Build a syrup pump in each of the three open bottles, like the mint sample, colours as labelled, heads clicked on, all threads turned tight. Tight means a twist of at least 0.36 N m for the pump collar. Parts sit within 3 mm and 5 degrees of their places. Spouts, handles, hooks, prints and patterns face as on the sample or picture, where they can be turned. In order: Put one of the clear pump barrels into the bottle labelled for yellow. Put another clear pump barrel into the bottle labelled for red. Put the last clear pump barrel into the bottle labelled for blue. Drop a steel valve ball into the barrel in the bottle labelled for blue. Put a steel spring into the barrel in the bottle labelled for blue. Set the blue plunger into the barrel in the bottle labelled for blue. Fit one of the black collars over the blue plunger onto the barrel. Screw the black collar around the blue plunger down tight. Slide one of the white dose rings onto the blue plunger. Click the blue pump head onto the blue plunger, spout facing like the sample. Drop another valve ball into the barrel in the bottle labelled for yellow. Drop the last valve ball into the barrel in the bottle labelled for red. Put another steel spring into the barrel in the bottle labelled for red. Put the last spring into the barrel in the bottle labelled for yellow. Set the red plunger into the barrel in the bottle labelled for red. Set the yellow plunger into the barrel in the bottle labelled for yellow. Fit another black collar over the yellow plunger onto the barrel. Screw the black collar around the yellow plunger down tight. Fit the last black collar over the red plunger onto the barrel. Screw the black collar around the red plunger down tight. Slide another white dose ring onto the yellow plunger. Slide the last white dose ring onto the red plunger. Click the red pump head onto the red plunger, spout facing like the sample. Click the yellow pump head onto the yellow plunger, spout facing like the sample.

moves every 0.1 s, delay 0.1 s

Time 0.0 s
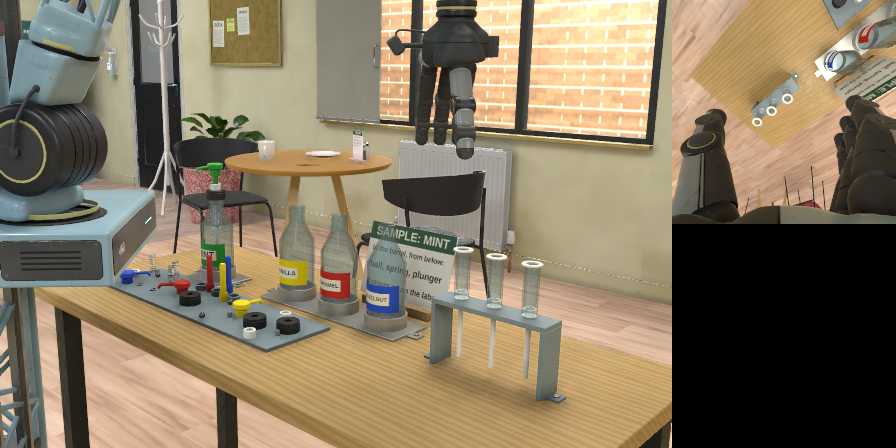C513 R542532530500600500495500600152t500408676i530590678m500590678r470590678e435419517

hold
B495500500
B483500500
B468500500
B455500500
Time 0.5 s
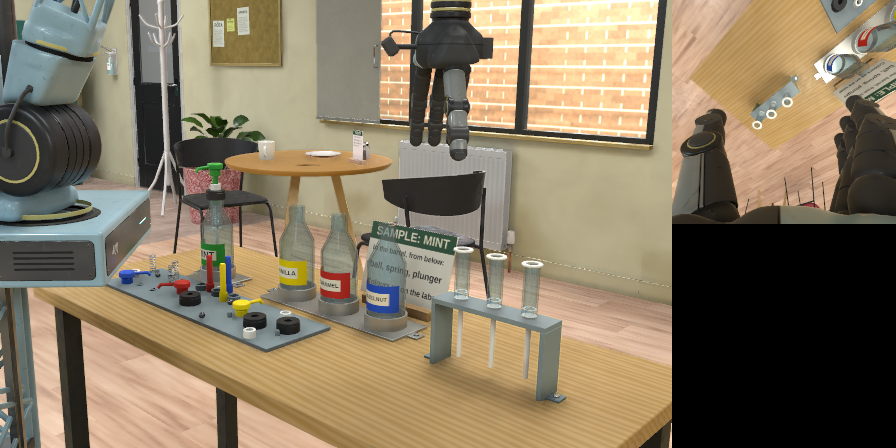C513 R537533530500600500495500600152t500408676i530590678m500590678r470590678e432419517

B448500500
B447500500
B452500500
B462500500
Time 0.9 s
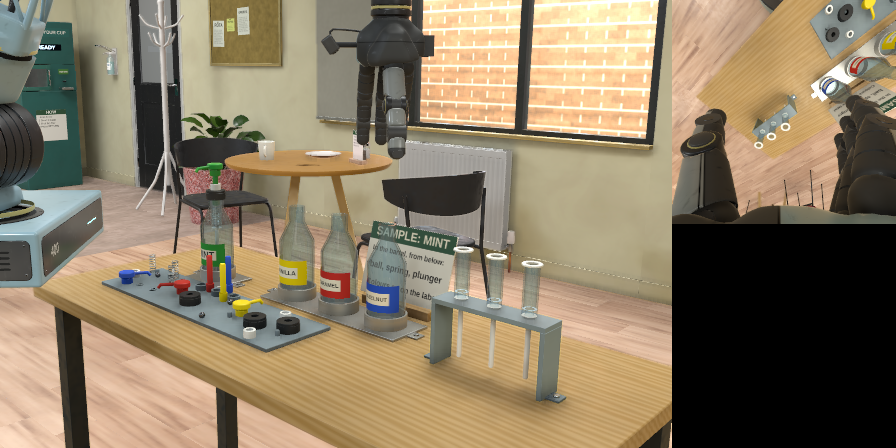C513 R515532528500600500495500600152t500408676i530590678m500590678r470590678e410419516

B477500500
hold
hold
hold
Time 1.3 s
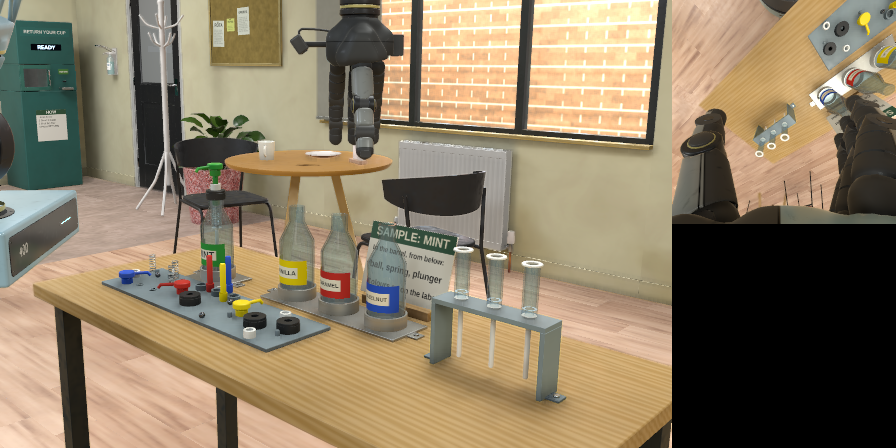C513 R506532528500600500495500600152t500408676i530590678m500590678r470590678e399419515

hold
hold
R500505500e500504500
R500512500e500512500
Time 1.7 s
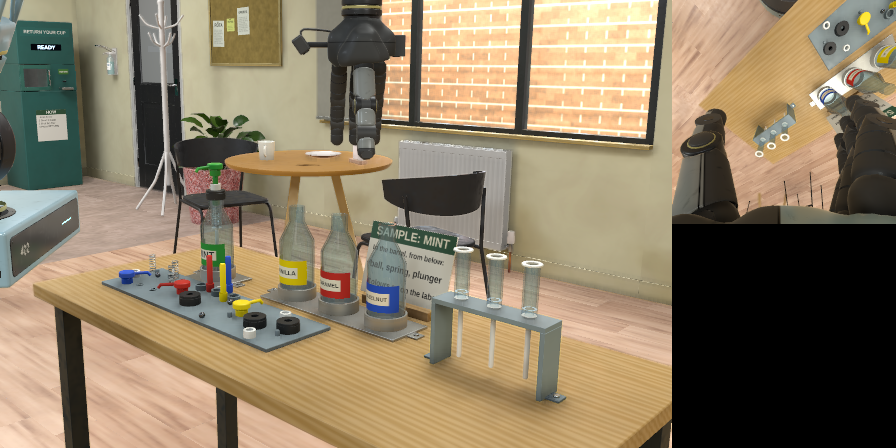C513 R507533528500600500495500600152t500408676i530590678m500590678r470590678e400419515

R500519500e500519500
R500521500e500521500
R500518500e499519500
R500510500e499512500
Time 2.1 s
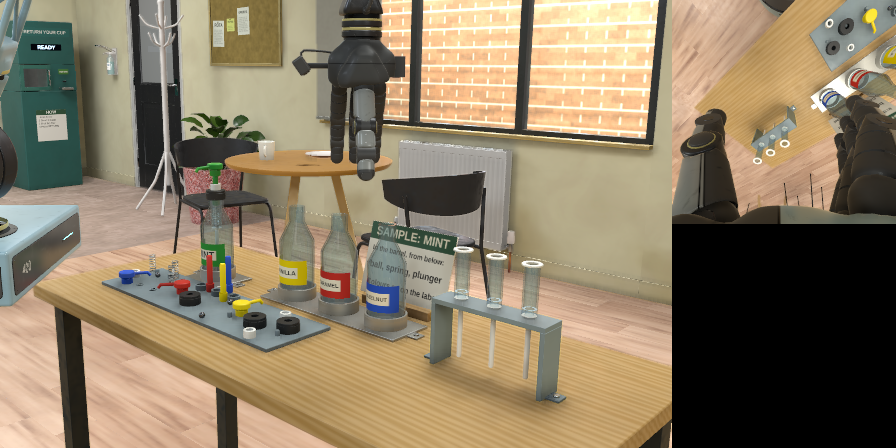C513 R507540528500600500495500600152t500408676i530590678m500590678r470590678e400426515

hold
hold
hold
hold
hold
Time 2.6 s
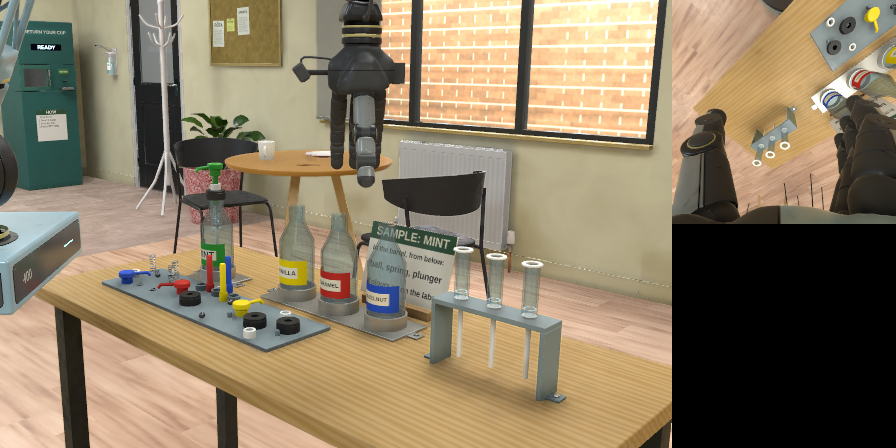C513 R507542528500600500495500600152t500408676i530590678m500590678r470590678e400429515

Ri500502499r500502499
Ri500511495r500511495
Ri500517491r500517491
Ri500523487r500523487
Ri500521487r500521487
Ri500519487r500519487
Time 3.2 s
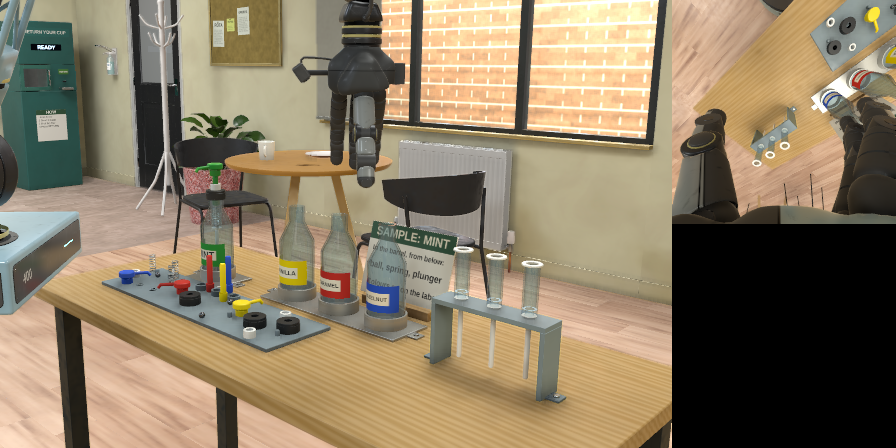C513 R507542528500600500495500600152t500408676i530605671m500590678r470605671e400429515

Ri500512491r500512491
hold
hold
R502501499t500504500m500497500
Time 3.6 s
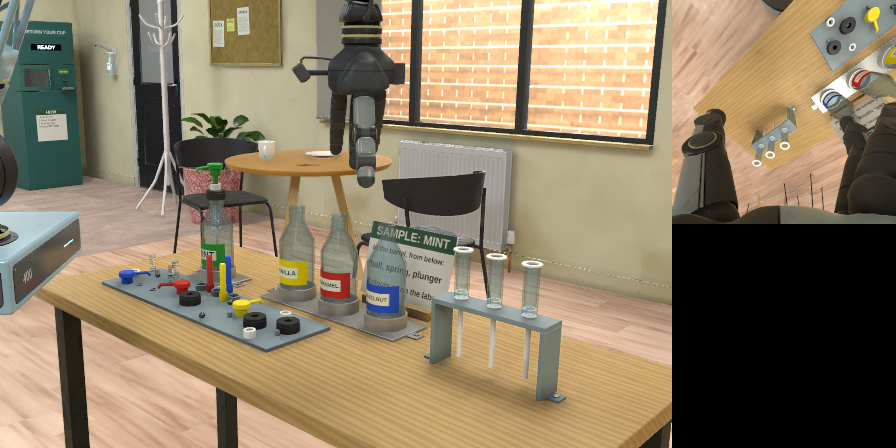C513 R507542528500600500495500600152t500407676i530624658m500590678r470624658e400429515

R506502498500501500500t500507500m500493500
R511503497500502500500t500510500m500490500
R516504496500503500500t500510500m500490500
R522505494500504500500t500510499m500490499
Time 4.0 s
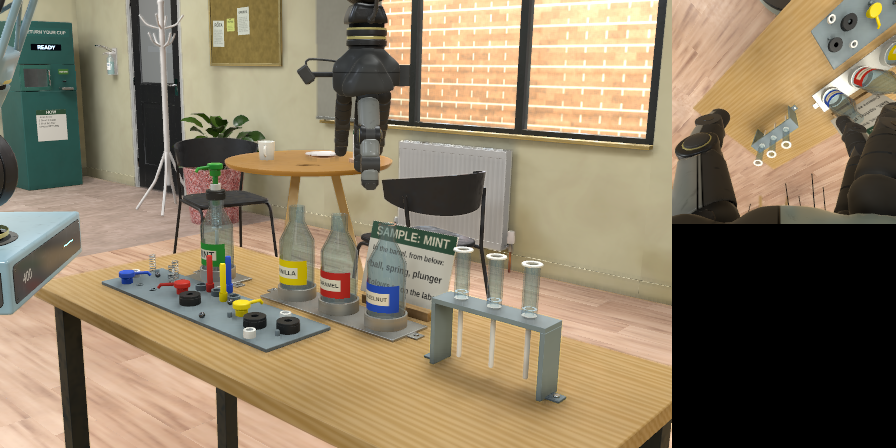C513 R509543527500600500496500600146t500414676i530624658m500583679r470624658e402430515

R528507493501506500500t500508499m500490499
R533508492501508499500t500507500m500489500
R536509491500510499500t500506500m500489500
R537509491500511499500t500507500m500489500
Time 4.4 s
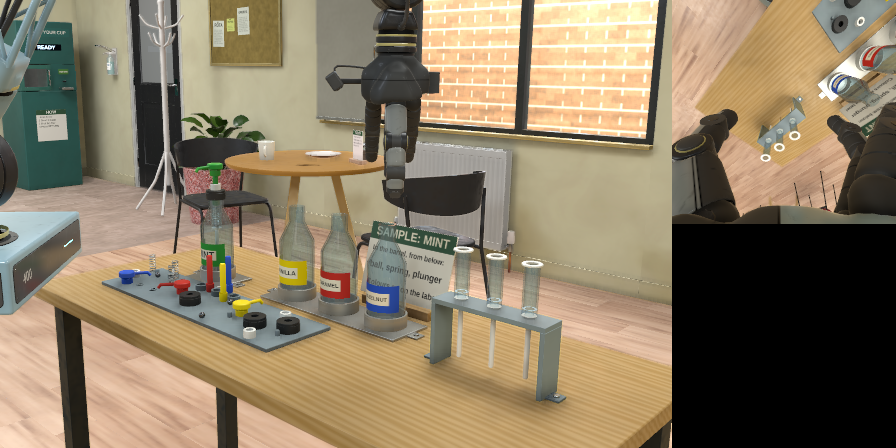C513 R521546524500600501506499600123t500424676i530624658m500570678r470624658e413436513

R538509490501512499500t500507500m500489500
R538509489501512499500t500508500m500489500
R538510490501512499500t500508499m500488500
R538510491501512499500t500509500m500488500
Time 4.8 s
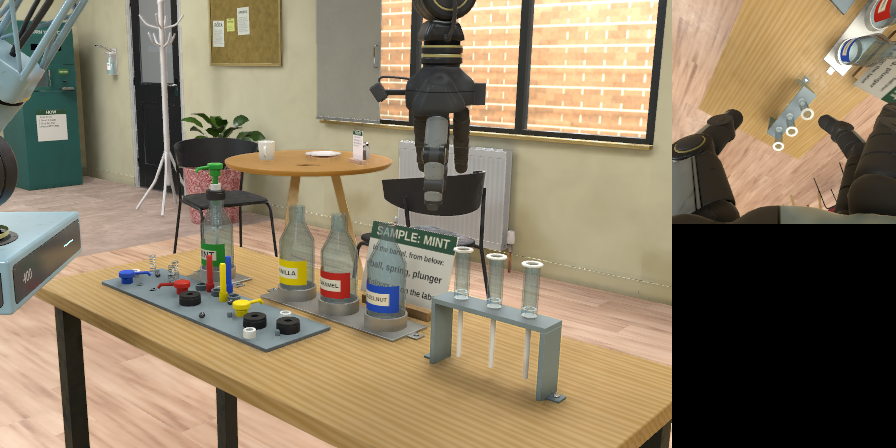C513 R537550520500600502523498597103t500431676i530624658m500557678r470624658e427445511

R537509491500512499500t500509500m500488500
R537510490500512499500t500509500m500488500
R537512491501511499500t500509500m500488500
R534513491501510499500t500509500m500488500
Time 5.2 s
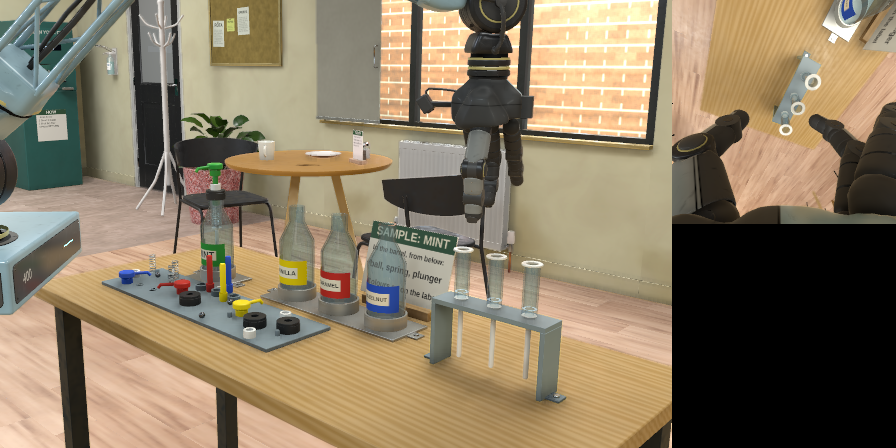C513 R554554516501600503541497591079t500441676i530624658m500544678r470624658e441456511

R531514491500508499500t500509500m500495500
R524514494500506499500t500510500m500495500
R518515495500504499500t500511500
R510514497500503499500t500512500
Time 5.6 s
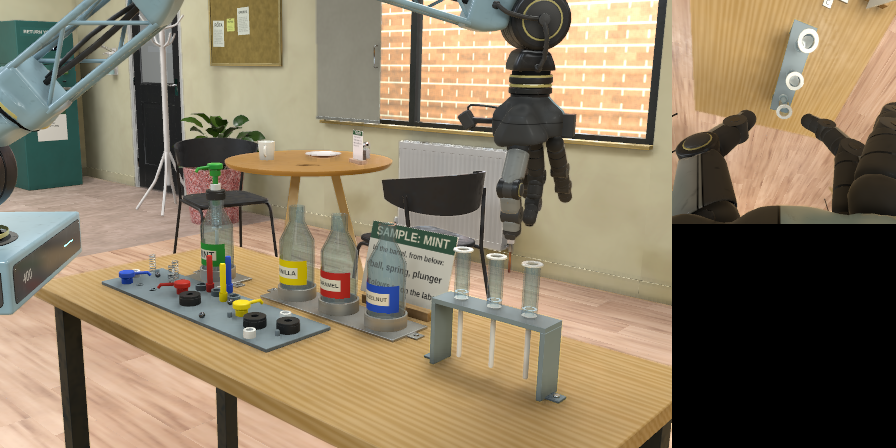C513 R567560512501600504552496585060t500451676i530624658m500534678r470624658e452469510

R504512499t500512500
R501508500t500503499m500494499
R500505500t500511497i500498502m500481494r500498502
R500503500t500502500i500501499m500501500r500501499
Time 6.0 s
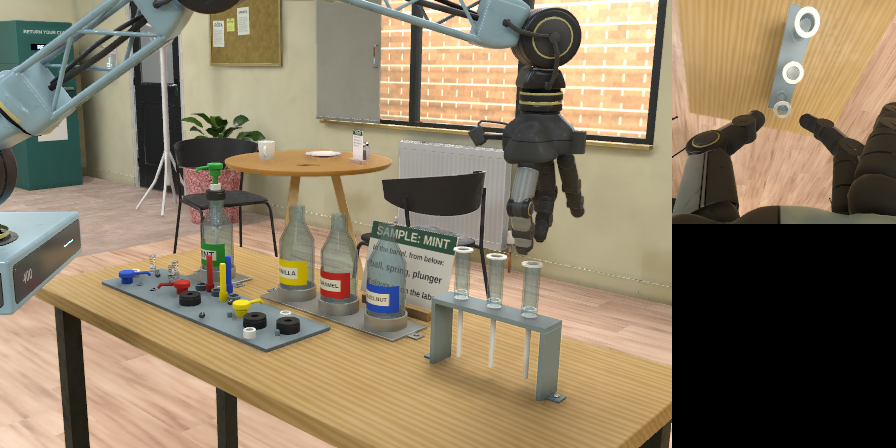C513 R570566511502600504555496584045t500462676i530624658m500531678r470624658e455473510

R500502500t500503500i500501499m500501500r500501499
Rt500500501i500502498m500511503r500502498
Ri500502498r500502498
hold
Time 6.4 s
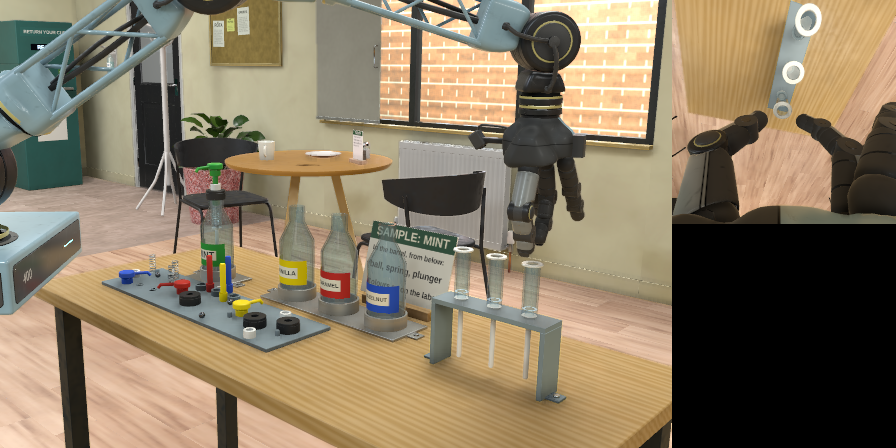C513 R570567511502600504554496584039t500465675i530623659m500528677r470623659e455473510

Ri500503497r500503497
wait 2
R500504500
R500509500
R500514499
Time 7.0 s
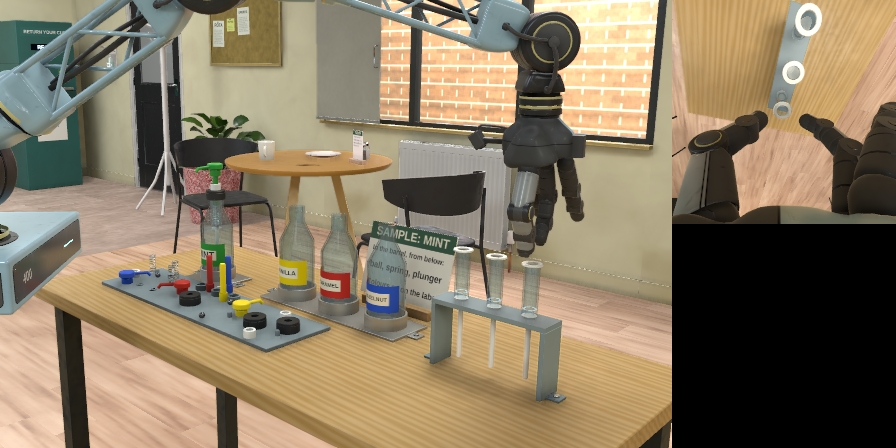C513 R570567511502600504554496584042t500466676i530622659m500531678r470622659e455473510

R500516499
R500513500
R500509500
R500505500
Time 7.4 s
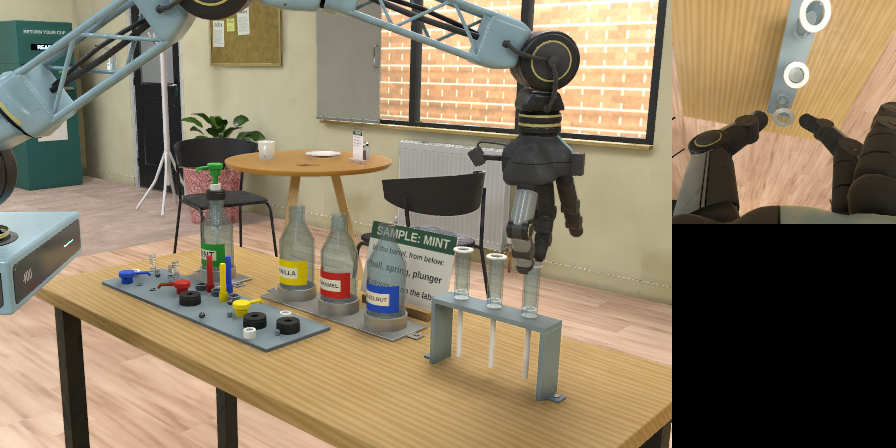C513 R570573511502600504554496584042t500466676i530622659m500531678r470622659e456475510

hold
R500501500
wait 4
Rt500503500i500502498m500497500r500502498
Rt500504500m500495500
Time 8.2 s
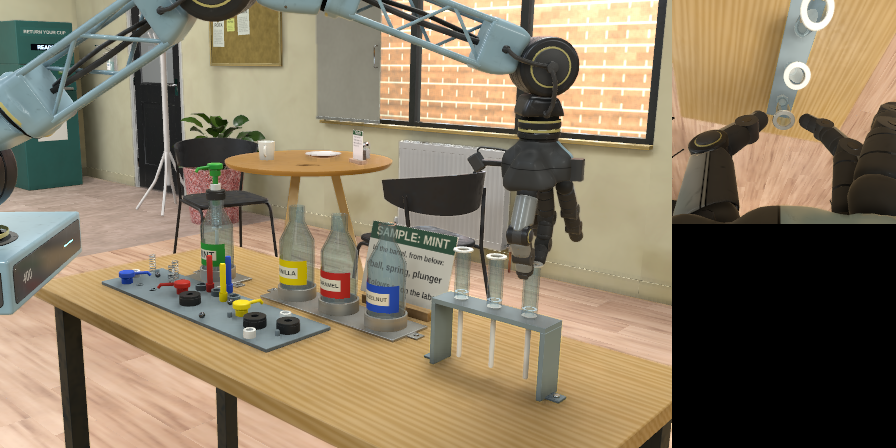C513 R570575511502600504554496584042t500466676i530622659m500531678r470622659e456475510

Rt500504500
Rt500504500i500503497m500495500r500503497
Rt500504500m500495500
Rt500504500
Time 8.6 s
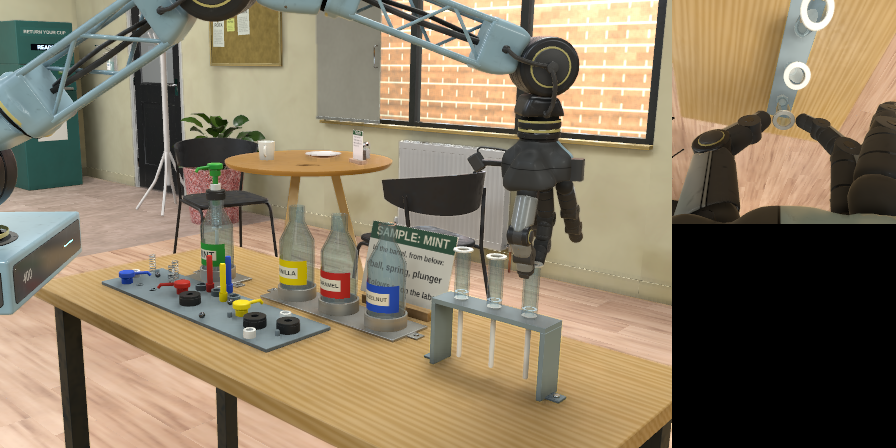C513 R570575511502600504554496584032t500470676i530621660m500526678r470621660e456475510

Rt500504500m500495500
Rt500504500m500499500
Rt500505499i500503498m500491497r500503498
Rt500511496i500499501m500482493r500499501
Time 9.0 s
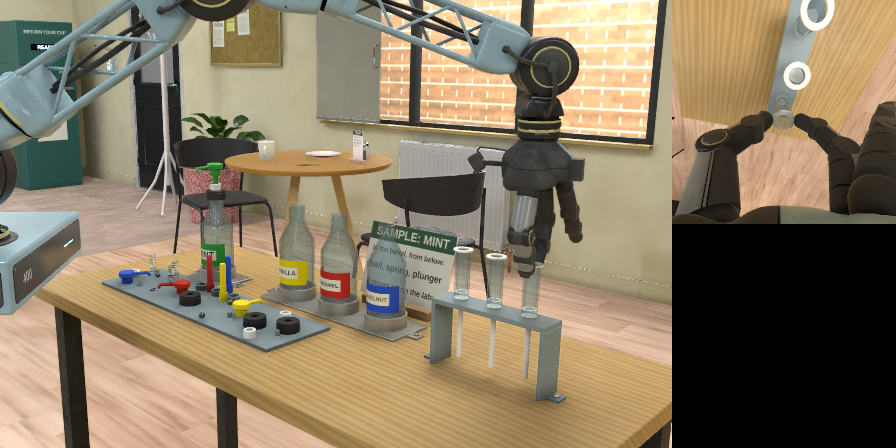C513 R570575511502600504554496584027t500473676i530621660m500524678r470621660e456475510

Rt500515494i500495504m500473489r500495504
Ri500492506m500475490r500492506
R500498500t500516495i500492506m500475490r500492506
R500495500i500492506r500492506
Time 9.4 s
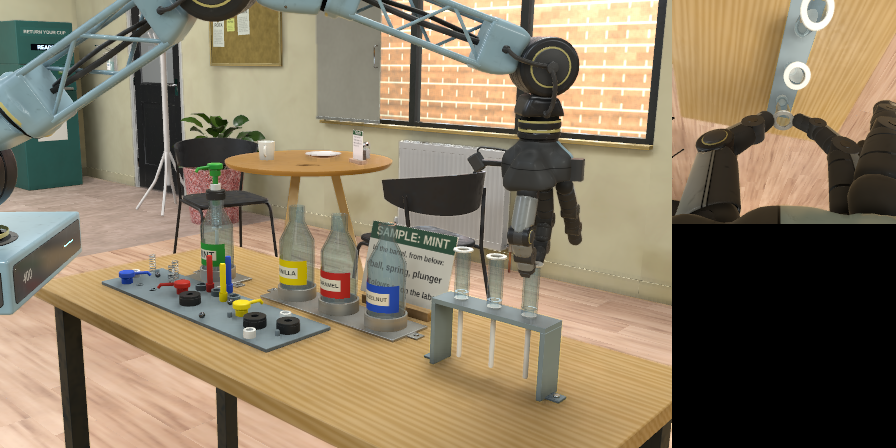C513 R570575511502600504554496584023t500474675i530616665m500521677r470616665e456475510

R500488500i500492505r500492505
R500479500t500516494i500492505r500492505
R500467500i500493504r500493504
R500454500i500493504r500493504
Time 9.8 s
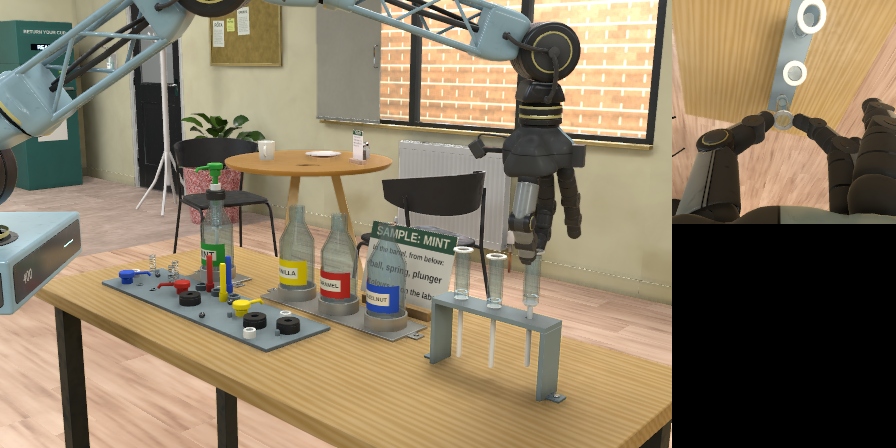C513 R570570511502600504554496584023t500475675i530607670m500521677r470607670e456474510

R499445500i500493504r500493504
R498441501
R496440504500501500500
R492441510
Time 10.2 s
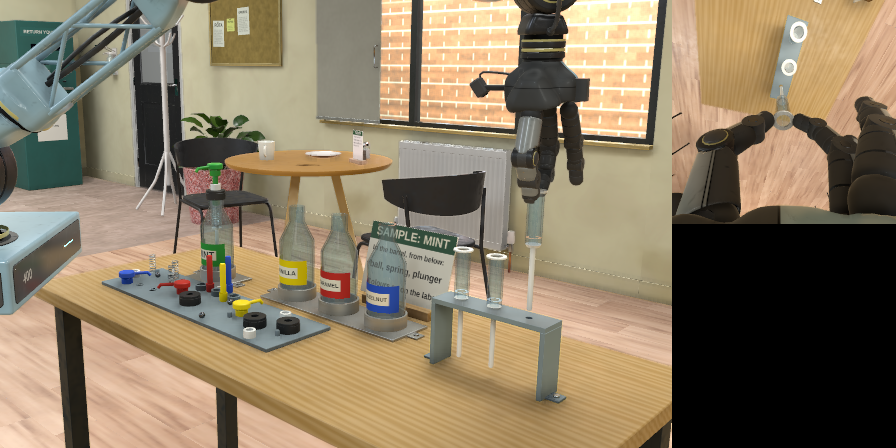C513 R570544511503600504554495584023t500475675i530600674m500521677r470600674e452470511

R485447518500501500500
R477456527500502500500i500498500r500498500
R470469535
R464482542500502501500
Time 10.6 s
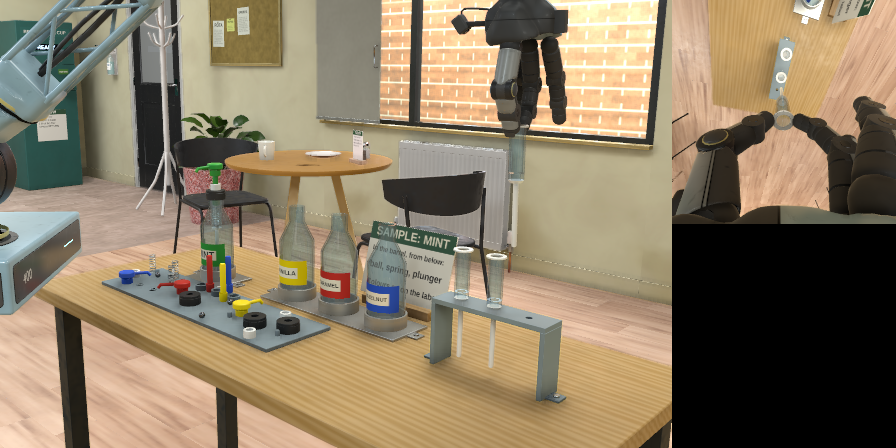C513 R562523521504600504556495582023t500475675i530598675m500521677r470598675e445461515

R462493545500502501500i500497501r500497501
R461497546500502501500
R460498546
R460499546501502500500
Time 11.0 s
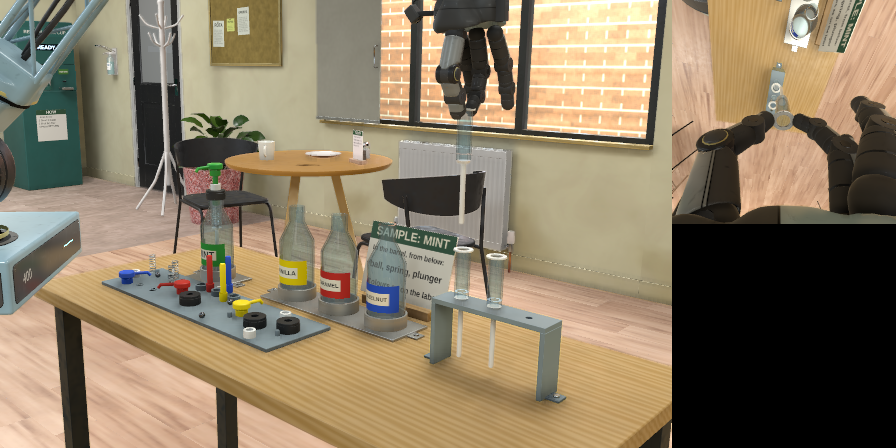C513 R546520541503600503559496581023t500475675i530595676m500521677r470595676e430447522

R461499546501502500500
R461498547500502501500
R461499547500502501500
R461499546500502501500
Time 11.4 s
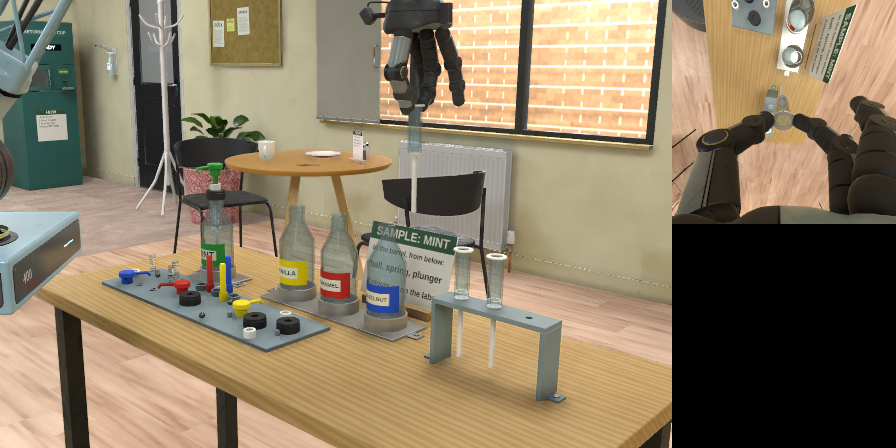C513 R529519561503600503561496579023t500475675i530595676m500521677r470595676e416437528

R460498545501502501500
R461499546501502500500
R461499547500502500500
R461499547
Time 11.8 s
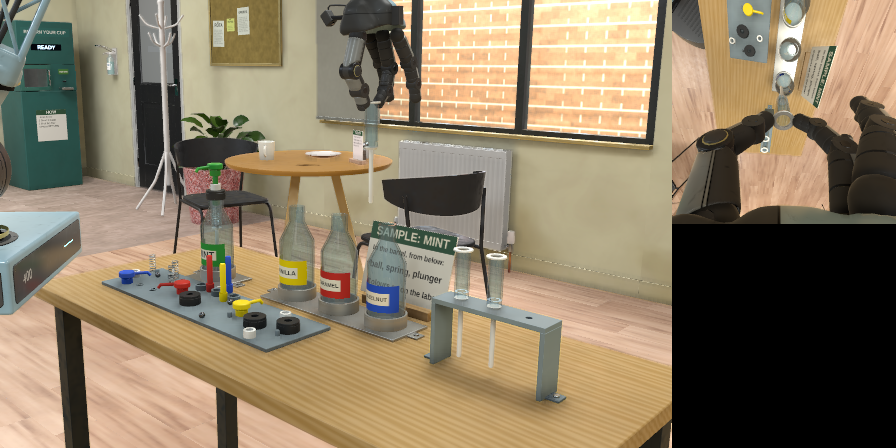C513 R511519581504600503564495577023t500475675i530595676m500521677r470595676e405432534

R462499546500501501500
R461498546501502501500
R460499546
R461501546500501500500
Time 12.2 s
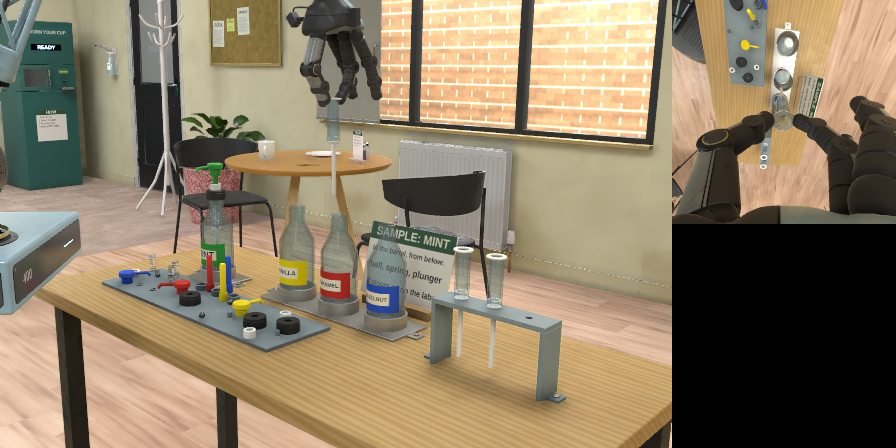C513 R494518602503600503566495575023t500475675i530595676m500521677r470595676e396429538

R465505542500501500500
R470509536
R479513524501501501500
R489515512
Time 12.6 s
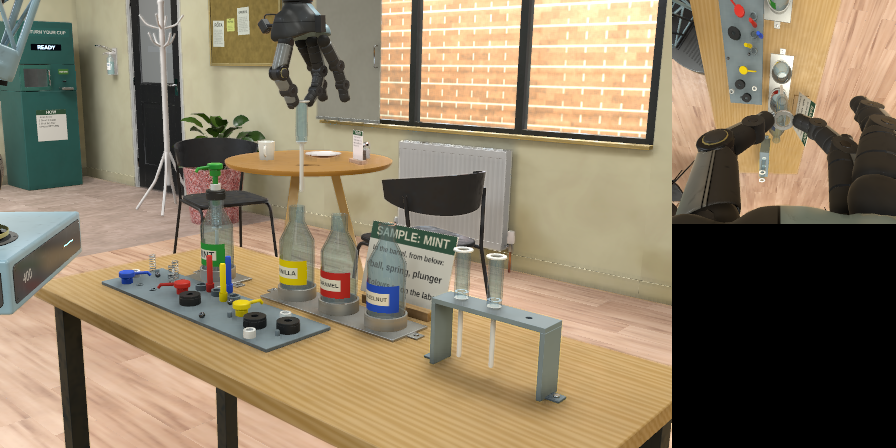C513 R480521619503600503566496575023t500475675i530595676m500521677r470595676e392428542

R496512505
R499507501500500500500
R500503500
hold
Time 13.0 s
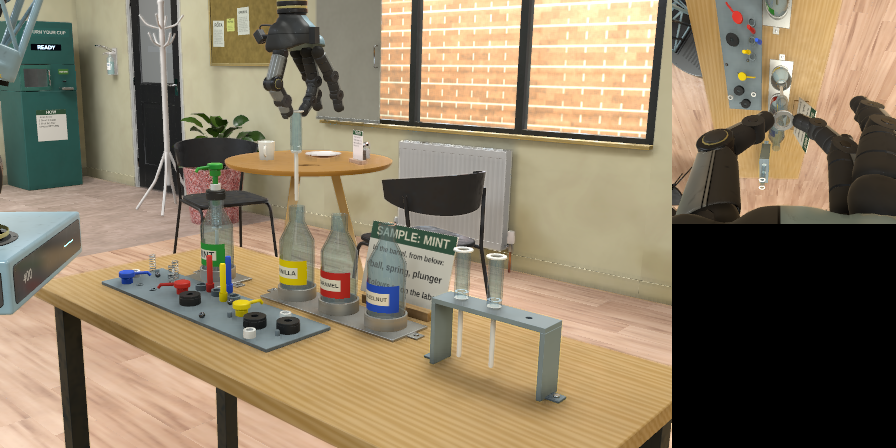C513 R478526621503600503567496574023t500475675i530595676m500521677r470595676e392428544

hold
hold
hold
hold
R500504500
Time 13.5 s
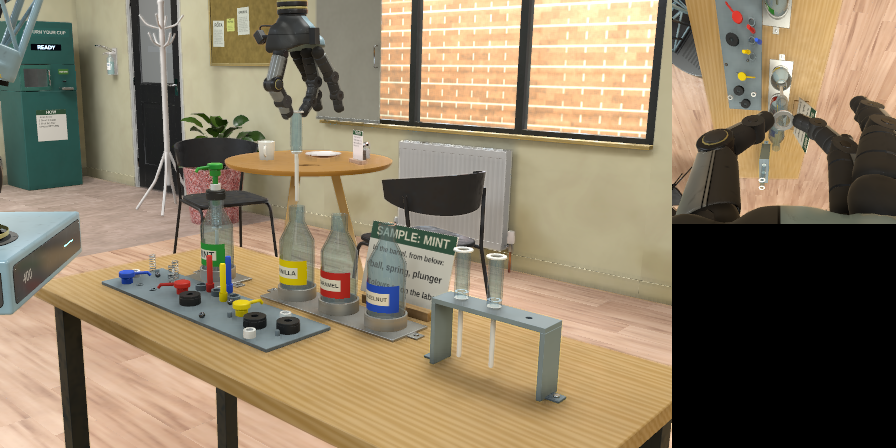C513 R478526621503600503567496574023t500475675i530595676m500521677r470595676e392428544

R500509501
R500514501
R500519501
R499527500
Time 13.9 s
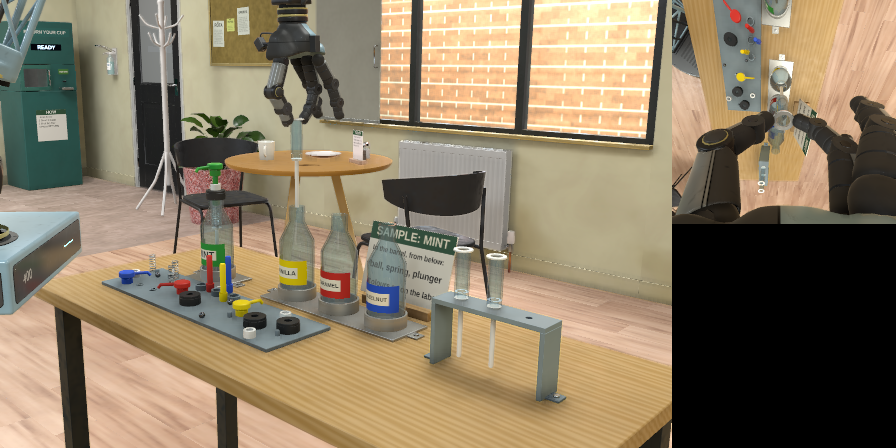C513 R478531622503600503567496574023t500475675i530595676m500521677r470595676e393429544

R500533500
R500536500
R500536500
R500533499
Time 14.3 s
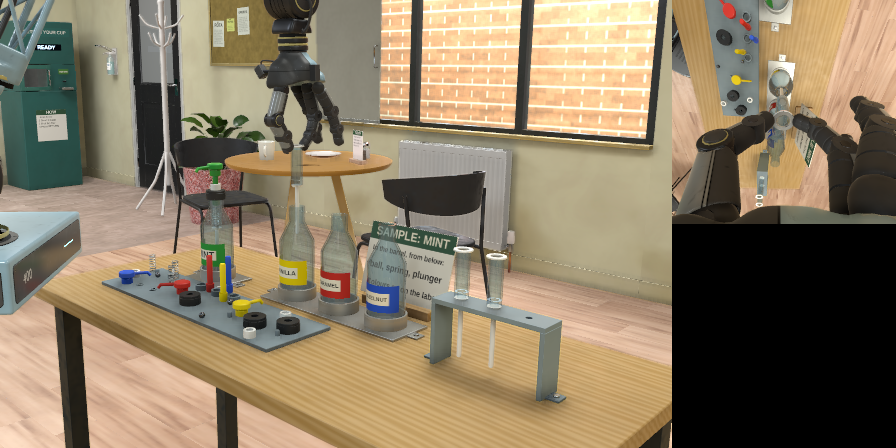C513 R478545622503600503567496574023t500475675i530595676m500521677r470595676e397430546

R500530499
R500526500
R500523500
R500521500
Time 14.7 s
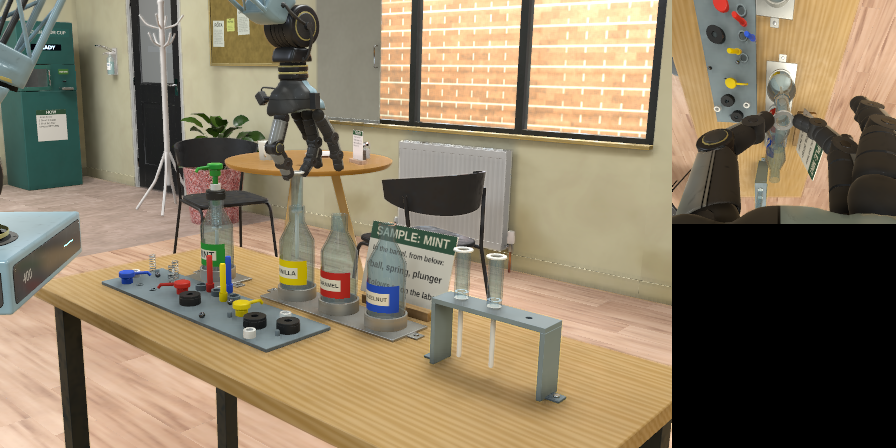C513 R478558622503600503567496574023t500475675i530595676m500521677r470595676e402433549

R500520499
R500521500
R500521500
R500518500
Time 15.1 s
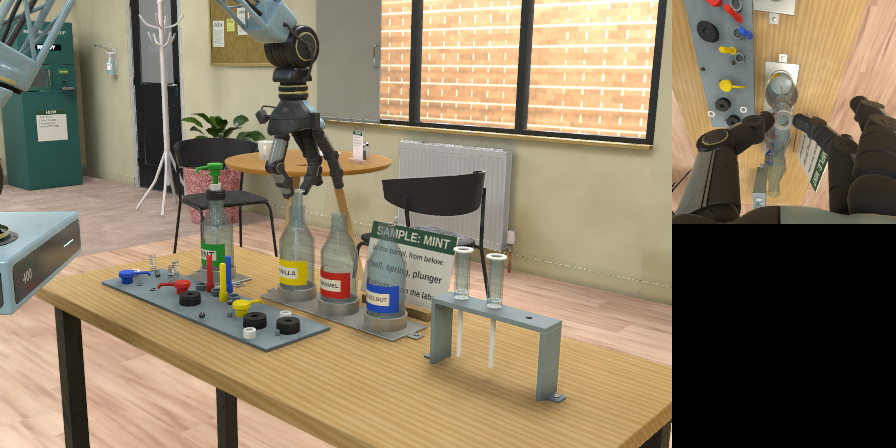C513 R478567622503600503567496574023t500475675i530595676m500521677r470595676e406435551

R500514500
R500509500
R500505499
hold
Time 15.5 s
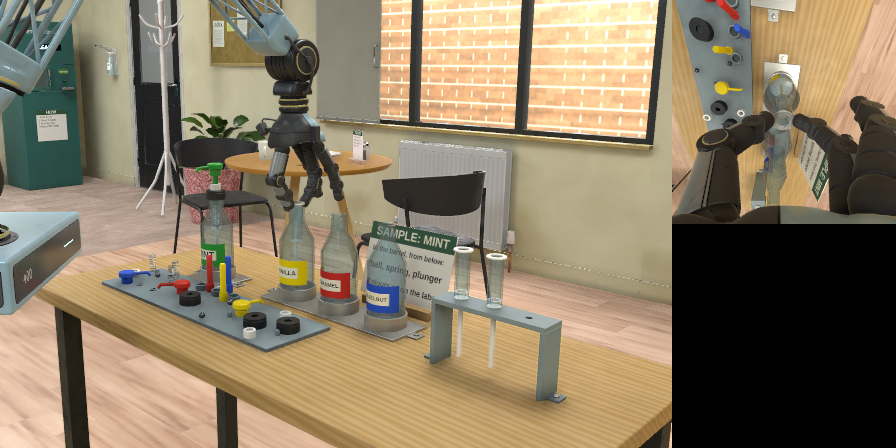C513 R478573622503600503567496574023t500475675i530595676m500521677r470595676e409437552

R500501500
hold
hold
hold
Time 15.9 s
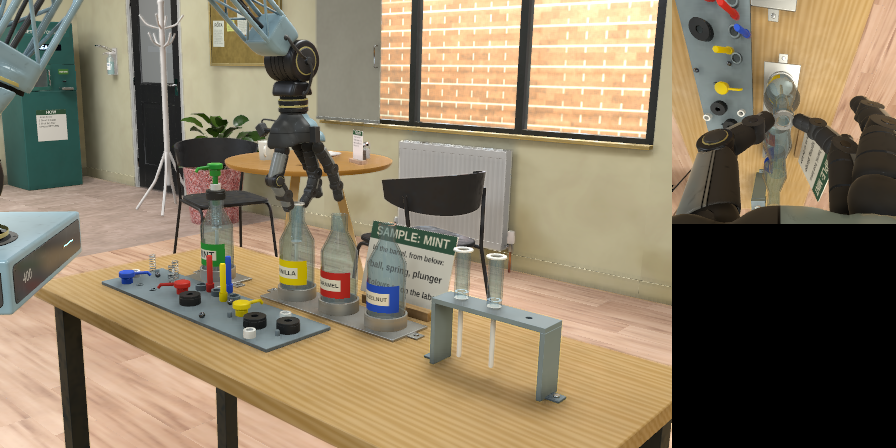C513 R478573622503600503567496574023t500475675i530595676m500521677r470595676e409437552

Rt500508497m500487496
Rt500501500m500499500
Rt500499500m500501500
hold
Rt500499500m500500499
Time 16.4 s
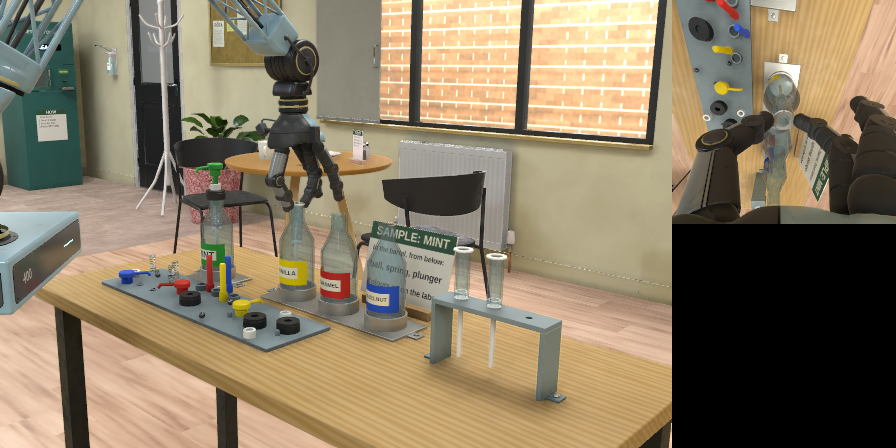C513 R478573622503600503567496574026t500474675i530595676m500523678r470595676e409437552

Rt500499500m500500499
Rt500495500i500502499m500505500r500502499
Rt500492500i500514493m500509500r500514493
Rt500491500i500520489r500520489
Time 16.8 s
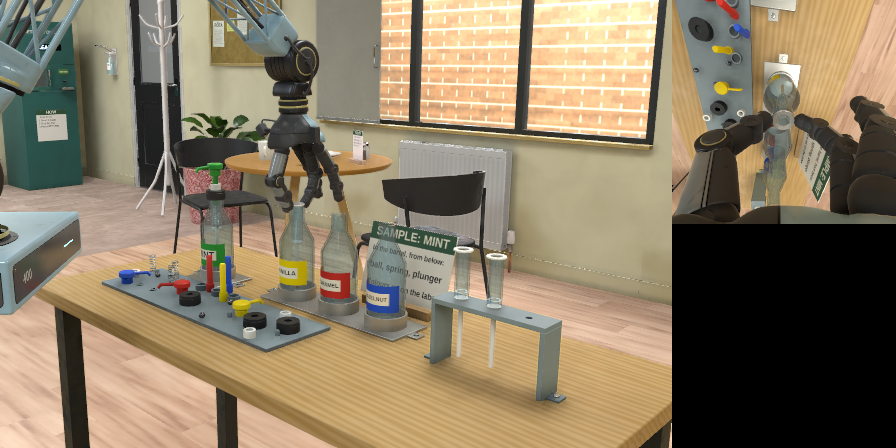C513 R478573622503600503567496574029t500472675i530595676m500525677r470595676e409437553

Rt500496500m500504500
Ri500516489r500516489
Rt500501500i500512491r500512491
Ri500509492r500509492
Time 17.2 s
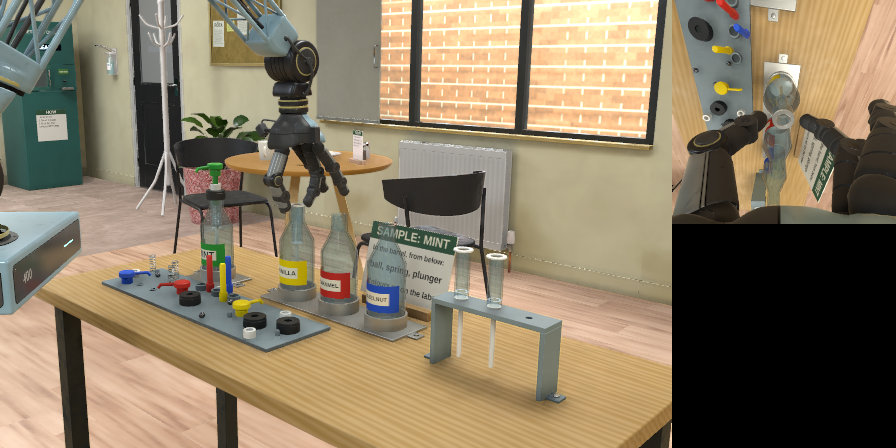C513 R478573622503600503567496574043t500465675i530615665m500532677r470615665e409437553

Ri500505496r500505496
hold
Ri500502499r500502499
hold
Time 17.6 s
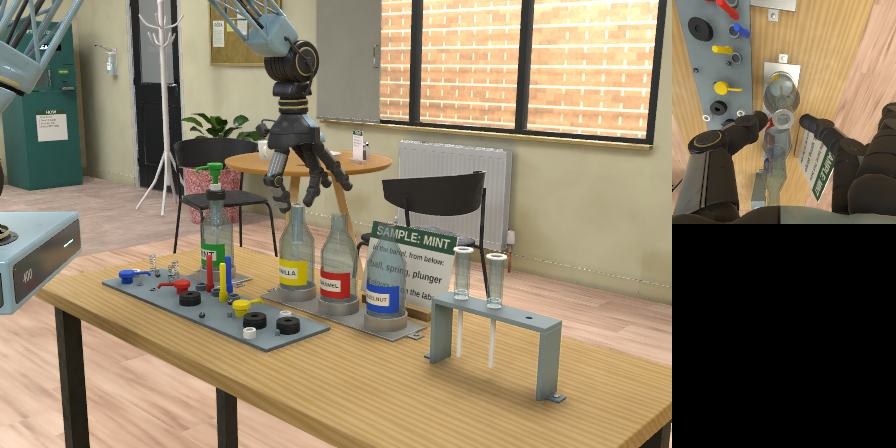C513 R478573622503600503567496574042t500466675i530625657m500532677r470625657e409437553

R501497498
R503491496i500501499r500501499
R509487489501501500500
R518485478
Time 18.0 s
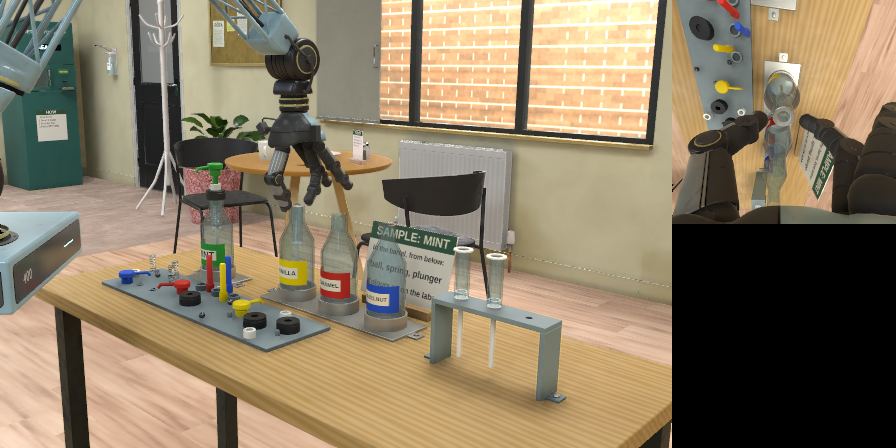C513 R479572621503600503567496574042t500466675i530623659m500532677r470623659e408436552

R528487465500502500500i500502498r500502498
R535491457500503500500
R538495453500504500500
R539497451499504500500
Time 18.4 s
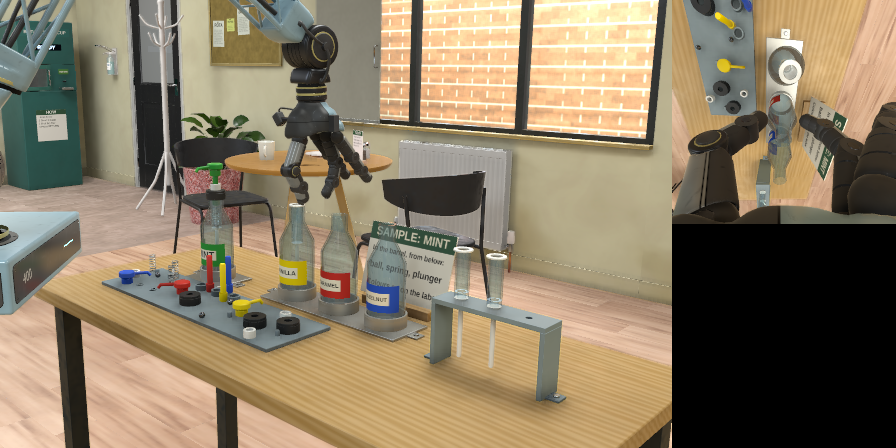C513 R490566608503600504569495572042t500466675i530623659m500532677r470623659e409435545

R539497452499504500500i500503497r500503497
R539497453500504500500
R540498452500505500500
R540498451500505500500
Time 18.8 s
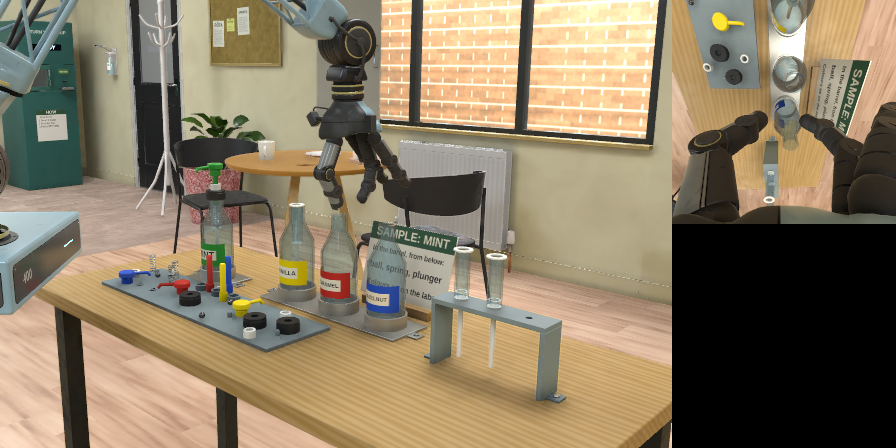C513 R507565587503600504573495568042t500466675i530623659m500532677r470623659e415437538

R539498453500505499500
R539497453500505499500
R539497452499504499500
R539497452499504500500
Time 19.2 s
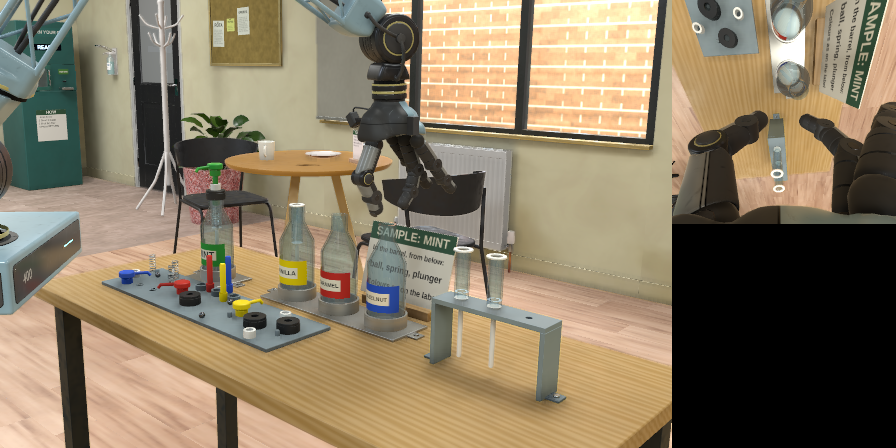C513 R524564566503600504578495562042t500466675i530622659m500532677r470622659e423442531

R539497452500504500500
R539497452500504499500
R539498452500504499500
R539500453500504499500
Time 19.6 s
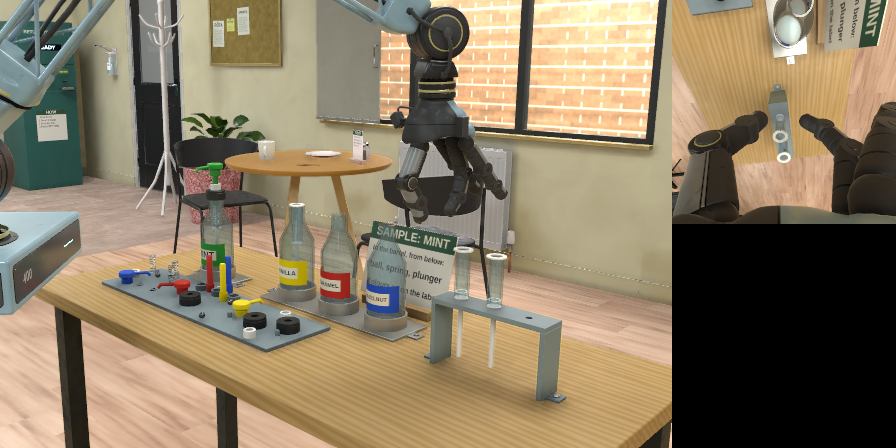C513 R541562544503600503582495557042t500466675i530622659m500532677r470622659e433449524

R536504456500503499500
R530509463499502499500
R521513475
R511515488500501500500
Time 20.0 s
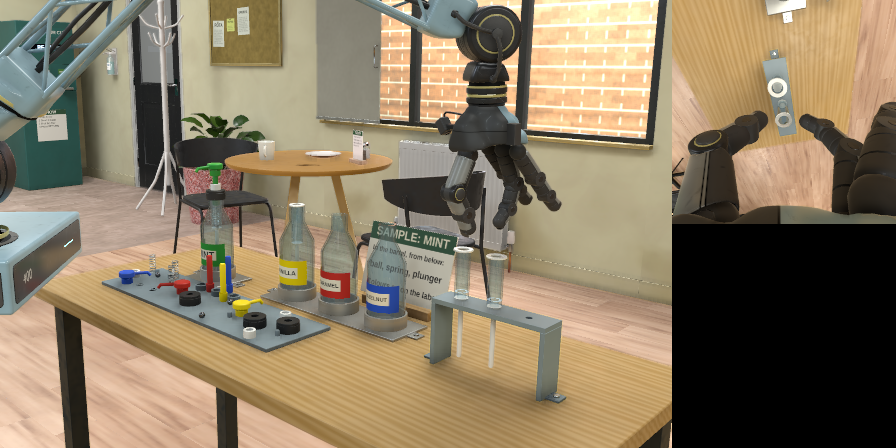C513 R556564525504600503584495553042t500466675i530622659m500532677r470622659e443459517

R503513496
R500507499
R499503500
hold
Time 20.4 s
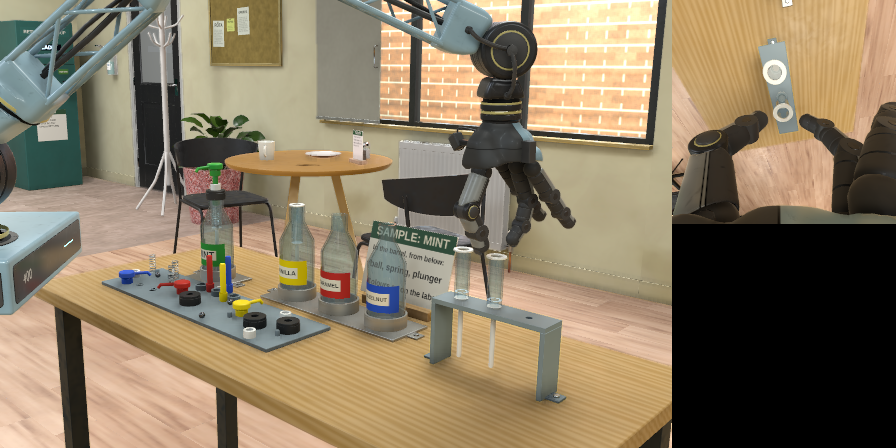C513 R559569522504600503585495553042t500466675i530622659m500532677r470622659e447463516

R500500500
hold
hold
hold
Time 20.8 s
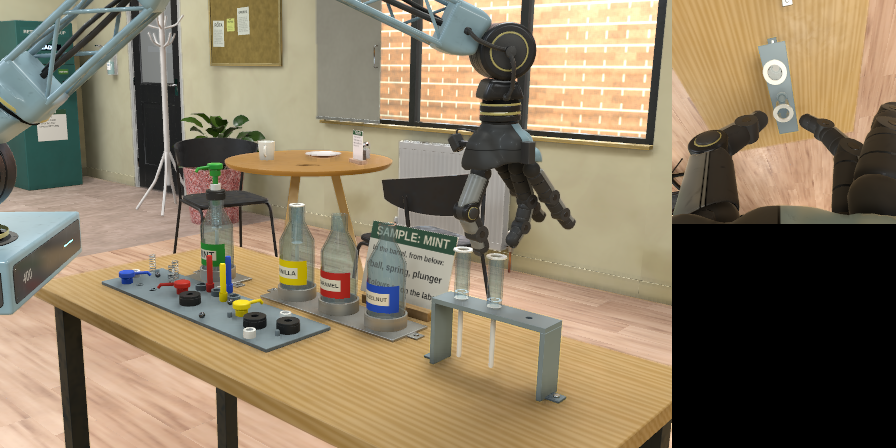C513 R559570522504600503585495553042t500466675i530622659m500532677r470622659e447462516

R500505500
R500510500
R500512500
R500510500
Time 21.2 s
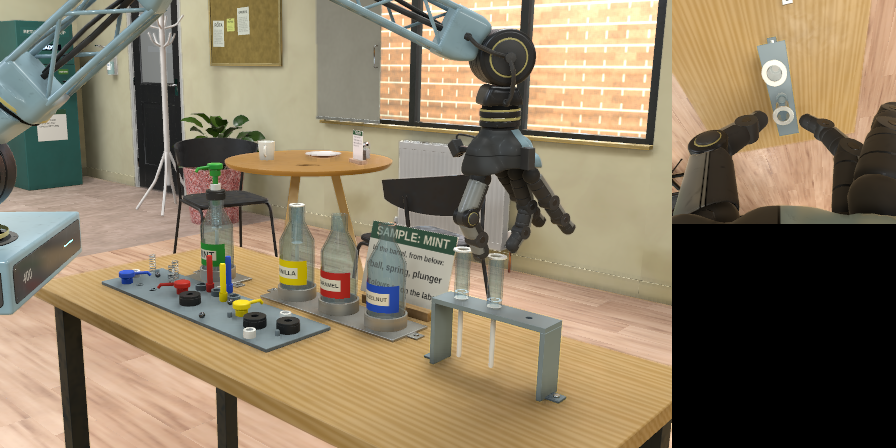C513 R559572522504600503585495553042t500466675i530622659m500532677r470622659e447463516

R500507500
R500504500
hold
hold
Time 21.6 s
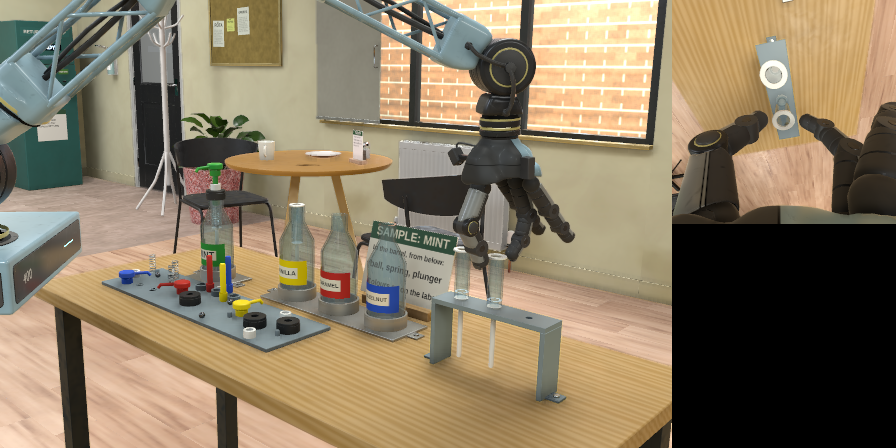C513 R559575522504600503585495553042t500466675i530622659m500532677r470622659e448464516

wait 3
Rt500503501i500502498m500498501r500502498
Rt500504501m500496501
Rt500504500
Rt500505500i500503497m500495500
Rt500506500m500494500
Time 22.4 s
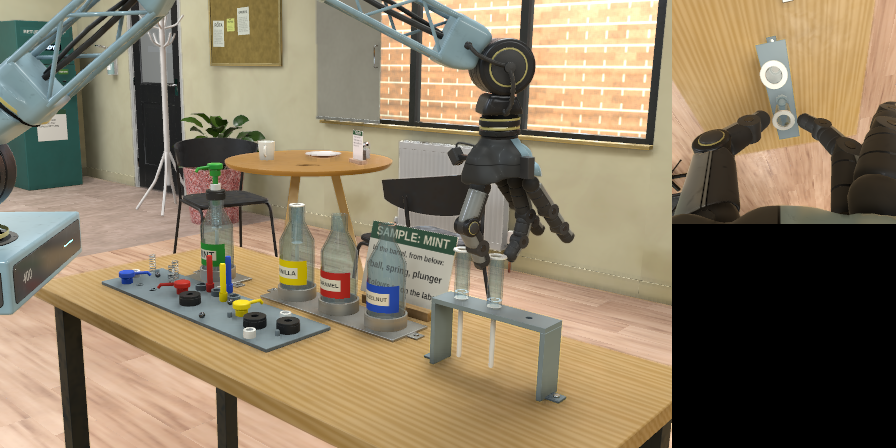C513 R559575522504600503585495553036t500469676i530621660m500528678r470621660e448464516

Rm500494500
Rt500505500m500494500
Rt500501499m500498499
Rt500507498i500502498m500489496r500502498
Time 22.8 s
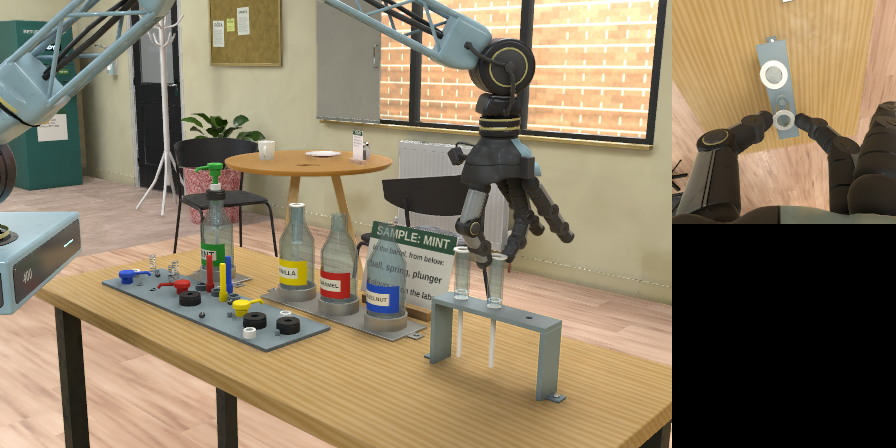C513 R559575522504600503585495553027t500473676i530621660m500524679r470621660e448464516

Rt500513495i500498501m500480492r500498502
Rt500518493i500495504m500474489r500494505
Ri500493505r500492506
R500498500i500495504m500475490r500491506
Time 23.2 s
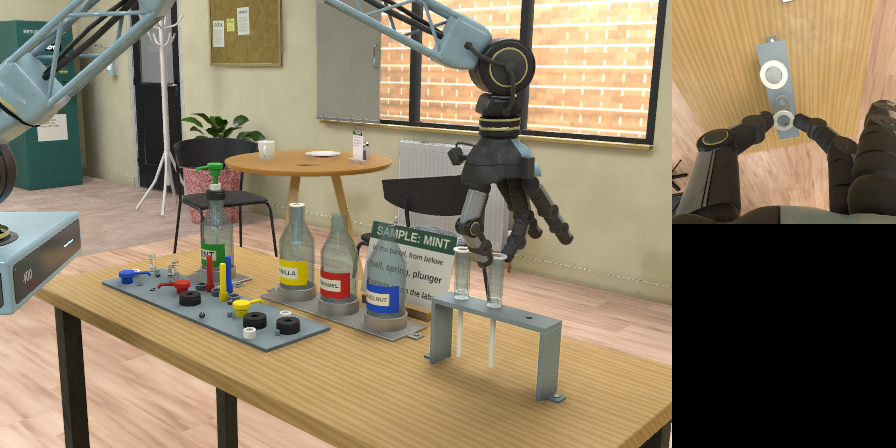C513 R559575522504600503585495553023t500475675i530614666m500522678r470618663e448464516

R500495500i500497502r500493505
R500487500i500499500r500492505
R500478500r500492505
R499465500
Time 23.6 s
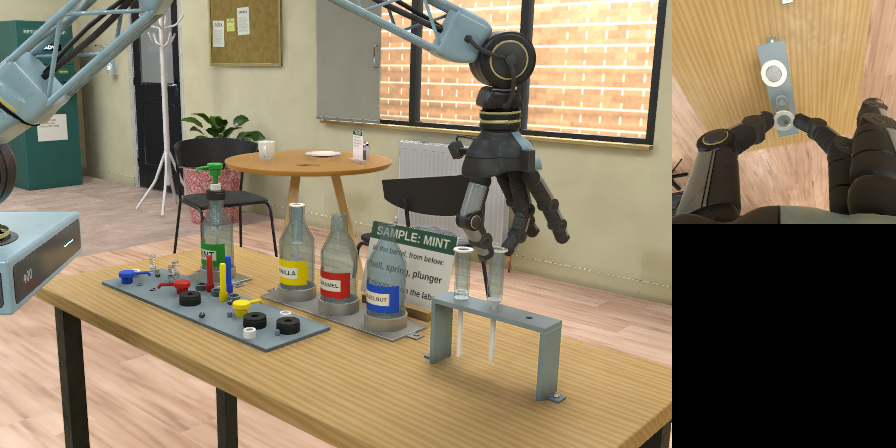C513 R559571522504600503585495553023t500475675i530606672m500522678r470608670e448463516

R499452500i500503498r500494503
R499442500
R499438501r500496502
R496438506r500496502
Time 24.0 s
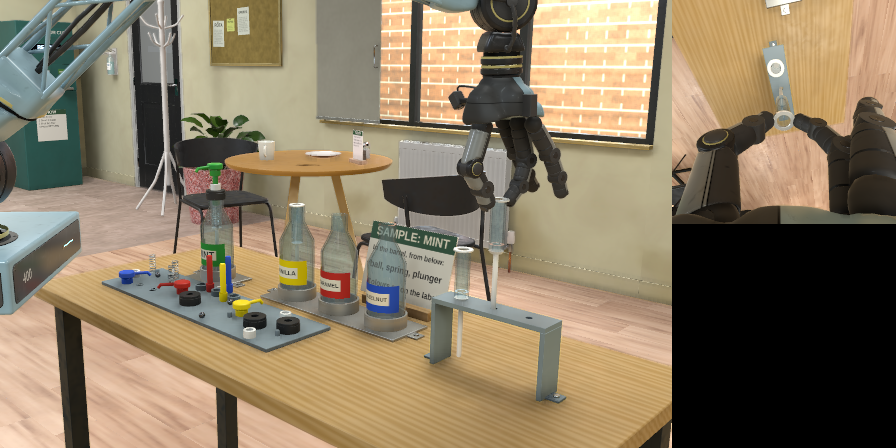C513 R559549522504600503585495553023t500475675i530603673m500522678r470601674e443458516

R490440513
R483446522500501500500
R475458533r500497501
R468473542
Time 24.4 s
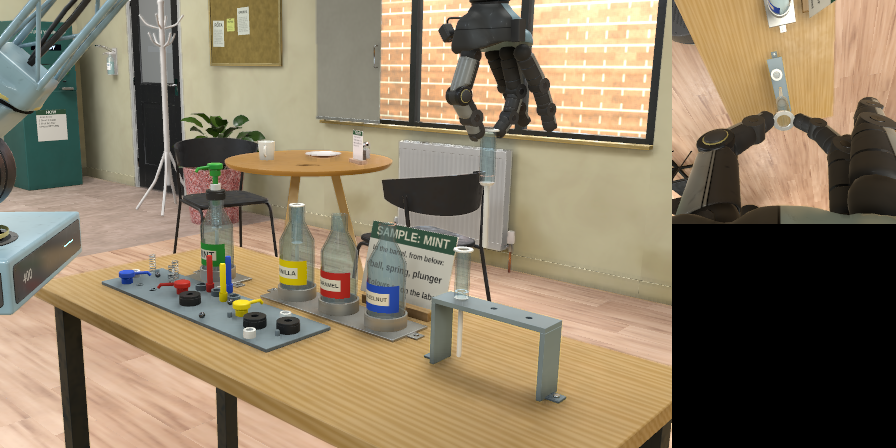C513 R554525529505600503585494552023t500475675i530604673m500522678r470598675e436451519

R463487547
R461495549500501501500
R461498550
R461499551
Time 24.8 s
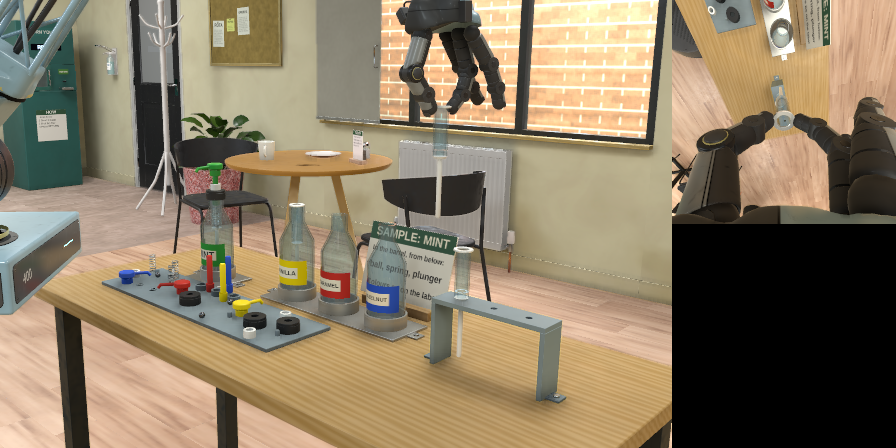C513 R538519550505600503586495551023t500475675i530604673m500522678r470595676e423441526

R461499550
R461498550500501501500
R462498550
R462499550
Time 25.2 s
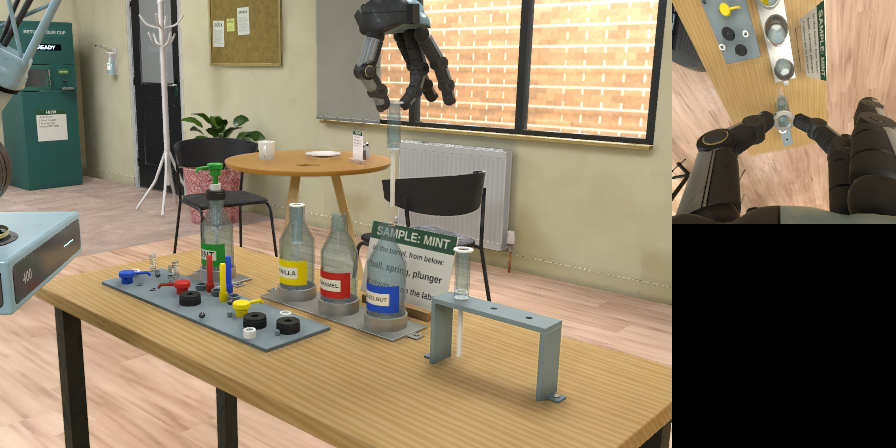C513 R521519572504600502586495550023t500475675i530604673m500522678r470595676e410434533

R461500550501500500500
R463503547
R468507541
R477513530
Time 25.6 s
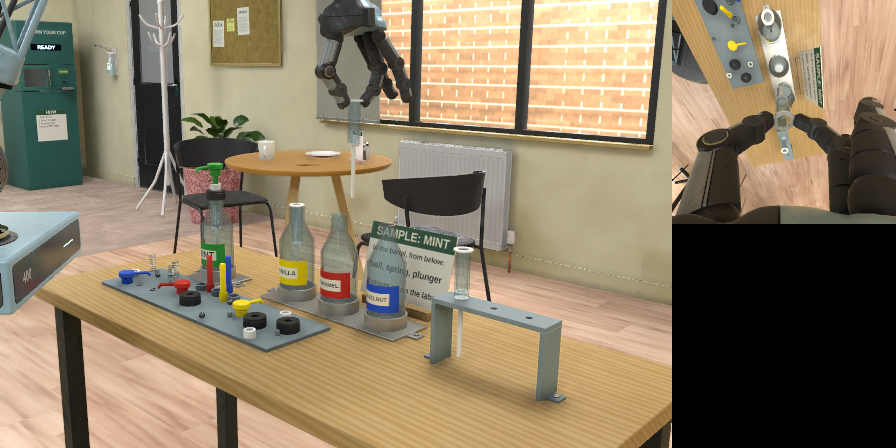C513 R505520593505600503586495550023t500475675i530604673m500522678r470595676e401430538

R488515516
R496513505
R499507501
R500503500
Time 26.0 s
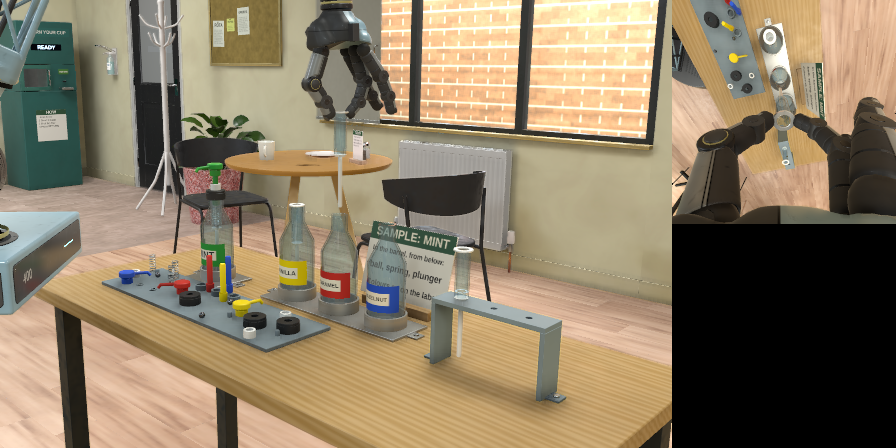C513 R500526600504600503586495550023t500475675i530604673m500522678r470595676e399430540

hold
hold
R500500500500501500500
hold
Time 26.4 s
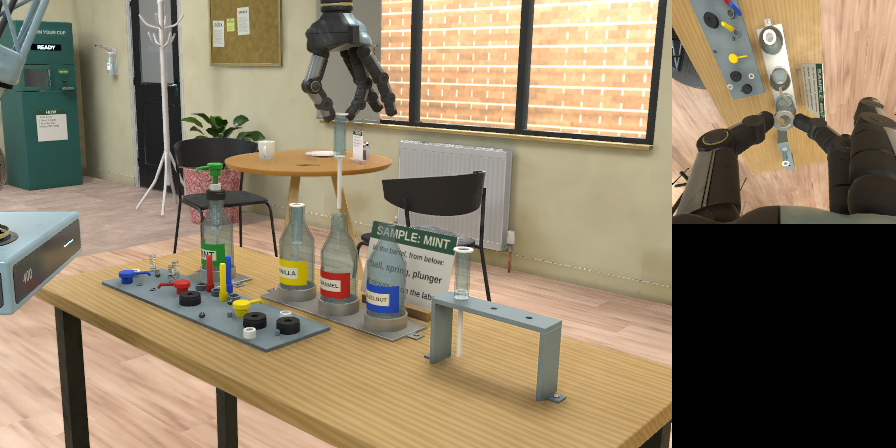C513 R500526600504600503586495550023t500475675i530604673m500522678r470595676e400430540

hold
hold
R500503499
R500509500
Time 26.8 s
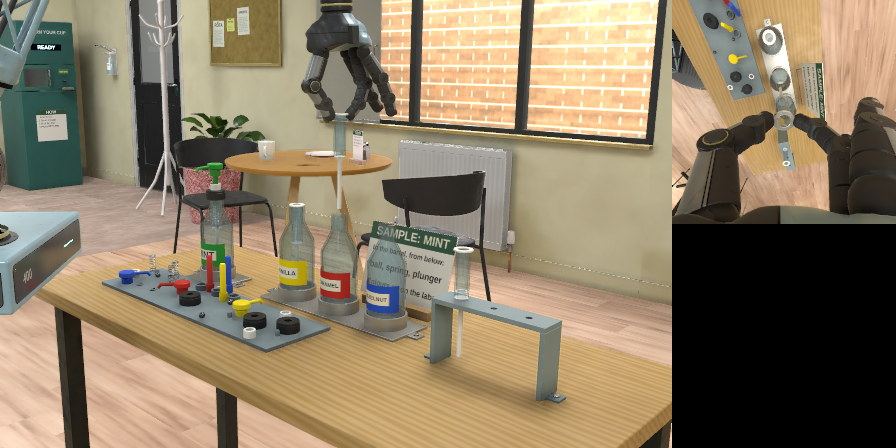C513 R500526600504600503587495550023t500475675i530604673m500522678r470595676e400430540

R500515500
R499520500
R499527500
R500533500501500499500
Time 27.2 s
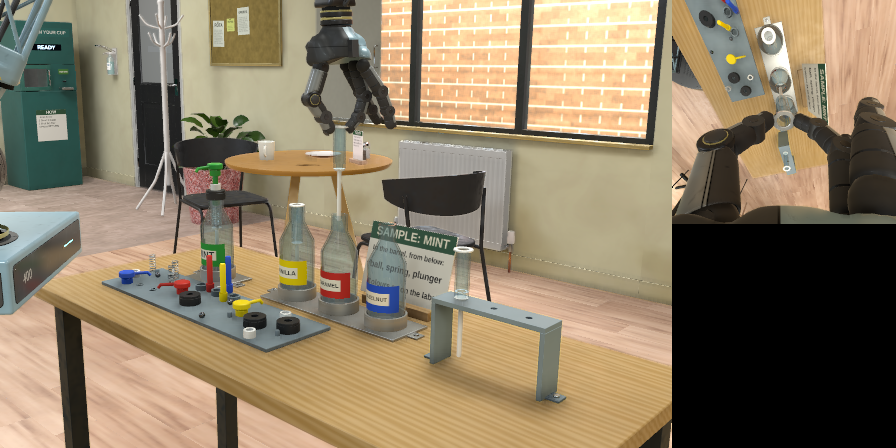C513 R500532600504600503587495550023t500475675i530604673m500522678r470595676e401431540

R500536500
R500536499
R500534500
R500531500
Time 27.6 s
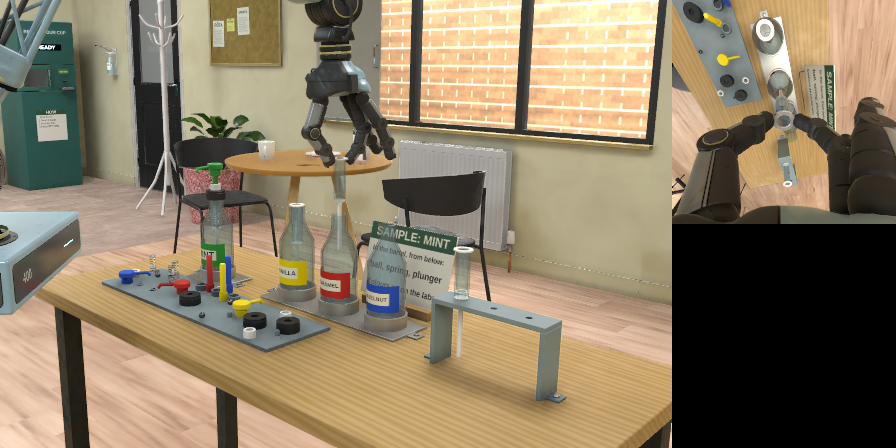C513 R500549600505600504587494549023t500475675i530604673m500522678r470595676e405433542

R500526500
R499523500
R500521500
R500520500
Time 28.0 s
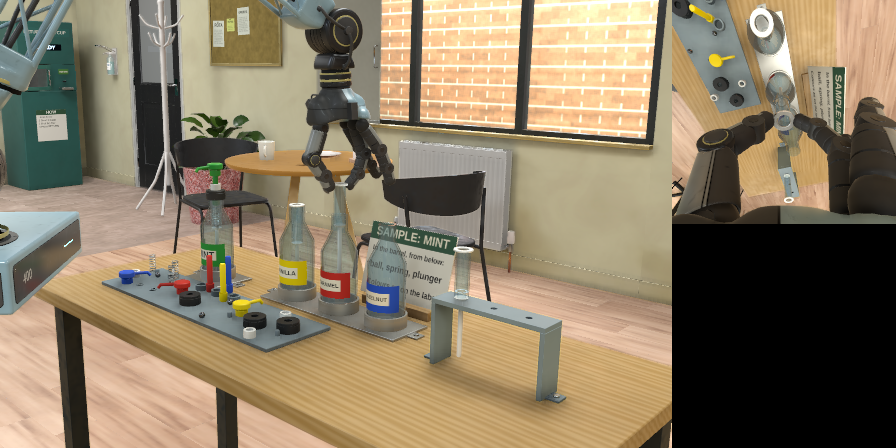C513 R500561600505600504587494550023t500475675i530604673m500522678r470595676e410435543

R500521499
R500521499
R500518500
R500515500
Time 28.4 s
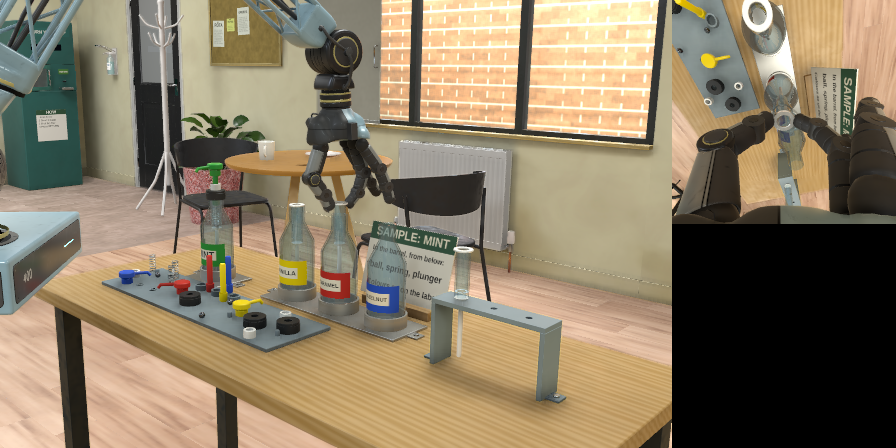C513 R500570600505600504587494549023t500475675i530604673m500522678r470595676e413438545

R500510499
R500504499
R500501500
hold
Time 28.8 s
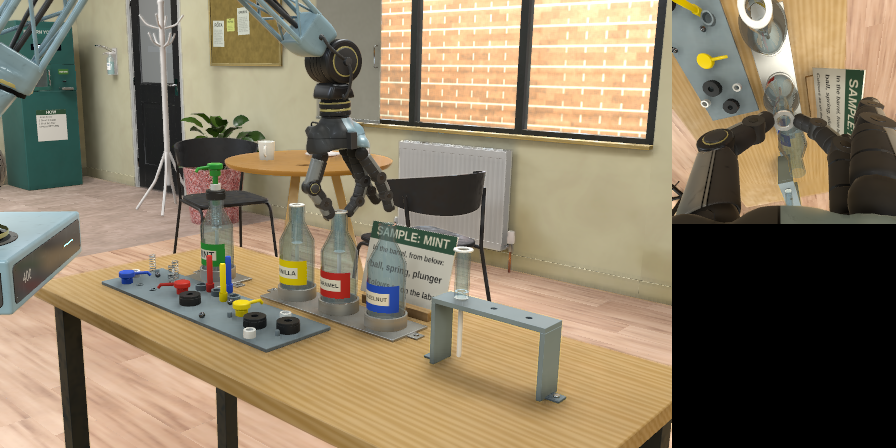C513 R500573600505600504587494549023t500476675i530604673m500522678r470595676e415439546

hold
hold
hold
Rt500508498i500502499m500486496
Rt500499500i500501500m500499500
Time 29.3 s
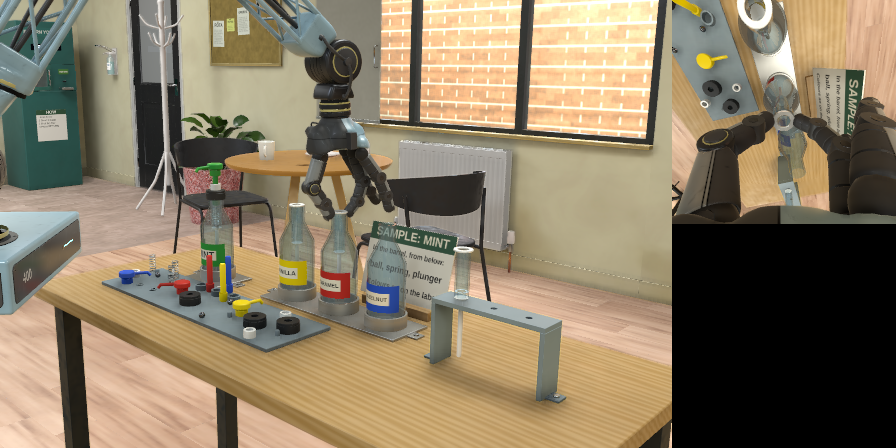C513 R500573600505600504587494549023t500475675i530604673m500522678r470595676e415439546

Rm500501500
Ri500499500
Rt500499500m500501500
Ri500502499m500501500r500502499
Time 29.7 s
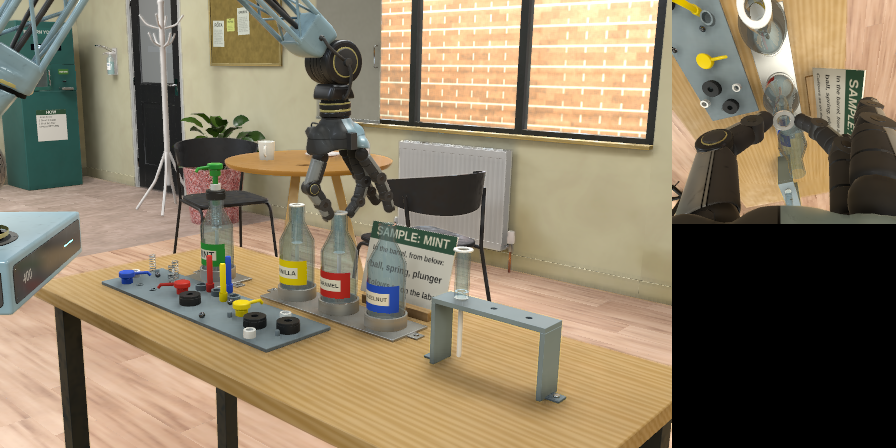C513 R500573600505600504587494549027t500473675i530602674m500524678r470595676e415439546

Rt500495500i500506496m500505500r500504498
Rt500492500i500516490m500509500r500515492
Rt500491500i500512492m500507500r500520489
Rt500495500i500517488m500504500r500519488
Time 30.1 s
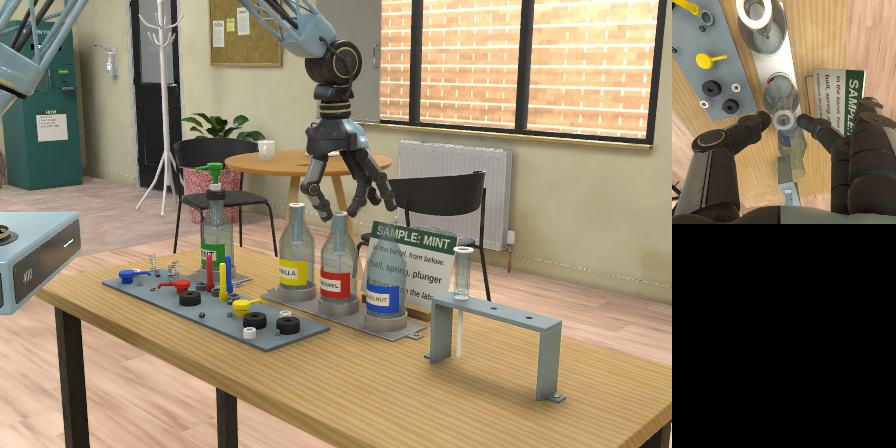C513 R500574600505600504587494549035t500470675i530603673m500528678r470600674e415439546

Rt500499500i500510492r500514490
Rr500509493
Ri500505496r500509492
Ri500506495r500505496
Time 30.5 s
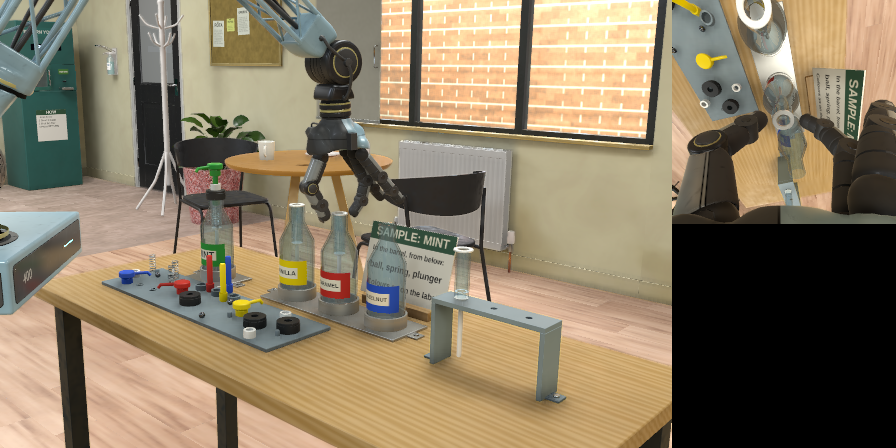C513 R500574600505600504587494549043t500465675i530615666m500532678r470620661e415439546

Ri500506495r500504496
Ri500505496r500503497
Ri500505496
R501497498
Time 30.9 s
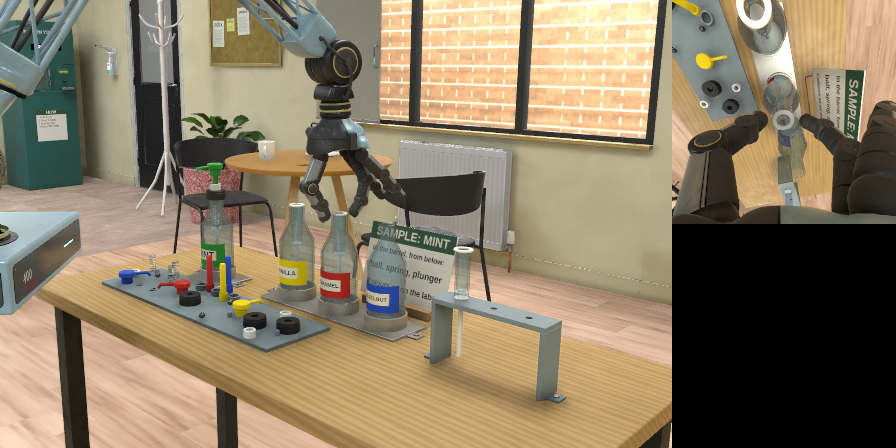C513 R500574600505600504587494549043t500466675i530619662m500532678r470624657e415439546

R502492496i500505495
R507487489500499500500i500503497
R515485479
R524487467500499501500
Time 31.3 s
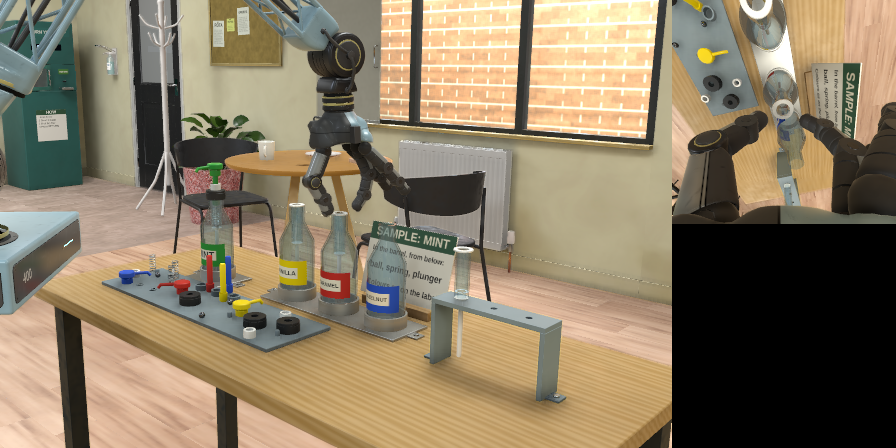C513 R502569597505600504586494550043t500466675i530624658m500532678r470625657e414438544

R531490458500499501500
R534493453500498500500
R536494452500498500500
R535495452499498500500
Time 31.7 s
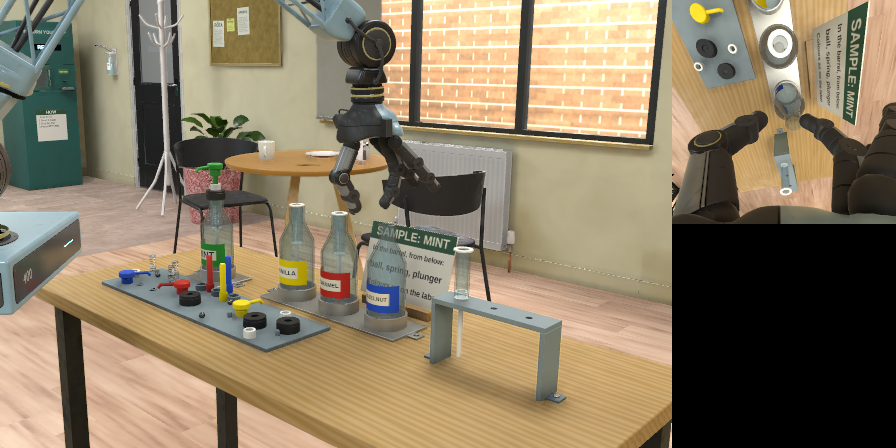C513 R515565578504600504585494552043t500466675i530624657m500532678r470625657e418439537

R535496452499498500500
R535496452
R535496452500498499500
R535497452
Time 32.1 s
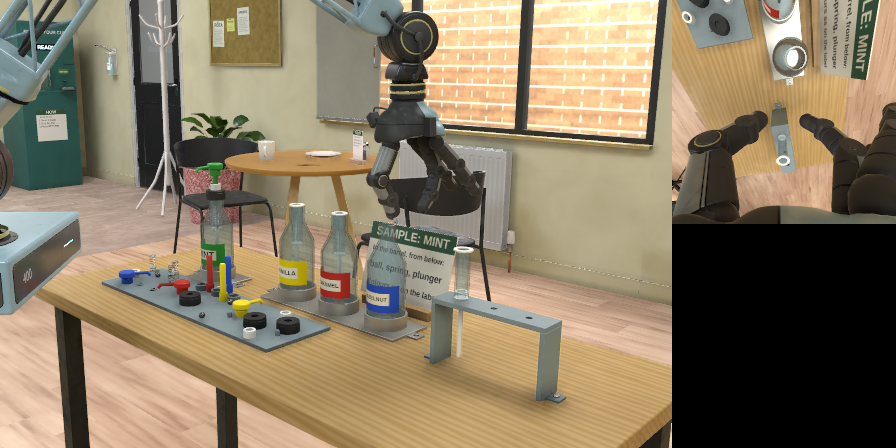C513 R531563557504600504584495555043t500466675i530624657m500532678r470625657e426443529

R535498452499498500500
R532503457
R526510465
R517513477
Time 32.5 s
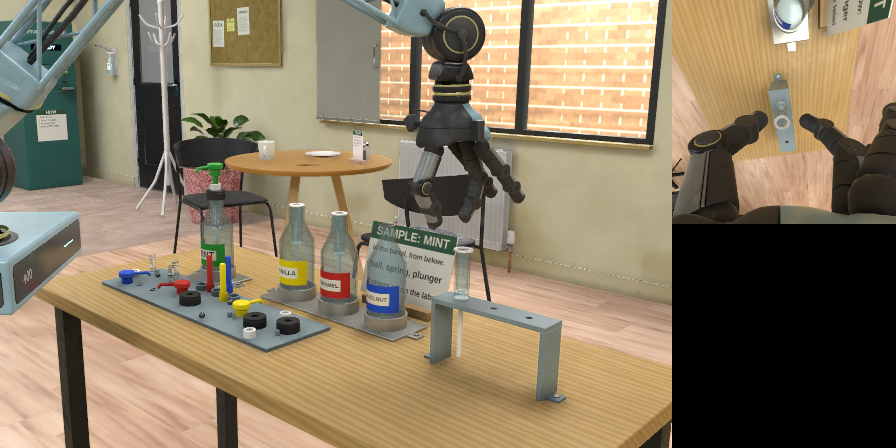C513 R545564538503600503582495557043t500466675i530624657m500532678r470625657e435450522

R508514489500499499500
R502511497
R499507499
hold
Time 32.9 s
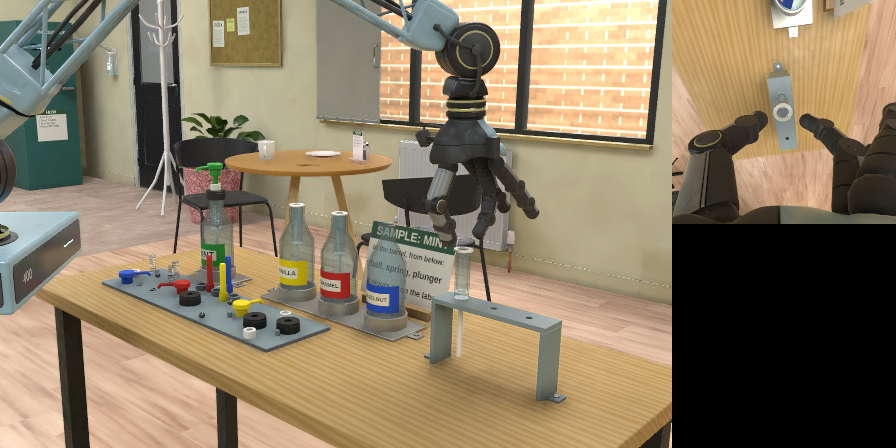C513 R549569533504600503582495557043t500466675i530624657m500532678r470625657e439455519

hold
hold
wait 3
R500505501
R500510501
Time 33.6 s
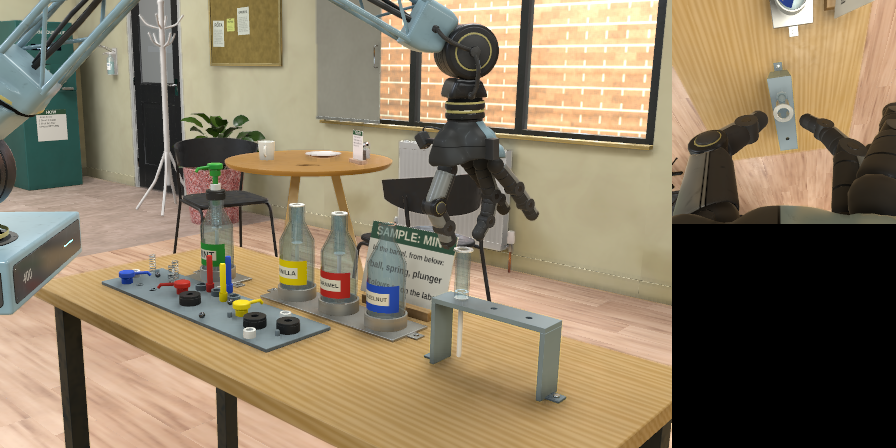C513 R548570533504600503582495557043t500466675i530624657m500532678r470625657e439454519

R500512500
R500510499
R500507500
hold
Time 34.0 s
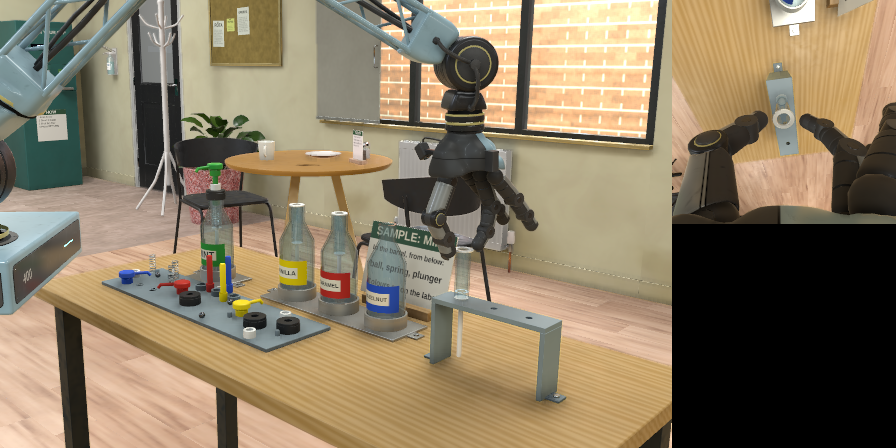C513 R548574533504600503582495557043t500466675i530624657m500532678r470625657e441456519

R500501500
hold
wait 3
Rt500503501m500496500
Rt500504501m500495500
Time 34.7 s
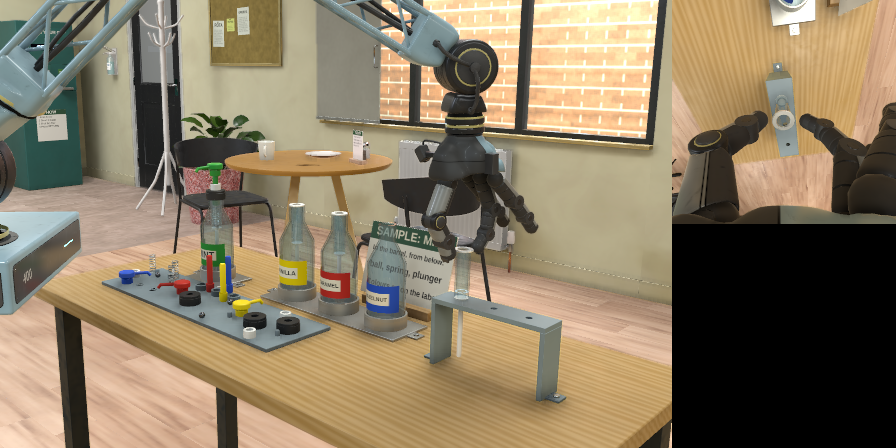C513 R549575533504600503582495557043t500466675i530624657m500532678r470625657e441456519

Rt500504500m500495500
Rt500505500m500495500
Rt500506500m500495500
Rm500495500
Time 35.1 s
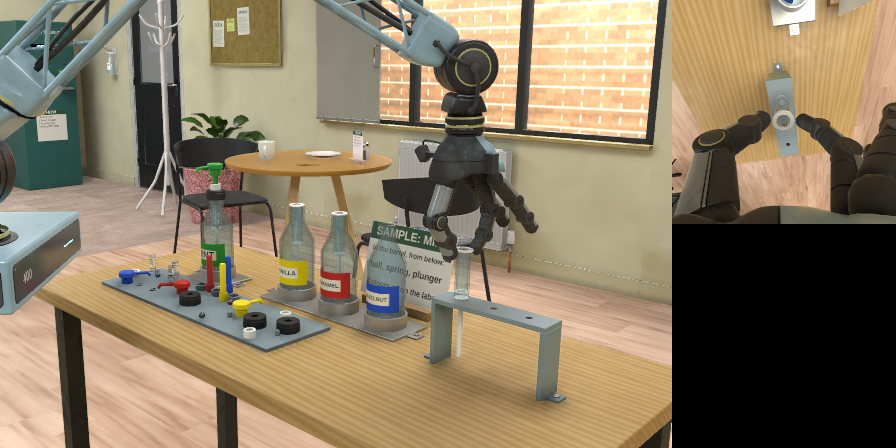C513 R549575533504600503582495557032t500470676i530624657m500526678r470625657e441456519

Rt500505500m500495500
Rt500503499m500496499r500499501
Rt500509497i500495504m500486495r500495505
Rt500515494i500493506m500477490r500493506
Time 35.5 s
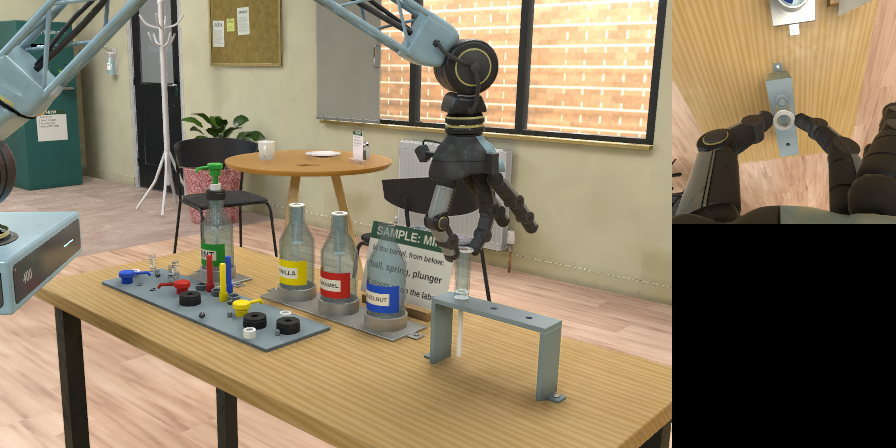C513 R549575533504600503582495557027t500474676i530624657m500524679r470625657e441456519

R499498500t500517494i500493506m500474489r500493506
R499495500t500517494i500492506m500474490r500492506
R500487500i500492506r500492506
R500479500i500492506r500492506
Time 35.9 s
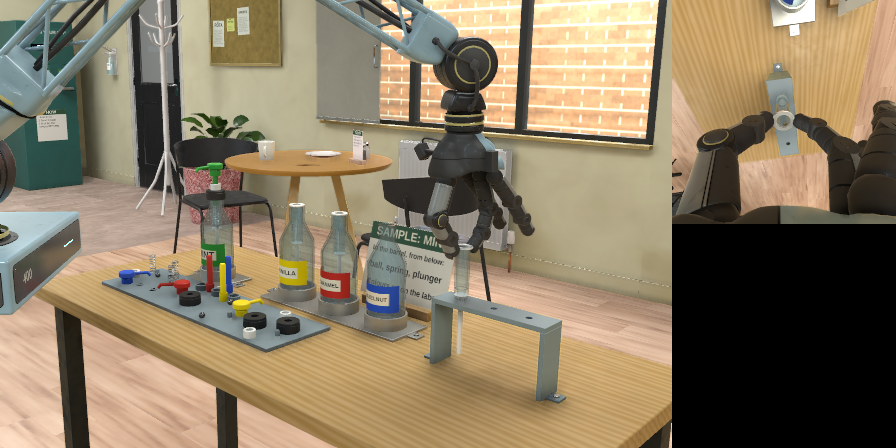C513 R548574533504600503582495557023t500475675i530616664m500522677r470616664e441456519

R500467500i500492505r500492505
R500455500i500492505r500492505
R500452500i500492505r500492505
R499459501i500492505r500492504
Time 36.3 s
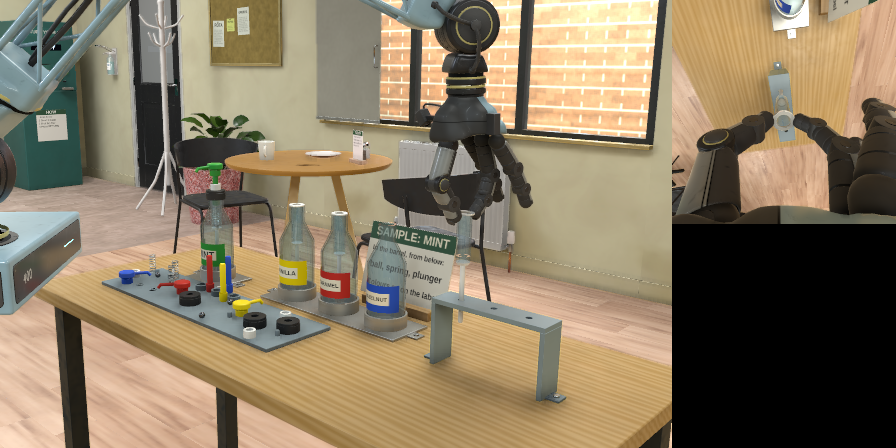C513 R548557533505600503582494557023t500475675i530606671m500522678r470606671e437452519

R496467508
R490472518
R482473530r500495502
R476472539
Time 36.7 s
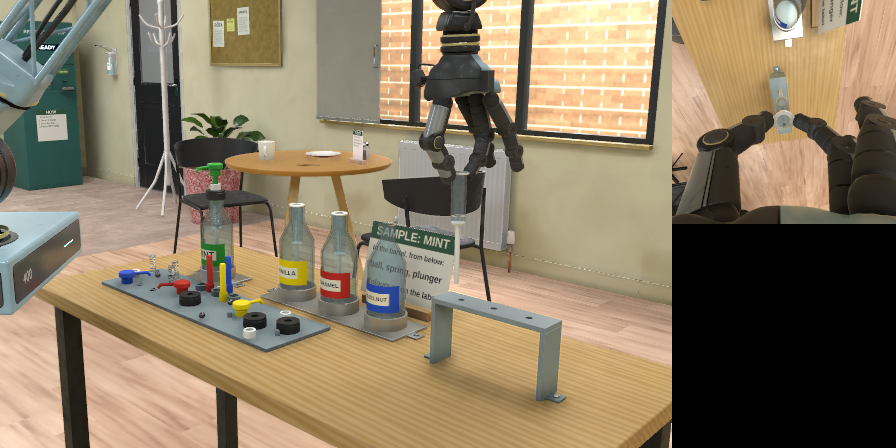C513 R545543538504600503582494557023t500475675i530599675m500522678r470599674e431447521

R473471545
R471470547
R471471547500499501500
R472473547
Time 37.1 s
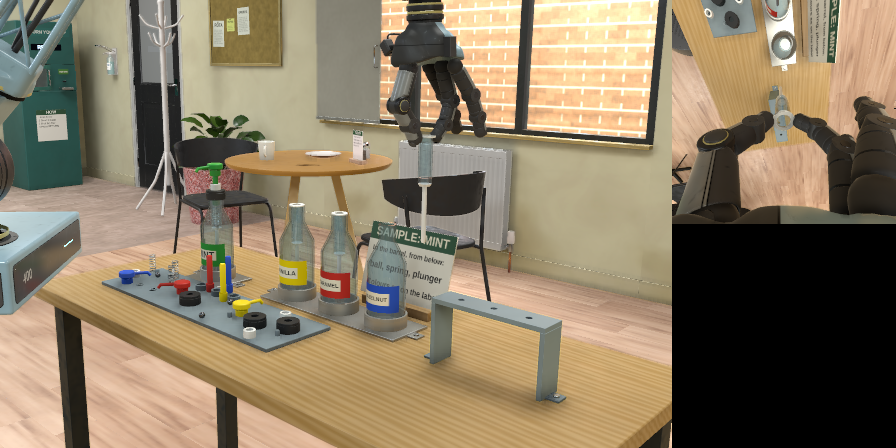C513 R534530558505600503582494558023t500475675i530599675m500522678r470596676e421440527

R474479543
R478487537
R484496526
R492507514
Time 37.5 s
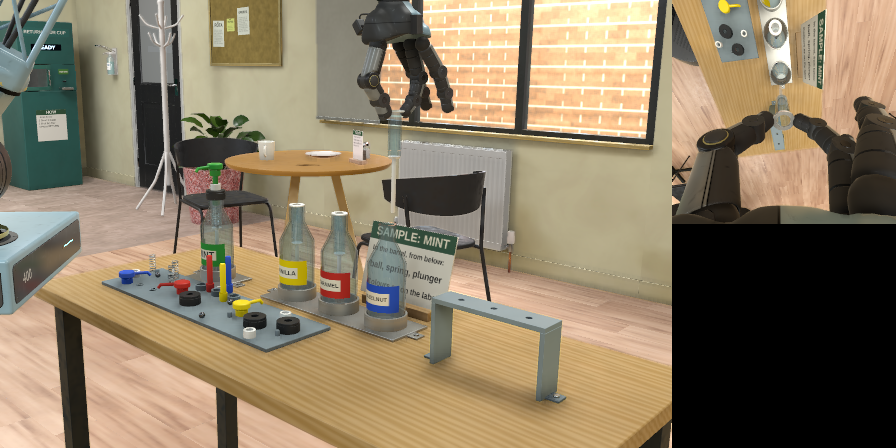C513 R523523576504600503581495558023t500475675i530599675m500522678r470596676e413436533

R497510505
R499507502
R500503501
hold
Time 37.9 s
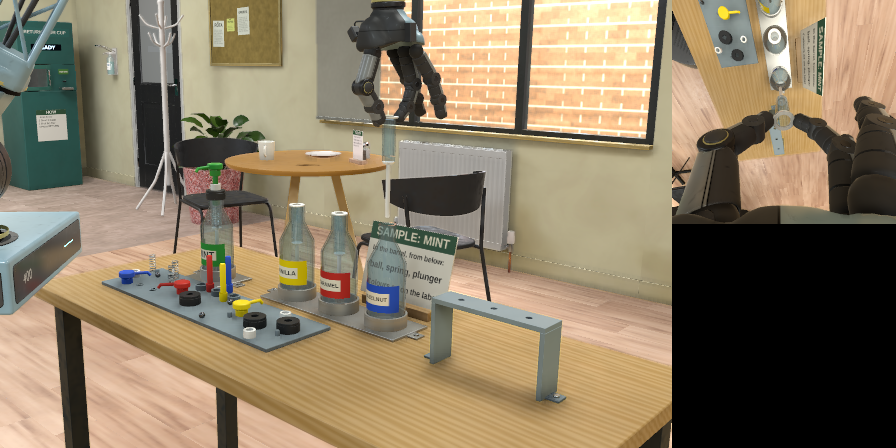C513 R522526578504600503581495558023t500475675i530599675m500522678r470595676e413436534

R500500499
hold
hold
R500500500500499500500
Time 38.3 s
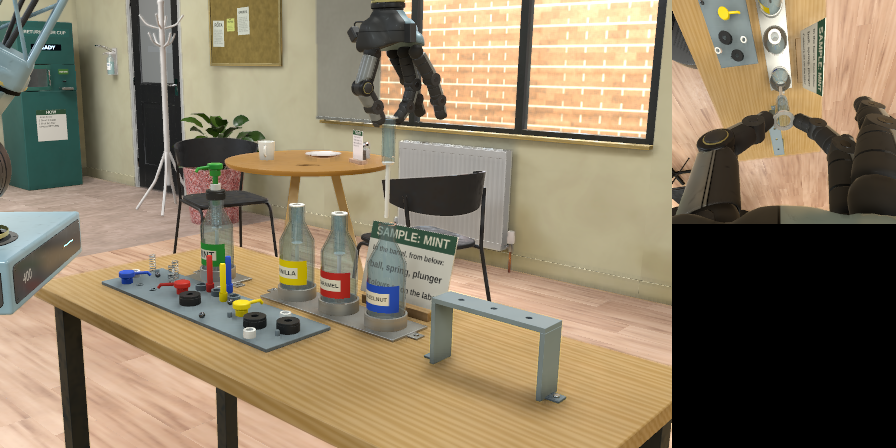C513 R521526578504600503581495558023t500475675i530599675m500522678r470595676e413436534

hold
hold
R500504500
R500509500
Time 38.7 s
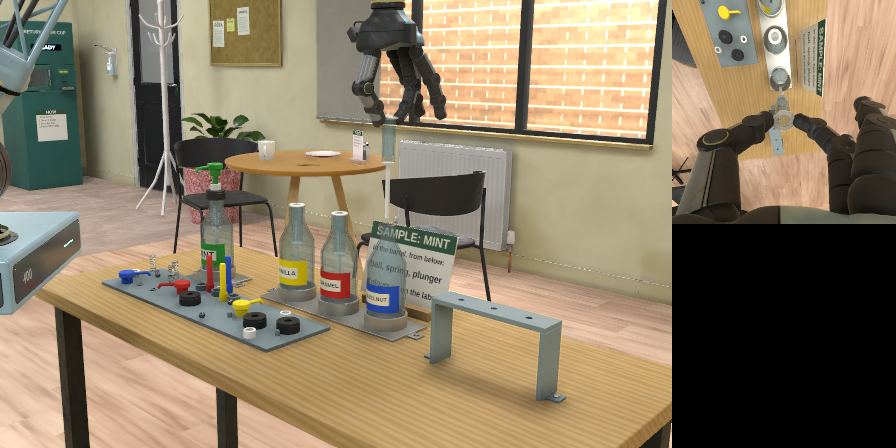C513 R522526578504600503581495559023t500475675i530599675m500522678r470595676e413436534

R500515500
R500519500
R500527500501500500500
R500533500e508505496
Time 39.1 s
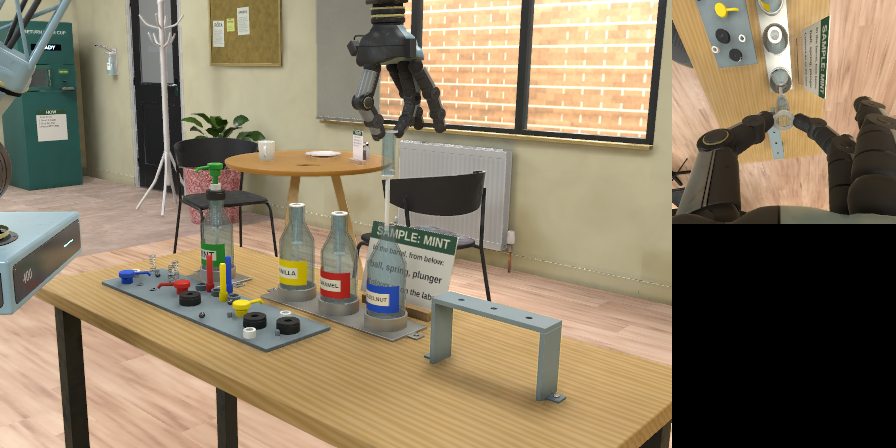C513 R522534578504600503581495559023t500475675i530599675m500522678r470595676e414436534

R500536499
R500536499
R500534501
R500531500
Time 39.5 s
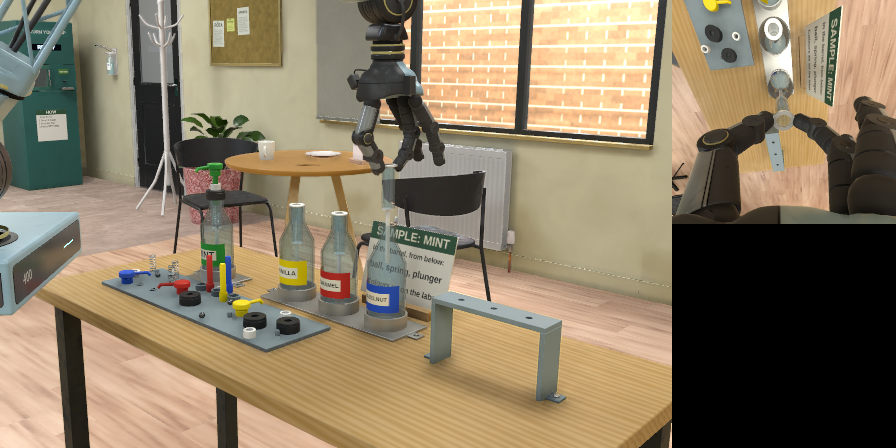C513 R522549578503600504581495559023t500475675i530599675m500522678r470595676e418439534

R500525499
R500522499
R500521500
R500523500t500516494r500499501
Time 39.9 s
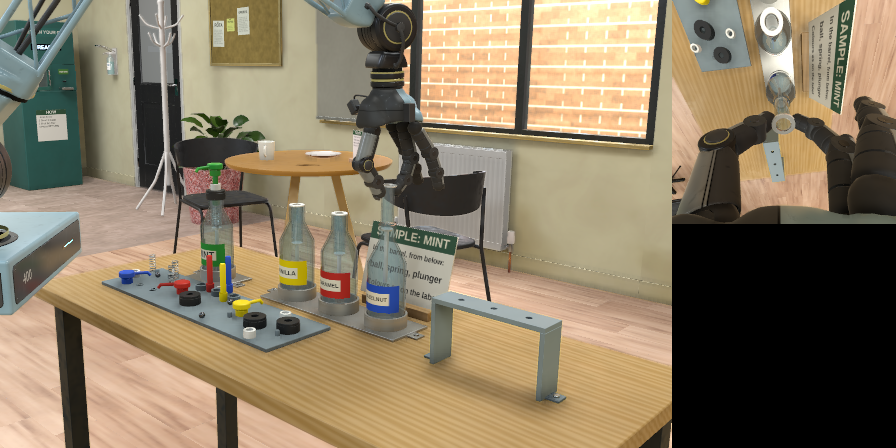C513 R522560578504600504581495559017t500478674i530599675m500519677r470595676e422441535

R499525499m500477490
R500521499
R499517500
R500515500
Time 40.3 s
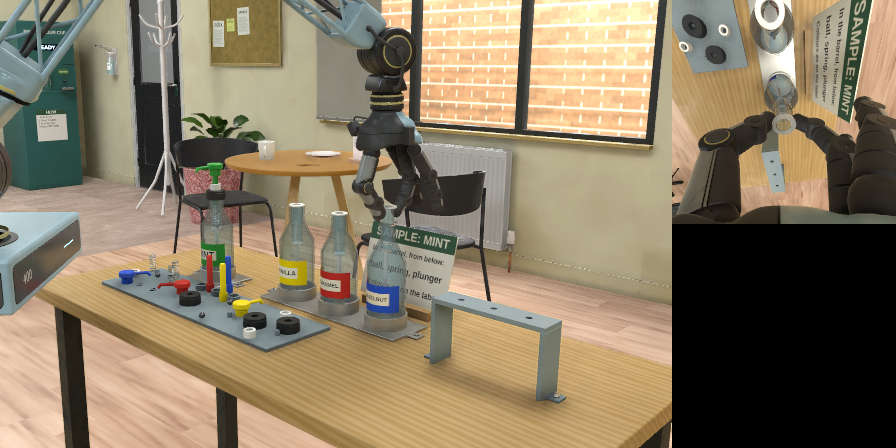C513 R522570578504600504581495559017t500478675i530599675m500519677r470595677e426444535

R500510500
R500504499
hold
R500504500
hold
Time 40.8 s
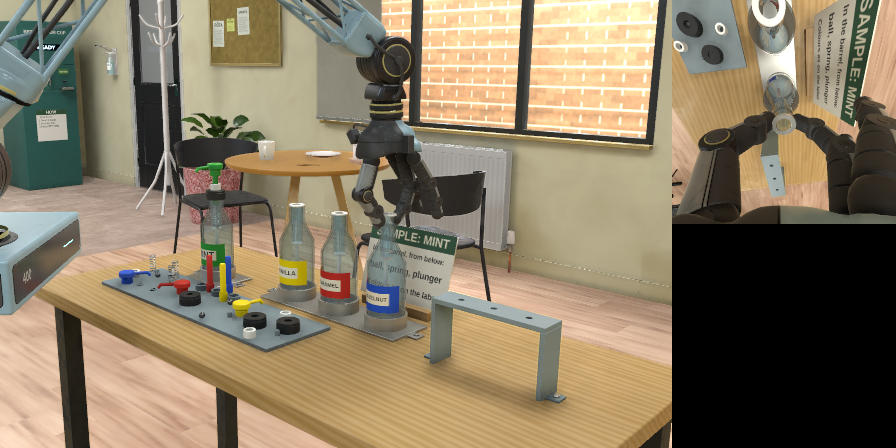C513 R522573578504600504581494559017t500478674i530599675m500519677r470595677e427445536

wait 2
R500503500t500508498m500488496
R500502500t500499500m500499500
R500501500m500501500
R501500500
Rt500499500
Rt500499500m500500499
Rt500495500i500502499m500505500r500502499
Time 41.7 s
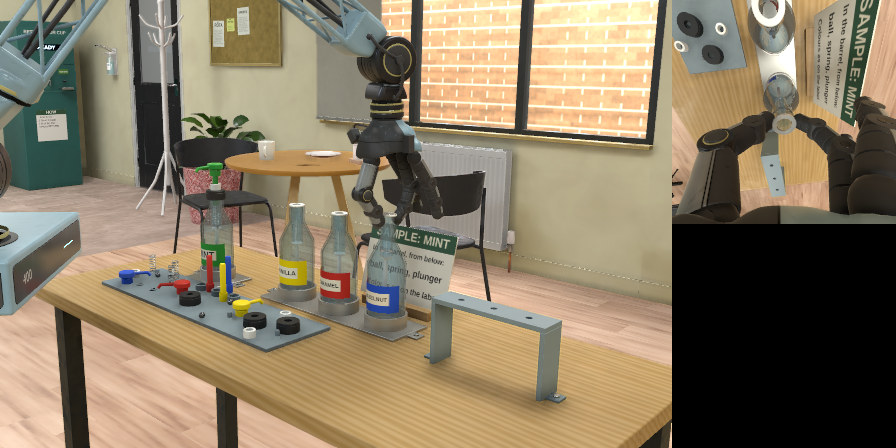C513 R522572578504600504581495559021t500476675i530599675m500521677r470595677e427445536

Rt500489500i500513492m500511500r500516491
Rt500487501i500519488m500512501r500521488
Rt500490501i500518487m500507501r500520487
Rt500497501i500512491r500516489
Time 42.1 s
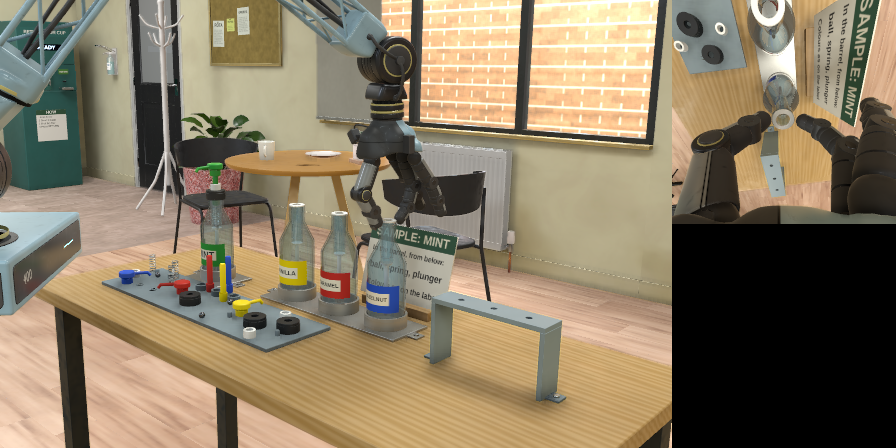C513 R522573578504600504581495559038t500468675i530609669m500529677r470607670e427445536

Rt500501500r500511491
Ri500505496
Rt500501500
Rt500491504i500503497m500509503
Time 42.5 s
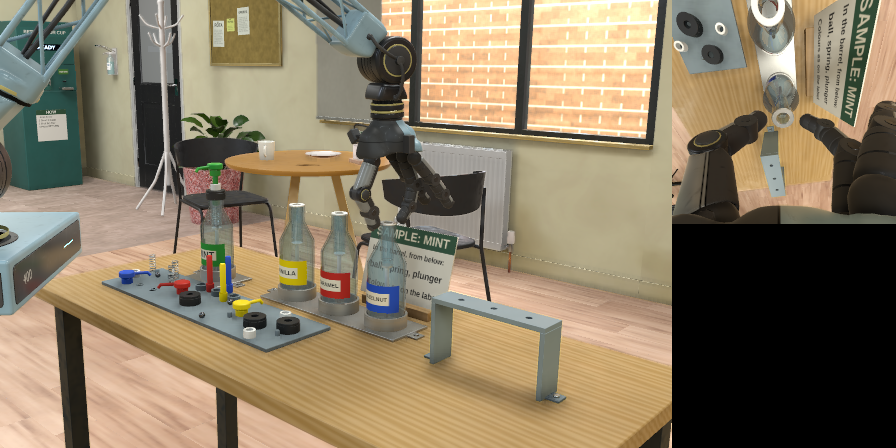C513 R522573578504600504581495559044t500465676i530619662m500532678r470623659e427445536

Rt500471506i500503497m500529505r500501499
Rt500453503i500503497m500542503
Rt500454498i500505496m500543498
Rt500464495m500534495
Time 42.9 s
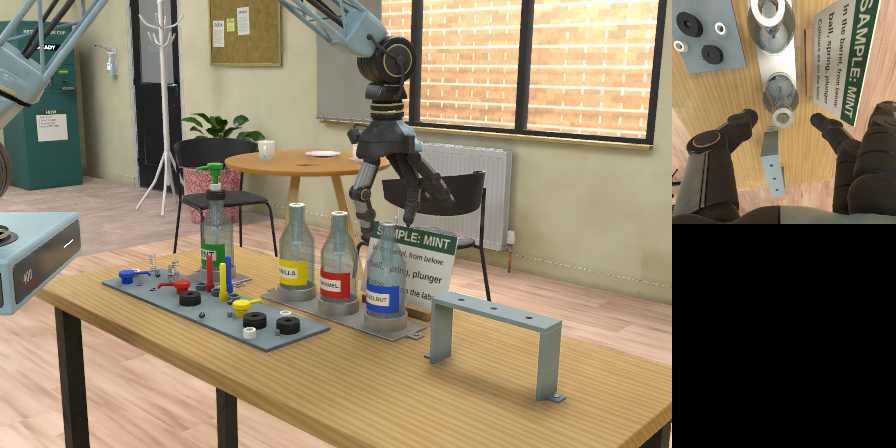C513 R522572578504600504581495559089t500443681i530619662m500556683r470624657e427445536

Rt500480495
Ri500502498
hold
R499499500t500500499m500499500
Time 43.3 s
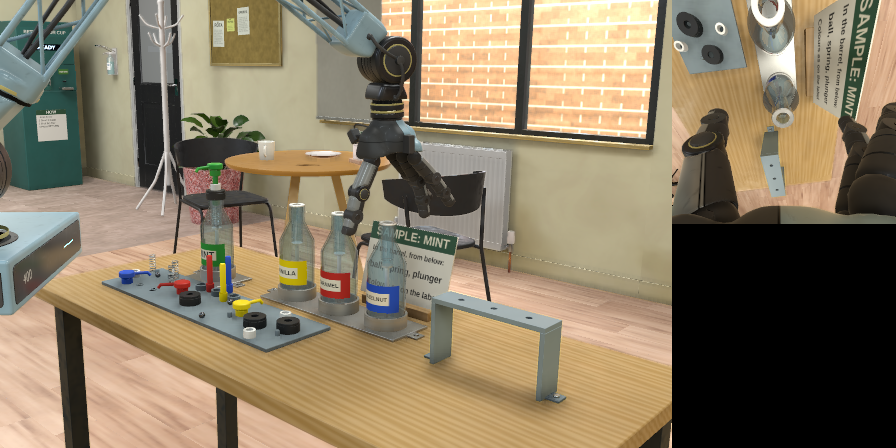C513 R522572578504600504581495559152t500409677i530624658m500589678r470624657e427445536

R499494500t500504499m500495500
R496489500t500508499m500491500
R487486500t500510499m500490499
R477487501500502500500t500510499m500490499
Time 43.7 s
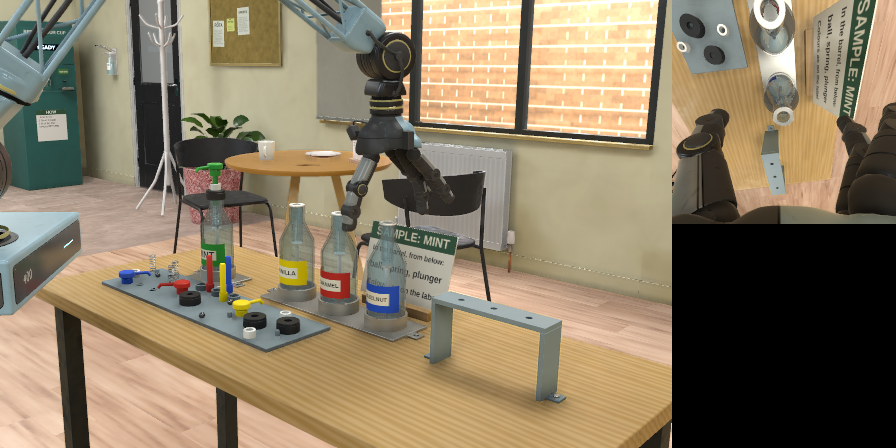C513 R521570578504600504581495559148t500413676i530624657m500584679r470624657e426444535

R466493503500509500500t500509500m500490500
R459501503500517501500t500508500m500489500
R454507504500524502500t500506500m500489500
R453511504501530502500t500506500m500488500
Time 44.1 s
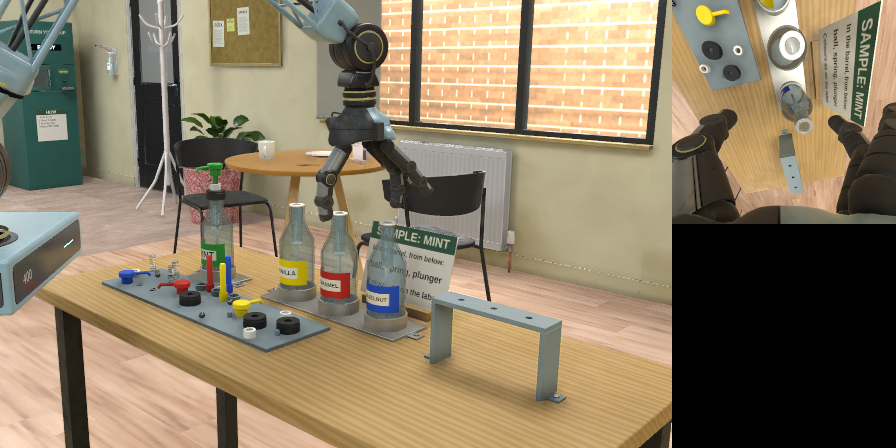C513 R508567579504600504588495547124t500424676i530625657m500572678r470624657e415437536

R455512503500532502500t500507500m500489500
R459511503500532502500t500508500m500488500
R462511503500532502500t500508500m500488500
R462511503500533502500t500509499m500488499
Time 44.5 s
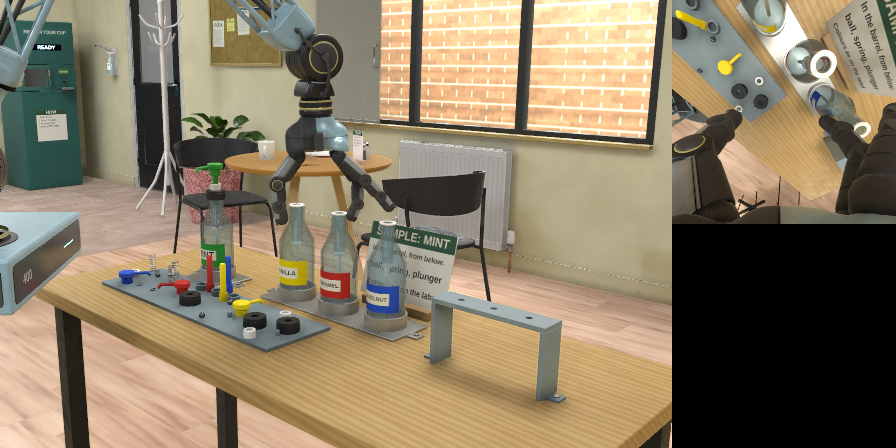C513 R488572581503600503600496502103t500431676i530625657m500558678r470624657e403432540

R462511503500533502500t500509500m500488494
R463510503500532502500t500509500m500488489
R462511502500532502500t500509500m500489485
R461511503500532502500t500510500m500490487
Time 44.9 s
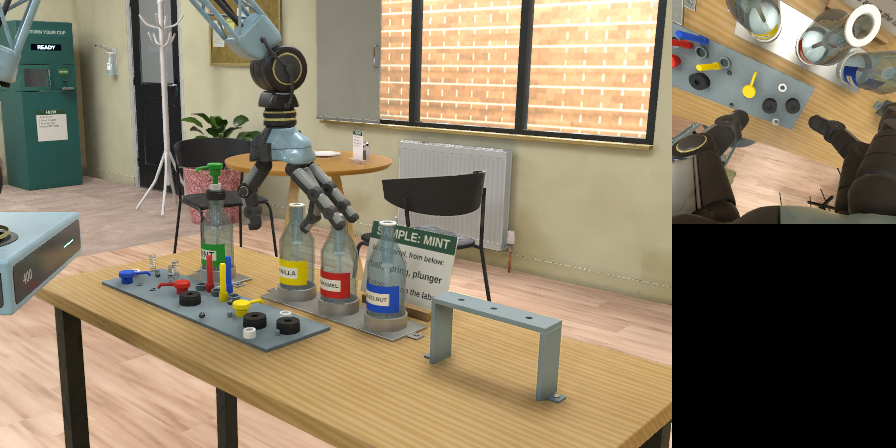C513 R472577582502600502589499454078t500440676i530625657m500542673r470624657e394429542

R458512503500533502500t500510498m500490492
R457514504500532501500t500510494m500490497
R457519503499529501500t500511489m500494499
R459526503499524501500t500511485m500495500
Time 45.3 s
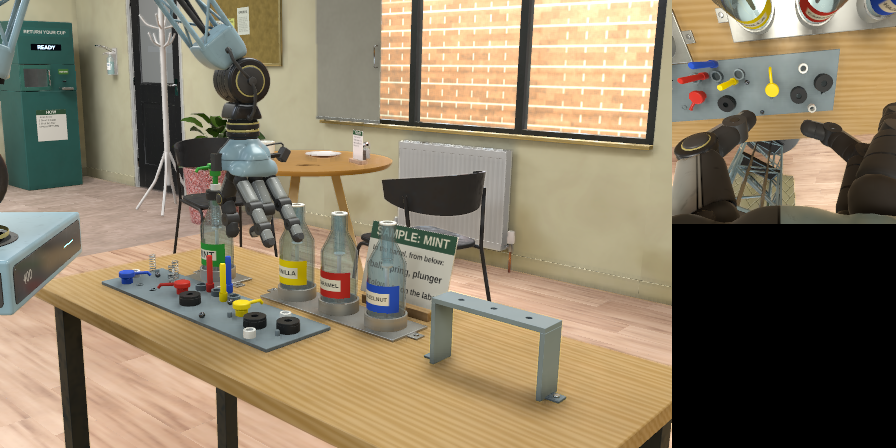C513 R454583584501600501556500417055t500451674i530625657m500530660r470624657e386427544

R465534503500515501500t500510487m500495500
R471540502500506501500t500510491
R479546501t500508496
R486547501500500500500t500507499
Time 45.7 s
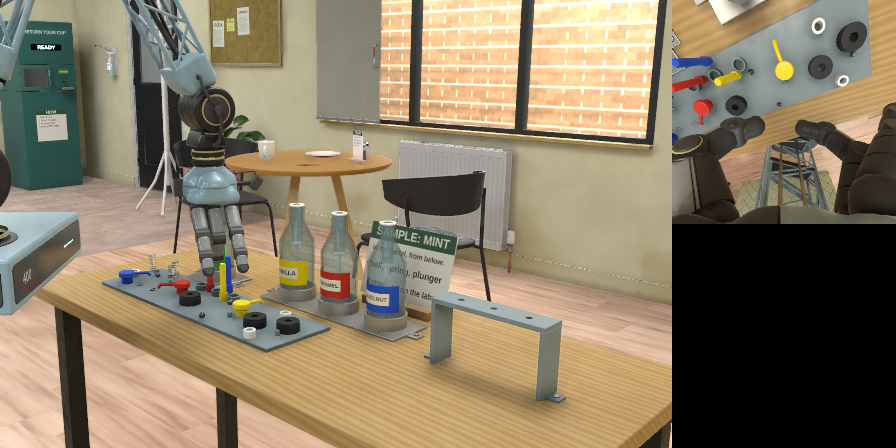C513 R438597585500600500534500406035t500465659i530625657m500523660r470624657e388428551

R493541501t500506501
R497531500t500506501
R498521499t500503499i500498501m500496498r500499501
R499513499t500501500i500500499m500499500r500501500
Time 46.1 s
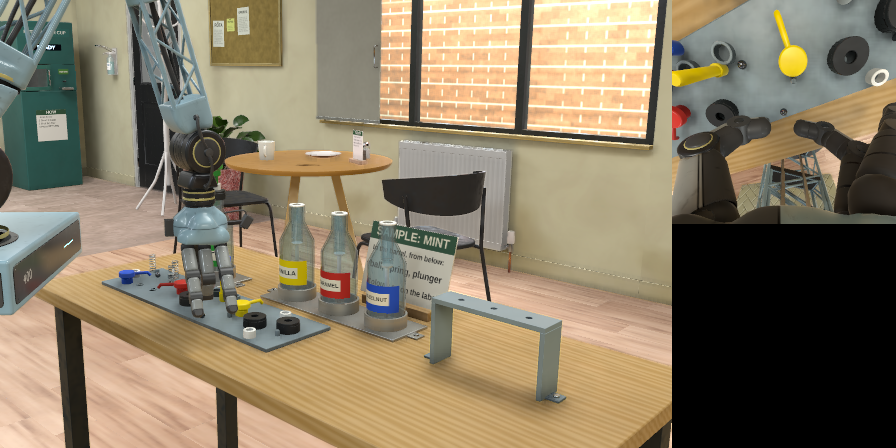C513 R434613585500600500534500406027t500472658i530625657m500522660r470624657e401437562

R500507500i500501499
Rt500503499i500499502m500495498r500497503
R500501500t500502500i500501500m500501500r500499500
Rm500502501
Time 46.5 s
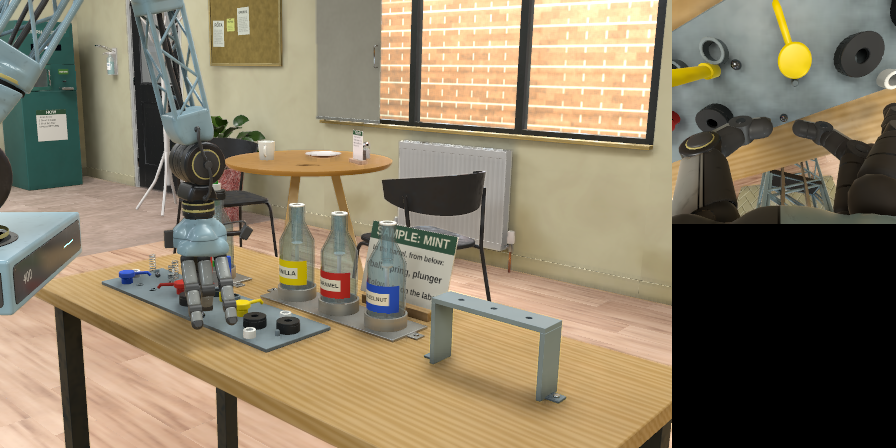C513 R434619585500600500534500406023t500474658i530625657m500520659r470624658e404439565

Rr500503497
Rm500502501
hold
hold
R500504500r500505496
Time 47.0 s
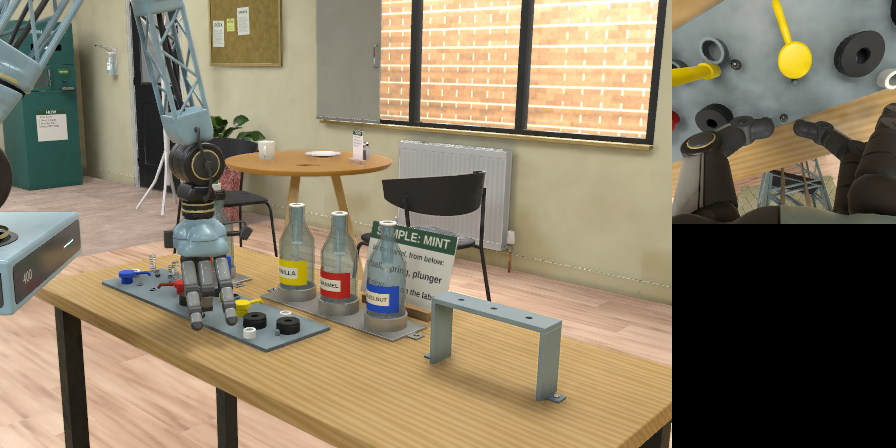C513 R434619585500600500534500406023t500476658i530625657m500522660r470622660e404439565

R500509500
R500510500r500503497
R500508500
R499505499r500499500
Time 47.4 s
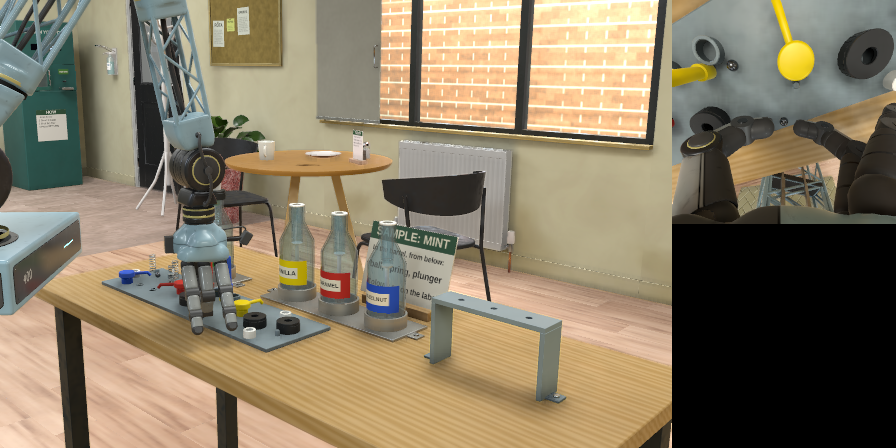C513 R434622585500600500534500406023t500476658i530625657m500522660r470625656e407441567

R500503500
R500501500
Rr500501500
Rr500500501
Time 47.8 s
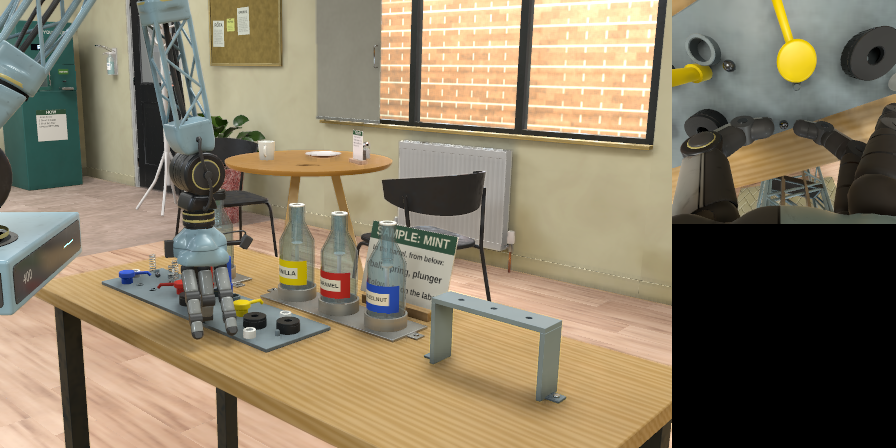C513 R434623585500600500534500406023t500476658i530625657m500522660r470624657e408442568

Rr500500501
Rr500499501
hold
hold
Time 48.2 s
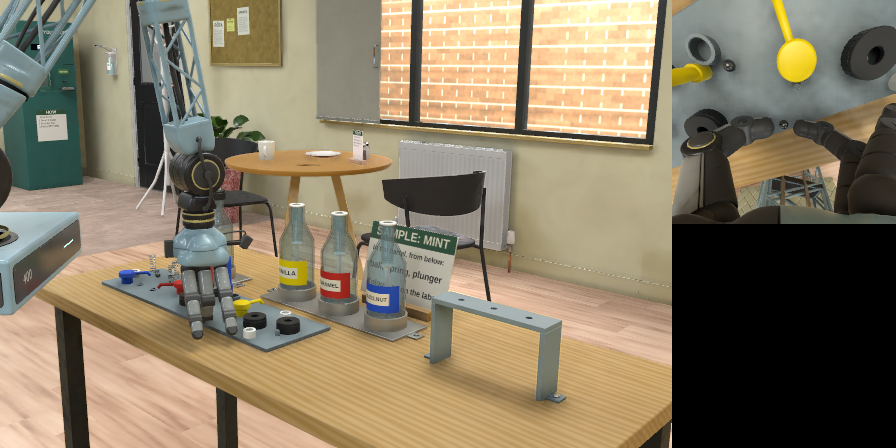C513 R434623585500600500534500406023t500476658i530625657m500522660r470624658e408442568

Rt500503500m500496500
Rt500505500m500495500
Rm500495500
Rt500504500m500495500
Rt500503500m500495500
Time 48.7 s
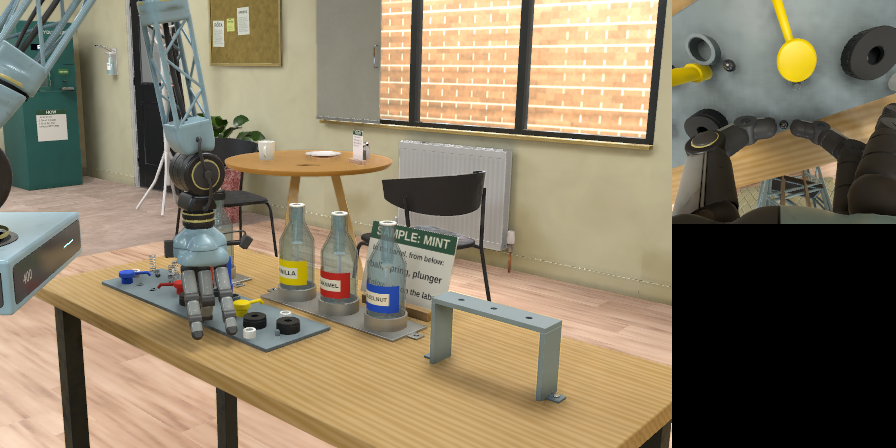C513 R434623585500600500534500406014t500480658i530625657m500517660r470624658e408442568

Rt500503500m500495500
Rt500503500m500495500
Rt500504500m500495500
Rt500501500m500498500
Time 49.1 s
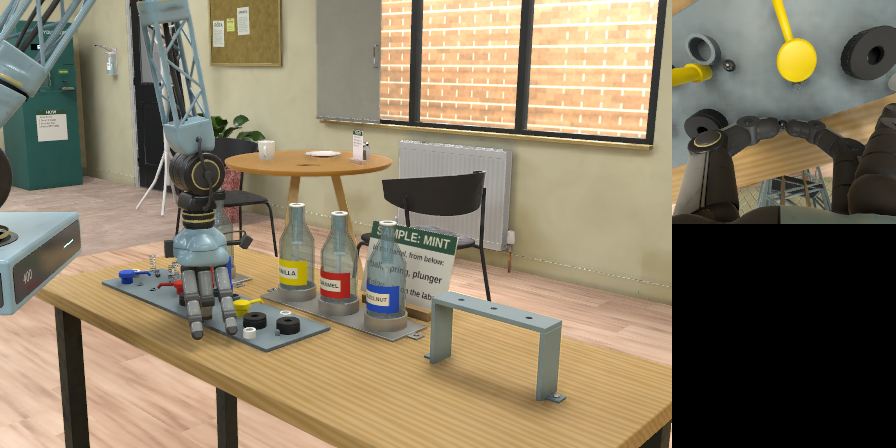C513 R434623585500600500534500406006t500482658i530625657m500512660r470624658e408442568

Rt500501499i500499501m500497498r500500499
Rt500502498i500495504m500495497r500496503
Ri500492507r500493506
R500498500t500503498i500492507m500495497r500494505
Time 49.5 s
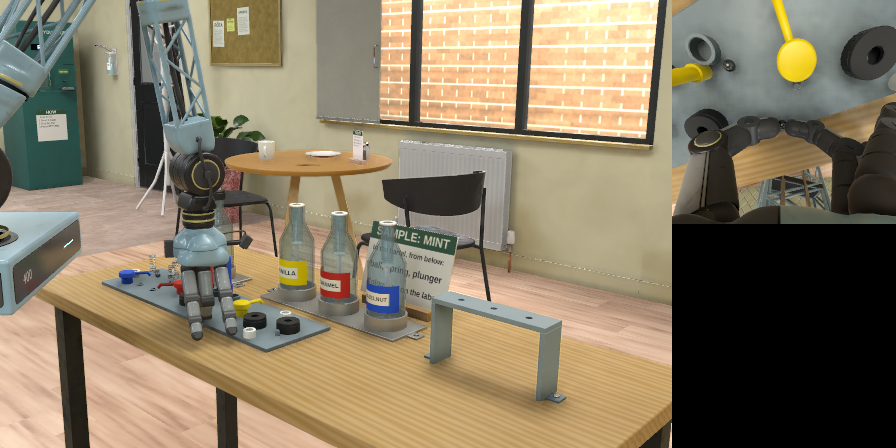C513 R434623585500600500534500406005t500483658i530622660m500511660r470618662e408442568

R500495500i500492506r500496503
R501489499i500493505r500497502
R504481498500499500500m500495498r500497502
R512472495500497500500i500494504r500497502
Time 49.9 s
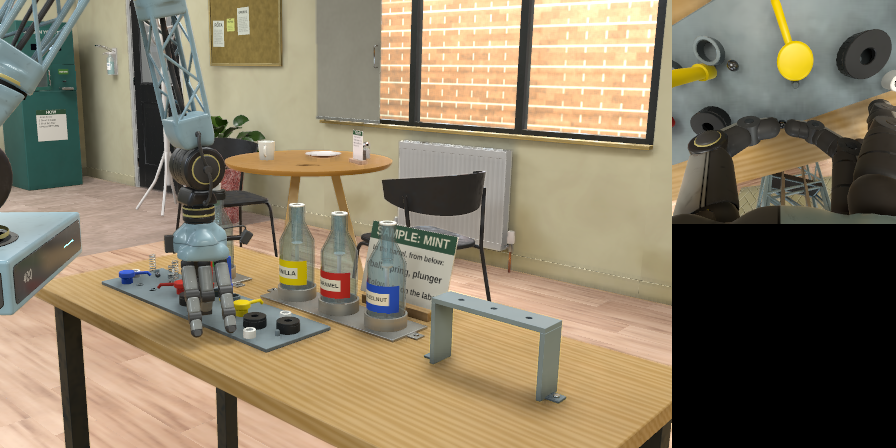C513 R434620585500600500534500406005t500483658i530612667m500511660r470612667e406440566

R524464491500496500500i500494504r500496503
R535461488500495500500
R543463485500493500500i500496502
R548466485500492501500r500501499
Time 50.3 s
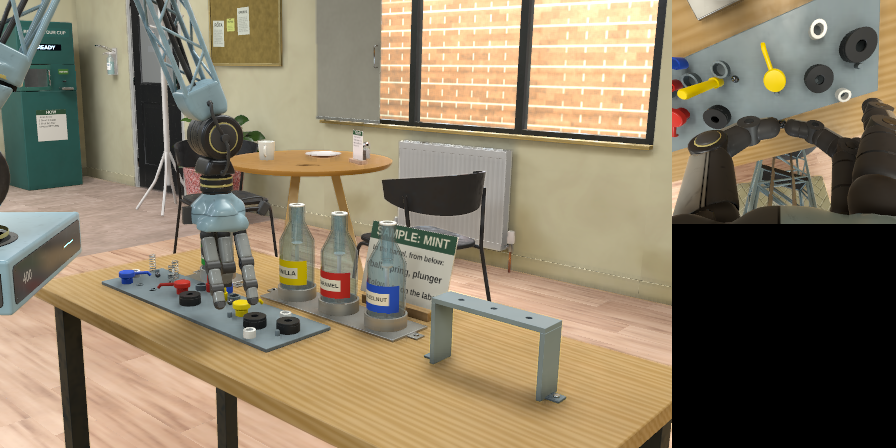C513 R446604581501600501541500409005t500483658i530607671m500511660r470609669e399433555

R551468486500492501500i500497501e506497478
R553470489499492500500i500496502e509500484
R554471492499491499500i500496502r500499501
R554472497500491500500r500497502
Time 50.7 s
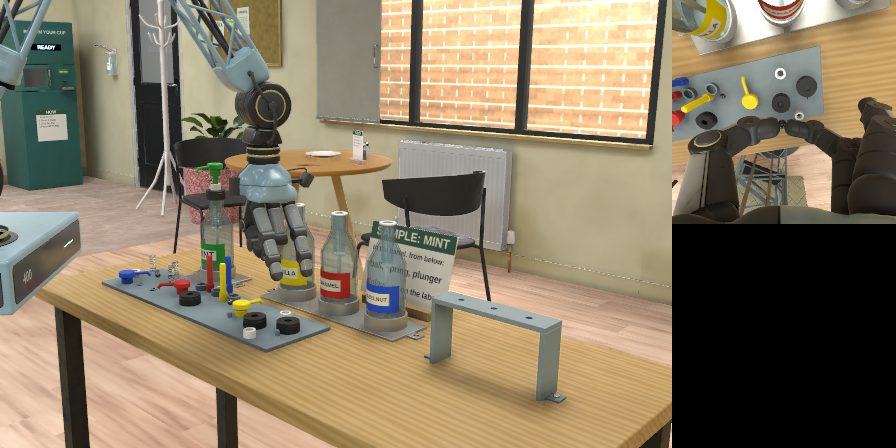C513 R468590575500600500552500415005t500483658i530603672m500511660r470610669e400431545

R555473499500491500500
R556475501500491500500r500501499
R556476504500492499500r500500499
R556476505500493499500r500499500
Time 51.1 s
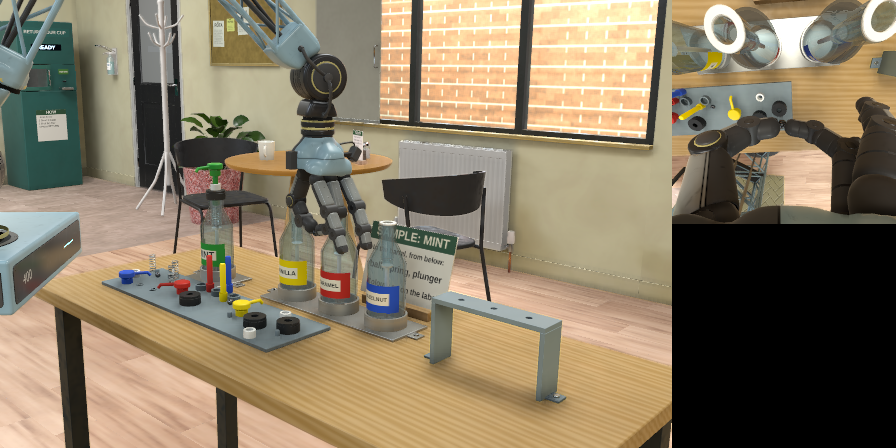C513 R492579575499600500563501423005t500483658i530601673m500511660r470608670e408435543

R555477506500493499500r500497502
R551483505500494499500r500494503
R544492504500496500500
R531501503500497500500r500497501
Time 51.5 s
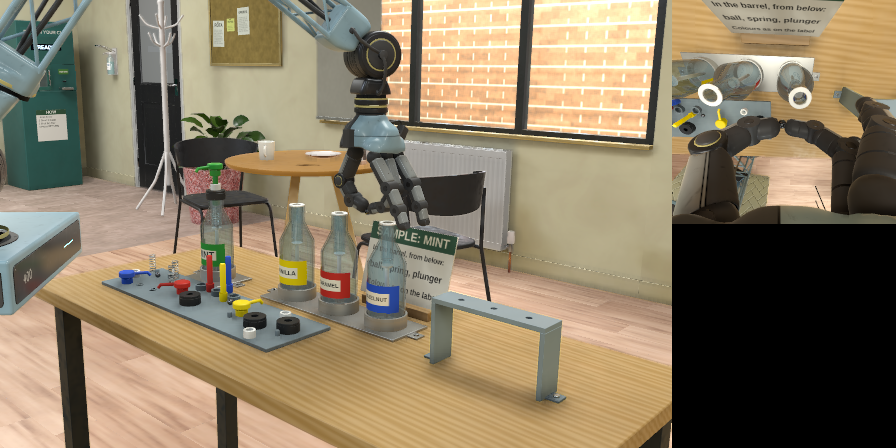C513 R515570577500600500571500429005t500483658i530601673m500511660r470604672e419441544

R517509502r500498501
R506509501
R501506500
R499503500
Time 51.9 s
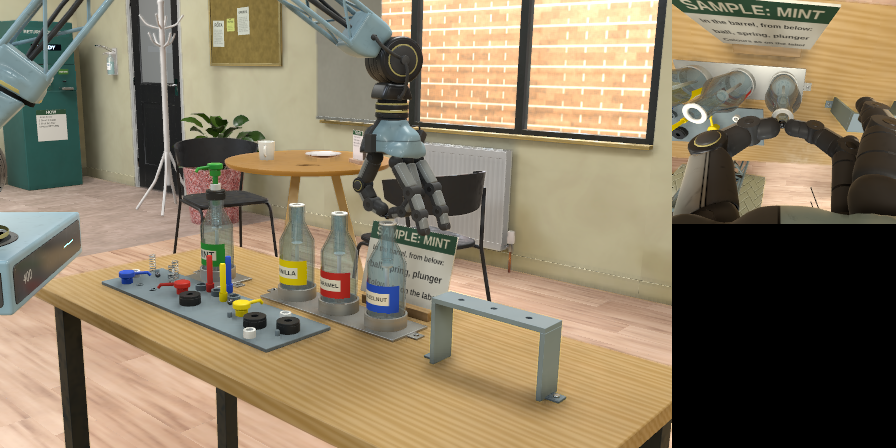C513 R522573578499600500572500431005t500483658i530601673m500511660r470601673e427446545

R499501500500500499500
hold
hold
R500500500
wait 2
Rt500502499m500497498
Rt500501500m500499500
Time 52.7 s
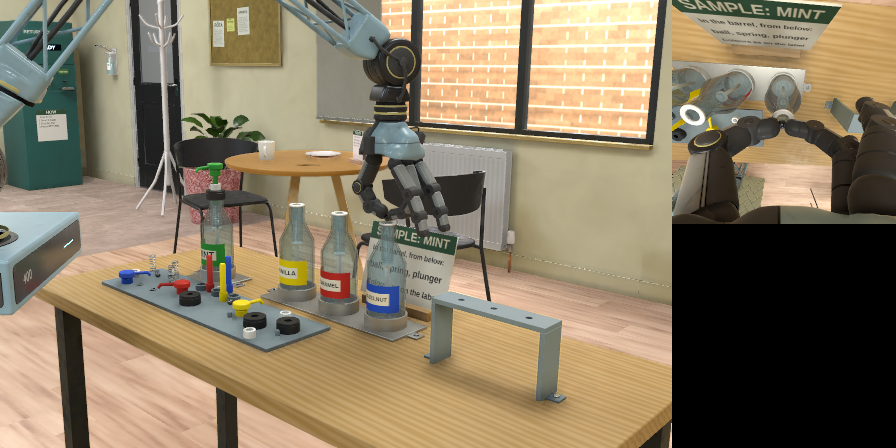C513 R522574578500600500572500430005t500483658i530601673m500511660r470600674e426446546

Rt500499500m500501500
hold
Rt500498500m500502500
Rt500496500i500510494m500506500r500510494
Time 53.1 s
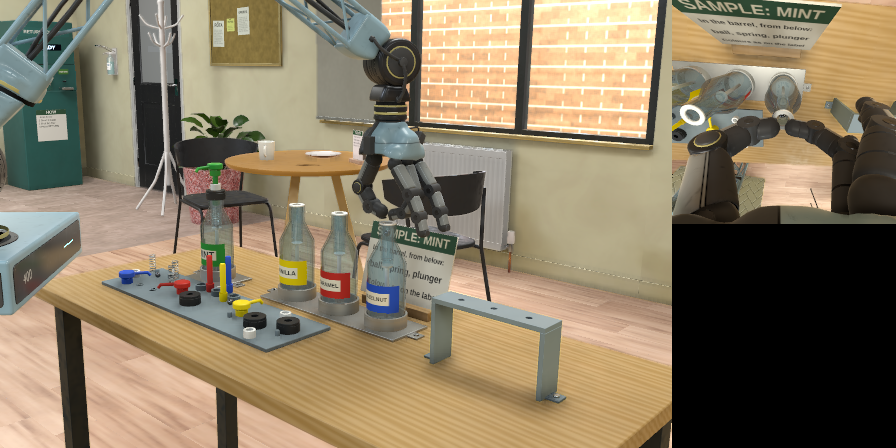C513 R522574578500600500572500430005t500482658i530601673m500511660r470600674e426446546

Rt500493500i500516490m500509500r500516490
Rt500493500i500518488m500509500r500518488
Rt500496500i500514490r500514490
Ri500509493r500510492
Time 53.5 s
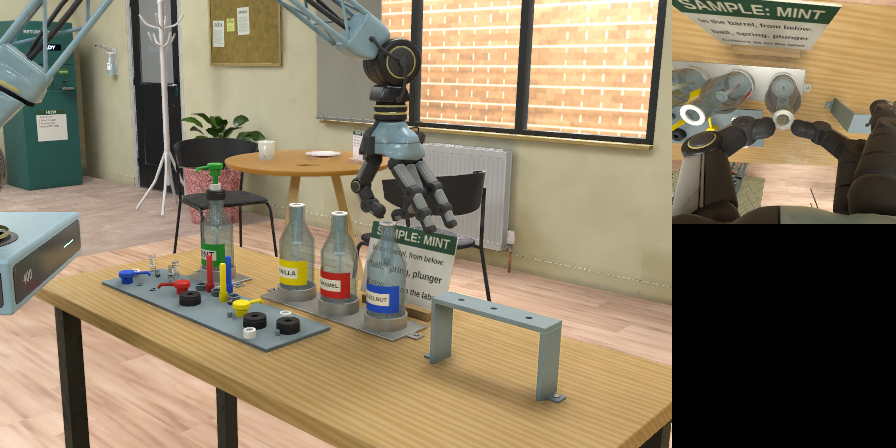C513 R522574578500600500572500430020t500476658i530616664m500520660r470616664e426446546

Ri500506495
Rr500504497
Ri500502498
hold
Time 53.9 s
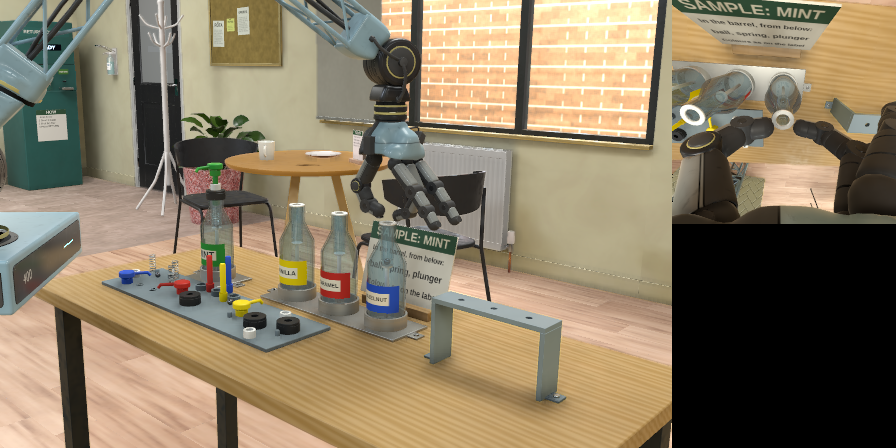C513 R522574578500600500572500430023t500475658i530624658m500522660r470625657e426446546

hold
R496496503500499500500t500499500m500502500
R490492507500497500500
R478489514500495500500
R466489522500492500500
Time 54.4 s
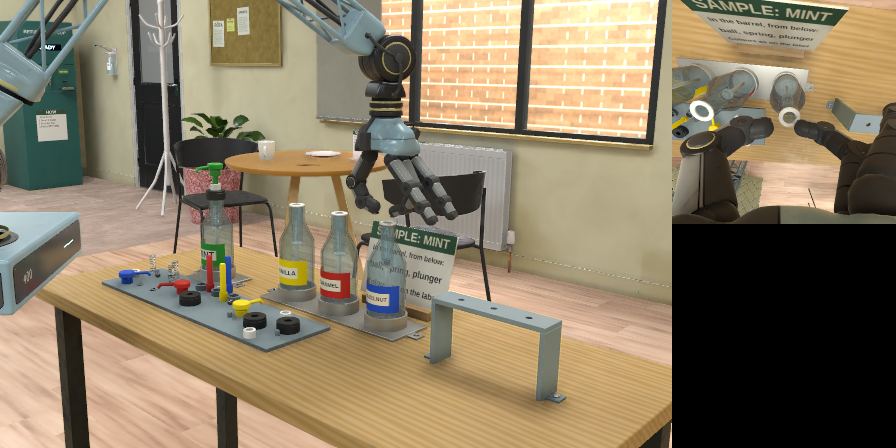C513 R520572579500600500573500432025t500475658i530624657m500523660r470625657e425445546

R456489529501488500500
R450490532501486500500
R448491534500483500500
R448491535500481499500
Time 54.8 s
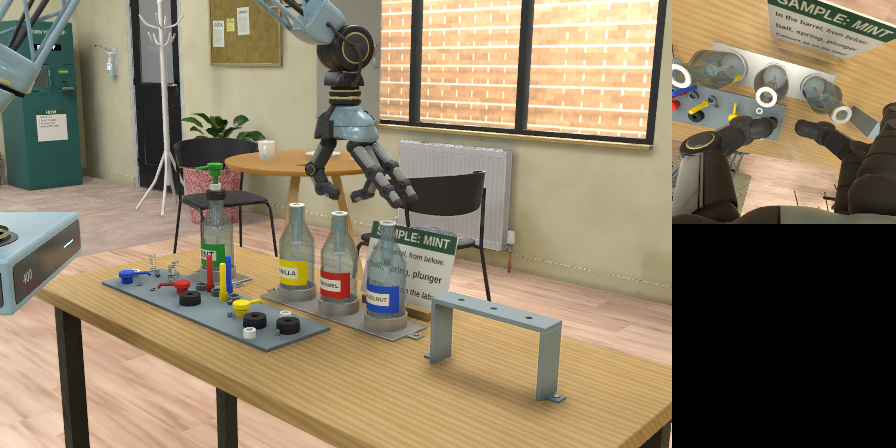C513 R499567593501600501585500447026t500475658i530624657m500524661r470625657e413438546

R447491535500480500500
R447491534500480500500
R448492534500479500500
R447492535501478500500
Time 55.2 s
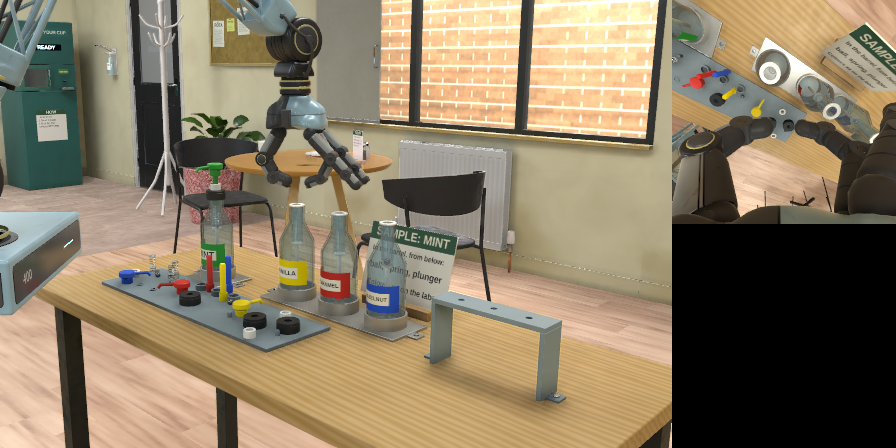C513 R477563609503600501597498476026t500475658i530624657m500524661r470625657e400432547

R447491534501477499500
R448491534500477499500
R448491535500478499500
R448492535500478500500
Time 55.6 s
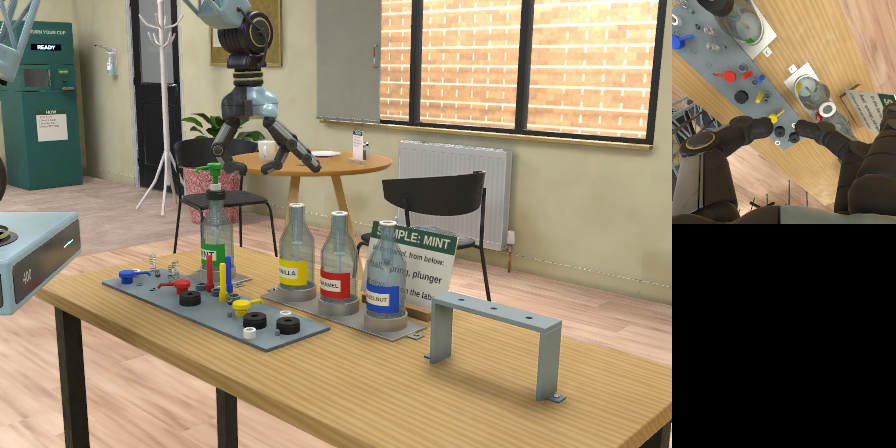C513 R454559624504600503599496510026t500475658i530624657m500524661r470625657e389428547

R448491534500479500500
R448491534500480499500
R448492535500481499500
R448491535500483500500
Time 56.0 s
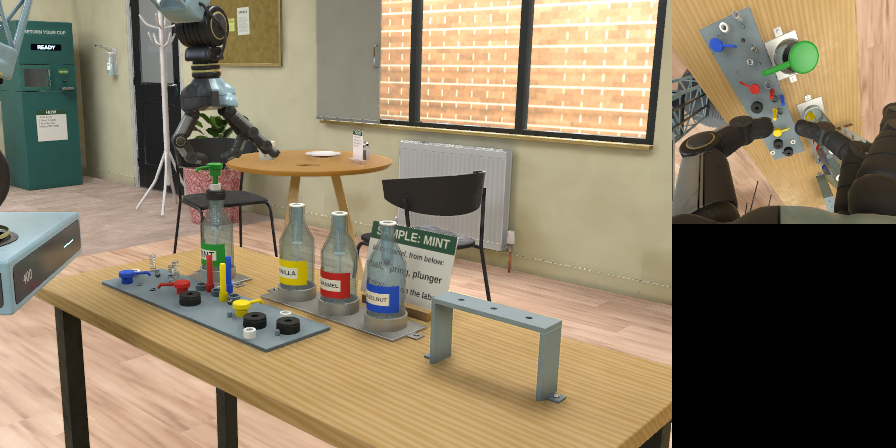C513 R431556639505600504591494541026t500475658i530624657m500524661r470625657e381426549

R448491534500485500500
R450494534500487500500
R454504530500490500500
R460517527500494500500
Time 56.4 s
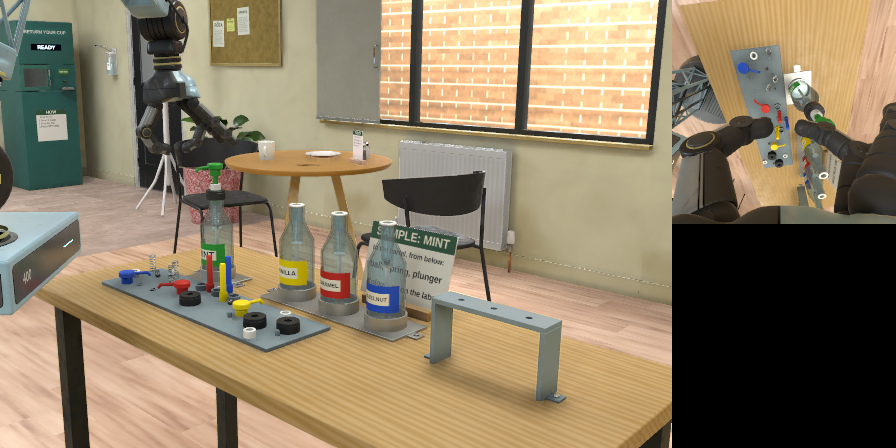C513 R408553654505600504580493560026t500475658i530624657m500524661r470625657e378426553

R468534522
R474549517
R482558512
R488561508e518520537
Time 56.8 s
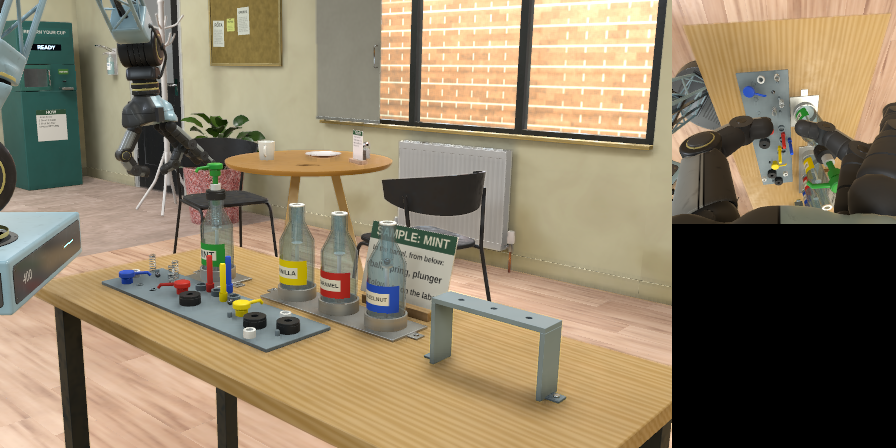C513 R395569663505600504578494563026t500475658i530624657m500524661r470625657e381431565

R493563505
R496562503
R497557501
R499549500
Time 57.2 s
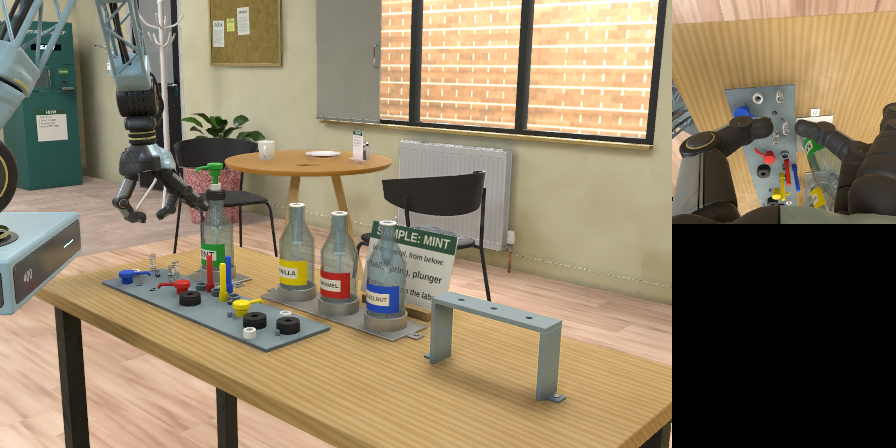C513 R391596666505600503578494563026t500474658i530624657m500524661r470625657e388441582

R501535499
R501523499
R500512499
R501505499
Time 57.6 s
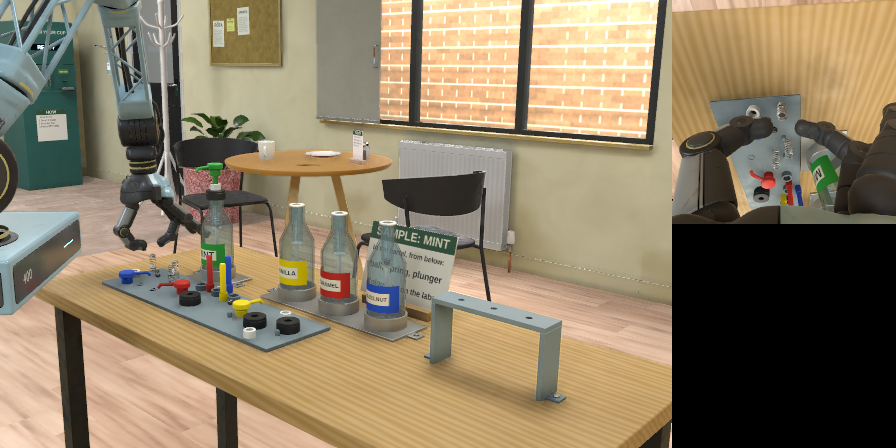C513 R391610666505600504578494562026t500474658i530624657m500524661r470625657e390448593

R501501499
hold
hold
R500500500
R500500500500499500500
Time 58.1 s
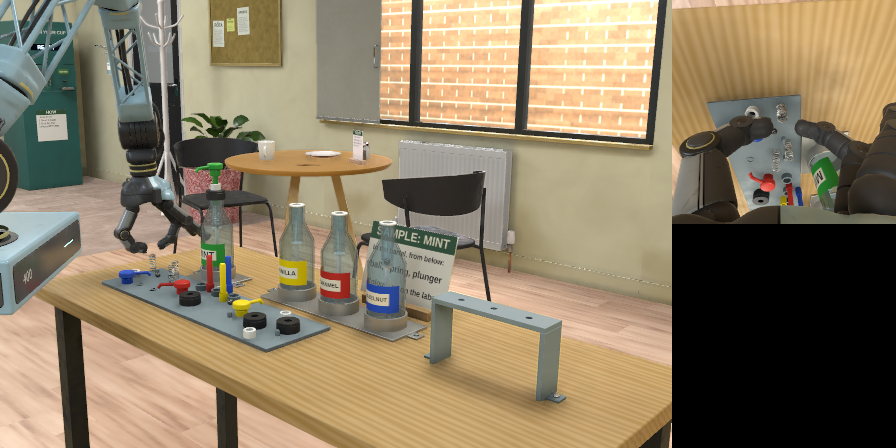C513 R392611666505600504578493562026t500474658i530624657m500524661r470625657e390449594

hold
hold
R499506500
R499512500
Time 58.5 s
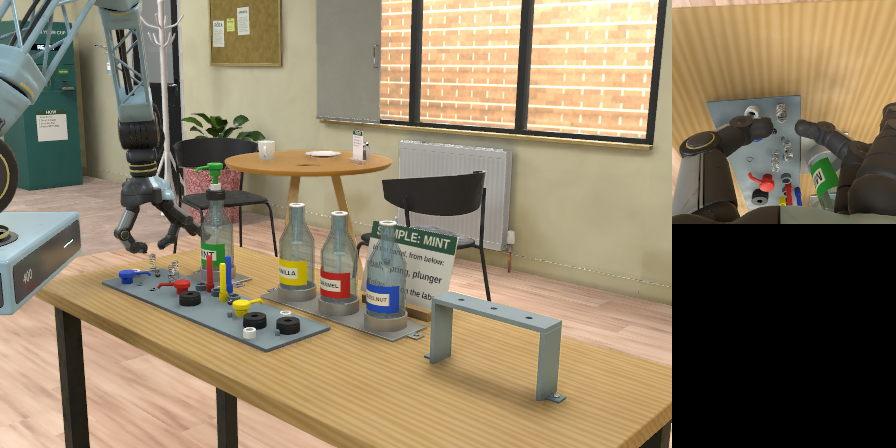C513 R392611666505600504577493563026t500474658i530624657m500524661r470625657e390449594

R499515500
R499513500
R500508500
R500504500
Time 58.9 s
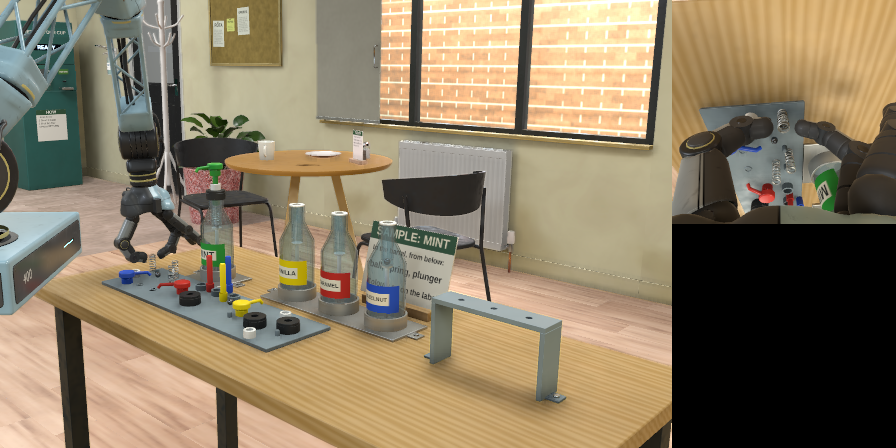C513 R391617666505600504577493563026t500474658i530624657m500524661r470625657e390452598

hold
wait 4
Rt500504500m500496500
Rt500506500m500494500
hold
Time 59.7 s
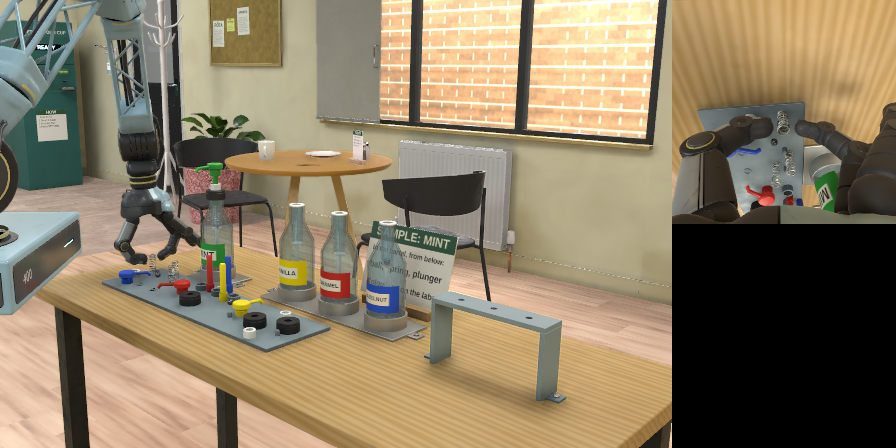C513 R391618666505600504577493563025t500475658i530624657m500523660r470625657e390452598

Rm500494500
Rt500503500m500494500
Rt500498500m500499499
Rt500500498i500497503m500497497r500498501
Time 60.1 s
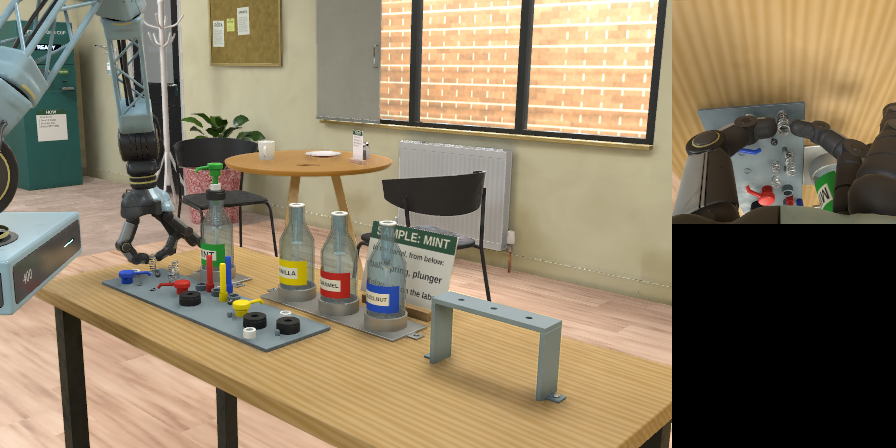C513 R391618666505600504577493563014t500480658i530624657m500517661r470625657e390452598

Rt500501498i500493506m500496497r500494505
R500499500t500503498i500493506m500495498r500493506
R500495500i500492506r500492506
R500488499i500492506r500492506
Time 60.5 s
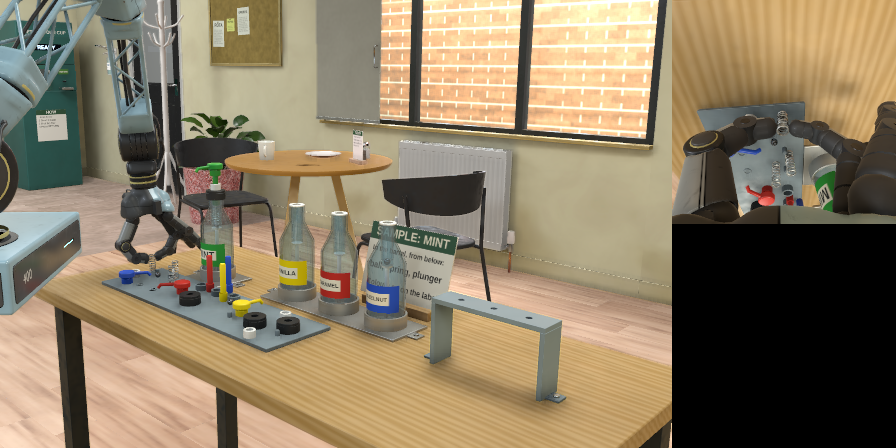C513 R391618666505600504577493563014t500479657i530619662m500516659r470620661e390452598

R500479499t500503499i500492506r500492506
R501466499i500492505r500492505
R501453499i500492505r500492505
R501443499e497475462
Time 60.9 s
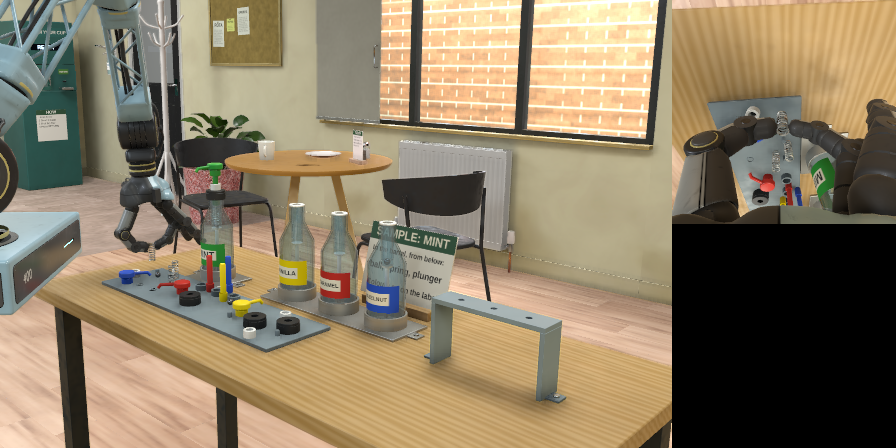C513 R391609666505600504577493563013t500479657i530610668m500516660r470611668e390447592

R503439498i500493504r500493504
R505438497
R505438496
R508438494
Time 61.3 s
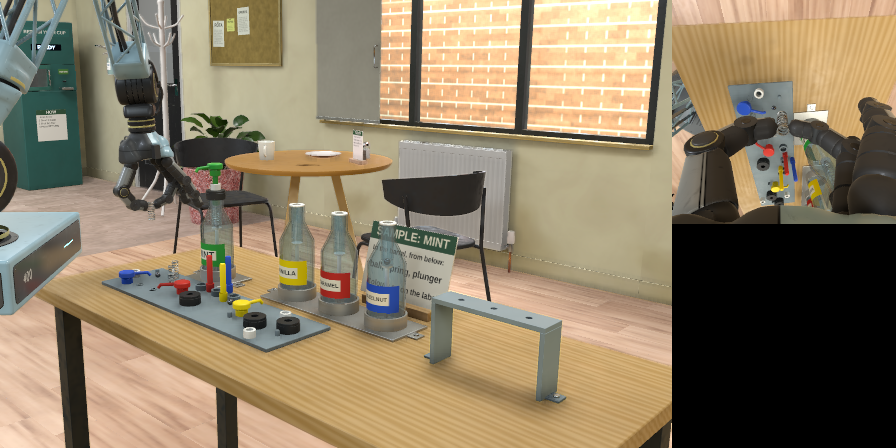C513 R393583665505600505577493563013t500479657i530602673m500516660r470603673e386436575

R512439492
R517442490
R522447485
R529458481
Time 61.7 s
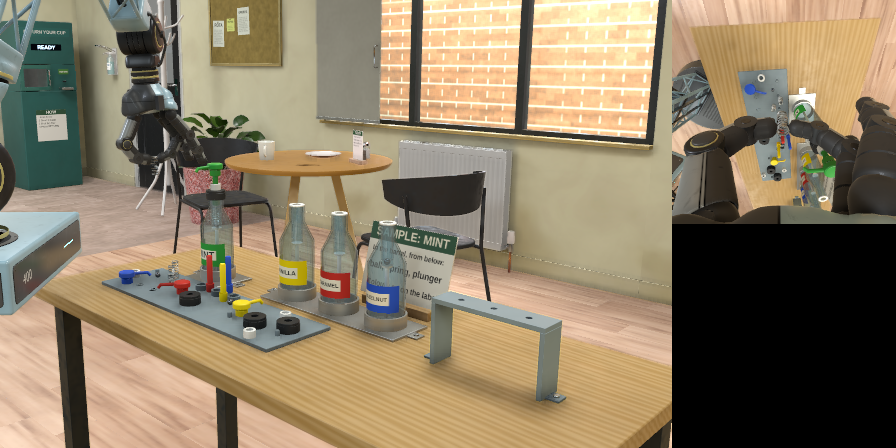C513 R398557661506600505577493563013t500479657i530601673m500516660r470601673e379428559

R536475477
R543492473
R548502469
R551506466
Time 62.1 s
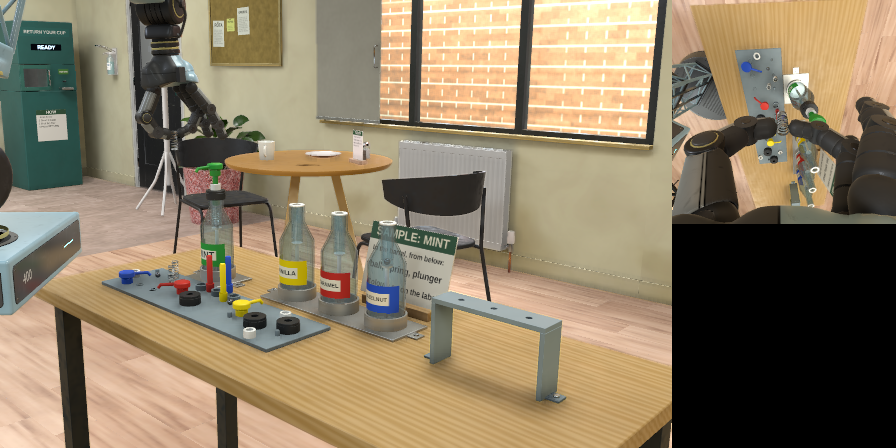C513 R413545652505600505577493563013t500479657i530601673m500516660r470601673e376425549

R552507465
R552507465
R552507466
R552507466
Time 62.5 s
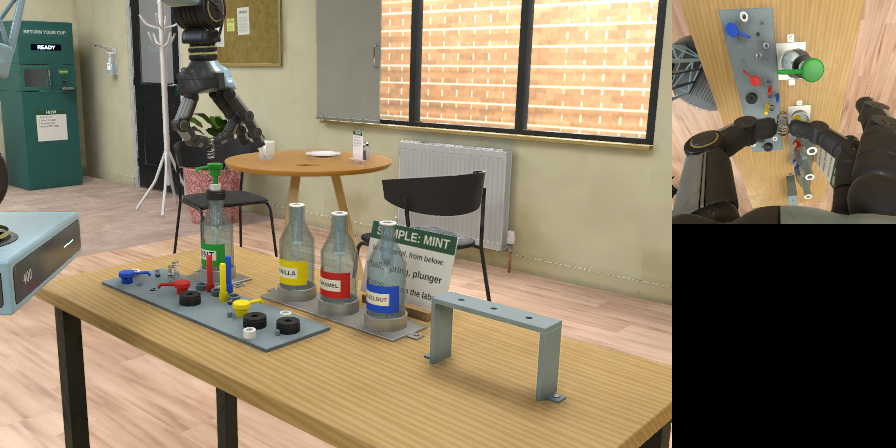C513 R435548637505600505577493563013t500479657i530601673m500516660r470601673e379425545

R552507466500499499500
R552507465
R551507466
R552507466
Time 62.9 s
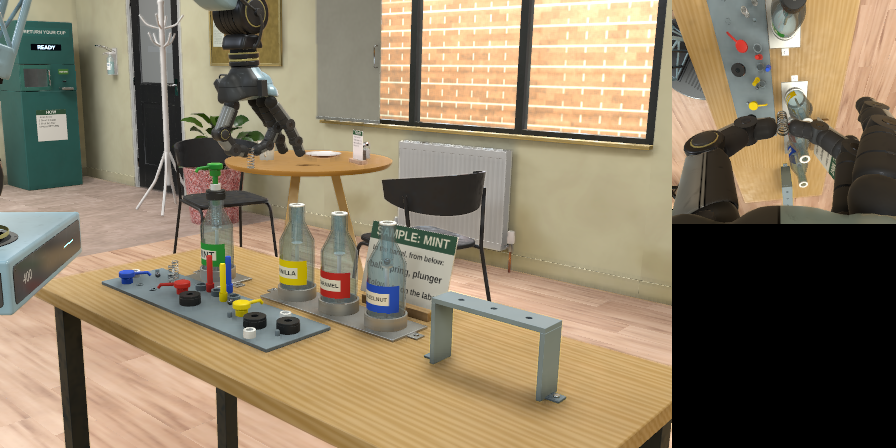C513 R458551622505600505577493564013t500479657i530601673m500516660r470601673e386426542

R551508466
R552507465
R551507466
R552507466
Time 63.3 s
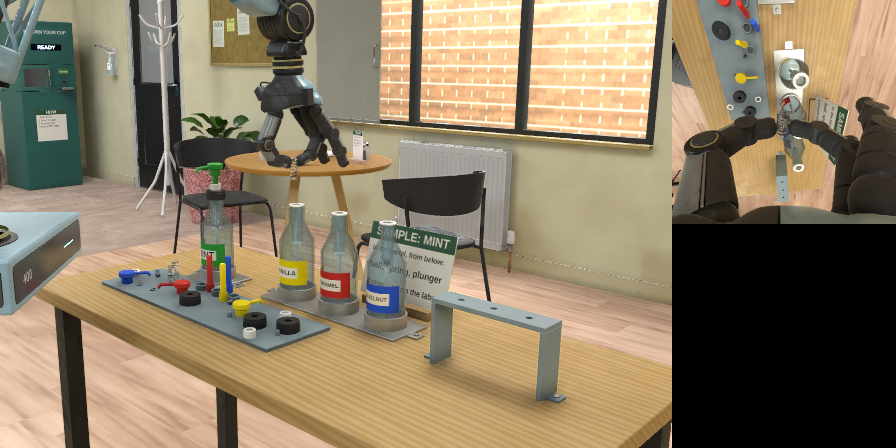C513 R480554607505600505577493564013t500479657i530601673m500516660r470601673e397429540

R552507466
R552508466
R551509466
R547512468
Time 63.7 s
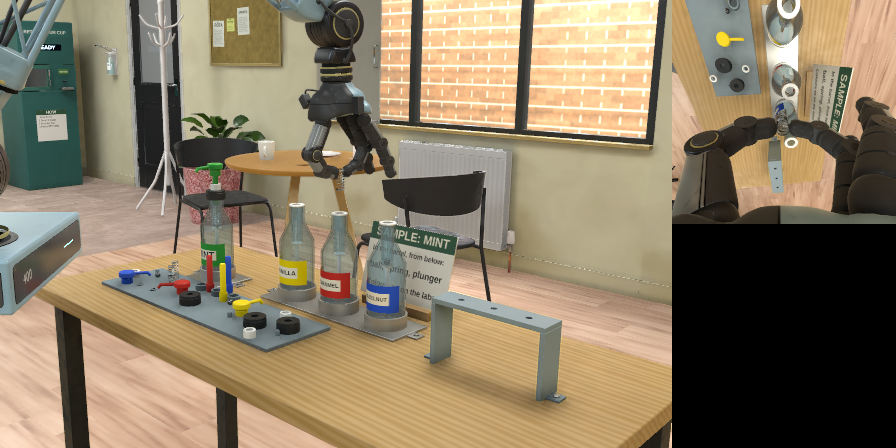C513 R503557592505600505577493564013t500479657i530601673m500516660r470601673e410435537

R540515473
R529517481
R515517490e516510495
R505513497
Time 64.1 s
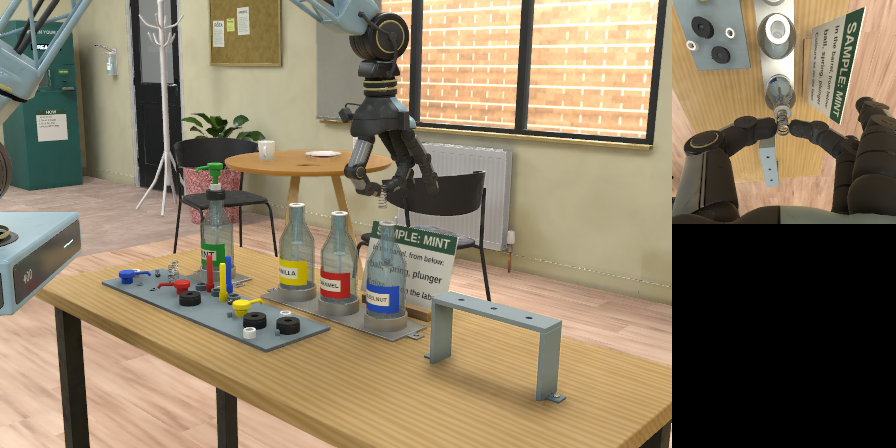C513 R521564580505600505577493564013t500479657i530601673m500516660r470601673e423442534

R501507499
R500503500
hold
hold
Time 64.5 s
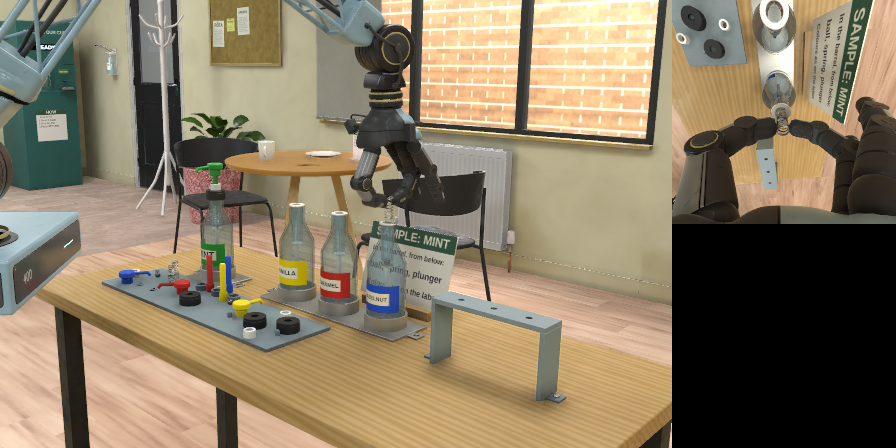C513 R522568579506600505577493564013t500479657i530601673m500516660r470601673e425443533

hold
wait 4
R500501500
R499502500
R499502500
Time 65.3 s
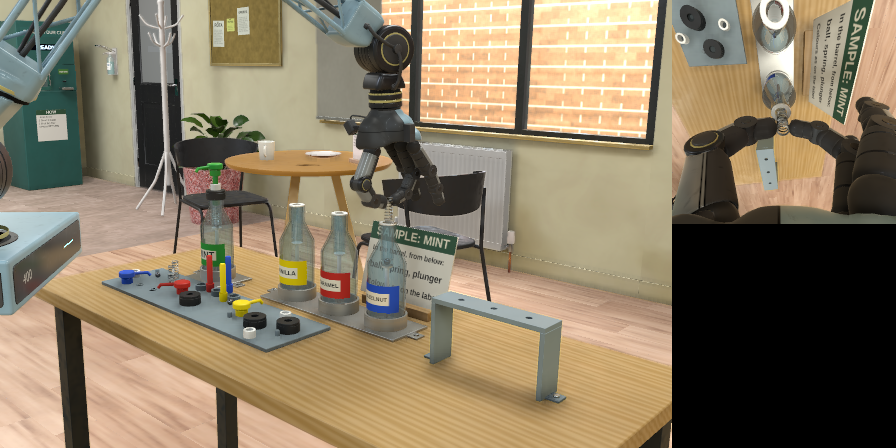C513 R522568579506600505577493564013t500479657i530601673m500516660r470601673e425443534

R500503500
R500505500
R500507500
R500505500
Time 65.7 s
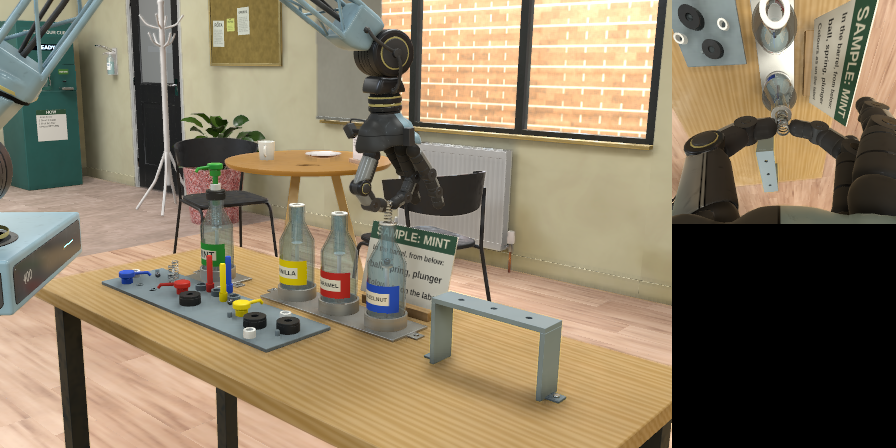C513 R522570579506600505577493564013t500479657i530601673m500516660r470601673e426444534

R500503500
R500502500
hold
hold
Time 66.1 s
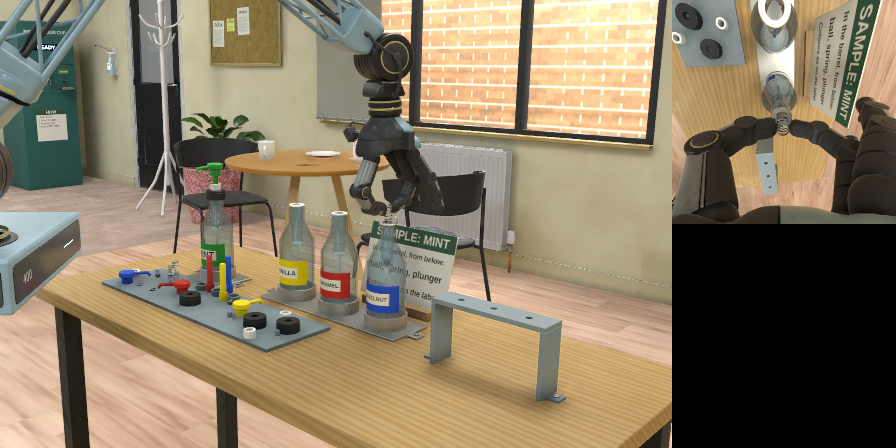C513 R522571579506600505577493564013t500479657i530601673m500516660r470601673e426444534

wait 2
Rt500502499m500498499
Rt500501500m500499500
Rt500499500m500501500
hold
Rt500498500m500501500
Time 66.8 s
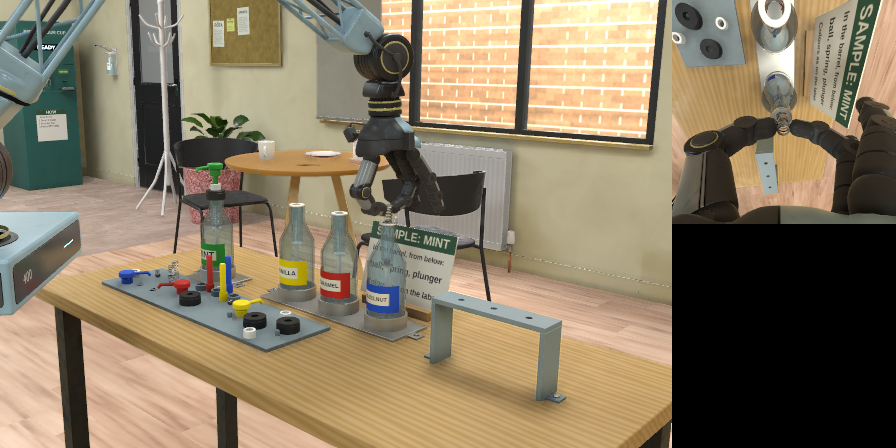C513 R522571579506600505577493564015t500479657i530601673m500517660r470601673e426444534

Rt500498500m500501500
Rt500494500i500502499m500506499r500502499
Rt500495500i500512493r500512493
Rt500497500i500516490m500505500r500516490
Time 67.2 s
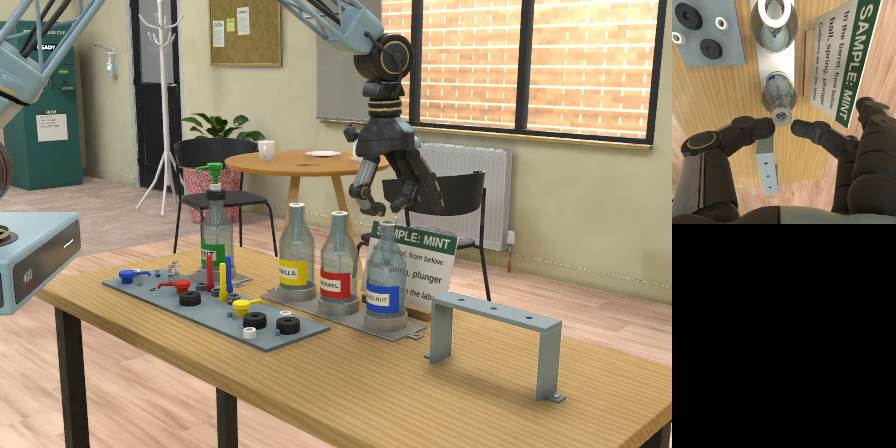C513 R522571579506600505577493564021t500476657i530602673m500520660r470602673e426444534

Ri500516489r500516489
Ri500513490r500513490
Ri500509493r500509493
Ri500506495r500506495
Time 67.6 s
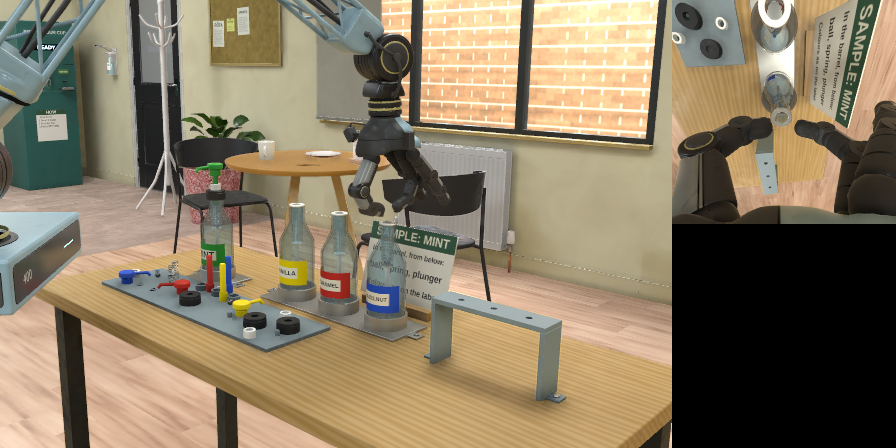C513 R522571579506600505577493564026t500474657i530620661m500523660r470620661e426444534

hold
Ri500501499
Rt500498504m500503503
Rt500485514m500517513r500502498
Rt500462522m500541520
Rt500446517m500552516
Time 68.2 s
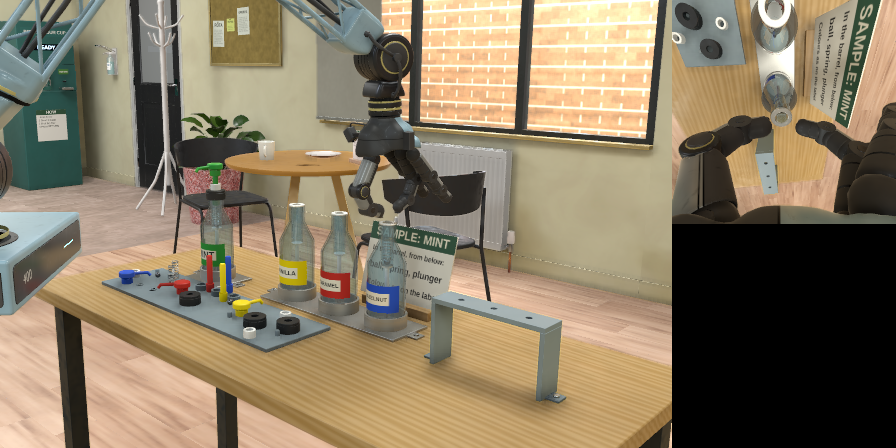C513 R522571579506600505577493564033t500471662i530624657m500527664r470623659e426444534

Rt500451507m500546506
Rt500466498m500529499r500503497
Rt500481496m500516497
hold
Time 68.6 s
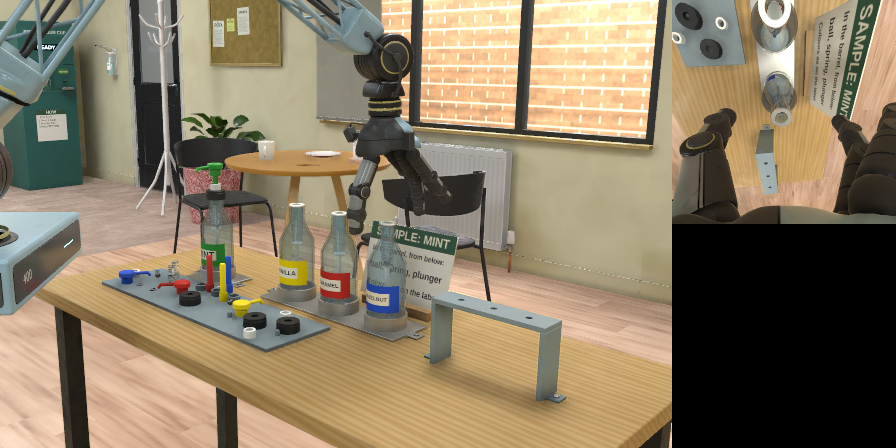C513 R522571579506600505577493564143t500416679i530624657m500583680r470623659e426444534

hold
R497497501t500502500m500497500r500502498
R493494503t500506500m500493500
R484493509t500510500m500490500
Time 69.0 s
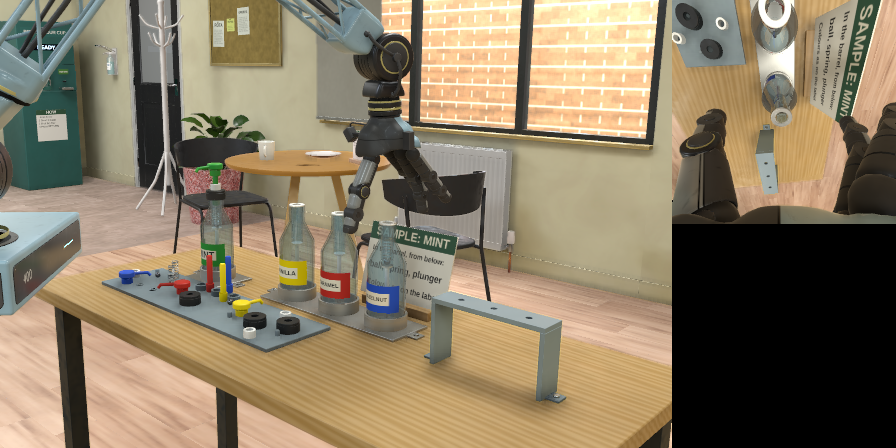C513 R522571579506600505577493564152t500408676i530624657m500589678r470622659e426444534

R476494514500499500500t500510499m500489499
R467495519t500509499m500489499
R460496522t500508499m500489499
R457497525t500507500m500490500
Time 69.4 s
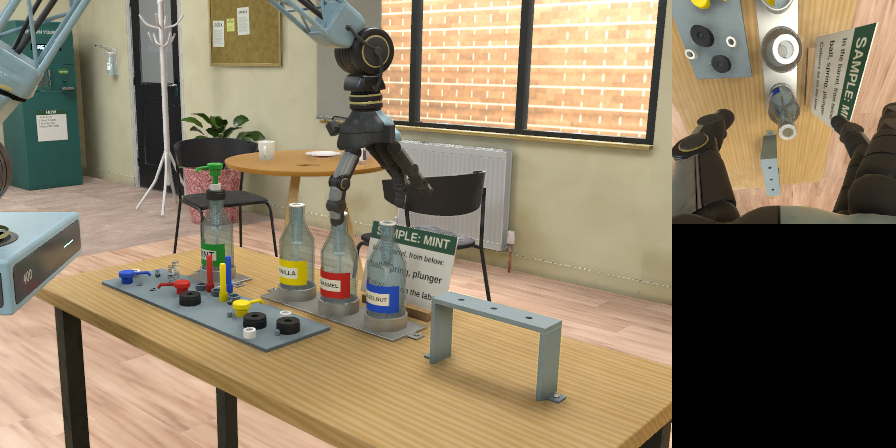C513 R512568585506600505576492564132t500420676i530624657m500575678r470622660e419440535

R456498526t500507500m500490500
R456499525t500507500m500489501
R456499525500499501500t500508499m500488500
R456499526t500508499m500488500
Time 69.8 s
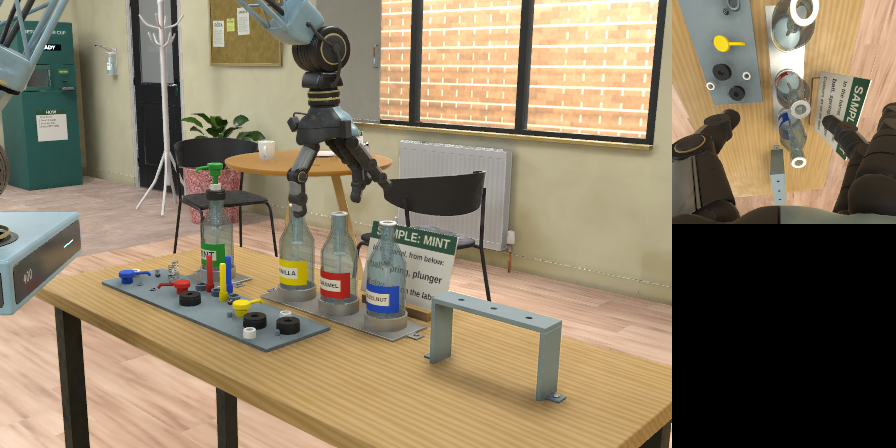C513 R493568596506600505576492564112t500428676i530624657m500563678r470622660e408434539

R456499526t500508500m500488500
R456499526500499500500t500508500m500489500
R456498525t500509500m500488500
R456499525t500510500m500488500
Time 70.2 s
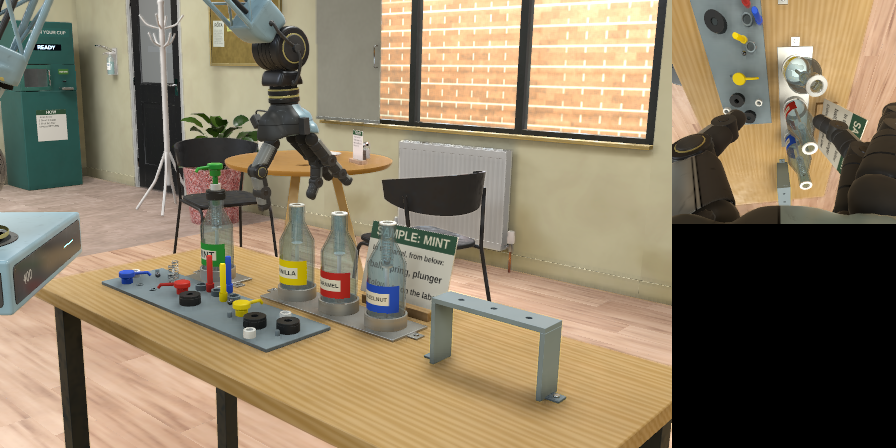C513 R473567607506600505575492565090t500436676i530624657m500549678r470622660e398430542

R456501525t500510500m500488500
R458507525501499501500t500510500m500488500
R460515523t500510500m500488500
R467526519t500510500m500488500
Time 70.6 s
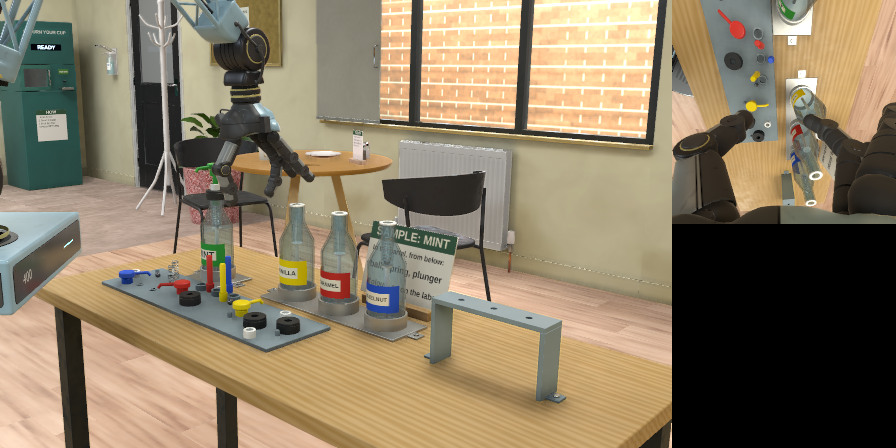C513 R454568618506600505575492566065t500447676i530624657m500536678r470622660e391428545

R474536515t500511500m500494500
R483541510500499500500t500512500m500495500
R489542506t500512500m500496500
R494536503t500512500
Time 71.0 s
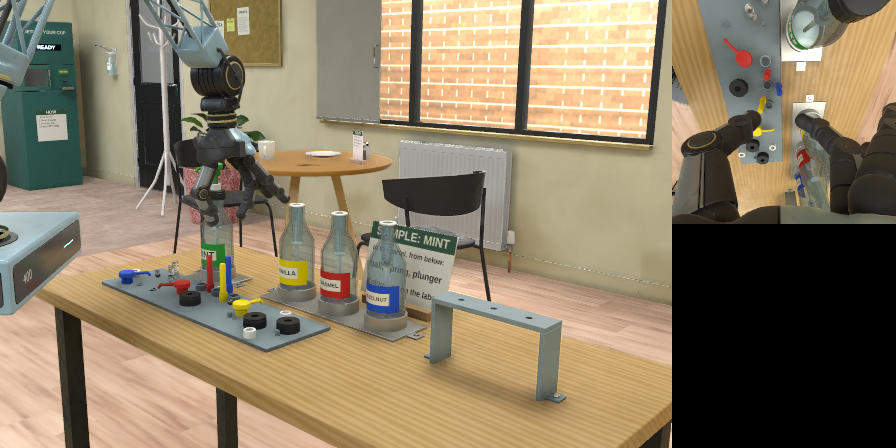C513 R443582625506600505574493567044t500458676i530624657m500526678r470622660e395431553

R498527502501500500500t500512500
R500518500t500501500m500498500
R499512499t500503499i500497503m500494498r500501499
R500506499t500502500i500500499m500501500r500503497
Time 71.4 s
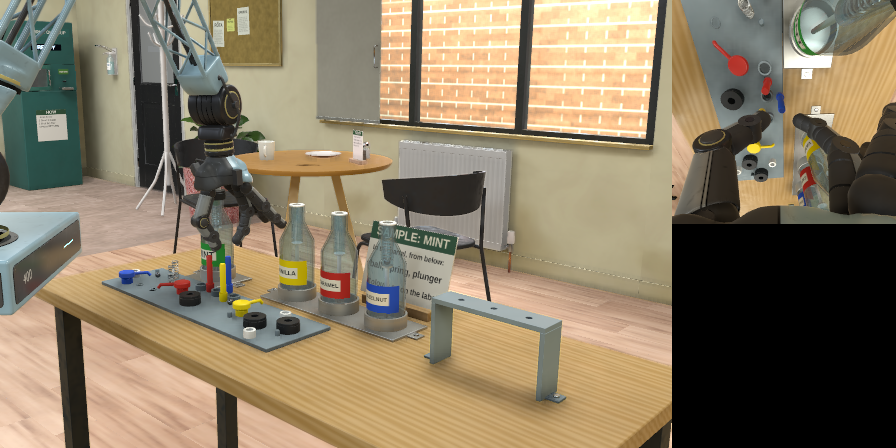C513 R441595626506600505574492567029t500470676i530624657m500522678r470622660e401436560

R500502499t500505500m500501500
hold
R500500500t500502500
Rt500502499i500503497m500496499r500503497
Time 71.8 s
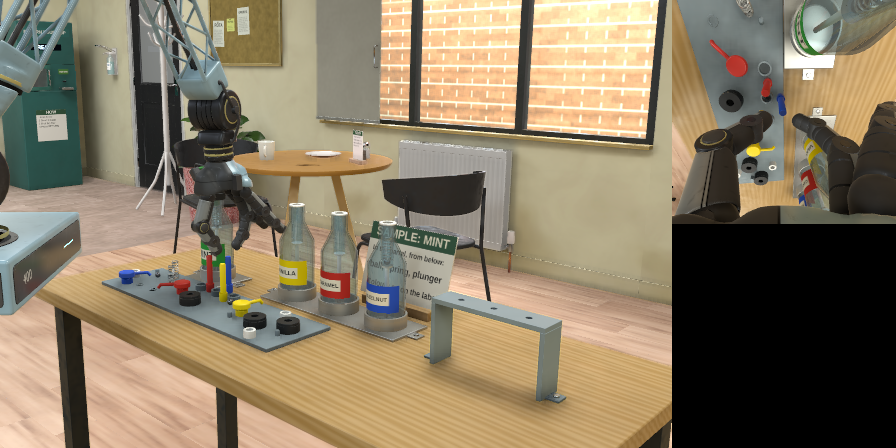C513 R441597626506600505574492567025t500473676i530620661m500521678r470621661e402436560

Rt500501500i500505495m500501500r500504496
Rt500502500i500505495m500498500
Rt500504499i500503498m500495499r500502499
Rt500505499i500499501m500494498r500497502
Rt500501500i500504497m500503500r500505496
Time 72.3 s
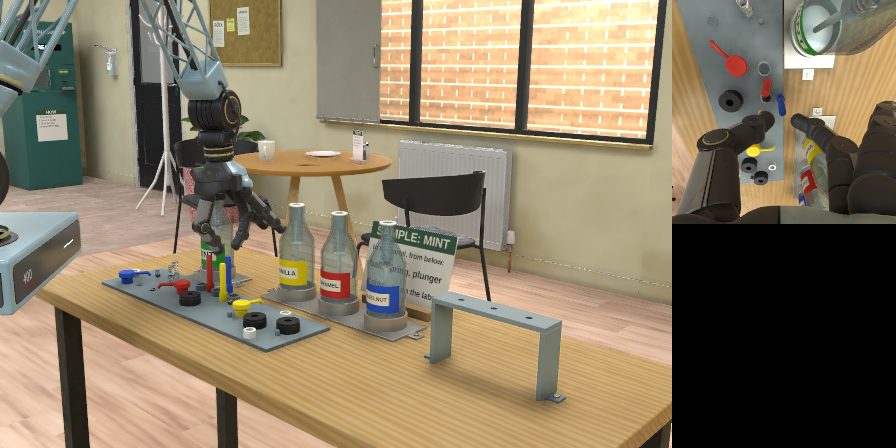C513 R441597626506600505574492567019t500476675i530620661m500518677r470621661e402436561

R500501500i500505496
R500505500m500506502
R500510500r500502498
R500515500
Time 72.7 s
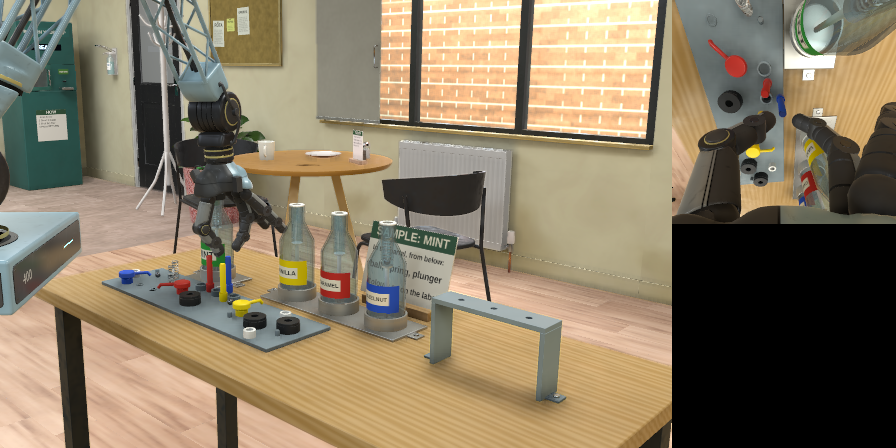C513 R441599626506600505574492567022t500476675i530624658m500522678r470624657e402437561

R500517500
R500515500
R500510500
R500505499
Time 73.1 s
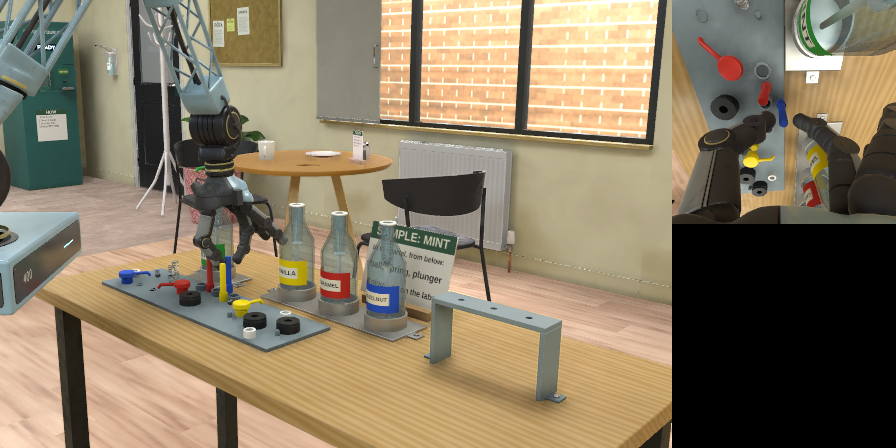C513 R441605626506600505574492567023t500476675i530625657m500522678r470624657e406440565

R500503499
hold
hold
hold
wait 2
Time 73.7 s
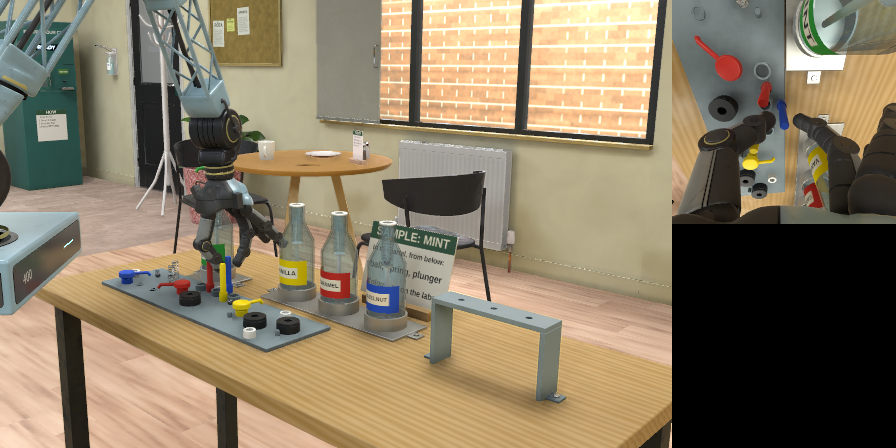C513 R441606626506600505574492567023t500476675i530625657m500522678r470624657e406441566

Rt500502501m500496500
Rt500504501m500495500
Rt500504500m500495500
Rt500505500m500495500
Rt500506500m500495500
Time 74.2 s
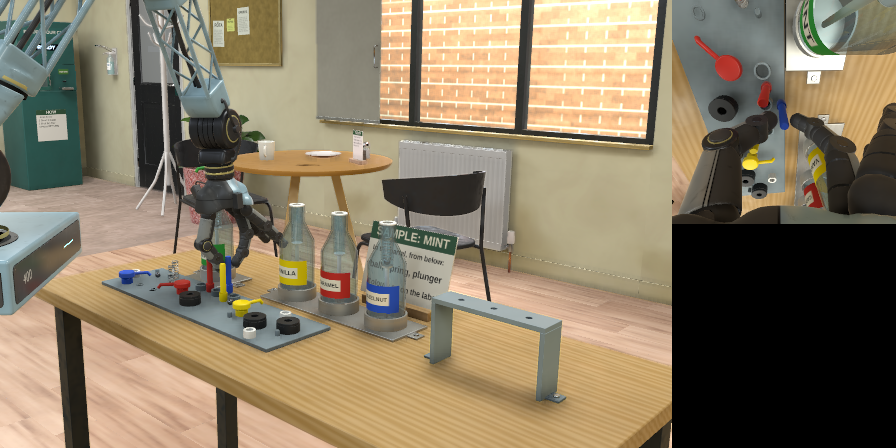C513 R441606626506600505574492567015t500479676i530625657m500518678r470624657e406440566

Rm500495500
Rt500505500m500494500
Rt500505497i500499501m500491496r500499501
Rt500516492i500495504m500475487r500494505
Rt500525486i500493506m500461476r500493506
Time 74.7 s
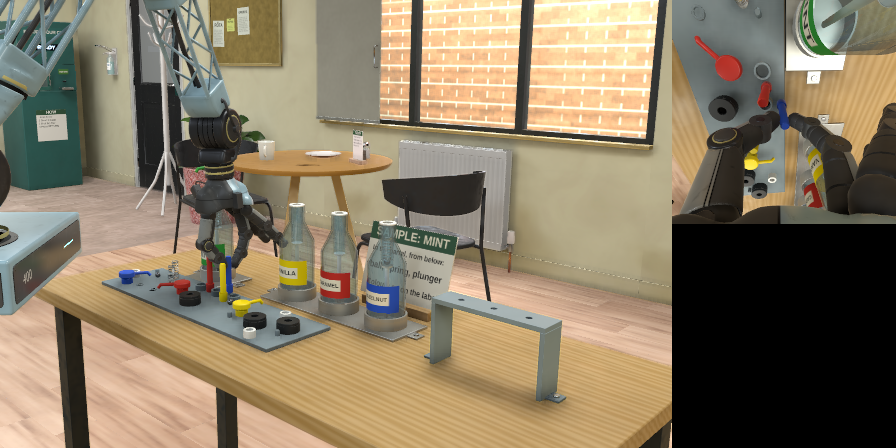C513 R441606626506600505574492567008t500483677i530625657m500515679r470624657e406440566

R500498500t500527485i500493506m500460474r500492506
R500495500t500527486i500492506m500459475r500492506
R500487500i500492506r500492506
R501478499i500492506r500492505
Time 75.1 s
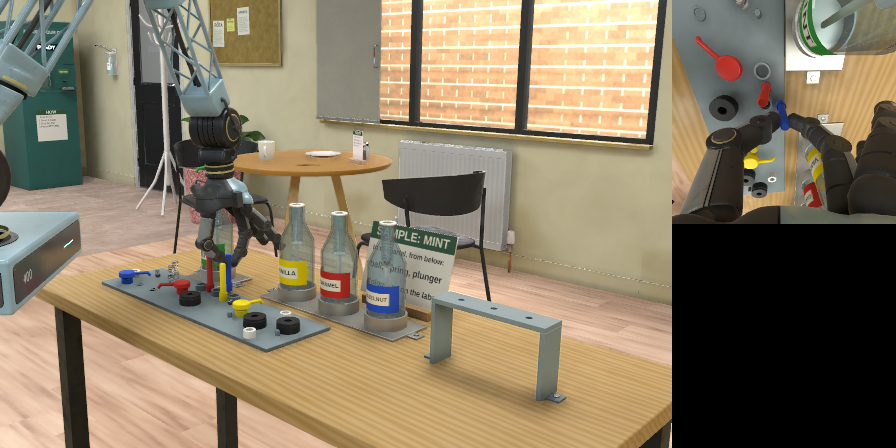C513 R441605626506600505574492567005t500485675i530617664m500513677r470616664e406440566

R502465498i500492505r500492505
R504452497i500492505r500492505
R509444494r500492505
R515441490i500493504r500492505
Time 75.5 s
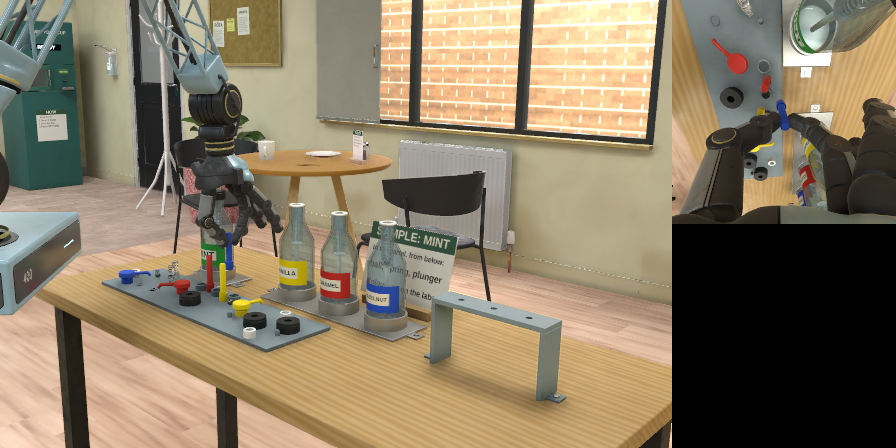C513 R442591626506600506574492567005t500485675i530607671m500513677r470607670e399434557

R524445486500501501500r500491504
R534452480
R543463475i500497501
R549475472499501500500
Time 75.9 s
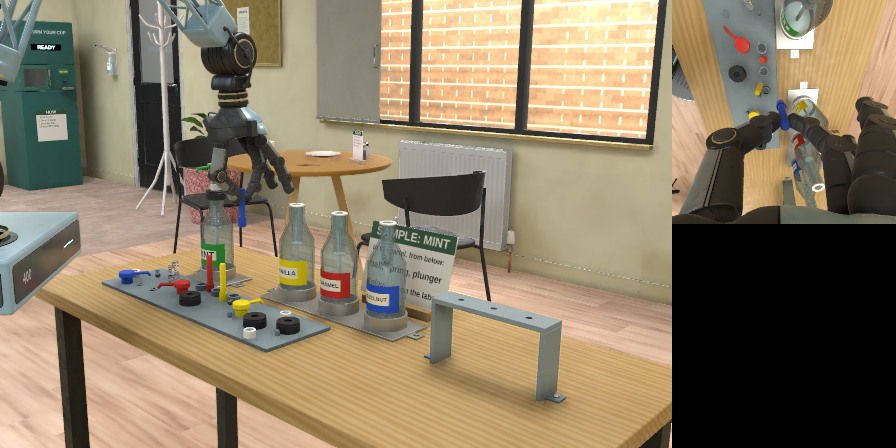C513 R452567620506600506575492566005t500485675i530601674m500513677r470596675e389428544

R553483469i500497501r500499501
R555485468i500496501
R554485468500501500500
R553485468
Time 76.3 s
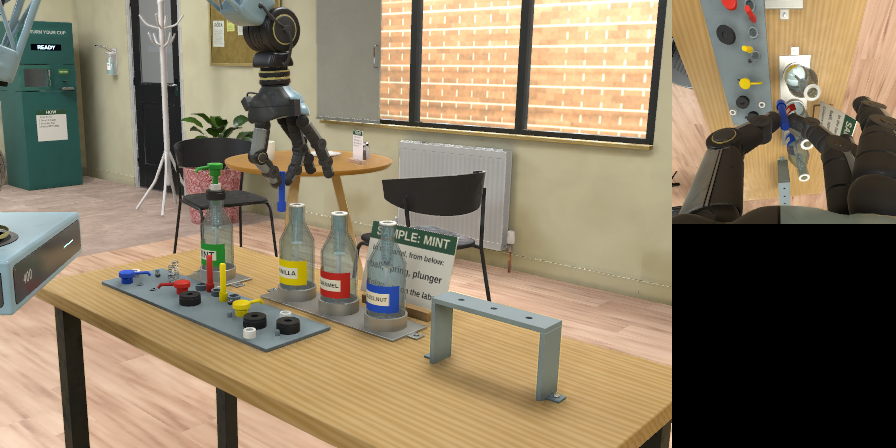C513 R474558607506600505575492565005t500485675i530597675m500513677r470595676e394428540

R553485468
R553486469
R554487469500501499500
R554489469
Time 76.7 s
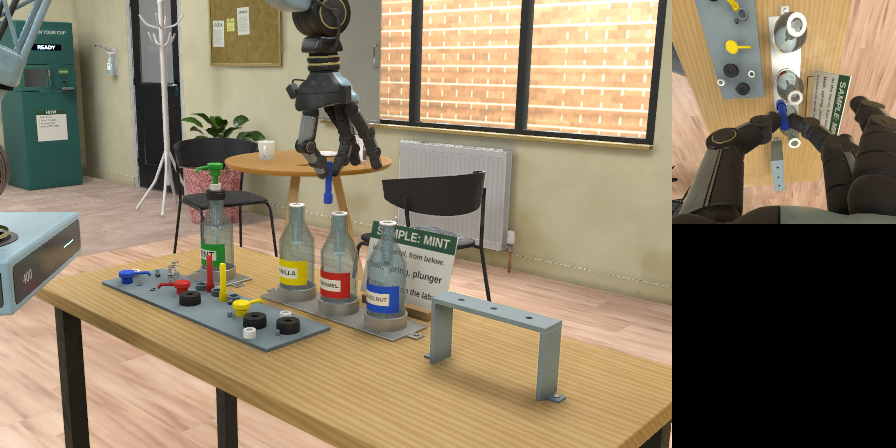C513 R497551593505600506576492565005t500485675i530594676m500513677r470594676e403432536

R548496471
R539507476
R526515485
R513518493
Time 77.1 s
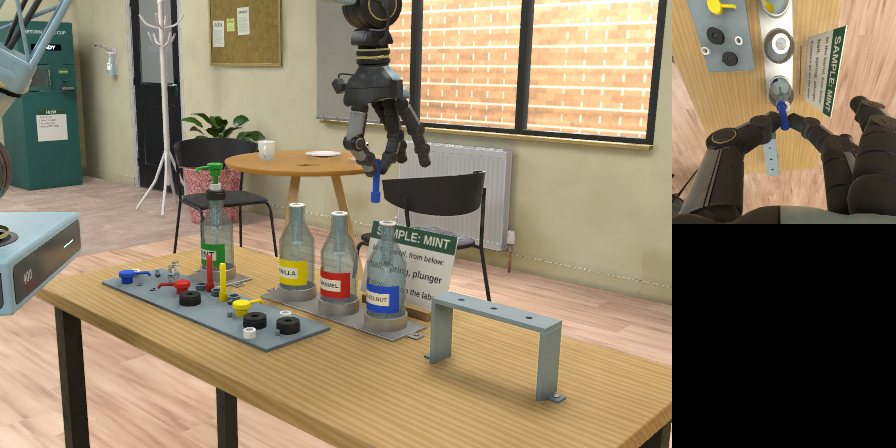C513 R518550580505600506576492564005t500485675i530595676m500513677r470594676e416437533

R504514498
R500508500
hold
R499501500
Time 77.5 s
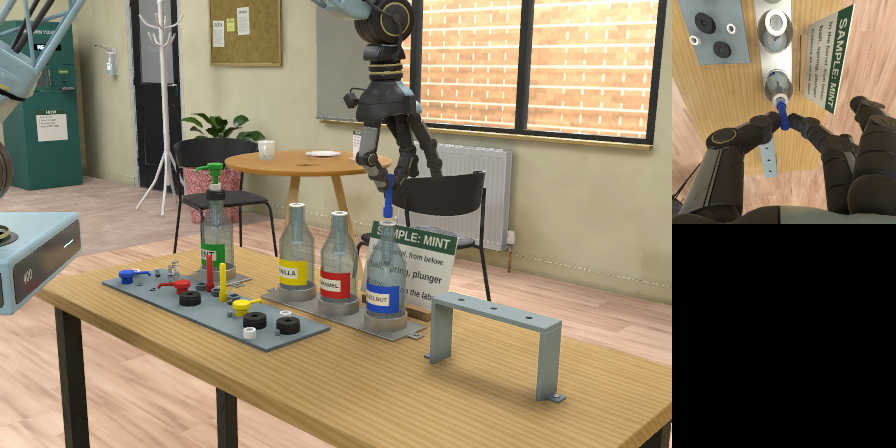C513 R522556578506600506576492564005t500485675i530595676m500513677r470594676e420440533

R500500500
hold
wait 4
R499502500501500499500
R499504499502500498500
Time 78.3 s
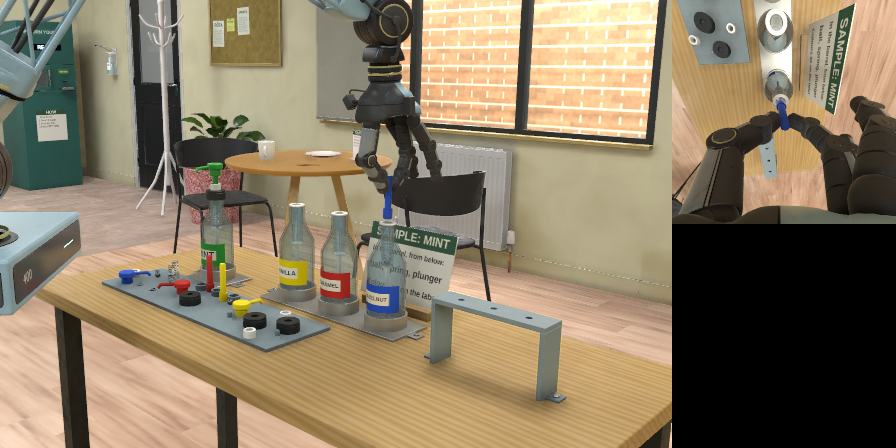C513 R522556578506600505576492564005t500485675i530595676m500513677r470594676e420440533

R499505499
R500505499
R500504500
R500502500
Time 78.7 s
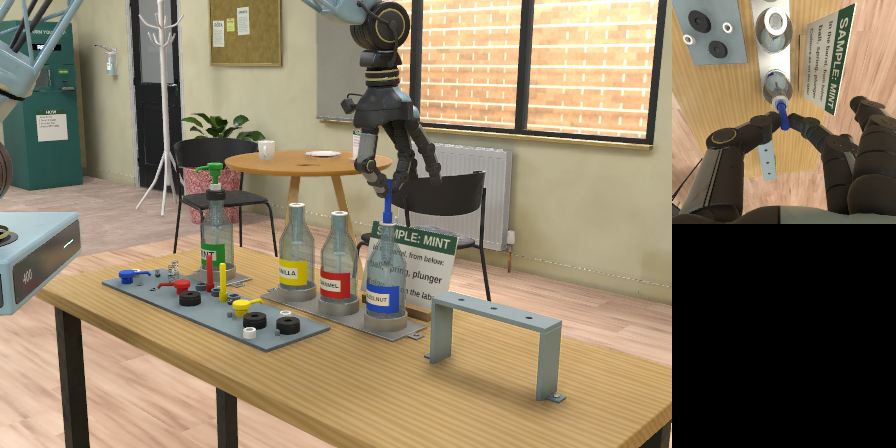C513 R522558578508599507576489564005t500485675i530595676m500513677r470594676e419440533

hold
R500502500
hold
hold
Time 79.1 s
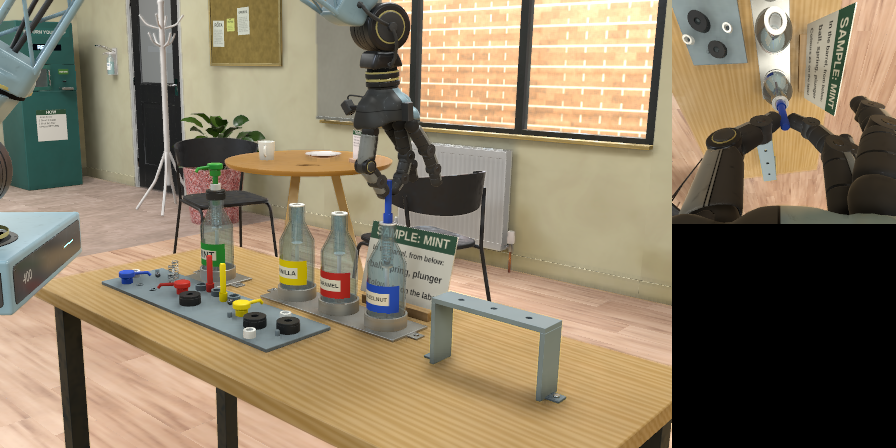C513 R522559578508599507576489564005t500485675i530595676m500513677r470594676e419440533

hold
R500505500
R500508500
R500510500
R500511500
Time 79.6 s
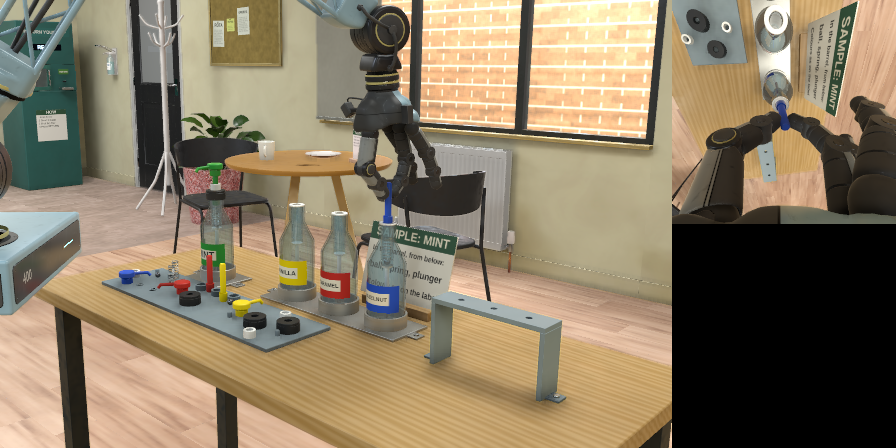C513 R522560578508599507576489564005t500485675i530595676m500513677r470594676e420440533

R499511500
R499512500
R499512499
R500512499
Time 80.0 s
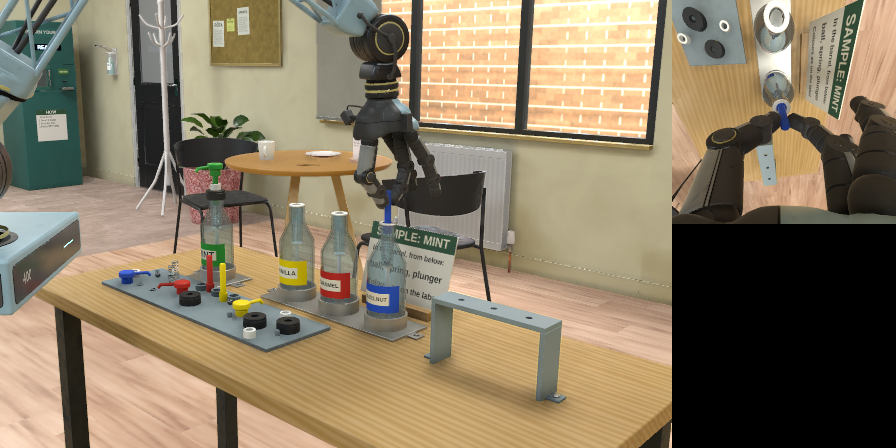C513 R521563578508599507576489564005t500485675i530595676m500513677r470594676e421441533

R500511500
R499511500
R499510500
R499511500
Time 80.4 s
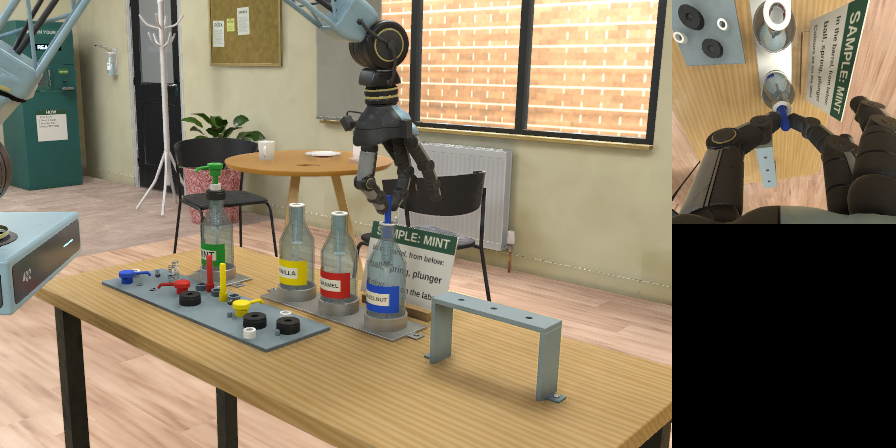C513 R521566578509599507576489564004t500486674i530595676m500514677r470594676e422441533

hold
hold
hold
hold
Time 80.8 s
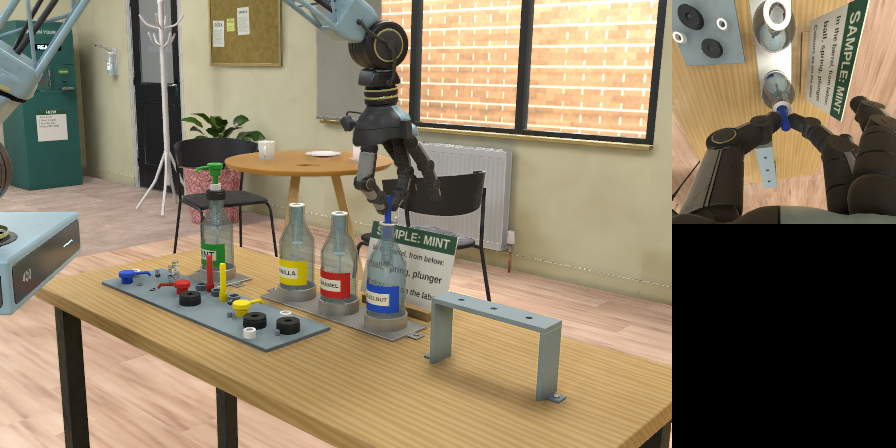C513 R521566578509599507576489564004t500486674i530595676m500514677r470594676e422441533

hold
hold
hold
hold
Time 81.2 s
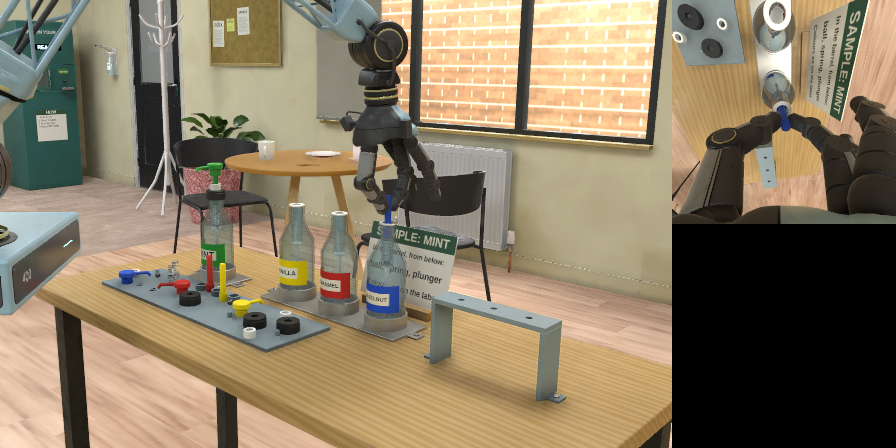C513 R521566578509599507576489564004t500486674i530595676m500514677r470594676e422441533

hold
hold
R500508500t500516493m500473487
R500505501t500503499m500495499
R500503501t500499500m500499500
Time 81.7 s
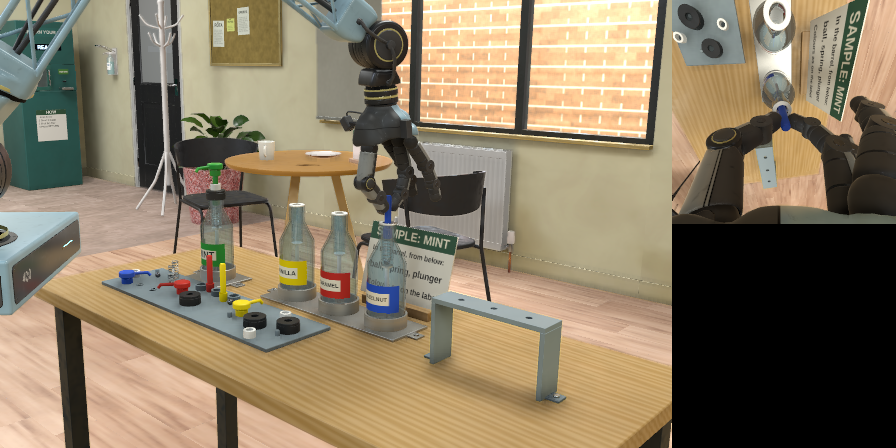C513 R521566578509599507576489564005t500486674i530595676m500514677r470594676e422441533

R500501501m500499500
Rt500499500m500500499
R500501500
Rt500496500i500502499m500504500r500502499
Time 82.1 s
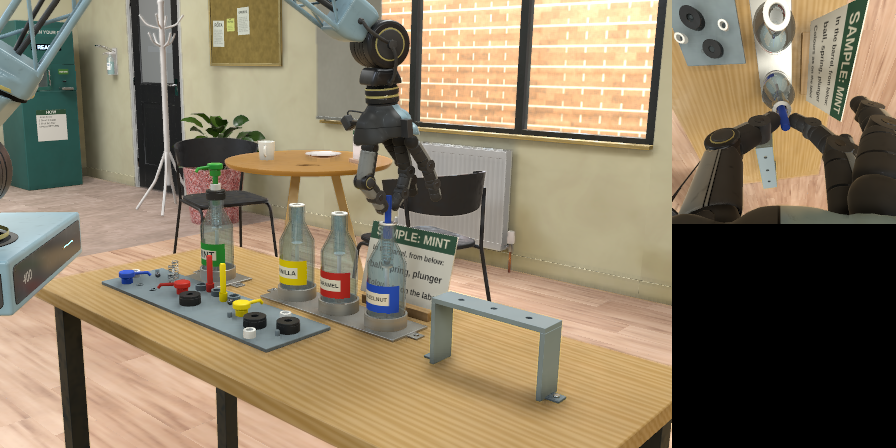C513 R522566578508599507576489564009t500483675i530595676m500516678r470594676e422441533

Rt500492500i500513493m500507500r500515492
Rt500491500i500520489m500508500r500520489
Rt500494501i500518490m500504500r500523485
Rt500498501i500513492r500512492
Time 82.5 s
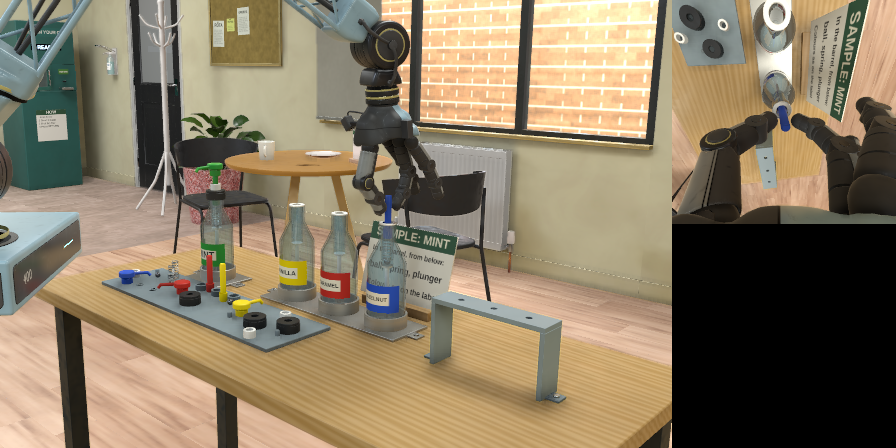C513 R522566578508599507576489564017t500479675i530601673m500520678r470602673e422441533

Rt500491505i500503498m500509504r500501499
Rt500469508i500491506m500531507r500488508
Rt500446505i500480512m500547505r500479513
Rt500442498i500477513m500557497r500477513
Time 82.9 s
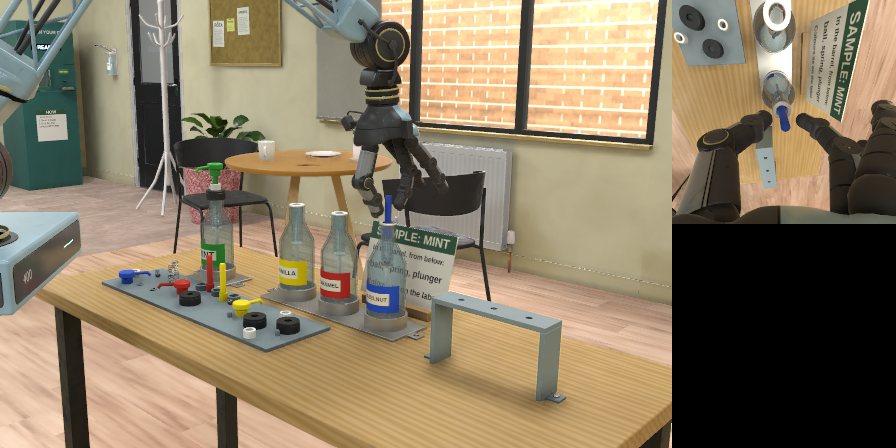C513 R522566578508599507576489564041t500467679i530614665m500532682r470614666e422441533

Rt500458494m500541494
Rt500475493i500491504m500524494
Rt500487495r500496501
hold
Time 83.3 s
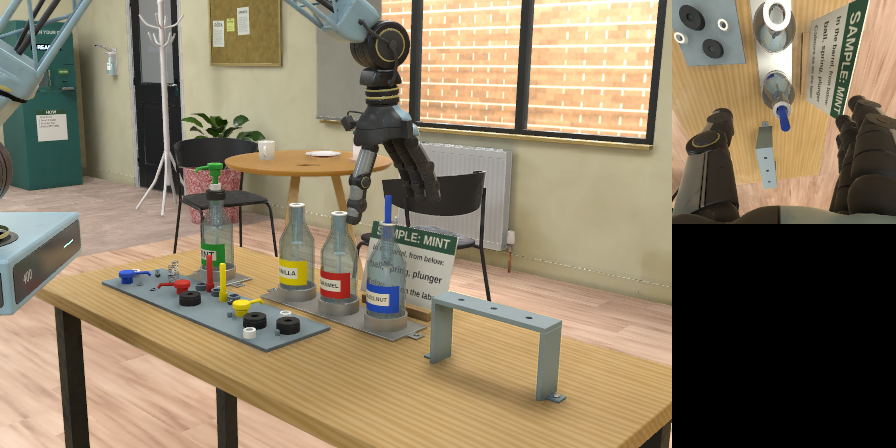C513 R522566578508599507576489564151t500413679i530592678m500587680r470592678e422441533

R500499500t500499498i500498500m500500499r500498500
R499493500t500505499i500495500m500496499r500495500
R497486501t500508500i500492500m500492500r500492500
R489478503t500510500i500490500m500490500r500490500
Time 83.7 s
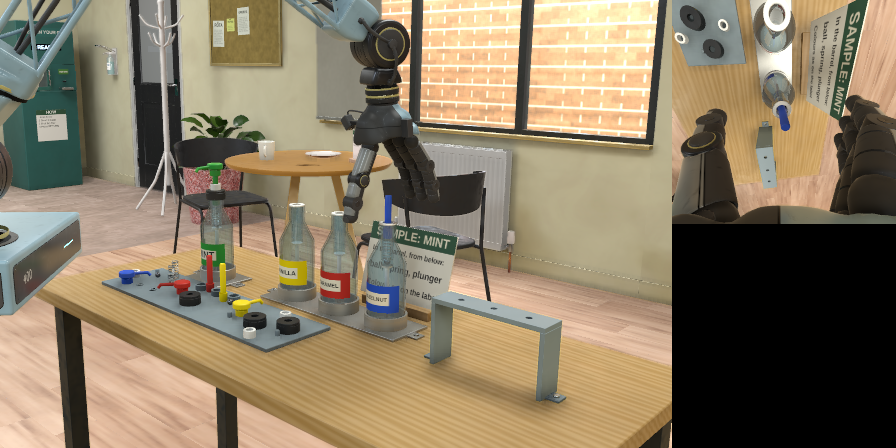C513 R521565578508599507576489564152t500410676i530588678m500588678r470588678e422441533

R479476506500501500500t500510500i500489500m500490500r500490500
R463484511500506500500t500509500i500489500m500489500r500489500
R451497515500512501500t500507499i500489499m500489499r500489499
R445508517500518503500t500506499i500489499m500489499r500490499
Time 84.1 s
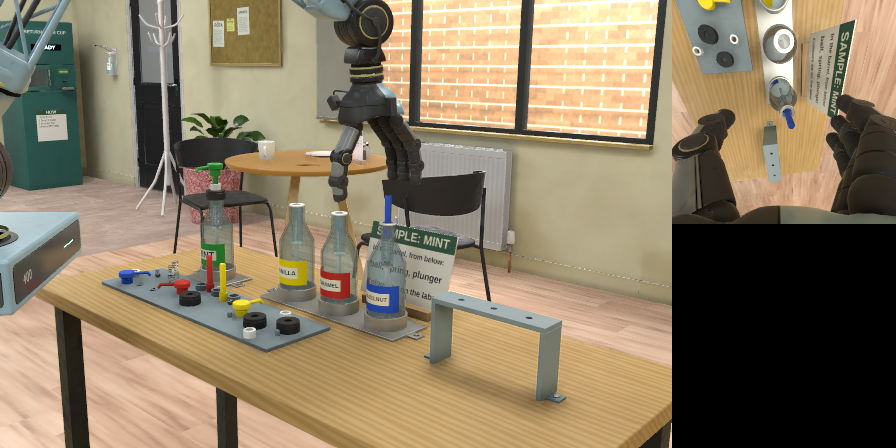C513 R512556581509599507578489561131t500421677i530575679m500575678r470575679e412435534

R443515517501524504500t500506500i500489500m500489500r500490500
R442518517501529504500t500507500i500490500m500489500r500490500
R442518517500532504500t500508499i500489500m500489500r500489500
R444517517500533504500t500509499i500488500m500488500r500488500
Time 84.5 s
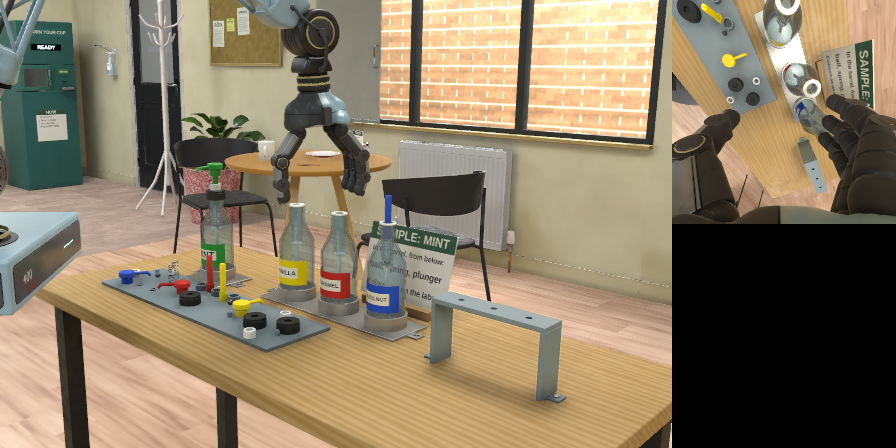C513 R488562588507600505595492530111t500428676i530562678m500562678r470563678e398429537

R447517516500532504500t500510499i500488500m500488500r500488500
R447517515500531504500t500510500i500488500m500488500r500488500
R448517516500531503500t500510500i500488500m500488500r500488500
R446517516499531503500t500511500i500489500m500489500r500488500
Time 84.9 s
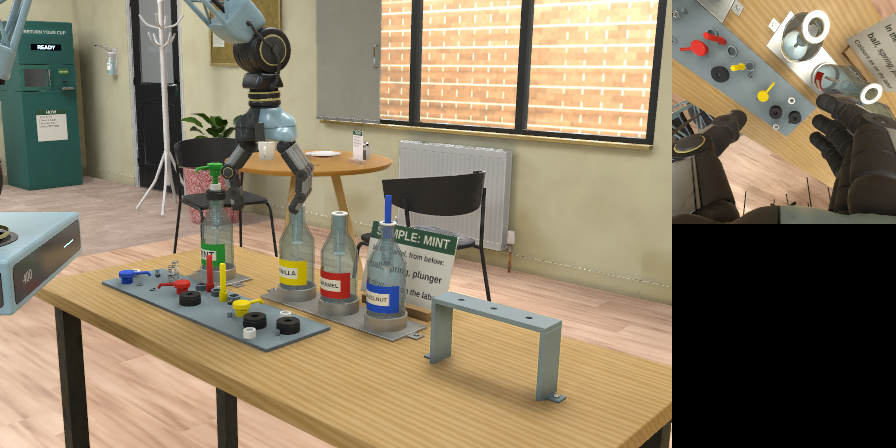C513 R467568595504600503599496488090t500436675i530550678m500550678r470551678e388427541

R444518517499529503500t500510500i500495500m500495500r500495500
R445524516499525502500t500510500i500496500m500496500r500495500
R450532515499521502500t500511500
R459542513500513502500t500507500i500499500m500500501r500499500
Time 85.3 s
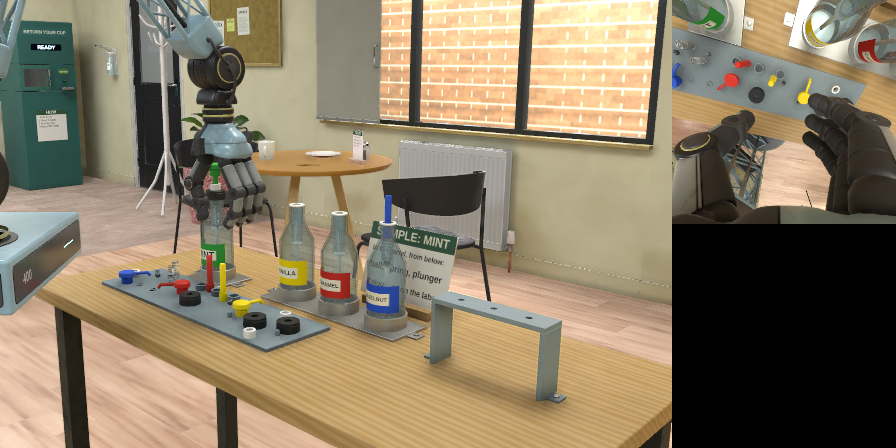C513 R440578603501600500582499443067t500449676i530540678m500539678r470540678e381426545

R469551510501505501500t500507499i500495499m500495499r500495499
R479553506t500501500i500499500m500499500r500499500
R489550503500500500500t500503500
R495539501t500504500i500499500m500499500r500499500
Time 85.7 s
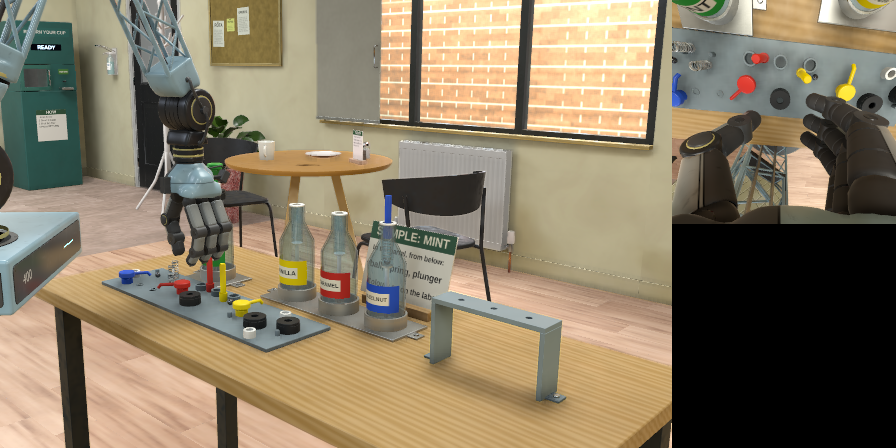C513 R425599607500600500574500433056t500457675i530536678m500536678r470536678e389431558

R499527500t500514498i500494499m500494499r500494499
R500515499t500501500i500501500m500501500r500501500
R500507500t500501500i500501500m500501500r500501500
R500502500t500496501i500504501m500504501r500504501
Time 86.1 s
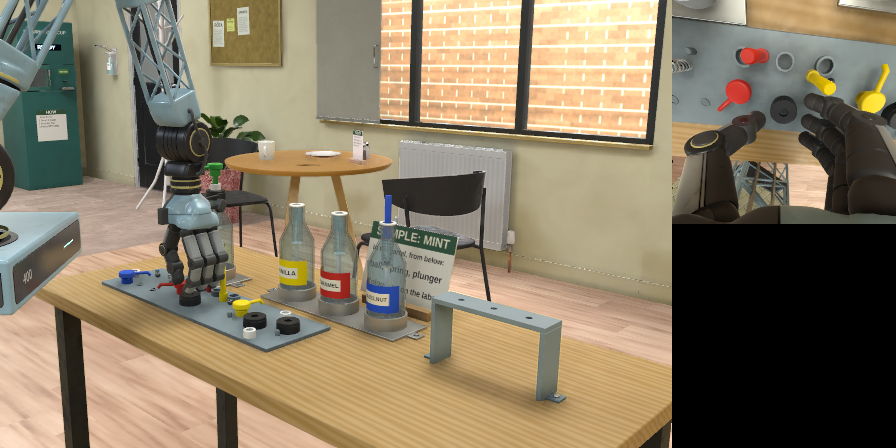C513 R424612608500600500574500433046t500464675i530534677m500534677r470534677e396437568

hold
hold
R500500500r500501500
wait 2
R500501500
R500506500
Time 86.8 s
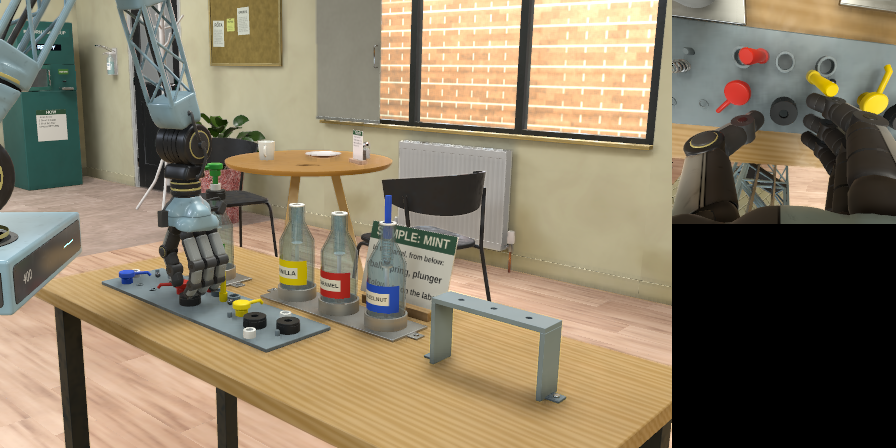C513 R424613608500600500574500433053t500460676i530537678m500537678r470538678e397437569

R500511500
R500513500
R500513500
R500508500
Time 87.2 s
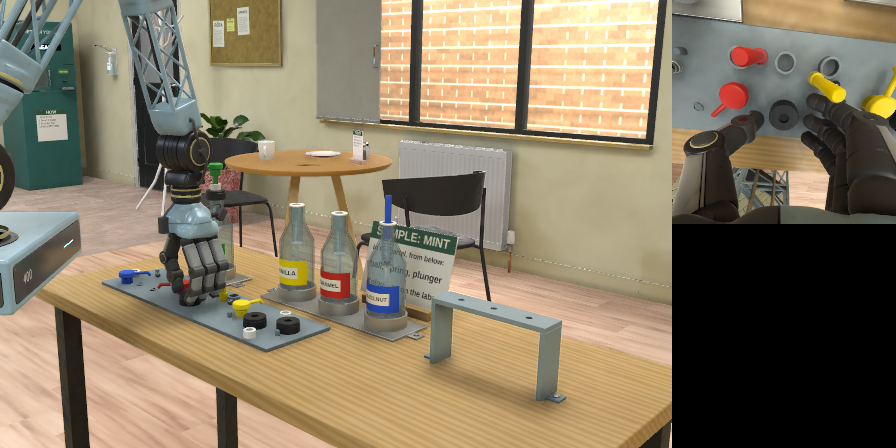C513 R424617608500600500574500433053t500460676i530537678m500537678r470538678e399440572

R500504500
hold
hold
hold
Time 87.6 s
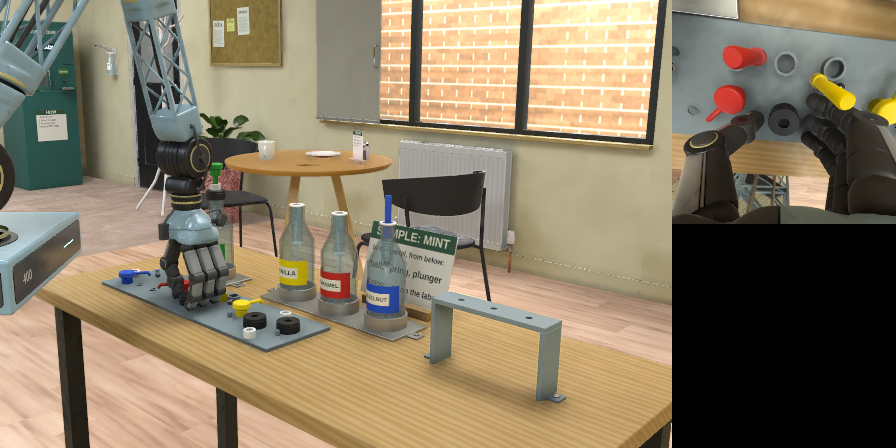C513 R424619608500600500574500433053t500460676i530537678m500537678r470538678e400441574

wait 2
Rt500503500i500496500m500496500r500496500
Rt500506500i500493500m500493500r500493500
Rt500510500i500490500m500489500r500490500
Rt500511500i500495500m500494500r500495500
Rt500504500i500495500m500494500r500495500
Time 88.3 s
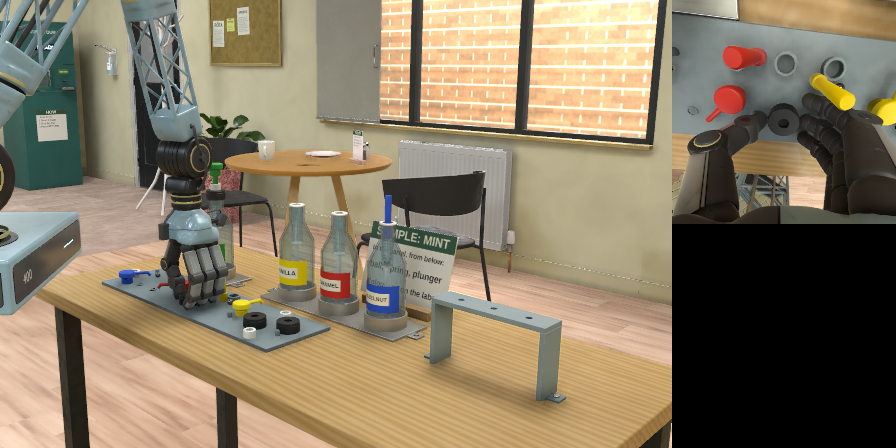C513 R424619608500600500574500433041t500466676i530530678m500531678r470530678e400441574

Rt500501500i500499500m500497499r500499500
Rt500504498i500497499m500495498r500497499
Rt500509497i500496499m500493498r500496499
R500499500t500511497i500495499m500492498r500495499
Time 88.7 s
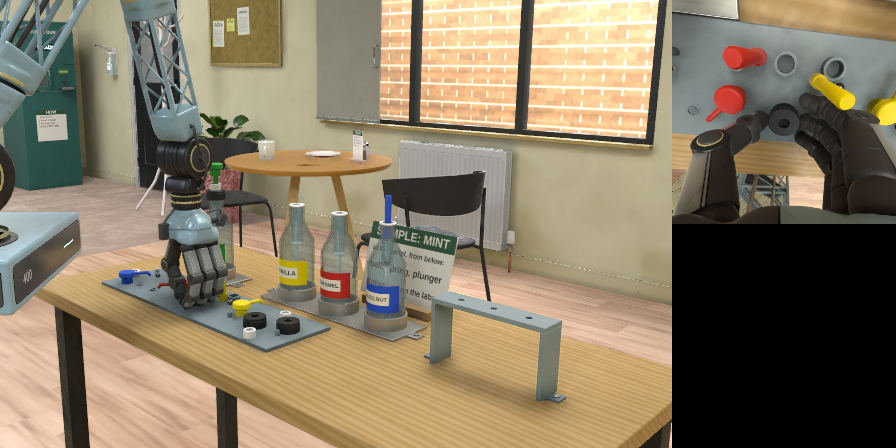C513 R424619608500600500574500433039t500468676i530527678m500530678r470528678e400441574

R500495500t500511497i500495499m500491498r500495499
R500488499m500489498e497492488
R500479499i500497499m500487497r500497499
R502467499t500509498
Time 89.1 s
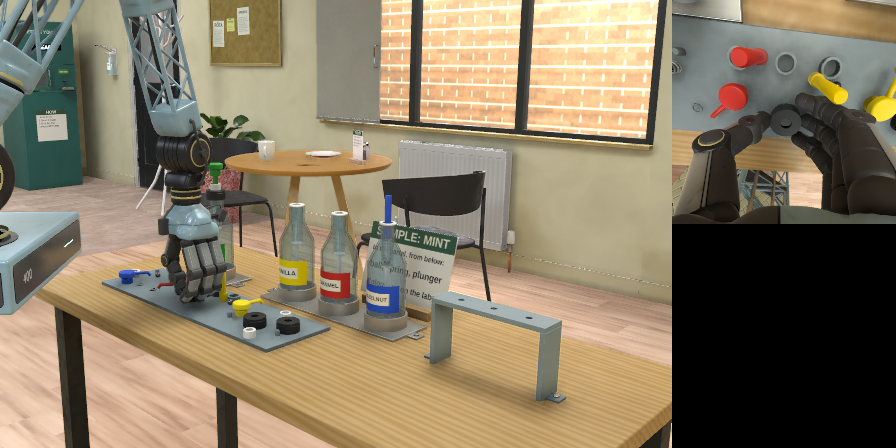C513 R424615608500600500574500433038t500471675i530522677m500532679r470523677e399440572

R504454499
R509446497
R515443495
R523445493500498501500
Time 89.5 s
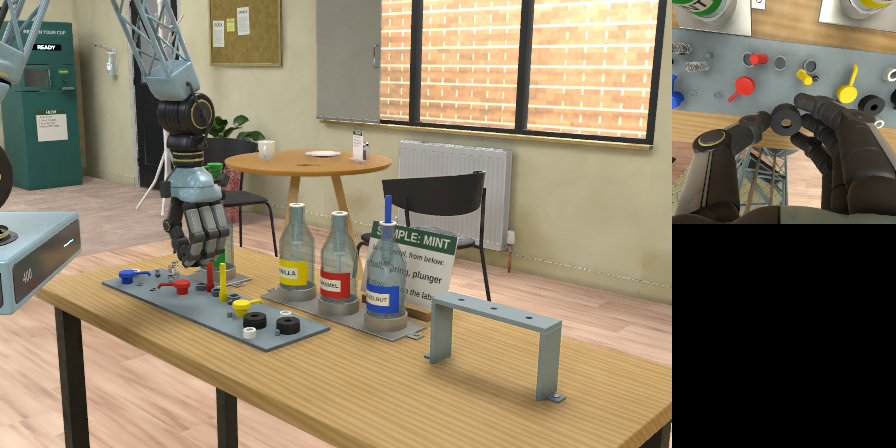C513 R427595607501600500574500433038t500471675i530521676m500532679r470521676e389430557

R532449490500494501500
R542459487500488500500
R551470486499482500500
R556478484499477500500
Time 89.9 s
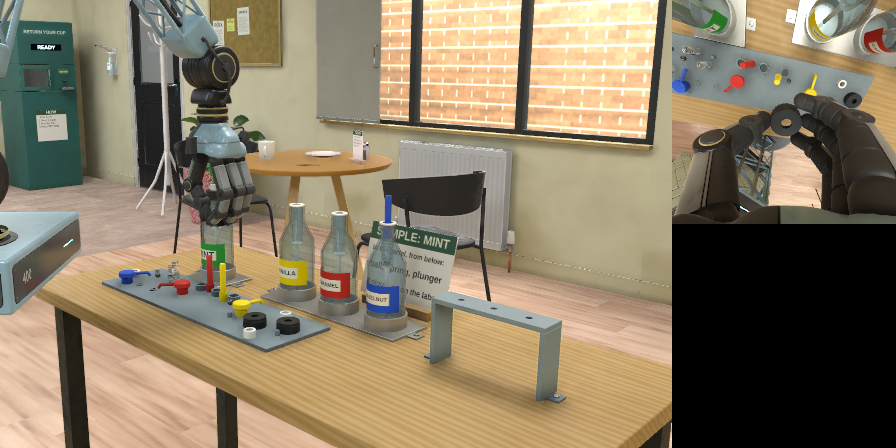C513 R439576603500600501580500440038t500471675i530521676m500532679r470521676e381425544

R558481483499474500500
R557482482500472500500
R557482483500470500500
R557482483500469499500
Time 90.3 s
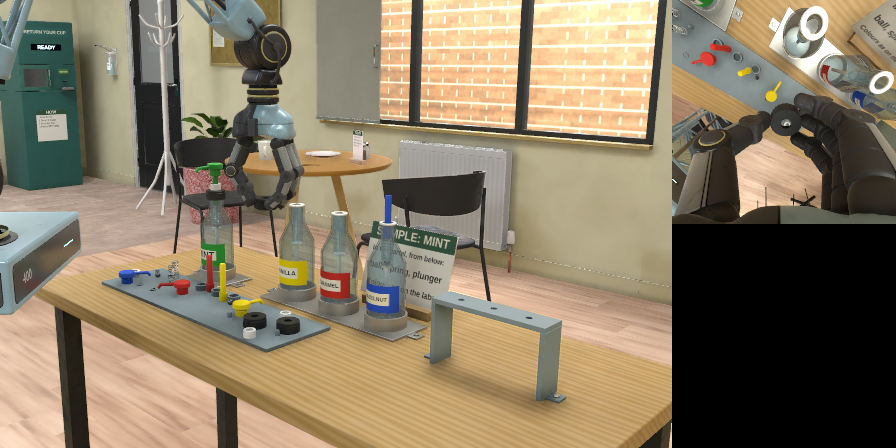C513 R467566595499600501598501480038t500471675i530521676m500532679r470521676e389427542

R557482483500469499500
R556482483500469499500
R557482483499470499500
R556482483499472499500
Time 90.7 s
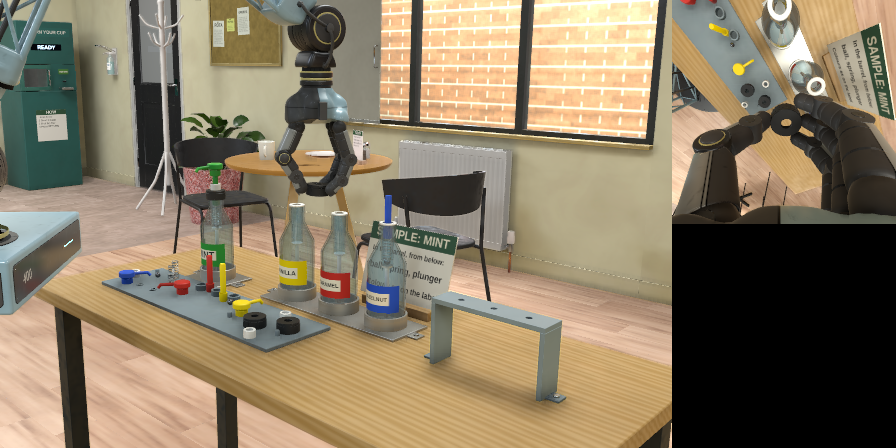C513 R492558587500600501596500527038t500471675i530521676m500532679r470521676e401431539

R556484484500475500500
R552489485500480500500i500499500m500485496r500499500
R544496487500485499500
R530503491500490499500
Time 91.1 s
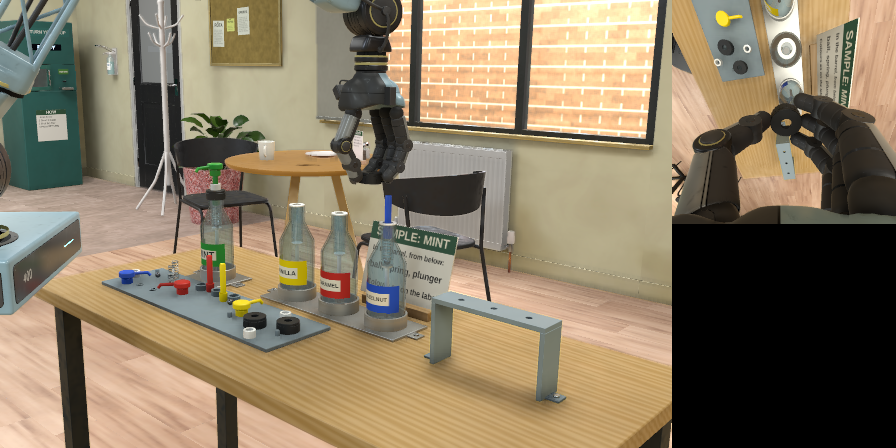C513 R515552580499600500582500558038t500471675i530521676m500532679r470521676e416438536

R516510495500494499500
R507511499
R501507500
R499503500
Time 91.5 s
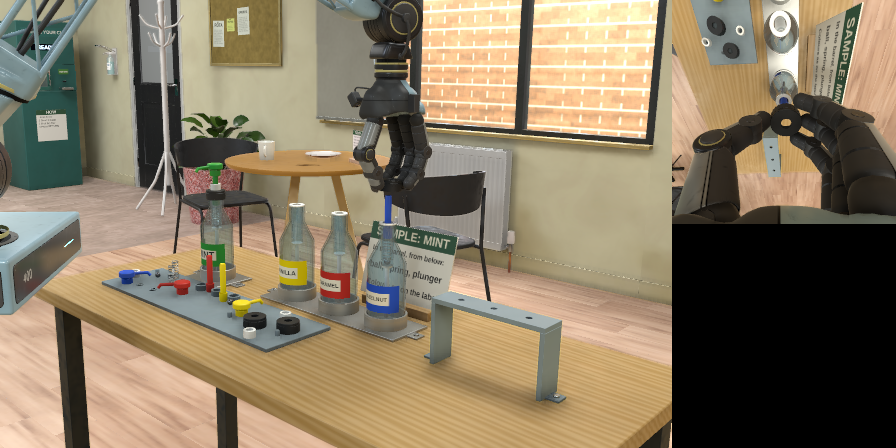C513 R522556579500600500577500564038t500471675i530520676m500532679r470520676e423442536

hold
hold
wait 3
R500502499
R499503498501500499500
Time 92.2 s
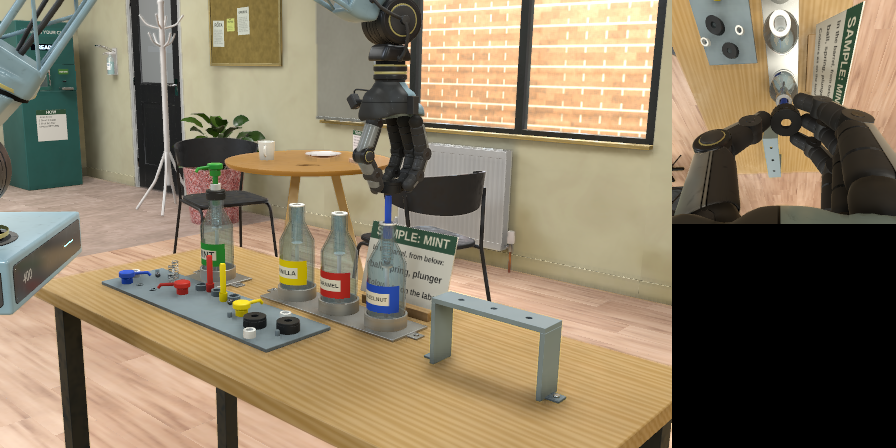C513 R522556579500600500577500564038t500471675i530520676m500532679r470520676e423442536

R499504497
R498504496501500499500
R499505497501500499500
R499504497501500499500
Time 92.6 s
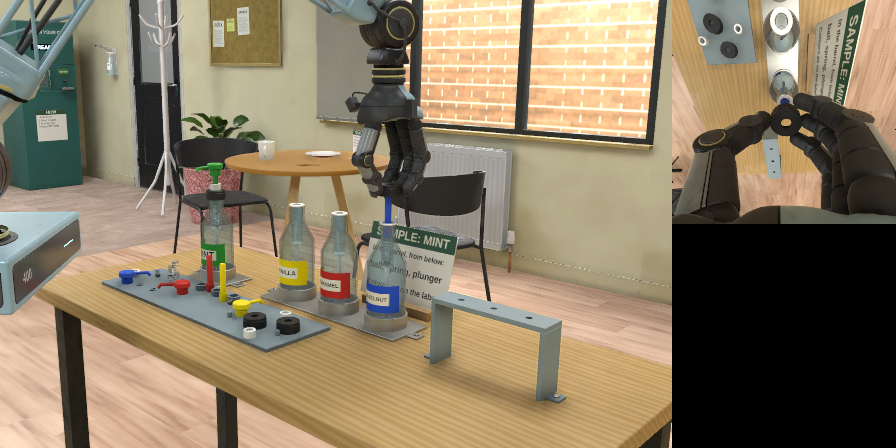C513 R521558578502600501577498564038t500471675i530520676m500532679r470520676e422442535

R499504498
R500505499e502501495
R500509501
R500514501
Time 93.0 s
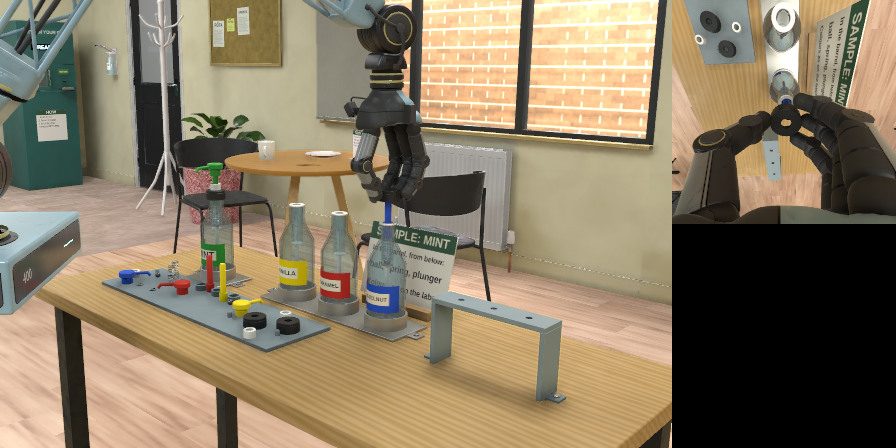C513 R521560577503600502577497564038t500471675i530520676m500532679r470520676e423442534

R500517503501500500500
R499521503m500487498
R500524502t500511497m500488498
R500519501
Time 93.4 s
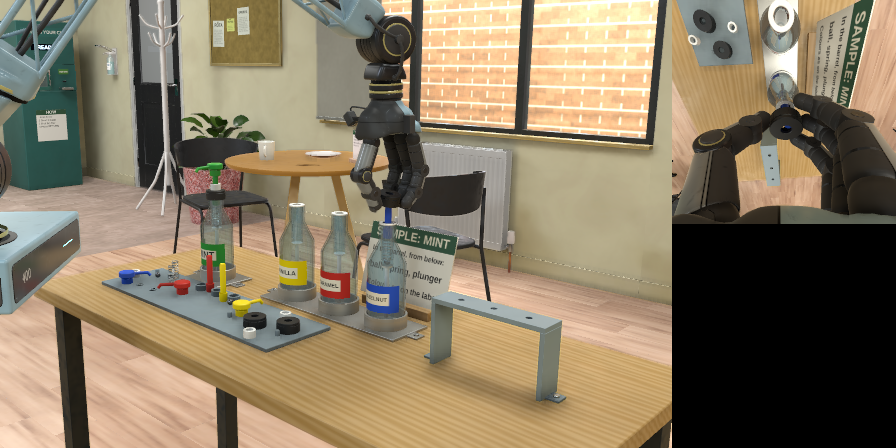C513 R521566578503600503577496564035t500472675i530520676m500530678r470520676e425443534

R499510500t500496502i500505502m500503501r500505502
R499508499
R500505500m500504502
hold
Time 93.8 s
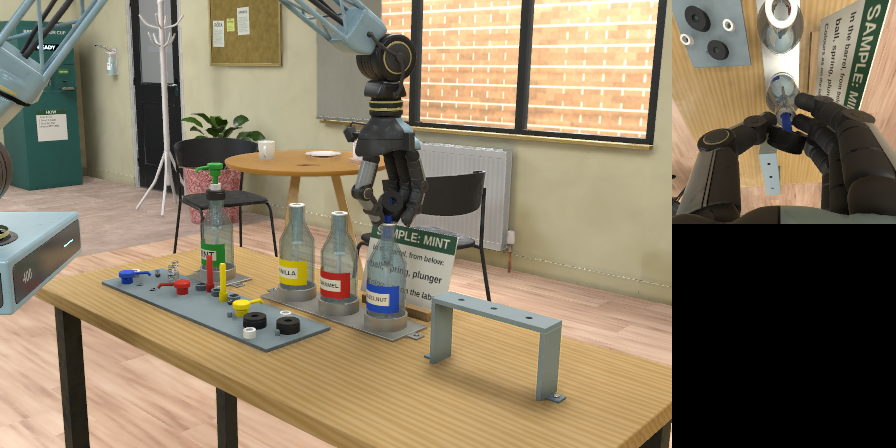C513 R521572578503600503577496564023t500477674i530523678m500523677r470523678e427445534

Rm500503502
R500500500m500504502
hold
Rm500504502
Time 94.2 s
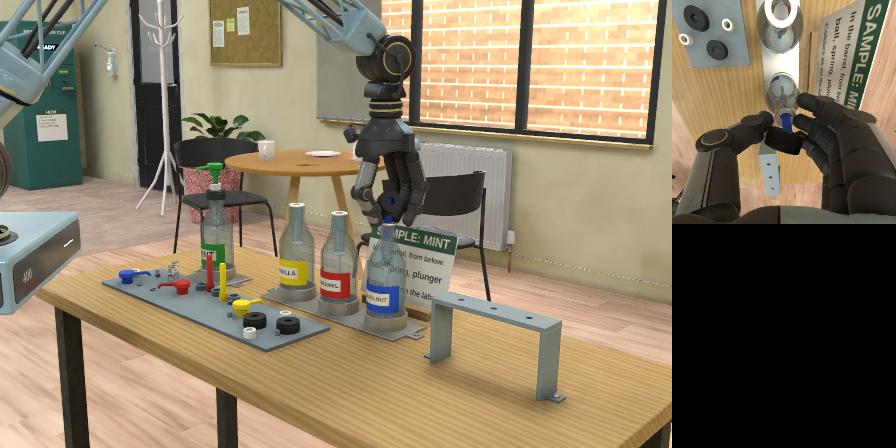C513 R521572578503600503577496564026t500474676i530525678m500523677r470525678e427445534

hold
hold
Rm500499499
Rm500498499
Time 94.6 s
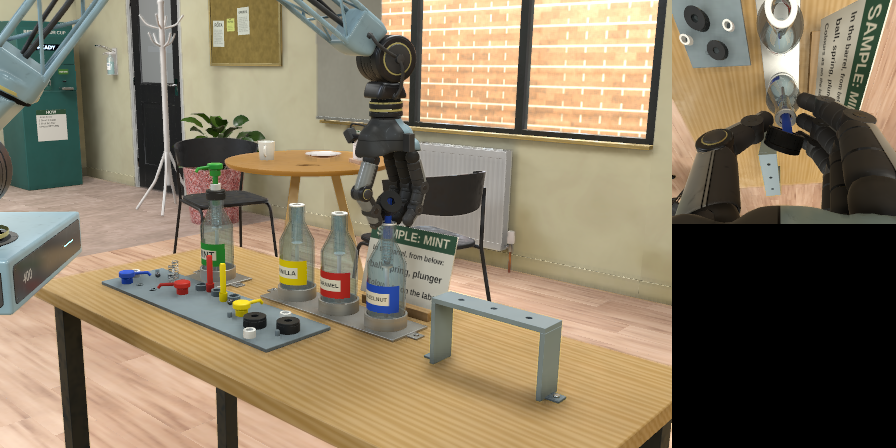C513 R521572578503600503577496564030t500473676i530525678m500527679r470525678e427445534

hold
hold
hold
hold
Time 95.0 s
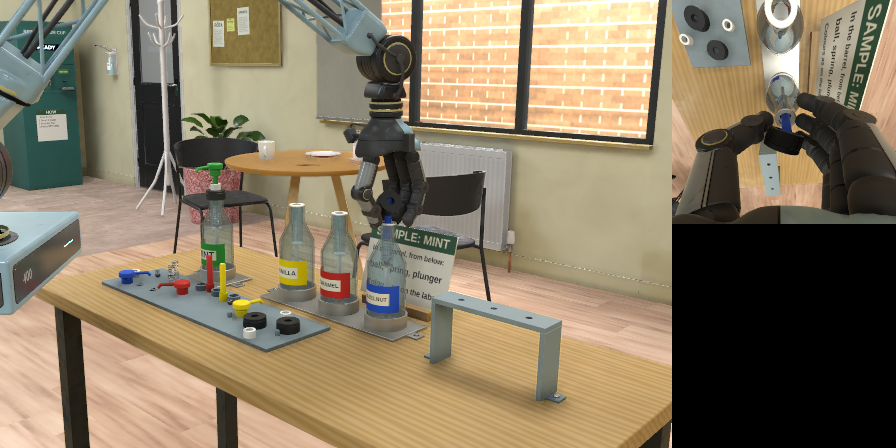C513 R521572578502600503577496564029t500473676i530525678m500526678r470525678e427445534

Rt500496500i500503500m500502500r500503500
Rt500493500i500507500m500506500r500507500
Rt500490500i500510500m500509500r500510500
Rt500488500i500512500m500511500r500511500
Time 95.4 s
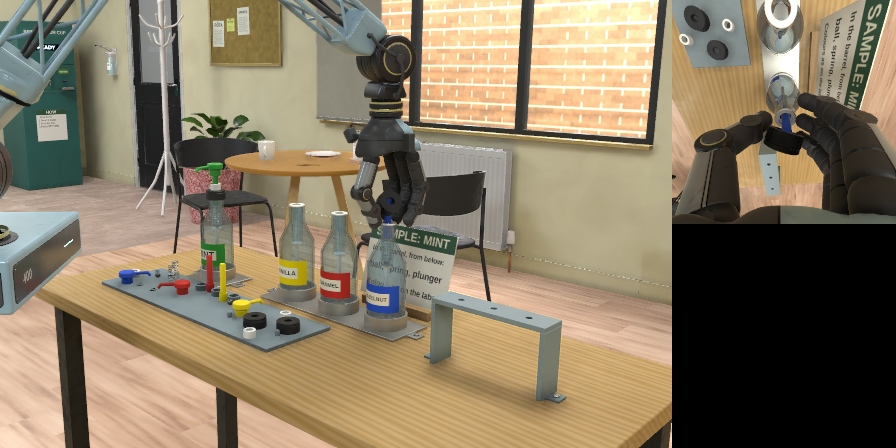C513 R521572578502600503577496564033t500471676i530527678m500527678r470527678e427445534

Rm500509500r500509500
Rr500505500
hold
hold
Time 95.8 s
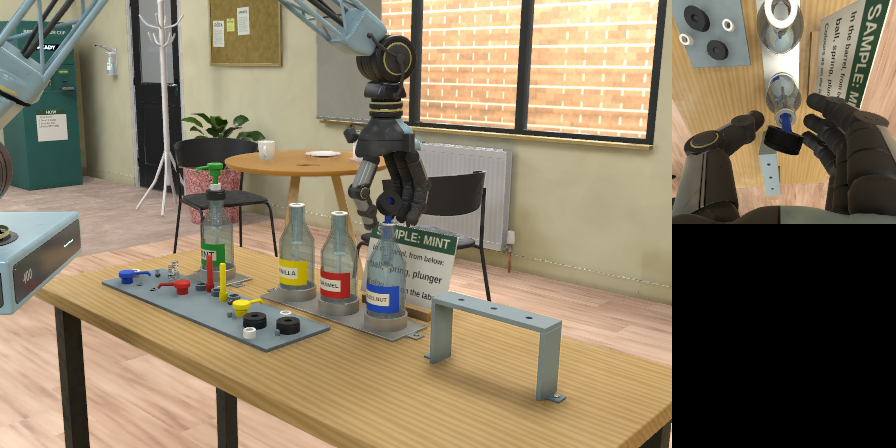C513 R521572578503600503577496564055t500460676i530538678m500538678r470538678e427445534

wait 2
R500500500501500500500
R500499499503501501500
R501498498505502502500
R501498497509503504500
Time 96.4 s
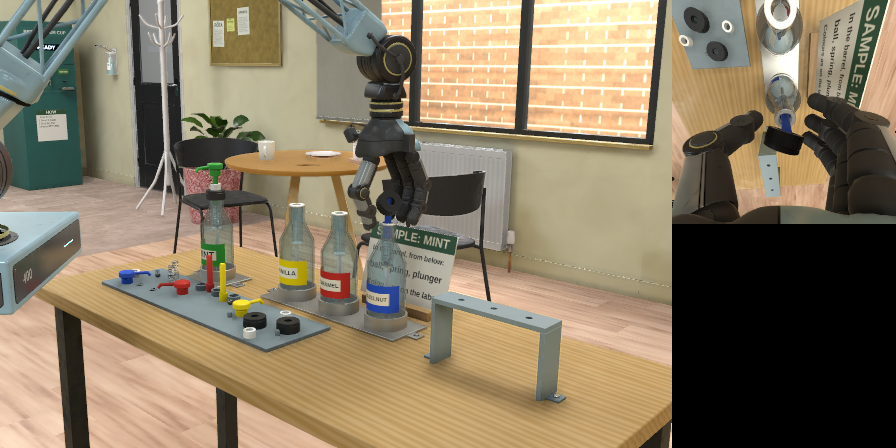C513 R521572578502600505577495563057t500459676i530539678m500539678r470539678e427445533

R501498497512504506500
R502497495514505507500
R502496496516505508500
R502496496516505508500
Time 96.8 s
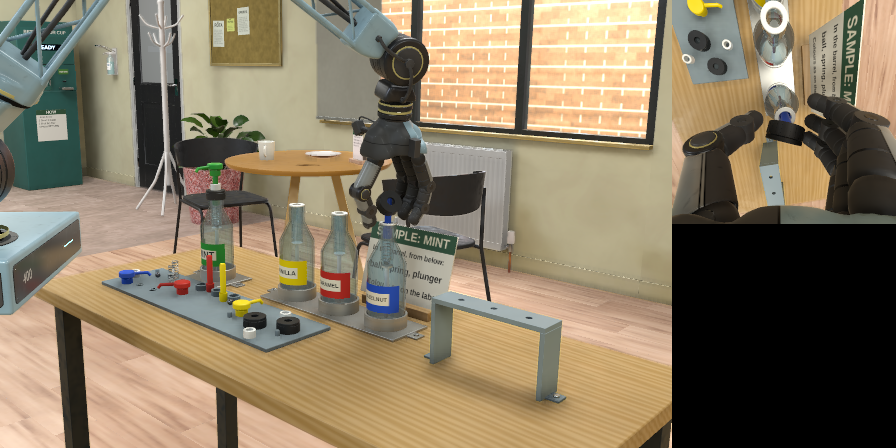C513 R521571577495598521581492558057t500459676i530539678m500539678r470539678e430447525

R502497496516505508500
R501497497516505509500
R501497496516504510500
R502497496515504509500
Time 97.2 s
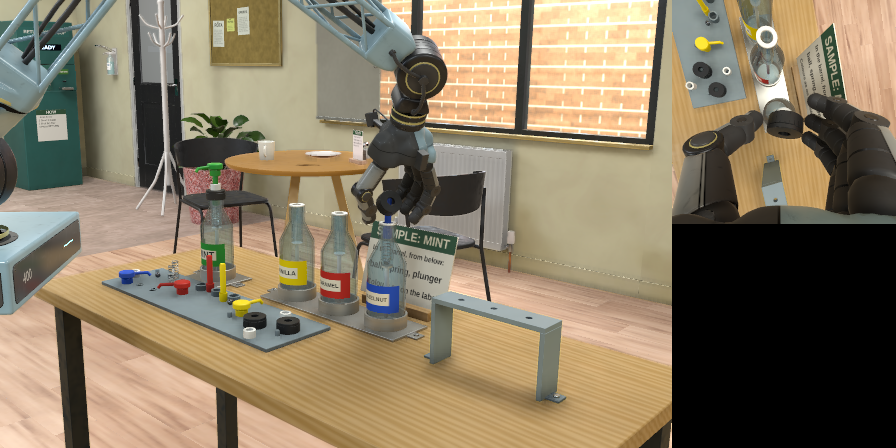C513 R522569576486589543586489549057t500459676i530539678m500539678r470539678e435451513

R502497496515504509500
R501497497515504510500
R502498496515504511500
R502498496515504511500
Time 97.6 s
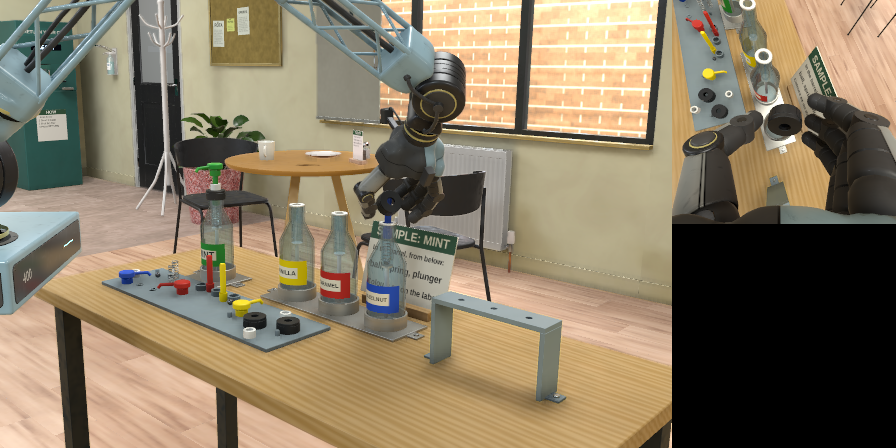C513 R522567575478575562590492542057t500459676i530539678m500539678r470539678e441458502

R501498497515503510500
R501498497513503509500
R501498498510502507500
R500499499507501505500
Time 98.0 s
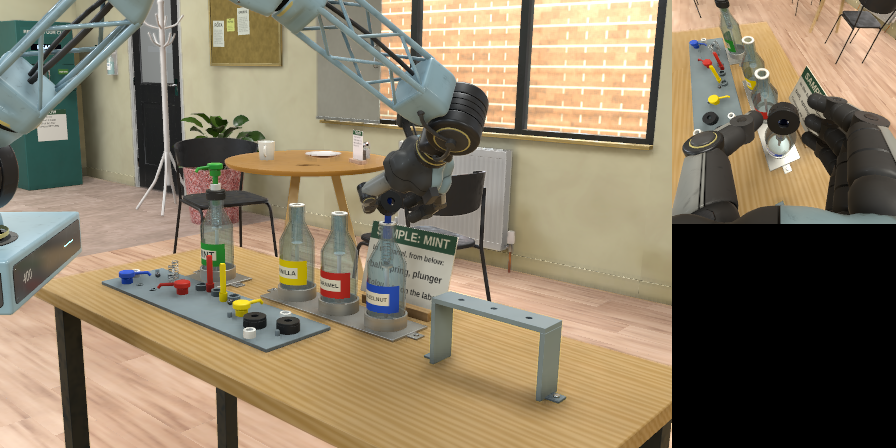C513 R523566574472557577593497536057t500459676i530539678m500539678r470539678e446467492

R499500500505501504500
hold
hold
R500500500
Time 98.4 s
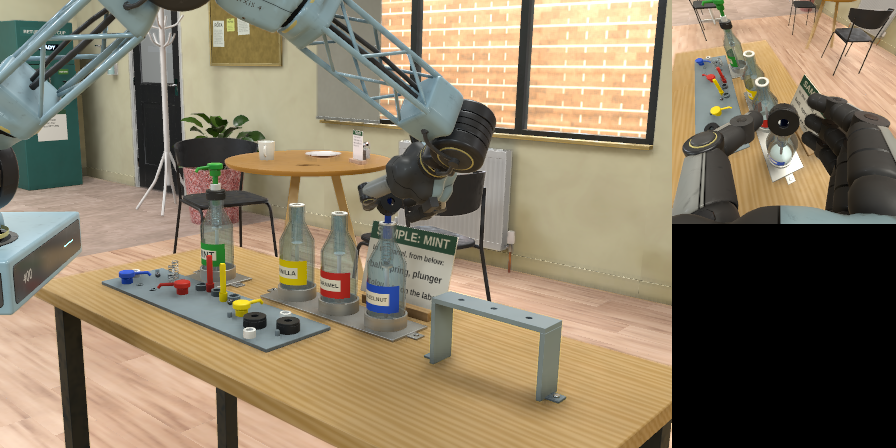C513 R523565574470549582594500534057t500459676i530539678m500539678r470539678e448471489

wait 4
Rt500503500i500497500m500496500r500497500
Rt500506500i500493500m500493500r500493500
Rt500510500i500490500m500489500r500490500
Rt500512500i500488500m500489500r500489500
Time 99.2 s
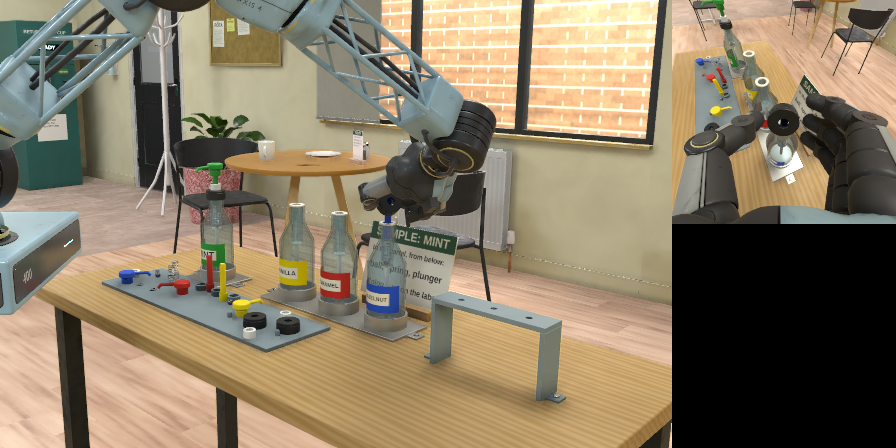C513 R523565574470549582594500534050t500462676i530535678m500535678r470535678e448471489

Rt500503500i500498500m500498500r500498500
Rt500506499i500497499m500497499r500497499
Rt500509497i500497498m500494497r500497498
Rt500510497m500492498r500495499
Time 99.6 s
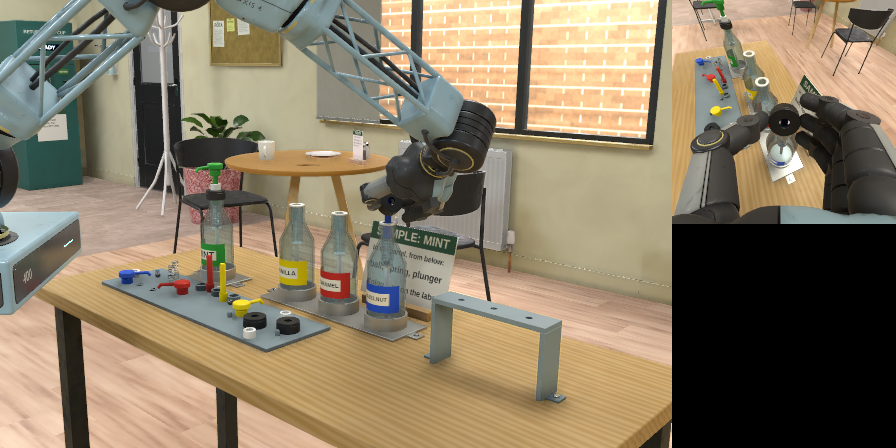C513 R523565574470549582594500534039t500468676i530528678m500531679r470528678e448471489

Rt500510497i500495499m500490498r500495499
hold
Rt500508498i500497500m500488497
Rm500487497r500498500
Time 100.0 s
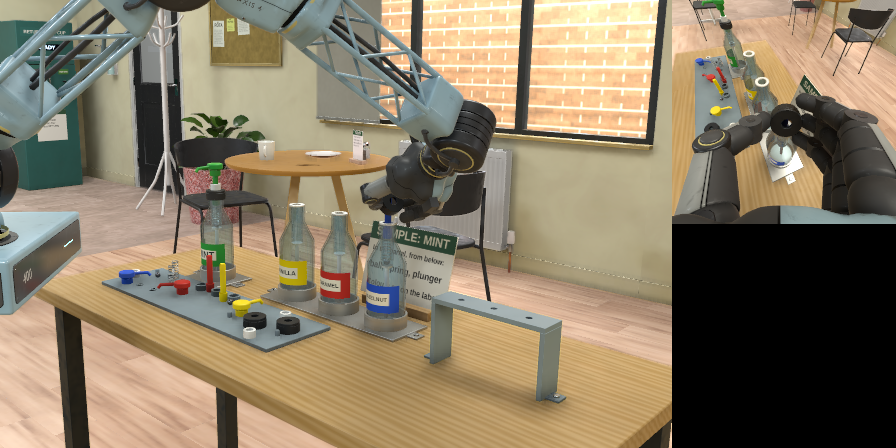C513 R523565574470549582594500534037t500472675i530523676m500532679r470523677e448471489

hold
R500499499i500499500
R500497499
R501495498
R501494498
R501494498499499499500
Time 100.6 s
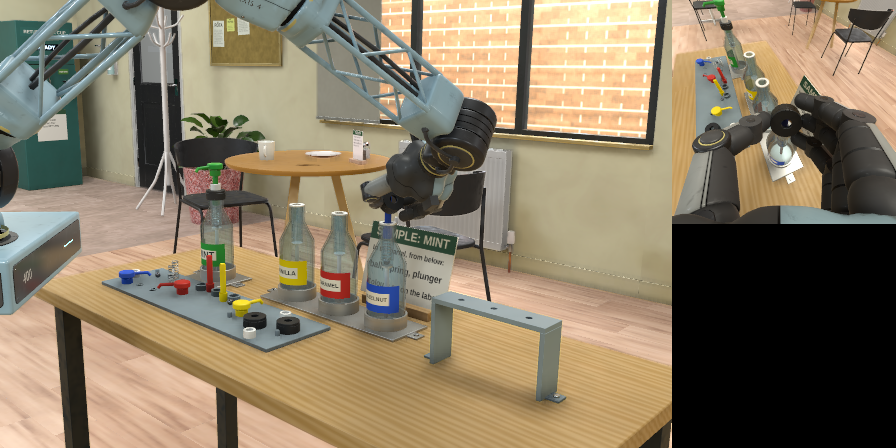C513 R523564573470549582594500534036t500472675i530522676m500532679r470522677e448471489

R501493498497499499500
R502492499496499498500
R501491499494498496500
R501491499492497495500
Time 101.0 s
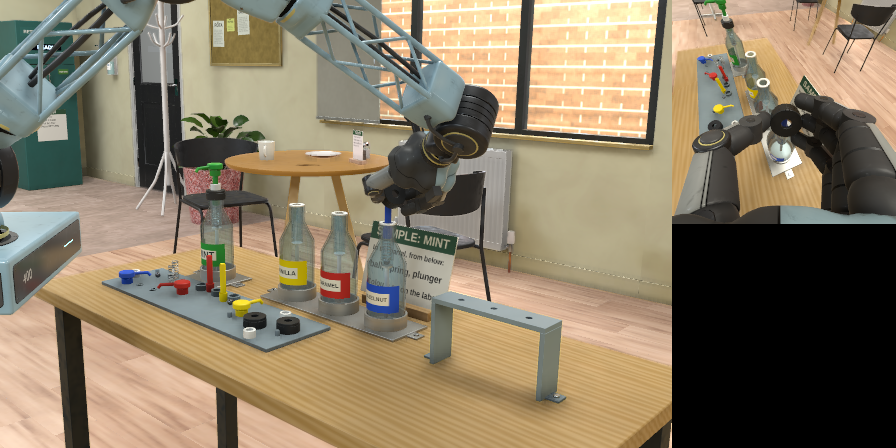C513 R524561573470553580593499536036t500472675i530522676m500532679r470522677e447468490

R500492501490496494500
R500493503488496493500
R500494504487496493500
R499495504486495492500
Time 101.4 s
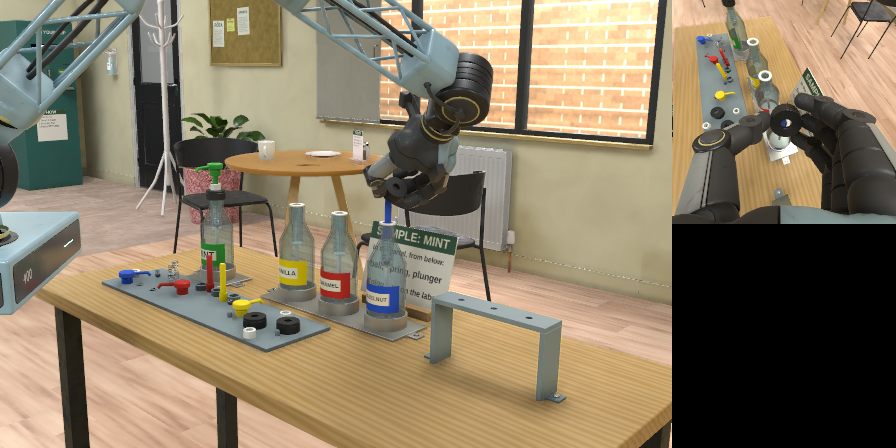C513 R524558573472566570591497541036t500472675i530522676m500532679r470522677e443462497

R499496504486495491500
R498496505485495491500
R497496505485495491500
R498497506484495491500
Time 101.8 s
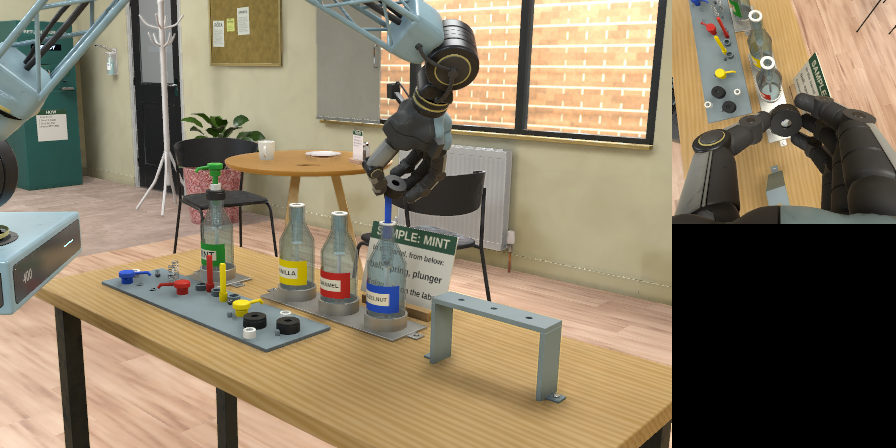C513 R524557574476582552588495548036t500472675i530522676m500532679r470522677e438454507

R497497505484495491500
R497498506485495491500
R497498505486495492500
R498499505486495492500
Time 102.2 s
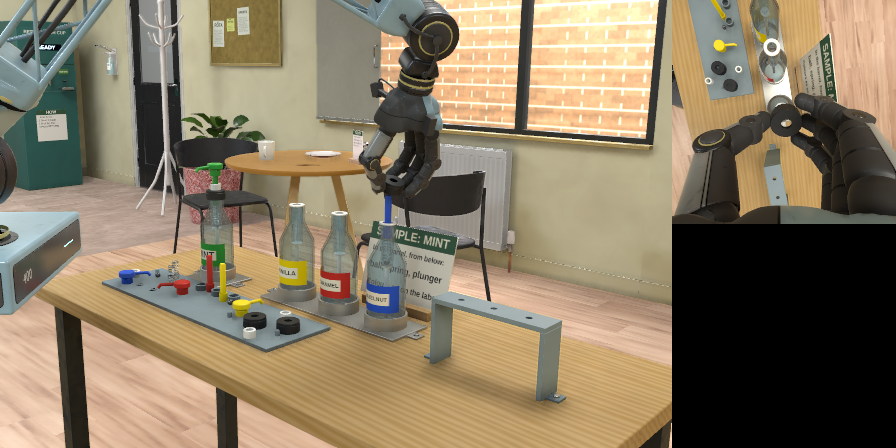C513 R523556576485594531583495556036t500472675i530522676m500532679r470522677e432448518

R498499505487496493500
R498499505489497493500i500499500m500486497r500499500
R498500503490497494500
R498501503492497495500
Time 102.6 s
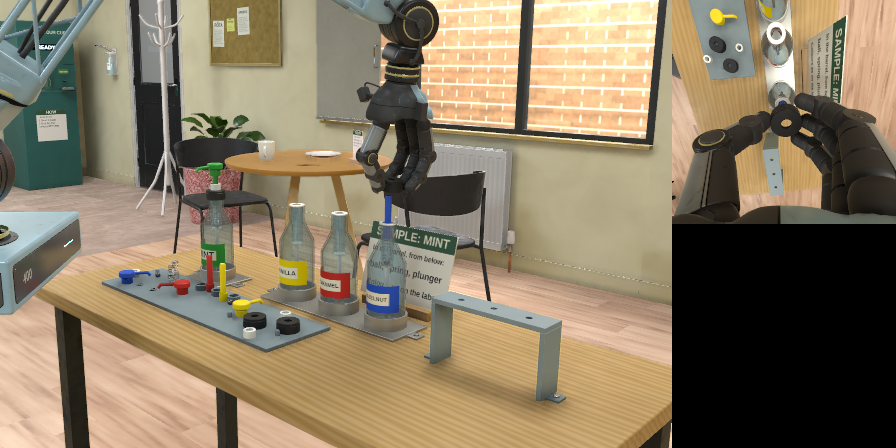C513 R522556577494599512579497561036t500472675i530522676m500531679r470522677e427444527

R499501503494498496500
R499500501495498498500
R499500500497499499500
hold
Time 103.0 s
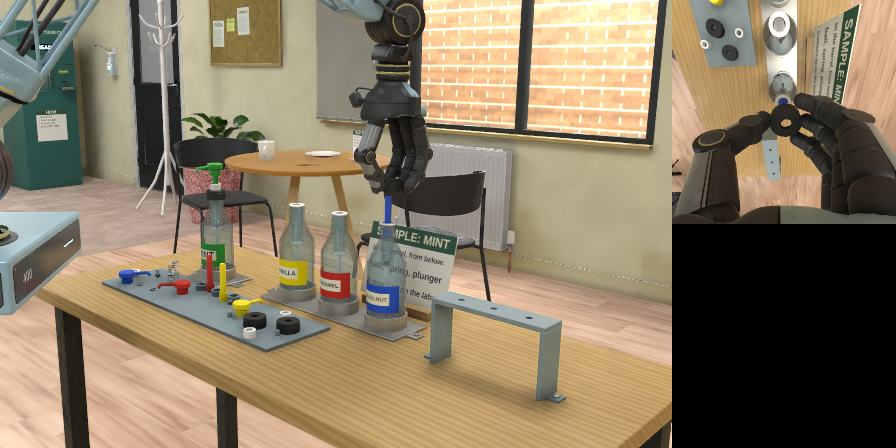C513 R522556578499600502577499564036t500472675i530521676m500531679r470521677e425443532

hold
hold
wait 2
R499502500500500499500
R499504500501500498500
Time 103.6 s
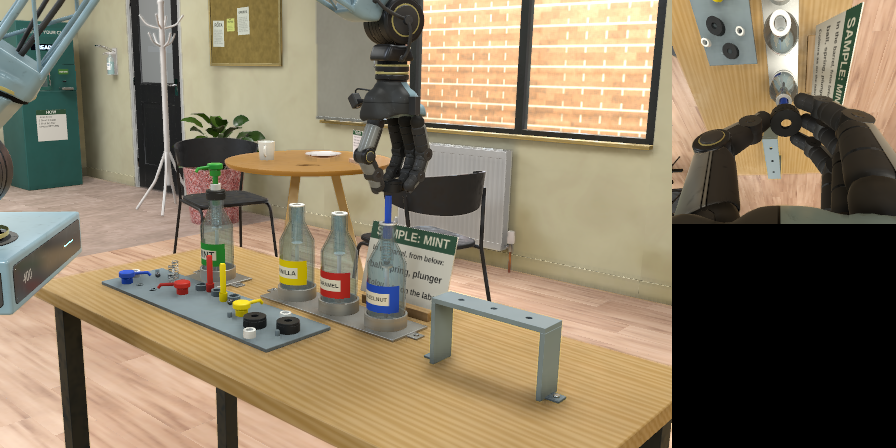C513 R522556578500600501577499564036t500472675i530521676m500531679r470521677e425443532

R499505499502500498500
R498505498502500498500
R498506499501500497500
R499505499501500497500
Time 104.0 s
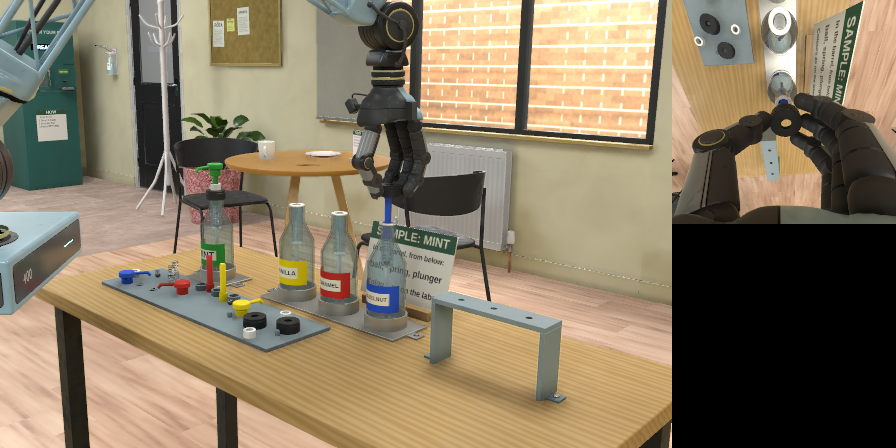C513 R521559578503600504577496564036t500472675i530521676m500531679r470521677e423442531

R500505499
R500505499
R500507500
R500510500
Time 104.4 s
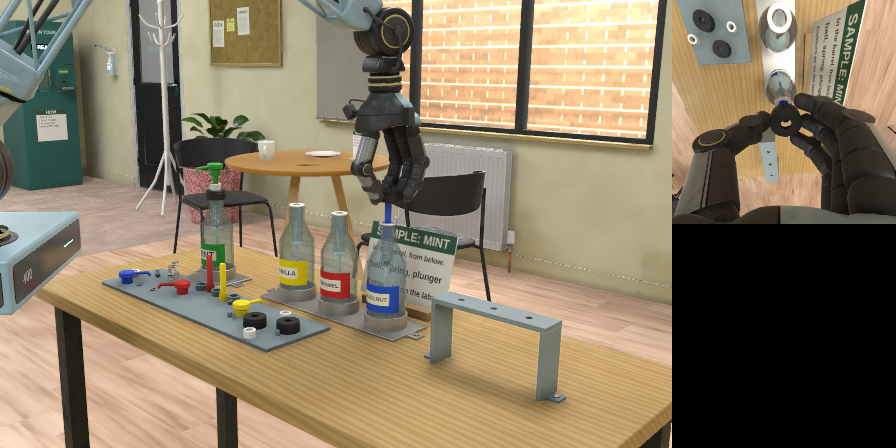C513 R521561578505600504576493564036t500472675i530521676m500531679r470521677e423441531

R500515500t500508499m500485496
R499518500
R499518500
R500515500
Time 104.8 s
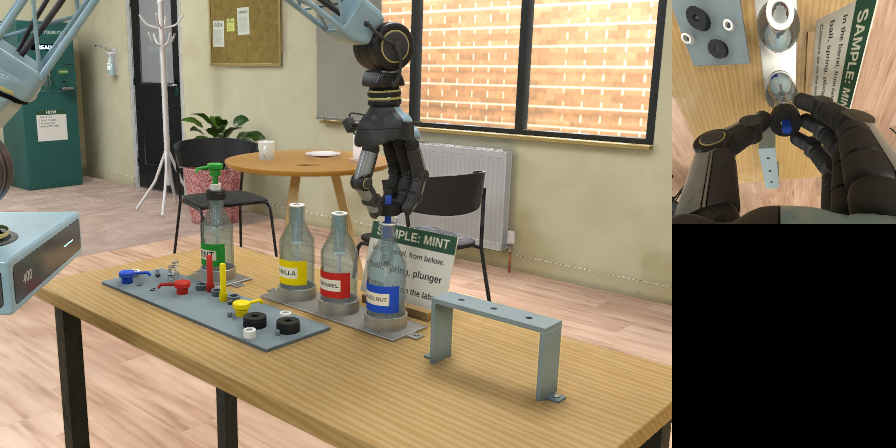C513 R521568578505600504576494564036t500471676i530521676m500531679r470521677e425443531

R500512500
R499510500
R500506500
R500503500
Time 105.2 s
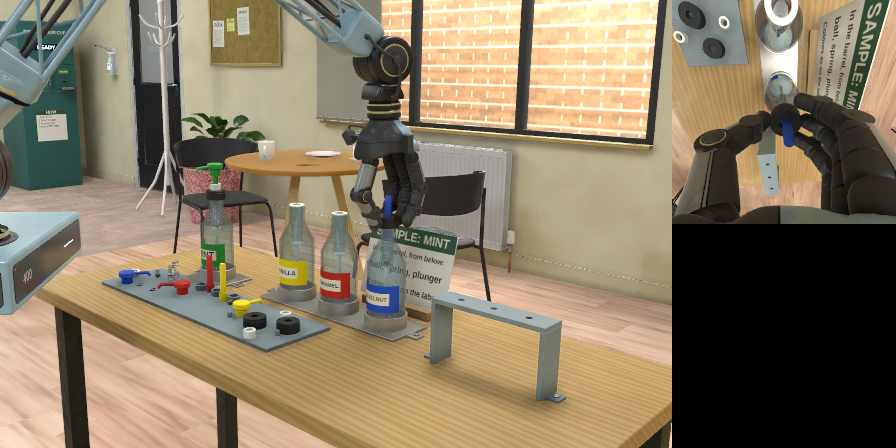C513 R521573578505600504576494564036t500471676i530521676m500531679r470521677e427445532

Rr500499500
Rm500486496
Rt500507498
Rm500487496
hold
Rm500487497r500501500
Rm500486496
hold
R500501500500502500500
R500501500500516501500t500508498m500485496r500499500
R500501501500531501500
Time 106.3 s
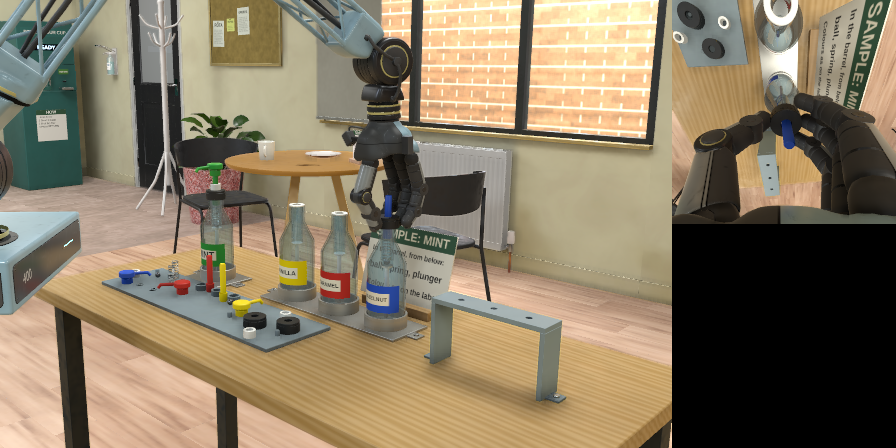C513 R521573578505600504577494563036t500471676i530521676m500531678r470521677e427445532

R500501501499540501500
R500501501499544501500
R500501501500545502500
R500501501500545502500
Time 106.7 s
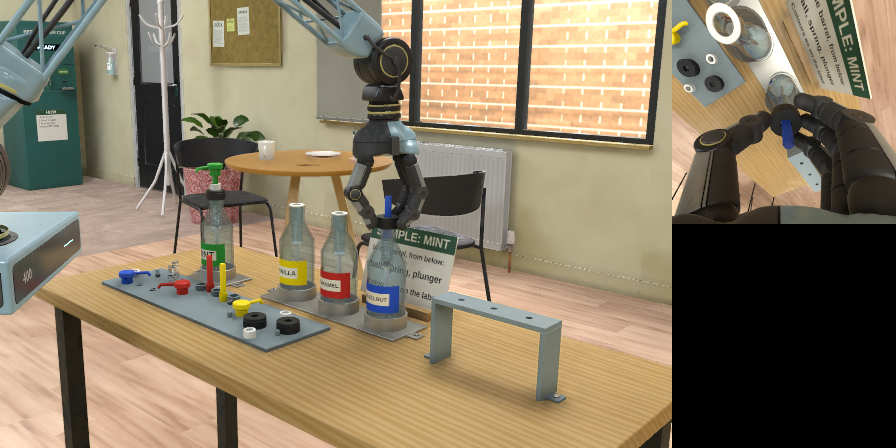C513 R521573578504600501599496514036t500471676i530521676m500531678r470520677e426445539

R501501501500545502500m500487497
R501501501501546502500
R501501500501547501500
R501501500500547501500
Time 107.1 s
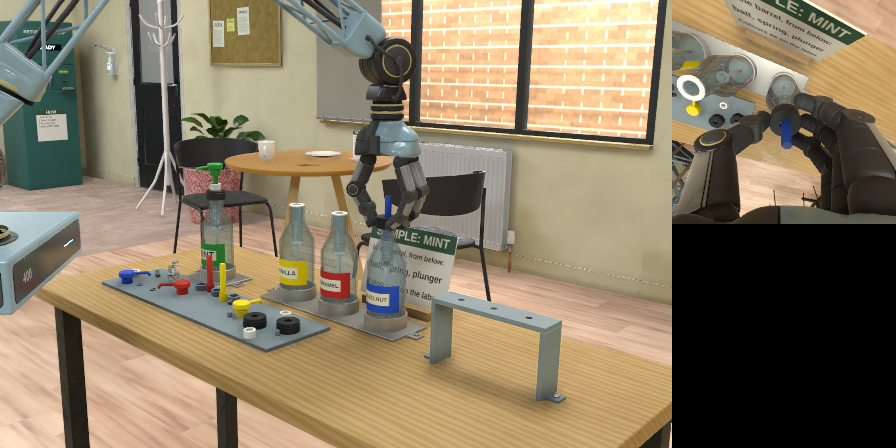C513 R521573579501600500585499448036t500471676i530521676m500531678r470520677e425445547

R501501501500547501500
R501501501501547500500
R501501501501546500500
R501501501500546500500
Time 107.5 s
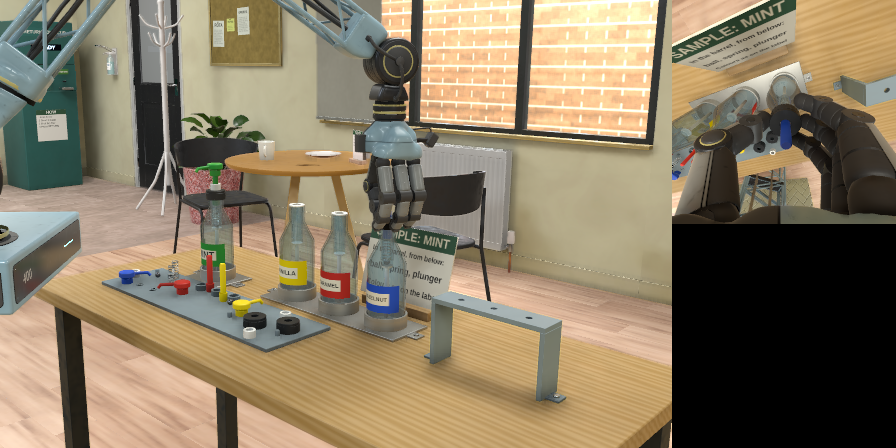C513 R521573579500600500531500405036t500471676i530521676m500530678r470520677e424446554

R501501500500547500500
R501501500501547500500
R501501500501546500500t500508498r500501500
R501501500500544500500
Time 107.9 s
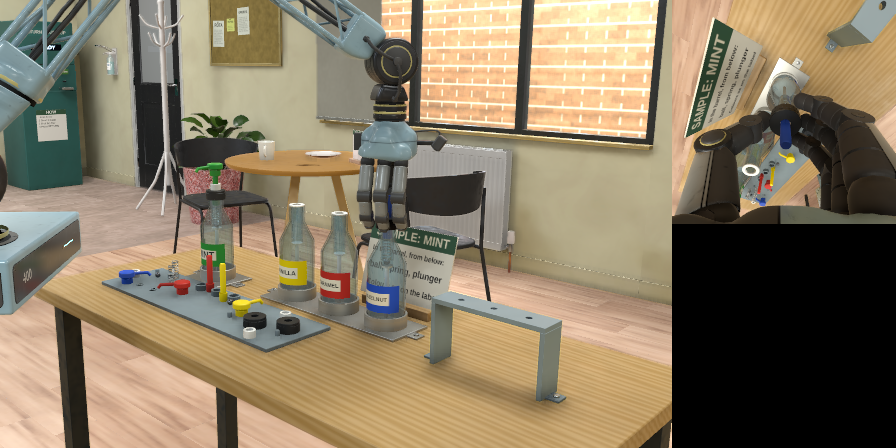C513 R522574579500600500462500408036t500471676i530521676m500530678r470520677e422447561

R501501500500539500500m500488498
R501501500500528500500
R501501500500514500500m500487497
hold
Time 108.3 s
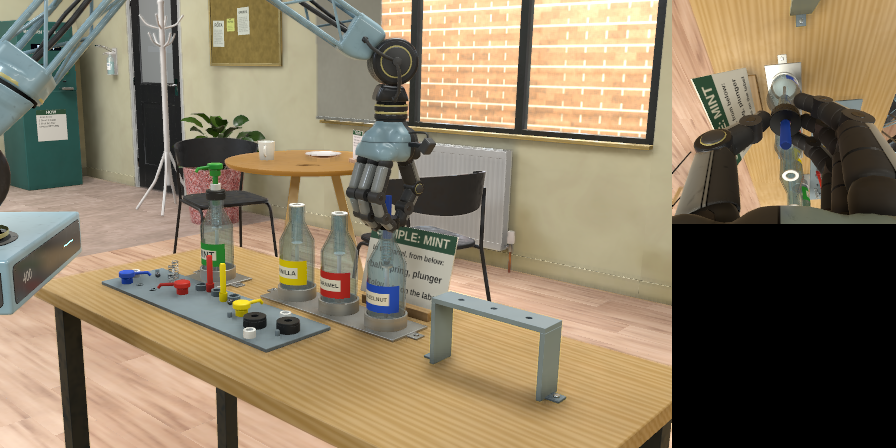C513 R522574579500600500418500442036t500471676i530521676m500531678r470521677e421449567

hold
R500501500501498499500t500506498m500490498
R500501500501496499500t500502499m500496499
R500500500500495499500t500499500m500501500
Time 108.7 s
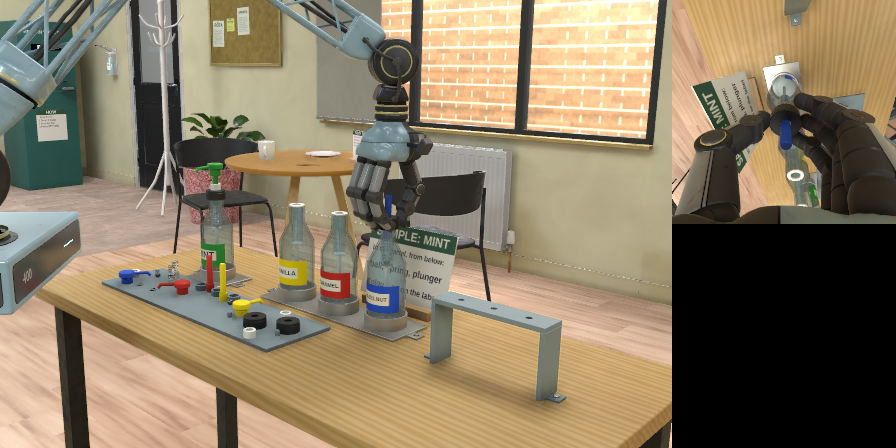C513 R522574579500600500416500445036t500471676i530521676m500531678r470521677e420449567

R501501500500496500500i500501500r500501500
R501501500500495500500t500499500i500502500m500501500r500502500
R500500500500491500500
R499500500500479500500t500497500i500504500m500502500r500503500e502496488
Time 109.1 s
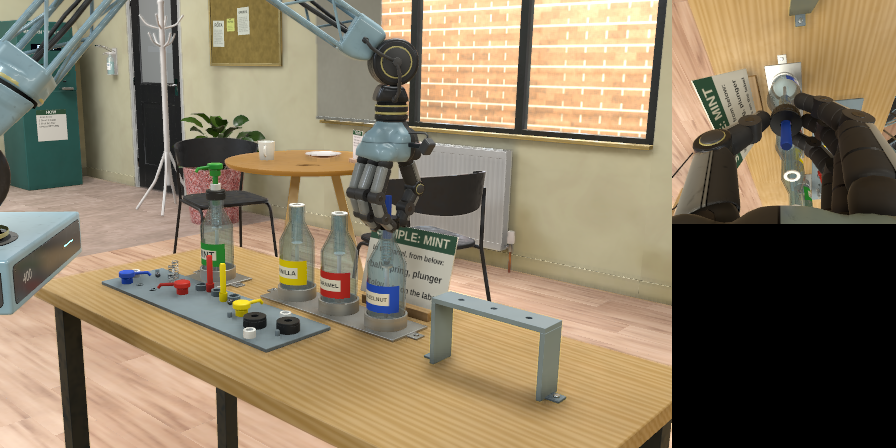C513 R522574579500600500420500440040t500470676i530521676m500533678r470521677e421449567

R500500500500467500500t500494500i500509501m500506500r500509501
R500500499501459500500t500492500i500512501m500508500r500512501
R499499501501455500500t500494500i500510501m500505500r500511501
R498499500500453500500m500501500
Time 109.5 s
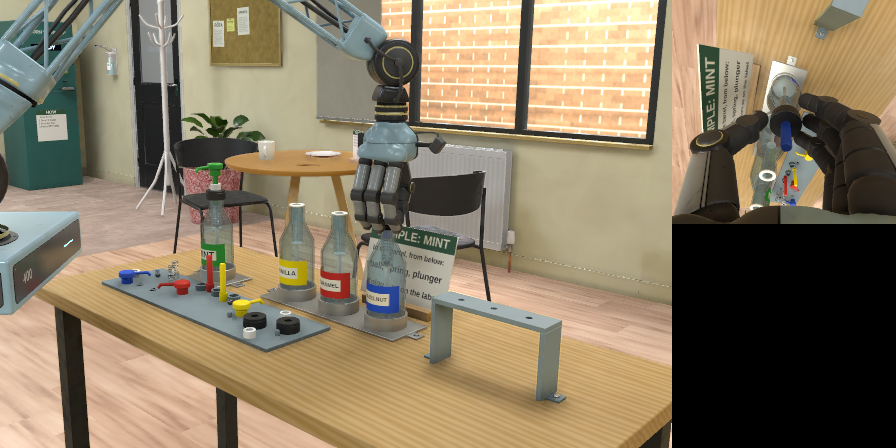C513 R522574579500600500454500411049t500465676i530529677m500538678r470529677e422448561

R499500499500453500500i500503501m500498500
R499500500500454500500m500497500
R499500500500454500500m500497500
R499500499500453500500i500501500r500501500
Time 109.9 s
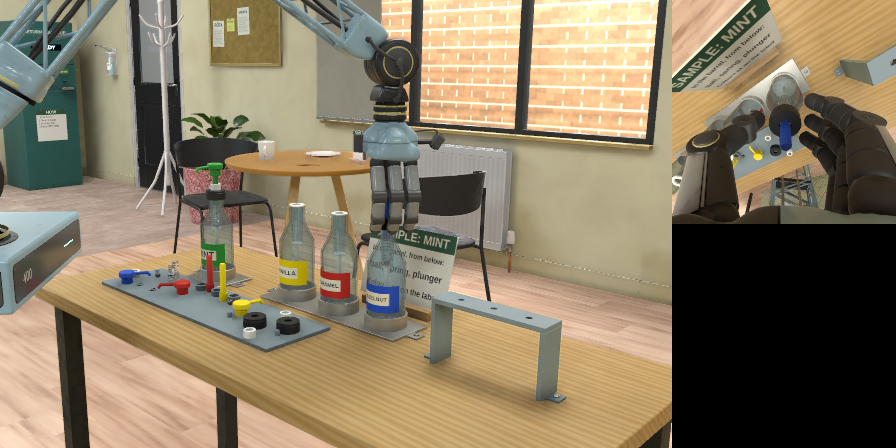C513 R522574579500600500523500403053t500462676i530535678m500538678r470535678e424446554

R500500499500453500500
R500499499501453500500
R499499499501453500500
R499500499500454500500
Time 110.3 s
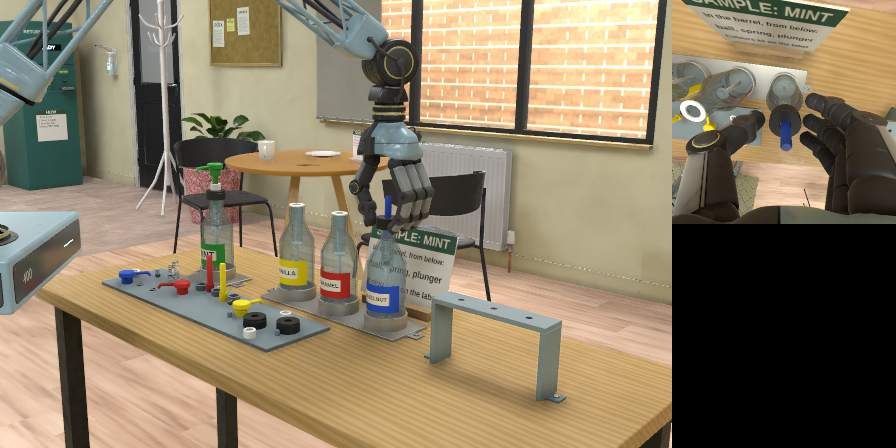C513 R521574579500600500581500442052t500462676i530536678m500537678r470536678e426446547

R500500499500454500500
R500500499500453500500
R500500498500453500500
R500500499500454501500
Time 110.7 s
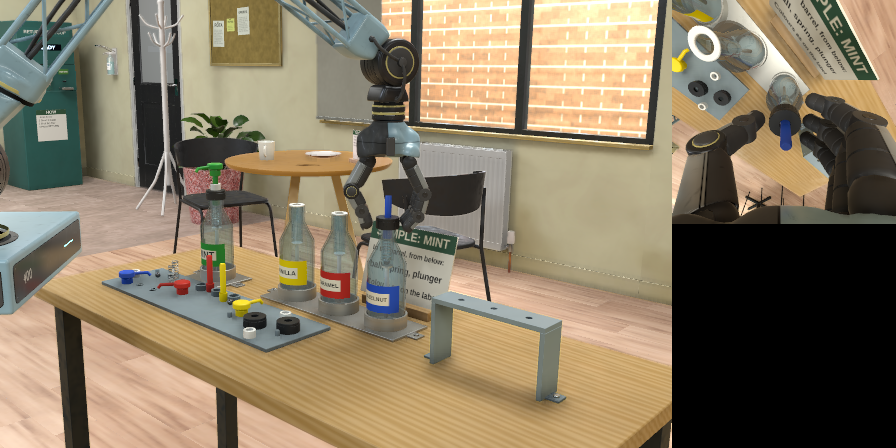C513 R521574578501600500600499509052t500462676i530536678m500537678r470536678e428446540

R500500500499454501500
R501501499500453500500
R500500499500453500500
R501500499500454500500
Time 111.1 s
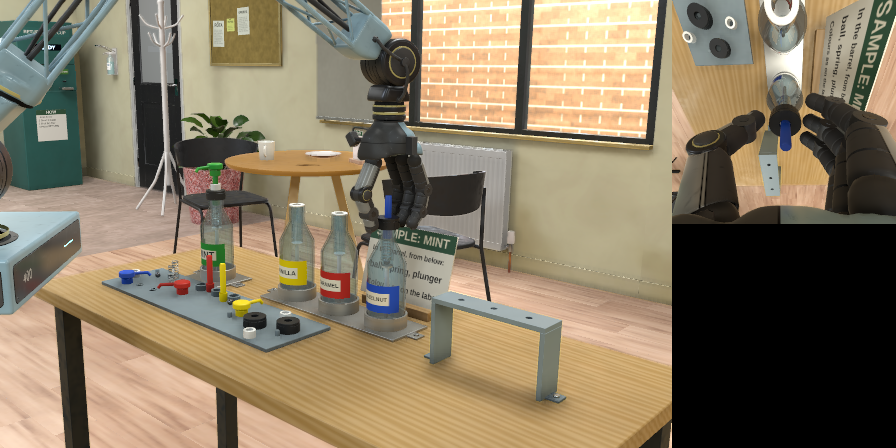C513 R521574578500600500576500565052t500462676i530536678m500537678r470536678e430447534

R501500500500454500500e508506480
R501500500500453500500
R501500499500453500500
R500500501500453501500
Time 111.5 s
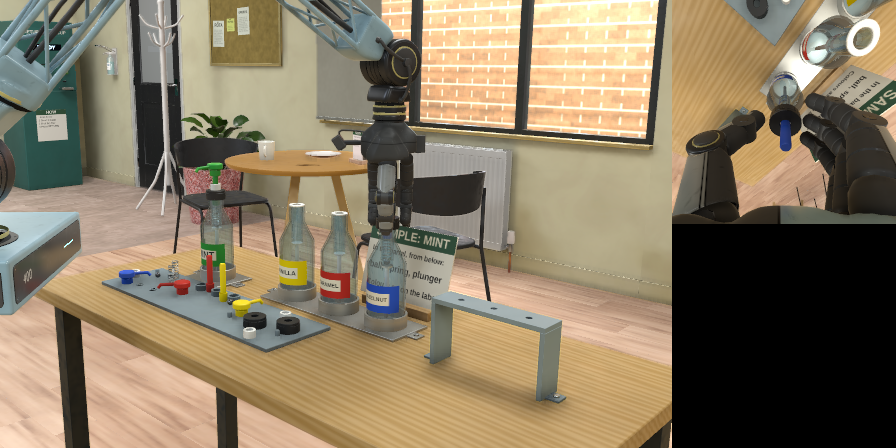C513 R522574578501600500506500600052t500462676i530536678m500537678r470536678e433449526

R500500501500454501500
R501500500500454500500
R500501500500453500500
R500501500500453500500
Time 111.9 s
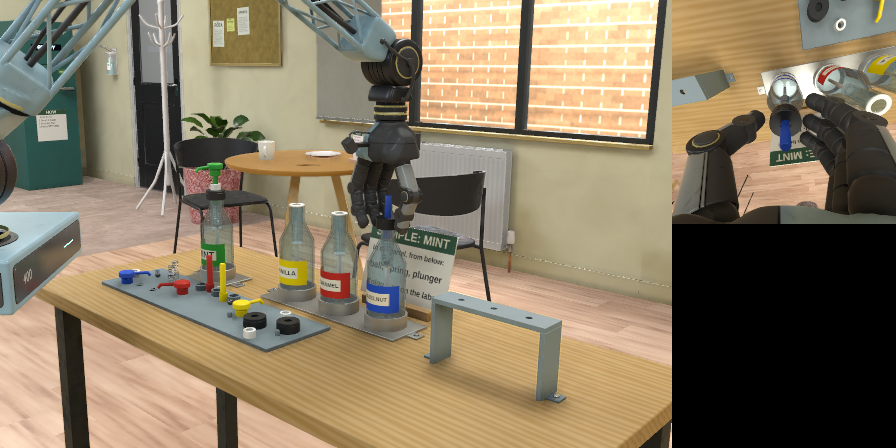C513 R522574578500600500440500580052t500462676i530536678m500537678r470536678e437452518

R500500500500454500500
R500500500500456500500
R500500501500461500500
R500501501500472500500
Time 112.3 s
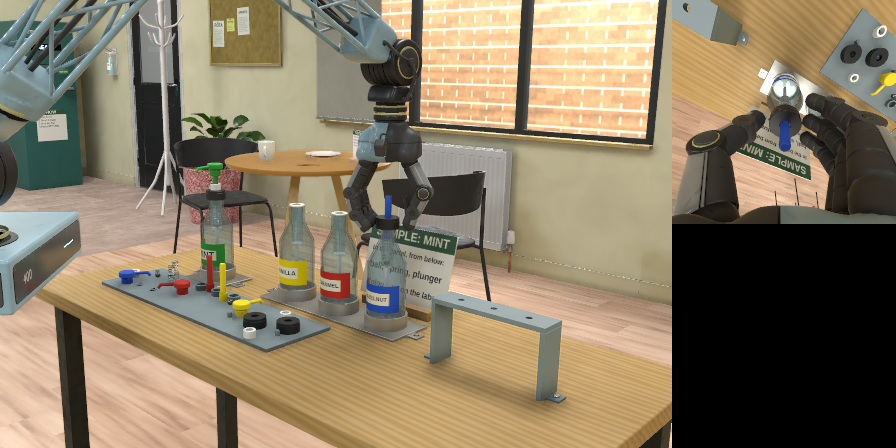C513 R522574578500600500403500523052t500462676i530536678m500537678r470536678e440456511

R500500501500486500500
hold
hold
R500500499500502500500t500502500i500498500m500498500r500499501
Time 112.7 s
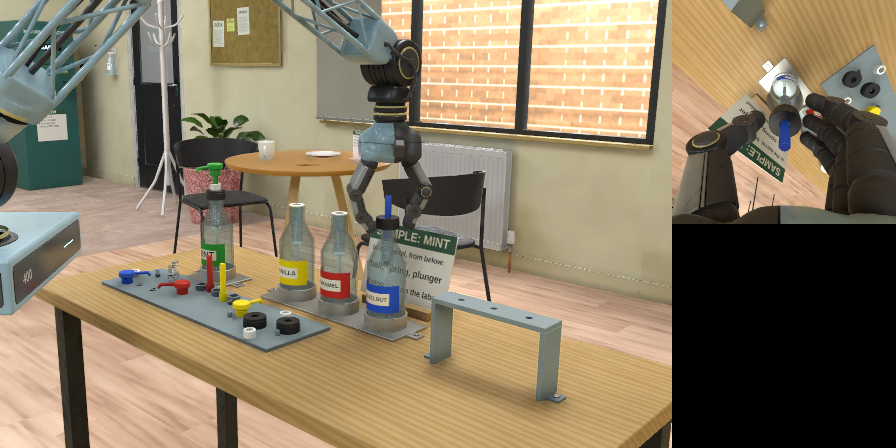C513 R522574578500600500400500496052t500462676i530536678m500537678r470536678e442458509

R500500500500504500500t500506500i500495500m500494500r500496501
R500500500500504500500t500509500i500492500m500491500r500492500
R500500500500504500500t500506500i500495500m500494500r500494500
R500499500500504500500t500506500i500495500m500499500r500494500
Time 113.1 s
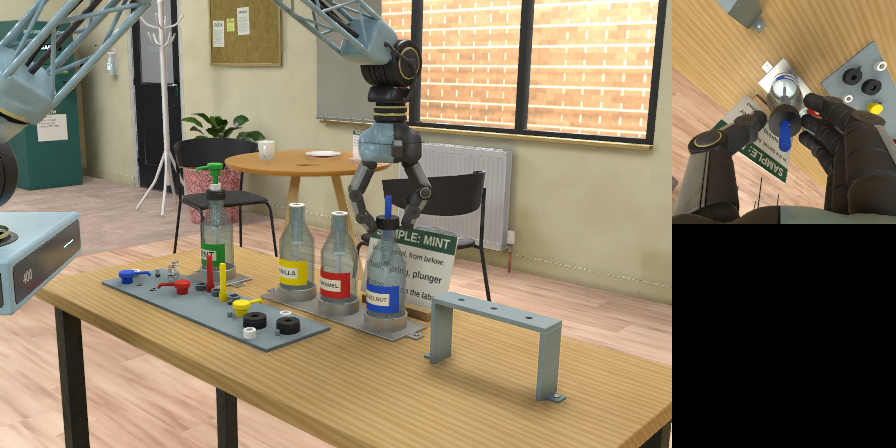C513 R522574578500600500400500500043t500466676i530532678m500532678r470533679e441458509

R500499500500505500500t500501500i500499500m500498500r500499500
R500500500500507500500t500506498i500497499m500495498r500497499
R500500499500512500500t500512496i500495498m500491497r500495498
R500500499500523500500t500516495i500493498m500489497r500493498
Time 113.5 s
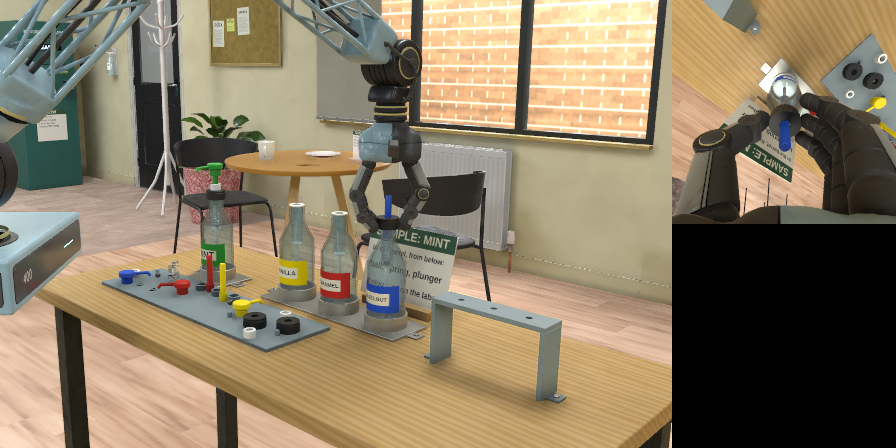C513 R522574578500600500400500507039t500469676i530529678m500532679r470528678e441457510

R499499500500533500500
R499499500500540500500i500496499m500487497r500496499e494492512
R499499500500544500500t500514495r500497499
R498499500500546499500i500498500m500486497
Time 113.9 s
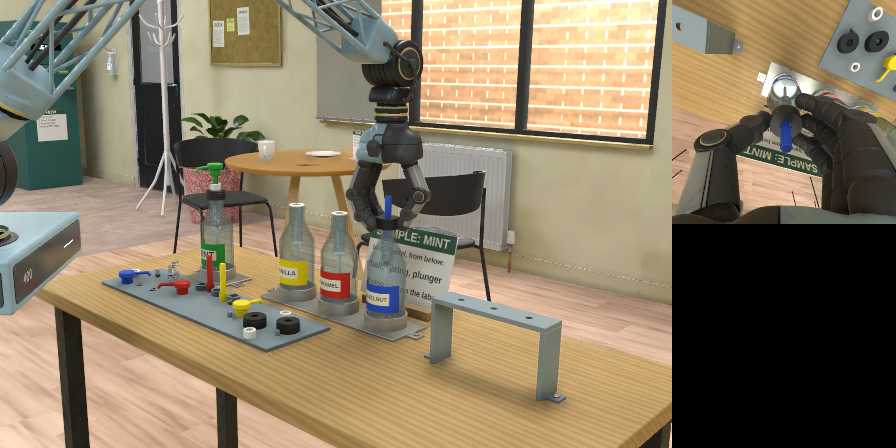C513 R522574578500600500414500552036t500472675i530522676m500532678r470522676e439455514

R498499501500546499500t500514496
R499499501500546500500r500499500
R499499501500546500500t500513496
R499499501500546500500t500512496
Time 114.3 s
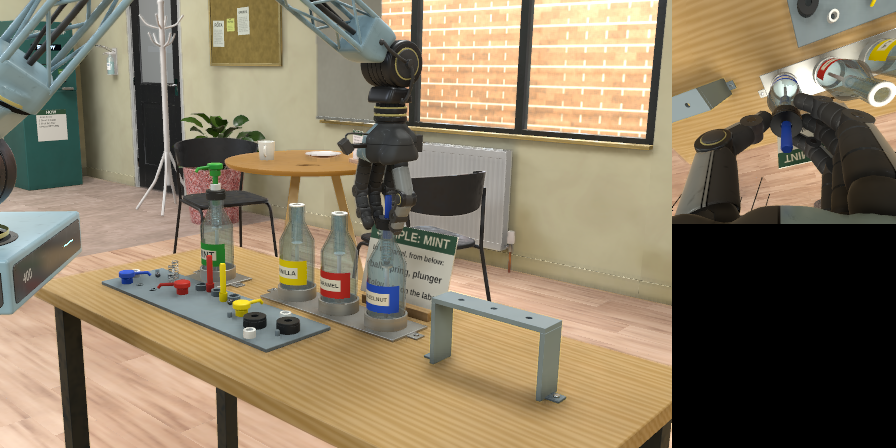C513 R522574578500600500467500595036t500473676i530520676m500532679r470520676e436451522

R499499501500546500500t500511496i500501500m500487497r500501500
R500499502500546499500t500510497m500489498r500502501
R500499502500546499500t500509498i500502501m500488498
R500499501500546500500
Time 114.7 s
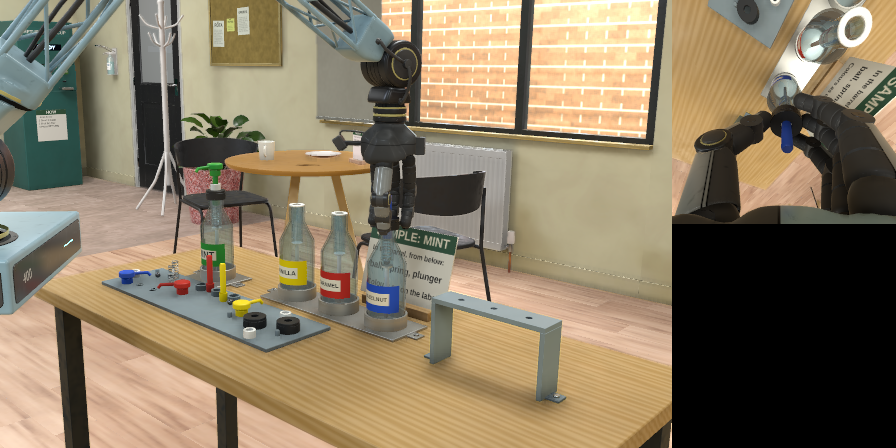C513 R521574578500600500536500593036t500472676i530521676m500532679r470520676e432448529

R501499501500546500500t500510497m500488497
R501499501500546500500t500509497m500489497r500501500
R501499501500547500500i500501500m500491497
R501499500500547500500t500508497r500502500
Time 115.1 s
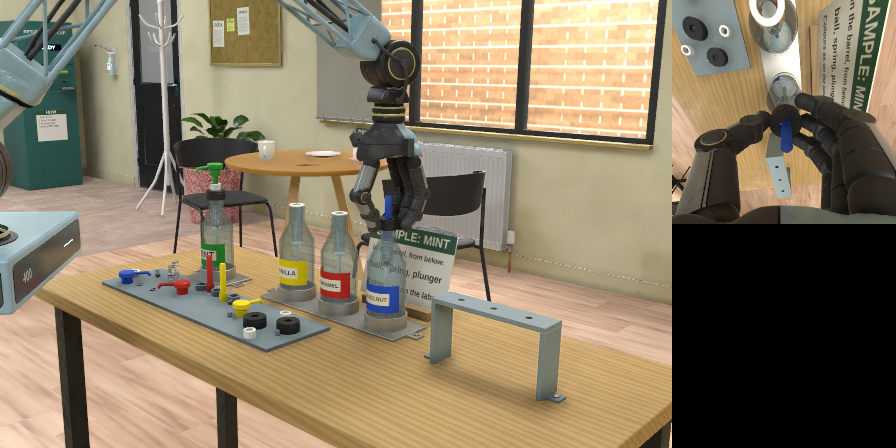C513 R521574578500600500583500556037t500471676i530522677m500531679r470521677e430447536

R501499500499546500500m500491498
R501499500499546500500t500509497m500490498r500501500
R501499500500546500500t500512497i500499500m500489498r500499500
R501499500500546499500t500514496i500498499m500488497r500497500
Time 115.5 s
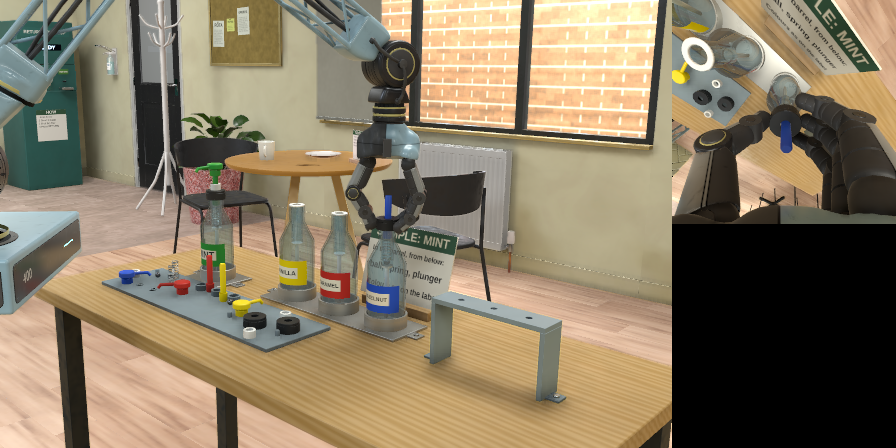C513 R521574579500600500598500480037t500471676i530523677m500531679r470523677e427446544

R501499499500546499500
R501499499500546500500t500513496r500499500
R501499499500546500500t500511496m500489497
R501499499500546500500t500510497i500501501m500490498r500501500e496501512
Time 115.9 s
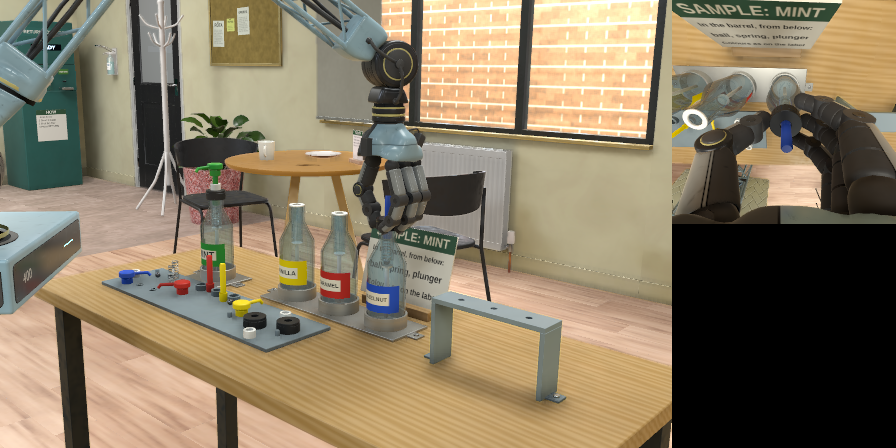C513 R521574579500600500562500422036t500471676i530521676m500531679r470520677e425446551

R501499499500546500500t500509497r500502500
R501499498500546500500
R500499498500546500500i500501500
R500499499500546500500m500490497
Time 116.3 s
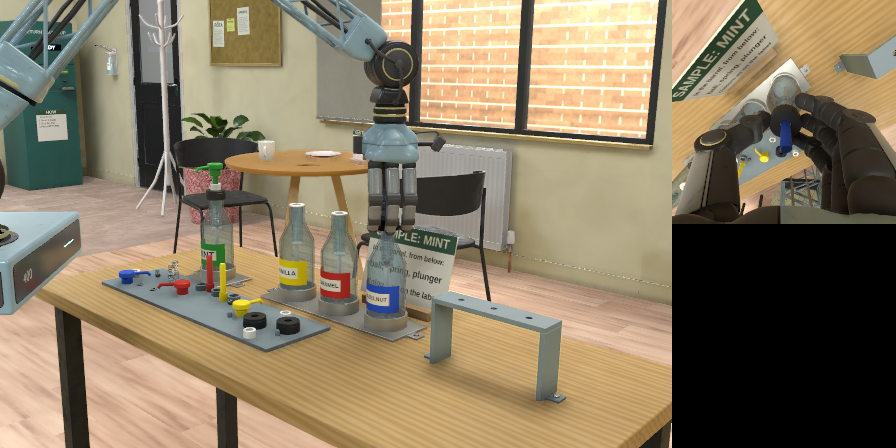C513 R522575579500600500498500400037t500471676i530522677m500531679r470522677e423447557

R500499499500546500500
R500499499500544500500t500511497i500499500m500489497r500499500
R500499499500538500500
R500499499500528500500t500512496m500488497
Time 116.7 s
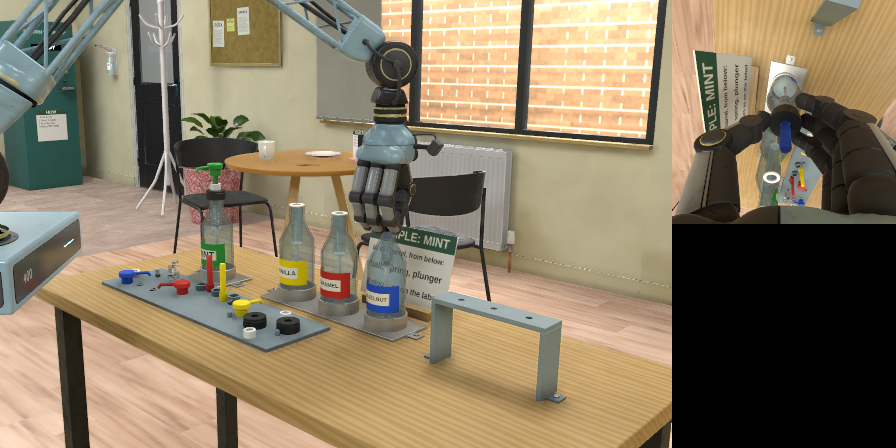C513 R522575579500600500435500424037t500471676i530523677m500531679r470522677e421448564

R499499499500514500500i500499500r500499500
Rt500511497
hold
Rt500510497m500489497
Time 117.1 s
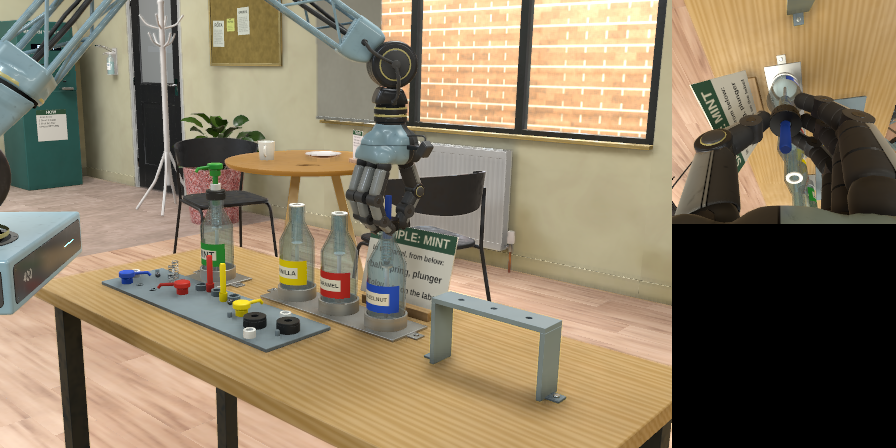C513 R522575579500600500417500444036t500471676i530522677m500531679r470521677e421449567

R499499499500499500500t500506499m500494499
R499499499500497500500t500501500m500499500
R499499499500496500500t500499500i500501500m500501500r500501500
R499499500500496500500
R500499500500496500500t500500499i500502500m500501500r500502500
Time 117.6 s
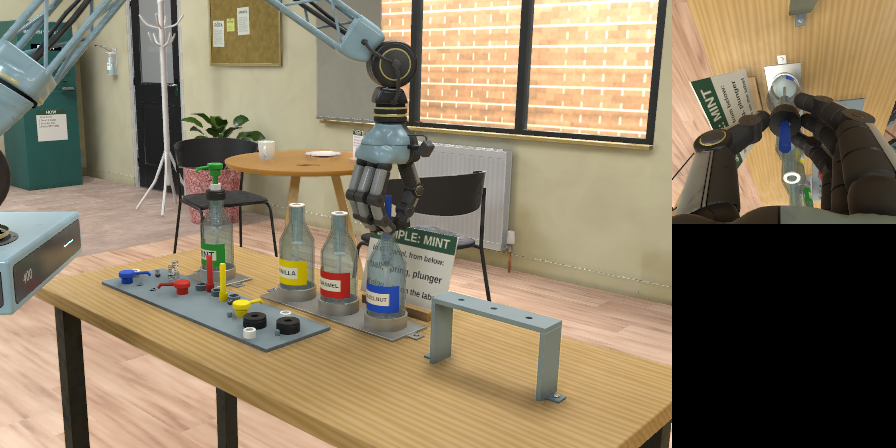C513 R522575578500600500420500441040t500469677i530522677m500532679r470521677e421449566

R500499500500494500500t500500499i500502500m500502500r500502500
R499500500500487500500t500496499i500505500m500505500r500505500
R499500500500475500500t500492500i500511501m500507500r500511501
R499500500500464500500t500490500i500511501m500505499r500511501
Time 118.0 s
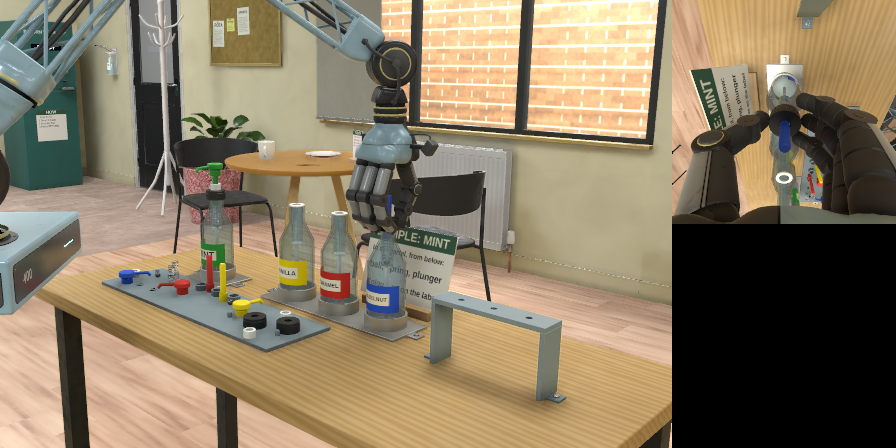C513 R522574579500600500430500429044t500467676i530525677m500535679r470525677e421449565

R500500500500457500500t500495500i500509501m500501499r500509501
R500499500500454500500m500498499
R500499500500453500500
R499500500500453500500t500501500
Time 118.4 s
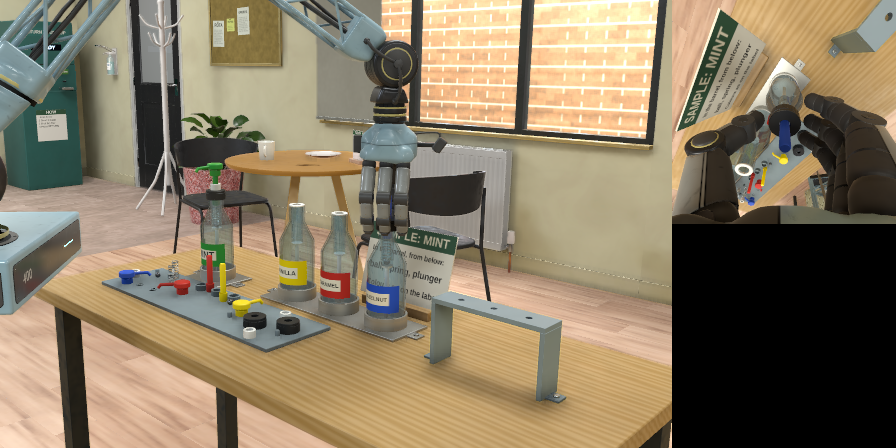C513 R522574579500600500488500401053t500461676i530535678m500537678r470535678e423447559

R499500500500454500500r500501500
R500500500500454500500
R500500499500454500500
R500500499500453500500
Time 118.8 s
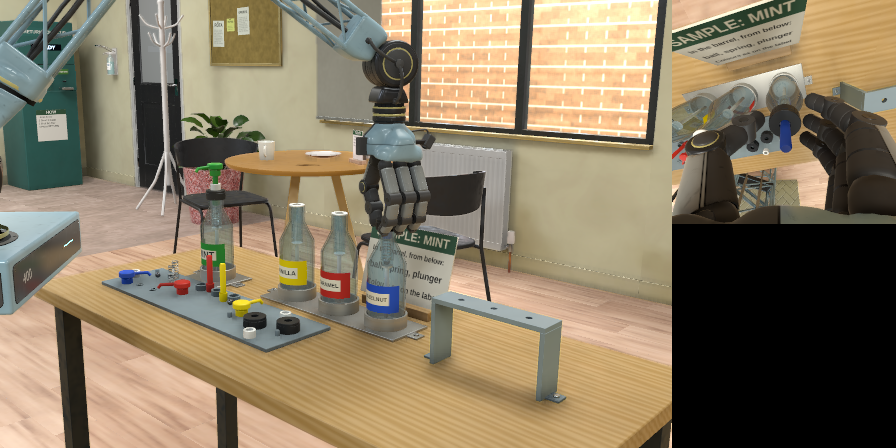C513 R522574579501600500555499417052t500462676i530535678m500537678r470536678e424446552

R499500499500453501500
R499499499500454501500
R500500500500454500500
R500500500500454500500
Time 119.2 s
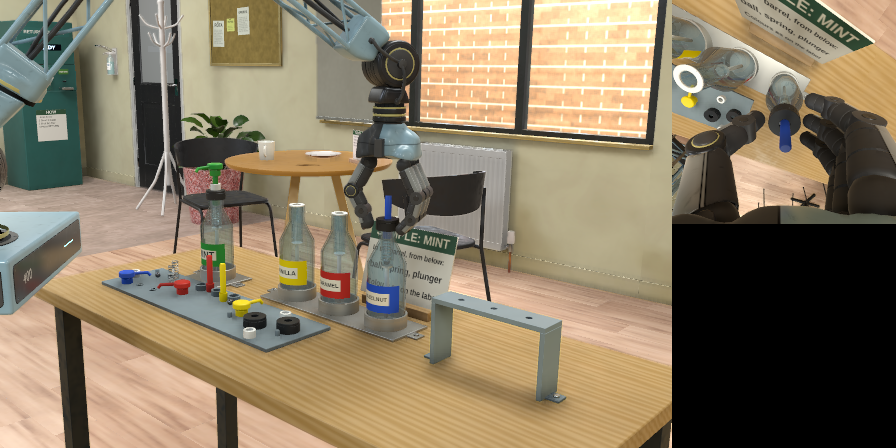C513 R521574578500600500596500473052t500462676i530535678m500537678r470536678e427446545

R500500499500453500500e507502480
R500500499500453501500
R500500499500454501500
R500500500500454500500
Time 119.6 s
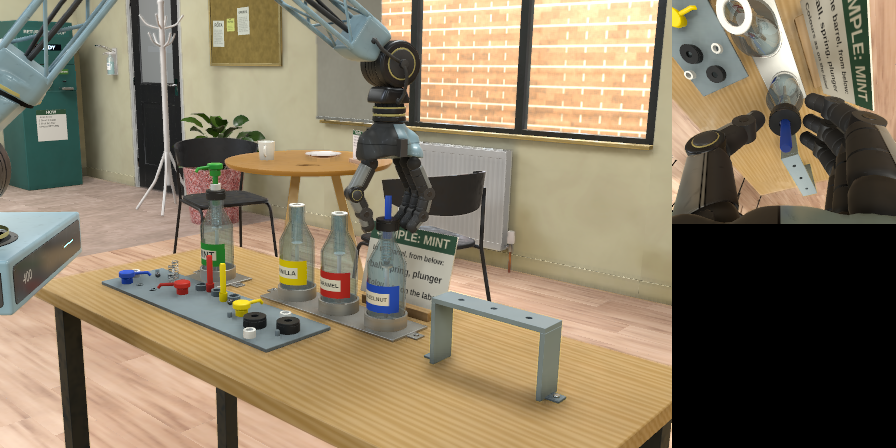C513 R521574578500600500591500542052t500462676i530535678m500537678r470536678e429447538

R500500500500454500500
R500500499500454501500
R501500499500453501500
R501500499500453500500
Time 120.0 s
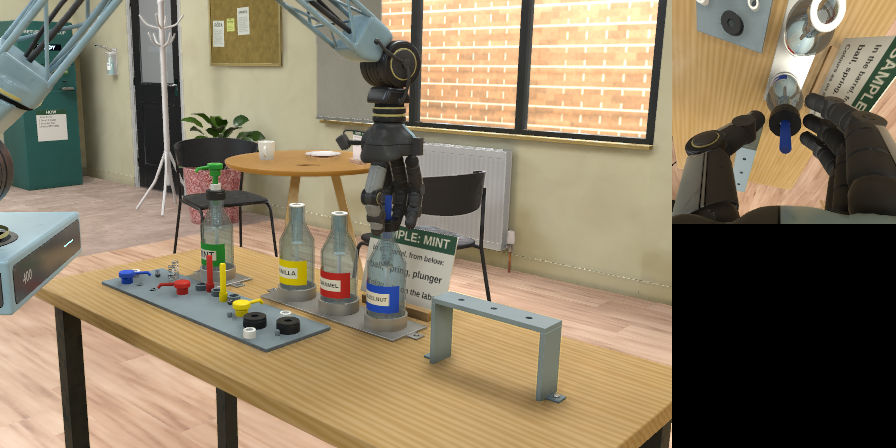C513 R521574578500600500542500591052t500462676i530535678m500537678r470536678e432448531

R500500500500454500500
R500500500500454500500
R501500500500454501500
R500500500500453501500
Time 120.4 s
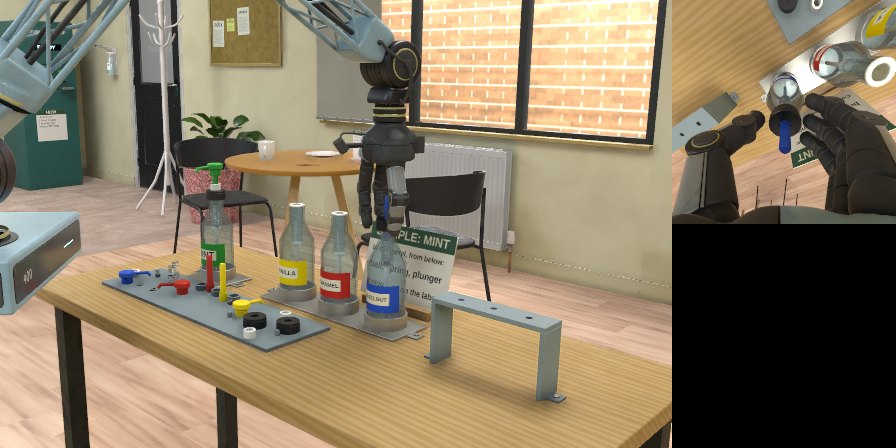C513 R522574578500600500473500596052t500462676i530535678m500537678r470536678e435450524

R500501501500453500500
R500501500500454500500e509509480
R500500500500454500500
R501500500500454501500
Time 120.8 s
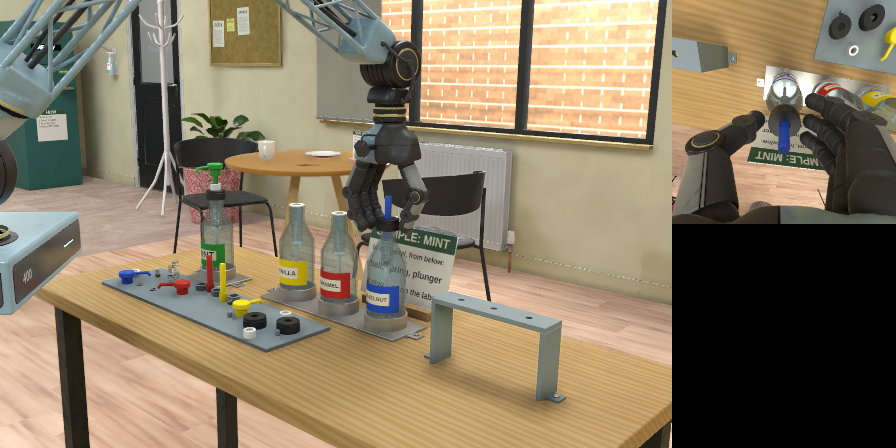C513 R522574578500600500417501555052t500462676i530535678m500537678r470536678e438454516

R500500501500458501500
R500500501500464500500
R500500500500478500500
R500500500500492500500
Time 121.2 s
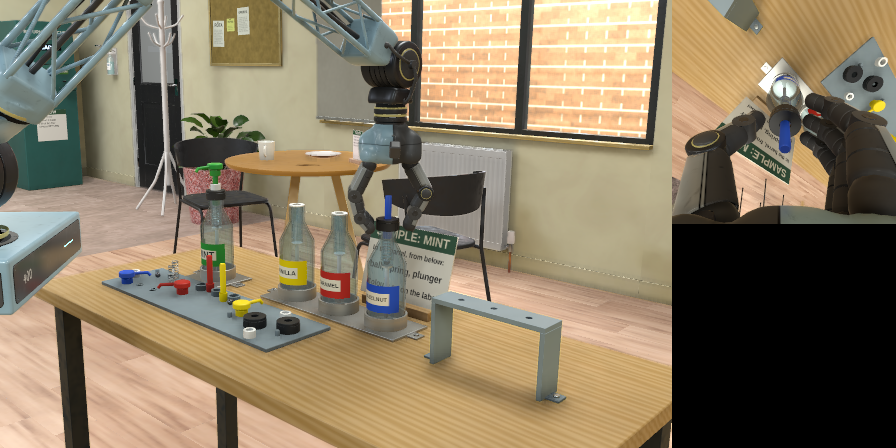C513 R522574578500600500400500500052t500462676i530535678m500537678r470536678e442458509

R500500500
hold
hold
hold
R500500500500502500500t500503500i500497500m500497500r500498500
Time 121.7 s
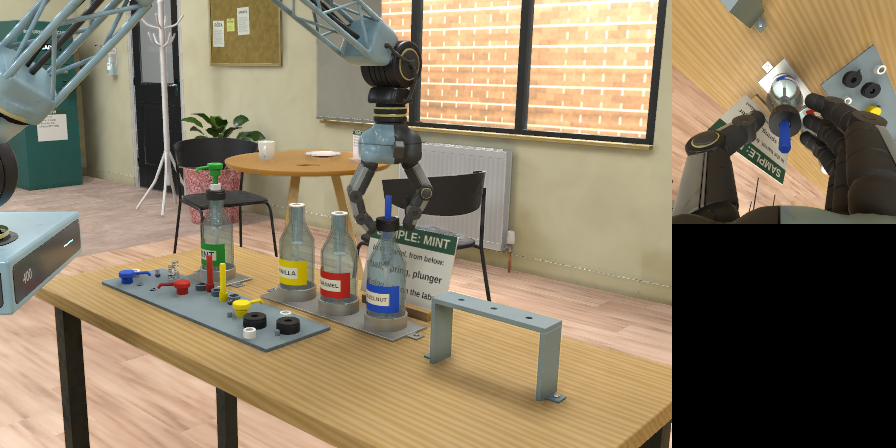C513 R522574578500600500400500497052t500462676i530535678m500537678r470536678e442458508

R500500500500503500500t500506500i500494500m500494500r500494500
R500500500500503500500t500510500i500491500m500491500r500491500
R500500500500504500500t500511500i500489500m500489500r500489500
R499500500500504500500t500512500i500489500m500501500r500489500
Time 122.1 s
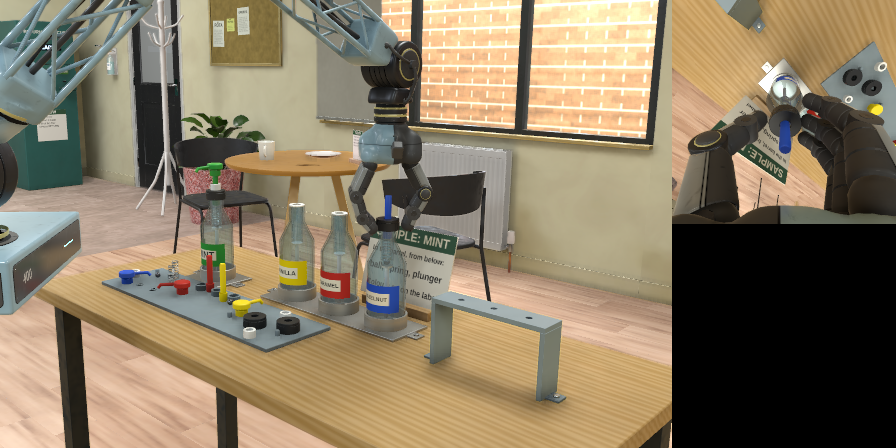C513 R522574578500600500400500500043t500466676i530531678m500532678r470531678e442458509

R500500500500505500500t500506498i500499499m500496498r500499499
R500500500500507500500t500516494i500496498m500490497r500497498
R499500500500512500500t500525488i500493496m500482495r500493496
R499500500500523500500t500525489i500491497m500482495r500491497
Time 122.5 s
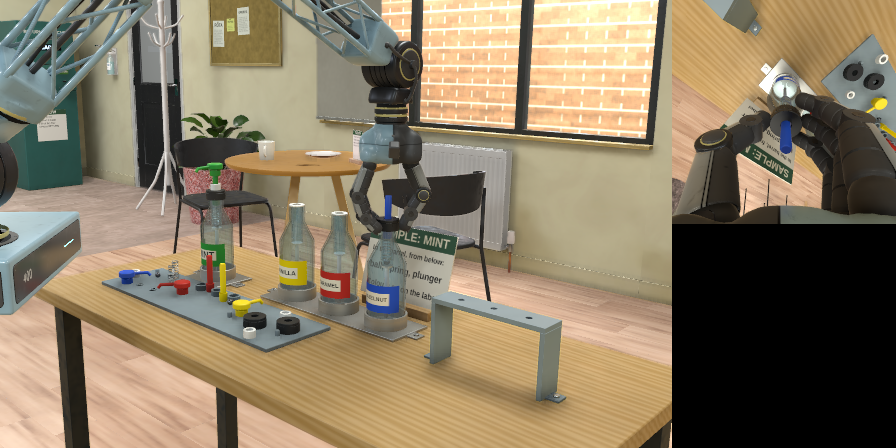C513 R522574578500600500400500508038t500471676i530523677m500532678r470524677e442458510

R498499500500533500500t500527488i500490497m500478494r500490497
R497499500500541499500t500526490m500477494r500494499
R497499501500545499500m500476494r500496499
R497498501500546499500m500475494
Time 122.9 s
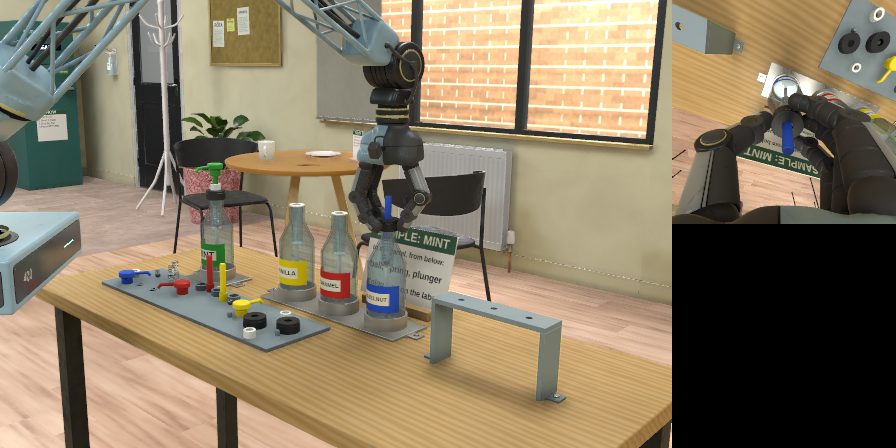C513 R522575578500600500414500552036t500474675i530513674m500533678r470514674e439455514

R497499502500546500500
R498499502500547500500m500474493
R498499502500547499500
R499499503499547499500
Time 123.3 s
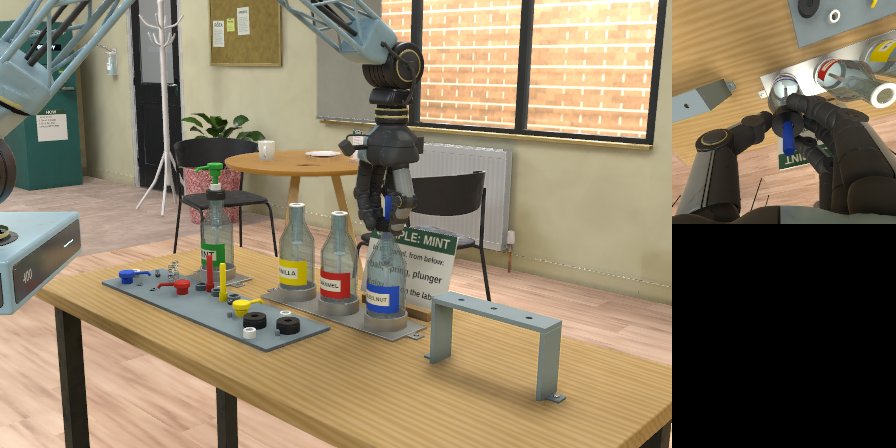C513 R522575577499600501467499594036t500474675i530511673m500534679r470513674e436451522

R499499503499547500500
R500499503500546500500
R500499503500546499500
R501498503499547499500e494497516
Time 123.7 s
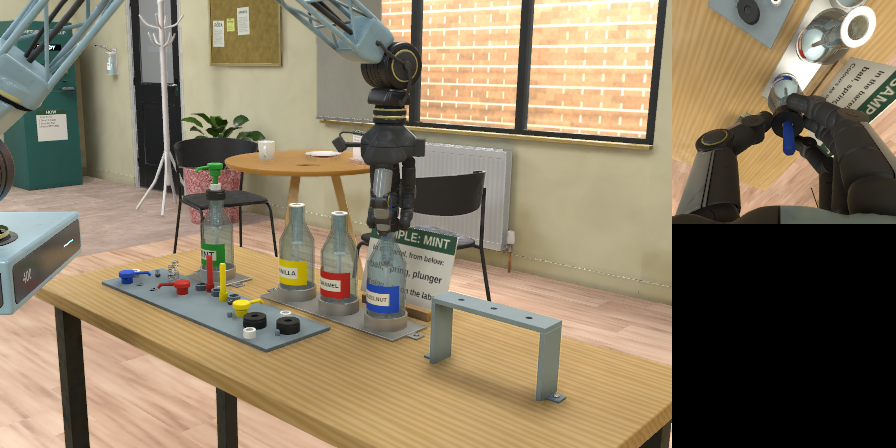C513 R521575577500600501536499593036t500474675i530511673m500534679r470513673e433449529

R502498503499547500500
R502498502500547500500
R502498502500547500500
R503498502499546500500
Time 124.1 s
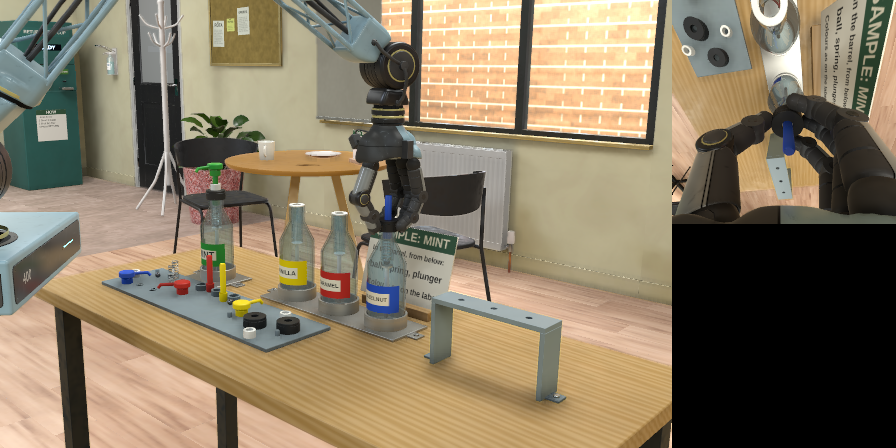C513 R521575578500600501587500548036t500474675i530511673m500533679r470512673e430447535

R503498501499546500500
R503498501500547499500
R503498500500547499500
R503498499500547500500
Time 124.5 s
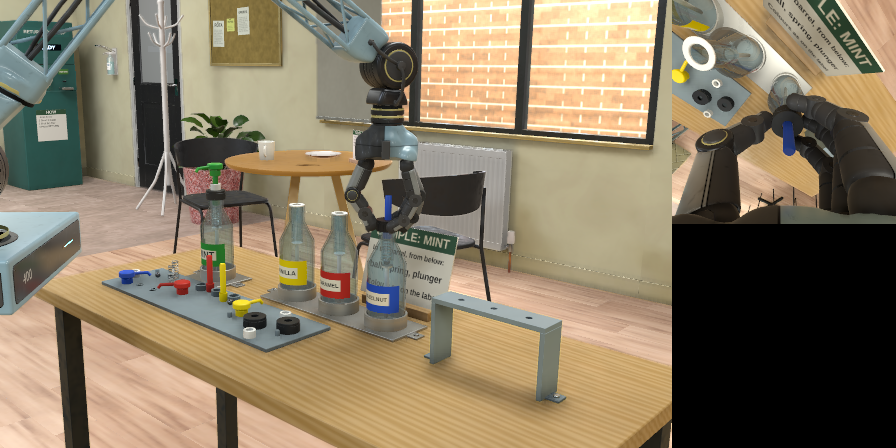C513 R520575579500600500598500481036t500474675i530511673m500533679r470512673e427446543

R503498499500547500500
R503498498500547500500
R503498498500547500500
R502498497500547500500
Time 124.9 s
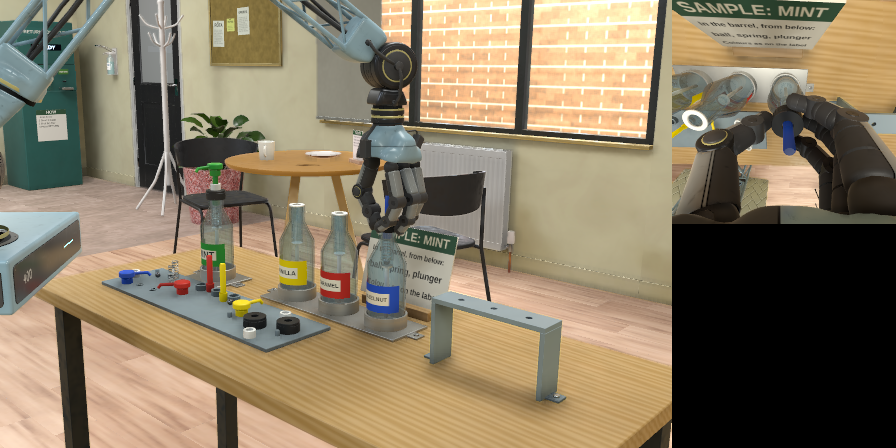C513 R521575579500600500563500422036t500474675i530511673m500533679r470512673e425446550

R502498497500547500500
R501498496500547500500
R501498496500547500500
R500498496500547500500
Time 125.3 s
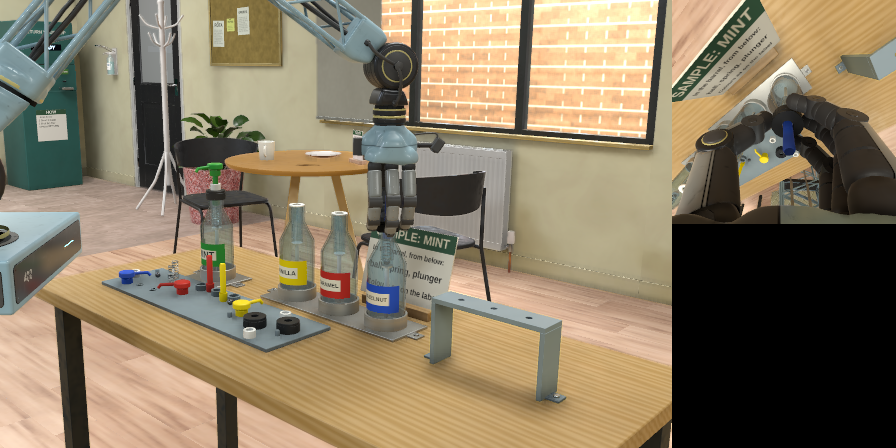C513 R522575579500600500498500400036t500474675i530511673m500533679r470512673e423447557

R500498496501547500500
R500498496501545500500
R500498496500540500500t500526489i500499500m500472492r500498500
R499498496500531500500
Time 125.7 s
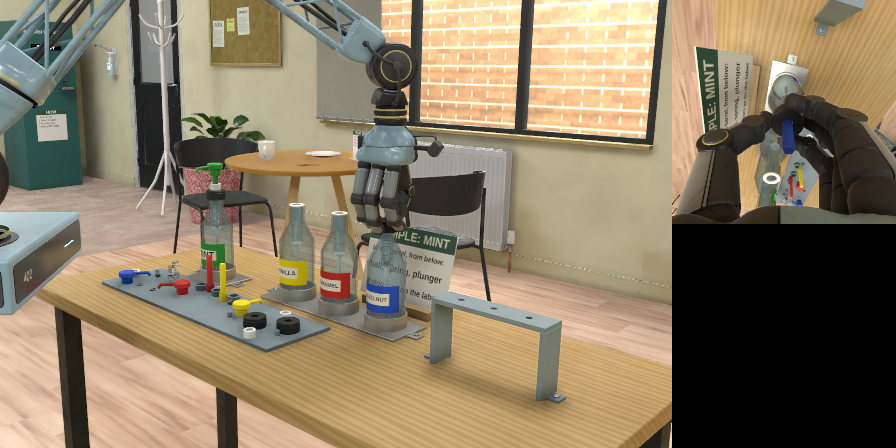C513 R522575579500600500437501423035t500475675i530509672m500533679r470512673e422449564

R497499497500517500500
Ri500502501m500471491
hold
hold
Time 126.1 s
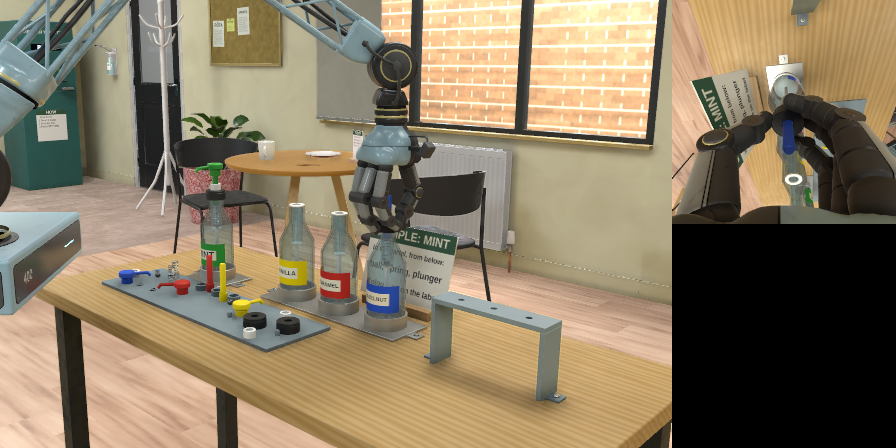C513 R522575579501600500420500441036t500475675i530508672m500534679r470511673e421449567

hold
Rt500515495i500501501m500483496
Rt500501500i500501500m500498500
Rt500499500m500501500r500501500
R498499497
Rt500501499i500503500m500501500r500502500
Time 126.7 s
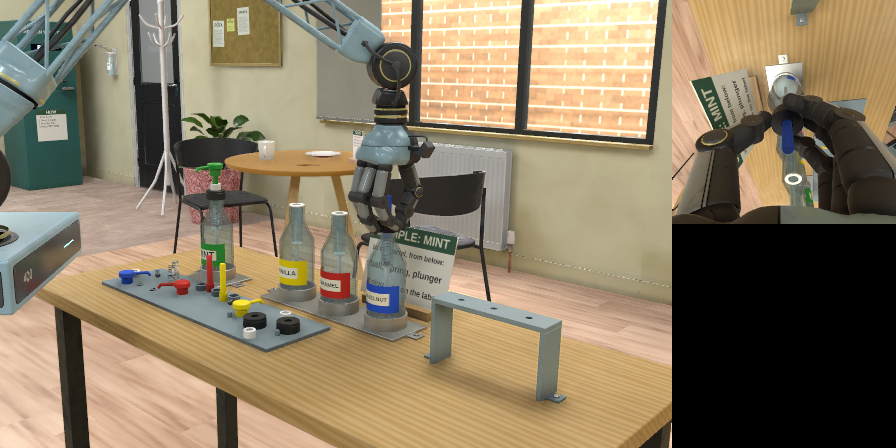C513 R522575579501600500419500441039t500472676i530507672m500535679r470511673e421449567

Rt500501499m500501500r500502500
Rt500498499i500507501m500505500r500505501
Rt500493499i500520504m500507499r500516503
Rt500489499i500525505m500509499r500521504
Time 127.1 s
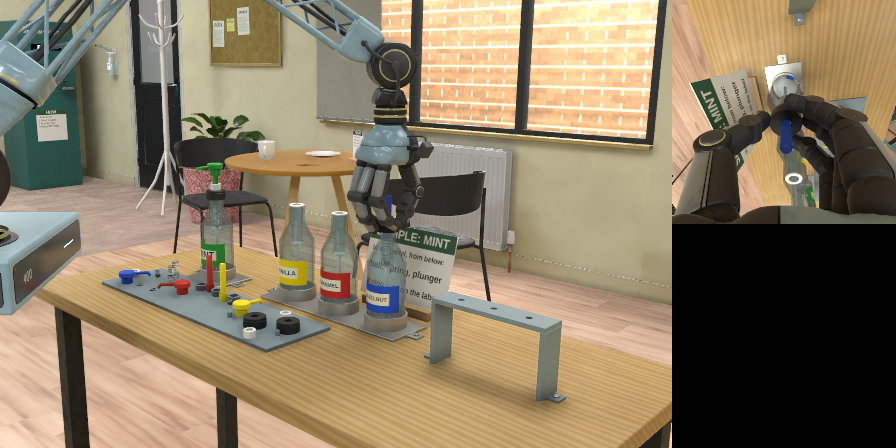C513 R522575579500600500418500443043t500470676i530510672m500536679r470513673e421449567

Rt500488499i500524504m500506499r500519503
Rt500494501i500514503m500502500r500513502
Rt500498501m500499500
Rt500501501m500497500
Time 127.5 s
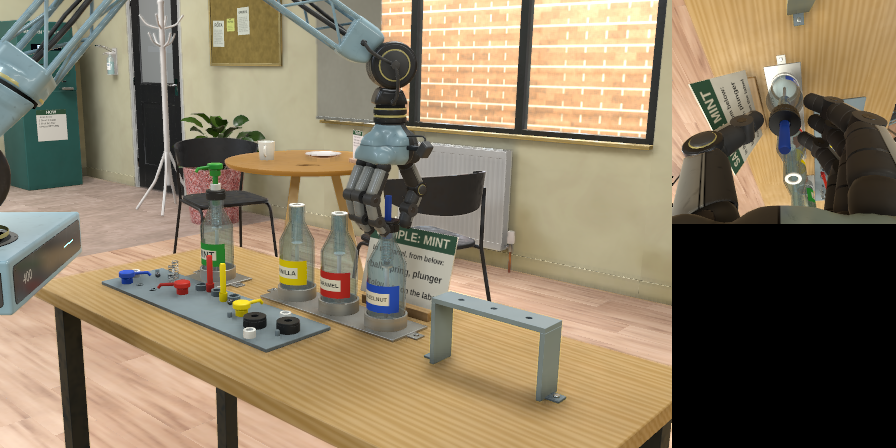C513 R522575578500600500418500443061t500460675i530534677m500544678r470532677e421449567

hold
Rm500497499r500501500
Rm500497500
Rm500496500
Rt500498501i500504501m500499501r500504501
Rt500487504i500524503m500512503r500518502
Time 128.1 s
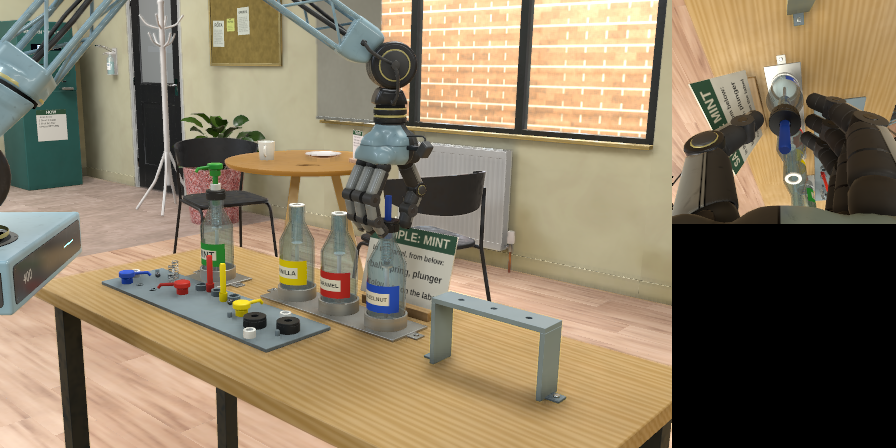C513 R522575578500600500418500443056t500460676i530537678m500539678r470537678e421449567

Rt500468505i500548500m500532504r500550499
Rt500456501i500565489m500543501r500569488
Rt500459497i500557482m500540497r500563482
Rt500474495i500536484r500539483
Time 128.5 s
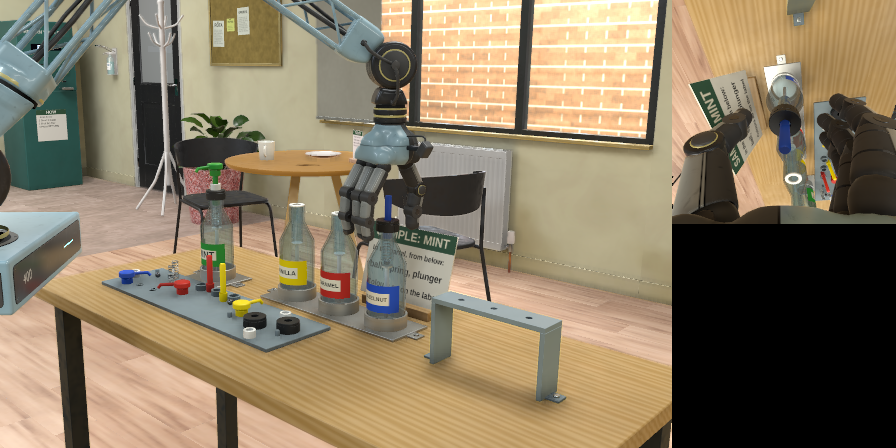C513 R522575578500600500418500443107t500435681i530580680m500566683r470580679e421449567

Rt500486496i500522486r500518488
Rt500492497i500514490r500511491
Rt500496498m500501499
R500497500500499500500t500501499m500497499
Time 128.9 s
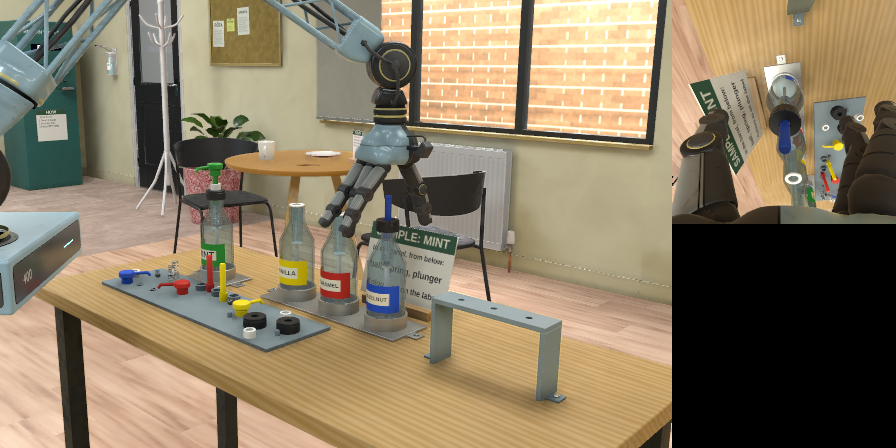C513 R522575578500600500418500443152t500409677i530620661m500590679r470619662e421449567

R500493500500496500500t500506500m500494500
R499486499500491500500t500509500m500491500r500503497
R498477499500483500500t500510500m500490500
R496470500500475500500t500510499m500489499
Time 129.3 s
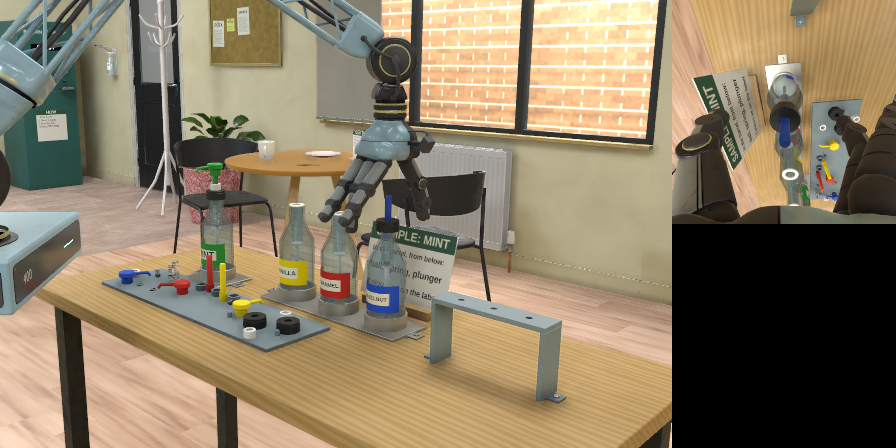C513 R522572579500600500422500437147t500413676i530625657m500584679r470622659e420448566

R492467501500469500500t500509499m500490499
R489468501500465500500t500507500m500490500
R485472501500463501500t500506500m500490500
R482477501500463501500t500506500m500489500
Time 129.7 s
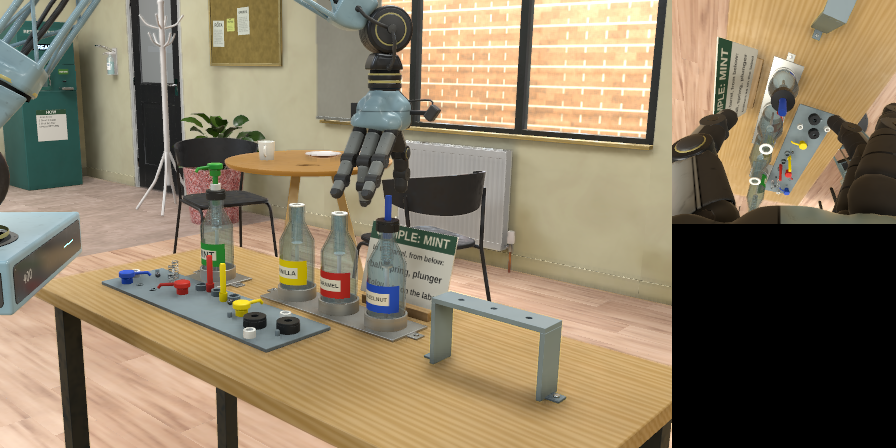C513 R519558579501600500457500410123t500424676i530625657m500571678r470621660e414442559

R478481502500463500500t500507500m500488500
R475486503500463500500t500508500m500488500
R472491503500463500500t500508500m500488500
R471497503500463501500t500509500m500488500
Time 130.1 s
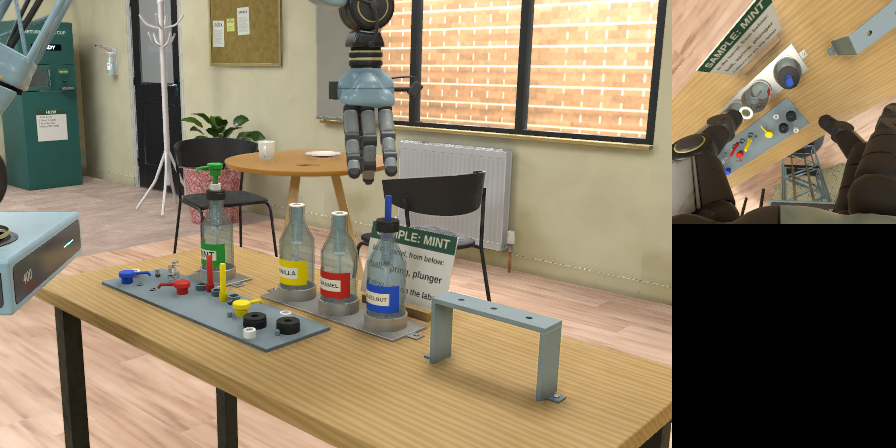C513 R509550580501600500513500401103t500431676i530625657m500557678r470621660e406435551

R468500503500463501500t500509500m500488500
R466504503500464500500t500509500m500488500
R465510504500466500500t500509500m500488500
R466518503499472501500t500510500m500488500
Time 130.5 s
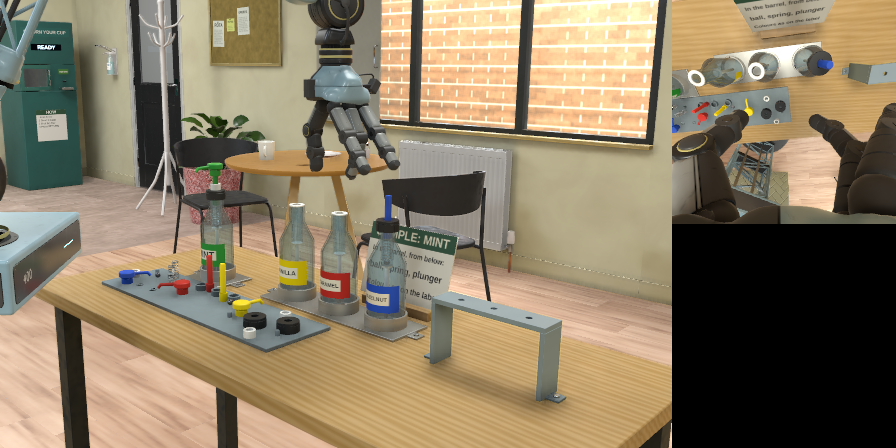C513 R496550581501600500564500423080t500440676i530625657m500544678r470621660e397430545

R470527503500482501500t500509500m500488500
R474536503500491500500t500510500m500495500
R476547503t500510500m500495500
R480556502t500512500m500496500
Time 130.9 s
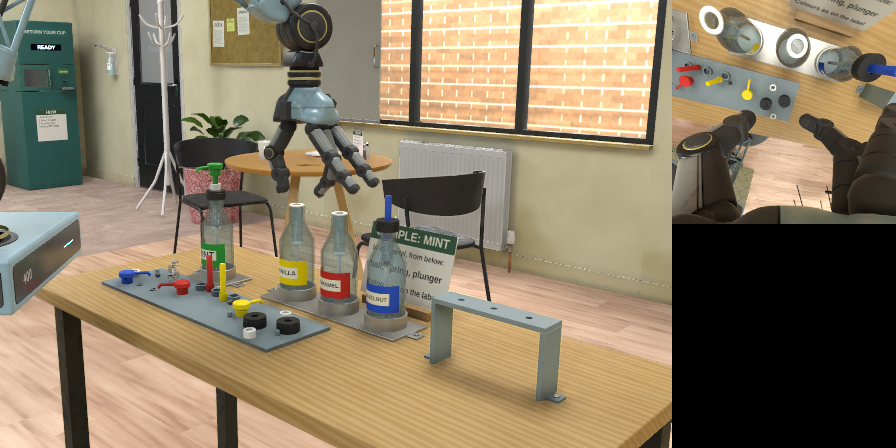C513 R482561583501600500584499446057t500450676i530625657m500531678r470621660e393428544

R486560501t500512500
R490561501t500512500m500498500
R493561501t500504500m500499500
R495558501t500507498i500498501m500489497r500502498
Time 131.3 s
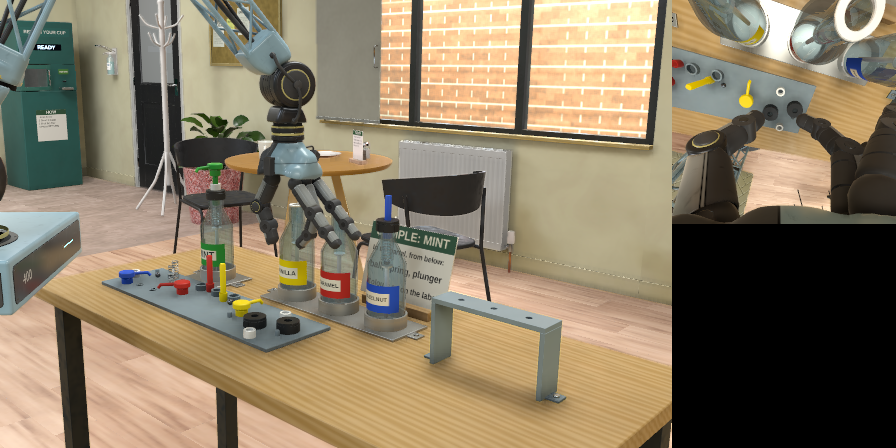C513 R475587583500600500584500446041t500463676i530625657m500527678r470621660e402434550

R497551500t500502499i500499500m500499500r500504496
R499540500t500505500i500501499m500502501r500504496
R499528500t500507499i500499501m500495499r500503497
R500517499t500500501i500501499m500503500r500505496
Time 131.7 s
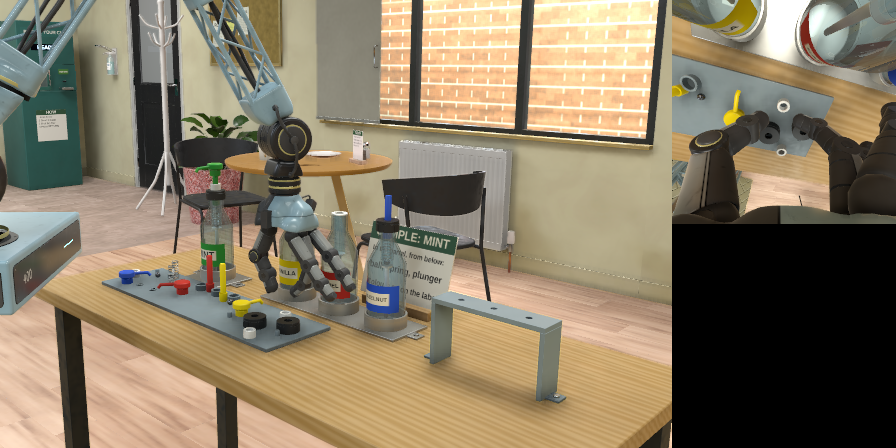C513 R474609584500600500584500446033t500467675i530623658m500524678r470620661e416443558

R500508499t500502500
R500503500r500503497
Rt500501500m500503501r500504496
hold
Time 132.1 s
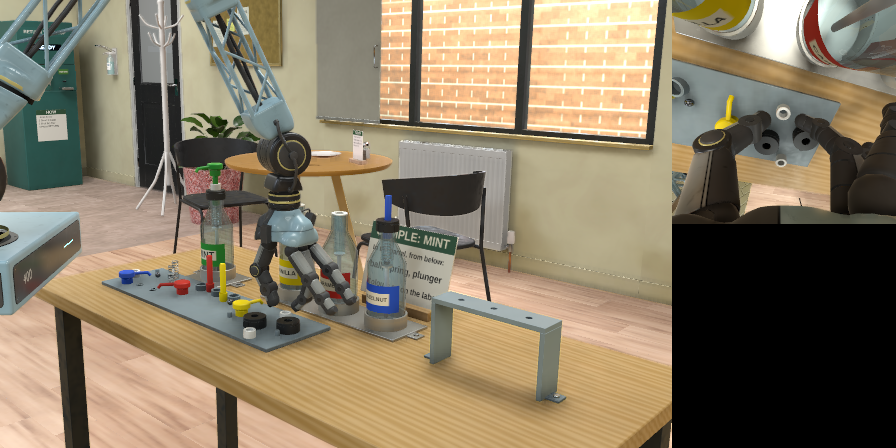C513 R474614584500600500584500446032t500470676i530624657m500526677r470622660e419445559

Rr500503497
hold
hold
R500505499r500503497
R500510500r500503497
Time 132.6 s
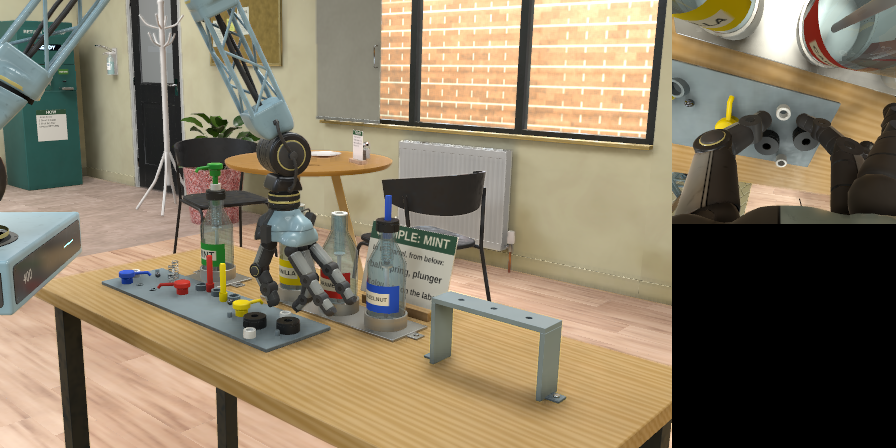C513 R474614584501600500584499446033t500471676i530624657m500527678r470619662e419445559

R500511500
R500508500r500503497
R499505500r500503497
R500503500
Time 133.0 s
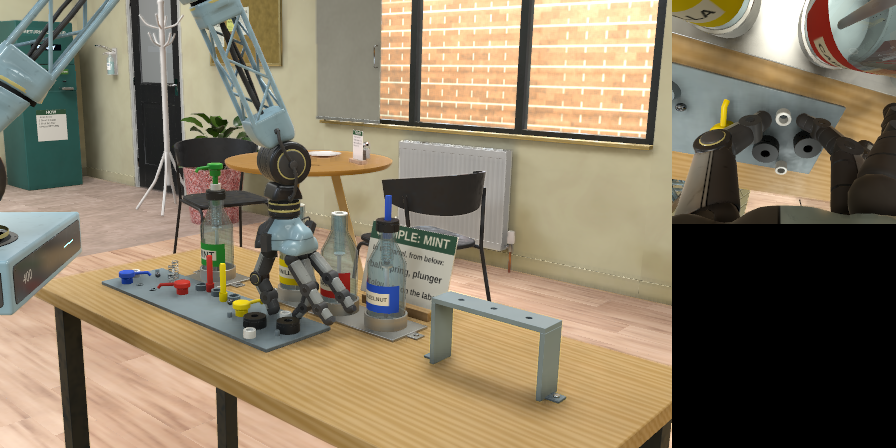C513 R474619584500600500584500446033t500471676i530624657m500527678r470617664e422448561

Rr500505496
hold
hold
Rr500505496
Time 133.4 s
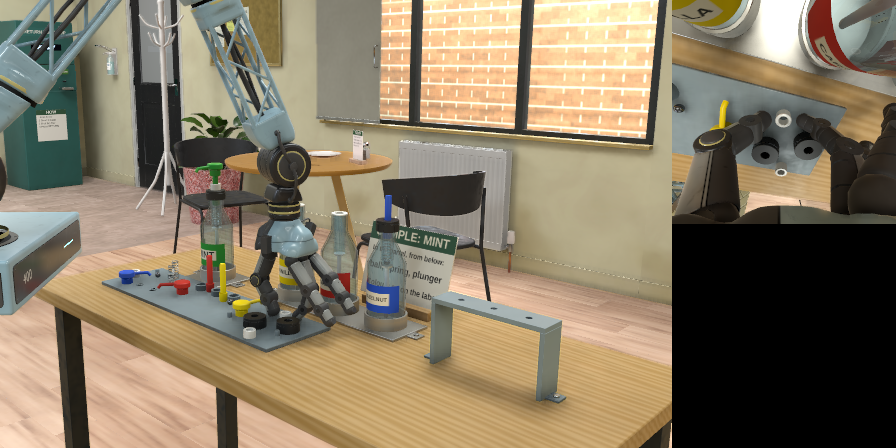C513 R474619584500600500584500446033t500471676i530624657m500527678r470619662e422448561

Rr500505496
hold
hold
Rt500503500m500496500
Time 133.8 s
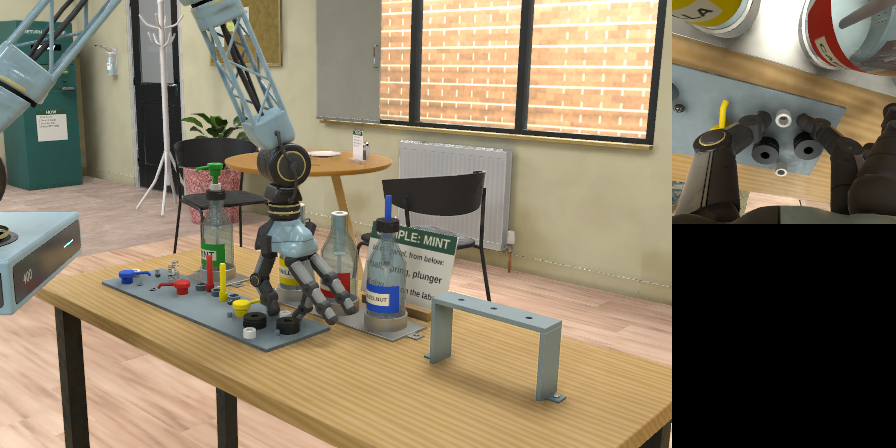C513 R474619584500600500584500446033t500471676i530624657m500527678r470624658e422448561

Rt500505500m500495500
Rm500495500
Rt500505500m500495500
Rt500505500m500495500
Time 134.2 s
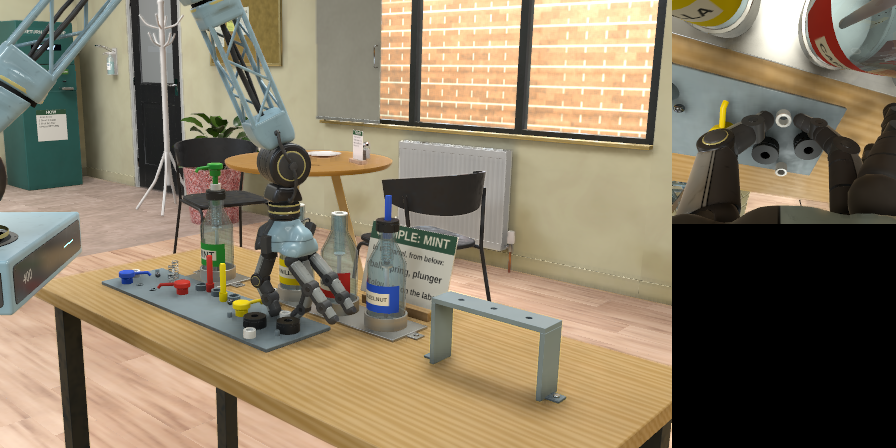C513 R474619584500600500584500446025t500475676i530624657m500523678r470625657e422448561

Rt500505500m500495500
Rt500505500m500495500
Rt500501500m500497499
Rt500503498i500497503m500493497r500496503
Rt500504498i500494505m500492496r500493506
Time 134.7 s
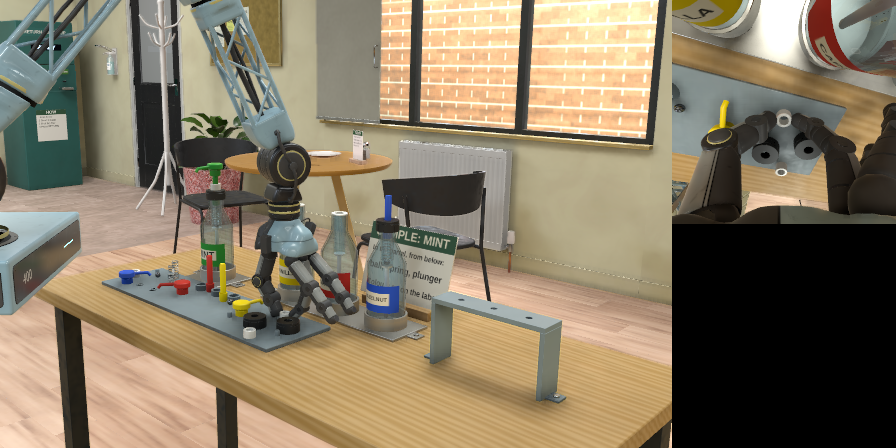C513 R474619584500600500584500446018t500478676i530624657m500519679r470625657e422448561

R500499500t500506498i500493506m500491497r500493506
R500496500i500492506m500492498r500492506
R500490499i500492506r500492506
R500482499i500492506r500492506
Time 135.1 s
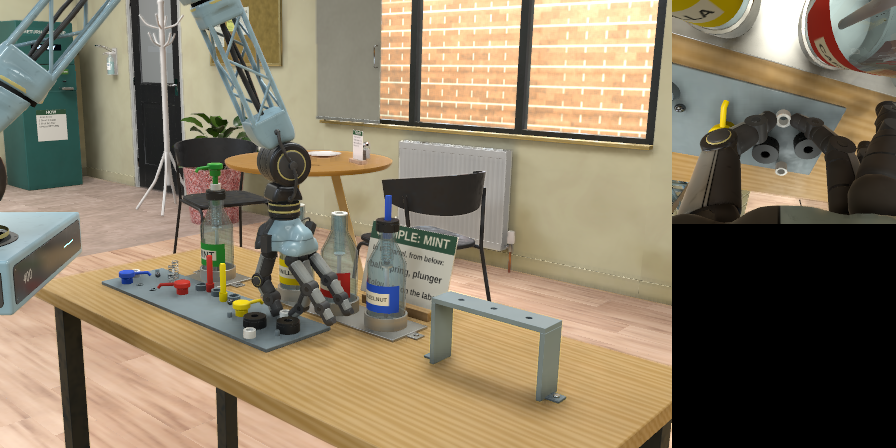C513 R474618584500600500584500446016t500478676i530618662m500518678r470617663e422448561

R502471498500501501500i500492505r500492505
R506460495i500492505r500492505
R511453491500502500500i500492505
R517449487500502500500i500493504r500494503
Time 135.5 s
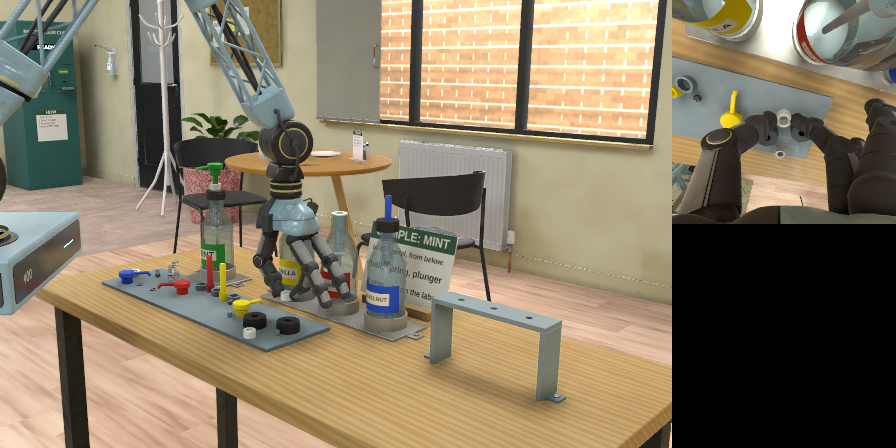C513 R475606583500600500583500445016t500479676i530608669m500518678r470607670e415441556

R523449485500502500500i500494503r500495503
R528451484500503500500
R533453486500503500500
R537455492500503501500
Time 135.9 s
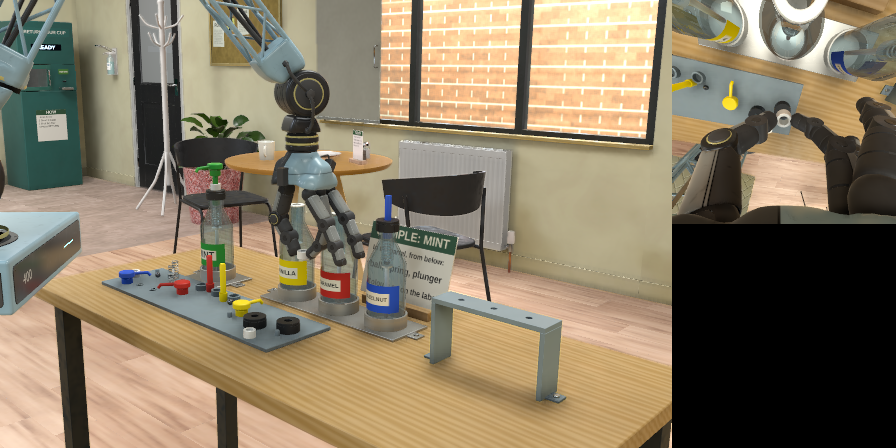C513 R485584576501600500581500442016t500479676i530601673m500518678r470602673e405434548

R541458498499503501500
R543460502499503500500
R544463505
R544466507500502500500
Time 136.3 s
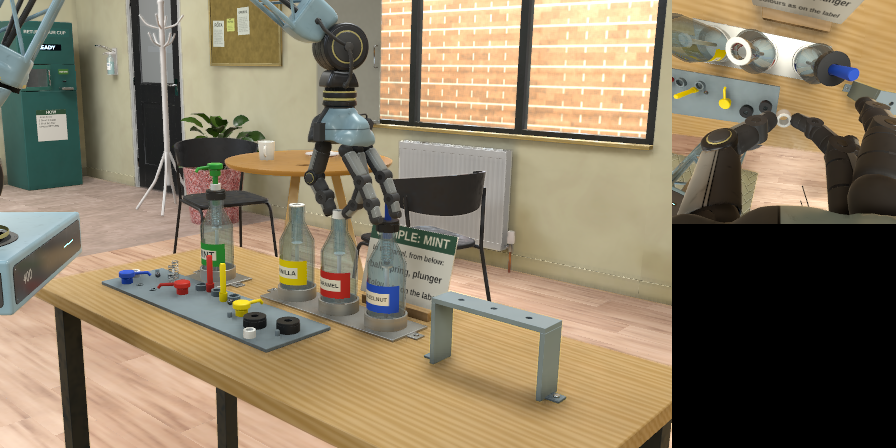C513 R502565575500600500578500438016t500479676i530600673m500518678r470601674e407435546

R540474508
R533485507500501500500
R523496505
R513506503
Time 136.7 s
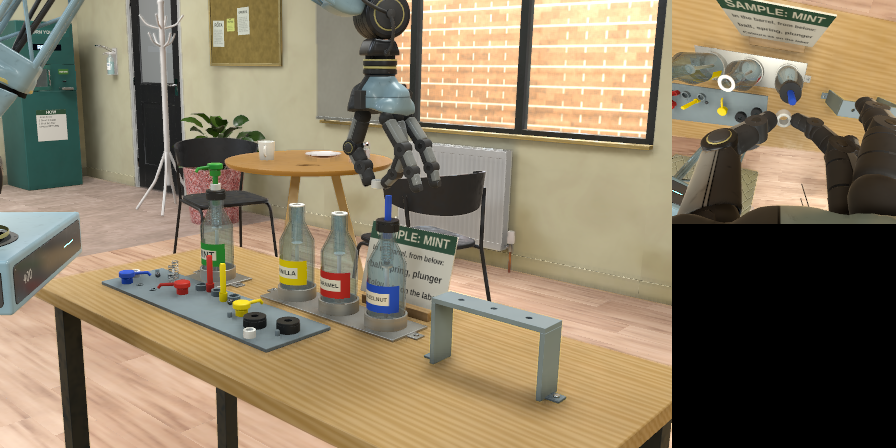C513 R518554577500600500577500436016t500479676i530600673m500518678r470601674e415440548

R504509502500500499500
R501506501
R500503500
hold
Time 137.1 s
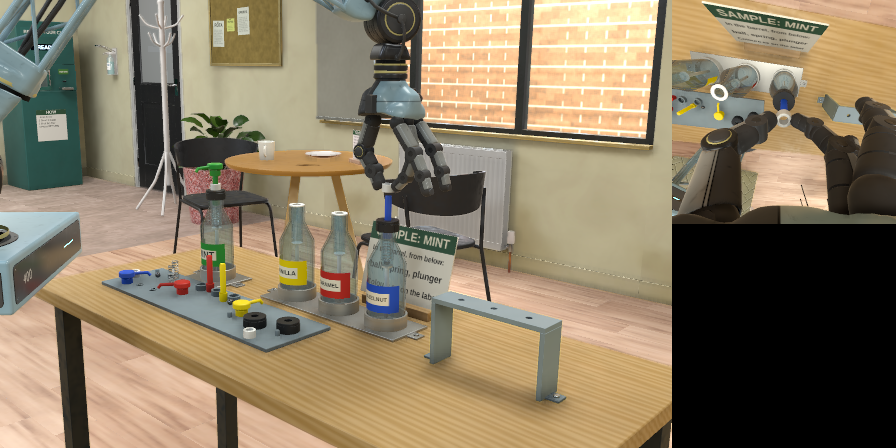C513 R522556578500600500577500436016t500479676i530600673m500518678r470601674e418442549

hold
hold
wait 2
R500502500500500499500
R500504501
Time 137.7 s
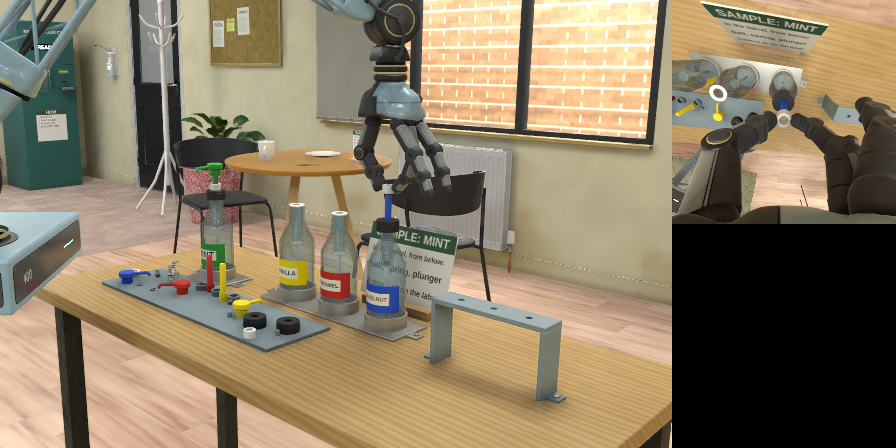C513 R522556578500600500577499436016t500479676i530600673m500518678r470601674e418442549

R499504501499500499500
R499506500499500498500
R499509500
R500513499
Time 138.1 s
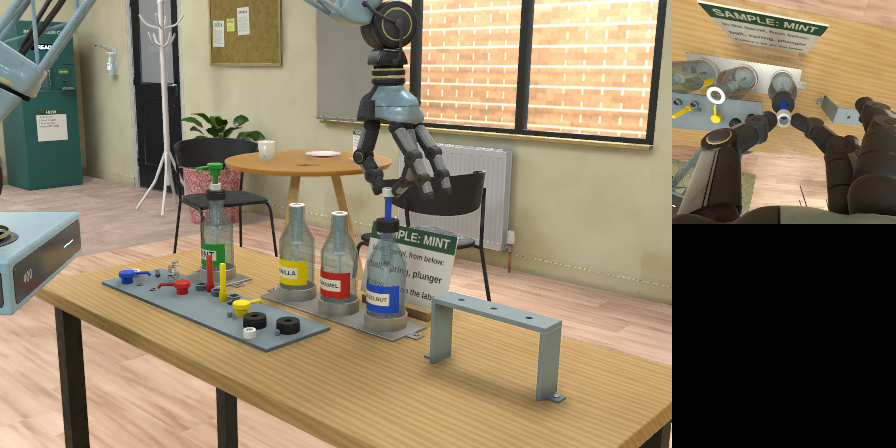C513 R522559579503600499577497436016t500479676i530600673m500518678r470601674e418442550

R500515500
R500516500
R499515500
R500513499
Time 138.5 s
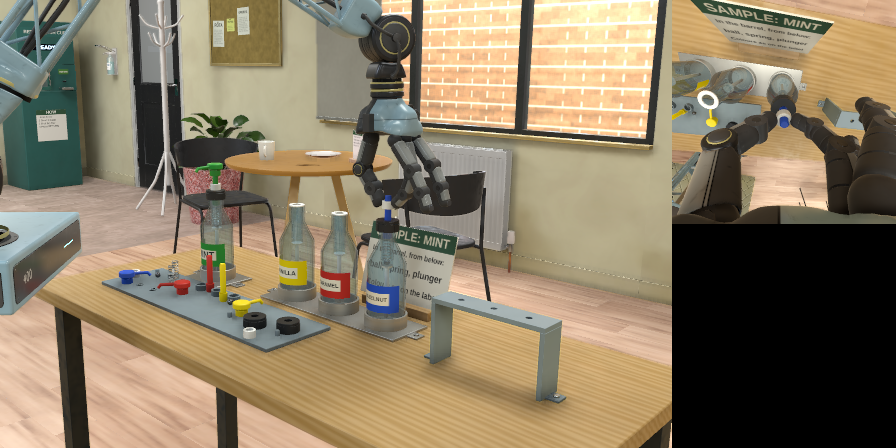C513 R522565579503600499577497436016t500479676i530600673m500519678r470601674e420443551

R500507500
R500503500
hold
hold
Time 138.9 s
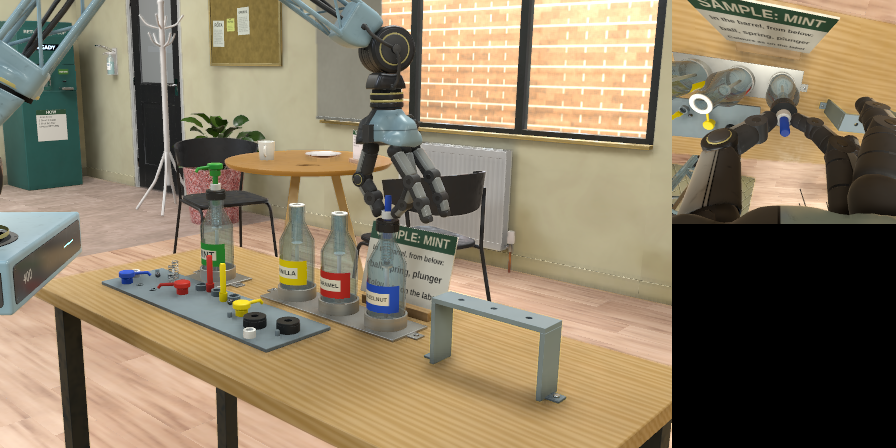C513 R522569578503600499577497436016t500479676i530600673m500519678r470601674e421444551

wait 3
Rt500502499m500495498
Rt500499500m500499500
Rm500501500
hold
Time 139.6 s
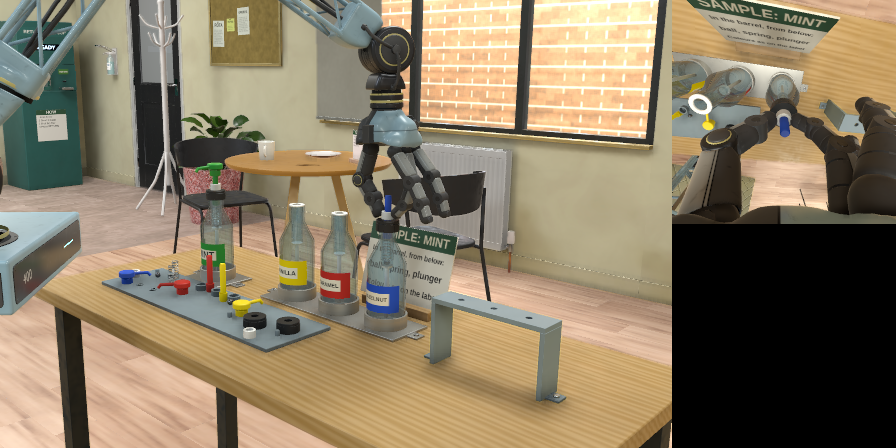C513 R522569578503600499577497436017t500478676i530600673m500519679r470601674e421444551

Rt500499500m500501500
Rm500501500
Rt500494500i500502499m500505500r500502499
Rt500493500i500512493m500507499r500512492
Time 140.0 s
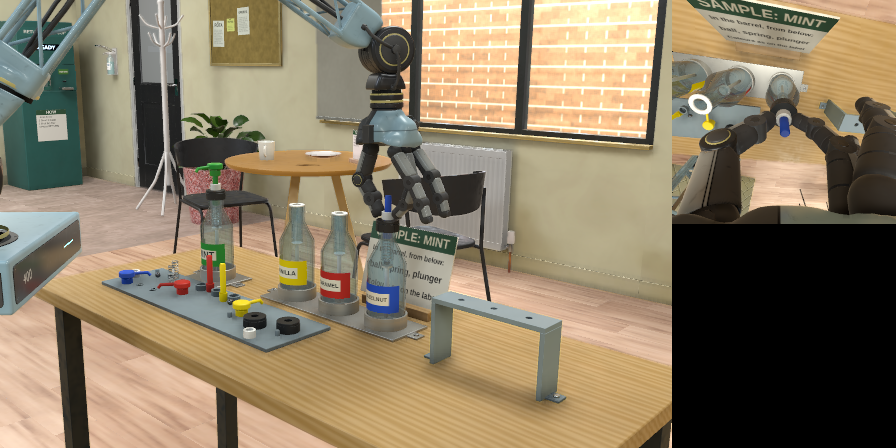C513 R522569578503600499577497436020t500477676i530600673m500520679r470601674e421444551

Rt500494500i500515491r500516490
Rt500497500i500515491r500516489
Ri500512492r500513490
Ri500510492r500508493
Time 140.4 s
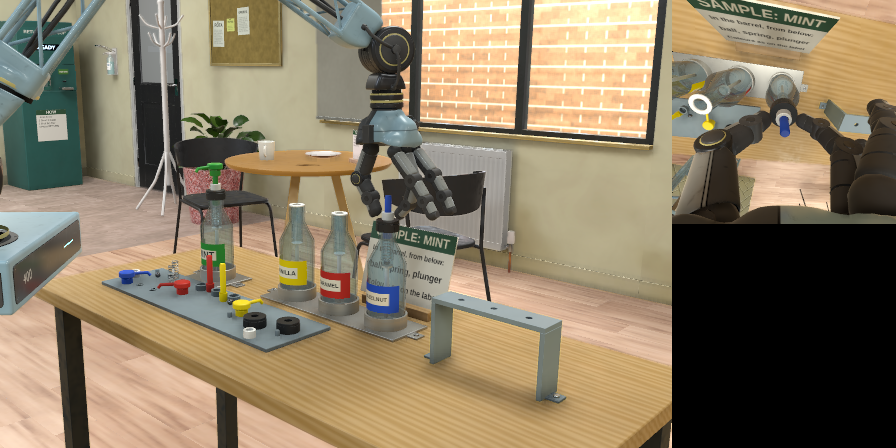C513 R522569578503600499577497436033t500471676i530614665m500527678r470616665e421444551

Ri500507494r500506495
hold
hold
R500493500t500496500m500504500
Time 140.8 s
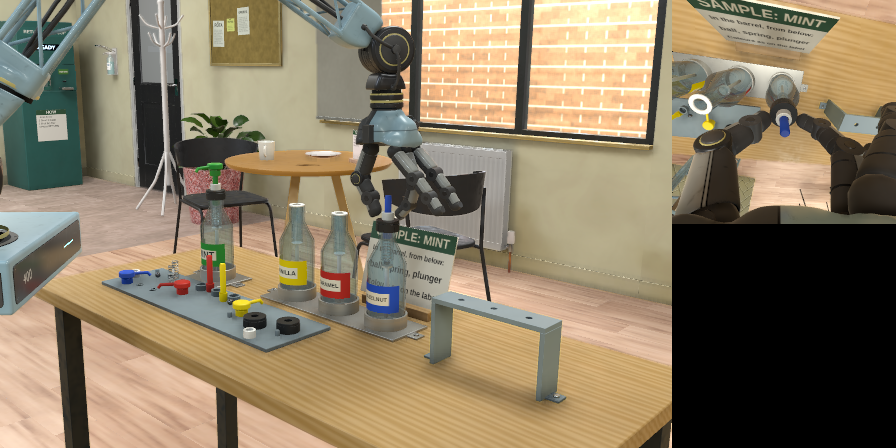C513 R522569578503600499577497436033t500471676i530623658m500527678r470624657e421444551

R499483500t500494500m500506500
R498469500500501500500
R496458500
R491453502
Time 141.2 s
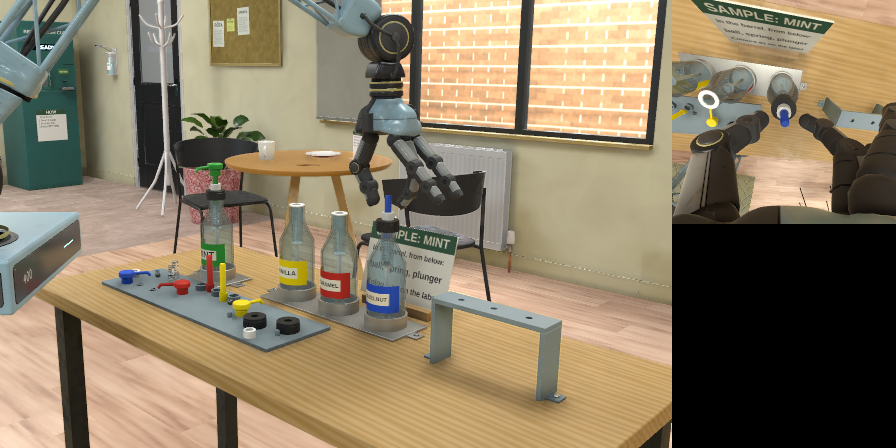C513 R521561579503600499577497436042t500466676i530624657m500532678r470624657e418442550

R485455504
R477471507499501500500
R470491509
R460507512500501501500
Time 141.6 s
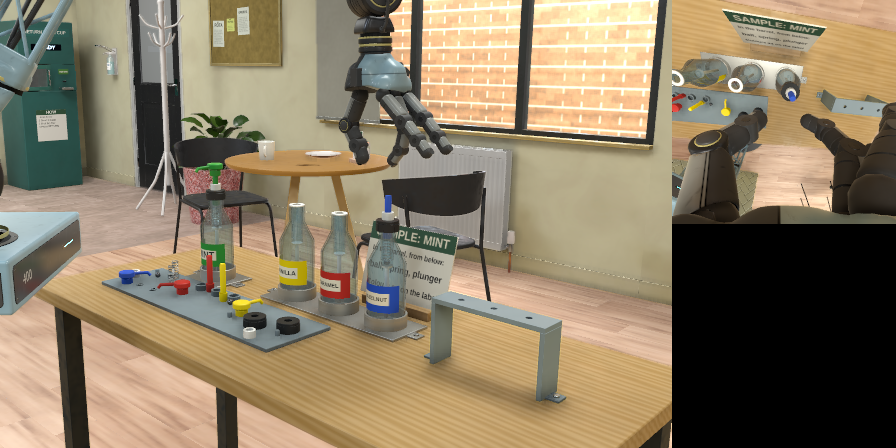C513 R515544580504600498576496435045t500465676i530624657m500533678r470624657e408436548

R450515515
R444519516500501500500
R442520517
R442520518500501501500
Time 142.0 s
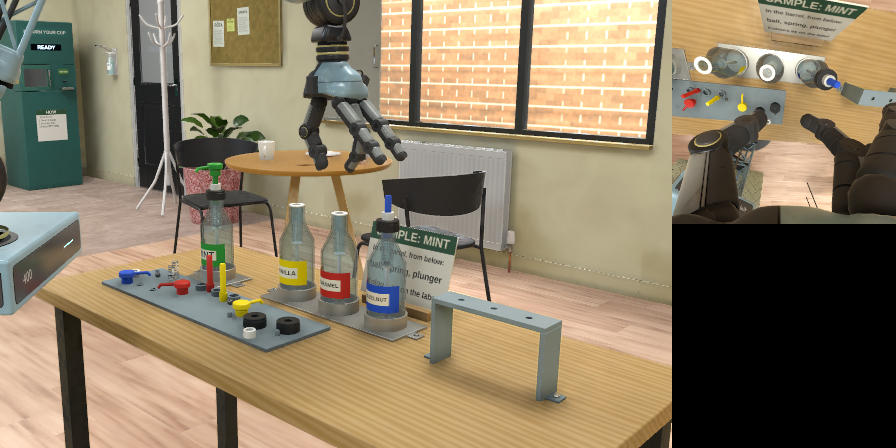C513 R495549586504600498575496434045t500465676i530624657m500533678r470624657e395430546

R442519518500502501500
R443520518
R443520519500501501500
R444520522500501501500
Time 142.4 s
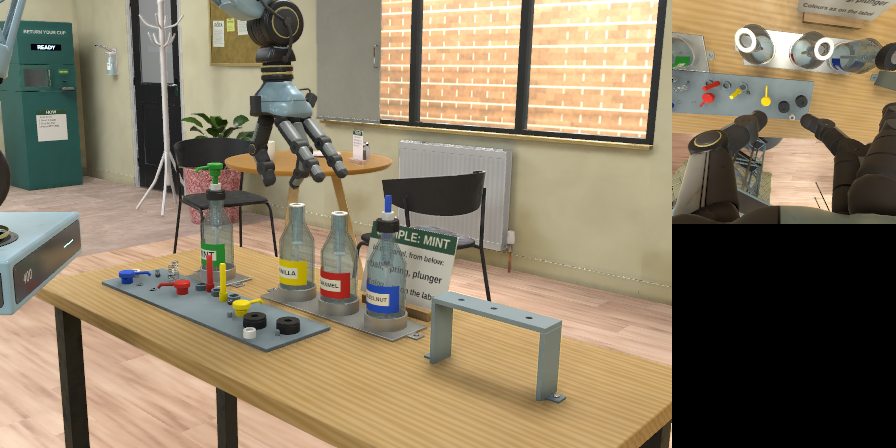C513 R469558594504600498574496432045t500465676i530624657m500533678r470624657e383426545

R444521523500501501500
R444521524500501500500
R446521525500502500500
R447521527500502501500
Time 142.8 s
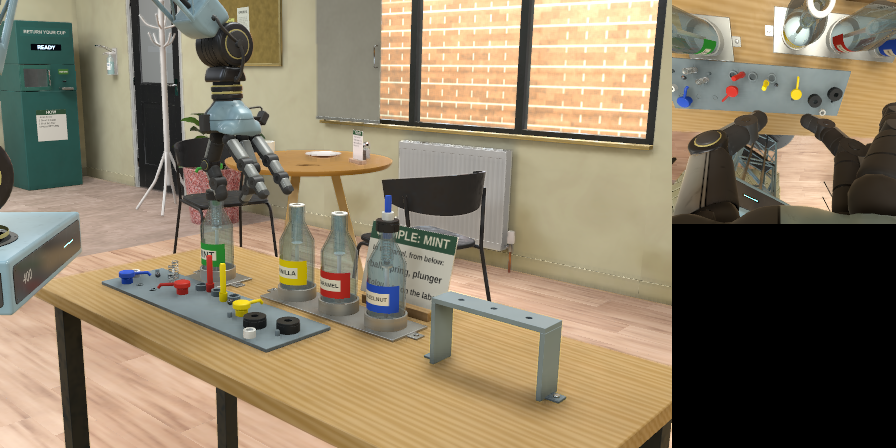C513 R445567604504600498572496431045t500465676i530624657m500533678r470624657e376424545

R447521528
R448521530500501501500
R449521531
R450522532500501500500
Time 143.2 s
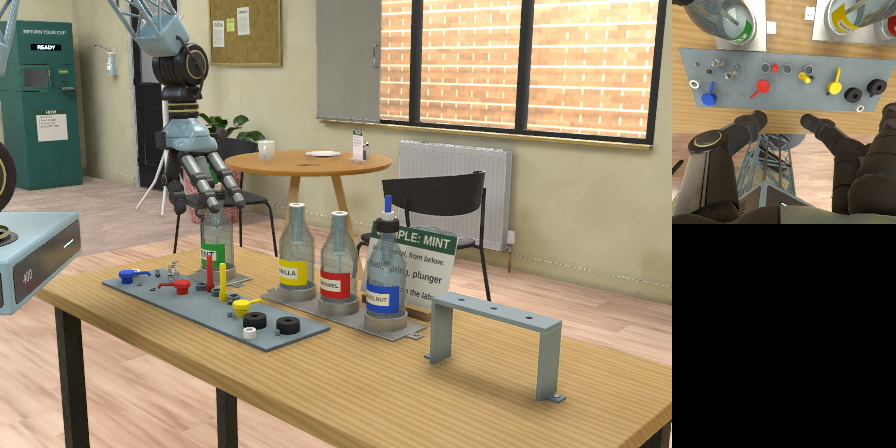C513 R421576617503600497571495429045t500465676i530624657m500533678r470624657e374425551

R450522533
R450521534501501501500
R452522532
R457525529501501501500
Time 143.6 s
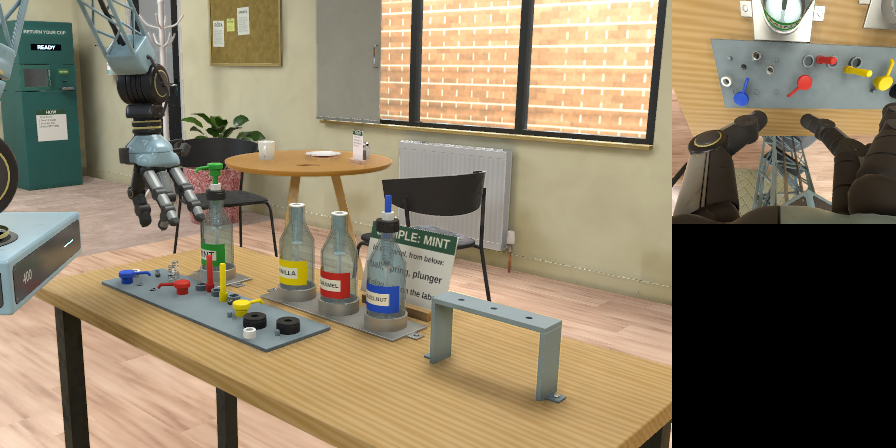C513 R399586631504600496569495428045t500465676i530624657m500533678r470624657e372428563

R464529525
R476536517
R486540509500501500500
R494534504
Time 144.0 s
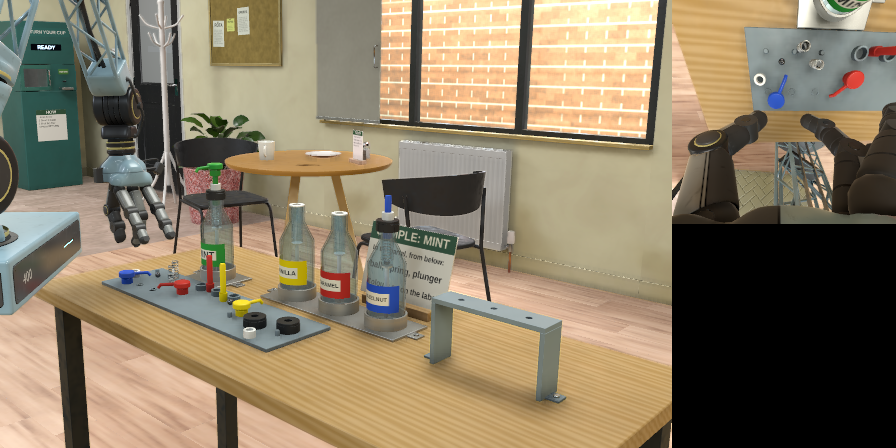C513 R384599642503600496569495428045t500465676i530624657m500533678r470624657e371435579

R499523501501500500500
R501512499
R501505499
hold
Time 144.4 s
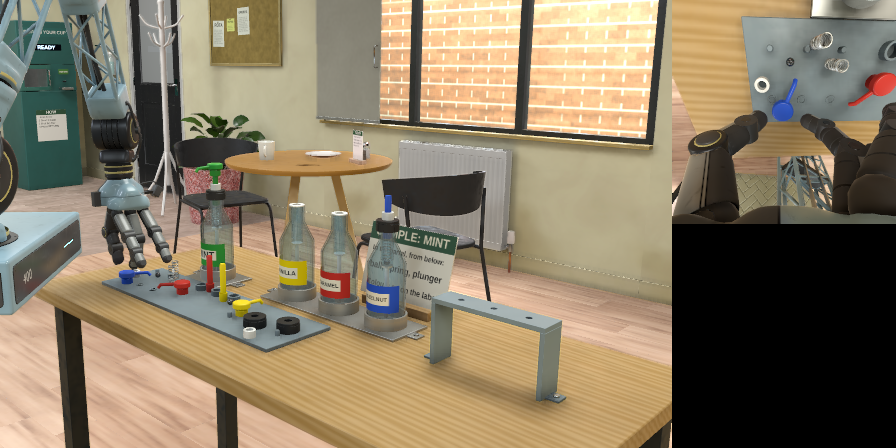C513 R382610643503600497568495427045t500465676i530624657m500533678r470624657e372440589

hold
hold
hold
hold
R500506500
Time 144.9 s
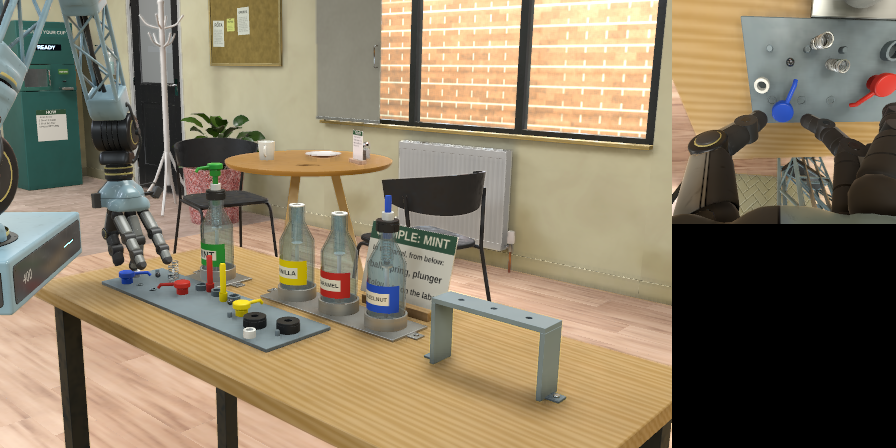C513 R382611643503600497568496427045t500465676i530624657m500533678r470624657e372440589

R500512500
R500514500
R500512500
R500508500
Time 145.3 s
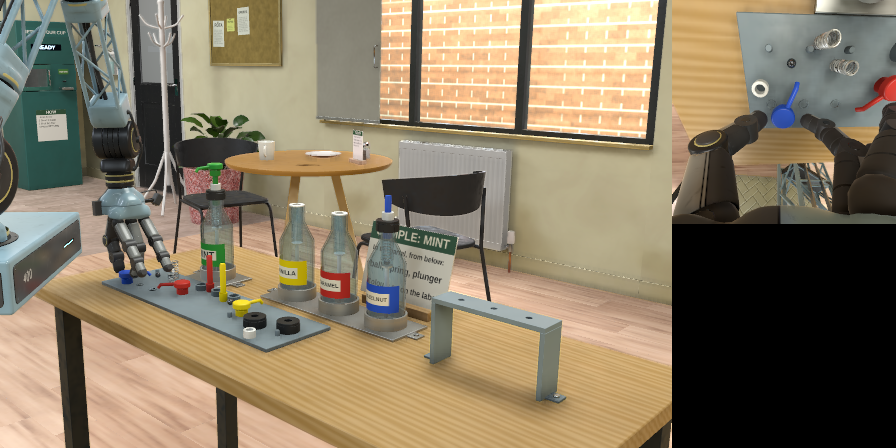C513 R382615643503600497568495427045t500465676i530624657m500533678r470624657e372443592

hold
R499501500
hold
R500500500
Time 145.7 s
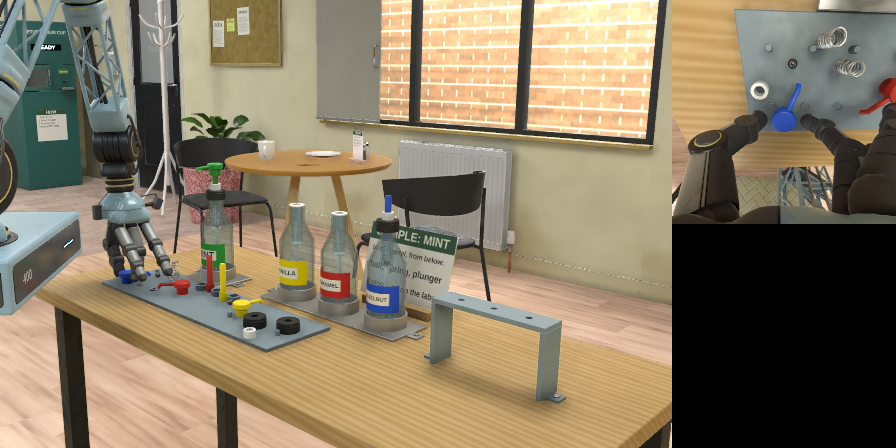C513 R382617643503600497568496427045t500465676i530624657m500533678r470624657e372444594

hold
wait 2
Rt500502500m500499500
Rt500505500m500495500
hold
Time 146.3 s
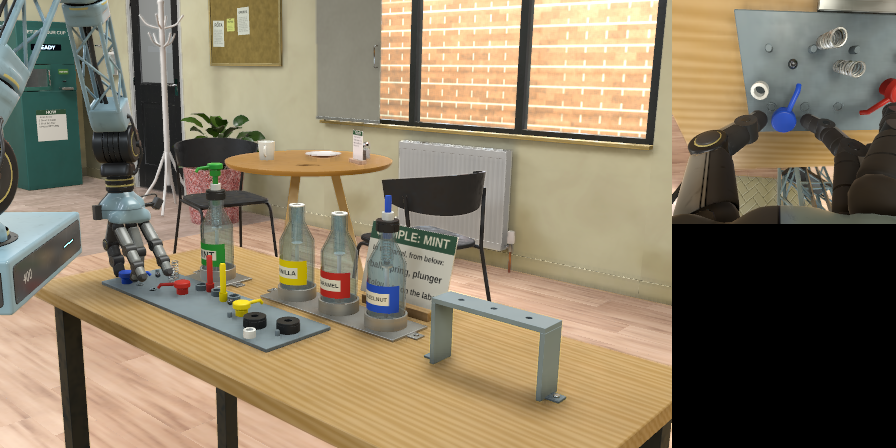C513 R382617643503600497568496427045t500465676i530624657m500533678r470624657e372444594

Rt500505500m500495500
Rt500505500m500495500
Rt500505500m500495500
Rt500505500m500495500
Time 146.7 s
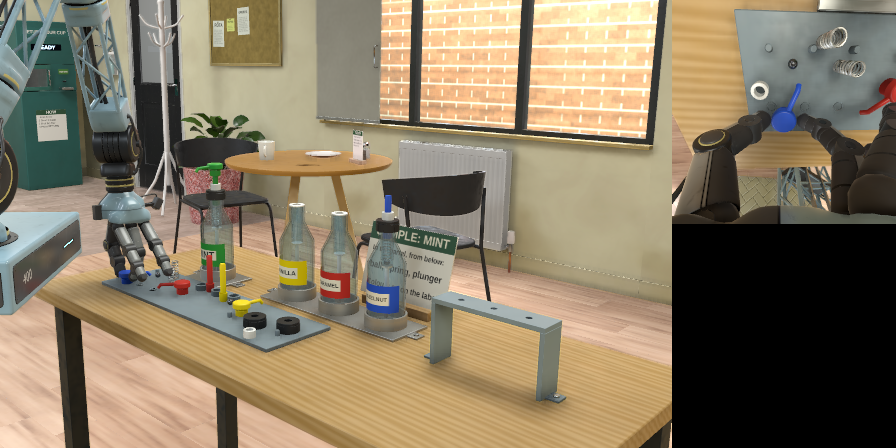C513 R382617643503600497568496427034t500470676i530624657m500528678r470624657e372444594

Rt500505499m500493498
Rt500515494i500495504m500477491r500497503
Rt500525489i500493506m500462481r500493506
Rt500528487i500492506m500458478r500493506
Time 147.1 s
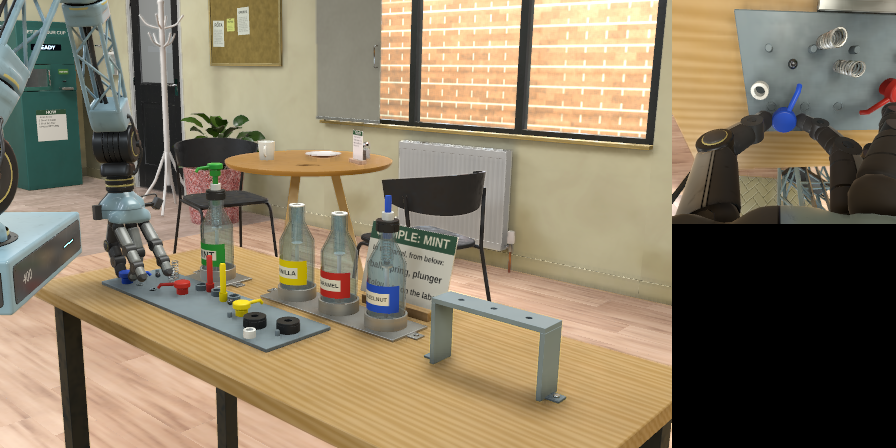C513 R382617643503600497568496427028t500473676i530622659m500525678r470623658e372444594

R500496499t500528488i500492506m500458479r500492506
R500492499500499500500i500492506r500492506
R502484499500496500500i500492505r500492506
R505476498500492501500i500492505r500492505
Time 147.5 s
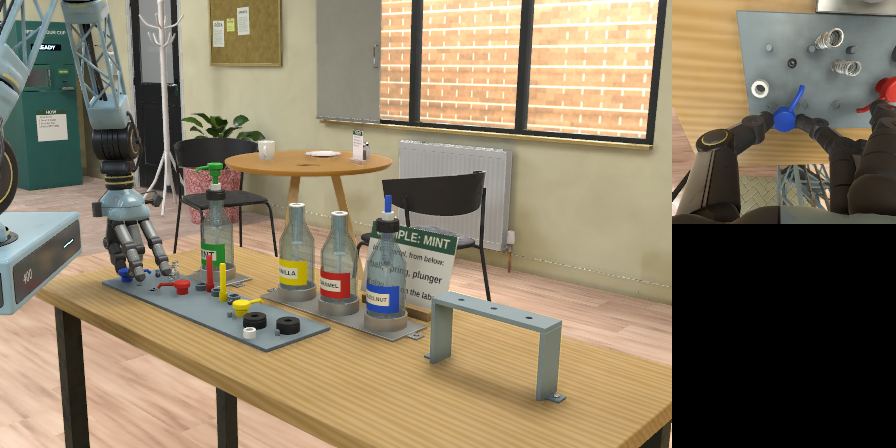C513 R382615643503600497569496428026t500475675i530613666m500524677r470614666e372443593

R513468493500487501500i500492505r500492505
R523463489500481501500i500492505
R531466485499477501500i500492505r500493504
R536473483499476501500i500491504
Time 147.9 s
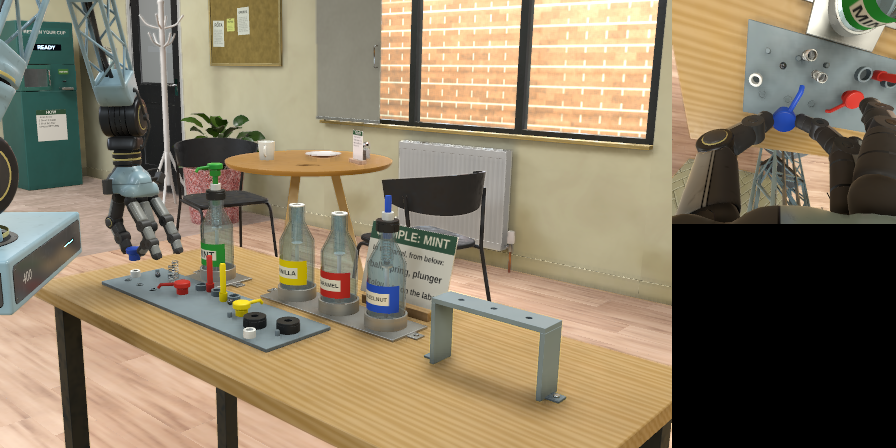C513 R389601640503600498584496446026t500475675i530603672m500524677r470605671e375436580

R538478483499475502500e521491469
R538481483499474502500i500495502r500496502
R540484481500472501500
R539485482500472501500
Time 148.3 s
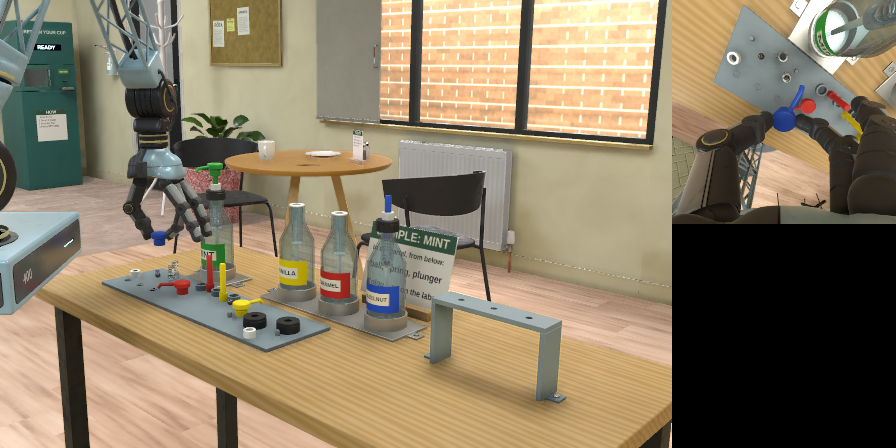C513 R406591632502600498598498482026t500475675i530595676m500524677r470600675e383432566

R537486482499471501500
R538486483499470501500r500498501
R537486482500470501500
R537485482500470501500
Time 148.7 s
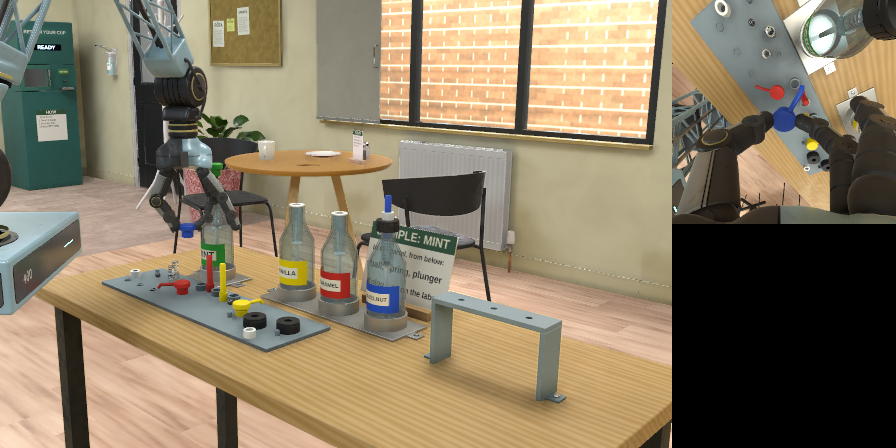C513 R420586626501600498598499520026t500475675i530595676m500524677r470598675e389430556

R537486483500469501500
R536487484500469501500
R536486483500469501500
R536486483500468501500
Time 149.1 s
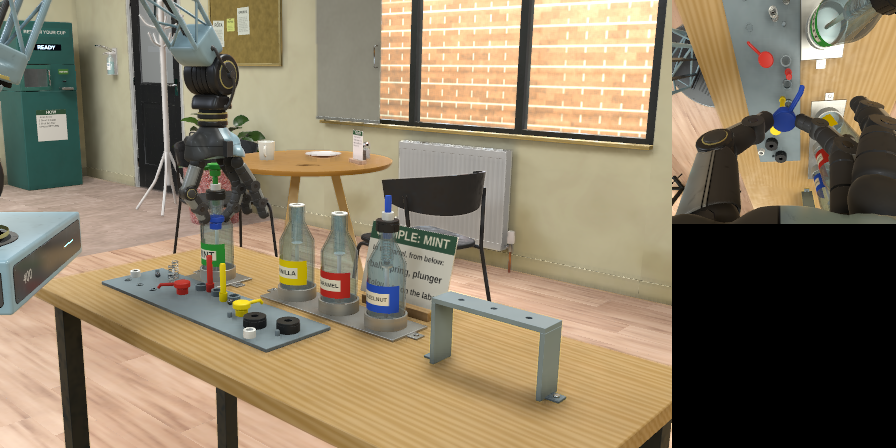C513 R438579617500600499575501567026t500475675i530595676m500524677r470597676e394429547

R537486483501468501500
R537486483501468501500
R537485482501468500500e516503481
R538486482500467500500e517504481
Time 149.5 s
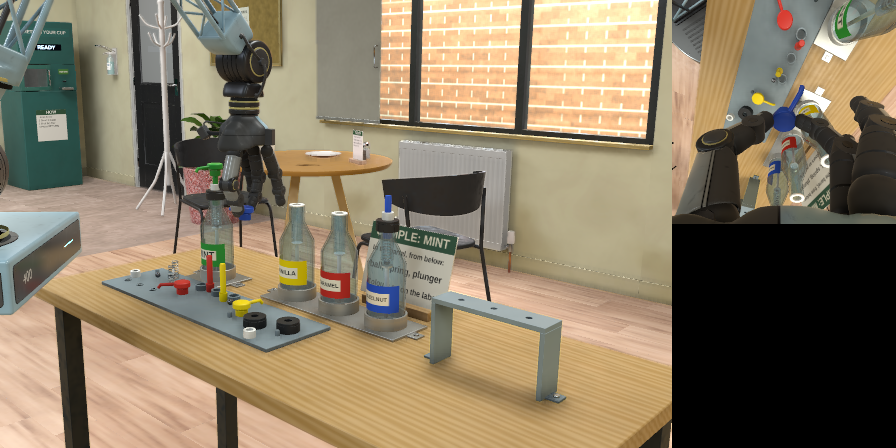C513 R454573610498600500535500594026t500475675i530595676m500524677r470597676e399430540

R540486481500466500500
R541485482501466501500
R542483481501466500500
R544483479501466500500
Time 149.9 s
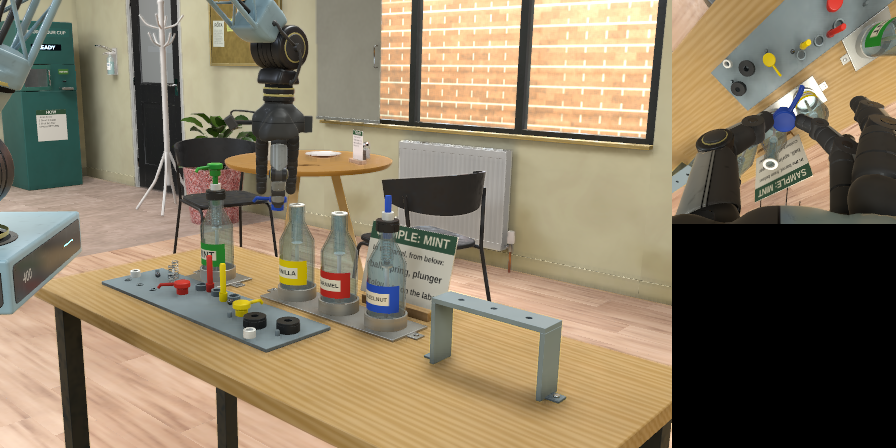C513 R472566602497600501484499599026t500475675i530595676m500524677r470597676e407432531

R546482479501466500500
R549482477502466500500
R551481476502466500500
R553481476501468500500
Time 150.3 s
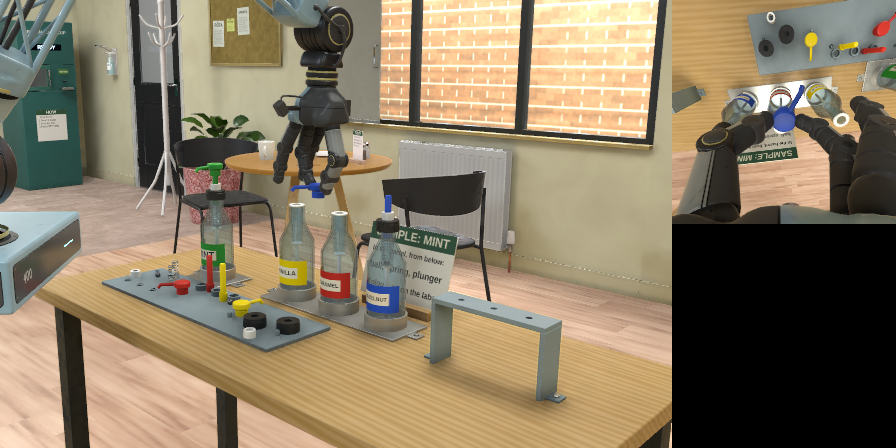C513 R492558592497600502437496578026t500475675i530595676m500524677r470597676e416437522

R553482477501472500500
R549486478501478500500
R542492480501485499500
R532500486500491499500
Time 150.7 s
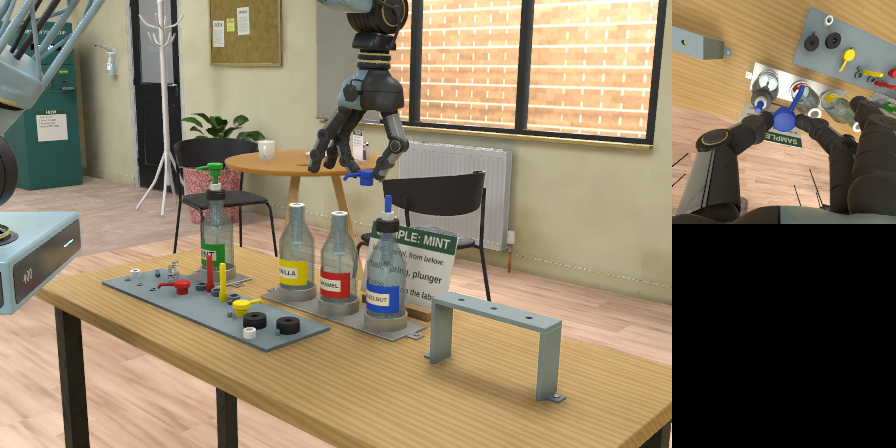C513 R514551581495600503412494548026t500475675i530595676m500524677r470597676e428445514

R519508493
R508512497
R501509499
hold
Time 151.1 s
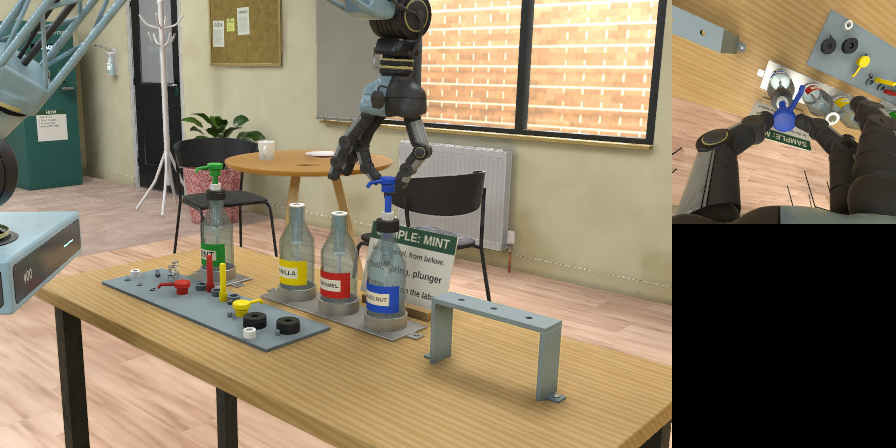C513 R522554578495600502410495543026t500475675i530595676m500524677r470597676e435451512

R499500501
hold
R500500500
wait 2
R500501500500498500500e502502495
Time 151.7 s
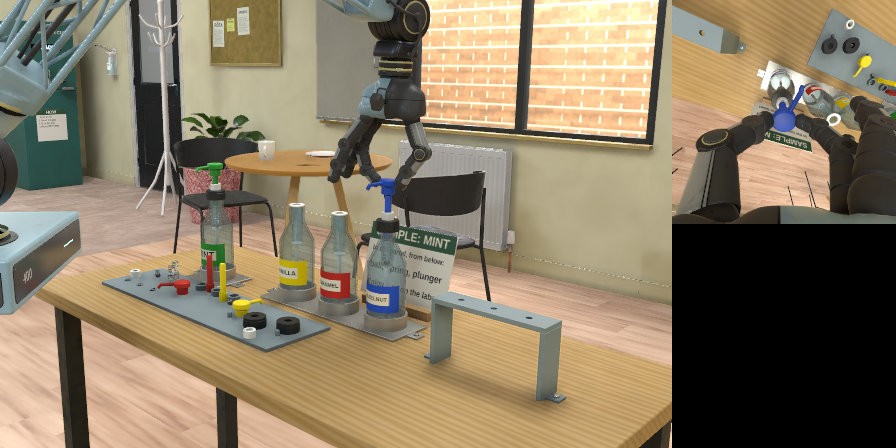C513 R522554578496600502410495543026t500475675i530595676m500524677r470597676e435451512

R500502499501496500500e502503494
R500503499502494499500e500502494
R500503499502494499500
R499503500501496499500
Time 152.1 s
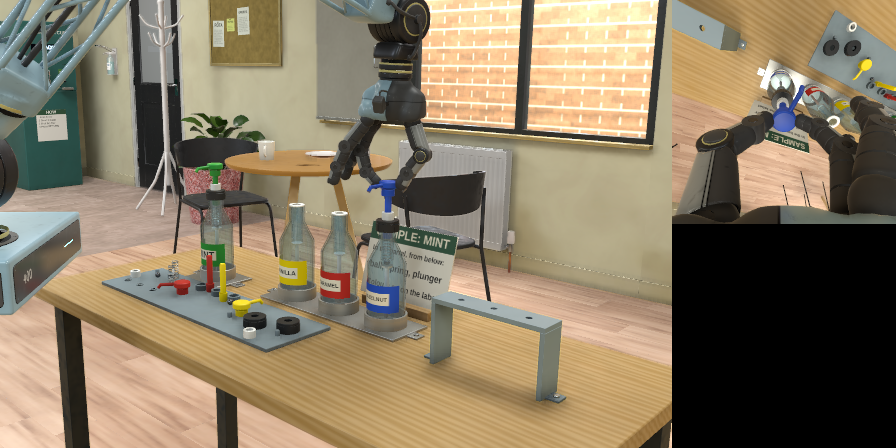C513 R522555578496600503408495538026t500475675i530595676m500524677r470597676e435452510

R499504500500498500500
R499505500
R500508500
R499509499
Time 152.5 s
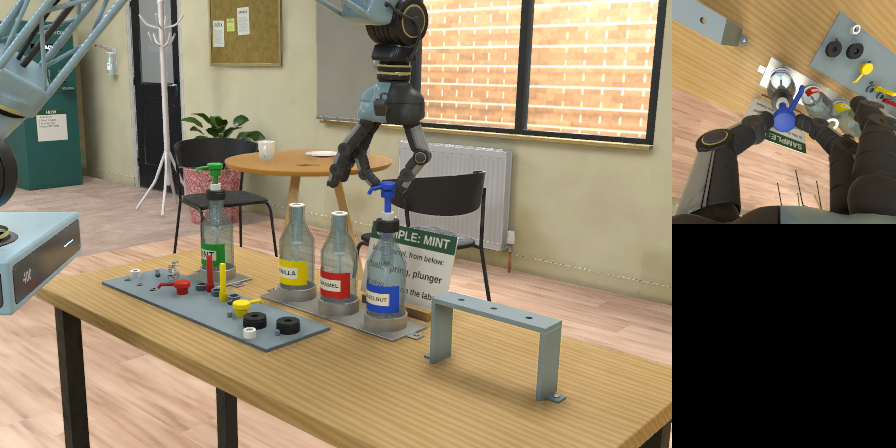C513 R522556578497600504406496535026t500475675i530595676m500524677r470597676e435452509

R499511499
R499511500
R499514500
R499514500
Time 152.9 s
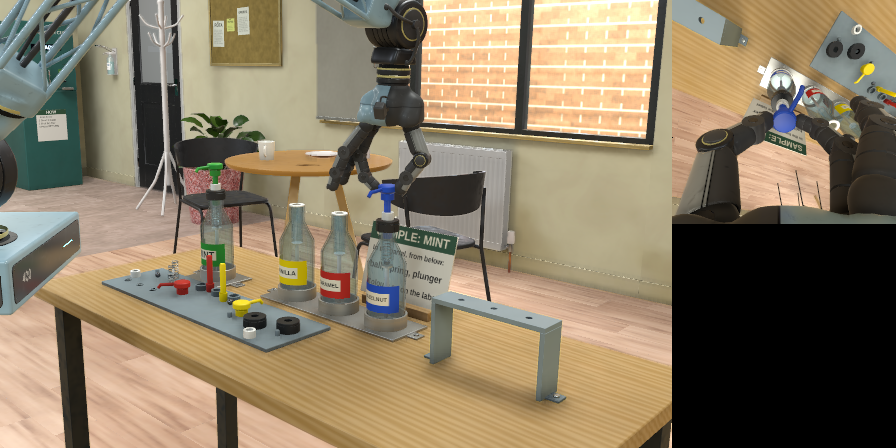C513 R521557578497600504406496535025t500475675i530595676m500524677r470597676e436452509

R499514499
hold
hold
hold
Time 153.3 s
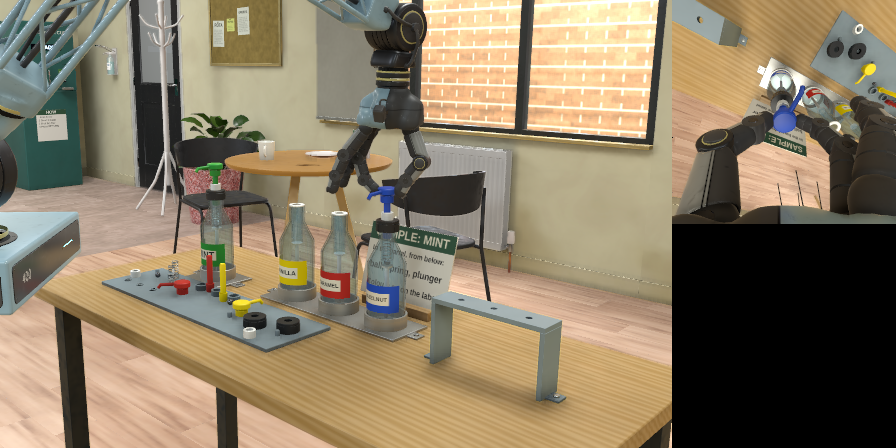C513 R521559578498600504406496535025t500475674i530595676m500524677r470597676e436452509

hold
hold
hold
hold
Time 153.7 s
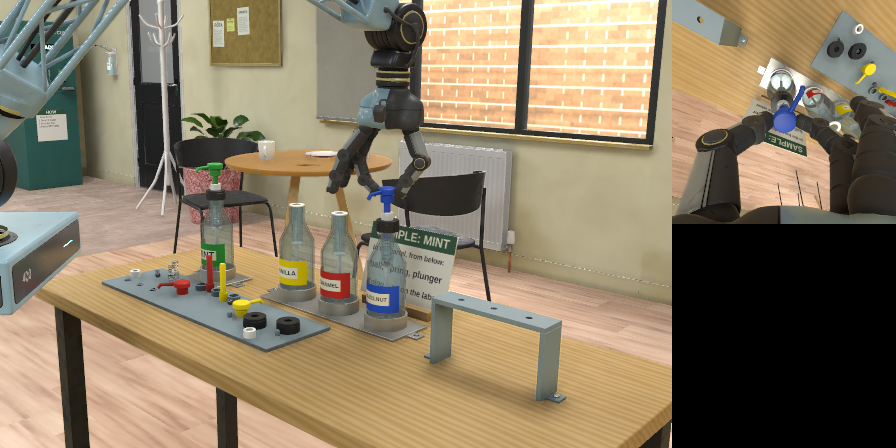C513 R521559578498600504406496535025t500475674i530595676m500524677r470597676e436452509

hold
hold
hold
hold
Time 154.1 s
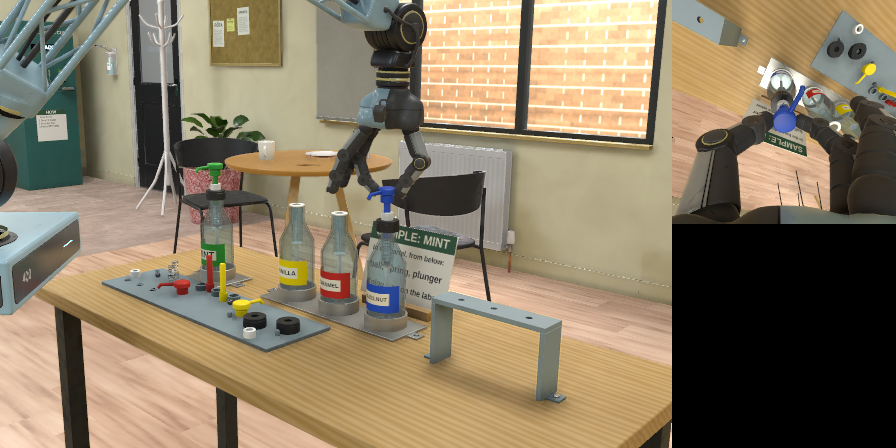C513 R521559578498600504406496535025t500475674i530595676m500524677r470597676e436452509

hold
hold
hold
hold
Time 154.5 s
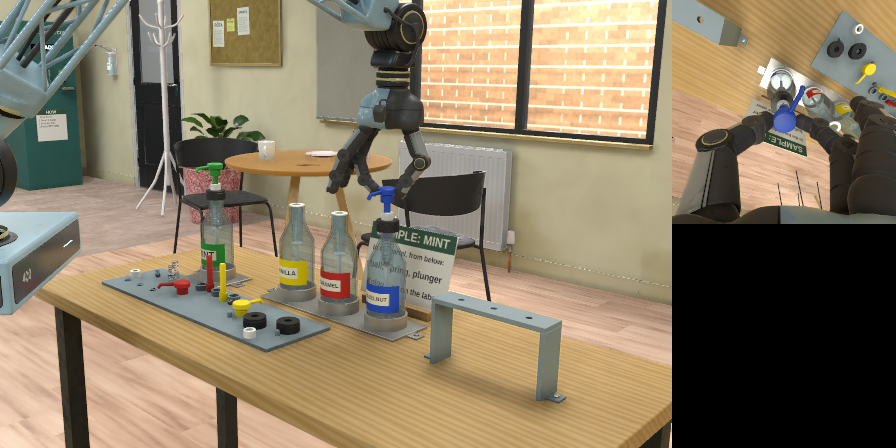C513 R521559578498600504406496535025t500475674i530595676m500524677r470597676e436452509

hold
hold
hold
hold
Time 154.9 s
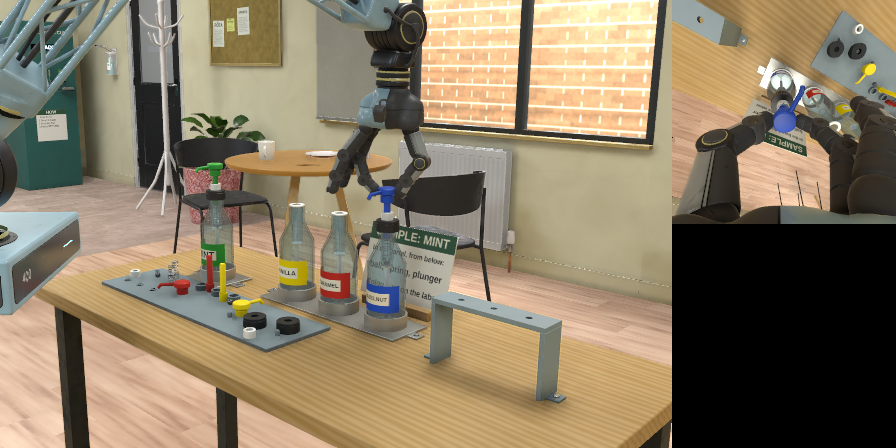C513 R521559578498600504406496535025t500475674i530595676m500524677r470597676e436452509

hold
hold
hold
hold
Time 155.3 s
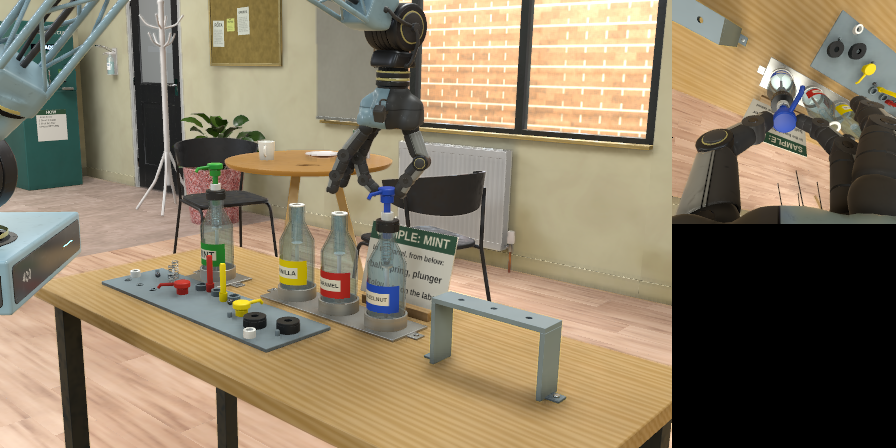C513 R521559578498600504406496535025t500475674i530595676m500524677r470597676e436452509

hold
hold
hold
R500507500
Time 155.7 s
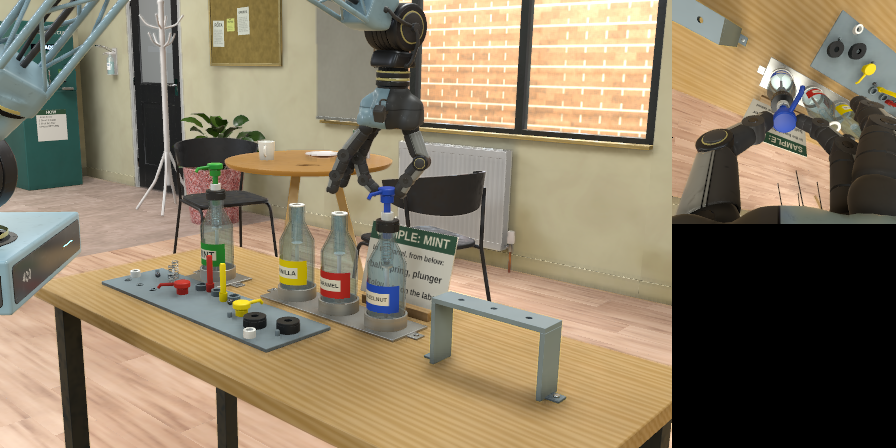C513 R521559578498600504406496535025t500475674i530595676m500524677r470597676e436452509

R500505500
R500503501
R500501501
hold
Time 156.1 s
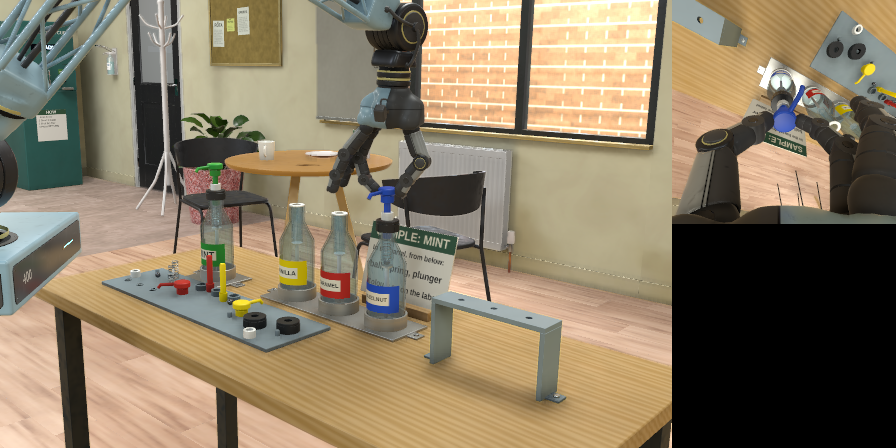C513 R521558578497600504406496535025t500475675i530595676m500524677r470597676e436453509

R500501500
hold
hold
Rt500514495m500478492
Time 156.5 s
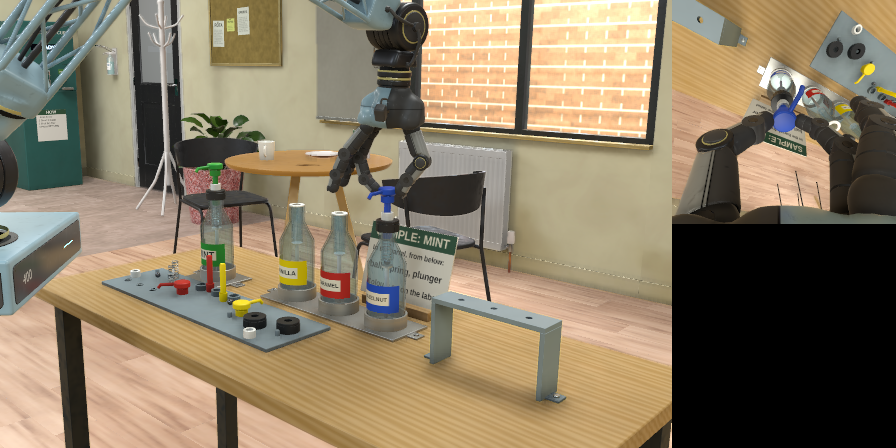C513 R522558578497600504406496535025t500475675i530595676m500524677r470597676e436453509

Rt500499500m500499500
Rm500501500
hold
Rt500499500
Rm500500499
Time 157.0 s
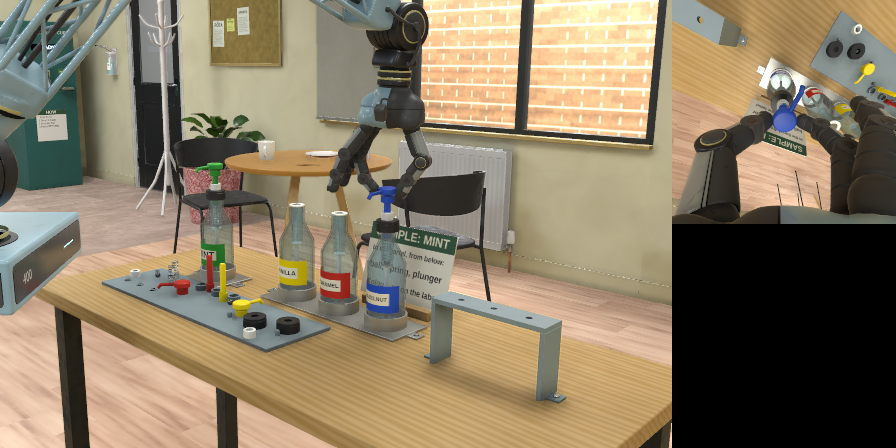C513 R522558578497600504406496535030t500473675i530595676m500527678r470597676e436453509

Rt500495500i500502499m500504500r500502499
Rt500492500i500515492m500507500r500514492
Rt500491501i500520489m500507501r500520487
Rt500495501i500520488m500504501r500520487
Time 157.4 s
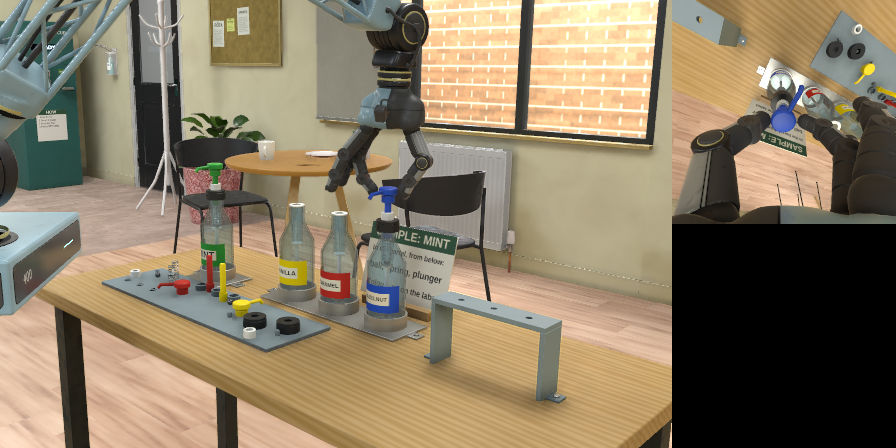C513 R522559578497600504406496535039t500468675i530602673m500531677r470604672e436453509

Ri500517488r500515489
Ri500511491r500510492
Ri500508494
hold
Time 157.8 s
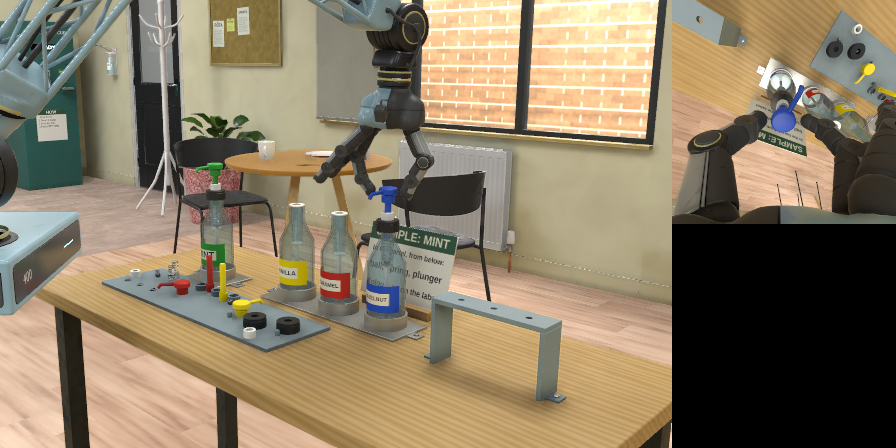C513 R522559578497600504406496535046t500465676i530621659m500533678r470622659e436453509

hold
Rr500501499
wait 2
Rt500497501m500502501
Rt500484505m500516504
Rt500463505m500536504
Rt500450501m500544501
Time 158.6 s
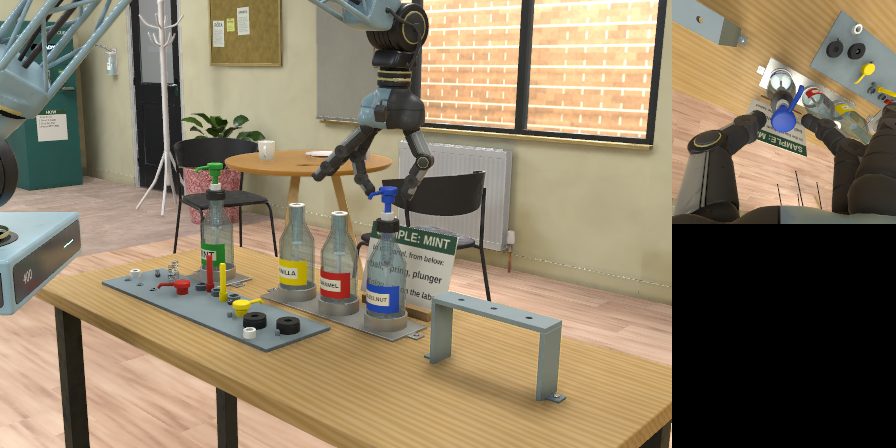C513 R522559578497600504406496535052t500461677i530624657m500537680r470624657e436453509

Rt500456496m500543496
Rt500470494
Rt500486495
hold
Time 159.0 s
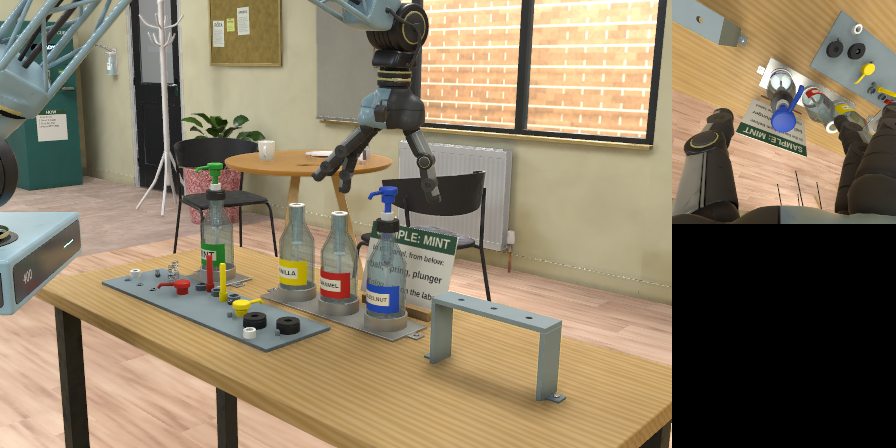C513 R522559578497600504406496535150t500413678i530624657m500587680r470624657e436453509

hold
R499495500t500503499m500497499
R497490500t500507500m500493500
R489486501500499500500t500510500m500490500
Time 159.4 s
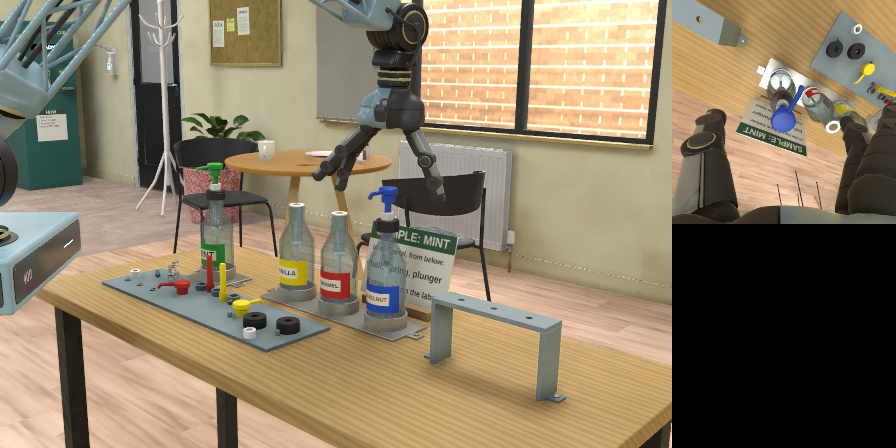C513 R521558578497600504406496535152t500408676i530624657m500590678r470624657e436452509

R479485501t500510500m500490500
R466489503500499499500t500510500m500490500
R456496504500498499500t500508499m500489499
R450504505499497500500t500507499m500489499
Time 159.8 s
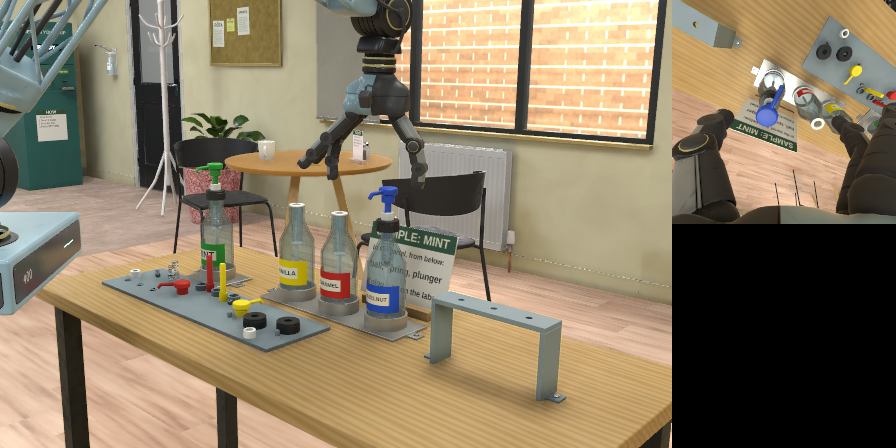C513 R513552579498600504406496533134t500420676i530624657m500577679r470624657e428446509

R449509505500497501500t500506500m500489500
R449511507500497501500t500506500m500490500
R449512508500497501500t500508500m500489500
R450512513500497500500t500509500m500489500
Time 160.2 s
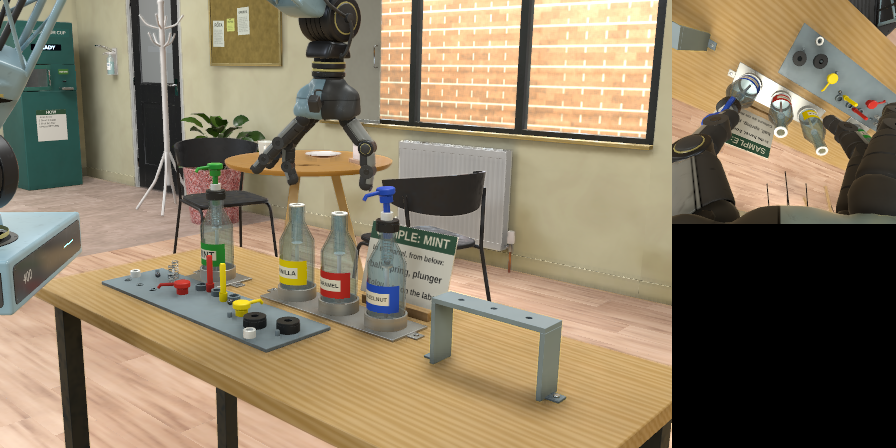C513 R491555581498600503404497529114t500427676i530624657m500564678r470624657e414437510

R451512515500496500500t500509500m500488500
R453512519499496500500t500509500m500488499
R456513522499496501500t500509500m500488493
R458516525500496501500t500509500m500488488
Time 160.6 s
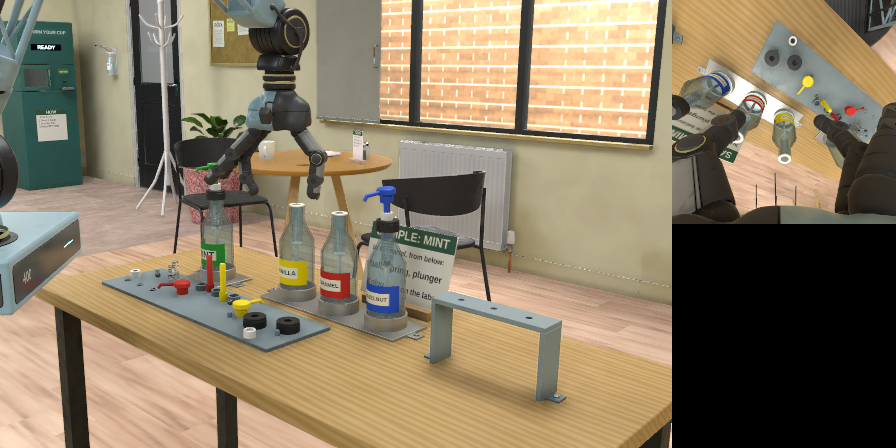C513 R469561588499600502403499524091t500436676i530624657m500550678r470624657e403431515

R463520525500497500500t500509500m500489485
R469528523500497500500t500509500m500490488
R474538520500497500500t500509498m500490493
R481545515500496500500t500510493m500490497
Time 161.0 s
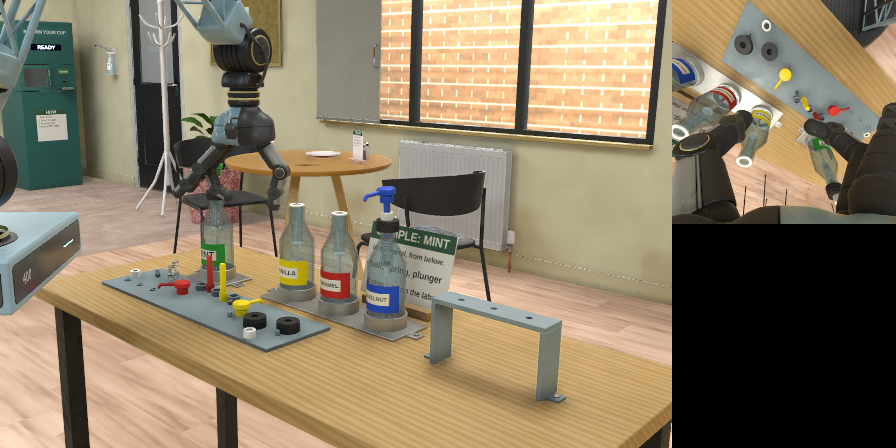C513 R453570599499600501402499519066t500445676i530624657m500535663r470625657e403431521

R486548511500496500500t500511488m500494499
R490550507501497500500t500511484m500495500
R493551505501497500500t500511487m500495500
R495550503t500510492
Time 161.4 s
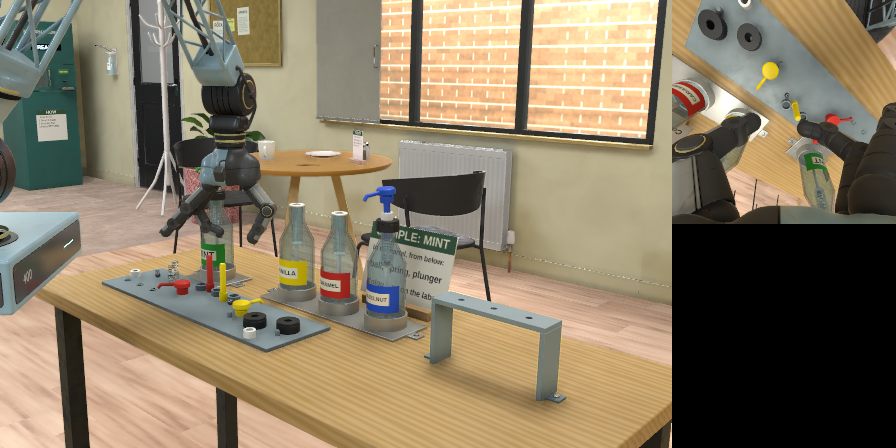C513 R446591604499600501401499514044t500459666i530624657m500526660r470625657e417438529

R497547502500498499500t500508497
R499539501500498499500t500507500
R500530500t500506501
R501520499t500506501
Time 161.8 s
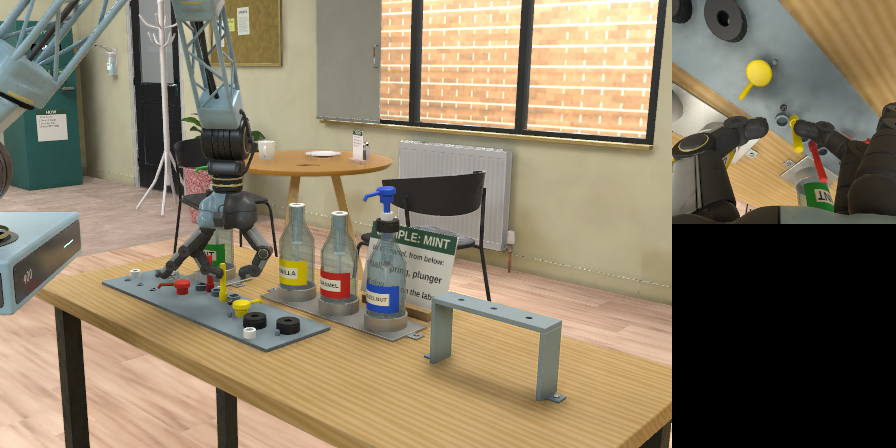C513 R444612606499600500401499511029t500470657i530624657m500522660r470625657e429448540

R500512500t500503499i500499501m500495498r500498501
R500506500t500501500i500500499m500500501r500501500
R500503500m500499500
Rt500501500i500501499m500502501
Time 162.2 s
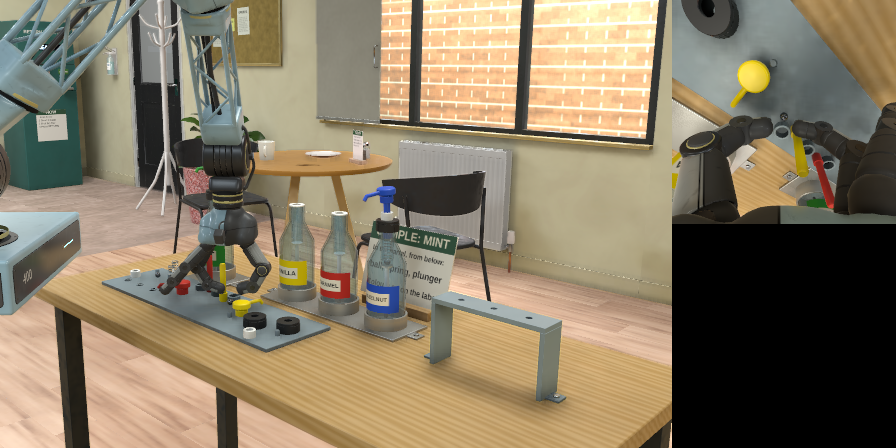C513 R445618606500600501401499511022t500474657i530624658m500520659r470623658e433451544

hold
hold
Rt500501500m500501500
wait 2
R500505500
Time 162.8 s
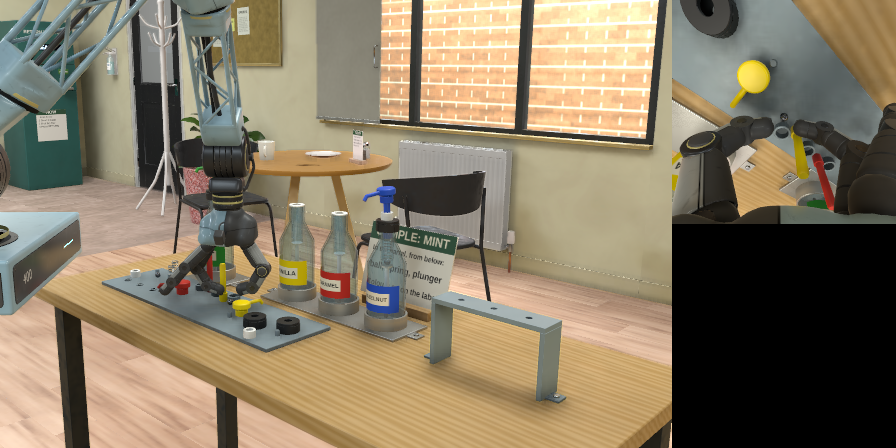C513 R445618606500600501401500511023t500475658i530625657m500522660r470625656e433451545

R500509500
R500511500
R500509500
R500505500
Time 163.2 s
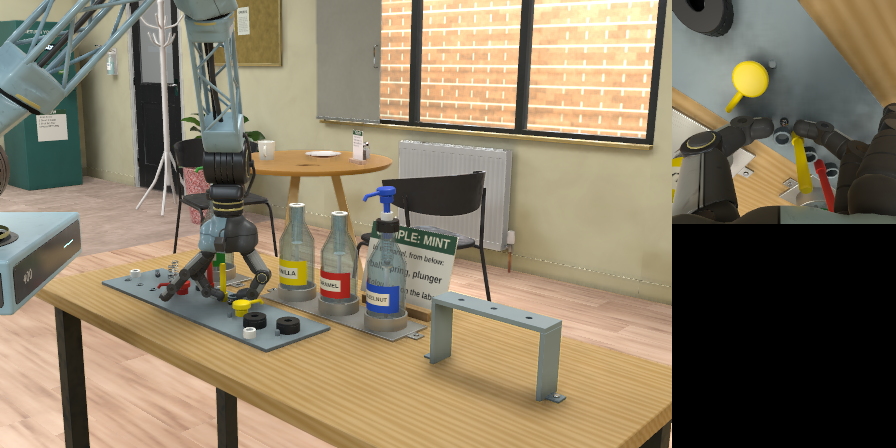C513 R445622606500600501401499511023t500475658i530625657m500522660r470625656e434453547

R500502500
hold
hold
hold
R500500499
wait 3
Rt500503500m500496500
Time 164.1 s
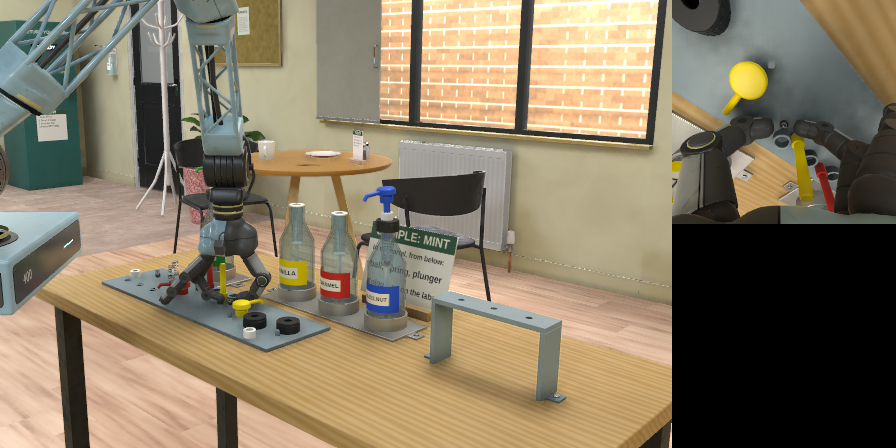C513 R444623605500600501401500511023t500475658i530625657m500522660r470625656e435454548

Rt500505500m500495500
Rm500495500
Rt500504500m500495500
Rt500503500m500495500
Rt500503500m500495500
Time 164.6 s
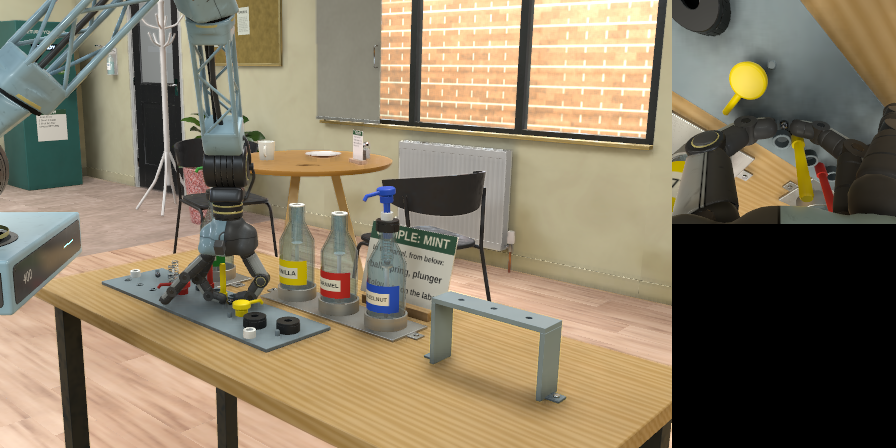C513 R444623605500600501401500511014t500480658i530625657m500517660r470625656e435454548

Rt500504500m500495500
Rt500504500m500495500
Rt500501500m500498500
Rt500500499i500498502m500497498r500498502
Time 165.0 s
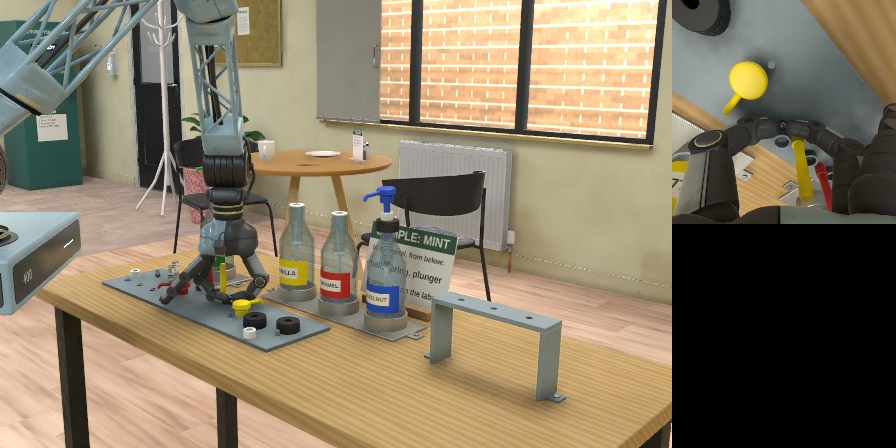C513 R444623605500600501401500511006t500483658i530625657m500512661r470625656e435454548

Rt500502498i500493506m500495497r500494505
Rr500493506
R500499500t500504499i500493506m500495498r500492506
R500496500t500503499i500492506r500492506
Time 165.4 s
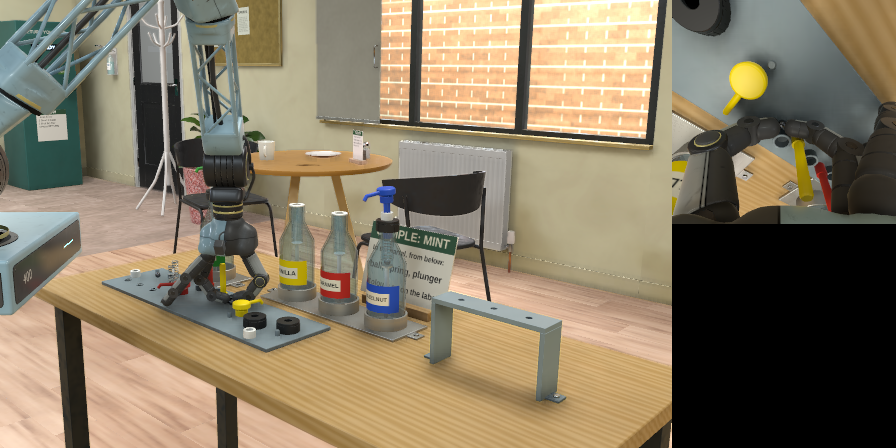C513 R444623606500600501401500511005t500483658i530620661m500511660r470621660e435454548

R500490500i500492506r500492506
R500482500r500492505
R500472500i500494504r500492505
R501460500i500495503r500492505
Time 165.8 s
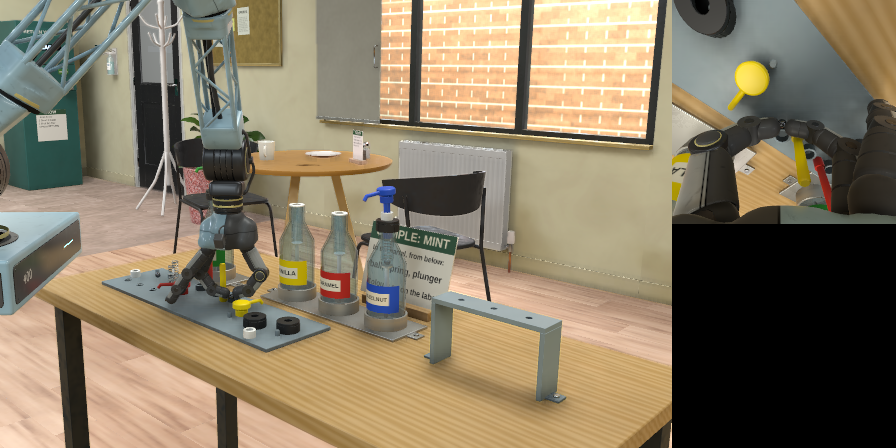C513 R445619606500600501401500511004t500483658i530612667m500511660r470612667e433451545

R505451499
R508446499500501500500i500496502r500494504
R515446501i500496502r500495503
R523449505499501501500
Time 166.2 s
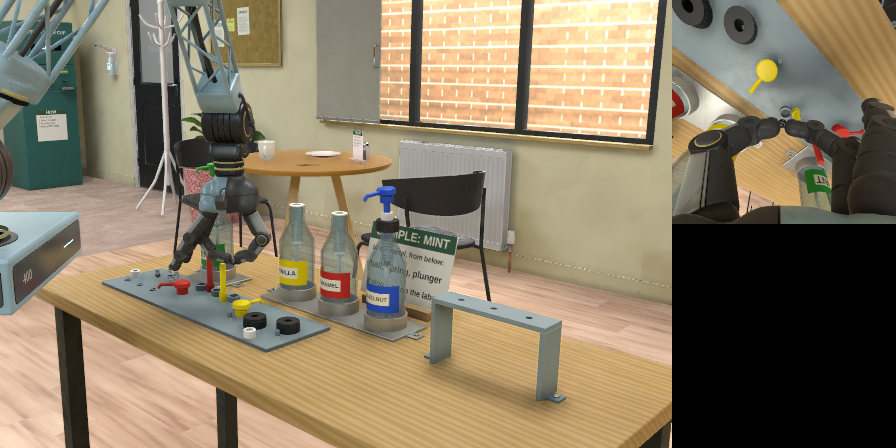C513 R447599605500600501401500511004t500483658i530606671m500511660r470604672e422441533

R532455511499501501500i500496502
R538461519500501501500
R540467524500501500500
R541472527500501500500
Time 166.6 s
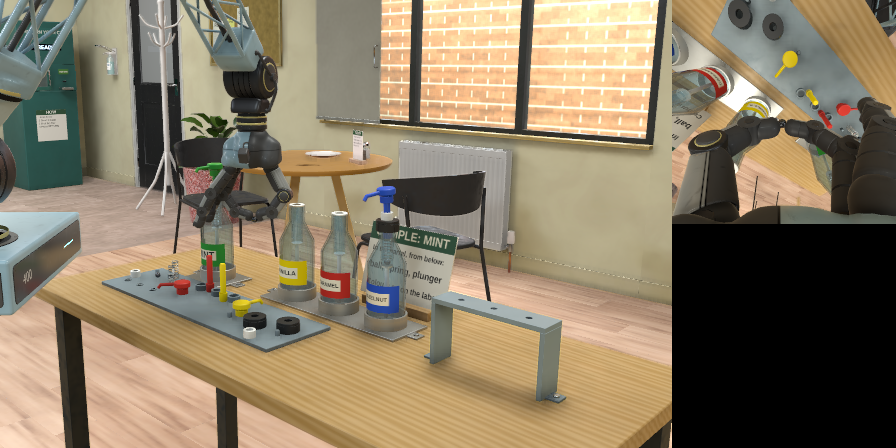C513 R459578610500600500401500513004t500483658i530602673m500511660r470600674e418438527

R537481525
R530491521
R521501514
R511509507
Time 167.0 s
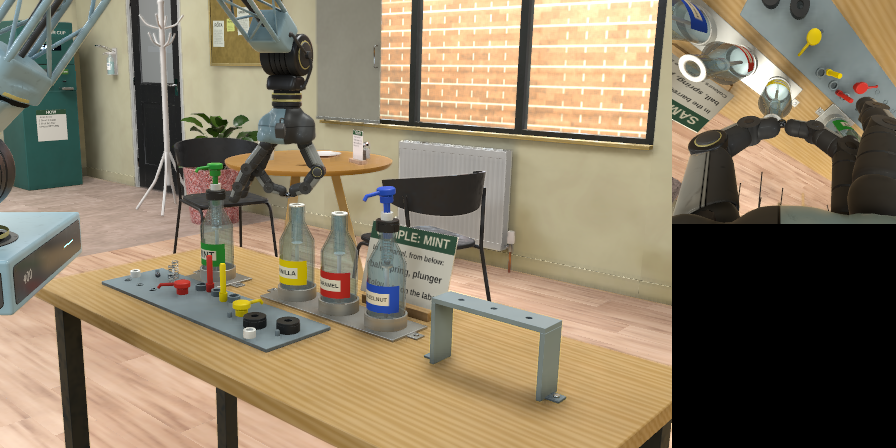C513 R474570620499600500401499513004t500483658i530601673m500511660r470600674e426444531

R504510502
R500506501
hold
hold
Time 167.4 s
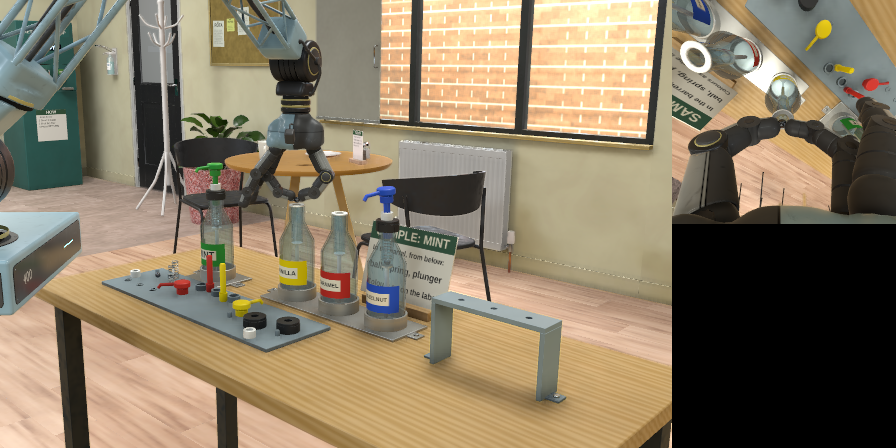C513 R477573622499600500401499514004t500483658i530601673m500511660r470600674e430447533

R500500499
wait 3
Rt500502499m500498499
Rt500501500m500499500
Rt500499500m500501500
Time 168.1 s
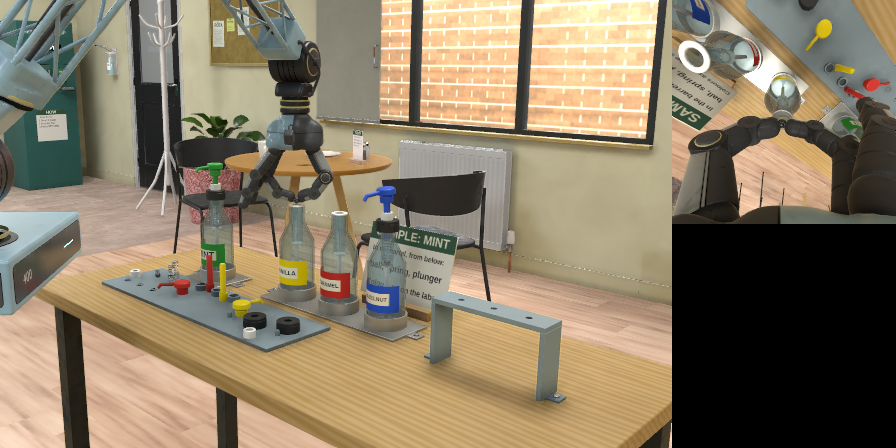C513 R477573622500600500401500513004t500483658i530601673m500511660r470600674e430447533

hold
Rt500498500m500502500
Rt500496500i500509495m500506500r500509495
Rt500493500i500515490m500509500r500516490
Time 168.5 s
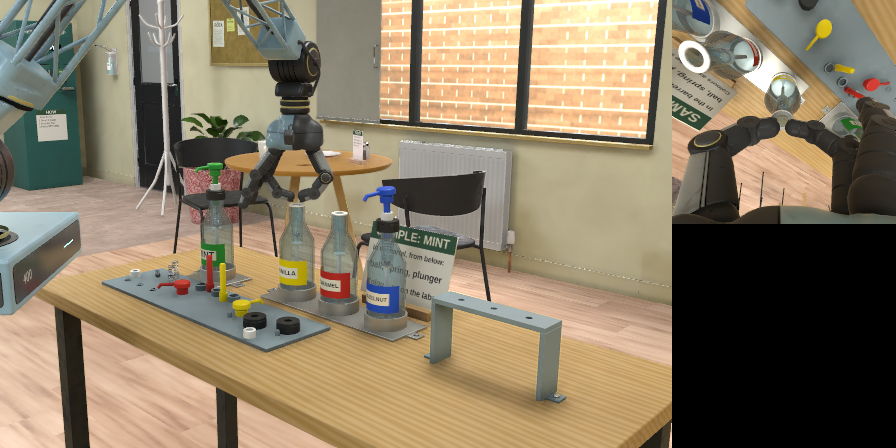C513 R477573622500600500401500514006t500482658i530601673m500512660r470600674e430447533

Rt500493500i500516489m500509500r500516490
Rt500496500i500515489r500515489
Rr500510492
Ri500507495r500507494
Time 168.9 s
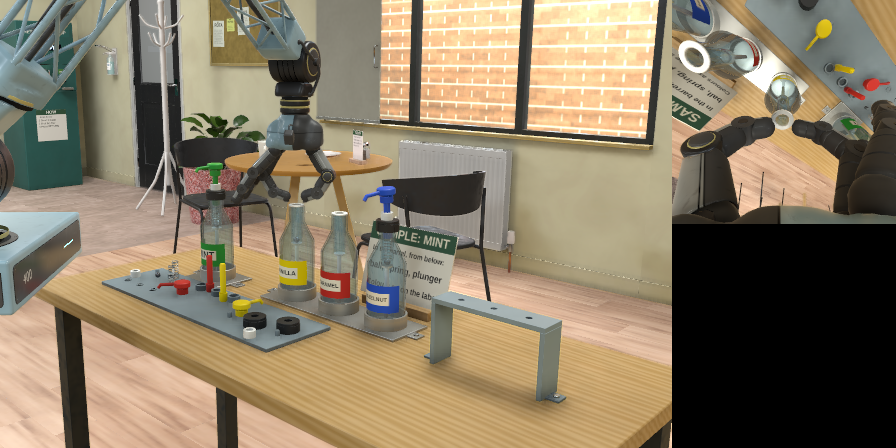C513 R477573622500600500401500514022t500476658i530617663m500521660r470617664e430447533

Rr500504496
hold
hold
R497495499i500501498r500501499
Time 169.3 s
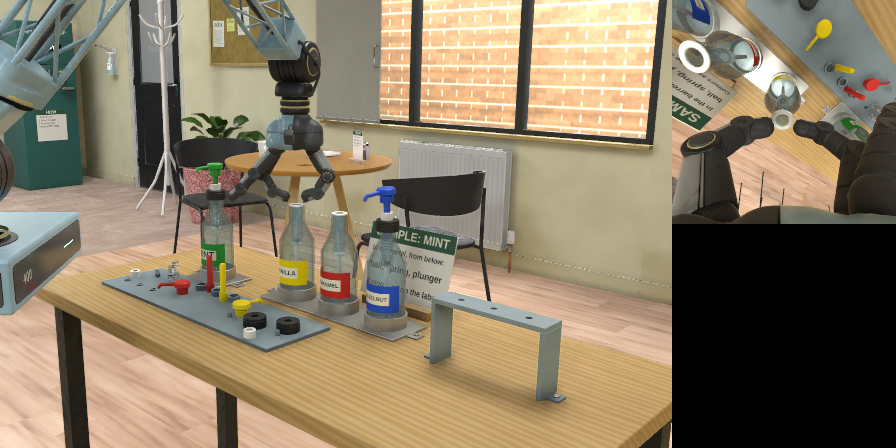C513 R477573622500600500401500514023t500475658i530623658m500522660r470623658e430447533

R492490498500501500500
R478490496500504500500i500503497
R464495494500508500500i500503497e477483496
R452502491500515500500i500503497
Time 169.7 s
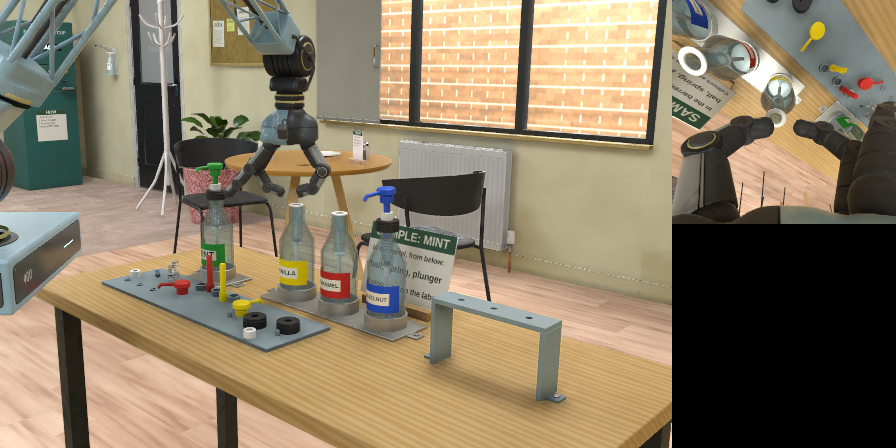C513 R473570621500600501401500516023t500475658i530620661m500522660r470624657e425443532

R446507489500521500500i500503497
R441510490500526500500i500503497
R441511490500530501500i500503497
R441512491500534501500
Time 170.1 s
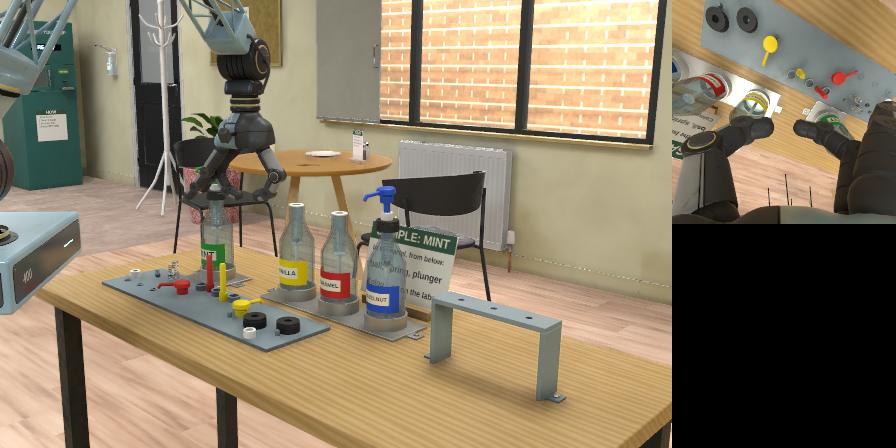C513 R450573617501600501411500545023t500475658i530619662m500522660r470624657e409434533

R442513494500535501500i500503497
R446513501500534501500i500507494
R452513506500532501500i500507494
R458513512500530501500
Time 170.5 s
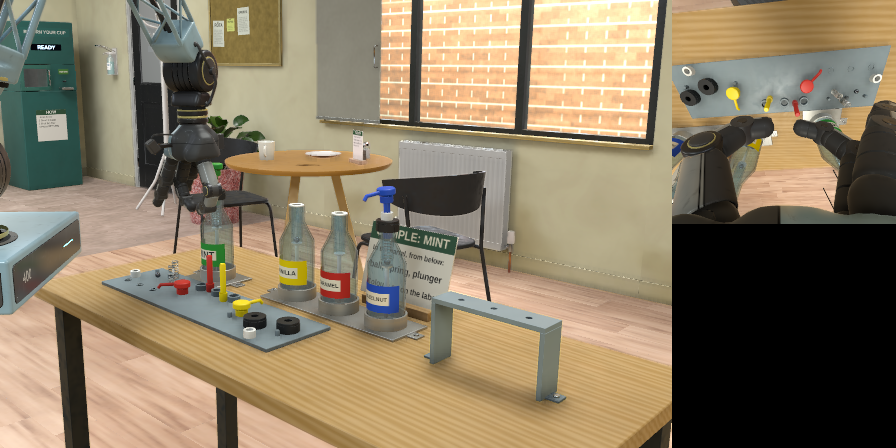C513 R425579615501600500444500583023t500475658i530618663m500522660r470624657e393428539

R464513518500528501500
R469513523500526501500
R476513528500525501500
R482512532501525500500
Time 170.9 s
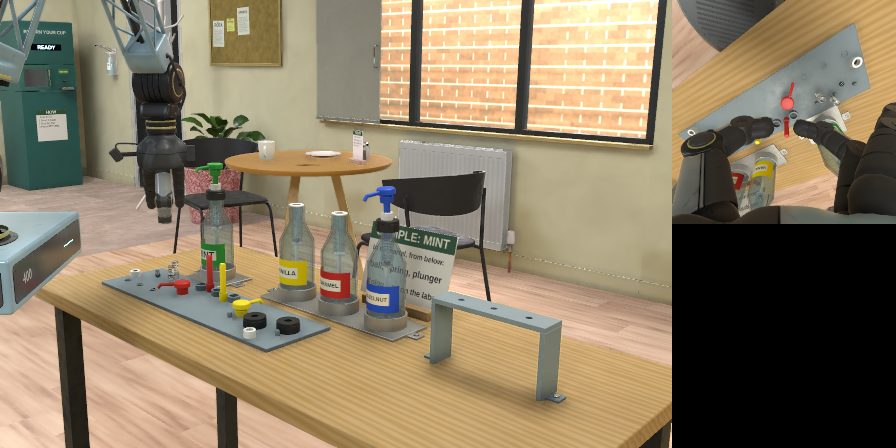C513 R408584622500600500484500599023t500475658i530624657m500522660r470624657e390428548

R485513534501524500500
R487515536501524500500
R489519537500524500500
R490524537500525500500
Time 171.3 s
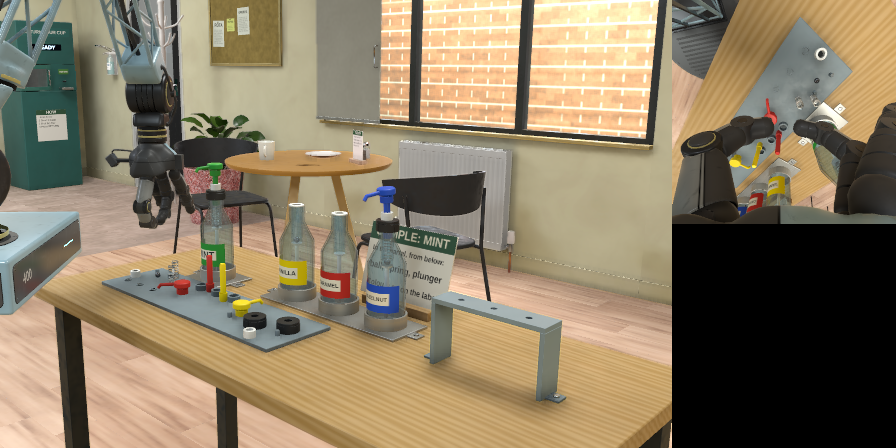C513 R401590637500600500522500598023t500475658i530625657m500522660r470624657e393433562

R491535534501525500500
R492542528501523500500
R495542518501519500500
R498536509501514499500
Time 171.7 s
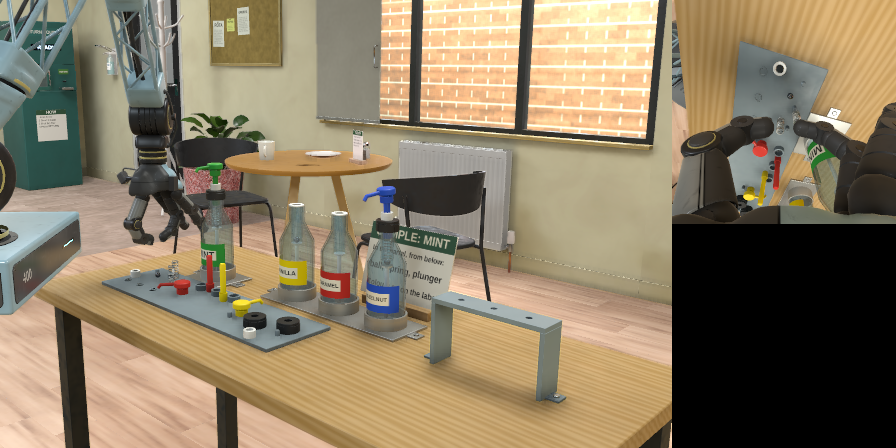C513 R397605652499600499556501583023t500475658i530625657m500522660r470624657e395443582

R499526503501508499500
R500517501
R500509499501501500500
R500504499501500500500
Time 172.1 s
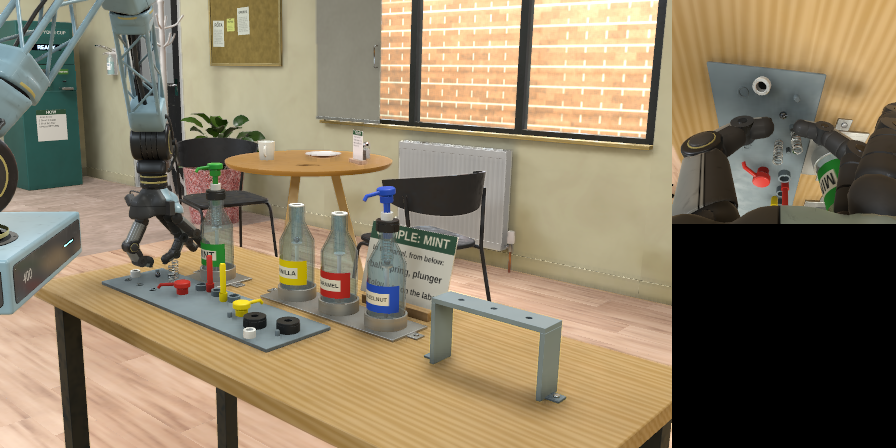C513 R397617655500600499567501574023t500475658i530625657m500522660r470624657e395450593

hold
hold
hold
hold
hold
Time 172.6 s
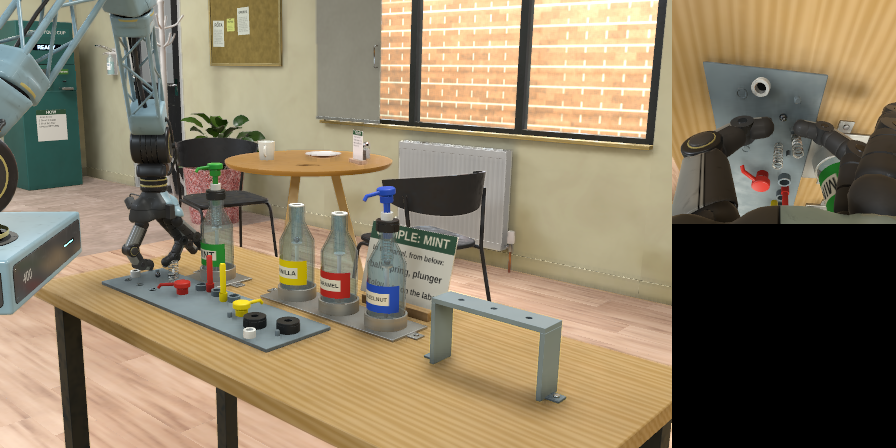C513 R397619654500600500567500574023t500475658i530625657m500522660r470624657e395450593

R500505499
R500509499
R500510499
R500509500
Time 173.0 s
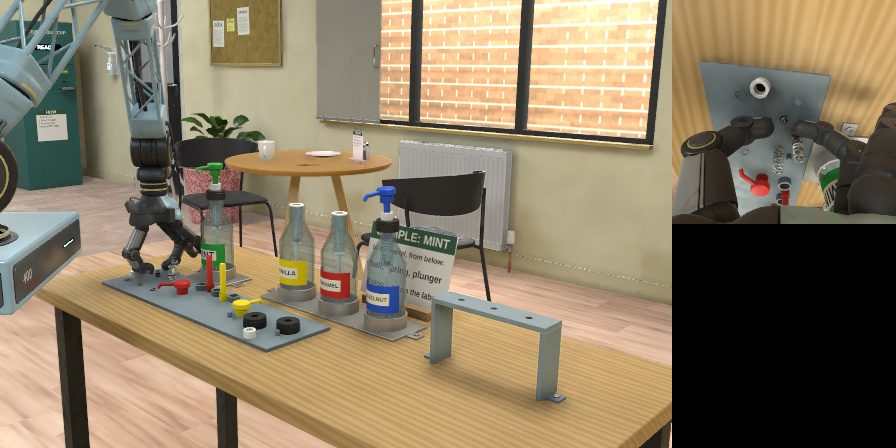C513 R397621654500600500567500574023t500475658i530625657m500522660r470624657e395451595

R500506499
R500503500
hold
hold
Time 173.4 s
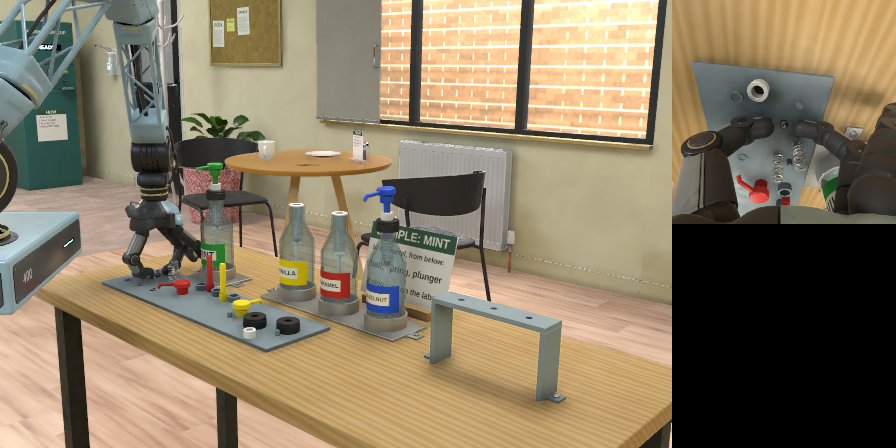C513 R397623654500600500567500574023t500475658i530625657m500522660r470624657e396453597

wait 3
Rt500504500m500496500
Rt500505500m500494500
Rt500505500
Rt500504500m500494500
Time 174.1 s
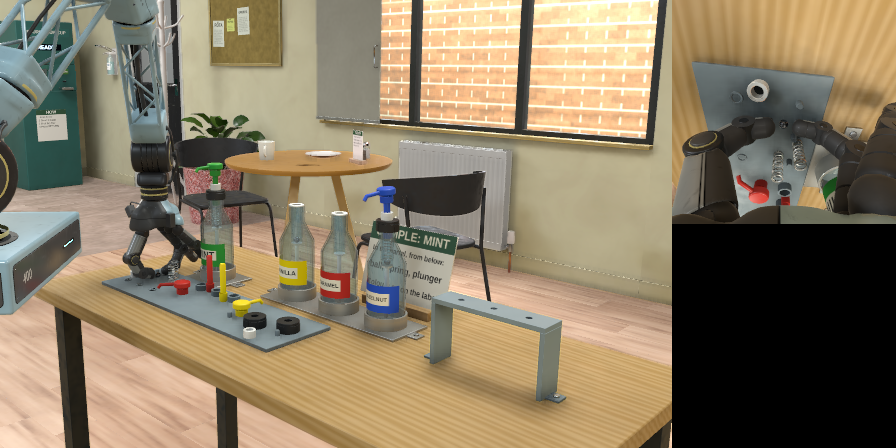C513 R397623654500600500567500574018t500478658i530625657m500519661r470624657e396453597

Rt500503500m500494500
Rt500503500m500494500
Rt500504499m500494499
Rt500504499m500494499
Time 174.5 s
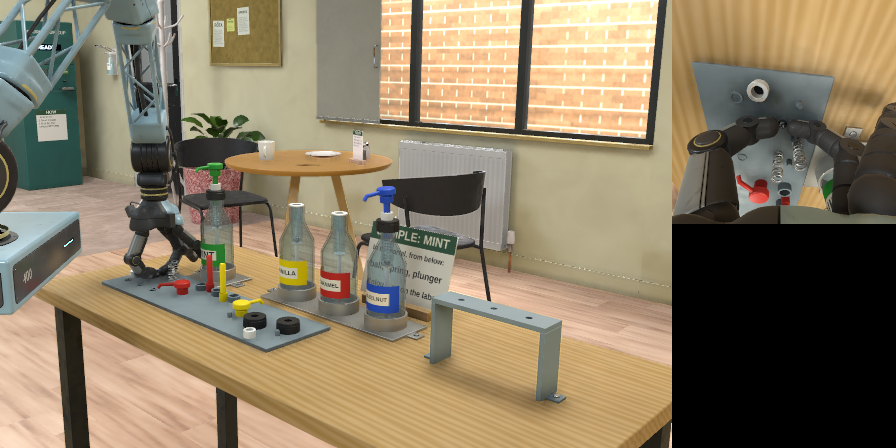C513 R397623654500600500567500574008t500482658i530625657m500513661r470624657e396453597

Rt500501498m500497498r500500501
Rt500502498i500496503m500495497r500496504
R500498499i500492507r500493506
R500495499t500503499i500492507m500495498r500493506
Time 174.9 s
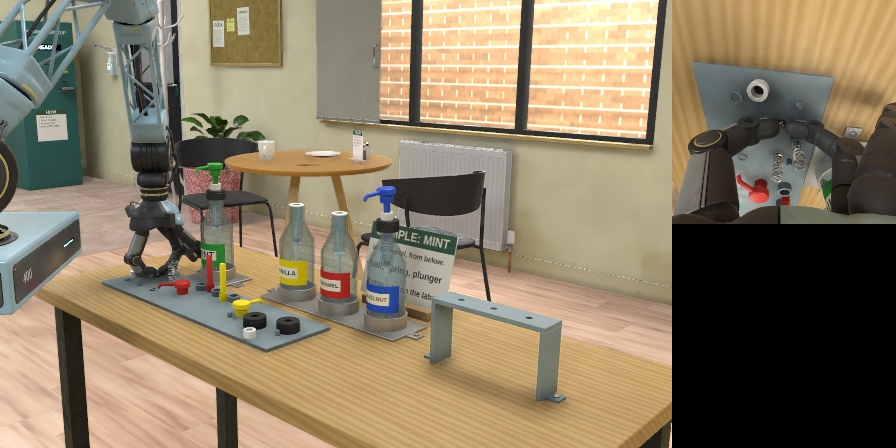C513 R397623654500600500567500574005t500482658i530624658m500510660r470624657e396453597

R500487500i500492506r500492506
R500477500i500493505r500492506
R500465500500501500500m500495497r500492506
R500451499i500493504r500492505
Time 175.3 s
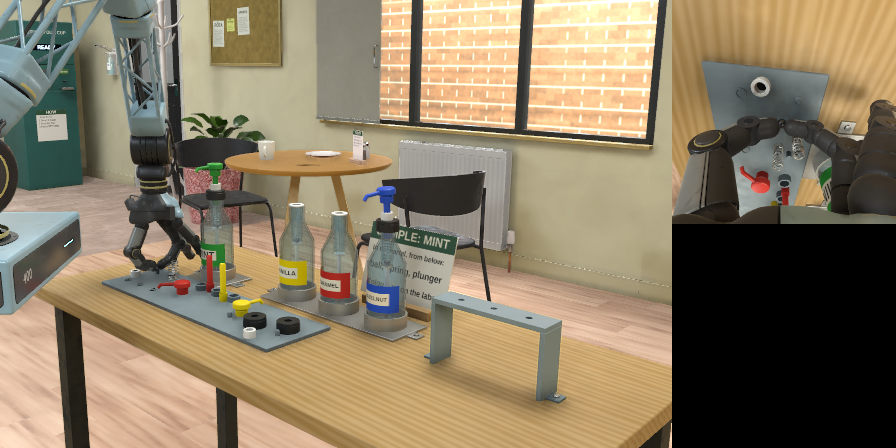C513 R397618654500600500567500574004t500483658i530613666m500510660r470615665e395450593

R500442499500501500500i500493504r500492505
R502438499500502500500i500493504
R503437500499502501500i500493504r500494503
R503436500499502501500
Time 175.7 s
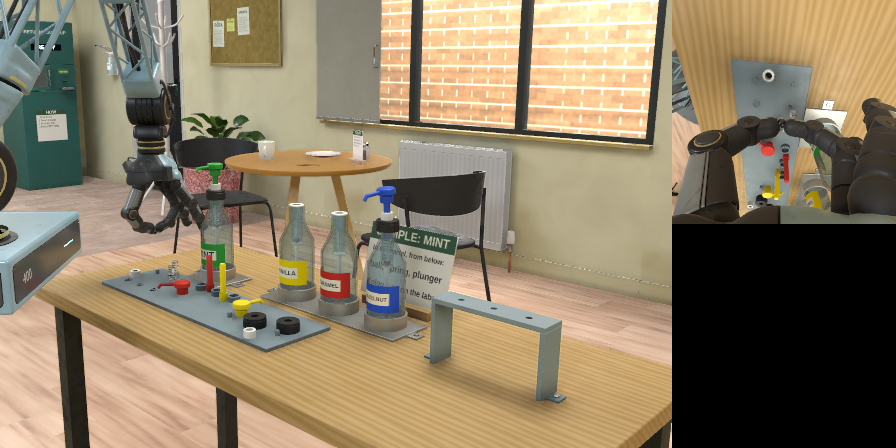C513 R397594654500600501569499573004t500483658i530606670m500510660r470606671e389438577

R505436499499502500500
R506437498499502500500i500497501r500498501
R509440498500502500500
R513444498500503501500
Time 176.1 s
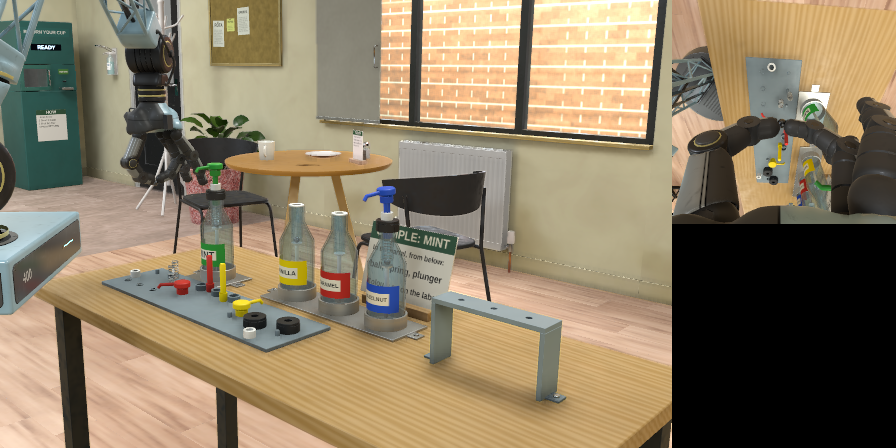C513 R399566653500600500571500571004t500483658i530601673m500510660r470601673e380429561

R518456496
R524473495499502500500
R534487493
R546495490499502500500
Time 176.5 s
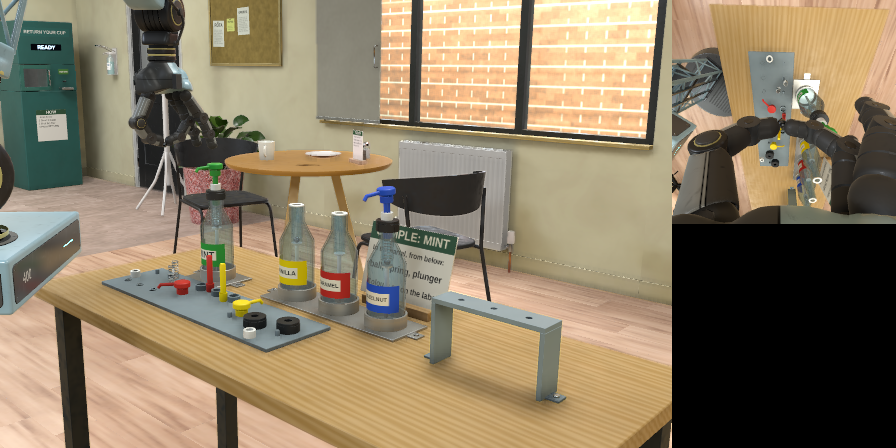C513 R406547652500600501573500568004t500483658i530600673m500510660r470600673e376426552

R556498488500502500500
R561499487500503500500
R561498485500503500500
R561498482500503500500
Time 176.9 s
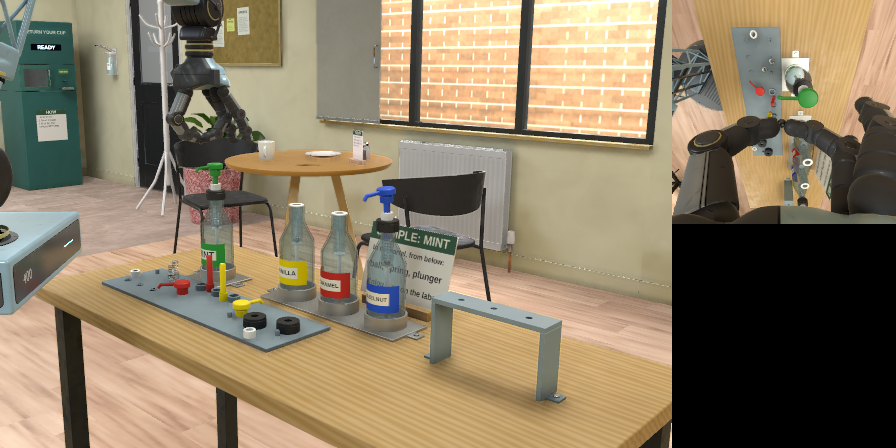C513 R429546647499600500575500566004t500482658i530600673m500510660r470600674e383427552

R560498478500502499500
R558498475500502499500
R556498472500503499500
R555498468500503499500
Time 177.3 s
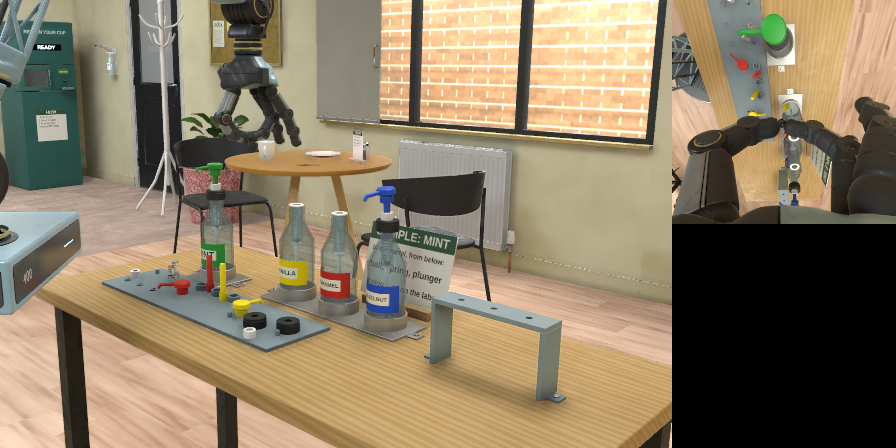C513 R455545638499600501577500563004t500482658i530600673m500510660r470600674e392430552

R552498464500502499500
R549498460500502500500
R546498458499503500500
R543497458
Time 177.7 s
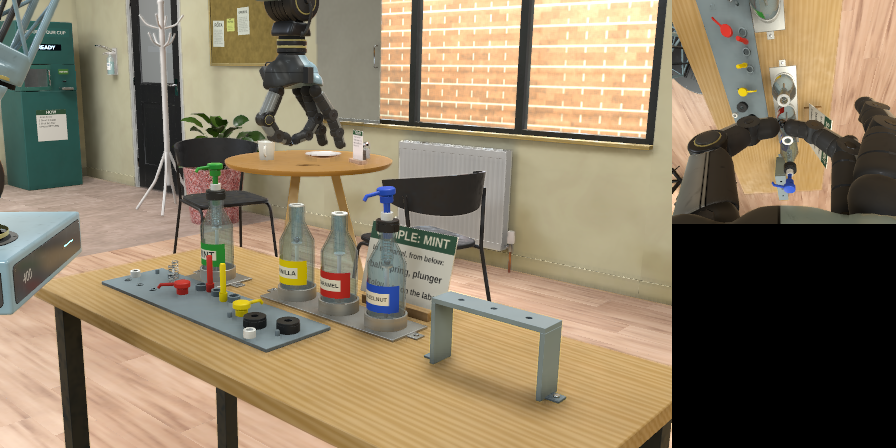C513 R478544622499600501580500560004t500482658i530600673m500510660r470600674e400432548

R538501462500502499500
R531507469
R523522478
R516539484500502499500
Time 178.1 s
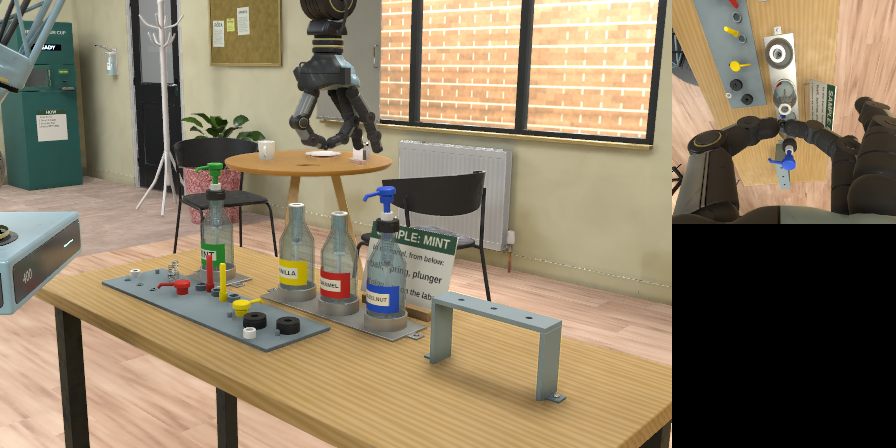C513 R495545606499600501581500558004t500482658i530600673m500510660r470600674e406434544

R510550489
R506550494
R502541498
R500529500500501500500
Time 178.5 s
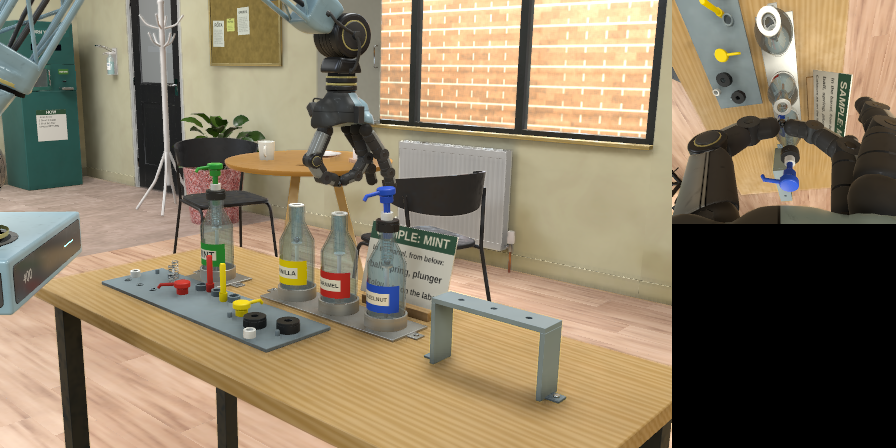C513 R500562601500600501582500557004t500482658i530600673m500510660r470600674e415439546

R500516499
R500508499
R500503500500500499500
hold
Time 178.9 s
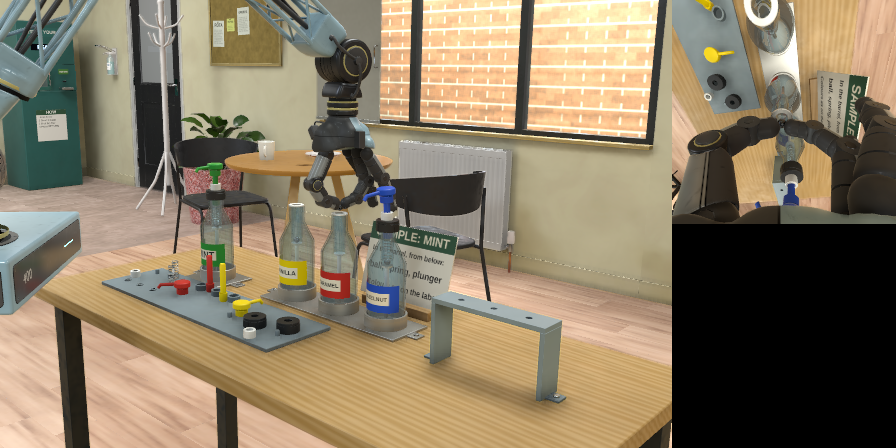C513 R501573600499600501583500556004t500482658i530600673m500510660r470600674e419441547

hold
hold
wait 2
Rt500502499m500497498
Rt500499500m500499500
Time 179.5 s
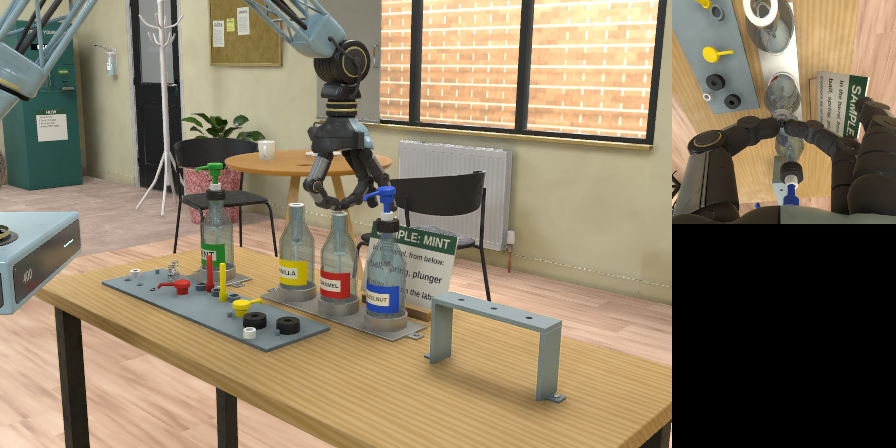C513 R500573600500600501583500556004t500482658i530600673m500510660r470600674e418441547

Rm500501500
Rt500499500
Rt500498500m500502500
Rt500496500i500512493m500507500r500512493
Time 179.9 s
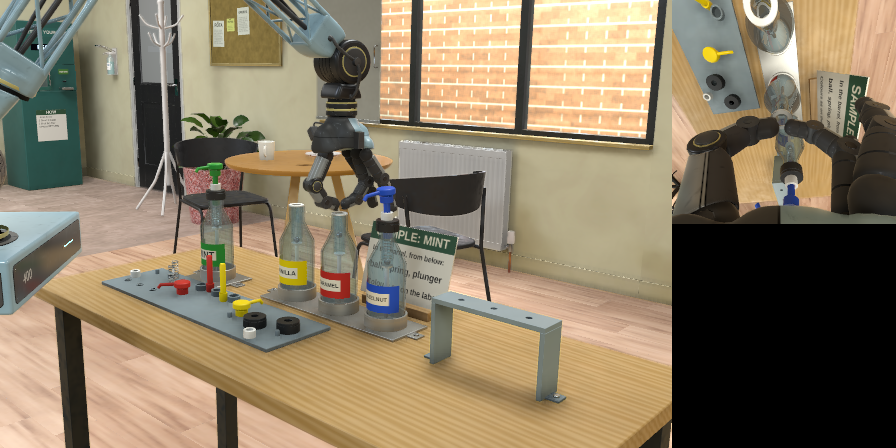C513 R500573600500600501583500556006t500482658i530600673m500511660r470600674e418441547

Rt500493500i500518489m500510500r500518489
Ri500519488m500510500r500518488
Ri500514490r500513490
Rt500499500i500509493r500508493
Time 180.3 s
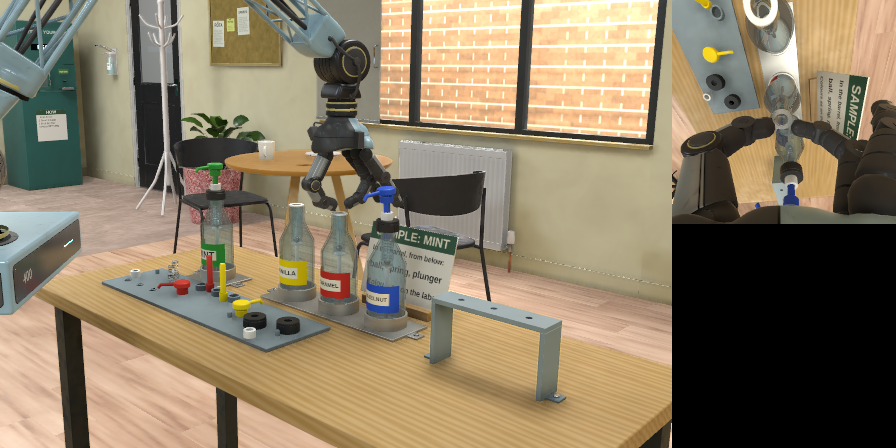C513 R500573600500600501583500556021t500476658i530617663m500520660r470617663e418441547

hold
Rr500503497
hold
Ri500501499r500501499
hold
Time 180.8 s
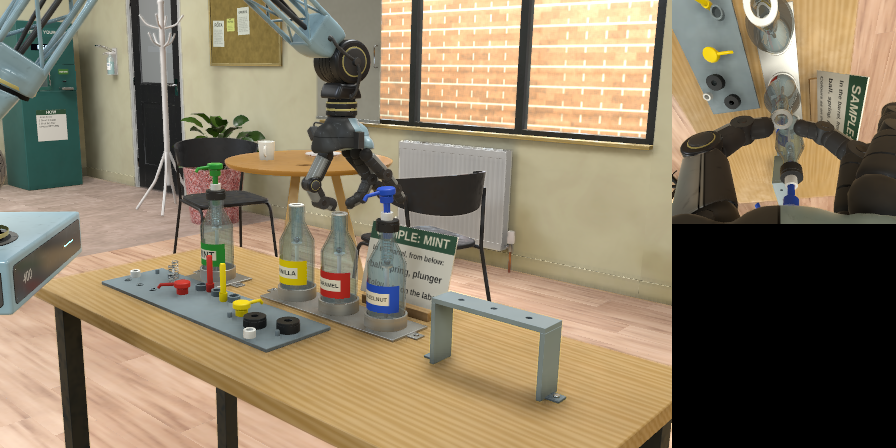C513 R500573600500600501583500556023t500475658i530624657m500522660r470624657e418441547

Rr500501500
hold
R497498500t500499500m500501500
R492495501500502500500
R481492504500505500500
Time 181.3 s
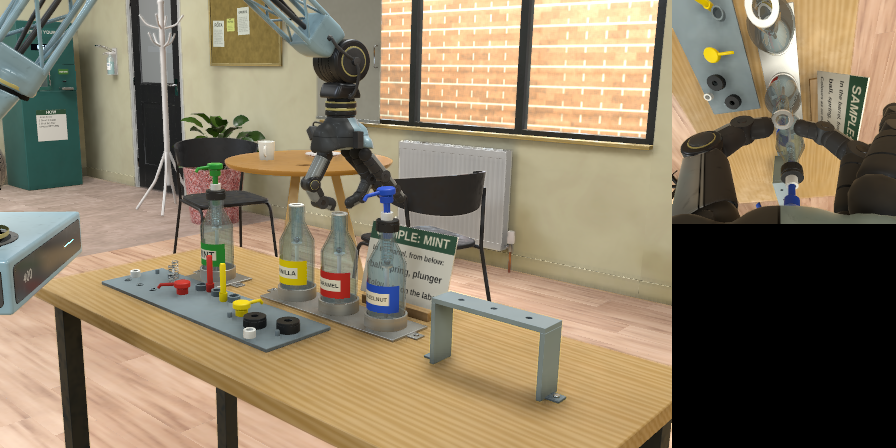C513 R500573601500600501583500556024t500475658i530624657m500523661r470625657e418441547

R467493507499509500500
R454494510499514499500
R444495513499519499500
R439496514500522499500
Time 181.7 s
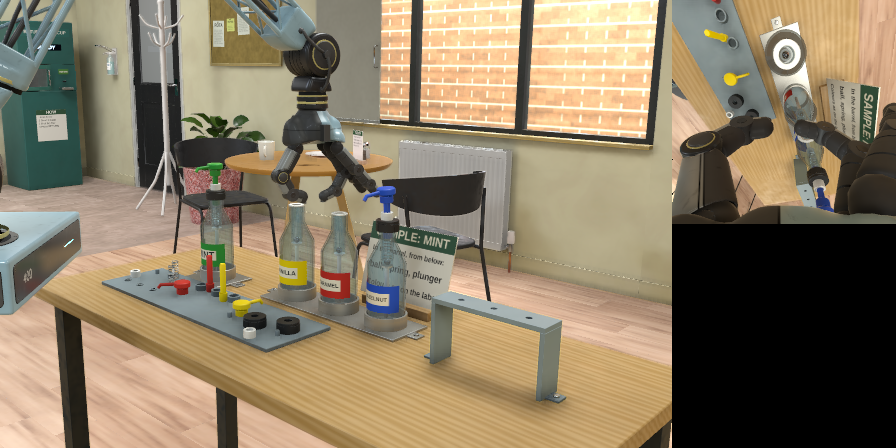C513 R484570604501600500591499540025t500475658i530625657m500523661r470625657e408435548

R438498515500525499500
R439498517499527499500
R441498519499527499500
R443498522500527499500
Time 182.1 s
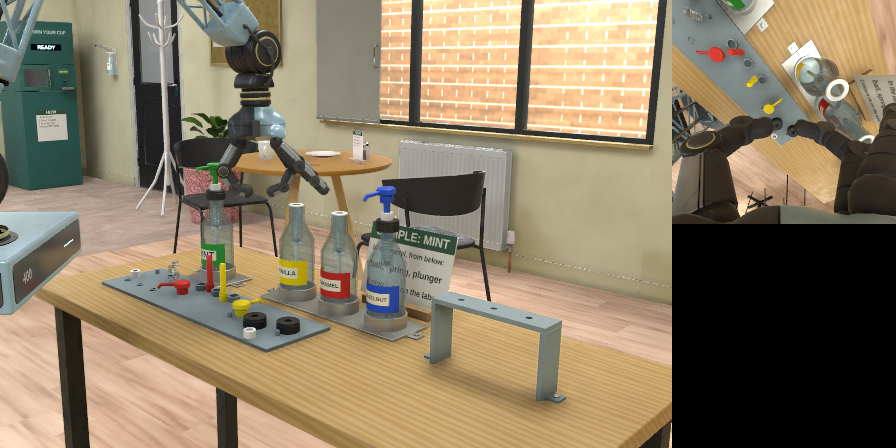C513 R457569611503600498600497503025t500475658i530625657m500523661r470625657e390429549

R445497525500526499500
R447497529500525499500
R448498534501524499500
R449501537501521499500
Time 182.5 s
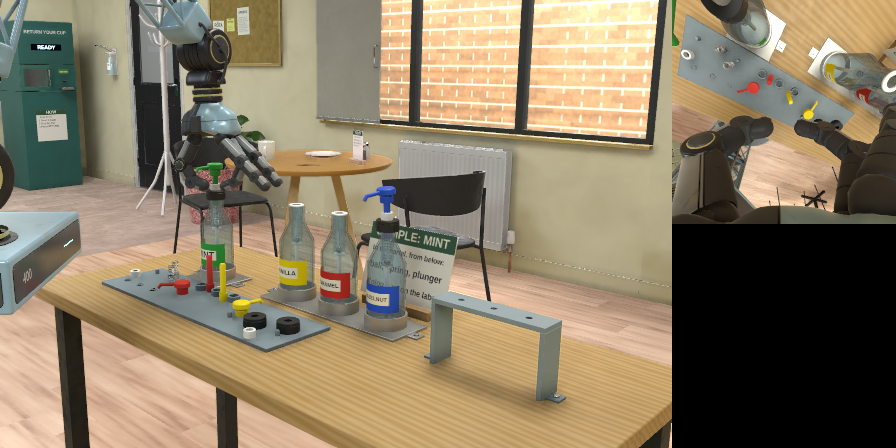C513 R433568623505600497593494465025t500475658i530625657m500523661r470625657e379426551

R451508537500517499500
R457520534500512500500
R466535528
R476546520
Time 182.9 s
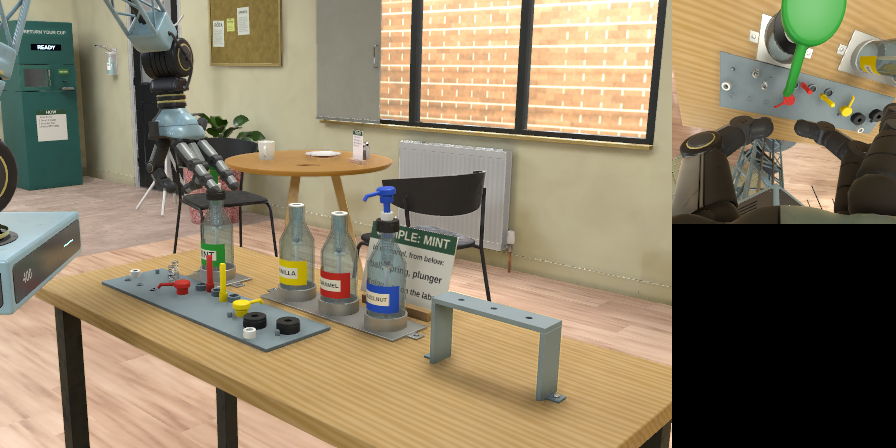C513 R413574638506600496583492444025t500475658i530625657m500523661r470625657e375427559

R486549511501500500500
R493543505
R498531501
R500520499
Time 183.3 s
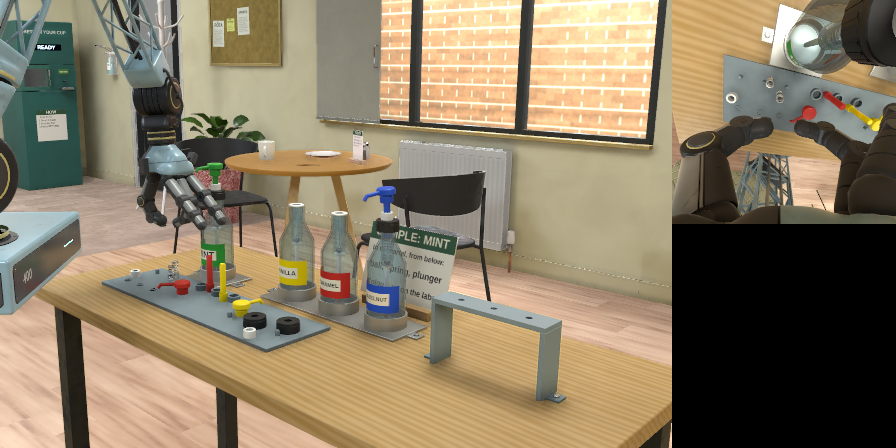C513 R407593643506600496583493444025t500475658i530625657m500523661r470625657e380434574

R500510499
R500504499
hold
hold
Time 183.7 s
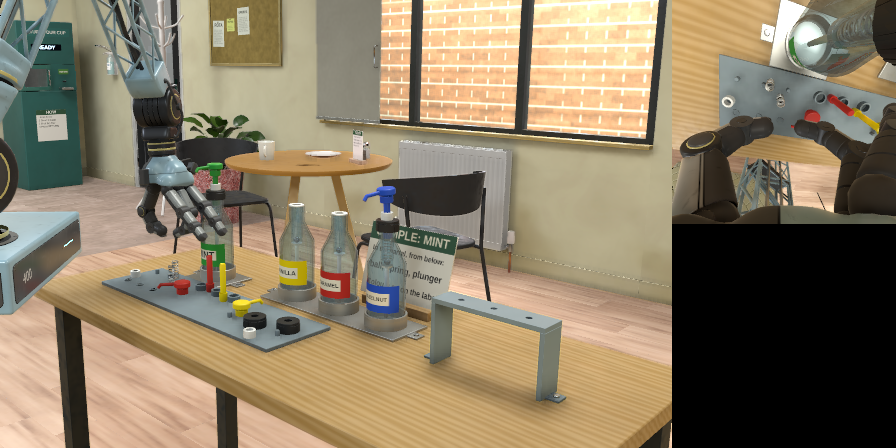C513 R407598643506600496583493444025t500475658i530625657m500523661r470625657e381436578

hold
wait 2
R500506500
R500512500
R500517500
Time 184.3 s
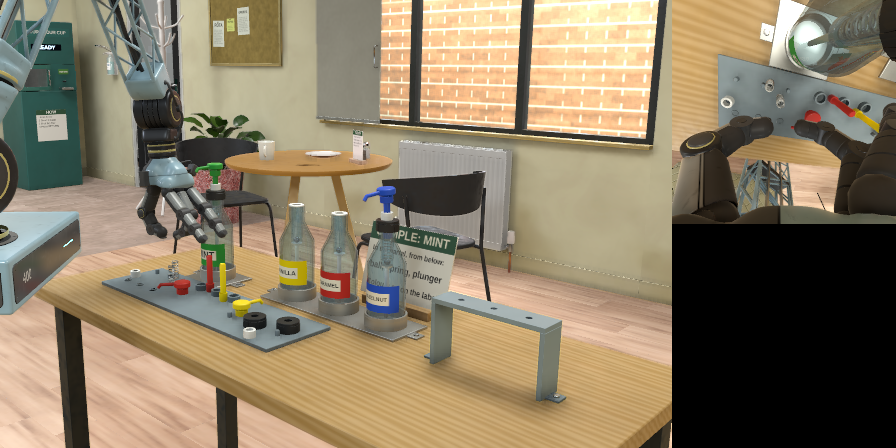C513 R407599643506600496583493444025t500475658i530625657m500523661r470625657e382437579

R500519500
R500521500
R500522500
R500522500
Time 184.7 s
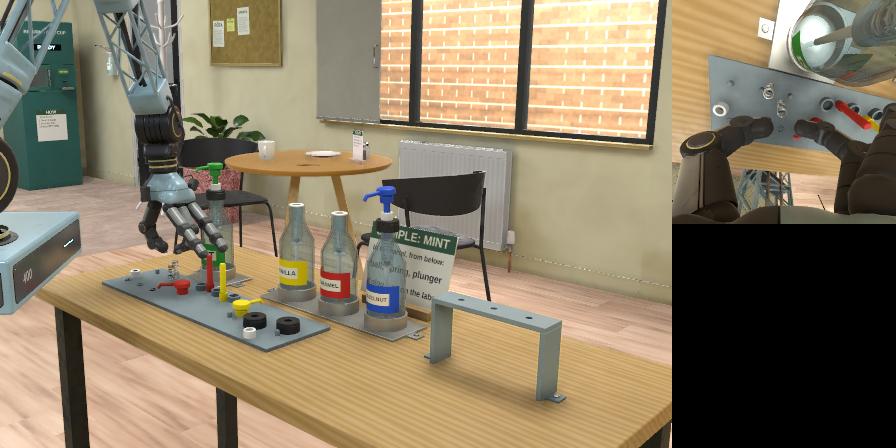C513 R407608643506600496583493444025t500475658i530625657m500523661r470625657e384441585

R500520500e509511514
R500517500e508510511
R500513499e504508509
R499508499e501505506
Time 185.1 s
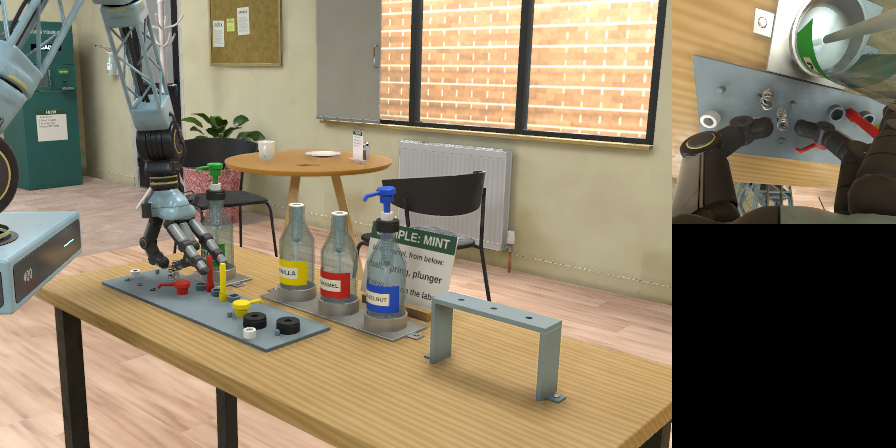C513 R407616643506600496583493444025t500475658i530625657m500523661r470625657e387445591

R500503500e500502503
Re500501501
R500500500
hold
R500500499
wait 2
Rt500502500m500498500
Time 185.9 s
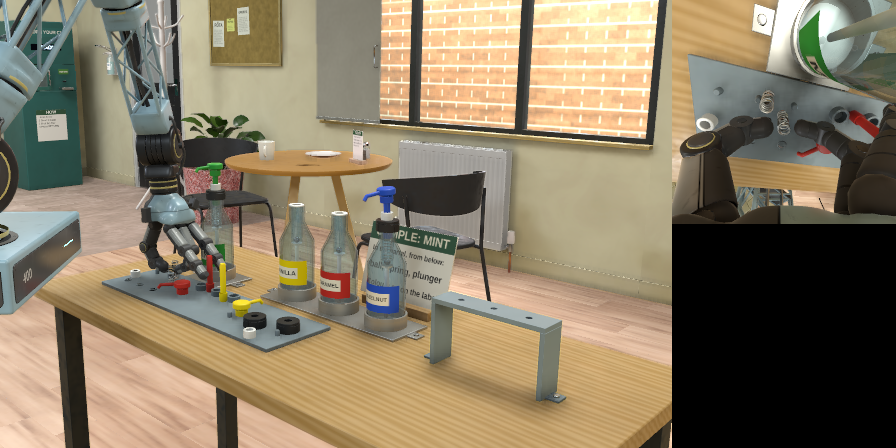C513 R407618643506600496583493444025t500475658i530625657m500523661r470625657e387447593

Rt500506500m500494500
hold
Rm500494500
Rt500503500m500494500
Rt500498499m500499499
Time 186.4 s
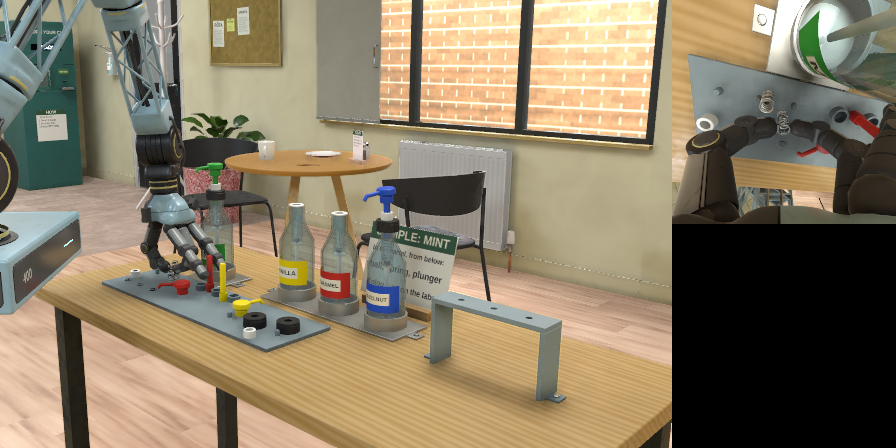C513 R407618643506600496583493444015t500479658i530625657m500518661r470625657e387447593

Rt500500498i500498502m500497497r500498501
Rt500501498i500493506m500496497r500494505
Rr500492506
R500496500t500503499i500492506m500496499r500492506
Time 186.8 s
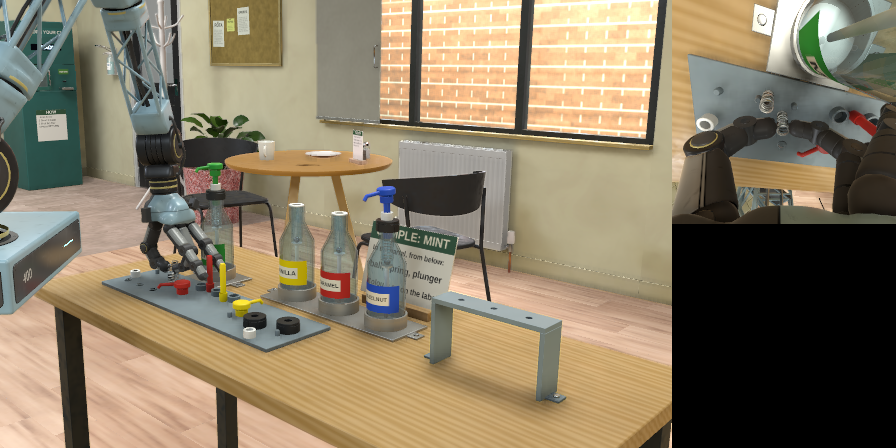C513 R407618643506600496583493444013t500479657i530621660m500516659r470621660e387447593

R500491500i500492506r500492506
R500482500i500492506r500492505
R500472499t500503499i500492505r500492505
R500458499i500492505m500496498r500492505
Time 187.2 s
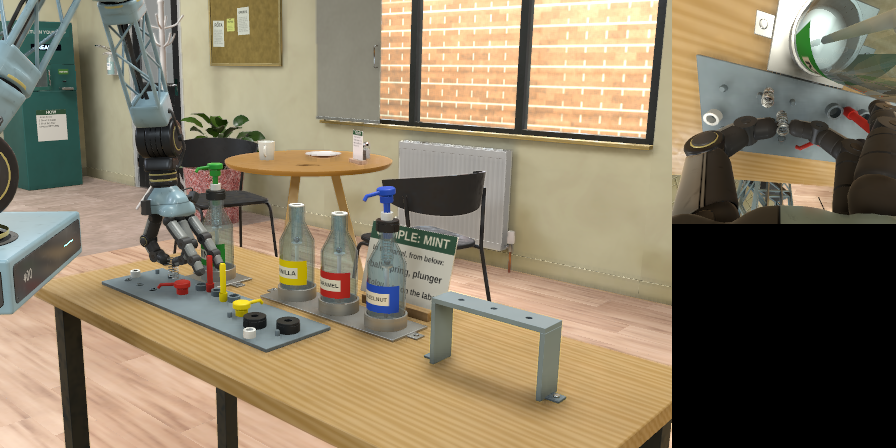C513 R407612643506600496583493444013t500479657i530612667m500516660r470611667e386444590

R501447499i500493504r500493504
R502440498i500492504r500494504
R503437498r500494504
R504436497
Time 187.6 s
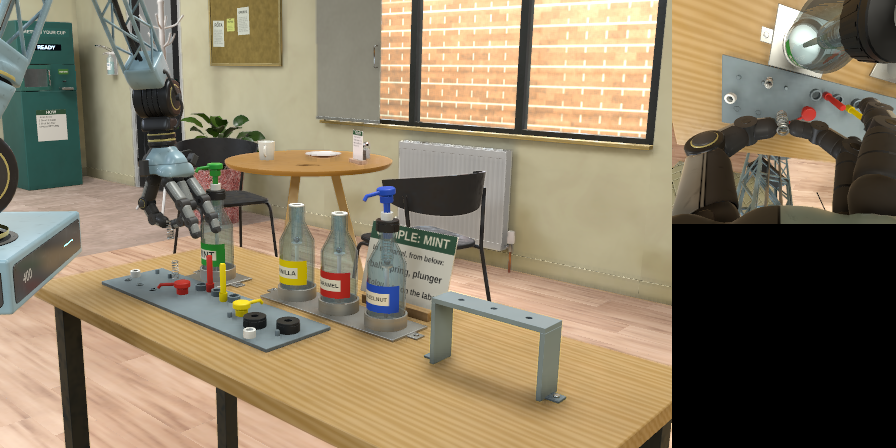C513 R408589642506600497583493444013t500480657i530603672m500516660r470604672e380434574

R506438495499500501500
R509443492
R513451490
R519469486500498500500
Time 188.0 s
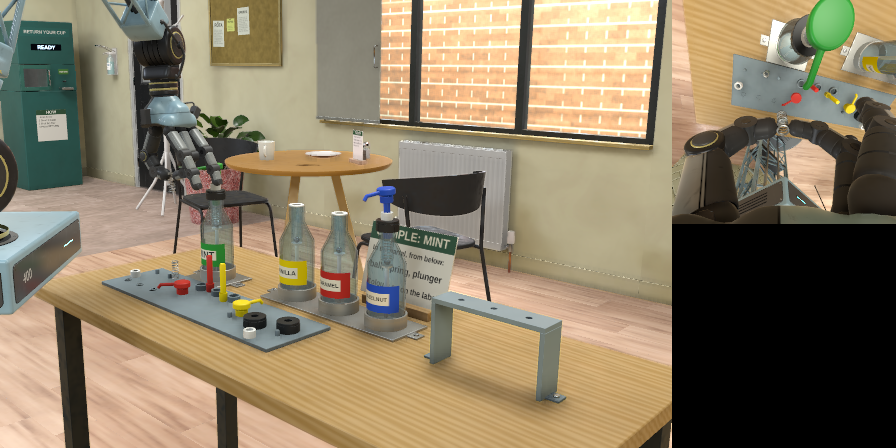C513 R411563640506600497583493444013t500480657i530600673m500516660r470600674e373426557

R525486481500495501500
R534497474499490501500
R541500468499485500500
R547502465500481500500
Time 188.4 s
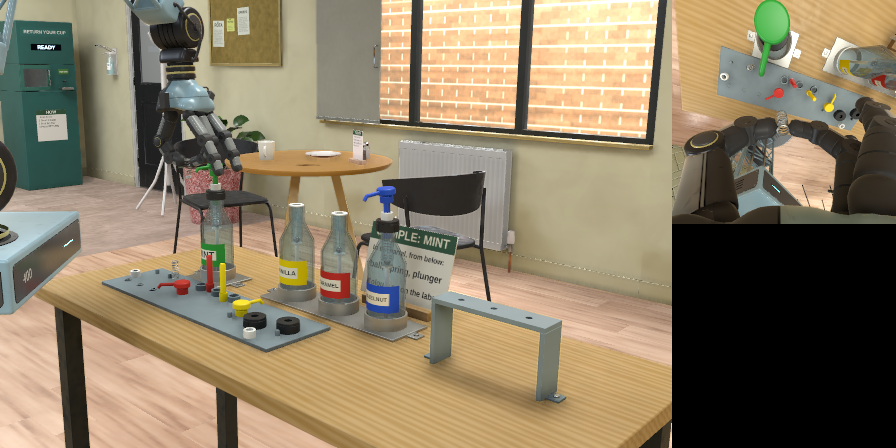C513 R423557630505600497589494454013t500480657i530600673m500516660r470600674e371424549

R552502465500478500500
R554502468500476500500
R554502472500475500500
R556502476500474499500
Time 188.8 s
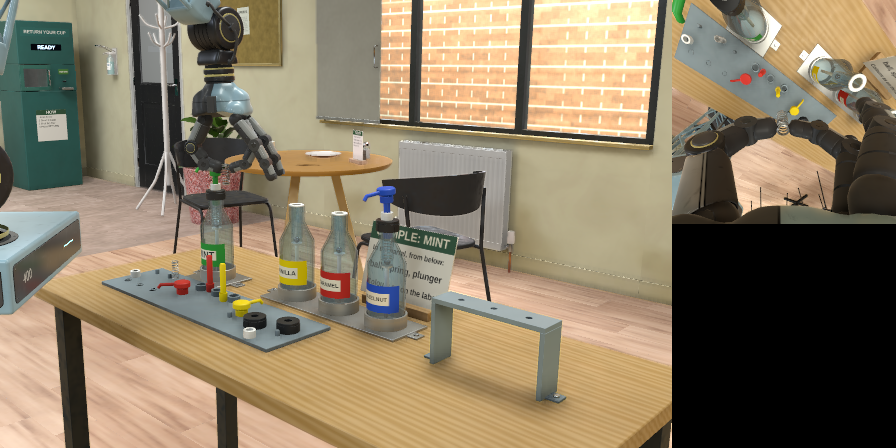C513 R446558616505600500599495486013t500480657i530600673m500516660r470600674e376424545

R559502479500474499500
R560501482500474499500
R561502484500475499500
R561502486500478498500
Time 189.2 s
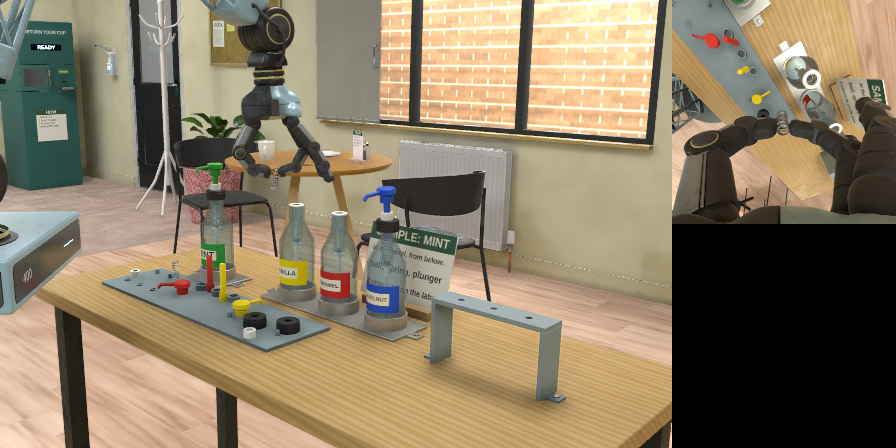C513 R472559607505600502597495525013t500480657i530600673m500516660r470600674e388427546

R560503486500482498500
R551507488500487499500
R540512491500492499500
R524516495500496499500
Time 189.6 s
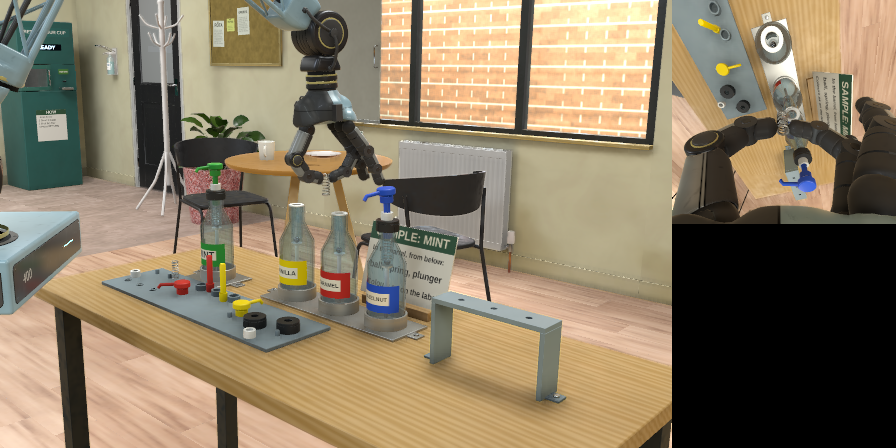C513 R496562601505600503588494548013t500480657i530600673m500516660r470600674e404433547

R510517498
R502512500
R500506500
hold
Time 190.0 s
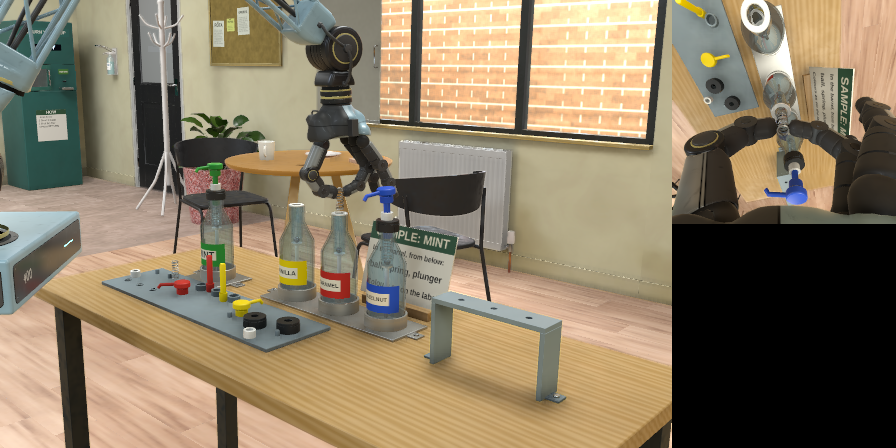C513 R500568600505600503586494550013t500480657i530600673m500516660r470600674e411437548

hold
hold
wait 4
R499501500
hold
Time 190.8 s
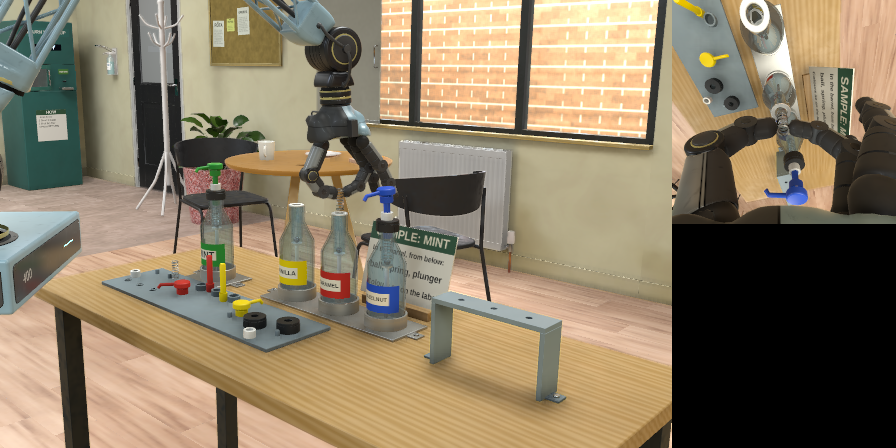C513 R500568600506600504586493550013t500480657i530600673m500516660r470600674e411437548

R499502499
R500503499
R500503499
R500504500
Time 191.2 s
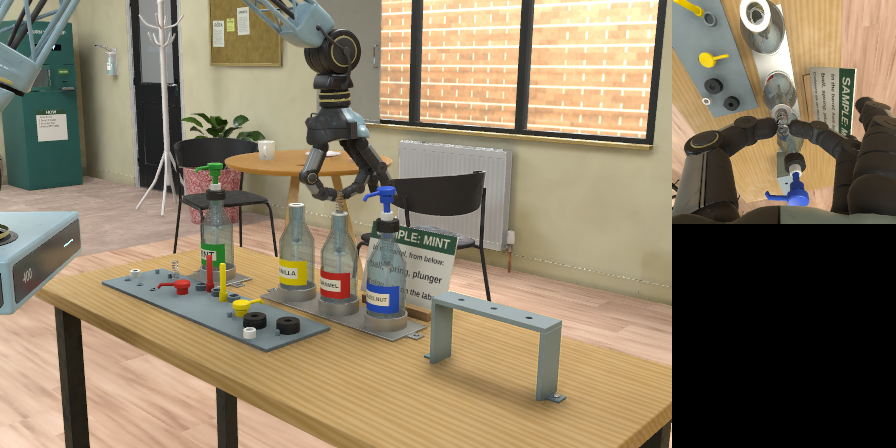C513 R500569600506600504586493550013t500480657i530600673m500516660r470600674e411437548

R500505500
R500506500
R500505500
hold
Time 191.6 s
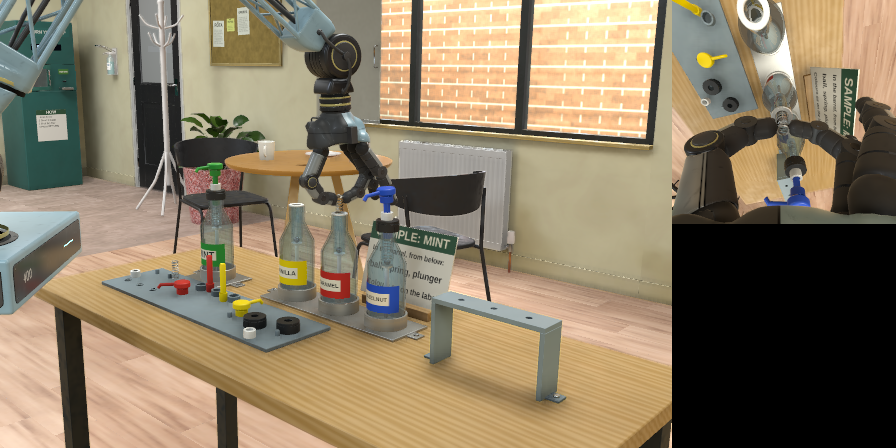C513 R500571600506600503586493550013t500480657i530600673m500516660r470600674e412438549

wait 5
Rt500501499m500498499
Rt500501500m500499500
Rt500499500m500501500
Rt500499500
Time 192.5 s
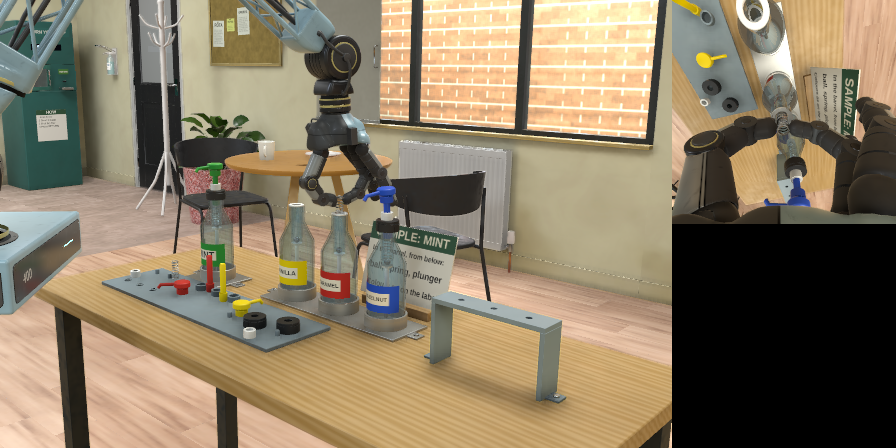C513 R500571600506600504586493550013t500479657i530600673m500516660r470600674e413438549

Rt500498500m500501500
Rt500498500m500501500
Rt500494500i500502499m500506499r500502499
Rt500495500i500512493m500506500r500513492
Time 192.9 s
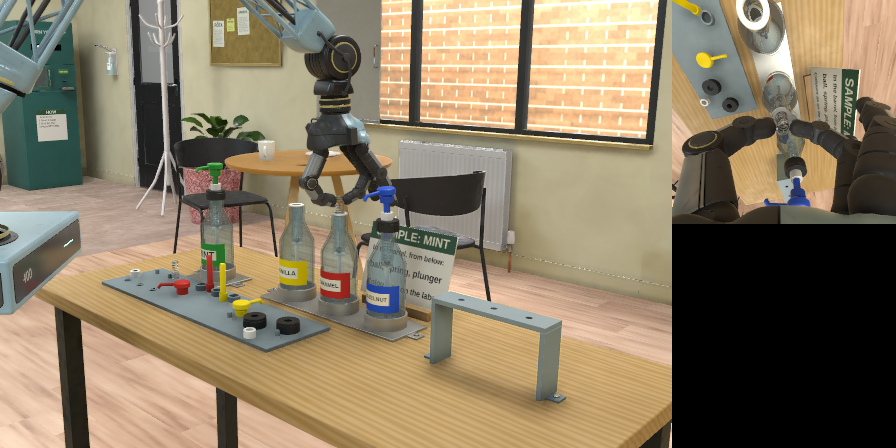C513 R500571600506600504586493550017t500478658i530600673m500518660r470600674e413438549

Rt500497500i500518489r500516490
Ri500518488r500516489
Ri500513490r500513490
Ri500508494r500509492
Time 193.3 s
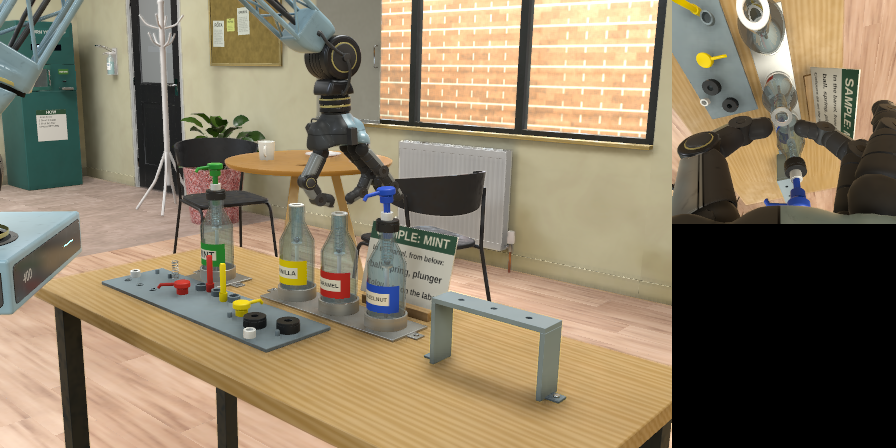C513 R500571600506600504586493550026t500474657i530618662m500523660r470616664e413438549

Ri500505496r500507495
hold
hold
R494499502500499500500i500502498
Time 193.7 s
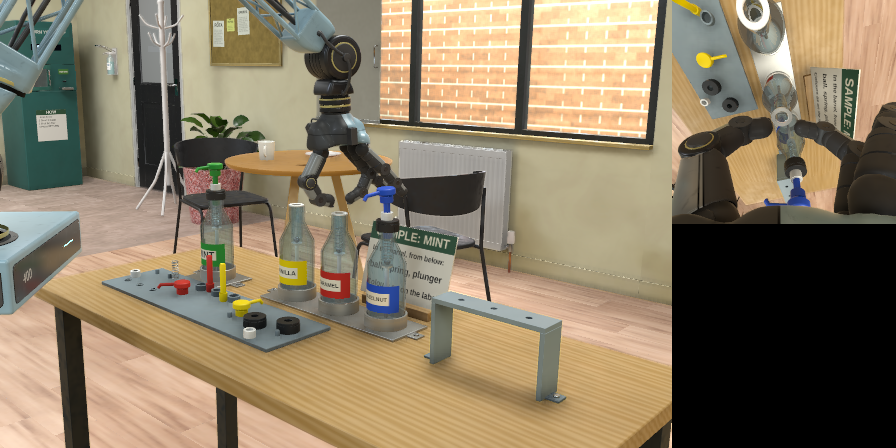C513 R500571600506600504586493550026t500474657i530622659m500523660r470624657e413438549

R487497506i500504496
R476494513500497500500
R466491519500495500500
R456489524500493500500
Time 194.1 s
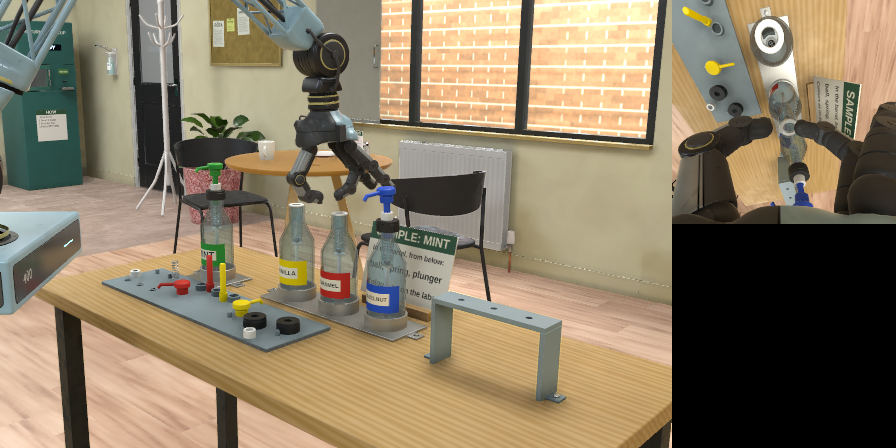C513 R493570604506600504585493553026t500474657i530622660m500523660r470624657e409436549

R451487528500492500500i500503497
R448486529500490500500
R448487529500489501500
R448487528500489501500
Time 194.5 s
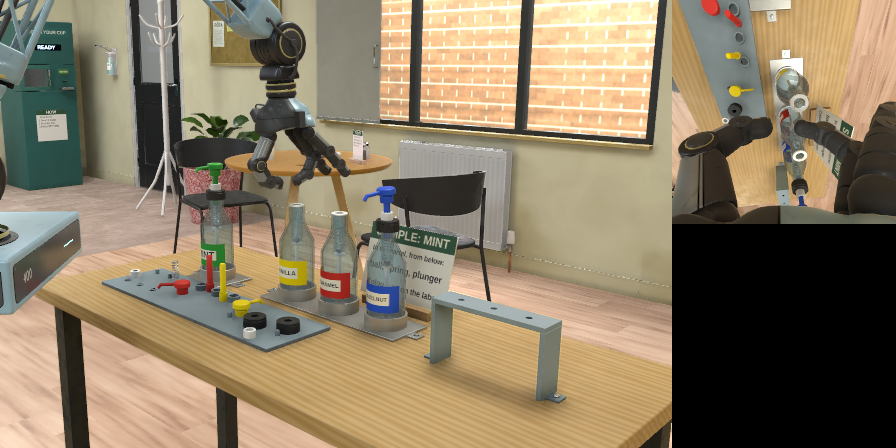C513 R471564617506600505577492564026t500474657i530621660m500523660r470624657e397431549

R448487529500488501500i500503497
R447486530500487501500
R448487529500487501500
R449487529500487501500i500503497
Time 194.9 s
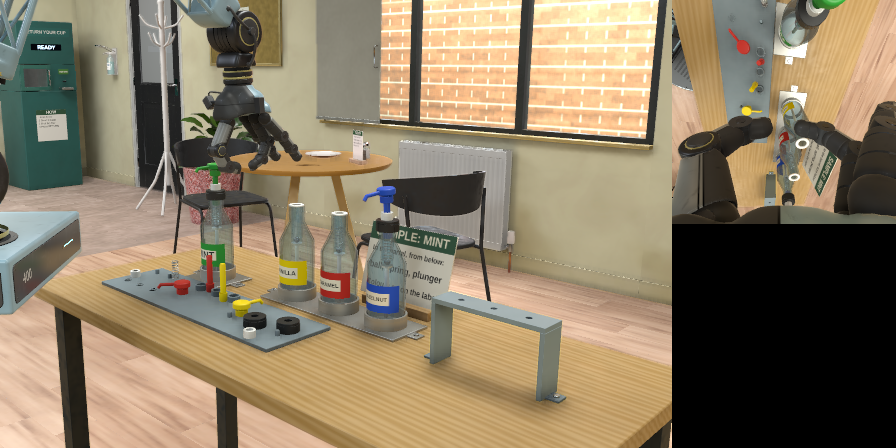C513 R448558629505600505564493577026t500474657i530620661m500523660r470624657e386427548

R449487529500487501500
R449489528500487501500
R451494527500488501500i500503497
R456507524500489501500
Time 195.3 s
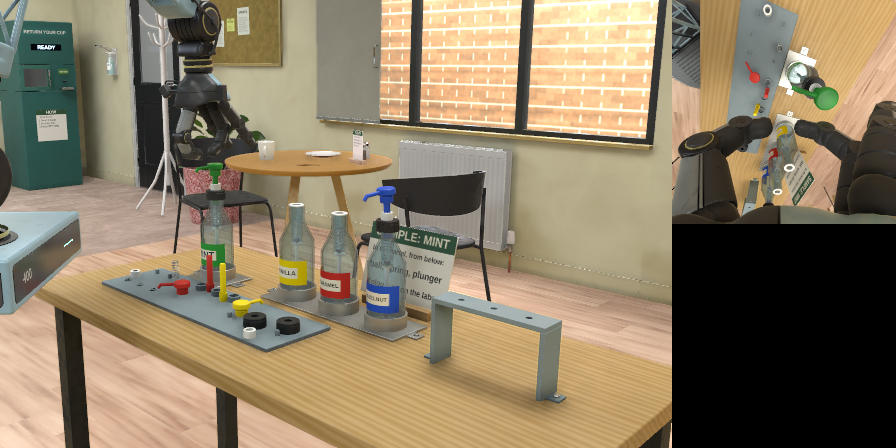C513 R426553642504600506547493588026t500474657i530619662m500523660r470624657e379425548

R463522521500490501500i500503497
R472539516500490500500i500507494
R479551513501489500500
R486558508501490501500
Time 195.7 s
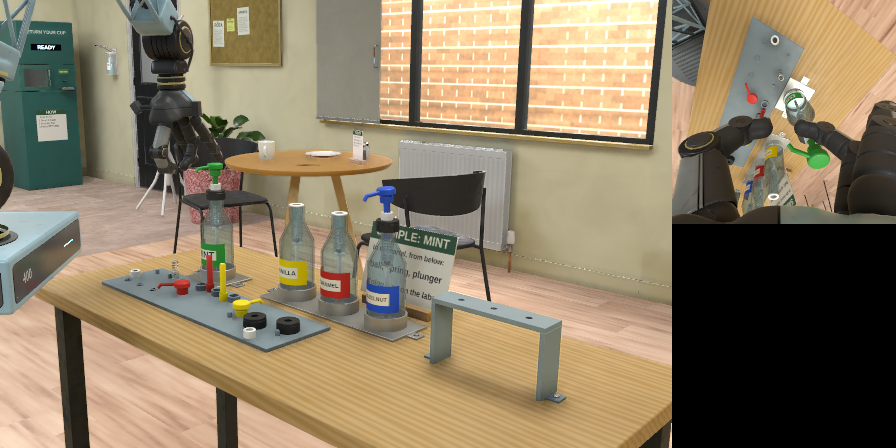C513 R411565650503600506533494594026t500474657i530619662m500523660r470624657e380427555

R492559504501491501500
R496552502501493500500
R498543501501495500500
R499531500501497500500
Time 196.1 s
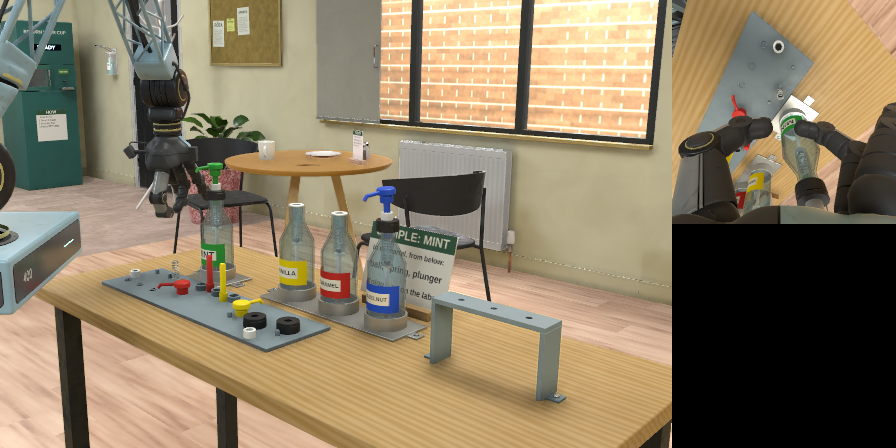C513 R407589653501600506521494598026t500474657i530625657m500523660r470624657e390435569

R501521499
R500511499
R500505499
hold
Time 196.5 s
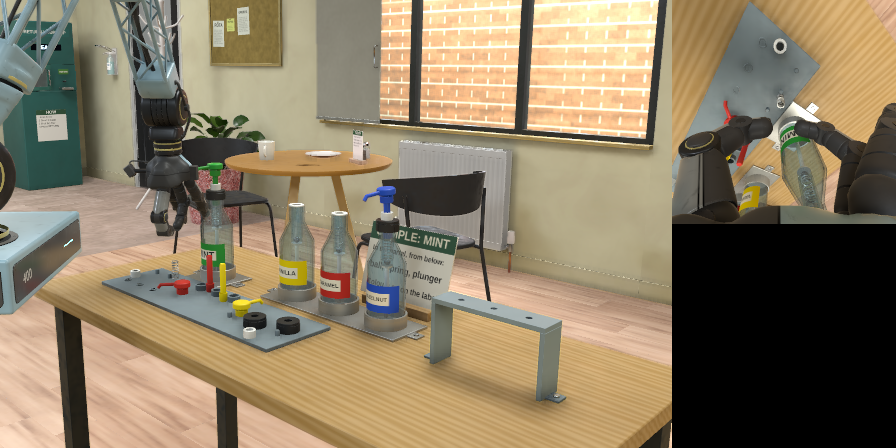C513 R407597653501600507519493598026t500474657i530625657m500523660r470624657e394439575

hold
hold
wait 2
R500505500
R500512500
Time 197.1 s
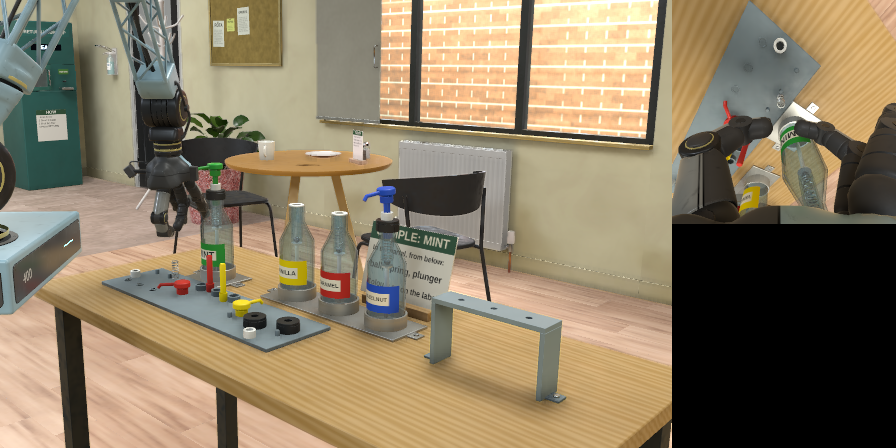C513 R407598653501600507519493598026t500474657i530625657m500523660r470624657e394439575

R500517500
R500520500
R500521500
R500522500
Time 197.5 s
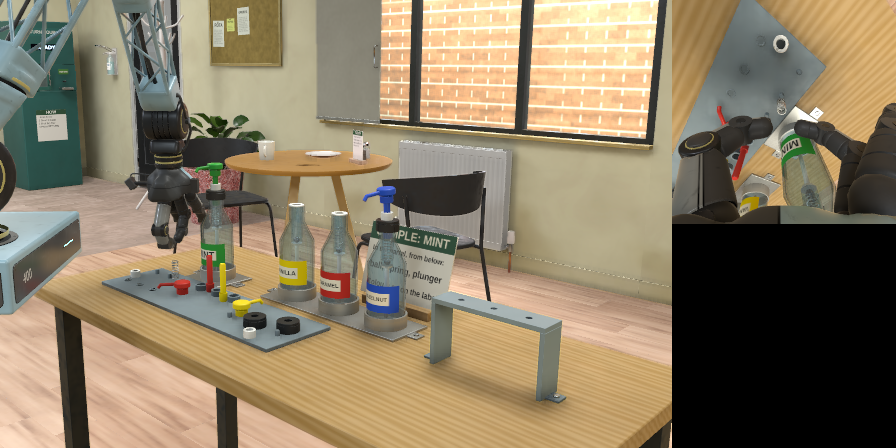C513 R407606653501600507519493598026t500474657i530625657m500523660r470624657e396442580

R500521499
R499520500
R500517500
R500513499
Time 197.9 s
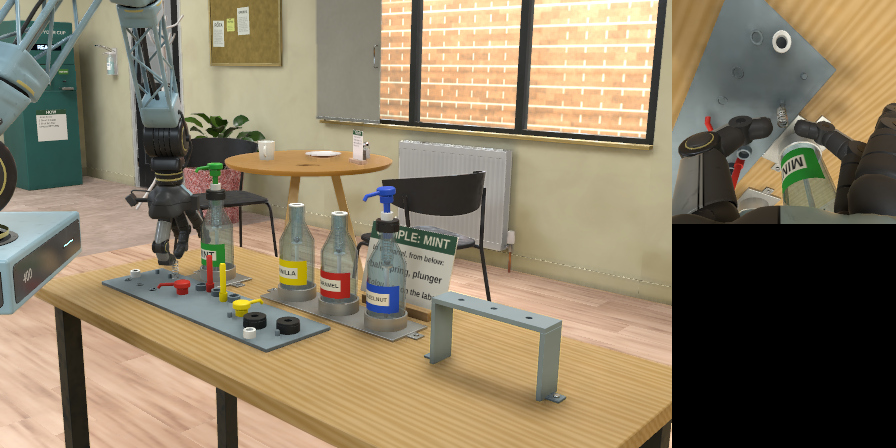C513 R407615653501600507519493598026t500474657i530625657m500523660r470624657e398447586

R500507499
R500503500
hold
hold
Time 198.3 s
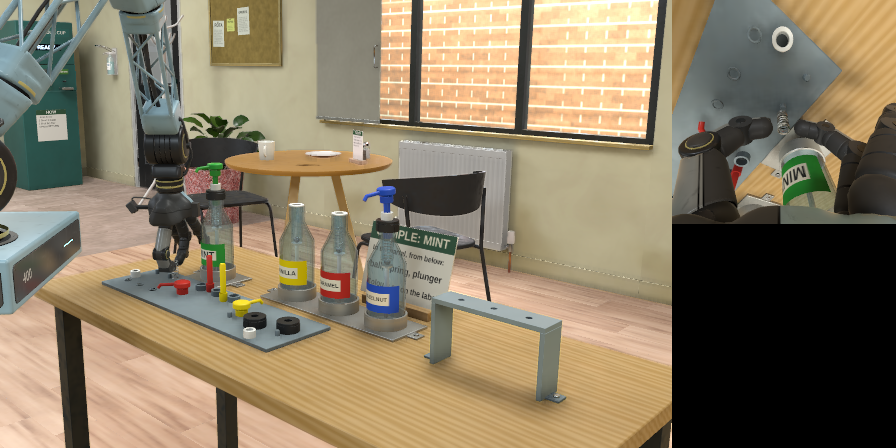C513 R407618653501600507519493598026t500474657i530625657m500523660r470624657e399449589

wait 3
Rt500504500m500496500
Rt500505500m500495500
Rm500495500
Rt500504501m500495500
Rt500503500m500495500
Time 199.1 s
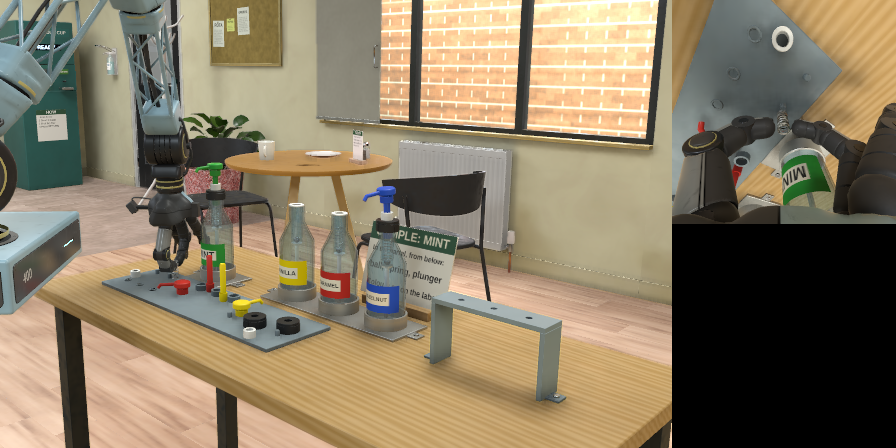C513 R407618653501600507519493598018t500478657i530625657m500519660r470624657e399449589

Rt500503500m500495500
Rt500499499m500499499
Rt500501498i500497502m500496497r500496503
R500499500i500493506r500493506
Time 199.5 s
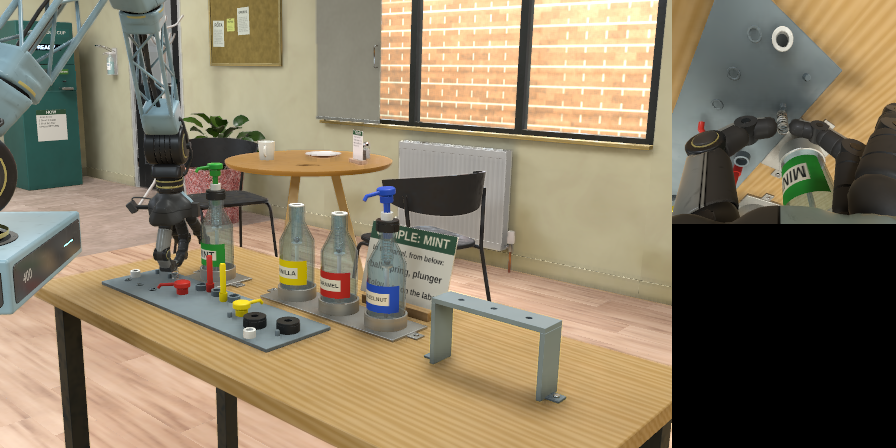C513 R407618653501600507519493598013t500479658i530625657m500516661r470624657e399449589

R500496500t500503499i500492507m500495498r500492506
R500488500i500492506r500492506
R500480500i500492506r500492506
R499468499t500503499i500493505r500492505
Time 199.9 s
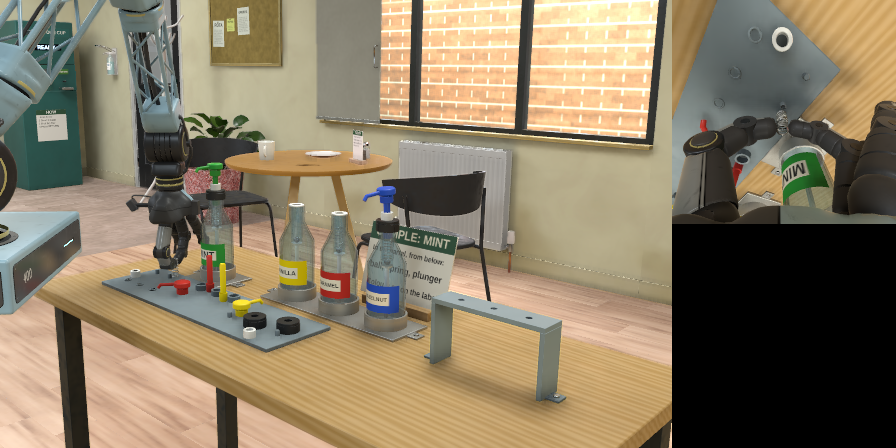C513 R407616653501600507519493598013t500479657i530617663m500515660r470616664e398448587

R500456499500499500500i500492505r500492505
R501446499r500492505
R501442499i500495503r500493504
R502440499499499500500i500495503r500494504
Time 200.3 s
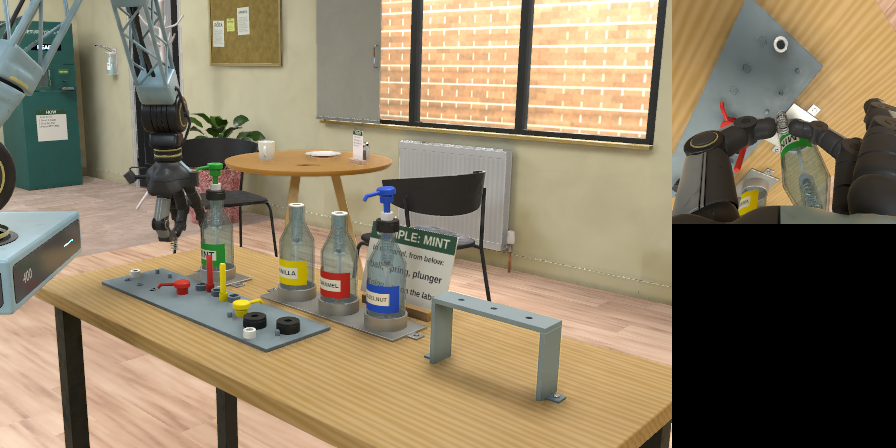C513 R407598652501600507518492598012t500479657i530608670m500515660r470607670e394439575

R503440499i500495503r500495503
R503440499500499501500
R505440499500499501500
R507441497
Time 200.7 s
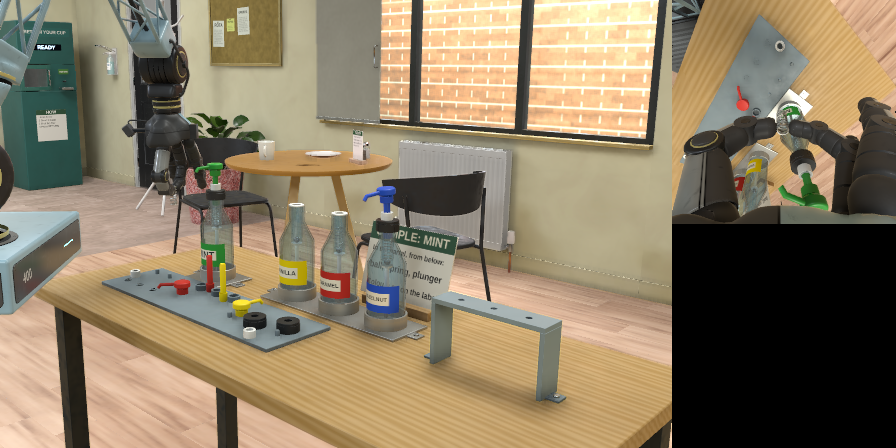C513 R408571652501600508517492598012t500479657i530603673m500515660r470601673e385430559

R509444496499499500500
R513454495499498500500
R516469493
R523486491
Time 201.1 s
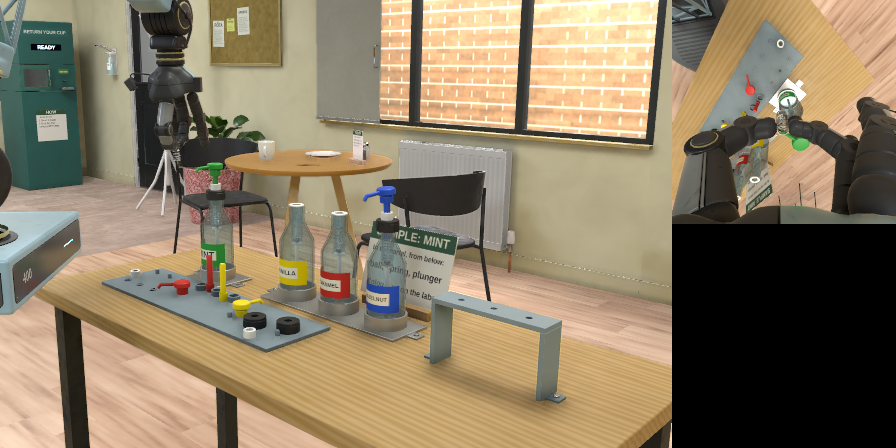C513 R412548650501600507515493599012t500479657i530602673m500515660r470600674e376425548

R532500488
R541509483500499501500
R549513479
R553513477500499500500
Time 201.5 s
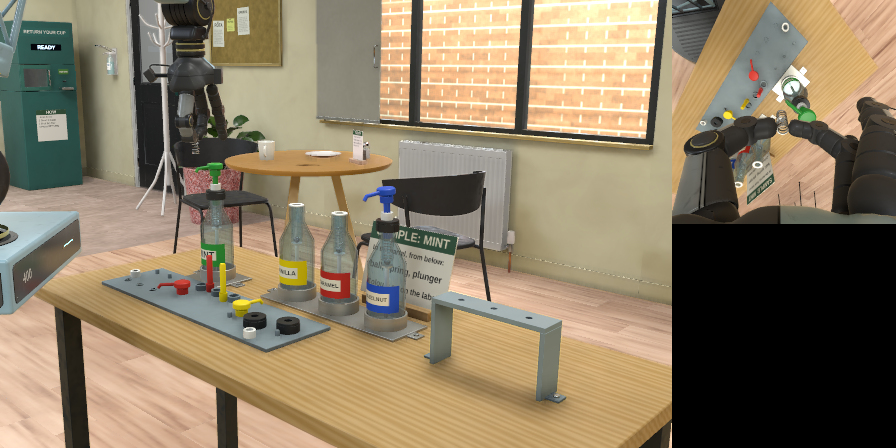C513 R425546645500600507514493599012t500479657i530602673m500515660r470600674e379425547

R554514477500499499500
R554514477500499499500
R554514477500499499500
R554514477500499499500
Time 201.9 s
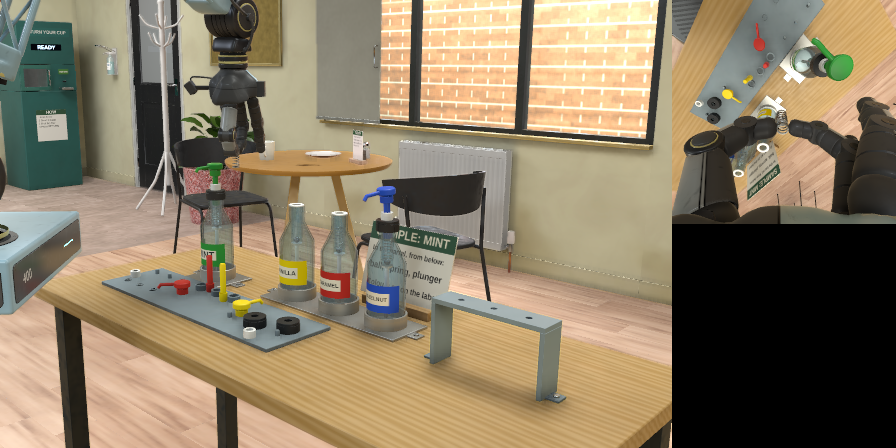C513 R449552635500600507512493599012t500479657i530602673m500515660r470600674e389428547

R553513477
R547516479500499500500
R538520484
R525522490
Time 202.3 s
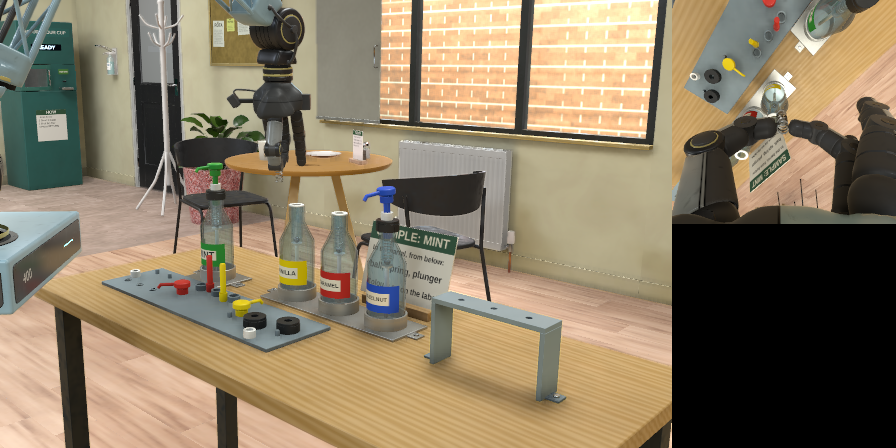C513 R471559625500600507511493599012t500479657i530602673m500515660r470600674e402432547

R511519495
R503513498
R500506500
R499503500
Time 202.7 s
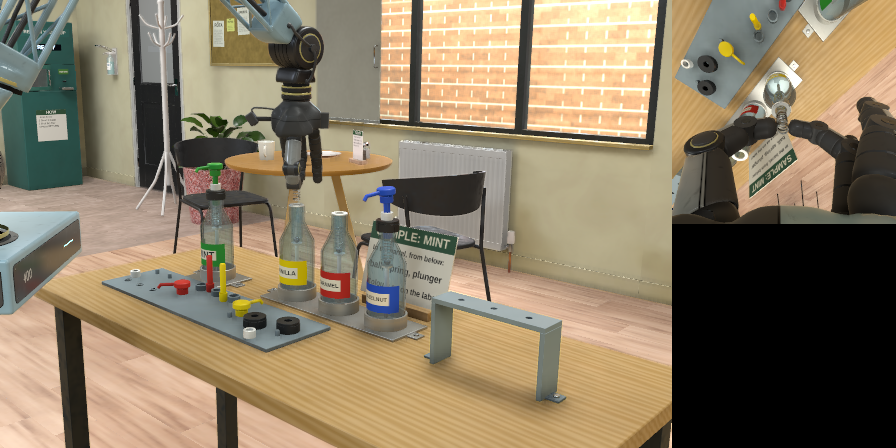C513 R478567622500600507511493599012t500479657i530602673m500515660r470600674e409436548

R499501500500500499500
hold
R500499500
hold
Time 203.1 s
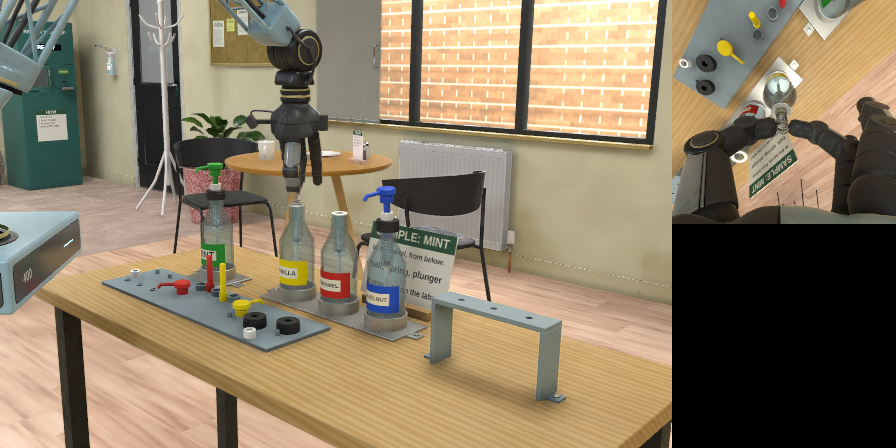C513 R478568622501600507511493599012t500479657i530602673m500515660r470600674e409436548

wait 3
R500501500
R500502500
R499503500
R499504500
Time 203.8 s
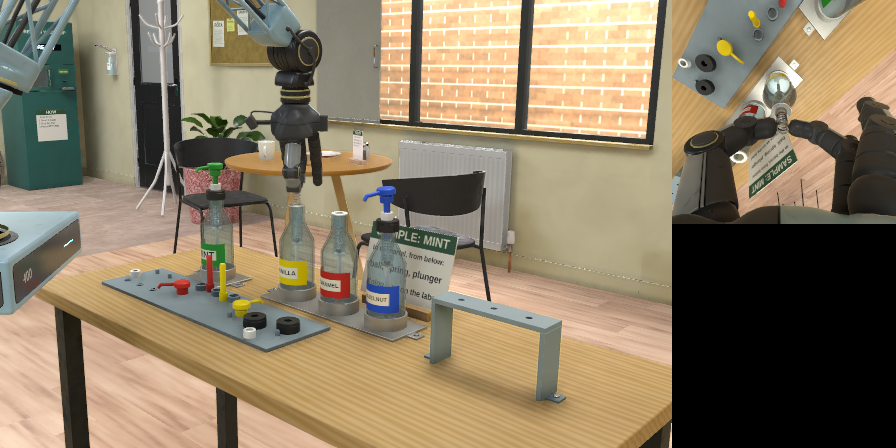C513 R478568622501600507511493599012t500479657i530602673m500515660r470600674e409436548

R500505499
R500506499
R500505500
R500503500
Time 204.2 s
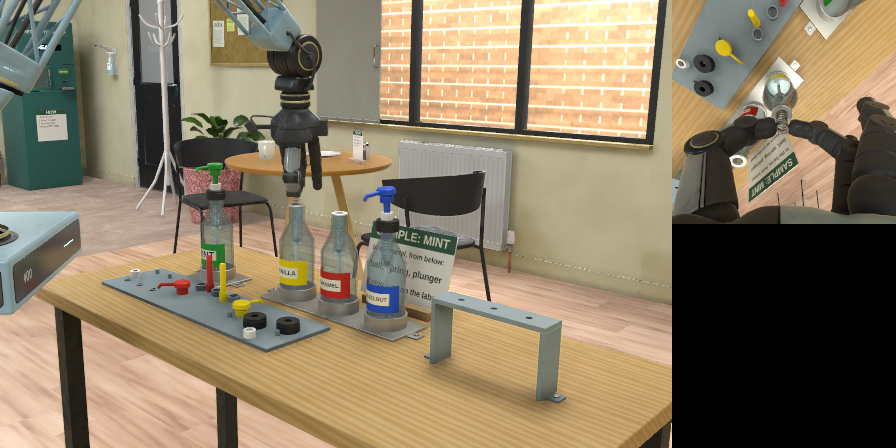C513 R478570622501600507511493599012t500479657i530602673m500515660r470600674e410436549

hold
hold
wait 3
Rt500501500m500498499
Rt500501500m500499500
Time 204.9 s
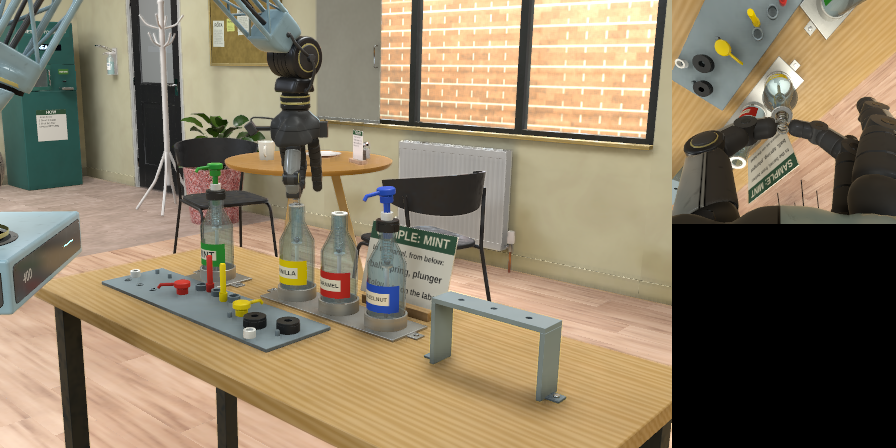C513 R478571622501600507511493599012t500479657i530602673m500515660r470600674e410437549

Rt500499500m500501500
hold
Rt500498500m500501500
Rm500501500
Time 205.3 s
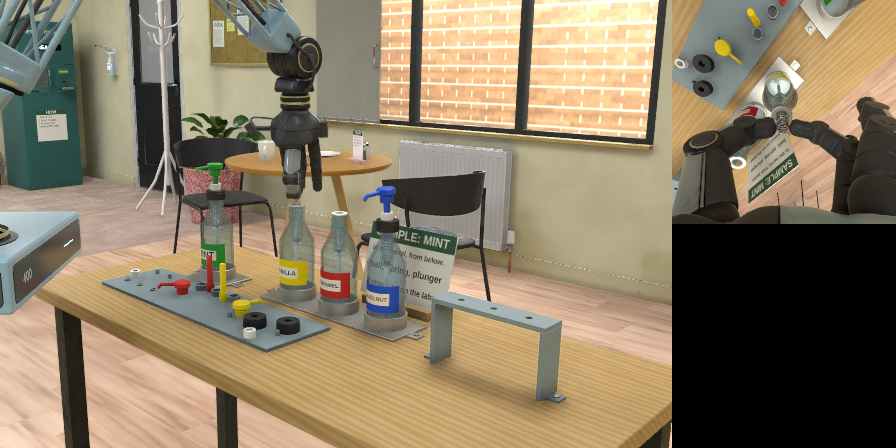C513 R478571622501600507511493599015t500478658i530602673m500517660r470600674e410437549

Rt500494500i500501499m500506499r500502499
Rt500495500i500512493m500507500r500513492
Rt500496500i500516489r500516490
Rt500499500i500515489r500517488
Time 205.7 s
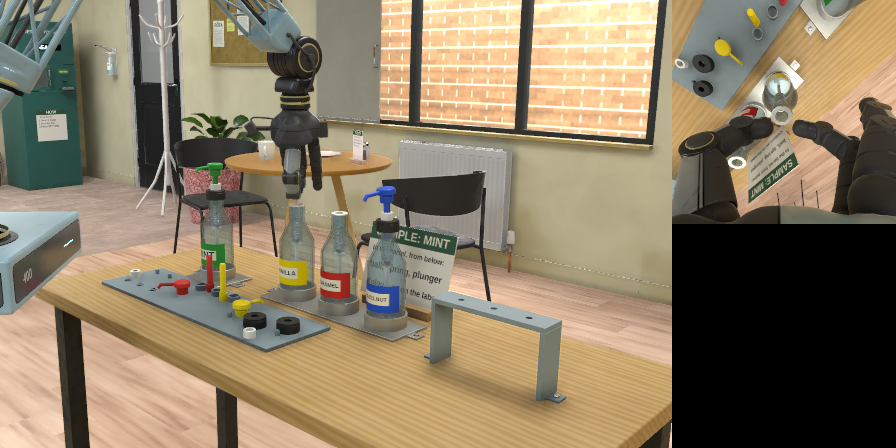C513 R478571622501600507511493599025t500474658i530608670m500522660r470606670e410437549

Rt500501500i500507495m500501500r500513490
Ri500506495r500509493
Ri500506495r500506495
Ri500507494
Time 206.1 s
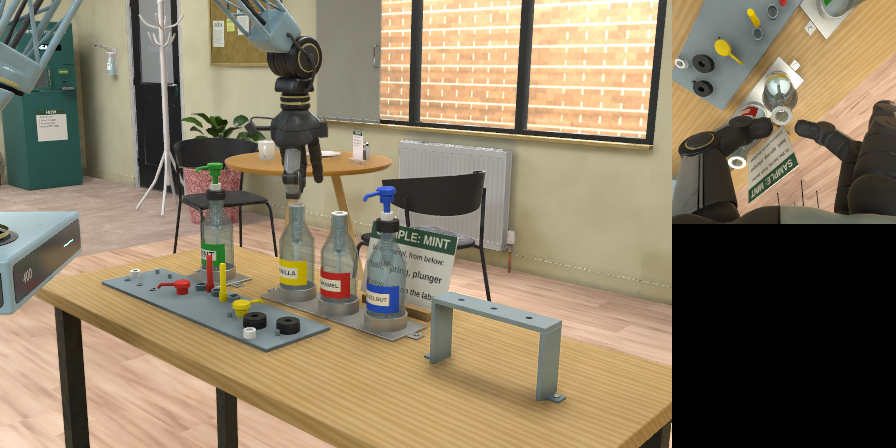C513 R478571622501600507511493599026t500474658i530618663m500524660r470622659e410437549

Ri500506495
Rr500501499
hold
Rt500497503m500503503
Rt500484513m500517513
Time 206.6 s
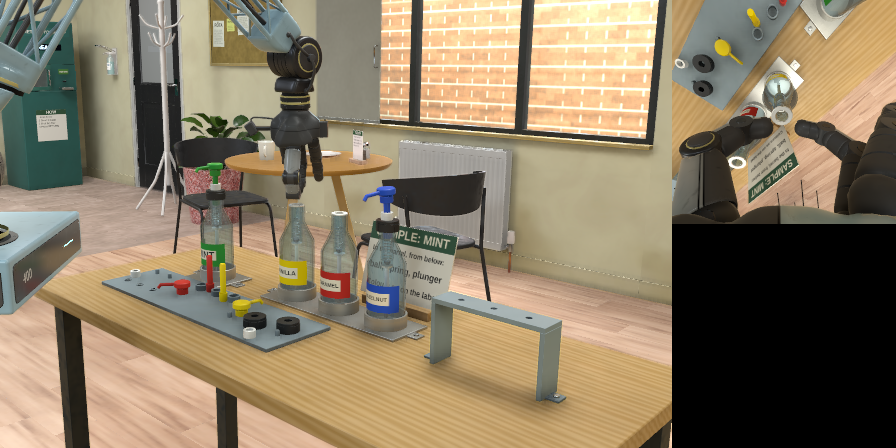C513 R478571622501600507511493599026t500474658i530624657m500524660r470624657e410437549

Rt500461521m500541520
Rt500445517m500552516
Rt500450508m500546506
Rt500466499m500529499
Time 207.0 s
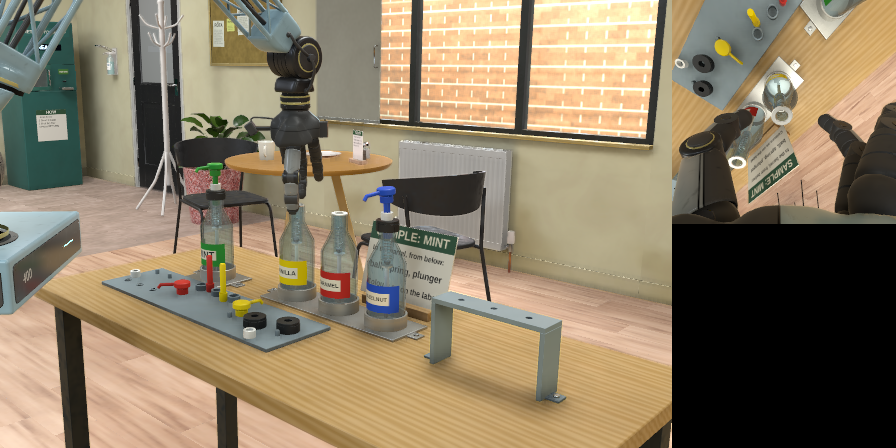C513 R478571622501600507511493599111t500434679i530624657m500568681r470624657e410437549

Rt500482496m500516497
hold
hold
R500497500t500501499m500497499
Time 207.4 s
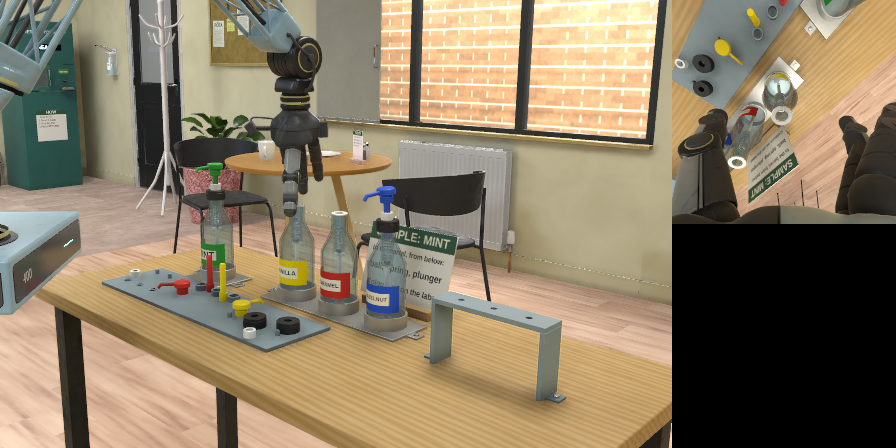C513 R478571622501600507511493599152t500409676i530624657m500590678r470624657e410437549

R499495500500501500500t500505500m500493500
R497491499500502500500t500509500m500490500
R494488499500503500500t500510500m500490500
R490488498500504500500t500510500m500489500
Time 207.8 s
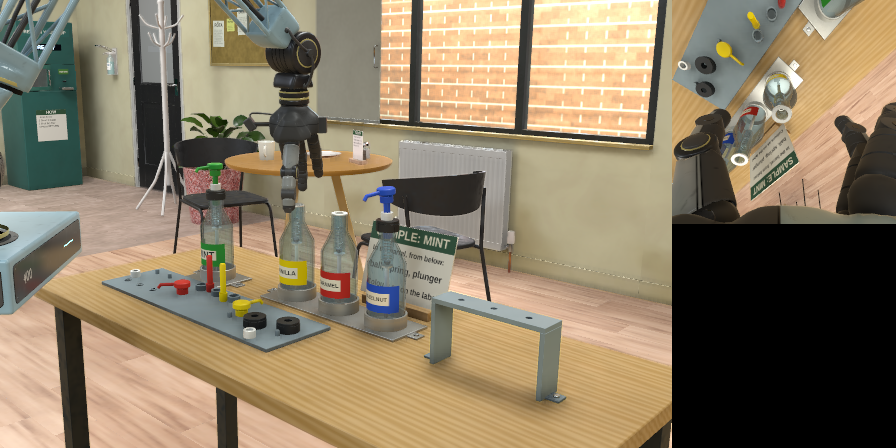C513 R477568622501600507513493599142t500415676i530624657m500581678r470624657e409436548

R485492497500505501500t500508500m500489500
R479497496500506501500t500507500m500489500
R475502495500508500500t500506499m500489500
R471507494500510500500t500506499m500489500
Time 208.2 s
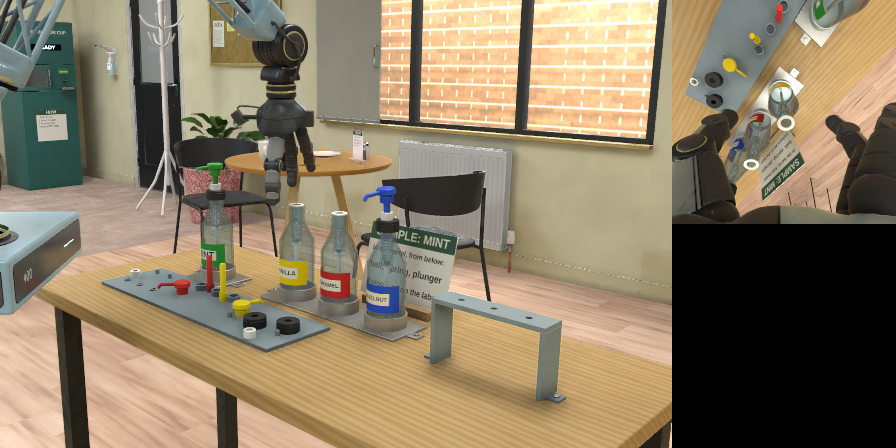C513 R470566621501600507521493598120t500425677i530624657m500568678r470624657e402433547

R468511494499512500500t500507499m500488500
R467514495499513500500t500508500m500488500
R466515496500514500500t500509500m500488500
R467516498500515500500t500509500m500489500
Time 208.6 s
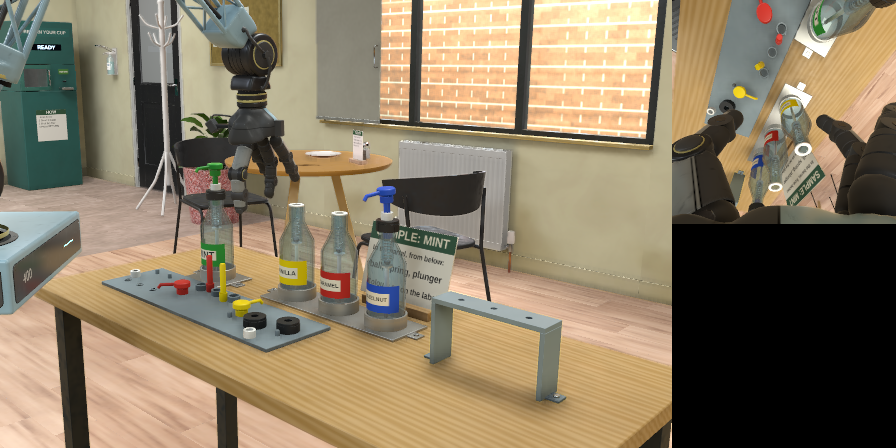C513 R456571619503600506539493592098t500432676i530624657m500554678r470624657e394429547

R468517501500515500500t500509500m500489500
R470519506500515500500t500509500m500488500
R471520509500514500500t500510500m500488500
R474521513501513500500t500510500m500488500
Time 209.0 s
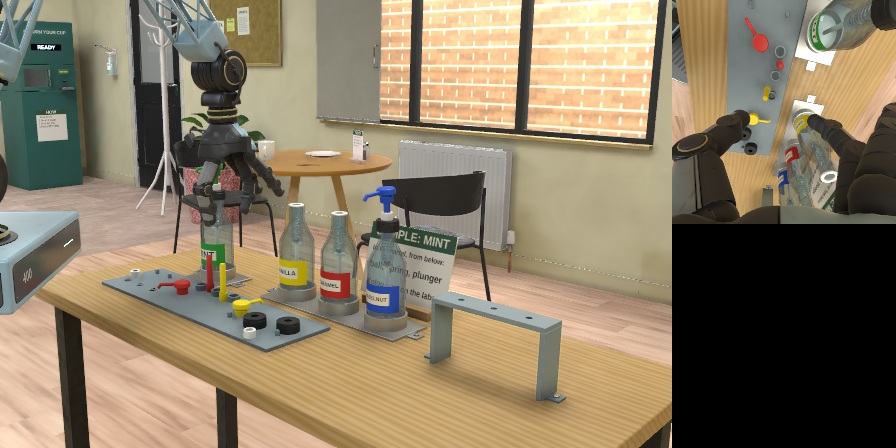C513 R442579620505600506559493580076t500442676i530624657m500541678r470624657e389428549

R477522515501512500500t500510500m500488500
R482522514500509500500t500510500m500488500
R486521512500507500500t500511500m500494500
R490519508500506500500t500512500m500495500
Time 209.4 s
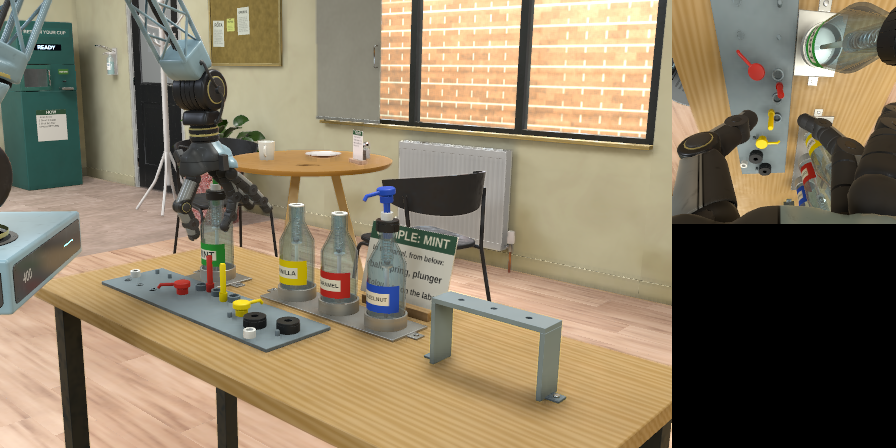C513 R433588626506600505571493570051t500453676i530624657m500527678r470624657e390430557

R494517504501504500500t500512500m500496500
R498513502501502500500t500512500
R499510500500501500500t500512500
R499507500t500505500m500498500
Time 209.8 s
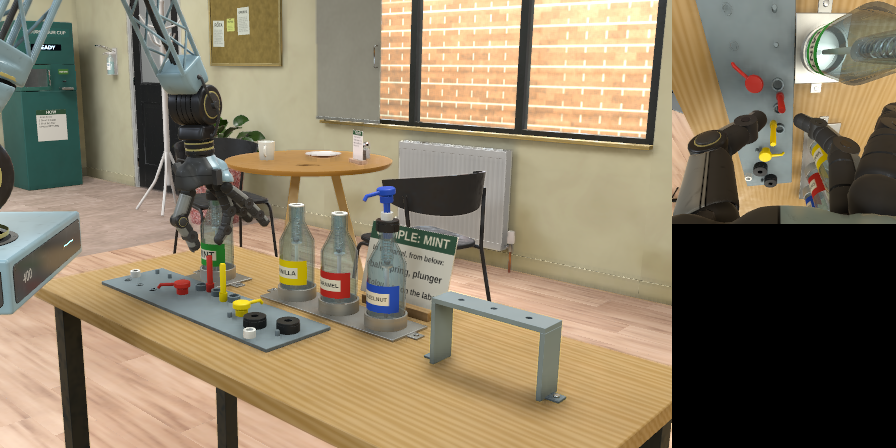C513 R431595628506600505575492566034t500466676i530624657m500523678r470624657e392433563

R500504500t500503499i500499501m500494498r500497503
R500502499t500502500i500500499m500499500r500501500
R500501499t500505500m500501500
Rr500501499
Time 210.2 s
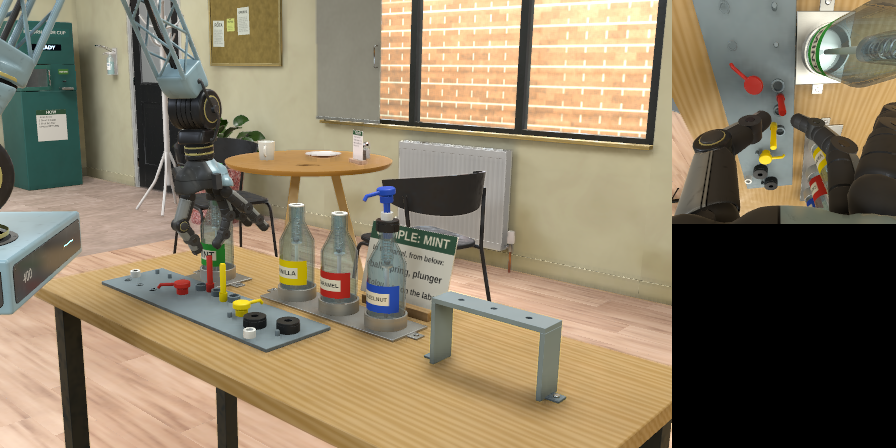C513 R431597628506600505575492566026t500471676i530623659m500520678r470624657e393434565

Rt500501500i500503497m500500499
Rt500503499i500502498m500494498r500496503
Rt500502500i500505496m500501500r500501500
Rm500502501
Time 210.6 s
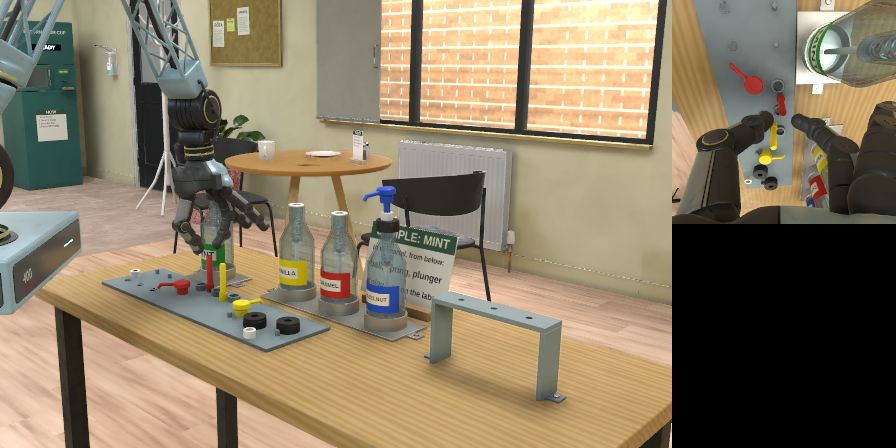C513 R431597628506600505575492566021t500474676i530619662m500519677r470623658e393434565

hold
Ri500504496
hold
R500501500
R500505500i500504496
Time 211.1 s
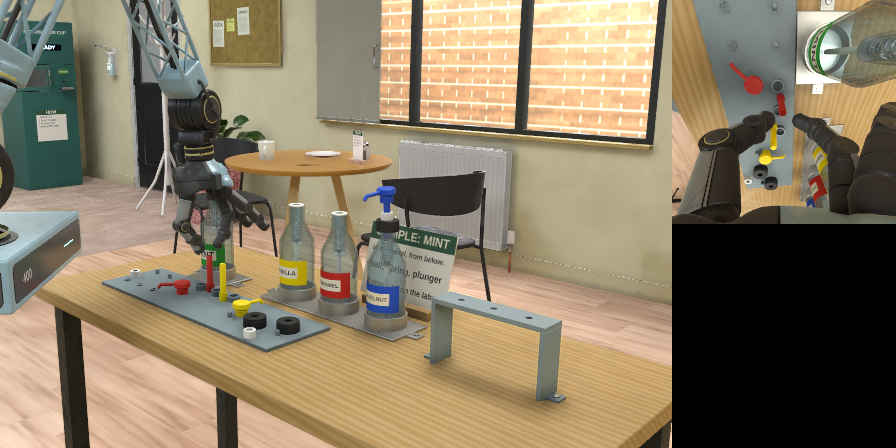C513 R431597628506600505575492566023t500476676i530622659m500522678r470624657e393434565

R500510500
R500515500
R500517500
R500515499
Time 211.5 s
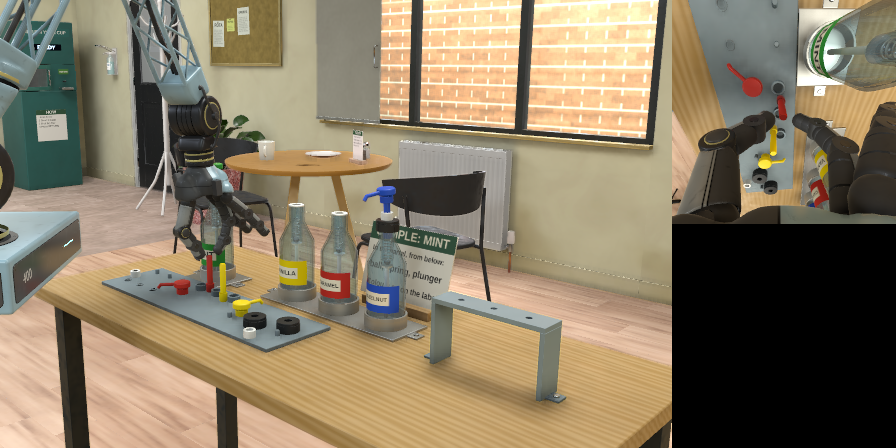C513 R431601628506600505575492566023t500476676i530622660m500522678r470624657e395436568

R500510500
R499505500
R499503500
hold
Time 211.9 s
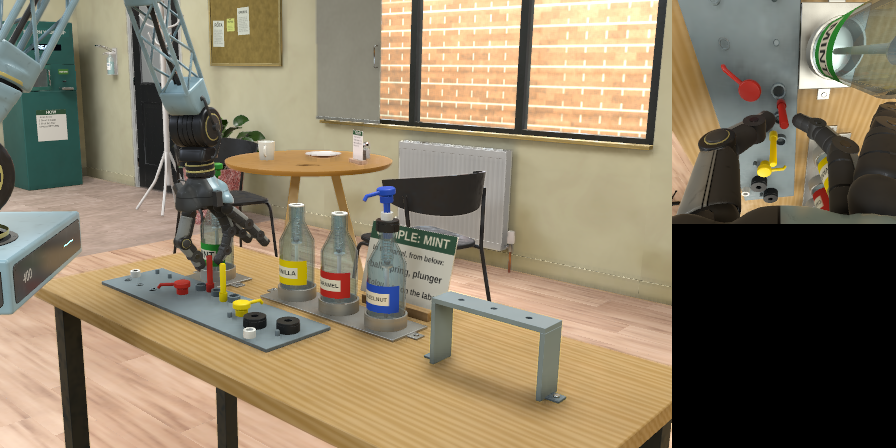C513 R431606628506600505575492566023t500476676i530622660m500522678r470624657e397438571

hold
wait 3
Rt500504500i500503497m500497500
Rt500505500m500495500
Rt500505500
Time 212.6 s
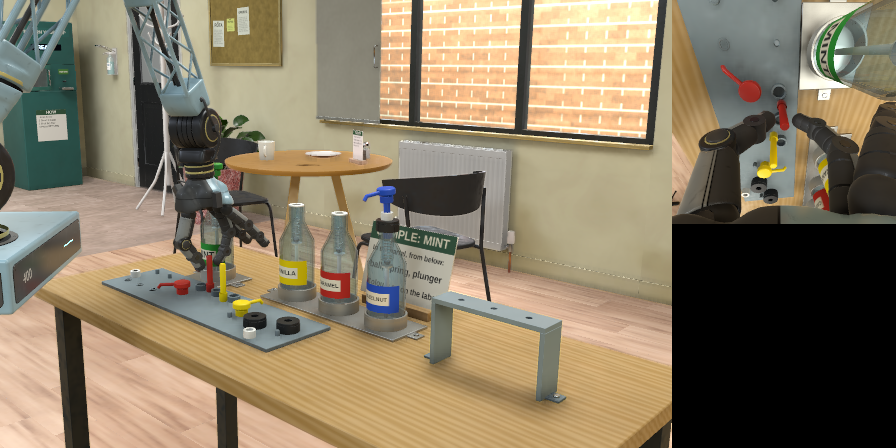C513 R431606628506600505575492566022t500476676i530622660m500522678r470624657e397438571

Rt500505500m500495500
Rt500505500m500495500
Rt500505500m500495500
Rt500501500m500499500
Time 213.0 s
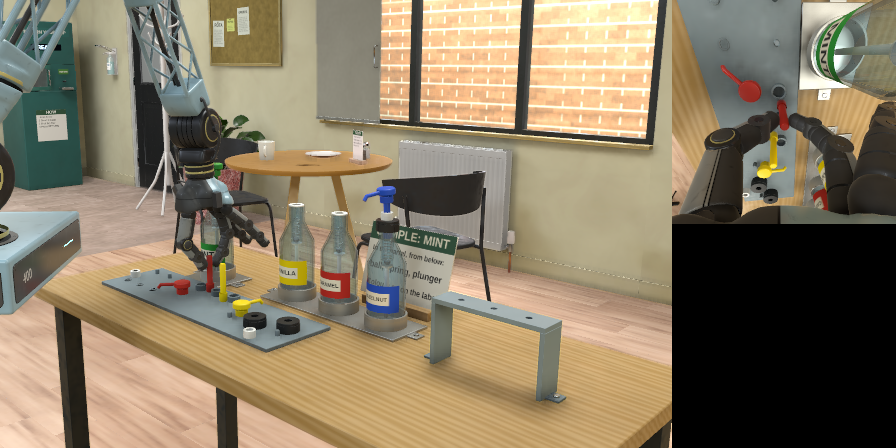C513 R431606628506600505575492566011t500482676i530621661m500516678r470624657e397438571

Rt500510496i500502498m500484493r500497503
Rt500520490i500499501m500469483r500493506
Rt500528485i500495504m500459474
R500498500i500493505m500461476r500492506
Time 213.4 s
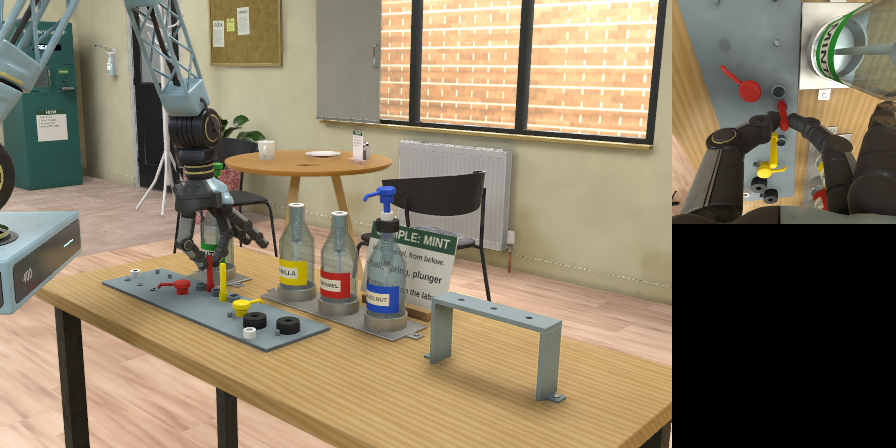C513 R431606628506600505575492566006t500484675i530619662m500513677r470621660e397438571

R500495500i500492506m500460476r500492506
R500487499i500492506r500492506
R501477499500501500500i500492505r500492505
R503464497i500495503r500492505
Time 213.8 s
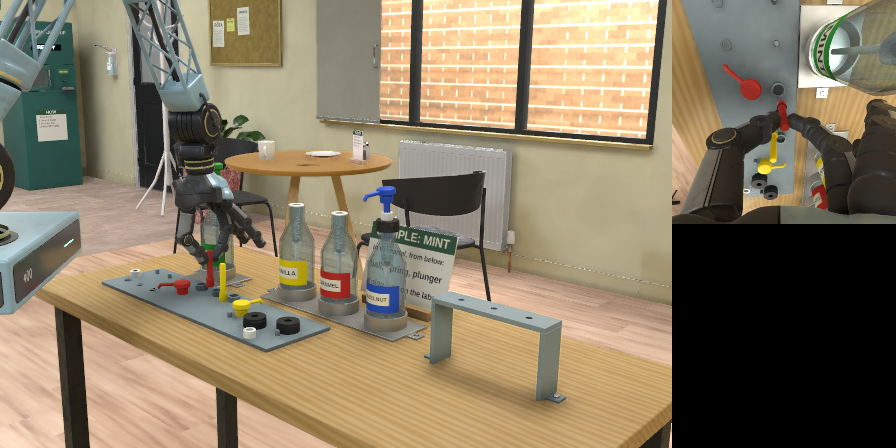C513 R431602628506600505575492565005t500485675i530611668m500513677r470612667e396437569

R506452494500502500500i500498501r500492505
R512445489500503500500i500496502r500492505
R520445482500504501500i500495503r500492505
R530453475500504501500
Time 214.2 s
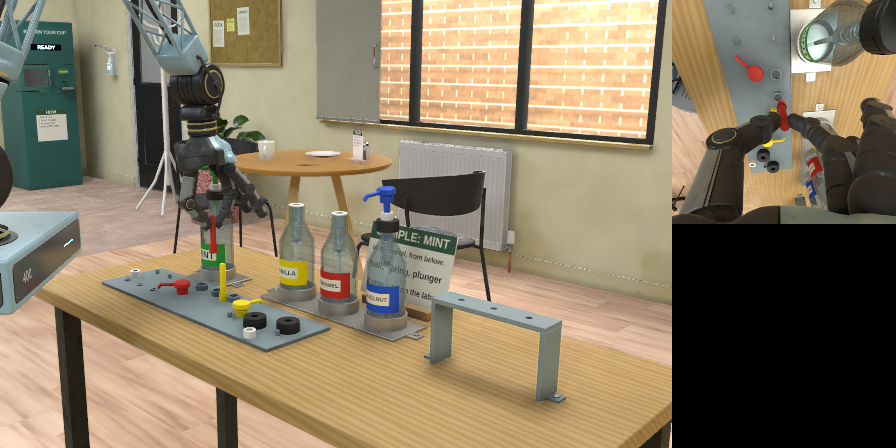C513 R434581624507600505577492563005t500485675i530605672m500513677r470602673e387429556

R539464468500504501500i500496502
R546473466499504500500
R552478469499504500500
R556480475499504500500i500498501r500500499
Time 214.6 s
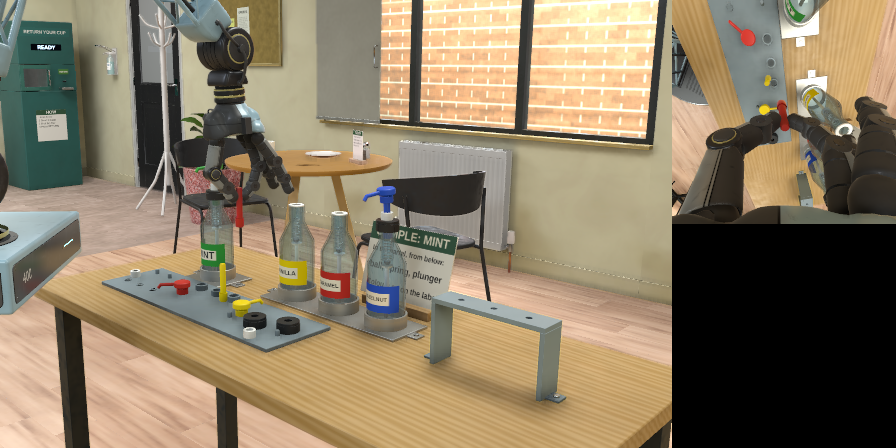C513 R452566611506600505581492558005t500485675i530600674m500513677r470598676e382425544

R558481480500505500500
R560482486500504500500
R561483490499504499500i500498501r500497501
R558486493499503499500
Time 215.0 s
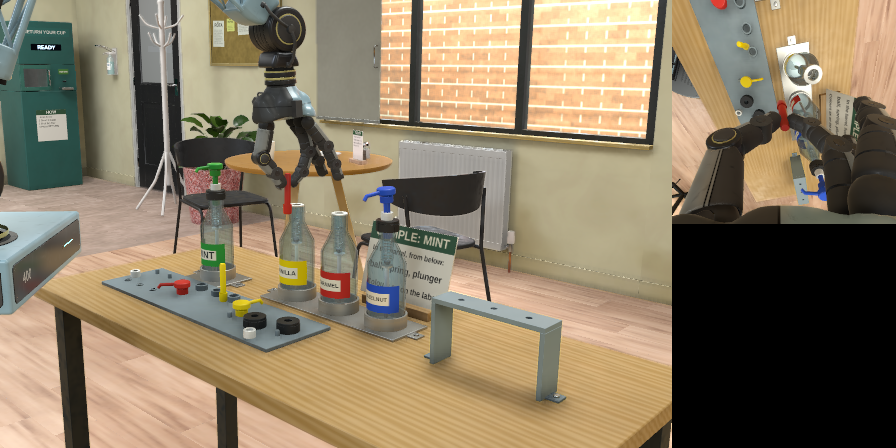C513 R478558603506600505585493553005t500485675i530598675m500513677r470598675e391427543

R551489494500502499500
R539494495
R525501497500501499500
R512505499
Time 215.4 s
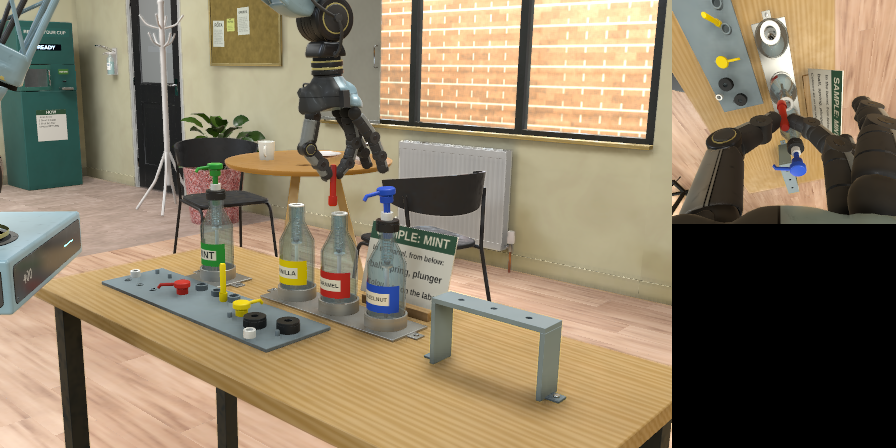C513 R498554600506600504586493550005t500485675i530597676m500513677r470595676e403432545

R504505500
R500502500
hold
hold
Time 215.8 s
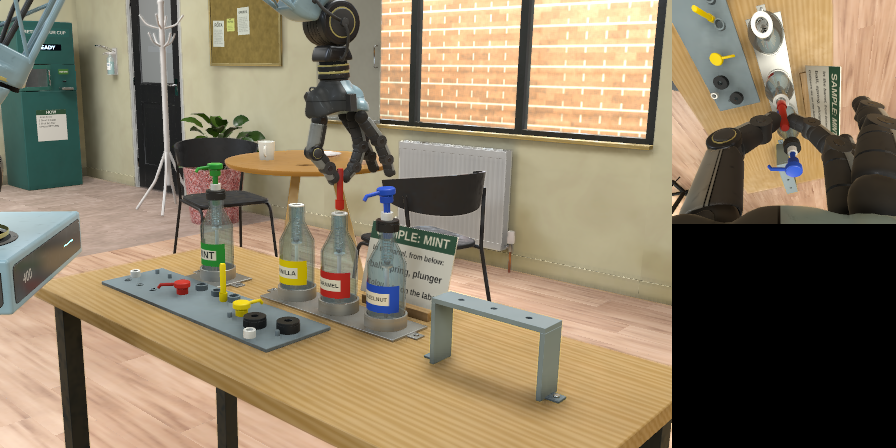C513 R500556600506600504586492550005t500485675i530597676m500513677r470595676e405434546

R500500500
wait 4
R500502500
R499504500500500499500
R499505500
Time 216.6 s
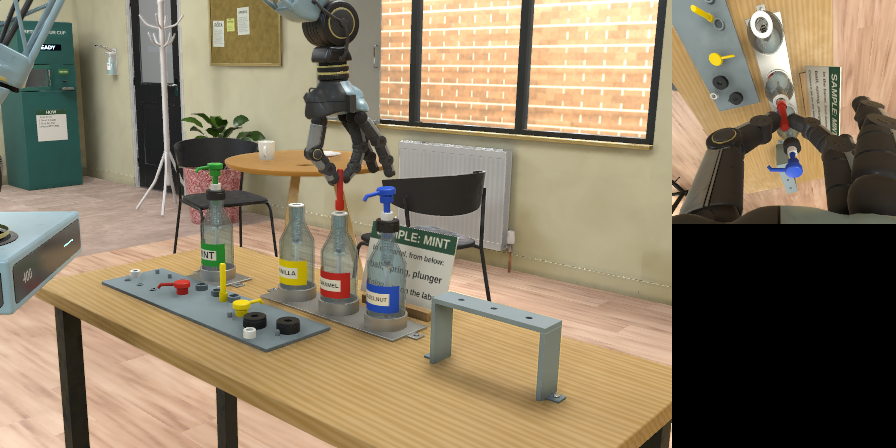C513 R500557600507600504586492550005t500485675i530597676m500513677r470595676e405434546

R499505500
R500504500
R500503500
hold
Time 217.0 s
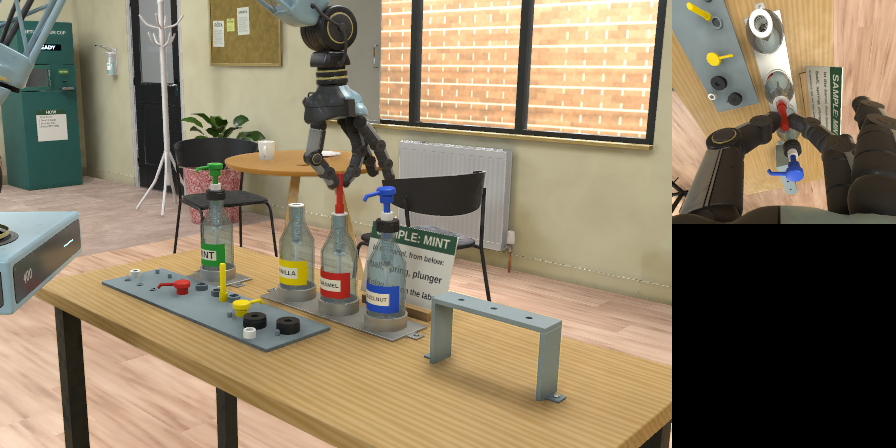C513 R499558600508600504586492550005t500485675i530597676m500513677r470595676e406434547

hold
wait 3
R500504499
R500507499
R500509500
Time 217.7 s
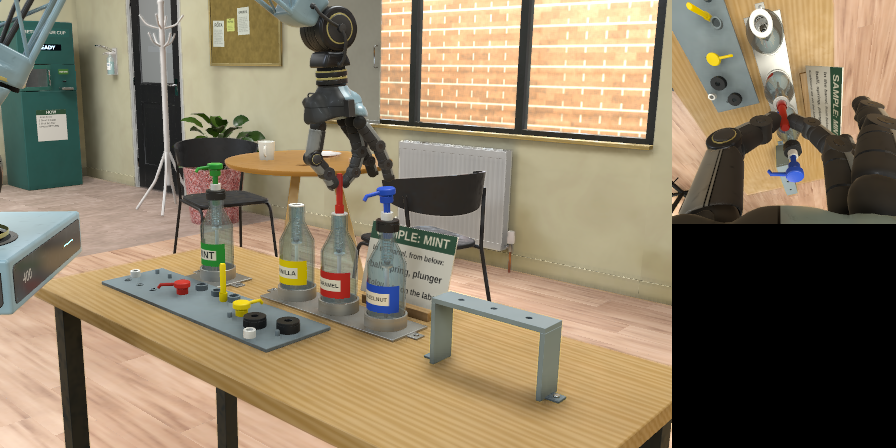C513 R499559600508600504586491550005t500485675i530597676m500513677r470595676e406434547

R500510500
R500510500
R500510500
R499510500
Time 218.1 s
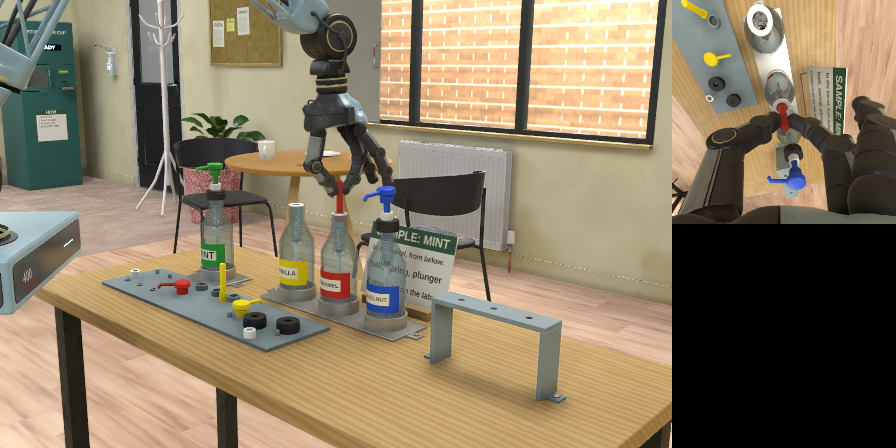C513 R499563600508600504586491550005t500485675i530597676m500513677r470595676e407435547

R499510499
R500510499
R500510499
R499510500
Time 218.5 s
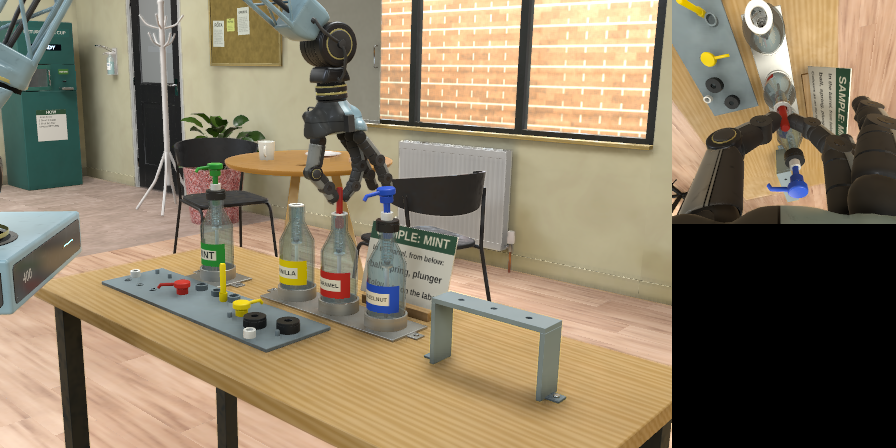C513 R499566600508600504586491550005t500485674i530597676m500513677r470595676e408436548

R499511500
hold
hold
hold
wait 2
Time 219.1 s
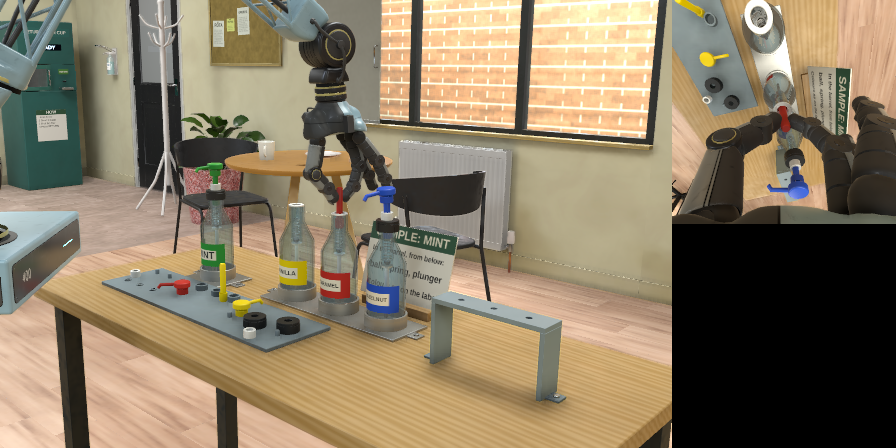C513 R499566600508600504586491550004t500486674i530597676m500514677r470595676e408436548

R500507500t500513494m500478490
R501505500t500501500m500499500
R501503500t500499500m500499500
R500501500m500500501
Rt500499500m500499500
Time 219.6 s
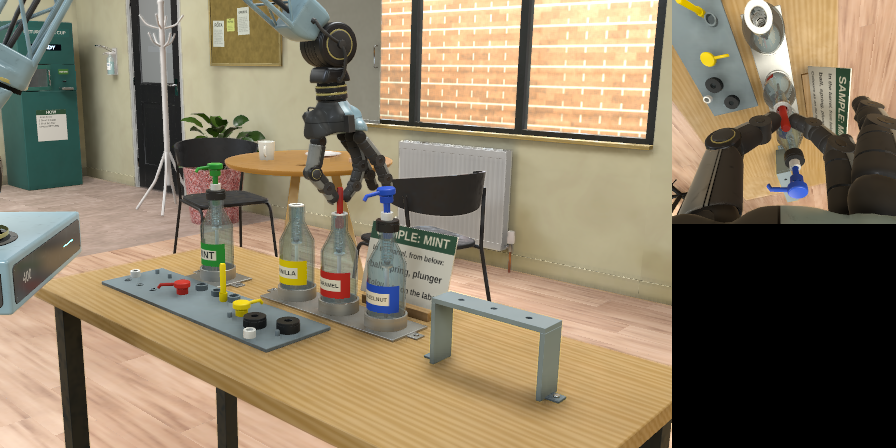C513 R499566600508600504586491550008t500484674i530597676m500516678r470595676e408436548

R500501500t500499500m500500499
Rt500495500i500502499m500504499r500502499
R500500500t500493500i500514492m500506499r500515492
Rt500491501i500520487m500506500r500517491
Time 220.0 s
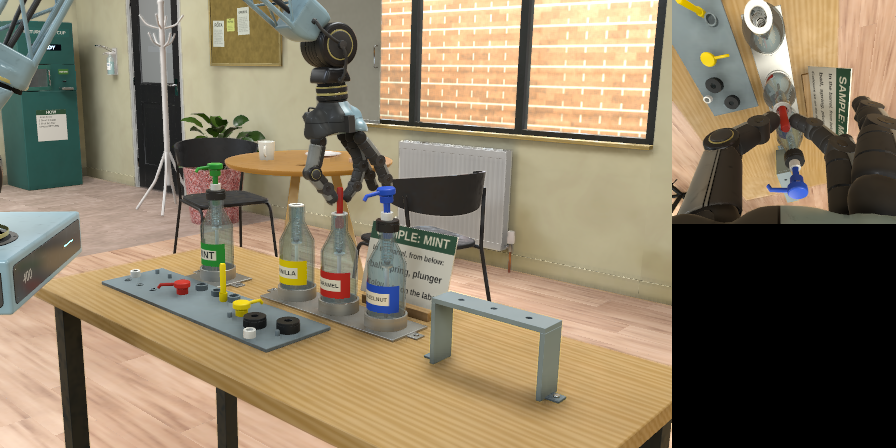C513 R499566600508600504586492550013t500482675i530598675m500518677r470595676e409436548

R500499500t500495501i500520486m500503501r500517490
R500494500i500514490r500515489
R499487500i500510492r500513490
R495476501r500510492
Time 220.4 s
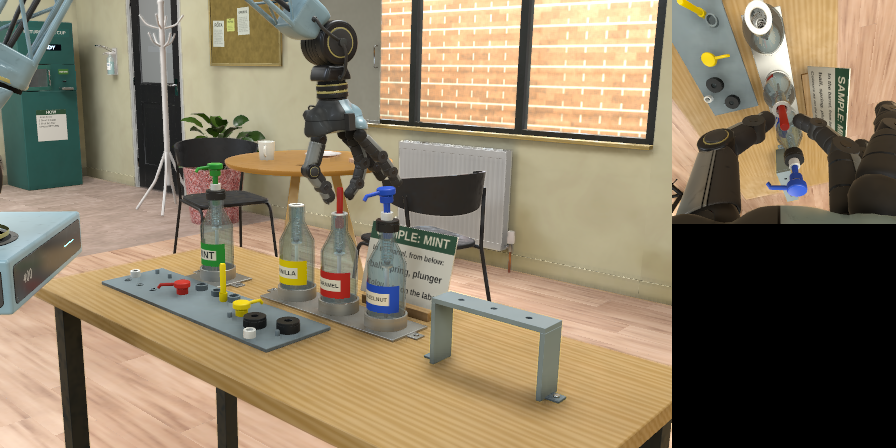C513 R500564600508600504586492550023t500476675i530621661m500522678r470616664e408435548

R490469502r500506495
R480472503i500504497
R470482505500502500500
R461498507500508501500i500504497
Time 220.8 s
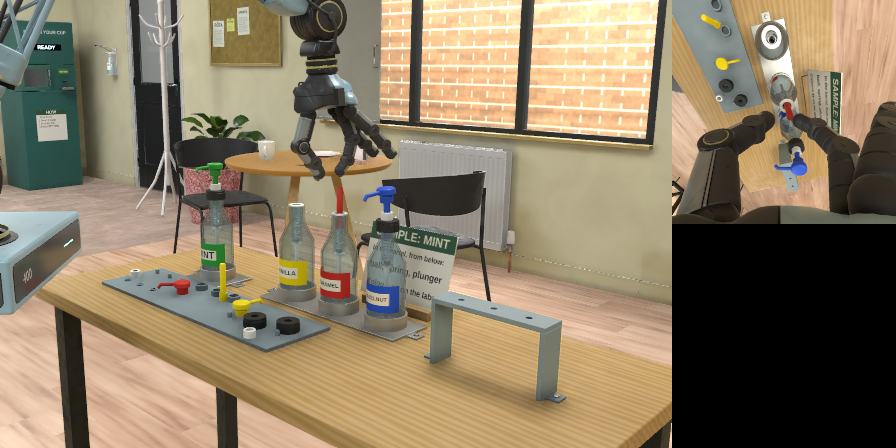C513 R493553601508600504586491550023t500475675i530623659m500522678r470624657e401431545

R454510509500514501500r500501500
R451519509500522501500
R451522510500528501500
R453524510500530501500
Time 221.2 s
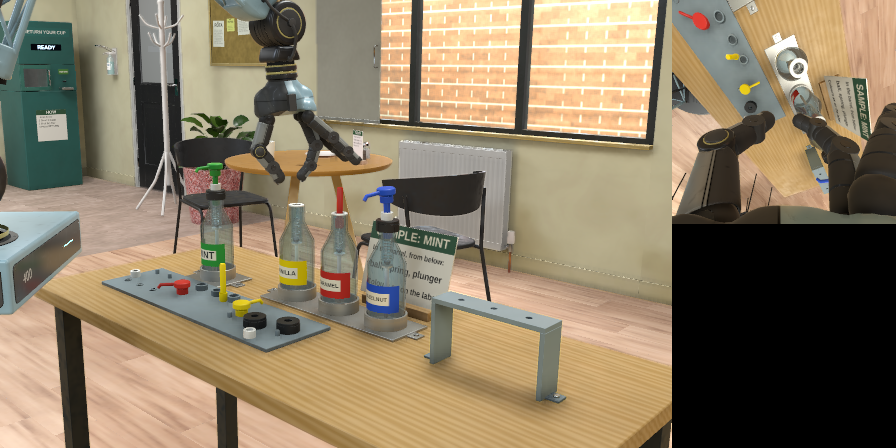C513 R473558605508600502596492525023t500475675i530624657m500522678r470625656e389427545

R455523509500530501500
R455526508500528501500
R455532508500526500500
R461541508500519500500
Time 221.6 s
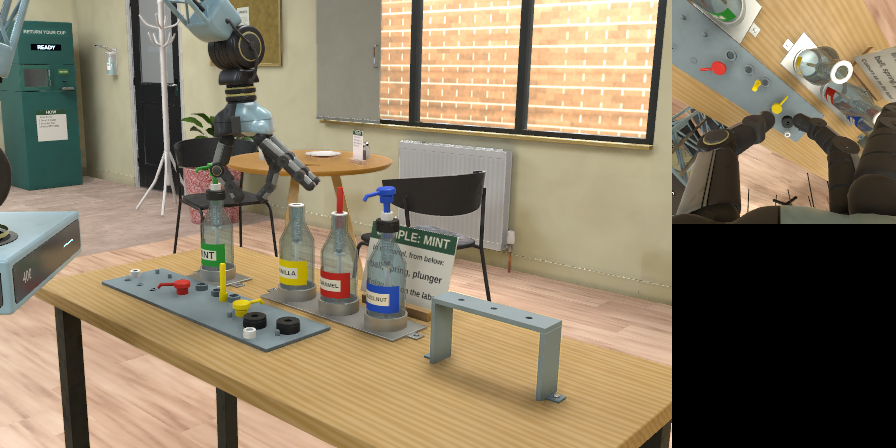C513 R453569609508600499598492482023t500475675i530624658m500522678r470625657e383426548

R469547506500509500500
R479546504500503501500
R488541502e514511525
R495531501
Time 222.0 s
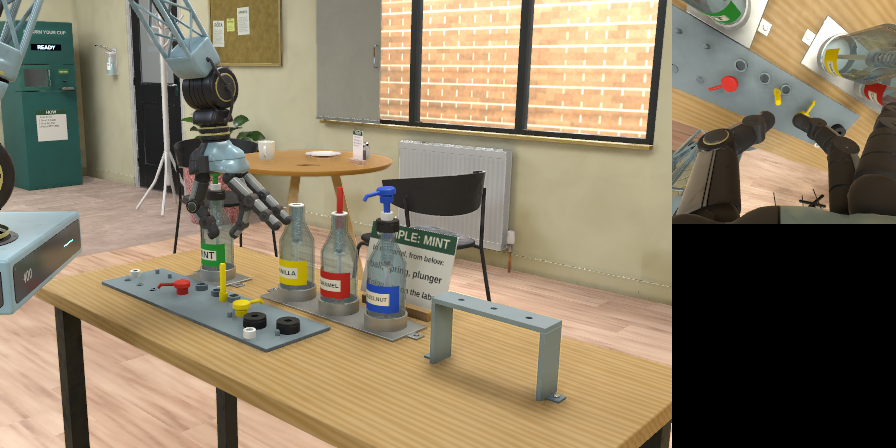C513 R441588612507600497595492469023t500475675i530624658m500522678r470625657e386429557

R498521500
R500512499
R500506500
R500502500
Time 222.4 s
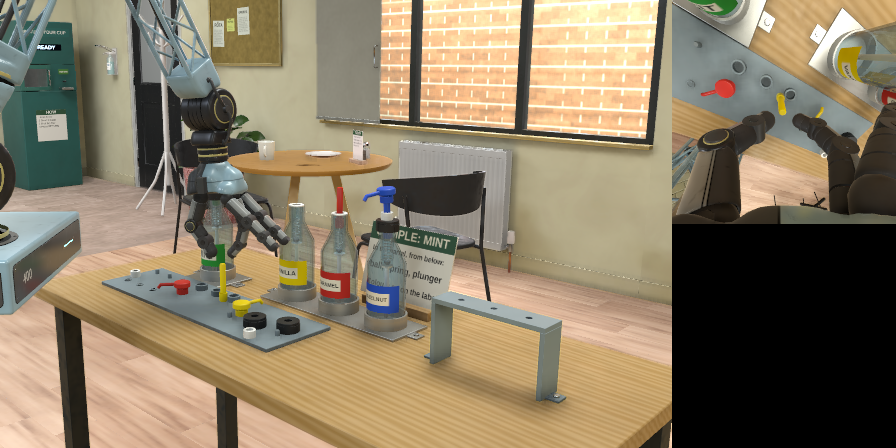C513 R440597612507600498595493469023t500475675i530624658m500522678r470625657e390433564

hold
hold
hold
hold
R500505500
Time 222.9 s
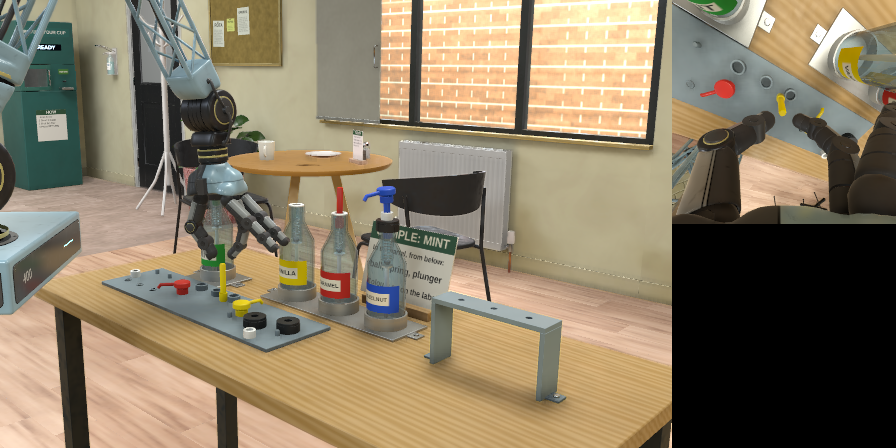C513 R440597612507600498595493469023t500475675i530624658m500522678r470625657e390433564

R500511500
R500516500
R500517500
R500515499
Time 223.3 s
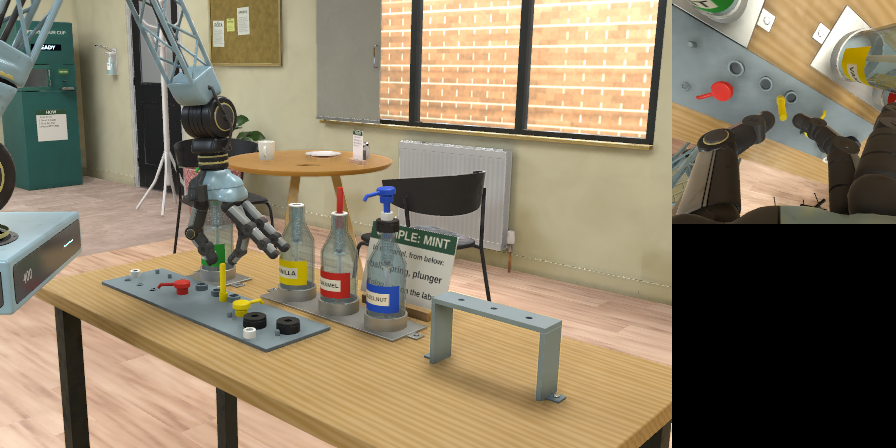C513 R440601612507600498595493469023t500475675i530624658m500522678r470625657e393435567

R500510499
R500506499
R500503500
hold
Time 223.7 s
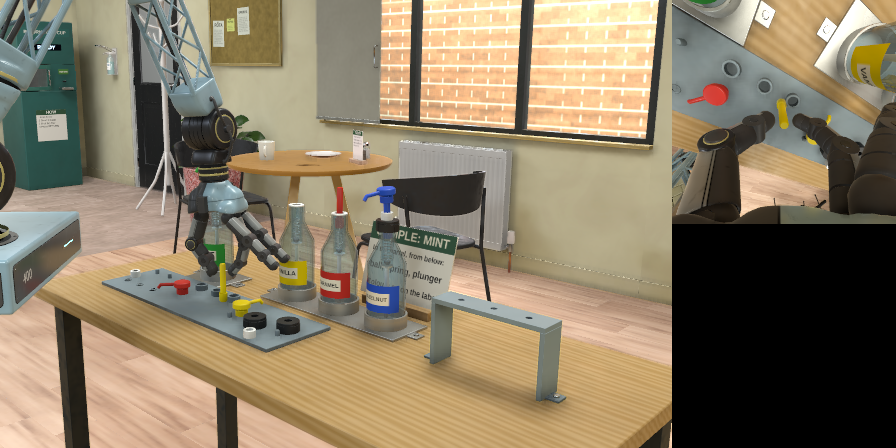C513 R440606612507600498595493469023t500475675i530624658m500522678r470625657e395437570

hold
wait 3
Rt500503500m500497500
Rt500504500m500495500
hold
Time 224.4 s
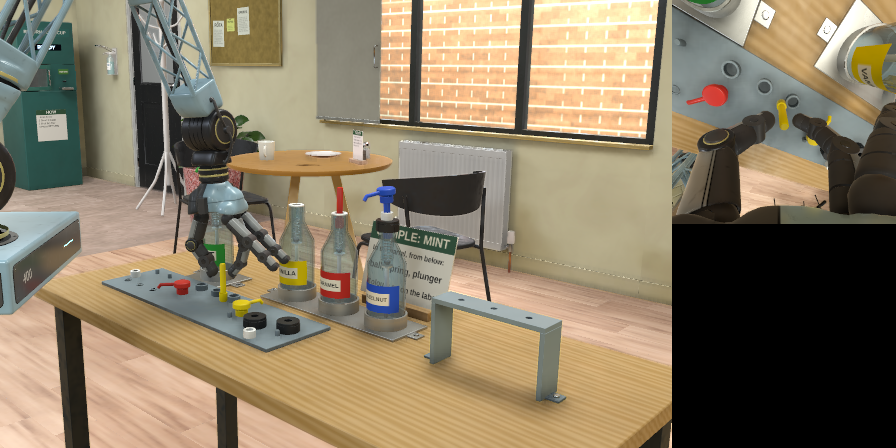C513 R440606612507600498595493469022t500476675i530624658m500522678r470625657e395437570

Rt500504500m500495500
Rt500504500m500495500
Rt500504500m500495500
Rt500504500m500495500
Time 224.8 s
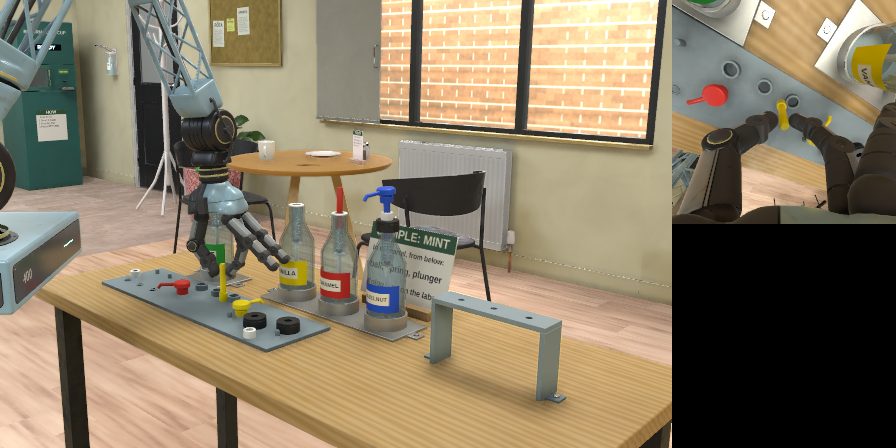C513 R440606612507600498595493469012t500480675i530624658m500516678r470625657e395437570

Rt500503499i500500499m500493497r500499501
Rt500514494i500497502m500477489r500496503
Rt500523488i500494505m500464478r500493506
R500498500t500527486i500493506m500460475r500493506
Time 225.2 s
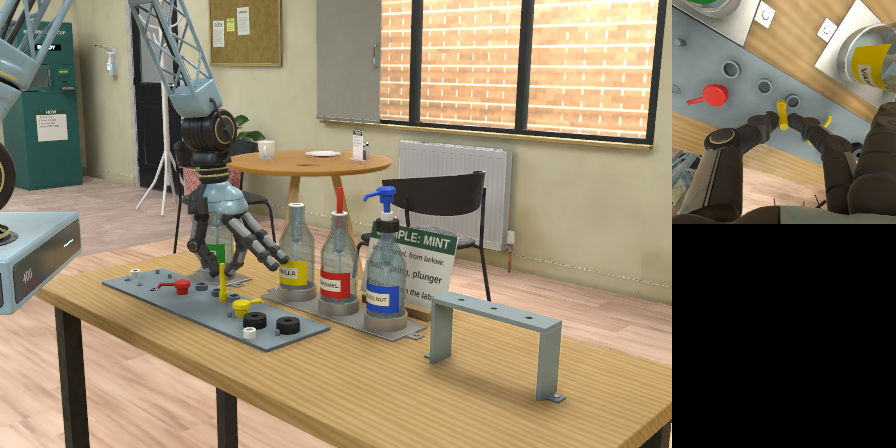C513 R440606612507600498595493469007t500482675i530621660m500513678r470624658e395437570

R500495500i500494504r500492506
R500488500i500495504r500492506
R500481500i500496503r500492506
R500469499i500493504r500492505
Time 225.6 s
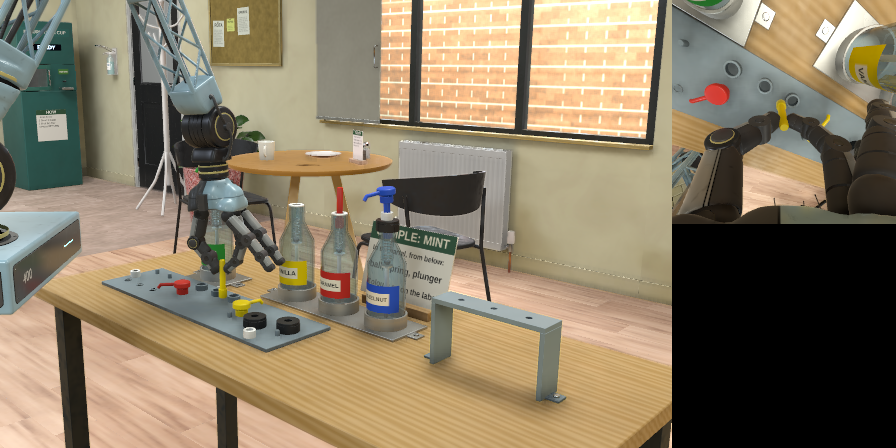C513 R440604612507600498595493469005t500484674i530611668m500512677r470614665e394436569

R502456499i500496503r500492505
R504447498500499500500i500498501r500493504
R507443497i500497502r500493504
R513445496i500500499r500493504
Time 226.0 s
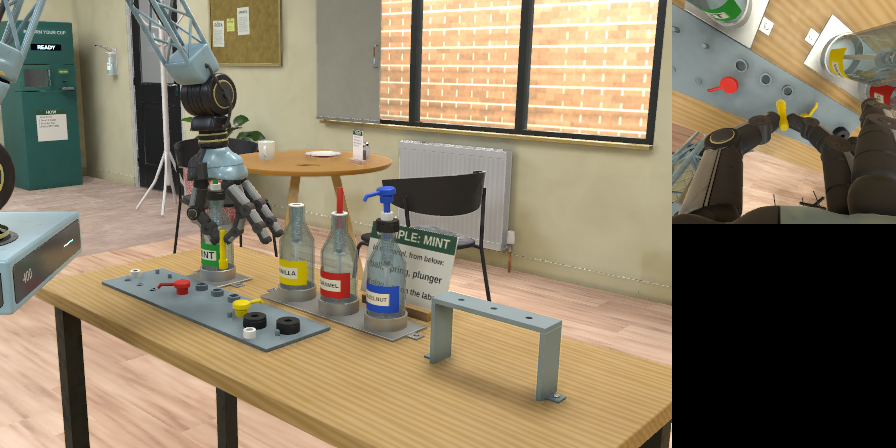C513 R441586611507600498595492470005t500484674i530608670m500512677r470605671e385429557

R522451495500499501500
R532458500
R542464508499499500500
R548469516499499500500
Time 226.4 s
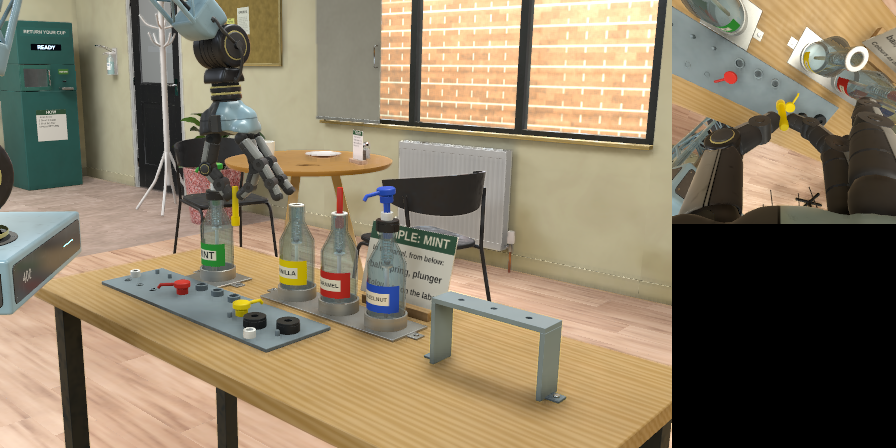C513 R450564610507600499595493471005t500484674i530602674m500512677r470599675e378425547

R550474521
R546482522500499500500
R538492519
R526502513
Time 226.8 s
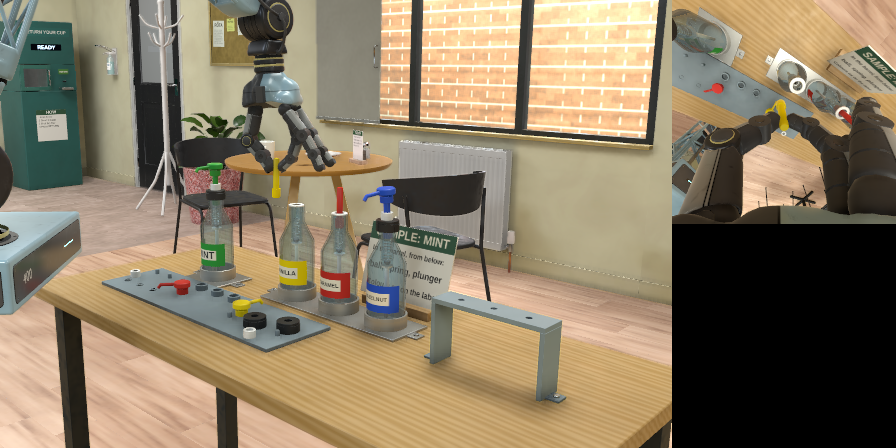C513 R470553618506600498596493472005t500484674i530602674m500512677r470599675e388429553

R513510506
R505511502
R501507500
R500503500
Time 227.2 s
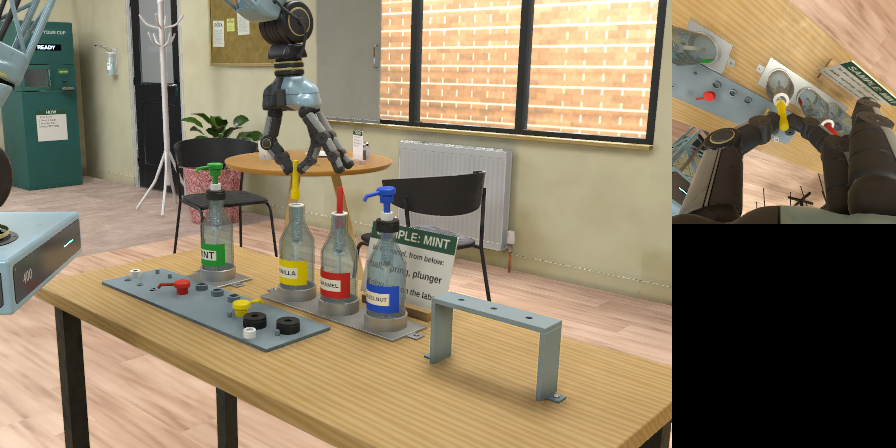C513 R478555622507600498596493472005t500484674i530602674m500512677r470599675e394432557

hold
hold
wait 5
R500502500500500499500
R500504500
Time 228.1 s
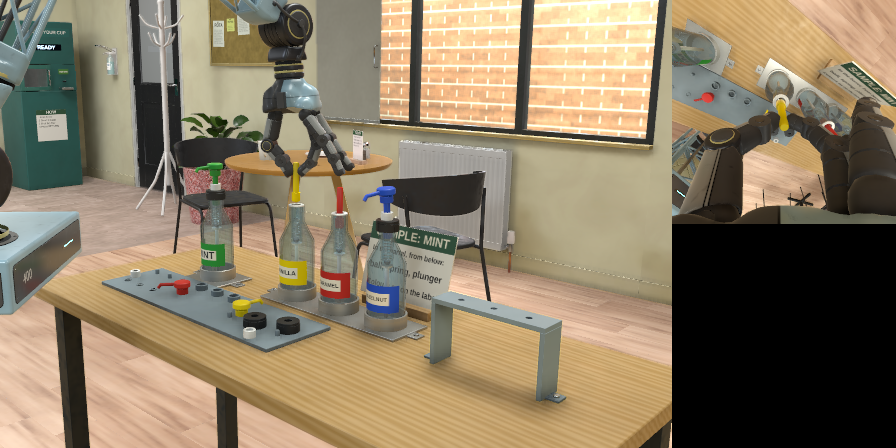C513 R478556622507600498596493472005t500484674i530602674m500512677r470599675e394432558

R500505500500500499500
R500504500
R500503500
R500503499
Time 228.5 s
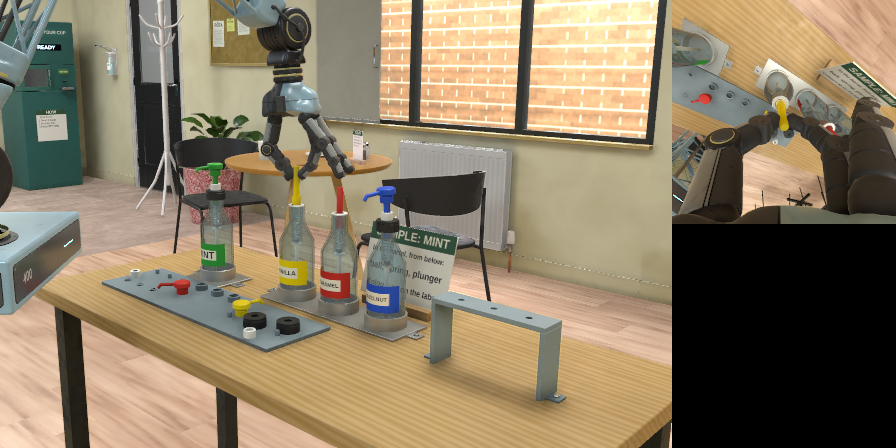C513 R478558622508600498596492472005t500484674i530602674m500512677r470599675e394432558

hold
hold
hold
hold
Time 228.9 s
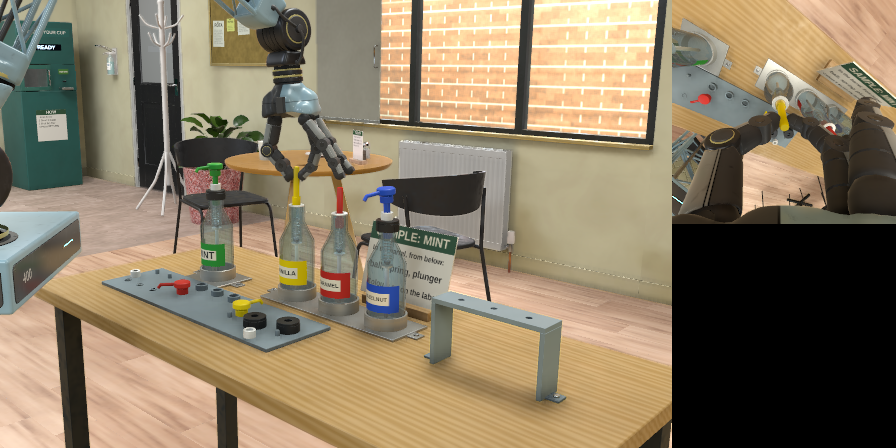C513 R478559622508600498596491472005t500484674i530602674m500512677r470599675e394432558

hold
hold
hold
hold
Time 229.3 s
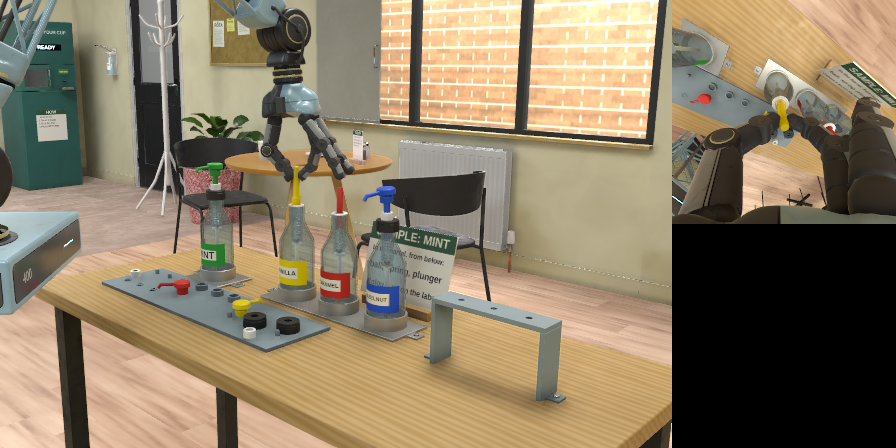C513 R478559622508600498596491472005t500484674i530602674m500512677r470599675e394432558

hold
hold
hold
hold
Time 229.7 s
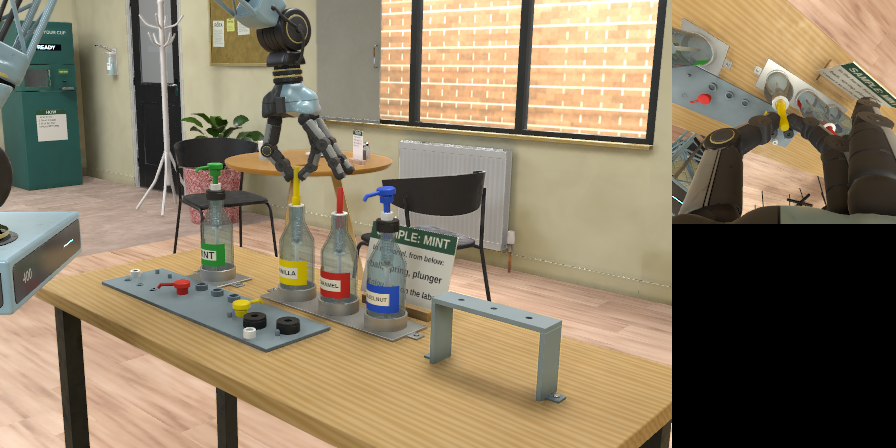C513 R478559622508600498596491472005t500484674i530602674m500512677r470599675e394432558

hold
hold
hold
R499505500
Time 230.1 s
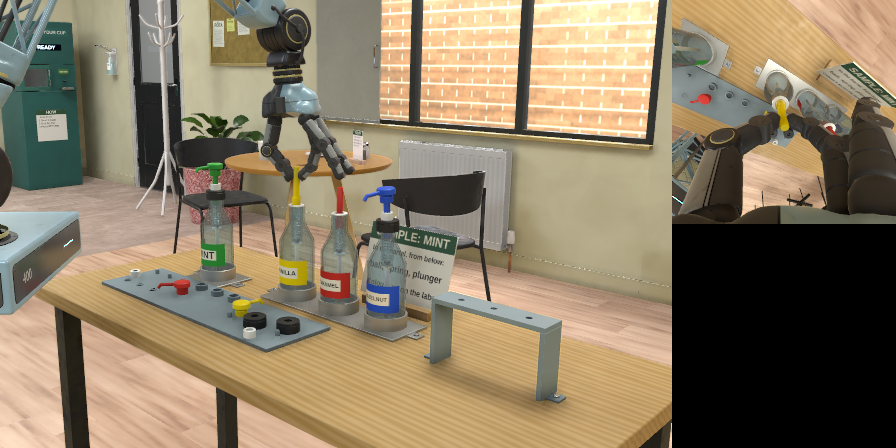C513 R478559622508600498596491472005t500484674i530602674m500512677r470599675e394432558

R499508500
R500510500
R500511499
R499511499
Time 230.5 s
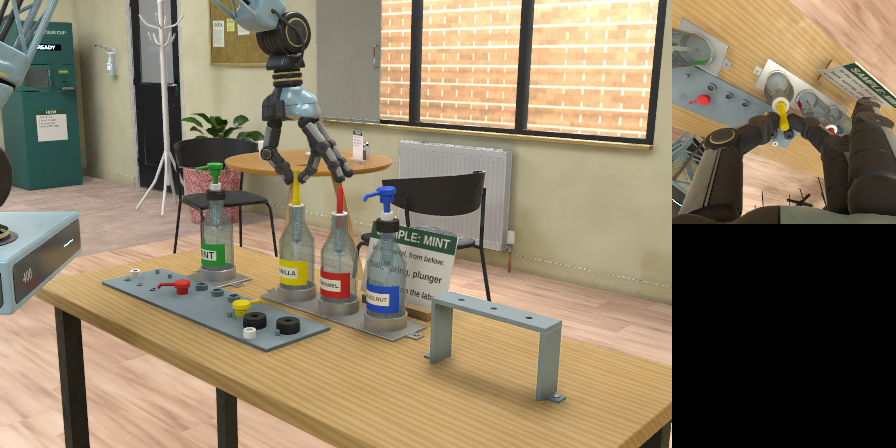C513 R478561622509600498596491472005t500484674i530602674m500512677r470599675e395433559

R499511500
R500511500
R500511500
R499510499
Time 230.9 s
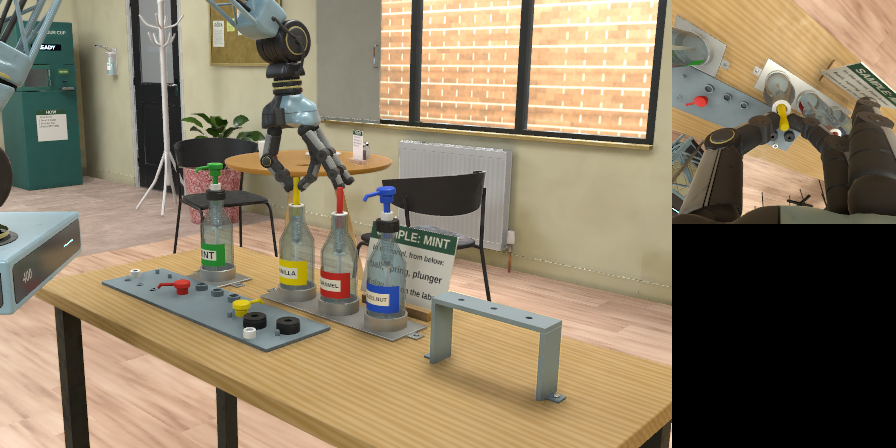C513 R478564622509600498596491472005t500484674i530602674m500512677r470599675e396434560

R499510499
R499510500
R500511500
hold
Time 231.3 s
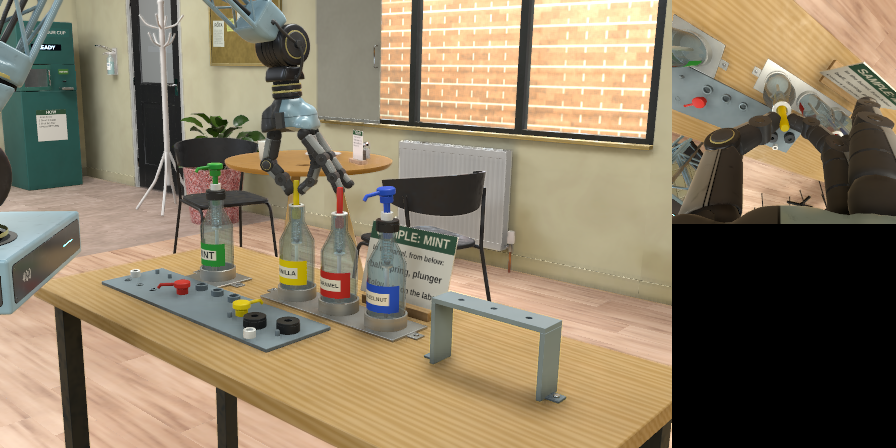C513 R478566622509600499596491472004t500485674i530602674m500512677r470599675e397434560

hold
hold
hold
hold
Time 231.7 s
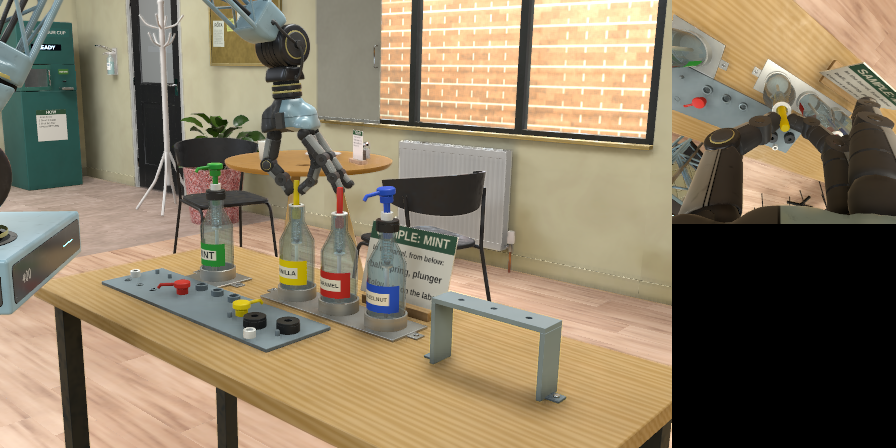C513 R478566622509600499596491472004t500485674i530602674m500513677r470599675e397434560

R500507500t500513495i500503498m500478490
R500505500t500501500i500501500m500499500
R500503500t500499500m500499500
R501501500m500499500
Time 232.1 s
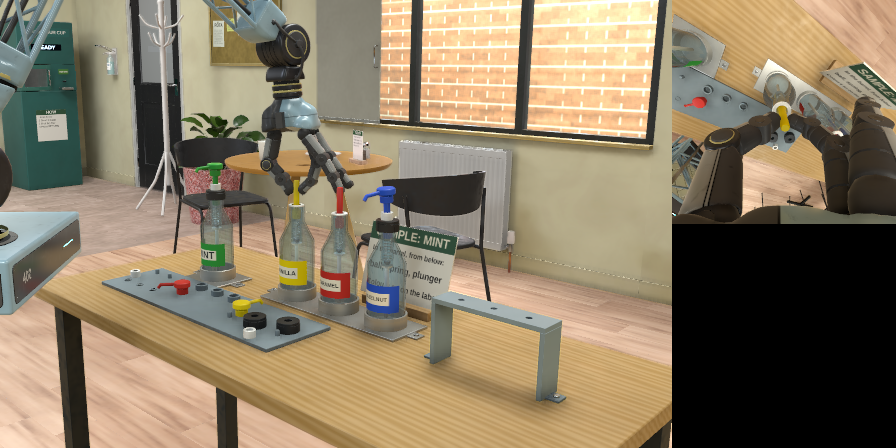C513 R478566622509600498596491472007t500484674i530602674m500514677r470599675e397434560

Rt500499500m500499500
Rt500499500m500501500r500502499
R500501500t500495500i500504498m500505500r500505497
Rt500495500m500505499
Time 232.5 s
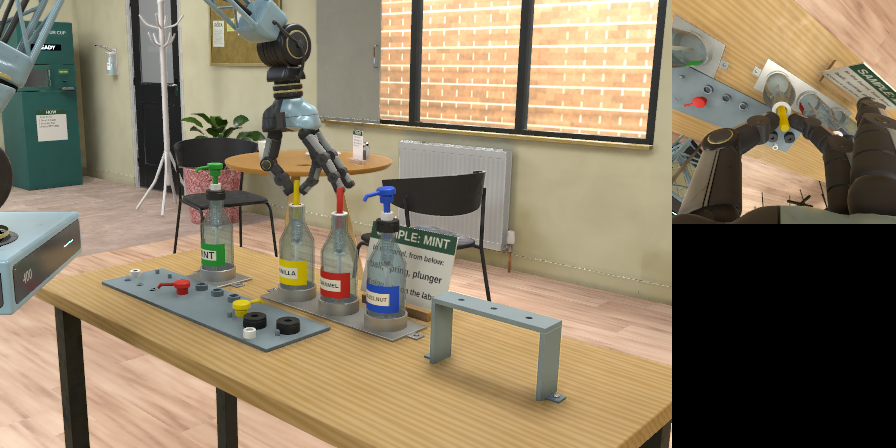C513 R478566622508600498596491472010t500482674i530603674m500515678r470599675e397434560

Rt500495500
Rt500498501i500505497m500503501r500506497
Rt500490505i500503498m500511504r500503499
Rt500468509i500496502m500533507r500496502
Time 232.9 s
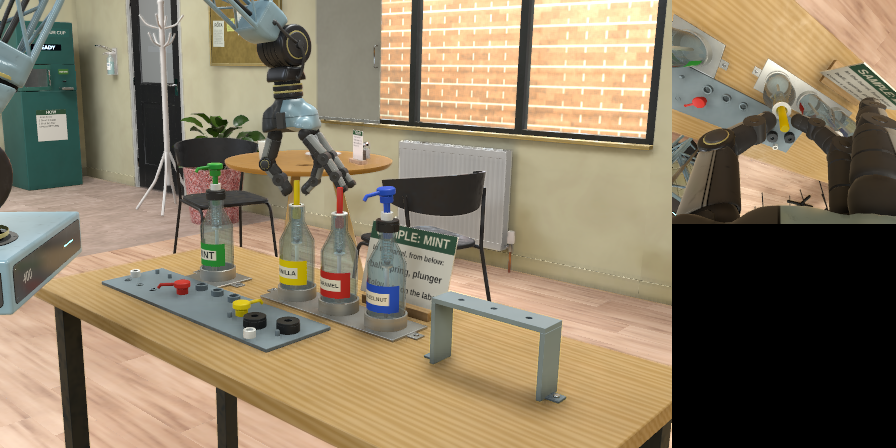C513 R478566622508600498596491472020t500477675i530607671m500521677r470606671e397434560

Rt500446506i500487506m500547505r500487506
Rt500440498i500485506m500559497r500486506
Rt500457494i500489504m500543494r500490504
Rt500476493m500526494
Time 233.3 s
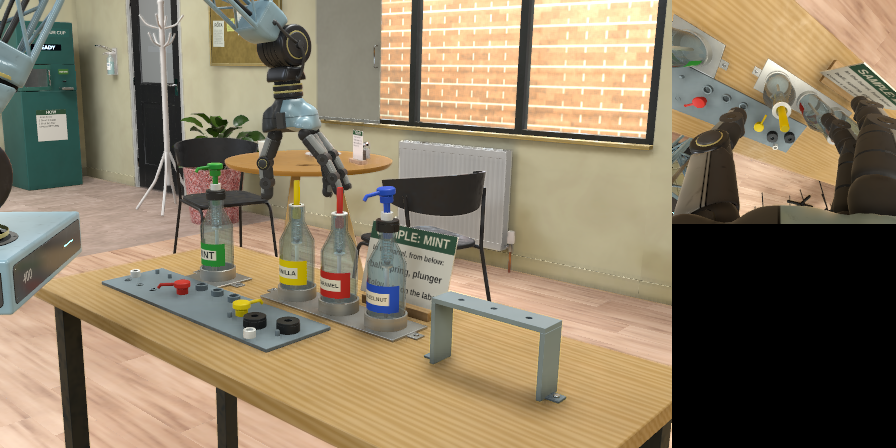C513 R478566622508600498596491472125t500426682i530594677m500574683r470595676e397434560

Rt500486495i500498501
hold
R500499500t500497499i500497501m500499500r500497501
R500494499499499500500t500504499i500494500m500495500r500494500
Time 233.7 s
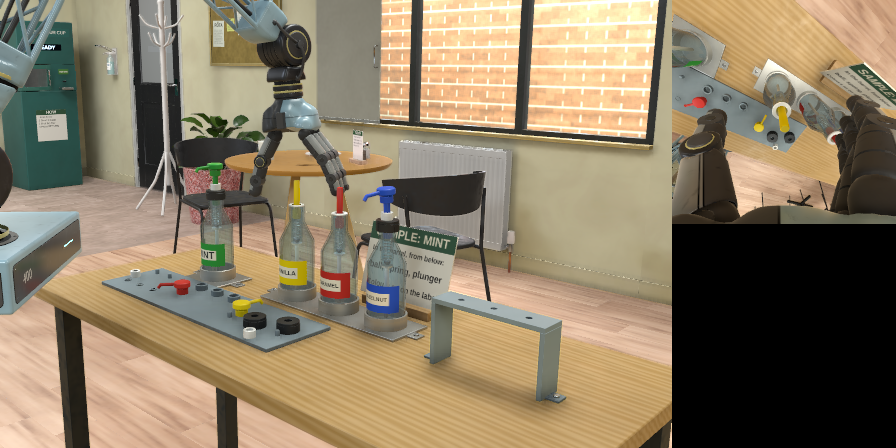C513 R478566622508600498596491472152t500407676i530591678m500590678r470591678e397434560

R499488498499498500500t500509500i500491500m500491500r500491500
R498480493500496501500t500511500i500490500m500490500r500490500
R496475486500494501500t500510500i500490500m500489500r500490500
R493480474500492501500t500509500i500490500m500490500r500489500
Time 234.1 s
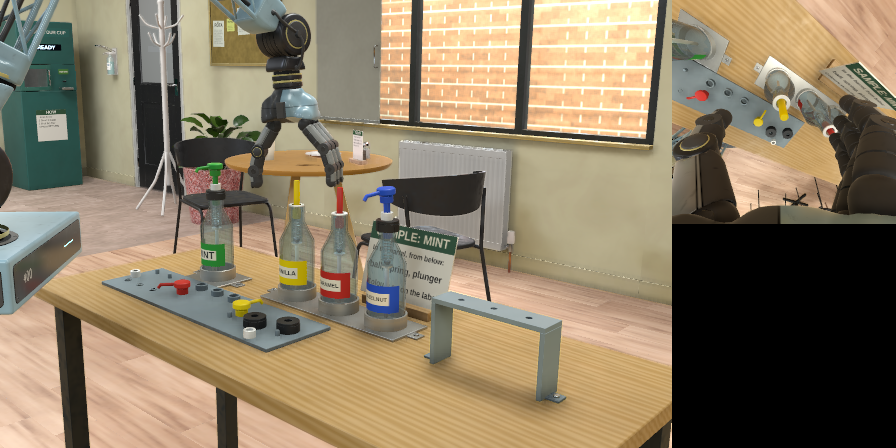C513 R477559620508600498597492477139t500417676i530580679m500580679r470580678e395433558

R490490463500489502500t500507500i500490500m500490500r500489500
R488503454500486503500t500506499i500490499m500490499r500489499
R488512448499484504500t500506500i500489500m500489500r500489500
R490517446499483504500t500507500i500489500m500489500r500489500
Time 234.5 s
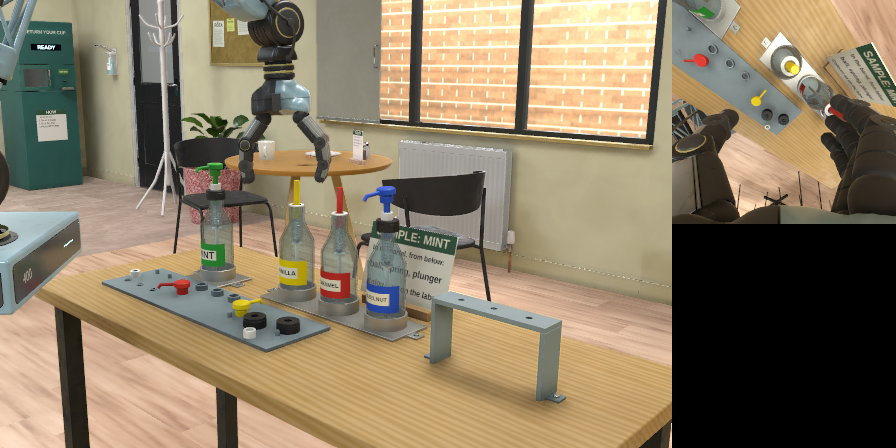C513 R473557603505600499600495495118t500426676i530567678m500567678r470567678e388428548

R495519447500483503500t500508500i500489500m500489500r500489500
R501521450500484503500t500509500i500489500m500489500r500488500
R507524456500487502500t500509499i500488500m500489500r500488500
R510531465500491501500t500510499i500488500m500488500r500488500
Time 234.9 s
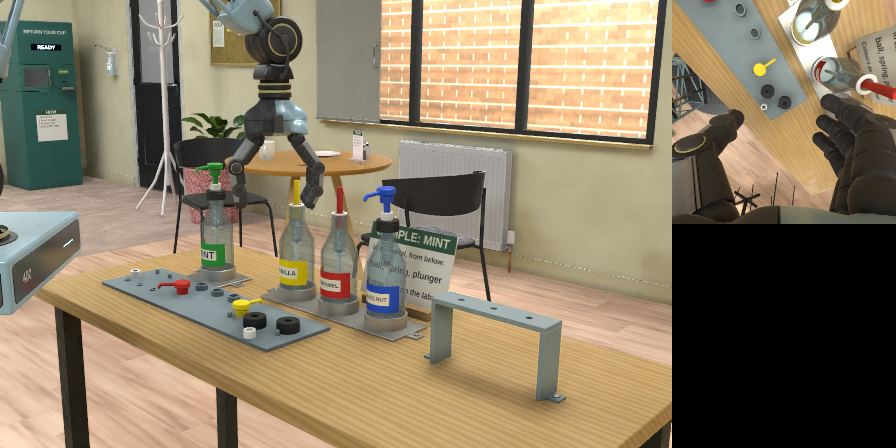C513 R471566581501600500598499520097t500434676i530555678m500554678r470554678e387426540

R510538474500494501500t500510500i500488500m500488500r500488500
R508547482499497501500t500511500i500488500m500488500r500489500
R506553488499499500500t500511500i500495500m500495500r500495500
R503555493t500510500i500495500m500495500r500496500
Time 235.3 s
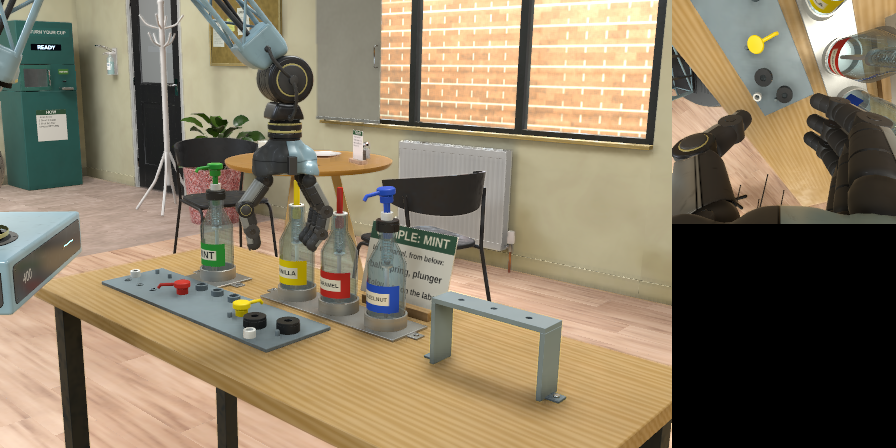C513 R475584570499600500596501528073t500444676i530541678m500541678r470540678e399430540

R502554495t500511500
R501547498t500511500
R500537499t500506499i500495499m500495499r500495499
R499525500t500501500i500499500m500499500r500499500
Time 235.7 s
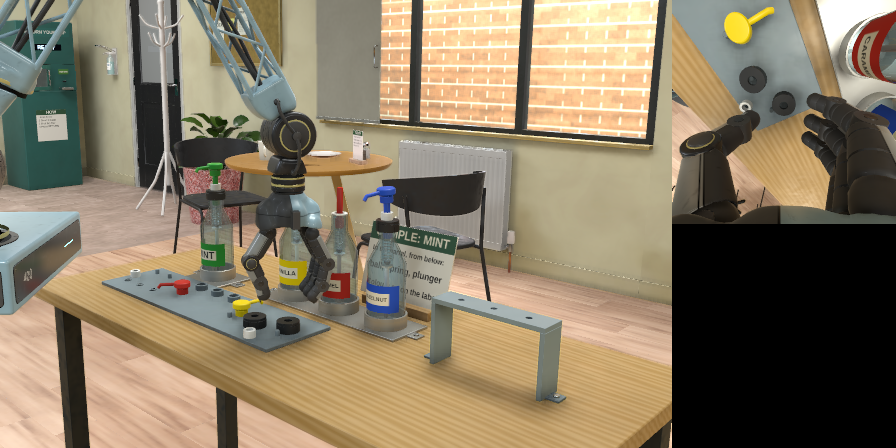C513 R476606568499600500596501528058t500456676i530538678m500538678r470538678e415439545

R500516500t500502500
R500509500t500505500i500499500m500499500r500499500
R500504500t500513498i500495499m500495499r500494499
Rt500502500i500501500m500501500r500501500
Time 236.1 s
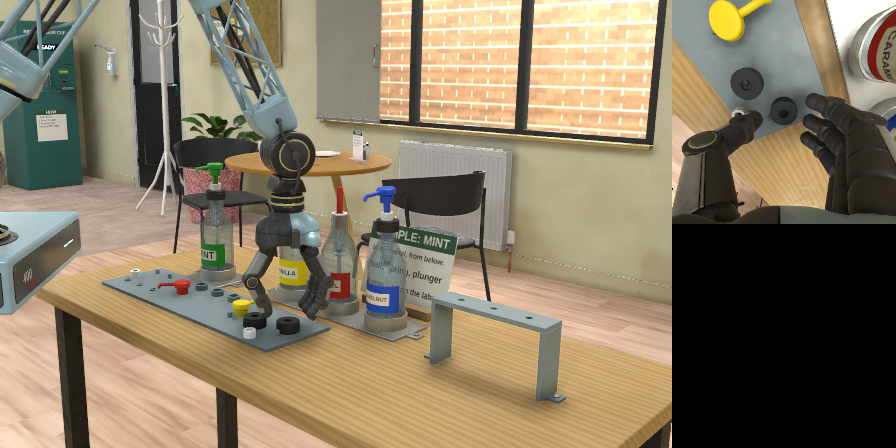C513 R476613568500600500596500527053t500459676i530536678m500536678r470536678e421443547

hold
hold
hold
hold
hold
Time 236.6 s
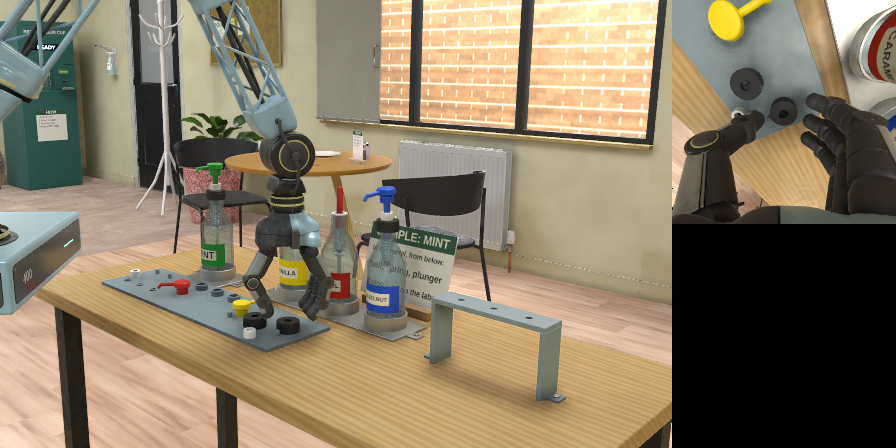C513 R476613568500600500596500527053t500461676i530537678m500537678r470537678e421443548

R500506500
R500512500
R500515500
R500513499
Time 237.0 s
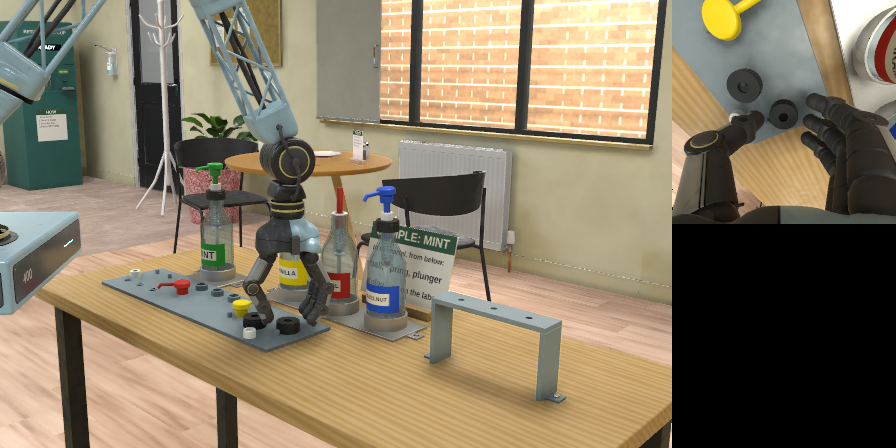C513 R476616569500600500596500527053t500461676i530537678m500537678r470537678e423444548

R500508499
R500504500
hold
hold
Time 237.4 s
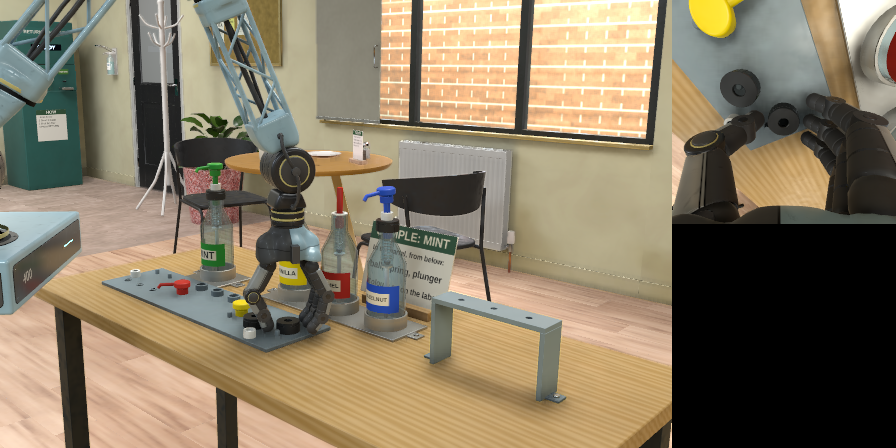C513 R476619568500600500596500527053t500461676i530537678m500537678r470537678e426447549

hold
hold
Rm500501500
Ri500501500
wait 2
Rt500503500i500497500m500497500r500497500
Rt500507500i500493500m500493500r500493500
Rt500510500i500489500m500489500r500490500
Rt500501500i500499500m500499500r500500501
Rt500504500i500498500m500498500r500498500
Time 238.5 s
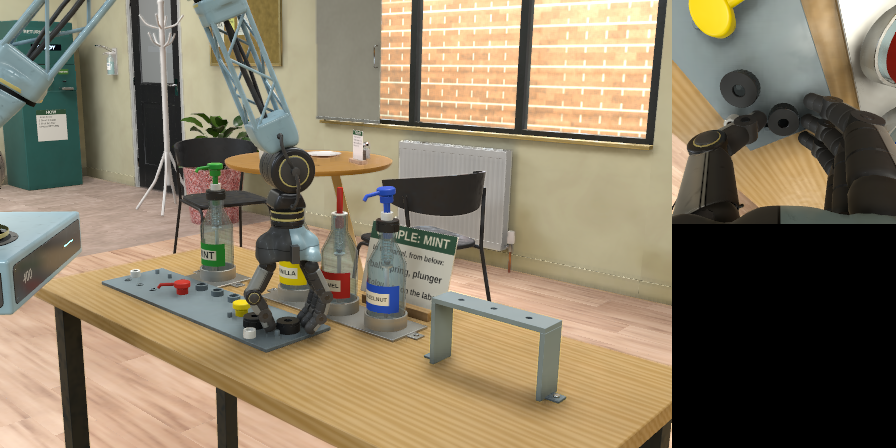C513 R476619568500600500596500527043t500466676i530532678m500532678r470532678e426447549

Rt500507498i500497499m500496499r500497499
Rt500513496i500493498m500493498r500493498
Rt500511497
R500498500i500496499m500491498
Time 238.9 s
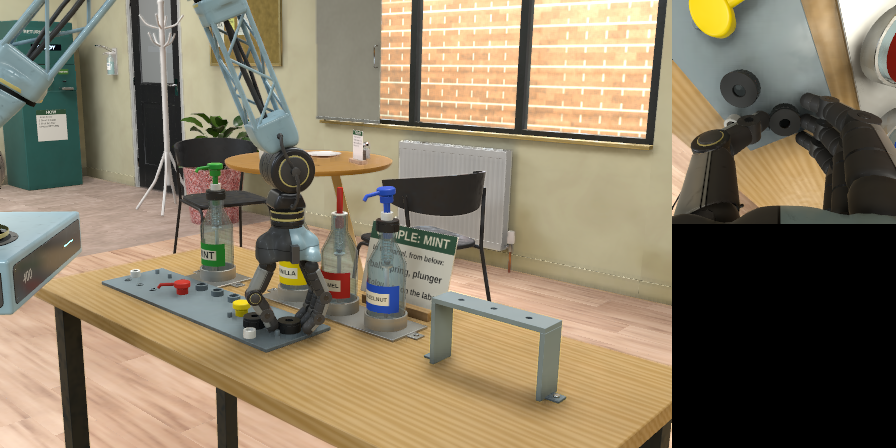C513 R476619568500600500596500527038t500470675i530528677m500531678r470528677e426447549

R500495500r500498500
R500488500i500498500m500488498
R500479500r500499500
R500466501r500499500
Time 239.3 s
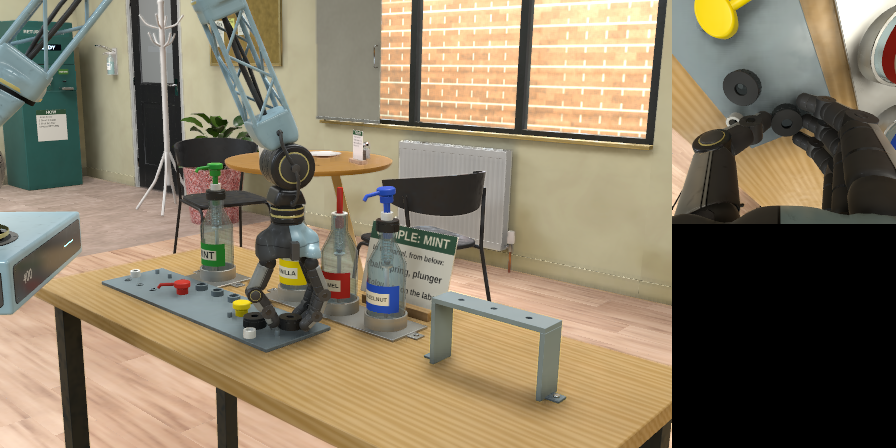C513 R476617568500600500596500527037t500472674i530524676m500533678r470524677e424445549

R500453502
R500444505
R500440509
R500439514
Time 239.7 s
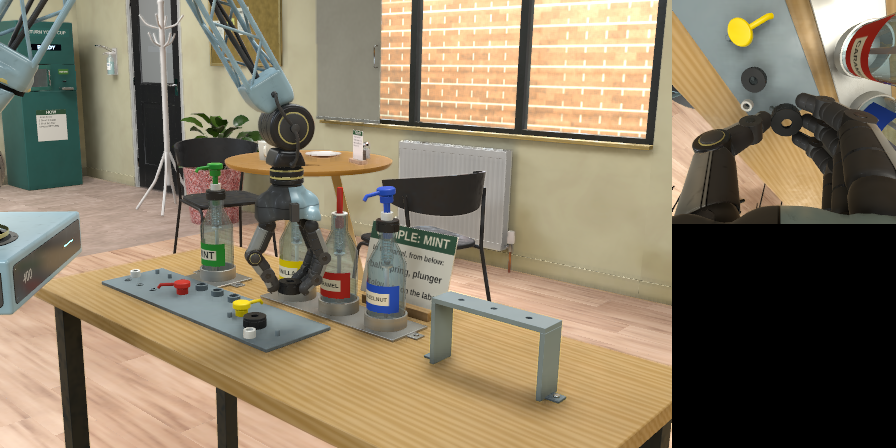C513 R476598570501600500596499527037t500472674i530523676m500532679r470523676e410436544

R501440520
R501445528500497501500
R501451537500490501500
R502460546500484501500
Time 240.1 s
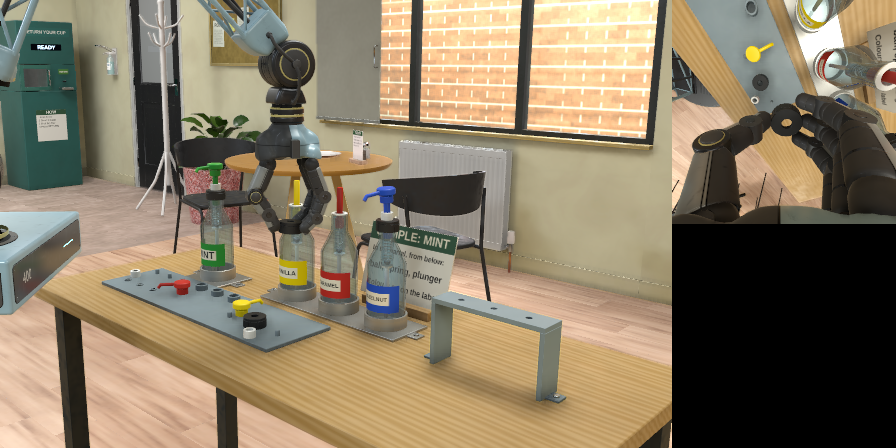C513 R476575576501600500596499528037t500472674i530523676m500532679r470523676e395428541

R502469554500480500500
R502476558500477500500
R502479559500477500500
R502484553500480500500t500508499i500499500m500487497r500499500
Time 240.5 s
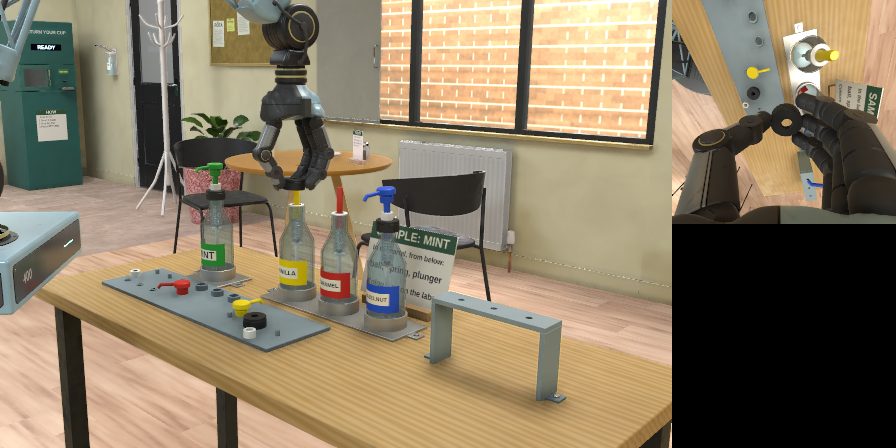C513 R477557600500600500584500555037t500472674i530523676m500532679r470523676e394429544

R501492545500485500500
R501500533501491500500
R501508518501495500500
R501510507
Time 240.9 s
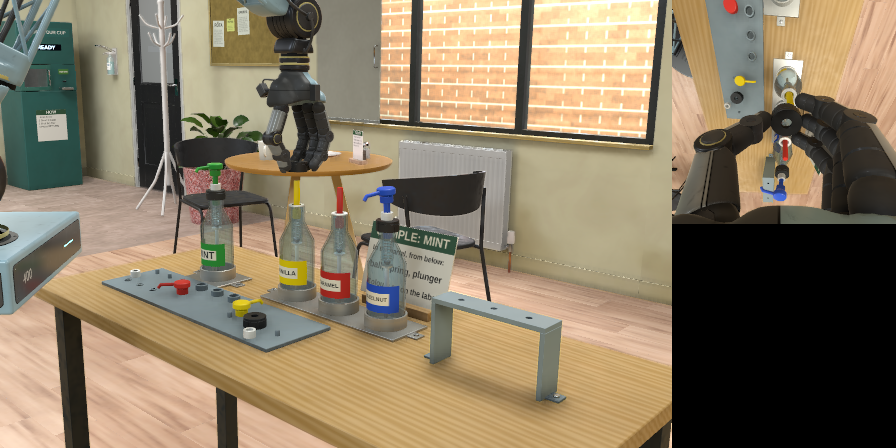C513 R478553620500600500569500573037t500472675i530522676m500532679r470523676e399432551

R500508502500499500500t500509497i500499500m500486496r500499500
hold
R499501499501500500500
R500500499
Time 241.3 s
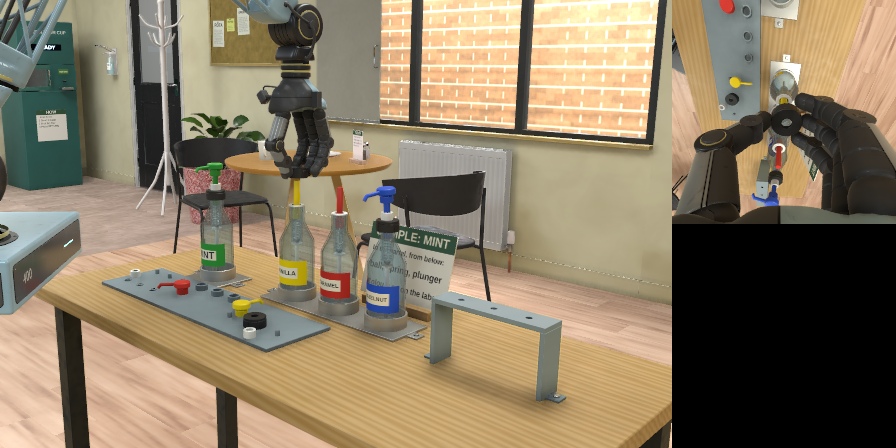C513 R478556622500600500567500574037t500472675i530522676m500532679r470522676e401434553

hold
hold
hold
R499501499
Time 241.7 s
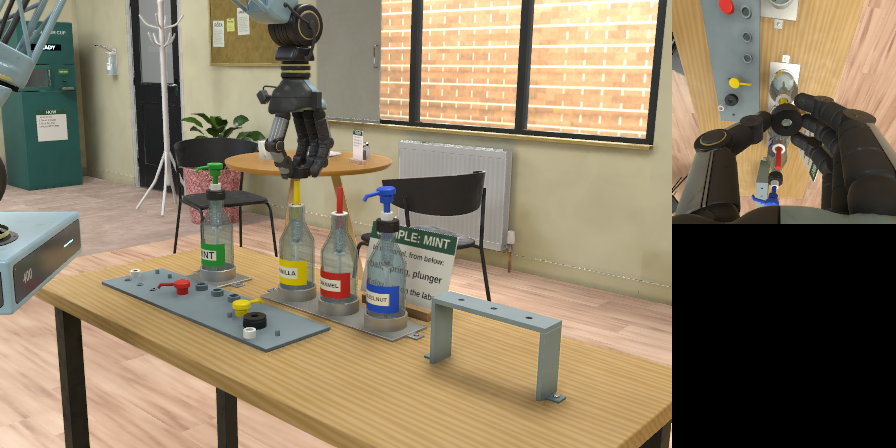C513 R478556622500600501567500574037t500472675i530521676m500532679r470522676e401433553

R499504499
R499505499501500499500
R499505498502500498500
R499504498
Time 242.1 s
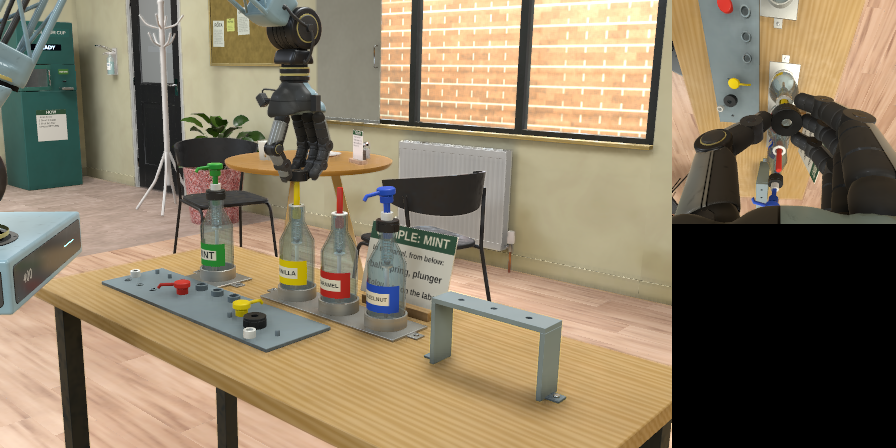C513 R478558622501600502567498574037t500472675i530521676m500532679r470522676e401433552

R499504499501500499500
R500505500
R499506499
R500509499
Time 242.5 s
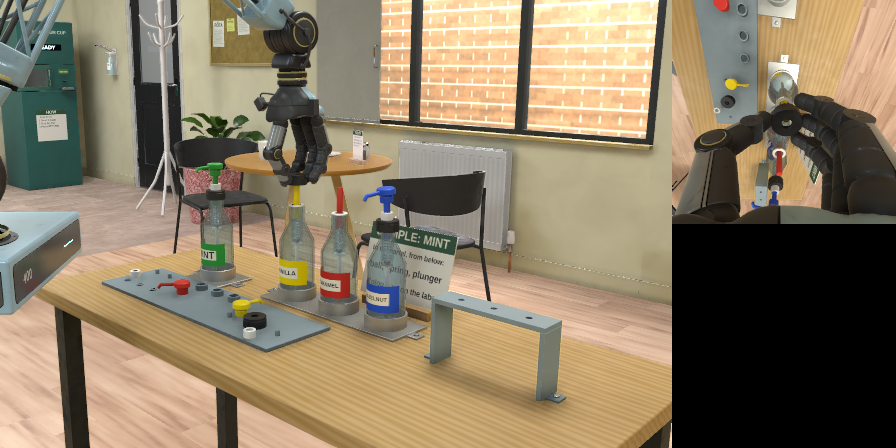C513 R477560621502600503567496574037t500472675i530521676m500532679r470522676e401433552

R500514500
R500517500
R499517500
R500515500
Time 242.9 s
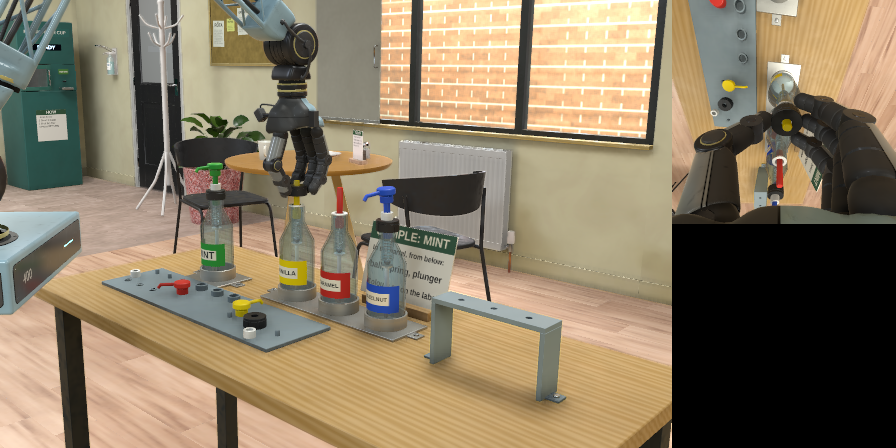C513 R477566621502600503567497574037t500472675i530521676m500532679r470522676e403434553

R500513500
R500510500
R499508500
R500506500
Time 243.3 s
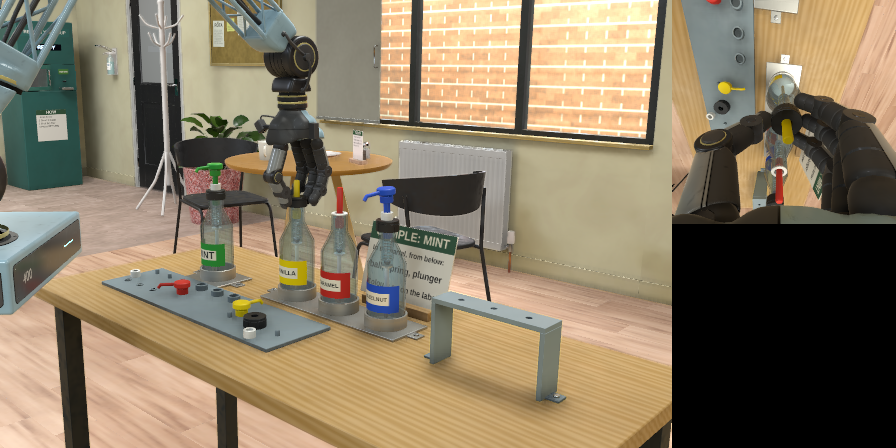C513 R477572621502600503567496574037t500472675i530521676m500532679r470522676e405436555

R500503500
R500501500
hold
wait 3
R500501500500515501500
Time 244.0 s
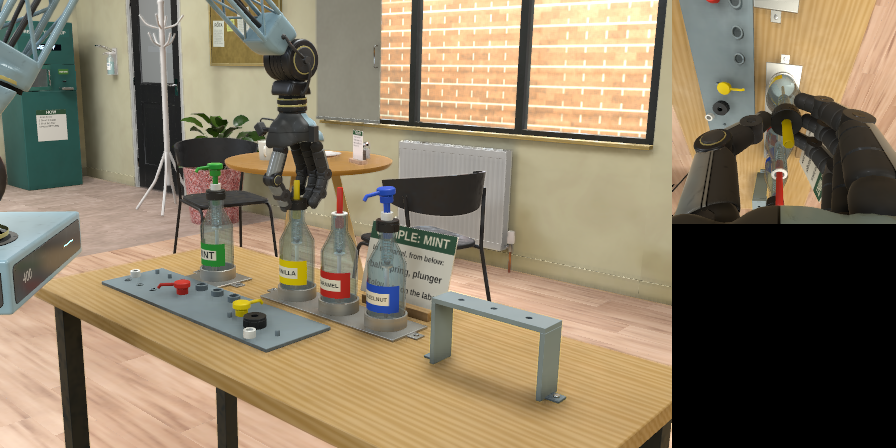C513 R477573621502600503567496574036t500472675i530521676m500532678r470522676e406436555

R499501501500531501500
R499501501499540501500
R499501501499543501500
R500501502500545501500
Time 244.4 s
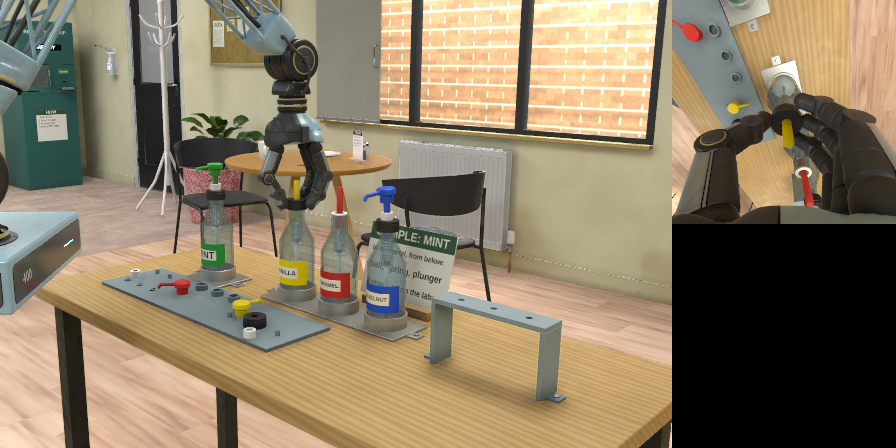C513 R477573622502600501593498537037t500472675i530521676m500532678r470522676e404436558

R500501501500545501500
R500501501500545501500
R500501502500546501500
R501500501500546501500e491503516
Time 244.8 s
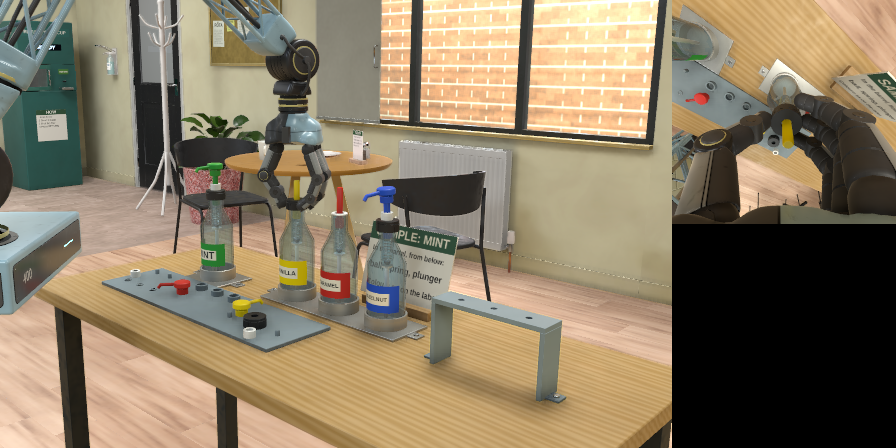C513 R477573622501600500596499470037t500472675i530521676m500532678r470522676e401437563

R501501501500546501500t500508498m500485497
R501501501500547501500
R501500501500547500500
R501501501500546500500
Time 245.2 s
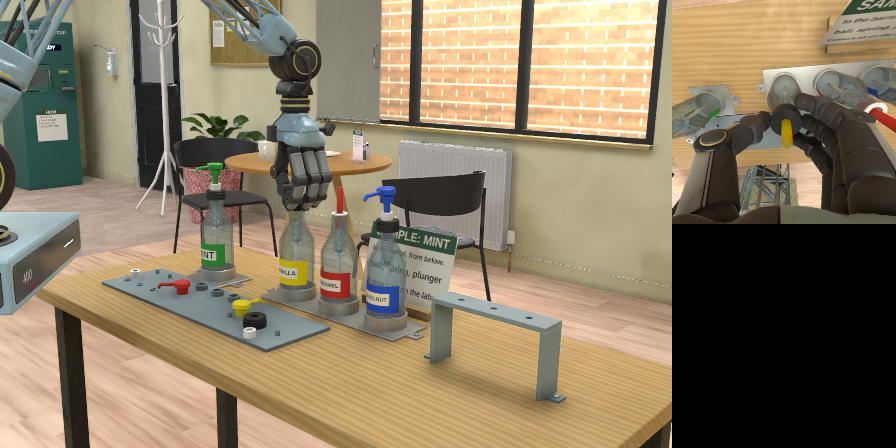C513 R478573622500600500554500416037t500472675i530521676m500532678r470522676e397438570

R501501501500546500500
R501501500500546500500
R501501500500546500500
R501501500501545500500
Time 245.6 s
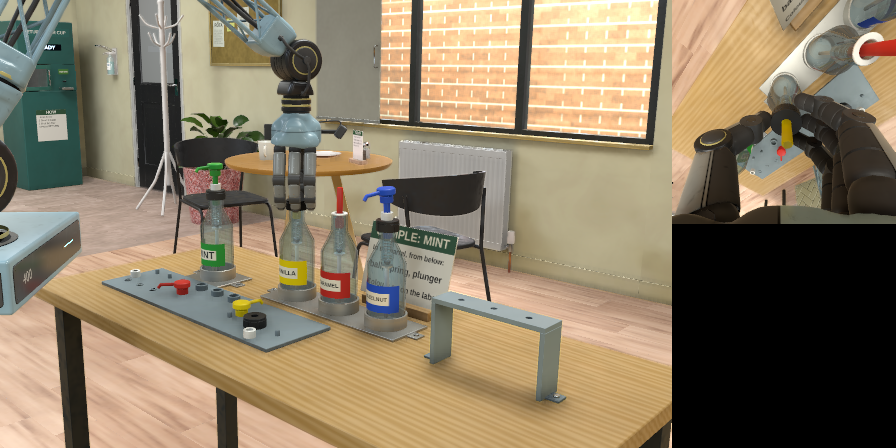C513 R478573623500600500496500400037t500472675i530521676m500532678r470522676e394439575

R501501500501540500500
R501501500500531500500
R501501500500517500500
hold
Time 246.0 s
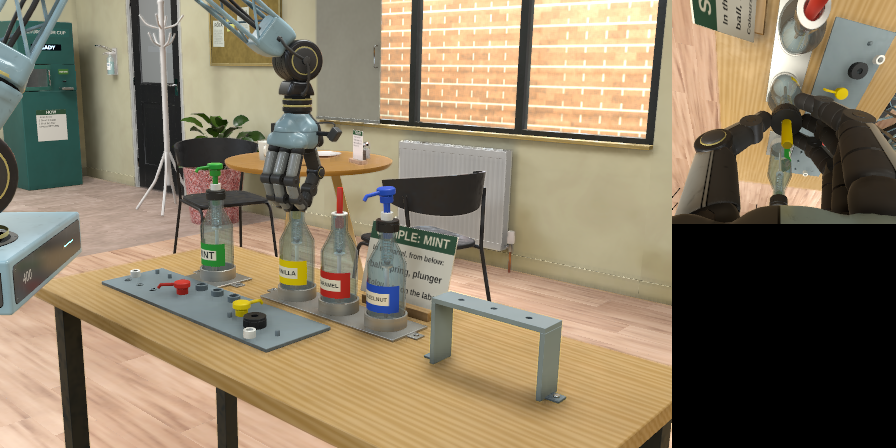C513 R478573622500600500439500421037t500472675i530521676m500532678r470522676e391440580

R500500500500501500500
hold
hold
R500500500501498500500t500506499m500490498
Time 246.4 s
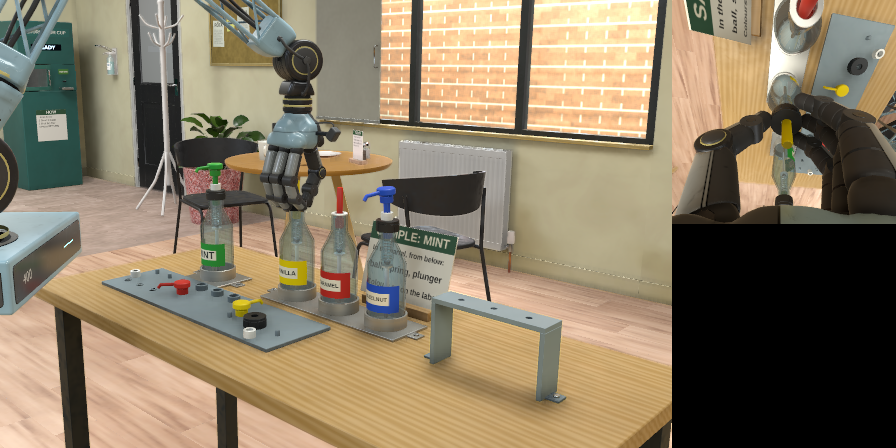C513 R478573622500600500437499423037t500472676i530521676m500532678r470522676e391440580

R500501501501497500500t500502500m500497500
R500501501500496499500t500499500m500501500
R500501500500496499500i500501500r500501500
R500501500500495500500t500499500i500502500r500502500
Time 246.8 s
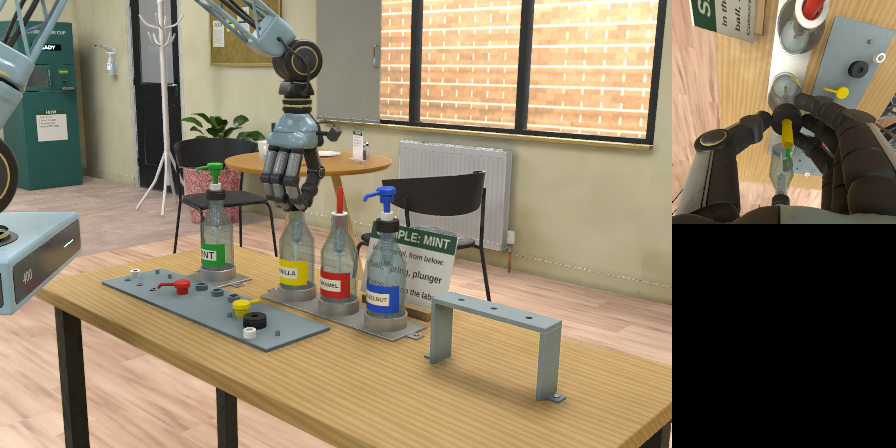C513 R478573623500600500440500420039t500471676i530521676m500534679r470522676e391440580

R500500500500491500500t500498500m500500499
R499500500500479500500t500496500i500504500m500503500r500504500
R499500500500467500500t500492500i500510501m500507500r500510501
R500500499500459500500t500492500i500511501m500507500r500511501
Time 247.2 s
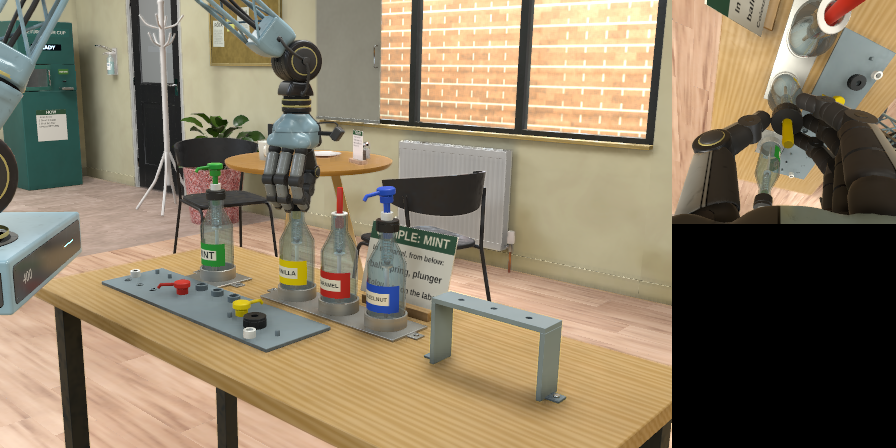C513 R478573623500600500461500408043t500469676i530524676m500536678r470524676e392440579

R499500500500456500500i500509501m500504500r500509501
R498499500500455500500t500497500i500506501m500499500r500506501
R498499499501455500500
R499500499501455500500m500497500
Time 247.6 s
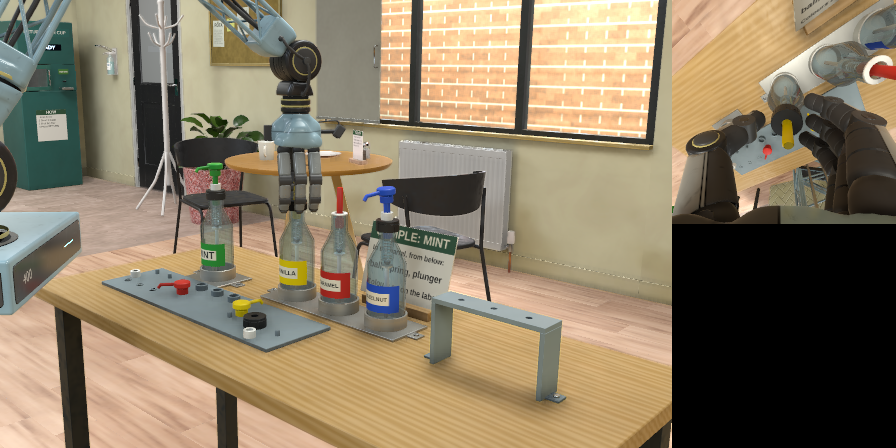C513 R478573623500600500526500403055t500462676i530535678m500540678r470535678e395439573

R499500499500454500500m500497500
R499500499500454500500m500497500
R499500498500455500500
R500500498500455500500
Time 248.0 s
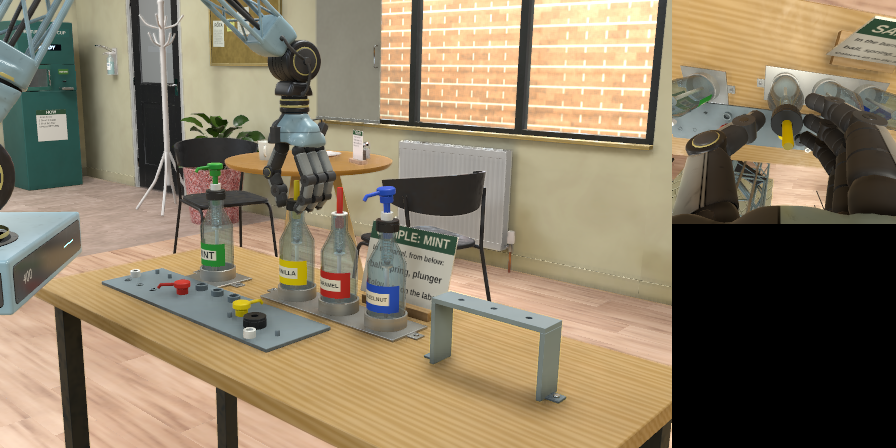C513 R477573622500600500582500442051t500462676i530536678m500537678r470536678e399438568

R500499499500455500500
R500499499500455500500
R500500498500455500500
R501500499500455500500
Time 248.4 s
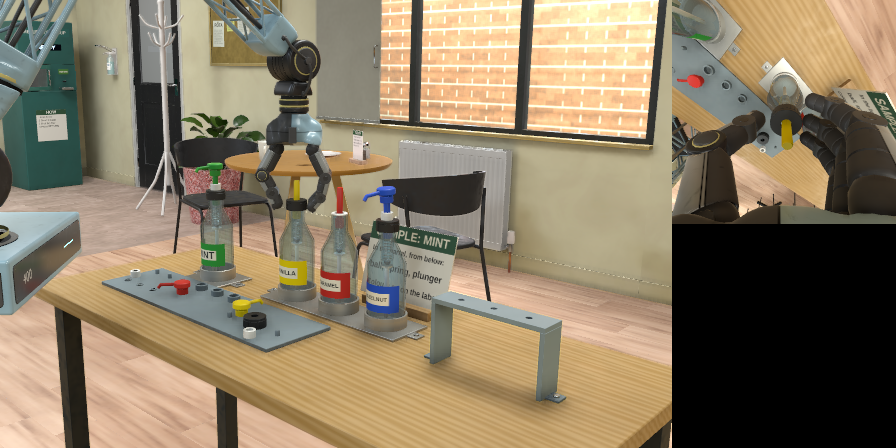C513 R477573622500600500600500507051t500462676i530536678m500536678r470536678e402437563

R501500499500455500500
R501500499500455500500
R501500499500454501500
R501500499499454500500
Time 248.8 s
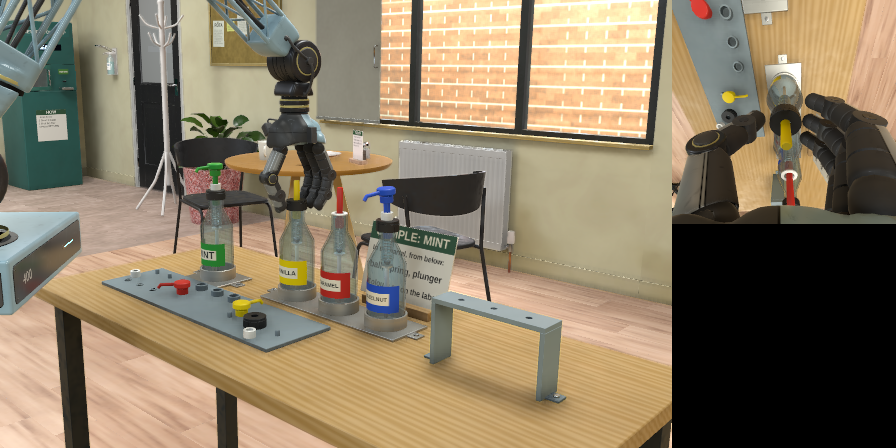C513 R477573622500600500572499569051t500462676i530536678m500536678r470536678e406437558

R501500499500455500500
R500500499500455500500
R501500499500455500500
R500500500500455500500
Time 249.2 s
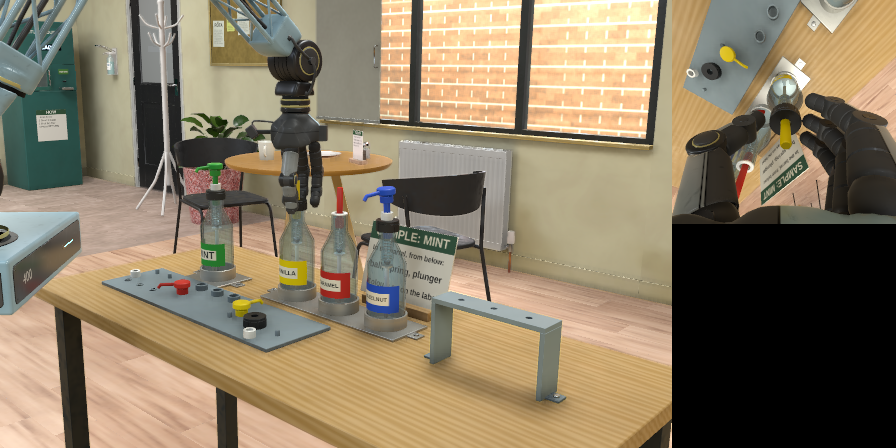C513 R478573621501600500511500599051t500462676i530536678m500536678r470536678e410438553

R500500501500455501500
R501500500499455501500
R502500500500455500500
R500500500500455500500
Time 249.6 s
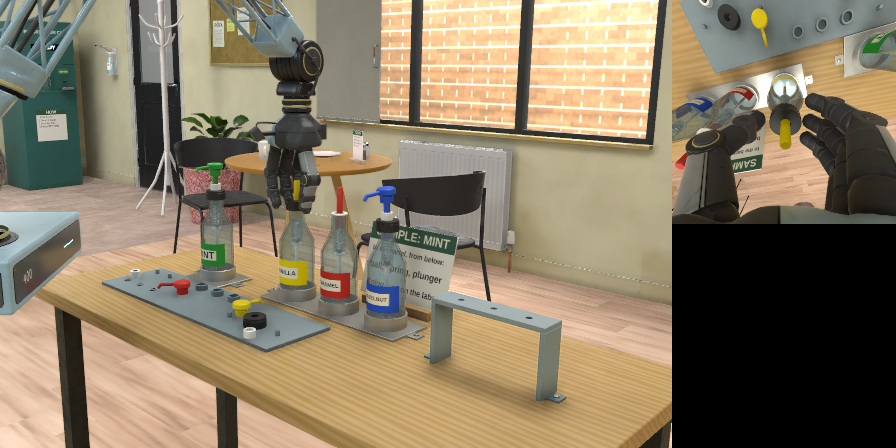C513 R478573622500600500446500584051t500462676i530536678m500536678r470536678e415439548

R500501500500454500500
R500501501500454500500
R500500501500455500500
R499500500500454500500
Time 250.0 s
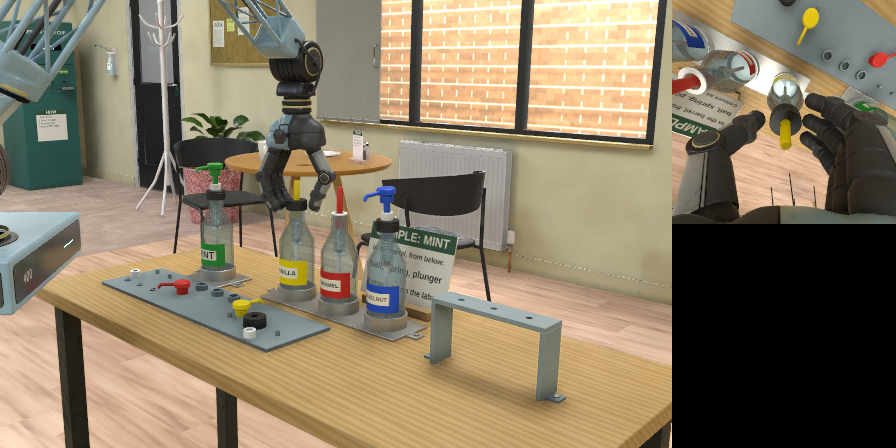C513 R478573622500600500405500530051t500462676i530536678m500536678r470536678e420441543

R500500500500455500500
R500500500500459500500
R500500500500468501500
R500500500500483501500
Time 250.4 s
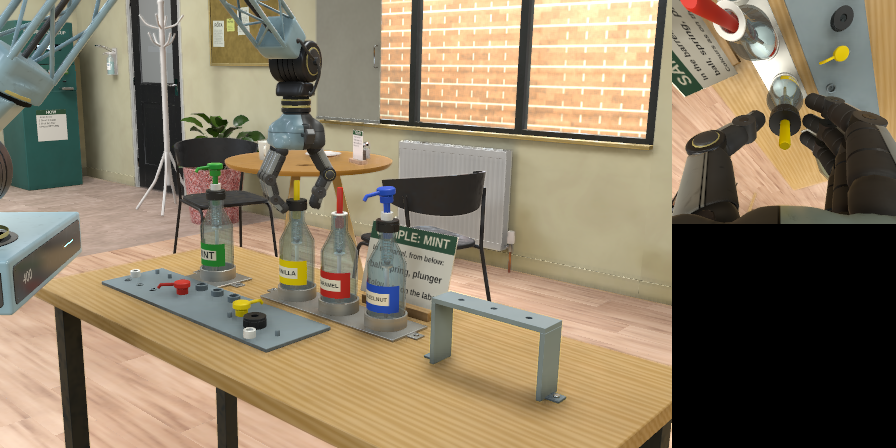C513 R478573622500600500406500467051t500462676i530536678m500536678r470536678e426444537

hold
hold
hold
R500500500500502500500t500503500i500498500m500497500r500498500
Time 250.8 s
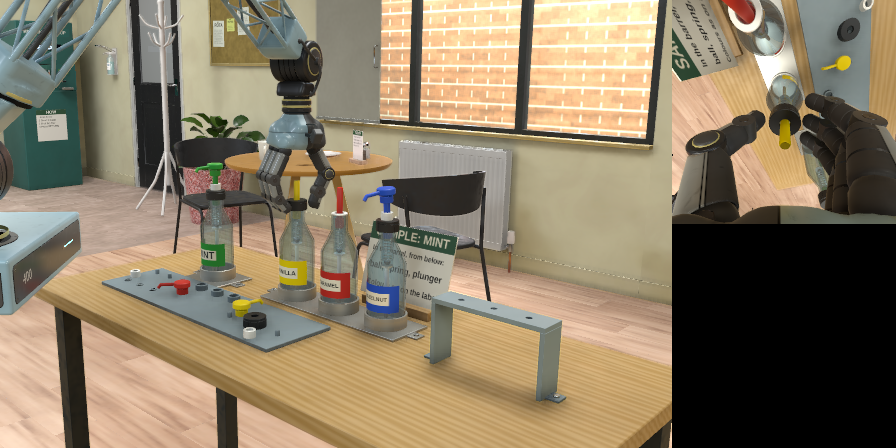C513 R478573622500600500409500458051t500462676i530536678m500536678r470536678e427445536

R500500500500503500500t500506500i500495500m500494500r500494500
R500500500500504500500t500509500i500491500m500490500r500491500
R500500500500504500500t500505500i500495500m500495500r500495500
R500500500500504500500t500505500i500496500m500500499r500495500
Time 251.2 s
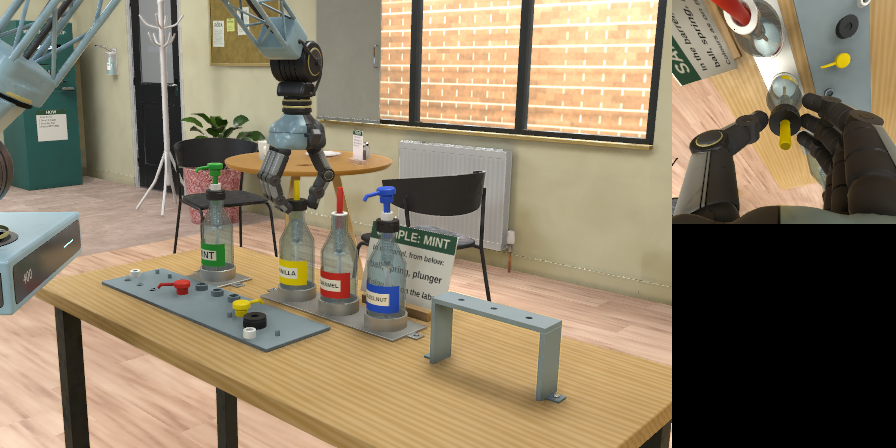C513 R478573622500600500407500462042t500466676i530532678m500532678r470531678e427445536

R500500500500505499500t500501500i500501500m500498499r500499500
R500500500500507499500t500507498i500498499m500494498r500497499
R499499500500512500500t500511496i500495498m500490498r500495498
R500500500500523500500t500515495i500493498m500489498r500493498
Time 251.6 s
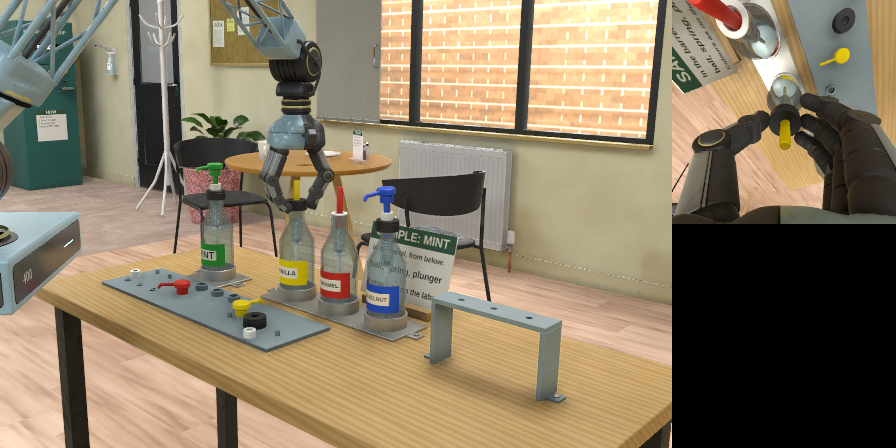C513 R478573622500600500404500472038t500469676i530528677m500531678r470527678e426444537

R500500500500534500500r500495499
R499499499500541500500t500514496i500496500m500488498
R499499499500545500500m500487497r500498500
R499499500500547499500t500514496i500498500r500498500
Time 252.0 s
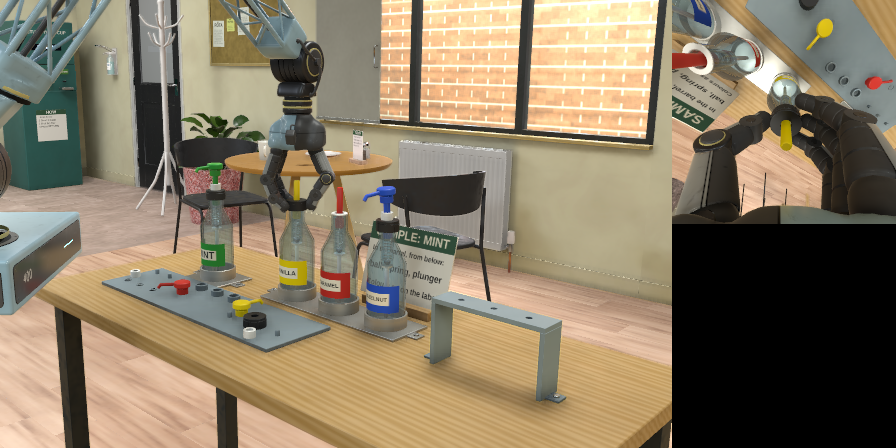C513 R479573622500600500403500524037t500472675i530522676m500532678r470521676e423443541

R498499500500547499500i500498500m500486497
R498499500500547500500
R499499500500547500500r500499500
R499499501500546499500
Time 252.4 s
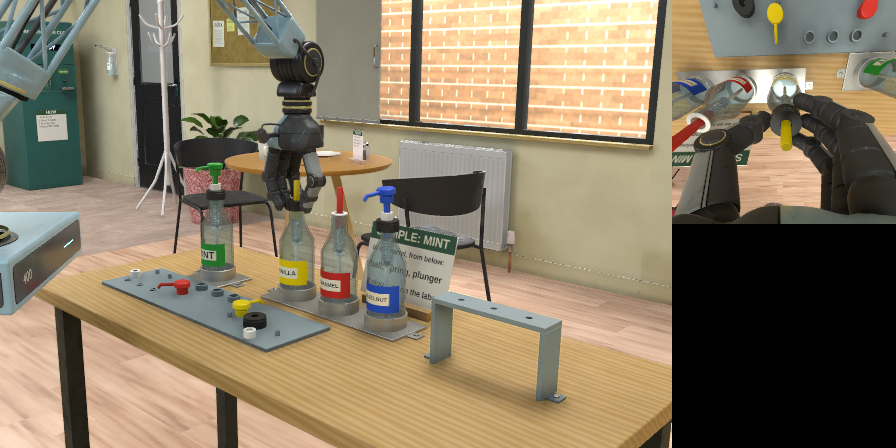C513 R478574621499600500442499582037t500472675i530520676m500532679r470520676e417440546

R499499501500545499500t500512496i500501500r500501500
R499499501500545500500m500487497
R500499501500545500500t500511496
R500499501500545500500t500511497
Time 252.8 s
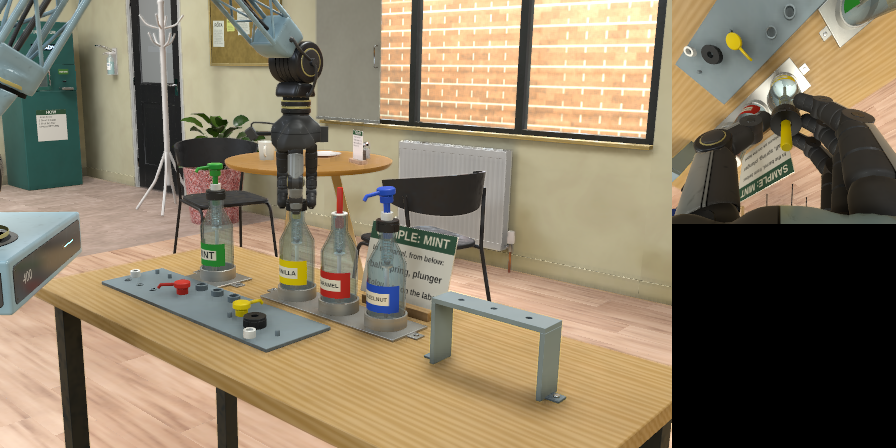C513 R478574621500600500507500600037t500472675i530520676m500532679r470520676e412439551

R500499502500545500500
R500499502499545500500t500512496
R500499501499545500500
R500499501500545499500
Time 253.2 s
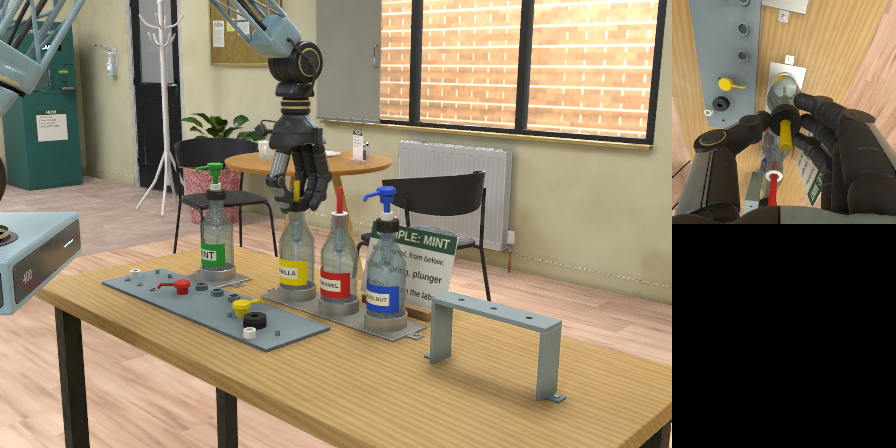C513 R477574622500600500568500573037t500471676i530521676m500531679r470520676e408438556

R500499501500545499500
R501499501500545500500e490499514
R501499501500545500500
R501499501500545500500
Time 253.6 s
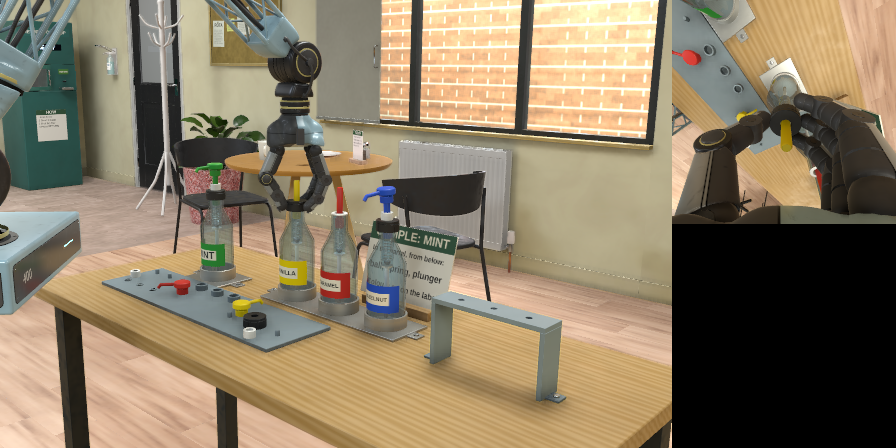C513 R477574622500600500599500514037t500471676i530521676m500531679r470520676e404437561

R501499500500545500500
R501499500500544500500
R501499500500544500500
R501499500500545500500
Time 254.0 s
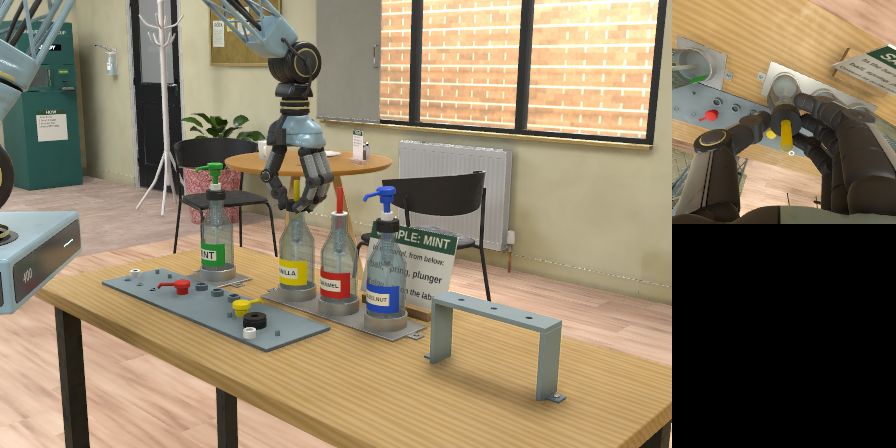C513 R477574622500600500586500449037t500471676i530521676m500531679r470520676e400437566

R501499500500545500500
R501499499500545500500
R501499499500545500500
R501499499500545500500
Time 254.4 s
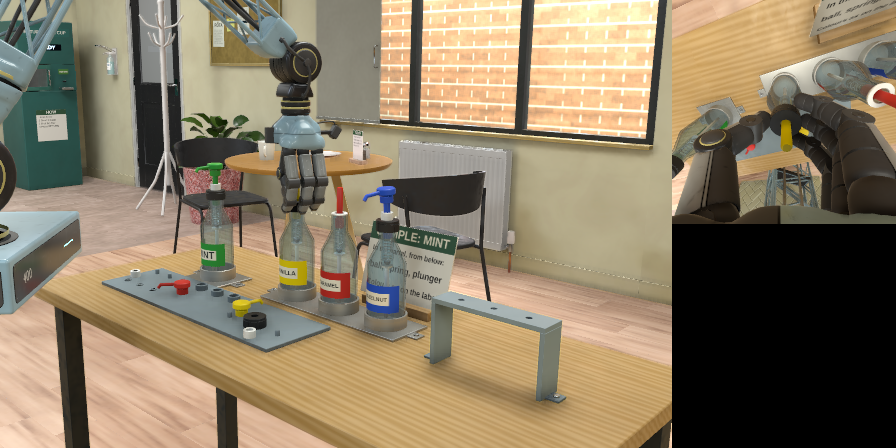C513 R478574622500600500535500406037t500471676i530521676m500531679r470520676e397438571

R501499499500545500500
R500499499500546500500
R500499499500543500500
R500499499500538500500
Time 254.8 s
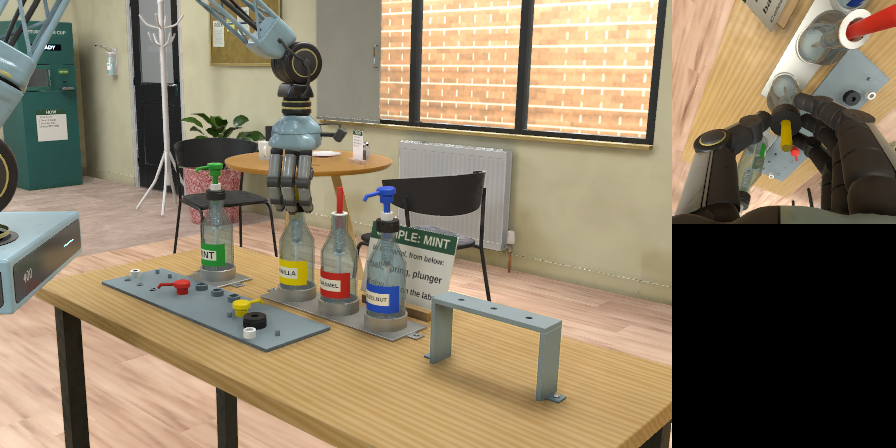C513 R478574622500600500467500406037t500471676i530521676m500531679r470520676e393439577

R500499499500527500500
R499499499500513500500
hold
hold
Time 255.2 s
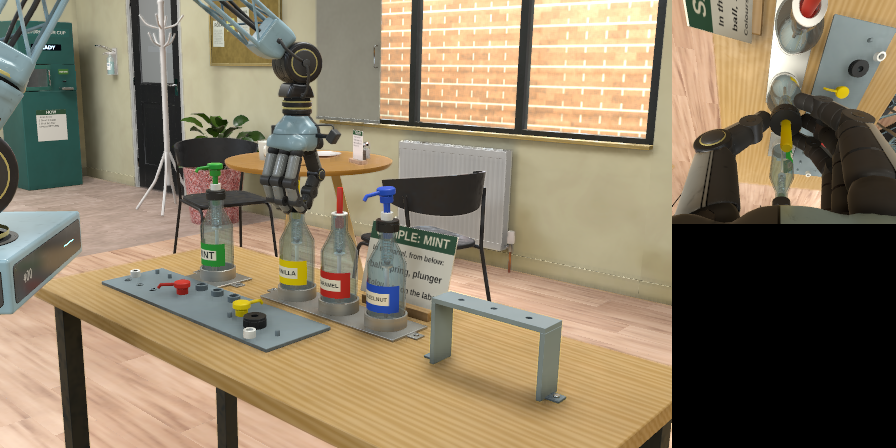C513 R478574622500600500438500421037t500471676i530521676m500531679r470520676e391440580

R499499499500498500500t500509497m500490498
R499499499500496500500t500503499m500497499
R499499499501496500500t500499500m500501500
R499499499501496500500i500501500r500501500
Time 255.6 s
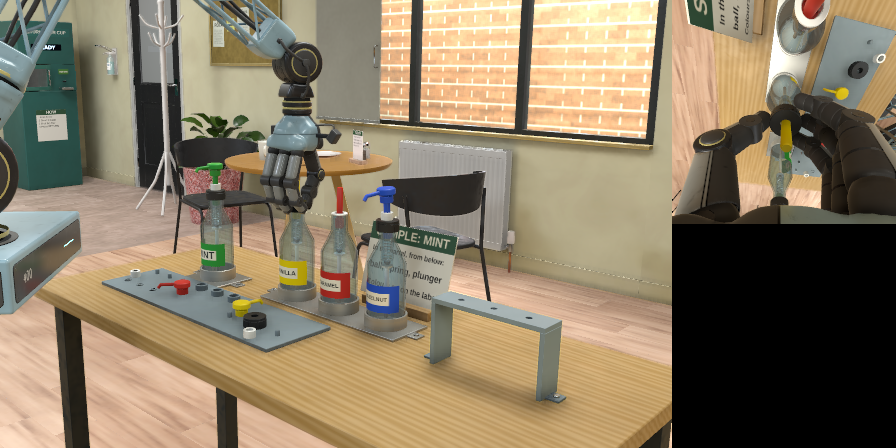C513 R478574622500600500441500419038t500471676i530521676m500532679r470520676e391440580

R499499500500494500500t500499500i500502500m500501500r500502500
R499499500500491500500m500501500
R500500500500479500500t500498500i500504500m500503500r500504500
R500500499500467500500t500493500i500510501m500506500r500510501
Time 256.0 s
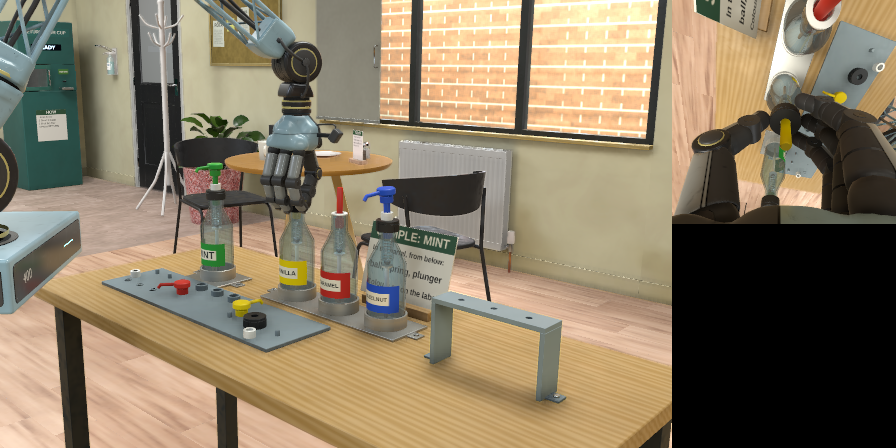C513 R478574622500600500451500413041t500469676i530522676m500533679r470522676e392440579

R500500500500459500500t500491499i500512501r500512501
R499500500500456500500t500494499i500510501m500503499r500510501
R499499500500455500500t500497500i500506501m500500499r500507501
R499499500501455500500i500503501m500498499
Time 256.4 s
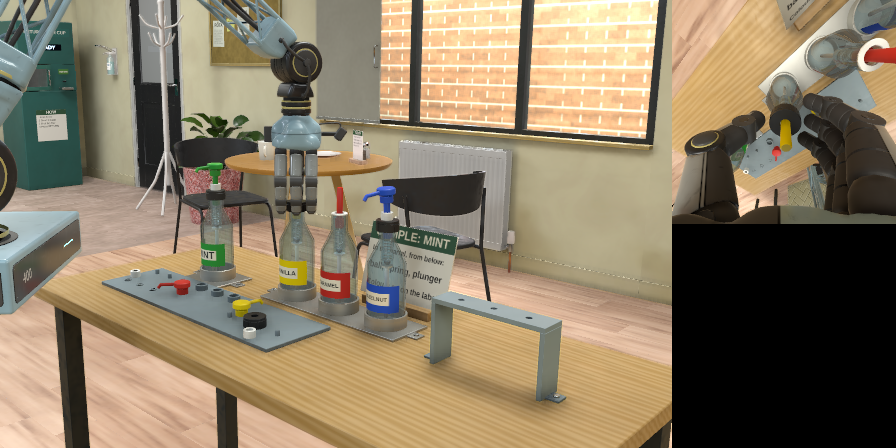C513 R478574622500600500511500401053t500462675i530534677m500538678r470533677e395439575

R500499499501455500500m500498500
R500500499500455500500
R500500500500455500500
R499500500500455500500
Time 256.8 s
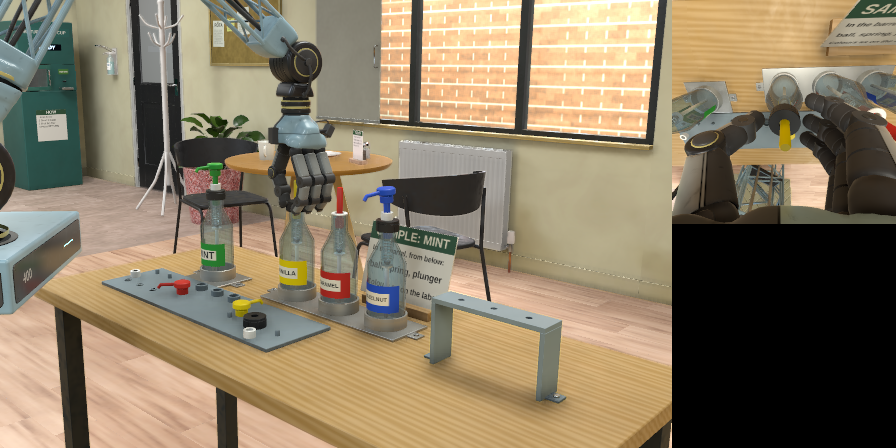C513 R478574622500600500572500430052t500461676i530535678m500536678r470536678e399438569

R499500499500455500500
R500500499500455500500
R501500499500455500500
R500500499500455500500
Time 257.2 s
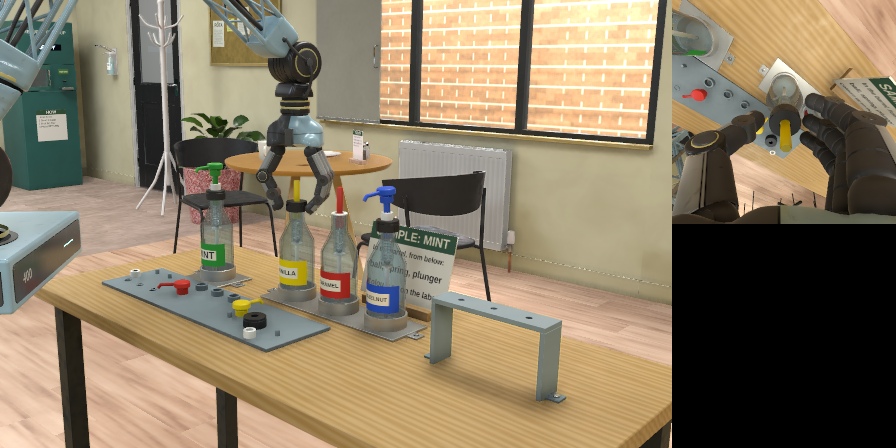C513 R478574622500600500600500491051t500461676i530536678m500536678r470536678e402437564

R500500499500455500500
R500499499500455501500
R501500499500455501500
R501500500500455500500
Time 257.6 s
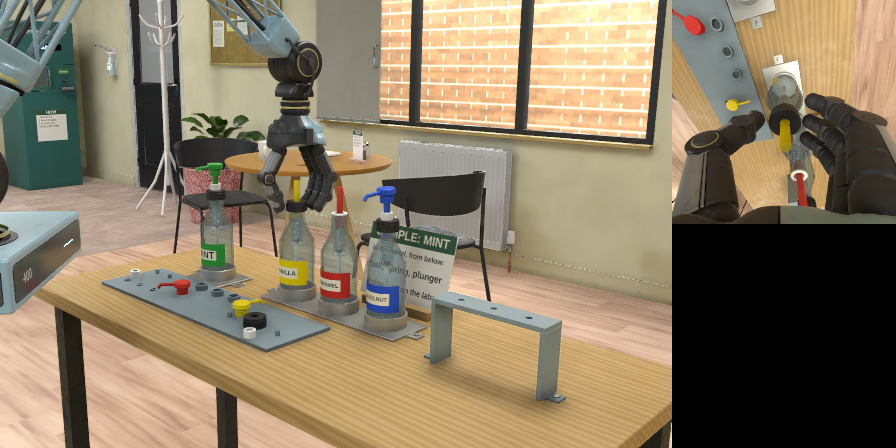C513 R478574622500600500582500557051t500461676i530536678m500536678r470536678e406438559

R500500500500455500500
R500500499500455500500
R501500499500455500500
R500500499500455500500
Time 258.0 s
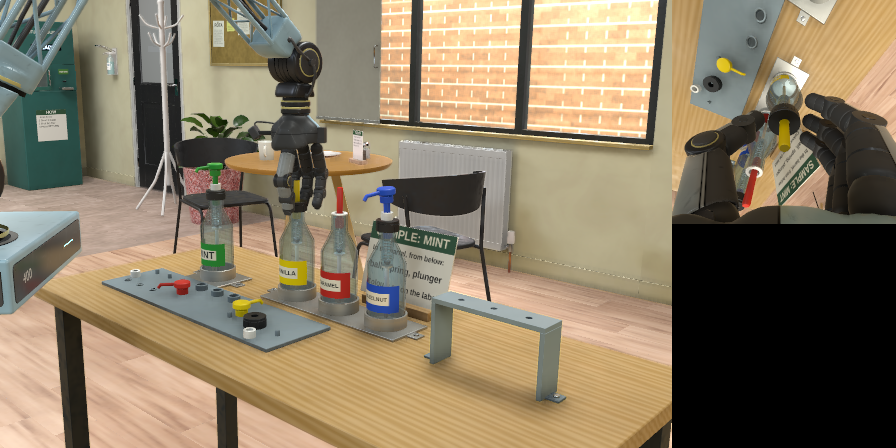C513 R478574622500600500528500596051t500461676i530536678m500536678r470536678e410438554

R500500500500455500500
R501500500500455500500
R501500500500455501500
R500500500500455501500e509504491
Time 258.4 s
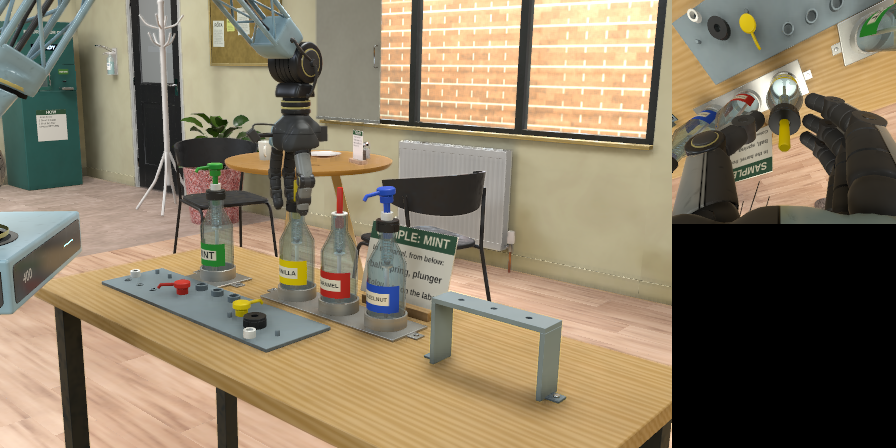C513 R478574622500600500461500592051t500461676i530536678m500536678r470536678e415439549

R500500500500455500500
R500500500500454500500
R500500500500453500500
R501500500500453500500
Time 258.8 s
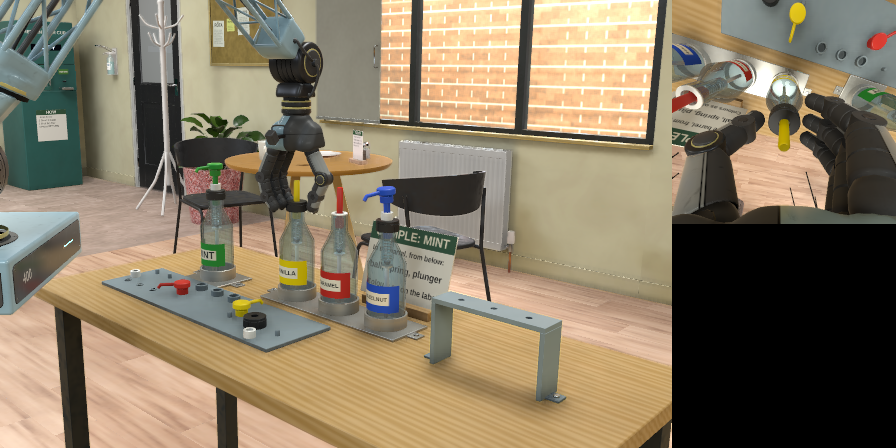C513 R478574622500600500411500545051t500461676i530536678m500536678r470536678e419441545

R500500500500453500500
R500500500500455500500
R500500500500460500500
R500501500500470500500
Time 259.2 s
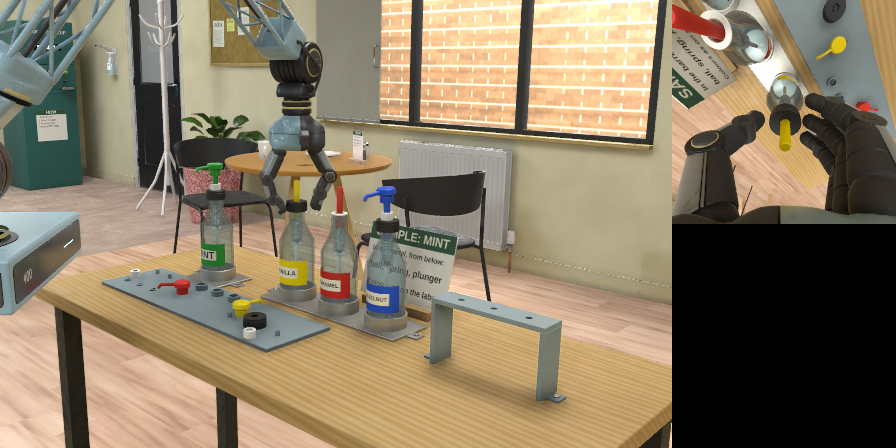C513 R478574622500600500402500478051t500461676i530536678m500536678r470536678e425444539

R500500500500485500500
hold
hold
hold
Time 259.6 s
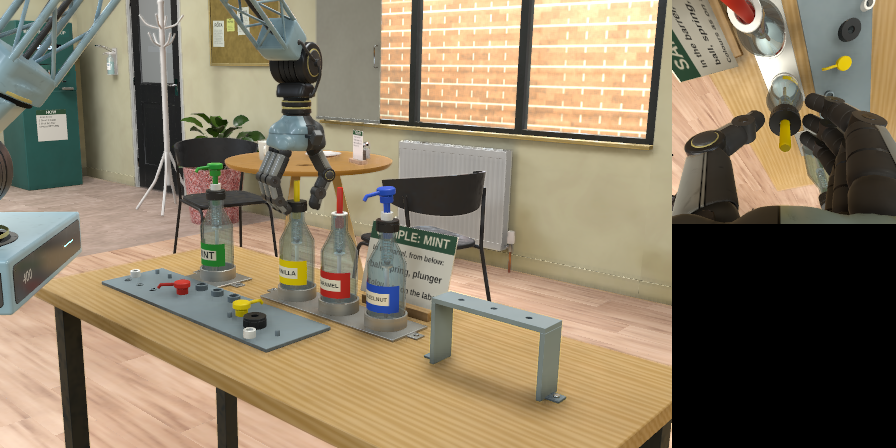C513 R478574622500600500409500459051t500461676i530536678m500536678r470536678e427445536

R500500500500502500500t500503500i500497500m500497500r500498500
R500500500500503500500t500506500i500494500m500494500r500494500
R500500500500503500500t500509500i500491500m500491500r500491500
R500500500500503500500t500511500i500489500m500489500r500489500
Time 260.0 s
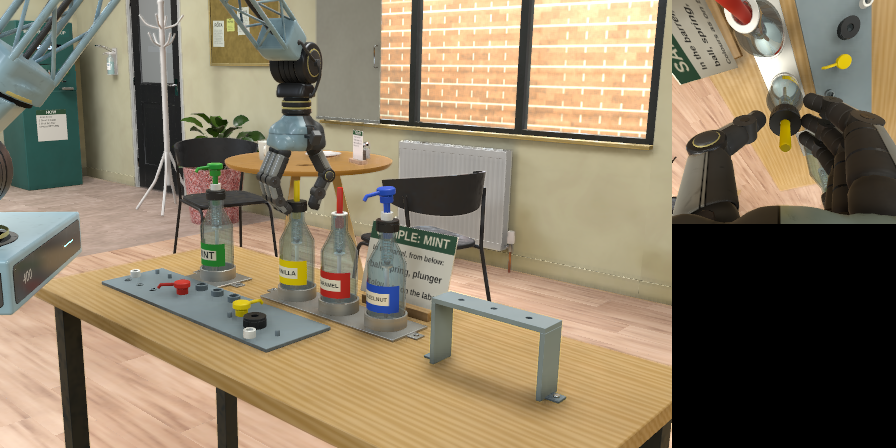C513 R478574622500600500408500461045t500464676i530532678m500533678r470533678e427445537

R500500500500504500500t500512500i500489500m500501500r500489500
R500500500500505500500t500504499i500499500m500497499r500500499
R500500500500508500500t500514495i500497498m500490497r500497498
R499500499500512500500t500523490i500493496m500482495r500493497
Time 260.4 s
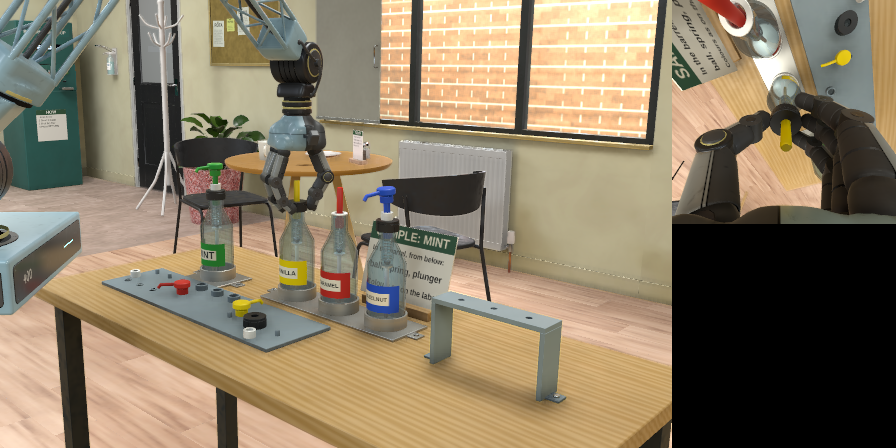C513 R478574622500600500405500468039t500470676i530523678m500532679r470524677e426445537

R499500499500523500500t500526489i500490496m500481495r500490497
R499500499500534500500t500527489i500489497m500478494r500489497
R498499499500541500500m500477494
R498499500500545500500t500526489i500495499m500476493r500495499
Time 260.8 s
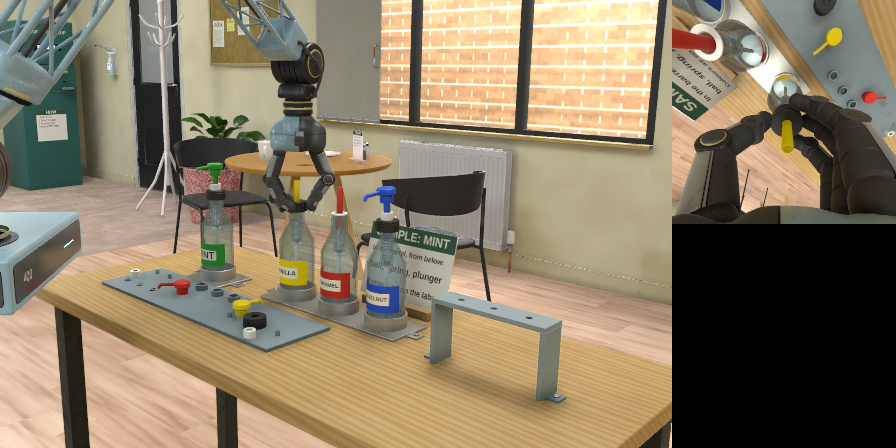C513 R479574622500600500400500507036t500473675i530513674m500532679r470514674e424443540

R497499500500547499500m500475493
R497499500500548499500
R497499501500548499500
R498499501500547500500
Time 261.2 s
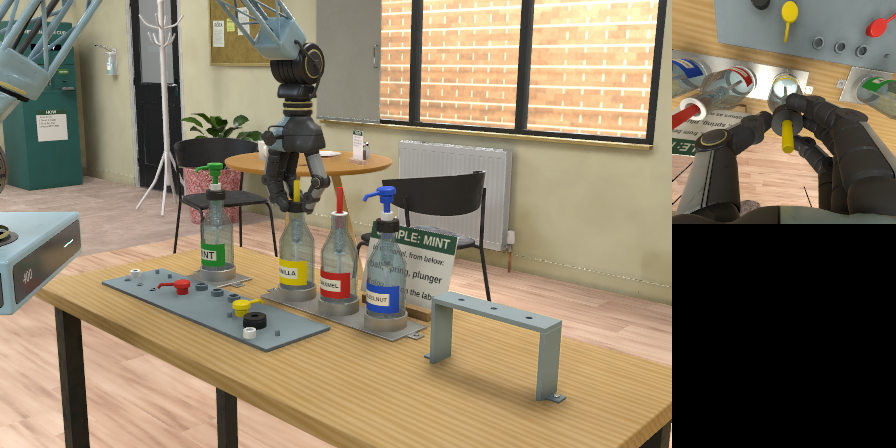C513 R479574621500600500428499570035t500474675i530511673m500533679r470511673e419441545

R498499502500547500500
R498499502499547499500
R499499503499547499500
R499499503500547500500
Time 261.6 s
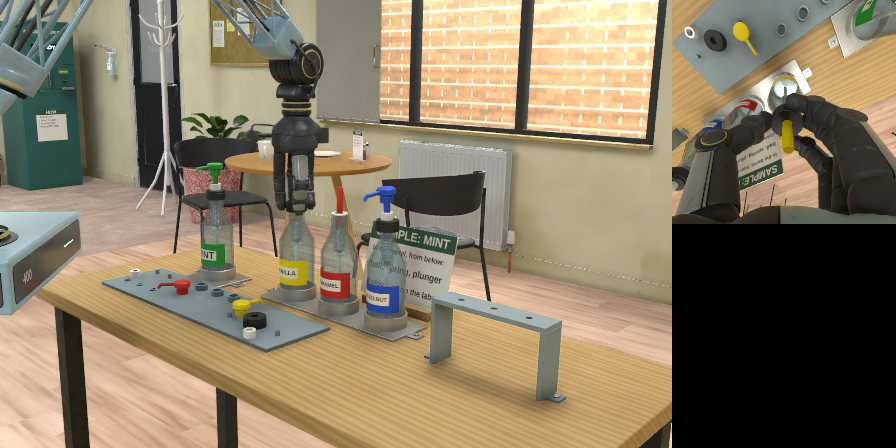C513 R478574621500600500491500600035t500474675i530511673m500533679r470511673e413439551

R500498503500546500500
R500498503499545499500
R501499503499545499500
R501499503500545500500
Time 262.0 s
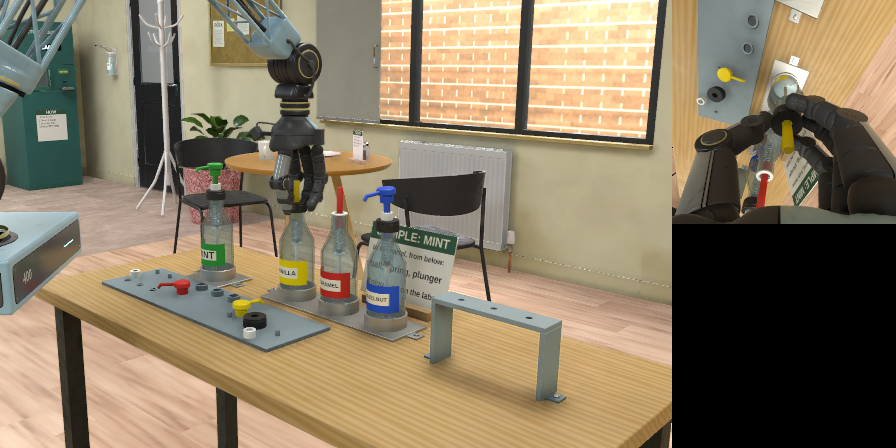C513 R477575621500600500556500583035t500474675i530511673m500533679r470511673e409438556

R502498503500545500500
R502498503500546500500
R502498502500546500500
R503498502500545500500
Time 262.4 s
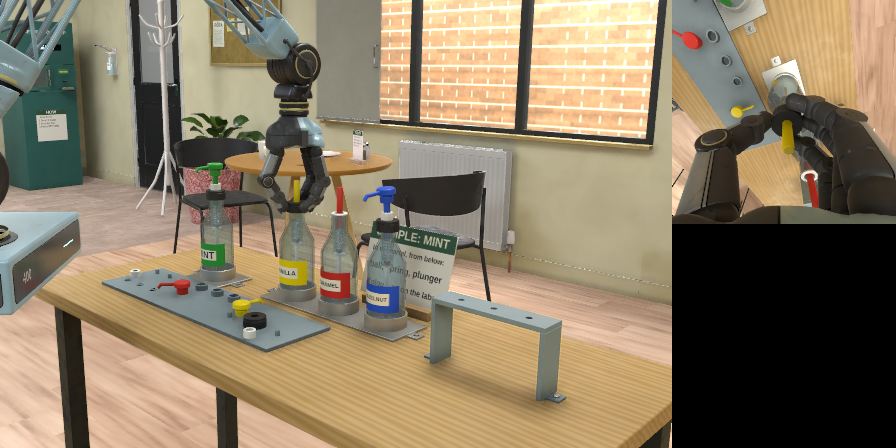C513 R477575622500600500596500529035t500474675i530511673m500533679r470511673e405438560

R503498501500545500500
R503498501500546500500
R503498500500546500500
R503498500500545500500
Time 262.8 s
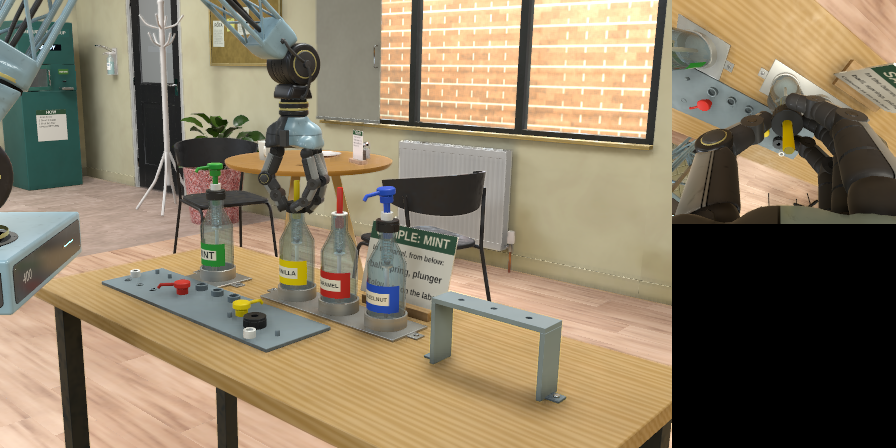C513 R477575622500600500593500463035t500474675i530511673m500533679r470511673e401438565

R503498499500545500500
R503498499500546500500m500473492
R503498498500546500500
R502498498501546500500
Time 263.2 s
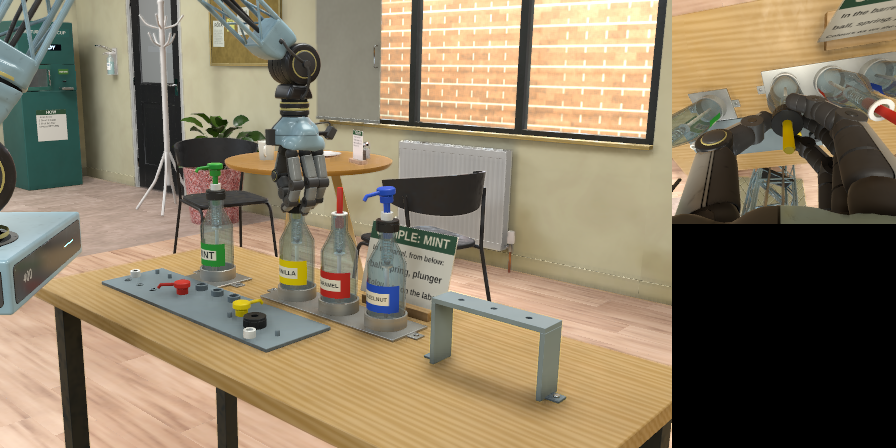C513 R477575623500600500549499413035t500474675i530511673m500533679r470511673e398438570

R502498498501547500500
R501498497501548501500e490503515
R501498497500548501500
R501498497500545500500
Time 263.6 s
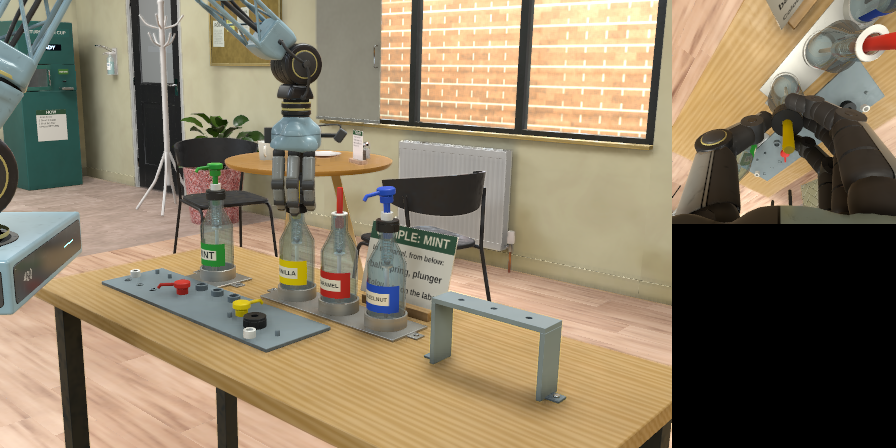C513 R478575623500600500483500402036t500474675i530509673m500533679r470511673e394439576

R500498497500540500500t500526490m500471492r500499500
R499498497501527500500
R499498497501512500500
R498499497500505500500
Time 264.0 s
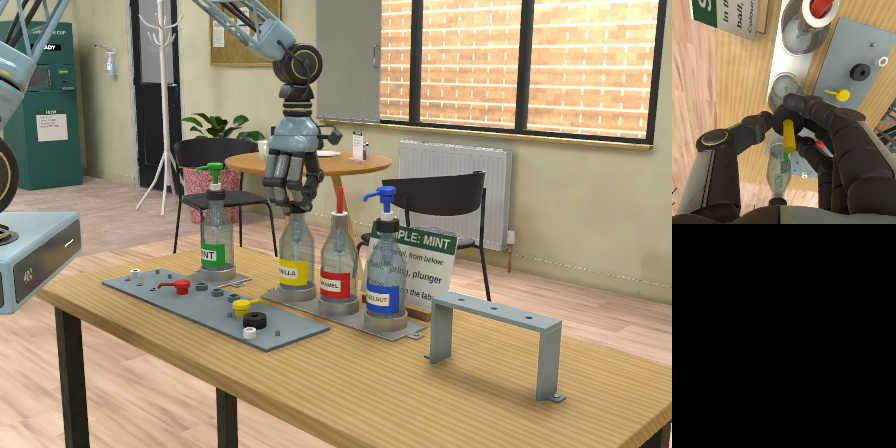C513 R479575623500600500442500419036t500475675i530507672m500534679r470511674e391441581

R498499497m500470490r500498499
hold
hold
Rt500523491m500477494
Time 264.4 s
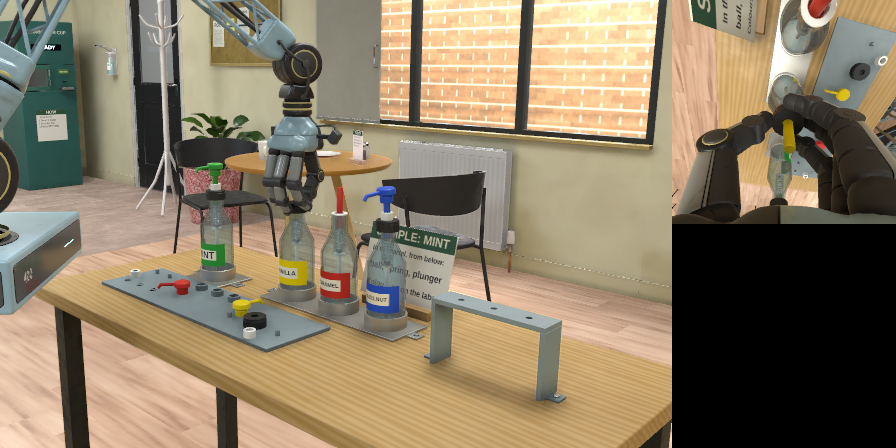C513 R479575623500600500442500419036t500475675i530507672m500534679r470511673e391441581

Rt500511497i500501501m500487498r500499500
Rt500499500i500501500m500500501r500501500
Rm500501500
Ri500502500r500502500
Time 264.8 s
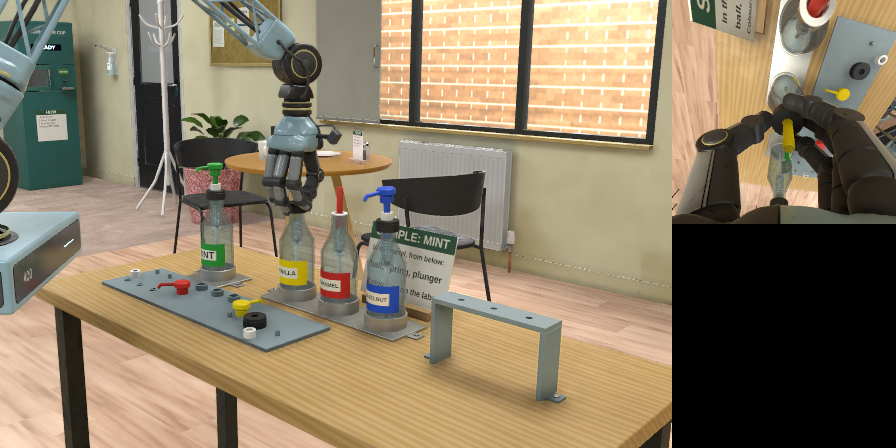C513 R478575623500600500441500419039t500473676i530507672m500535680r470511673e391441581

Rt500501499i500503500m500501499
Rt500500499i500505501m500502500r500503501
Rt500496499i500512502m500505499r500508501
Rt500491500i500522505m500506499r500518503
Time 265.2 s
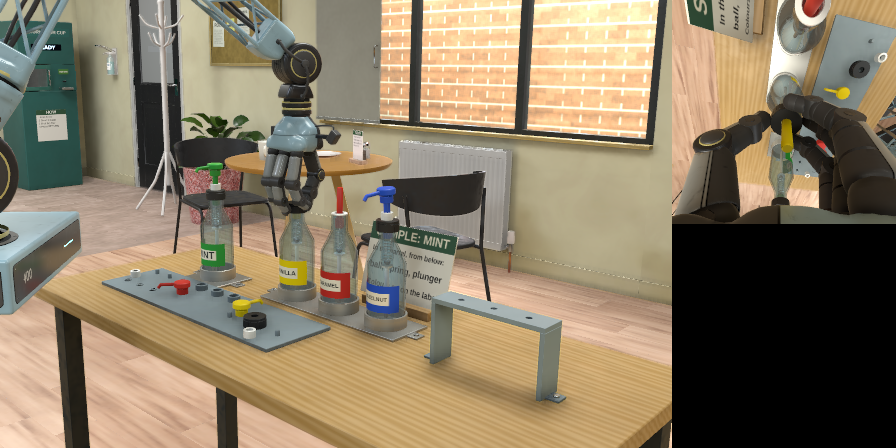C513 R478575622500600500439500420042t500470676i530508672m500536680r470513674e391441581

Rt500487500i500527506m500508499r500521504
Ri500522504m500504499r500517503
Rt500496501i500512502m500501500r500511502
Rm500498499
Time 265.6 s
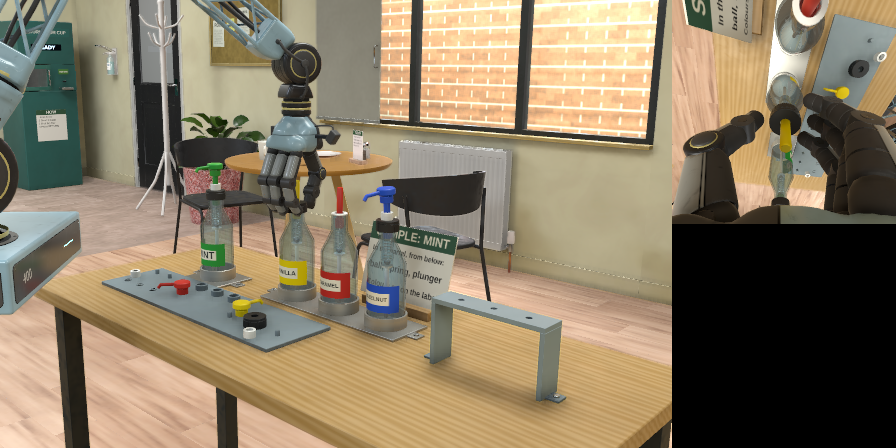C513 R478575622500600500439500421060t500459675i530535678m500543678r470533678e390441581

Rm500497500
Rt500501500m500497500
Rm500497500
Rm500497500
hold
R500496499500499500500
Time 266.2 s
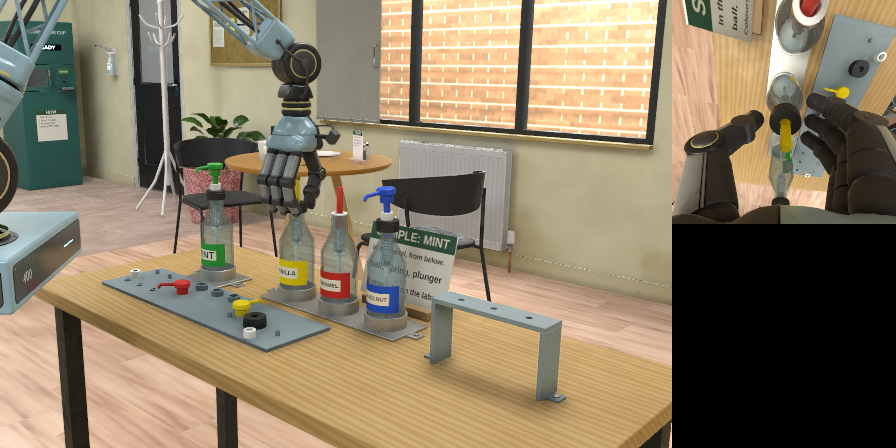C513 R478574622500600500439500421055t500460676i530537678m500539678r470537678e391441581

R500490499500496500500
R500480499500491500500
R500471499500485500500
R499463497500477500500
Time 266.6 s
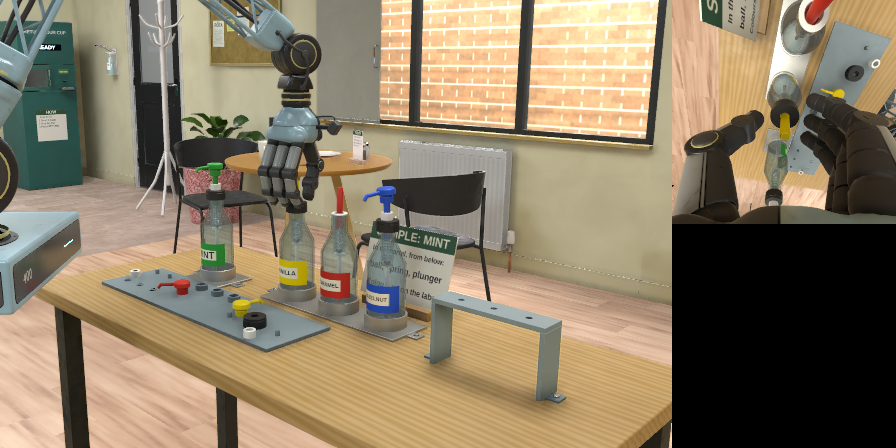C513 R478568622500600500447500415054t500460676i530537678m500538678r470537678e389439579

R498459494500472500500
R496465489500473500500
R495477486500476501500
R494495482500476501500
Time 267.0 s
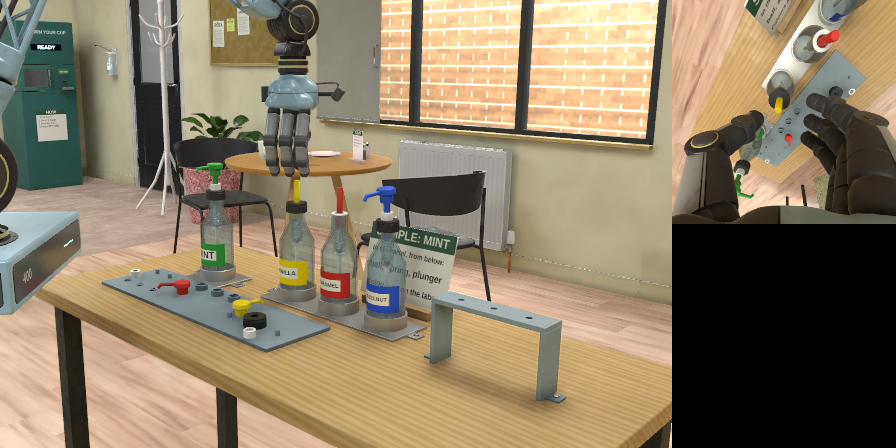C513 R477553619501600500484500401054t500460676i530537678m500538678r470537678e386433568

R492510479500473500500
R491520475500469500500
R489524473500466500500
R490526472500464500500
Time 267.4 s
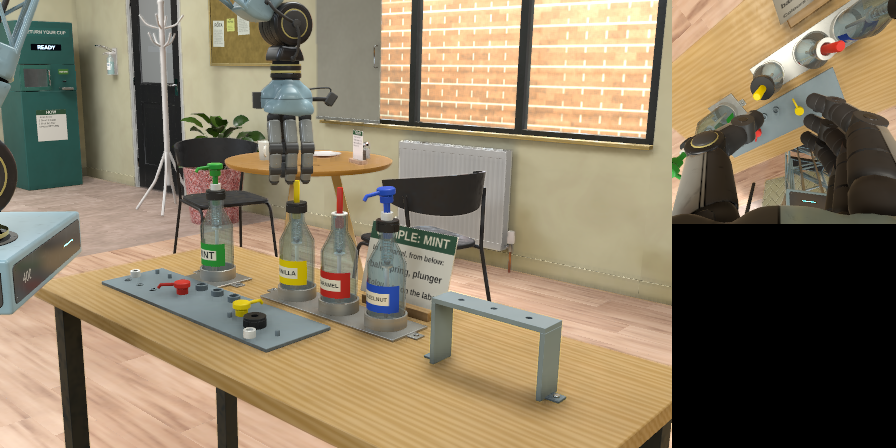C513 R473558609500600500527500404054t500460676i530537678m500538678r470537678e385430561

R490525472500463500500
R489525471500464500500
R489526470499464500500
R488527469499463500500
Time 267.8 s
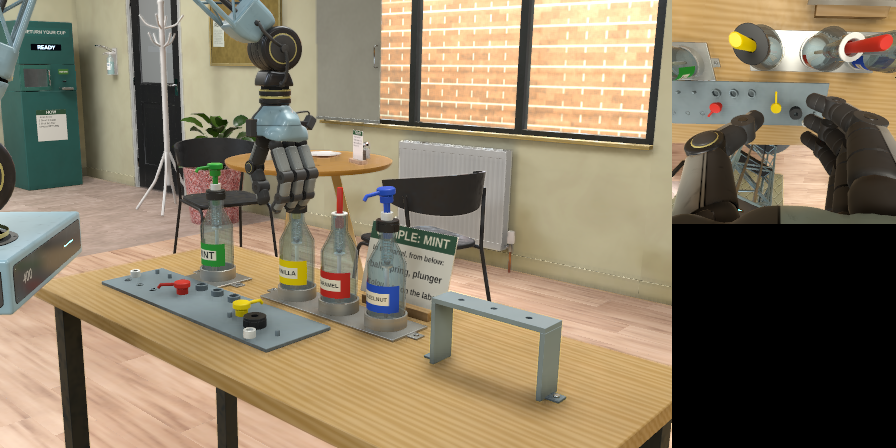C513 R469569597500600500573500432054t500460676i530537678m500538678r470537678e387429555

R488529468500463500500
R488532466500465500500
R488535466500468500500
R489541473500478500500
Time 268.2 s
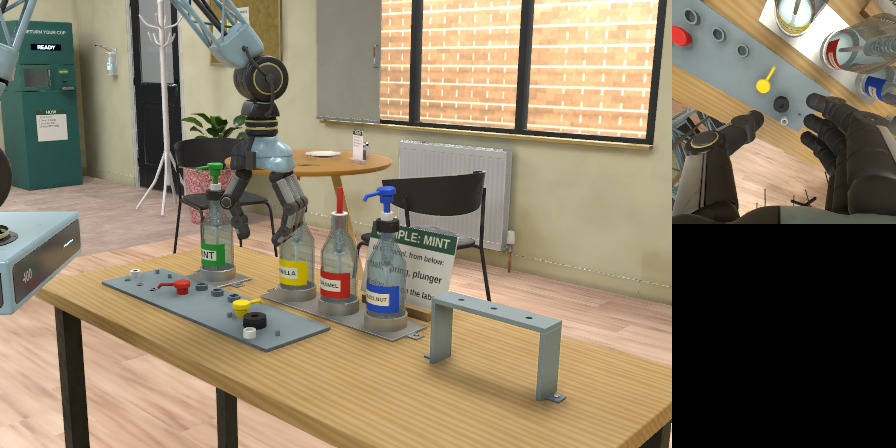C513 R463583582500600500598500480054t500460676i530537678m500538678r470537678e390429550

R492548480500488500500
R496549488
R498545494
R499534497500500500500
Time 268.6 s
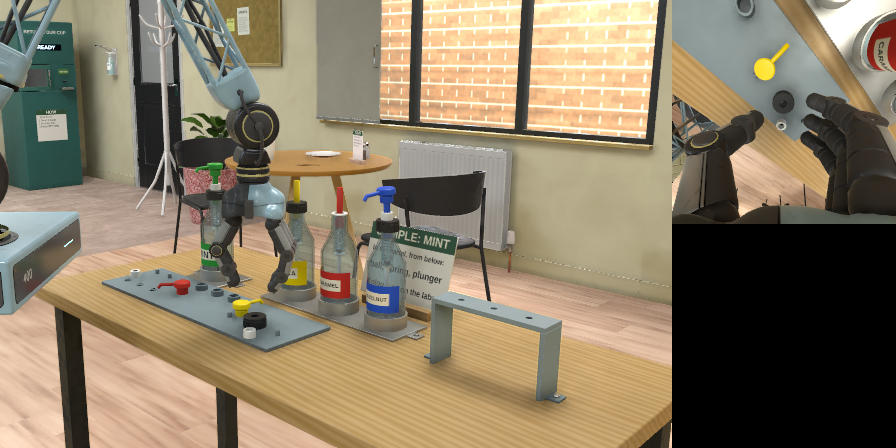C513 R461603575500600500600500496054t500460676i530537678m500538678r470537678e402434552

R499523499
R500513500
R500506500
R500502500
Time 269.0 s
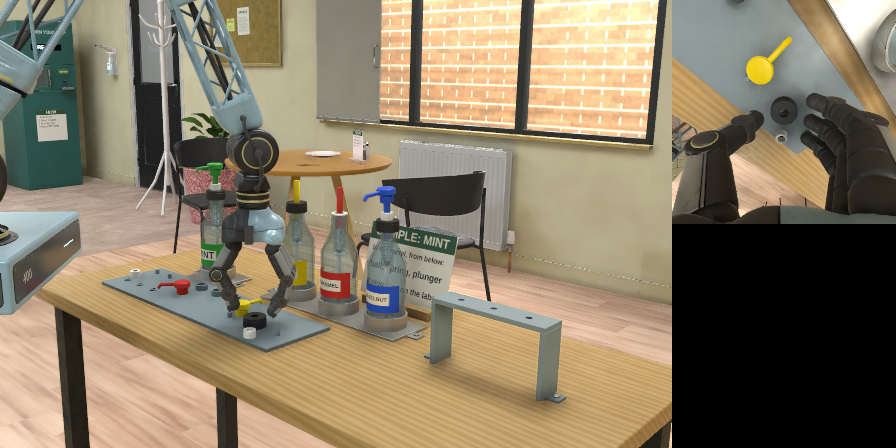C513 R460612575500600500600500497054t500460676i530537678m500538678r470537678e411439556

hold
hold
hold
hold
R500506500
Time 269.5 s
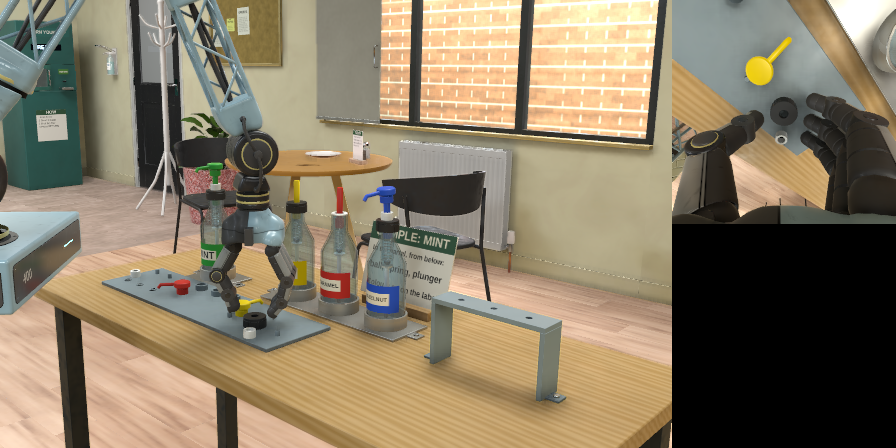C513 R460613575500600500600500496054t500460676i530537678m500538678r470537678e411439557

R500512500
R500514500
R500512500
R500508500
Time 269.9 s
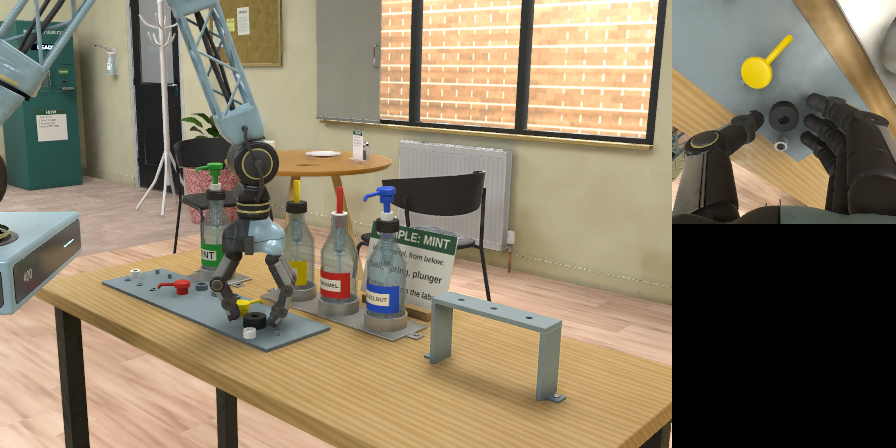C513 R460617575500600500600500496054t500460676i530537678m500538678r470537678e415442558

R500504500
R500501500
hold
hold
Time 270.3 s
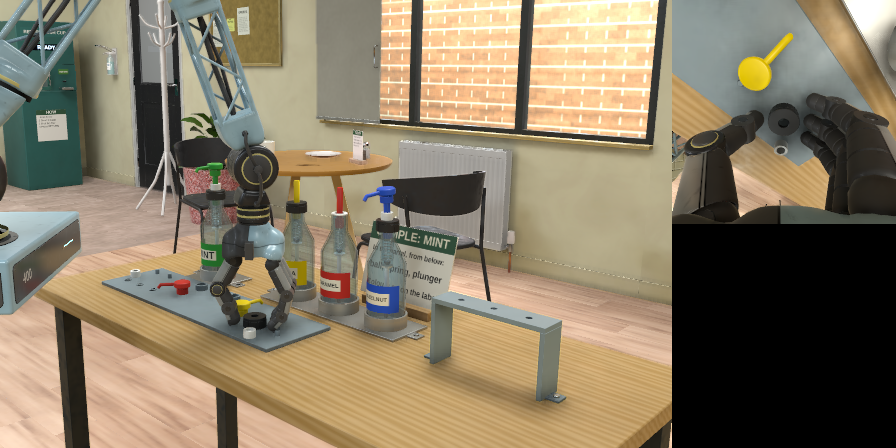C513 R460619575500600500600500496054t500460676i530537678m500538678r470537678e417443559

R500500500
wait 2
Rt500504500i500497500m500496500r500496500
Rt500507500i500493500m500493500r500493500
Rt500511500i500490500m500490500r500490500
Rt500502500i500499500m500499500r500499500
Rt500506498i500498499m500497499r500497499
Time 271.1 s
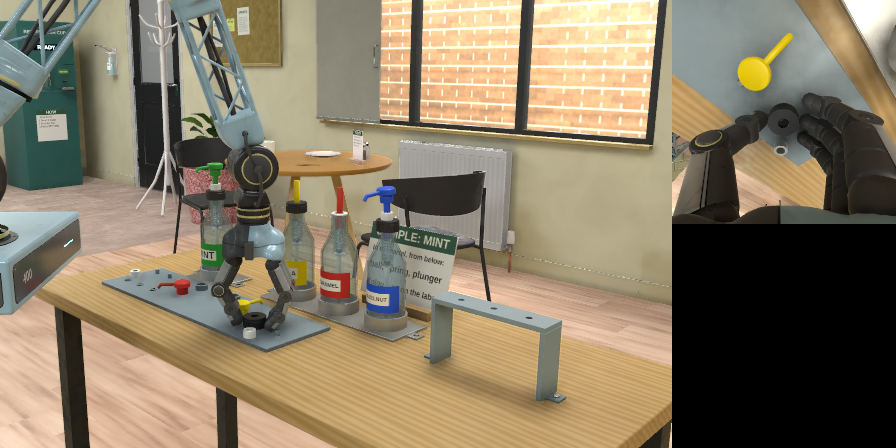C513 R460619575500600500600500496040t500467676i530530678m500531678r470530678e417443559

Rt500509497i500496499m500495499r500496499
Rt500513496i500493498m500492498r500492498
Ri500494499r500494499
R500498500t500509498m500491498
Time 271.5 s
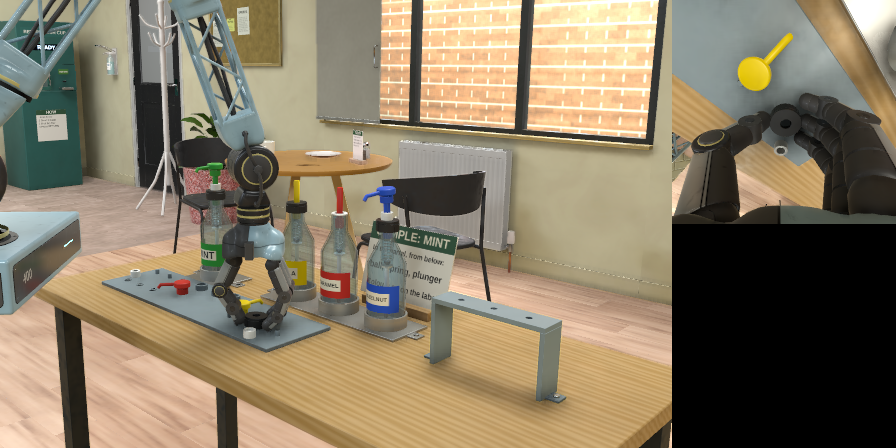C513 R460619575500600500600500496037t500471675i530526677m500532678r470526677e417443559

R500495500i500498500m500489498r500498500
R500489500500499500500
R500481499500498500500i500498500m500488497
R500470500500497500500m500487497r500499500
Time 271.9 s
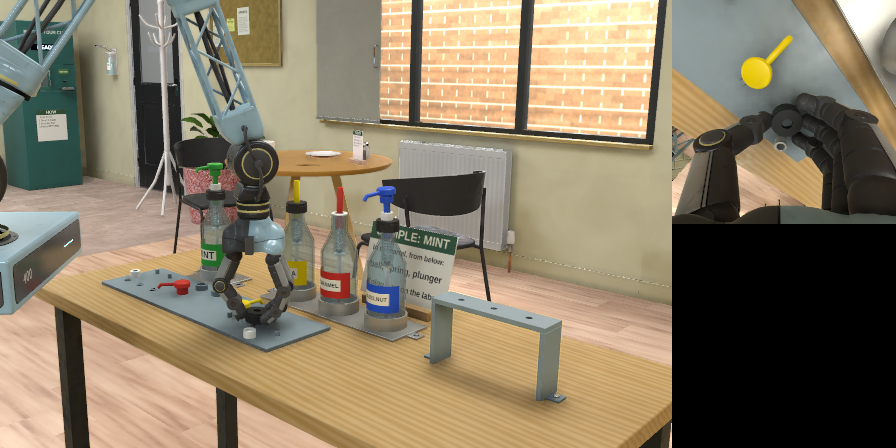C513 R460617575500600500600500497037t500473675i530524676m500533678r470523677e415442558

R502457501500495500500
R504448502500492500500
R506443503500490500500
R510441506500489501500
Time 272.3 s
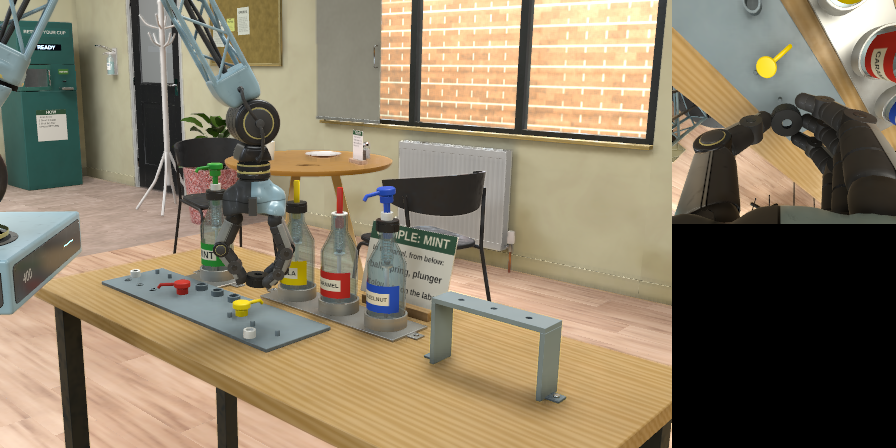C513 R461599575500600501600500505036t500473675i530523676m500532678r470522677e401433551

R514441509499488501500
R520445512499487500500
R526449517500487500500
R533455522500487501500
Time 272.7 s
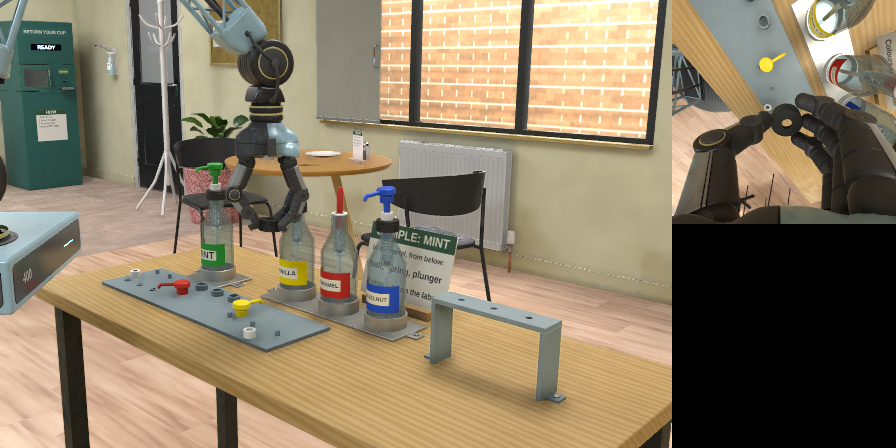C513 R468571580501600500597499525036t500472675i530522676m500532678r470522677e388427543

R540464526500487501500
R545472529500488500500
R547477530500490500500
R543483528500492500500e529515520
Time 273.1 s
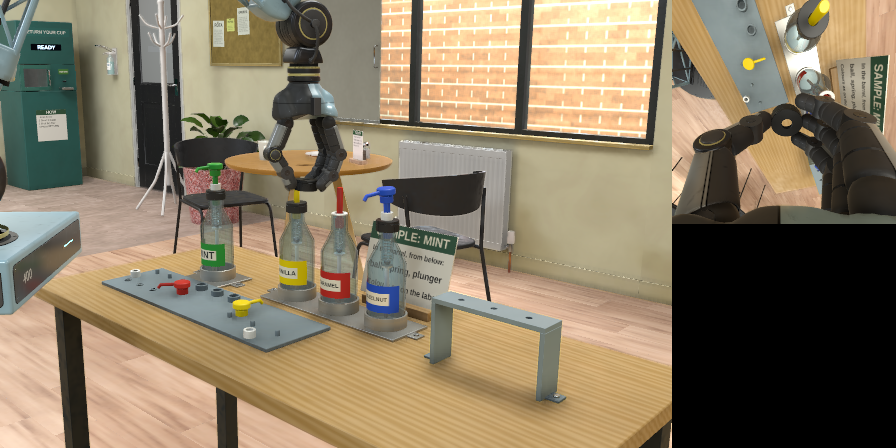C513 R485556591500600500591500542036t500472675i530522676m500532678r470522677e393429545

R537492523500494500500
R526501517500496499500
R514508509500498499500
R505510504
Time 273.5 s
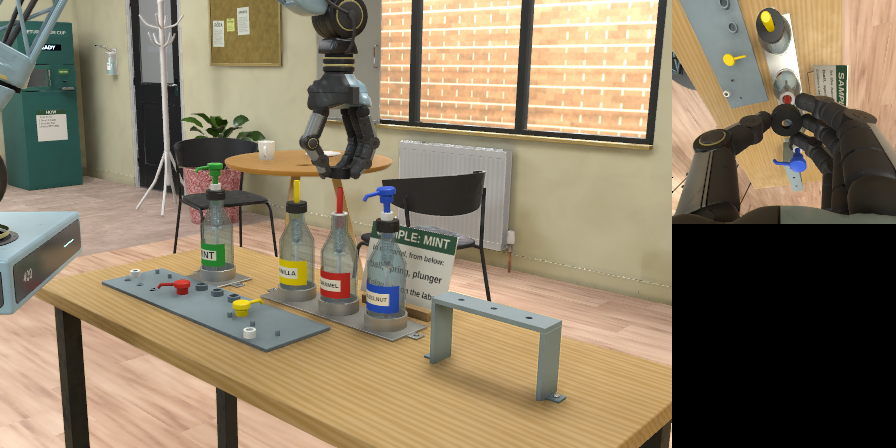C513 R499554600499600500587501549036t500472675i530522676m500532678r470522677e405435552

R501506501501499499500
R500503500
hold
hold
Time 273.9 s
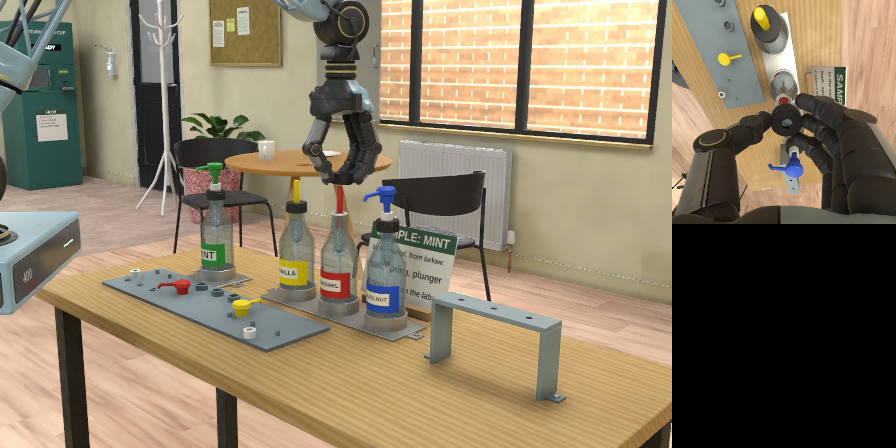C513 R500556600500600500587500550036t500472675i530522676m500532678r470522677e407436553

hold
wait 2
R499502499
R498504499501500499500
R498505499501500497500t500507499m500486497r500499500
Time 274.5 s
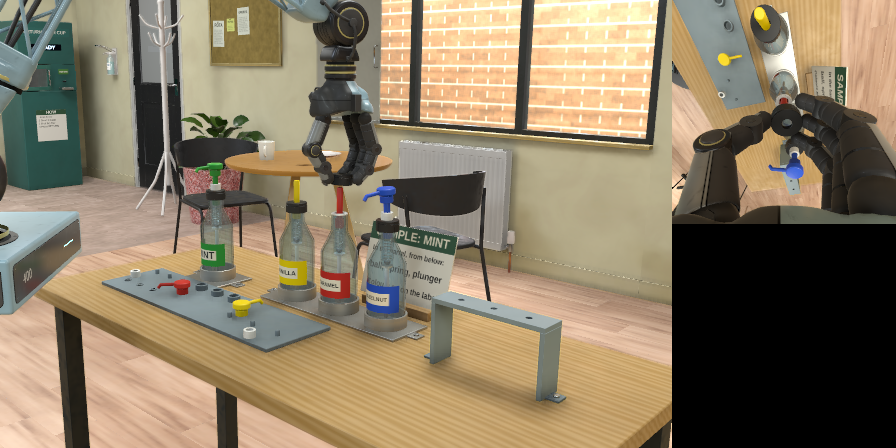C513 R500557600500600500587499550036t500472675i530522676m500532678r470522677e406436553

R498505499501500497500
R498504499502500497500
R498505498
R499505499501500499500t500509498i500499500r500499500
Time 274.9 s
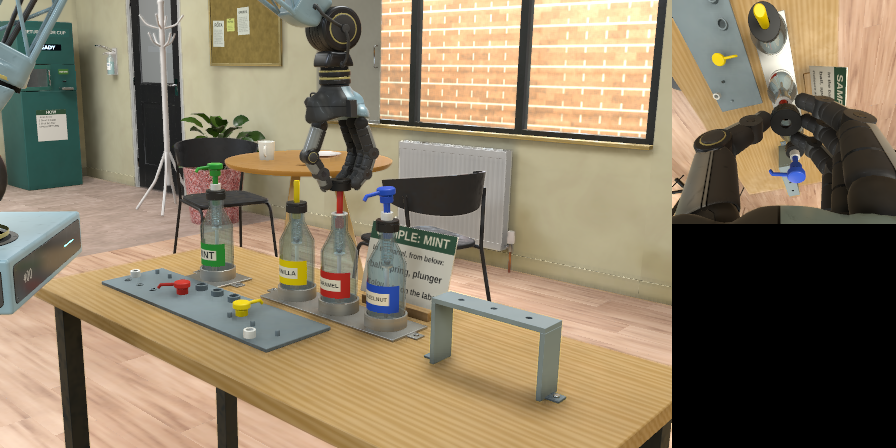C513 R499559600505600503586495550036t500472676i530522676m500531679r470521676e405435552

R500506500
R500508500
R500510500
R500514500
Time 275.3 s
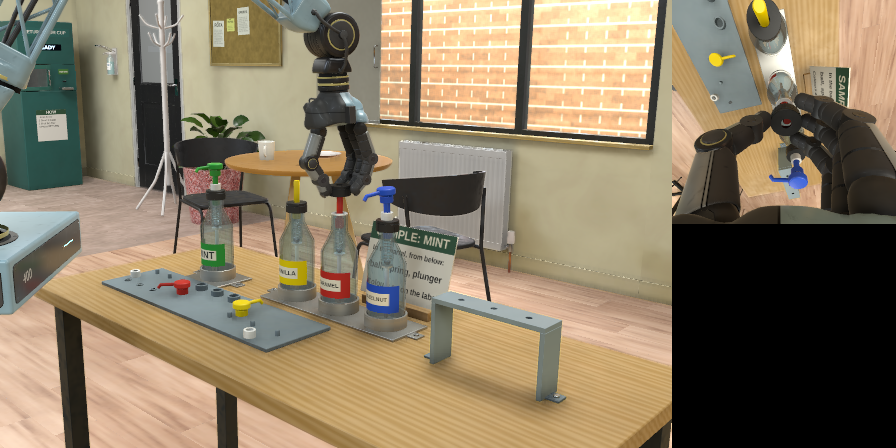C513 R499562600505600503586494550036t500472676i530522676m500532679r470521676e405435552

R500517500
R500517500
R499515500t500508498m500486496
R499512500
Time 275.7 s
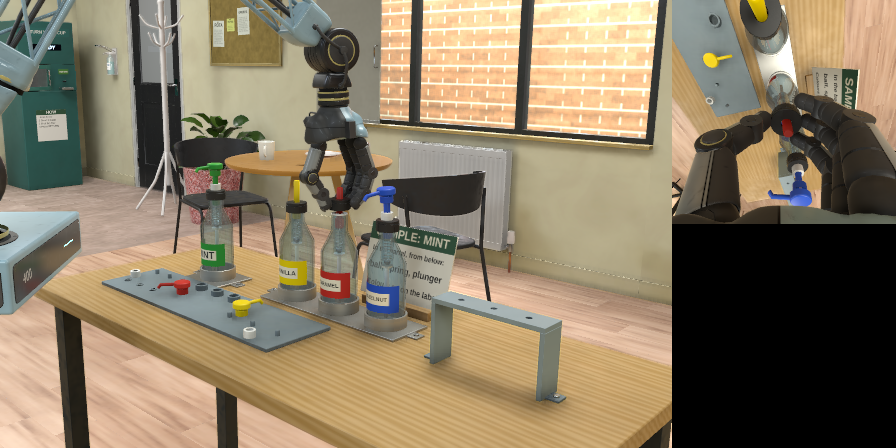C513 R499569600505600503586494550036t500472676i530522676m500532679r470521676e408437554

R500509499
R500506499
R500503500
Rt500507498m500487497
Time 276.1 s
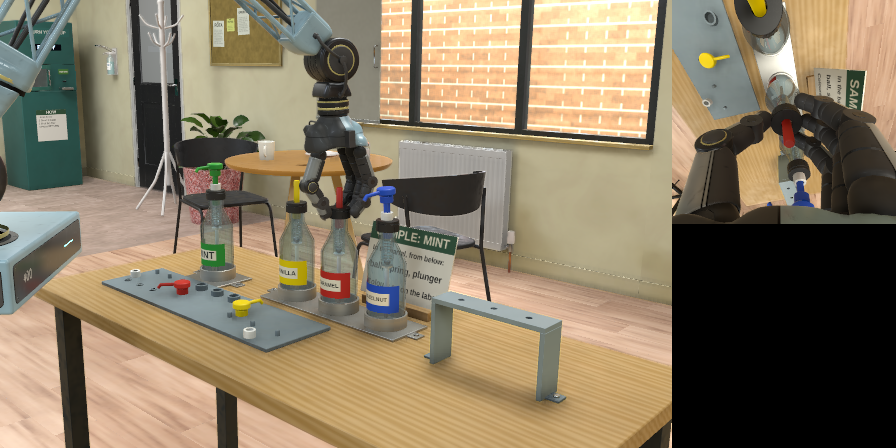C513 R499573600505600503586494550036t500473676i530522676m500532679r470520676e410438554

R500502500
Rm500486496
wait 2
R500501500500517500500
R500501501499534501500
R500502502499542501500
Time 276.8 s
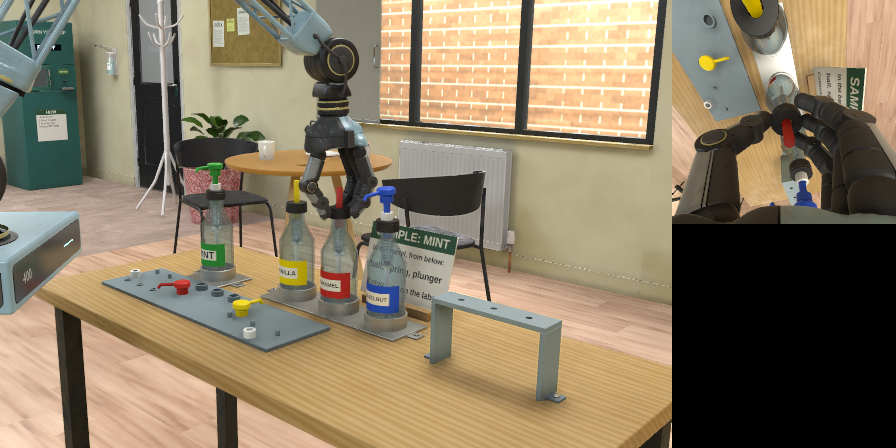C513 R499573600505600503591494541036t500473676i530522676m500532678r470521676e409438555

R500502501500544501500
R500501501500545502500
R501501501500546502500t500509498i500499500m500485496
R501501501501548502500r500499500
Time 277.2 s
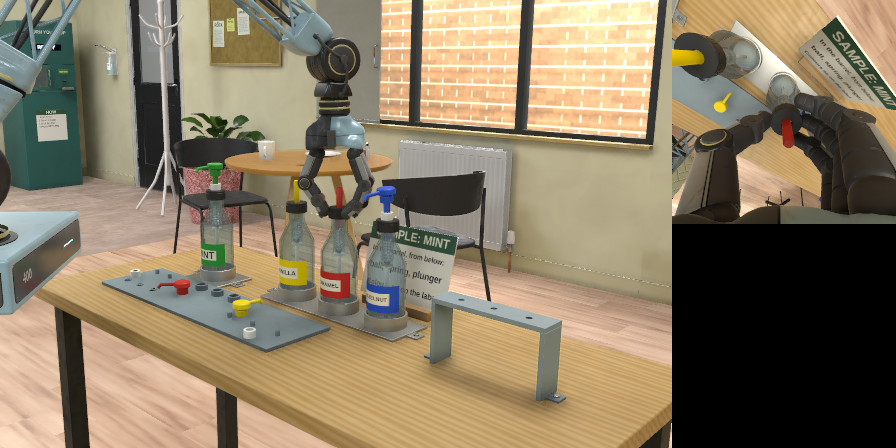C513 R499573600503600499598497479036t500472676i530522676m500532678r470520676e408439562

R501501501501549501500
R501501501501548501500
R501501501501548501500t500508498m500487497e494505518
R501501500501547500500t500507498i500501500m500487497r500501500
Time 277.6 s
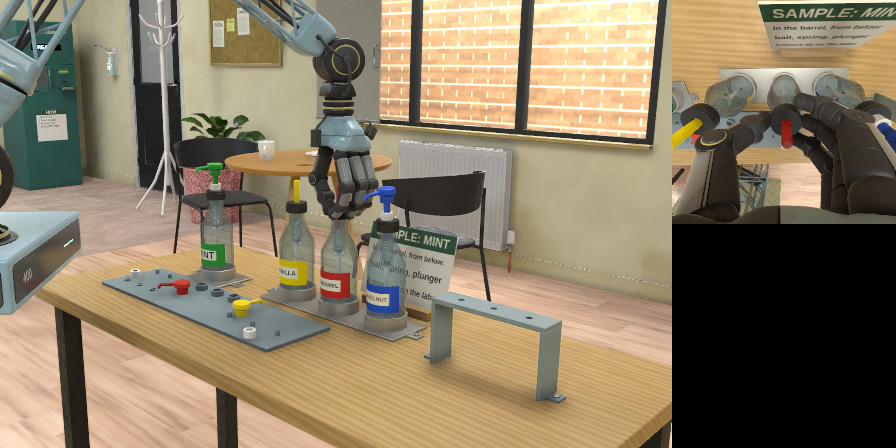C513 R499573601500600500559499420036t500472676i530521676m500532678r470520676e406441569

R501501500500547500500t500507498
R501501500500547500500i500501501m500488498
R501502500500547500500t500506498m500487497
R501501500500547500500t500507498
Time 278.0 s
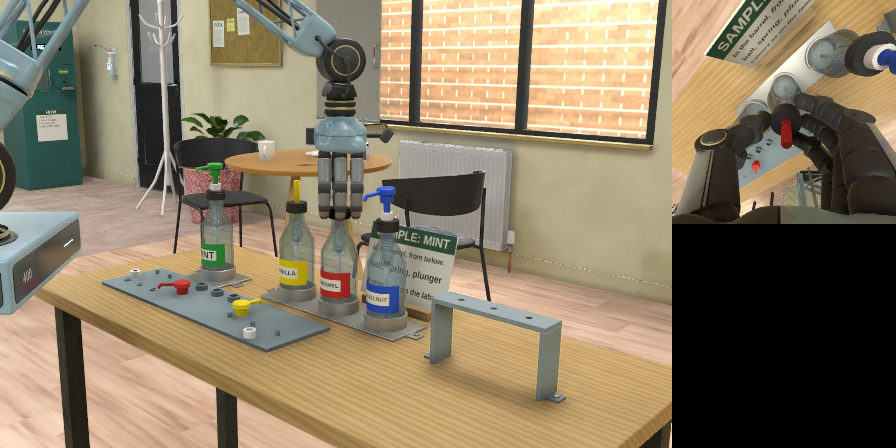C513 R500573601500600500493500400037t500472676i530521676m500532678r470520676e403443576

R501501500500545501500
R501501500500541500500
R501501500500532500500
R500501500500518500500
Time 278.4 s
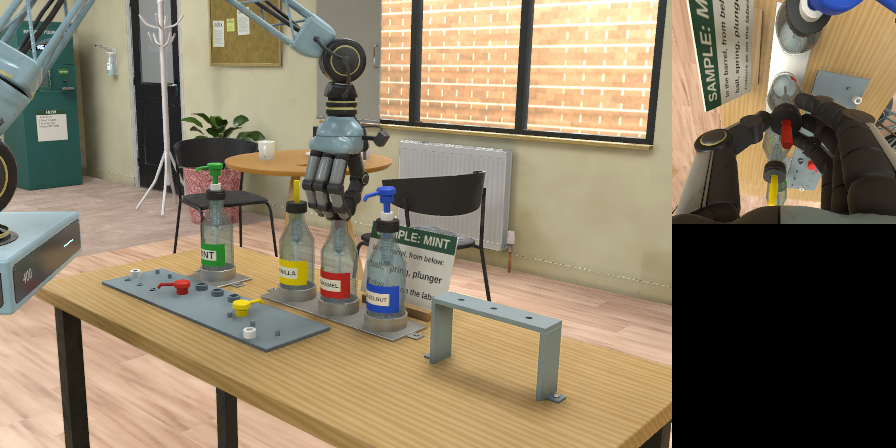C513 R500573600500600500433500426037t500472676i530522677m500532678r470521676e401446583

hold
hold
R500501500500498500500m500488497
R500501500500497500500t500503499m500495499
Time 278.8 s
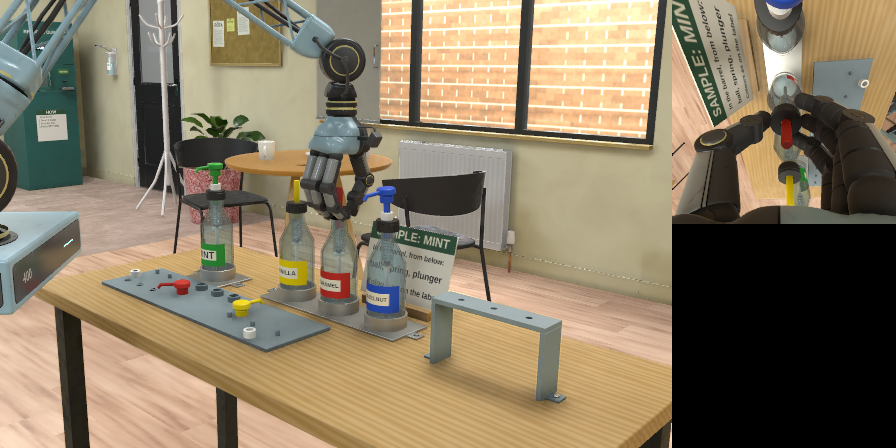C513 R500573600500600500422500437036t500472676i530522677m500531678r470521676e400447585

R500501501500497500500t500499500m500500501
R500501501500496500500i500501500m500501500r500501500
R500501500500494500500t500499500
R500500500501491500500t500499500i500502500m500501499r500502500
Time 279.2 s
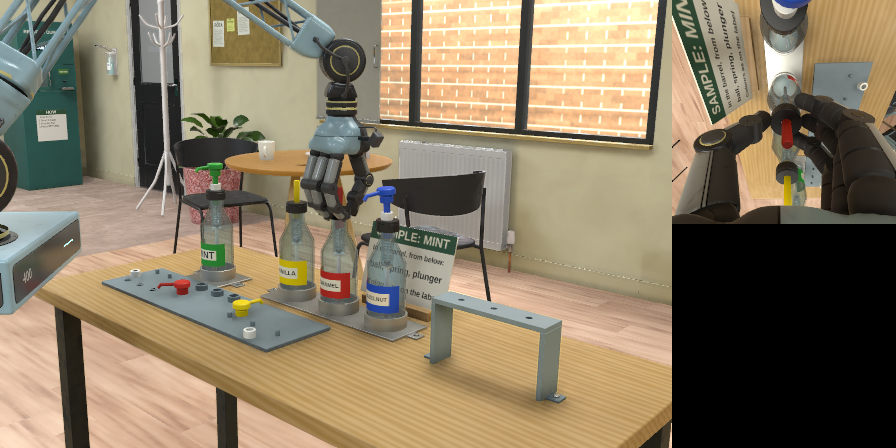C513 R500573600500600500424500434039t500471676i530522677m500533678r470521676e401447584

R500500500501479500500t500498500i500503500m500501500r500503500
R500500500500467499500t500494500i500507500m500505500r500508500
R499500500500459500500t500492500i500512501m500509500r500512501
R498499501500455500500r500511501
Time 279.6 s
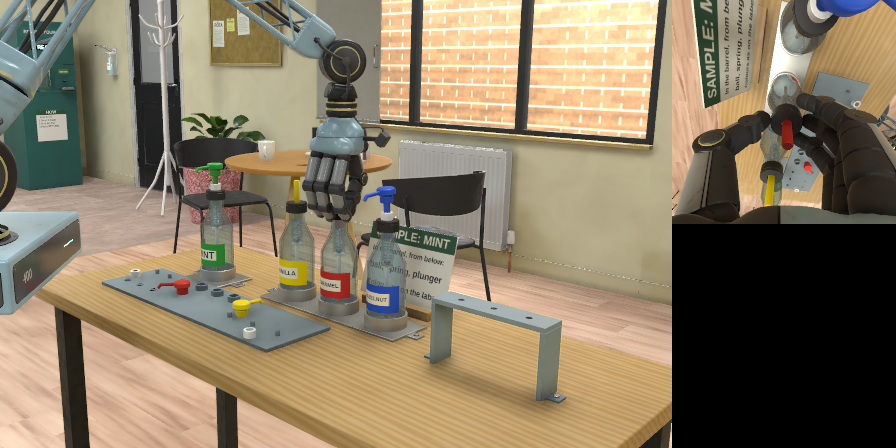C513 R500573601500600500449500414043t500469676i530525677m500535678r470524676e402445581

R499499500500454500500m500503500r500508501
R499500499500454500500m500498500
R499500499500455500500
R499500499501455500500i500501500m500496500
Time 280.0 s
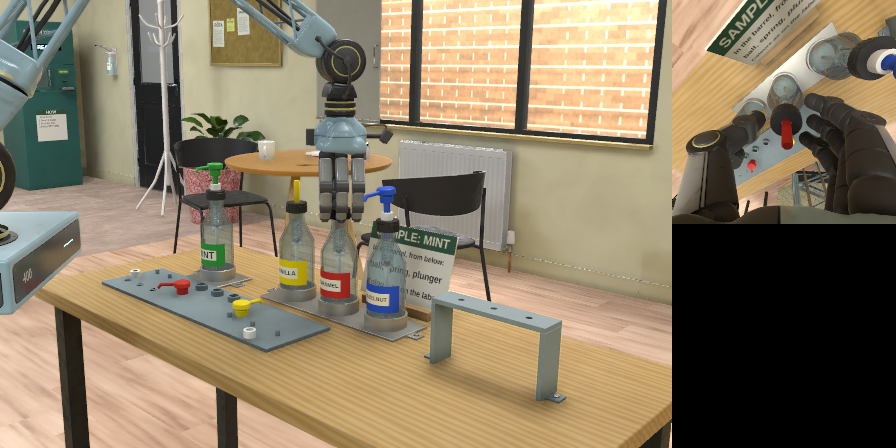C513 R500573601500600500506500400056t500462676i530535678m500542678r470534677e405443574

R498500499501454500500m500497500
R499500499500454500500m500497500e505497488
R499500499500454500500
R499500499500454500500
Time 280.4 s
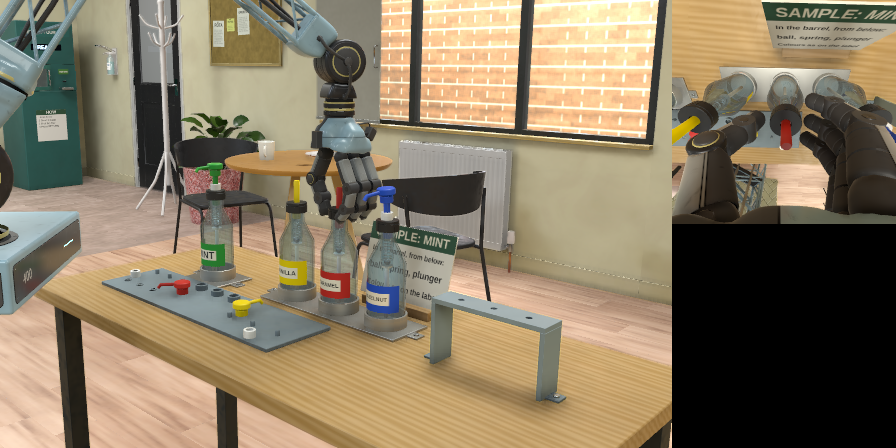C513 R499573600500600500575500434052t500462676i530536678m500538678r470535678e407441567

R500500498500455500500
R500499499500455500500
R500500499500454500500
R500500498500454500500
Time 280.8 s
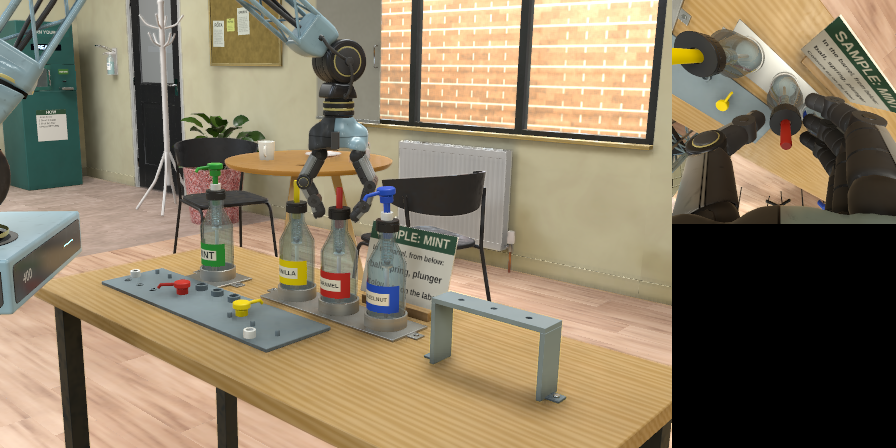C513 R499573600500600500600500497051t500462676i530536678m500537678r470535678e410440561

R500500498500455500500
R500500499500455500500
R501500500500454501500
R501500499500454501500
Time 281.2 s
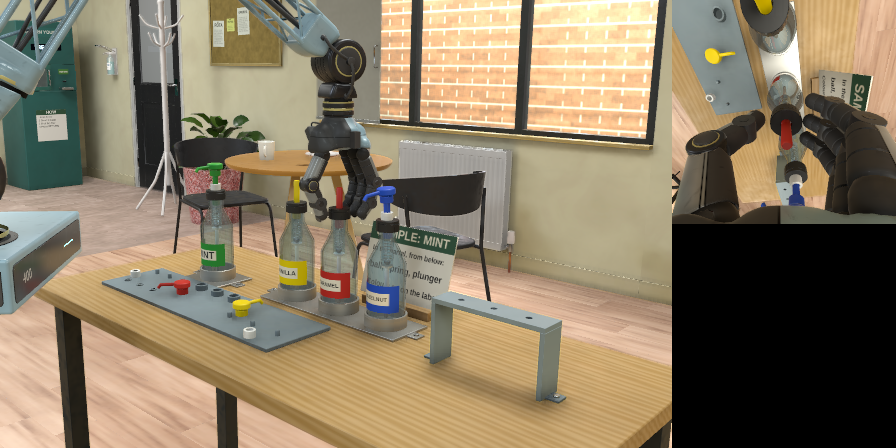C513 R499573600501600500584499554051t500462676i530536678m500537678r470535678e413440555

R501500499500454500500
R500500499500455500500
R501500500500455500500
R501501500500454500500
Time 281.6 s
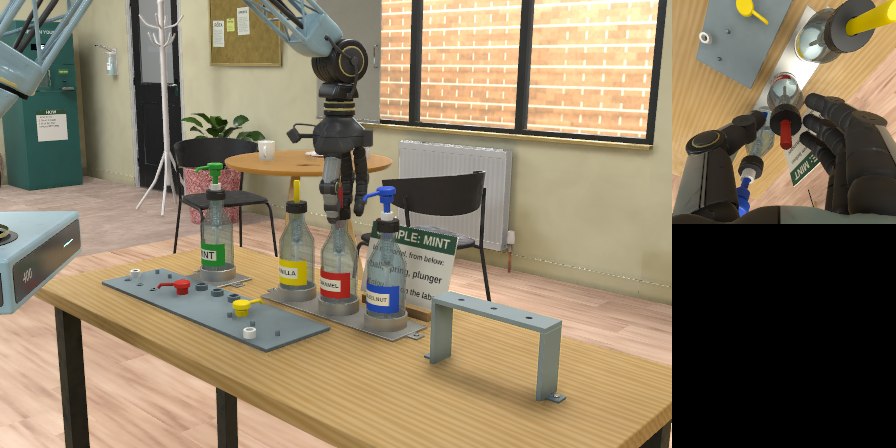C513 R499573600500600500521500598051t500462676i530536678m500537678r470536678e417440549

R501500500500454500500
R501500500500454500500e506502490
R501500500500455500500
R500500500500455500500
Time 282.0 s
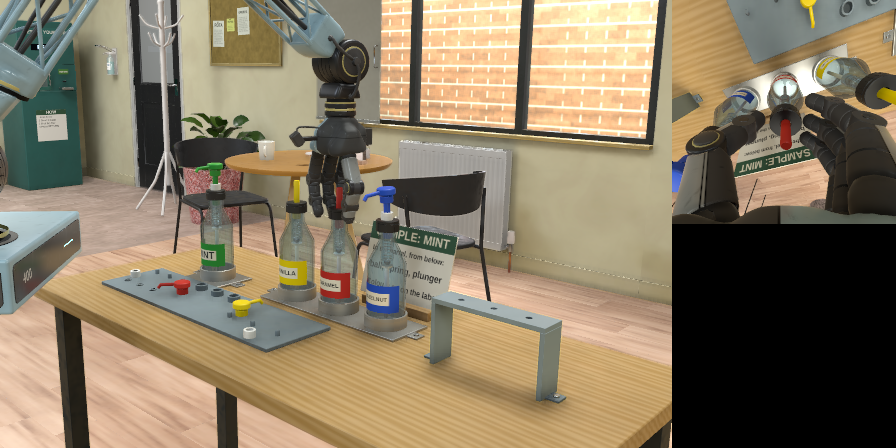C513 R500573600500600500453500588051t500462676i530536678m500537678r470536678e420441544

R500500500500454500500
R500500500500454500500
R500500501500454500500
R500500501500456500500
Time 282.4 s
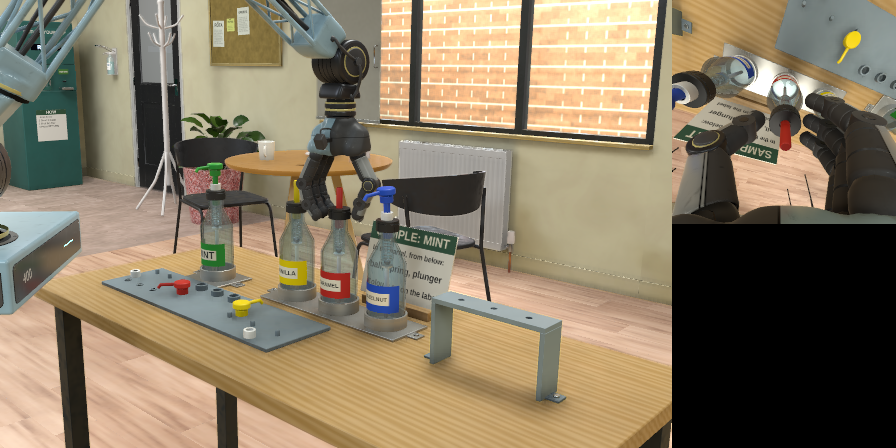C513 R500573600500600500407500538051t500462676i530536678m500537678r470536678e423442538

R500500500500460500500
R500500500500467501500
R500500500500482501500
R500500500500494500500
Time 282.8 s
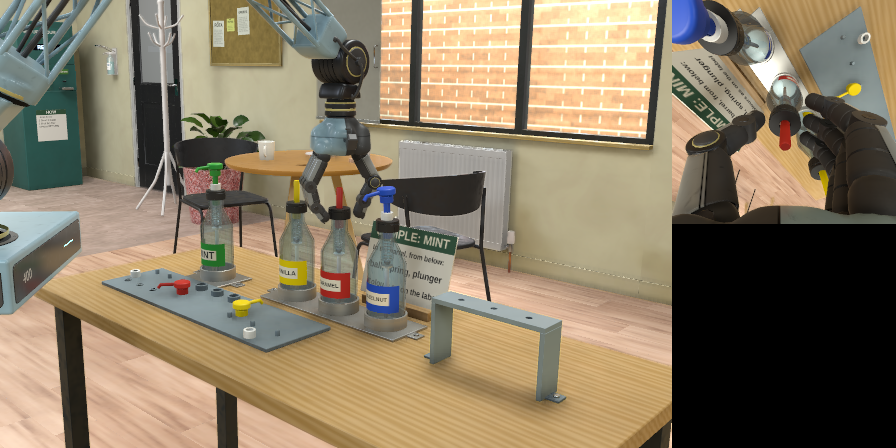C513 R500573600500600500402500479051t500462676i530536678m500537678r470536678e427445532

hold
hold
R500500500500502500500t500502500i500498500m500498500r500499501
R500500500500504500500t500506500i500494500m500494500r500495501
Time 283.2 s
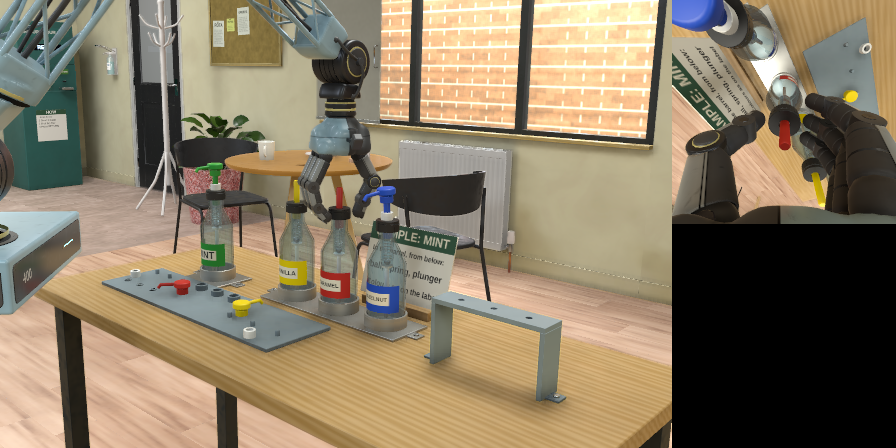C513 R500573600500600500404500473051t500462676i530536678m500537678r470536678e428445531

R500500500500504500500t500509500i500491500m500491500r500492500
R500500500500504500500t500505500i500495500m500495500r500494500
R500500500500504500500t500505500i500495500m500495500r500494500
R500499500500505500500t500503499i500499499m500498499r500499499
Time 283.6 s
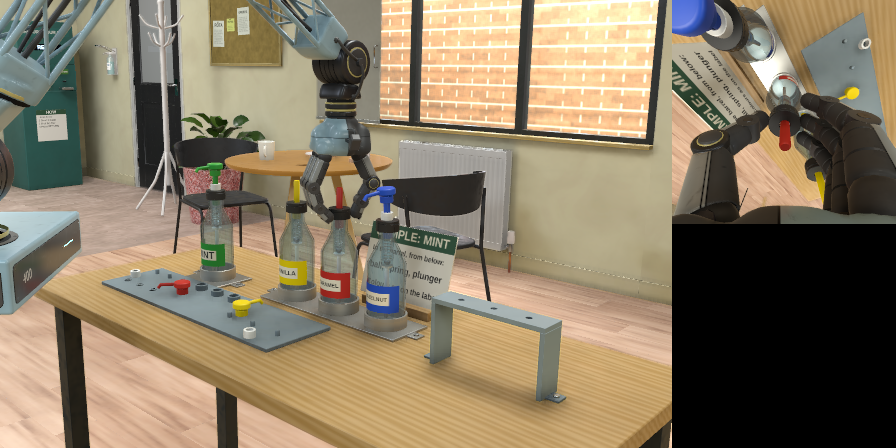C513 R500574600500600500402500479039t500468676i530529678m500531678r470530678e427445532

R500499500500507500500t500509498i500496499m500495499r500497499
R500500500500512500500t500514495i500494498m500492497r500495498
R500500500500523500500t500515495m500490497r500494498
R499499500500534500500t500515495i500494498m500488497r500494498
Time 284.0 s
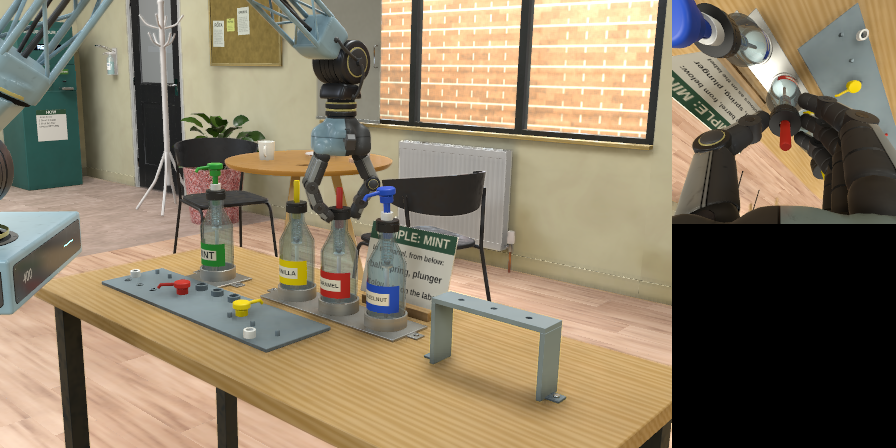C513 R500574600500600500400500491037t500470676i530525677m500531678r470526677e427444533

R499499499500542499500i500496499r500496499
R499499499500546499500
R498499500500546500500t500513496m500487497
R498499500500546500500m500486497
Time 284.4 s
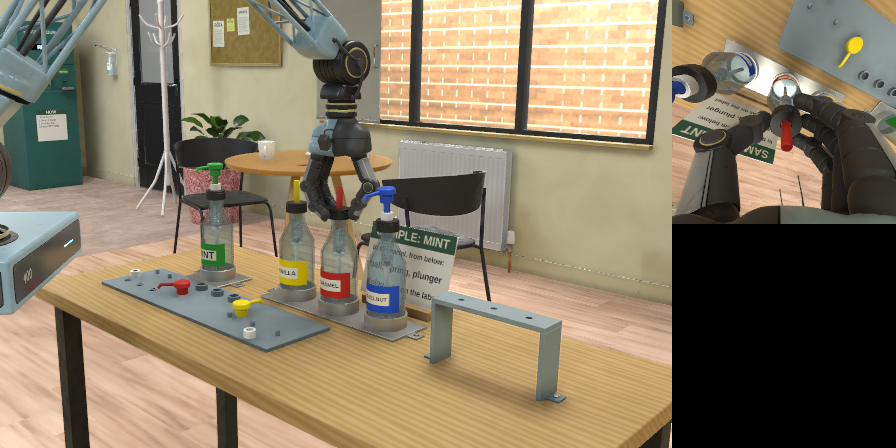C513 R500574600500600500412500548036t500472675i530520675m500532678r470520676e424443538

R499499501500546499500
R499499501500545499500
R499499500500545500500
R499499501500546500500
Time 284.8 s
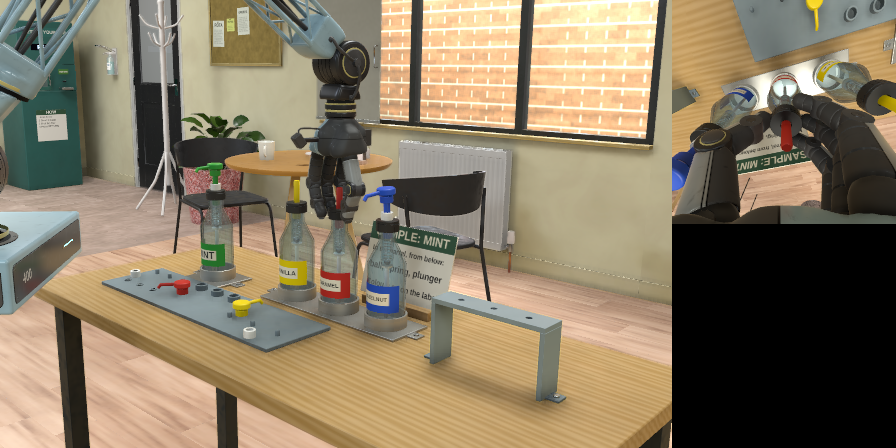C513 R500574599500600501462500593036t500472675i530519675m500531678r470520675e420441544

R499499501499546500500e490498518
R500499501499545500500
R500499501500545500500
R500499501500545499500
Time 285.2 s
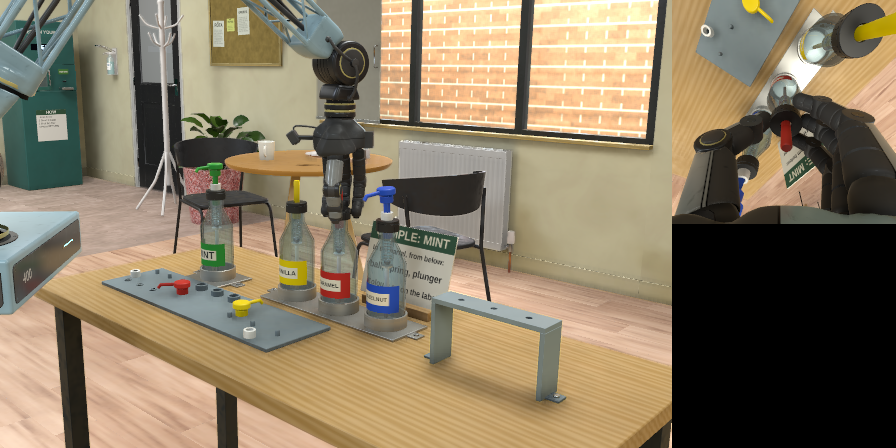C513 R499574600500600500530500596036t500472675i530519675m500531678r470520675e416440550

R500499501499545500500
R501499501499546500500
R501499501500546500500
R501499500500545500500
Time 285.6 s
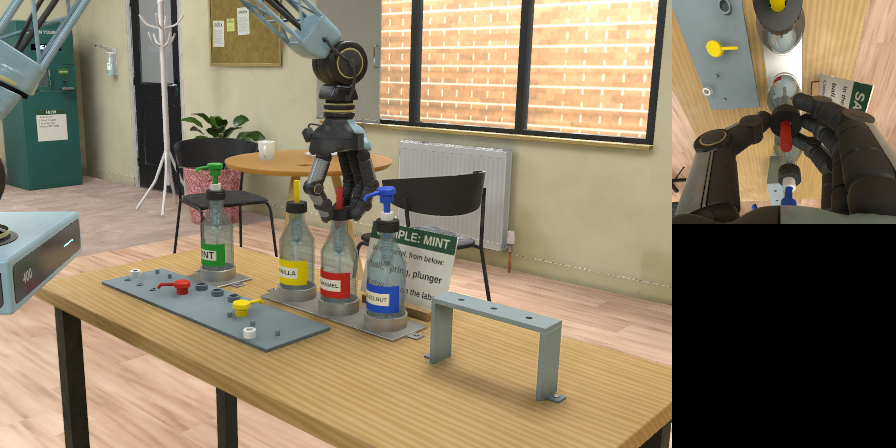C513 R499574600500600500578500562036t500472675i530519675m500531678r470520675e413440556

R501499500500545500500
R501499500499545500500t500512497i500500501m500487497r500500501
R501499500499545500500
R501499500500546500500
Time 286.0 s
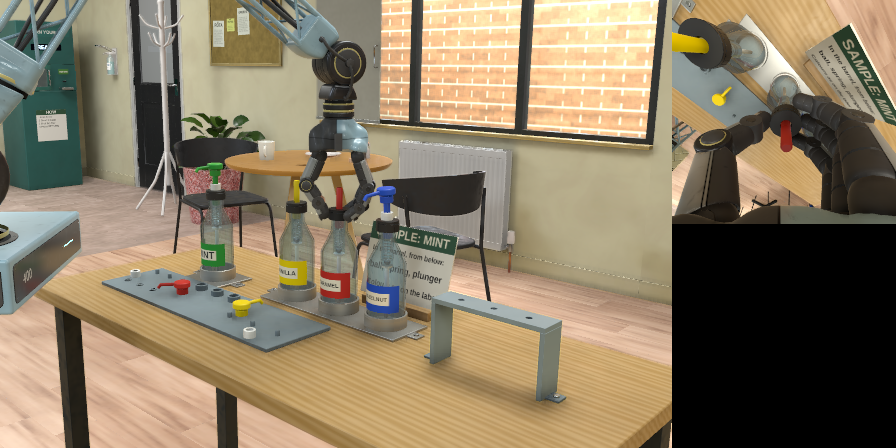C513 R499574600500600500600500490036t500472675i530519676m500531678r470520676e410440561

R501499499500546500500t500511496i500501500m500488497
R501499499500545500500t500509497m500490498r500501500e492503517
R501499499500545500500t500508498i500502501m500491498r500502501
R501499499500545500500t500507498i500502501m500490498
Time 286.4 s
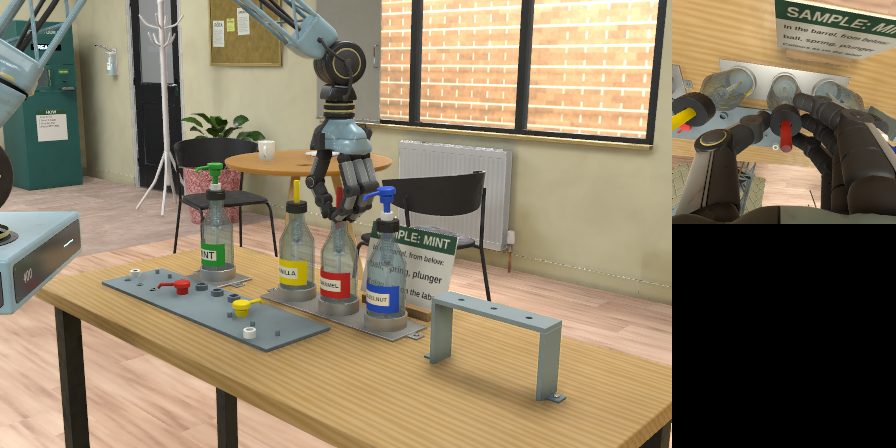C513 R499574601500600500571500429036t500472676i530520676m500531679r470520676e407441568

R501499499500545500500
R500499499500546500500t500507498r500501500
R500499499500547500500i500501500m500491498r500501500
R500499499500547501500t500506498
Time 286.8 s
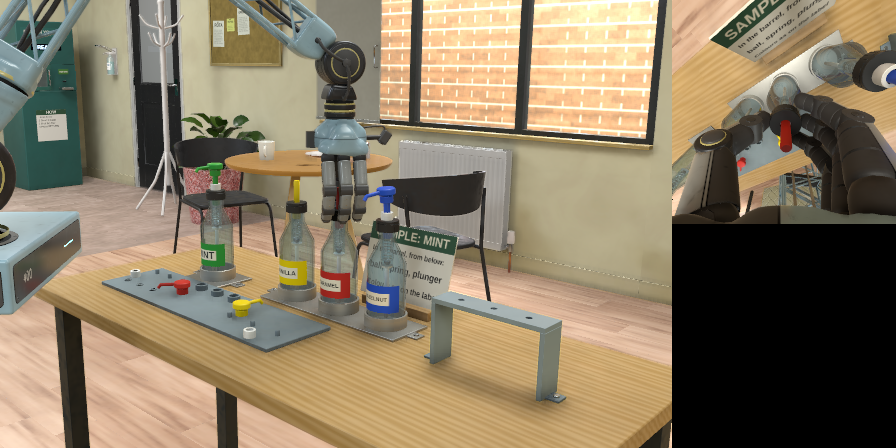C513 R500574601500600500510500400037t500471676i530522677m500531679r470522677e404443575

R500500499500547500500i500501500r500501500
R500500499500545500500t500507498
R499499499500539500500t500508498
R500499499500529500500t500510497i500499499m500490497r500499499
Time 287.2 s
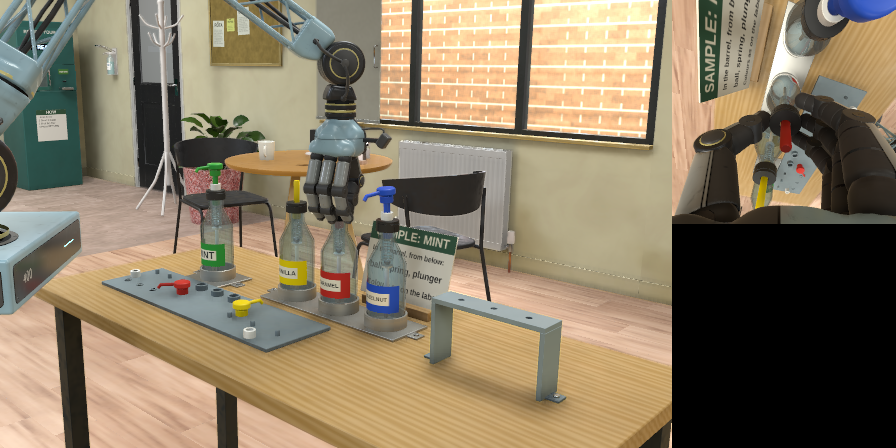C513 R500574600500600500443500418037t500470676i530522677m500531679r470523677e402446582

R499499500500514500500
Rt500511497i500498500m500489498r500498500
Rt500512497m500489497r500498500
Rt500512496i500498500m500488497
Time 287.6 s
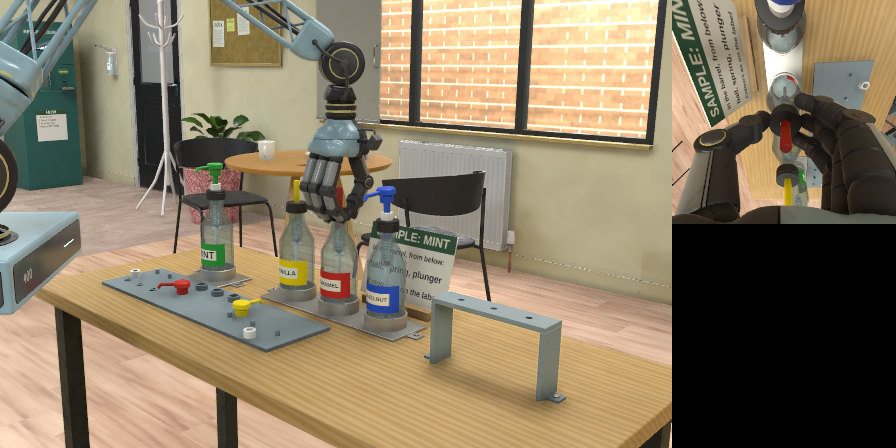C513 R500574600500600500423500436036t500471676i530521677m500531679r470522677e400447585

Rt500507498i500499499m500493498r500500499
R499499500500498500500t500501500i500501500m500499500r500501500
R499499500500496500500t500499500i500502500m500501500r500502500
R499499500500496500500t500499500i500503500r500502500
R499499500500495500500t500499500m500501500r500503500
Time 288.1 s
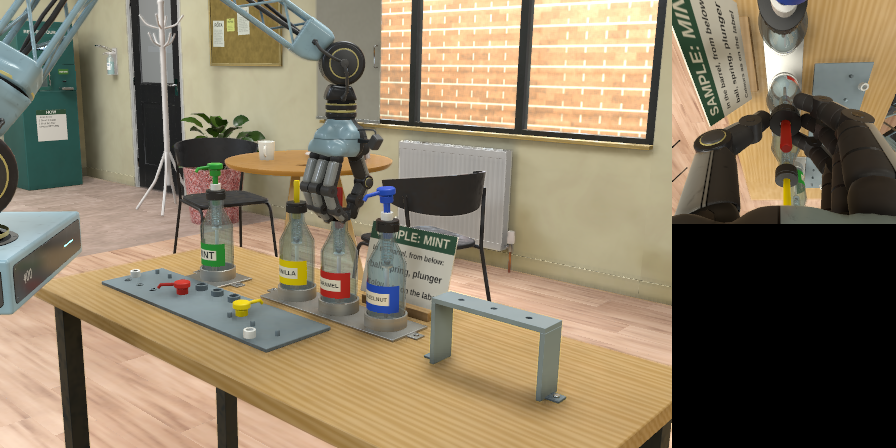C513 R500574600500600500425500434039t500470676i530521676m500532679r470521676e401447585

R499500500500494500500t500499500i500502500
R500500499501487500500t500495499i500505500m500504499r500505500
R500500499501474500500t500491499i500511501m500507499r500511501
R500499500500463500500i500511501m500505499r500511501
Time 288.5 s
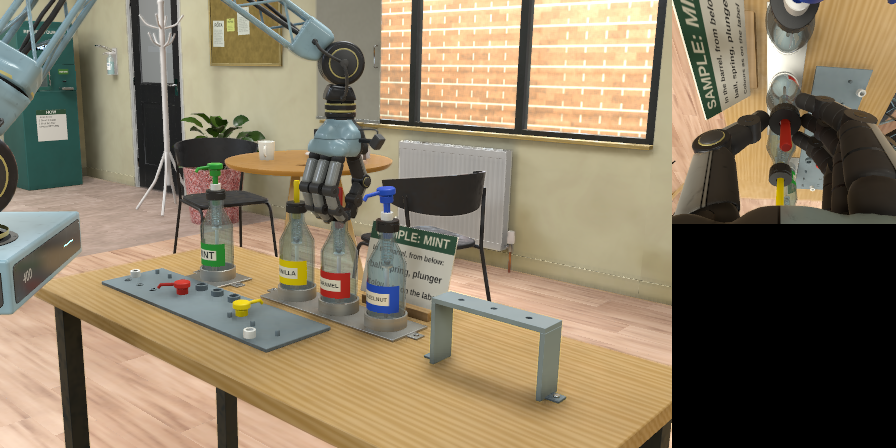C513 R500574600500600500433500425042t500468676i530524676m500533679r470524676e401446583

R500500500500457500500t500496500i500509501m500502500
R499500500500455500500i500505501m500499500r500504501e505495486
R499499499500455500500m500498500r500502501
R499499500500454500500
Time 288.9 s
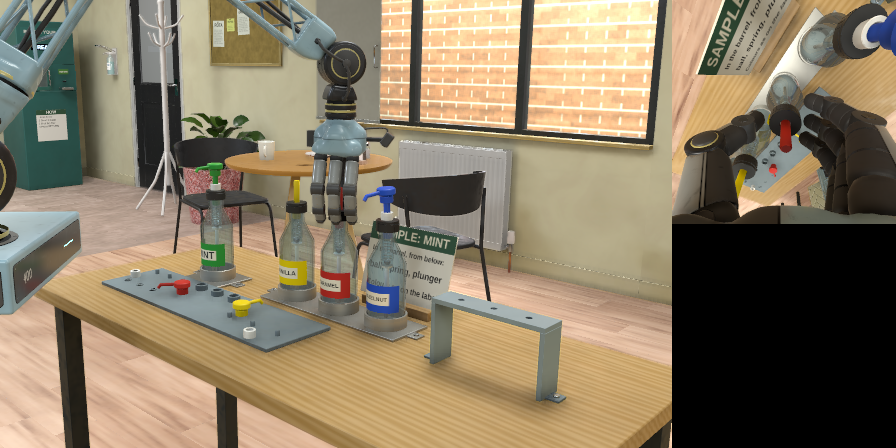C513 R500574600500600500489500401053t500461676i530535678m500538678r470535677e404444577

R500500500500454500500
R500500499501455500500
R499500499501455500500
R499500499500454500500
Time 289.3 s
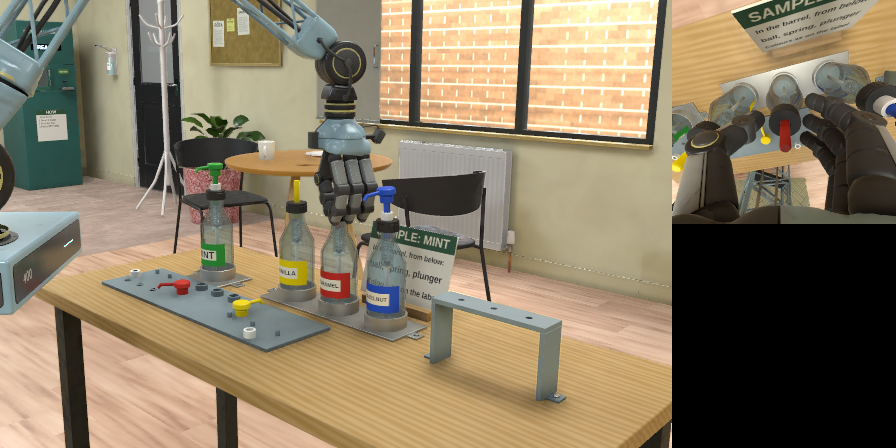C513 R500574600500600500555500416052t500461676i530535678m500536678r470536678e407442570

R500500500500454500500
R500499500500455500500
R500499499500455500500
R500500499500455500500
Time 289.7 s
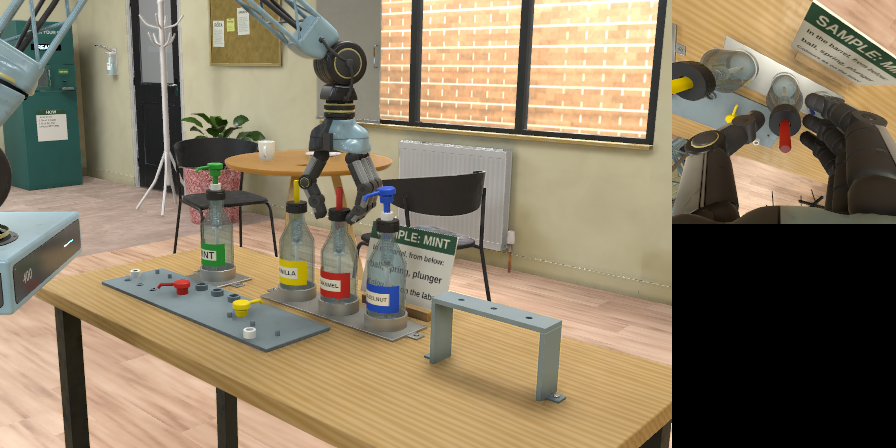C513 R499574600500600500596500471052t500461676i530535678m500536678r470536678e410441563

R500500499500455500500
R500500499500454500500
R500500499500454501500
R500500499500455501500
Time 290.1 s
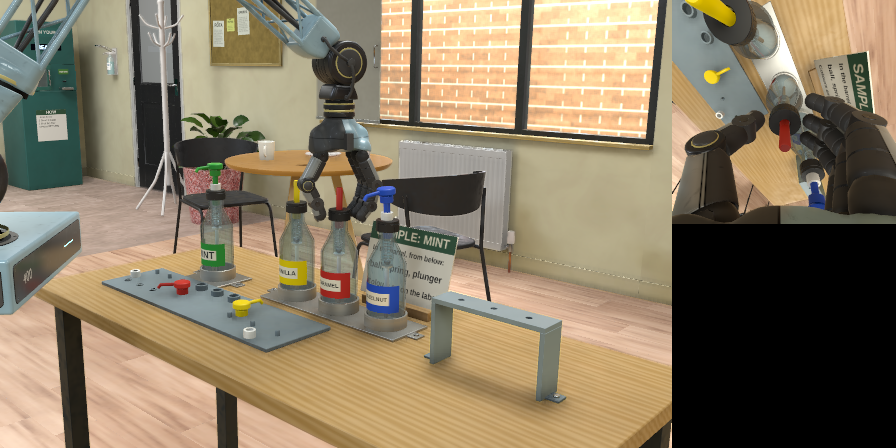C513 R499574600501600500592500539052t500461676i530535678m500536678r470536678e412440557

R500500499500455500500
R500500500500454500500
R500500500500454500500e506501490
R501501500500455500500
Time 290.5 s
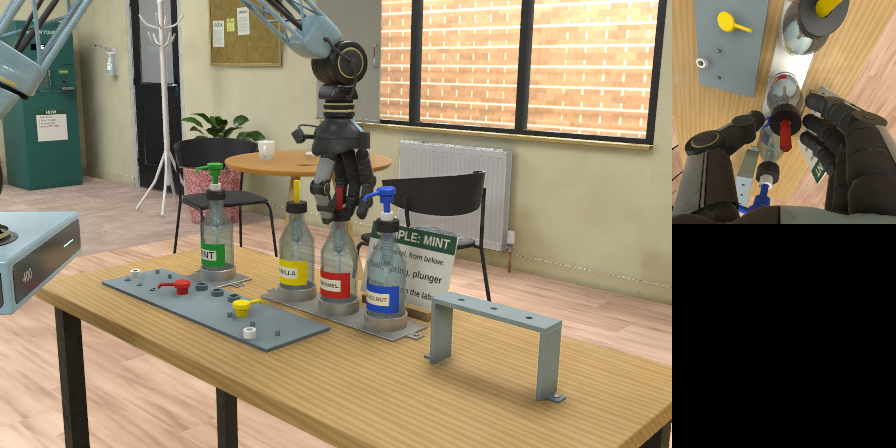C513 R499574600500600500546500589052t500461676i530535678m500536678r470536678e416440551

R500500500500455500500
R501500499500455501500
R501500499500454501500
R501500500500454500500
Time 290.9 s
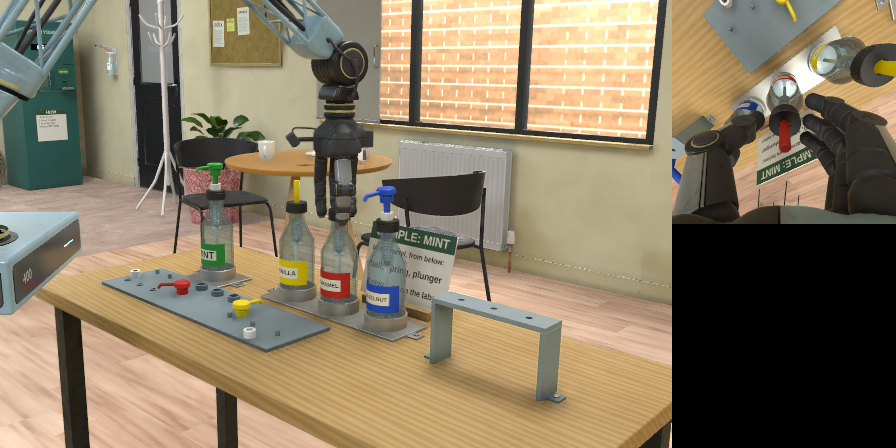C513 R500574600500600500479500598052t500461676i530535678m500536678r470536678e419441546

R500499500500455500500
R500500500500455500500
R500500500500454500500
R500500500500454500500
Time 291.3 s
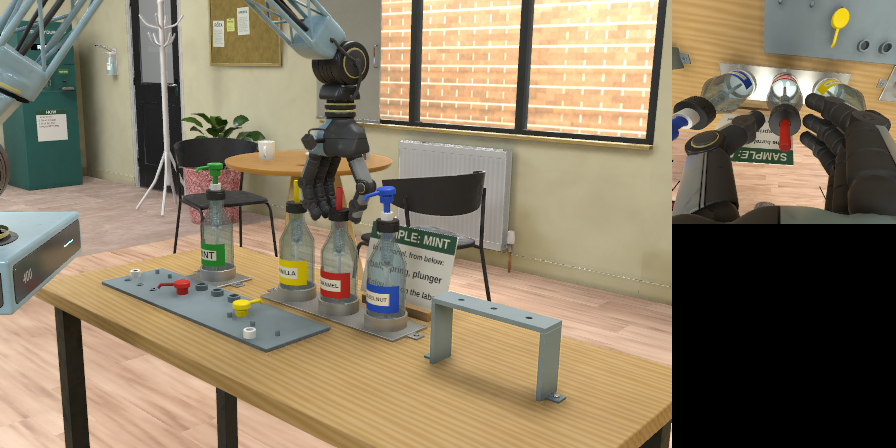C513 R500574600500600500421500562052t500461676i530535678m500536678r470536678e422442540

R500500500500455501500
R500500500500458501500
R500500500500462500500
R500500500500473500500
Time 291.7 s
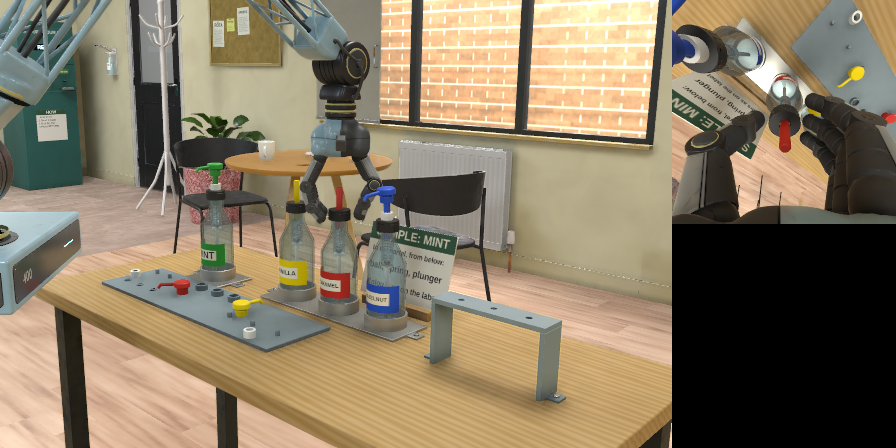C513 R500574600500600500400500499052t500461676i530535678m500536678r470536678e427444533

R500500501500487500500
hold
hold
hold
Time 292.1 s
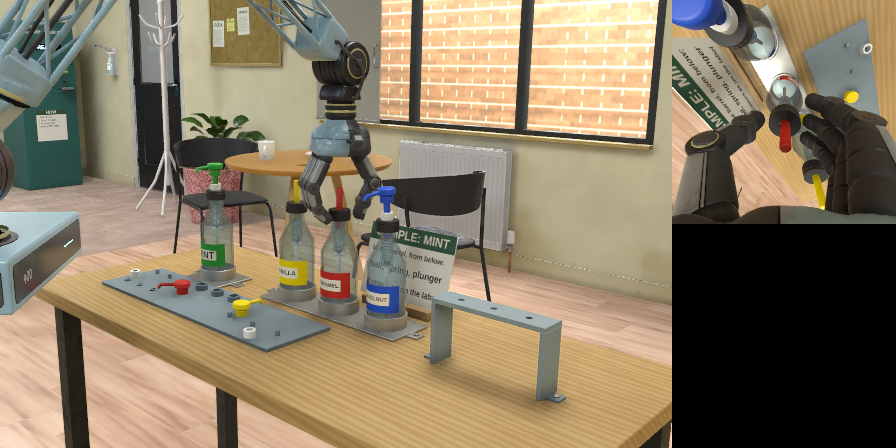C513 R500574600500600500404500473052t500461676i530535678m500536678r470536678e428445531

R500500499501502500500t500503500i500497500m500496500r500496500
R500500500501503500500t500507500i500493500m500493500r500493500
R500500500500504500500t500510500i500490500m500490500r500490500
R500500500500504500500t500512500i500489500m500489500r500489500
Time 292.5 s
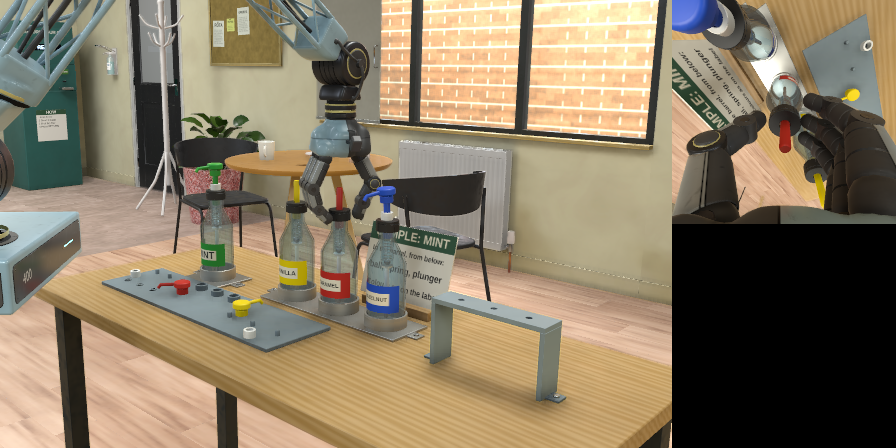C513 R500574600500600501403500476044t500465676i530532678m500532678r470532678e428445531

R500500500500504500500t500512500i500490500m500501500r500494500
R500500499500505500500t500506498i500499499m500496498r500498499
R500500499500507500500t500516493i500496497m500489496r500495497
R499500499500512500500t500525489i500492496m500481495r500490496
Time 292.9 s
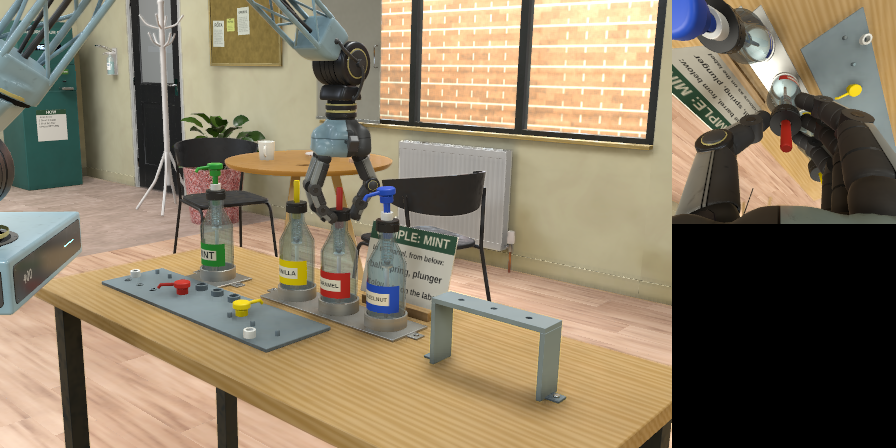C513 R500574600500600500402500482038t500471677i530522678m500532679r470524678e428445532

R499500499500523500500t500525489m500482495
R498499499500534500500t500527489i500491498m500478494r500490497e490494515
R498499499500542500500i500494499m500477494
R497499500499546500500m500476494
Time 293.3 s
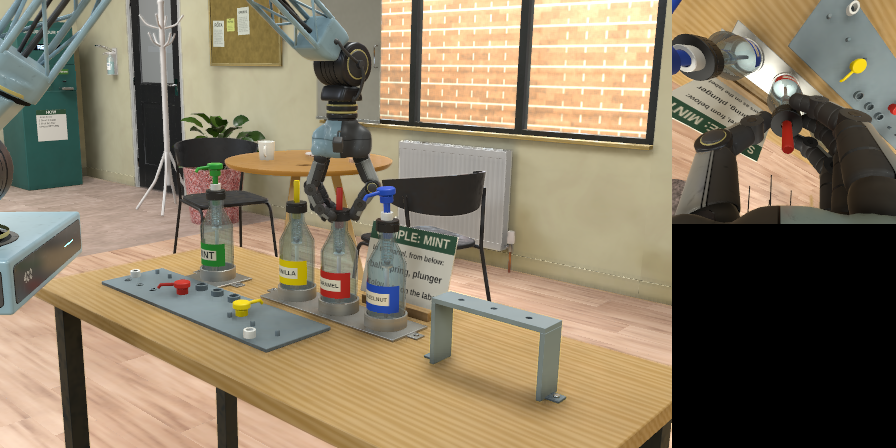C513 R501574600500600500403500522035t500473675i530514674m500532678r470513674e426444535

R497499500500547500500m500475493
R497499501500547499500
R497498501499546499500r500498500
R498499501499546500500
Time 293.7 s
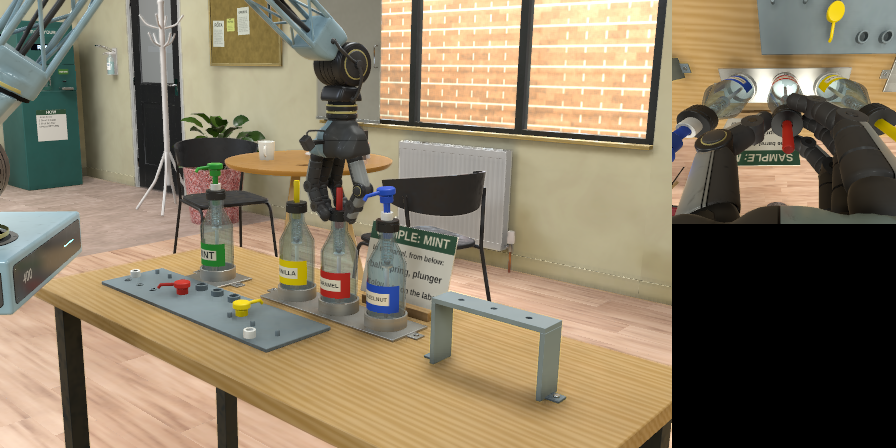C513 R500575599500600500440499580035t500474675i530512674m500532678r470512673e422442541

R498499502500546500500
R498498502500545499500
R499498502499545499500
R499498502499546500500
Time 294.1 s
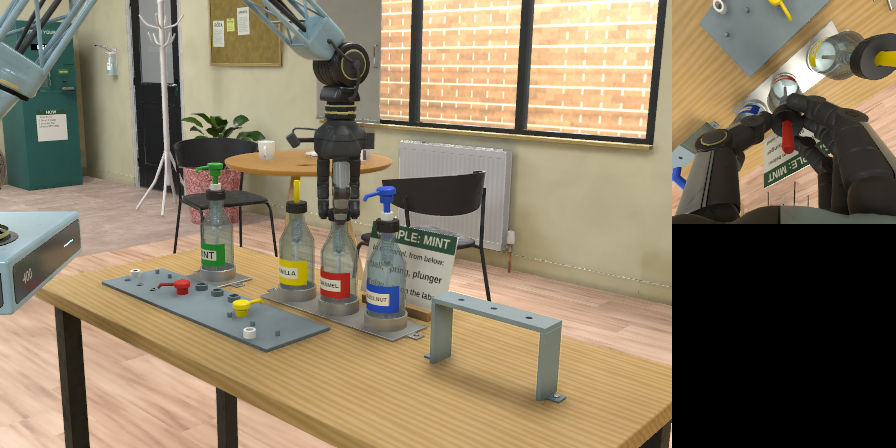C513 R500575599500600501504499600035t500474675i530512674m500532678r470511674e418441547

R500498502500546500500
R500498503500546499500
R501498503499546499500
R501498502499546500500
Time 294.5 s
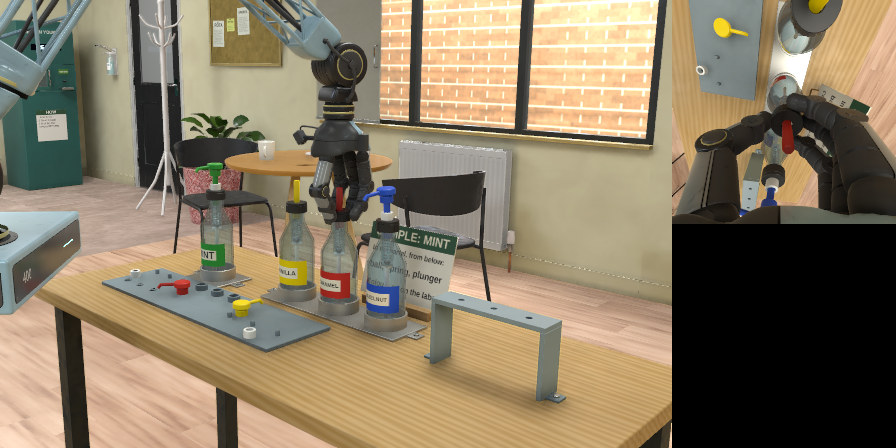C513 R499575599500600501566499575035t500474675i530512674m500532678r470511674e415440552

R502498502500546500500
R502498502500546500500
R502498501500545500500e492502518
R502498501500545500500
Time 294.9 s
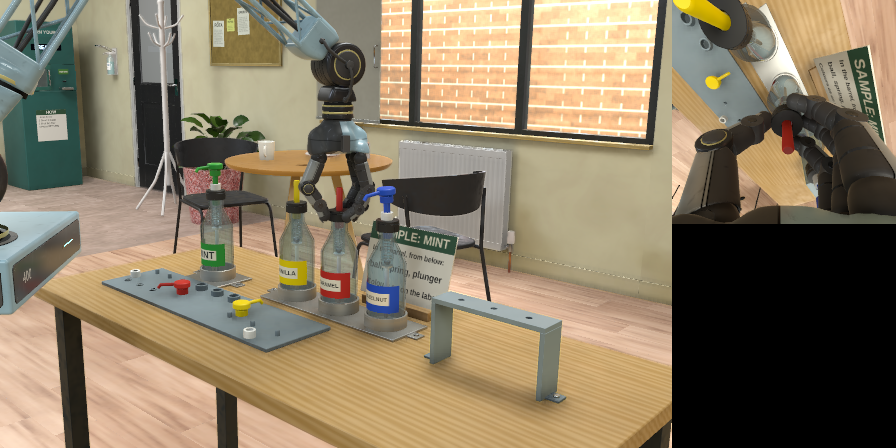C513 R499575600500600500599500516035t500474675i530511674m500532678r470511674e412440558

R502498501500546500500
R503498500500546501500
R503498499500546501500
R503498499500546500500
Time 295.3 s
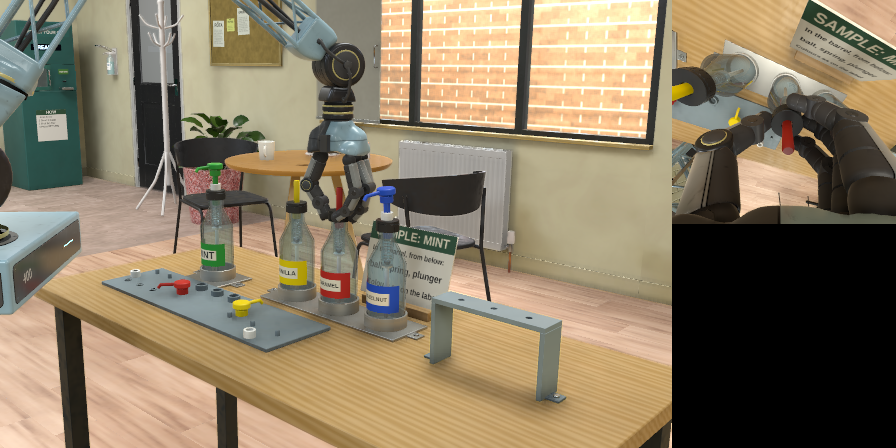C513 R499575601500600500591500458035t500474675i530511674m500532678r470511674e409441565

R502498499500546500500
R502498498500547500500
R502498498500548501500t500525490i500498499m500474492
R502498497500548501500
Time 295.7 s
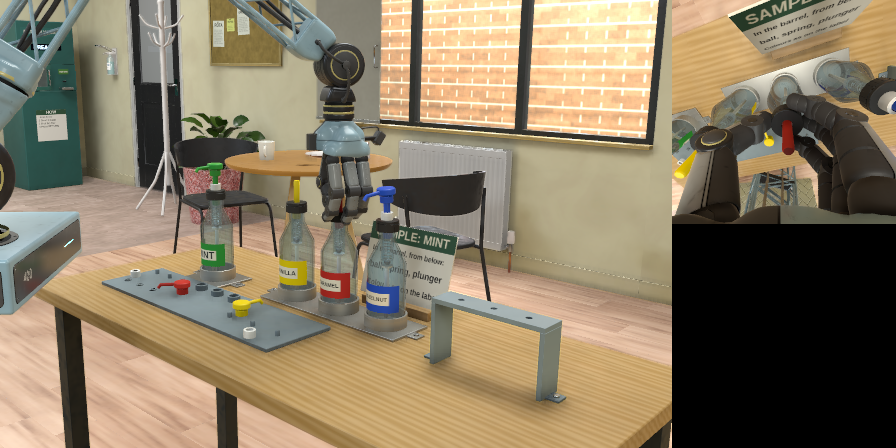C513 R499575601501600500543500410035t500474675i530511674m500532679r470511674e406442572

R501498497500548500500
R500498497500548500500
R500498497501549500500
R500498497501546500500i500501501
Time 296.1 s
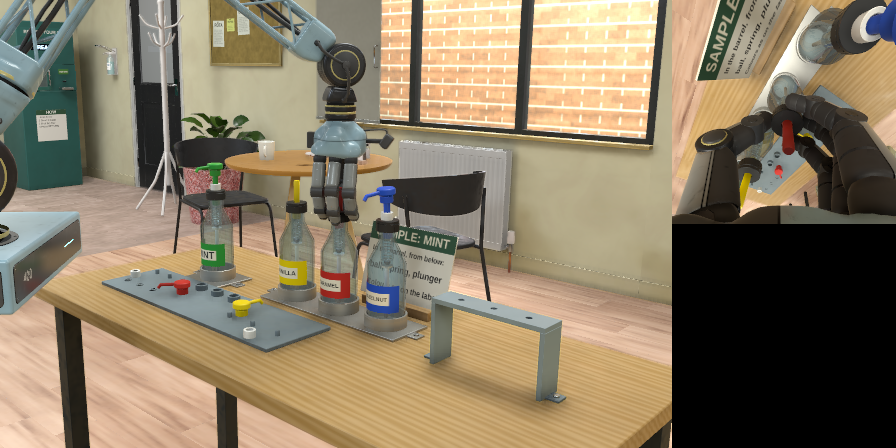C513 R500575601500600500466500406035t500474675i530510673m500532678r470511674e403445579

R499498496500541500500e492506517
R500498496500531500500
R499498497500516500500
R498499497
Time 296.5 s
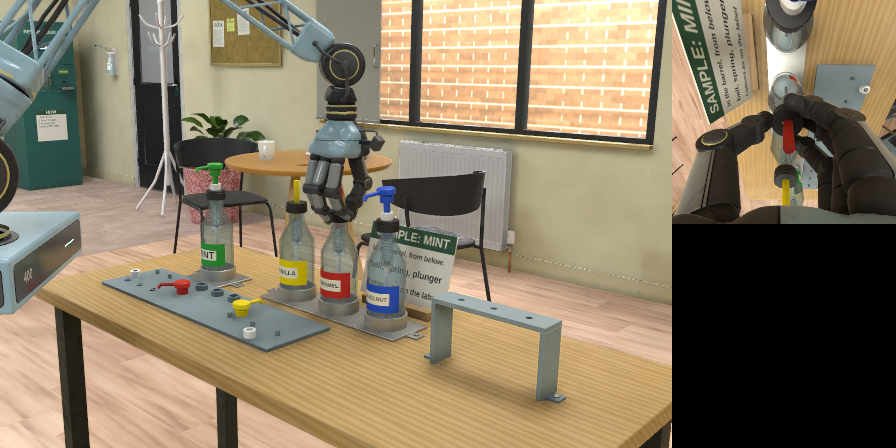C513 R500575601500600500427500432035t500474675i530508673m500533679r470510674e401447585

hold
hold
R498499497500507500500
R498499497500513500500
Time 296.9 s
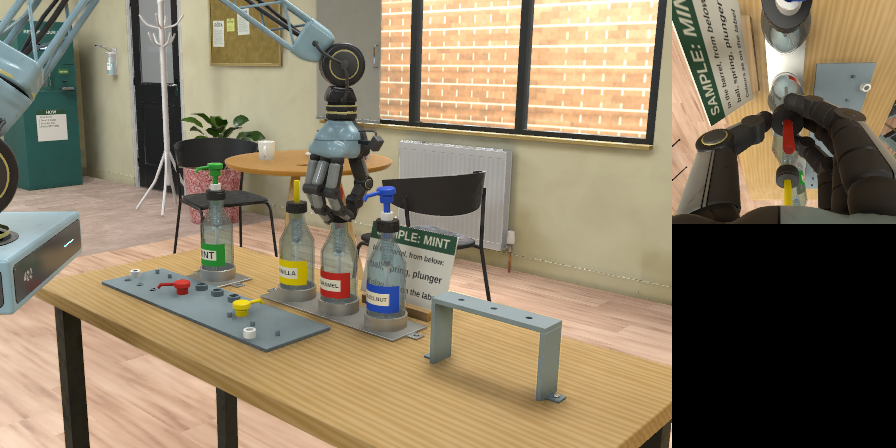C513 R500575601500600500424500435035t500474675i530508673m500533679r470510674e401447586

R498499497500514501500
R498499497500513501500
R497499497500509500500
R497499498
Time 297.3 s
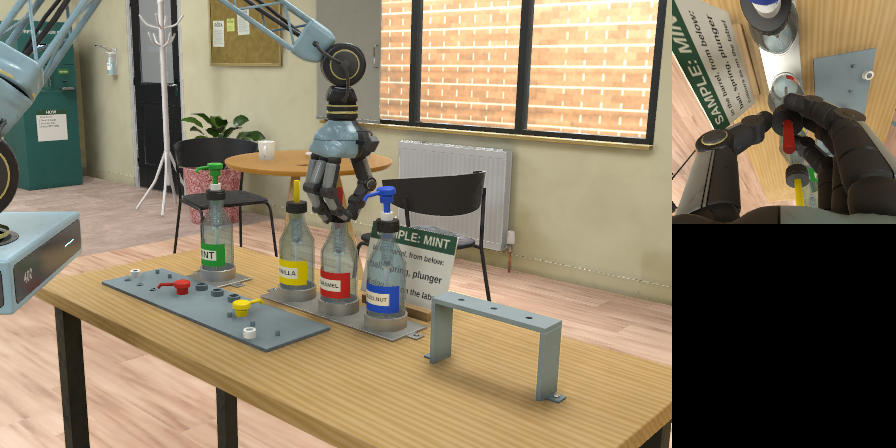C513 R501575601500600500416500447035t500474675i530508673m500533679r470510674e400448587

hold
Ri500504501m500472491
hold
hold
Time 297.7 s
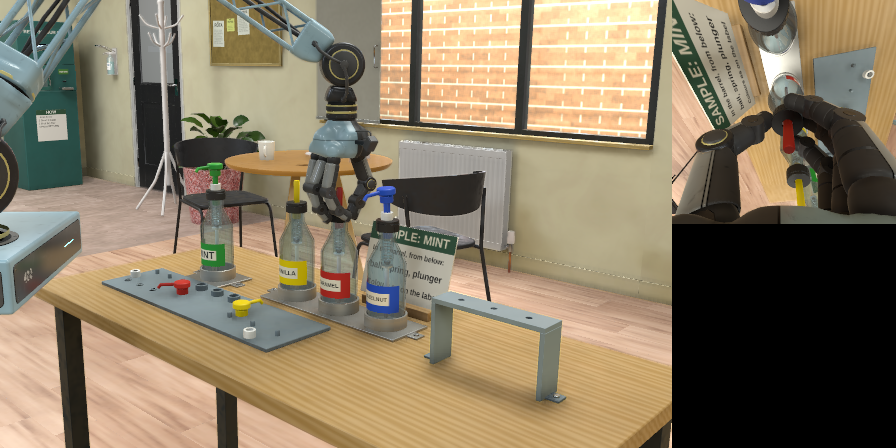C513 R501575601500600500415500447035t500474675i530508673m500533679r470510674e400448587

Rt500513496i500502501m500485497
Rt500501500i500499500m500499500
Rt500499500i500499500m500501500r500501500
Ri500501500
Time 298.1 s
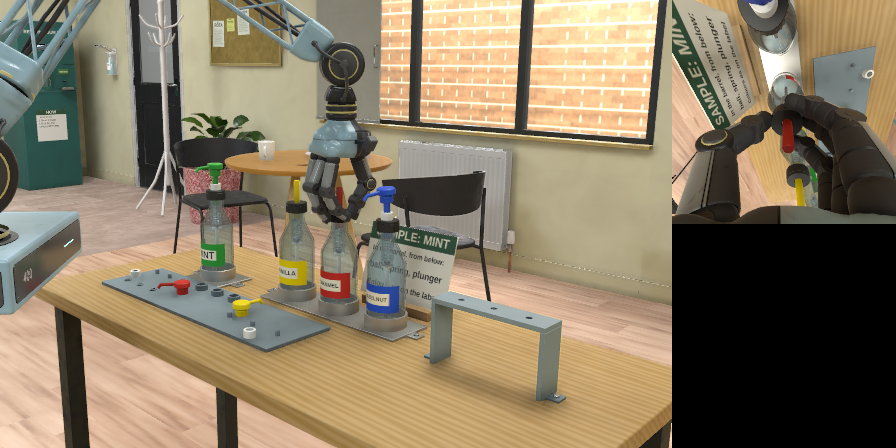C513 R500575601500600500415500447038t500472676i530509673m500534679r470510674e400448587

Rt500500499m500501500r500502500
Ri500503500m500501500r500502500
Rt500497499i500508501m500505500r500506501
Rt500492500i500519504m500507500r500516503
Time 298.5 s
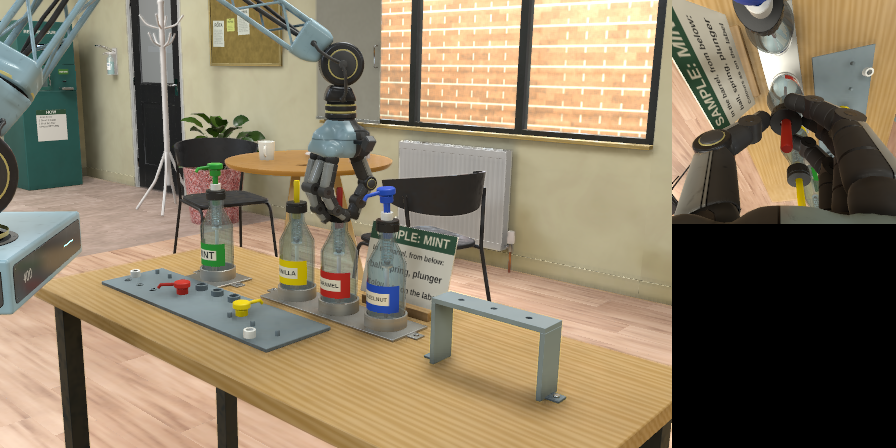C513 R500575600500600500414500449041t500470676i530509673m500535679r470512674e400448587

R499500499500501500500t500487500i500529505m500509499r500522504
Rt500488500i500526504m500506499r500519503
Rt500495500i500514502m500502499r500513502
Ri500504501m500499500
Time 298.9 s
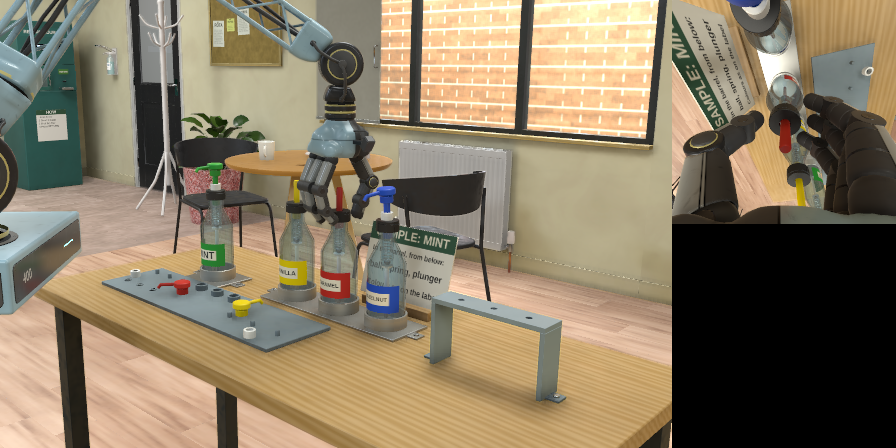C513 R500575600500600500414500450061t500459675i530536678m500543678r470533677e399448587

Rt500502500m500498500
Ri500499500m500497500
Rm500497500
Rm500497500
Rm500497500
Rt500498502i500505501m500500501r500505501
Rt500485505i500520502m500514504r500521502
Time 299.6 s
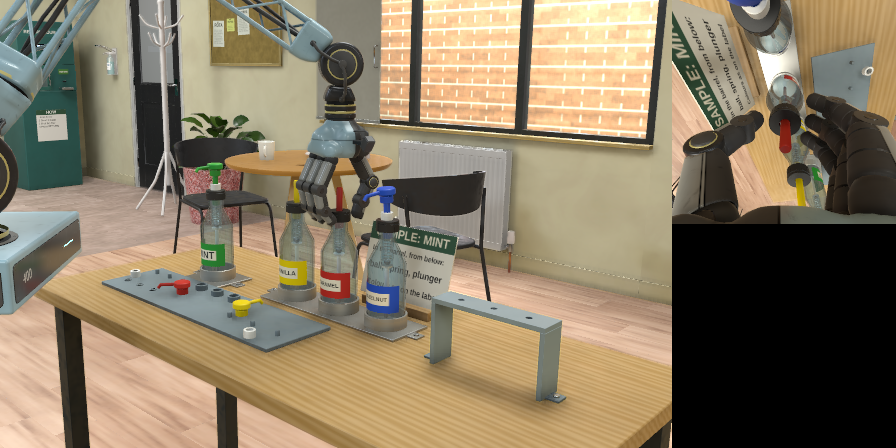C513 R500575600500600500414500450056t500460675i530537678m500539678r470537678e399448588

Rt500466505i500555498m500533504r500551500
Rt500453500i500572486m500545500r500568488
Rt500458496i500565478m500538496r500559482
Rt500474495i500530486m500523495r500541479
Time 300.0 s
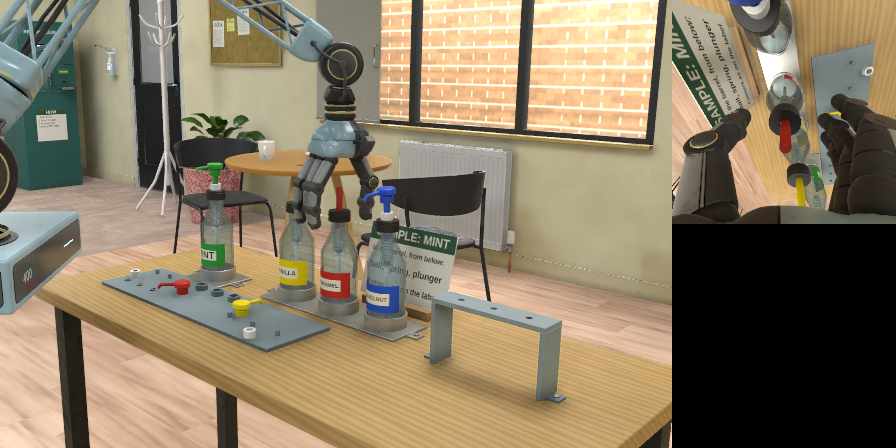C513 R500575600500600500414500450111t500433681i530585679m500567683r470582680e399448588

Ri500514489
Ri500506495r500511491
Ri500506495r500504496
R500497499t500503499i500508493m500497500
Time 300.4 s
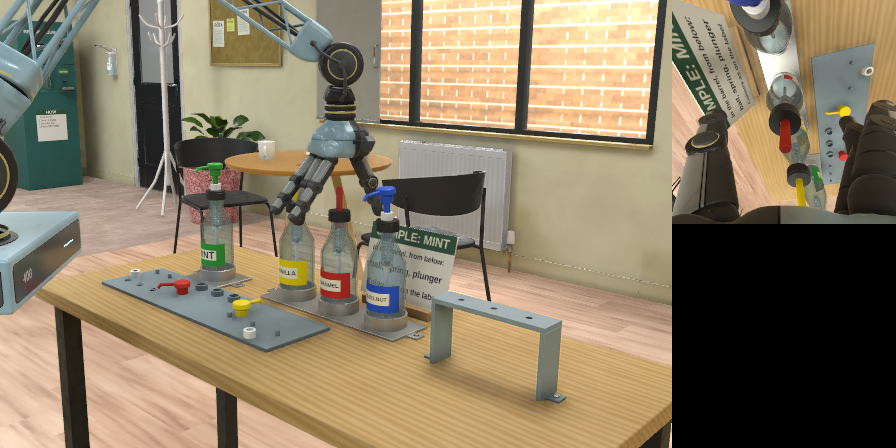C513 R500575600500600500414500450152t500408677i530616665m500590678r470622660e399448588

R500491499500499500500t500507500m500493500
R499481499500496500500t500510499m500490500
R499470499500493500500t500510499m500490500
R497462497500491500500t500509499m500490499
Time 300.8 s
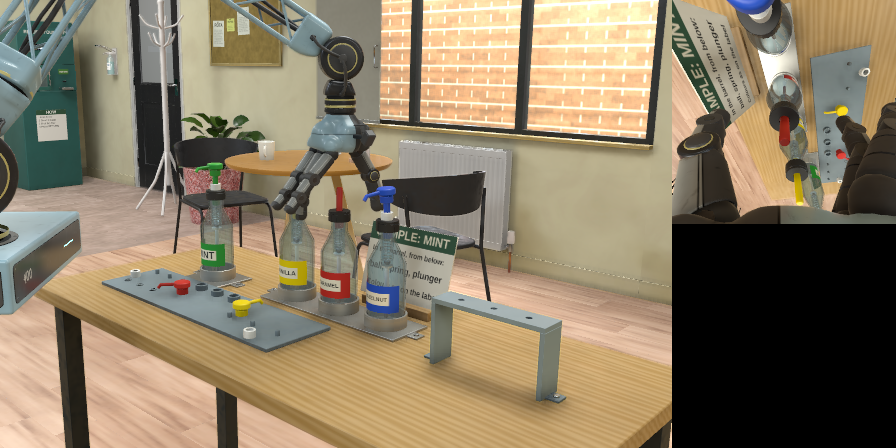C513 R500571600500600500415500447145t500414677i530624658m500583679r470620661e398446586

R494460494500490500500t500508499m500490499
R489468489500489501500t500507500m500489500
R484481484500490501500t500506500m500489500
R478492478500489500500t500507500m500489500
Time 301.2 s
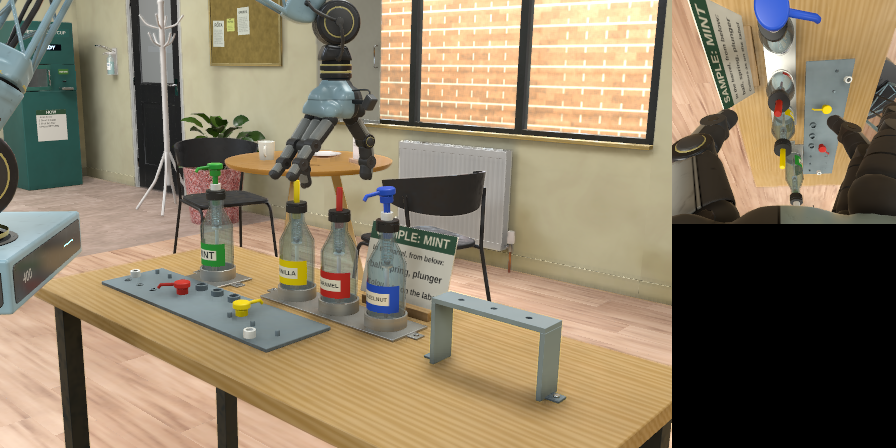C513 R497555598500600500424500435122t500424676i530624657m500570678r470620661e392439578

R470497471500485500500t500507500m500489500
R463498464500481500500t500508500m500489500
R460498460500479501500t500508499m500488500
R460502461499478501500t500509500m500488500
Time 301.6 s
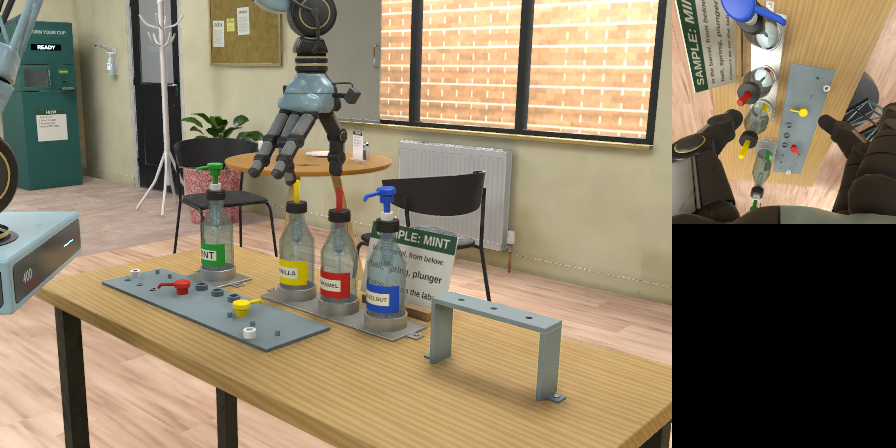C513 R485553585501600501440501420102t500432676i530624657m500557678r470620661e383430563

R464508464499479500500t500509500m500488500
R468519469499479500500t500509500m500488500
R473533473499478501500t500509500m500488500
R479545479499477501500t500509500m500488500
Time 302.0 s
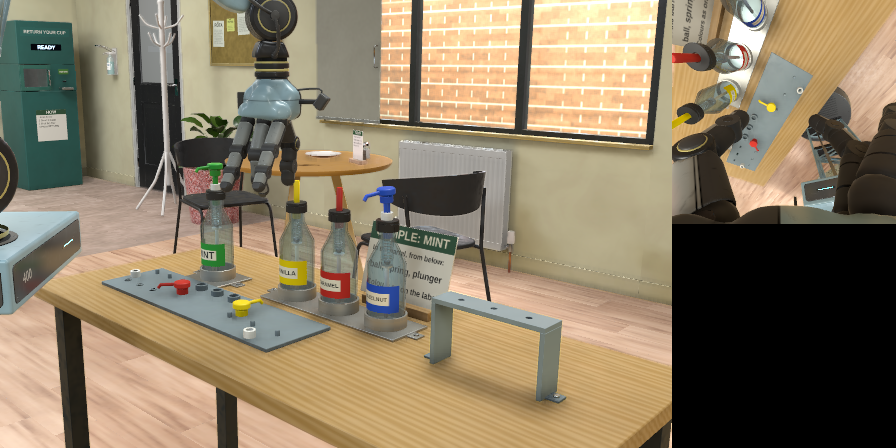C513 R469556570501600501469501405079t500441676i530624657m500543678r470620661e374424546

R485552485500478500500t500509500m500488500
R488555489500478500500t500510500m500495500
R492556492499479500500t500511500m500495500
R495557494499481500500t500512500m500497500
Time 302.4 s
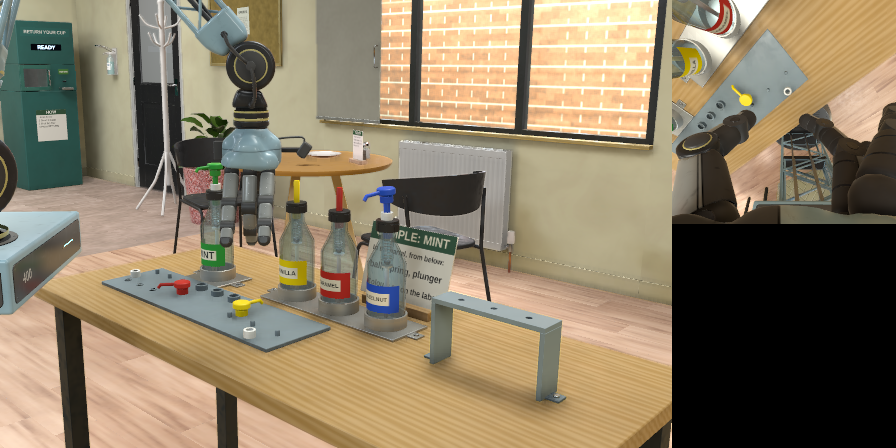C513 R461578562500600500504500400056t500451676i530624657m500530678r470620661e381426550

R496557496500483500500t500512500
R498551497501486499500t500512500m500498500
R499542499500490499500t500503499m500496499
R500531500500494499500t500511497i500496504m500482494r500502498
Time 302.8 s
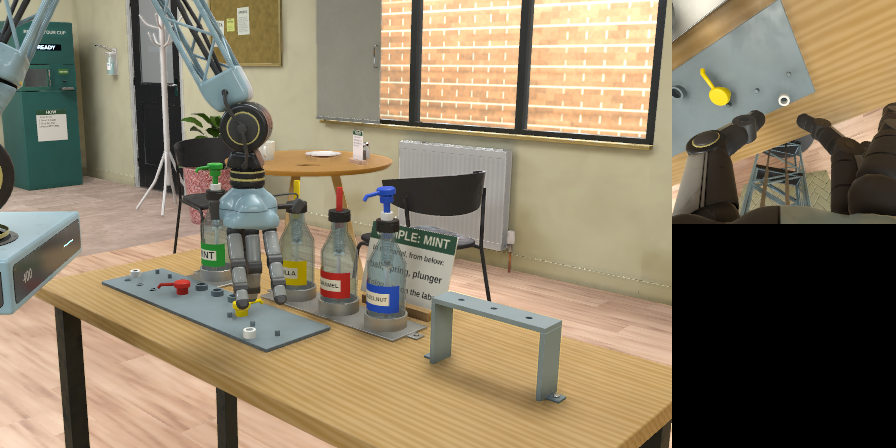C513 R459603560499600500530500404041t500463676i530624657m500528678r470620661e399434560

R500522500501497500500t500502500i500500499m500500501r500505495
R500513499501498500500t500504500i500501499m500504501
R500506500t500502501
hold
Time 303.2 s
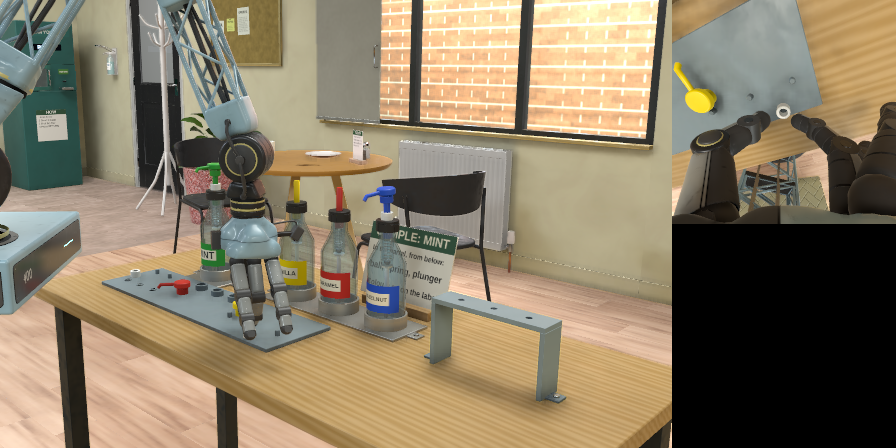C513 R459613560500600500536500407030t500469675i530623658m500523677r470619662e409440561

Rr500506495
Rr500503497
Rr500503497
Rr500503497
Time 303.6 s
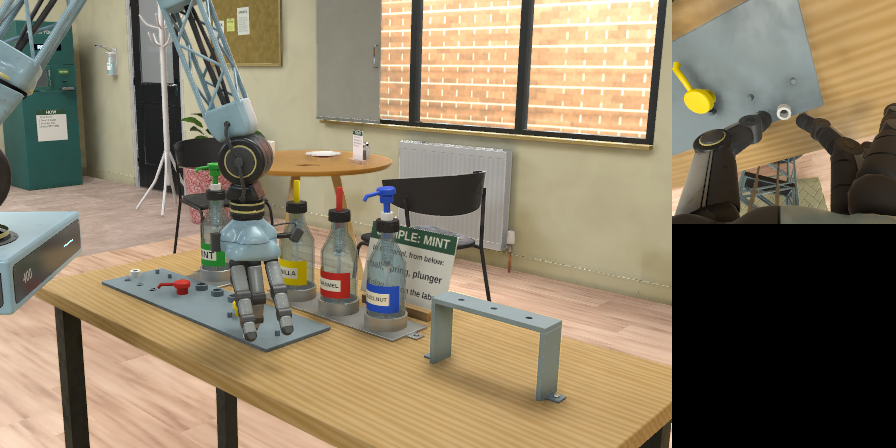C513 R459614560500600500536500407033t500471676i530625656m500527678r470622660e409440561

hold
hold
R500505500
R500510500
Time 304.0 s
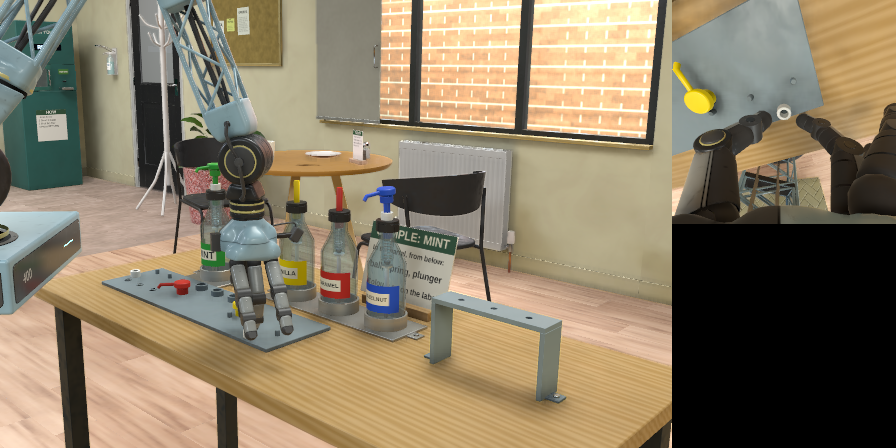C513 R459614560500600500536500407032t500471676i530625656m500527678r470624657e409440561

R501512500
R500509500
R500506499
R500503499
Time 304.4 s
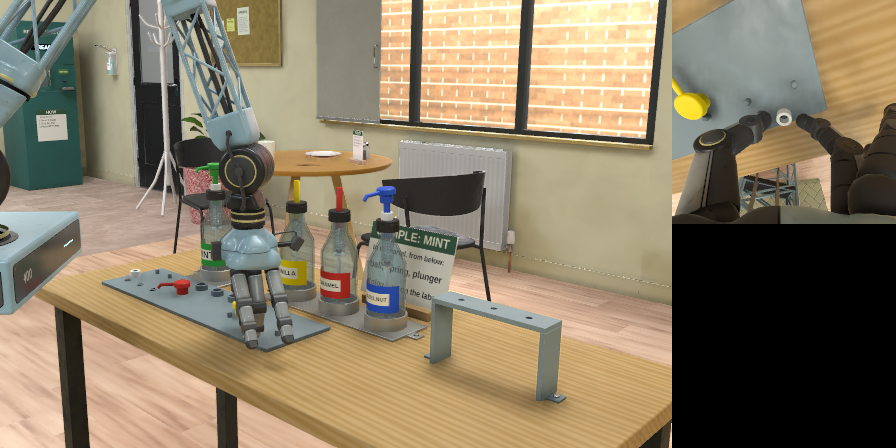C513 R459618561500600500536500407032t500471676i530625656m500527678r470624657e413442562

hold
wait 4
Rt500503500m500497500
Rt500504500m500496500
Rt500505500m500496500
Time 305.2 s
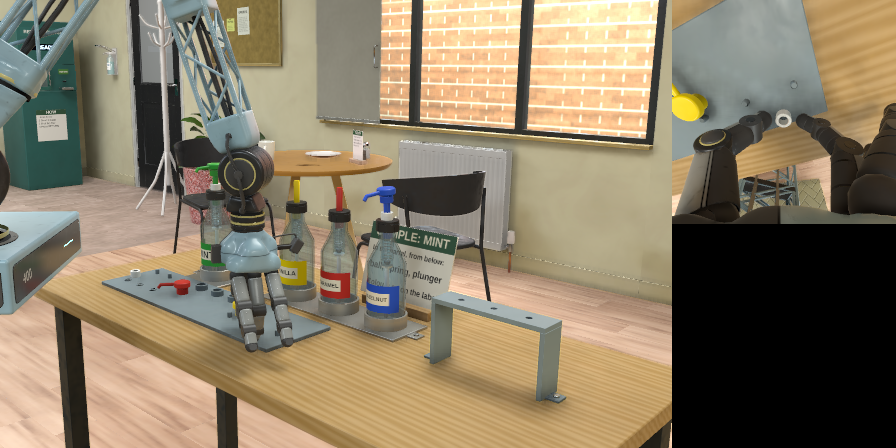C513 R459619560500600500536500407032t500471676i530625656m500527678r470624657e414443562

Rt500504500m500496500
Rt500504500m500496500
Rt500504500m500496500
Rt500504500m500496500
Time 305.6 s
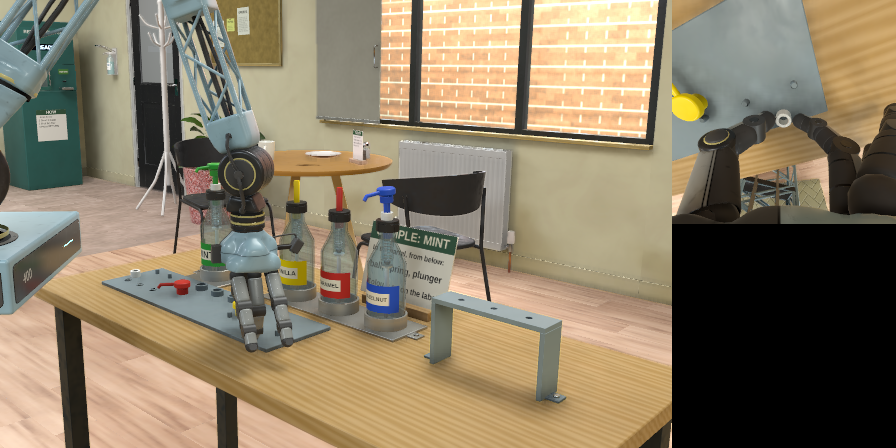C513 R459619560500600500536500407022t500476676i530625656m500522678r470624657e414443562

Rt500504500m500496500
Rt500501499i500499501m500497499
Rt500504498i500493506m500493497r500494505
R500499500r500493506
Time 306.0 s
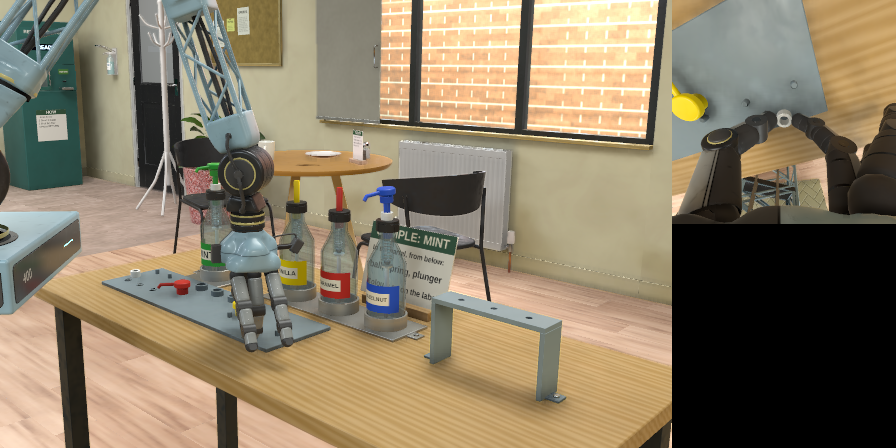C513 R459619560500600500536500407018t500478676i530625657m500520678r470624657e414443562

R500495500t500505499i500493506m500493498r500493506
R500487500i500492506r500492506
R500478501500499500500i500492506r500492506
R500467503500497500500i500492506r500492506
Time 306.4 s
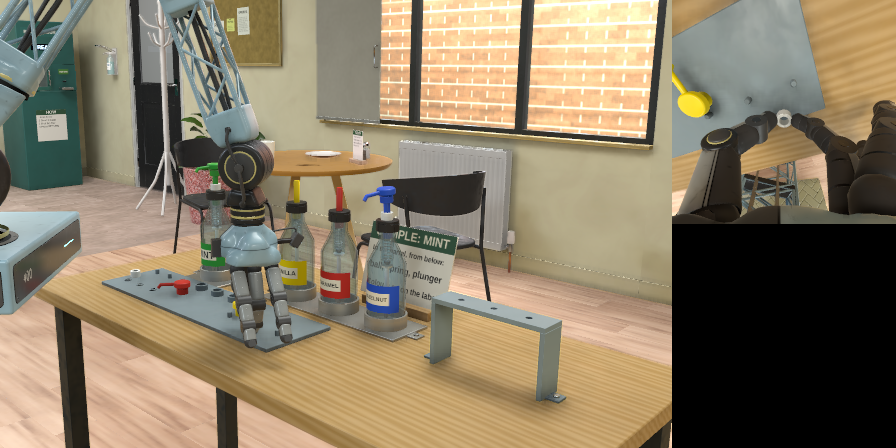C513 R459615560500600500536500407017t500479676i530616664m500519678r470615664e412441561

R500454507500495500500i500492505r500492505
R500445515500494500500i500493504r500493505
R500443523499493500500
R502447532499491501500i500495503r500495503
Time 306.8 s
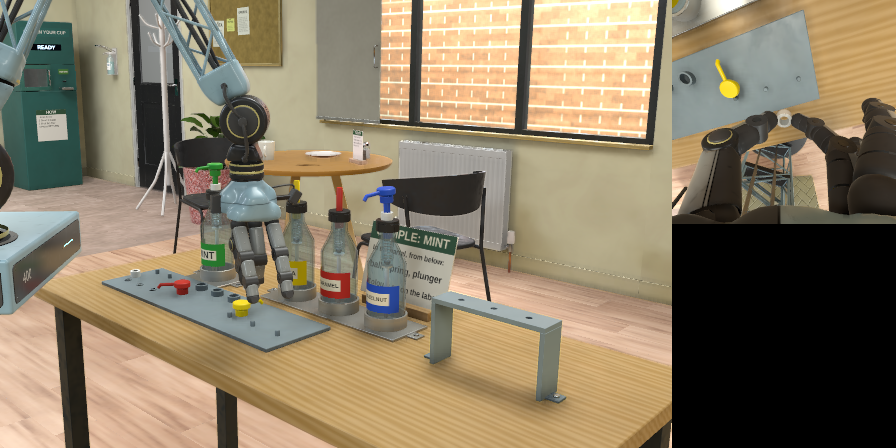C513 R459594565501600501543500410017t500479676i530606671m500519678r470607671e395432557

R504452540500490501500i500495503r500499500
R508456545500490501500
R512459548500490501500r500499500e489499506
R516462551500490500500r500497502
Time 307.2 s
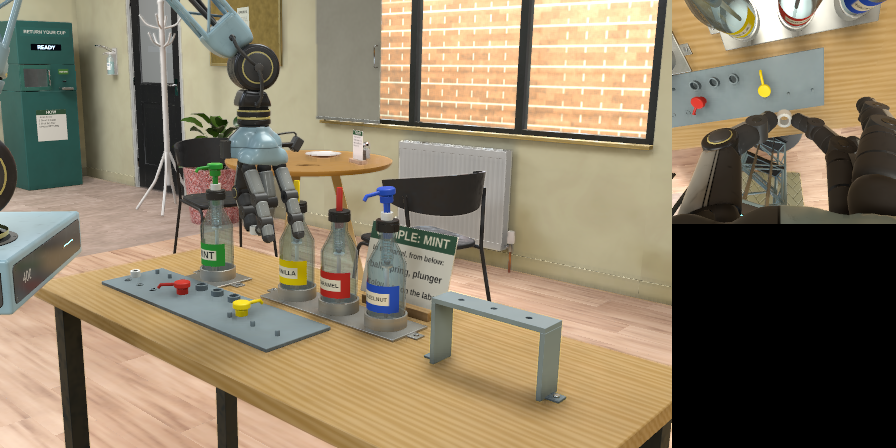C513 R462574582500600500556500417017t500479676i530601673m500519678r470605672e381427552

R519465552500491500500
R522468552500491500500
R524471552500492500500
R522476549501493501500
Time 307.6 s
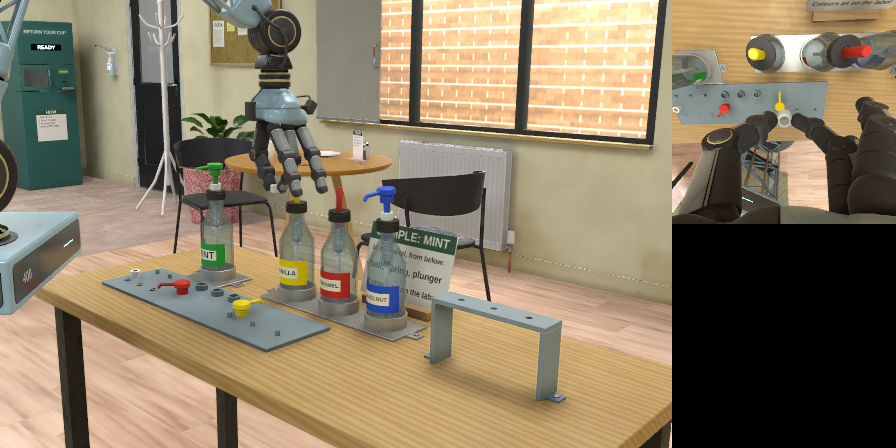C513 R470559604500600499567499425017t500479676i530601674m500519678r470602674e381428558

R519484542501495500500i500499500r500501499
R515496531501496500500
R508506518
R504510507r500498500
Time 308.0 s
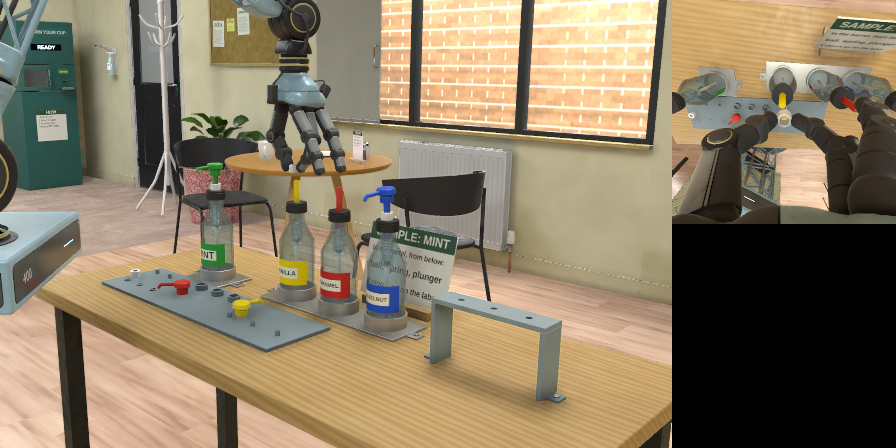C513 R477554621500600499572500430017t500479676i530600674m500519678r470602673e387433568

R501507502
R500504500
hold
hold
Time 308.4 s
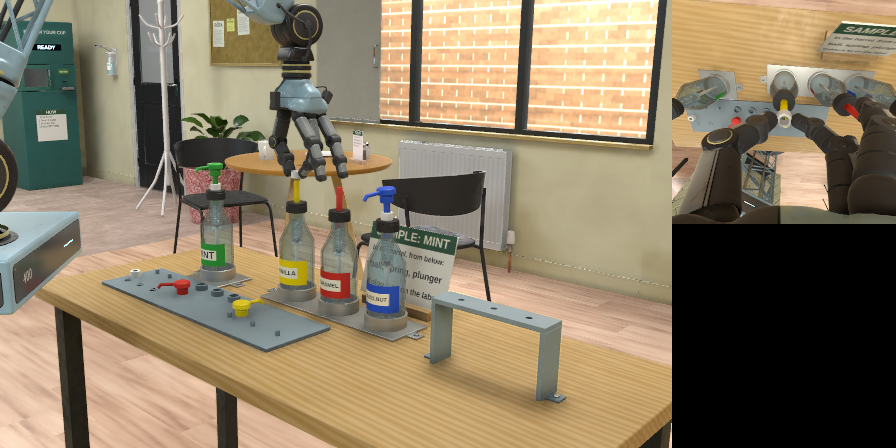C513 R478556622499600500572500430017t500479676i530600674m500519678r470599673e388435570

R500499500
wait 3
R499502500
R499504501500500499500
R500505501
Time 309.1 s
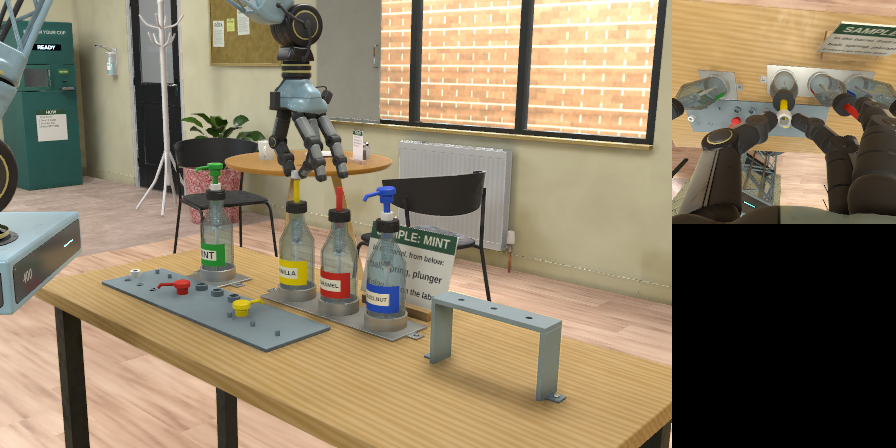C513 R478557622500600500572500430017t500479676i530600674m500519678r470600673e388434570

R500506500499500499500
R500510500
R499514500
R500516500
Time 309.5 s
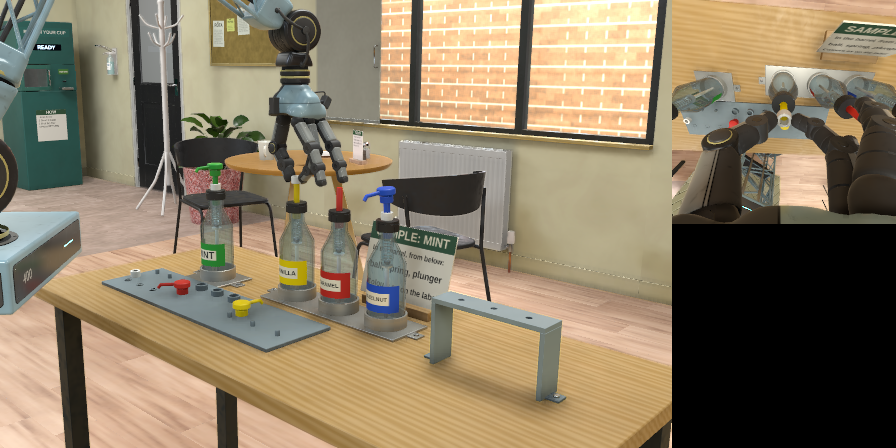C513 R478560622501600499572499430017t500479676i530600674m500519678r470600673e389435571

R500516500
R500514500
R500511499
R500506499
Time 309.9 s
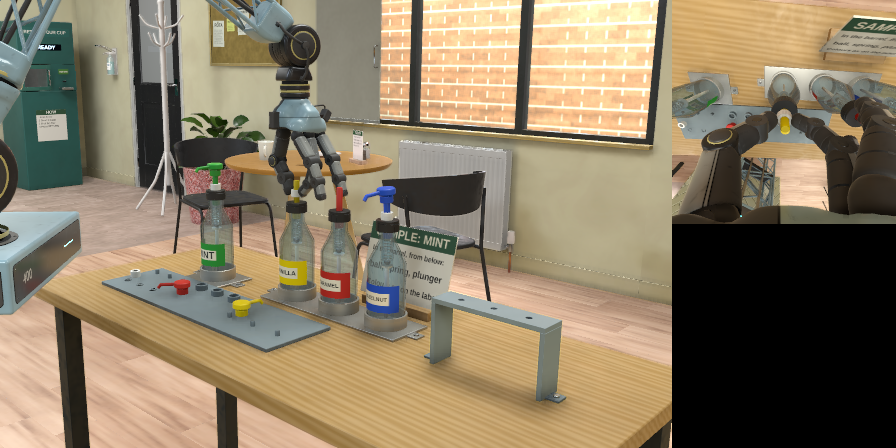C513 R478567622501600499572499430017t500479676i530600674m500519678r470600673e391437574

R500503500
hold
hold
hold
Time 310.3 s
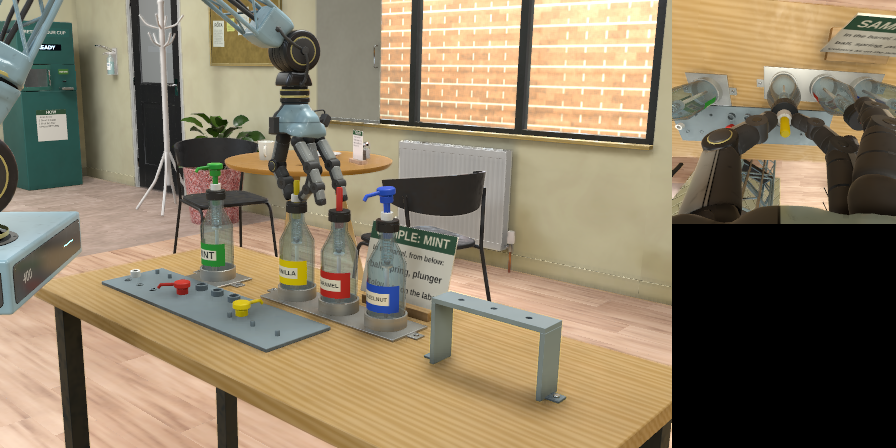C513 R478569622501600499572499430017t500479676i530600674m500519678r470600673e391437574

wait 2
Rt500502499m500496499
Rt500501500m500499500
Rt500499500m500501500
Rt500499500
Rt500498500m500501500
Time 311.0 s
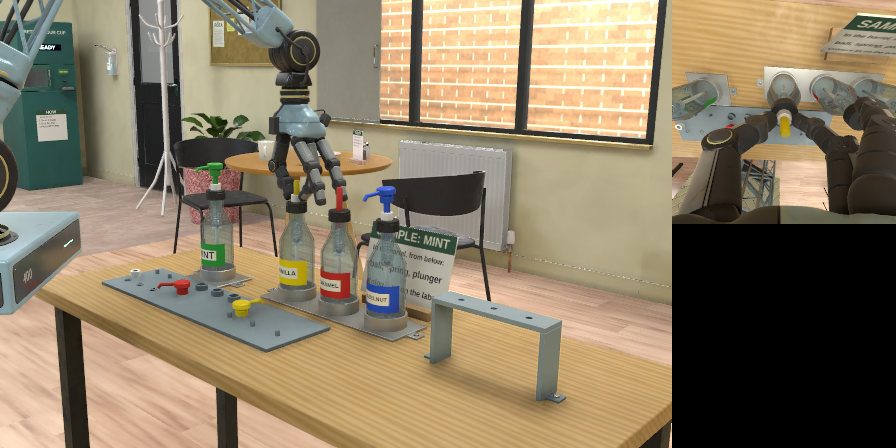C513 R478569622501600499572499430018t500479676i530600674m500520679r470600673e391437574

Rm500501500
Rt500494500i500502499m500505500r500502499
Rt500494500i500513493m500506500r500512493
Ri500516490r500518489
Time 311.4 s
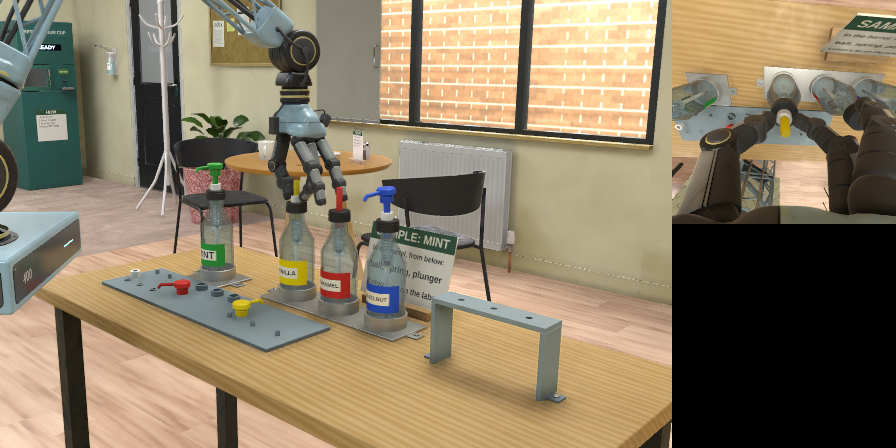C513 R478569622501600499572499430022t500476676i530600674m500522678r470600673e391437574

Rt500497500i500516489r500518489
Ri500513490r500514490
Ri500510492r500508493
Rr500505496
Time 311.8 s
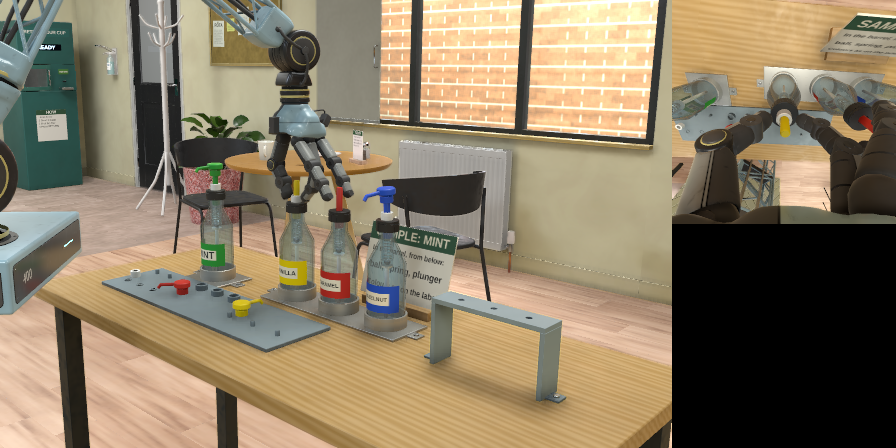C513 R478569622501600499572499430032t500471676i530617663m500527679r470619661e391437574

hold
Ri500502498
hold
hold
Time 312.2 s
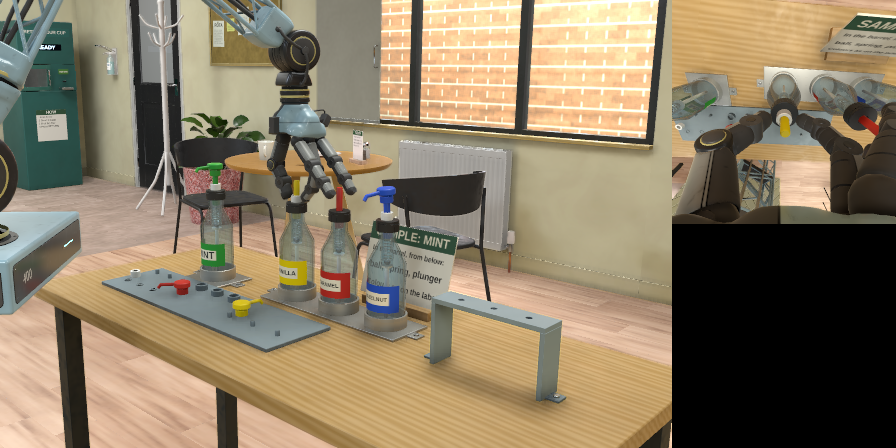C513 R478569622501600499572499430032t500471676i530624657m500527679r470625657e391437574

R500493499
R500484499
R498471500500499500500
R496460500500498500500
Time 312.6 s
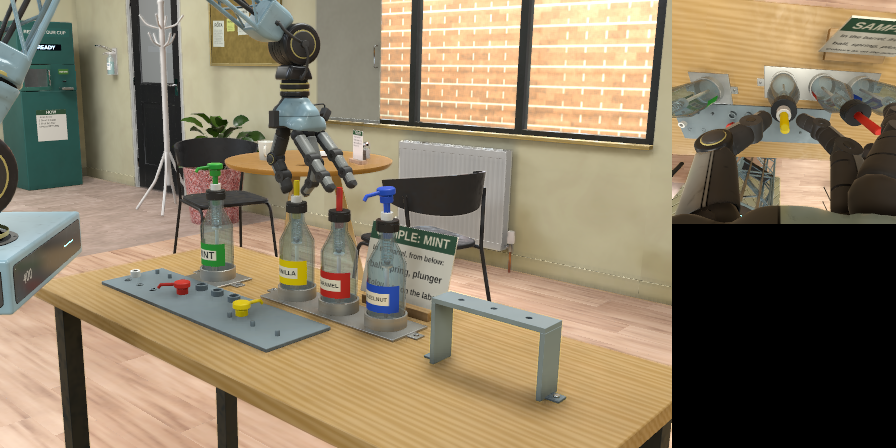C513 R478564622501600499572499431032t500471676i530624657m500527679r470624657e390436573

R492455500
R487457499500499500500
R480473500500498500500
R473492500500498501500
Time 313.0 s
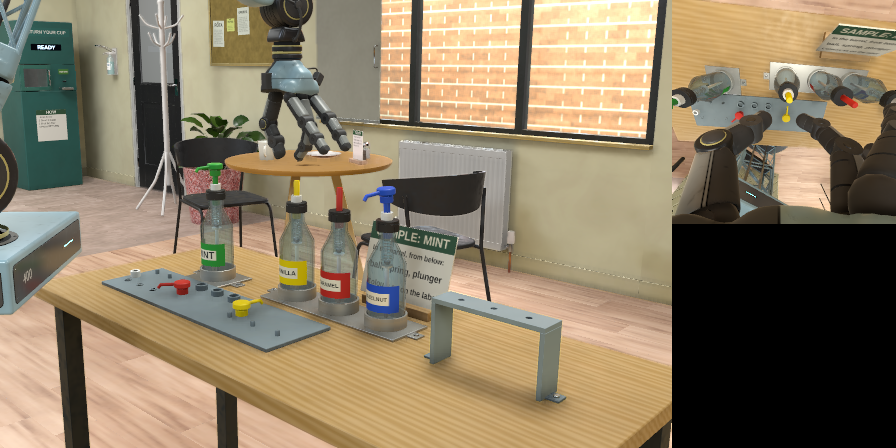C513 R473546622502600500573499432033t500471676i530625657m500527679r470624657e383431565

R464510499500498501500
R456520499500498501500e480493490
R449525499500497500500
R445528500500497500500
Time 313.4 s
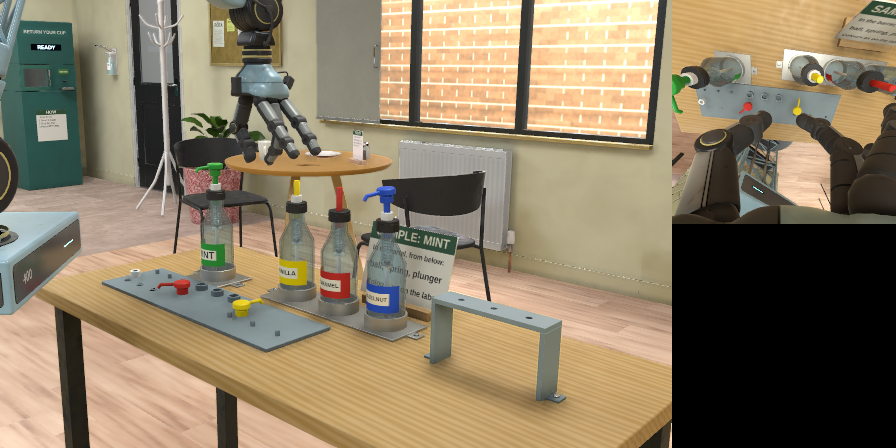C513 R457551622501600500576499435033t500471676i530625657m500527679r470624657e376428559

R445529500500497501500
R445529501499497501500
R446530505499497501500
R447532509500496501500
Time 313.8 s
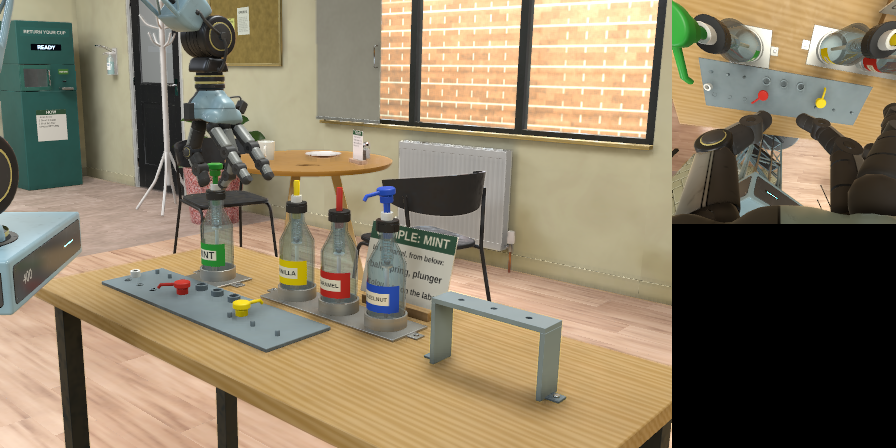C513 R432563622501600499579499438033t500471676i530625657m500527679r470624657e369425554

R450533513501496500500
R452534518500497500500
R454535523500497501500e503507524
R458536528500497501500
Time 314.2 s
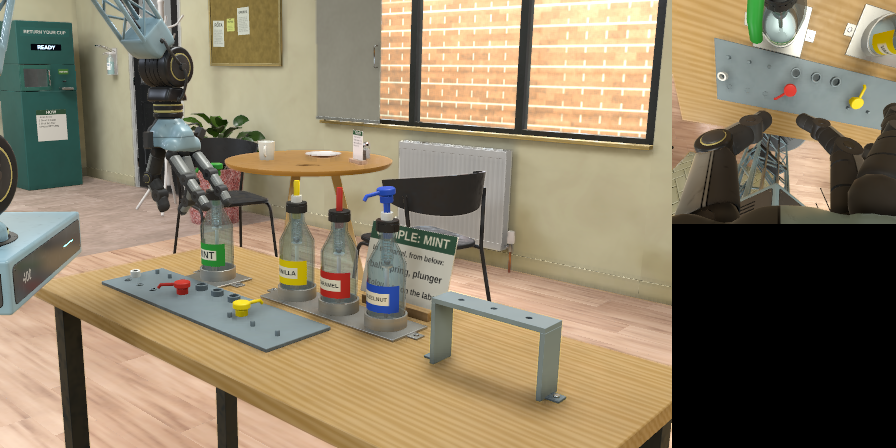C513 R410578629501600499582499442033t500471676i530625657m500527679r470624657e365426559

R463536531501497501500
R464536536501497501500
R467536538501497501500
R469536537501498500500
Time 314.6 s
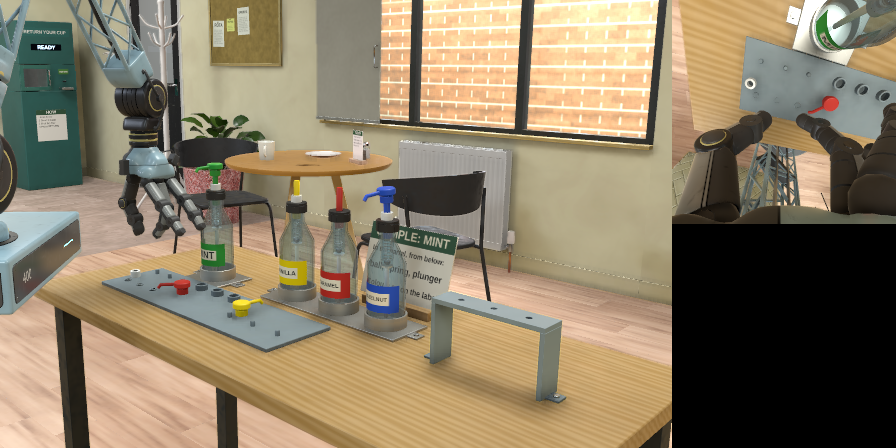C513 R394594643500600499584499446033t500471676i530625657m500527679r470624657e366432576

R474536531501499500500
R481534522501499500500
R492527512
R498519504
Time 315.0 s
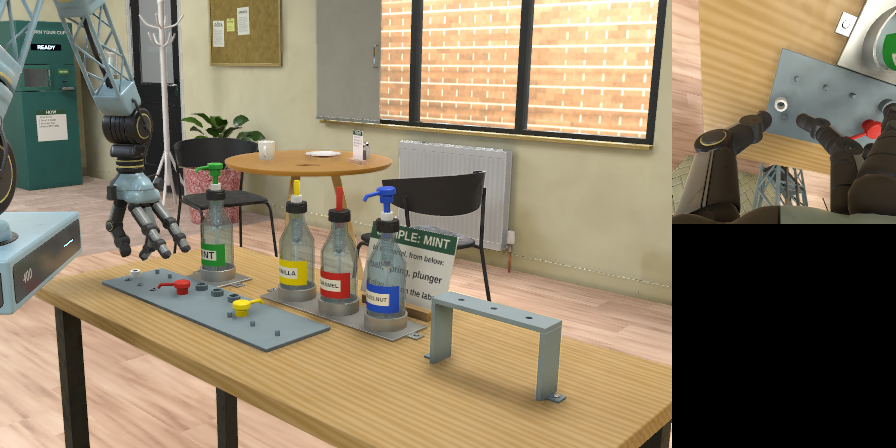C513 R384610655500600499585499448033t500471676i530625657m500527679r470624657e363442594

R500510501
R500505500
hold
hold
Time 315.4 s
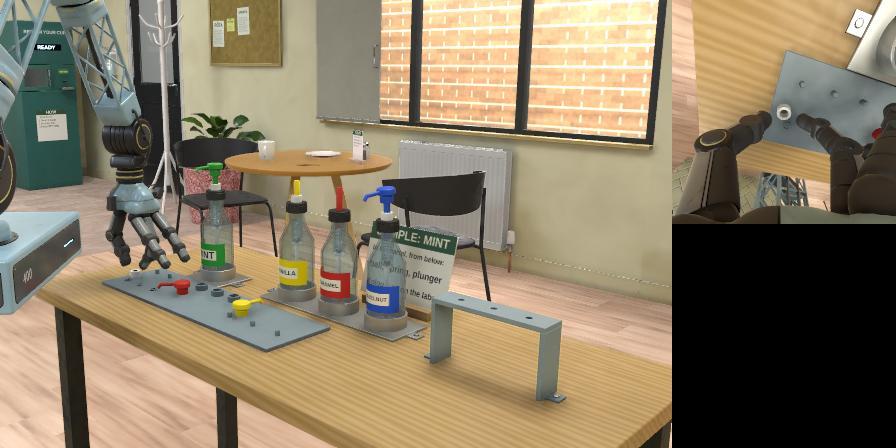C513 R383614656500600500585500448033t500471676i530625657m500527679r470624657e364446598

hold
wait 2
R501505500
R501510500
R500511500
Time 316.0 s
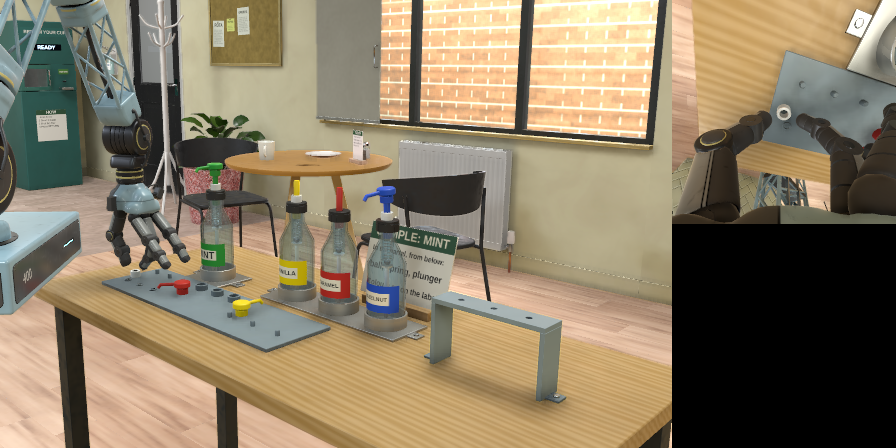C513 R384615656500600500585500448033t500471676i530625657m500527679r470624657e364446599

R500509500
R500506500
R500503500
hold
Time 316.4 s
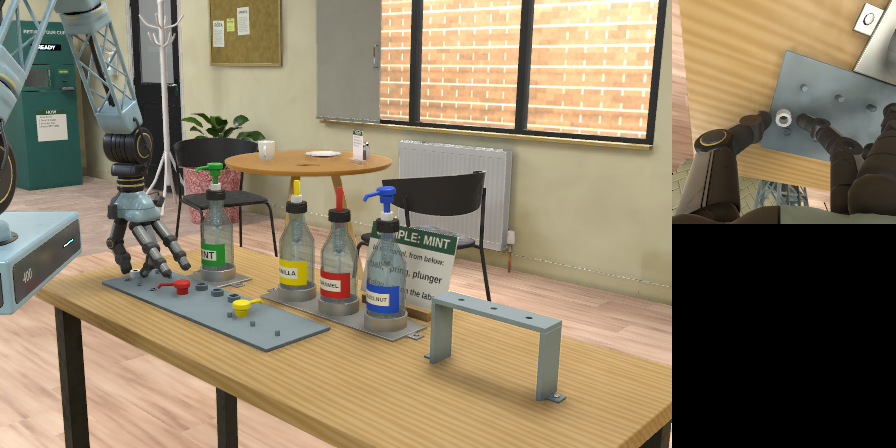C513 R384619656500600500585500448033t500471676i530625657m500527679r470624657e365449602

hold
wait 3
Rt500504500m500496500
Rt500506500m500494500
hold
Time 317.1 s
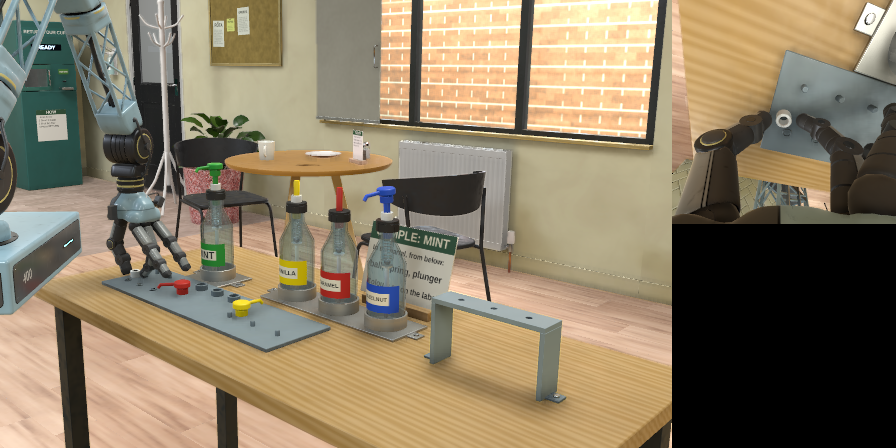C513 R384619656500600500585500448032t500472676i530625657m500527678r470624657e365449602

Rt500506500m500494500
Rt500506500m500494500
Rt500506500m500494500
Rt500502499i500500501m500496498
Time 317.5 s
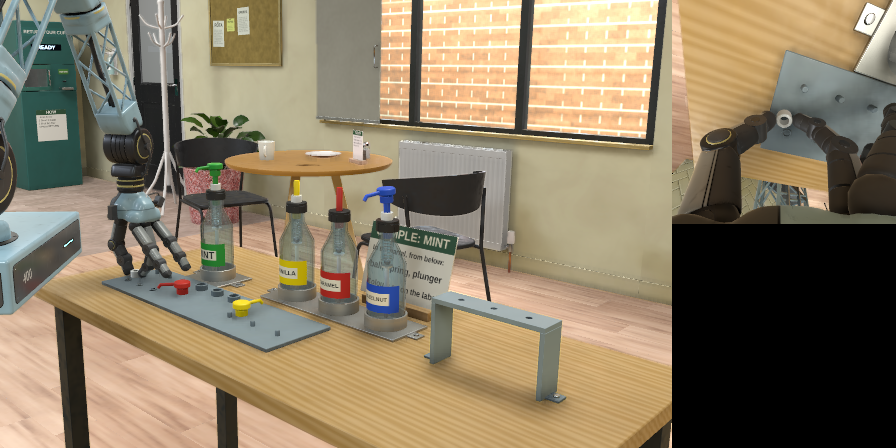C513 R384619656500600500585500448020t500478676i530625657m500521679r470624657e365449602

R500501500t500504498i500496504m500491497r500497502
R500499500t500505497i500493506m500491496r500493506
R500495499t500505498i500493506m500492497r500492507
R501488497i500492506r500492506
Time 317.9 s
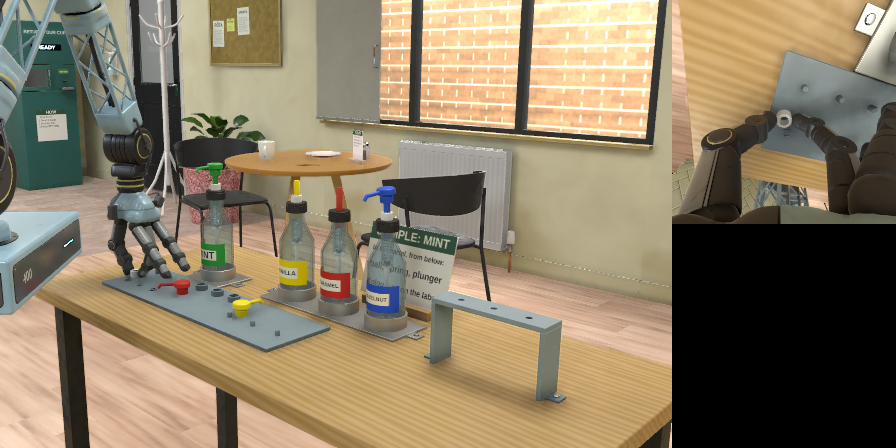C513 R384619656500600500585500448018t500478676i530622659m500520678r470621660e365448602

R503480495i500492506r500492506
R507472486500498500500i500492506r500494504
R513466474500497500500i500492505r500493505
R519464463500495501500i500492505r500493504
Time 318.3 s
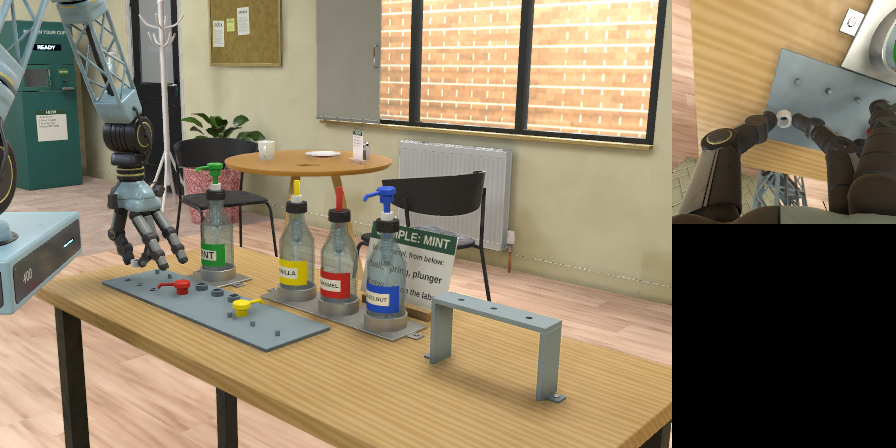C513 R385613654500600500586500448018t500478676i530614666m500520678r470613666e365443594

R523466456499492501500
R526470452499490500500i500493504r500497502
R526472450499489500500r500496502
R528472451499488500500
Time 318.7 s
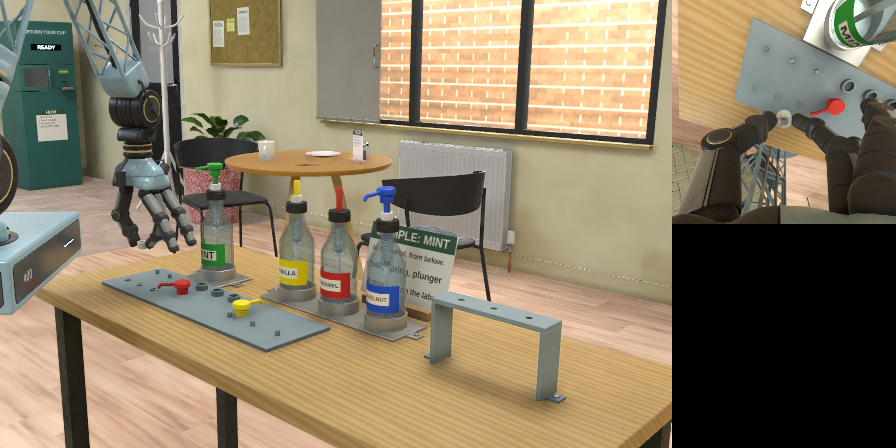C513 R395596635500600501591500459018t500478676i530605671m500520678r470605671e368432574

R532472454499487500500
R537472459499487500500i500498501r500497501
R542472463499486500500
R546472469499485500500
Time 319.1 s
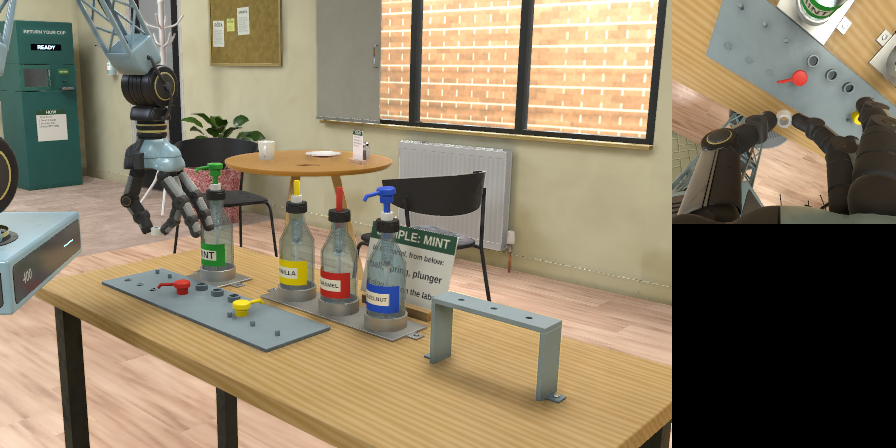C513 R408584615500600501597500477018t500478676i530601673m500520678r470601673e369425553

R550473474499485500500
R553474480499485499500
R555474485499485499500
R556475489499485499500
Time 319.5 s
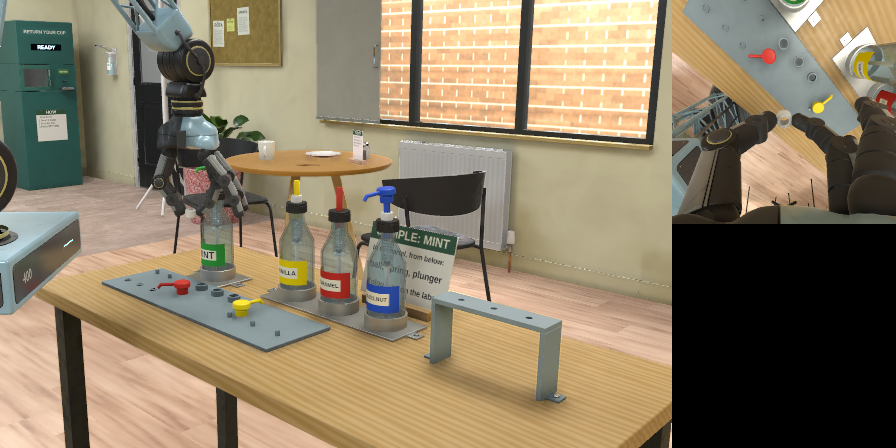C513 R430572603500600501600500499018t500478676i530600674m500520678r470600674e370423543

R558477493499485500500
R559478497500486500500
R559479499500486499500
R559479500500487499500
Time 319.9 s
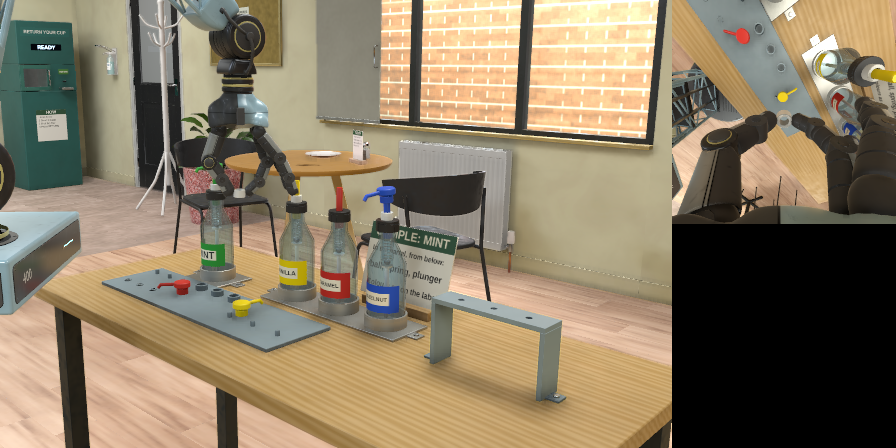C513 R455561600499600501598501522018t500478676i530600674m500520678r470600674e377425545

R559478501500488499500
R559480501500489499500
R558484500500490499500e531513516
R552492500500492499500
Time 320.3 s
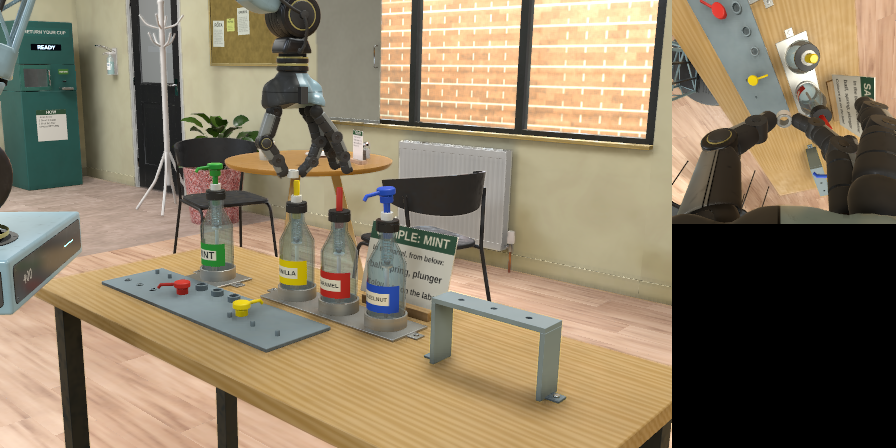C513 R480552600499600500592500540018t500478676i530600674m500520678r470600674e390429551

R541503501500494499500
R527511500500496499500
R513516500500497499500
R504514500
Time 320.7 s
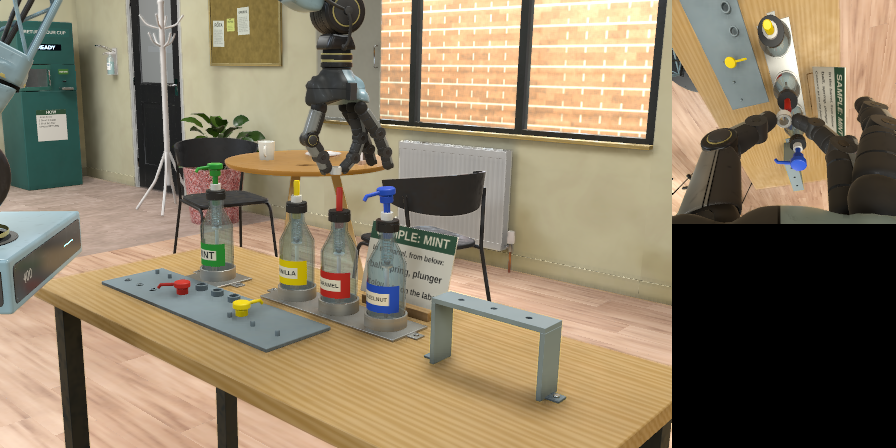C513 R499552600499600500587500549018t500478676i530600674m500520678r470600674e402435557

R500508500
hold
R499501500
hold
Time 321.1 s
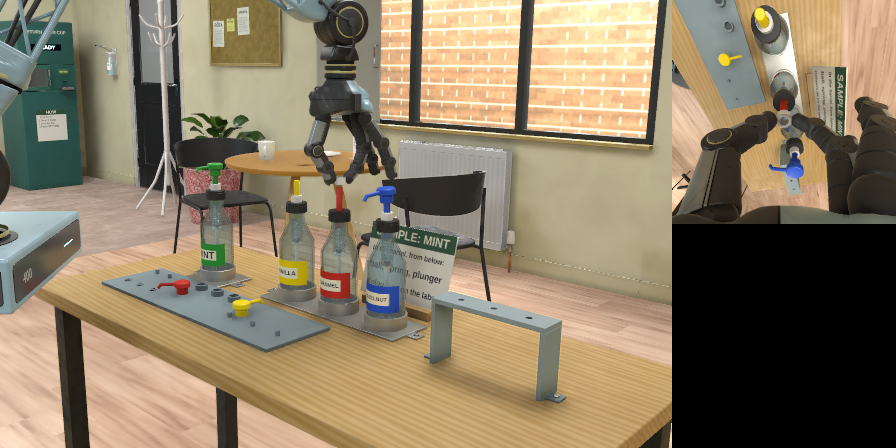C513 R500556600500600500587500550018t500478676i530600674m500520678r470600674e404436557

hold
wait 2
R500502500
R500504500500500499500
R499505500
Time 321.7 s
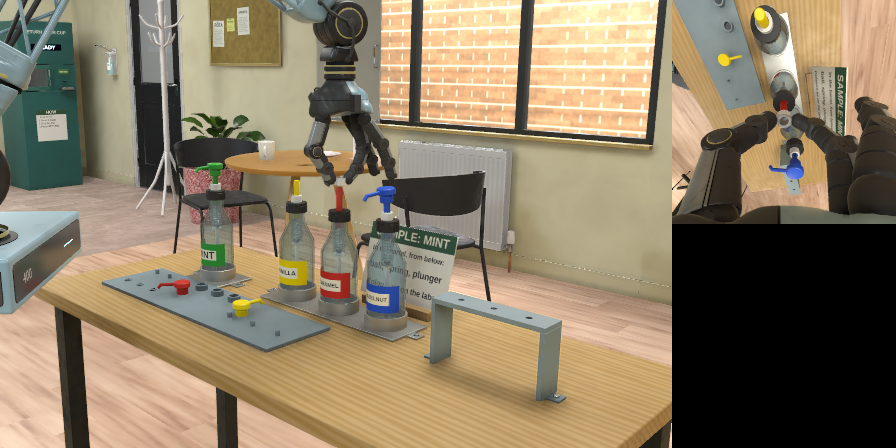C513 R500557600500600500587500550018t500478676i530600674m500520678r470600674e404436558

R499505500500500499500
R500509500
R500514500
R500516500
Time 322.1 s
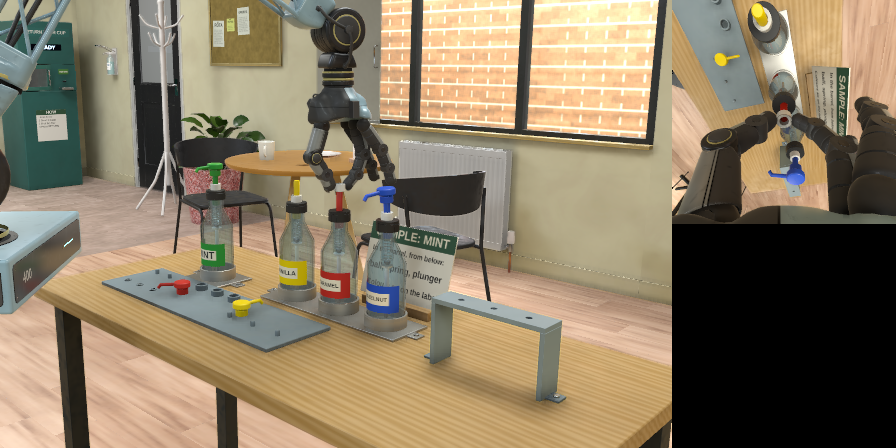C513 R500560600502600500587499550018t500478676i530600674m500520678r470600674e404436558

R500516499
R500514500
R500512500
R500507500
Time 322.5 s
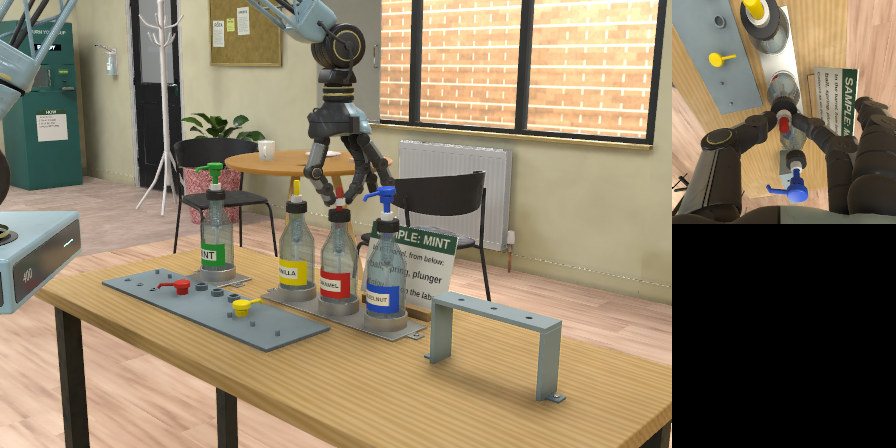C513 R500567600501600500587499550018t500478676i530600674m500520678r470600674e407438560

R500503500
R500501500
hold
hold
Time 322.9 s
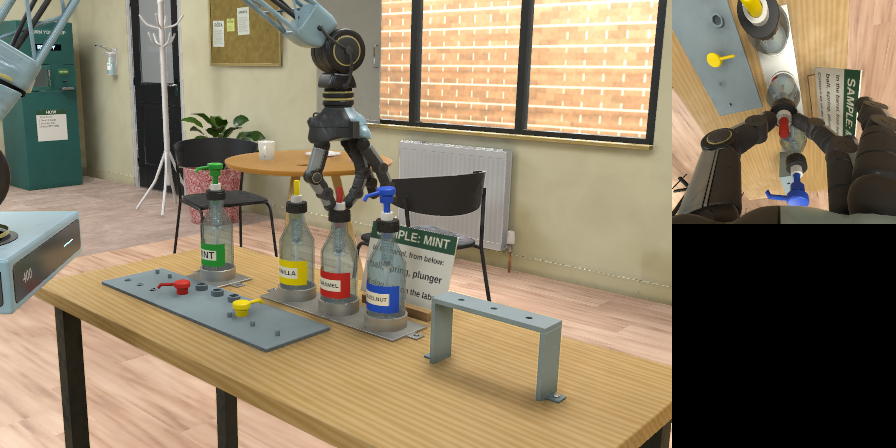C513 R500569600502600500587499550018t500478676i530600674m500520678r470600674e408439560

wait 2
Rt500502499m500496499
Rt500501500m500499500
Rt500499500m500501500
Rt500499500
Rt500499500m500501500
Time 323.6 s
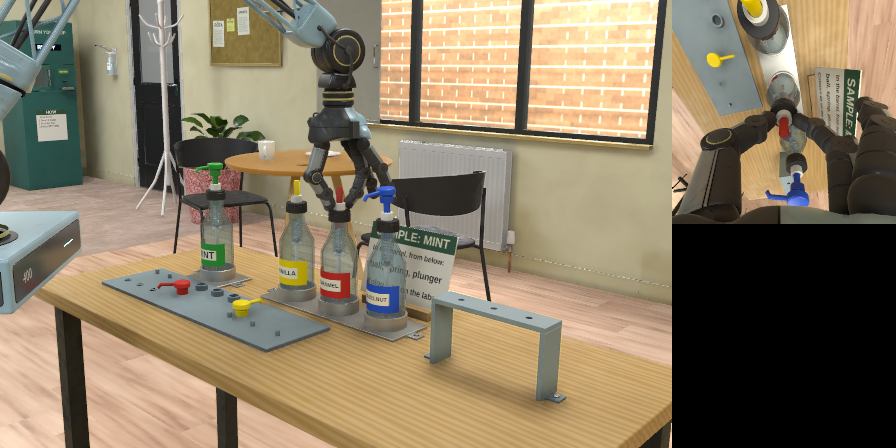C513 R500569600502600500587499550020t500477676i530600674m500521679r470600674e408439560

Rt500498500m500501500
Rt500495500i500502499m500505500r500502499
Rt500494500i500513492m500506500r500513493
Ri500516490r500516490
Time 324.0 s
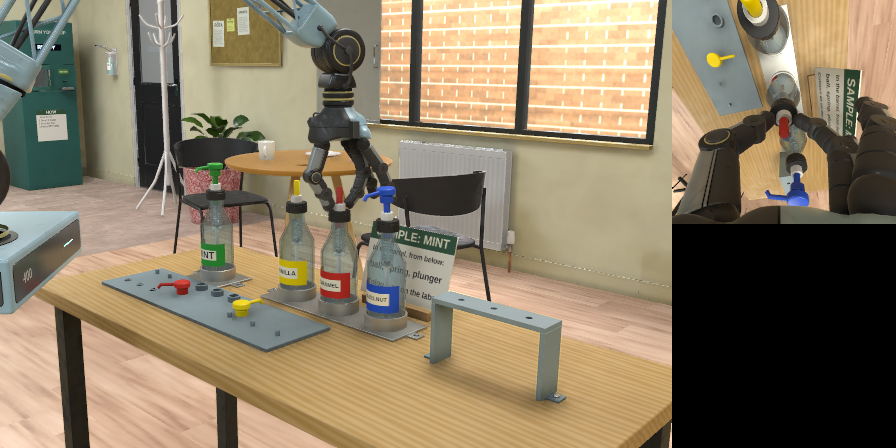C513 R500569600502600500587499550026t500475676i530600674m500524679r470600673e408439560

Ri500518488r500516489
Ri500513490r500513490
Ri500509493r500510493
Ri500506495
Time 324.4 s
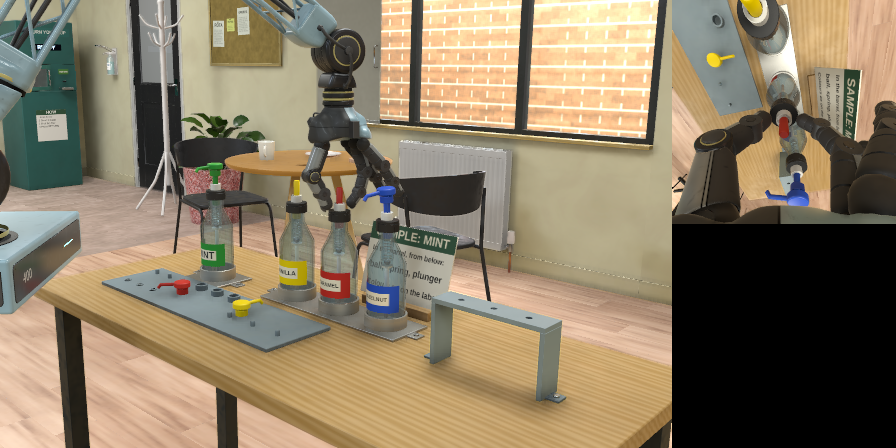C513 R500569600502600500587498550033t500471676i530620661m500528679r470619661e408439560

Rr500503497
Rr500501499
Rr500501499
hold
R500496500t500497500m500502500
R500490500500498500500t500494500m500505500
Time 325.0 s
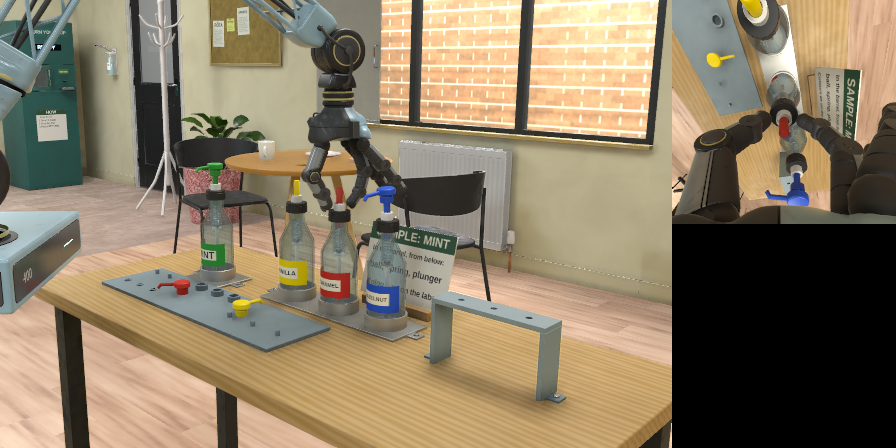C513 R500569600502600500587499550033t500471676i530624657m500528679r470624657e408439560

R499480499500496500500
R498468499500493500500m500504499
R495457498500489500500
R489449497500486500500
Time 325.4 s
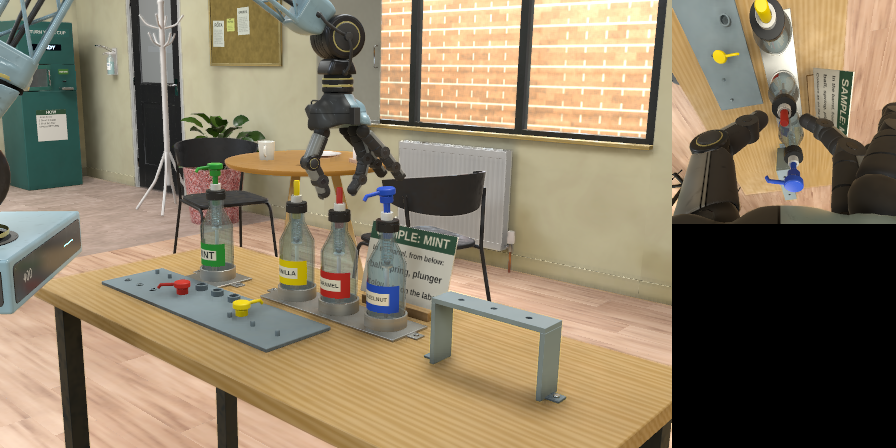C513 R499560600502600500583498555043t500466676i530624657m500532679r470624657e405436557

R482455496500485501500
R476469494500486501500
R468485491500486501500
R457496489500483501500
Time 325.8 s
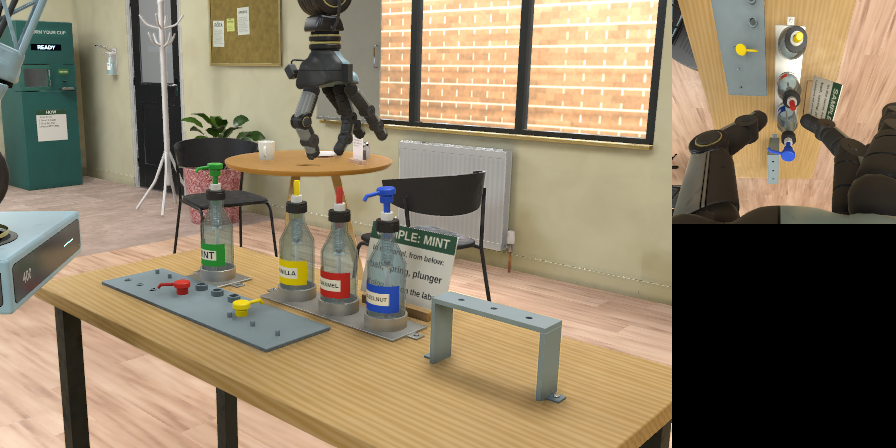C513 R492542599502600501570498572045t500465676i530624657m500533678r470624657e394430549

R448501488500480501500
R443503487500477501500
R440504487501475501500
R439504487501475501500
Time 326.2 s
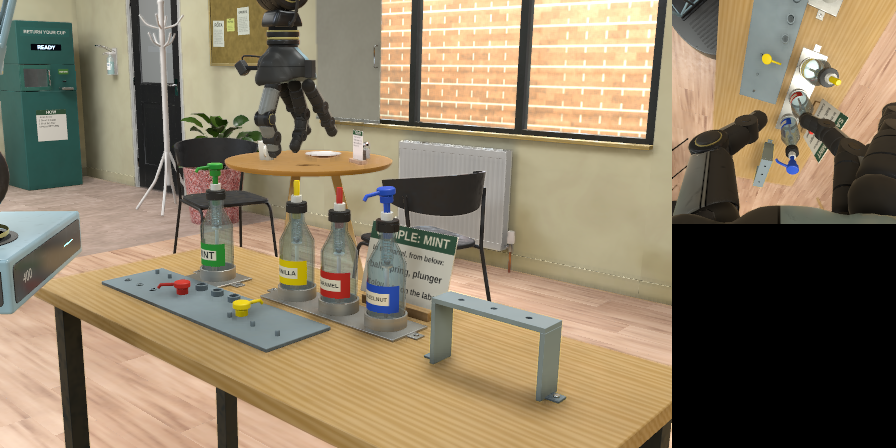C513 R471541594501600502545498589045t500465676i530624657m500533678r470624657e379424539

R439504492500476501500
R439504498500476501500
R441505508501477501500
R445505520501478501500
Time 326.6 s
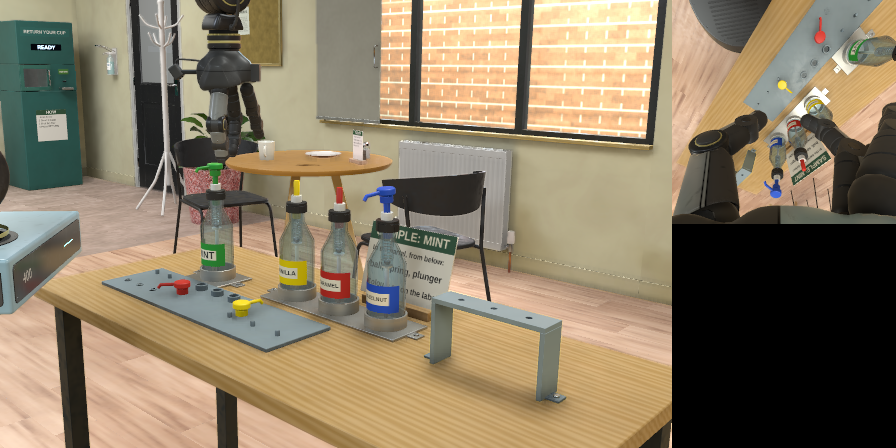C513 R444543590500600503509497600045t500465676i530624657m500533678r470624657e360420528

R454506533500480501500
R466506546500482501500
R476506549501485501500
R484506545501488501500
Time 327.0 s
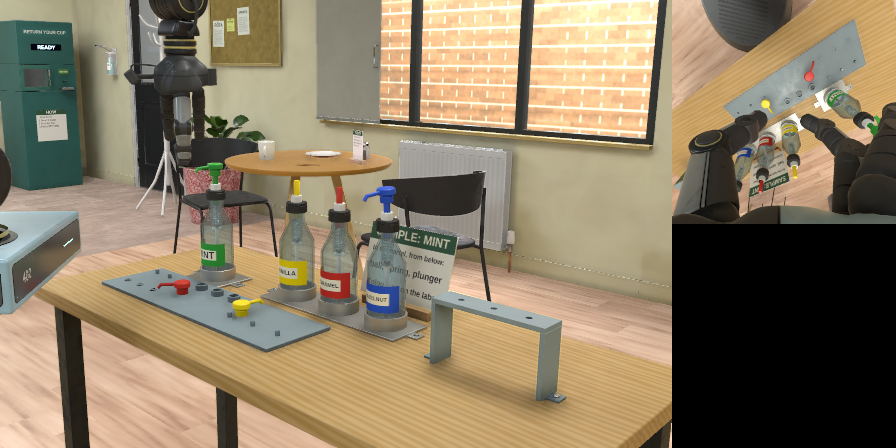C513 R424545603499600503478497598045t500465676i530624657m500533678r470624657e355420527

R488514536501492501500
R492529528
R495543520501499500500
R496553514
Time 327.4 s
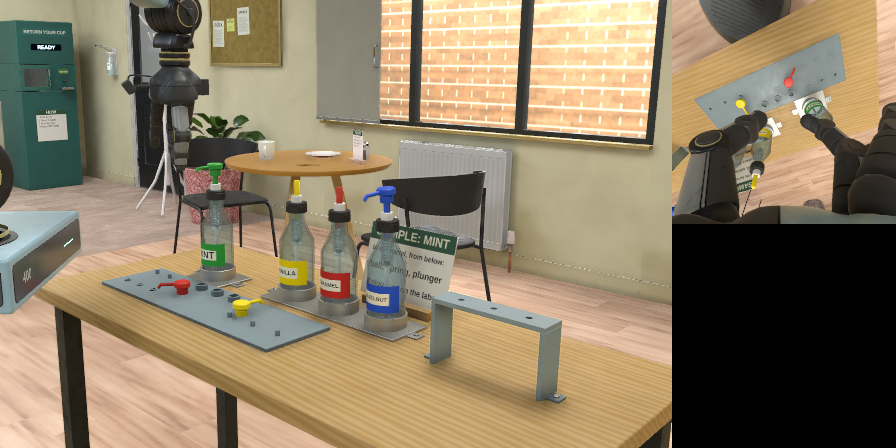C513 R418553619498600503466496594045t500465676i530624657m500533678r470624657e364421536

R497559509e527510536
R499562506e528513539
R499558504
R500551501
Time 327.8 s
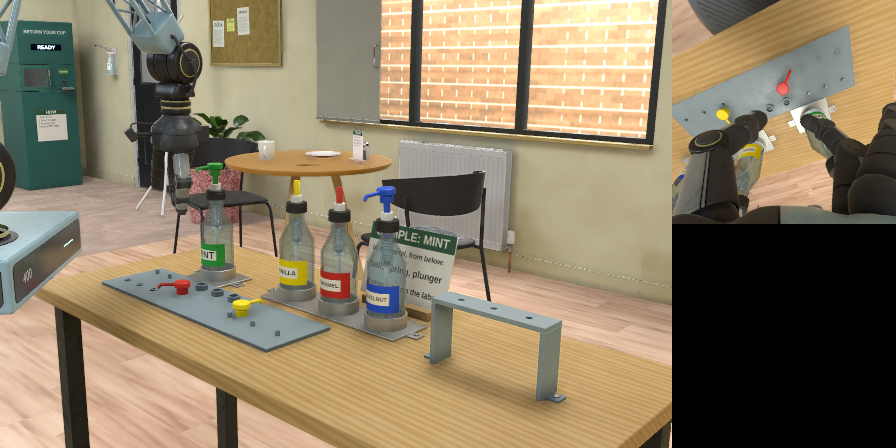C513 R417577624498600503465496594045t500465676i530624657m500533678r470624657e376425552

R500539499
R501527500
R501516500
R500508499
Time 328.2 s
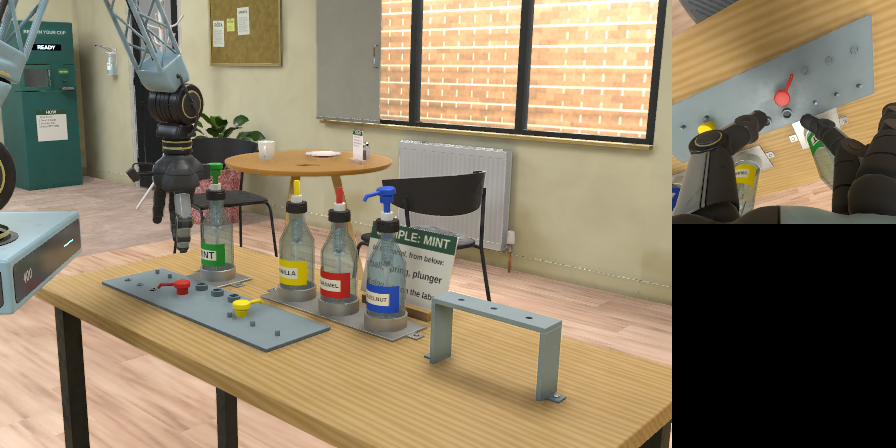C513 R417595625498600504466496594045t500465676i530624657m500533678r470624657e385431563

hold
R500500500
hold
hold
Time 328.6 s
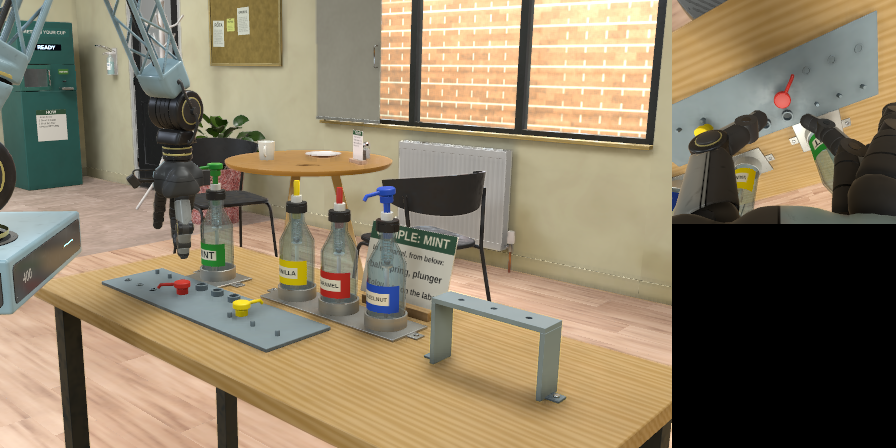C513 R417597624498600504466496594045t500465676i530624657m500533678r470624657e386432564

hold
hold
R500506500
R499512499
R500517499
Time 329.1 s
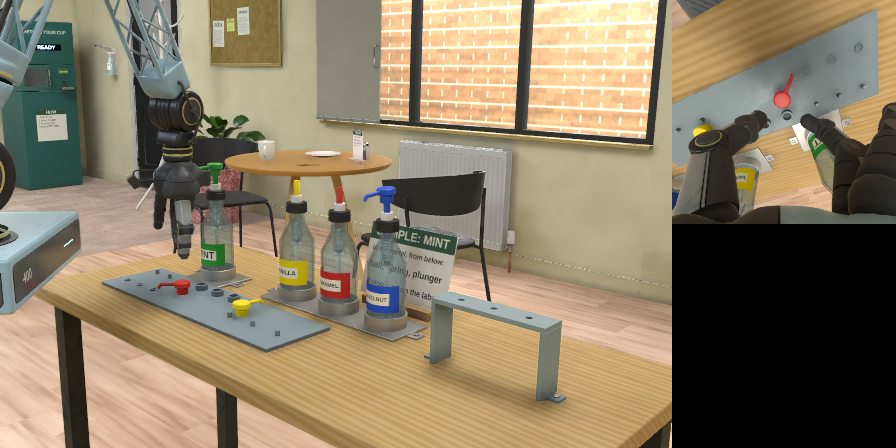C513 R417598624498600504466495594045t500465676i530624657m500533678r470624657e387432565

R500520500
R500521500
R500521500
R500521500
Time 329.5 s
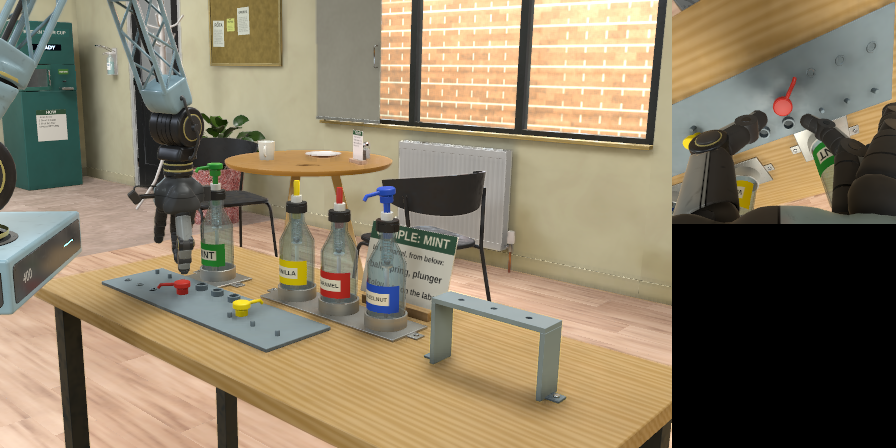C513 R417606624498600504466496594045t500465676i530624657m500533678r470624657e392436571

R500520500
R500517500
R500512499
R500507499
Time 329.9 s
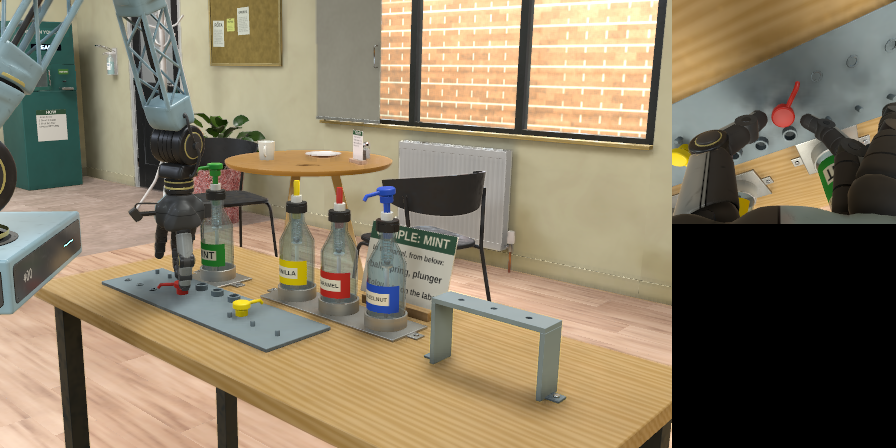C513 R417615625498600504466496594045t500465676i530624657m500533678r470624657e396441577

R500504500
hold
hold
hold
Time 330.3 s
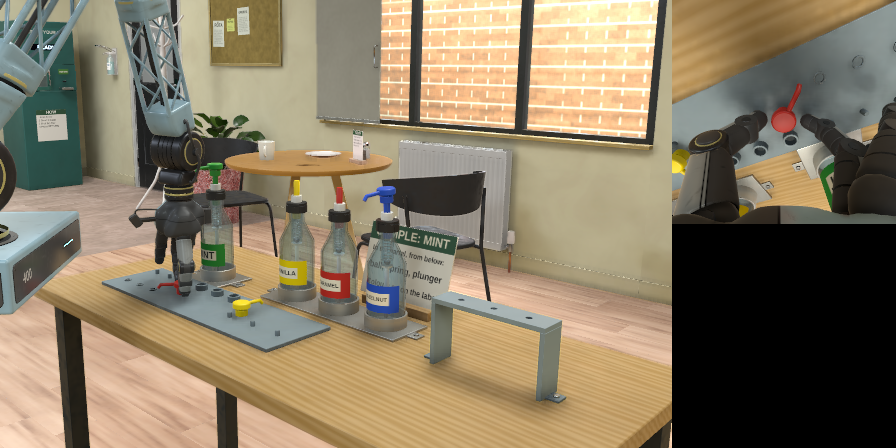C513 R417617624498600504466496594045t500465676i530624657m500533678r470624657e397442579

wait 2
Rt500504499m500497500
Rt500506499m500496500
Rt500506500m500496500
Rt500505500m500496500
Rt500504500m500496500
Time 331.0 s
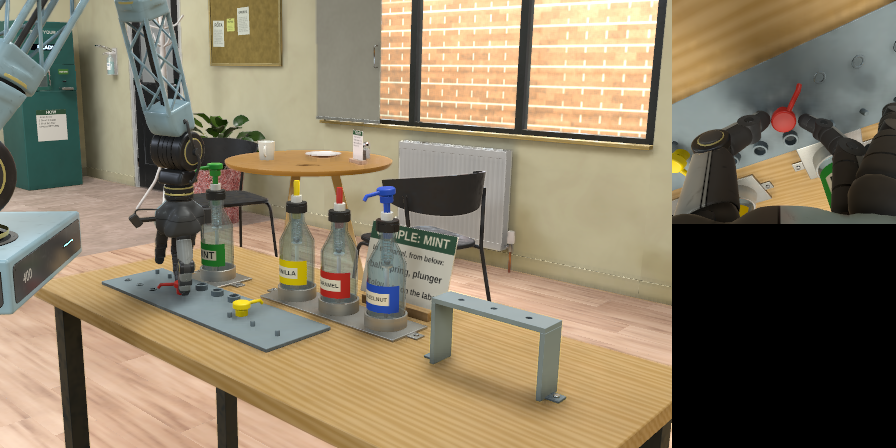C513 R417617624498600504466495594036t500470676i530624657m500530678r470624657e397442579

Rt500505500m500496500
Rt500505500m500496500
Rt500504499m500493498
Rt500514494i500495504m500476491r500494505
Rt500524489i500493506m500462482r500493506
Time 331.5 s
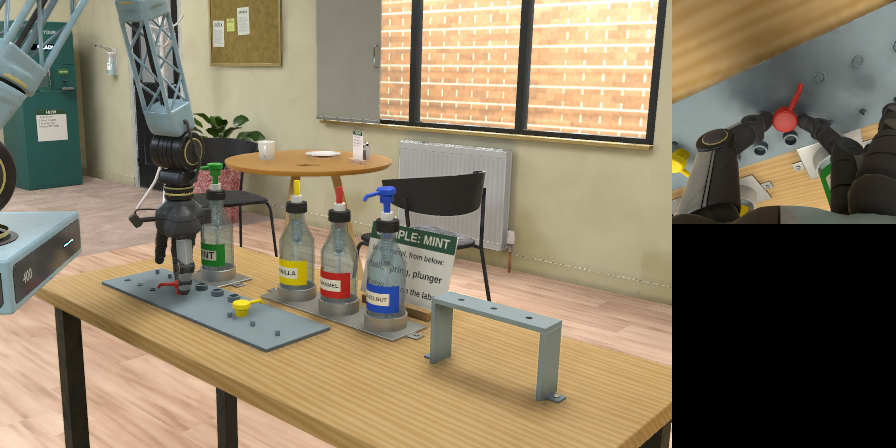C513 R417617624498600504466495594030t500473676i530624657m500527678r470624657e397442579

R500498500t500528487i500493506m500458479r500493506
R500495500i500492506m500458479r500492506
R500489499i500492506r500492506
R500481499500498500500i500492506r500492506
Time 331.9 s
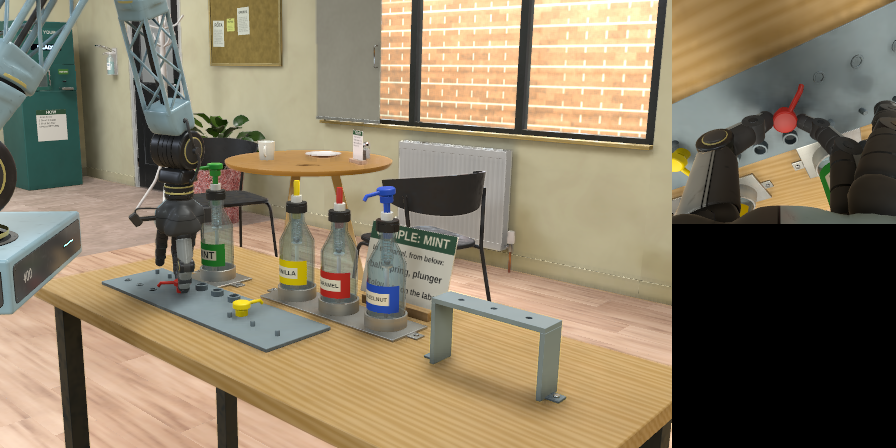C513 R417616625498600504466495594026t500475675i530617664m500525677r470617663e397441578

R501470498500496500500i500492505r500492505
R502458497500495500500i500492505r500492505e480479468
R504449495500493500500i500493504r500492505e475477461
R507444491500491500500i500492504r500492504
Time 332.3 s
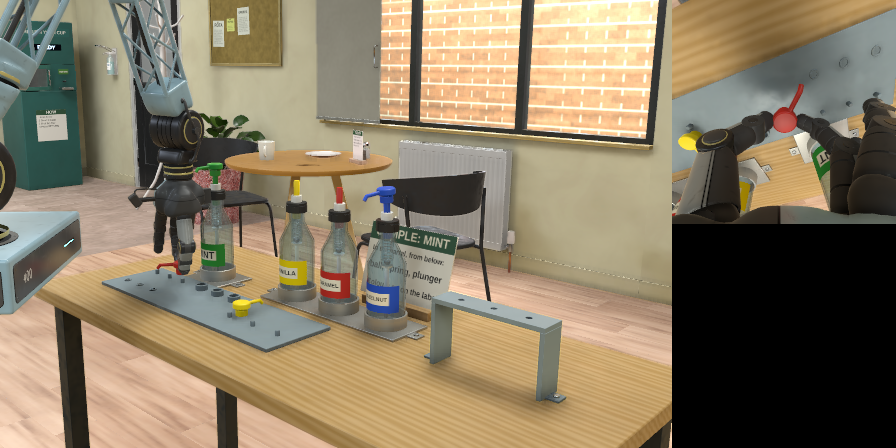C513 R417604624499600504461495592026t500475675i530607670m500525677r470607670e391435568

R512445485499490501500
R516447479499489501500t500527489i500494503r500496502
R522454473499488501500i500495502r500495502
R529463466499487500500
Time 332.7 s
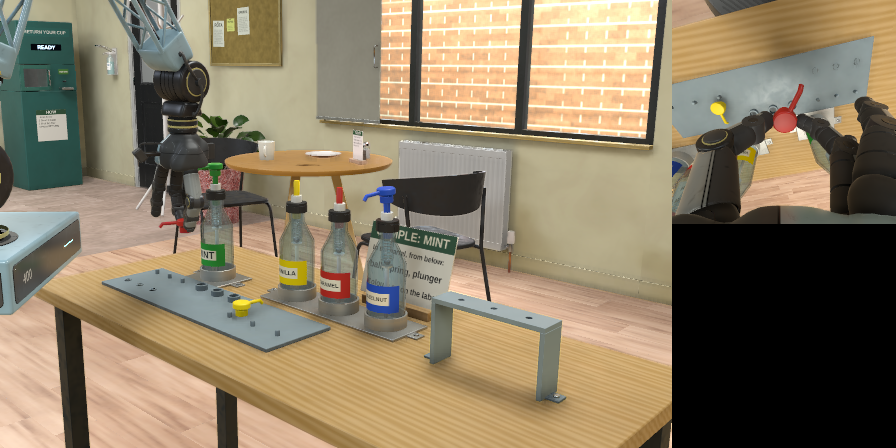C513 R422580618498600504448495585026t500475675i530599674m500525677r470599674e379426549

R536471464500487500500
R542475466500487500500
R548478472499487500500
R553480481499487500500
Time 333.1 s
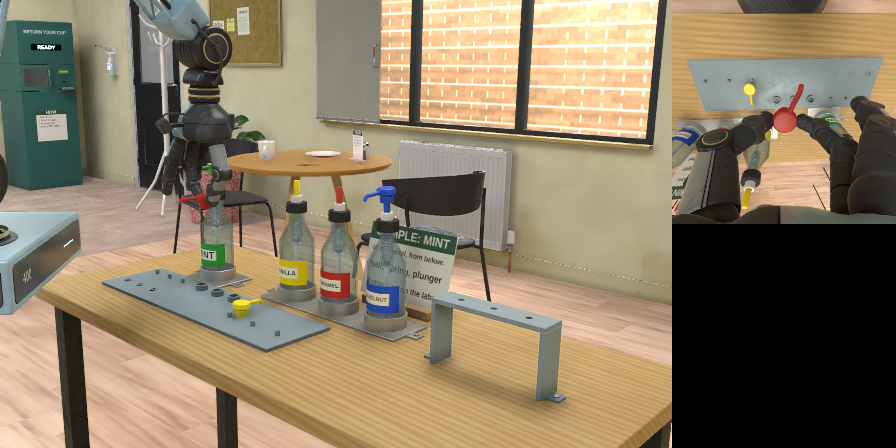C513 R437566603497600504432495573026t500475675i530595676m500525677r470595676e374423538

R556482489499487500500
R557482494499488500500
R557483499499488500500
R557485503500489499500
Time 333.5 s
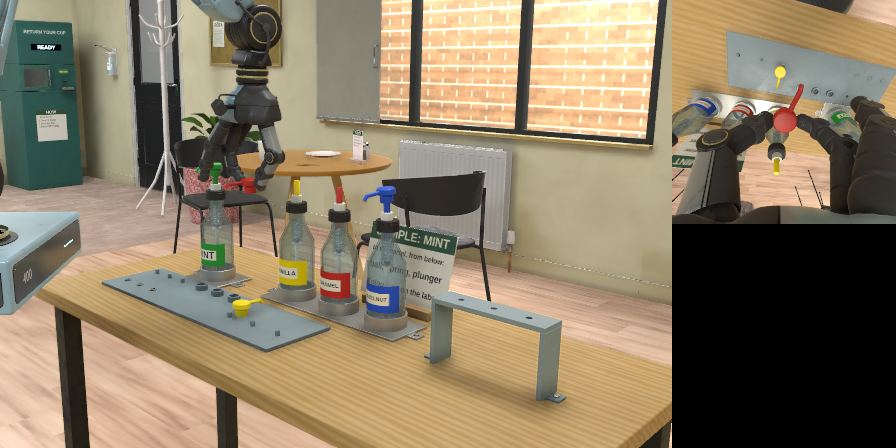C513 R460557597496600503419495558026t500475675i530595676m500525677r470595676e383425539

R558486505500491499500e534513512
R557487505500492499500e535515513
R552492506500493499500e535515511
R544499504500496499500e531515509
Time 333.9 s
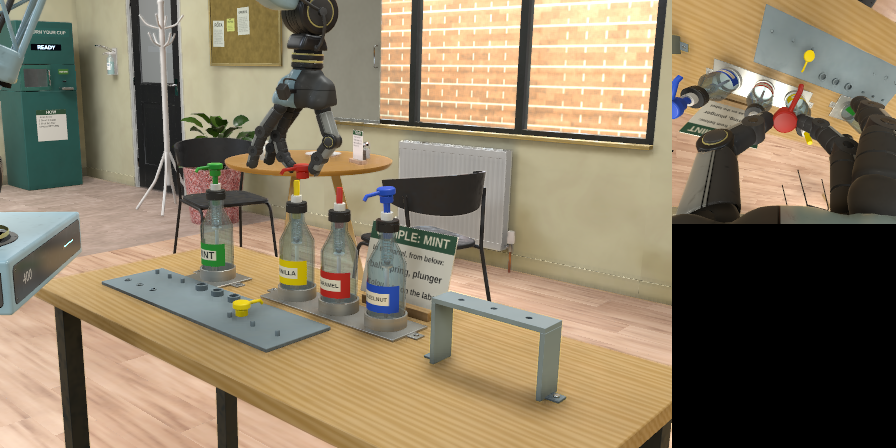C513 R485551599495600502411495545026t500475675i530595676m500525677r470595676e399431544

R531506503
R516511502
R505510500500500499500
R501506499
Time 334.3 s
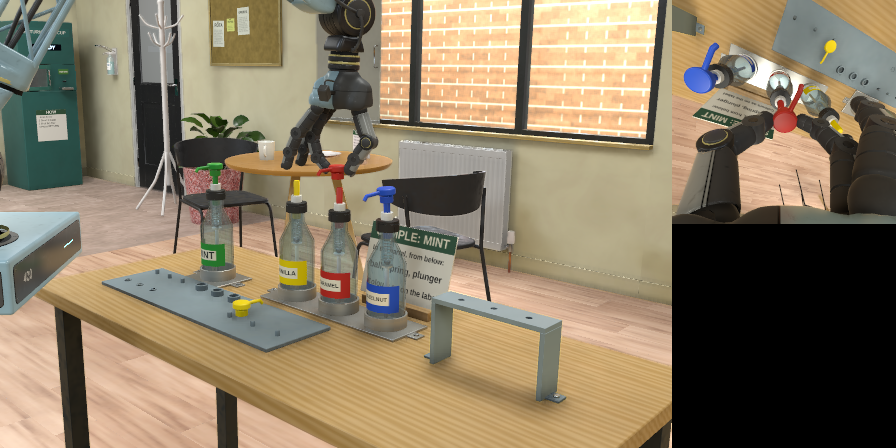C513 R500553600495600502409495542026t500475675i530595676m500525677r470595676e410436547

R500503500
hold
R499500500
hold
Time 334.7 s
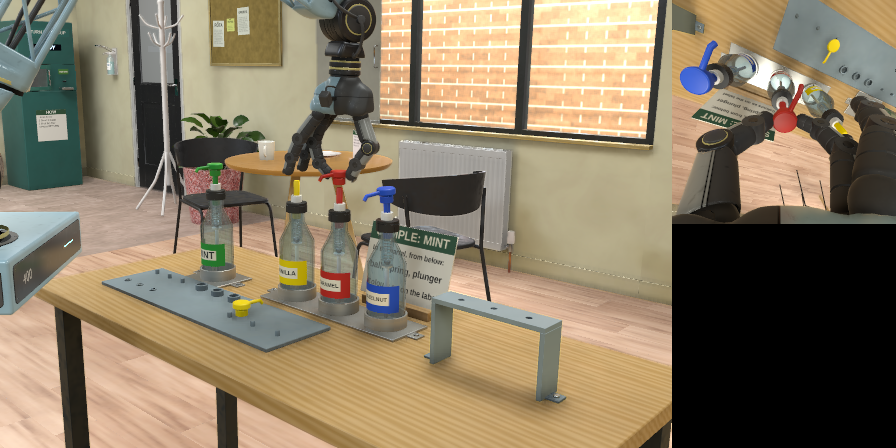C513 R500555600496600502409495542026t500475675i530595676m500525677r470595676e411437547

hold
hold
R501502499500498501500
R501503499500497501500
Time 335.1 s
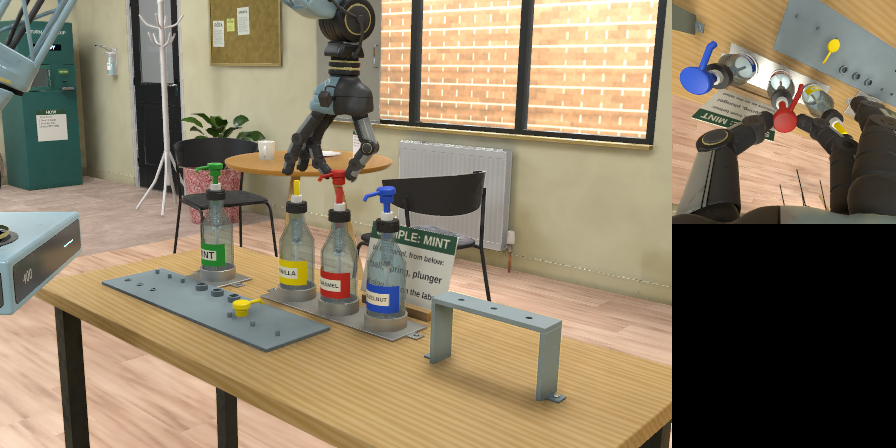C513 R500555600496600502409495542026t500475675i530595676m500525677r470595676e410437547

R501505500500497501500
R500505500
R500505500500499500500
R500506500
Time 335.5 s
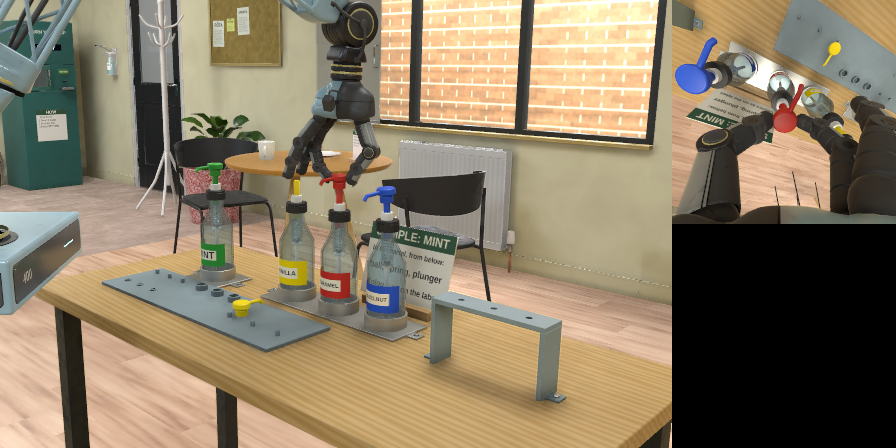C513 R500557600494600502408494538026t500475675i530595676m500525677r470595676e412438547

R499508500
R499510500
R499512499
R499513499
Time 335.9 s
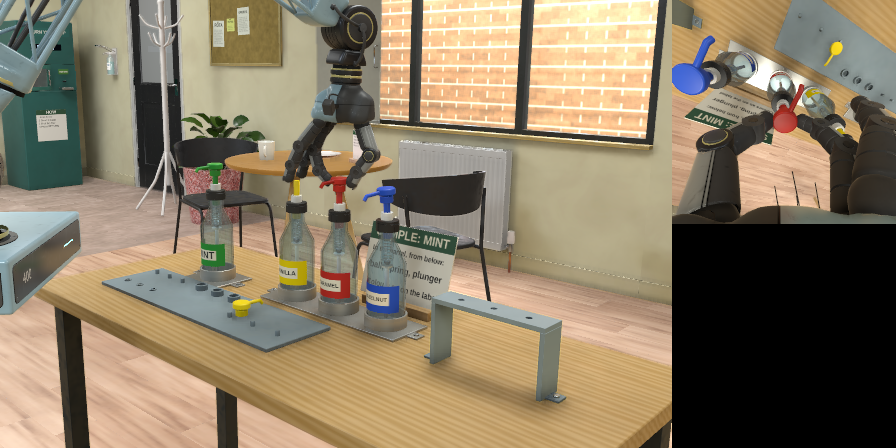C513 R500558600495600502408495538026t500475675i530595676m500525677r470595676e413438547

R499514500
R499514500
hold
hold
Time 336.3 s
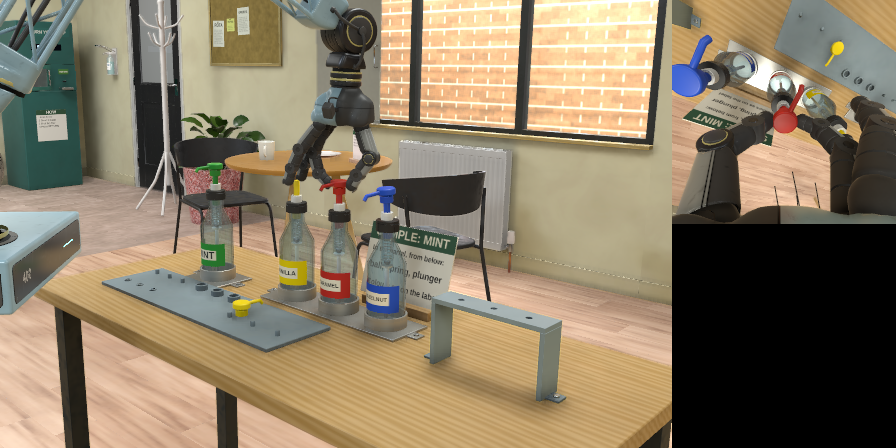C513 R500560600495600502408495538026t500475675i530595676m500525677r470595676e413438547

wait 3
R499507500
R500504500
R500502500
R500501500
R500501500
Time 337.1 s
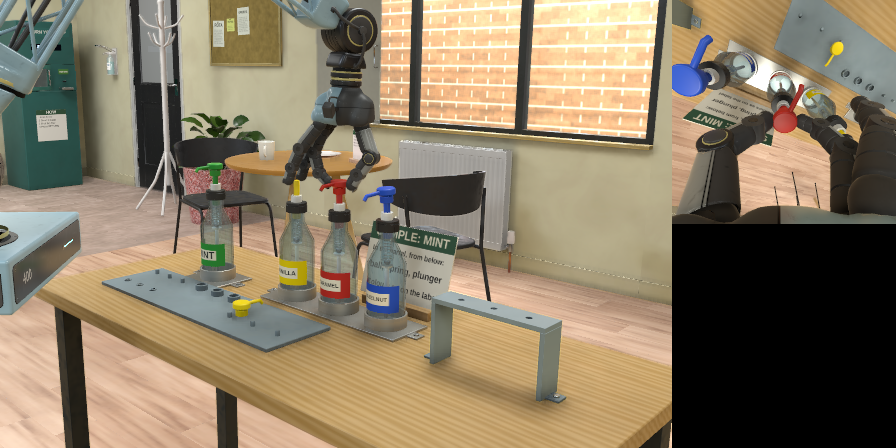C513 R500559600495600502408495538026t500475675i530595676m500525677r470595676e413438547

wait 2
Rt500514495m500478492
Rt500501500m500499500
Rt500499500m500500501
Rm500500499
Rt500499500m500499500
Rt500499500m500500499
Rt500495500i500502499m500504500r500502499
Rt500491500i500514492m500506500r500515492
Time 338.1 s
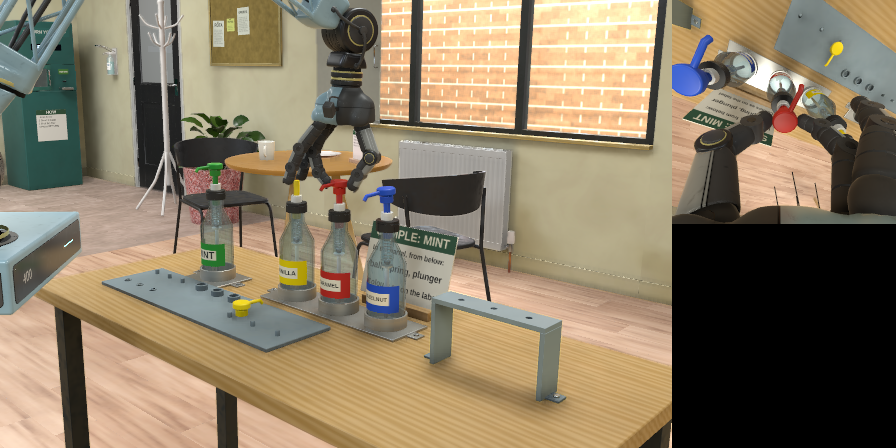C513 R500559600495600502408494538031t500473675i530595676m500527677r470595676e413438547

Rt500491500i500517491m500507501r500517491
Rt500495501i500521487m500503501r500517490
Ri500517488r500515489
Ri500512491r500513490
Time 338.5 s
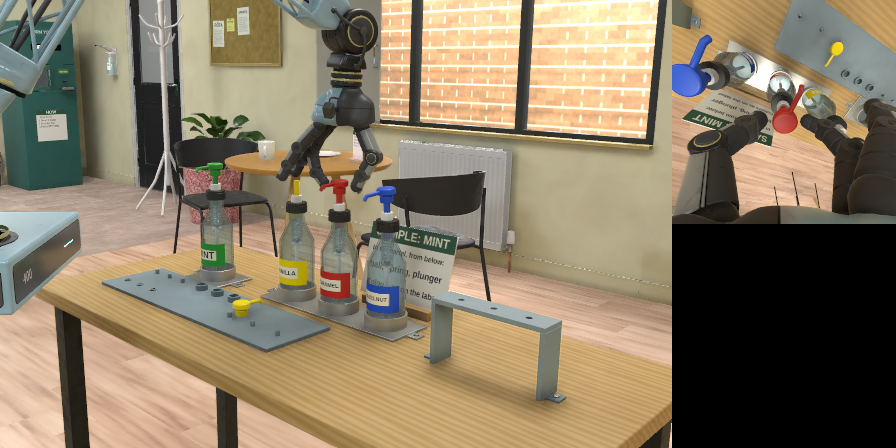C513 R500560600495600501408494538046t500465675i530611667m500534678r470611668e414438547

Ri500508494r500510492
hold
hold
R499494500
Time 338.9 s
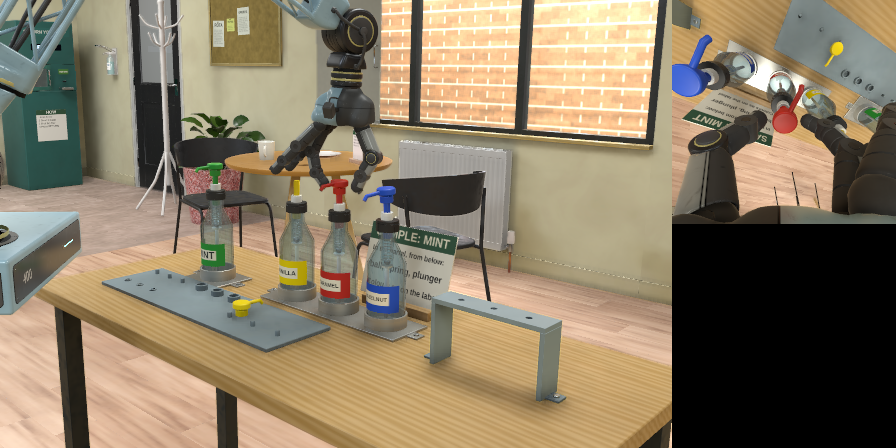C513 R500560600495600502408494538046t500464676i530624657m500533678r470623658e413438547

R497487499r500501499
R491479498500499500500
R483476496
R469483493500498500500
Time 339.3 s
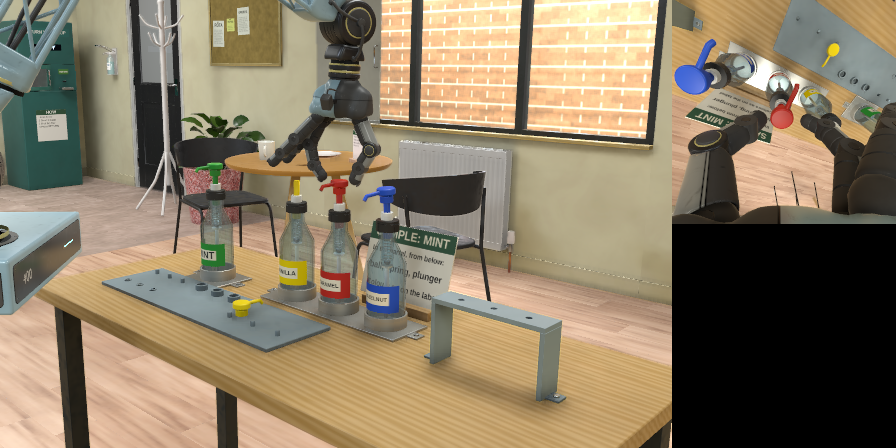C513 R498555600495600502407494537045t500464676i530624657m500533678r470624657e410436546

R457494491500498500500
R449506489500498500500
R446515489500497500500
R448524489500497501500
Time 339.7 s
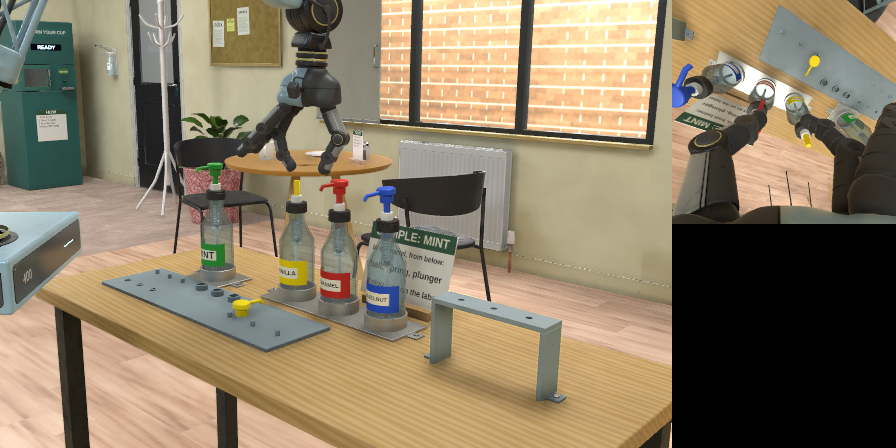C513 R481551596495600502406495535045t500464676i530624657m500533678r470625657e396429541

R453532490500497501500
R462542492500497501500
R470549494500497500500
R479554496500497500500e517507513
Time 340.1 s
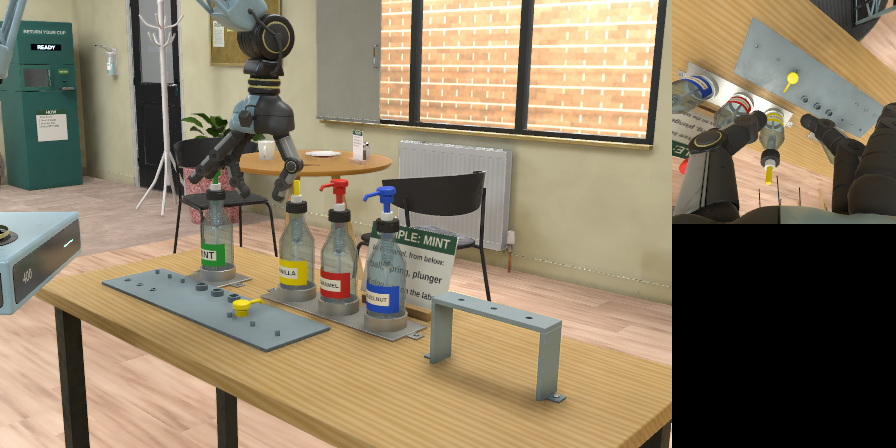C513 R461565592495600502405495531045t500464676i530624657m500533678r470625657e388426539

R485556497500497500500
R490557498500497500500
R493556497500498500500
R496549498500498500500
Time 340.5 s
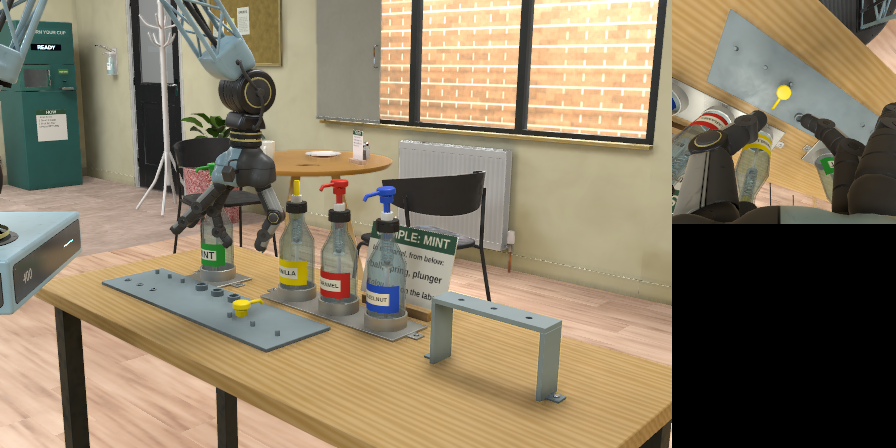C513 R453590591495600501404495526045t500464676i530624657m500533678r470625657e398431545

R498540500
R499528500
R499518500
R500510500
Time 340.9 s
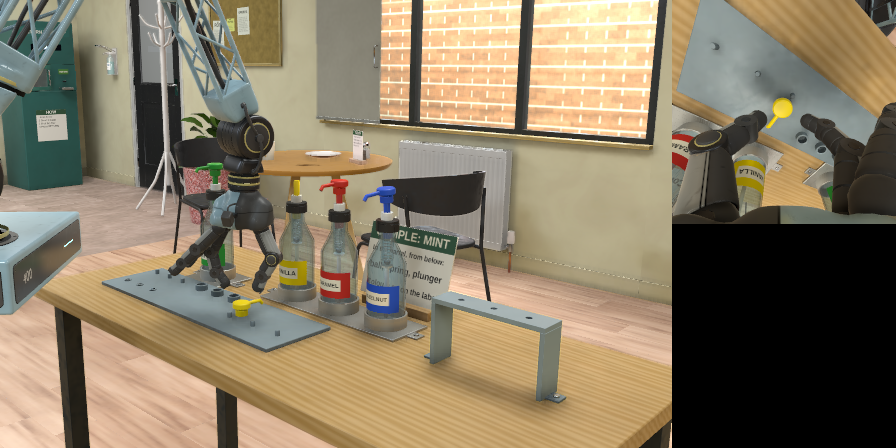C513 R452608590495600501403495525045t500464676i530624657m500533678r470625657e411438552

R500504500
R500501499
hold
hold
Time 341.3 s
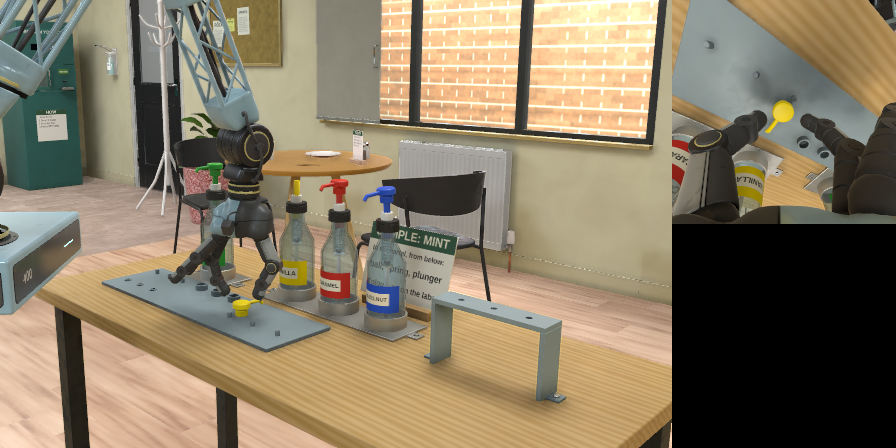C513 R452611590495600501403495525045t500464676i530624657m500533678r470625657e413440553

hold
hold
R500506500
R500512500e507506508
R500514500e508507509
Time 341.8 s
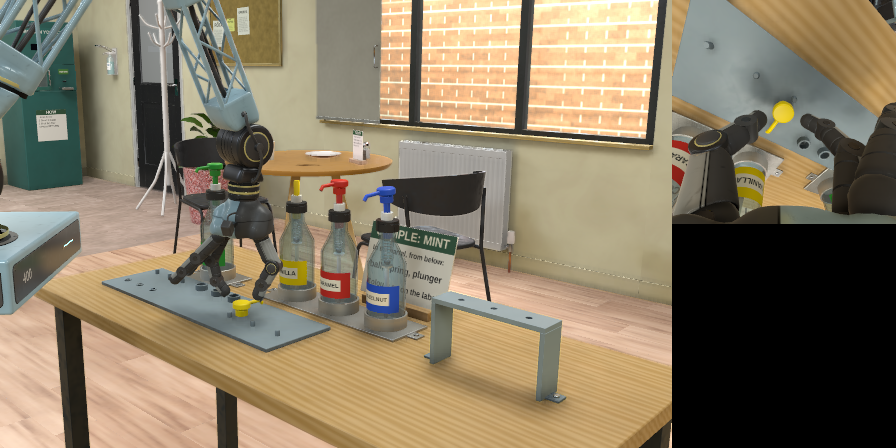C513 R452612590495600501403495525045t500464676i530624657m500533678r470625657e414440553

R500512500e507506507
R500508500
R500504500
R500501500
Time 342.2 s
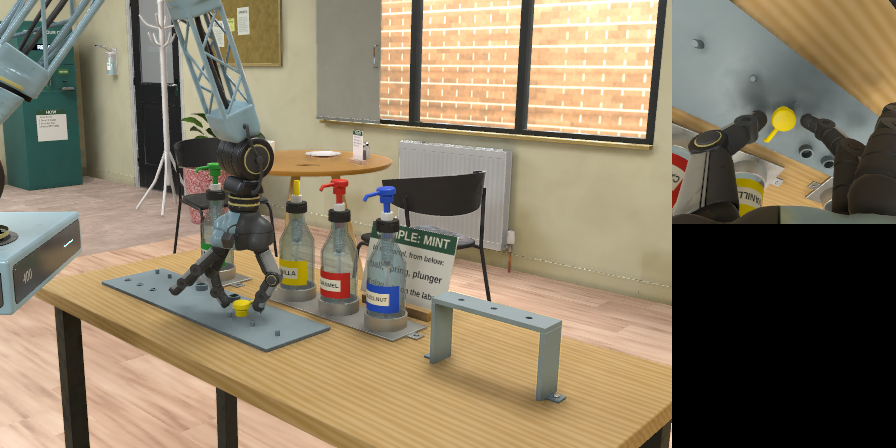C513 R452617590495600501403495525045t500464676i530624657m500533678r470625657e417443556

hold
hold
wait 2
Rt500504500m500496500
Rt500506500m500495500
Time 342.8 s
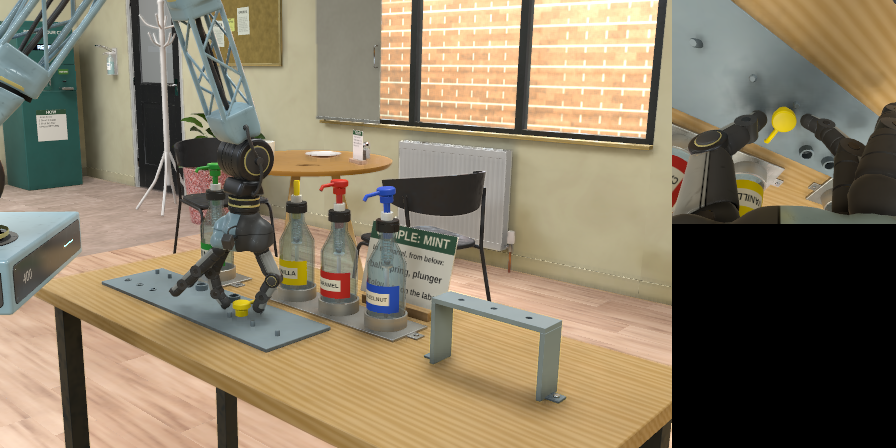C513 R452617590495600501403495525045t500464676i530624657m500533678r470625657e418443557

Rm500495500
Rt500506500m500495500
Rt500506500m500495500
Rt500506500m500495500
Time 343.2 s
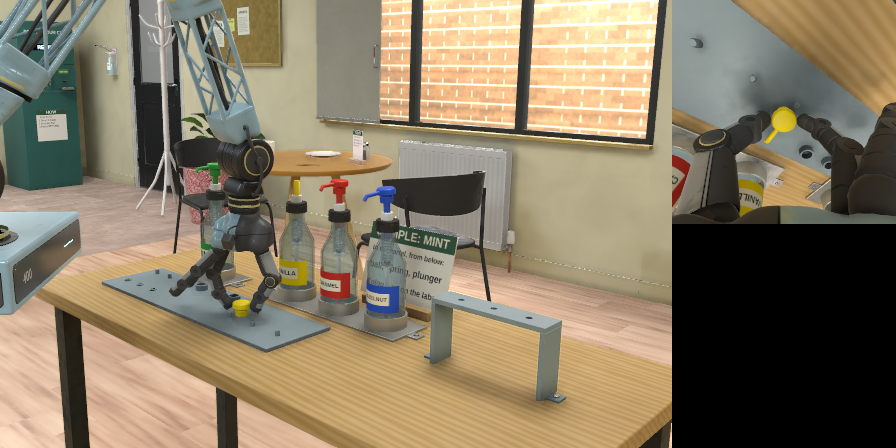C513 R452617590495600501403495525033t500471676i530624657m500527678r470625657e418443557

Rt500501500m500499500
Rt500511496i500498501m500483494r500497503
Rt500521492i500495504m500468486r500493506
Rt500529487i500492506m500457478r500493506
R500498500i500492506r500492506
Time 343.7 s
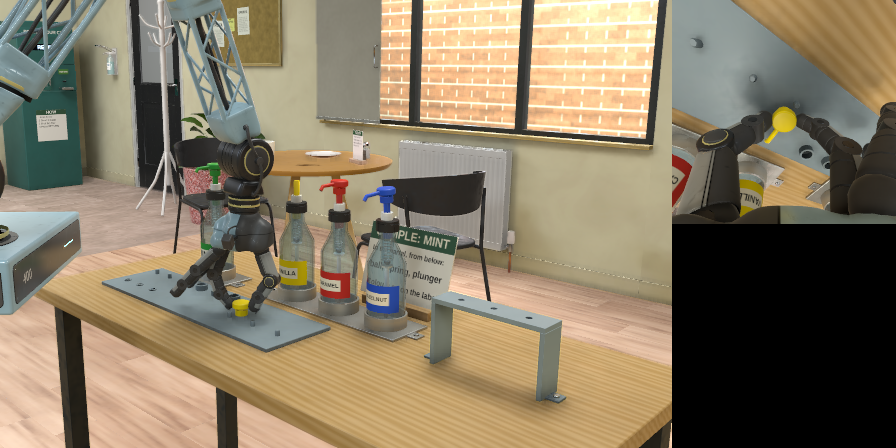C513 R452617590495600501403495525028t500474676i530622659m500525678r470622659e418443557

R500495500t500529487i500492506m500458478r500492506
R500489500i500492505r500492506
R500481500i500492505r500492505
R500469500i500492505r500492505
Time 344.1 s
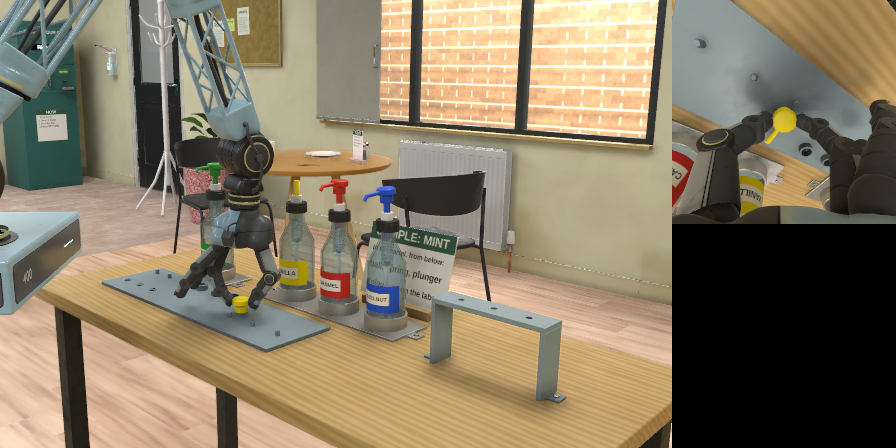C513 R452615590495600501403495525026t500475675i530613666m500524677r470613666e416442555

R501455501i500492505r500492505
R503446503i500492505r500492505
R505442506i500492504r500492505
R507442509i500492504r500494503
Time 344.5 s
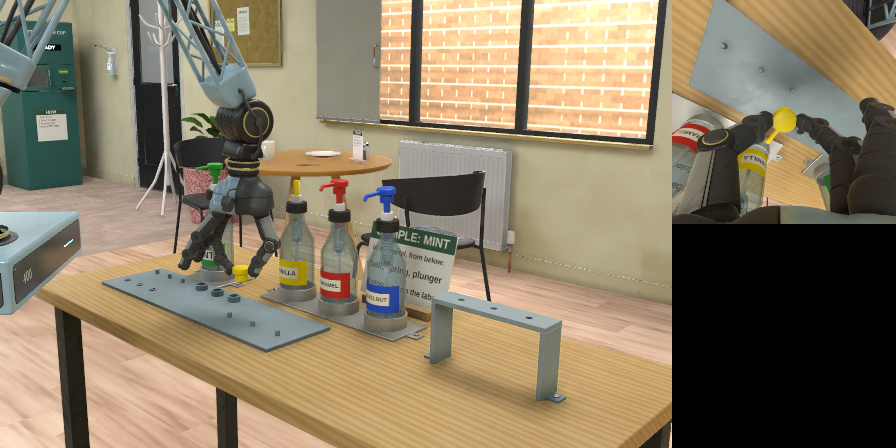C513 R453597591496600501403496525026t500475675i530603672m500524677r470604672e403433547

R509444511
R510453512500501500500
R509466511500505500500i500498501r500498501
R508476510499513500500
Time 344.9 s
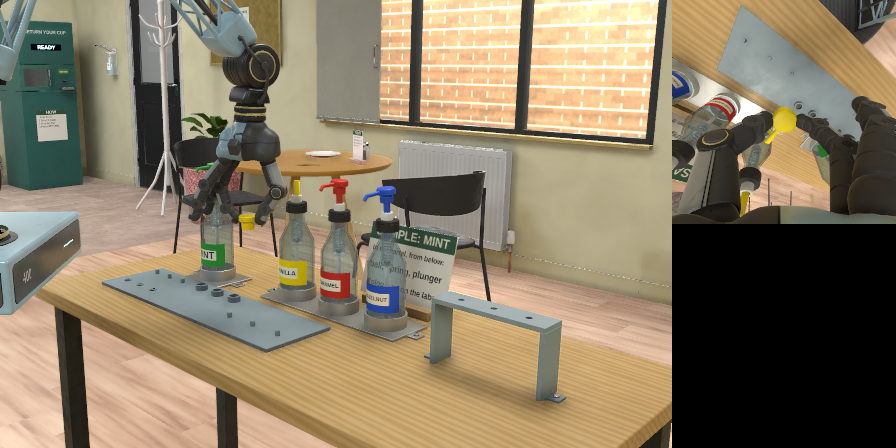C513 R456573595496600501403496525026t500475675i530596675m500524677r470597675e390427541

R508482510499523500500
R508485510499531500500e495499507
R508486509499535500500
R507488509499536499500
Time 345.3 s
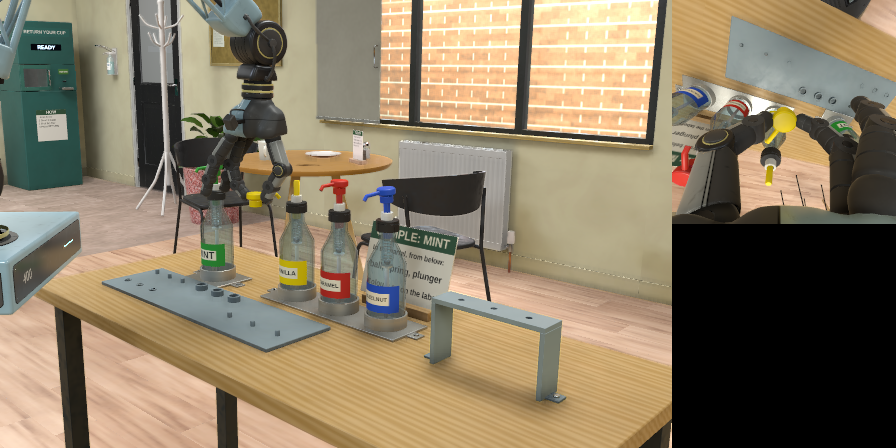C513 R460564599496600501416496554026t500475675i530595676m500524677r470596676e387426542

R507489508499536499500
R507490508499536499500
R507492509499536499500
R507493509499537499500
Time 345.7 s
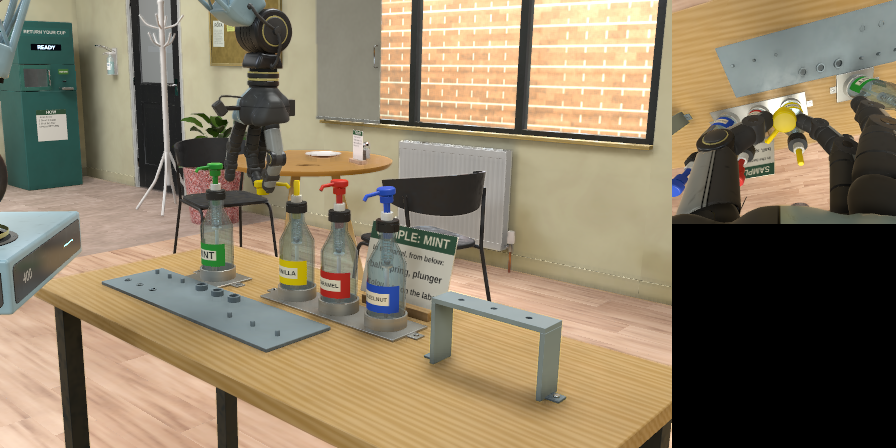C513 R463559603498600501457498590026t500475675i530595676m500524677r470596676e386426544

R508493509499537499500
R508493509500536499500
R507494509500536499500
R507494509500536499500
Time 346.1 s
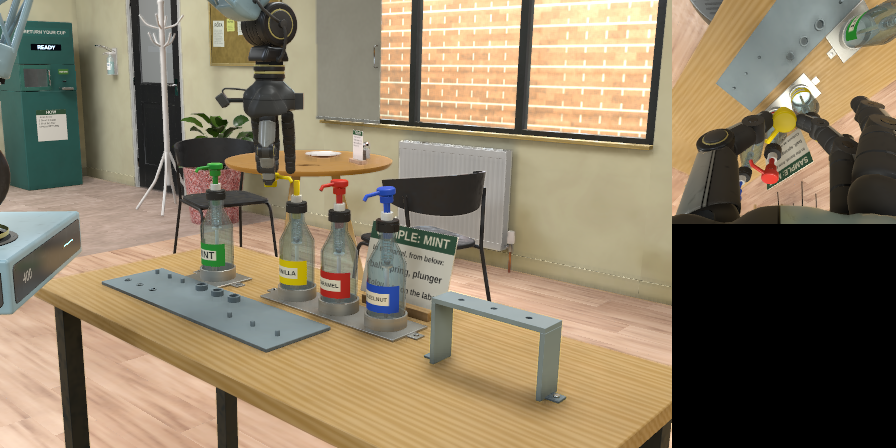C513 R466556607500600500511500599026t500475675i530595676m500524677r470596676e387427547

R507494510500536499500
R508494510501536499500
R508494510501536499500
R508494510501536499500e498503513
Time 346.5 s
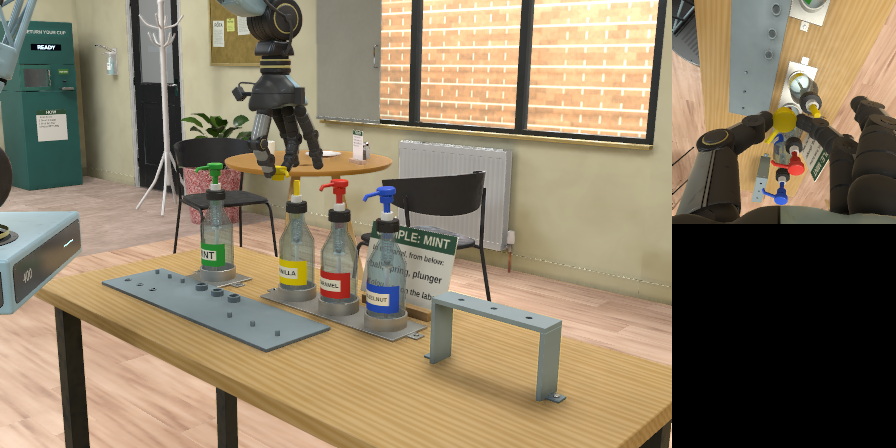C513 R470554612501600500562499579026t500475675i530595676m500524677r470596676e387428551

R508495510501537499500e498503514
R508495512501537499500e500504512
R510495512501536498500
R511497513501534498500
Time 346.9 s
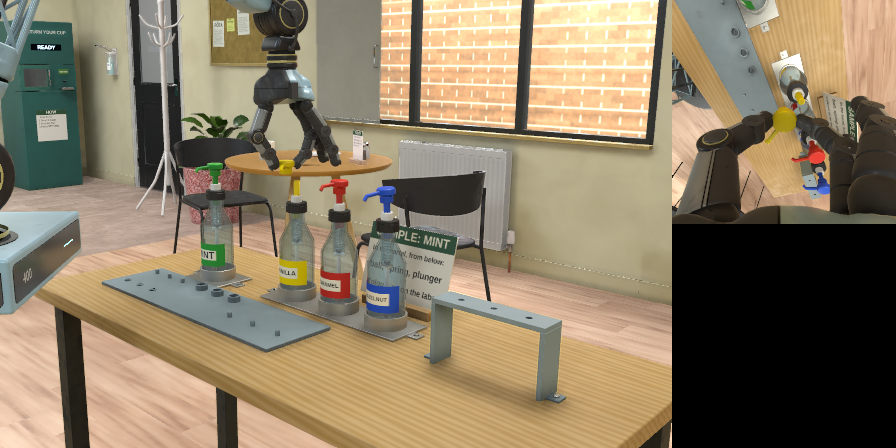C513 R473551616503600500594497534026t500475675i530595676m500524677r470596676e387429556

R510501513501530499500
R508505510501523499500
R504508505500514500500
R501507501500507500500
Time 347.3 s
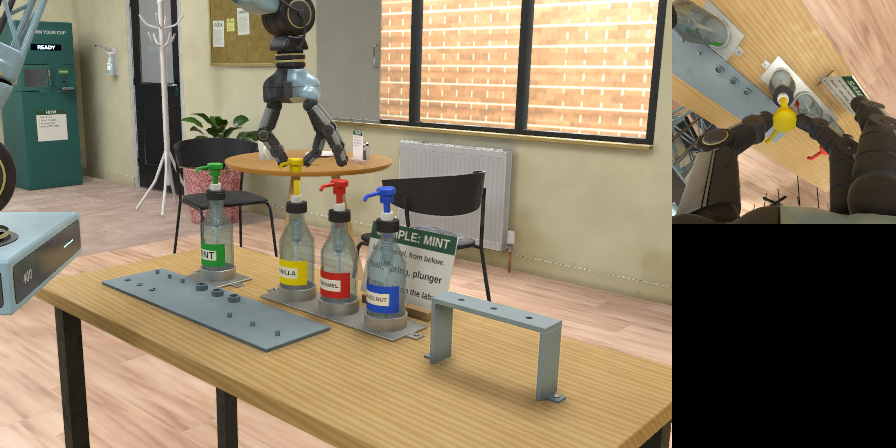C513 R478552622504600500599496490026t500475675i530595676m500524677r470596676e389432562

R500505500
R500503499
hold
hold
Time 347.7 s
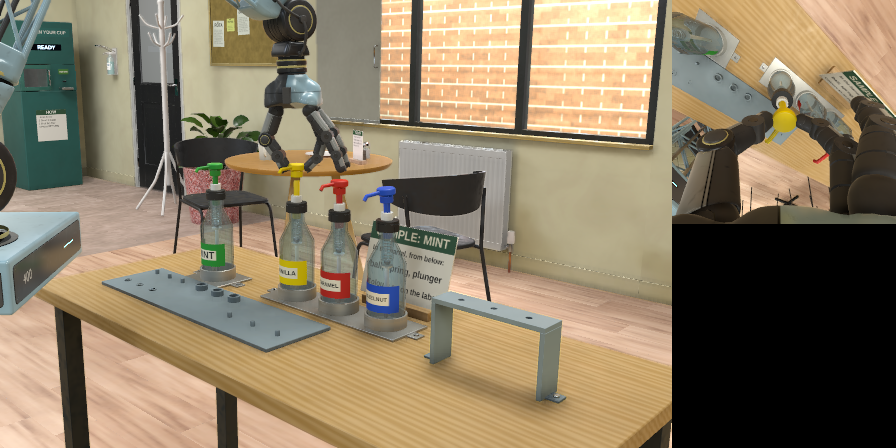C513 R478554622504600499599496483026t500475675i530595676m500524677r470596676e389433564

hold
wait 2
R500501501500502500500
R499503501499504500500
R499504501499504499500
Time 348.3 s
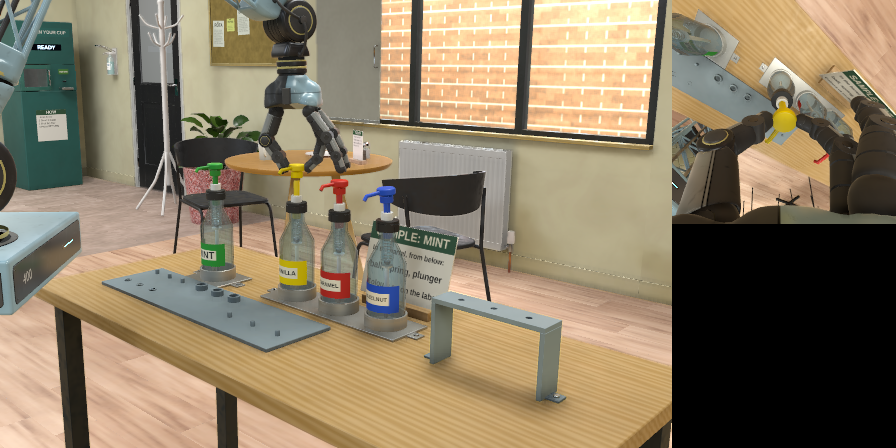C513 R478554622504600499598496483026t500475675i530595676m500524677r470596676e389433564

R499504500499504499500
R499504499
R500505499
R500505500
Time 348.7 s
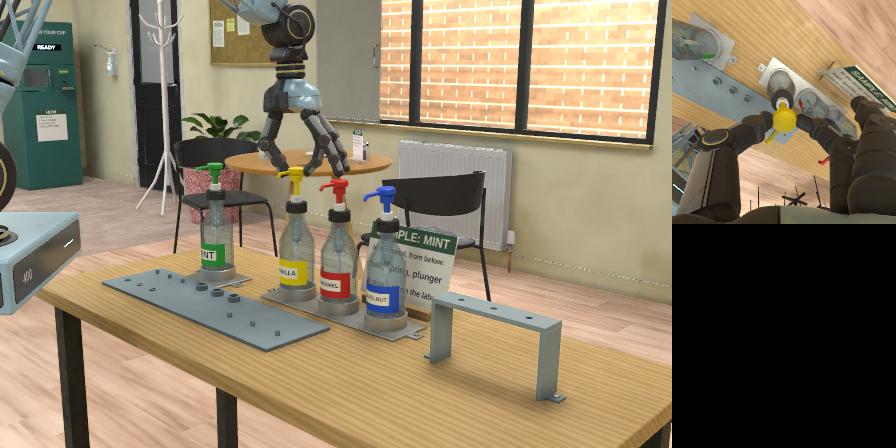C513 R478557622505600498597495477026t500475675i530595676m500524677r470596676e389433565

R499506500
R499509500
R499511499
R500511499
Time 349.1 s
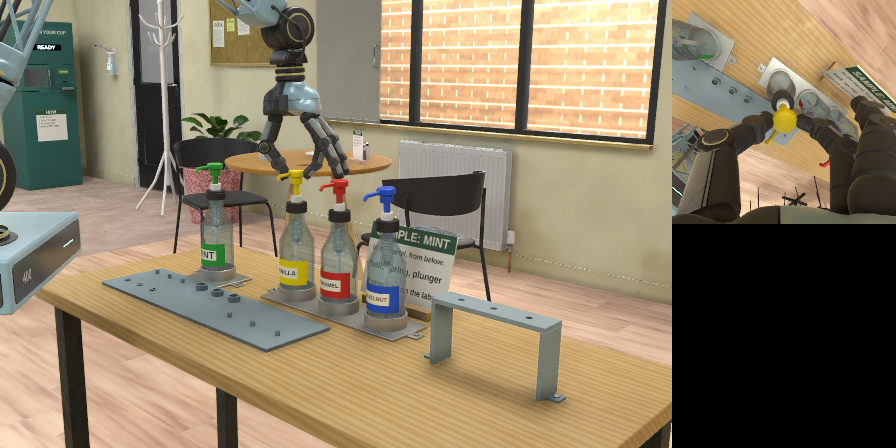C513 R477558622505600498597494477026t500475675i530595676m500525677r470596676e390433566

R499513499
R499513500
R499513500
hold
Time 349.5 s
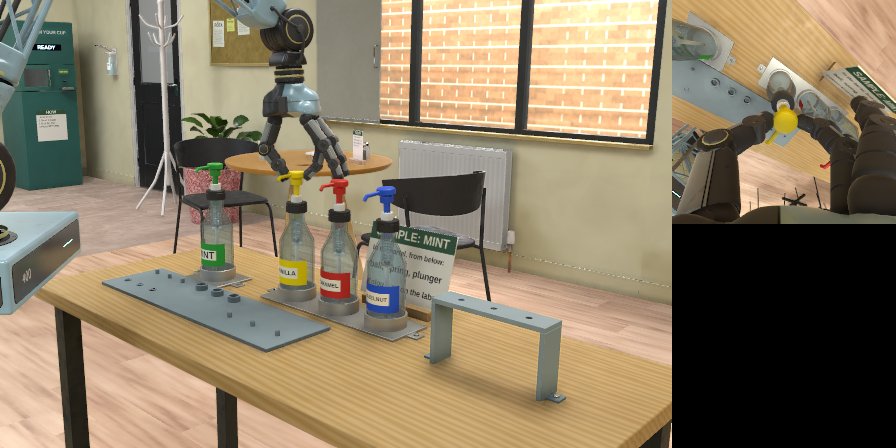C513 R477559622506600498597494477026t500476674i530595676m500525677r470596676e390433566

hold
R500509499
hold
hold
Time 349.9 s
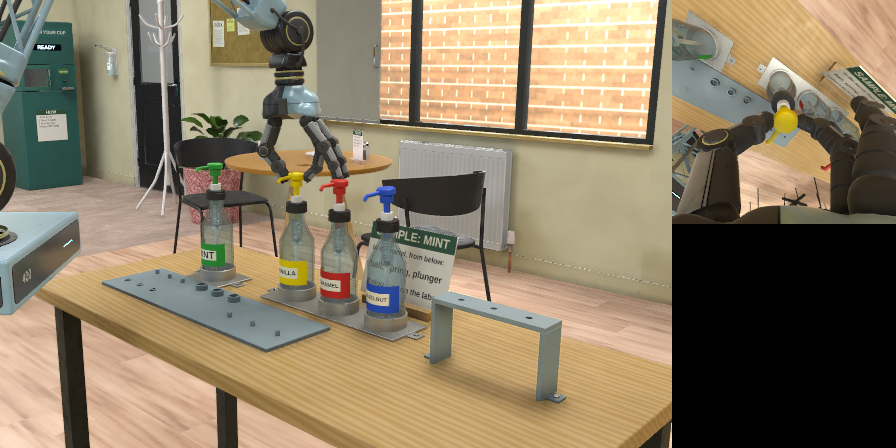C513 R477559622506600498597494477026t500476674i530595676m500526677r470596676e390434566

R500506500
R501504500
R501502500
R500501500
R500501500
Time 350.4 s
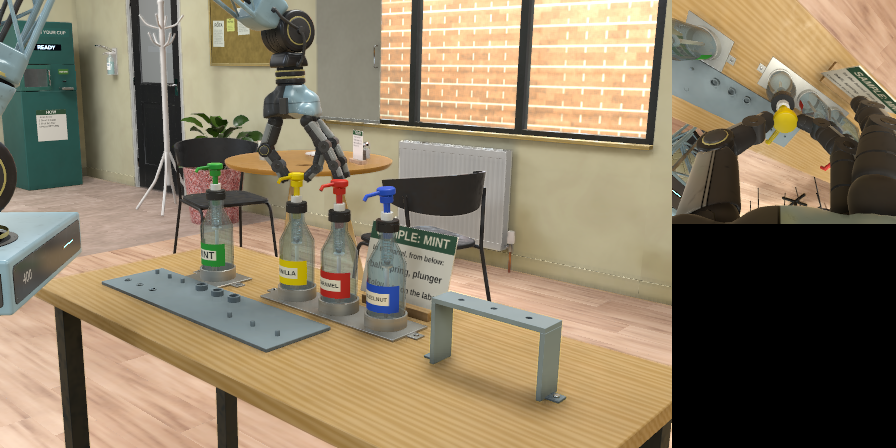C513 R478559622505600498597495477026t500476675i530595676m500525677r470596676e390434566

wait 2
Rt500514495m500477492
Rt500501500m500499500
Rt500499500m500500501
Rm500501500
Rt500499500
Rm500500499
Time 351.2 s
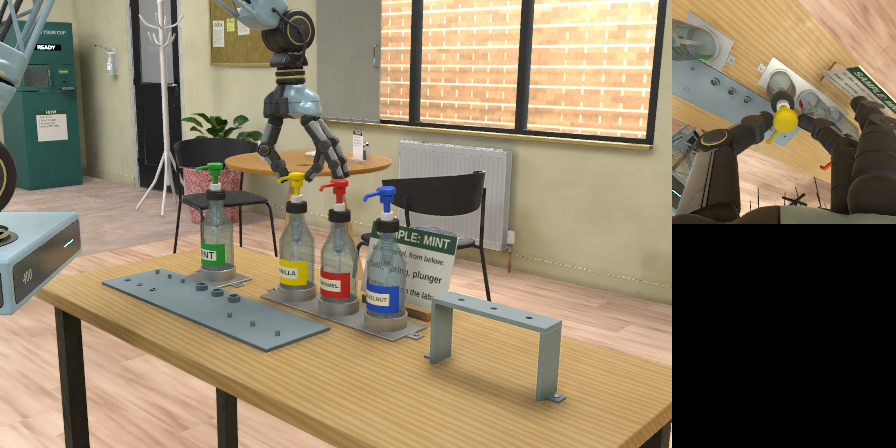C513 R478559622505600498597494477030t500474675i530595676m500528678r470596676e390434566

Rt500495500i500502499m500504500r500502499
Rt500491500i500515492m500506500r500515492
Rt500489500i500517491m500507500r500520488
Rt500494501i500516490m500503501r500520487
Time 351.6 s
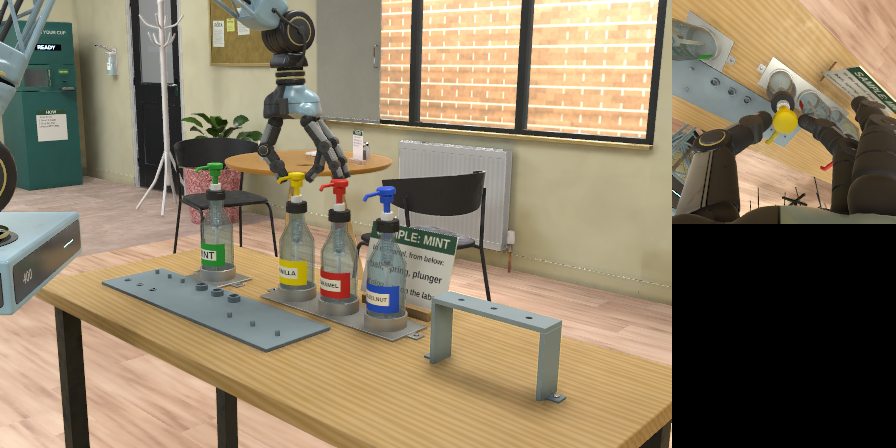C513 R478560622505600498597495477037t500470675i530598674m500531677r470599675e390434566

Ri500516489m500500501r500515488
Ri500513490r500510491
Rt500501500i500510492r500507494
hold
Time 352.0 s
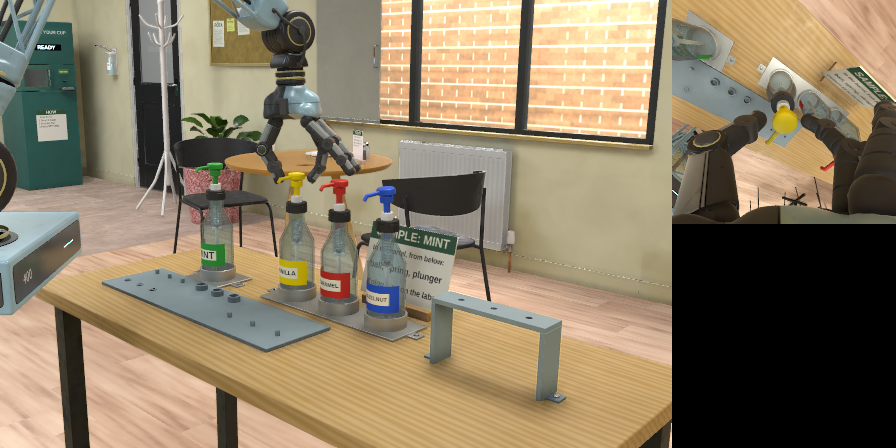C513 R478560622505600498597495477046t500464676i530621661m500533678r470620660e390434566

Ri500504496
hold
hold
R500494500
R500488500i500503497
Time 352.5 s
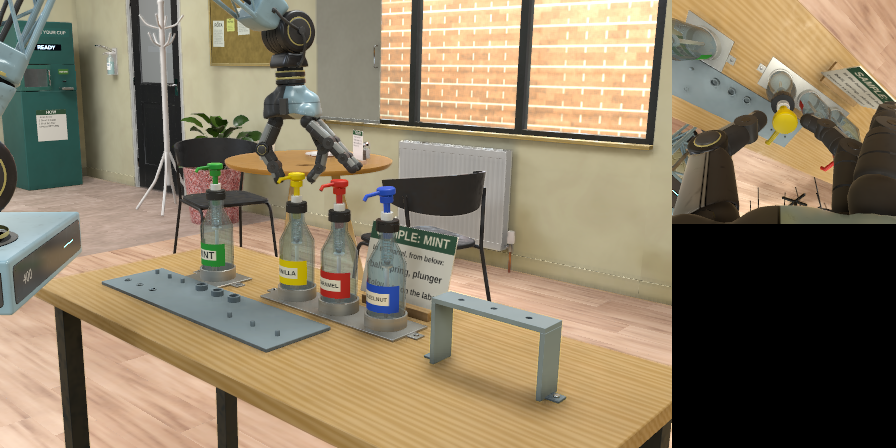C513 R478560622505600498597495477045t500464676i530621660m500533678r470624657e390434566

R500482499
R499476499
R498466498500500501500
R495458495501500502500i500503497
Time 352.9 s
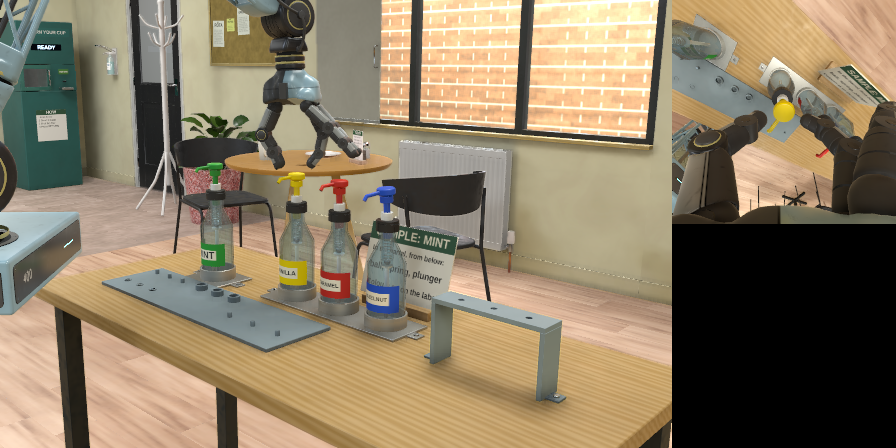C513 R477550622505600498597495477045t500465676i530620661m500533678r470624657e388432563

R489456488501500502500
R482460482501500503500
R478470480i500503497
R479479480500500502500
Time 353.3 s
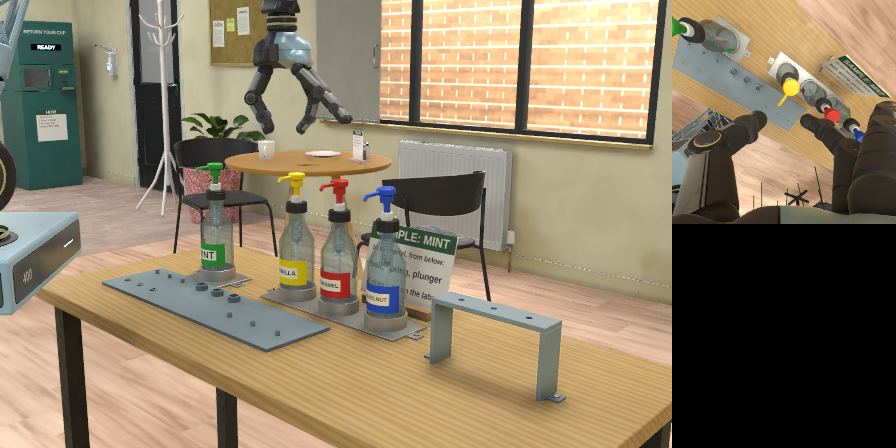C513 R471532616502600500597498477045t500465676i530619662m500533678r470624657e381427554

R484487484500500502500i500503497
R490493489i500506494
R495497495
R497499498
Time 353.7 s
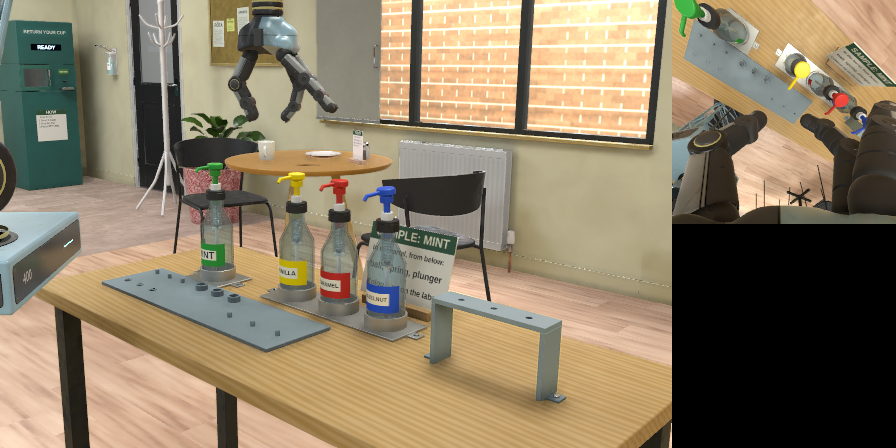C513 R465527610501600500597499477045t500465676i530618663m500533678r470624657e375424546

hold
hold
hold
R506502496500501500500
R513504492
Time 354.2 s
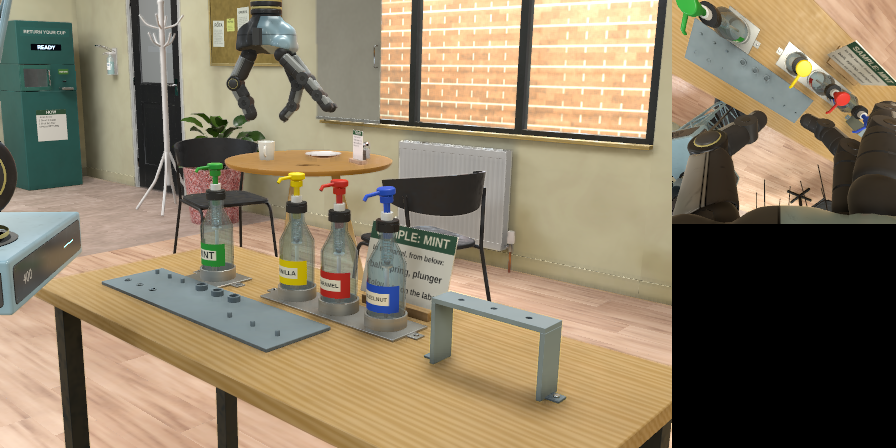C513 R465527610500600500597500477045t500465676i530619662m500533678r470624657e374424545

R525507485500503499500
R536511479500506498500
R546514473501508497500
R552515470501510497500
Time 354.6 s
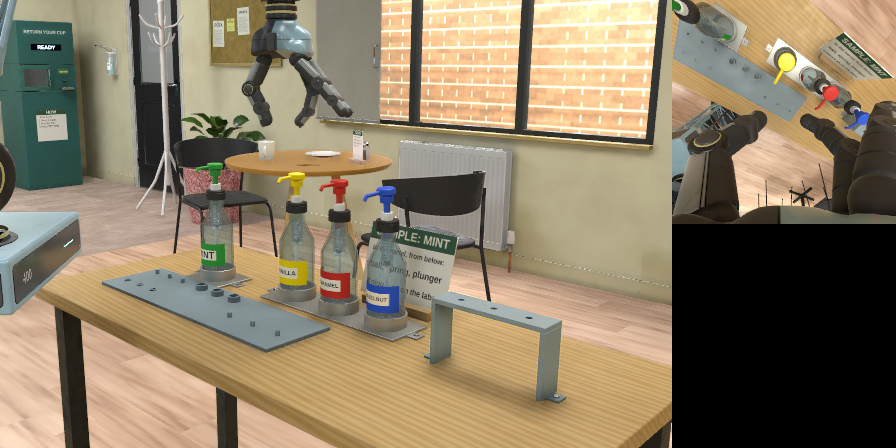C513 R475530604502600500596498472045t500465676i530619662m500533678r470624657e379425547

R554516469501511496500
R554517469500512495500e527511514
R553517469500512495500e528512514
R552518470501511495500e530514511
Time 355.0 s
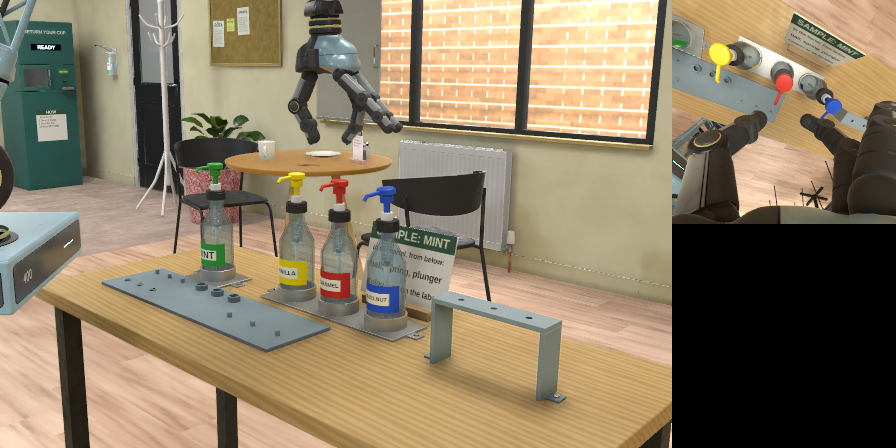C513 R498537591506600500590494457045t500465676i530619662m500533678r470624657e391430553

R546522473501508496500e530514509
R536523478501506497500
R521521488501504497500
R509518495500502498500
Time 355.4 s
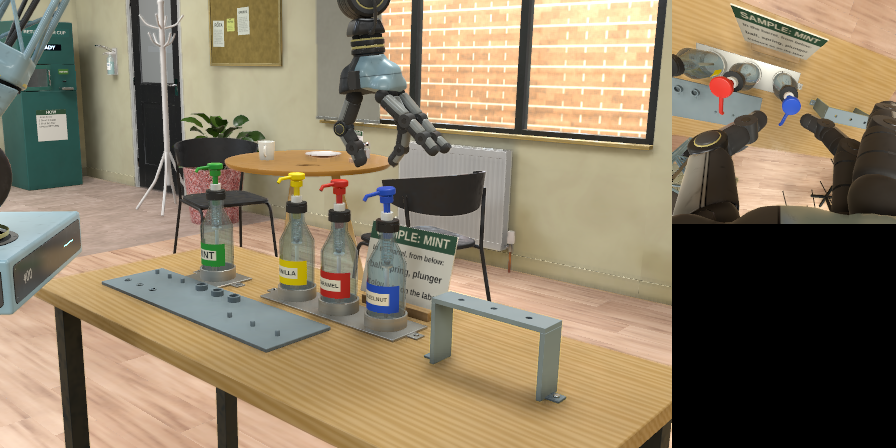C513 R518546579510599500584491446045t500465676i530619662m500533678r470624657e404436557

R502511499
R500506500
hold
hold
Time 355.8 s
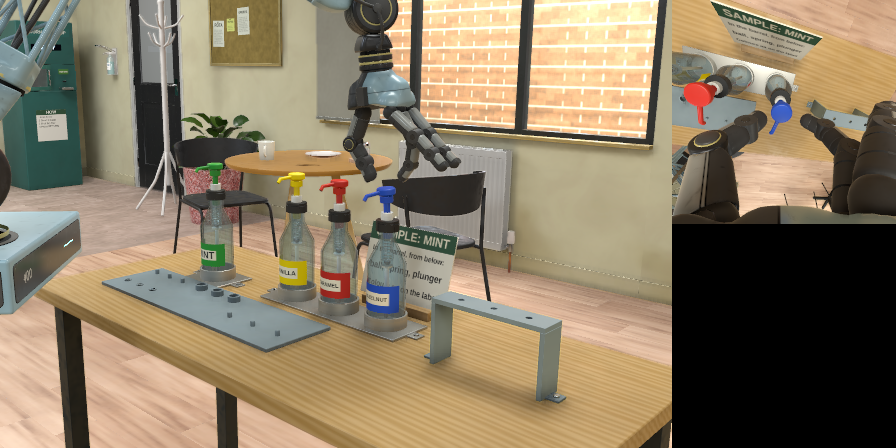C513 R521552578512599500582490444045t500465676i530619662m500533678r470624657e407438558

hold
hold
R500500500
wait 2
R500506500
R500512500
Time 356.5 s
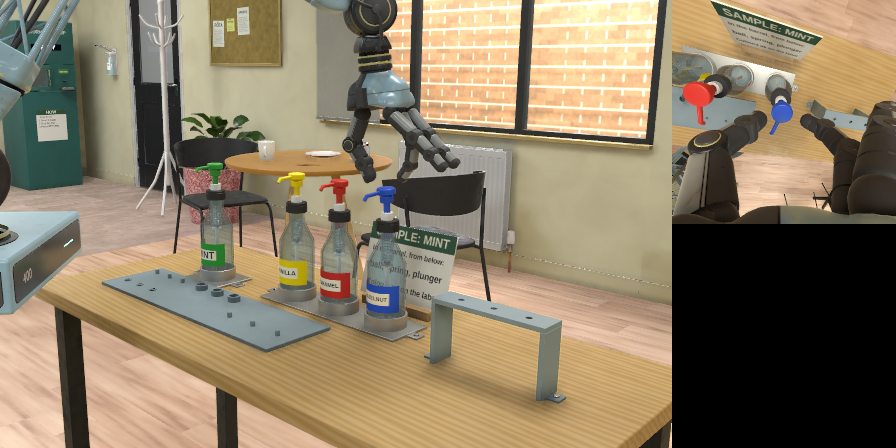C513 R520552578512599500582490444045t500465676i530619662m500533678r470624657e407437558

R500515500
R500513500
R500509500
R500504500
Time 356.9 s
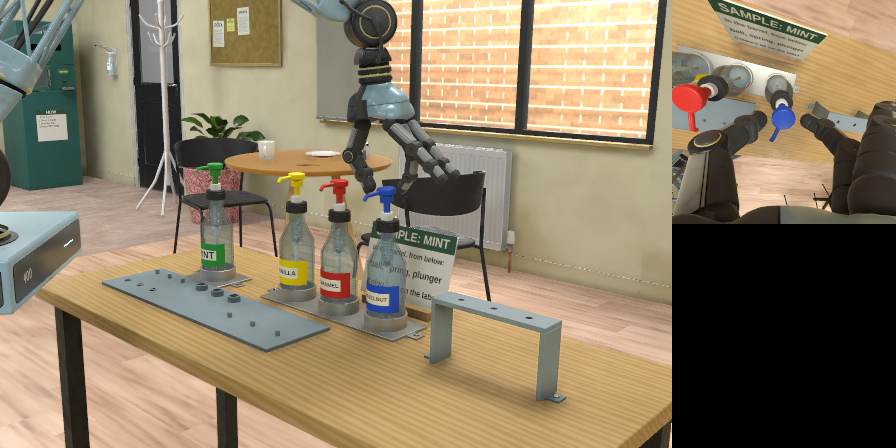C513 R520557578512599500583490444045t500465676i530619662m500533678r470624657e409439559

hold
hold
R500500500
hold
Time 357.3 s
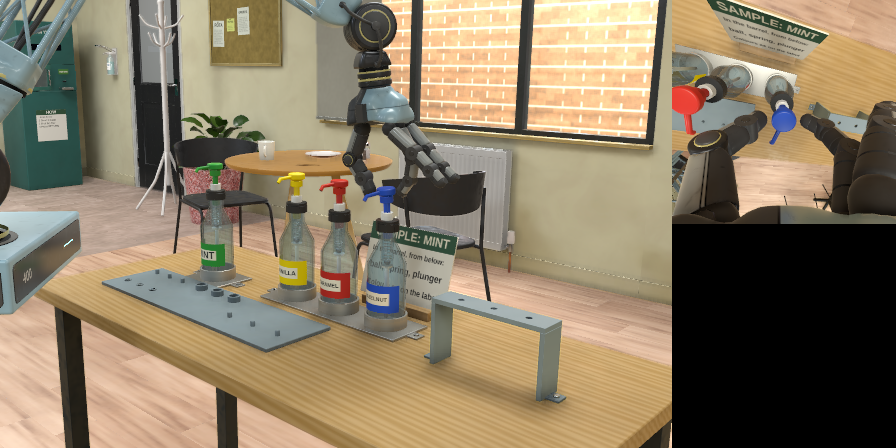C513 R520559578512599500582490444045t500465676i530619662m500533678r470624657e409439559

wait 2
R500500499t500503500m500496500
Rt500505500m500495500
Rm500495500
Rt500505500m500495500
Rt500505500m500495500
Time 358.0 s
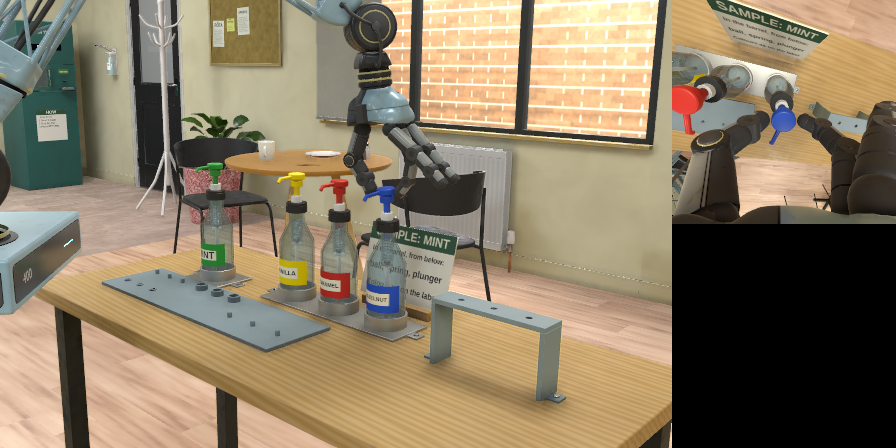C513 R520559578512599500582490444036t500469676i530619662m500528678r470624657e409439559

Rt500505500m500495500
Rt500505500m500494500
Rt500505499i500505495m500491497r500499501
Rt500515494i500502498m500474489r500494505
Rt500525489i500498501m500460479r500493506
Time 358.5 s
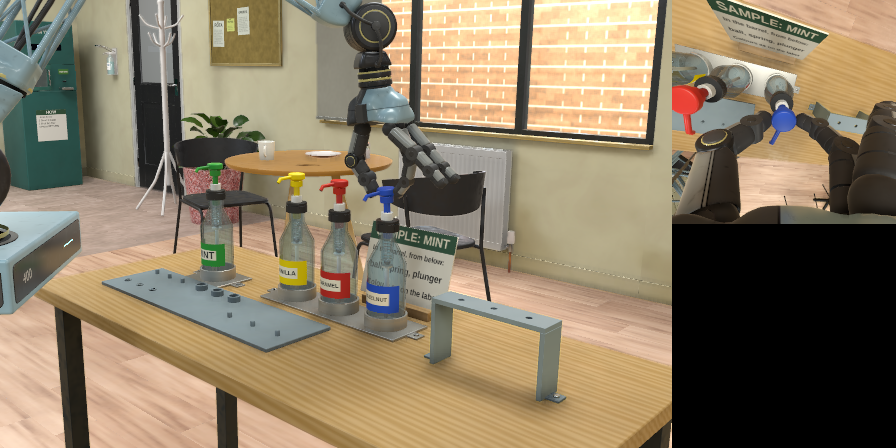C513 R520559578512599500582490444030t500472676i530619662m500525679r470624657e409439559

Rt500528487i500495504m500458477r500492506
Rt500529488i500495504m500457478r500492506
Rt500528488i500497502r500492506
Ri500497502r500492505
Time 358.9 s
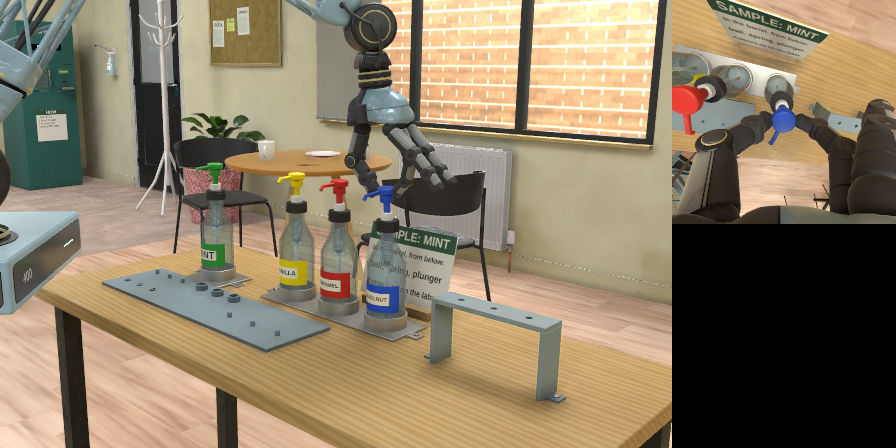C513 R520559578512599500582490444026t500474675i530612667m500523677r470617663e409439559

R500499500500499500500r500492505
R501499501500497501500i500497502r500492505
R502499501499494503500i500497502r500492505
R503498501497491505500r500492505
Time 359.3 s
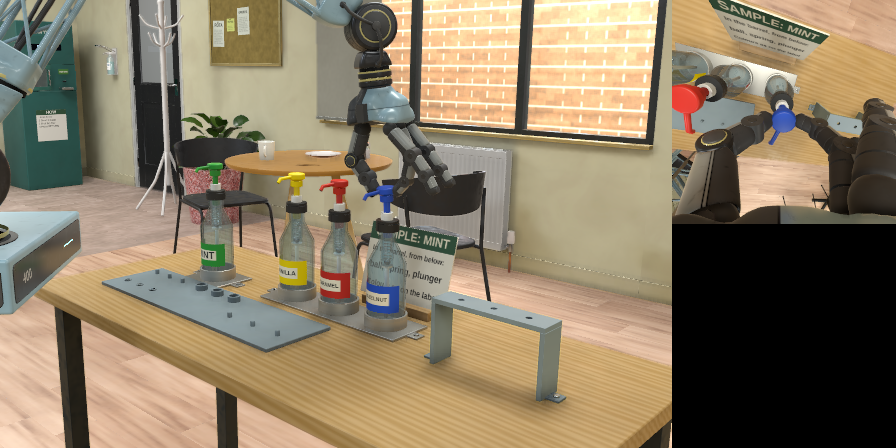C513 R520558578511599500584490446026t500474675i530609670m500523678r470606670e410439559

R503498501497491505500r500493504
R502498502498492504500
R501498501499495502500
R500499500500498501500
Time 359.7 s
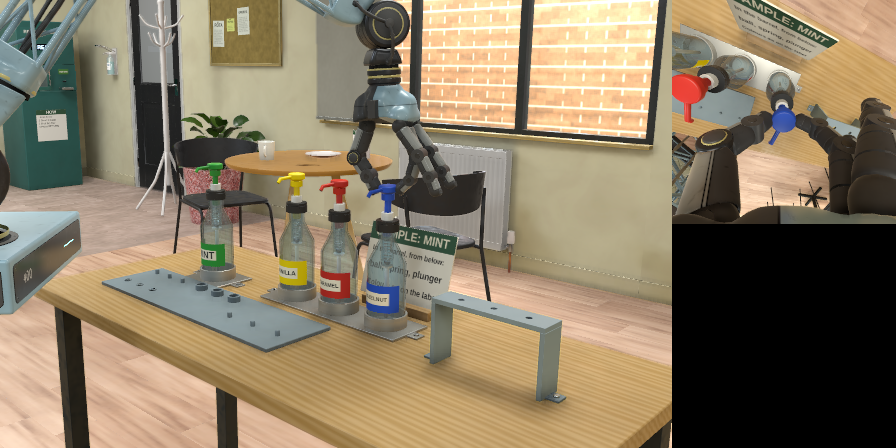C513 R522558579505600498590494457026t500474675i530607671m500523677r470598675e414442560

R500500500500499501500
hold
hold
hold
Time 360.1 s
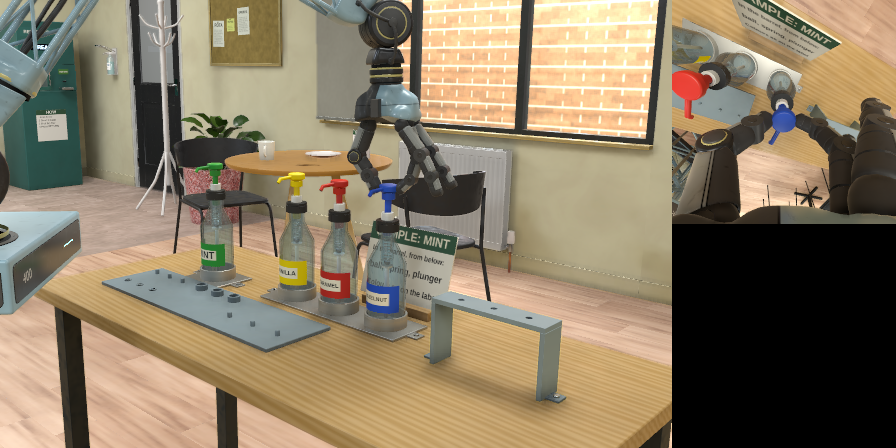C513 R522558579504600497591495460026t500474675i530607671m500523677r470598676e414442560

hold
hold
hold
R500501500499499501500
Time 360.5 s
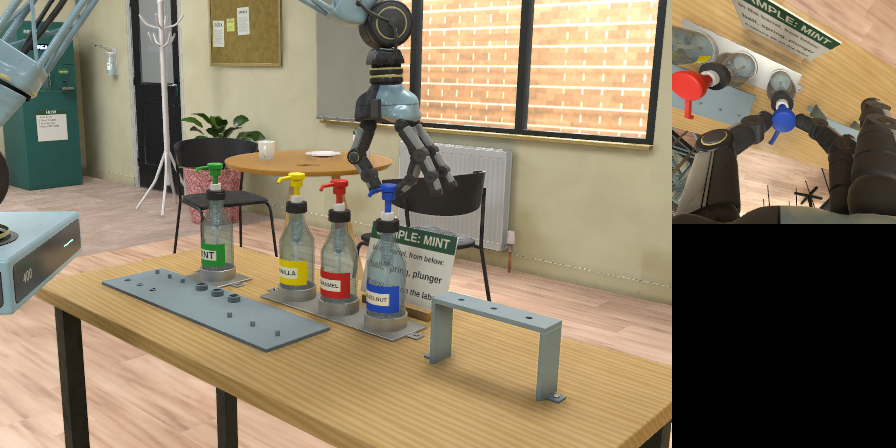C513 R522558579504600497591495460026t500474675i530607671m500523677r470598676e414442560

R500503500499498501500
R499505500
R499505499500499501500
R499506499
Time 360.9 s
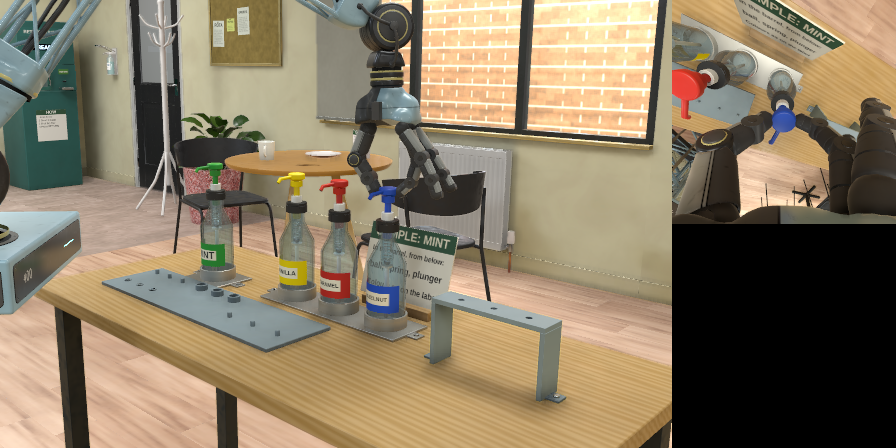C513 R522559579503600496592496461026t500474675i530607671m500523677r470598676e415443560

R499508500
R499509500500500500500
R499510500
hold
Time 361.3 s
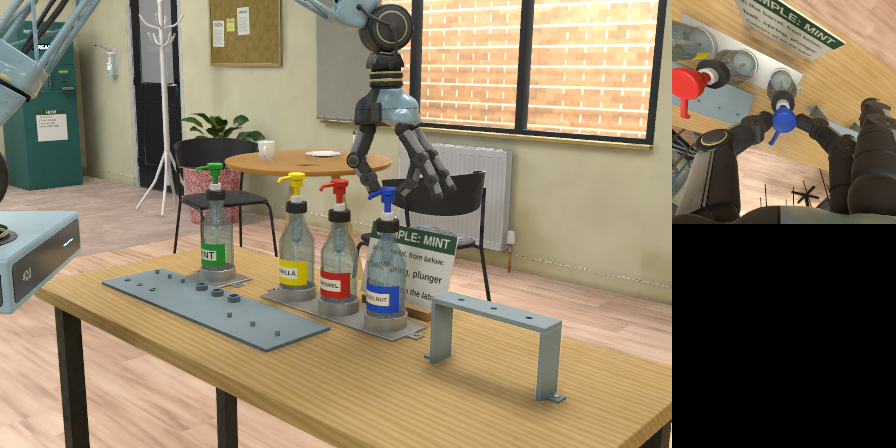C513 R521559578503600497592496462026t500474675i530607671m500524677r470598676e415443560

hold
hold
hold
hold
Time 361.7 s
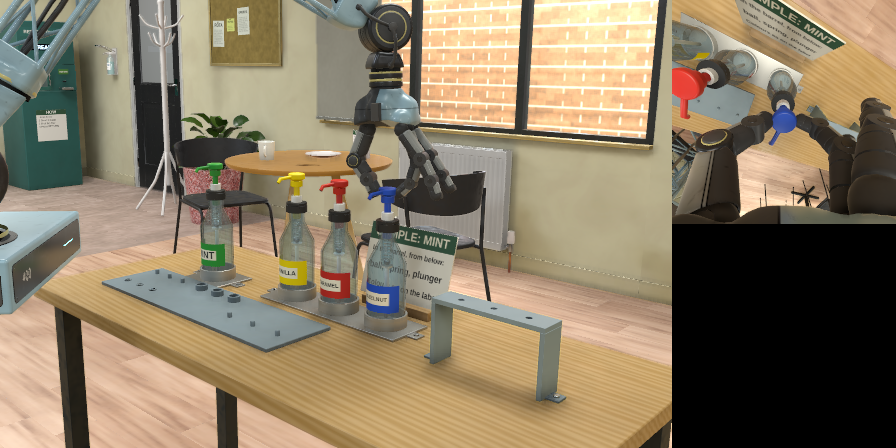C513 R521559579504600497592495462026t500474675i530607671m500524677r470598676e415443560

hold
R500507500
R500504500
R500502500
R500501500
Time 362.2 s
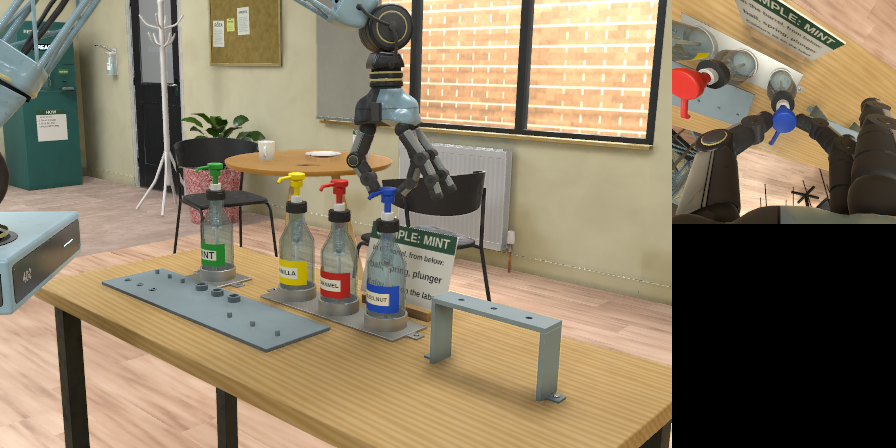C513 R521559579503600497592496462026t500474675i530607671m500524677r470598676e415443560

hold
R500501500
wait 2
Rt500514495m500477491
Rt500501500m500499500
Rt500499500m500500501
Rm500501500
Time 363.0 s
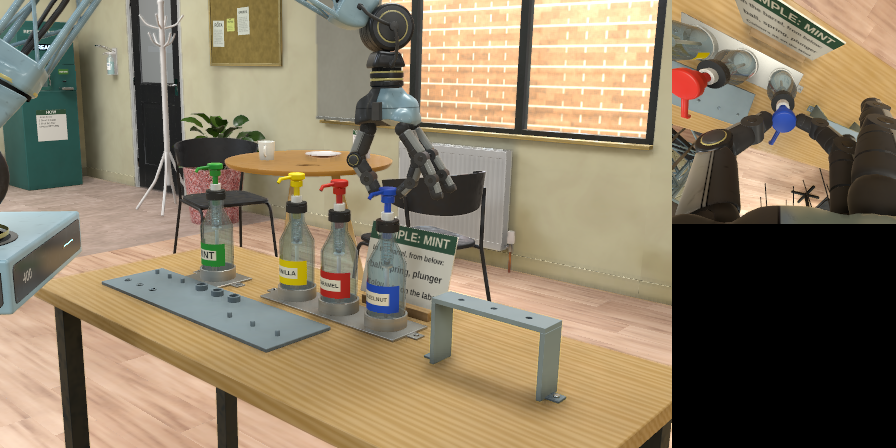C513 R521559579503600496592496462028t500473675i530607671m500525678r470598676e415443560

Rt500499500
hold
Rt500495500i500501499m500504500r500502499
Rt500491500i500509493m500508500r500514492
Rt500490500i500510492m500509500r500517490
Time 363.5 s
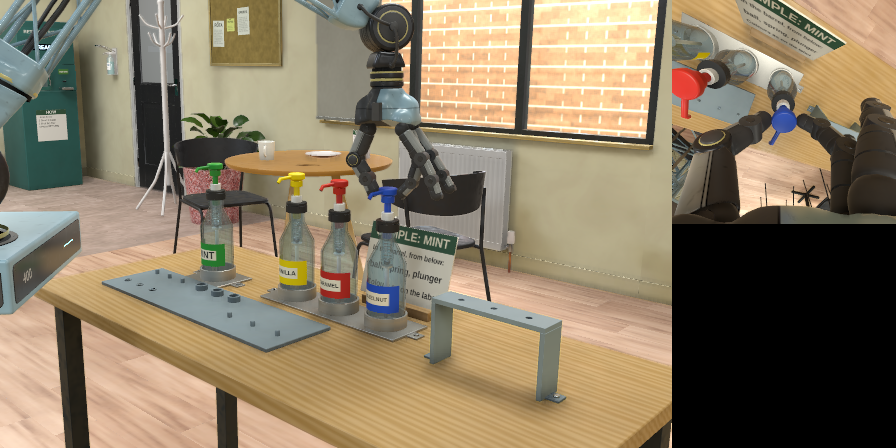C513 R521559579503600496592496462034t500470675i530607671m500528678r470598675e415443560

Rt500495501i500513491m500504500r500516490
Rt500499501i500511491r500512491
Ri500509493r500509492
Rm500499500r500509493
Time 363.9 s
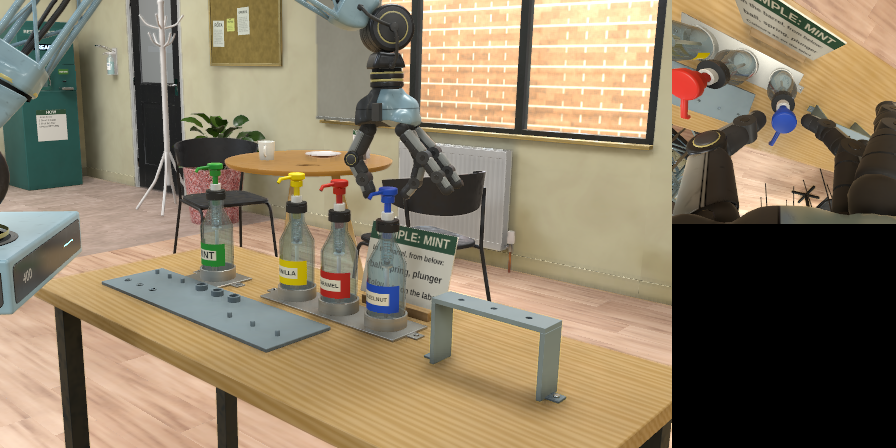C513 R521560579503600496592496462047t500464676i530620660m500534678r470617664e415443560

Rt500501500
hold
hold
R500495500r500501499
R500489500
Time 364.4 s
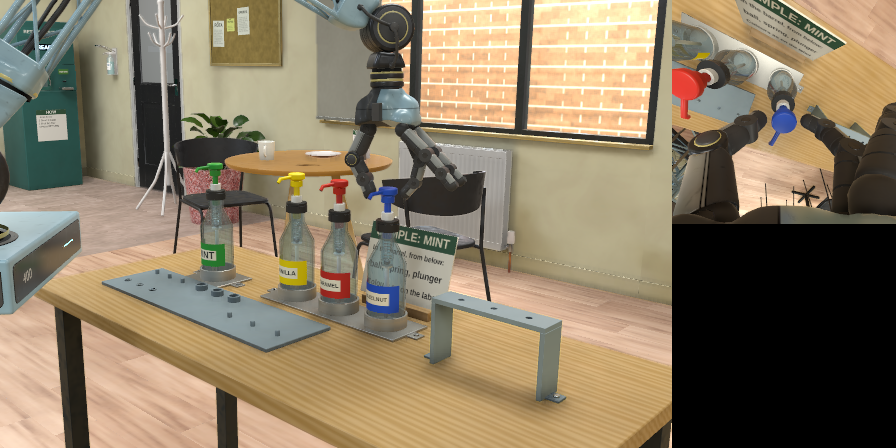C513 R521560579503600496592496462045t500464676i530625657m500533678r470624658e415443560

R500481499
R499475499
R497466499
R494458497501500501500
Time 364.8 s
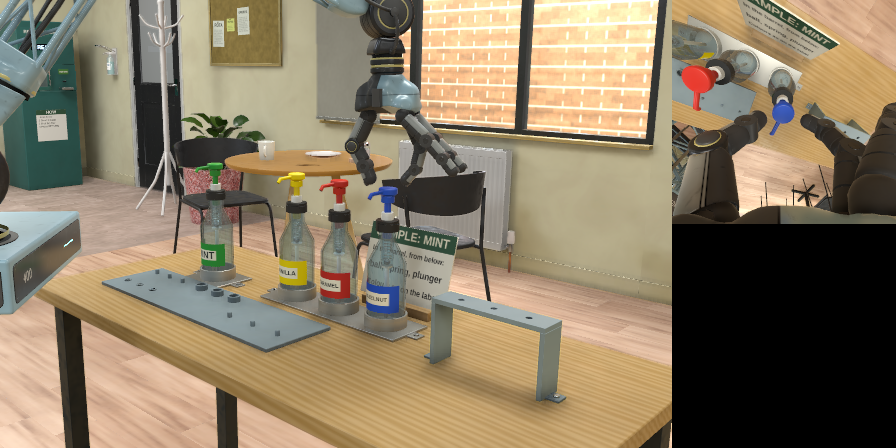C513 R521552578503600497592496462045t500464676i530625657m500533678r470625657e413441559

R485457493
R477461490502500502500
R472469490502500502500
R473479490
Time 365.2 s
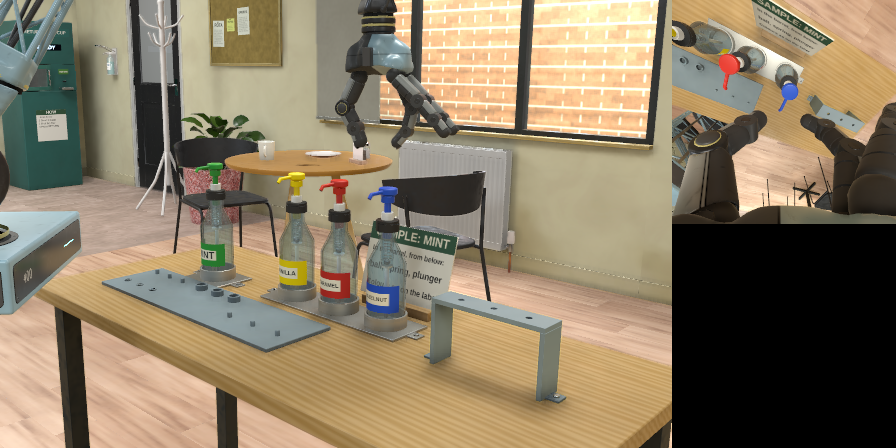C513 R517536577502600498592497462045t500464676i530625657m500533678r470625657e404435553

R479488492501500502500
R486493495
R493497497
R496498499
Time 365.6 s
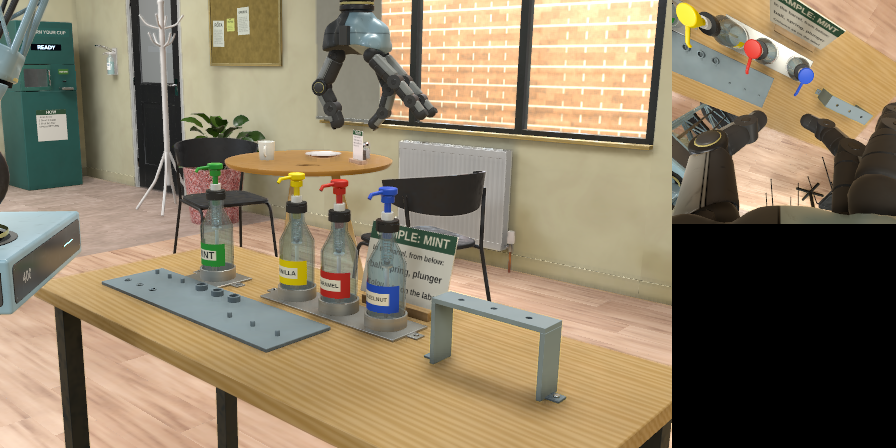C513 R506527573500600500592500462045t500464676i530625657m500533678r470625657e396430548

hold
hold
hold
hold
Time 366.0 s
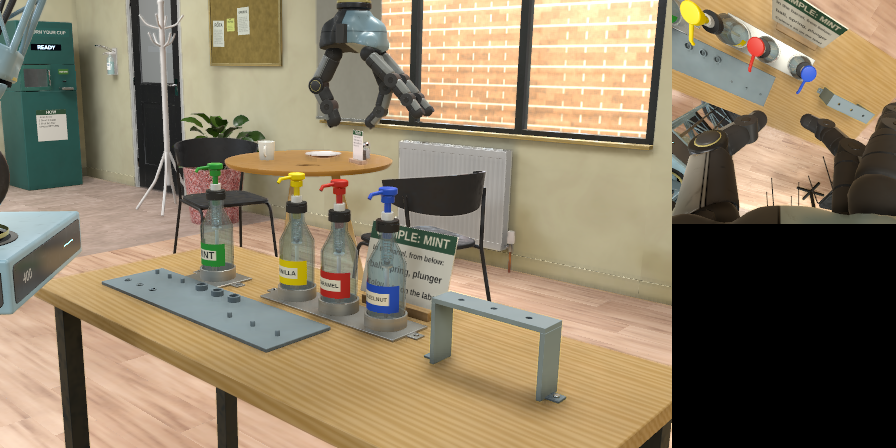C513 R505527572500600500592500462045t500464676i530625657m500533678r470625657e395430547

hold
hold
hold
hold
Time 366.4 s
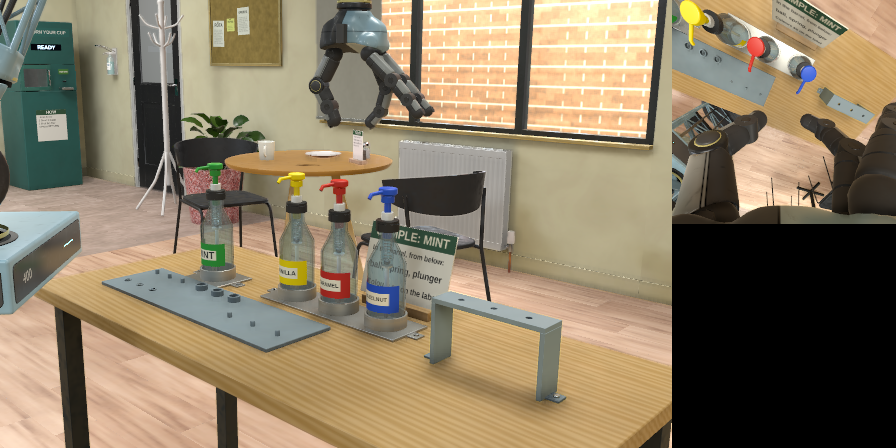C513 R505527572500600500592500462045t500464676i530625657m500533678r470625657e395430547

hold
hold
hold
hold
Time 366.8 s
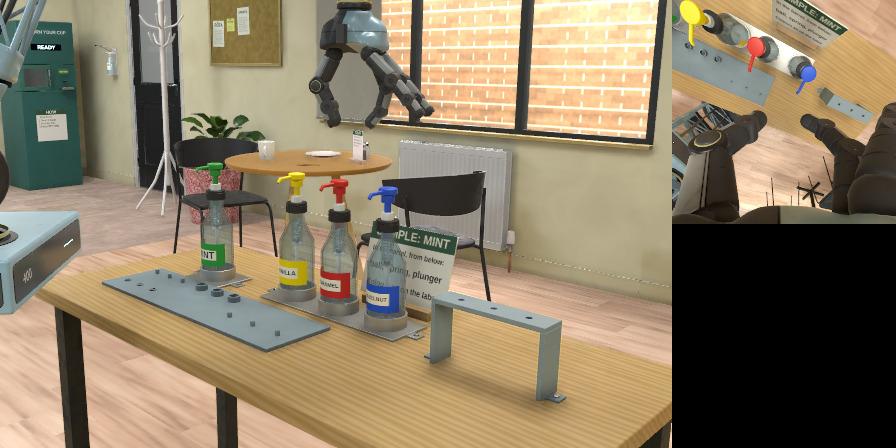C513 R505527572500600500592500462045t500464676i530625657m500533678r470625657e395430547

done
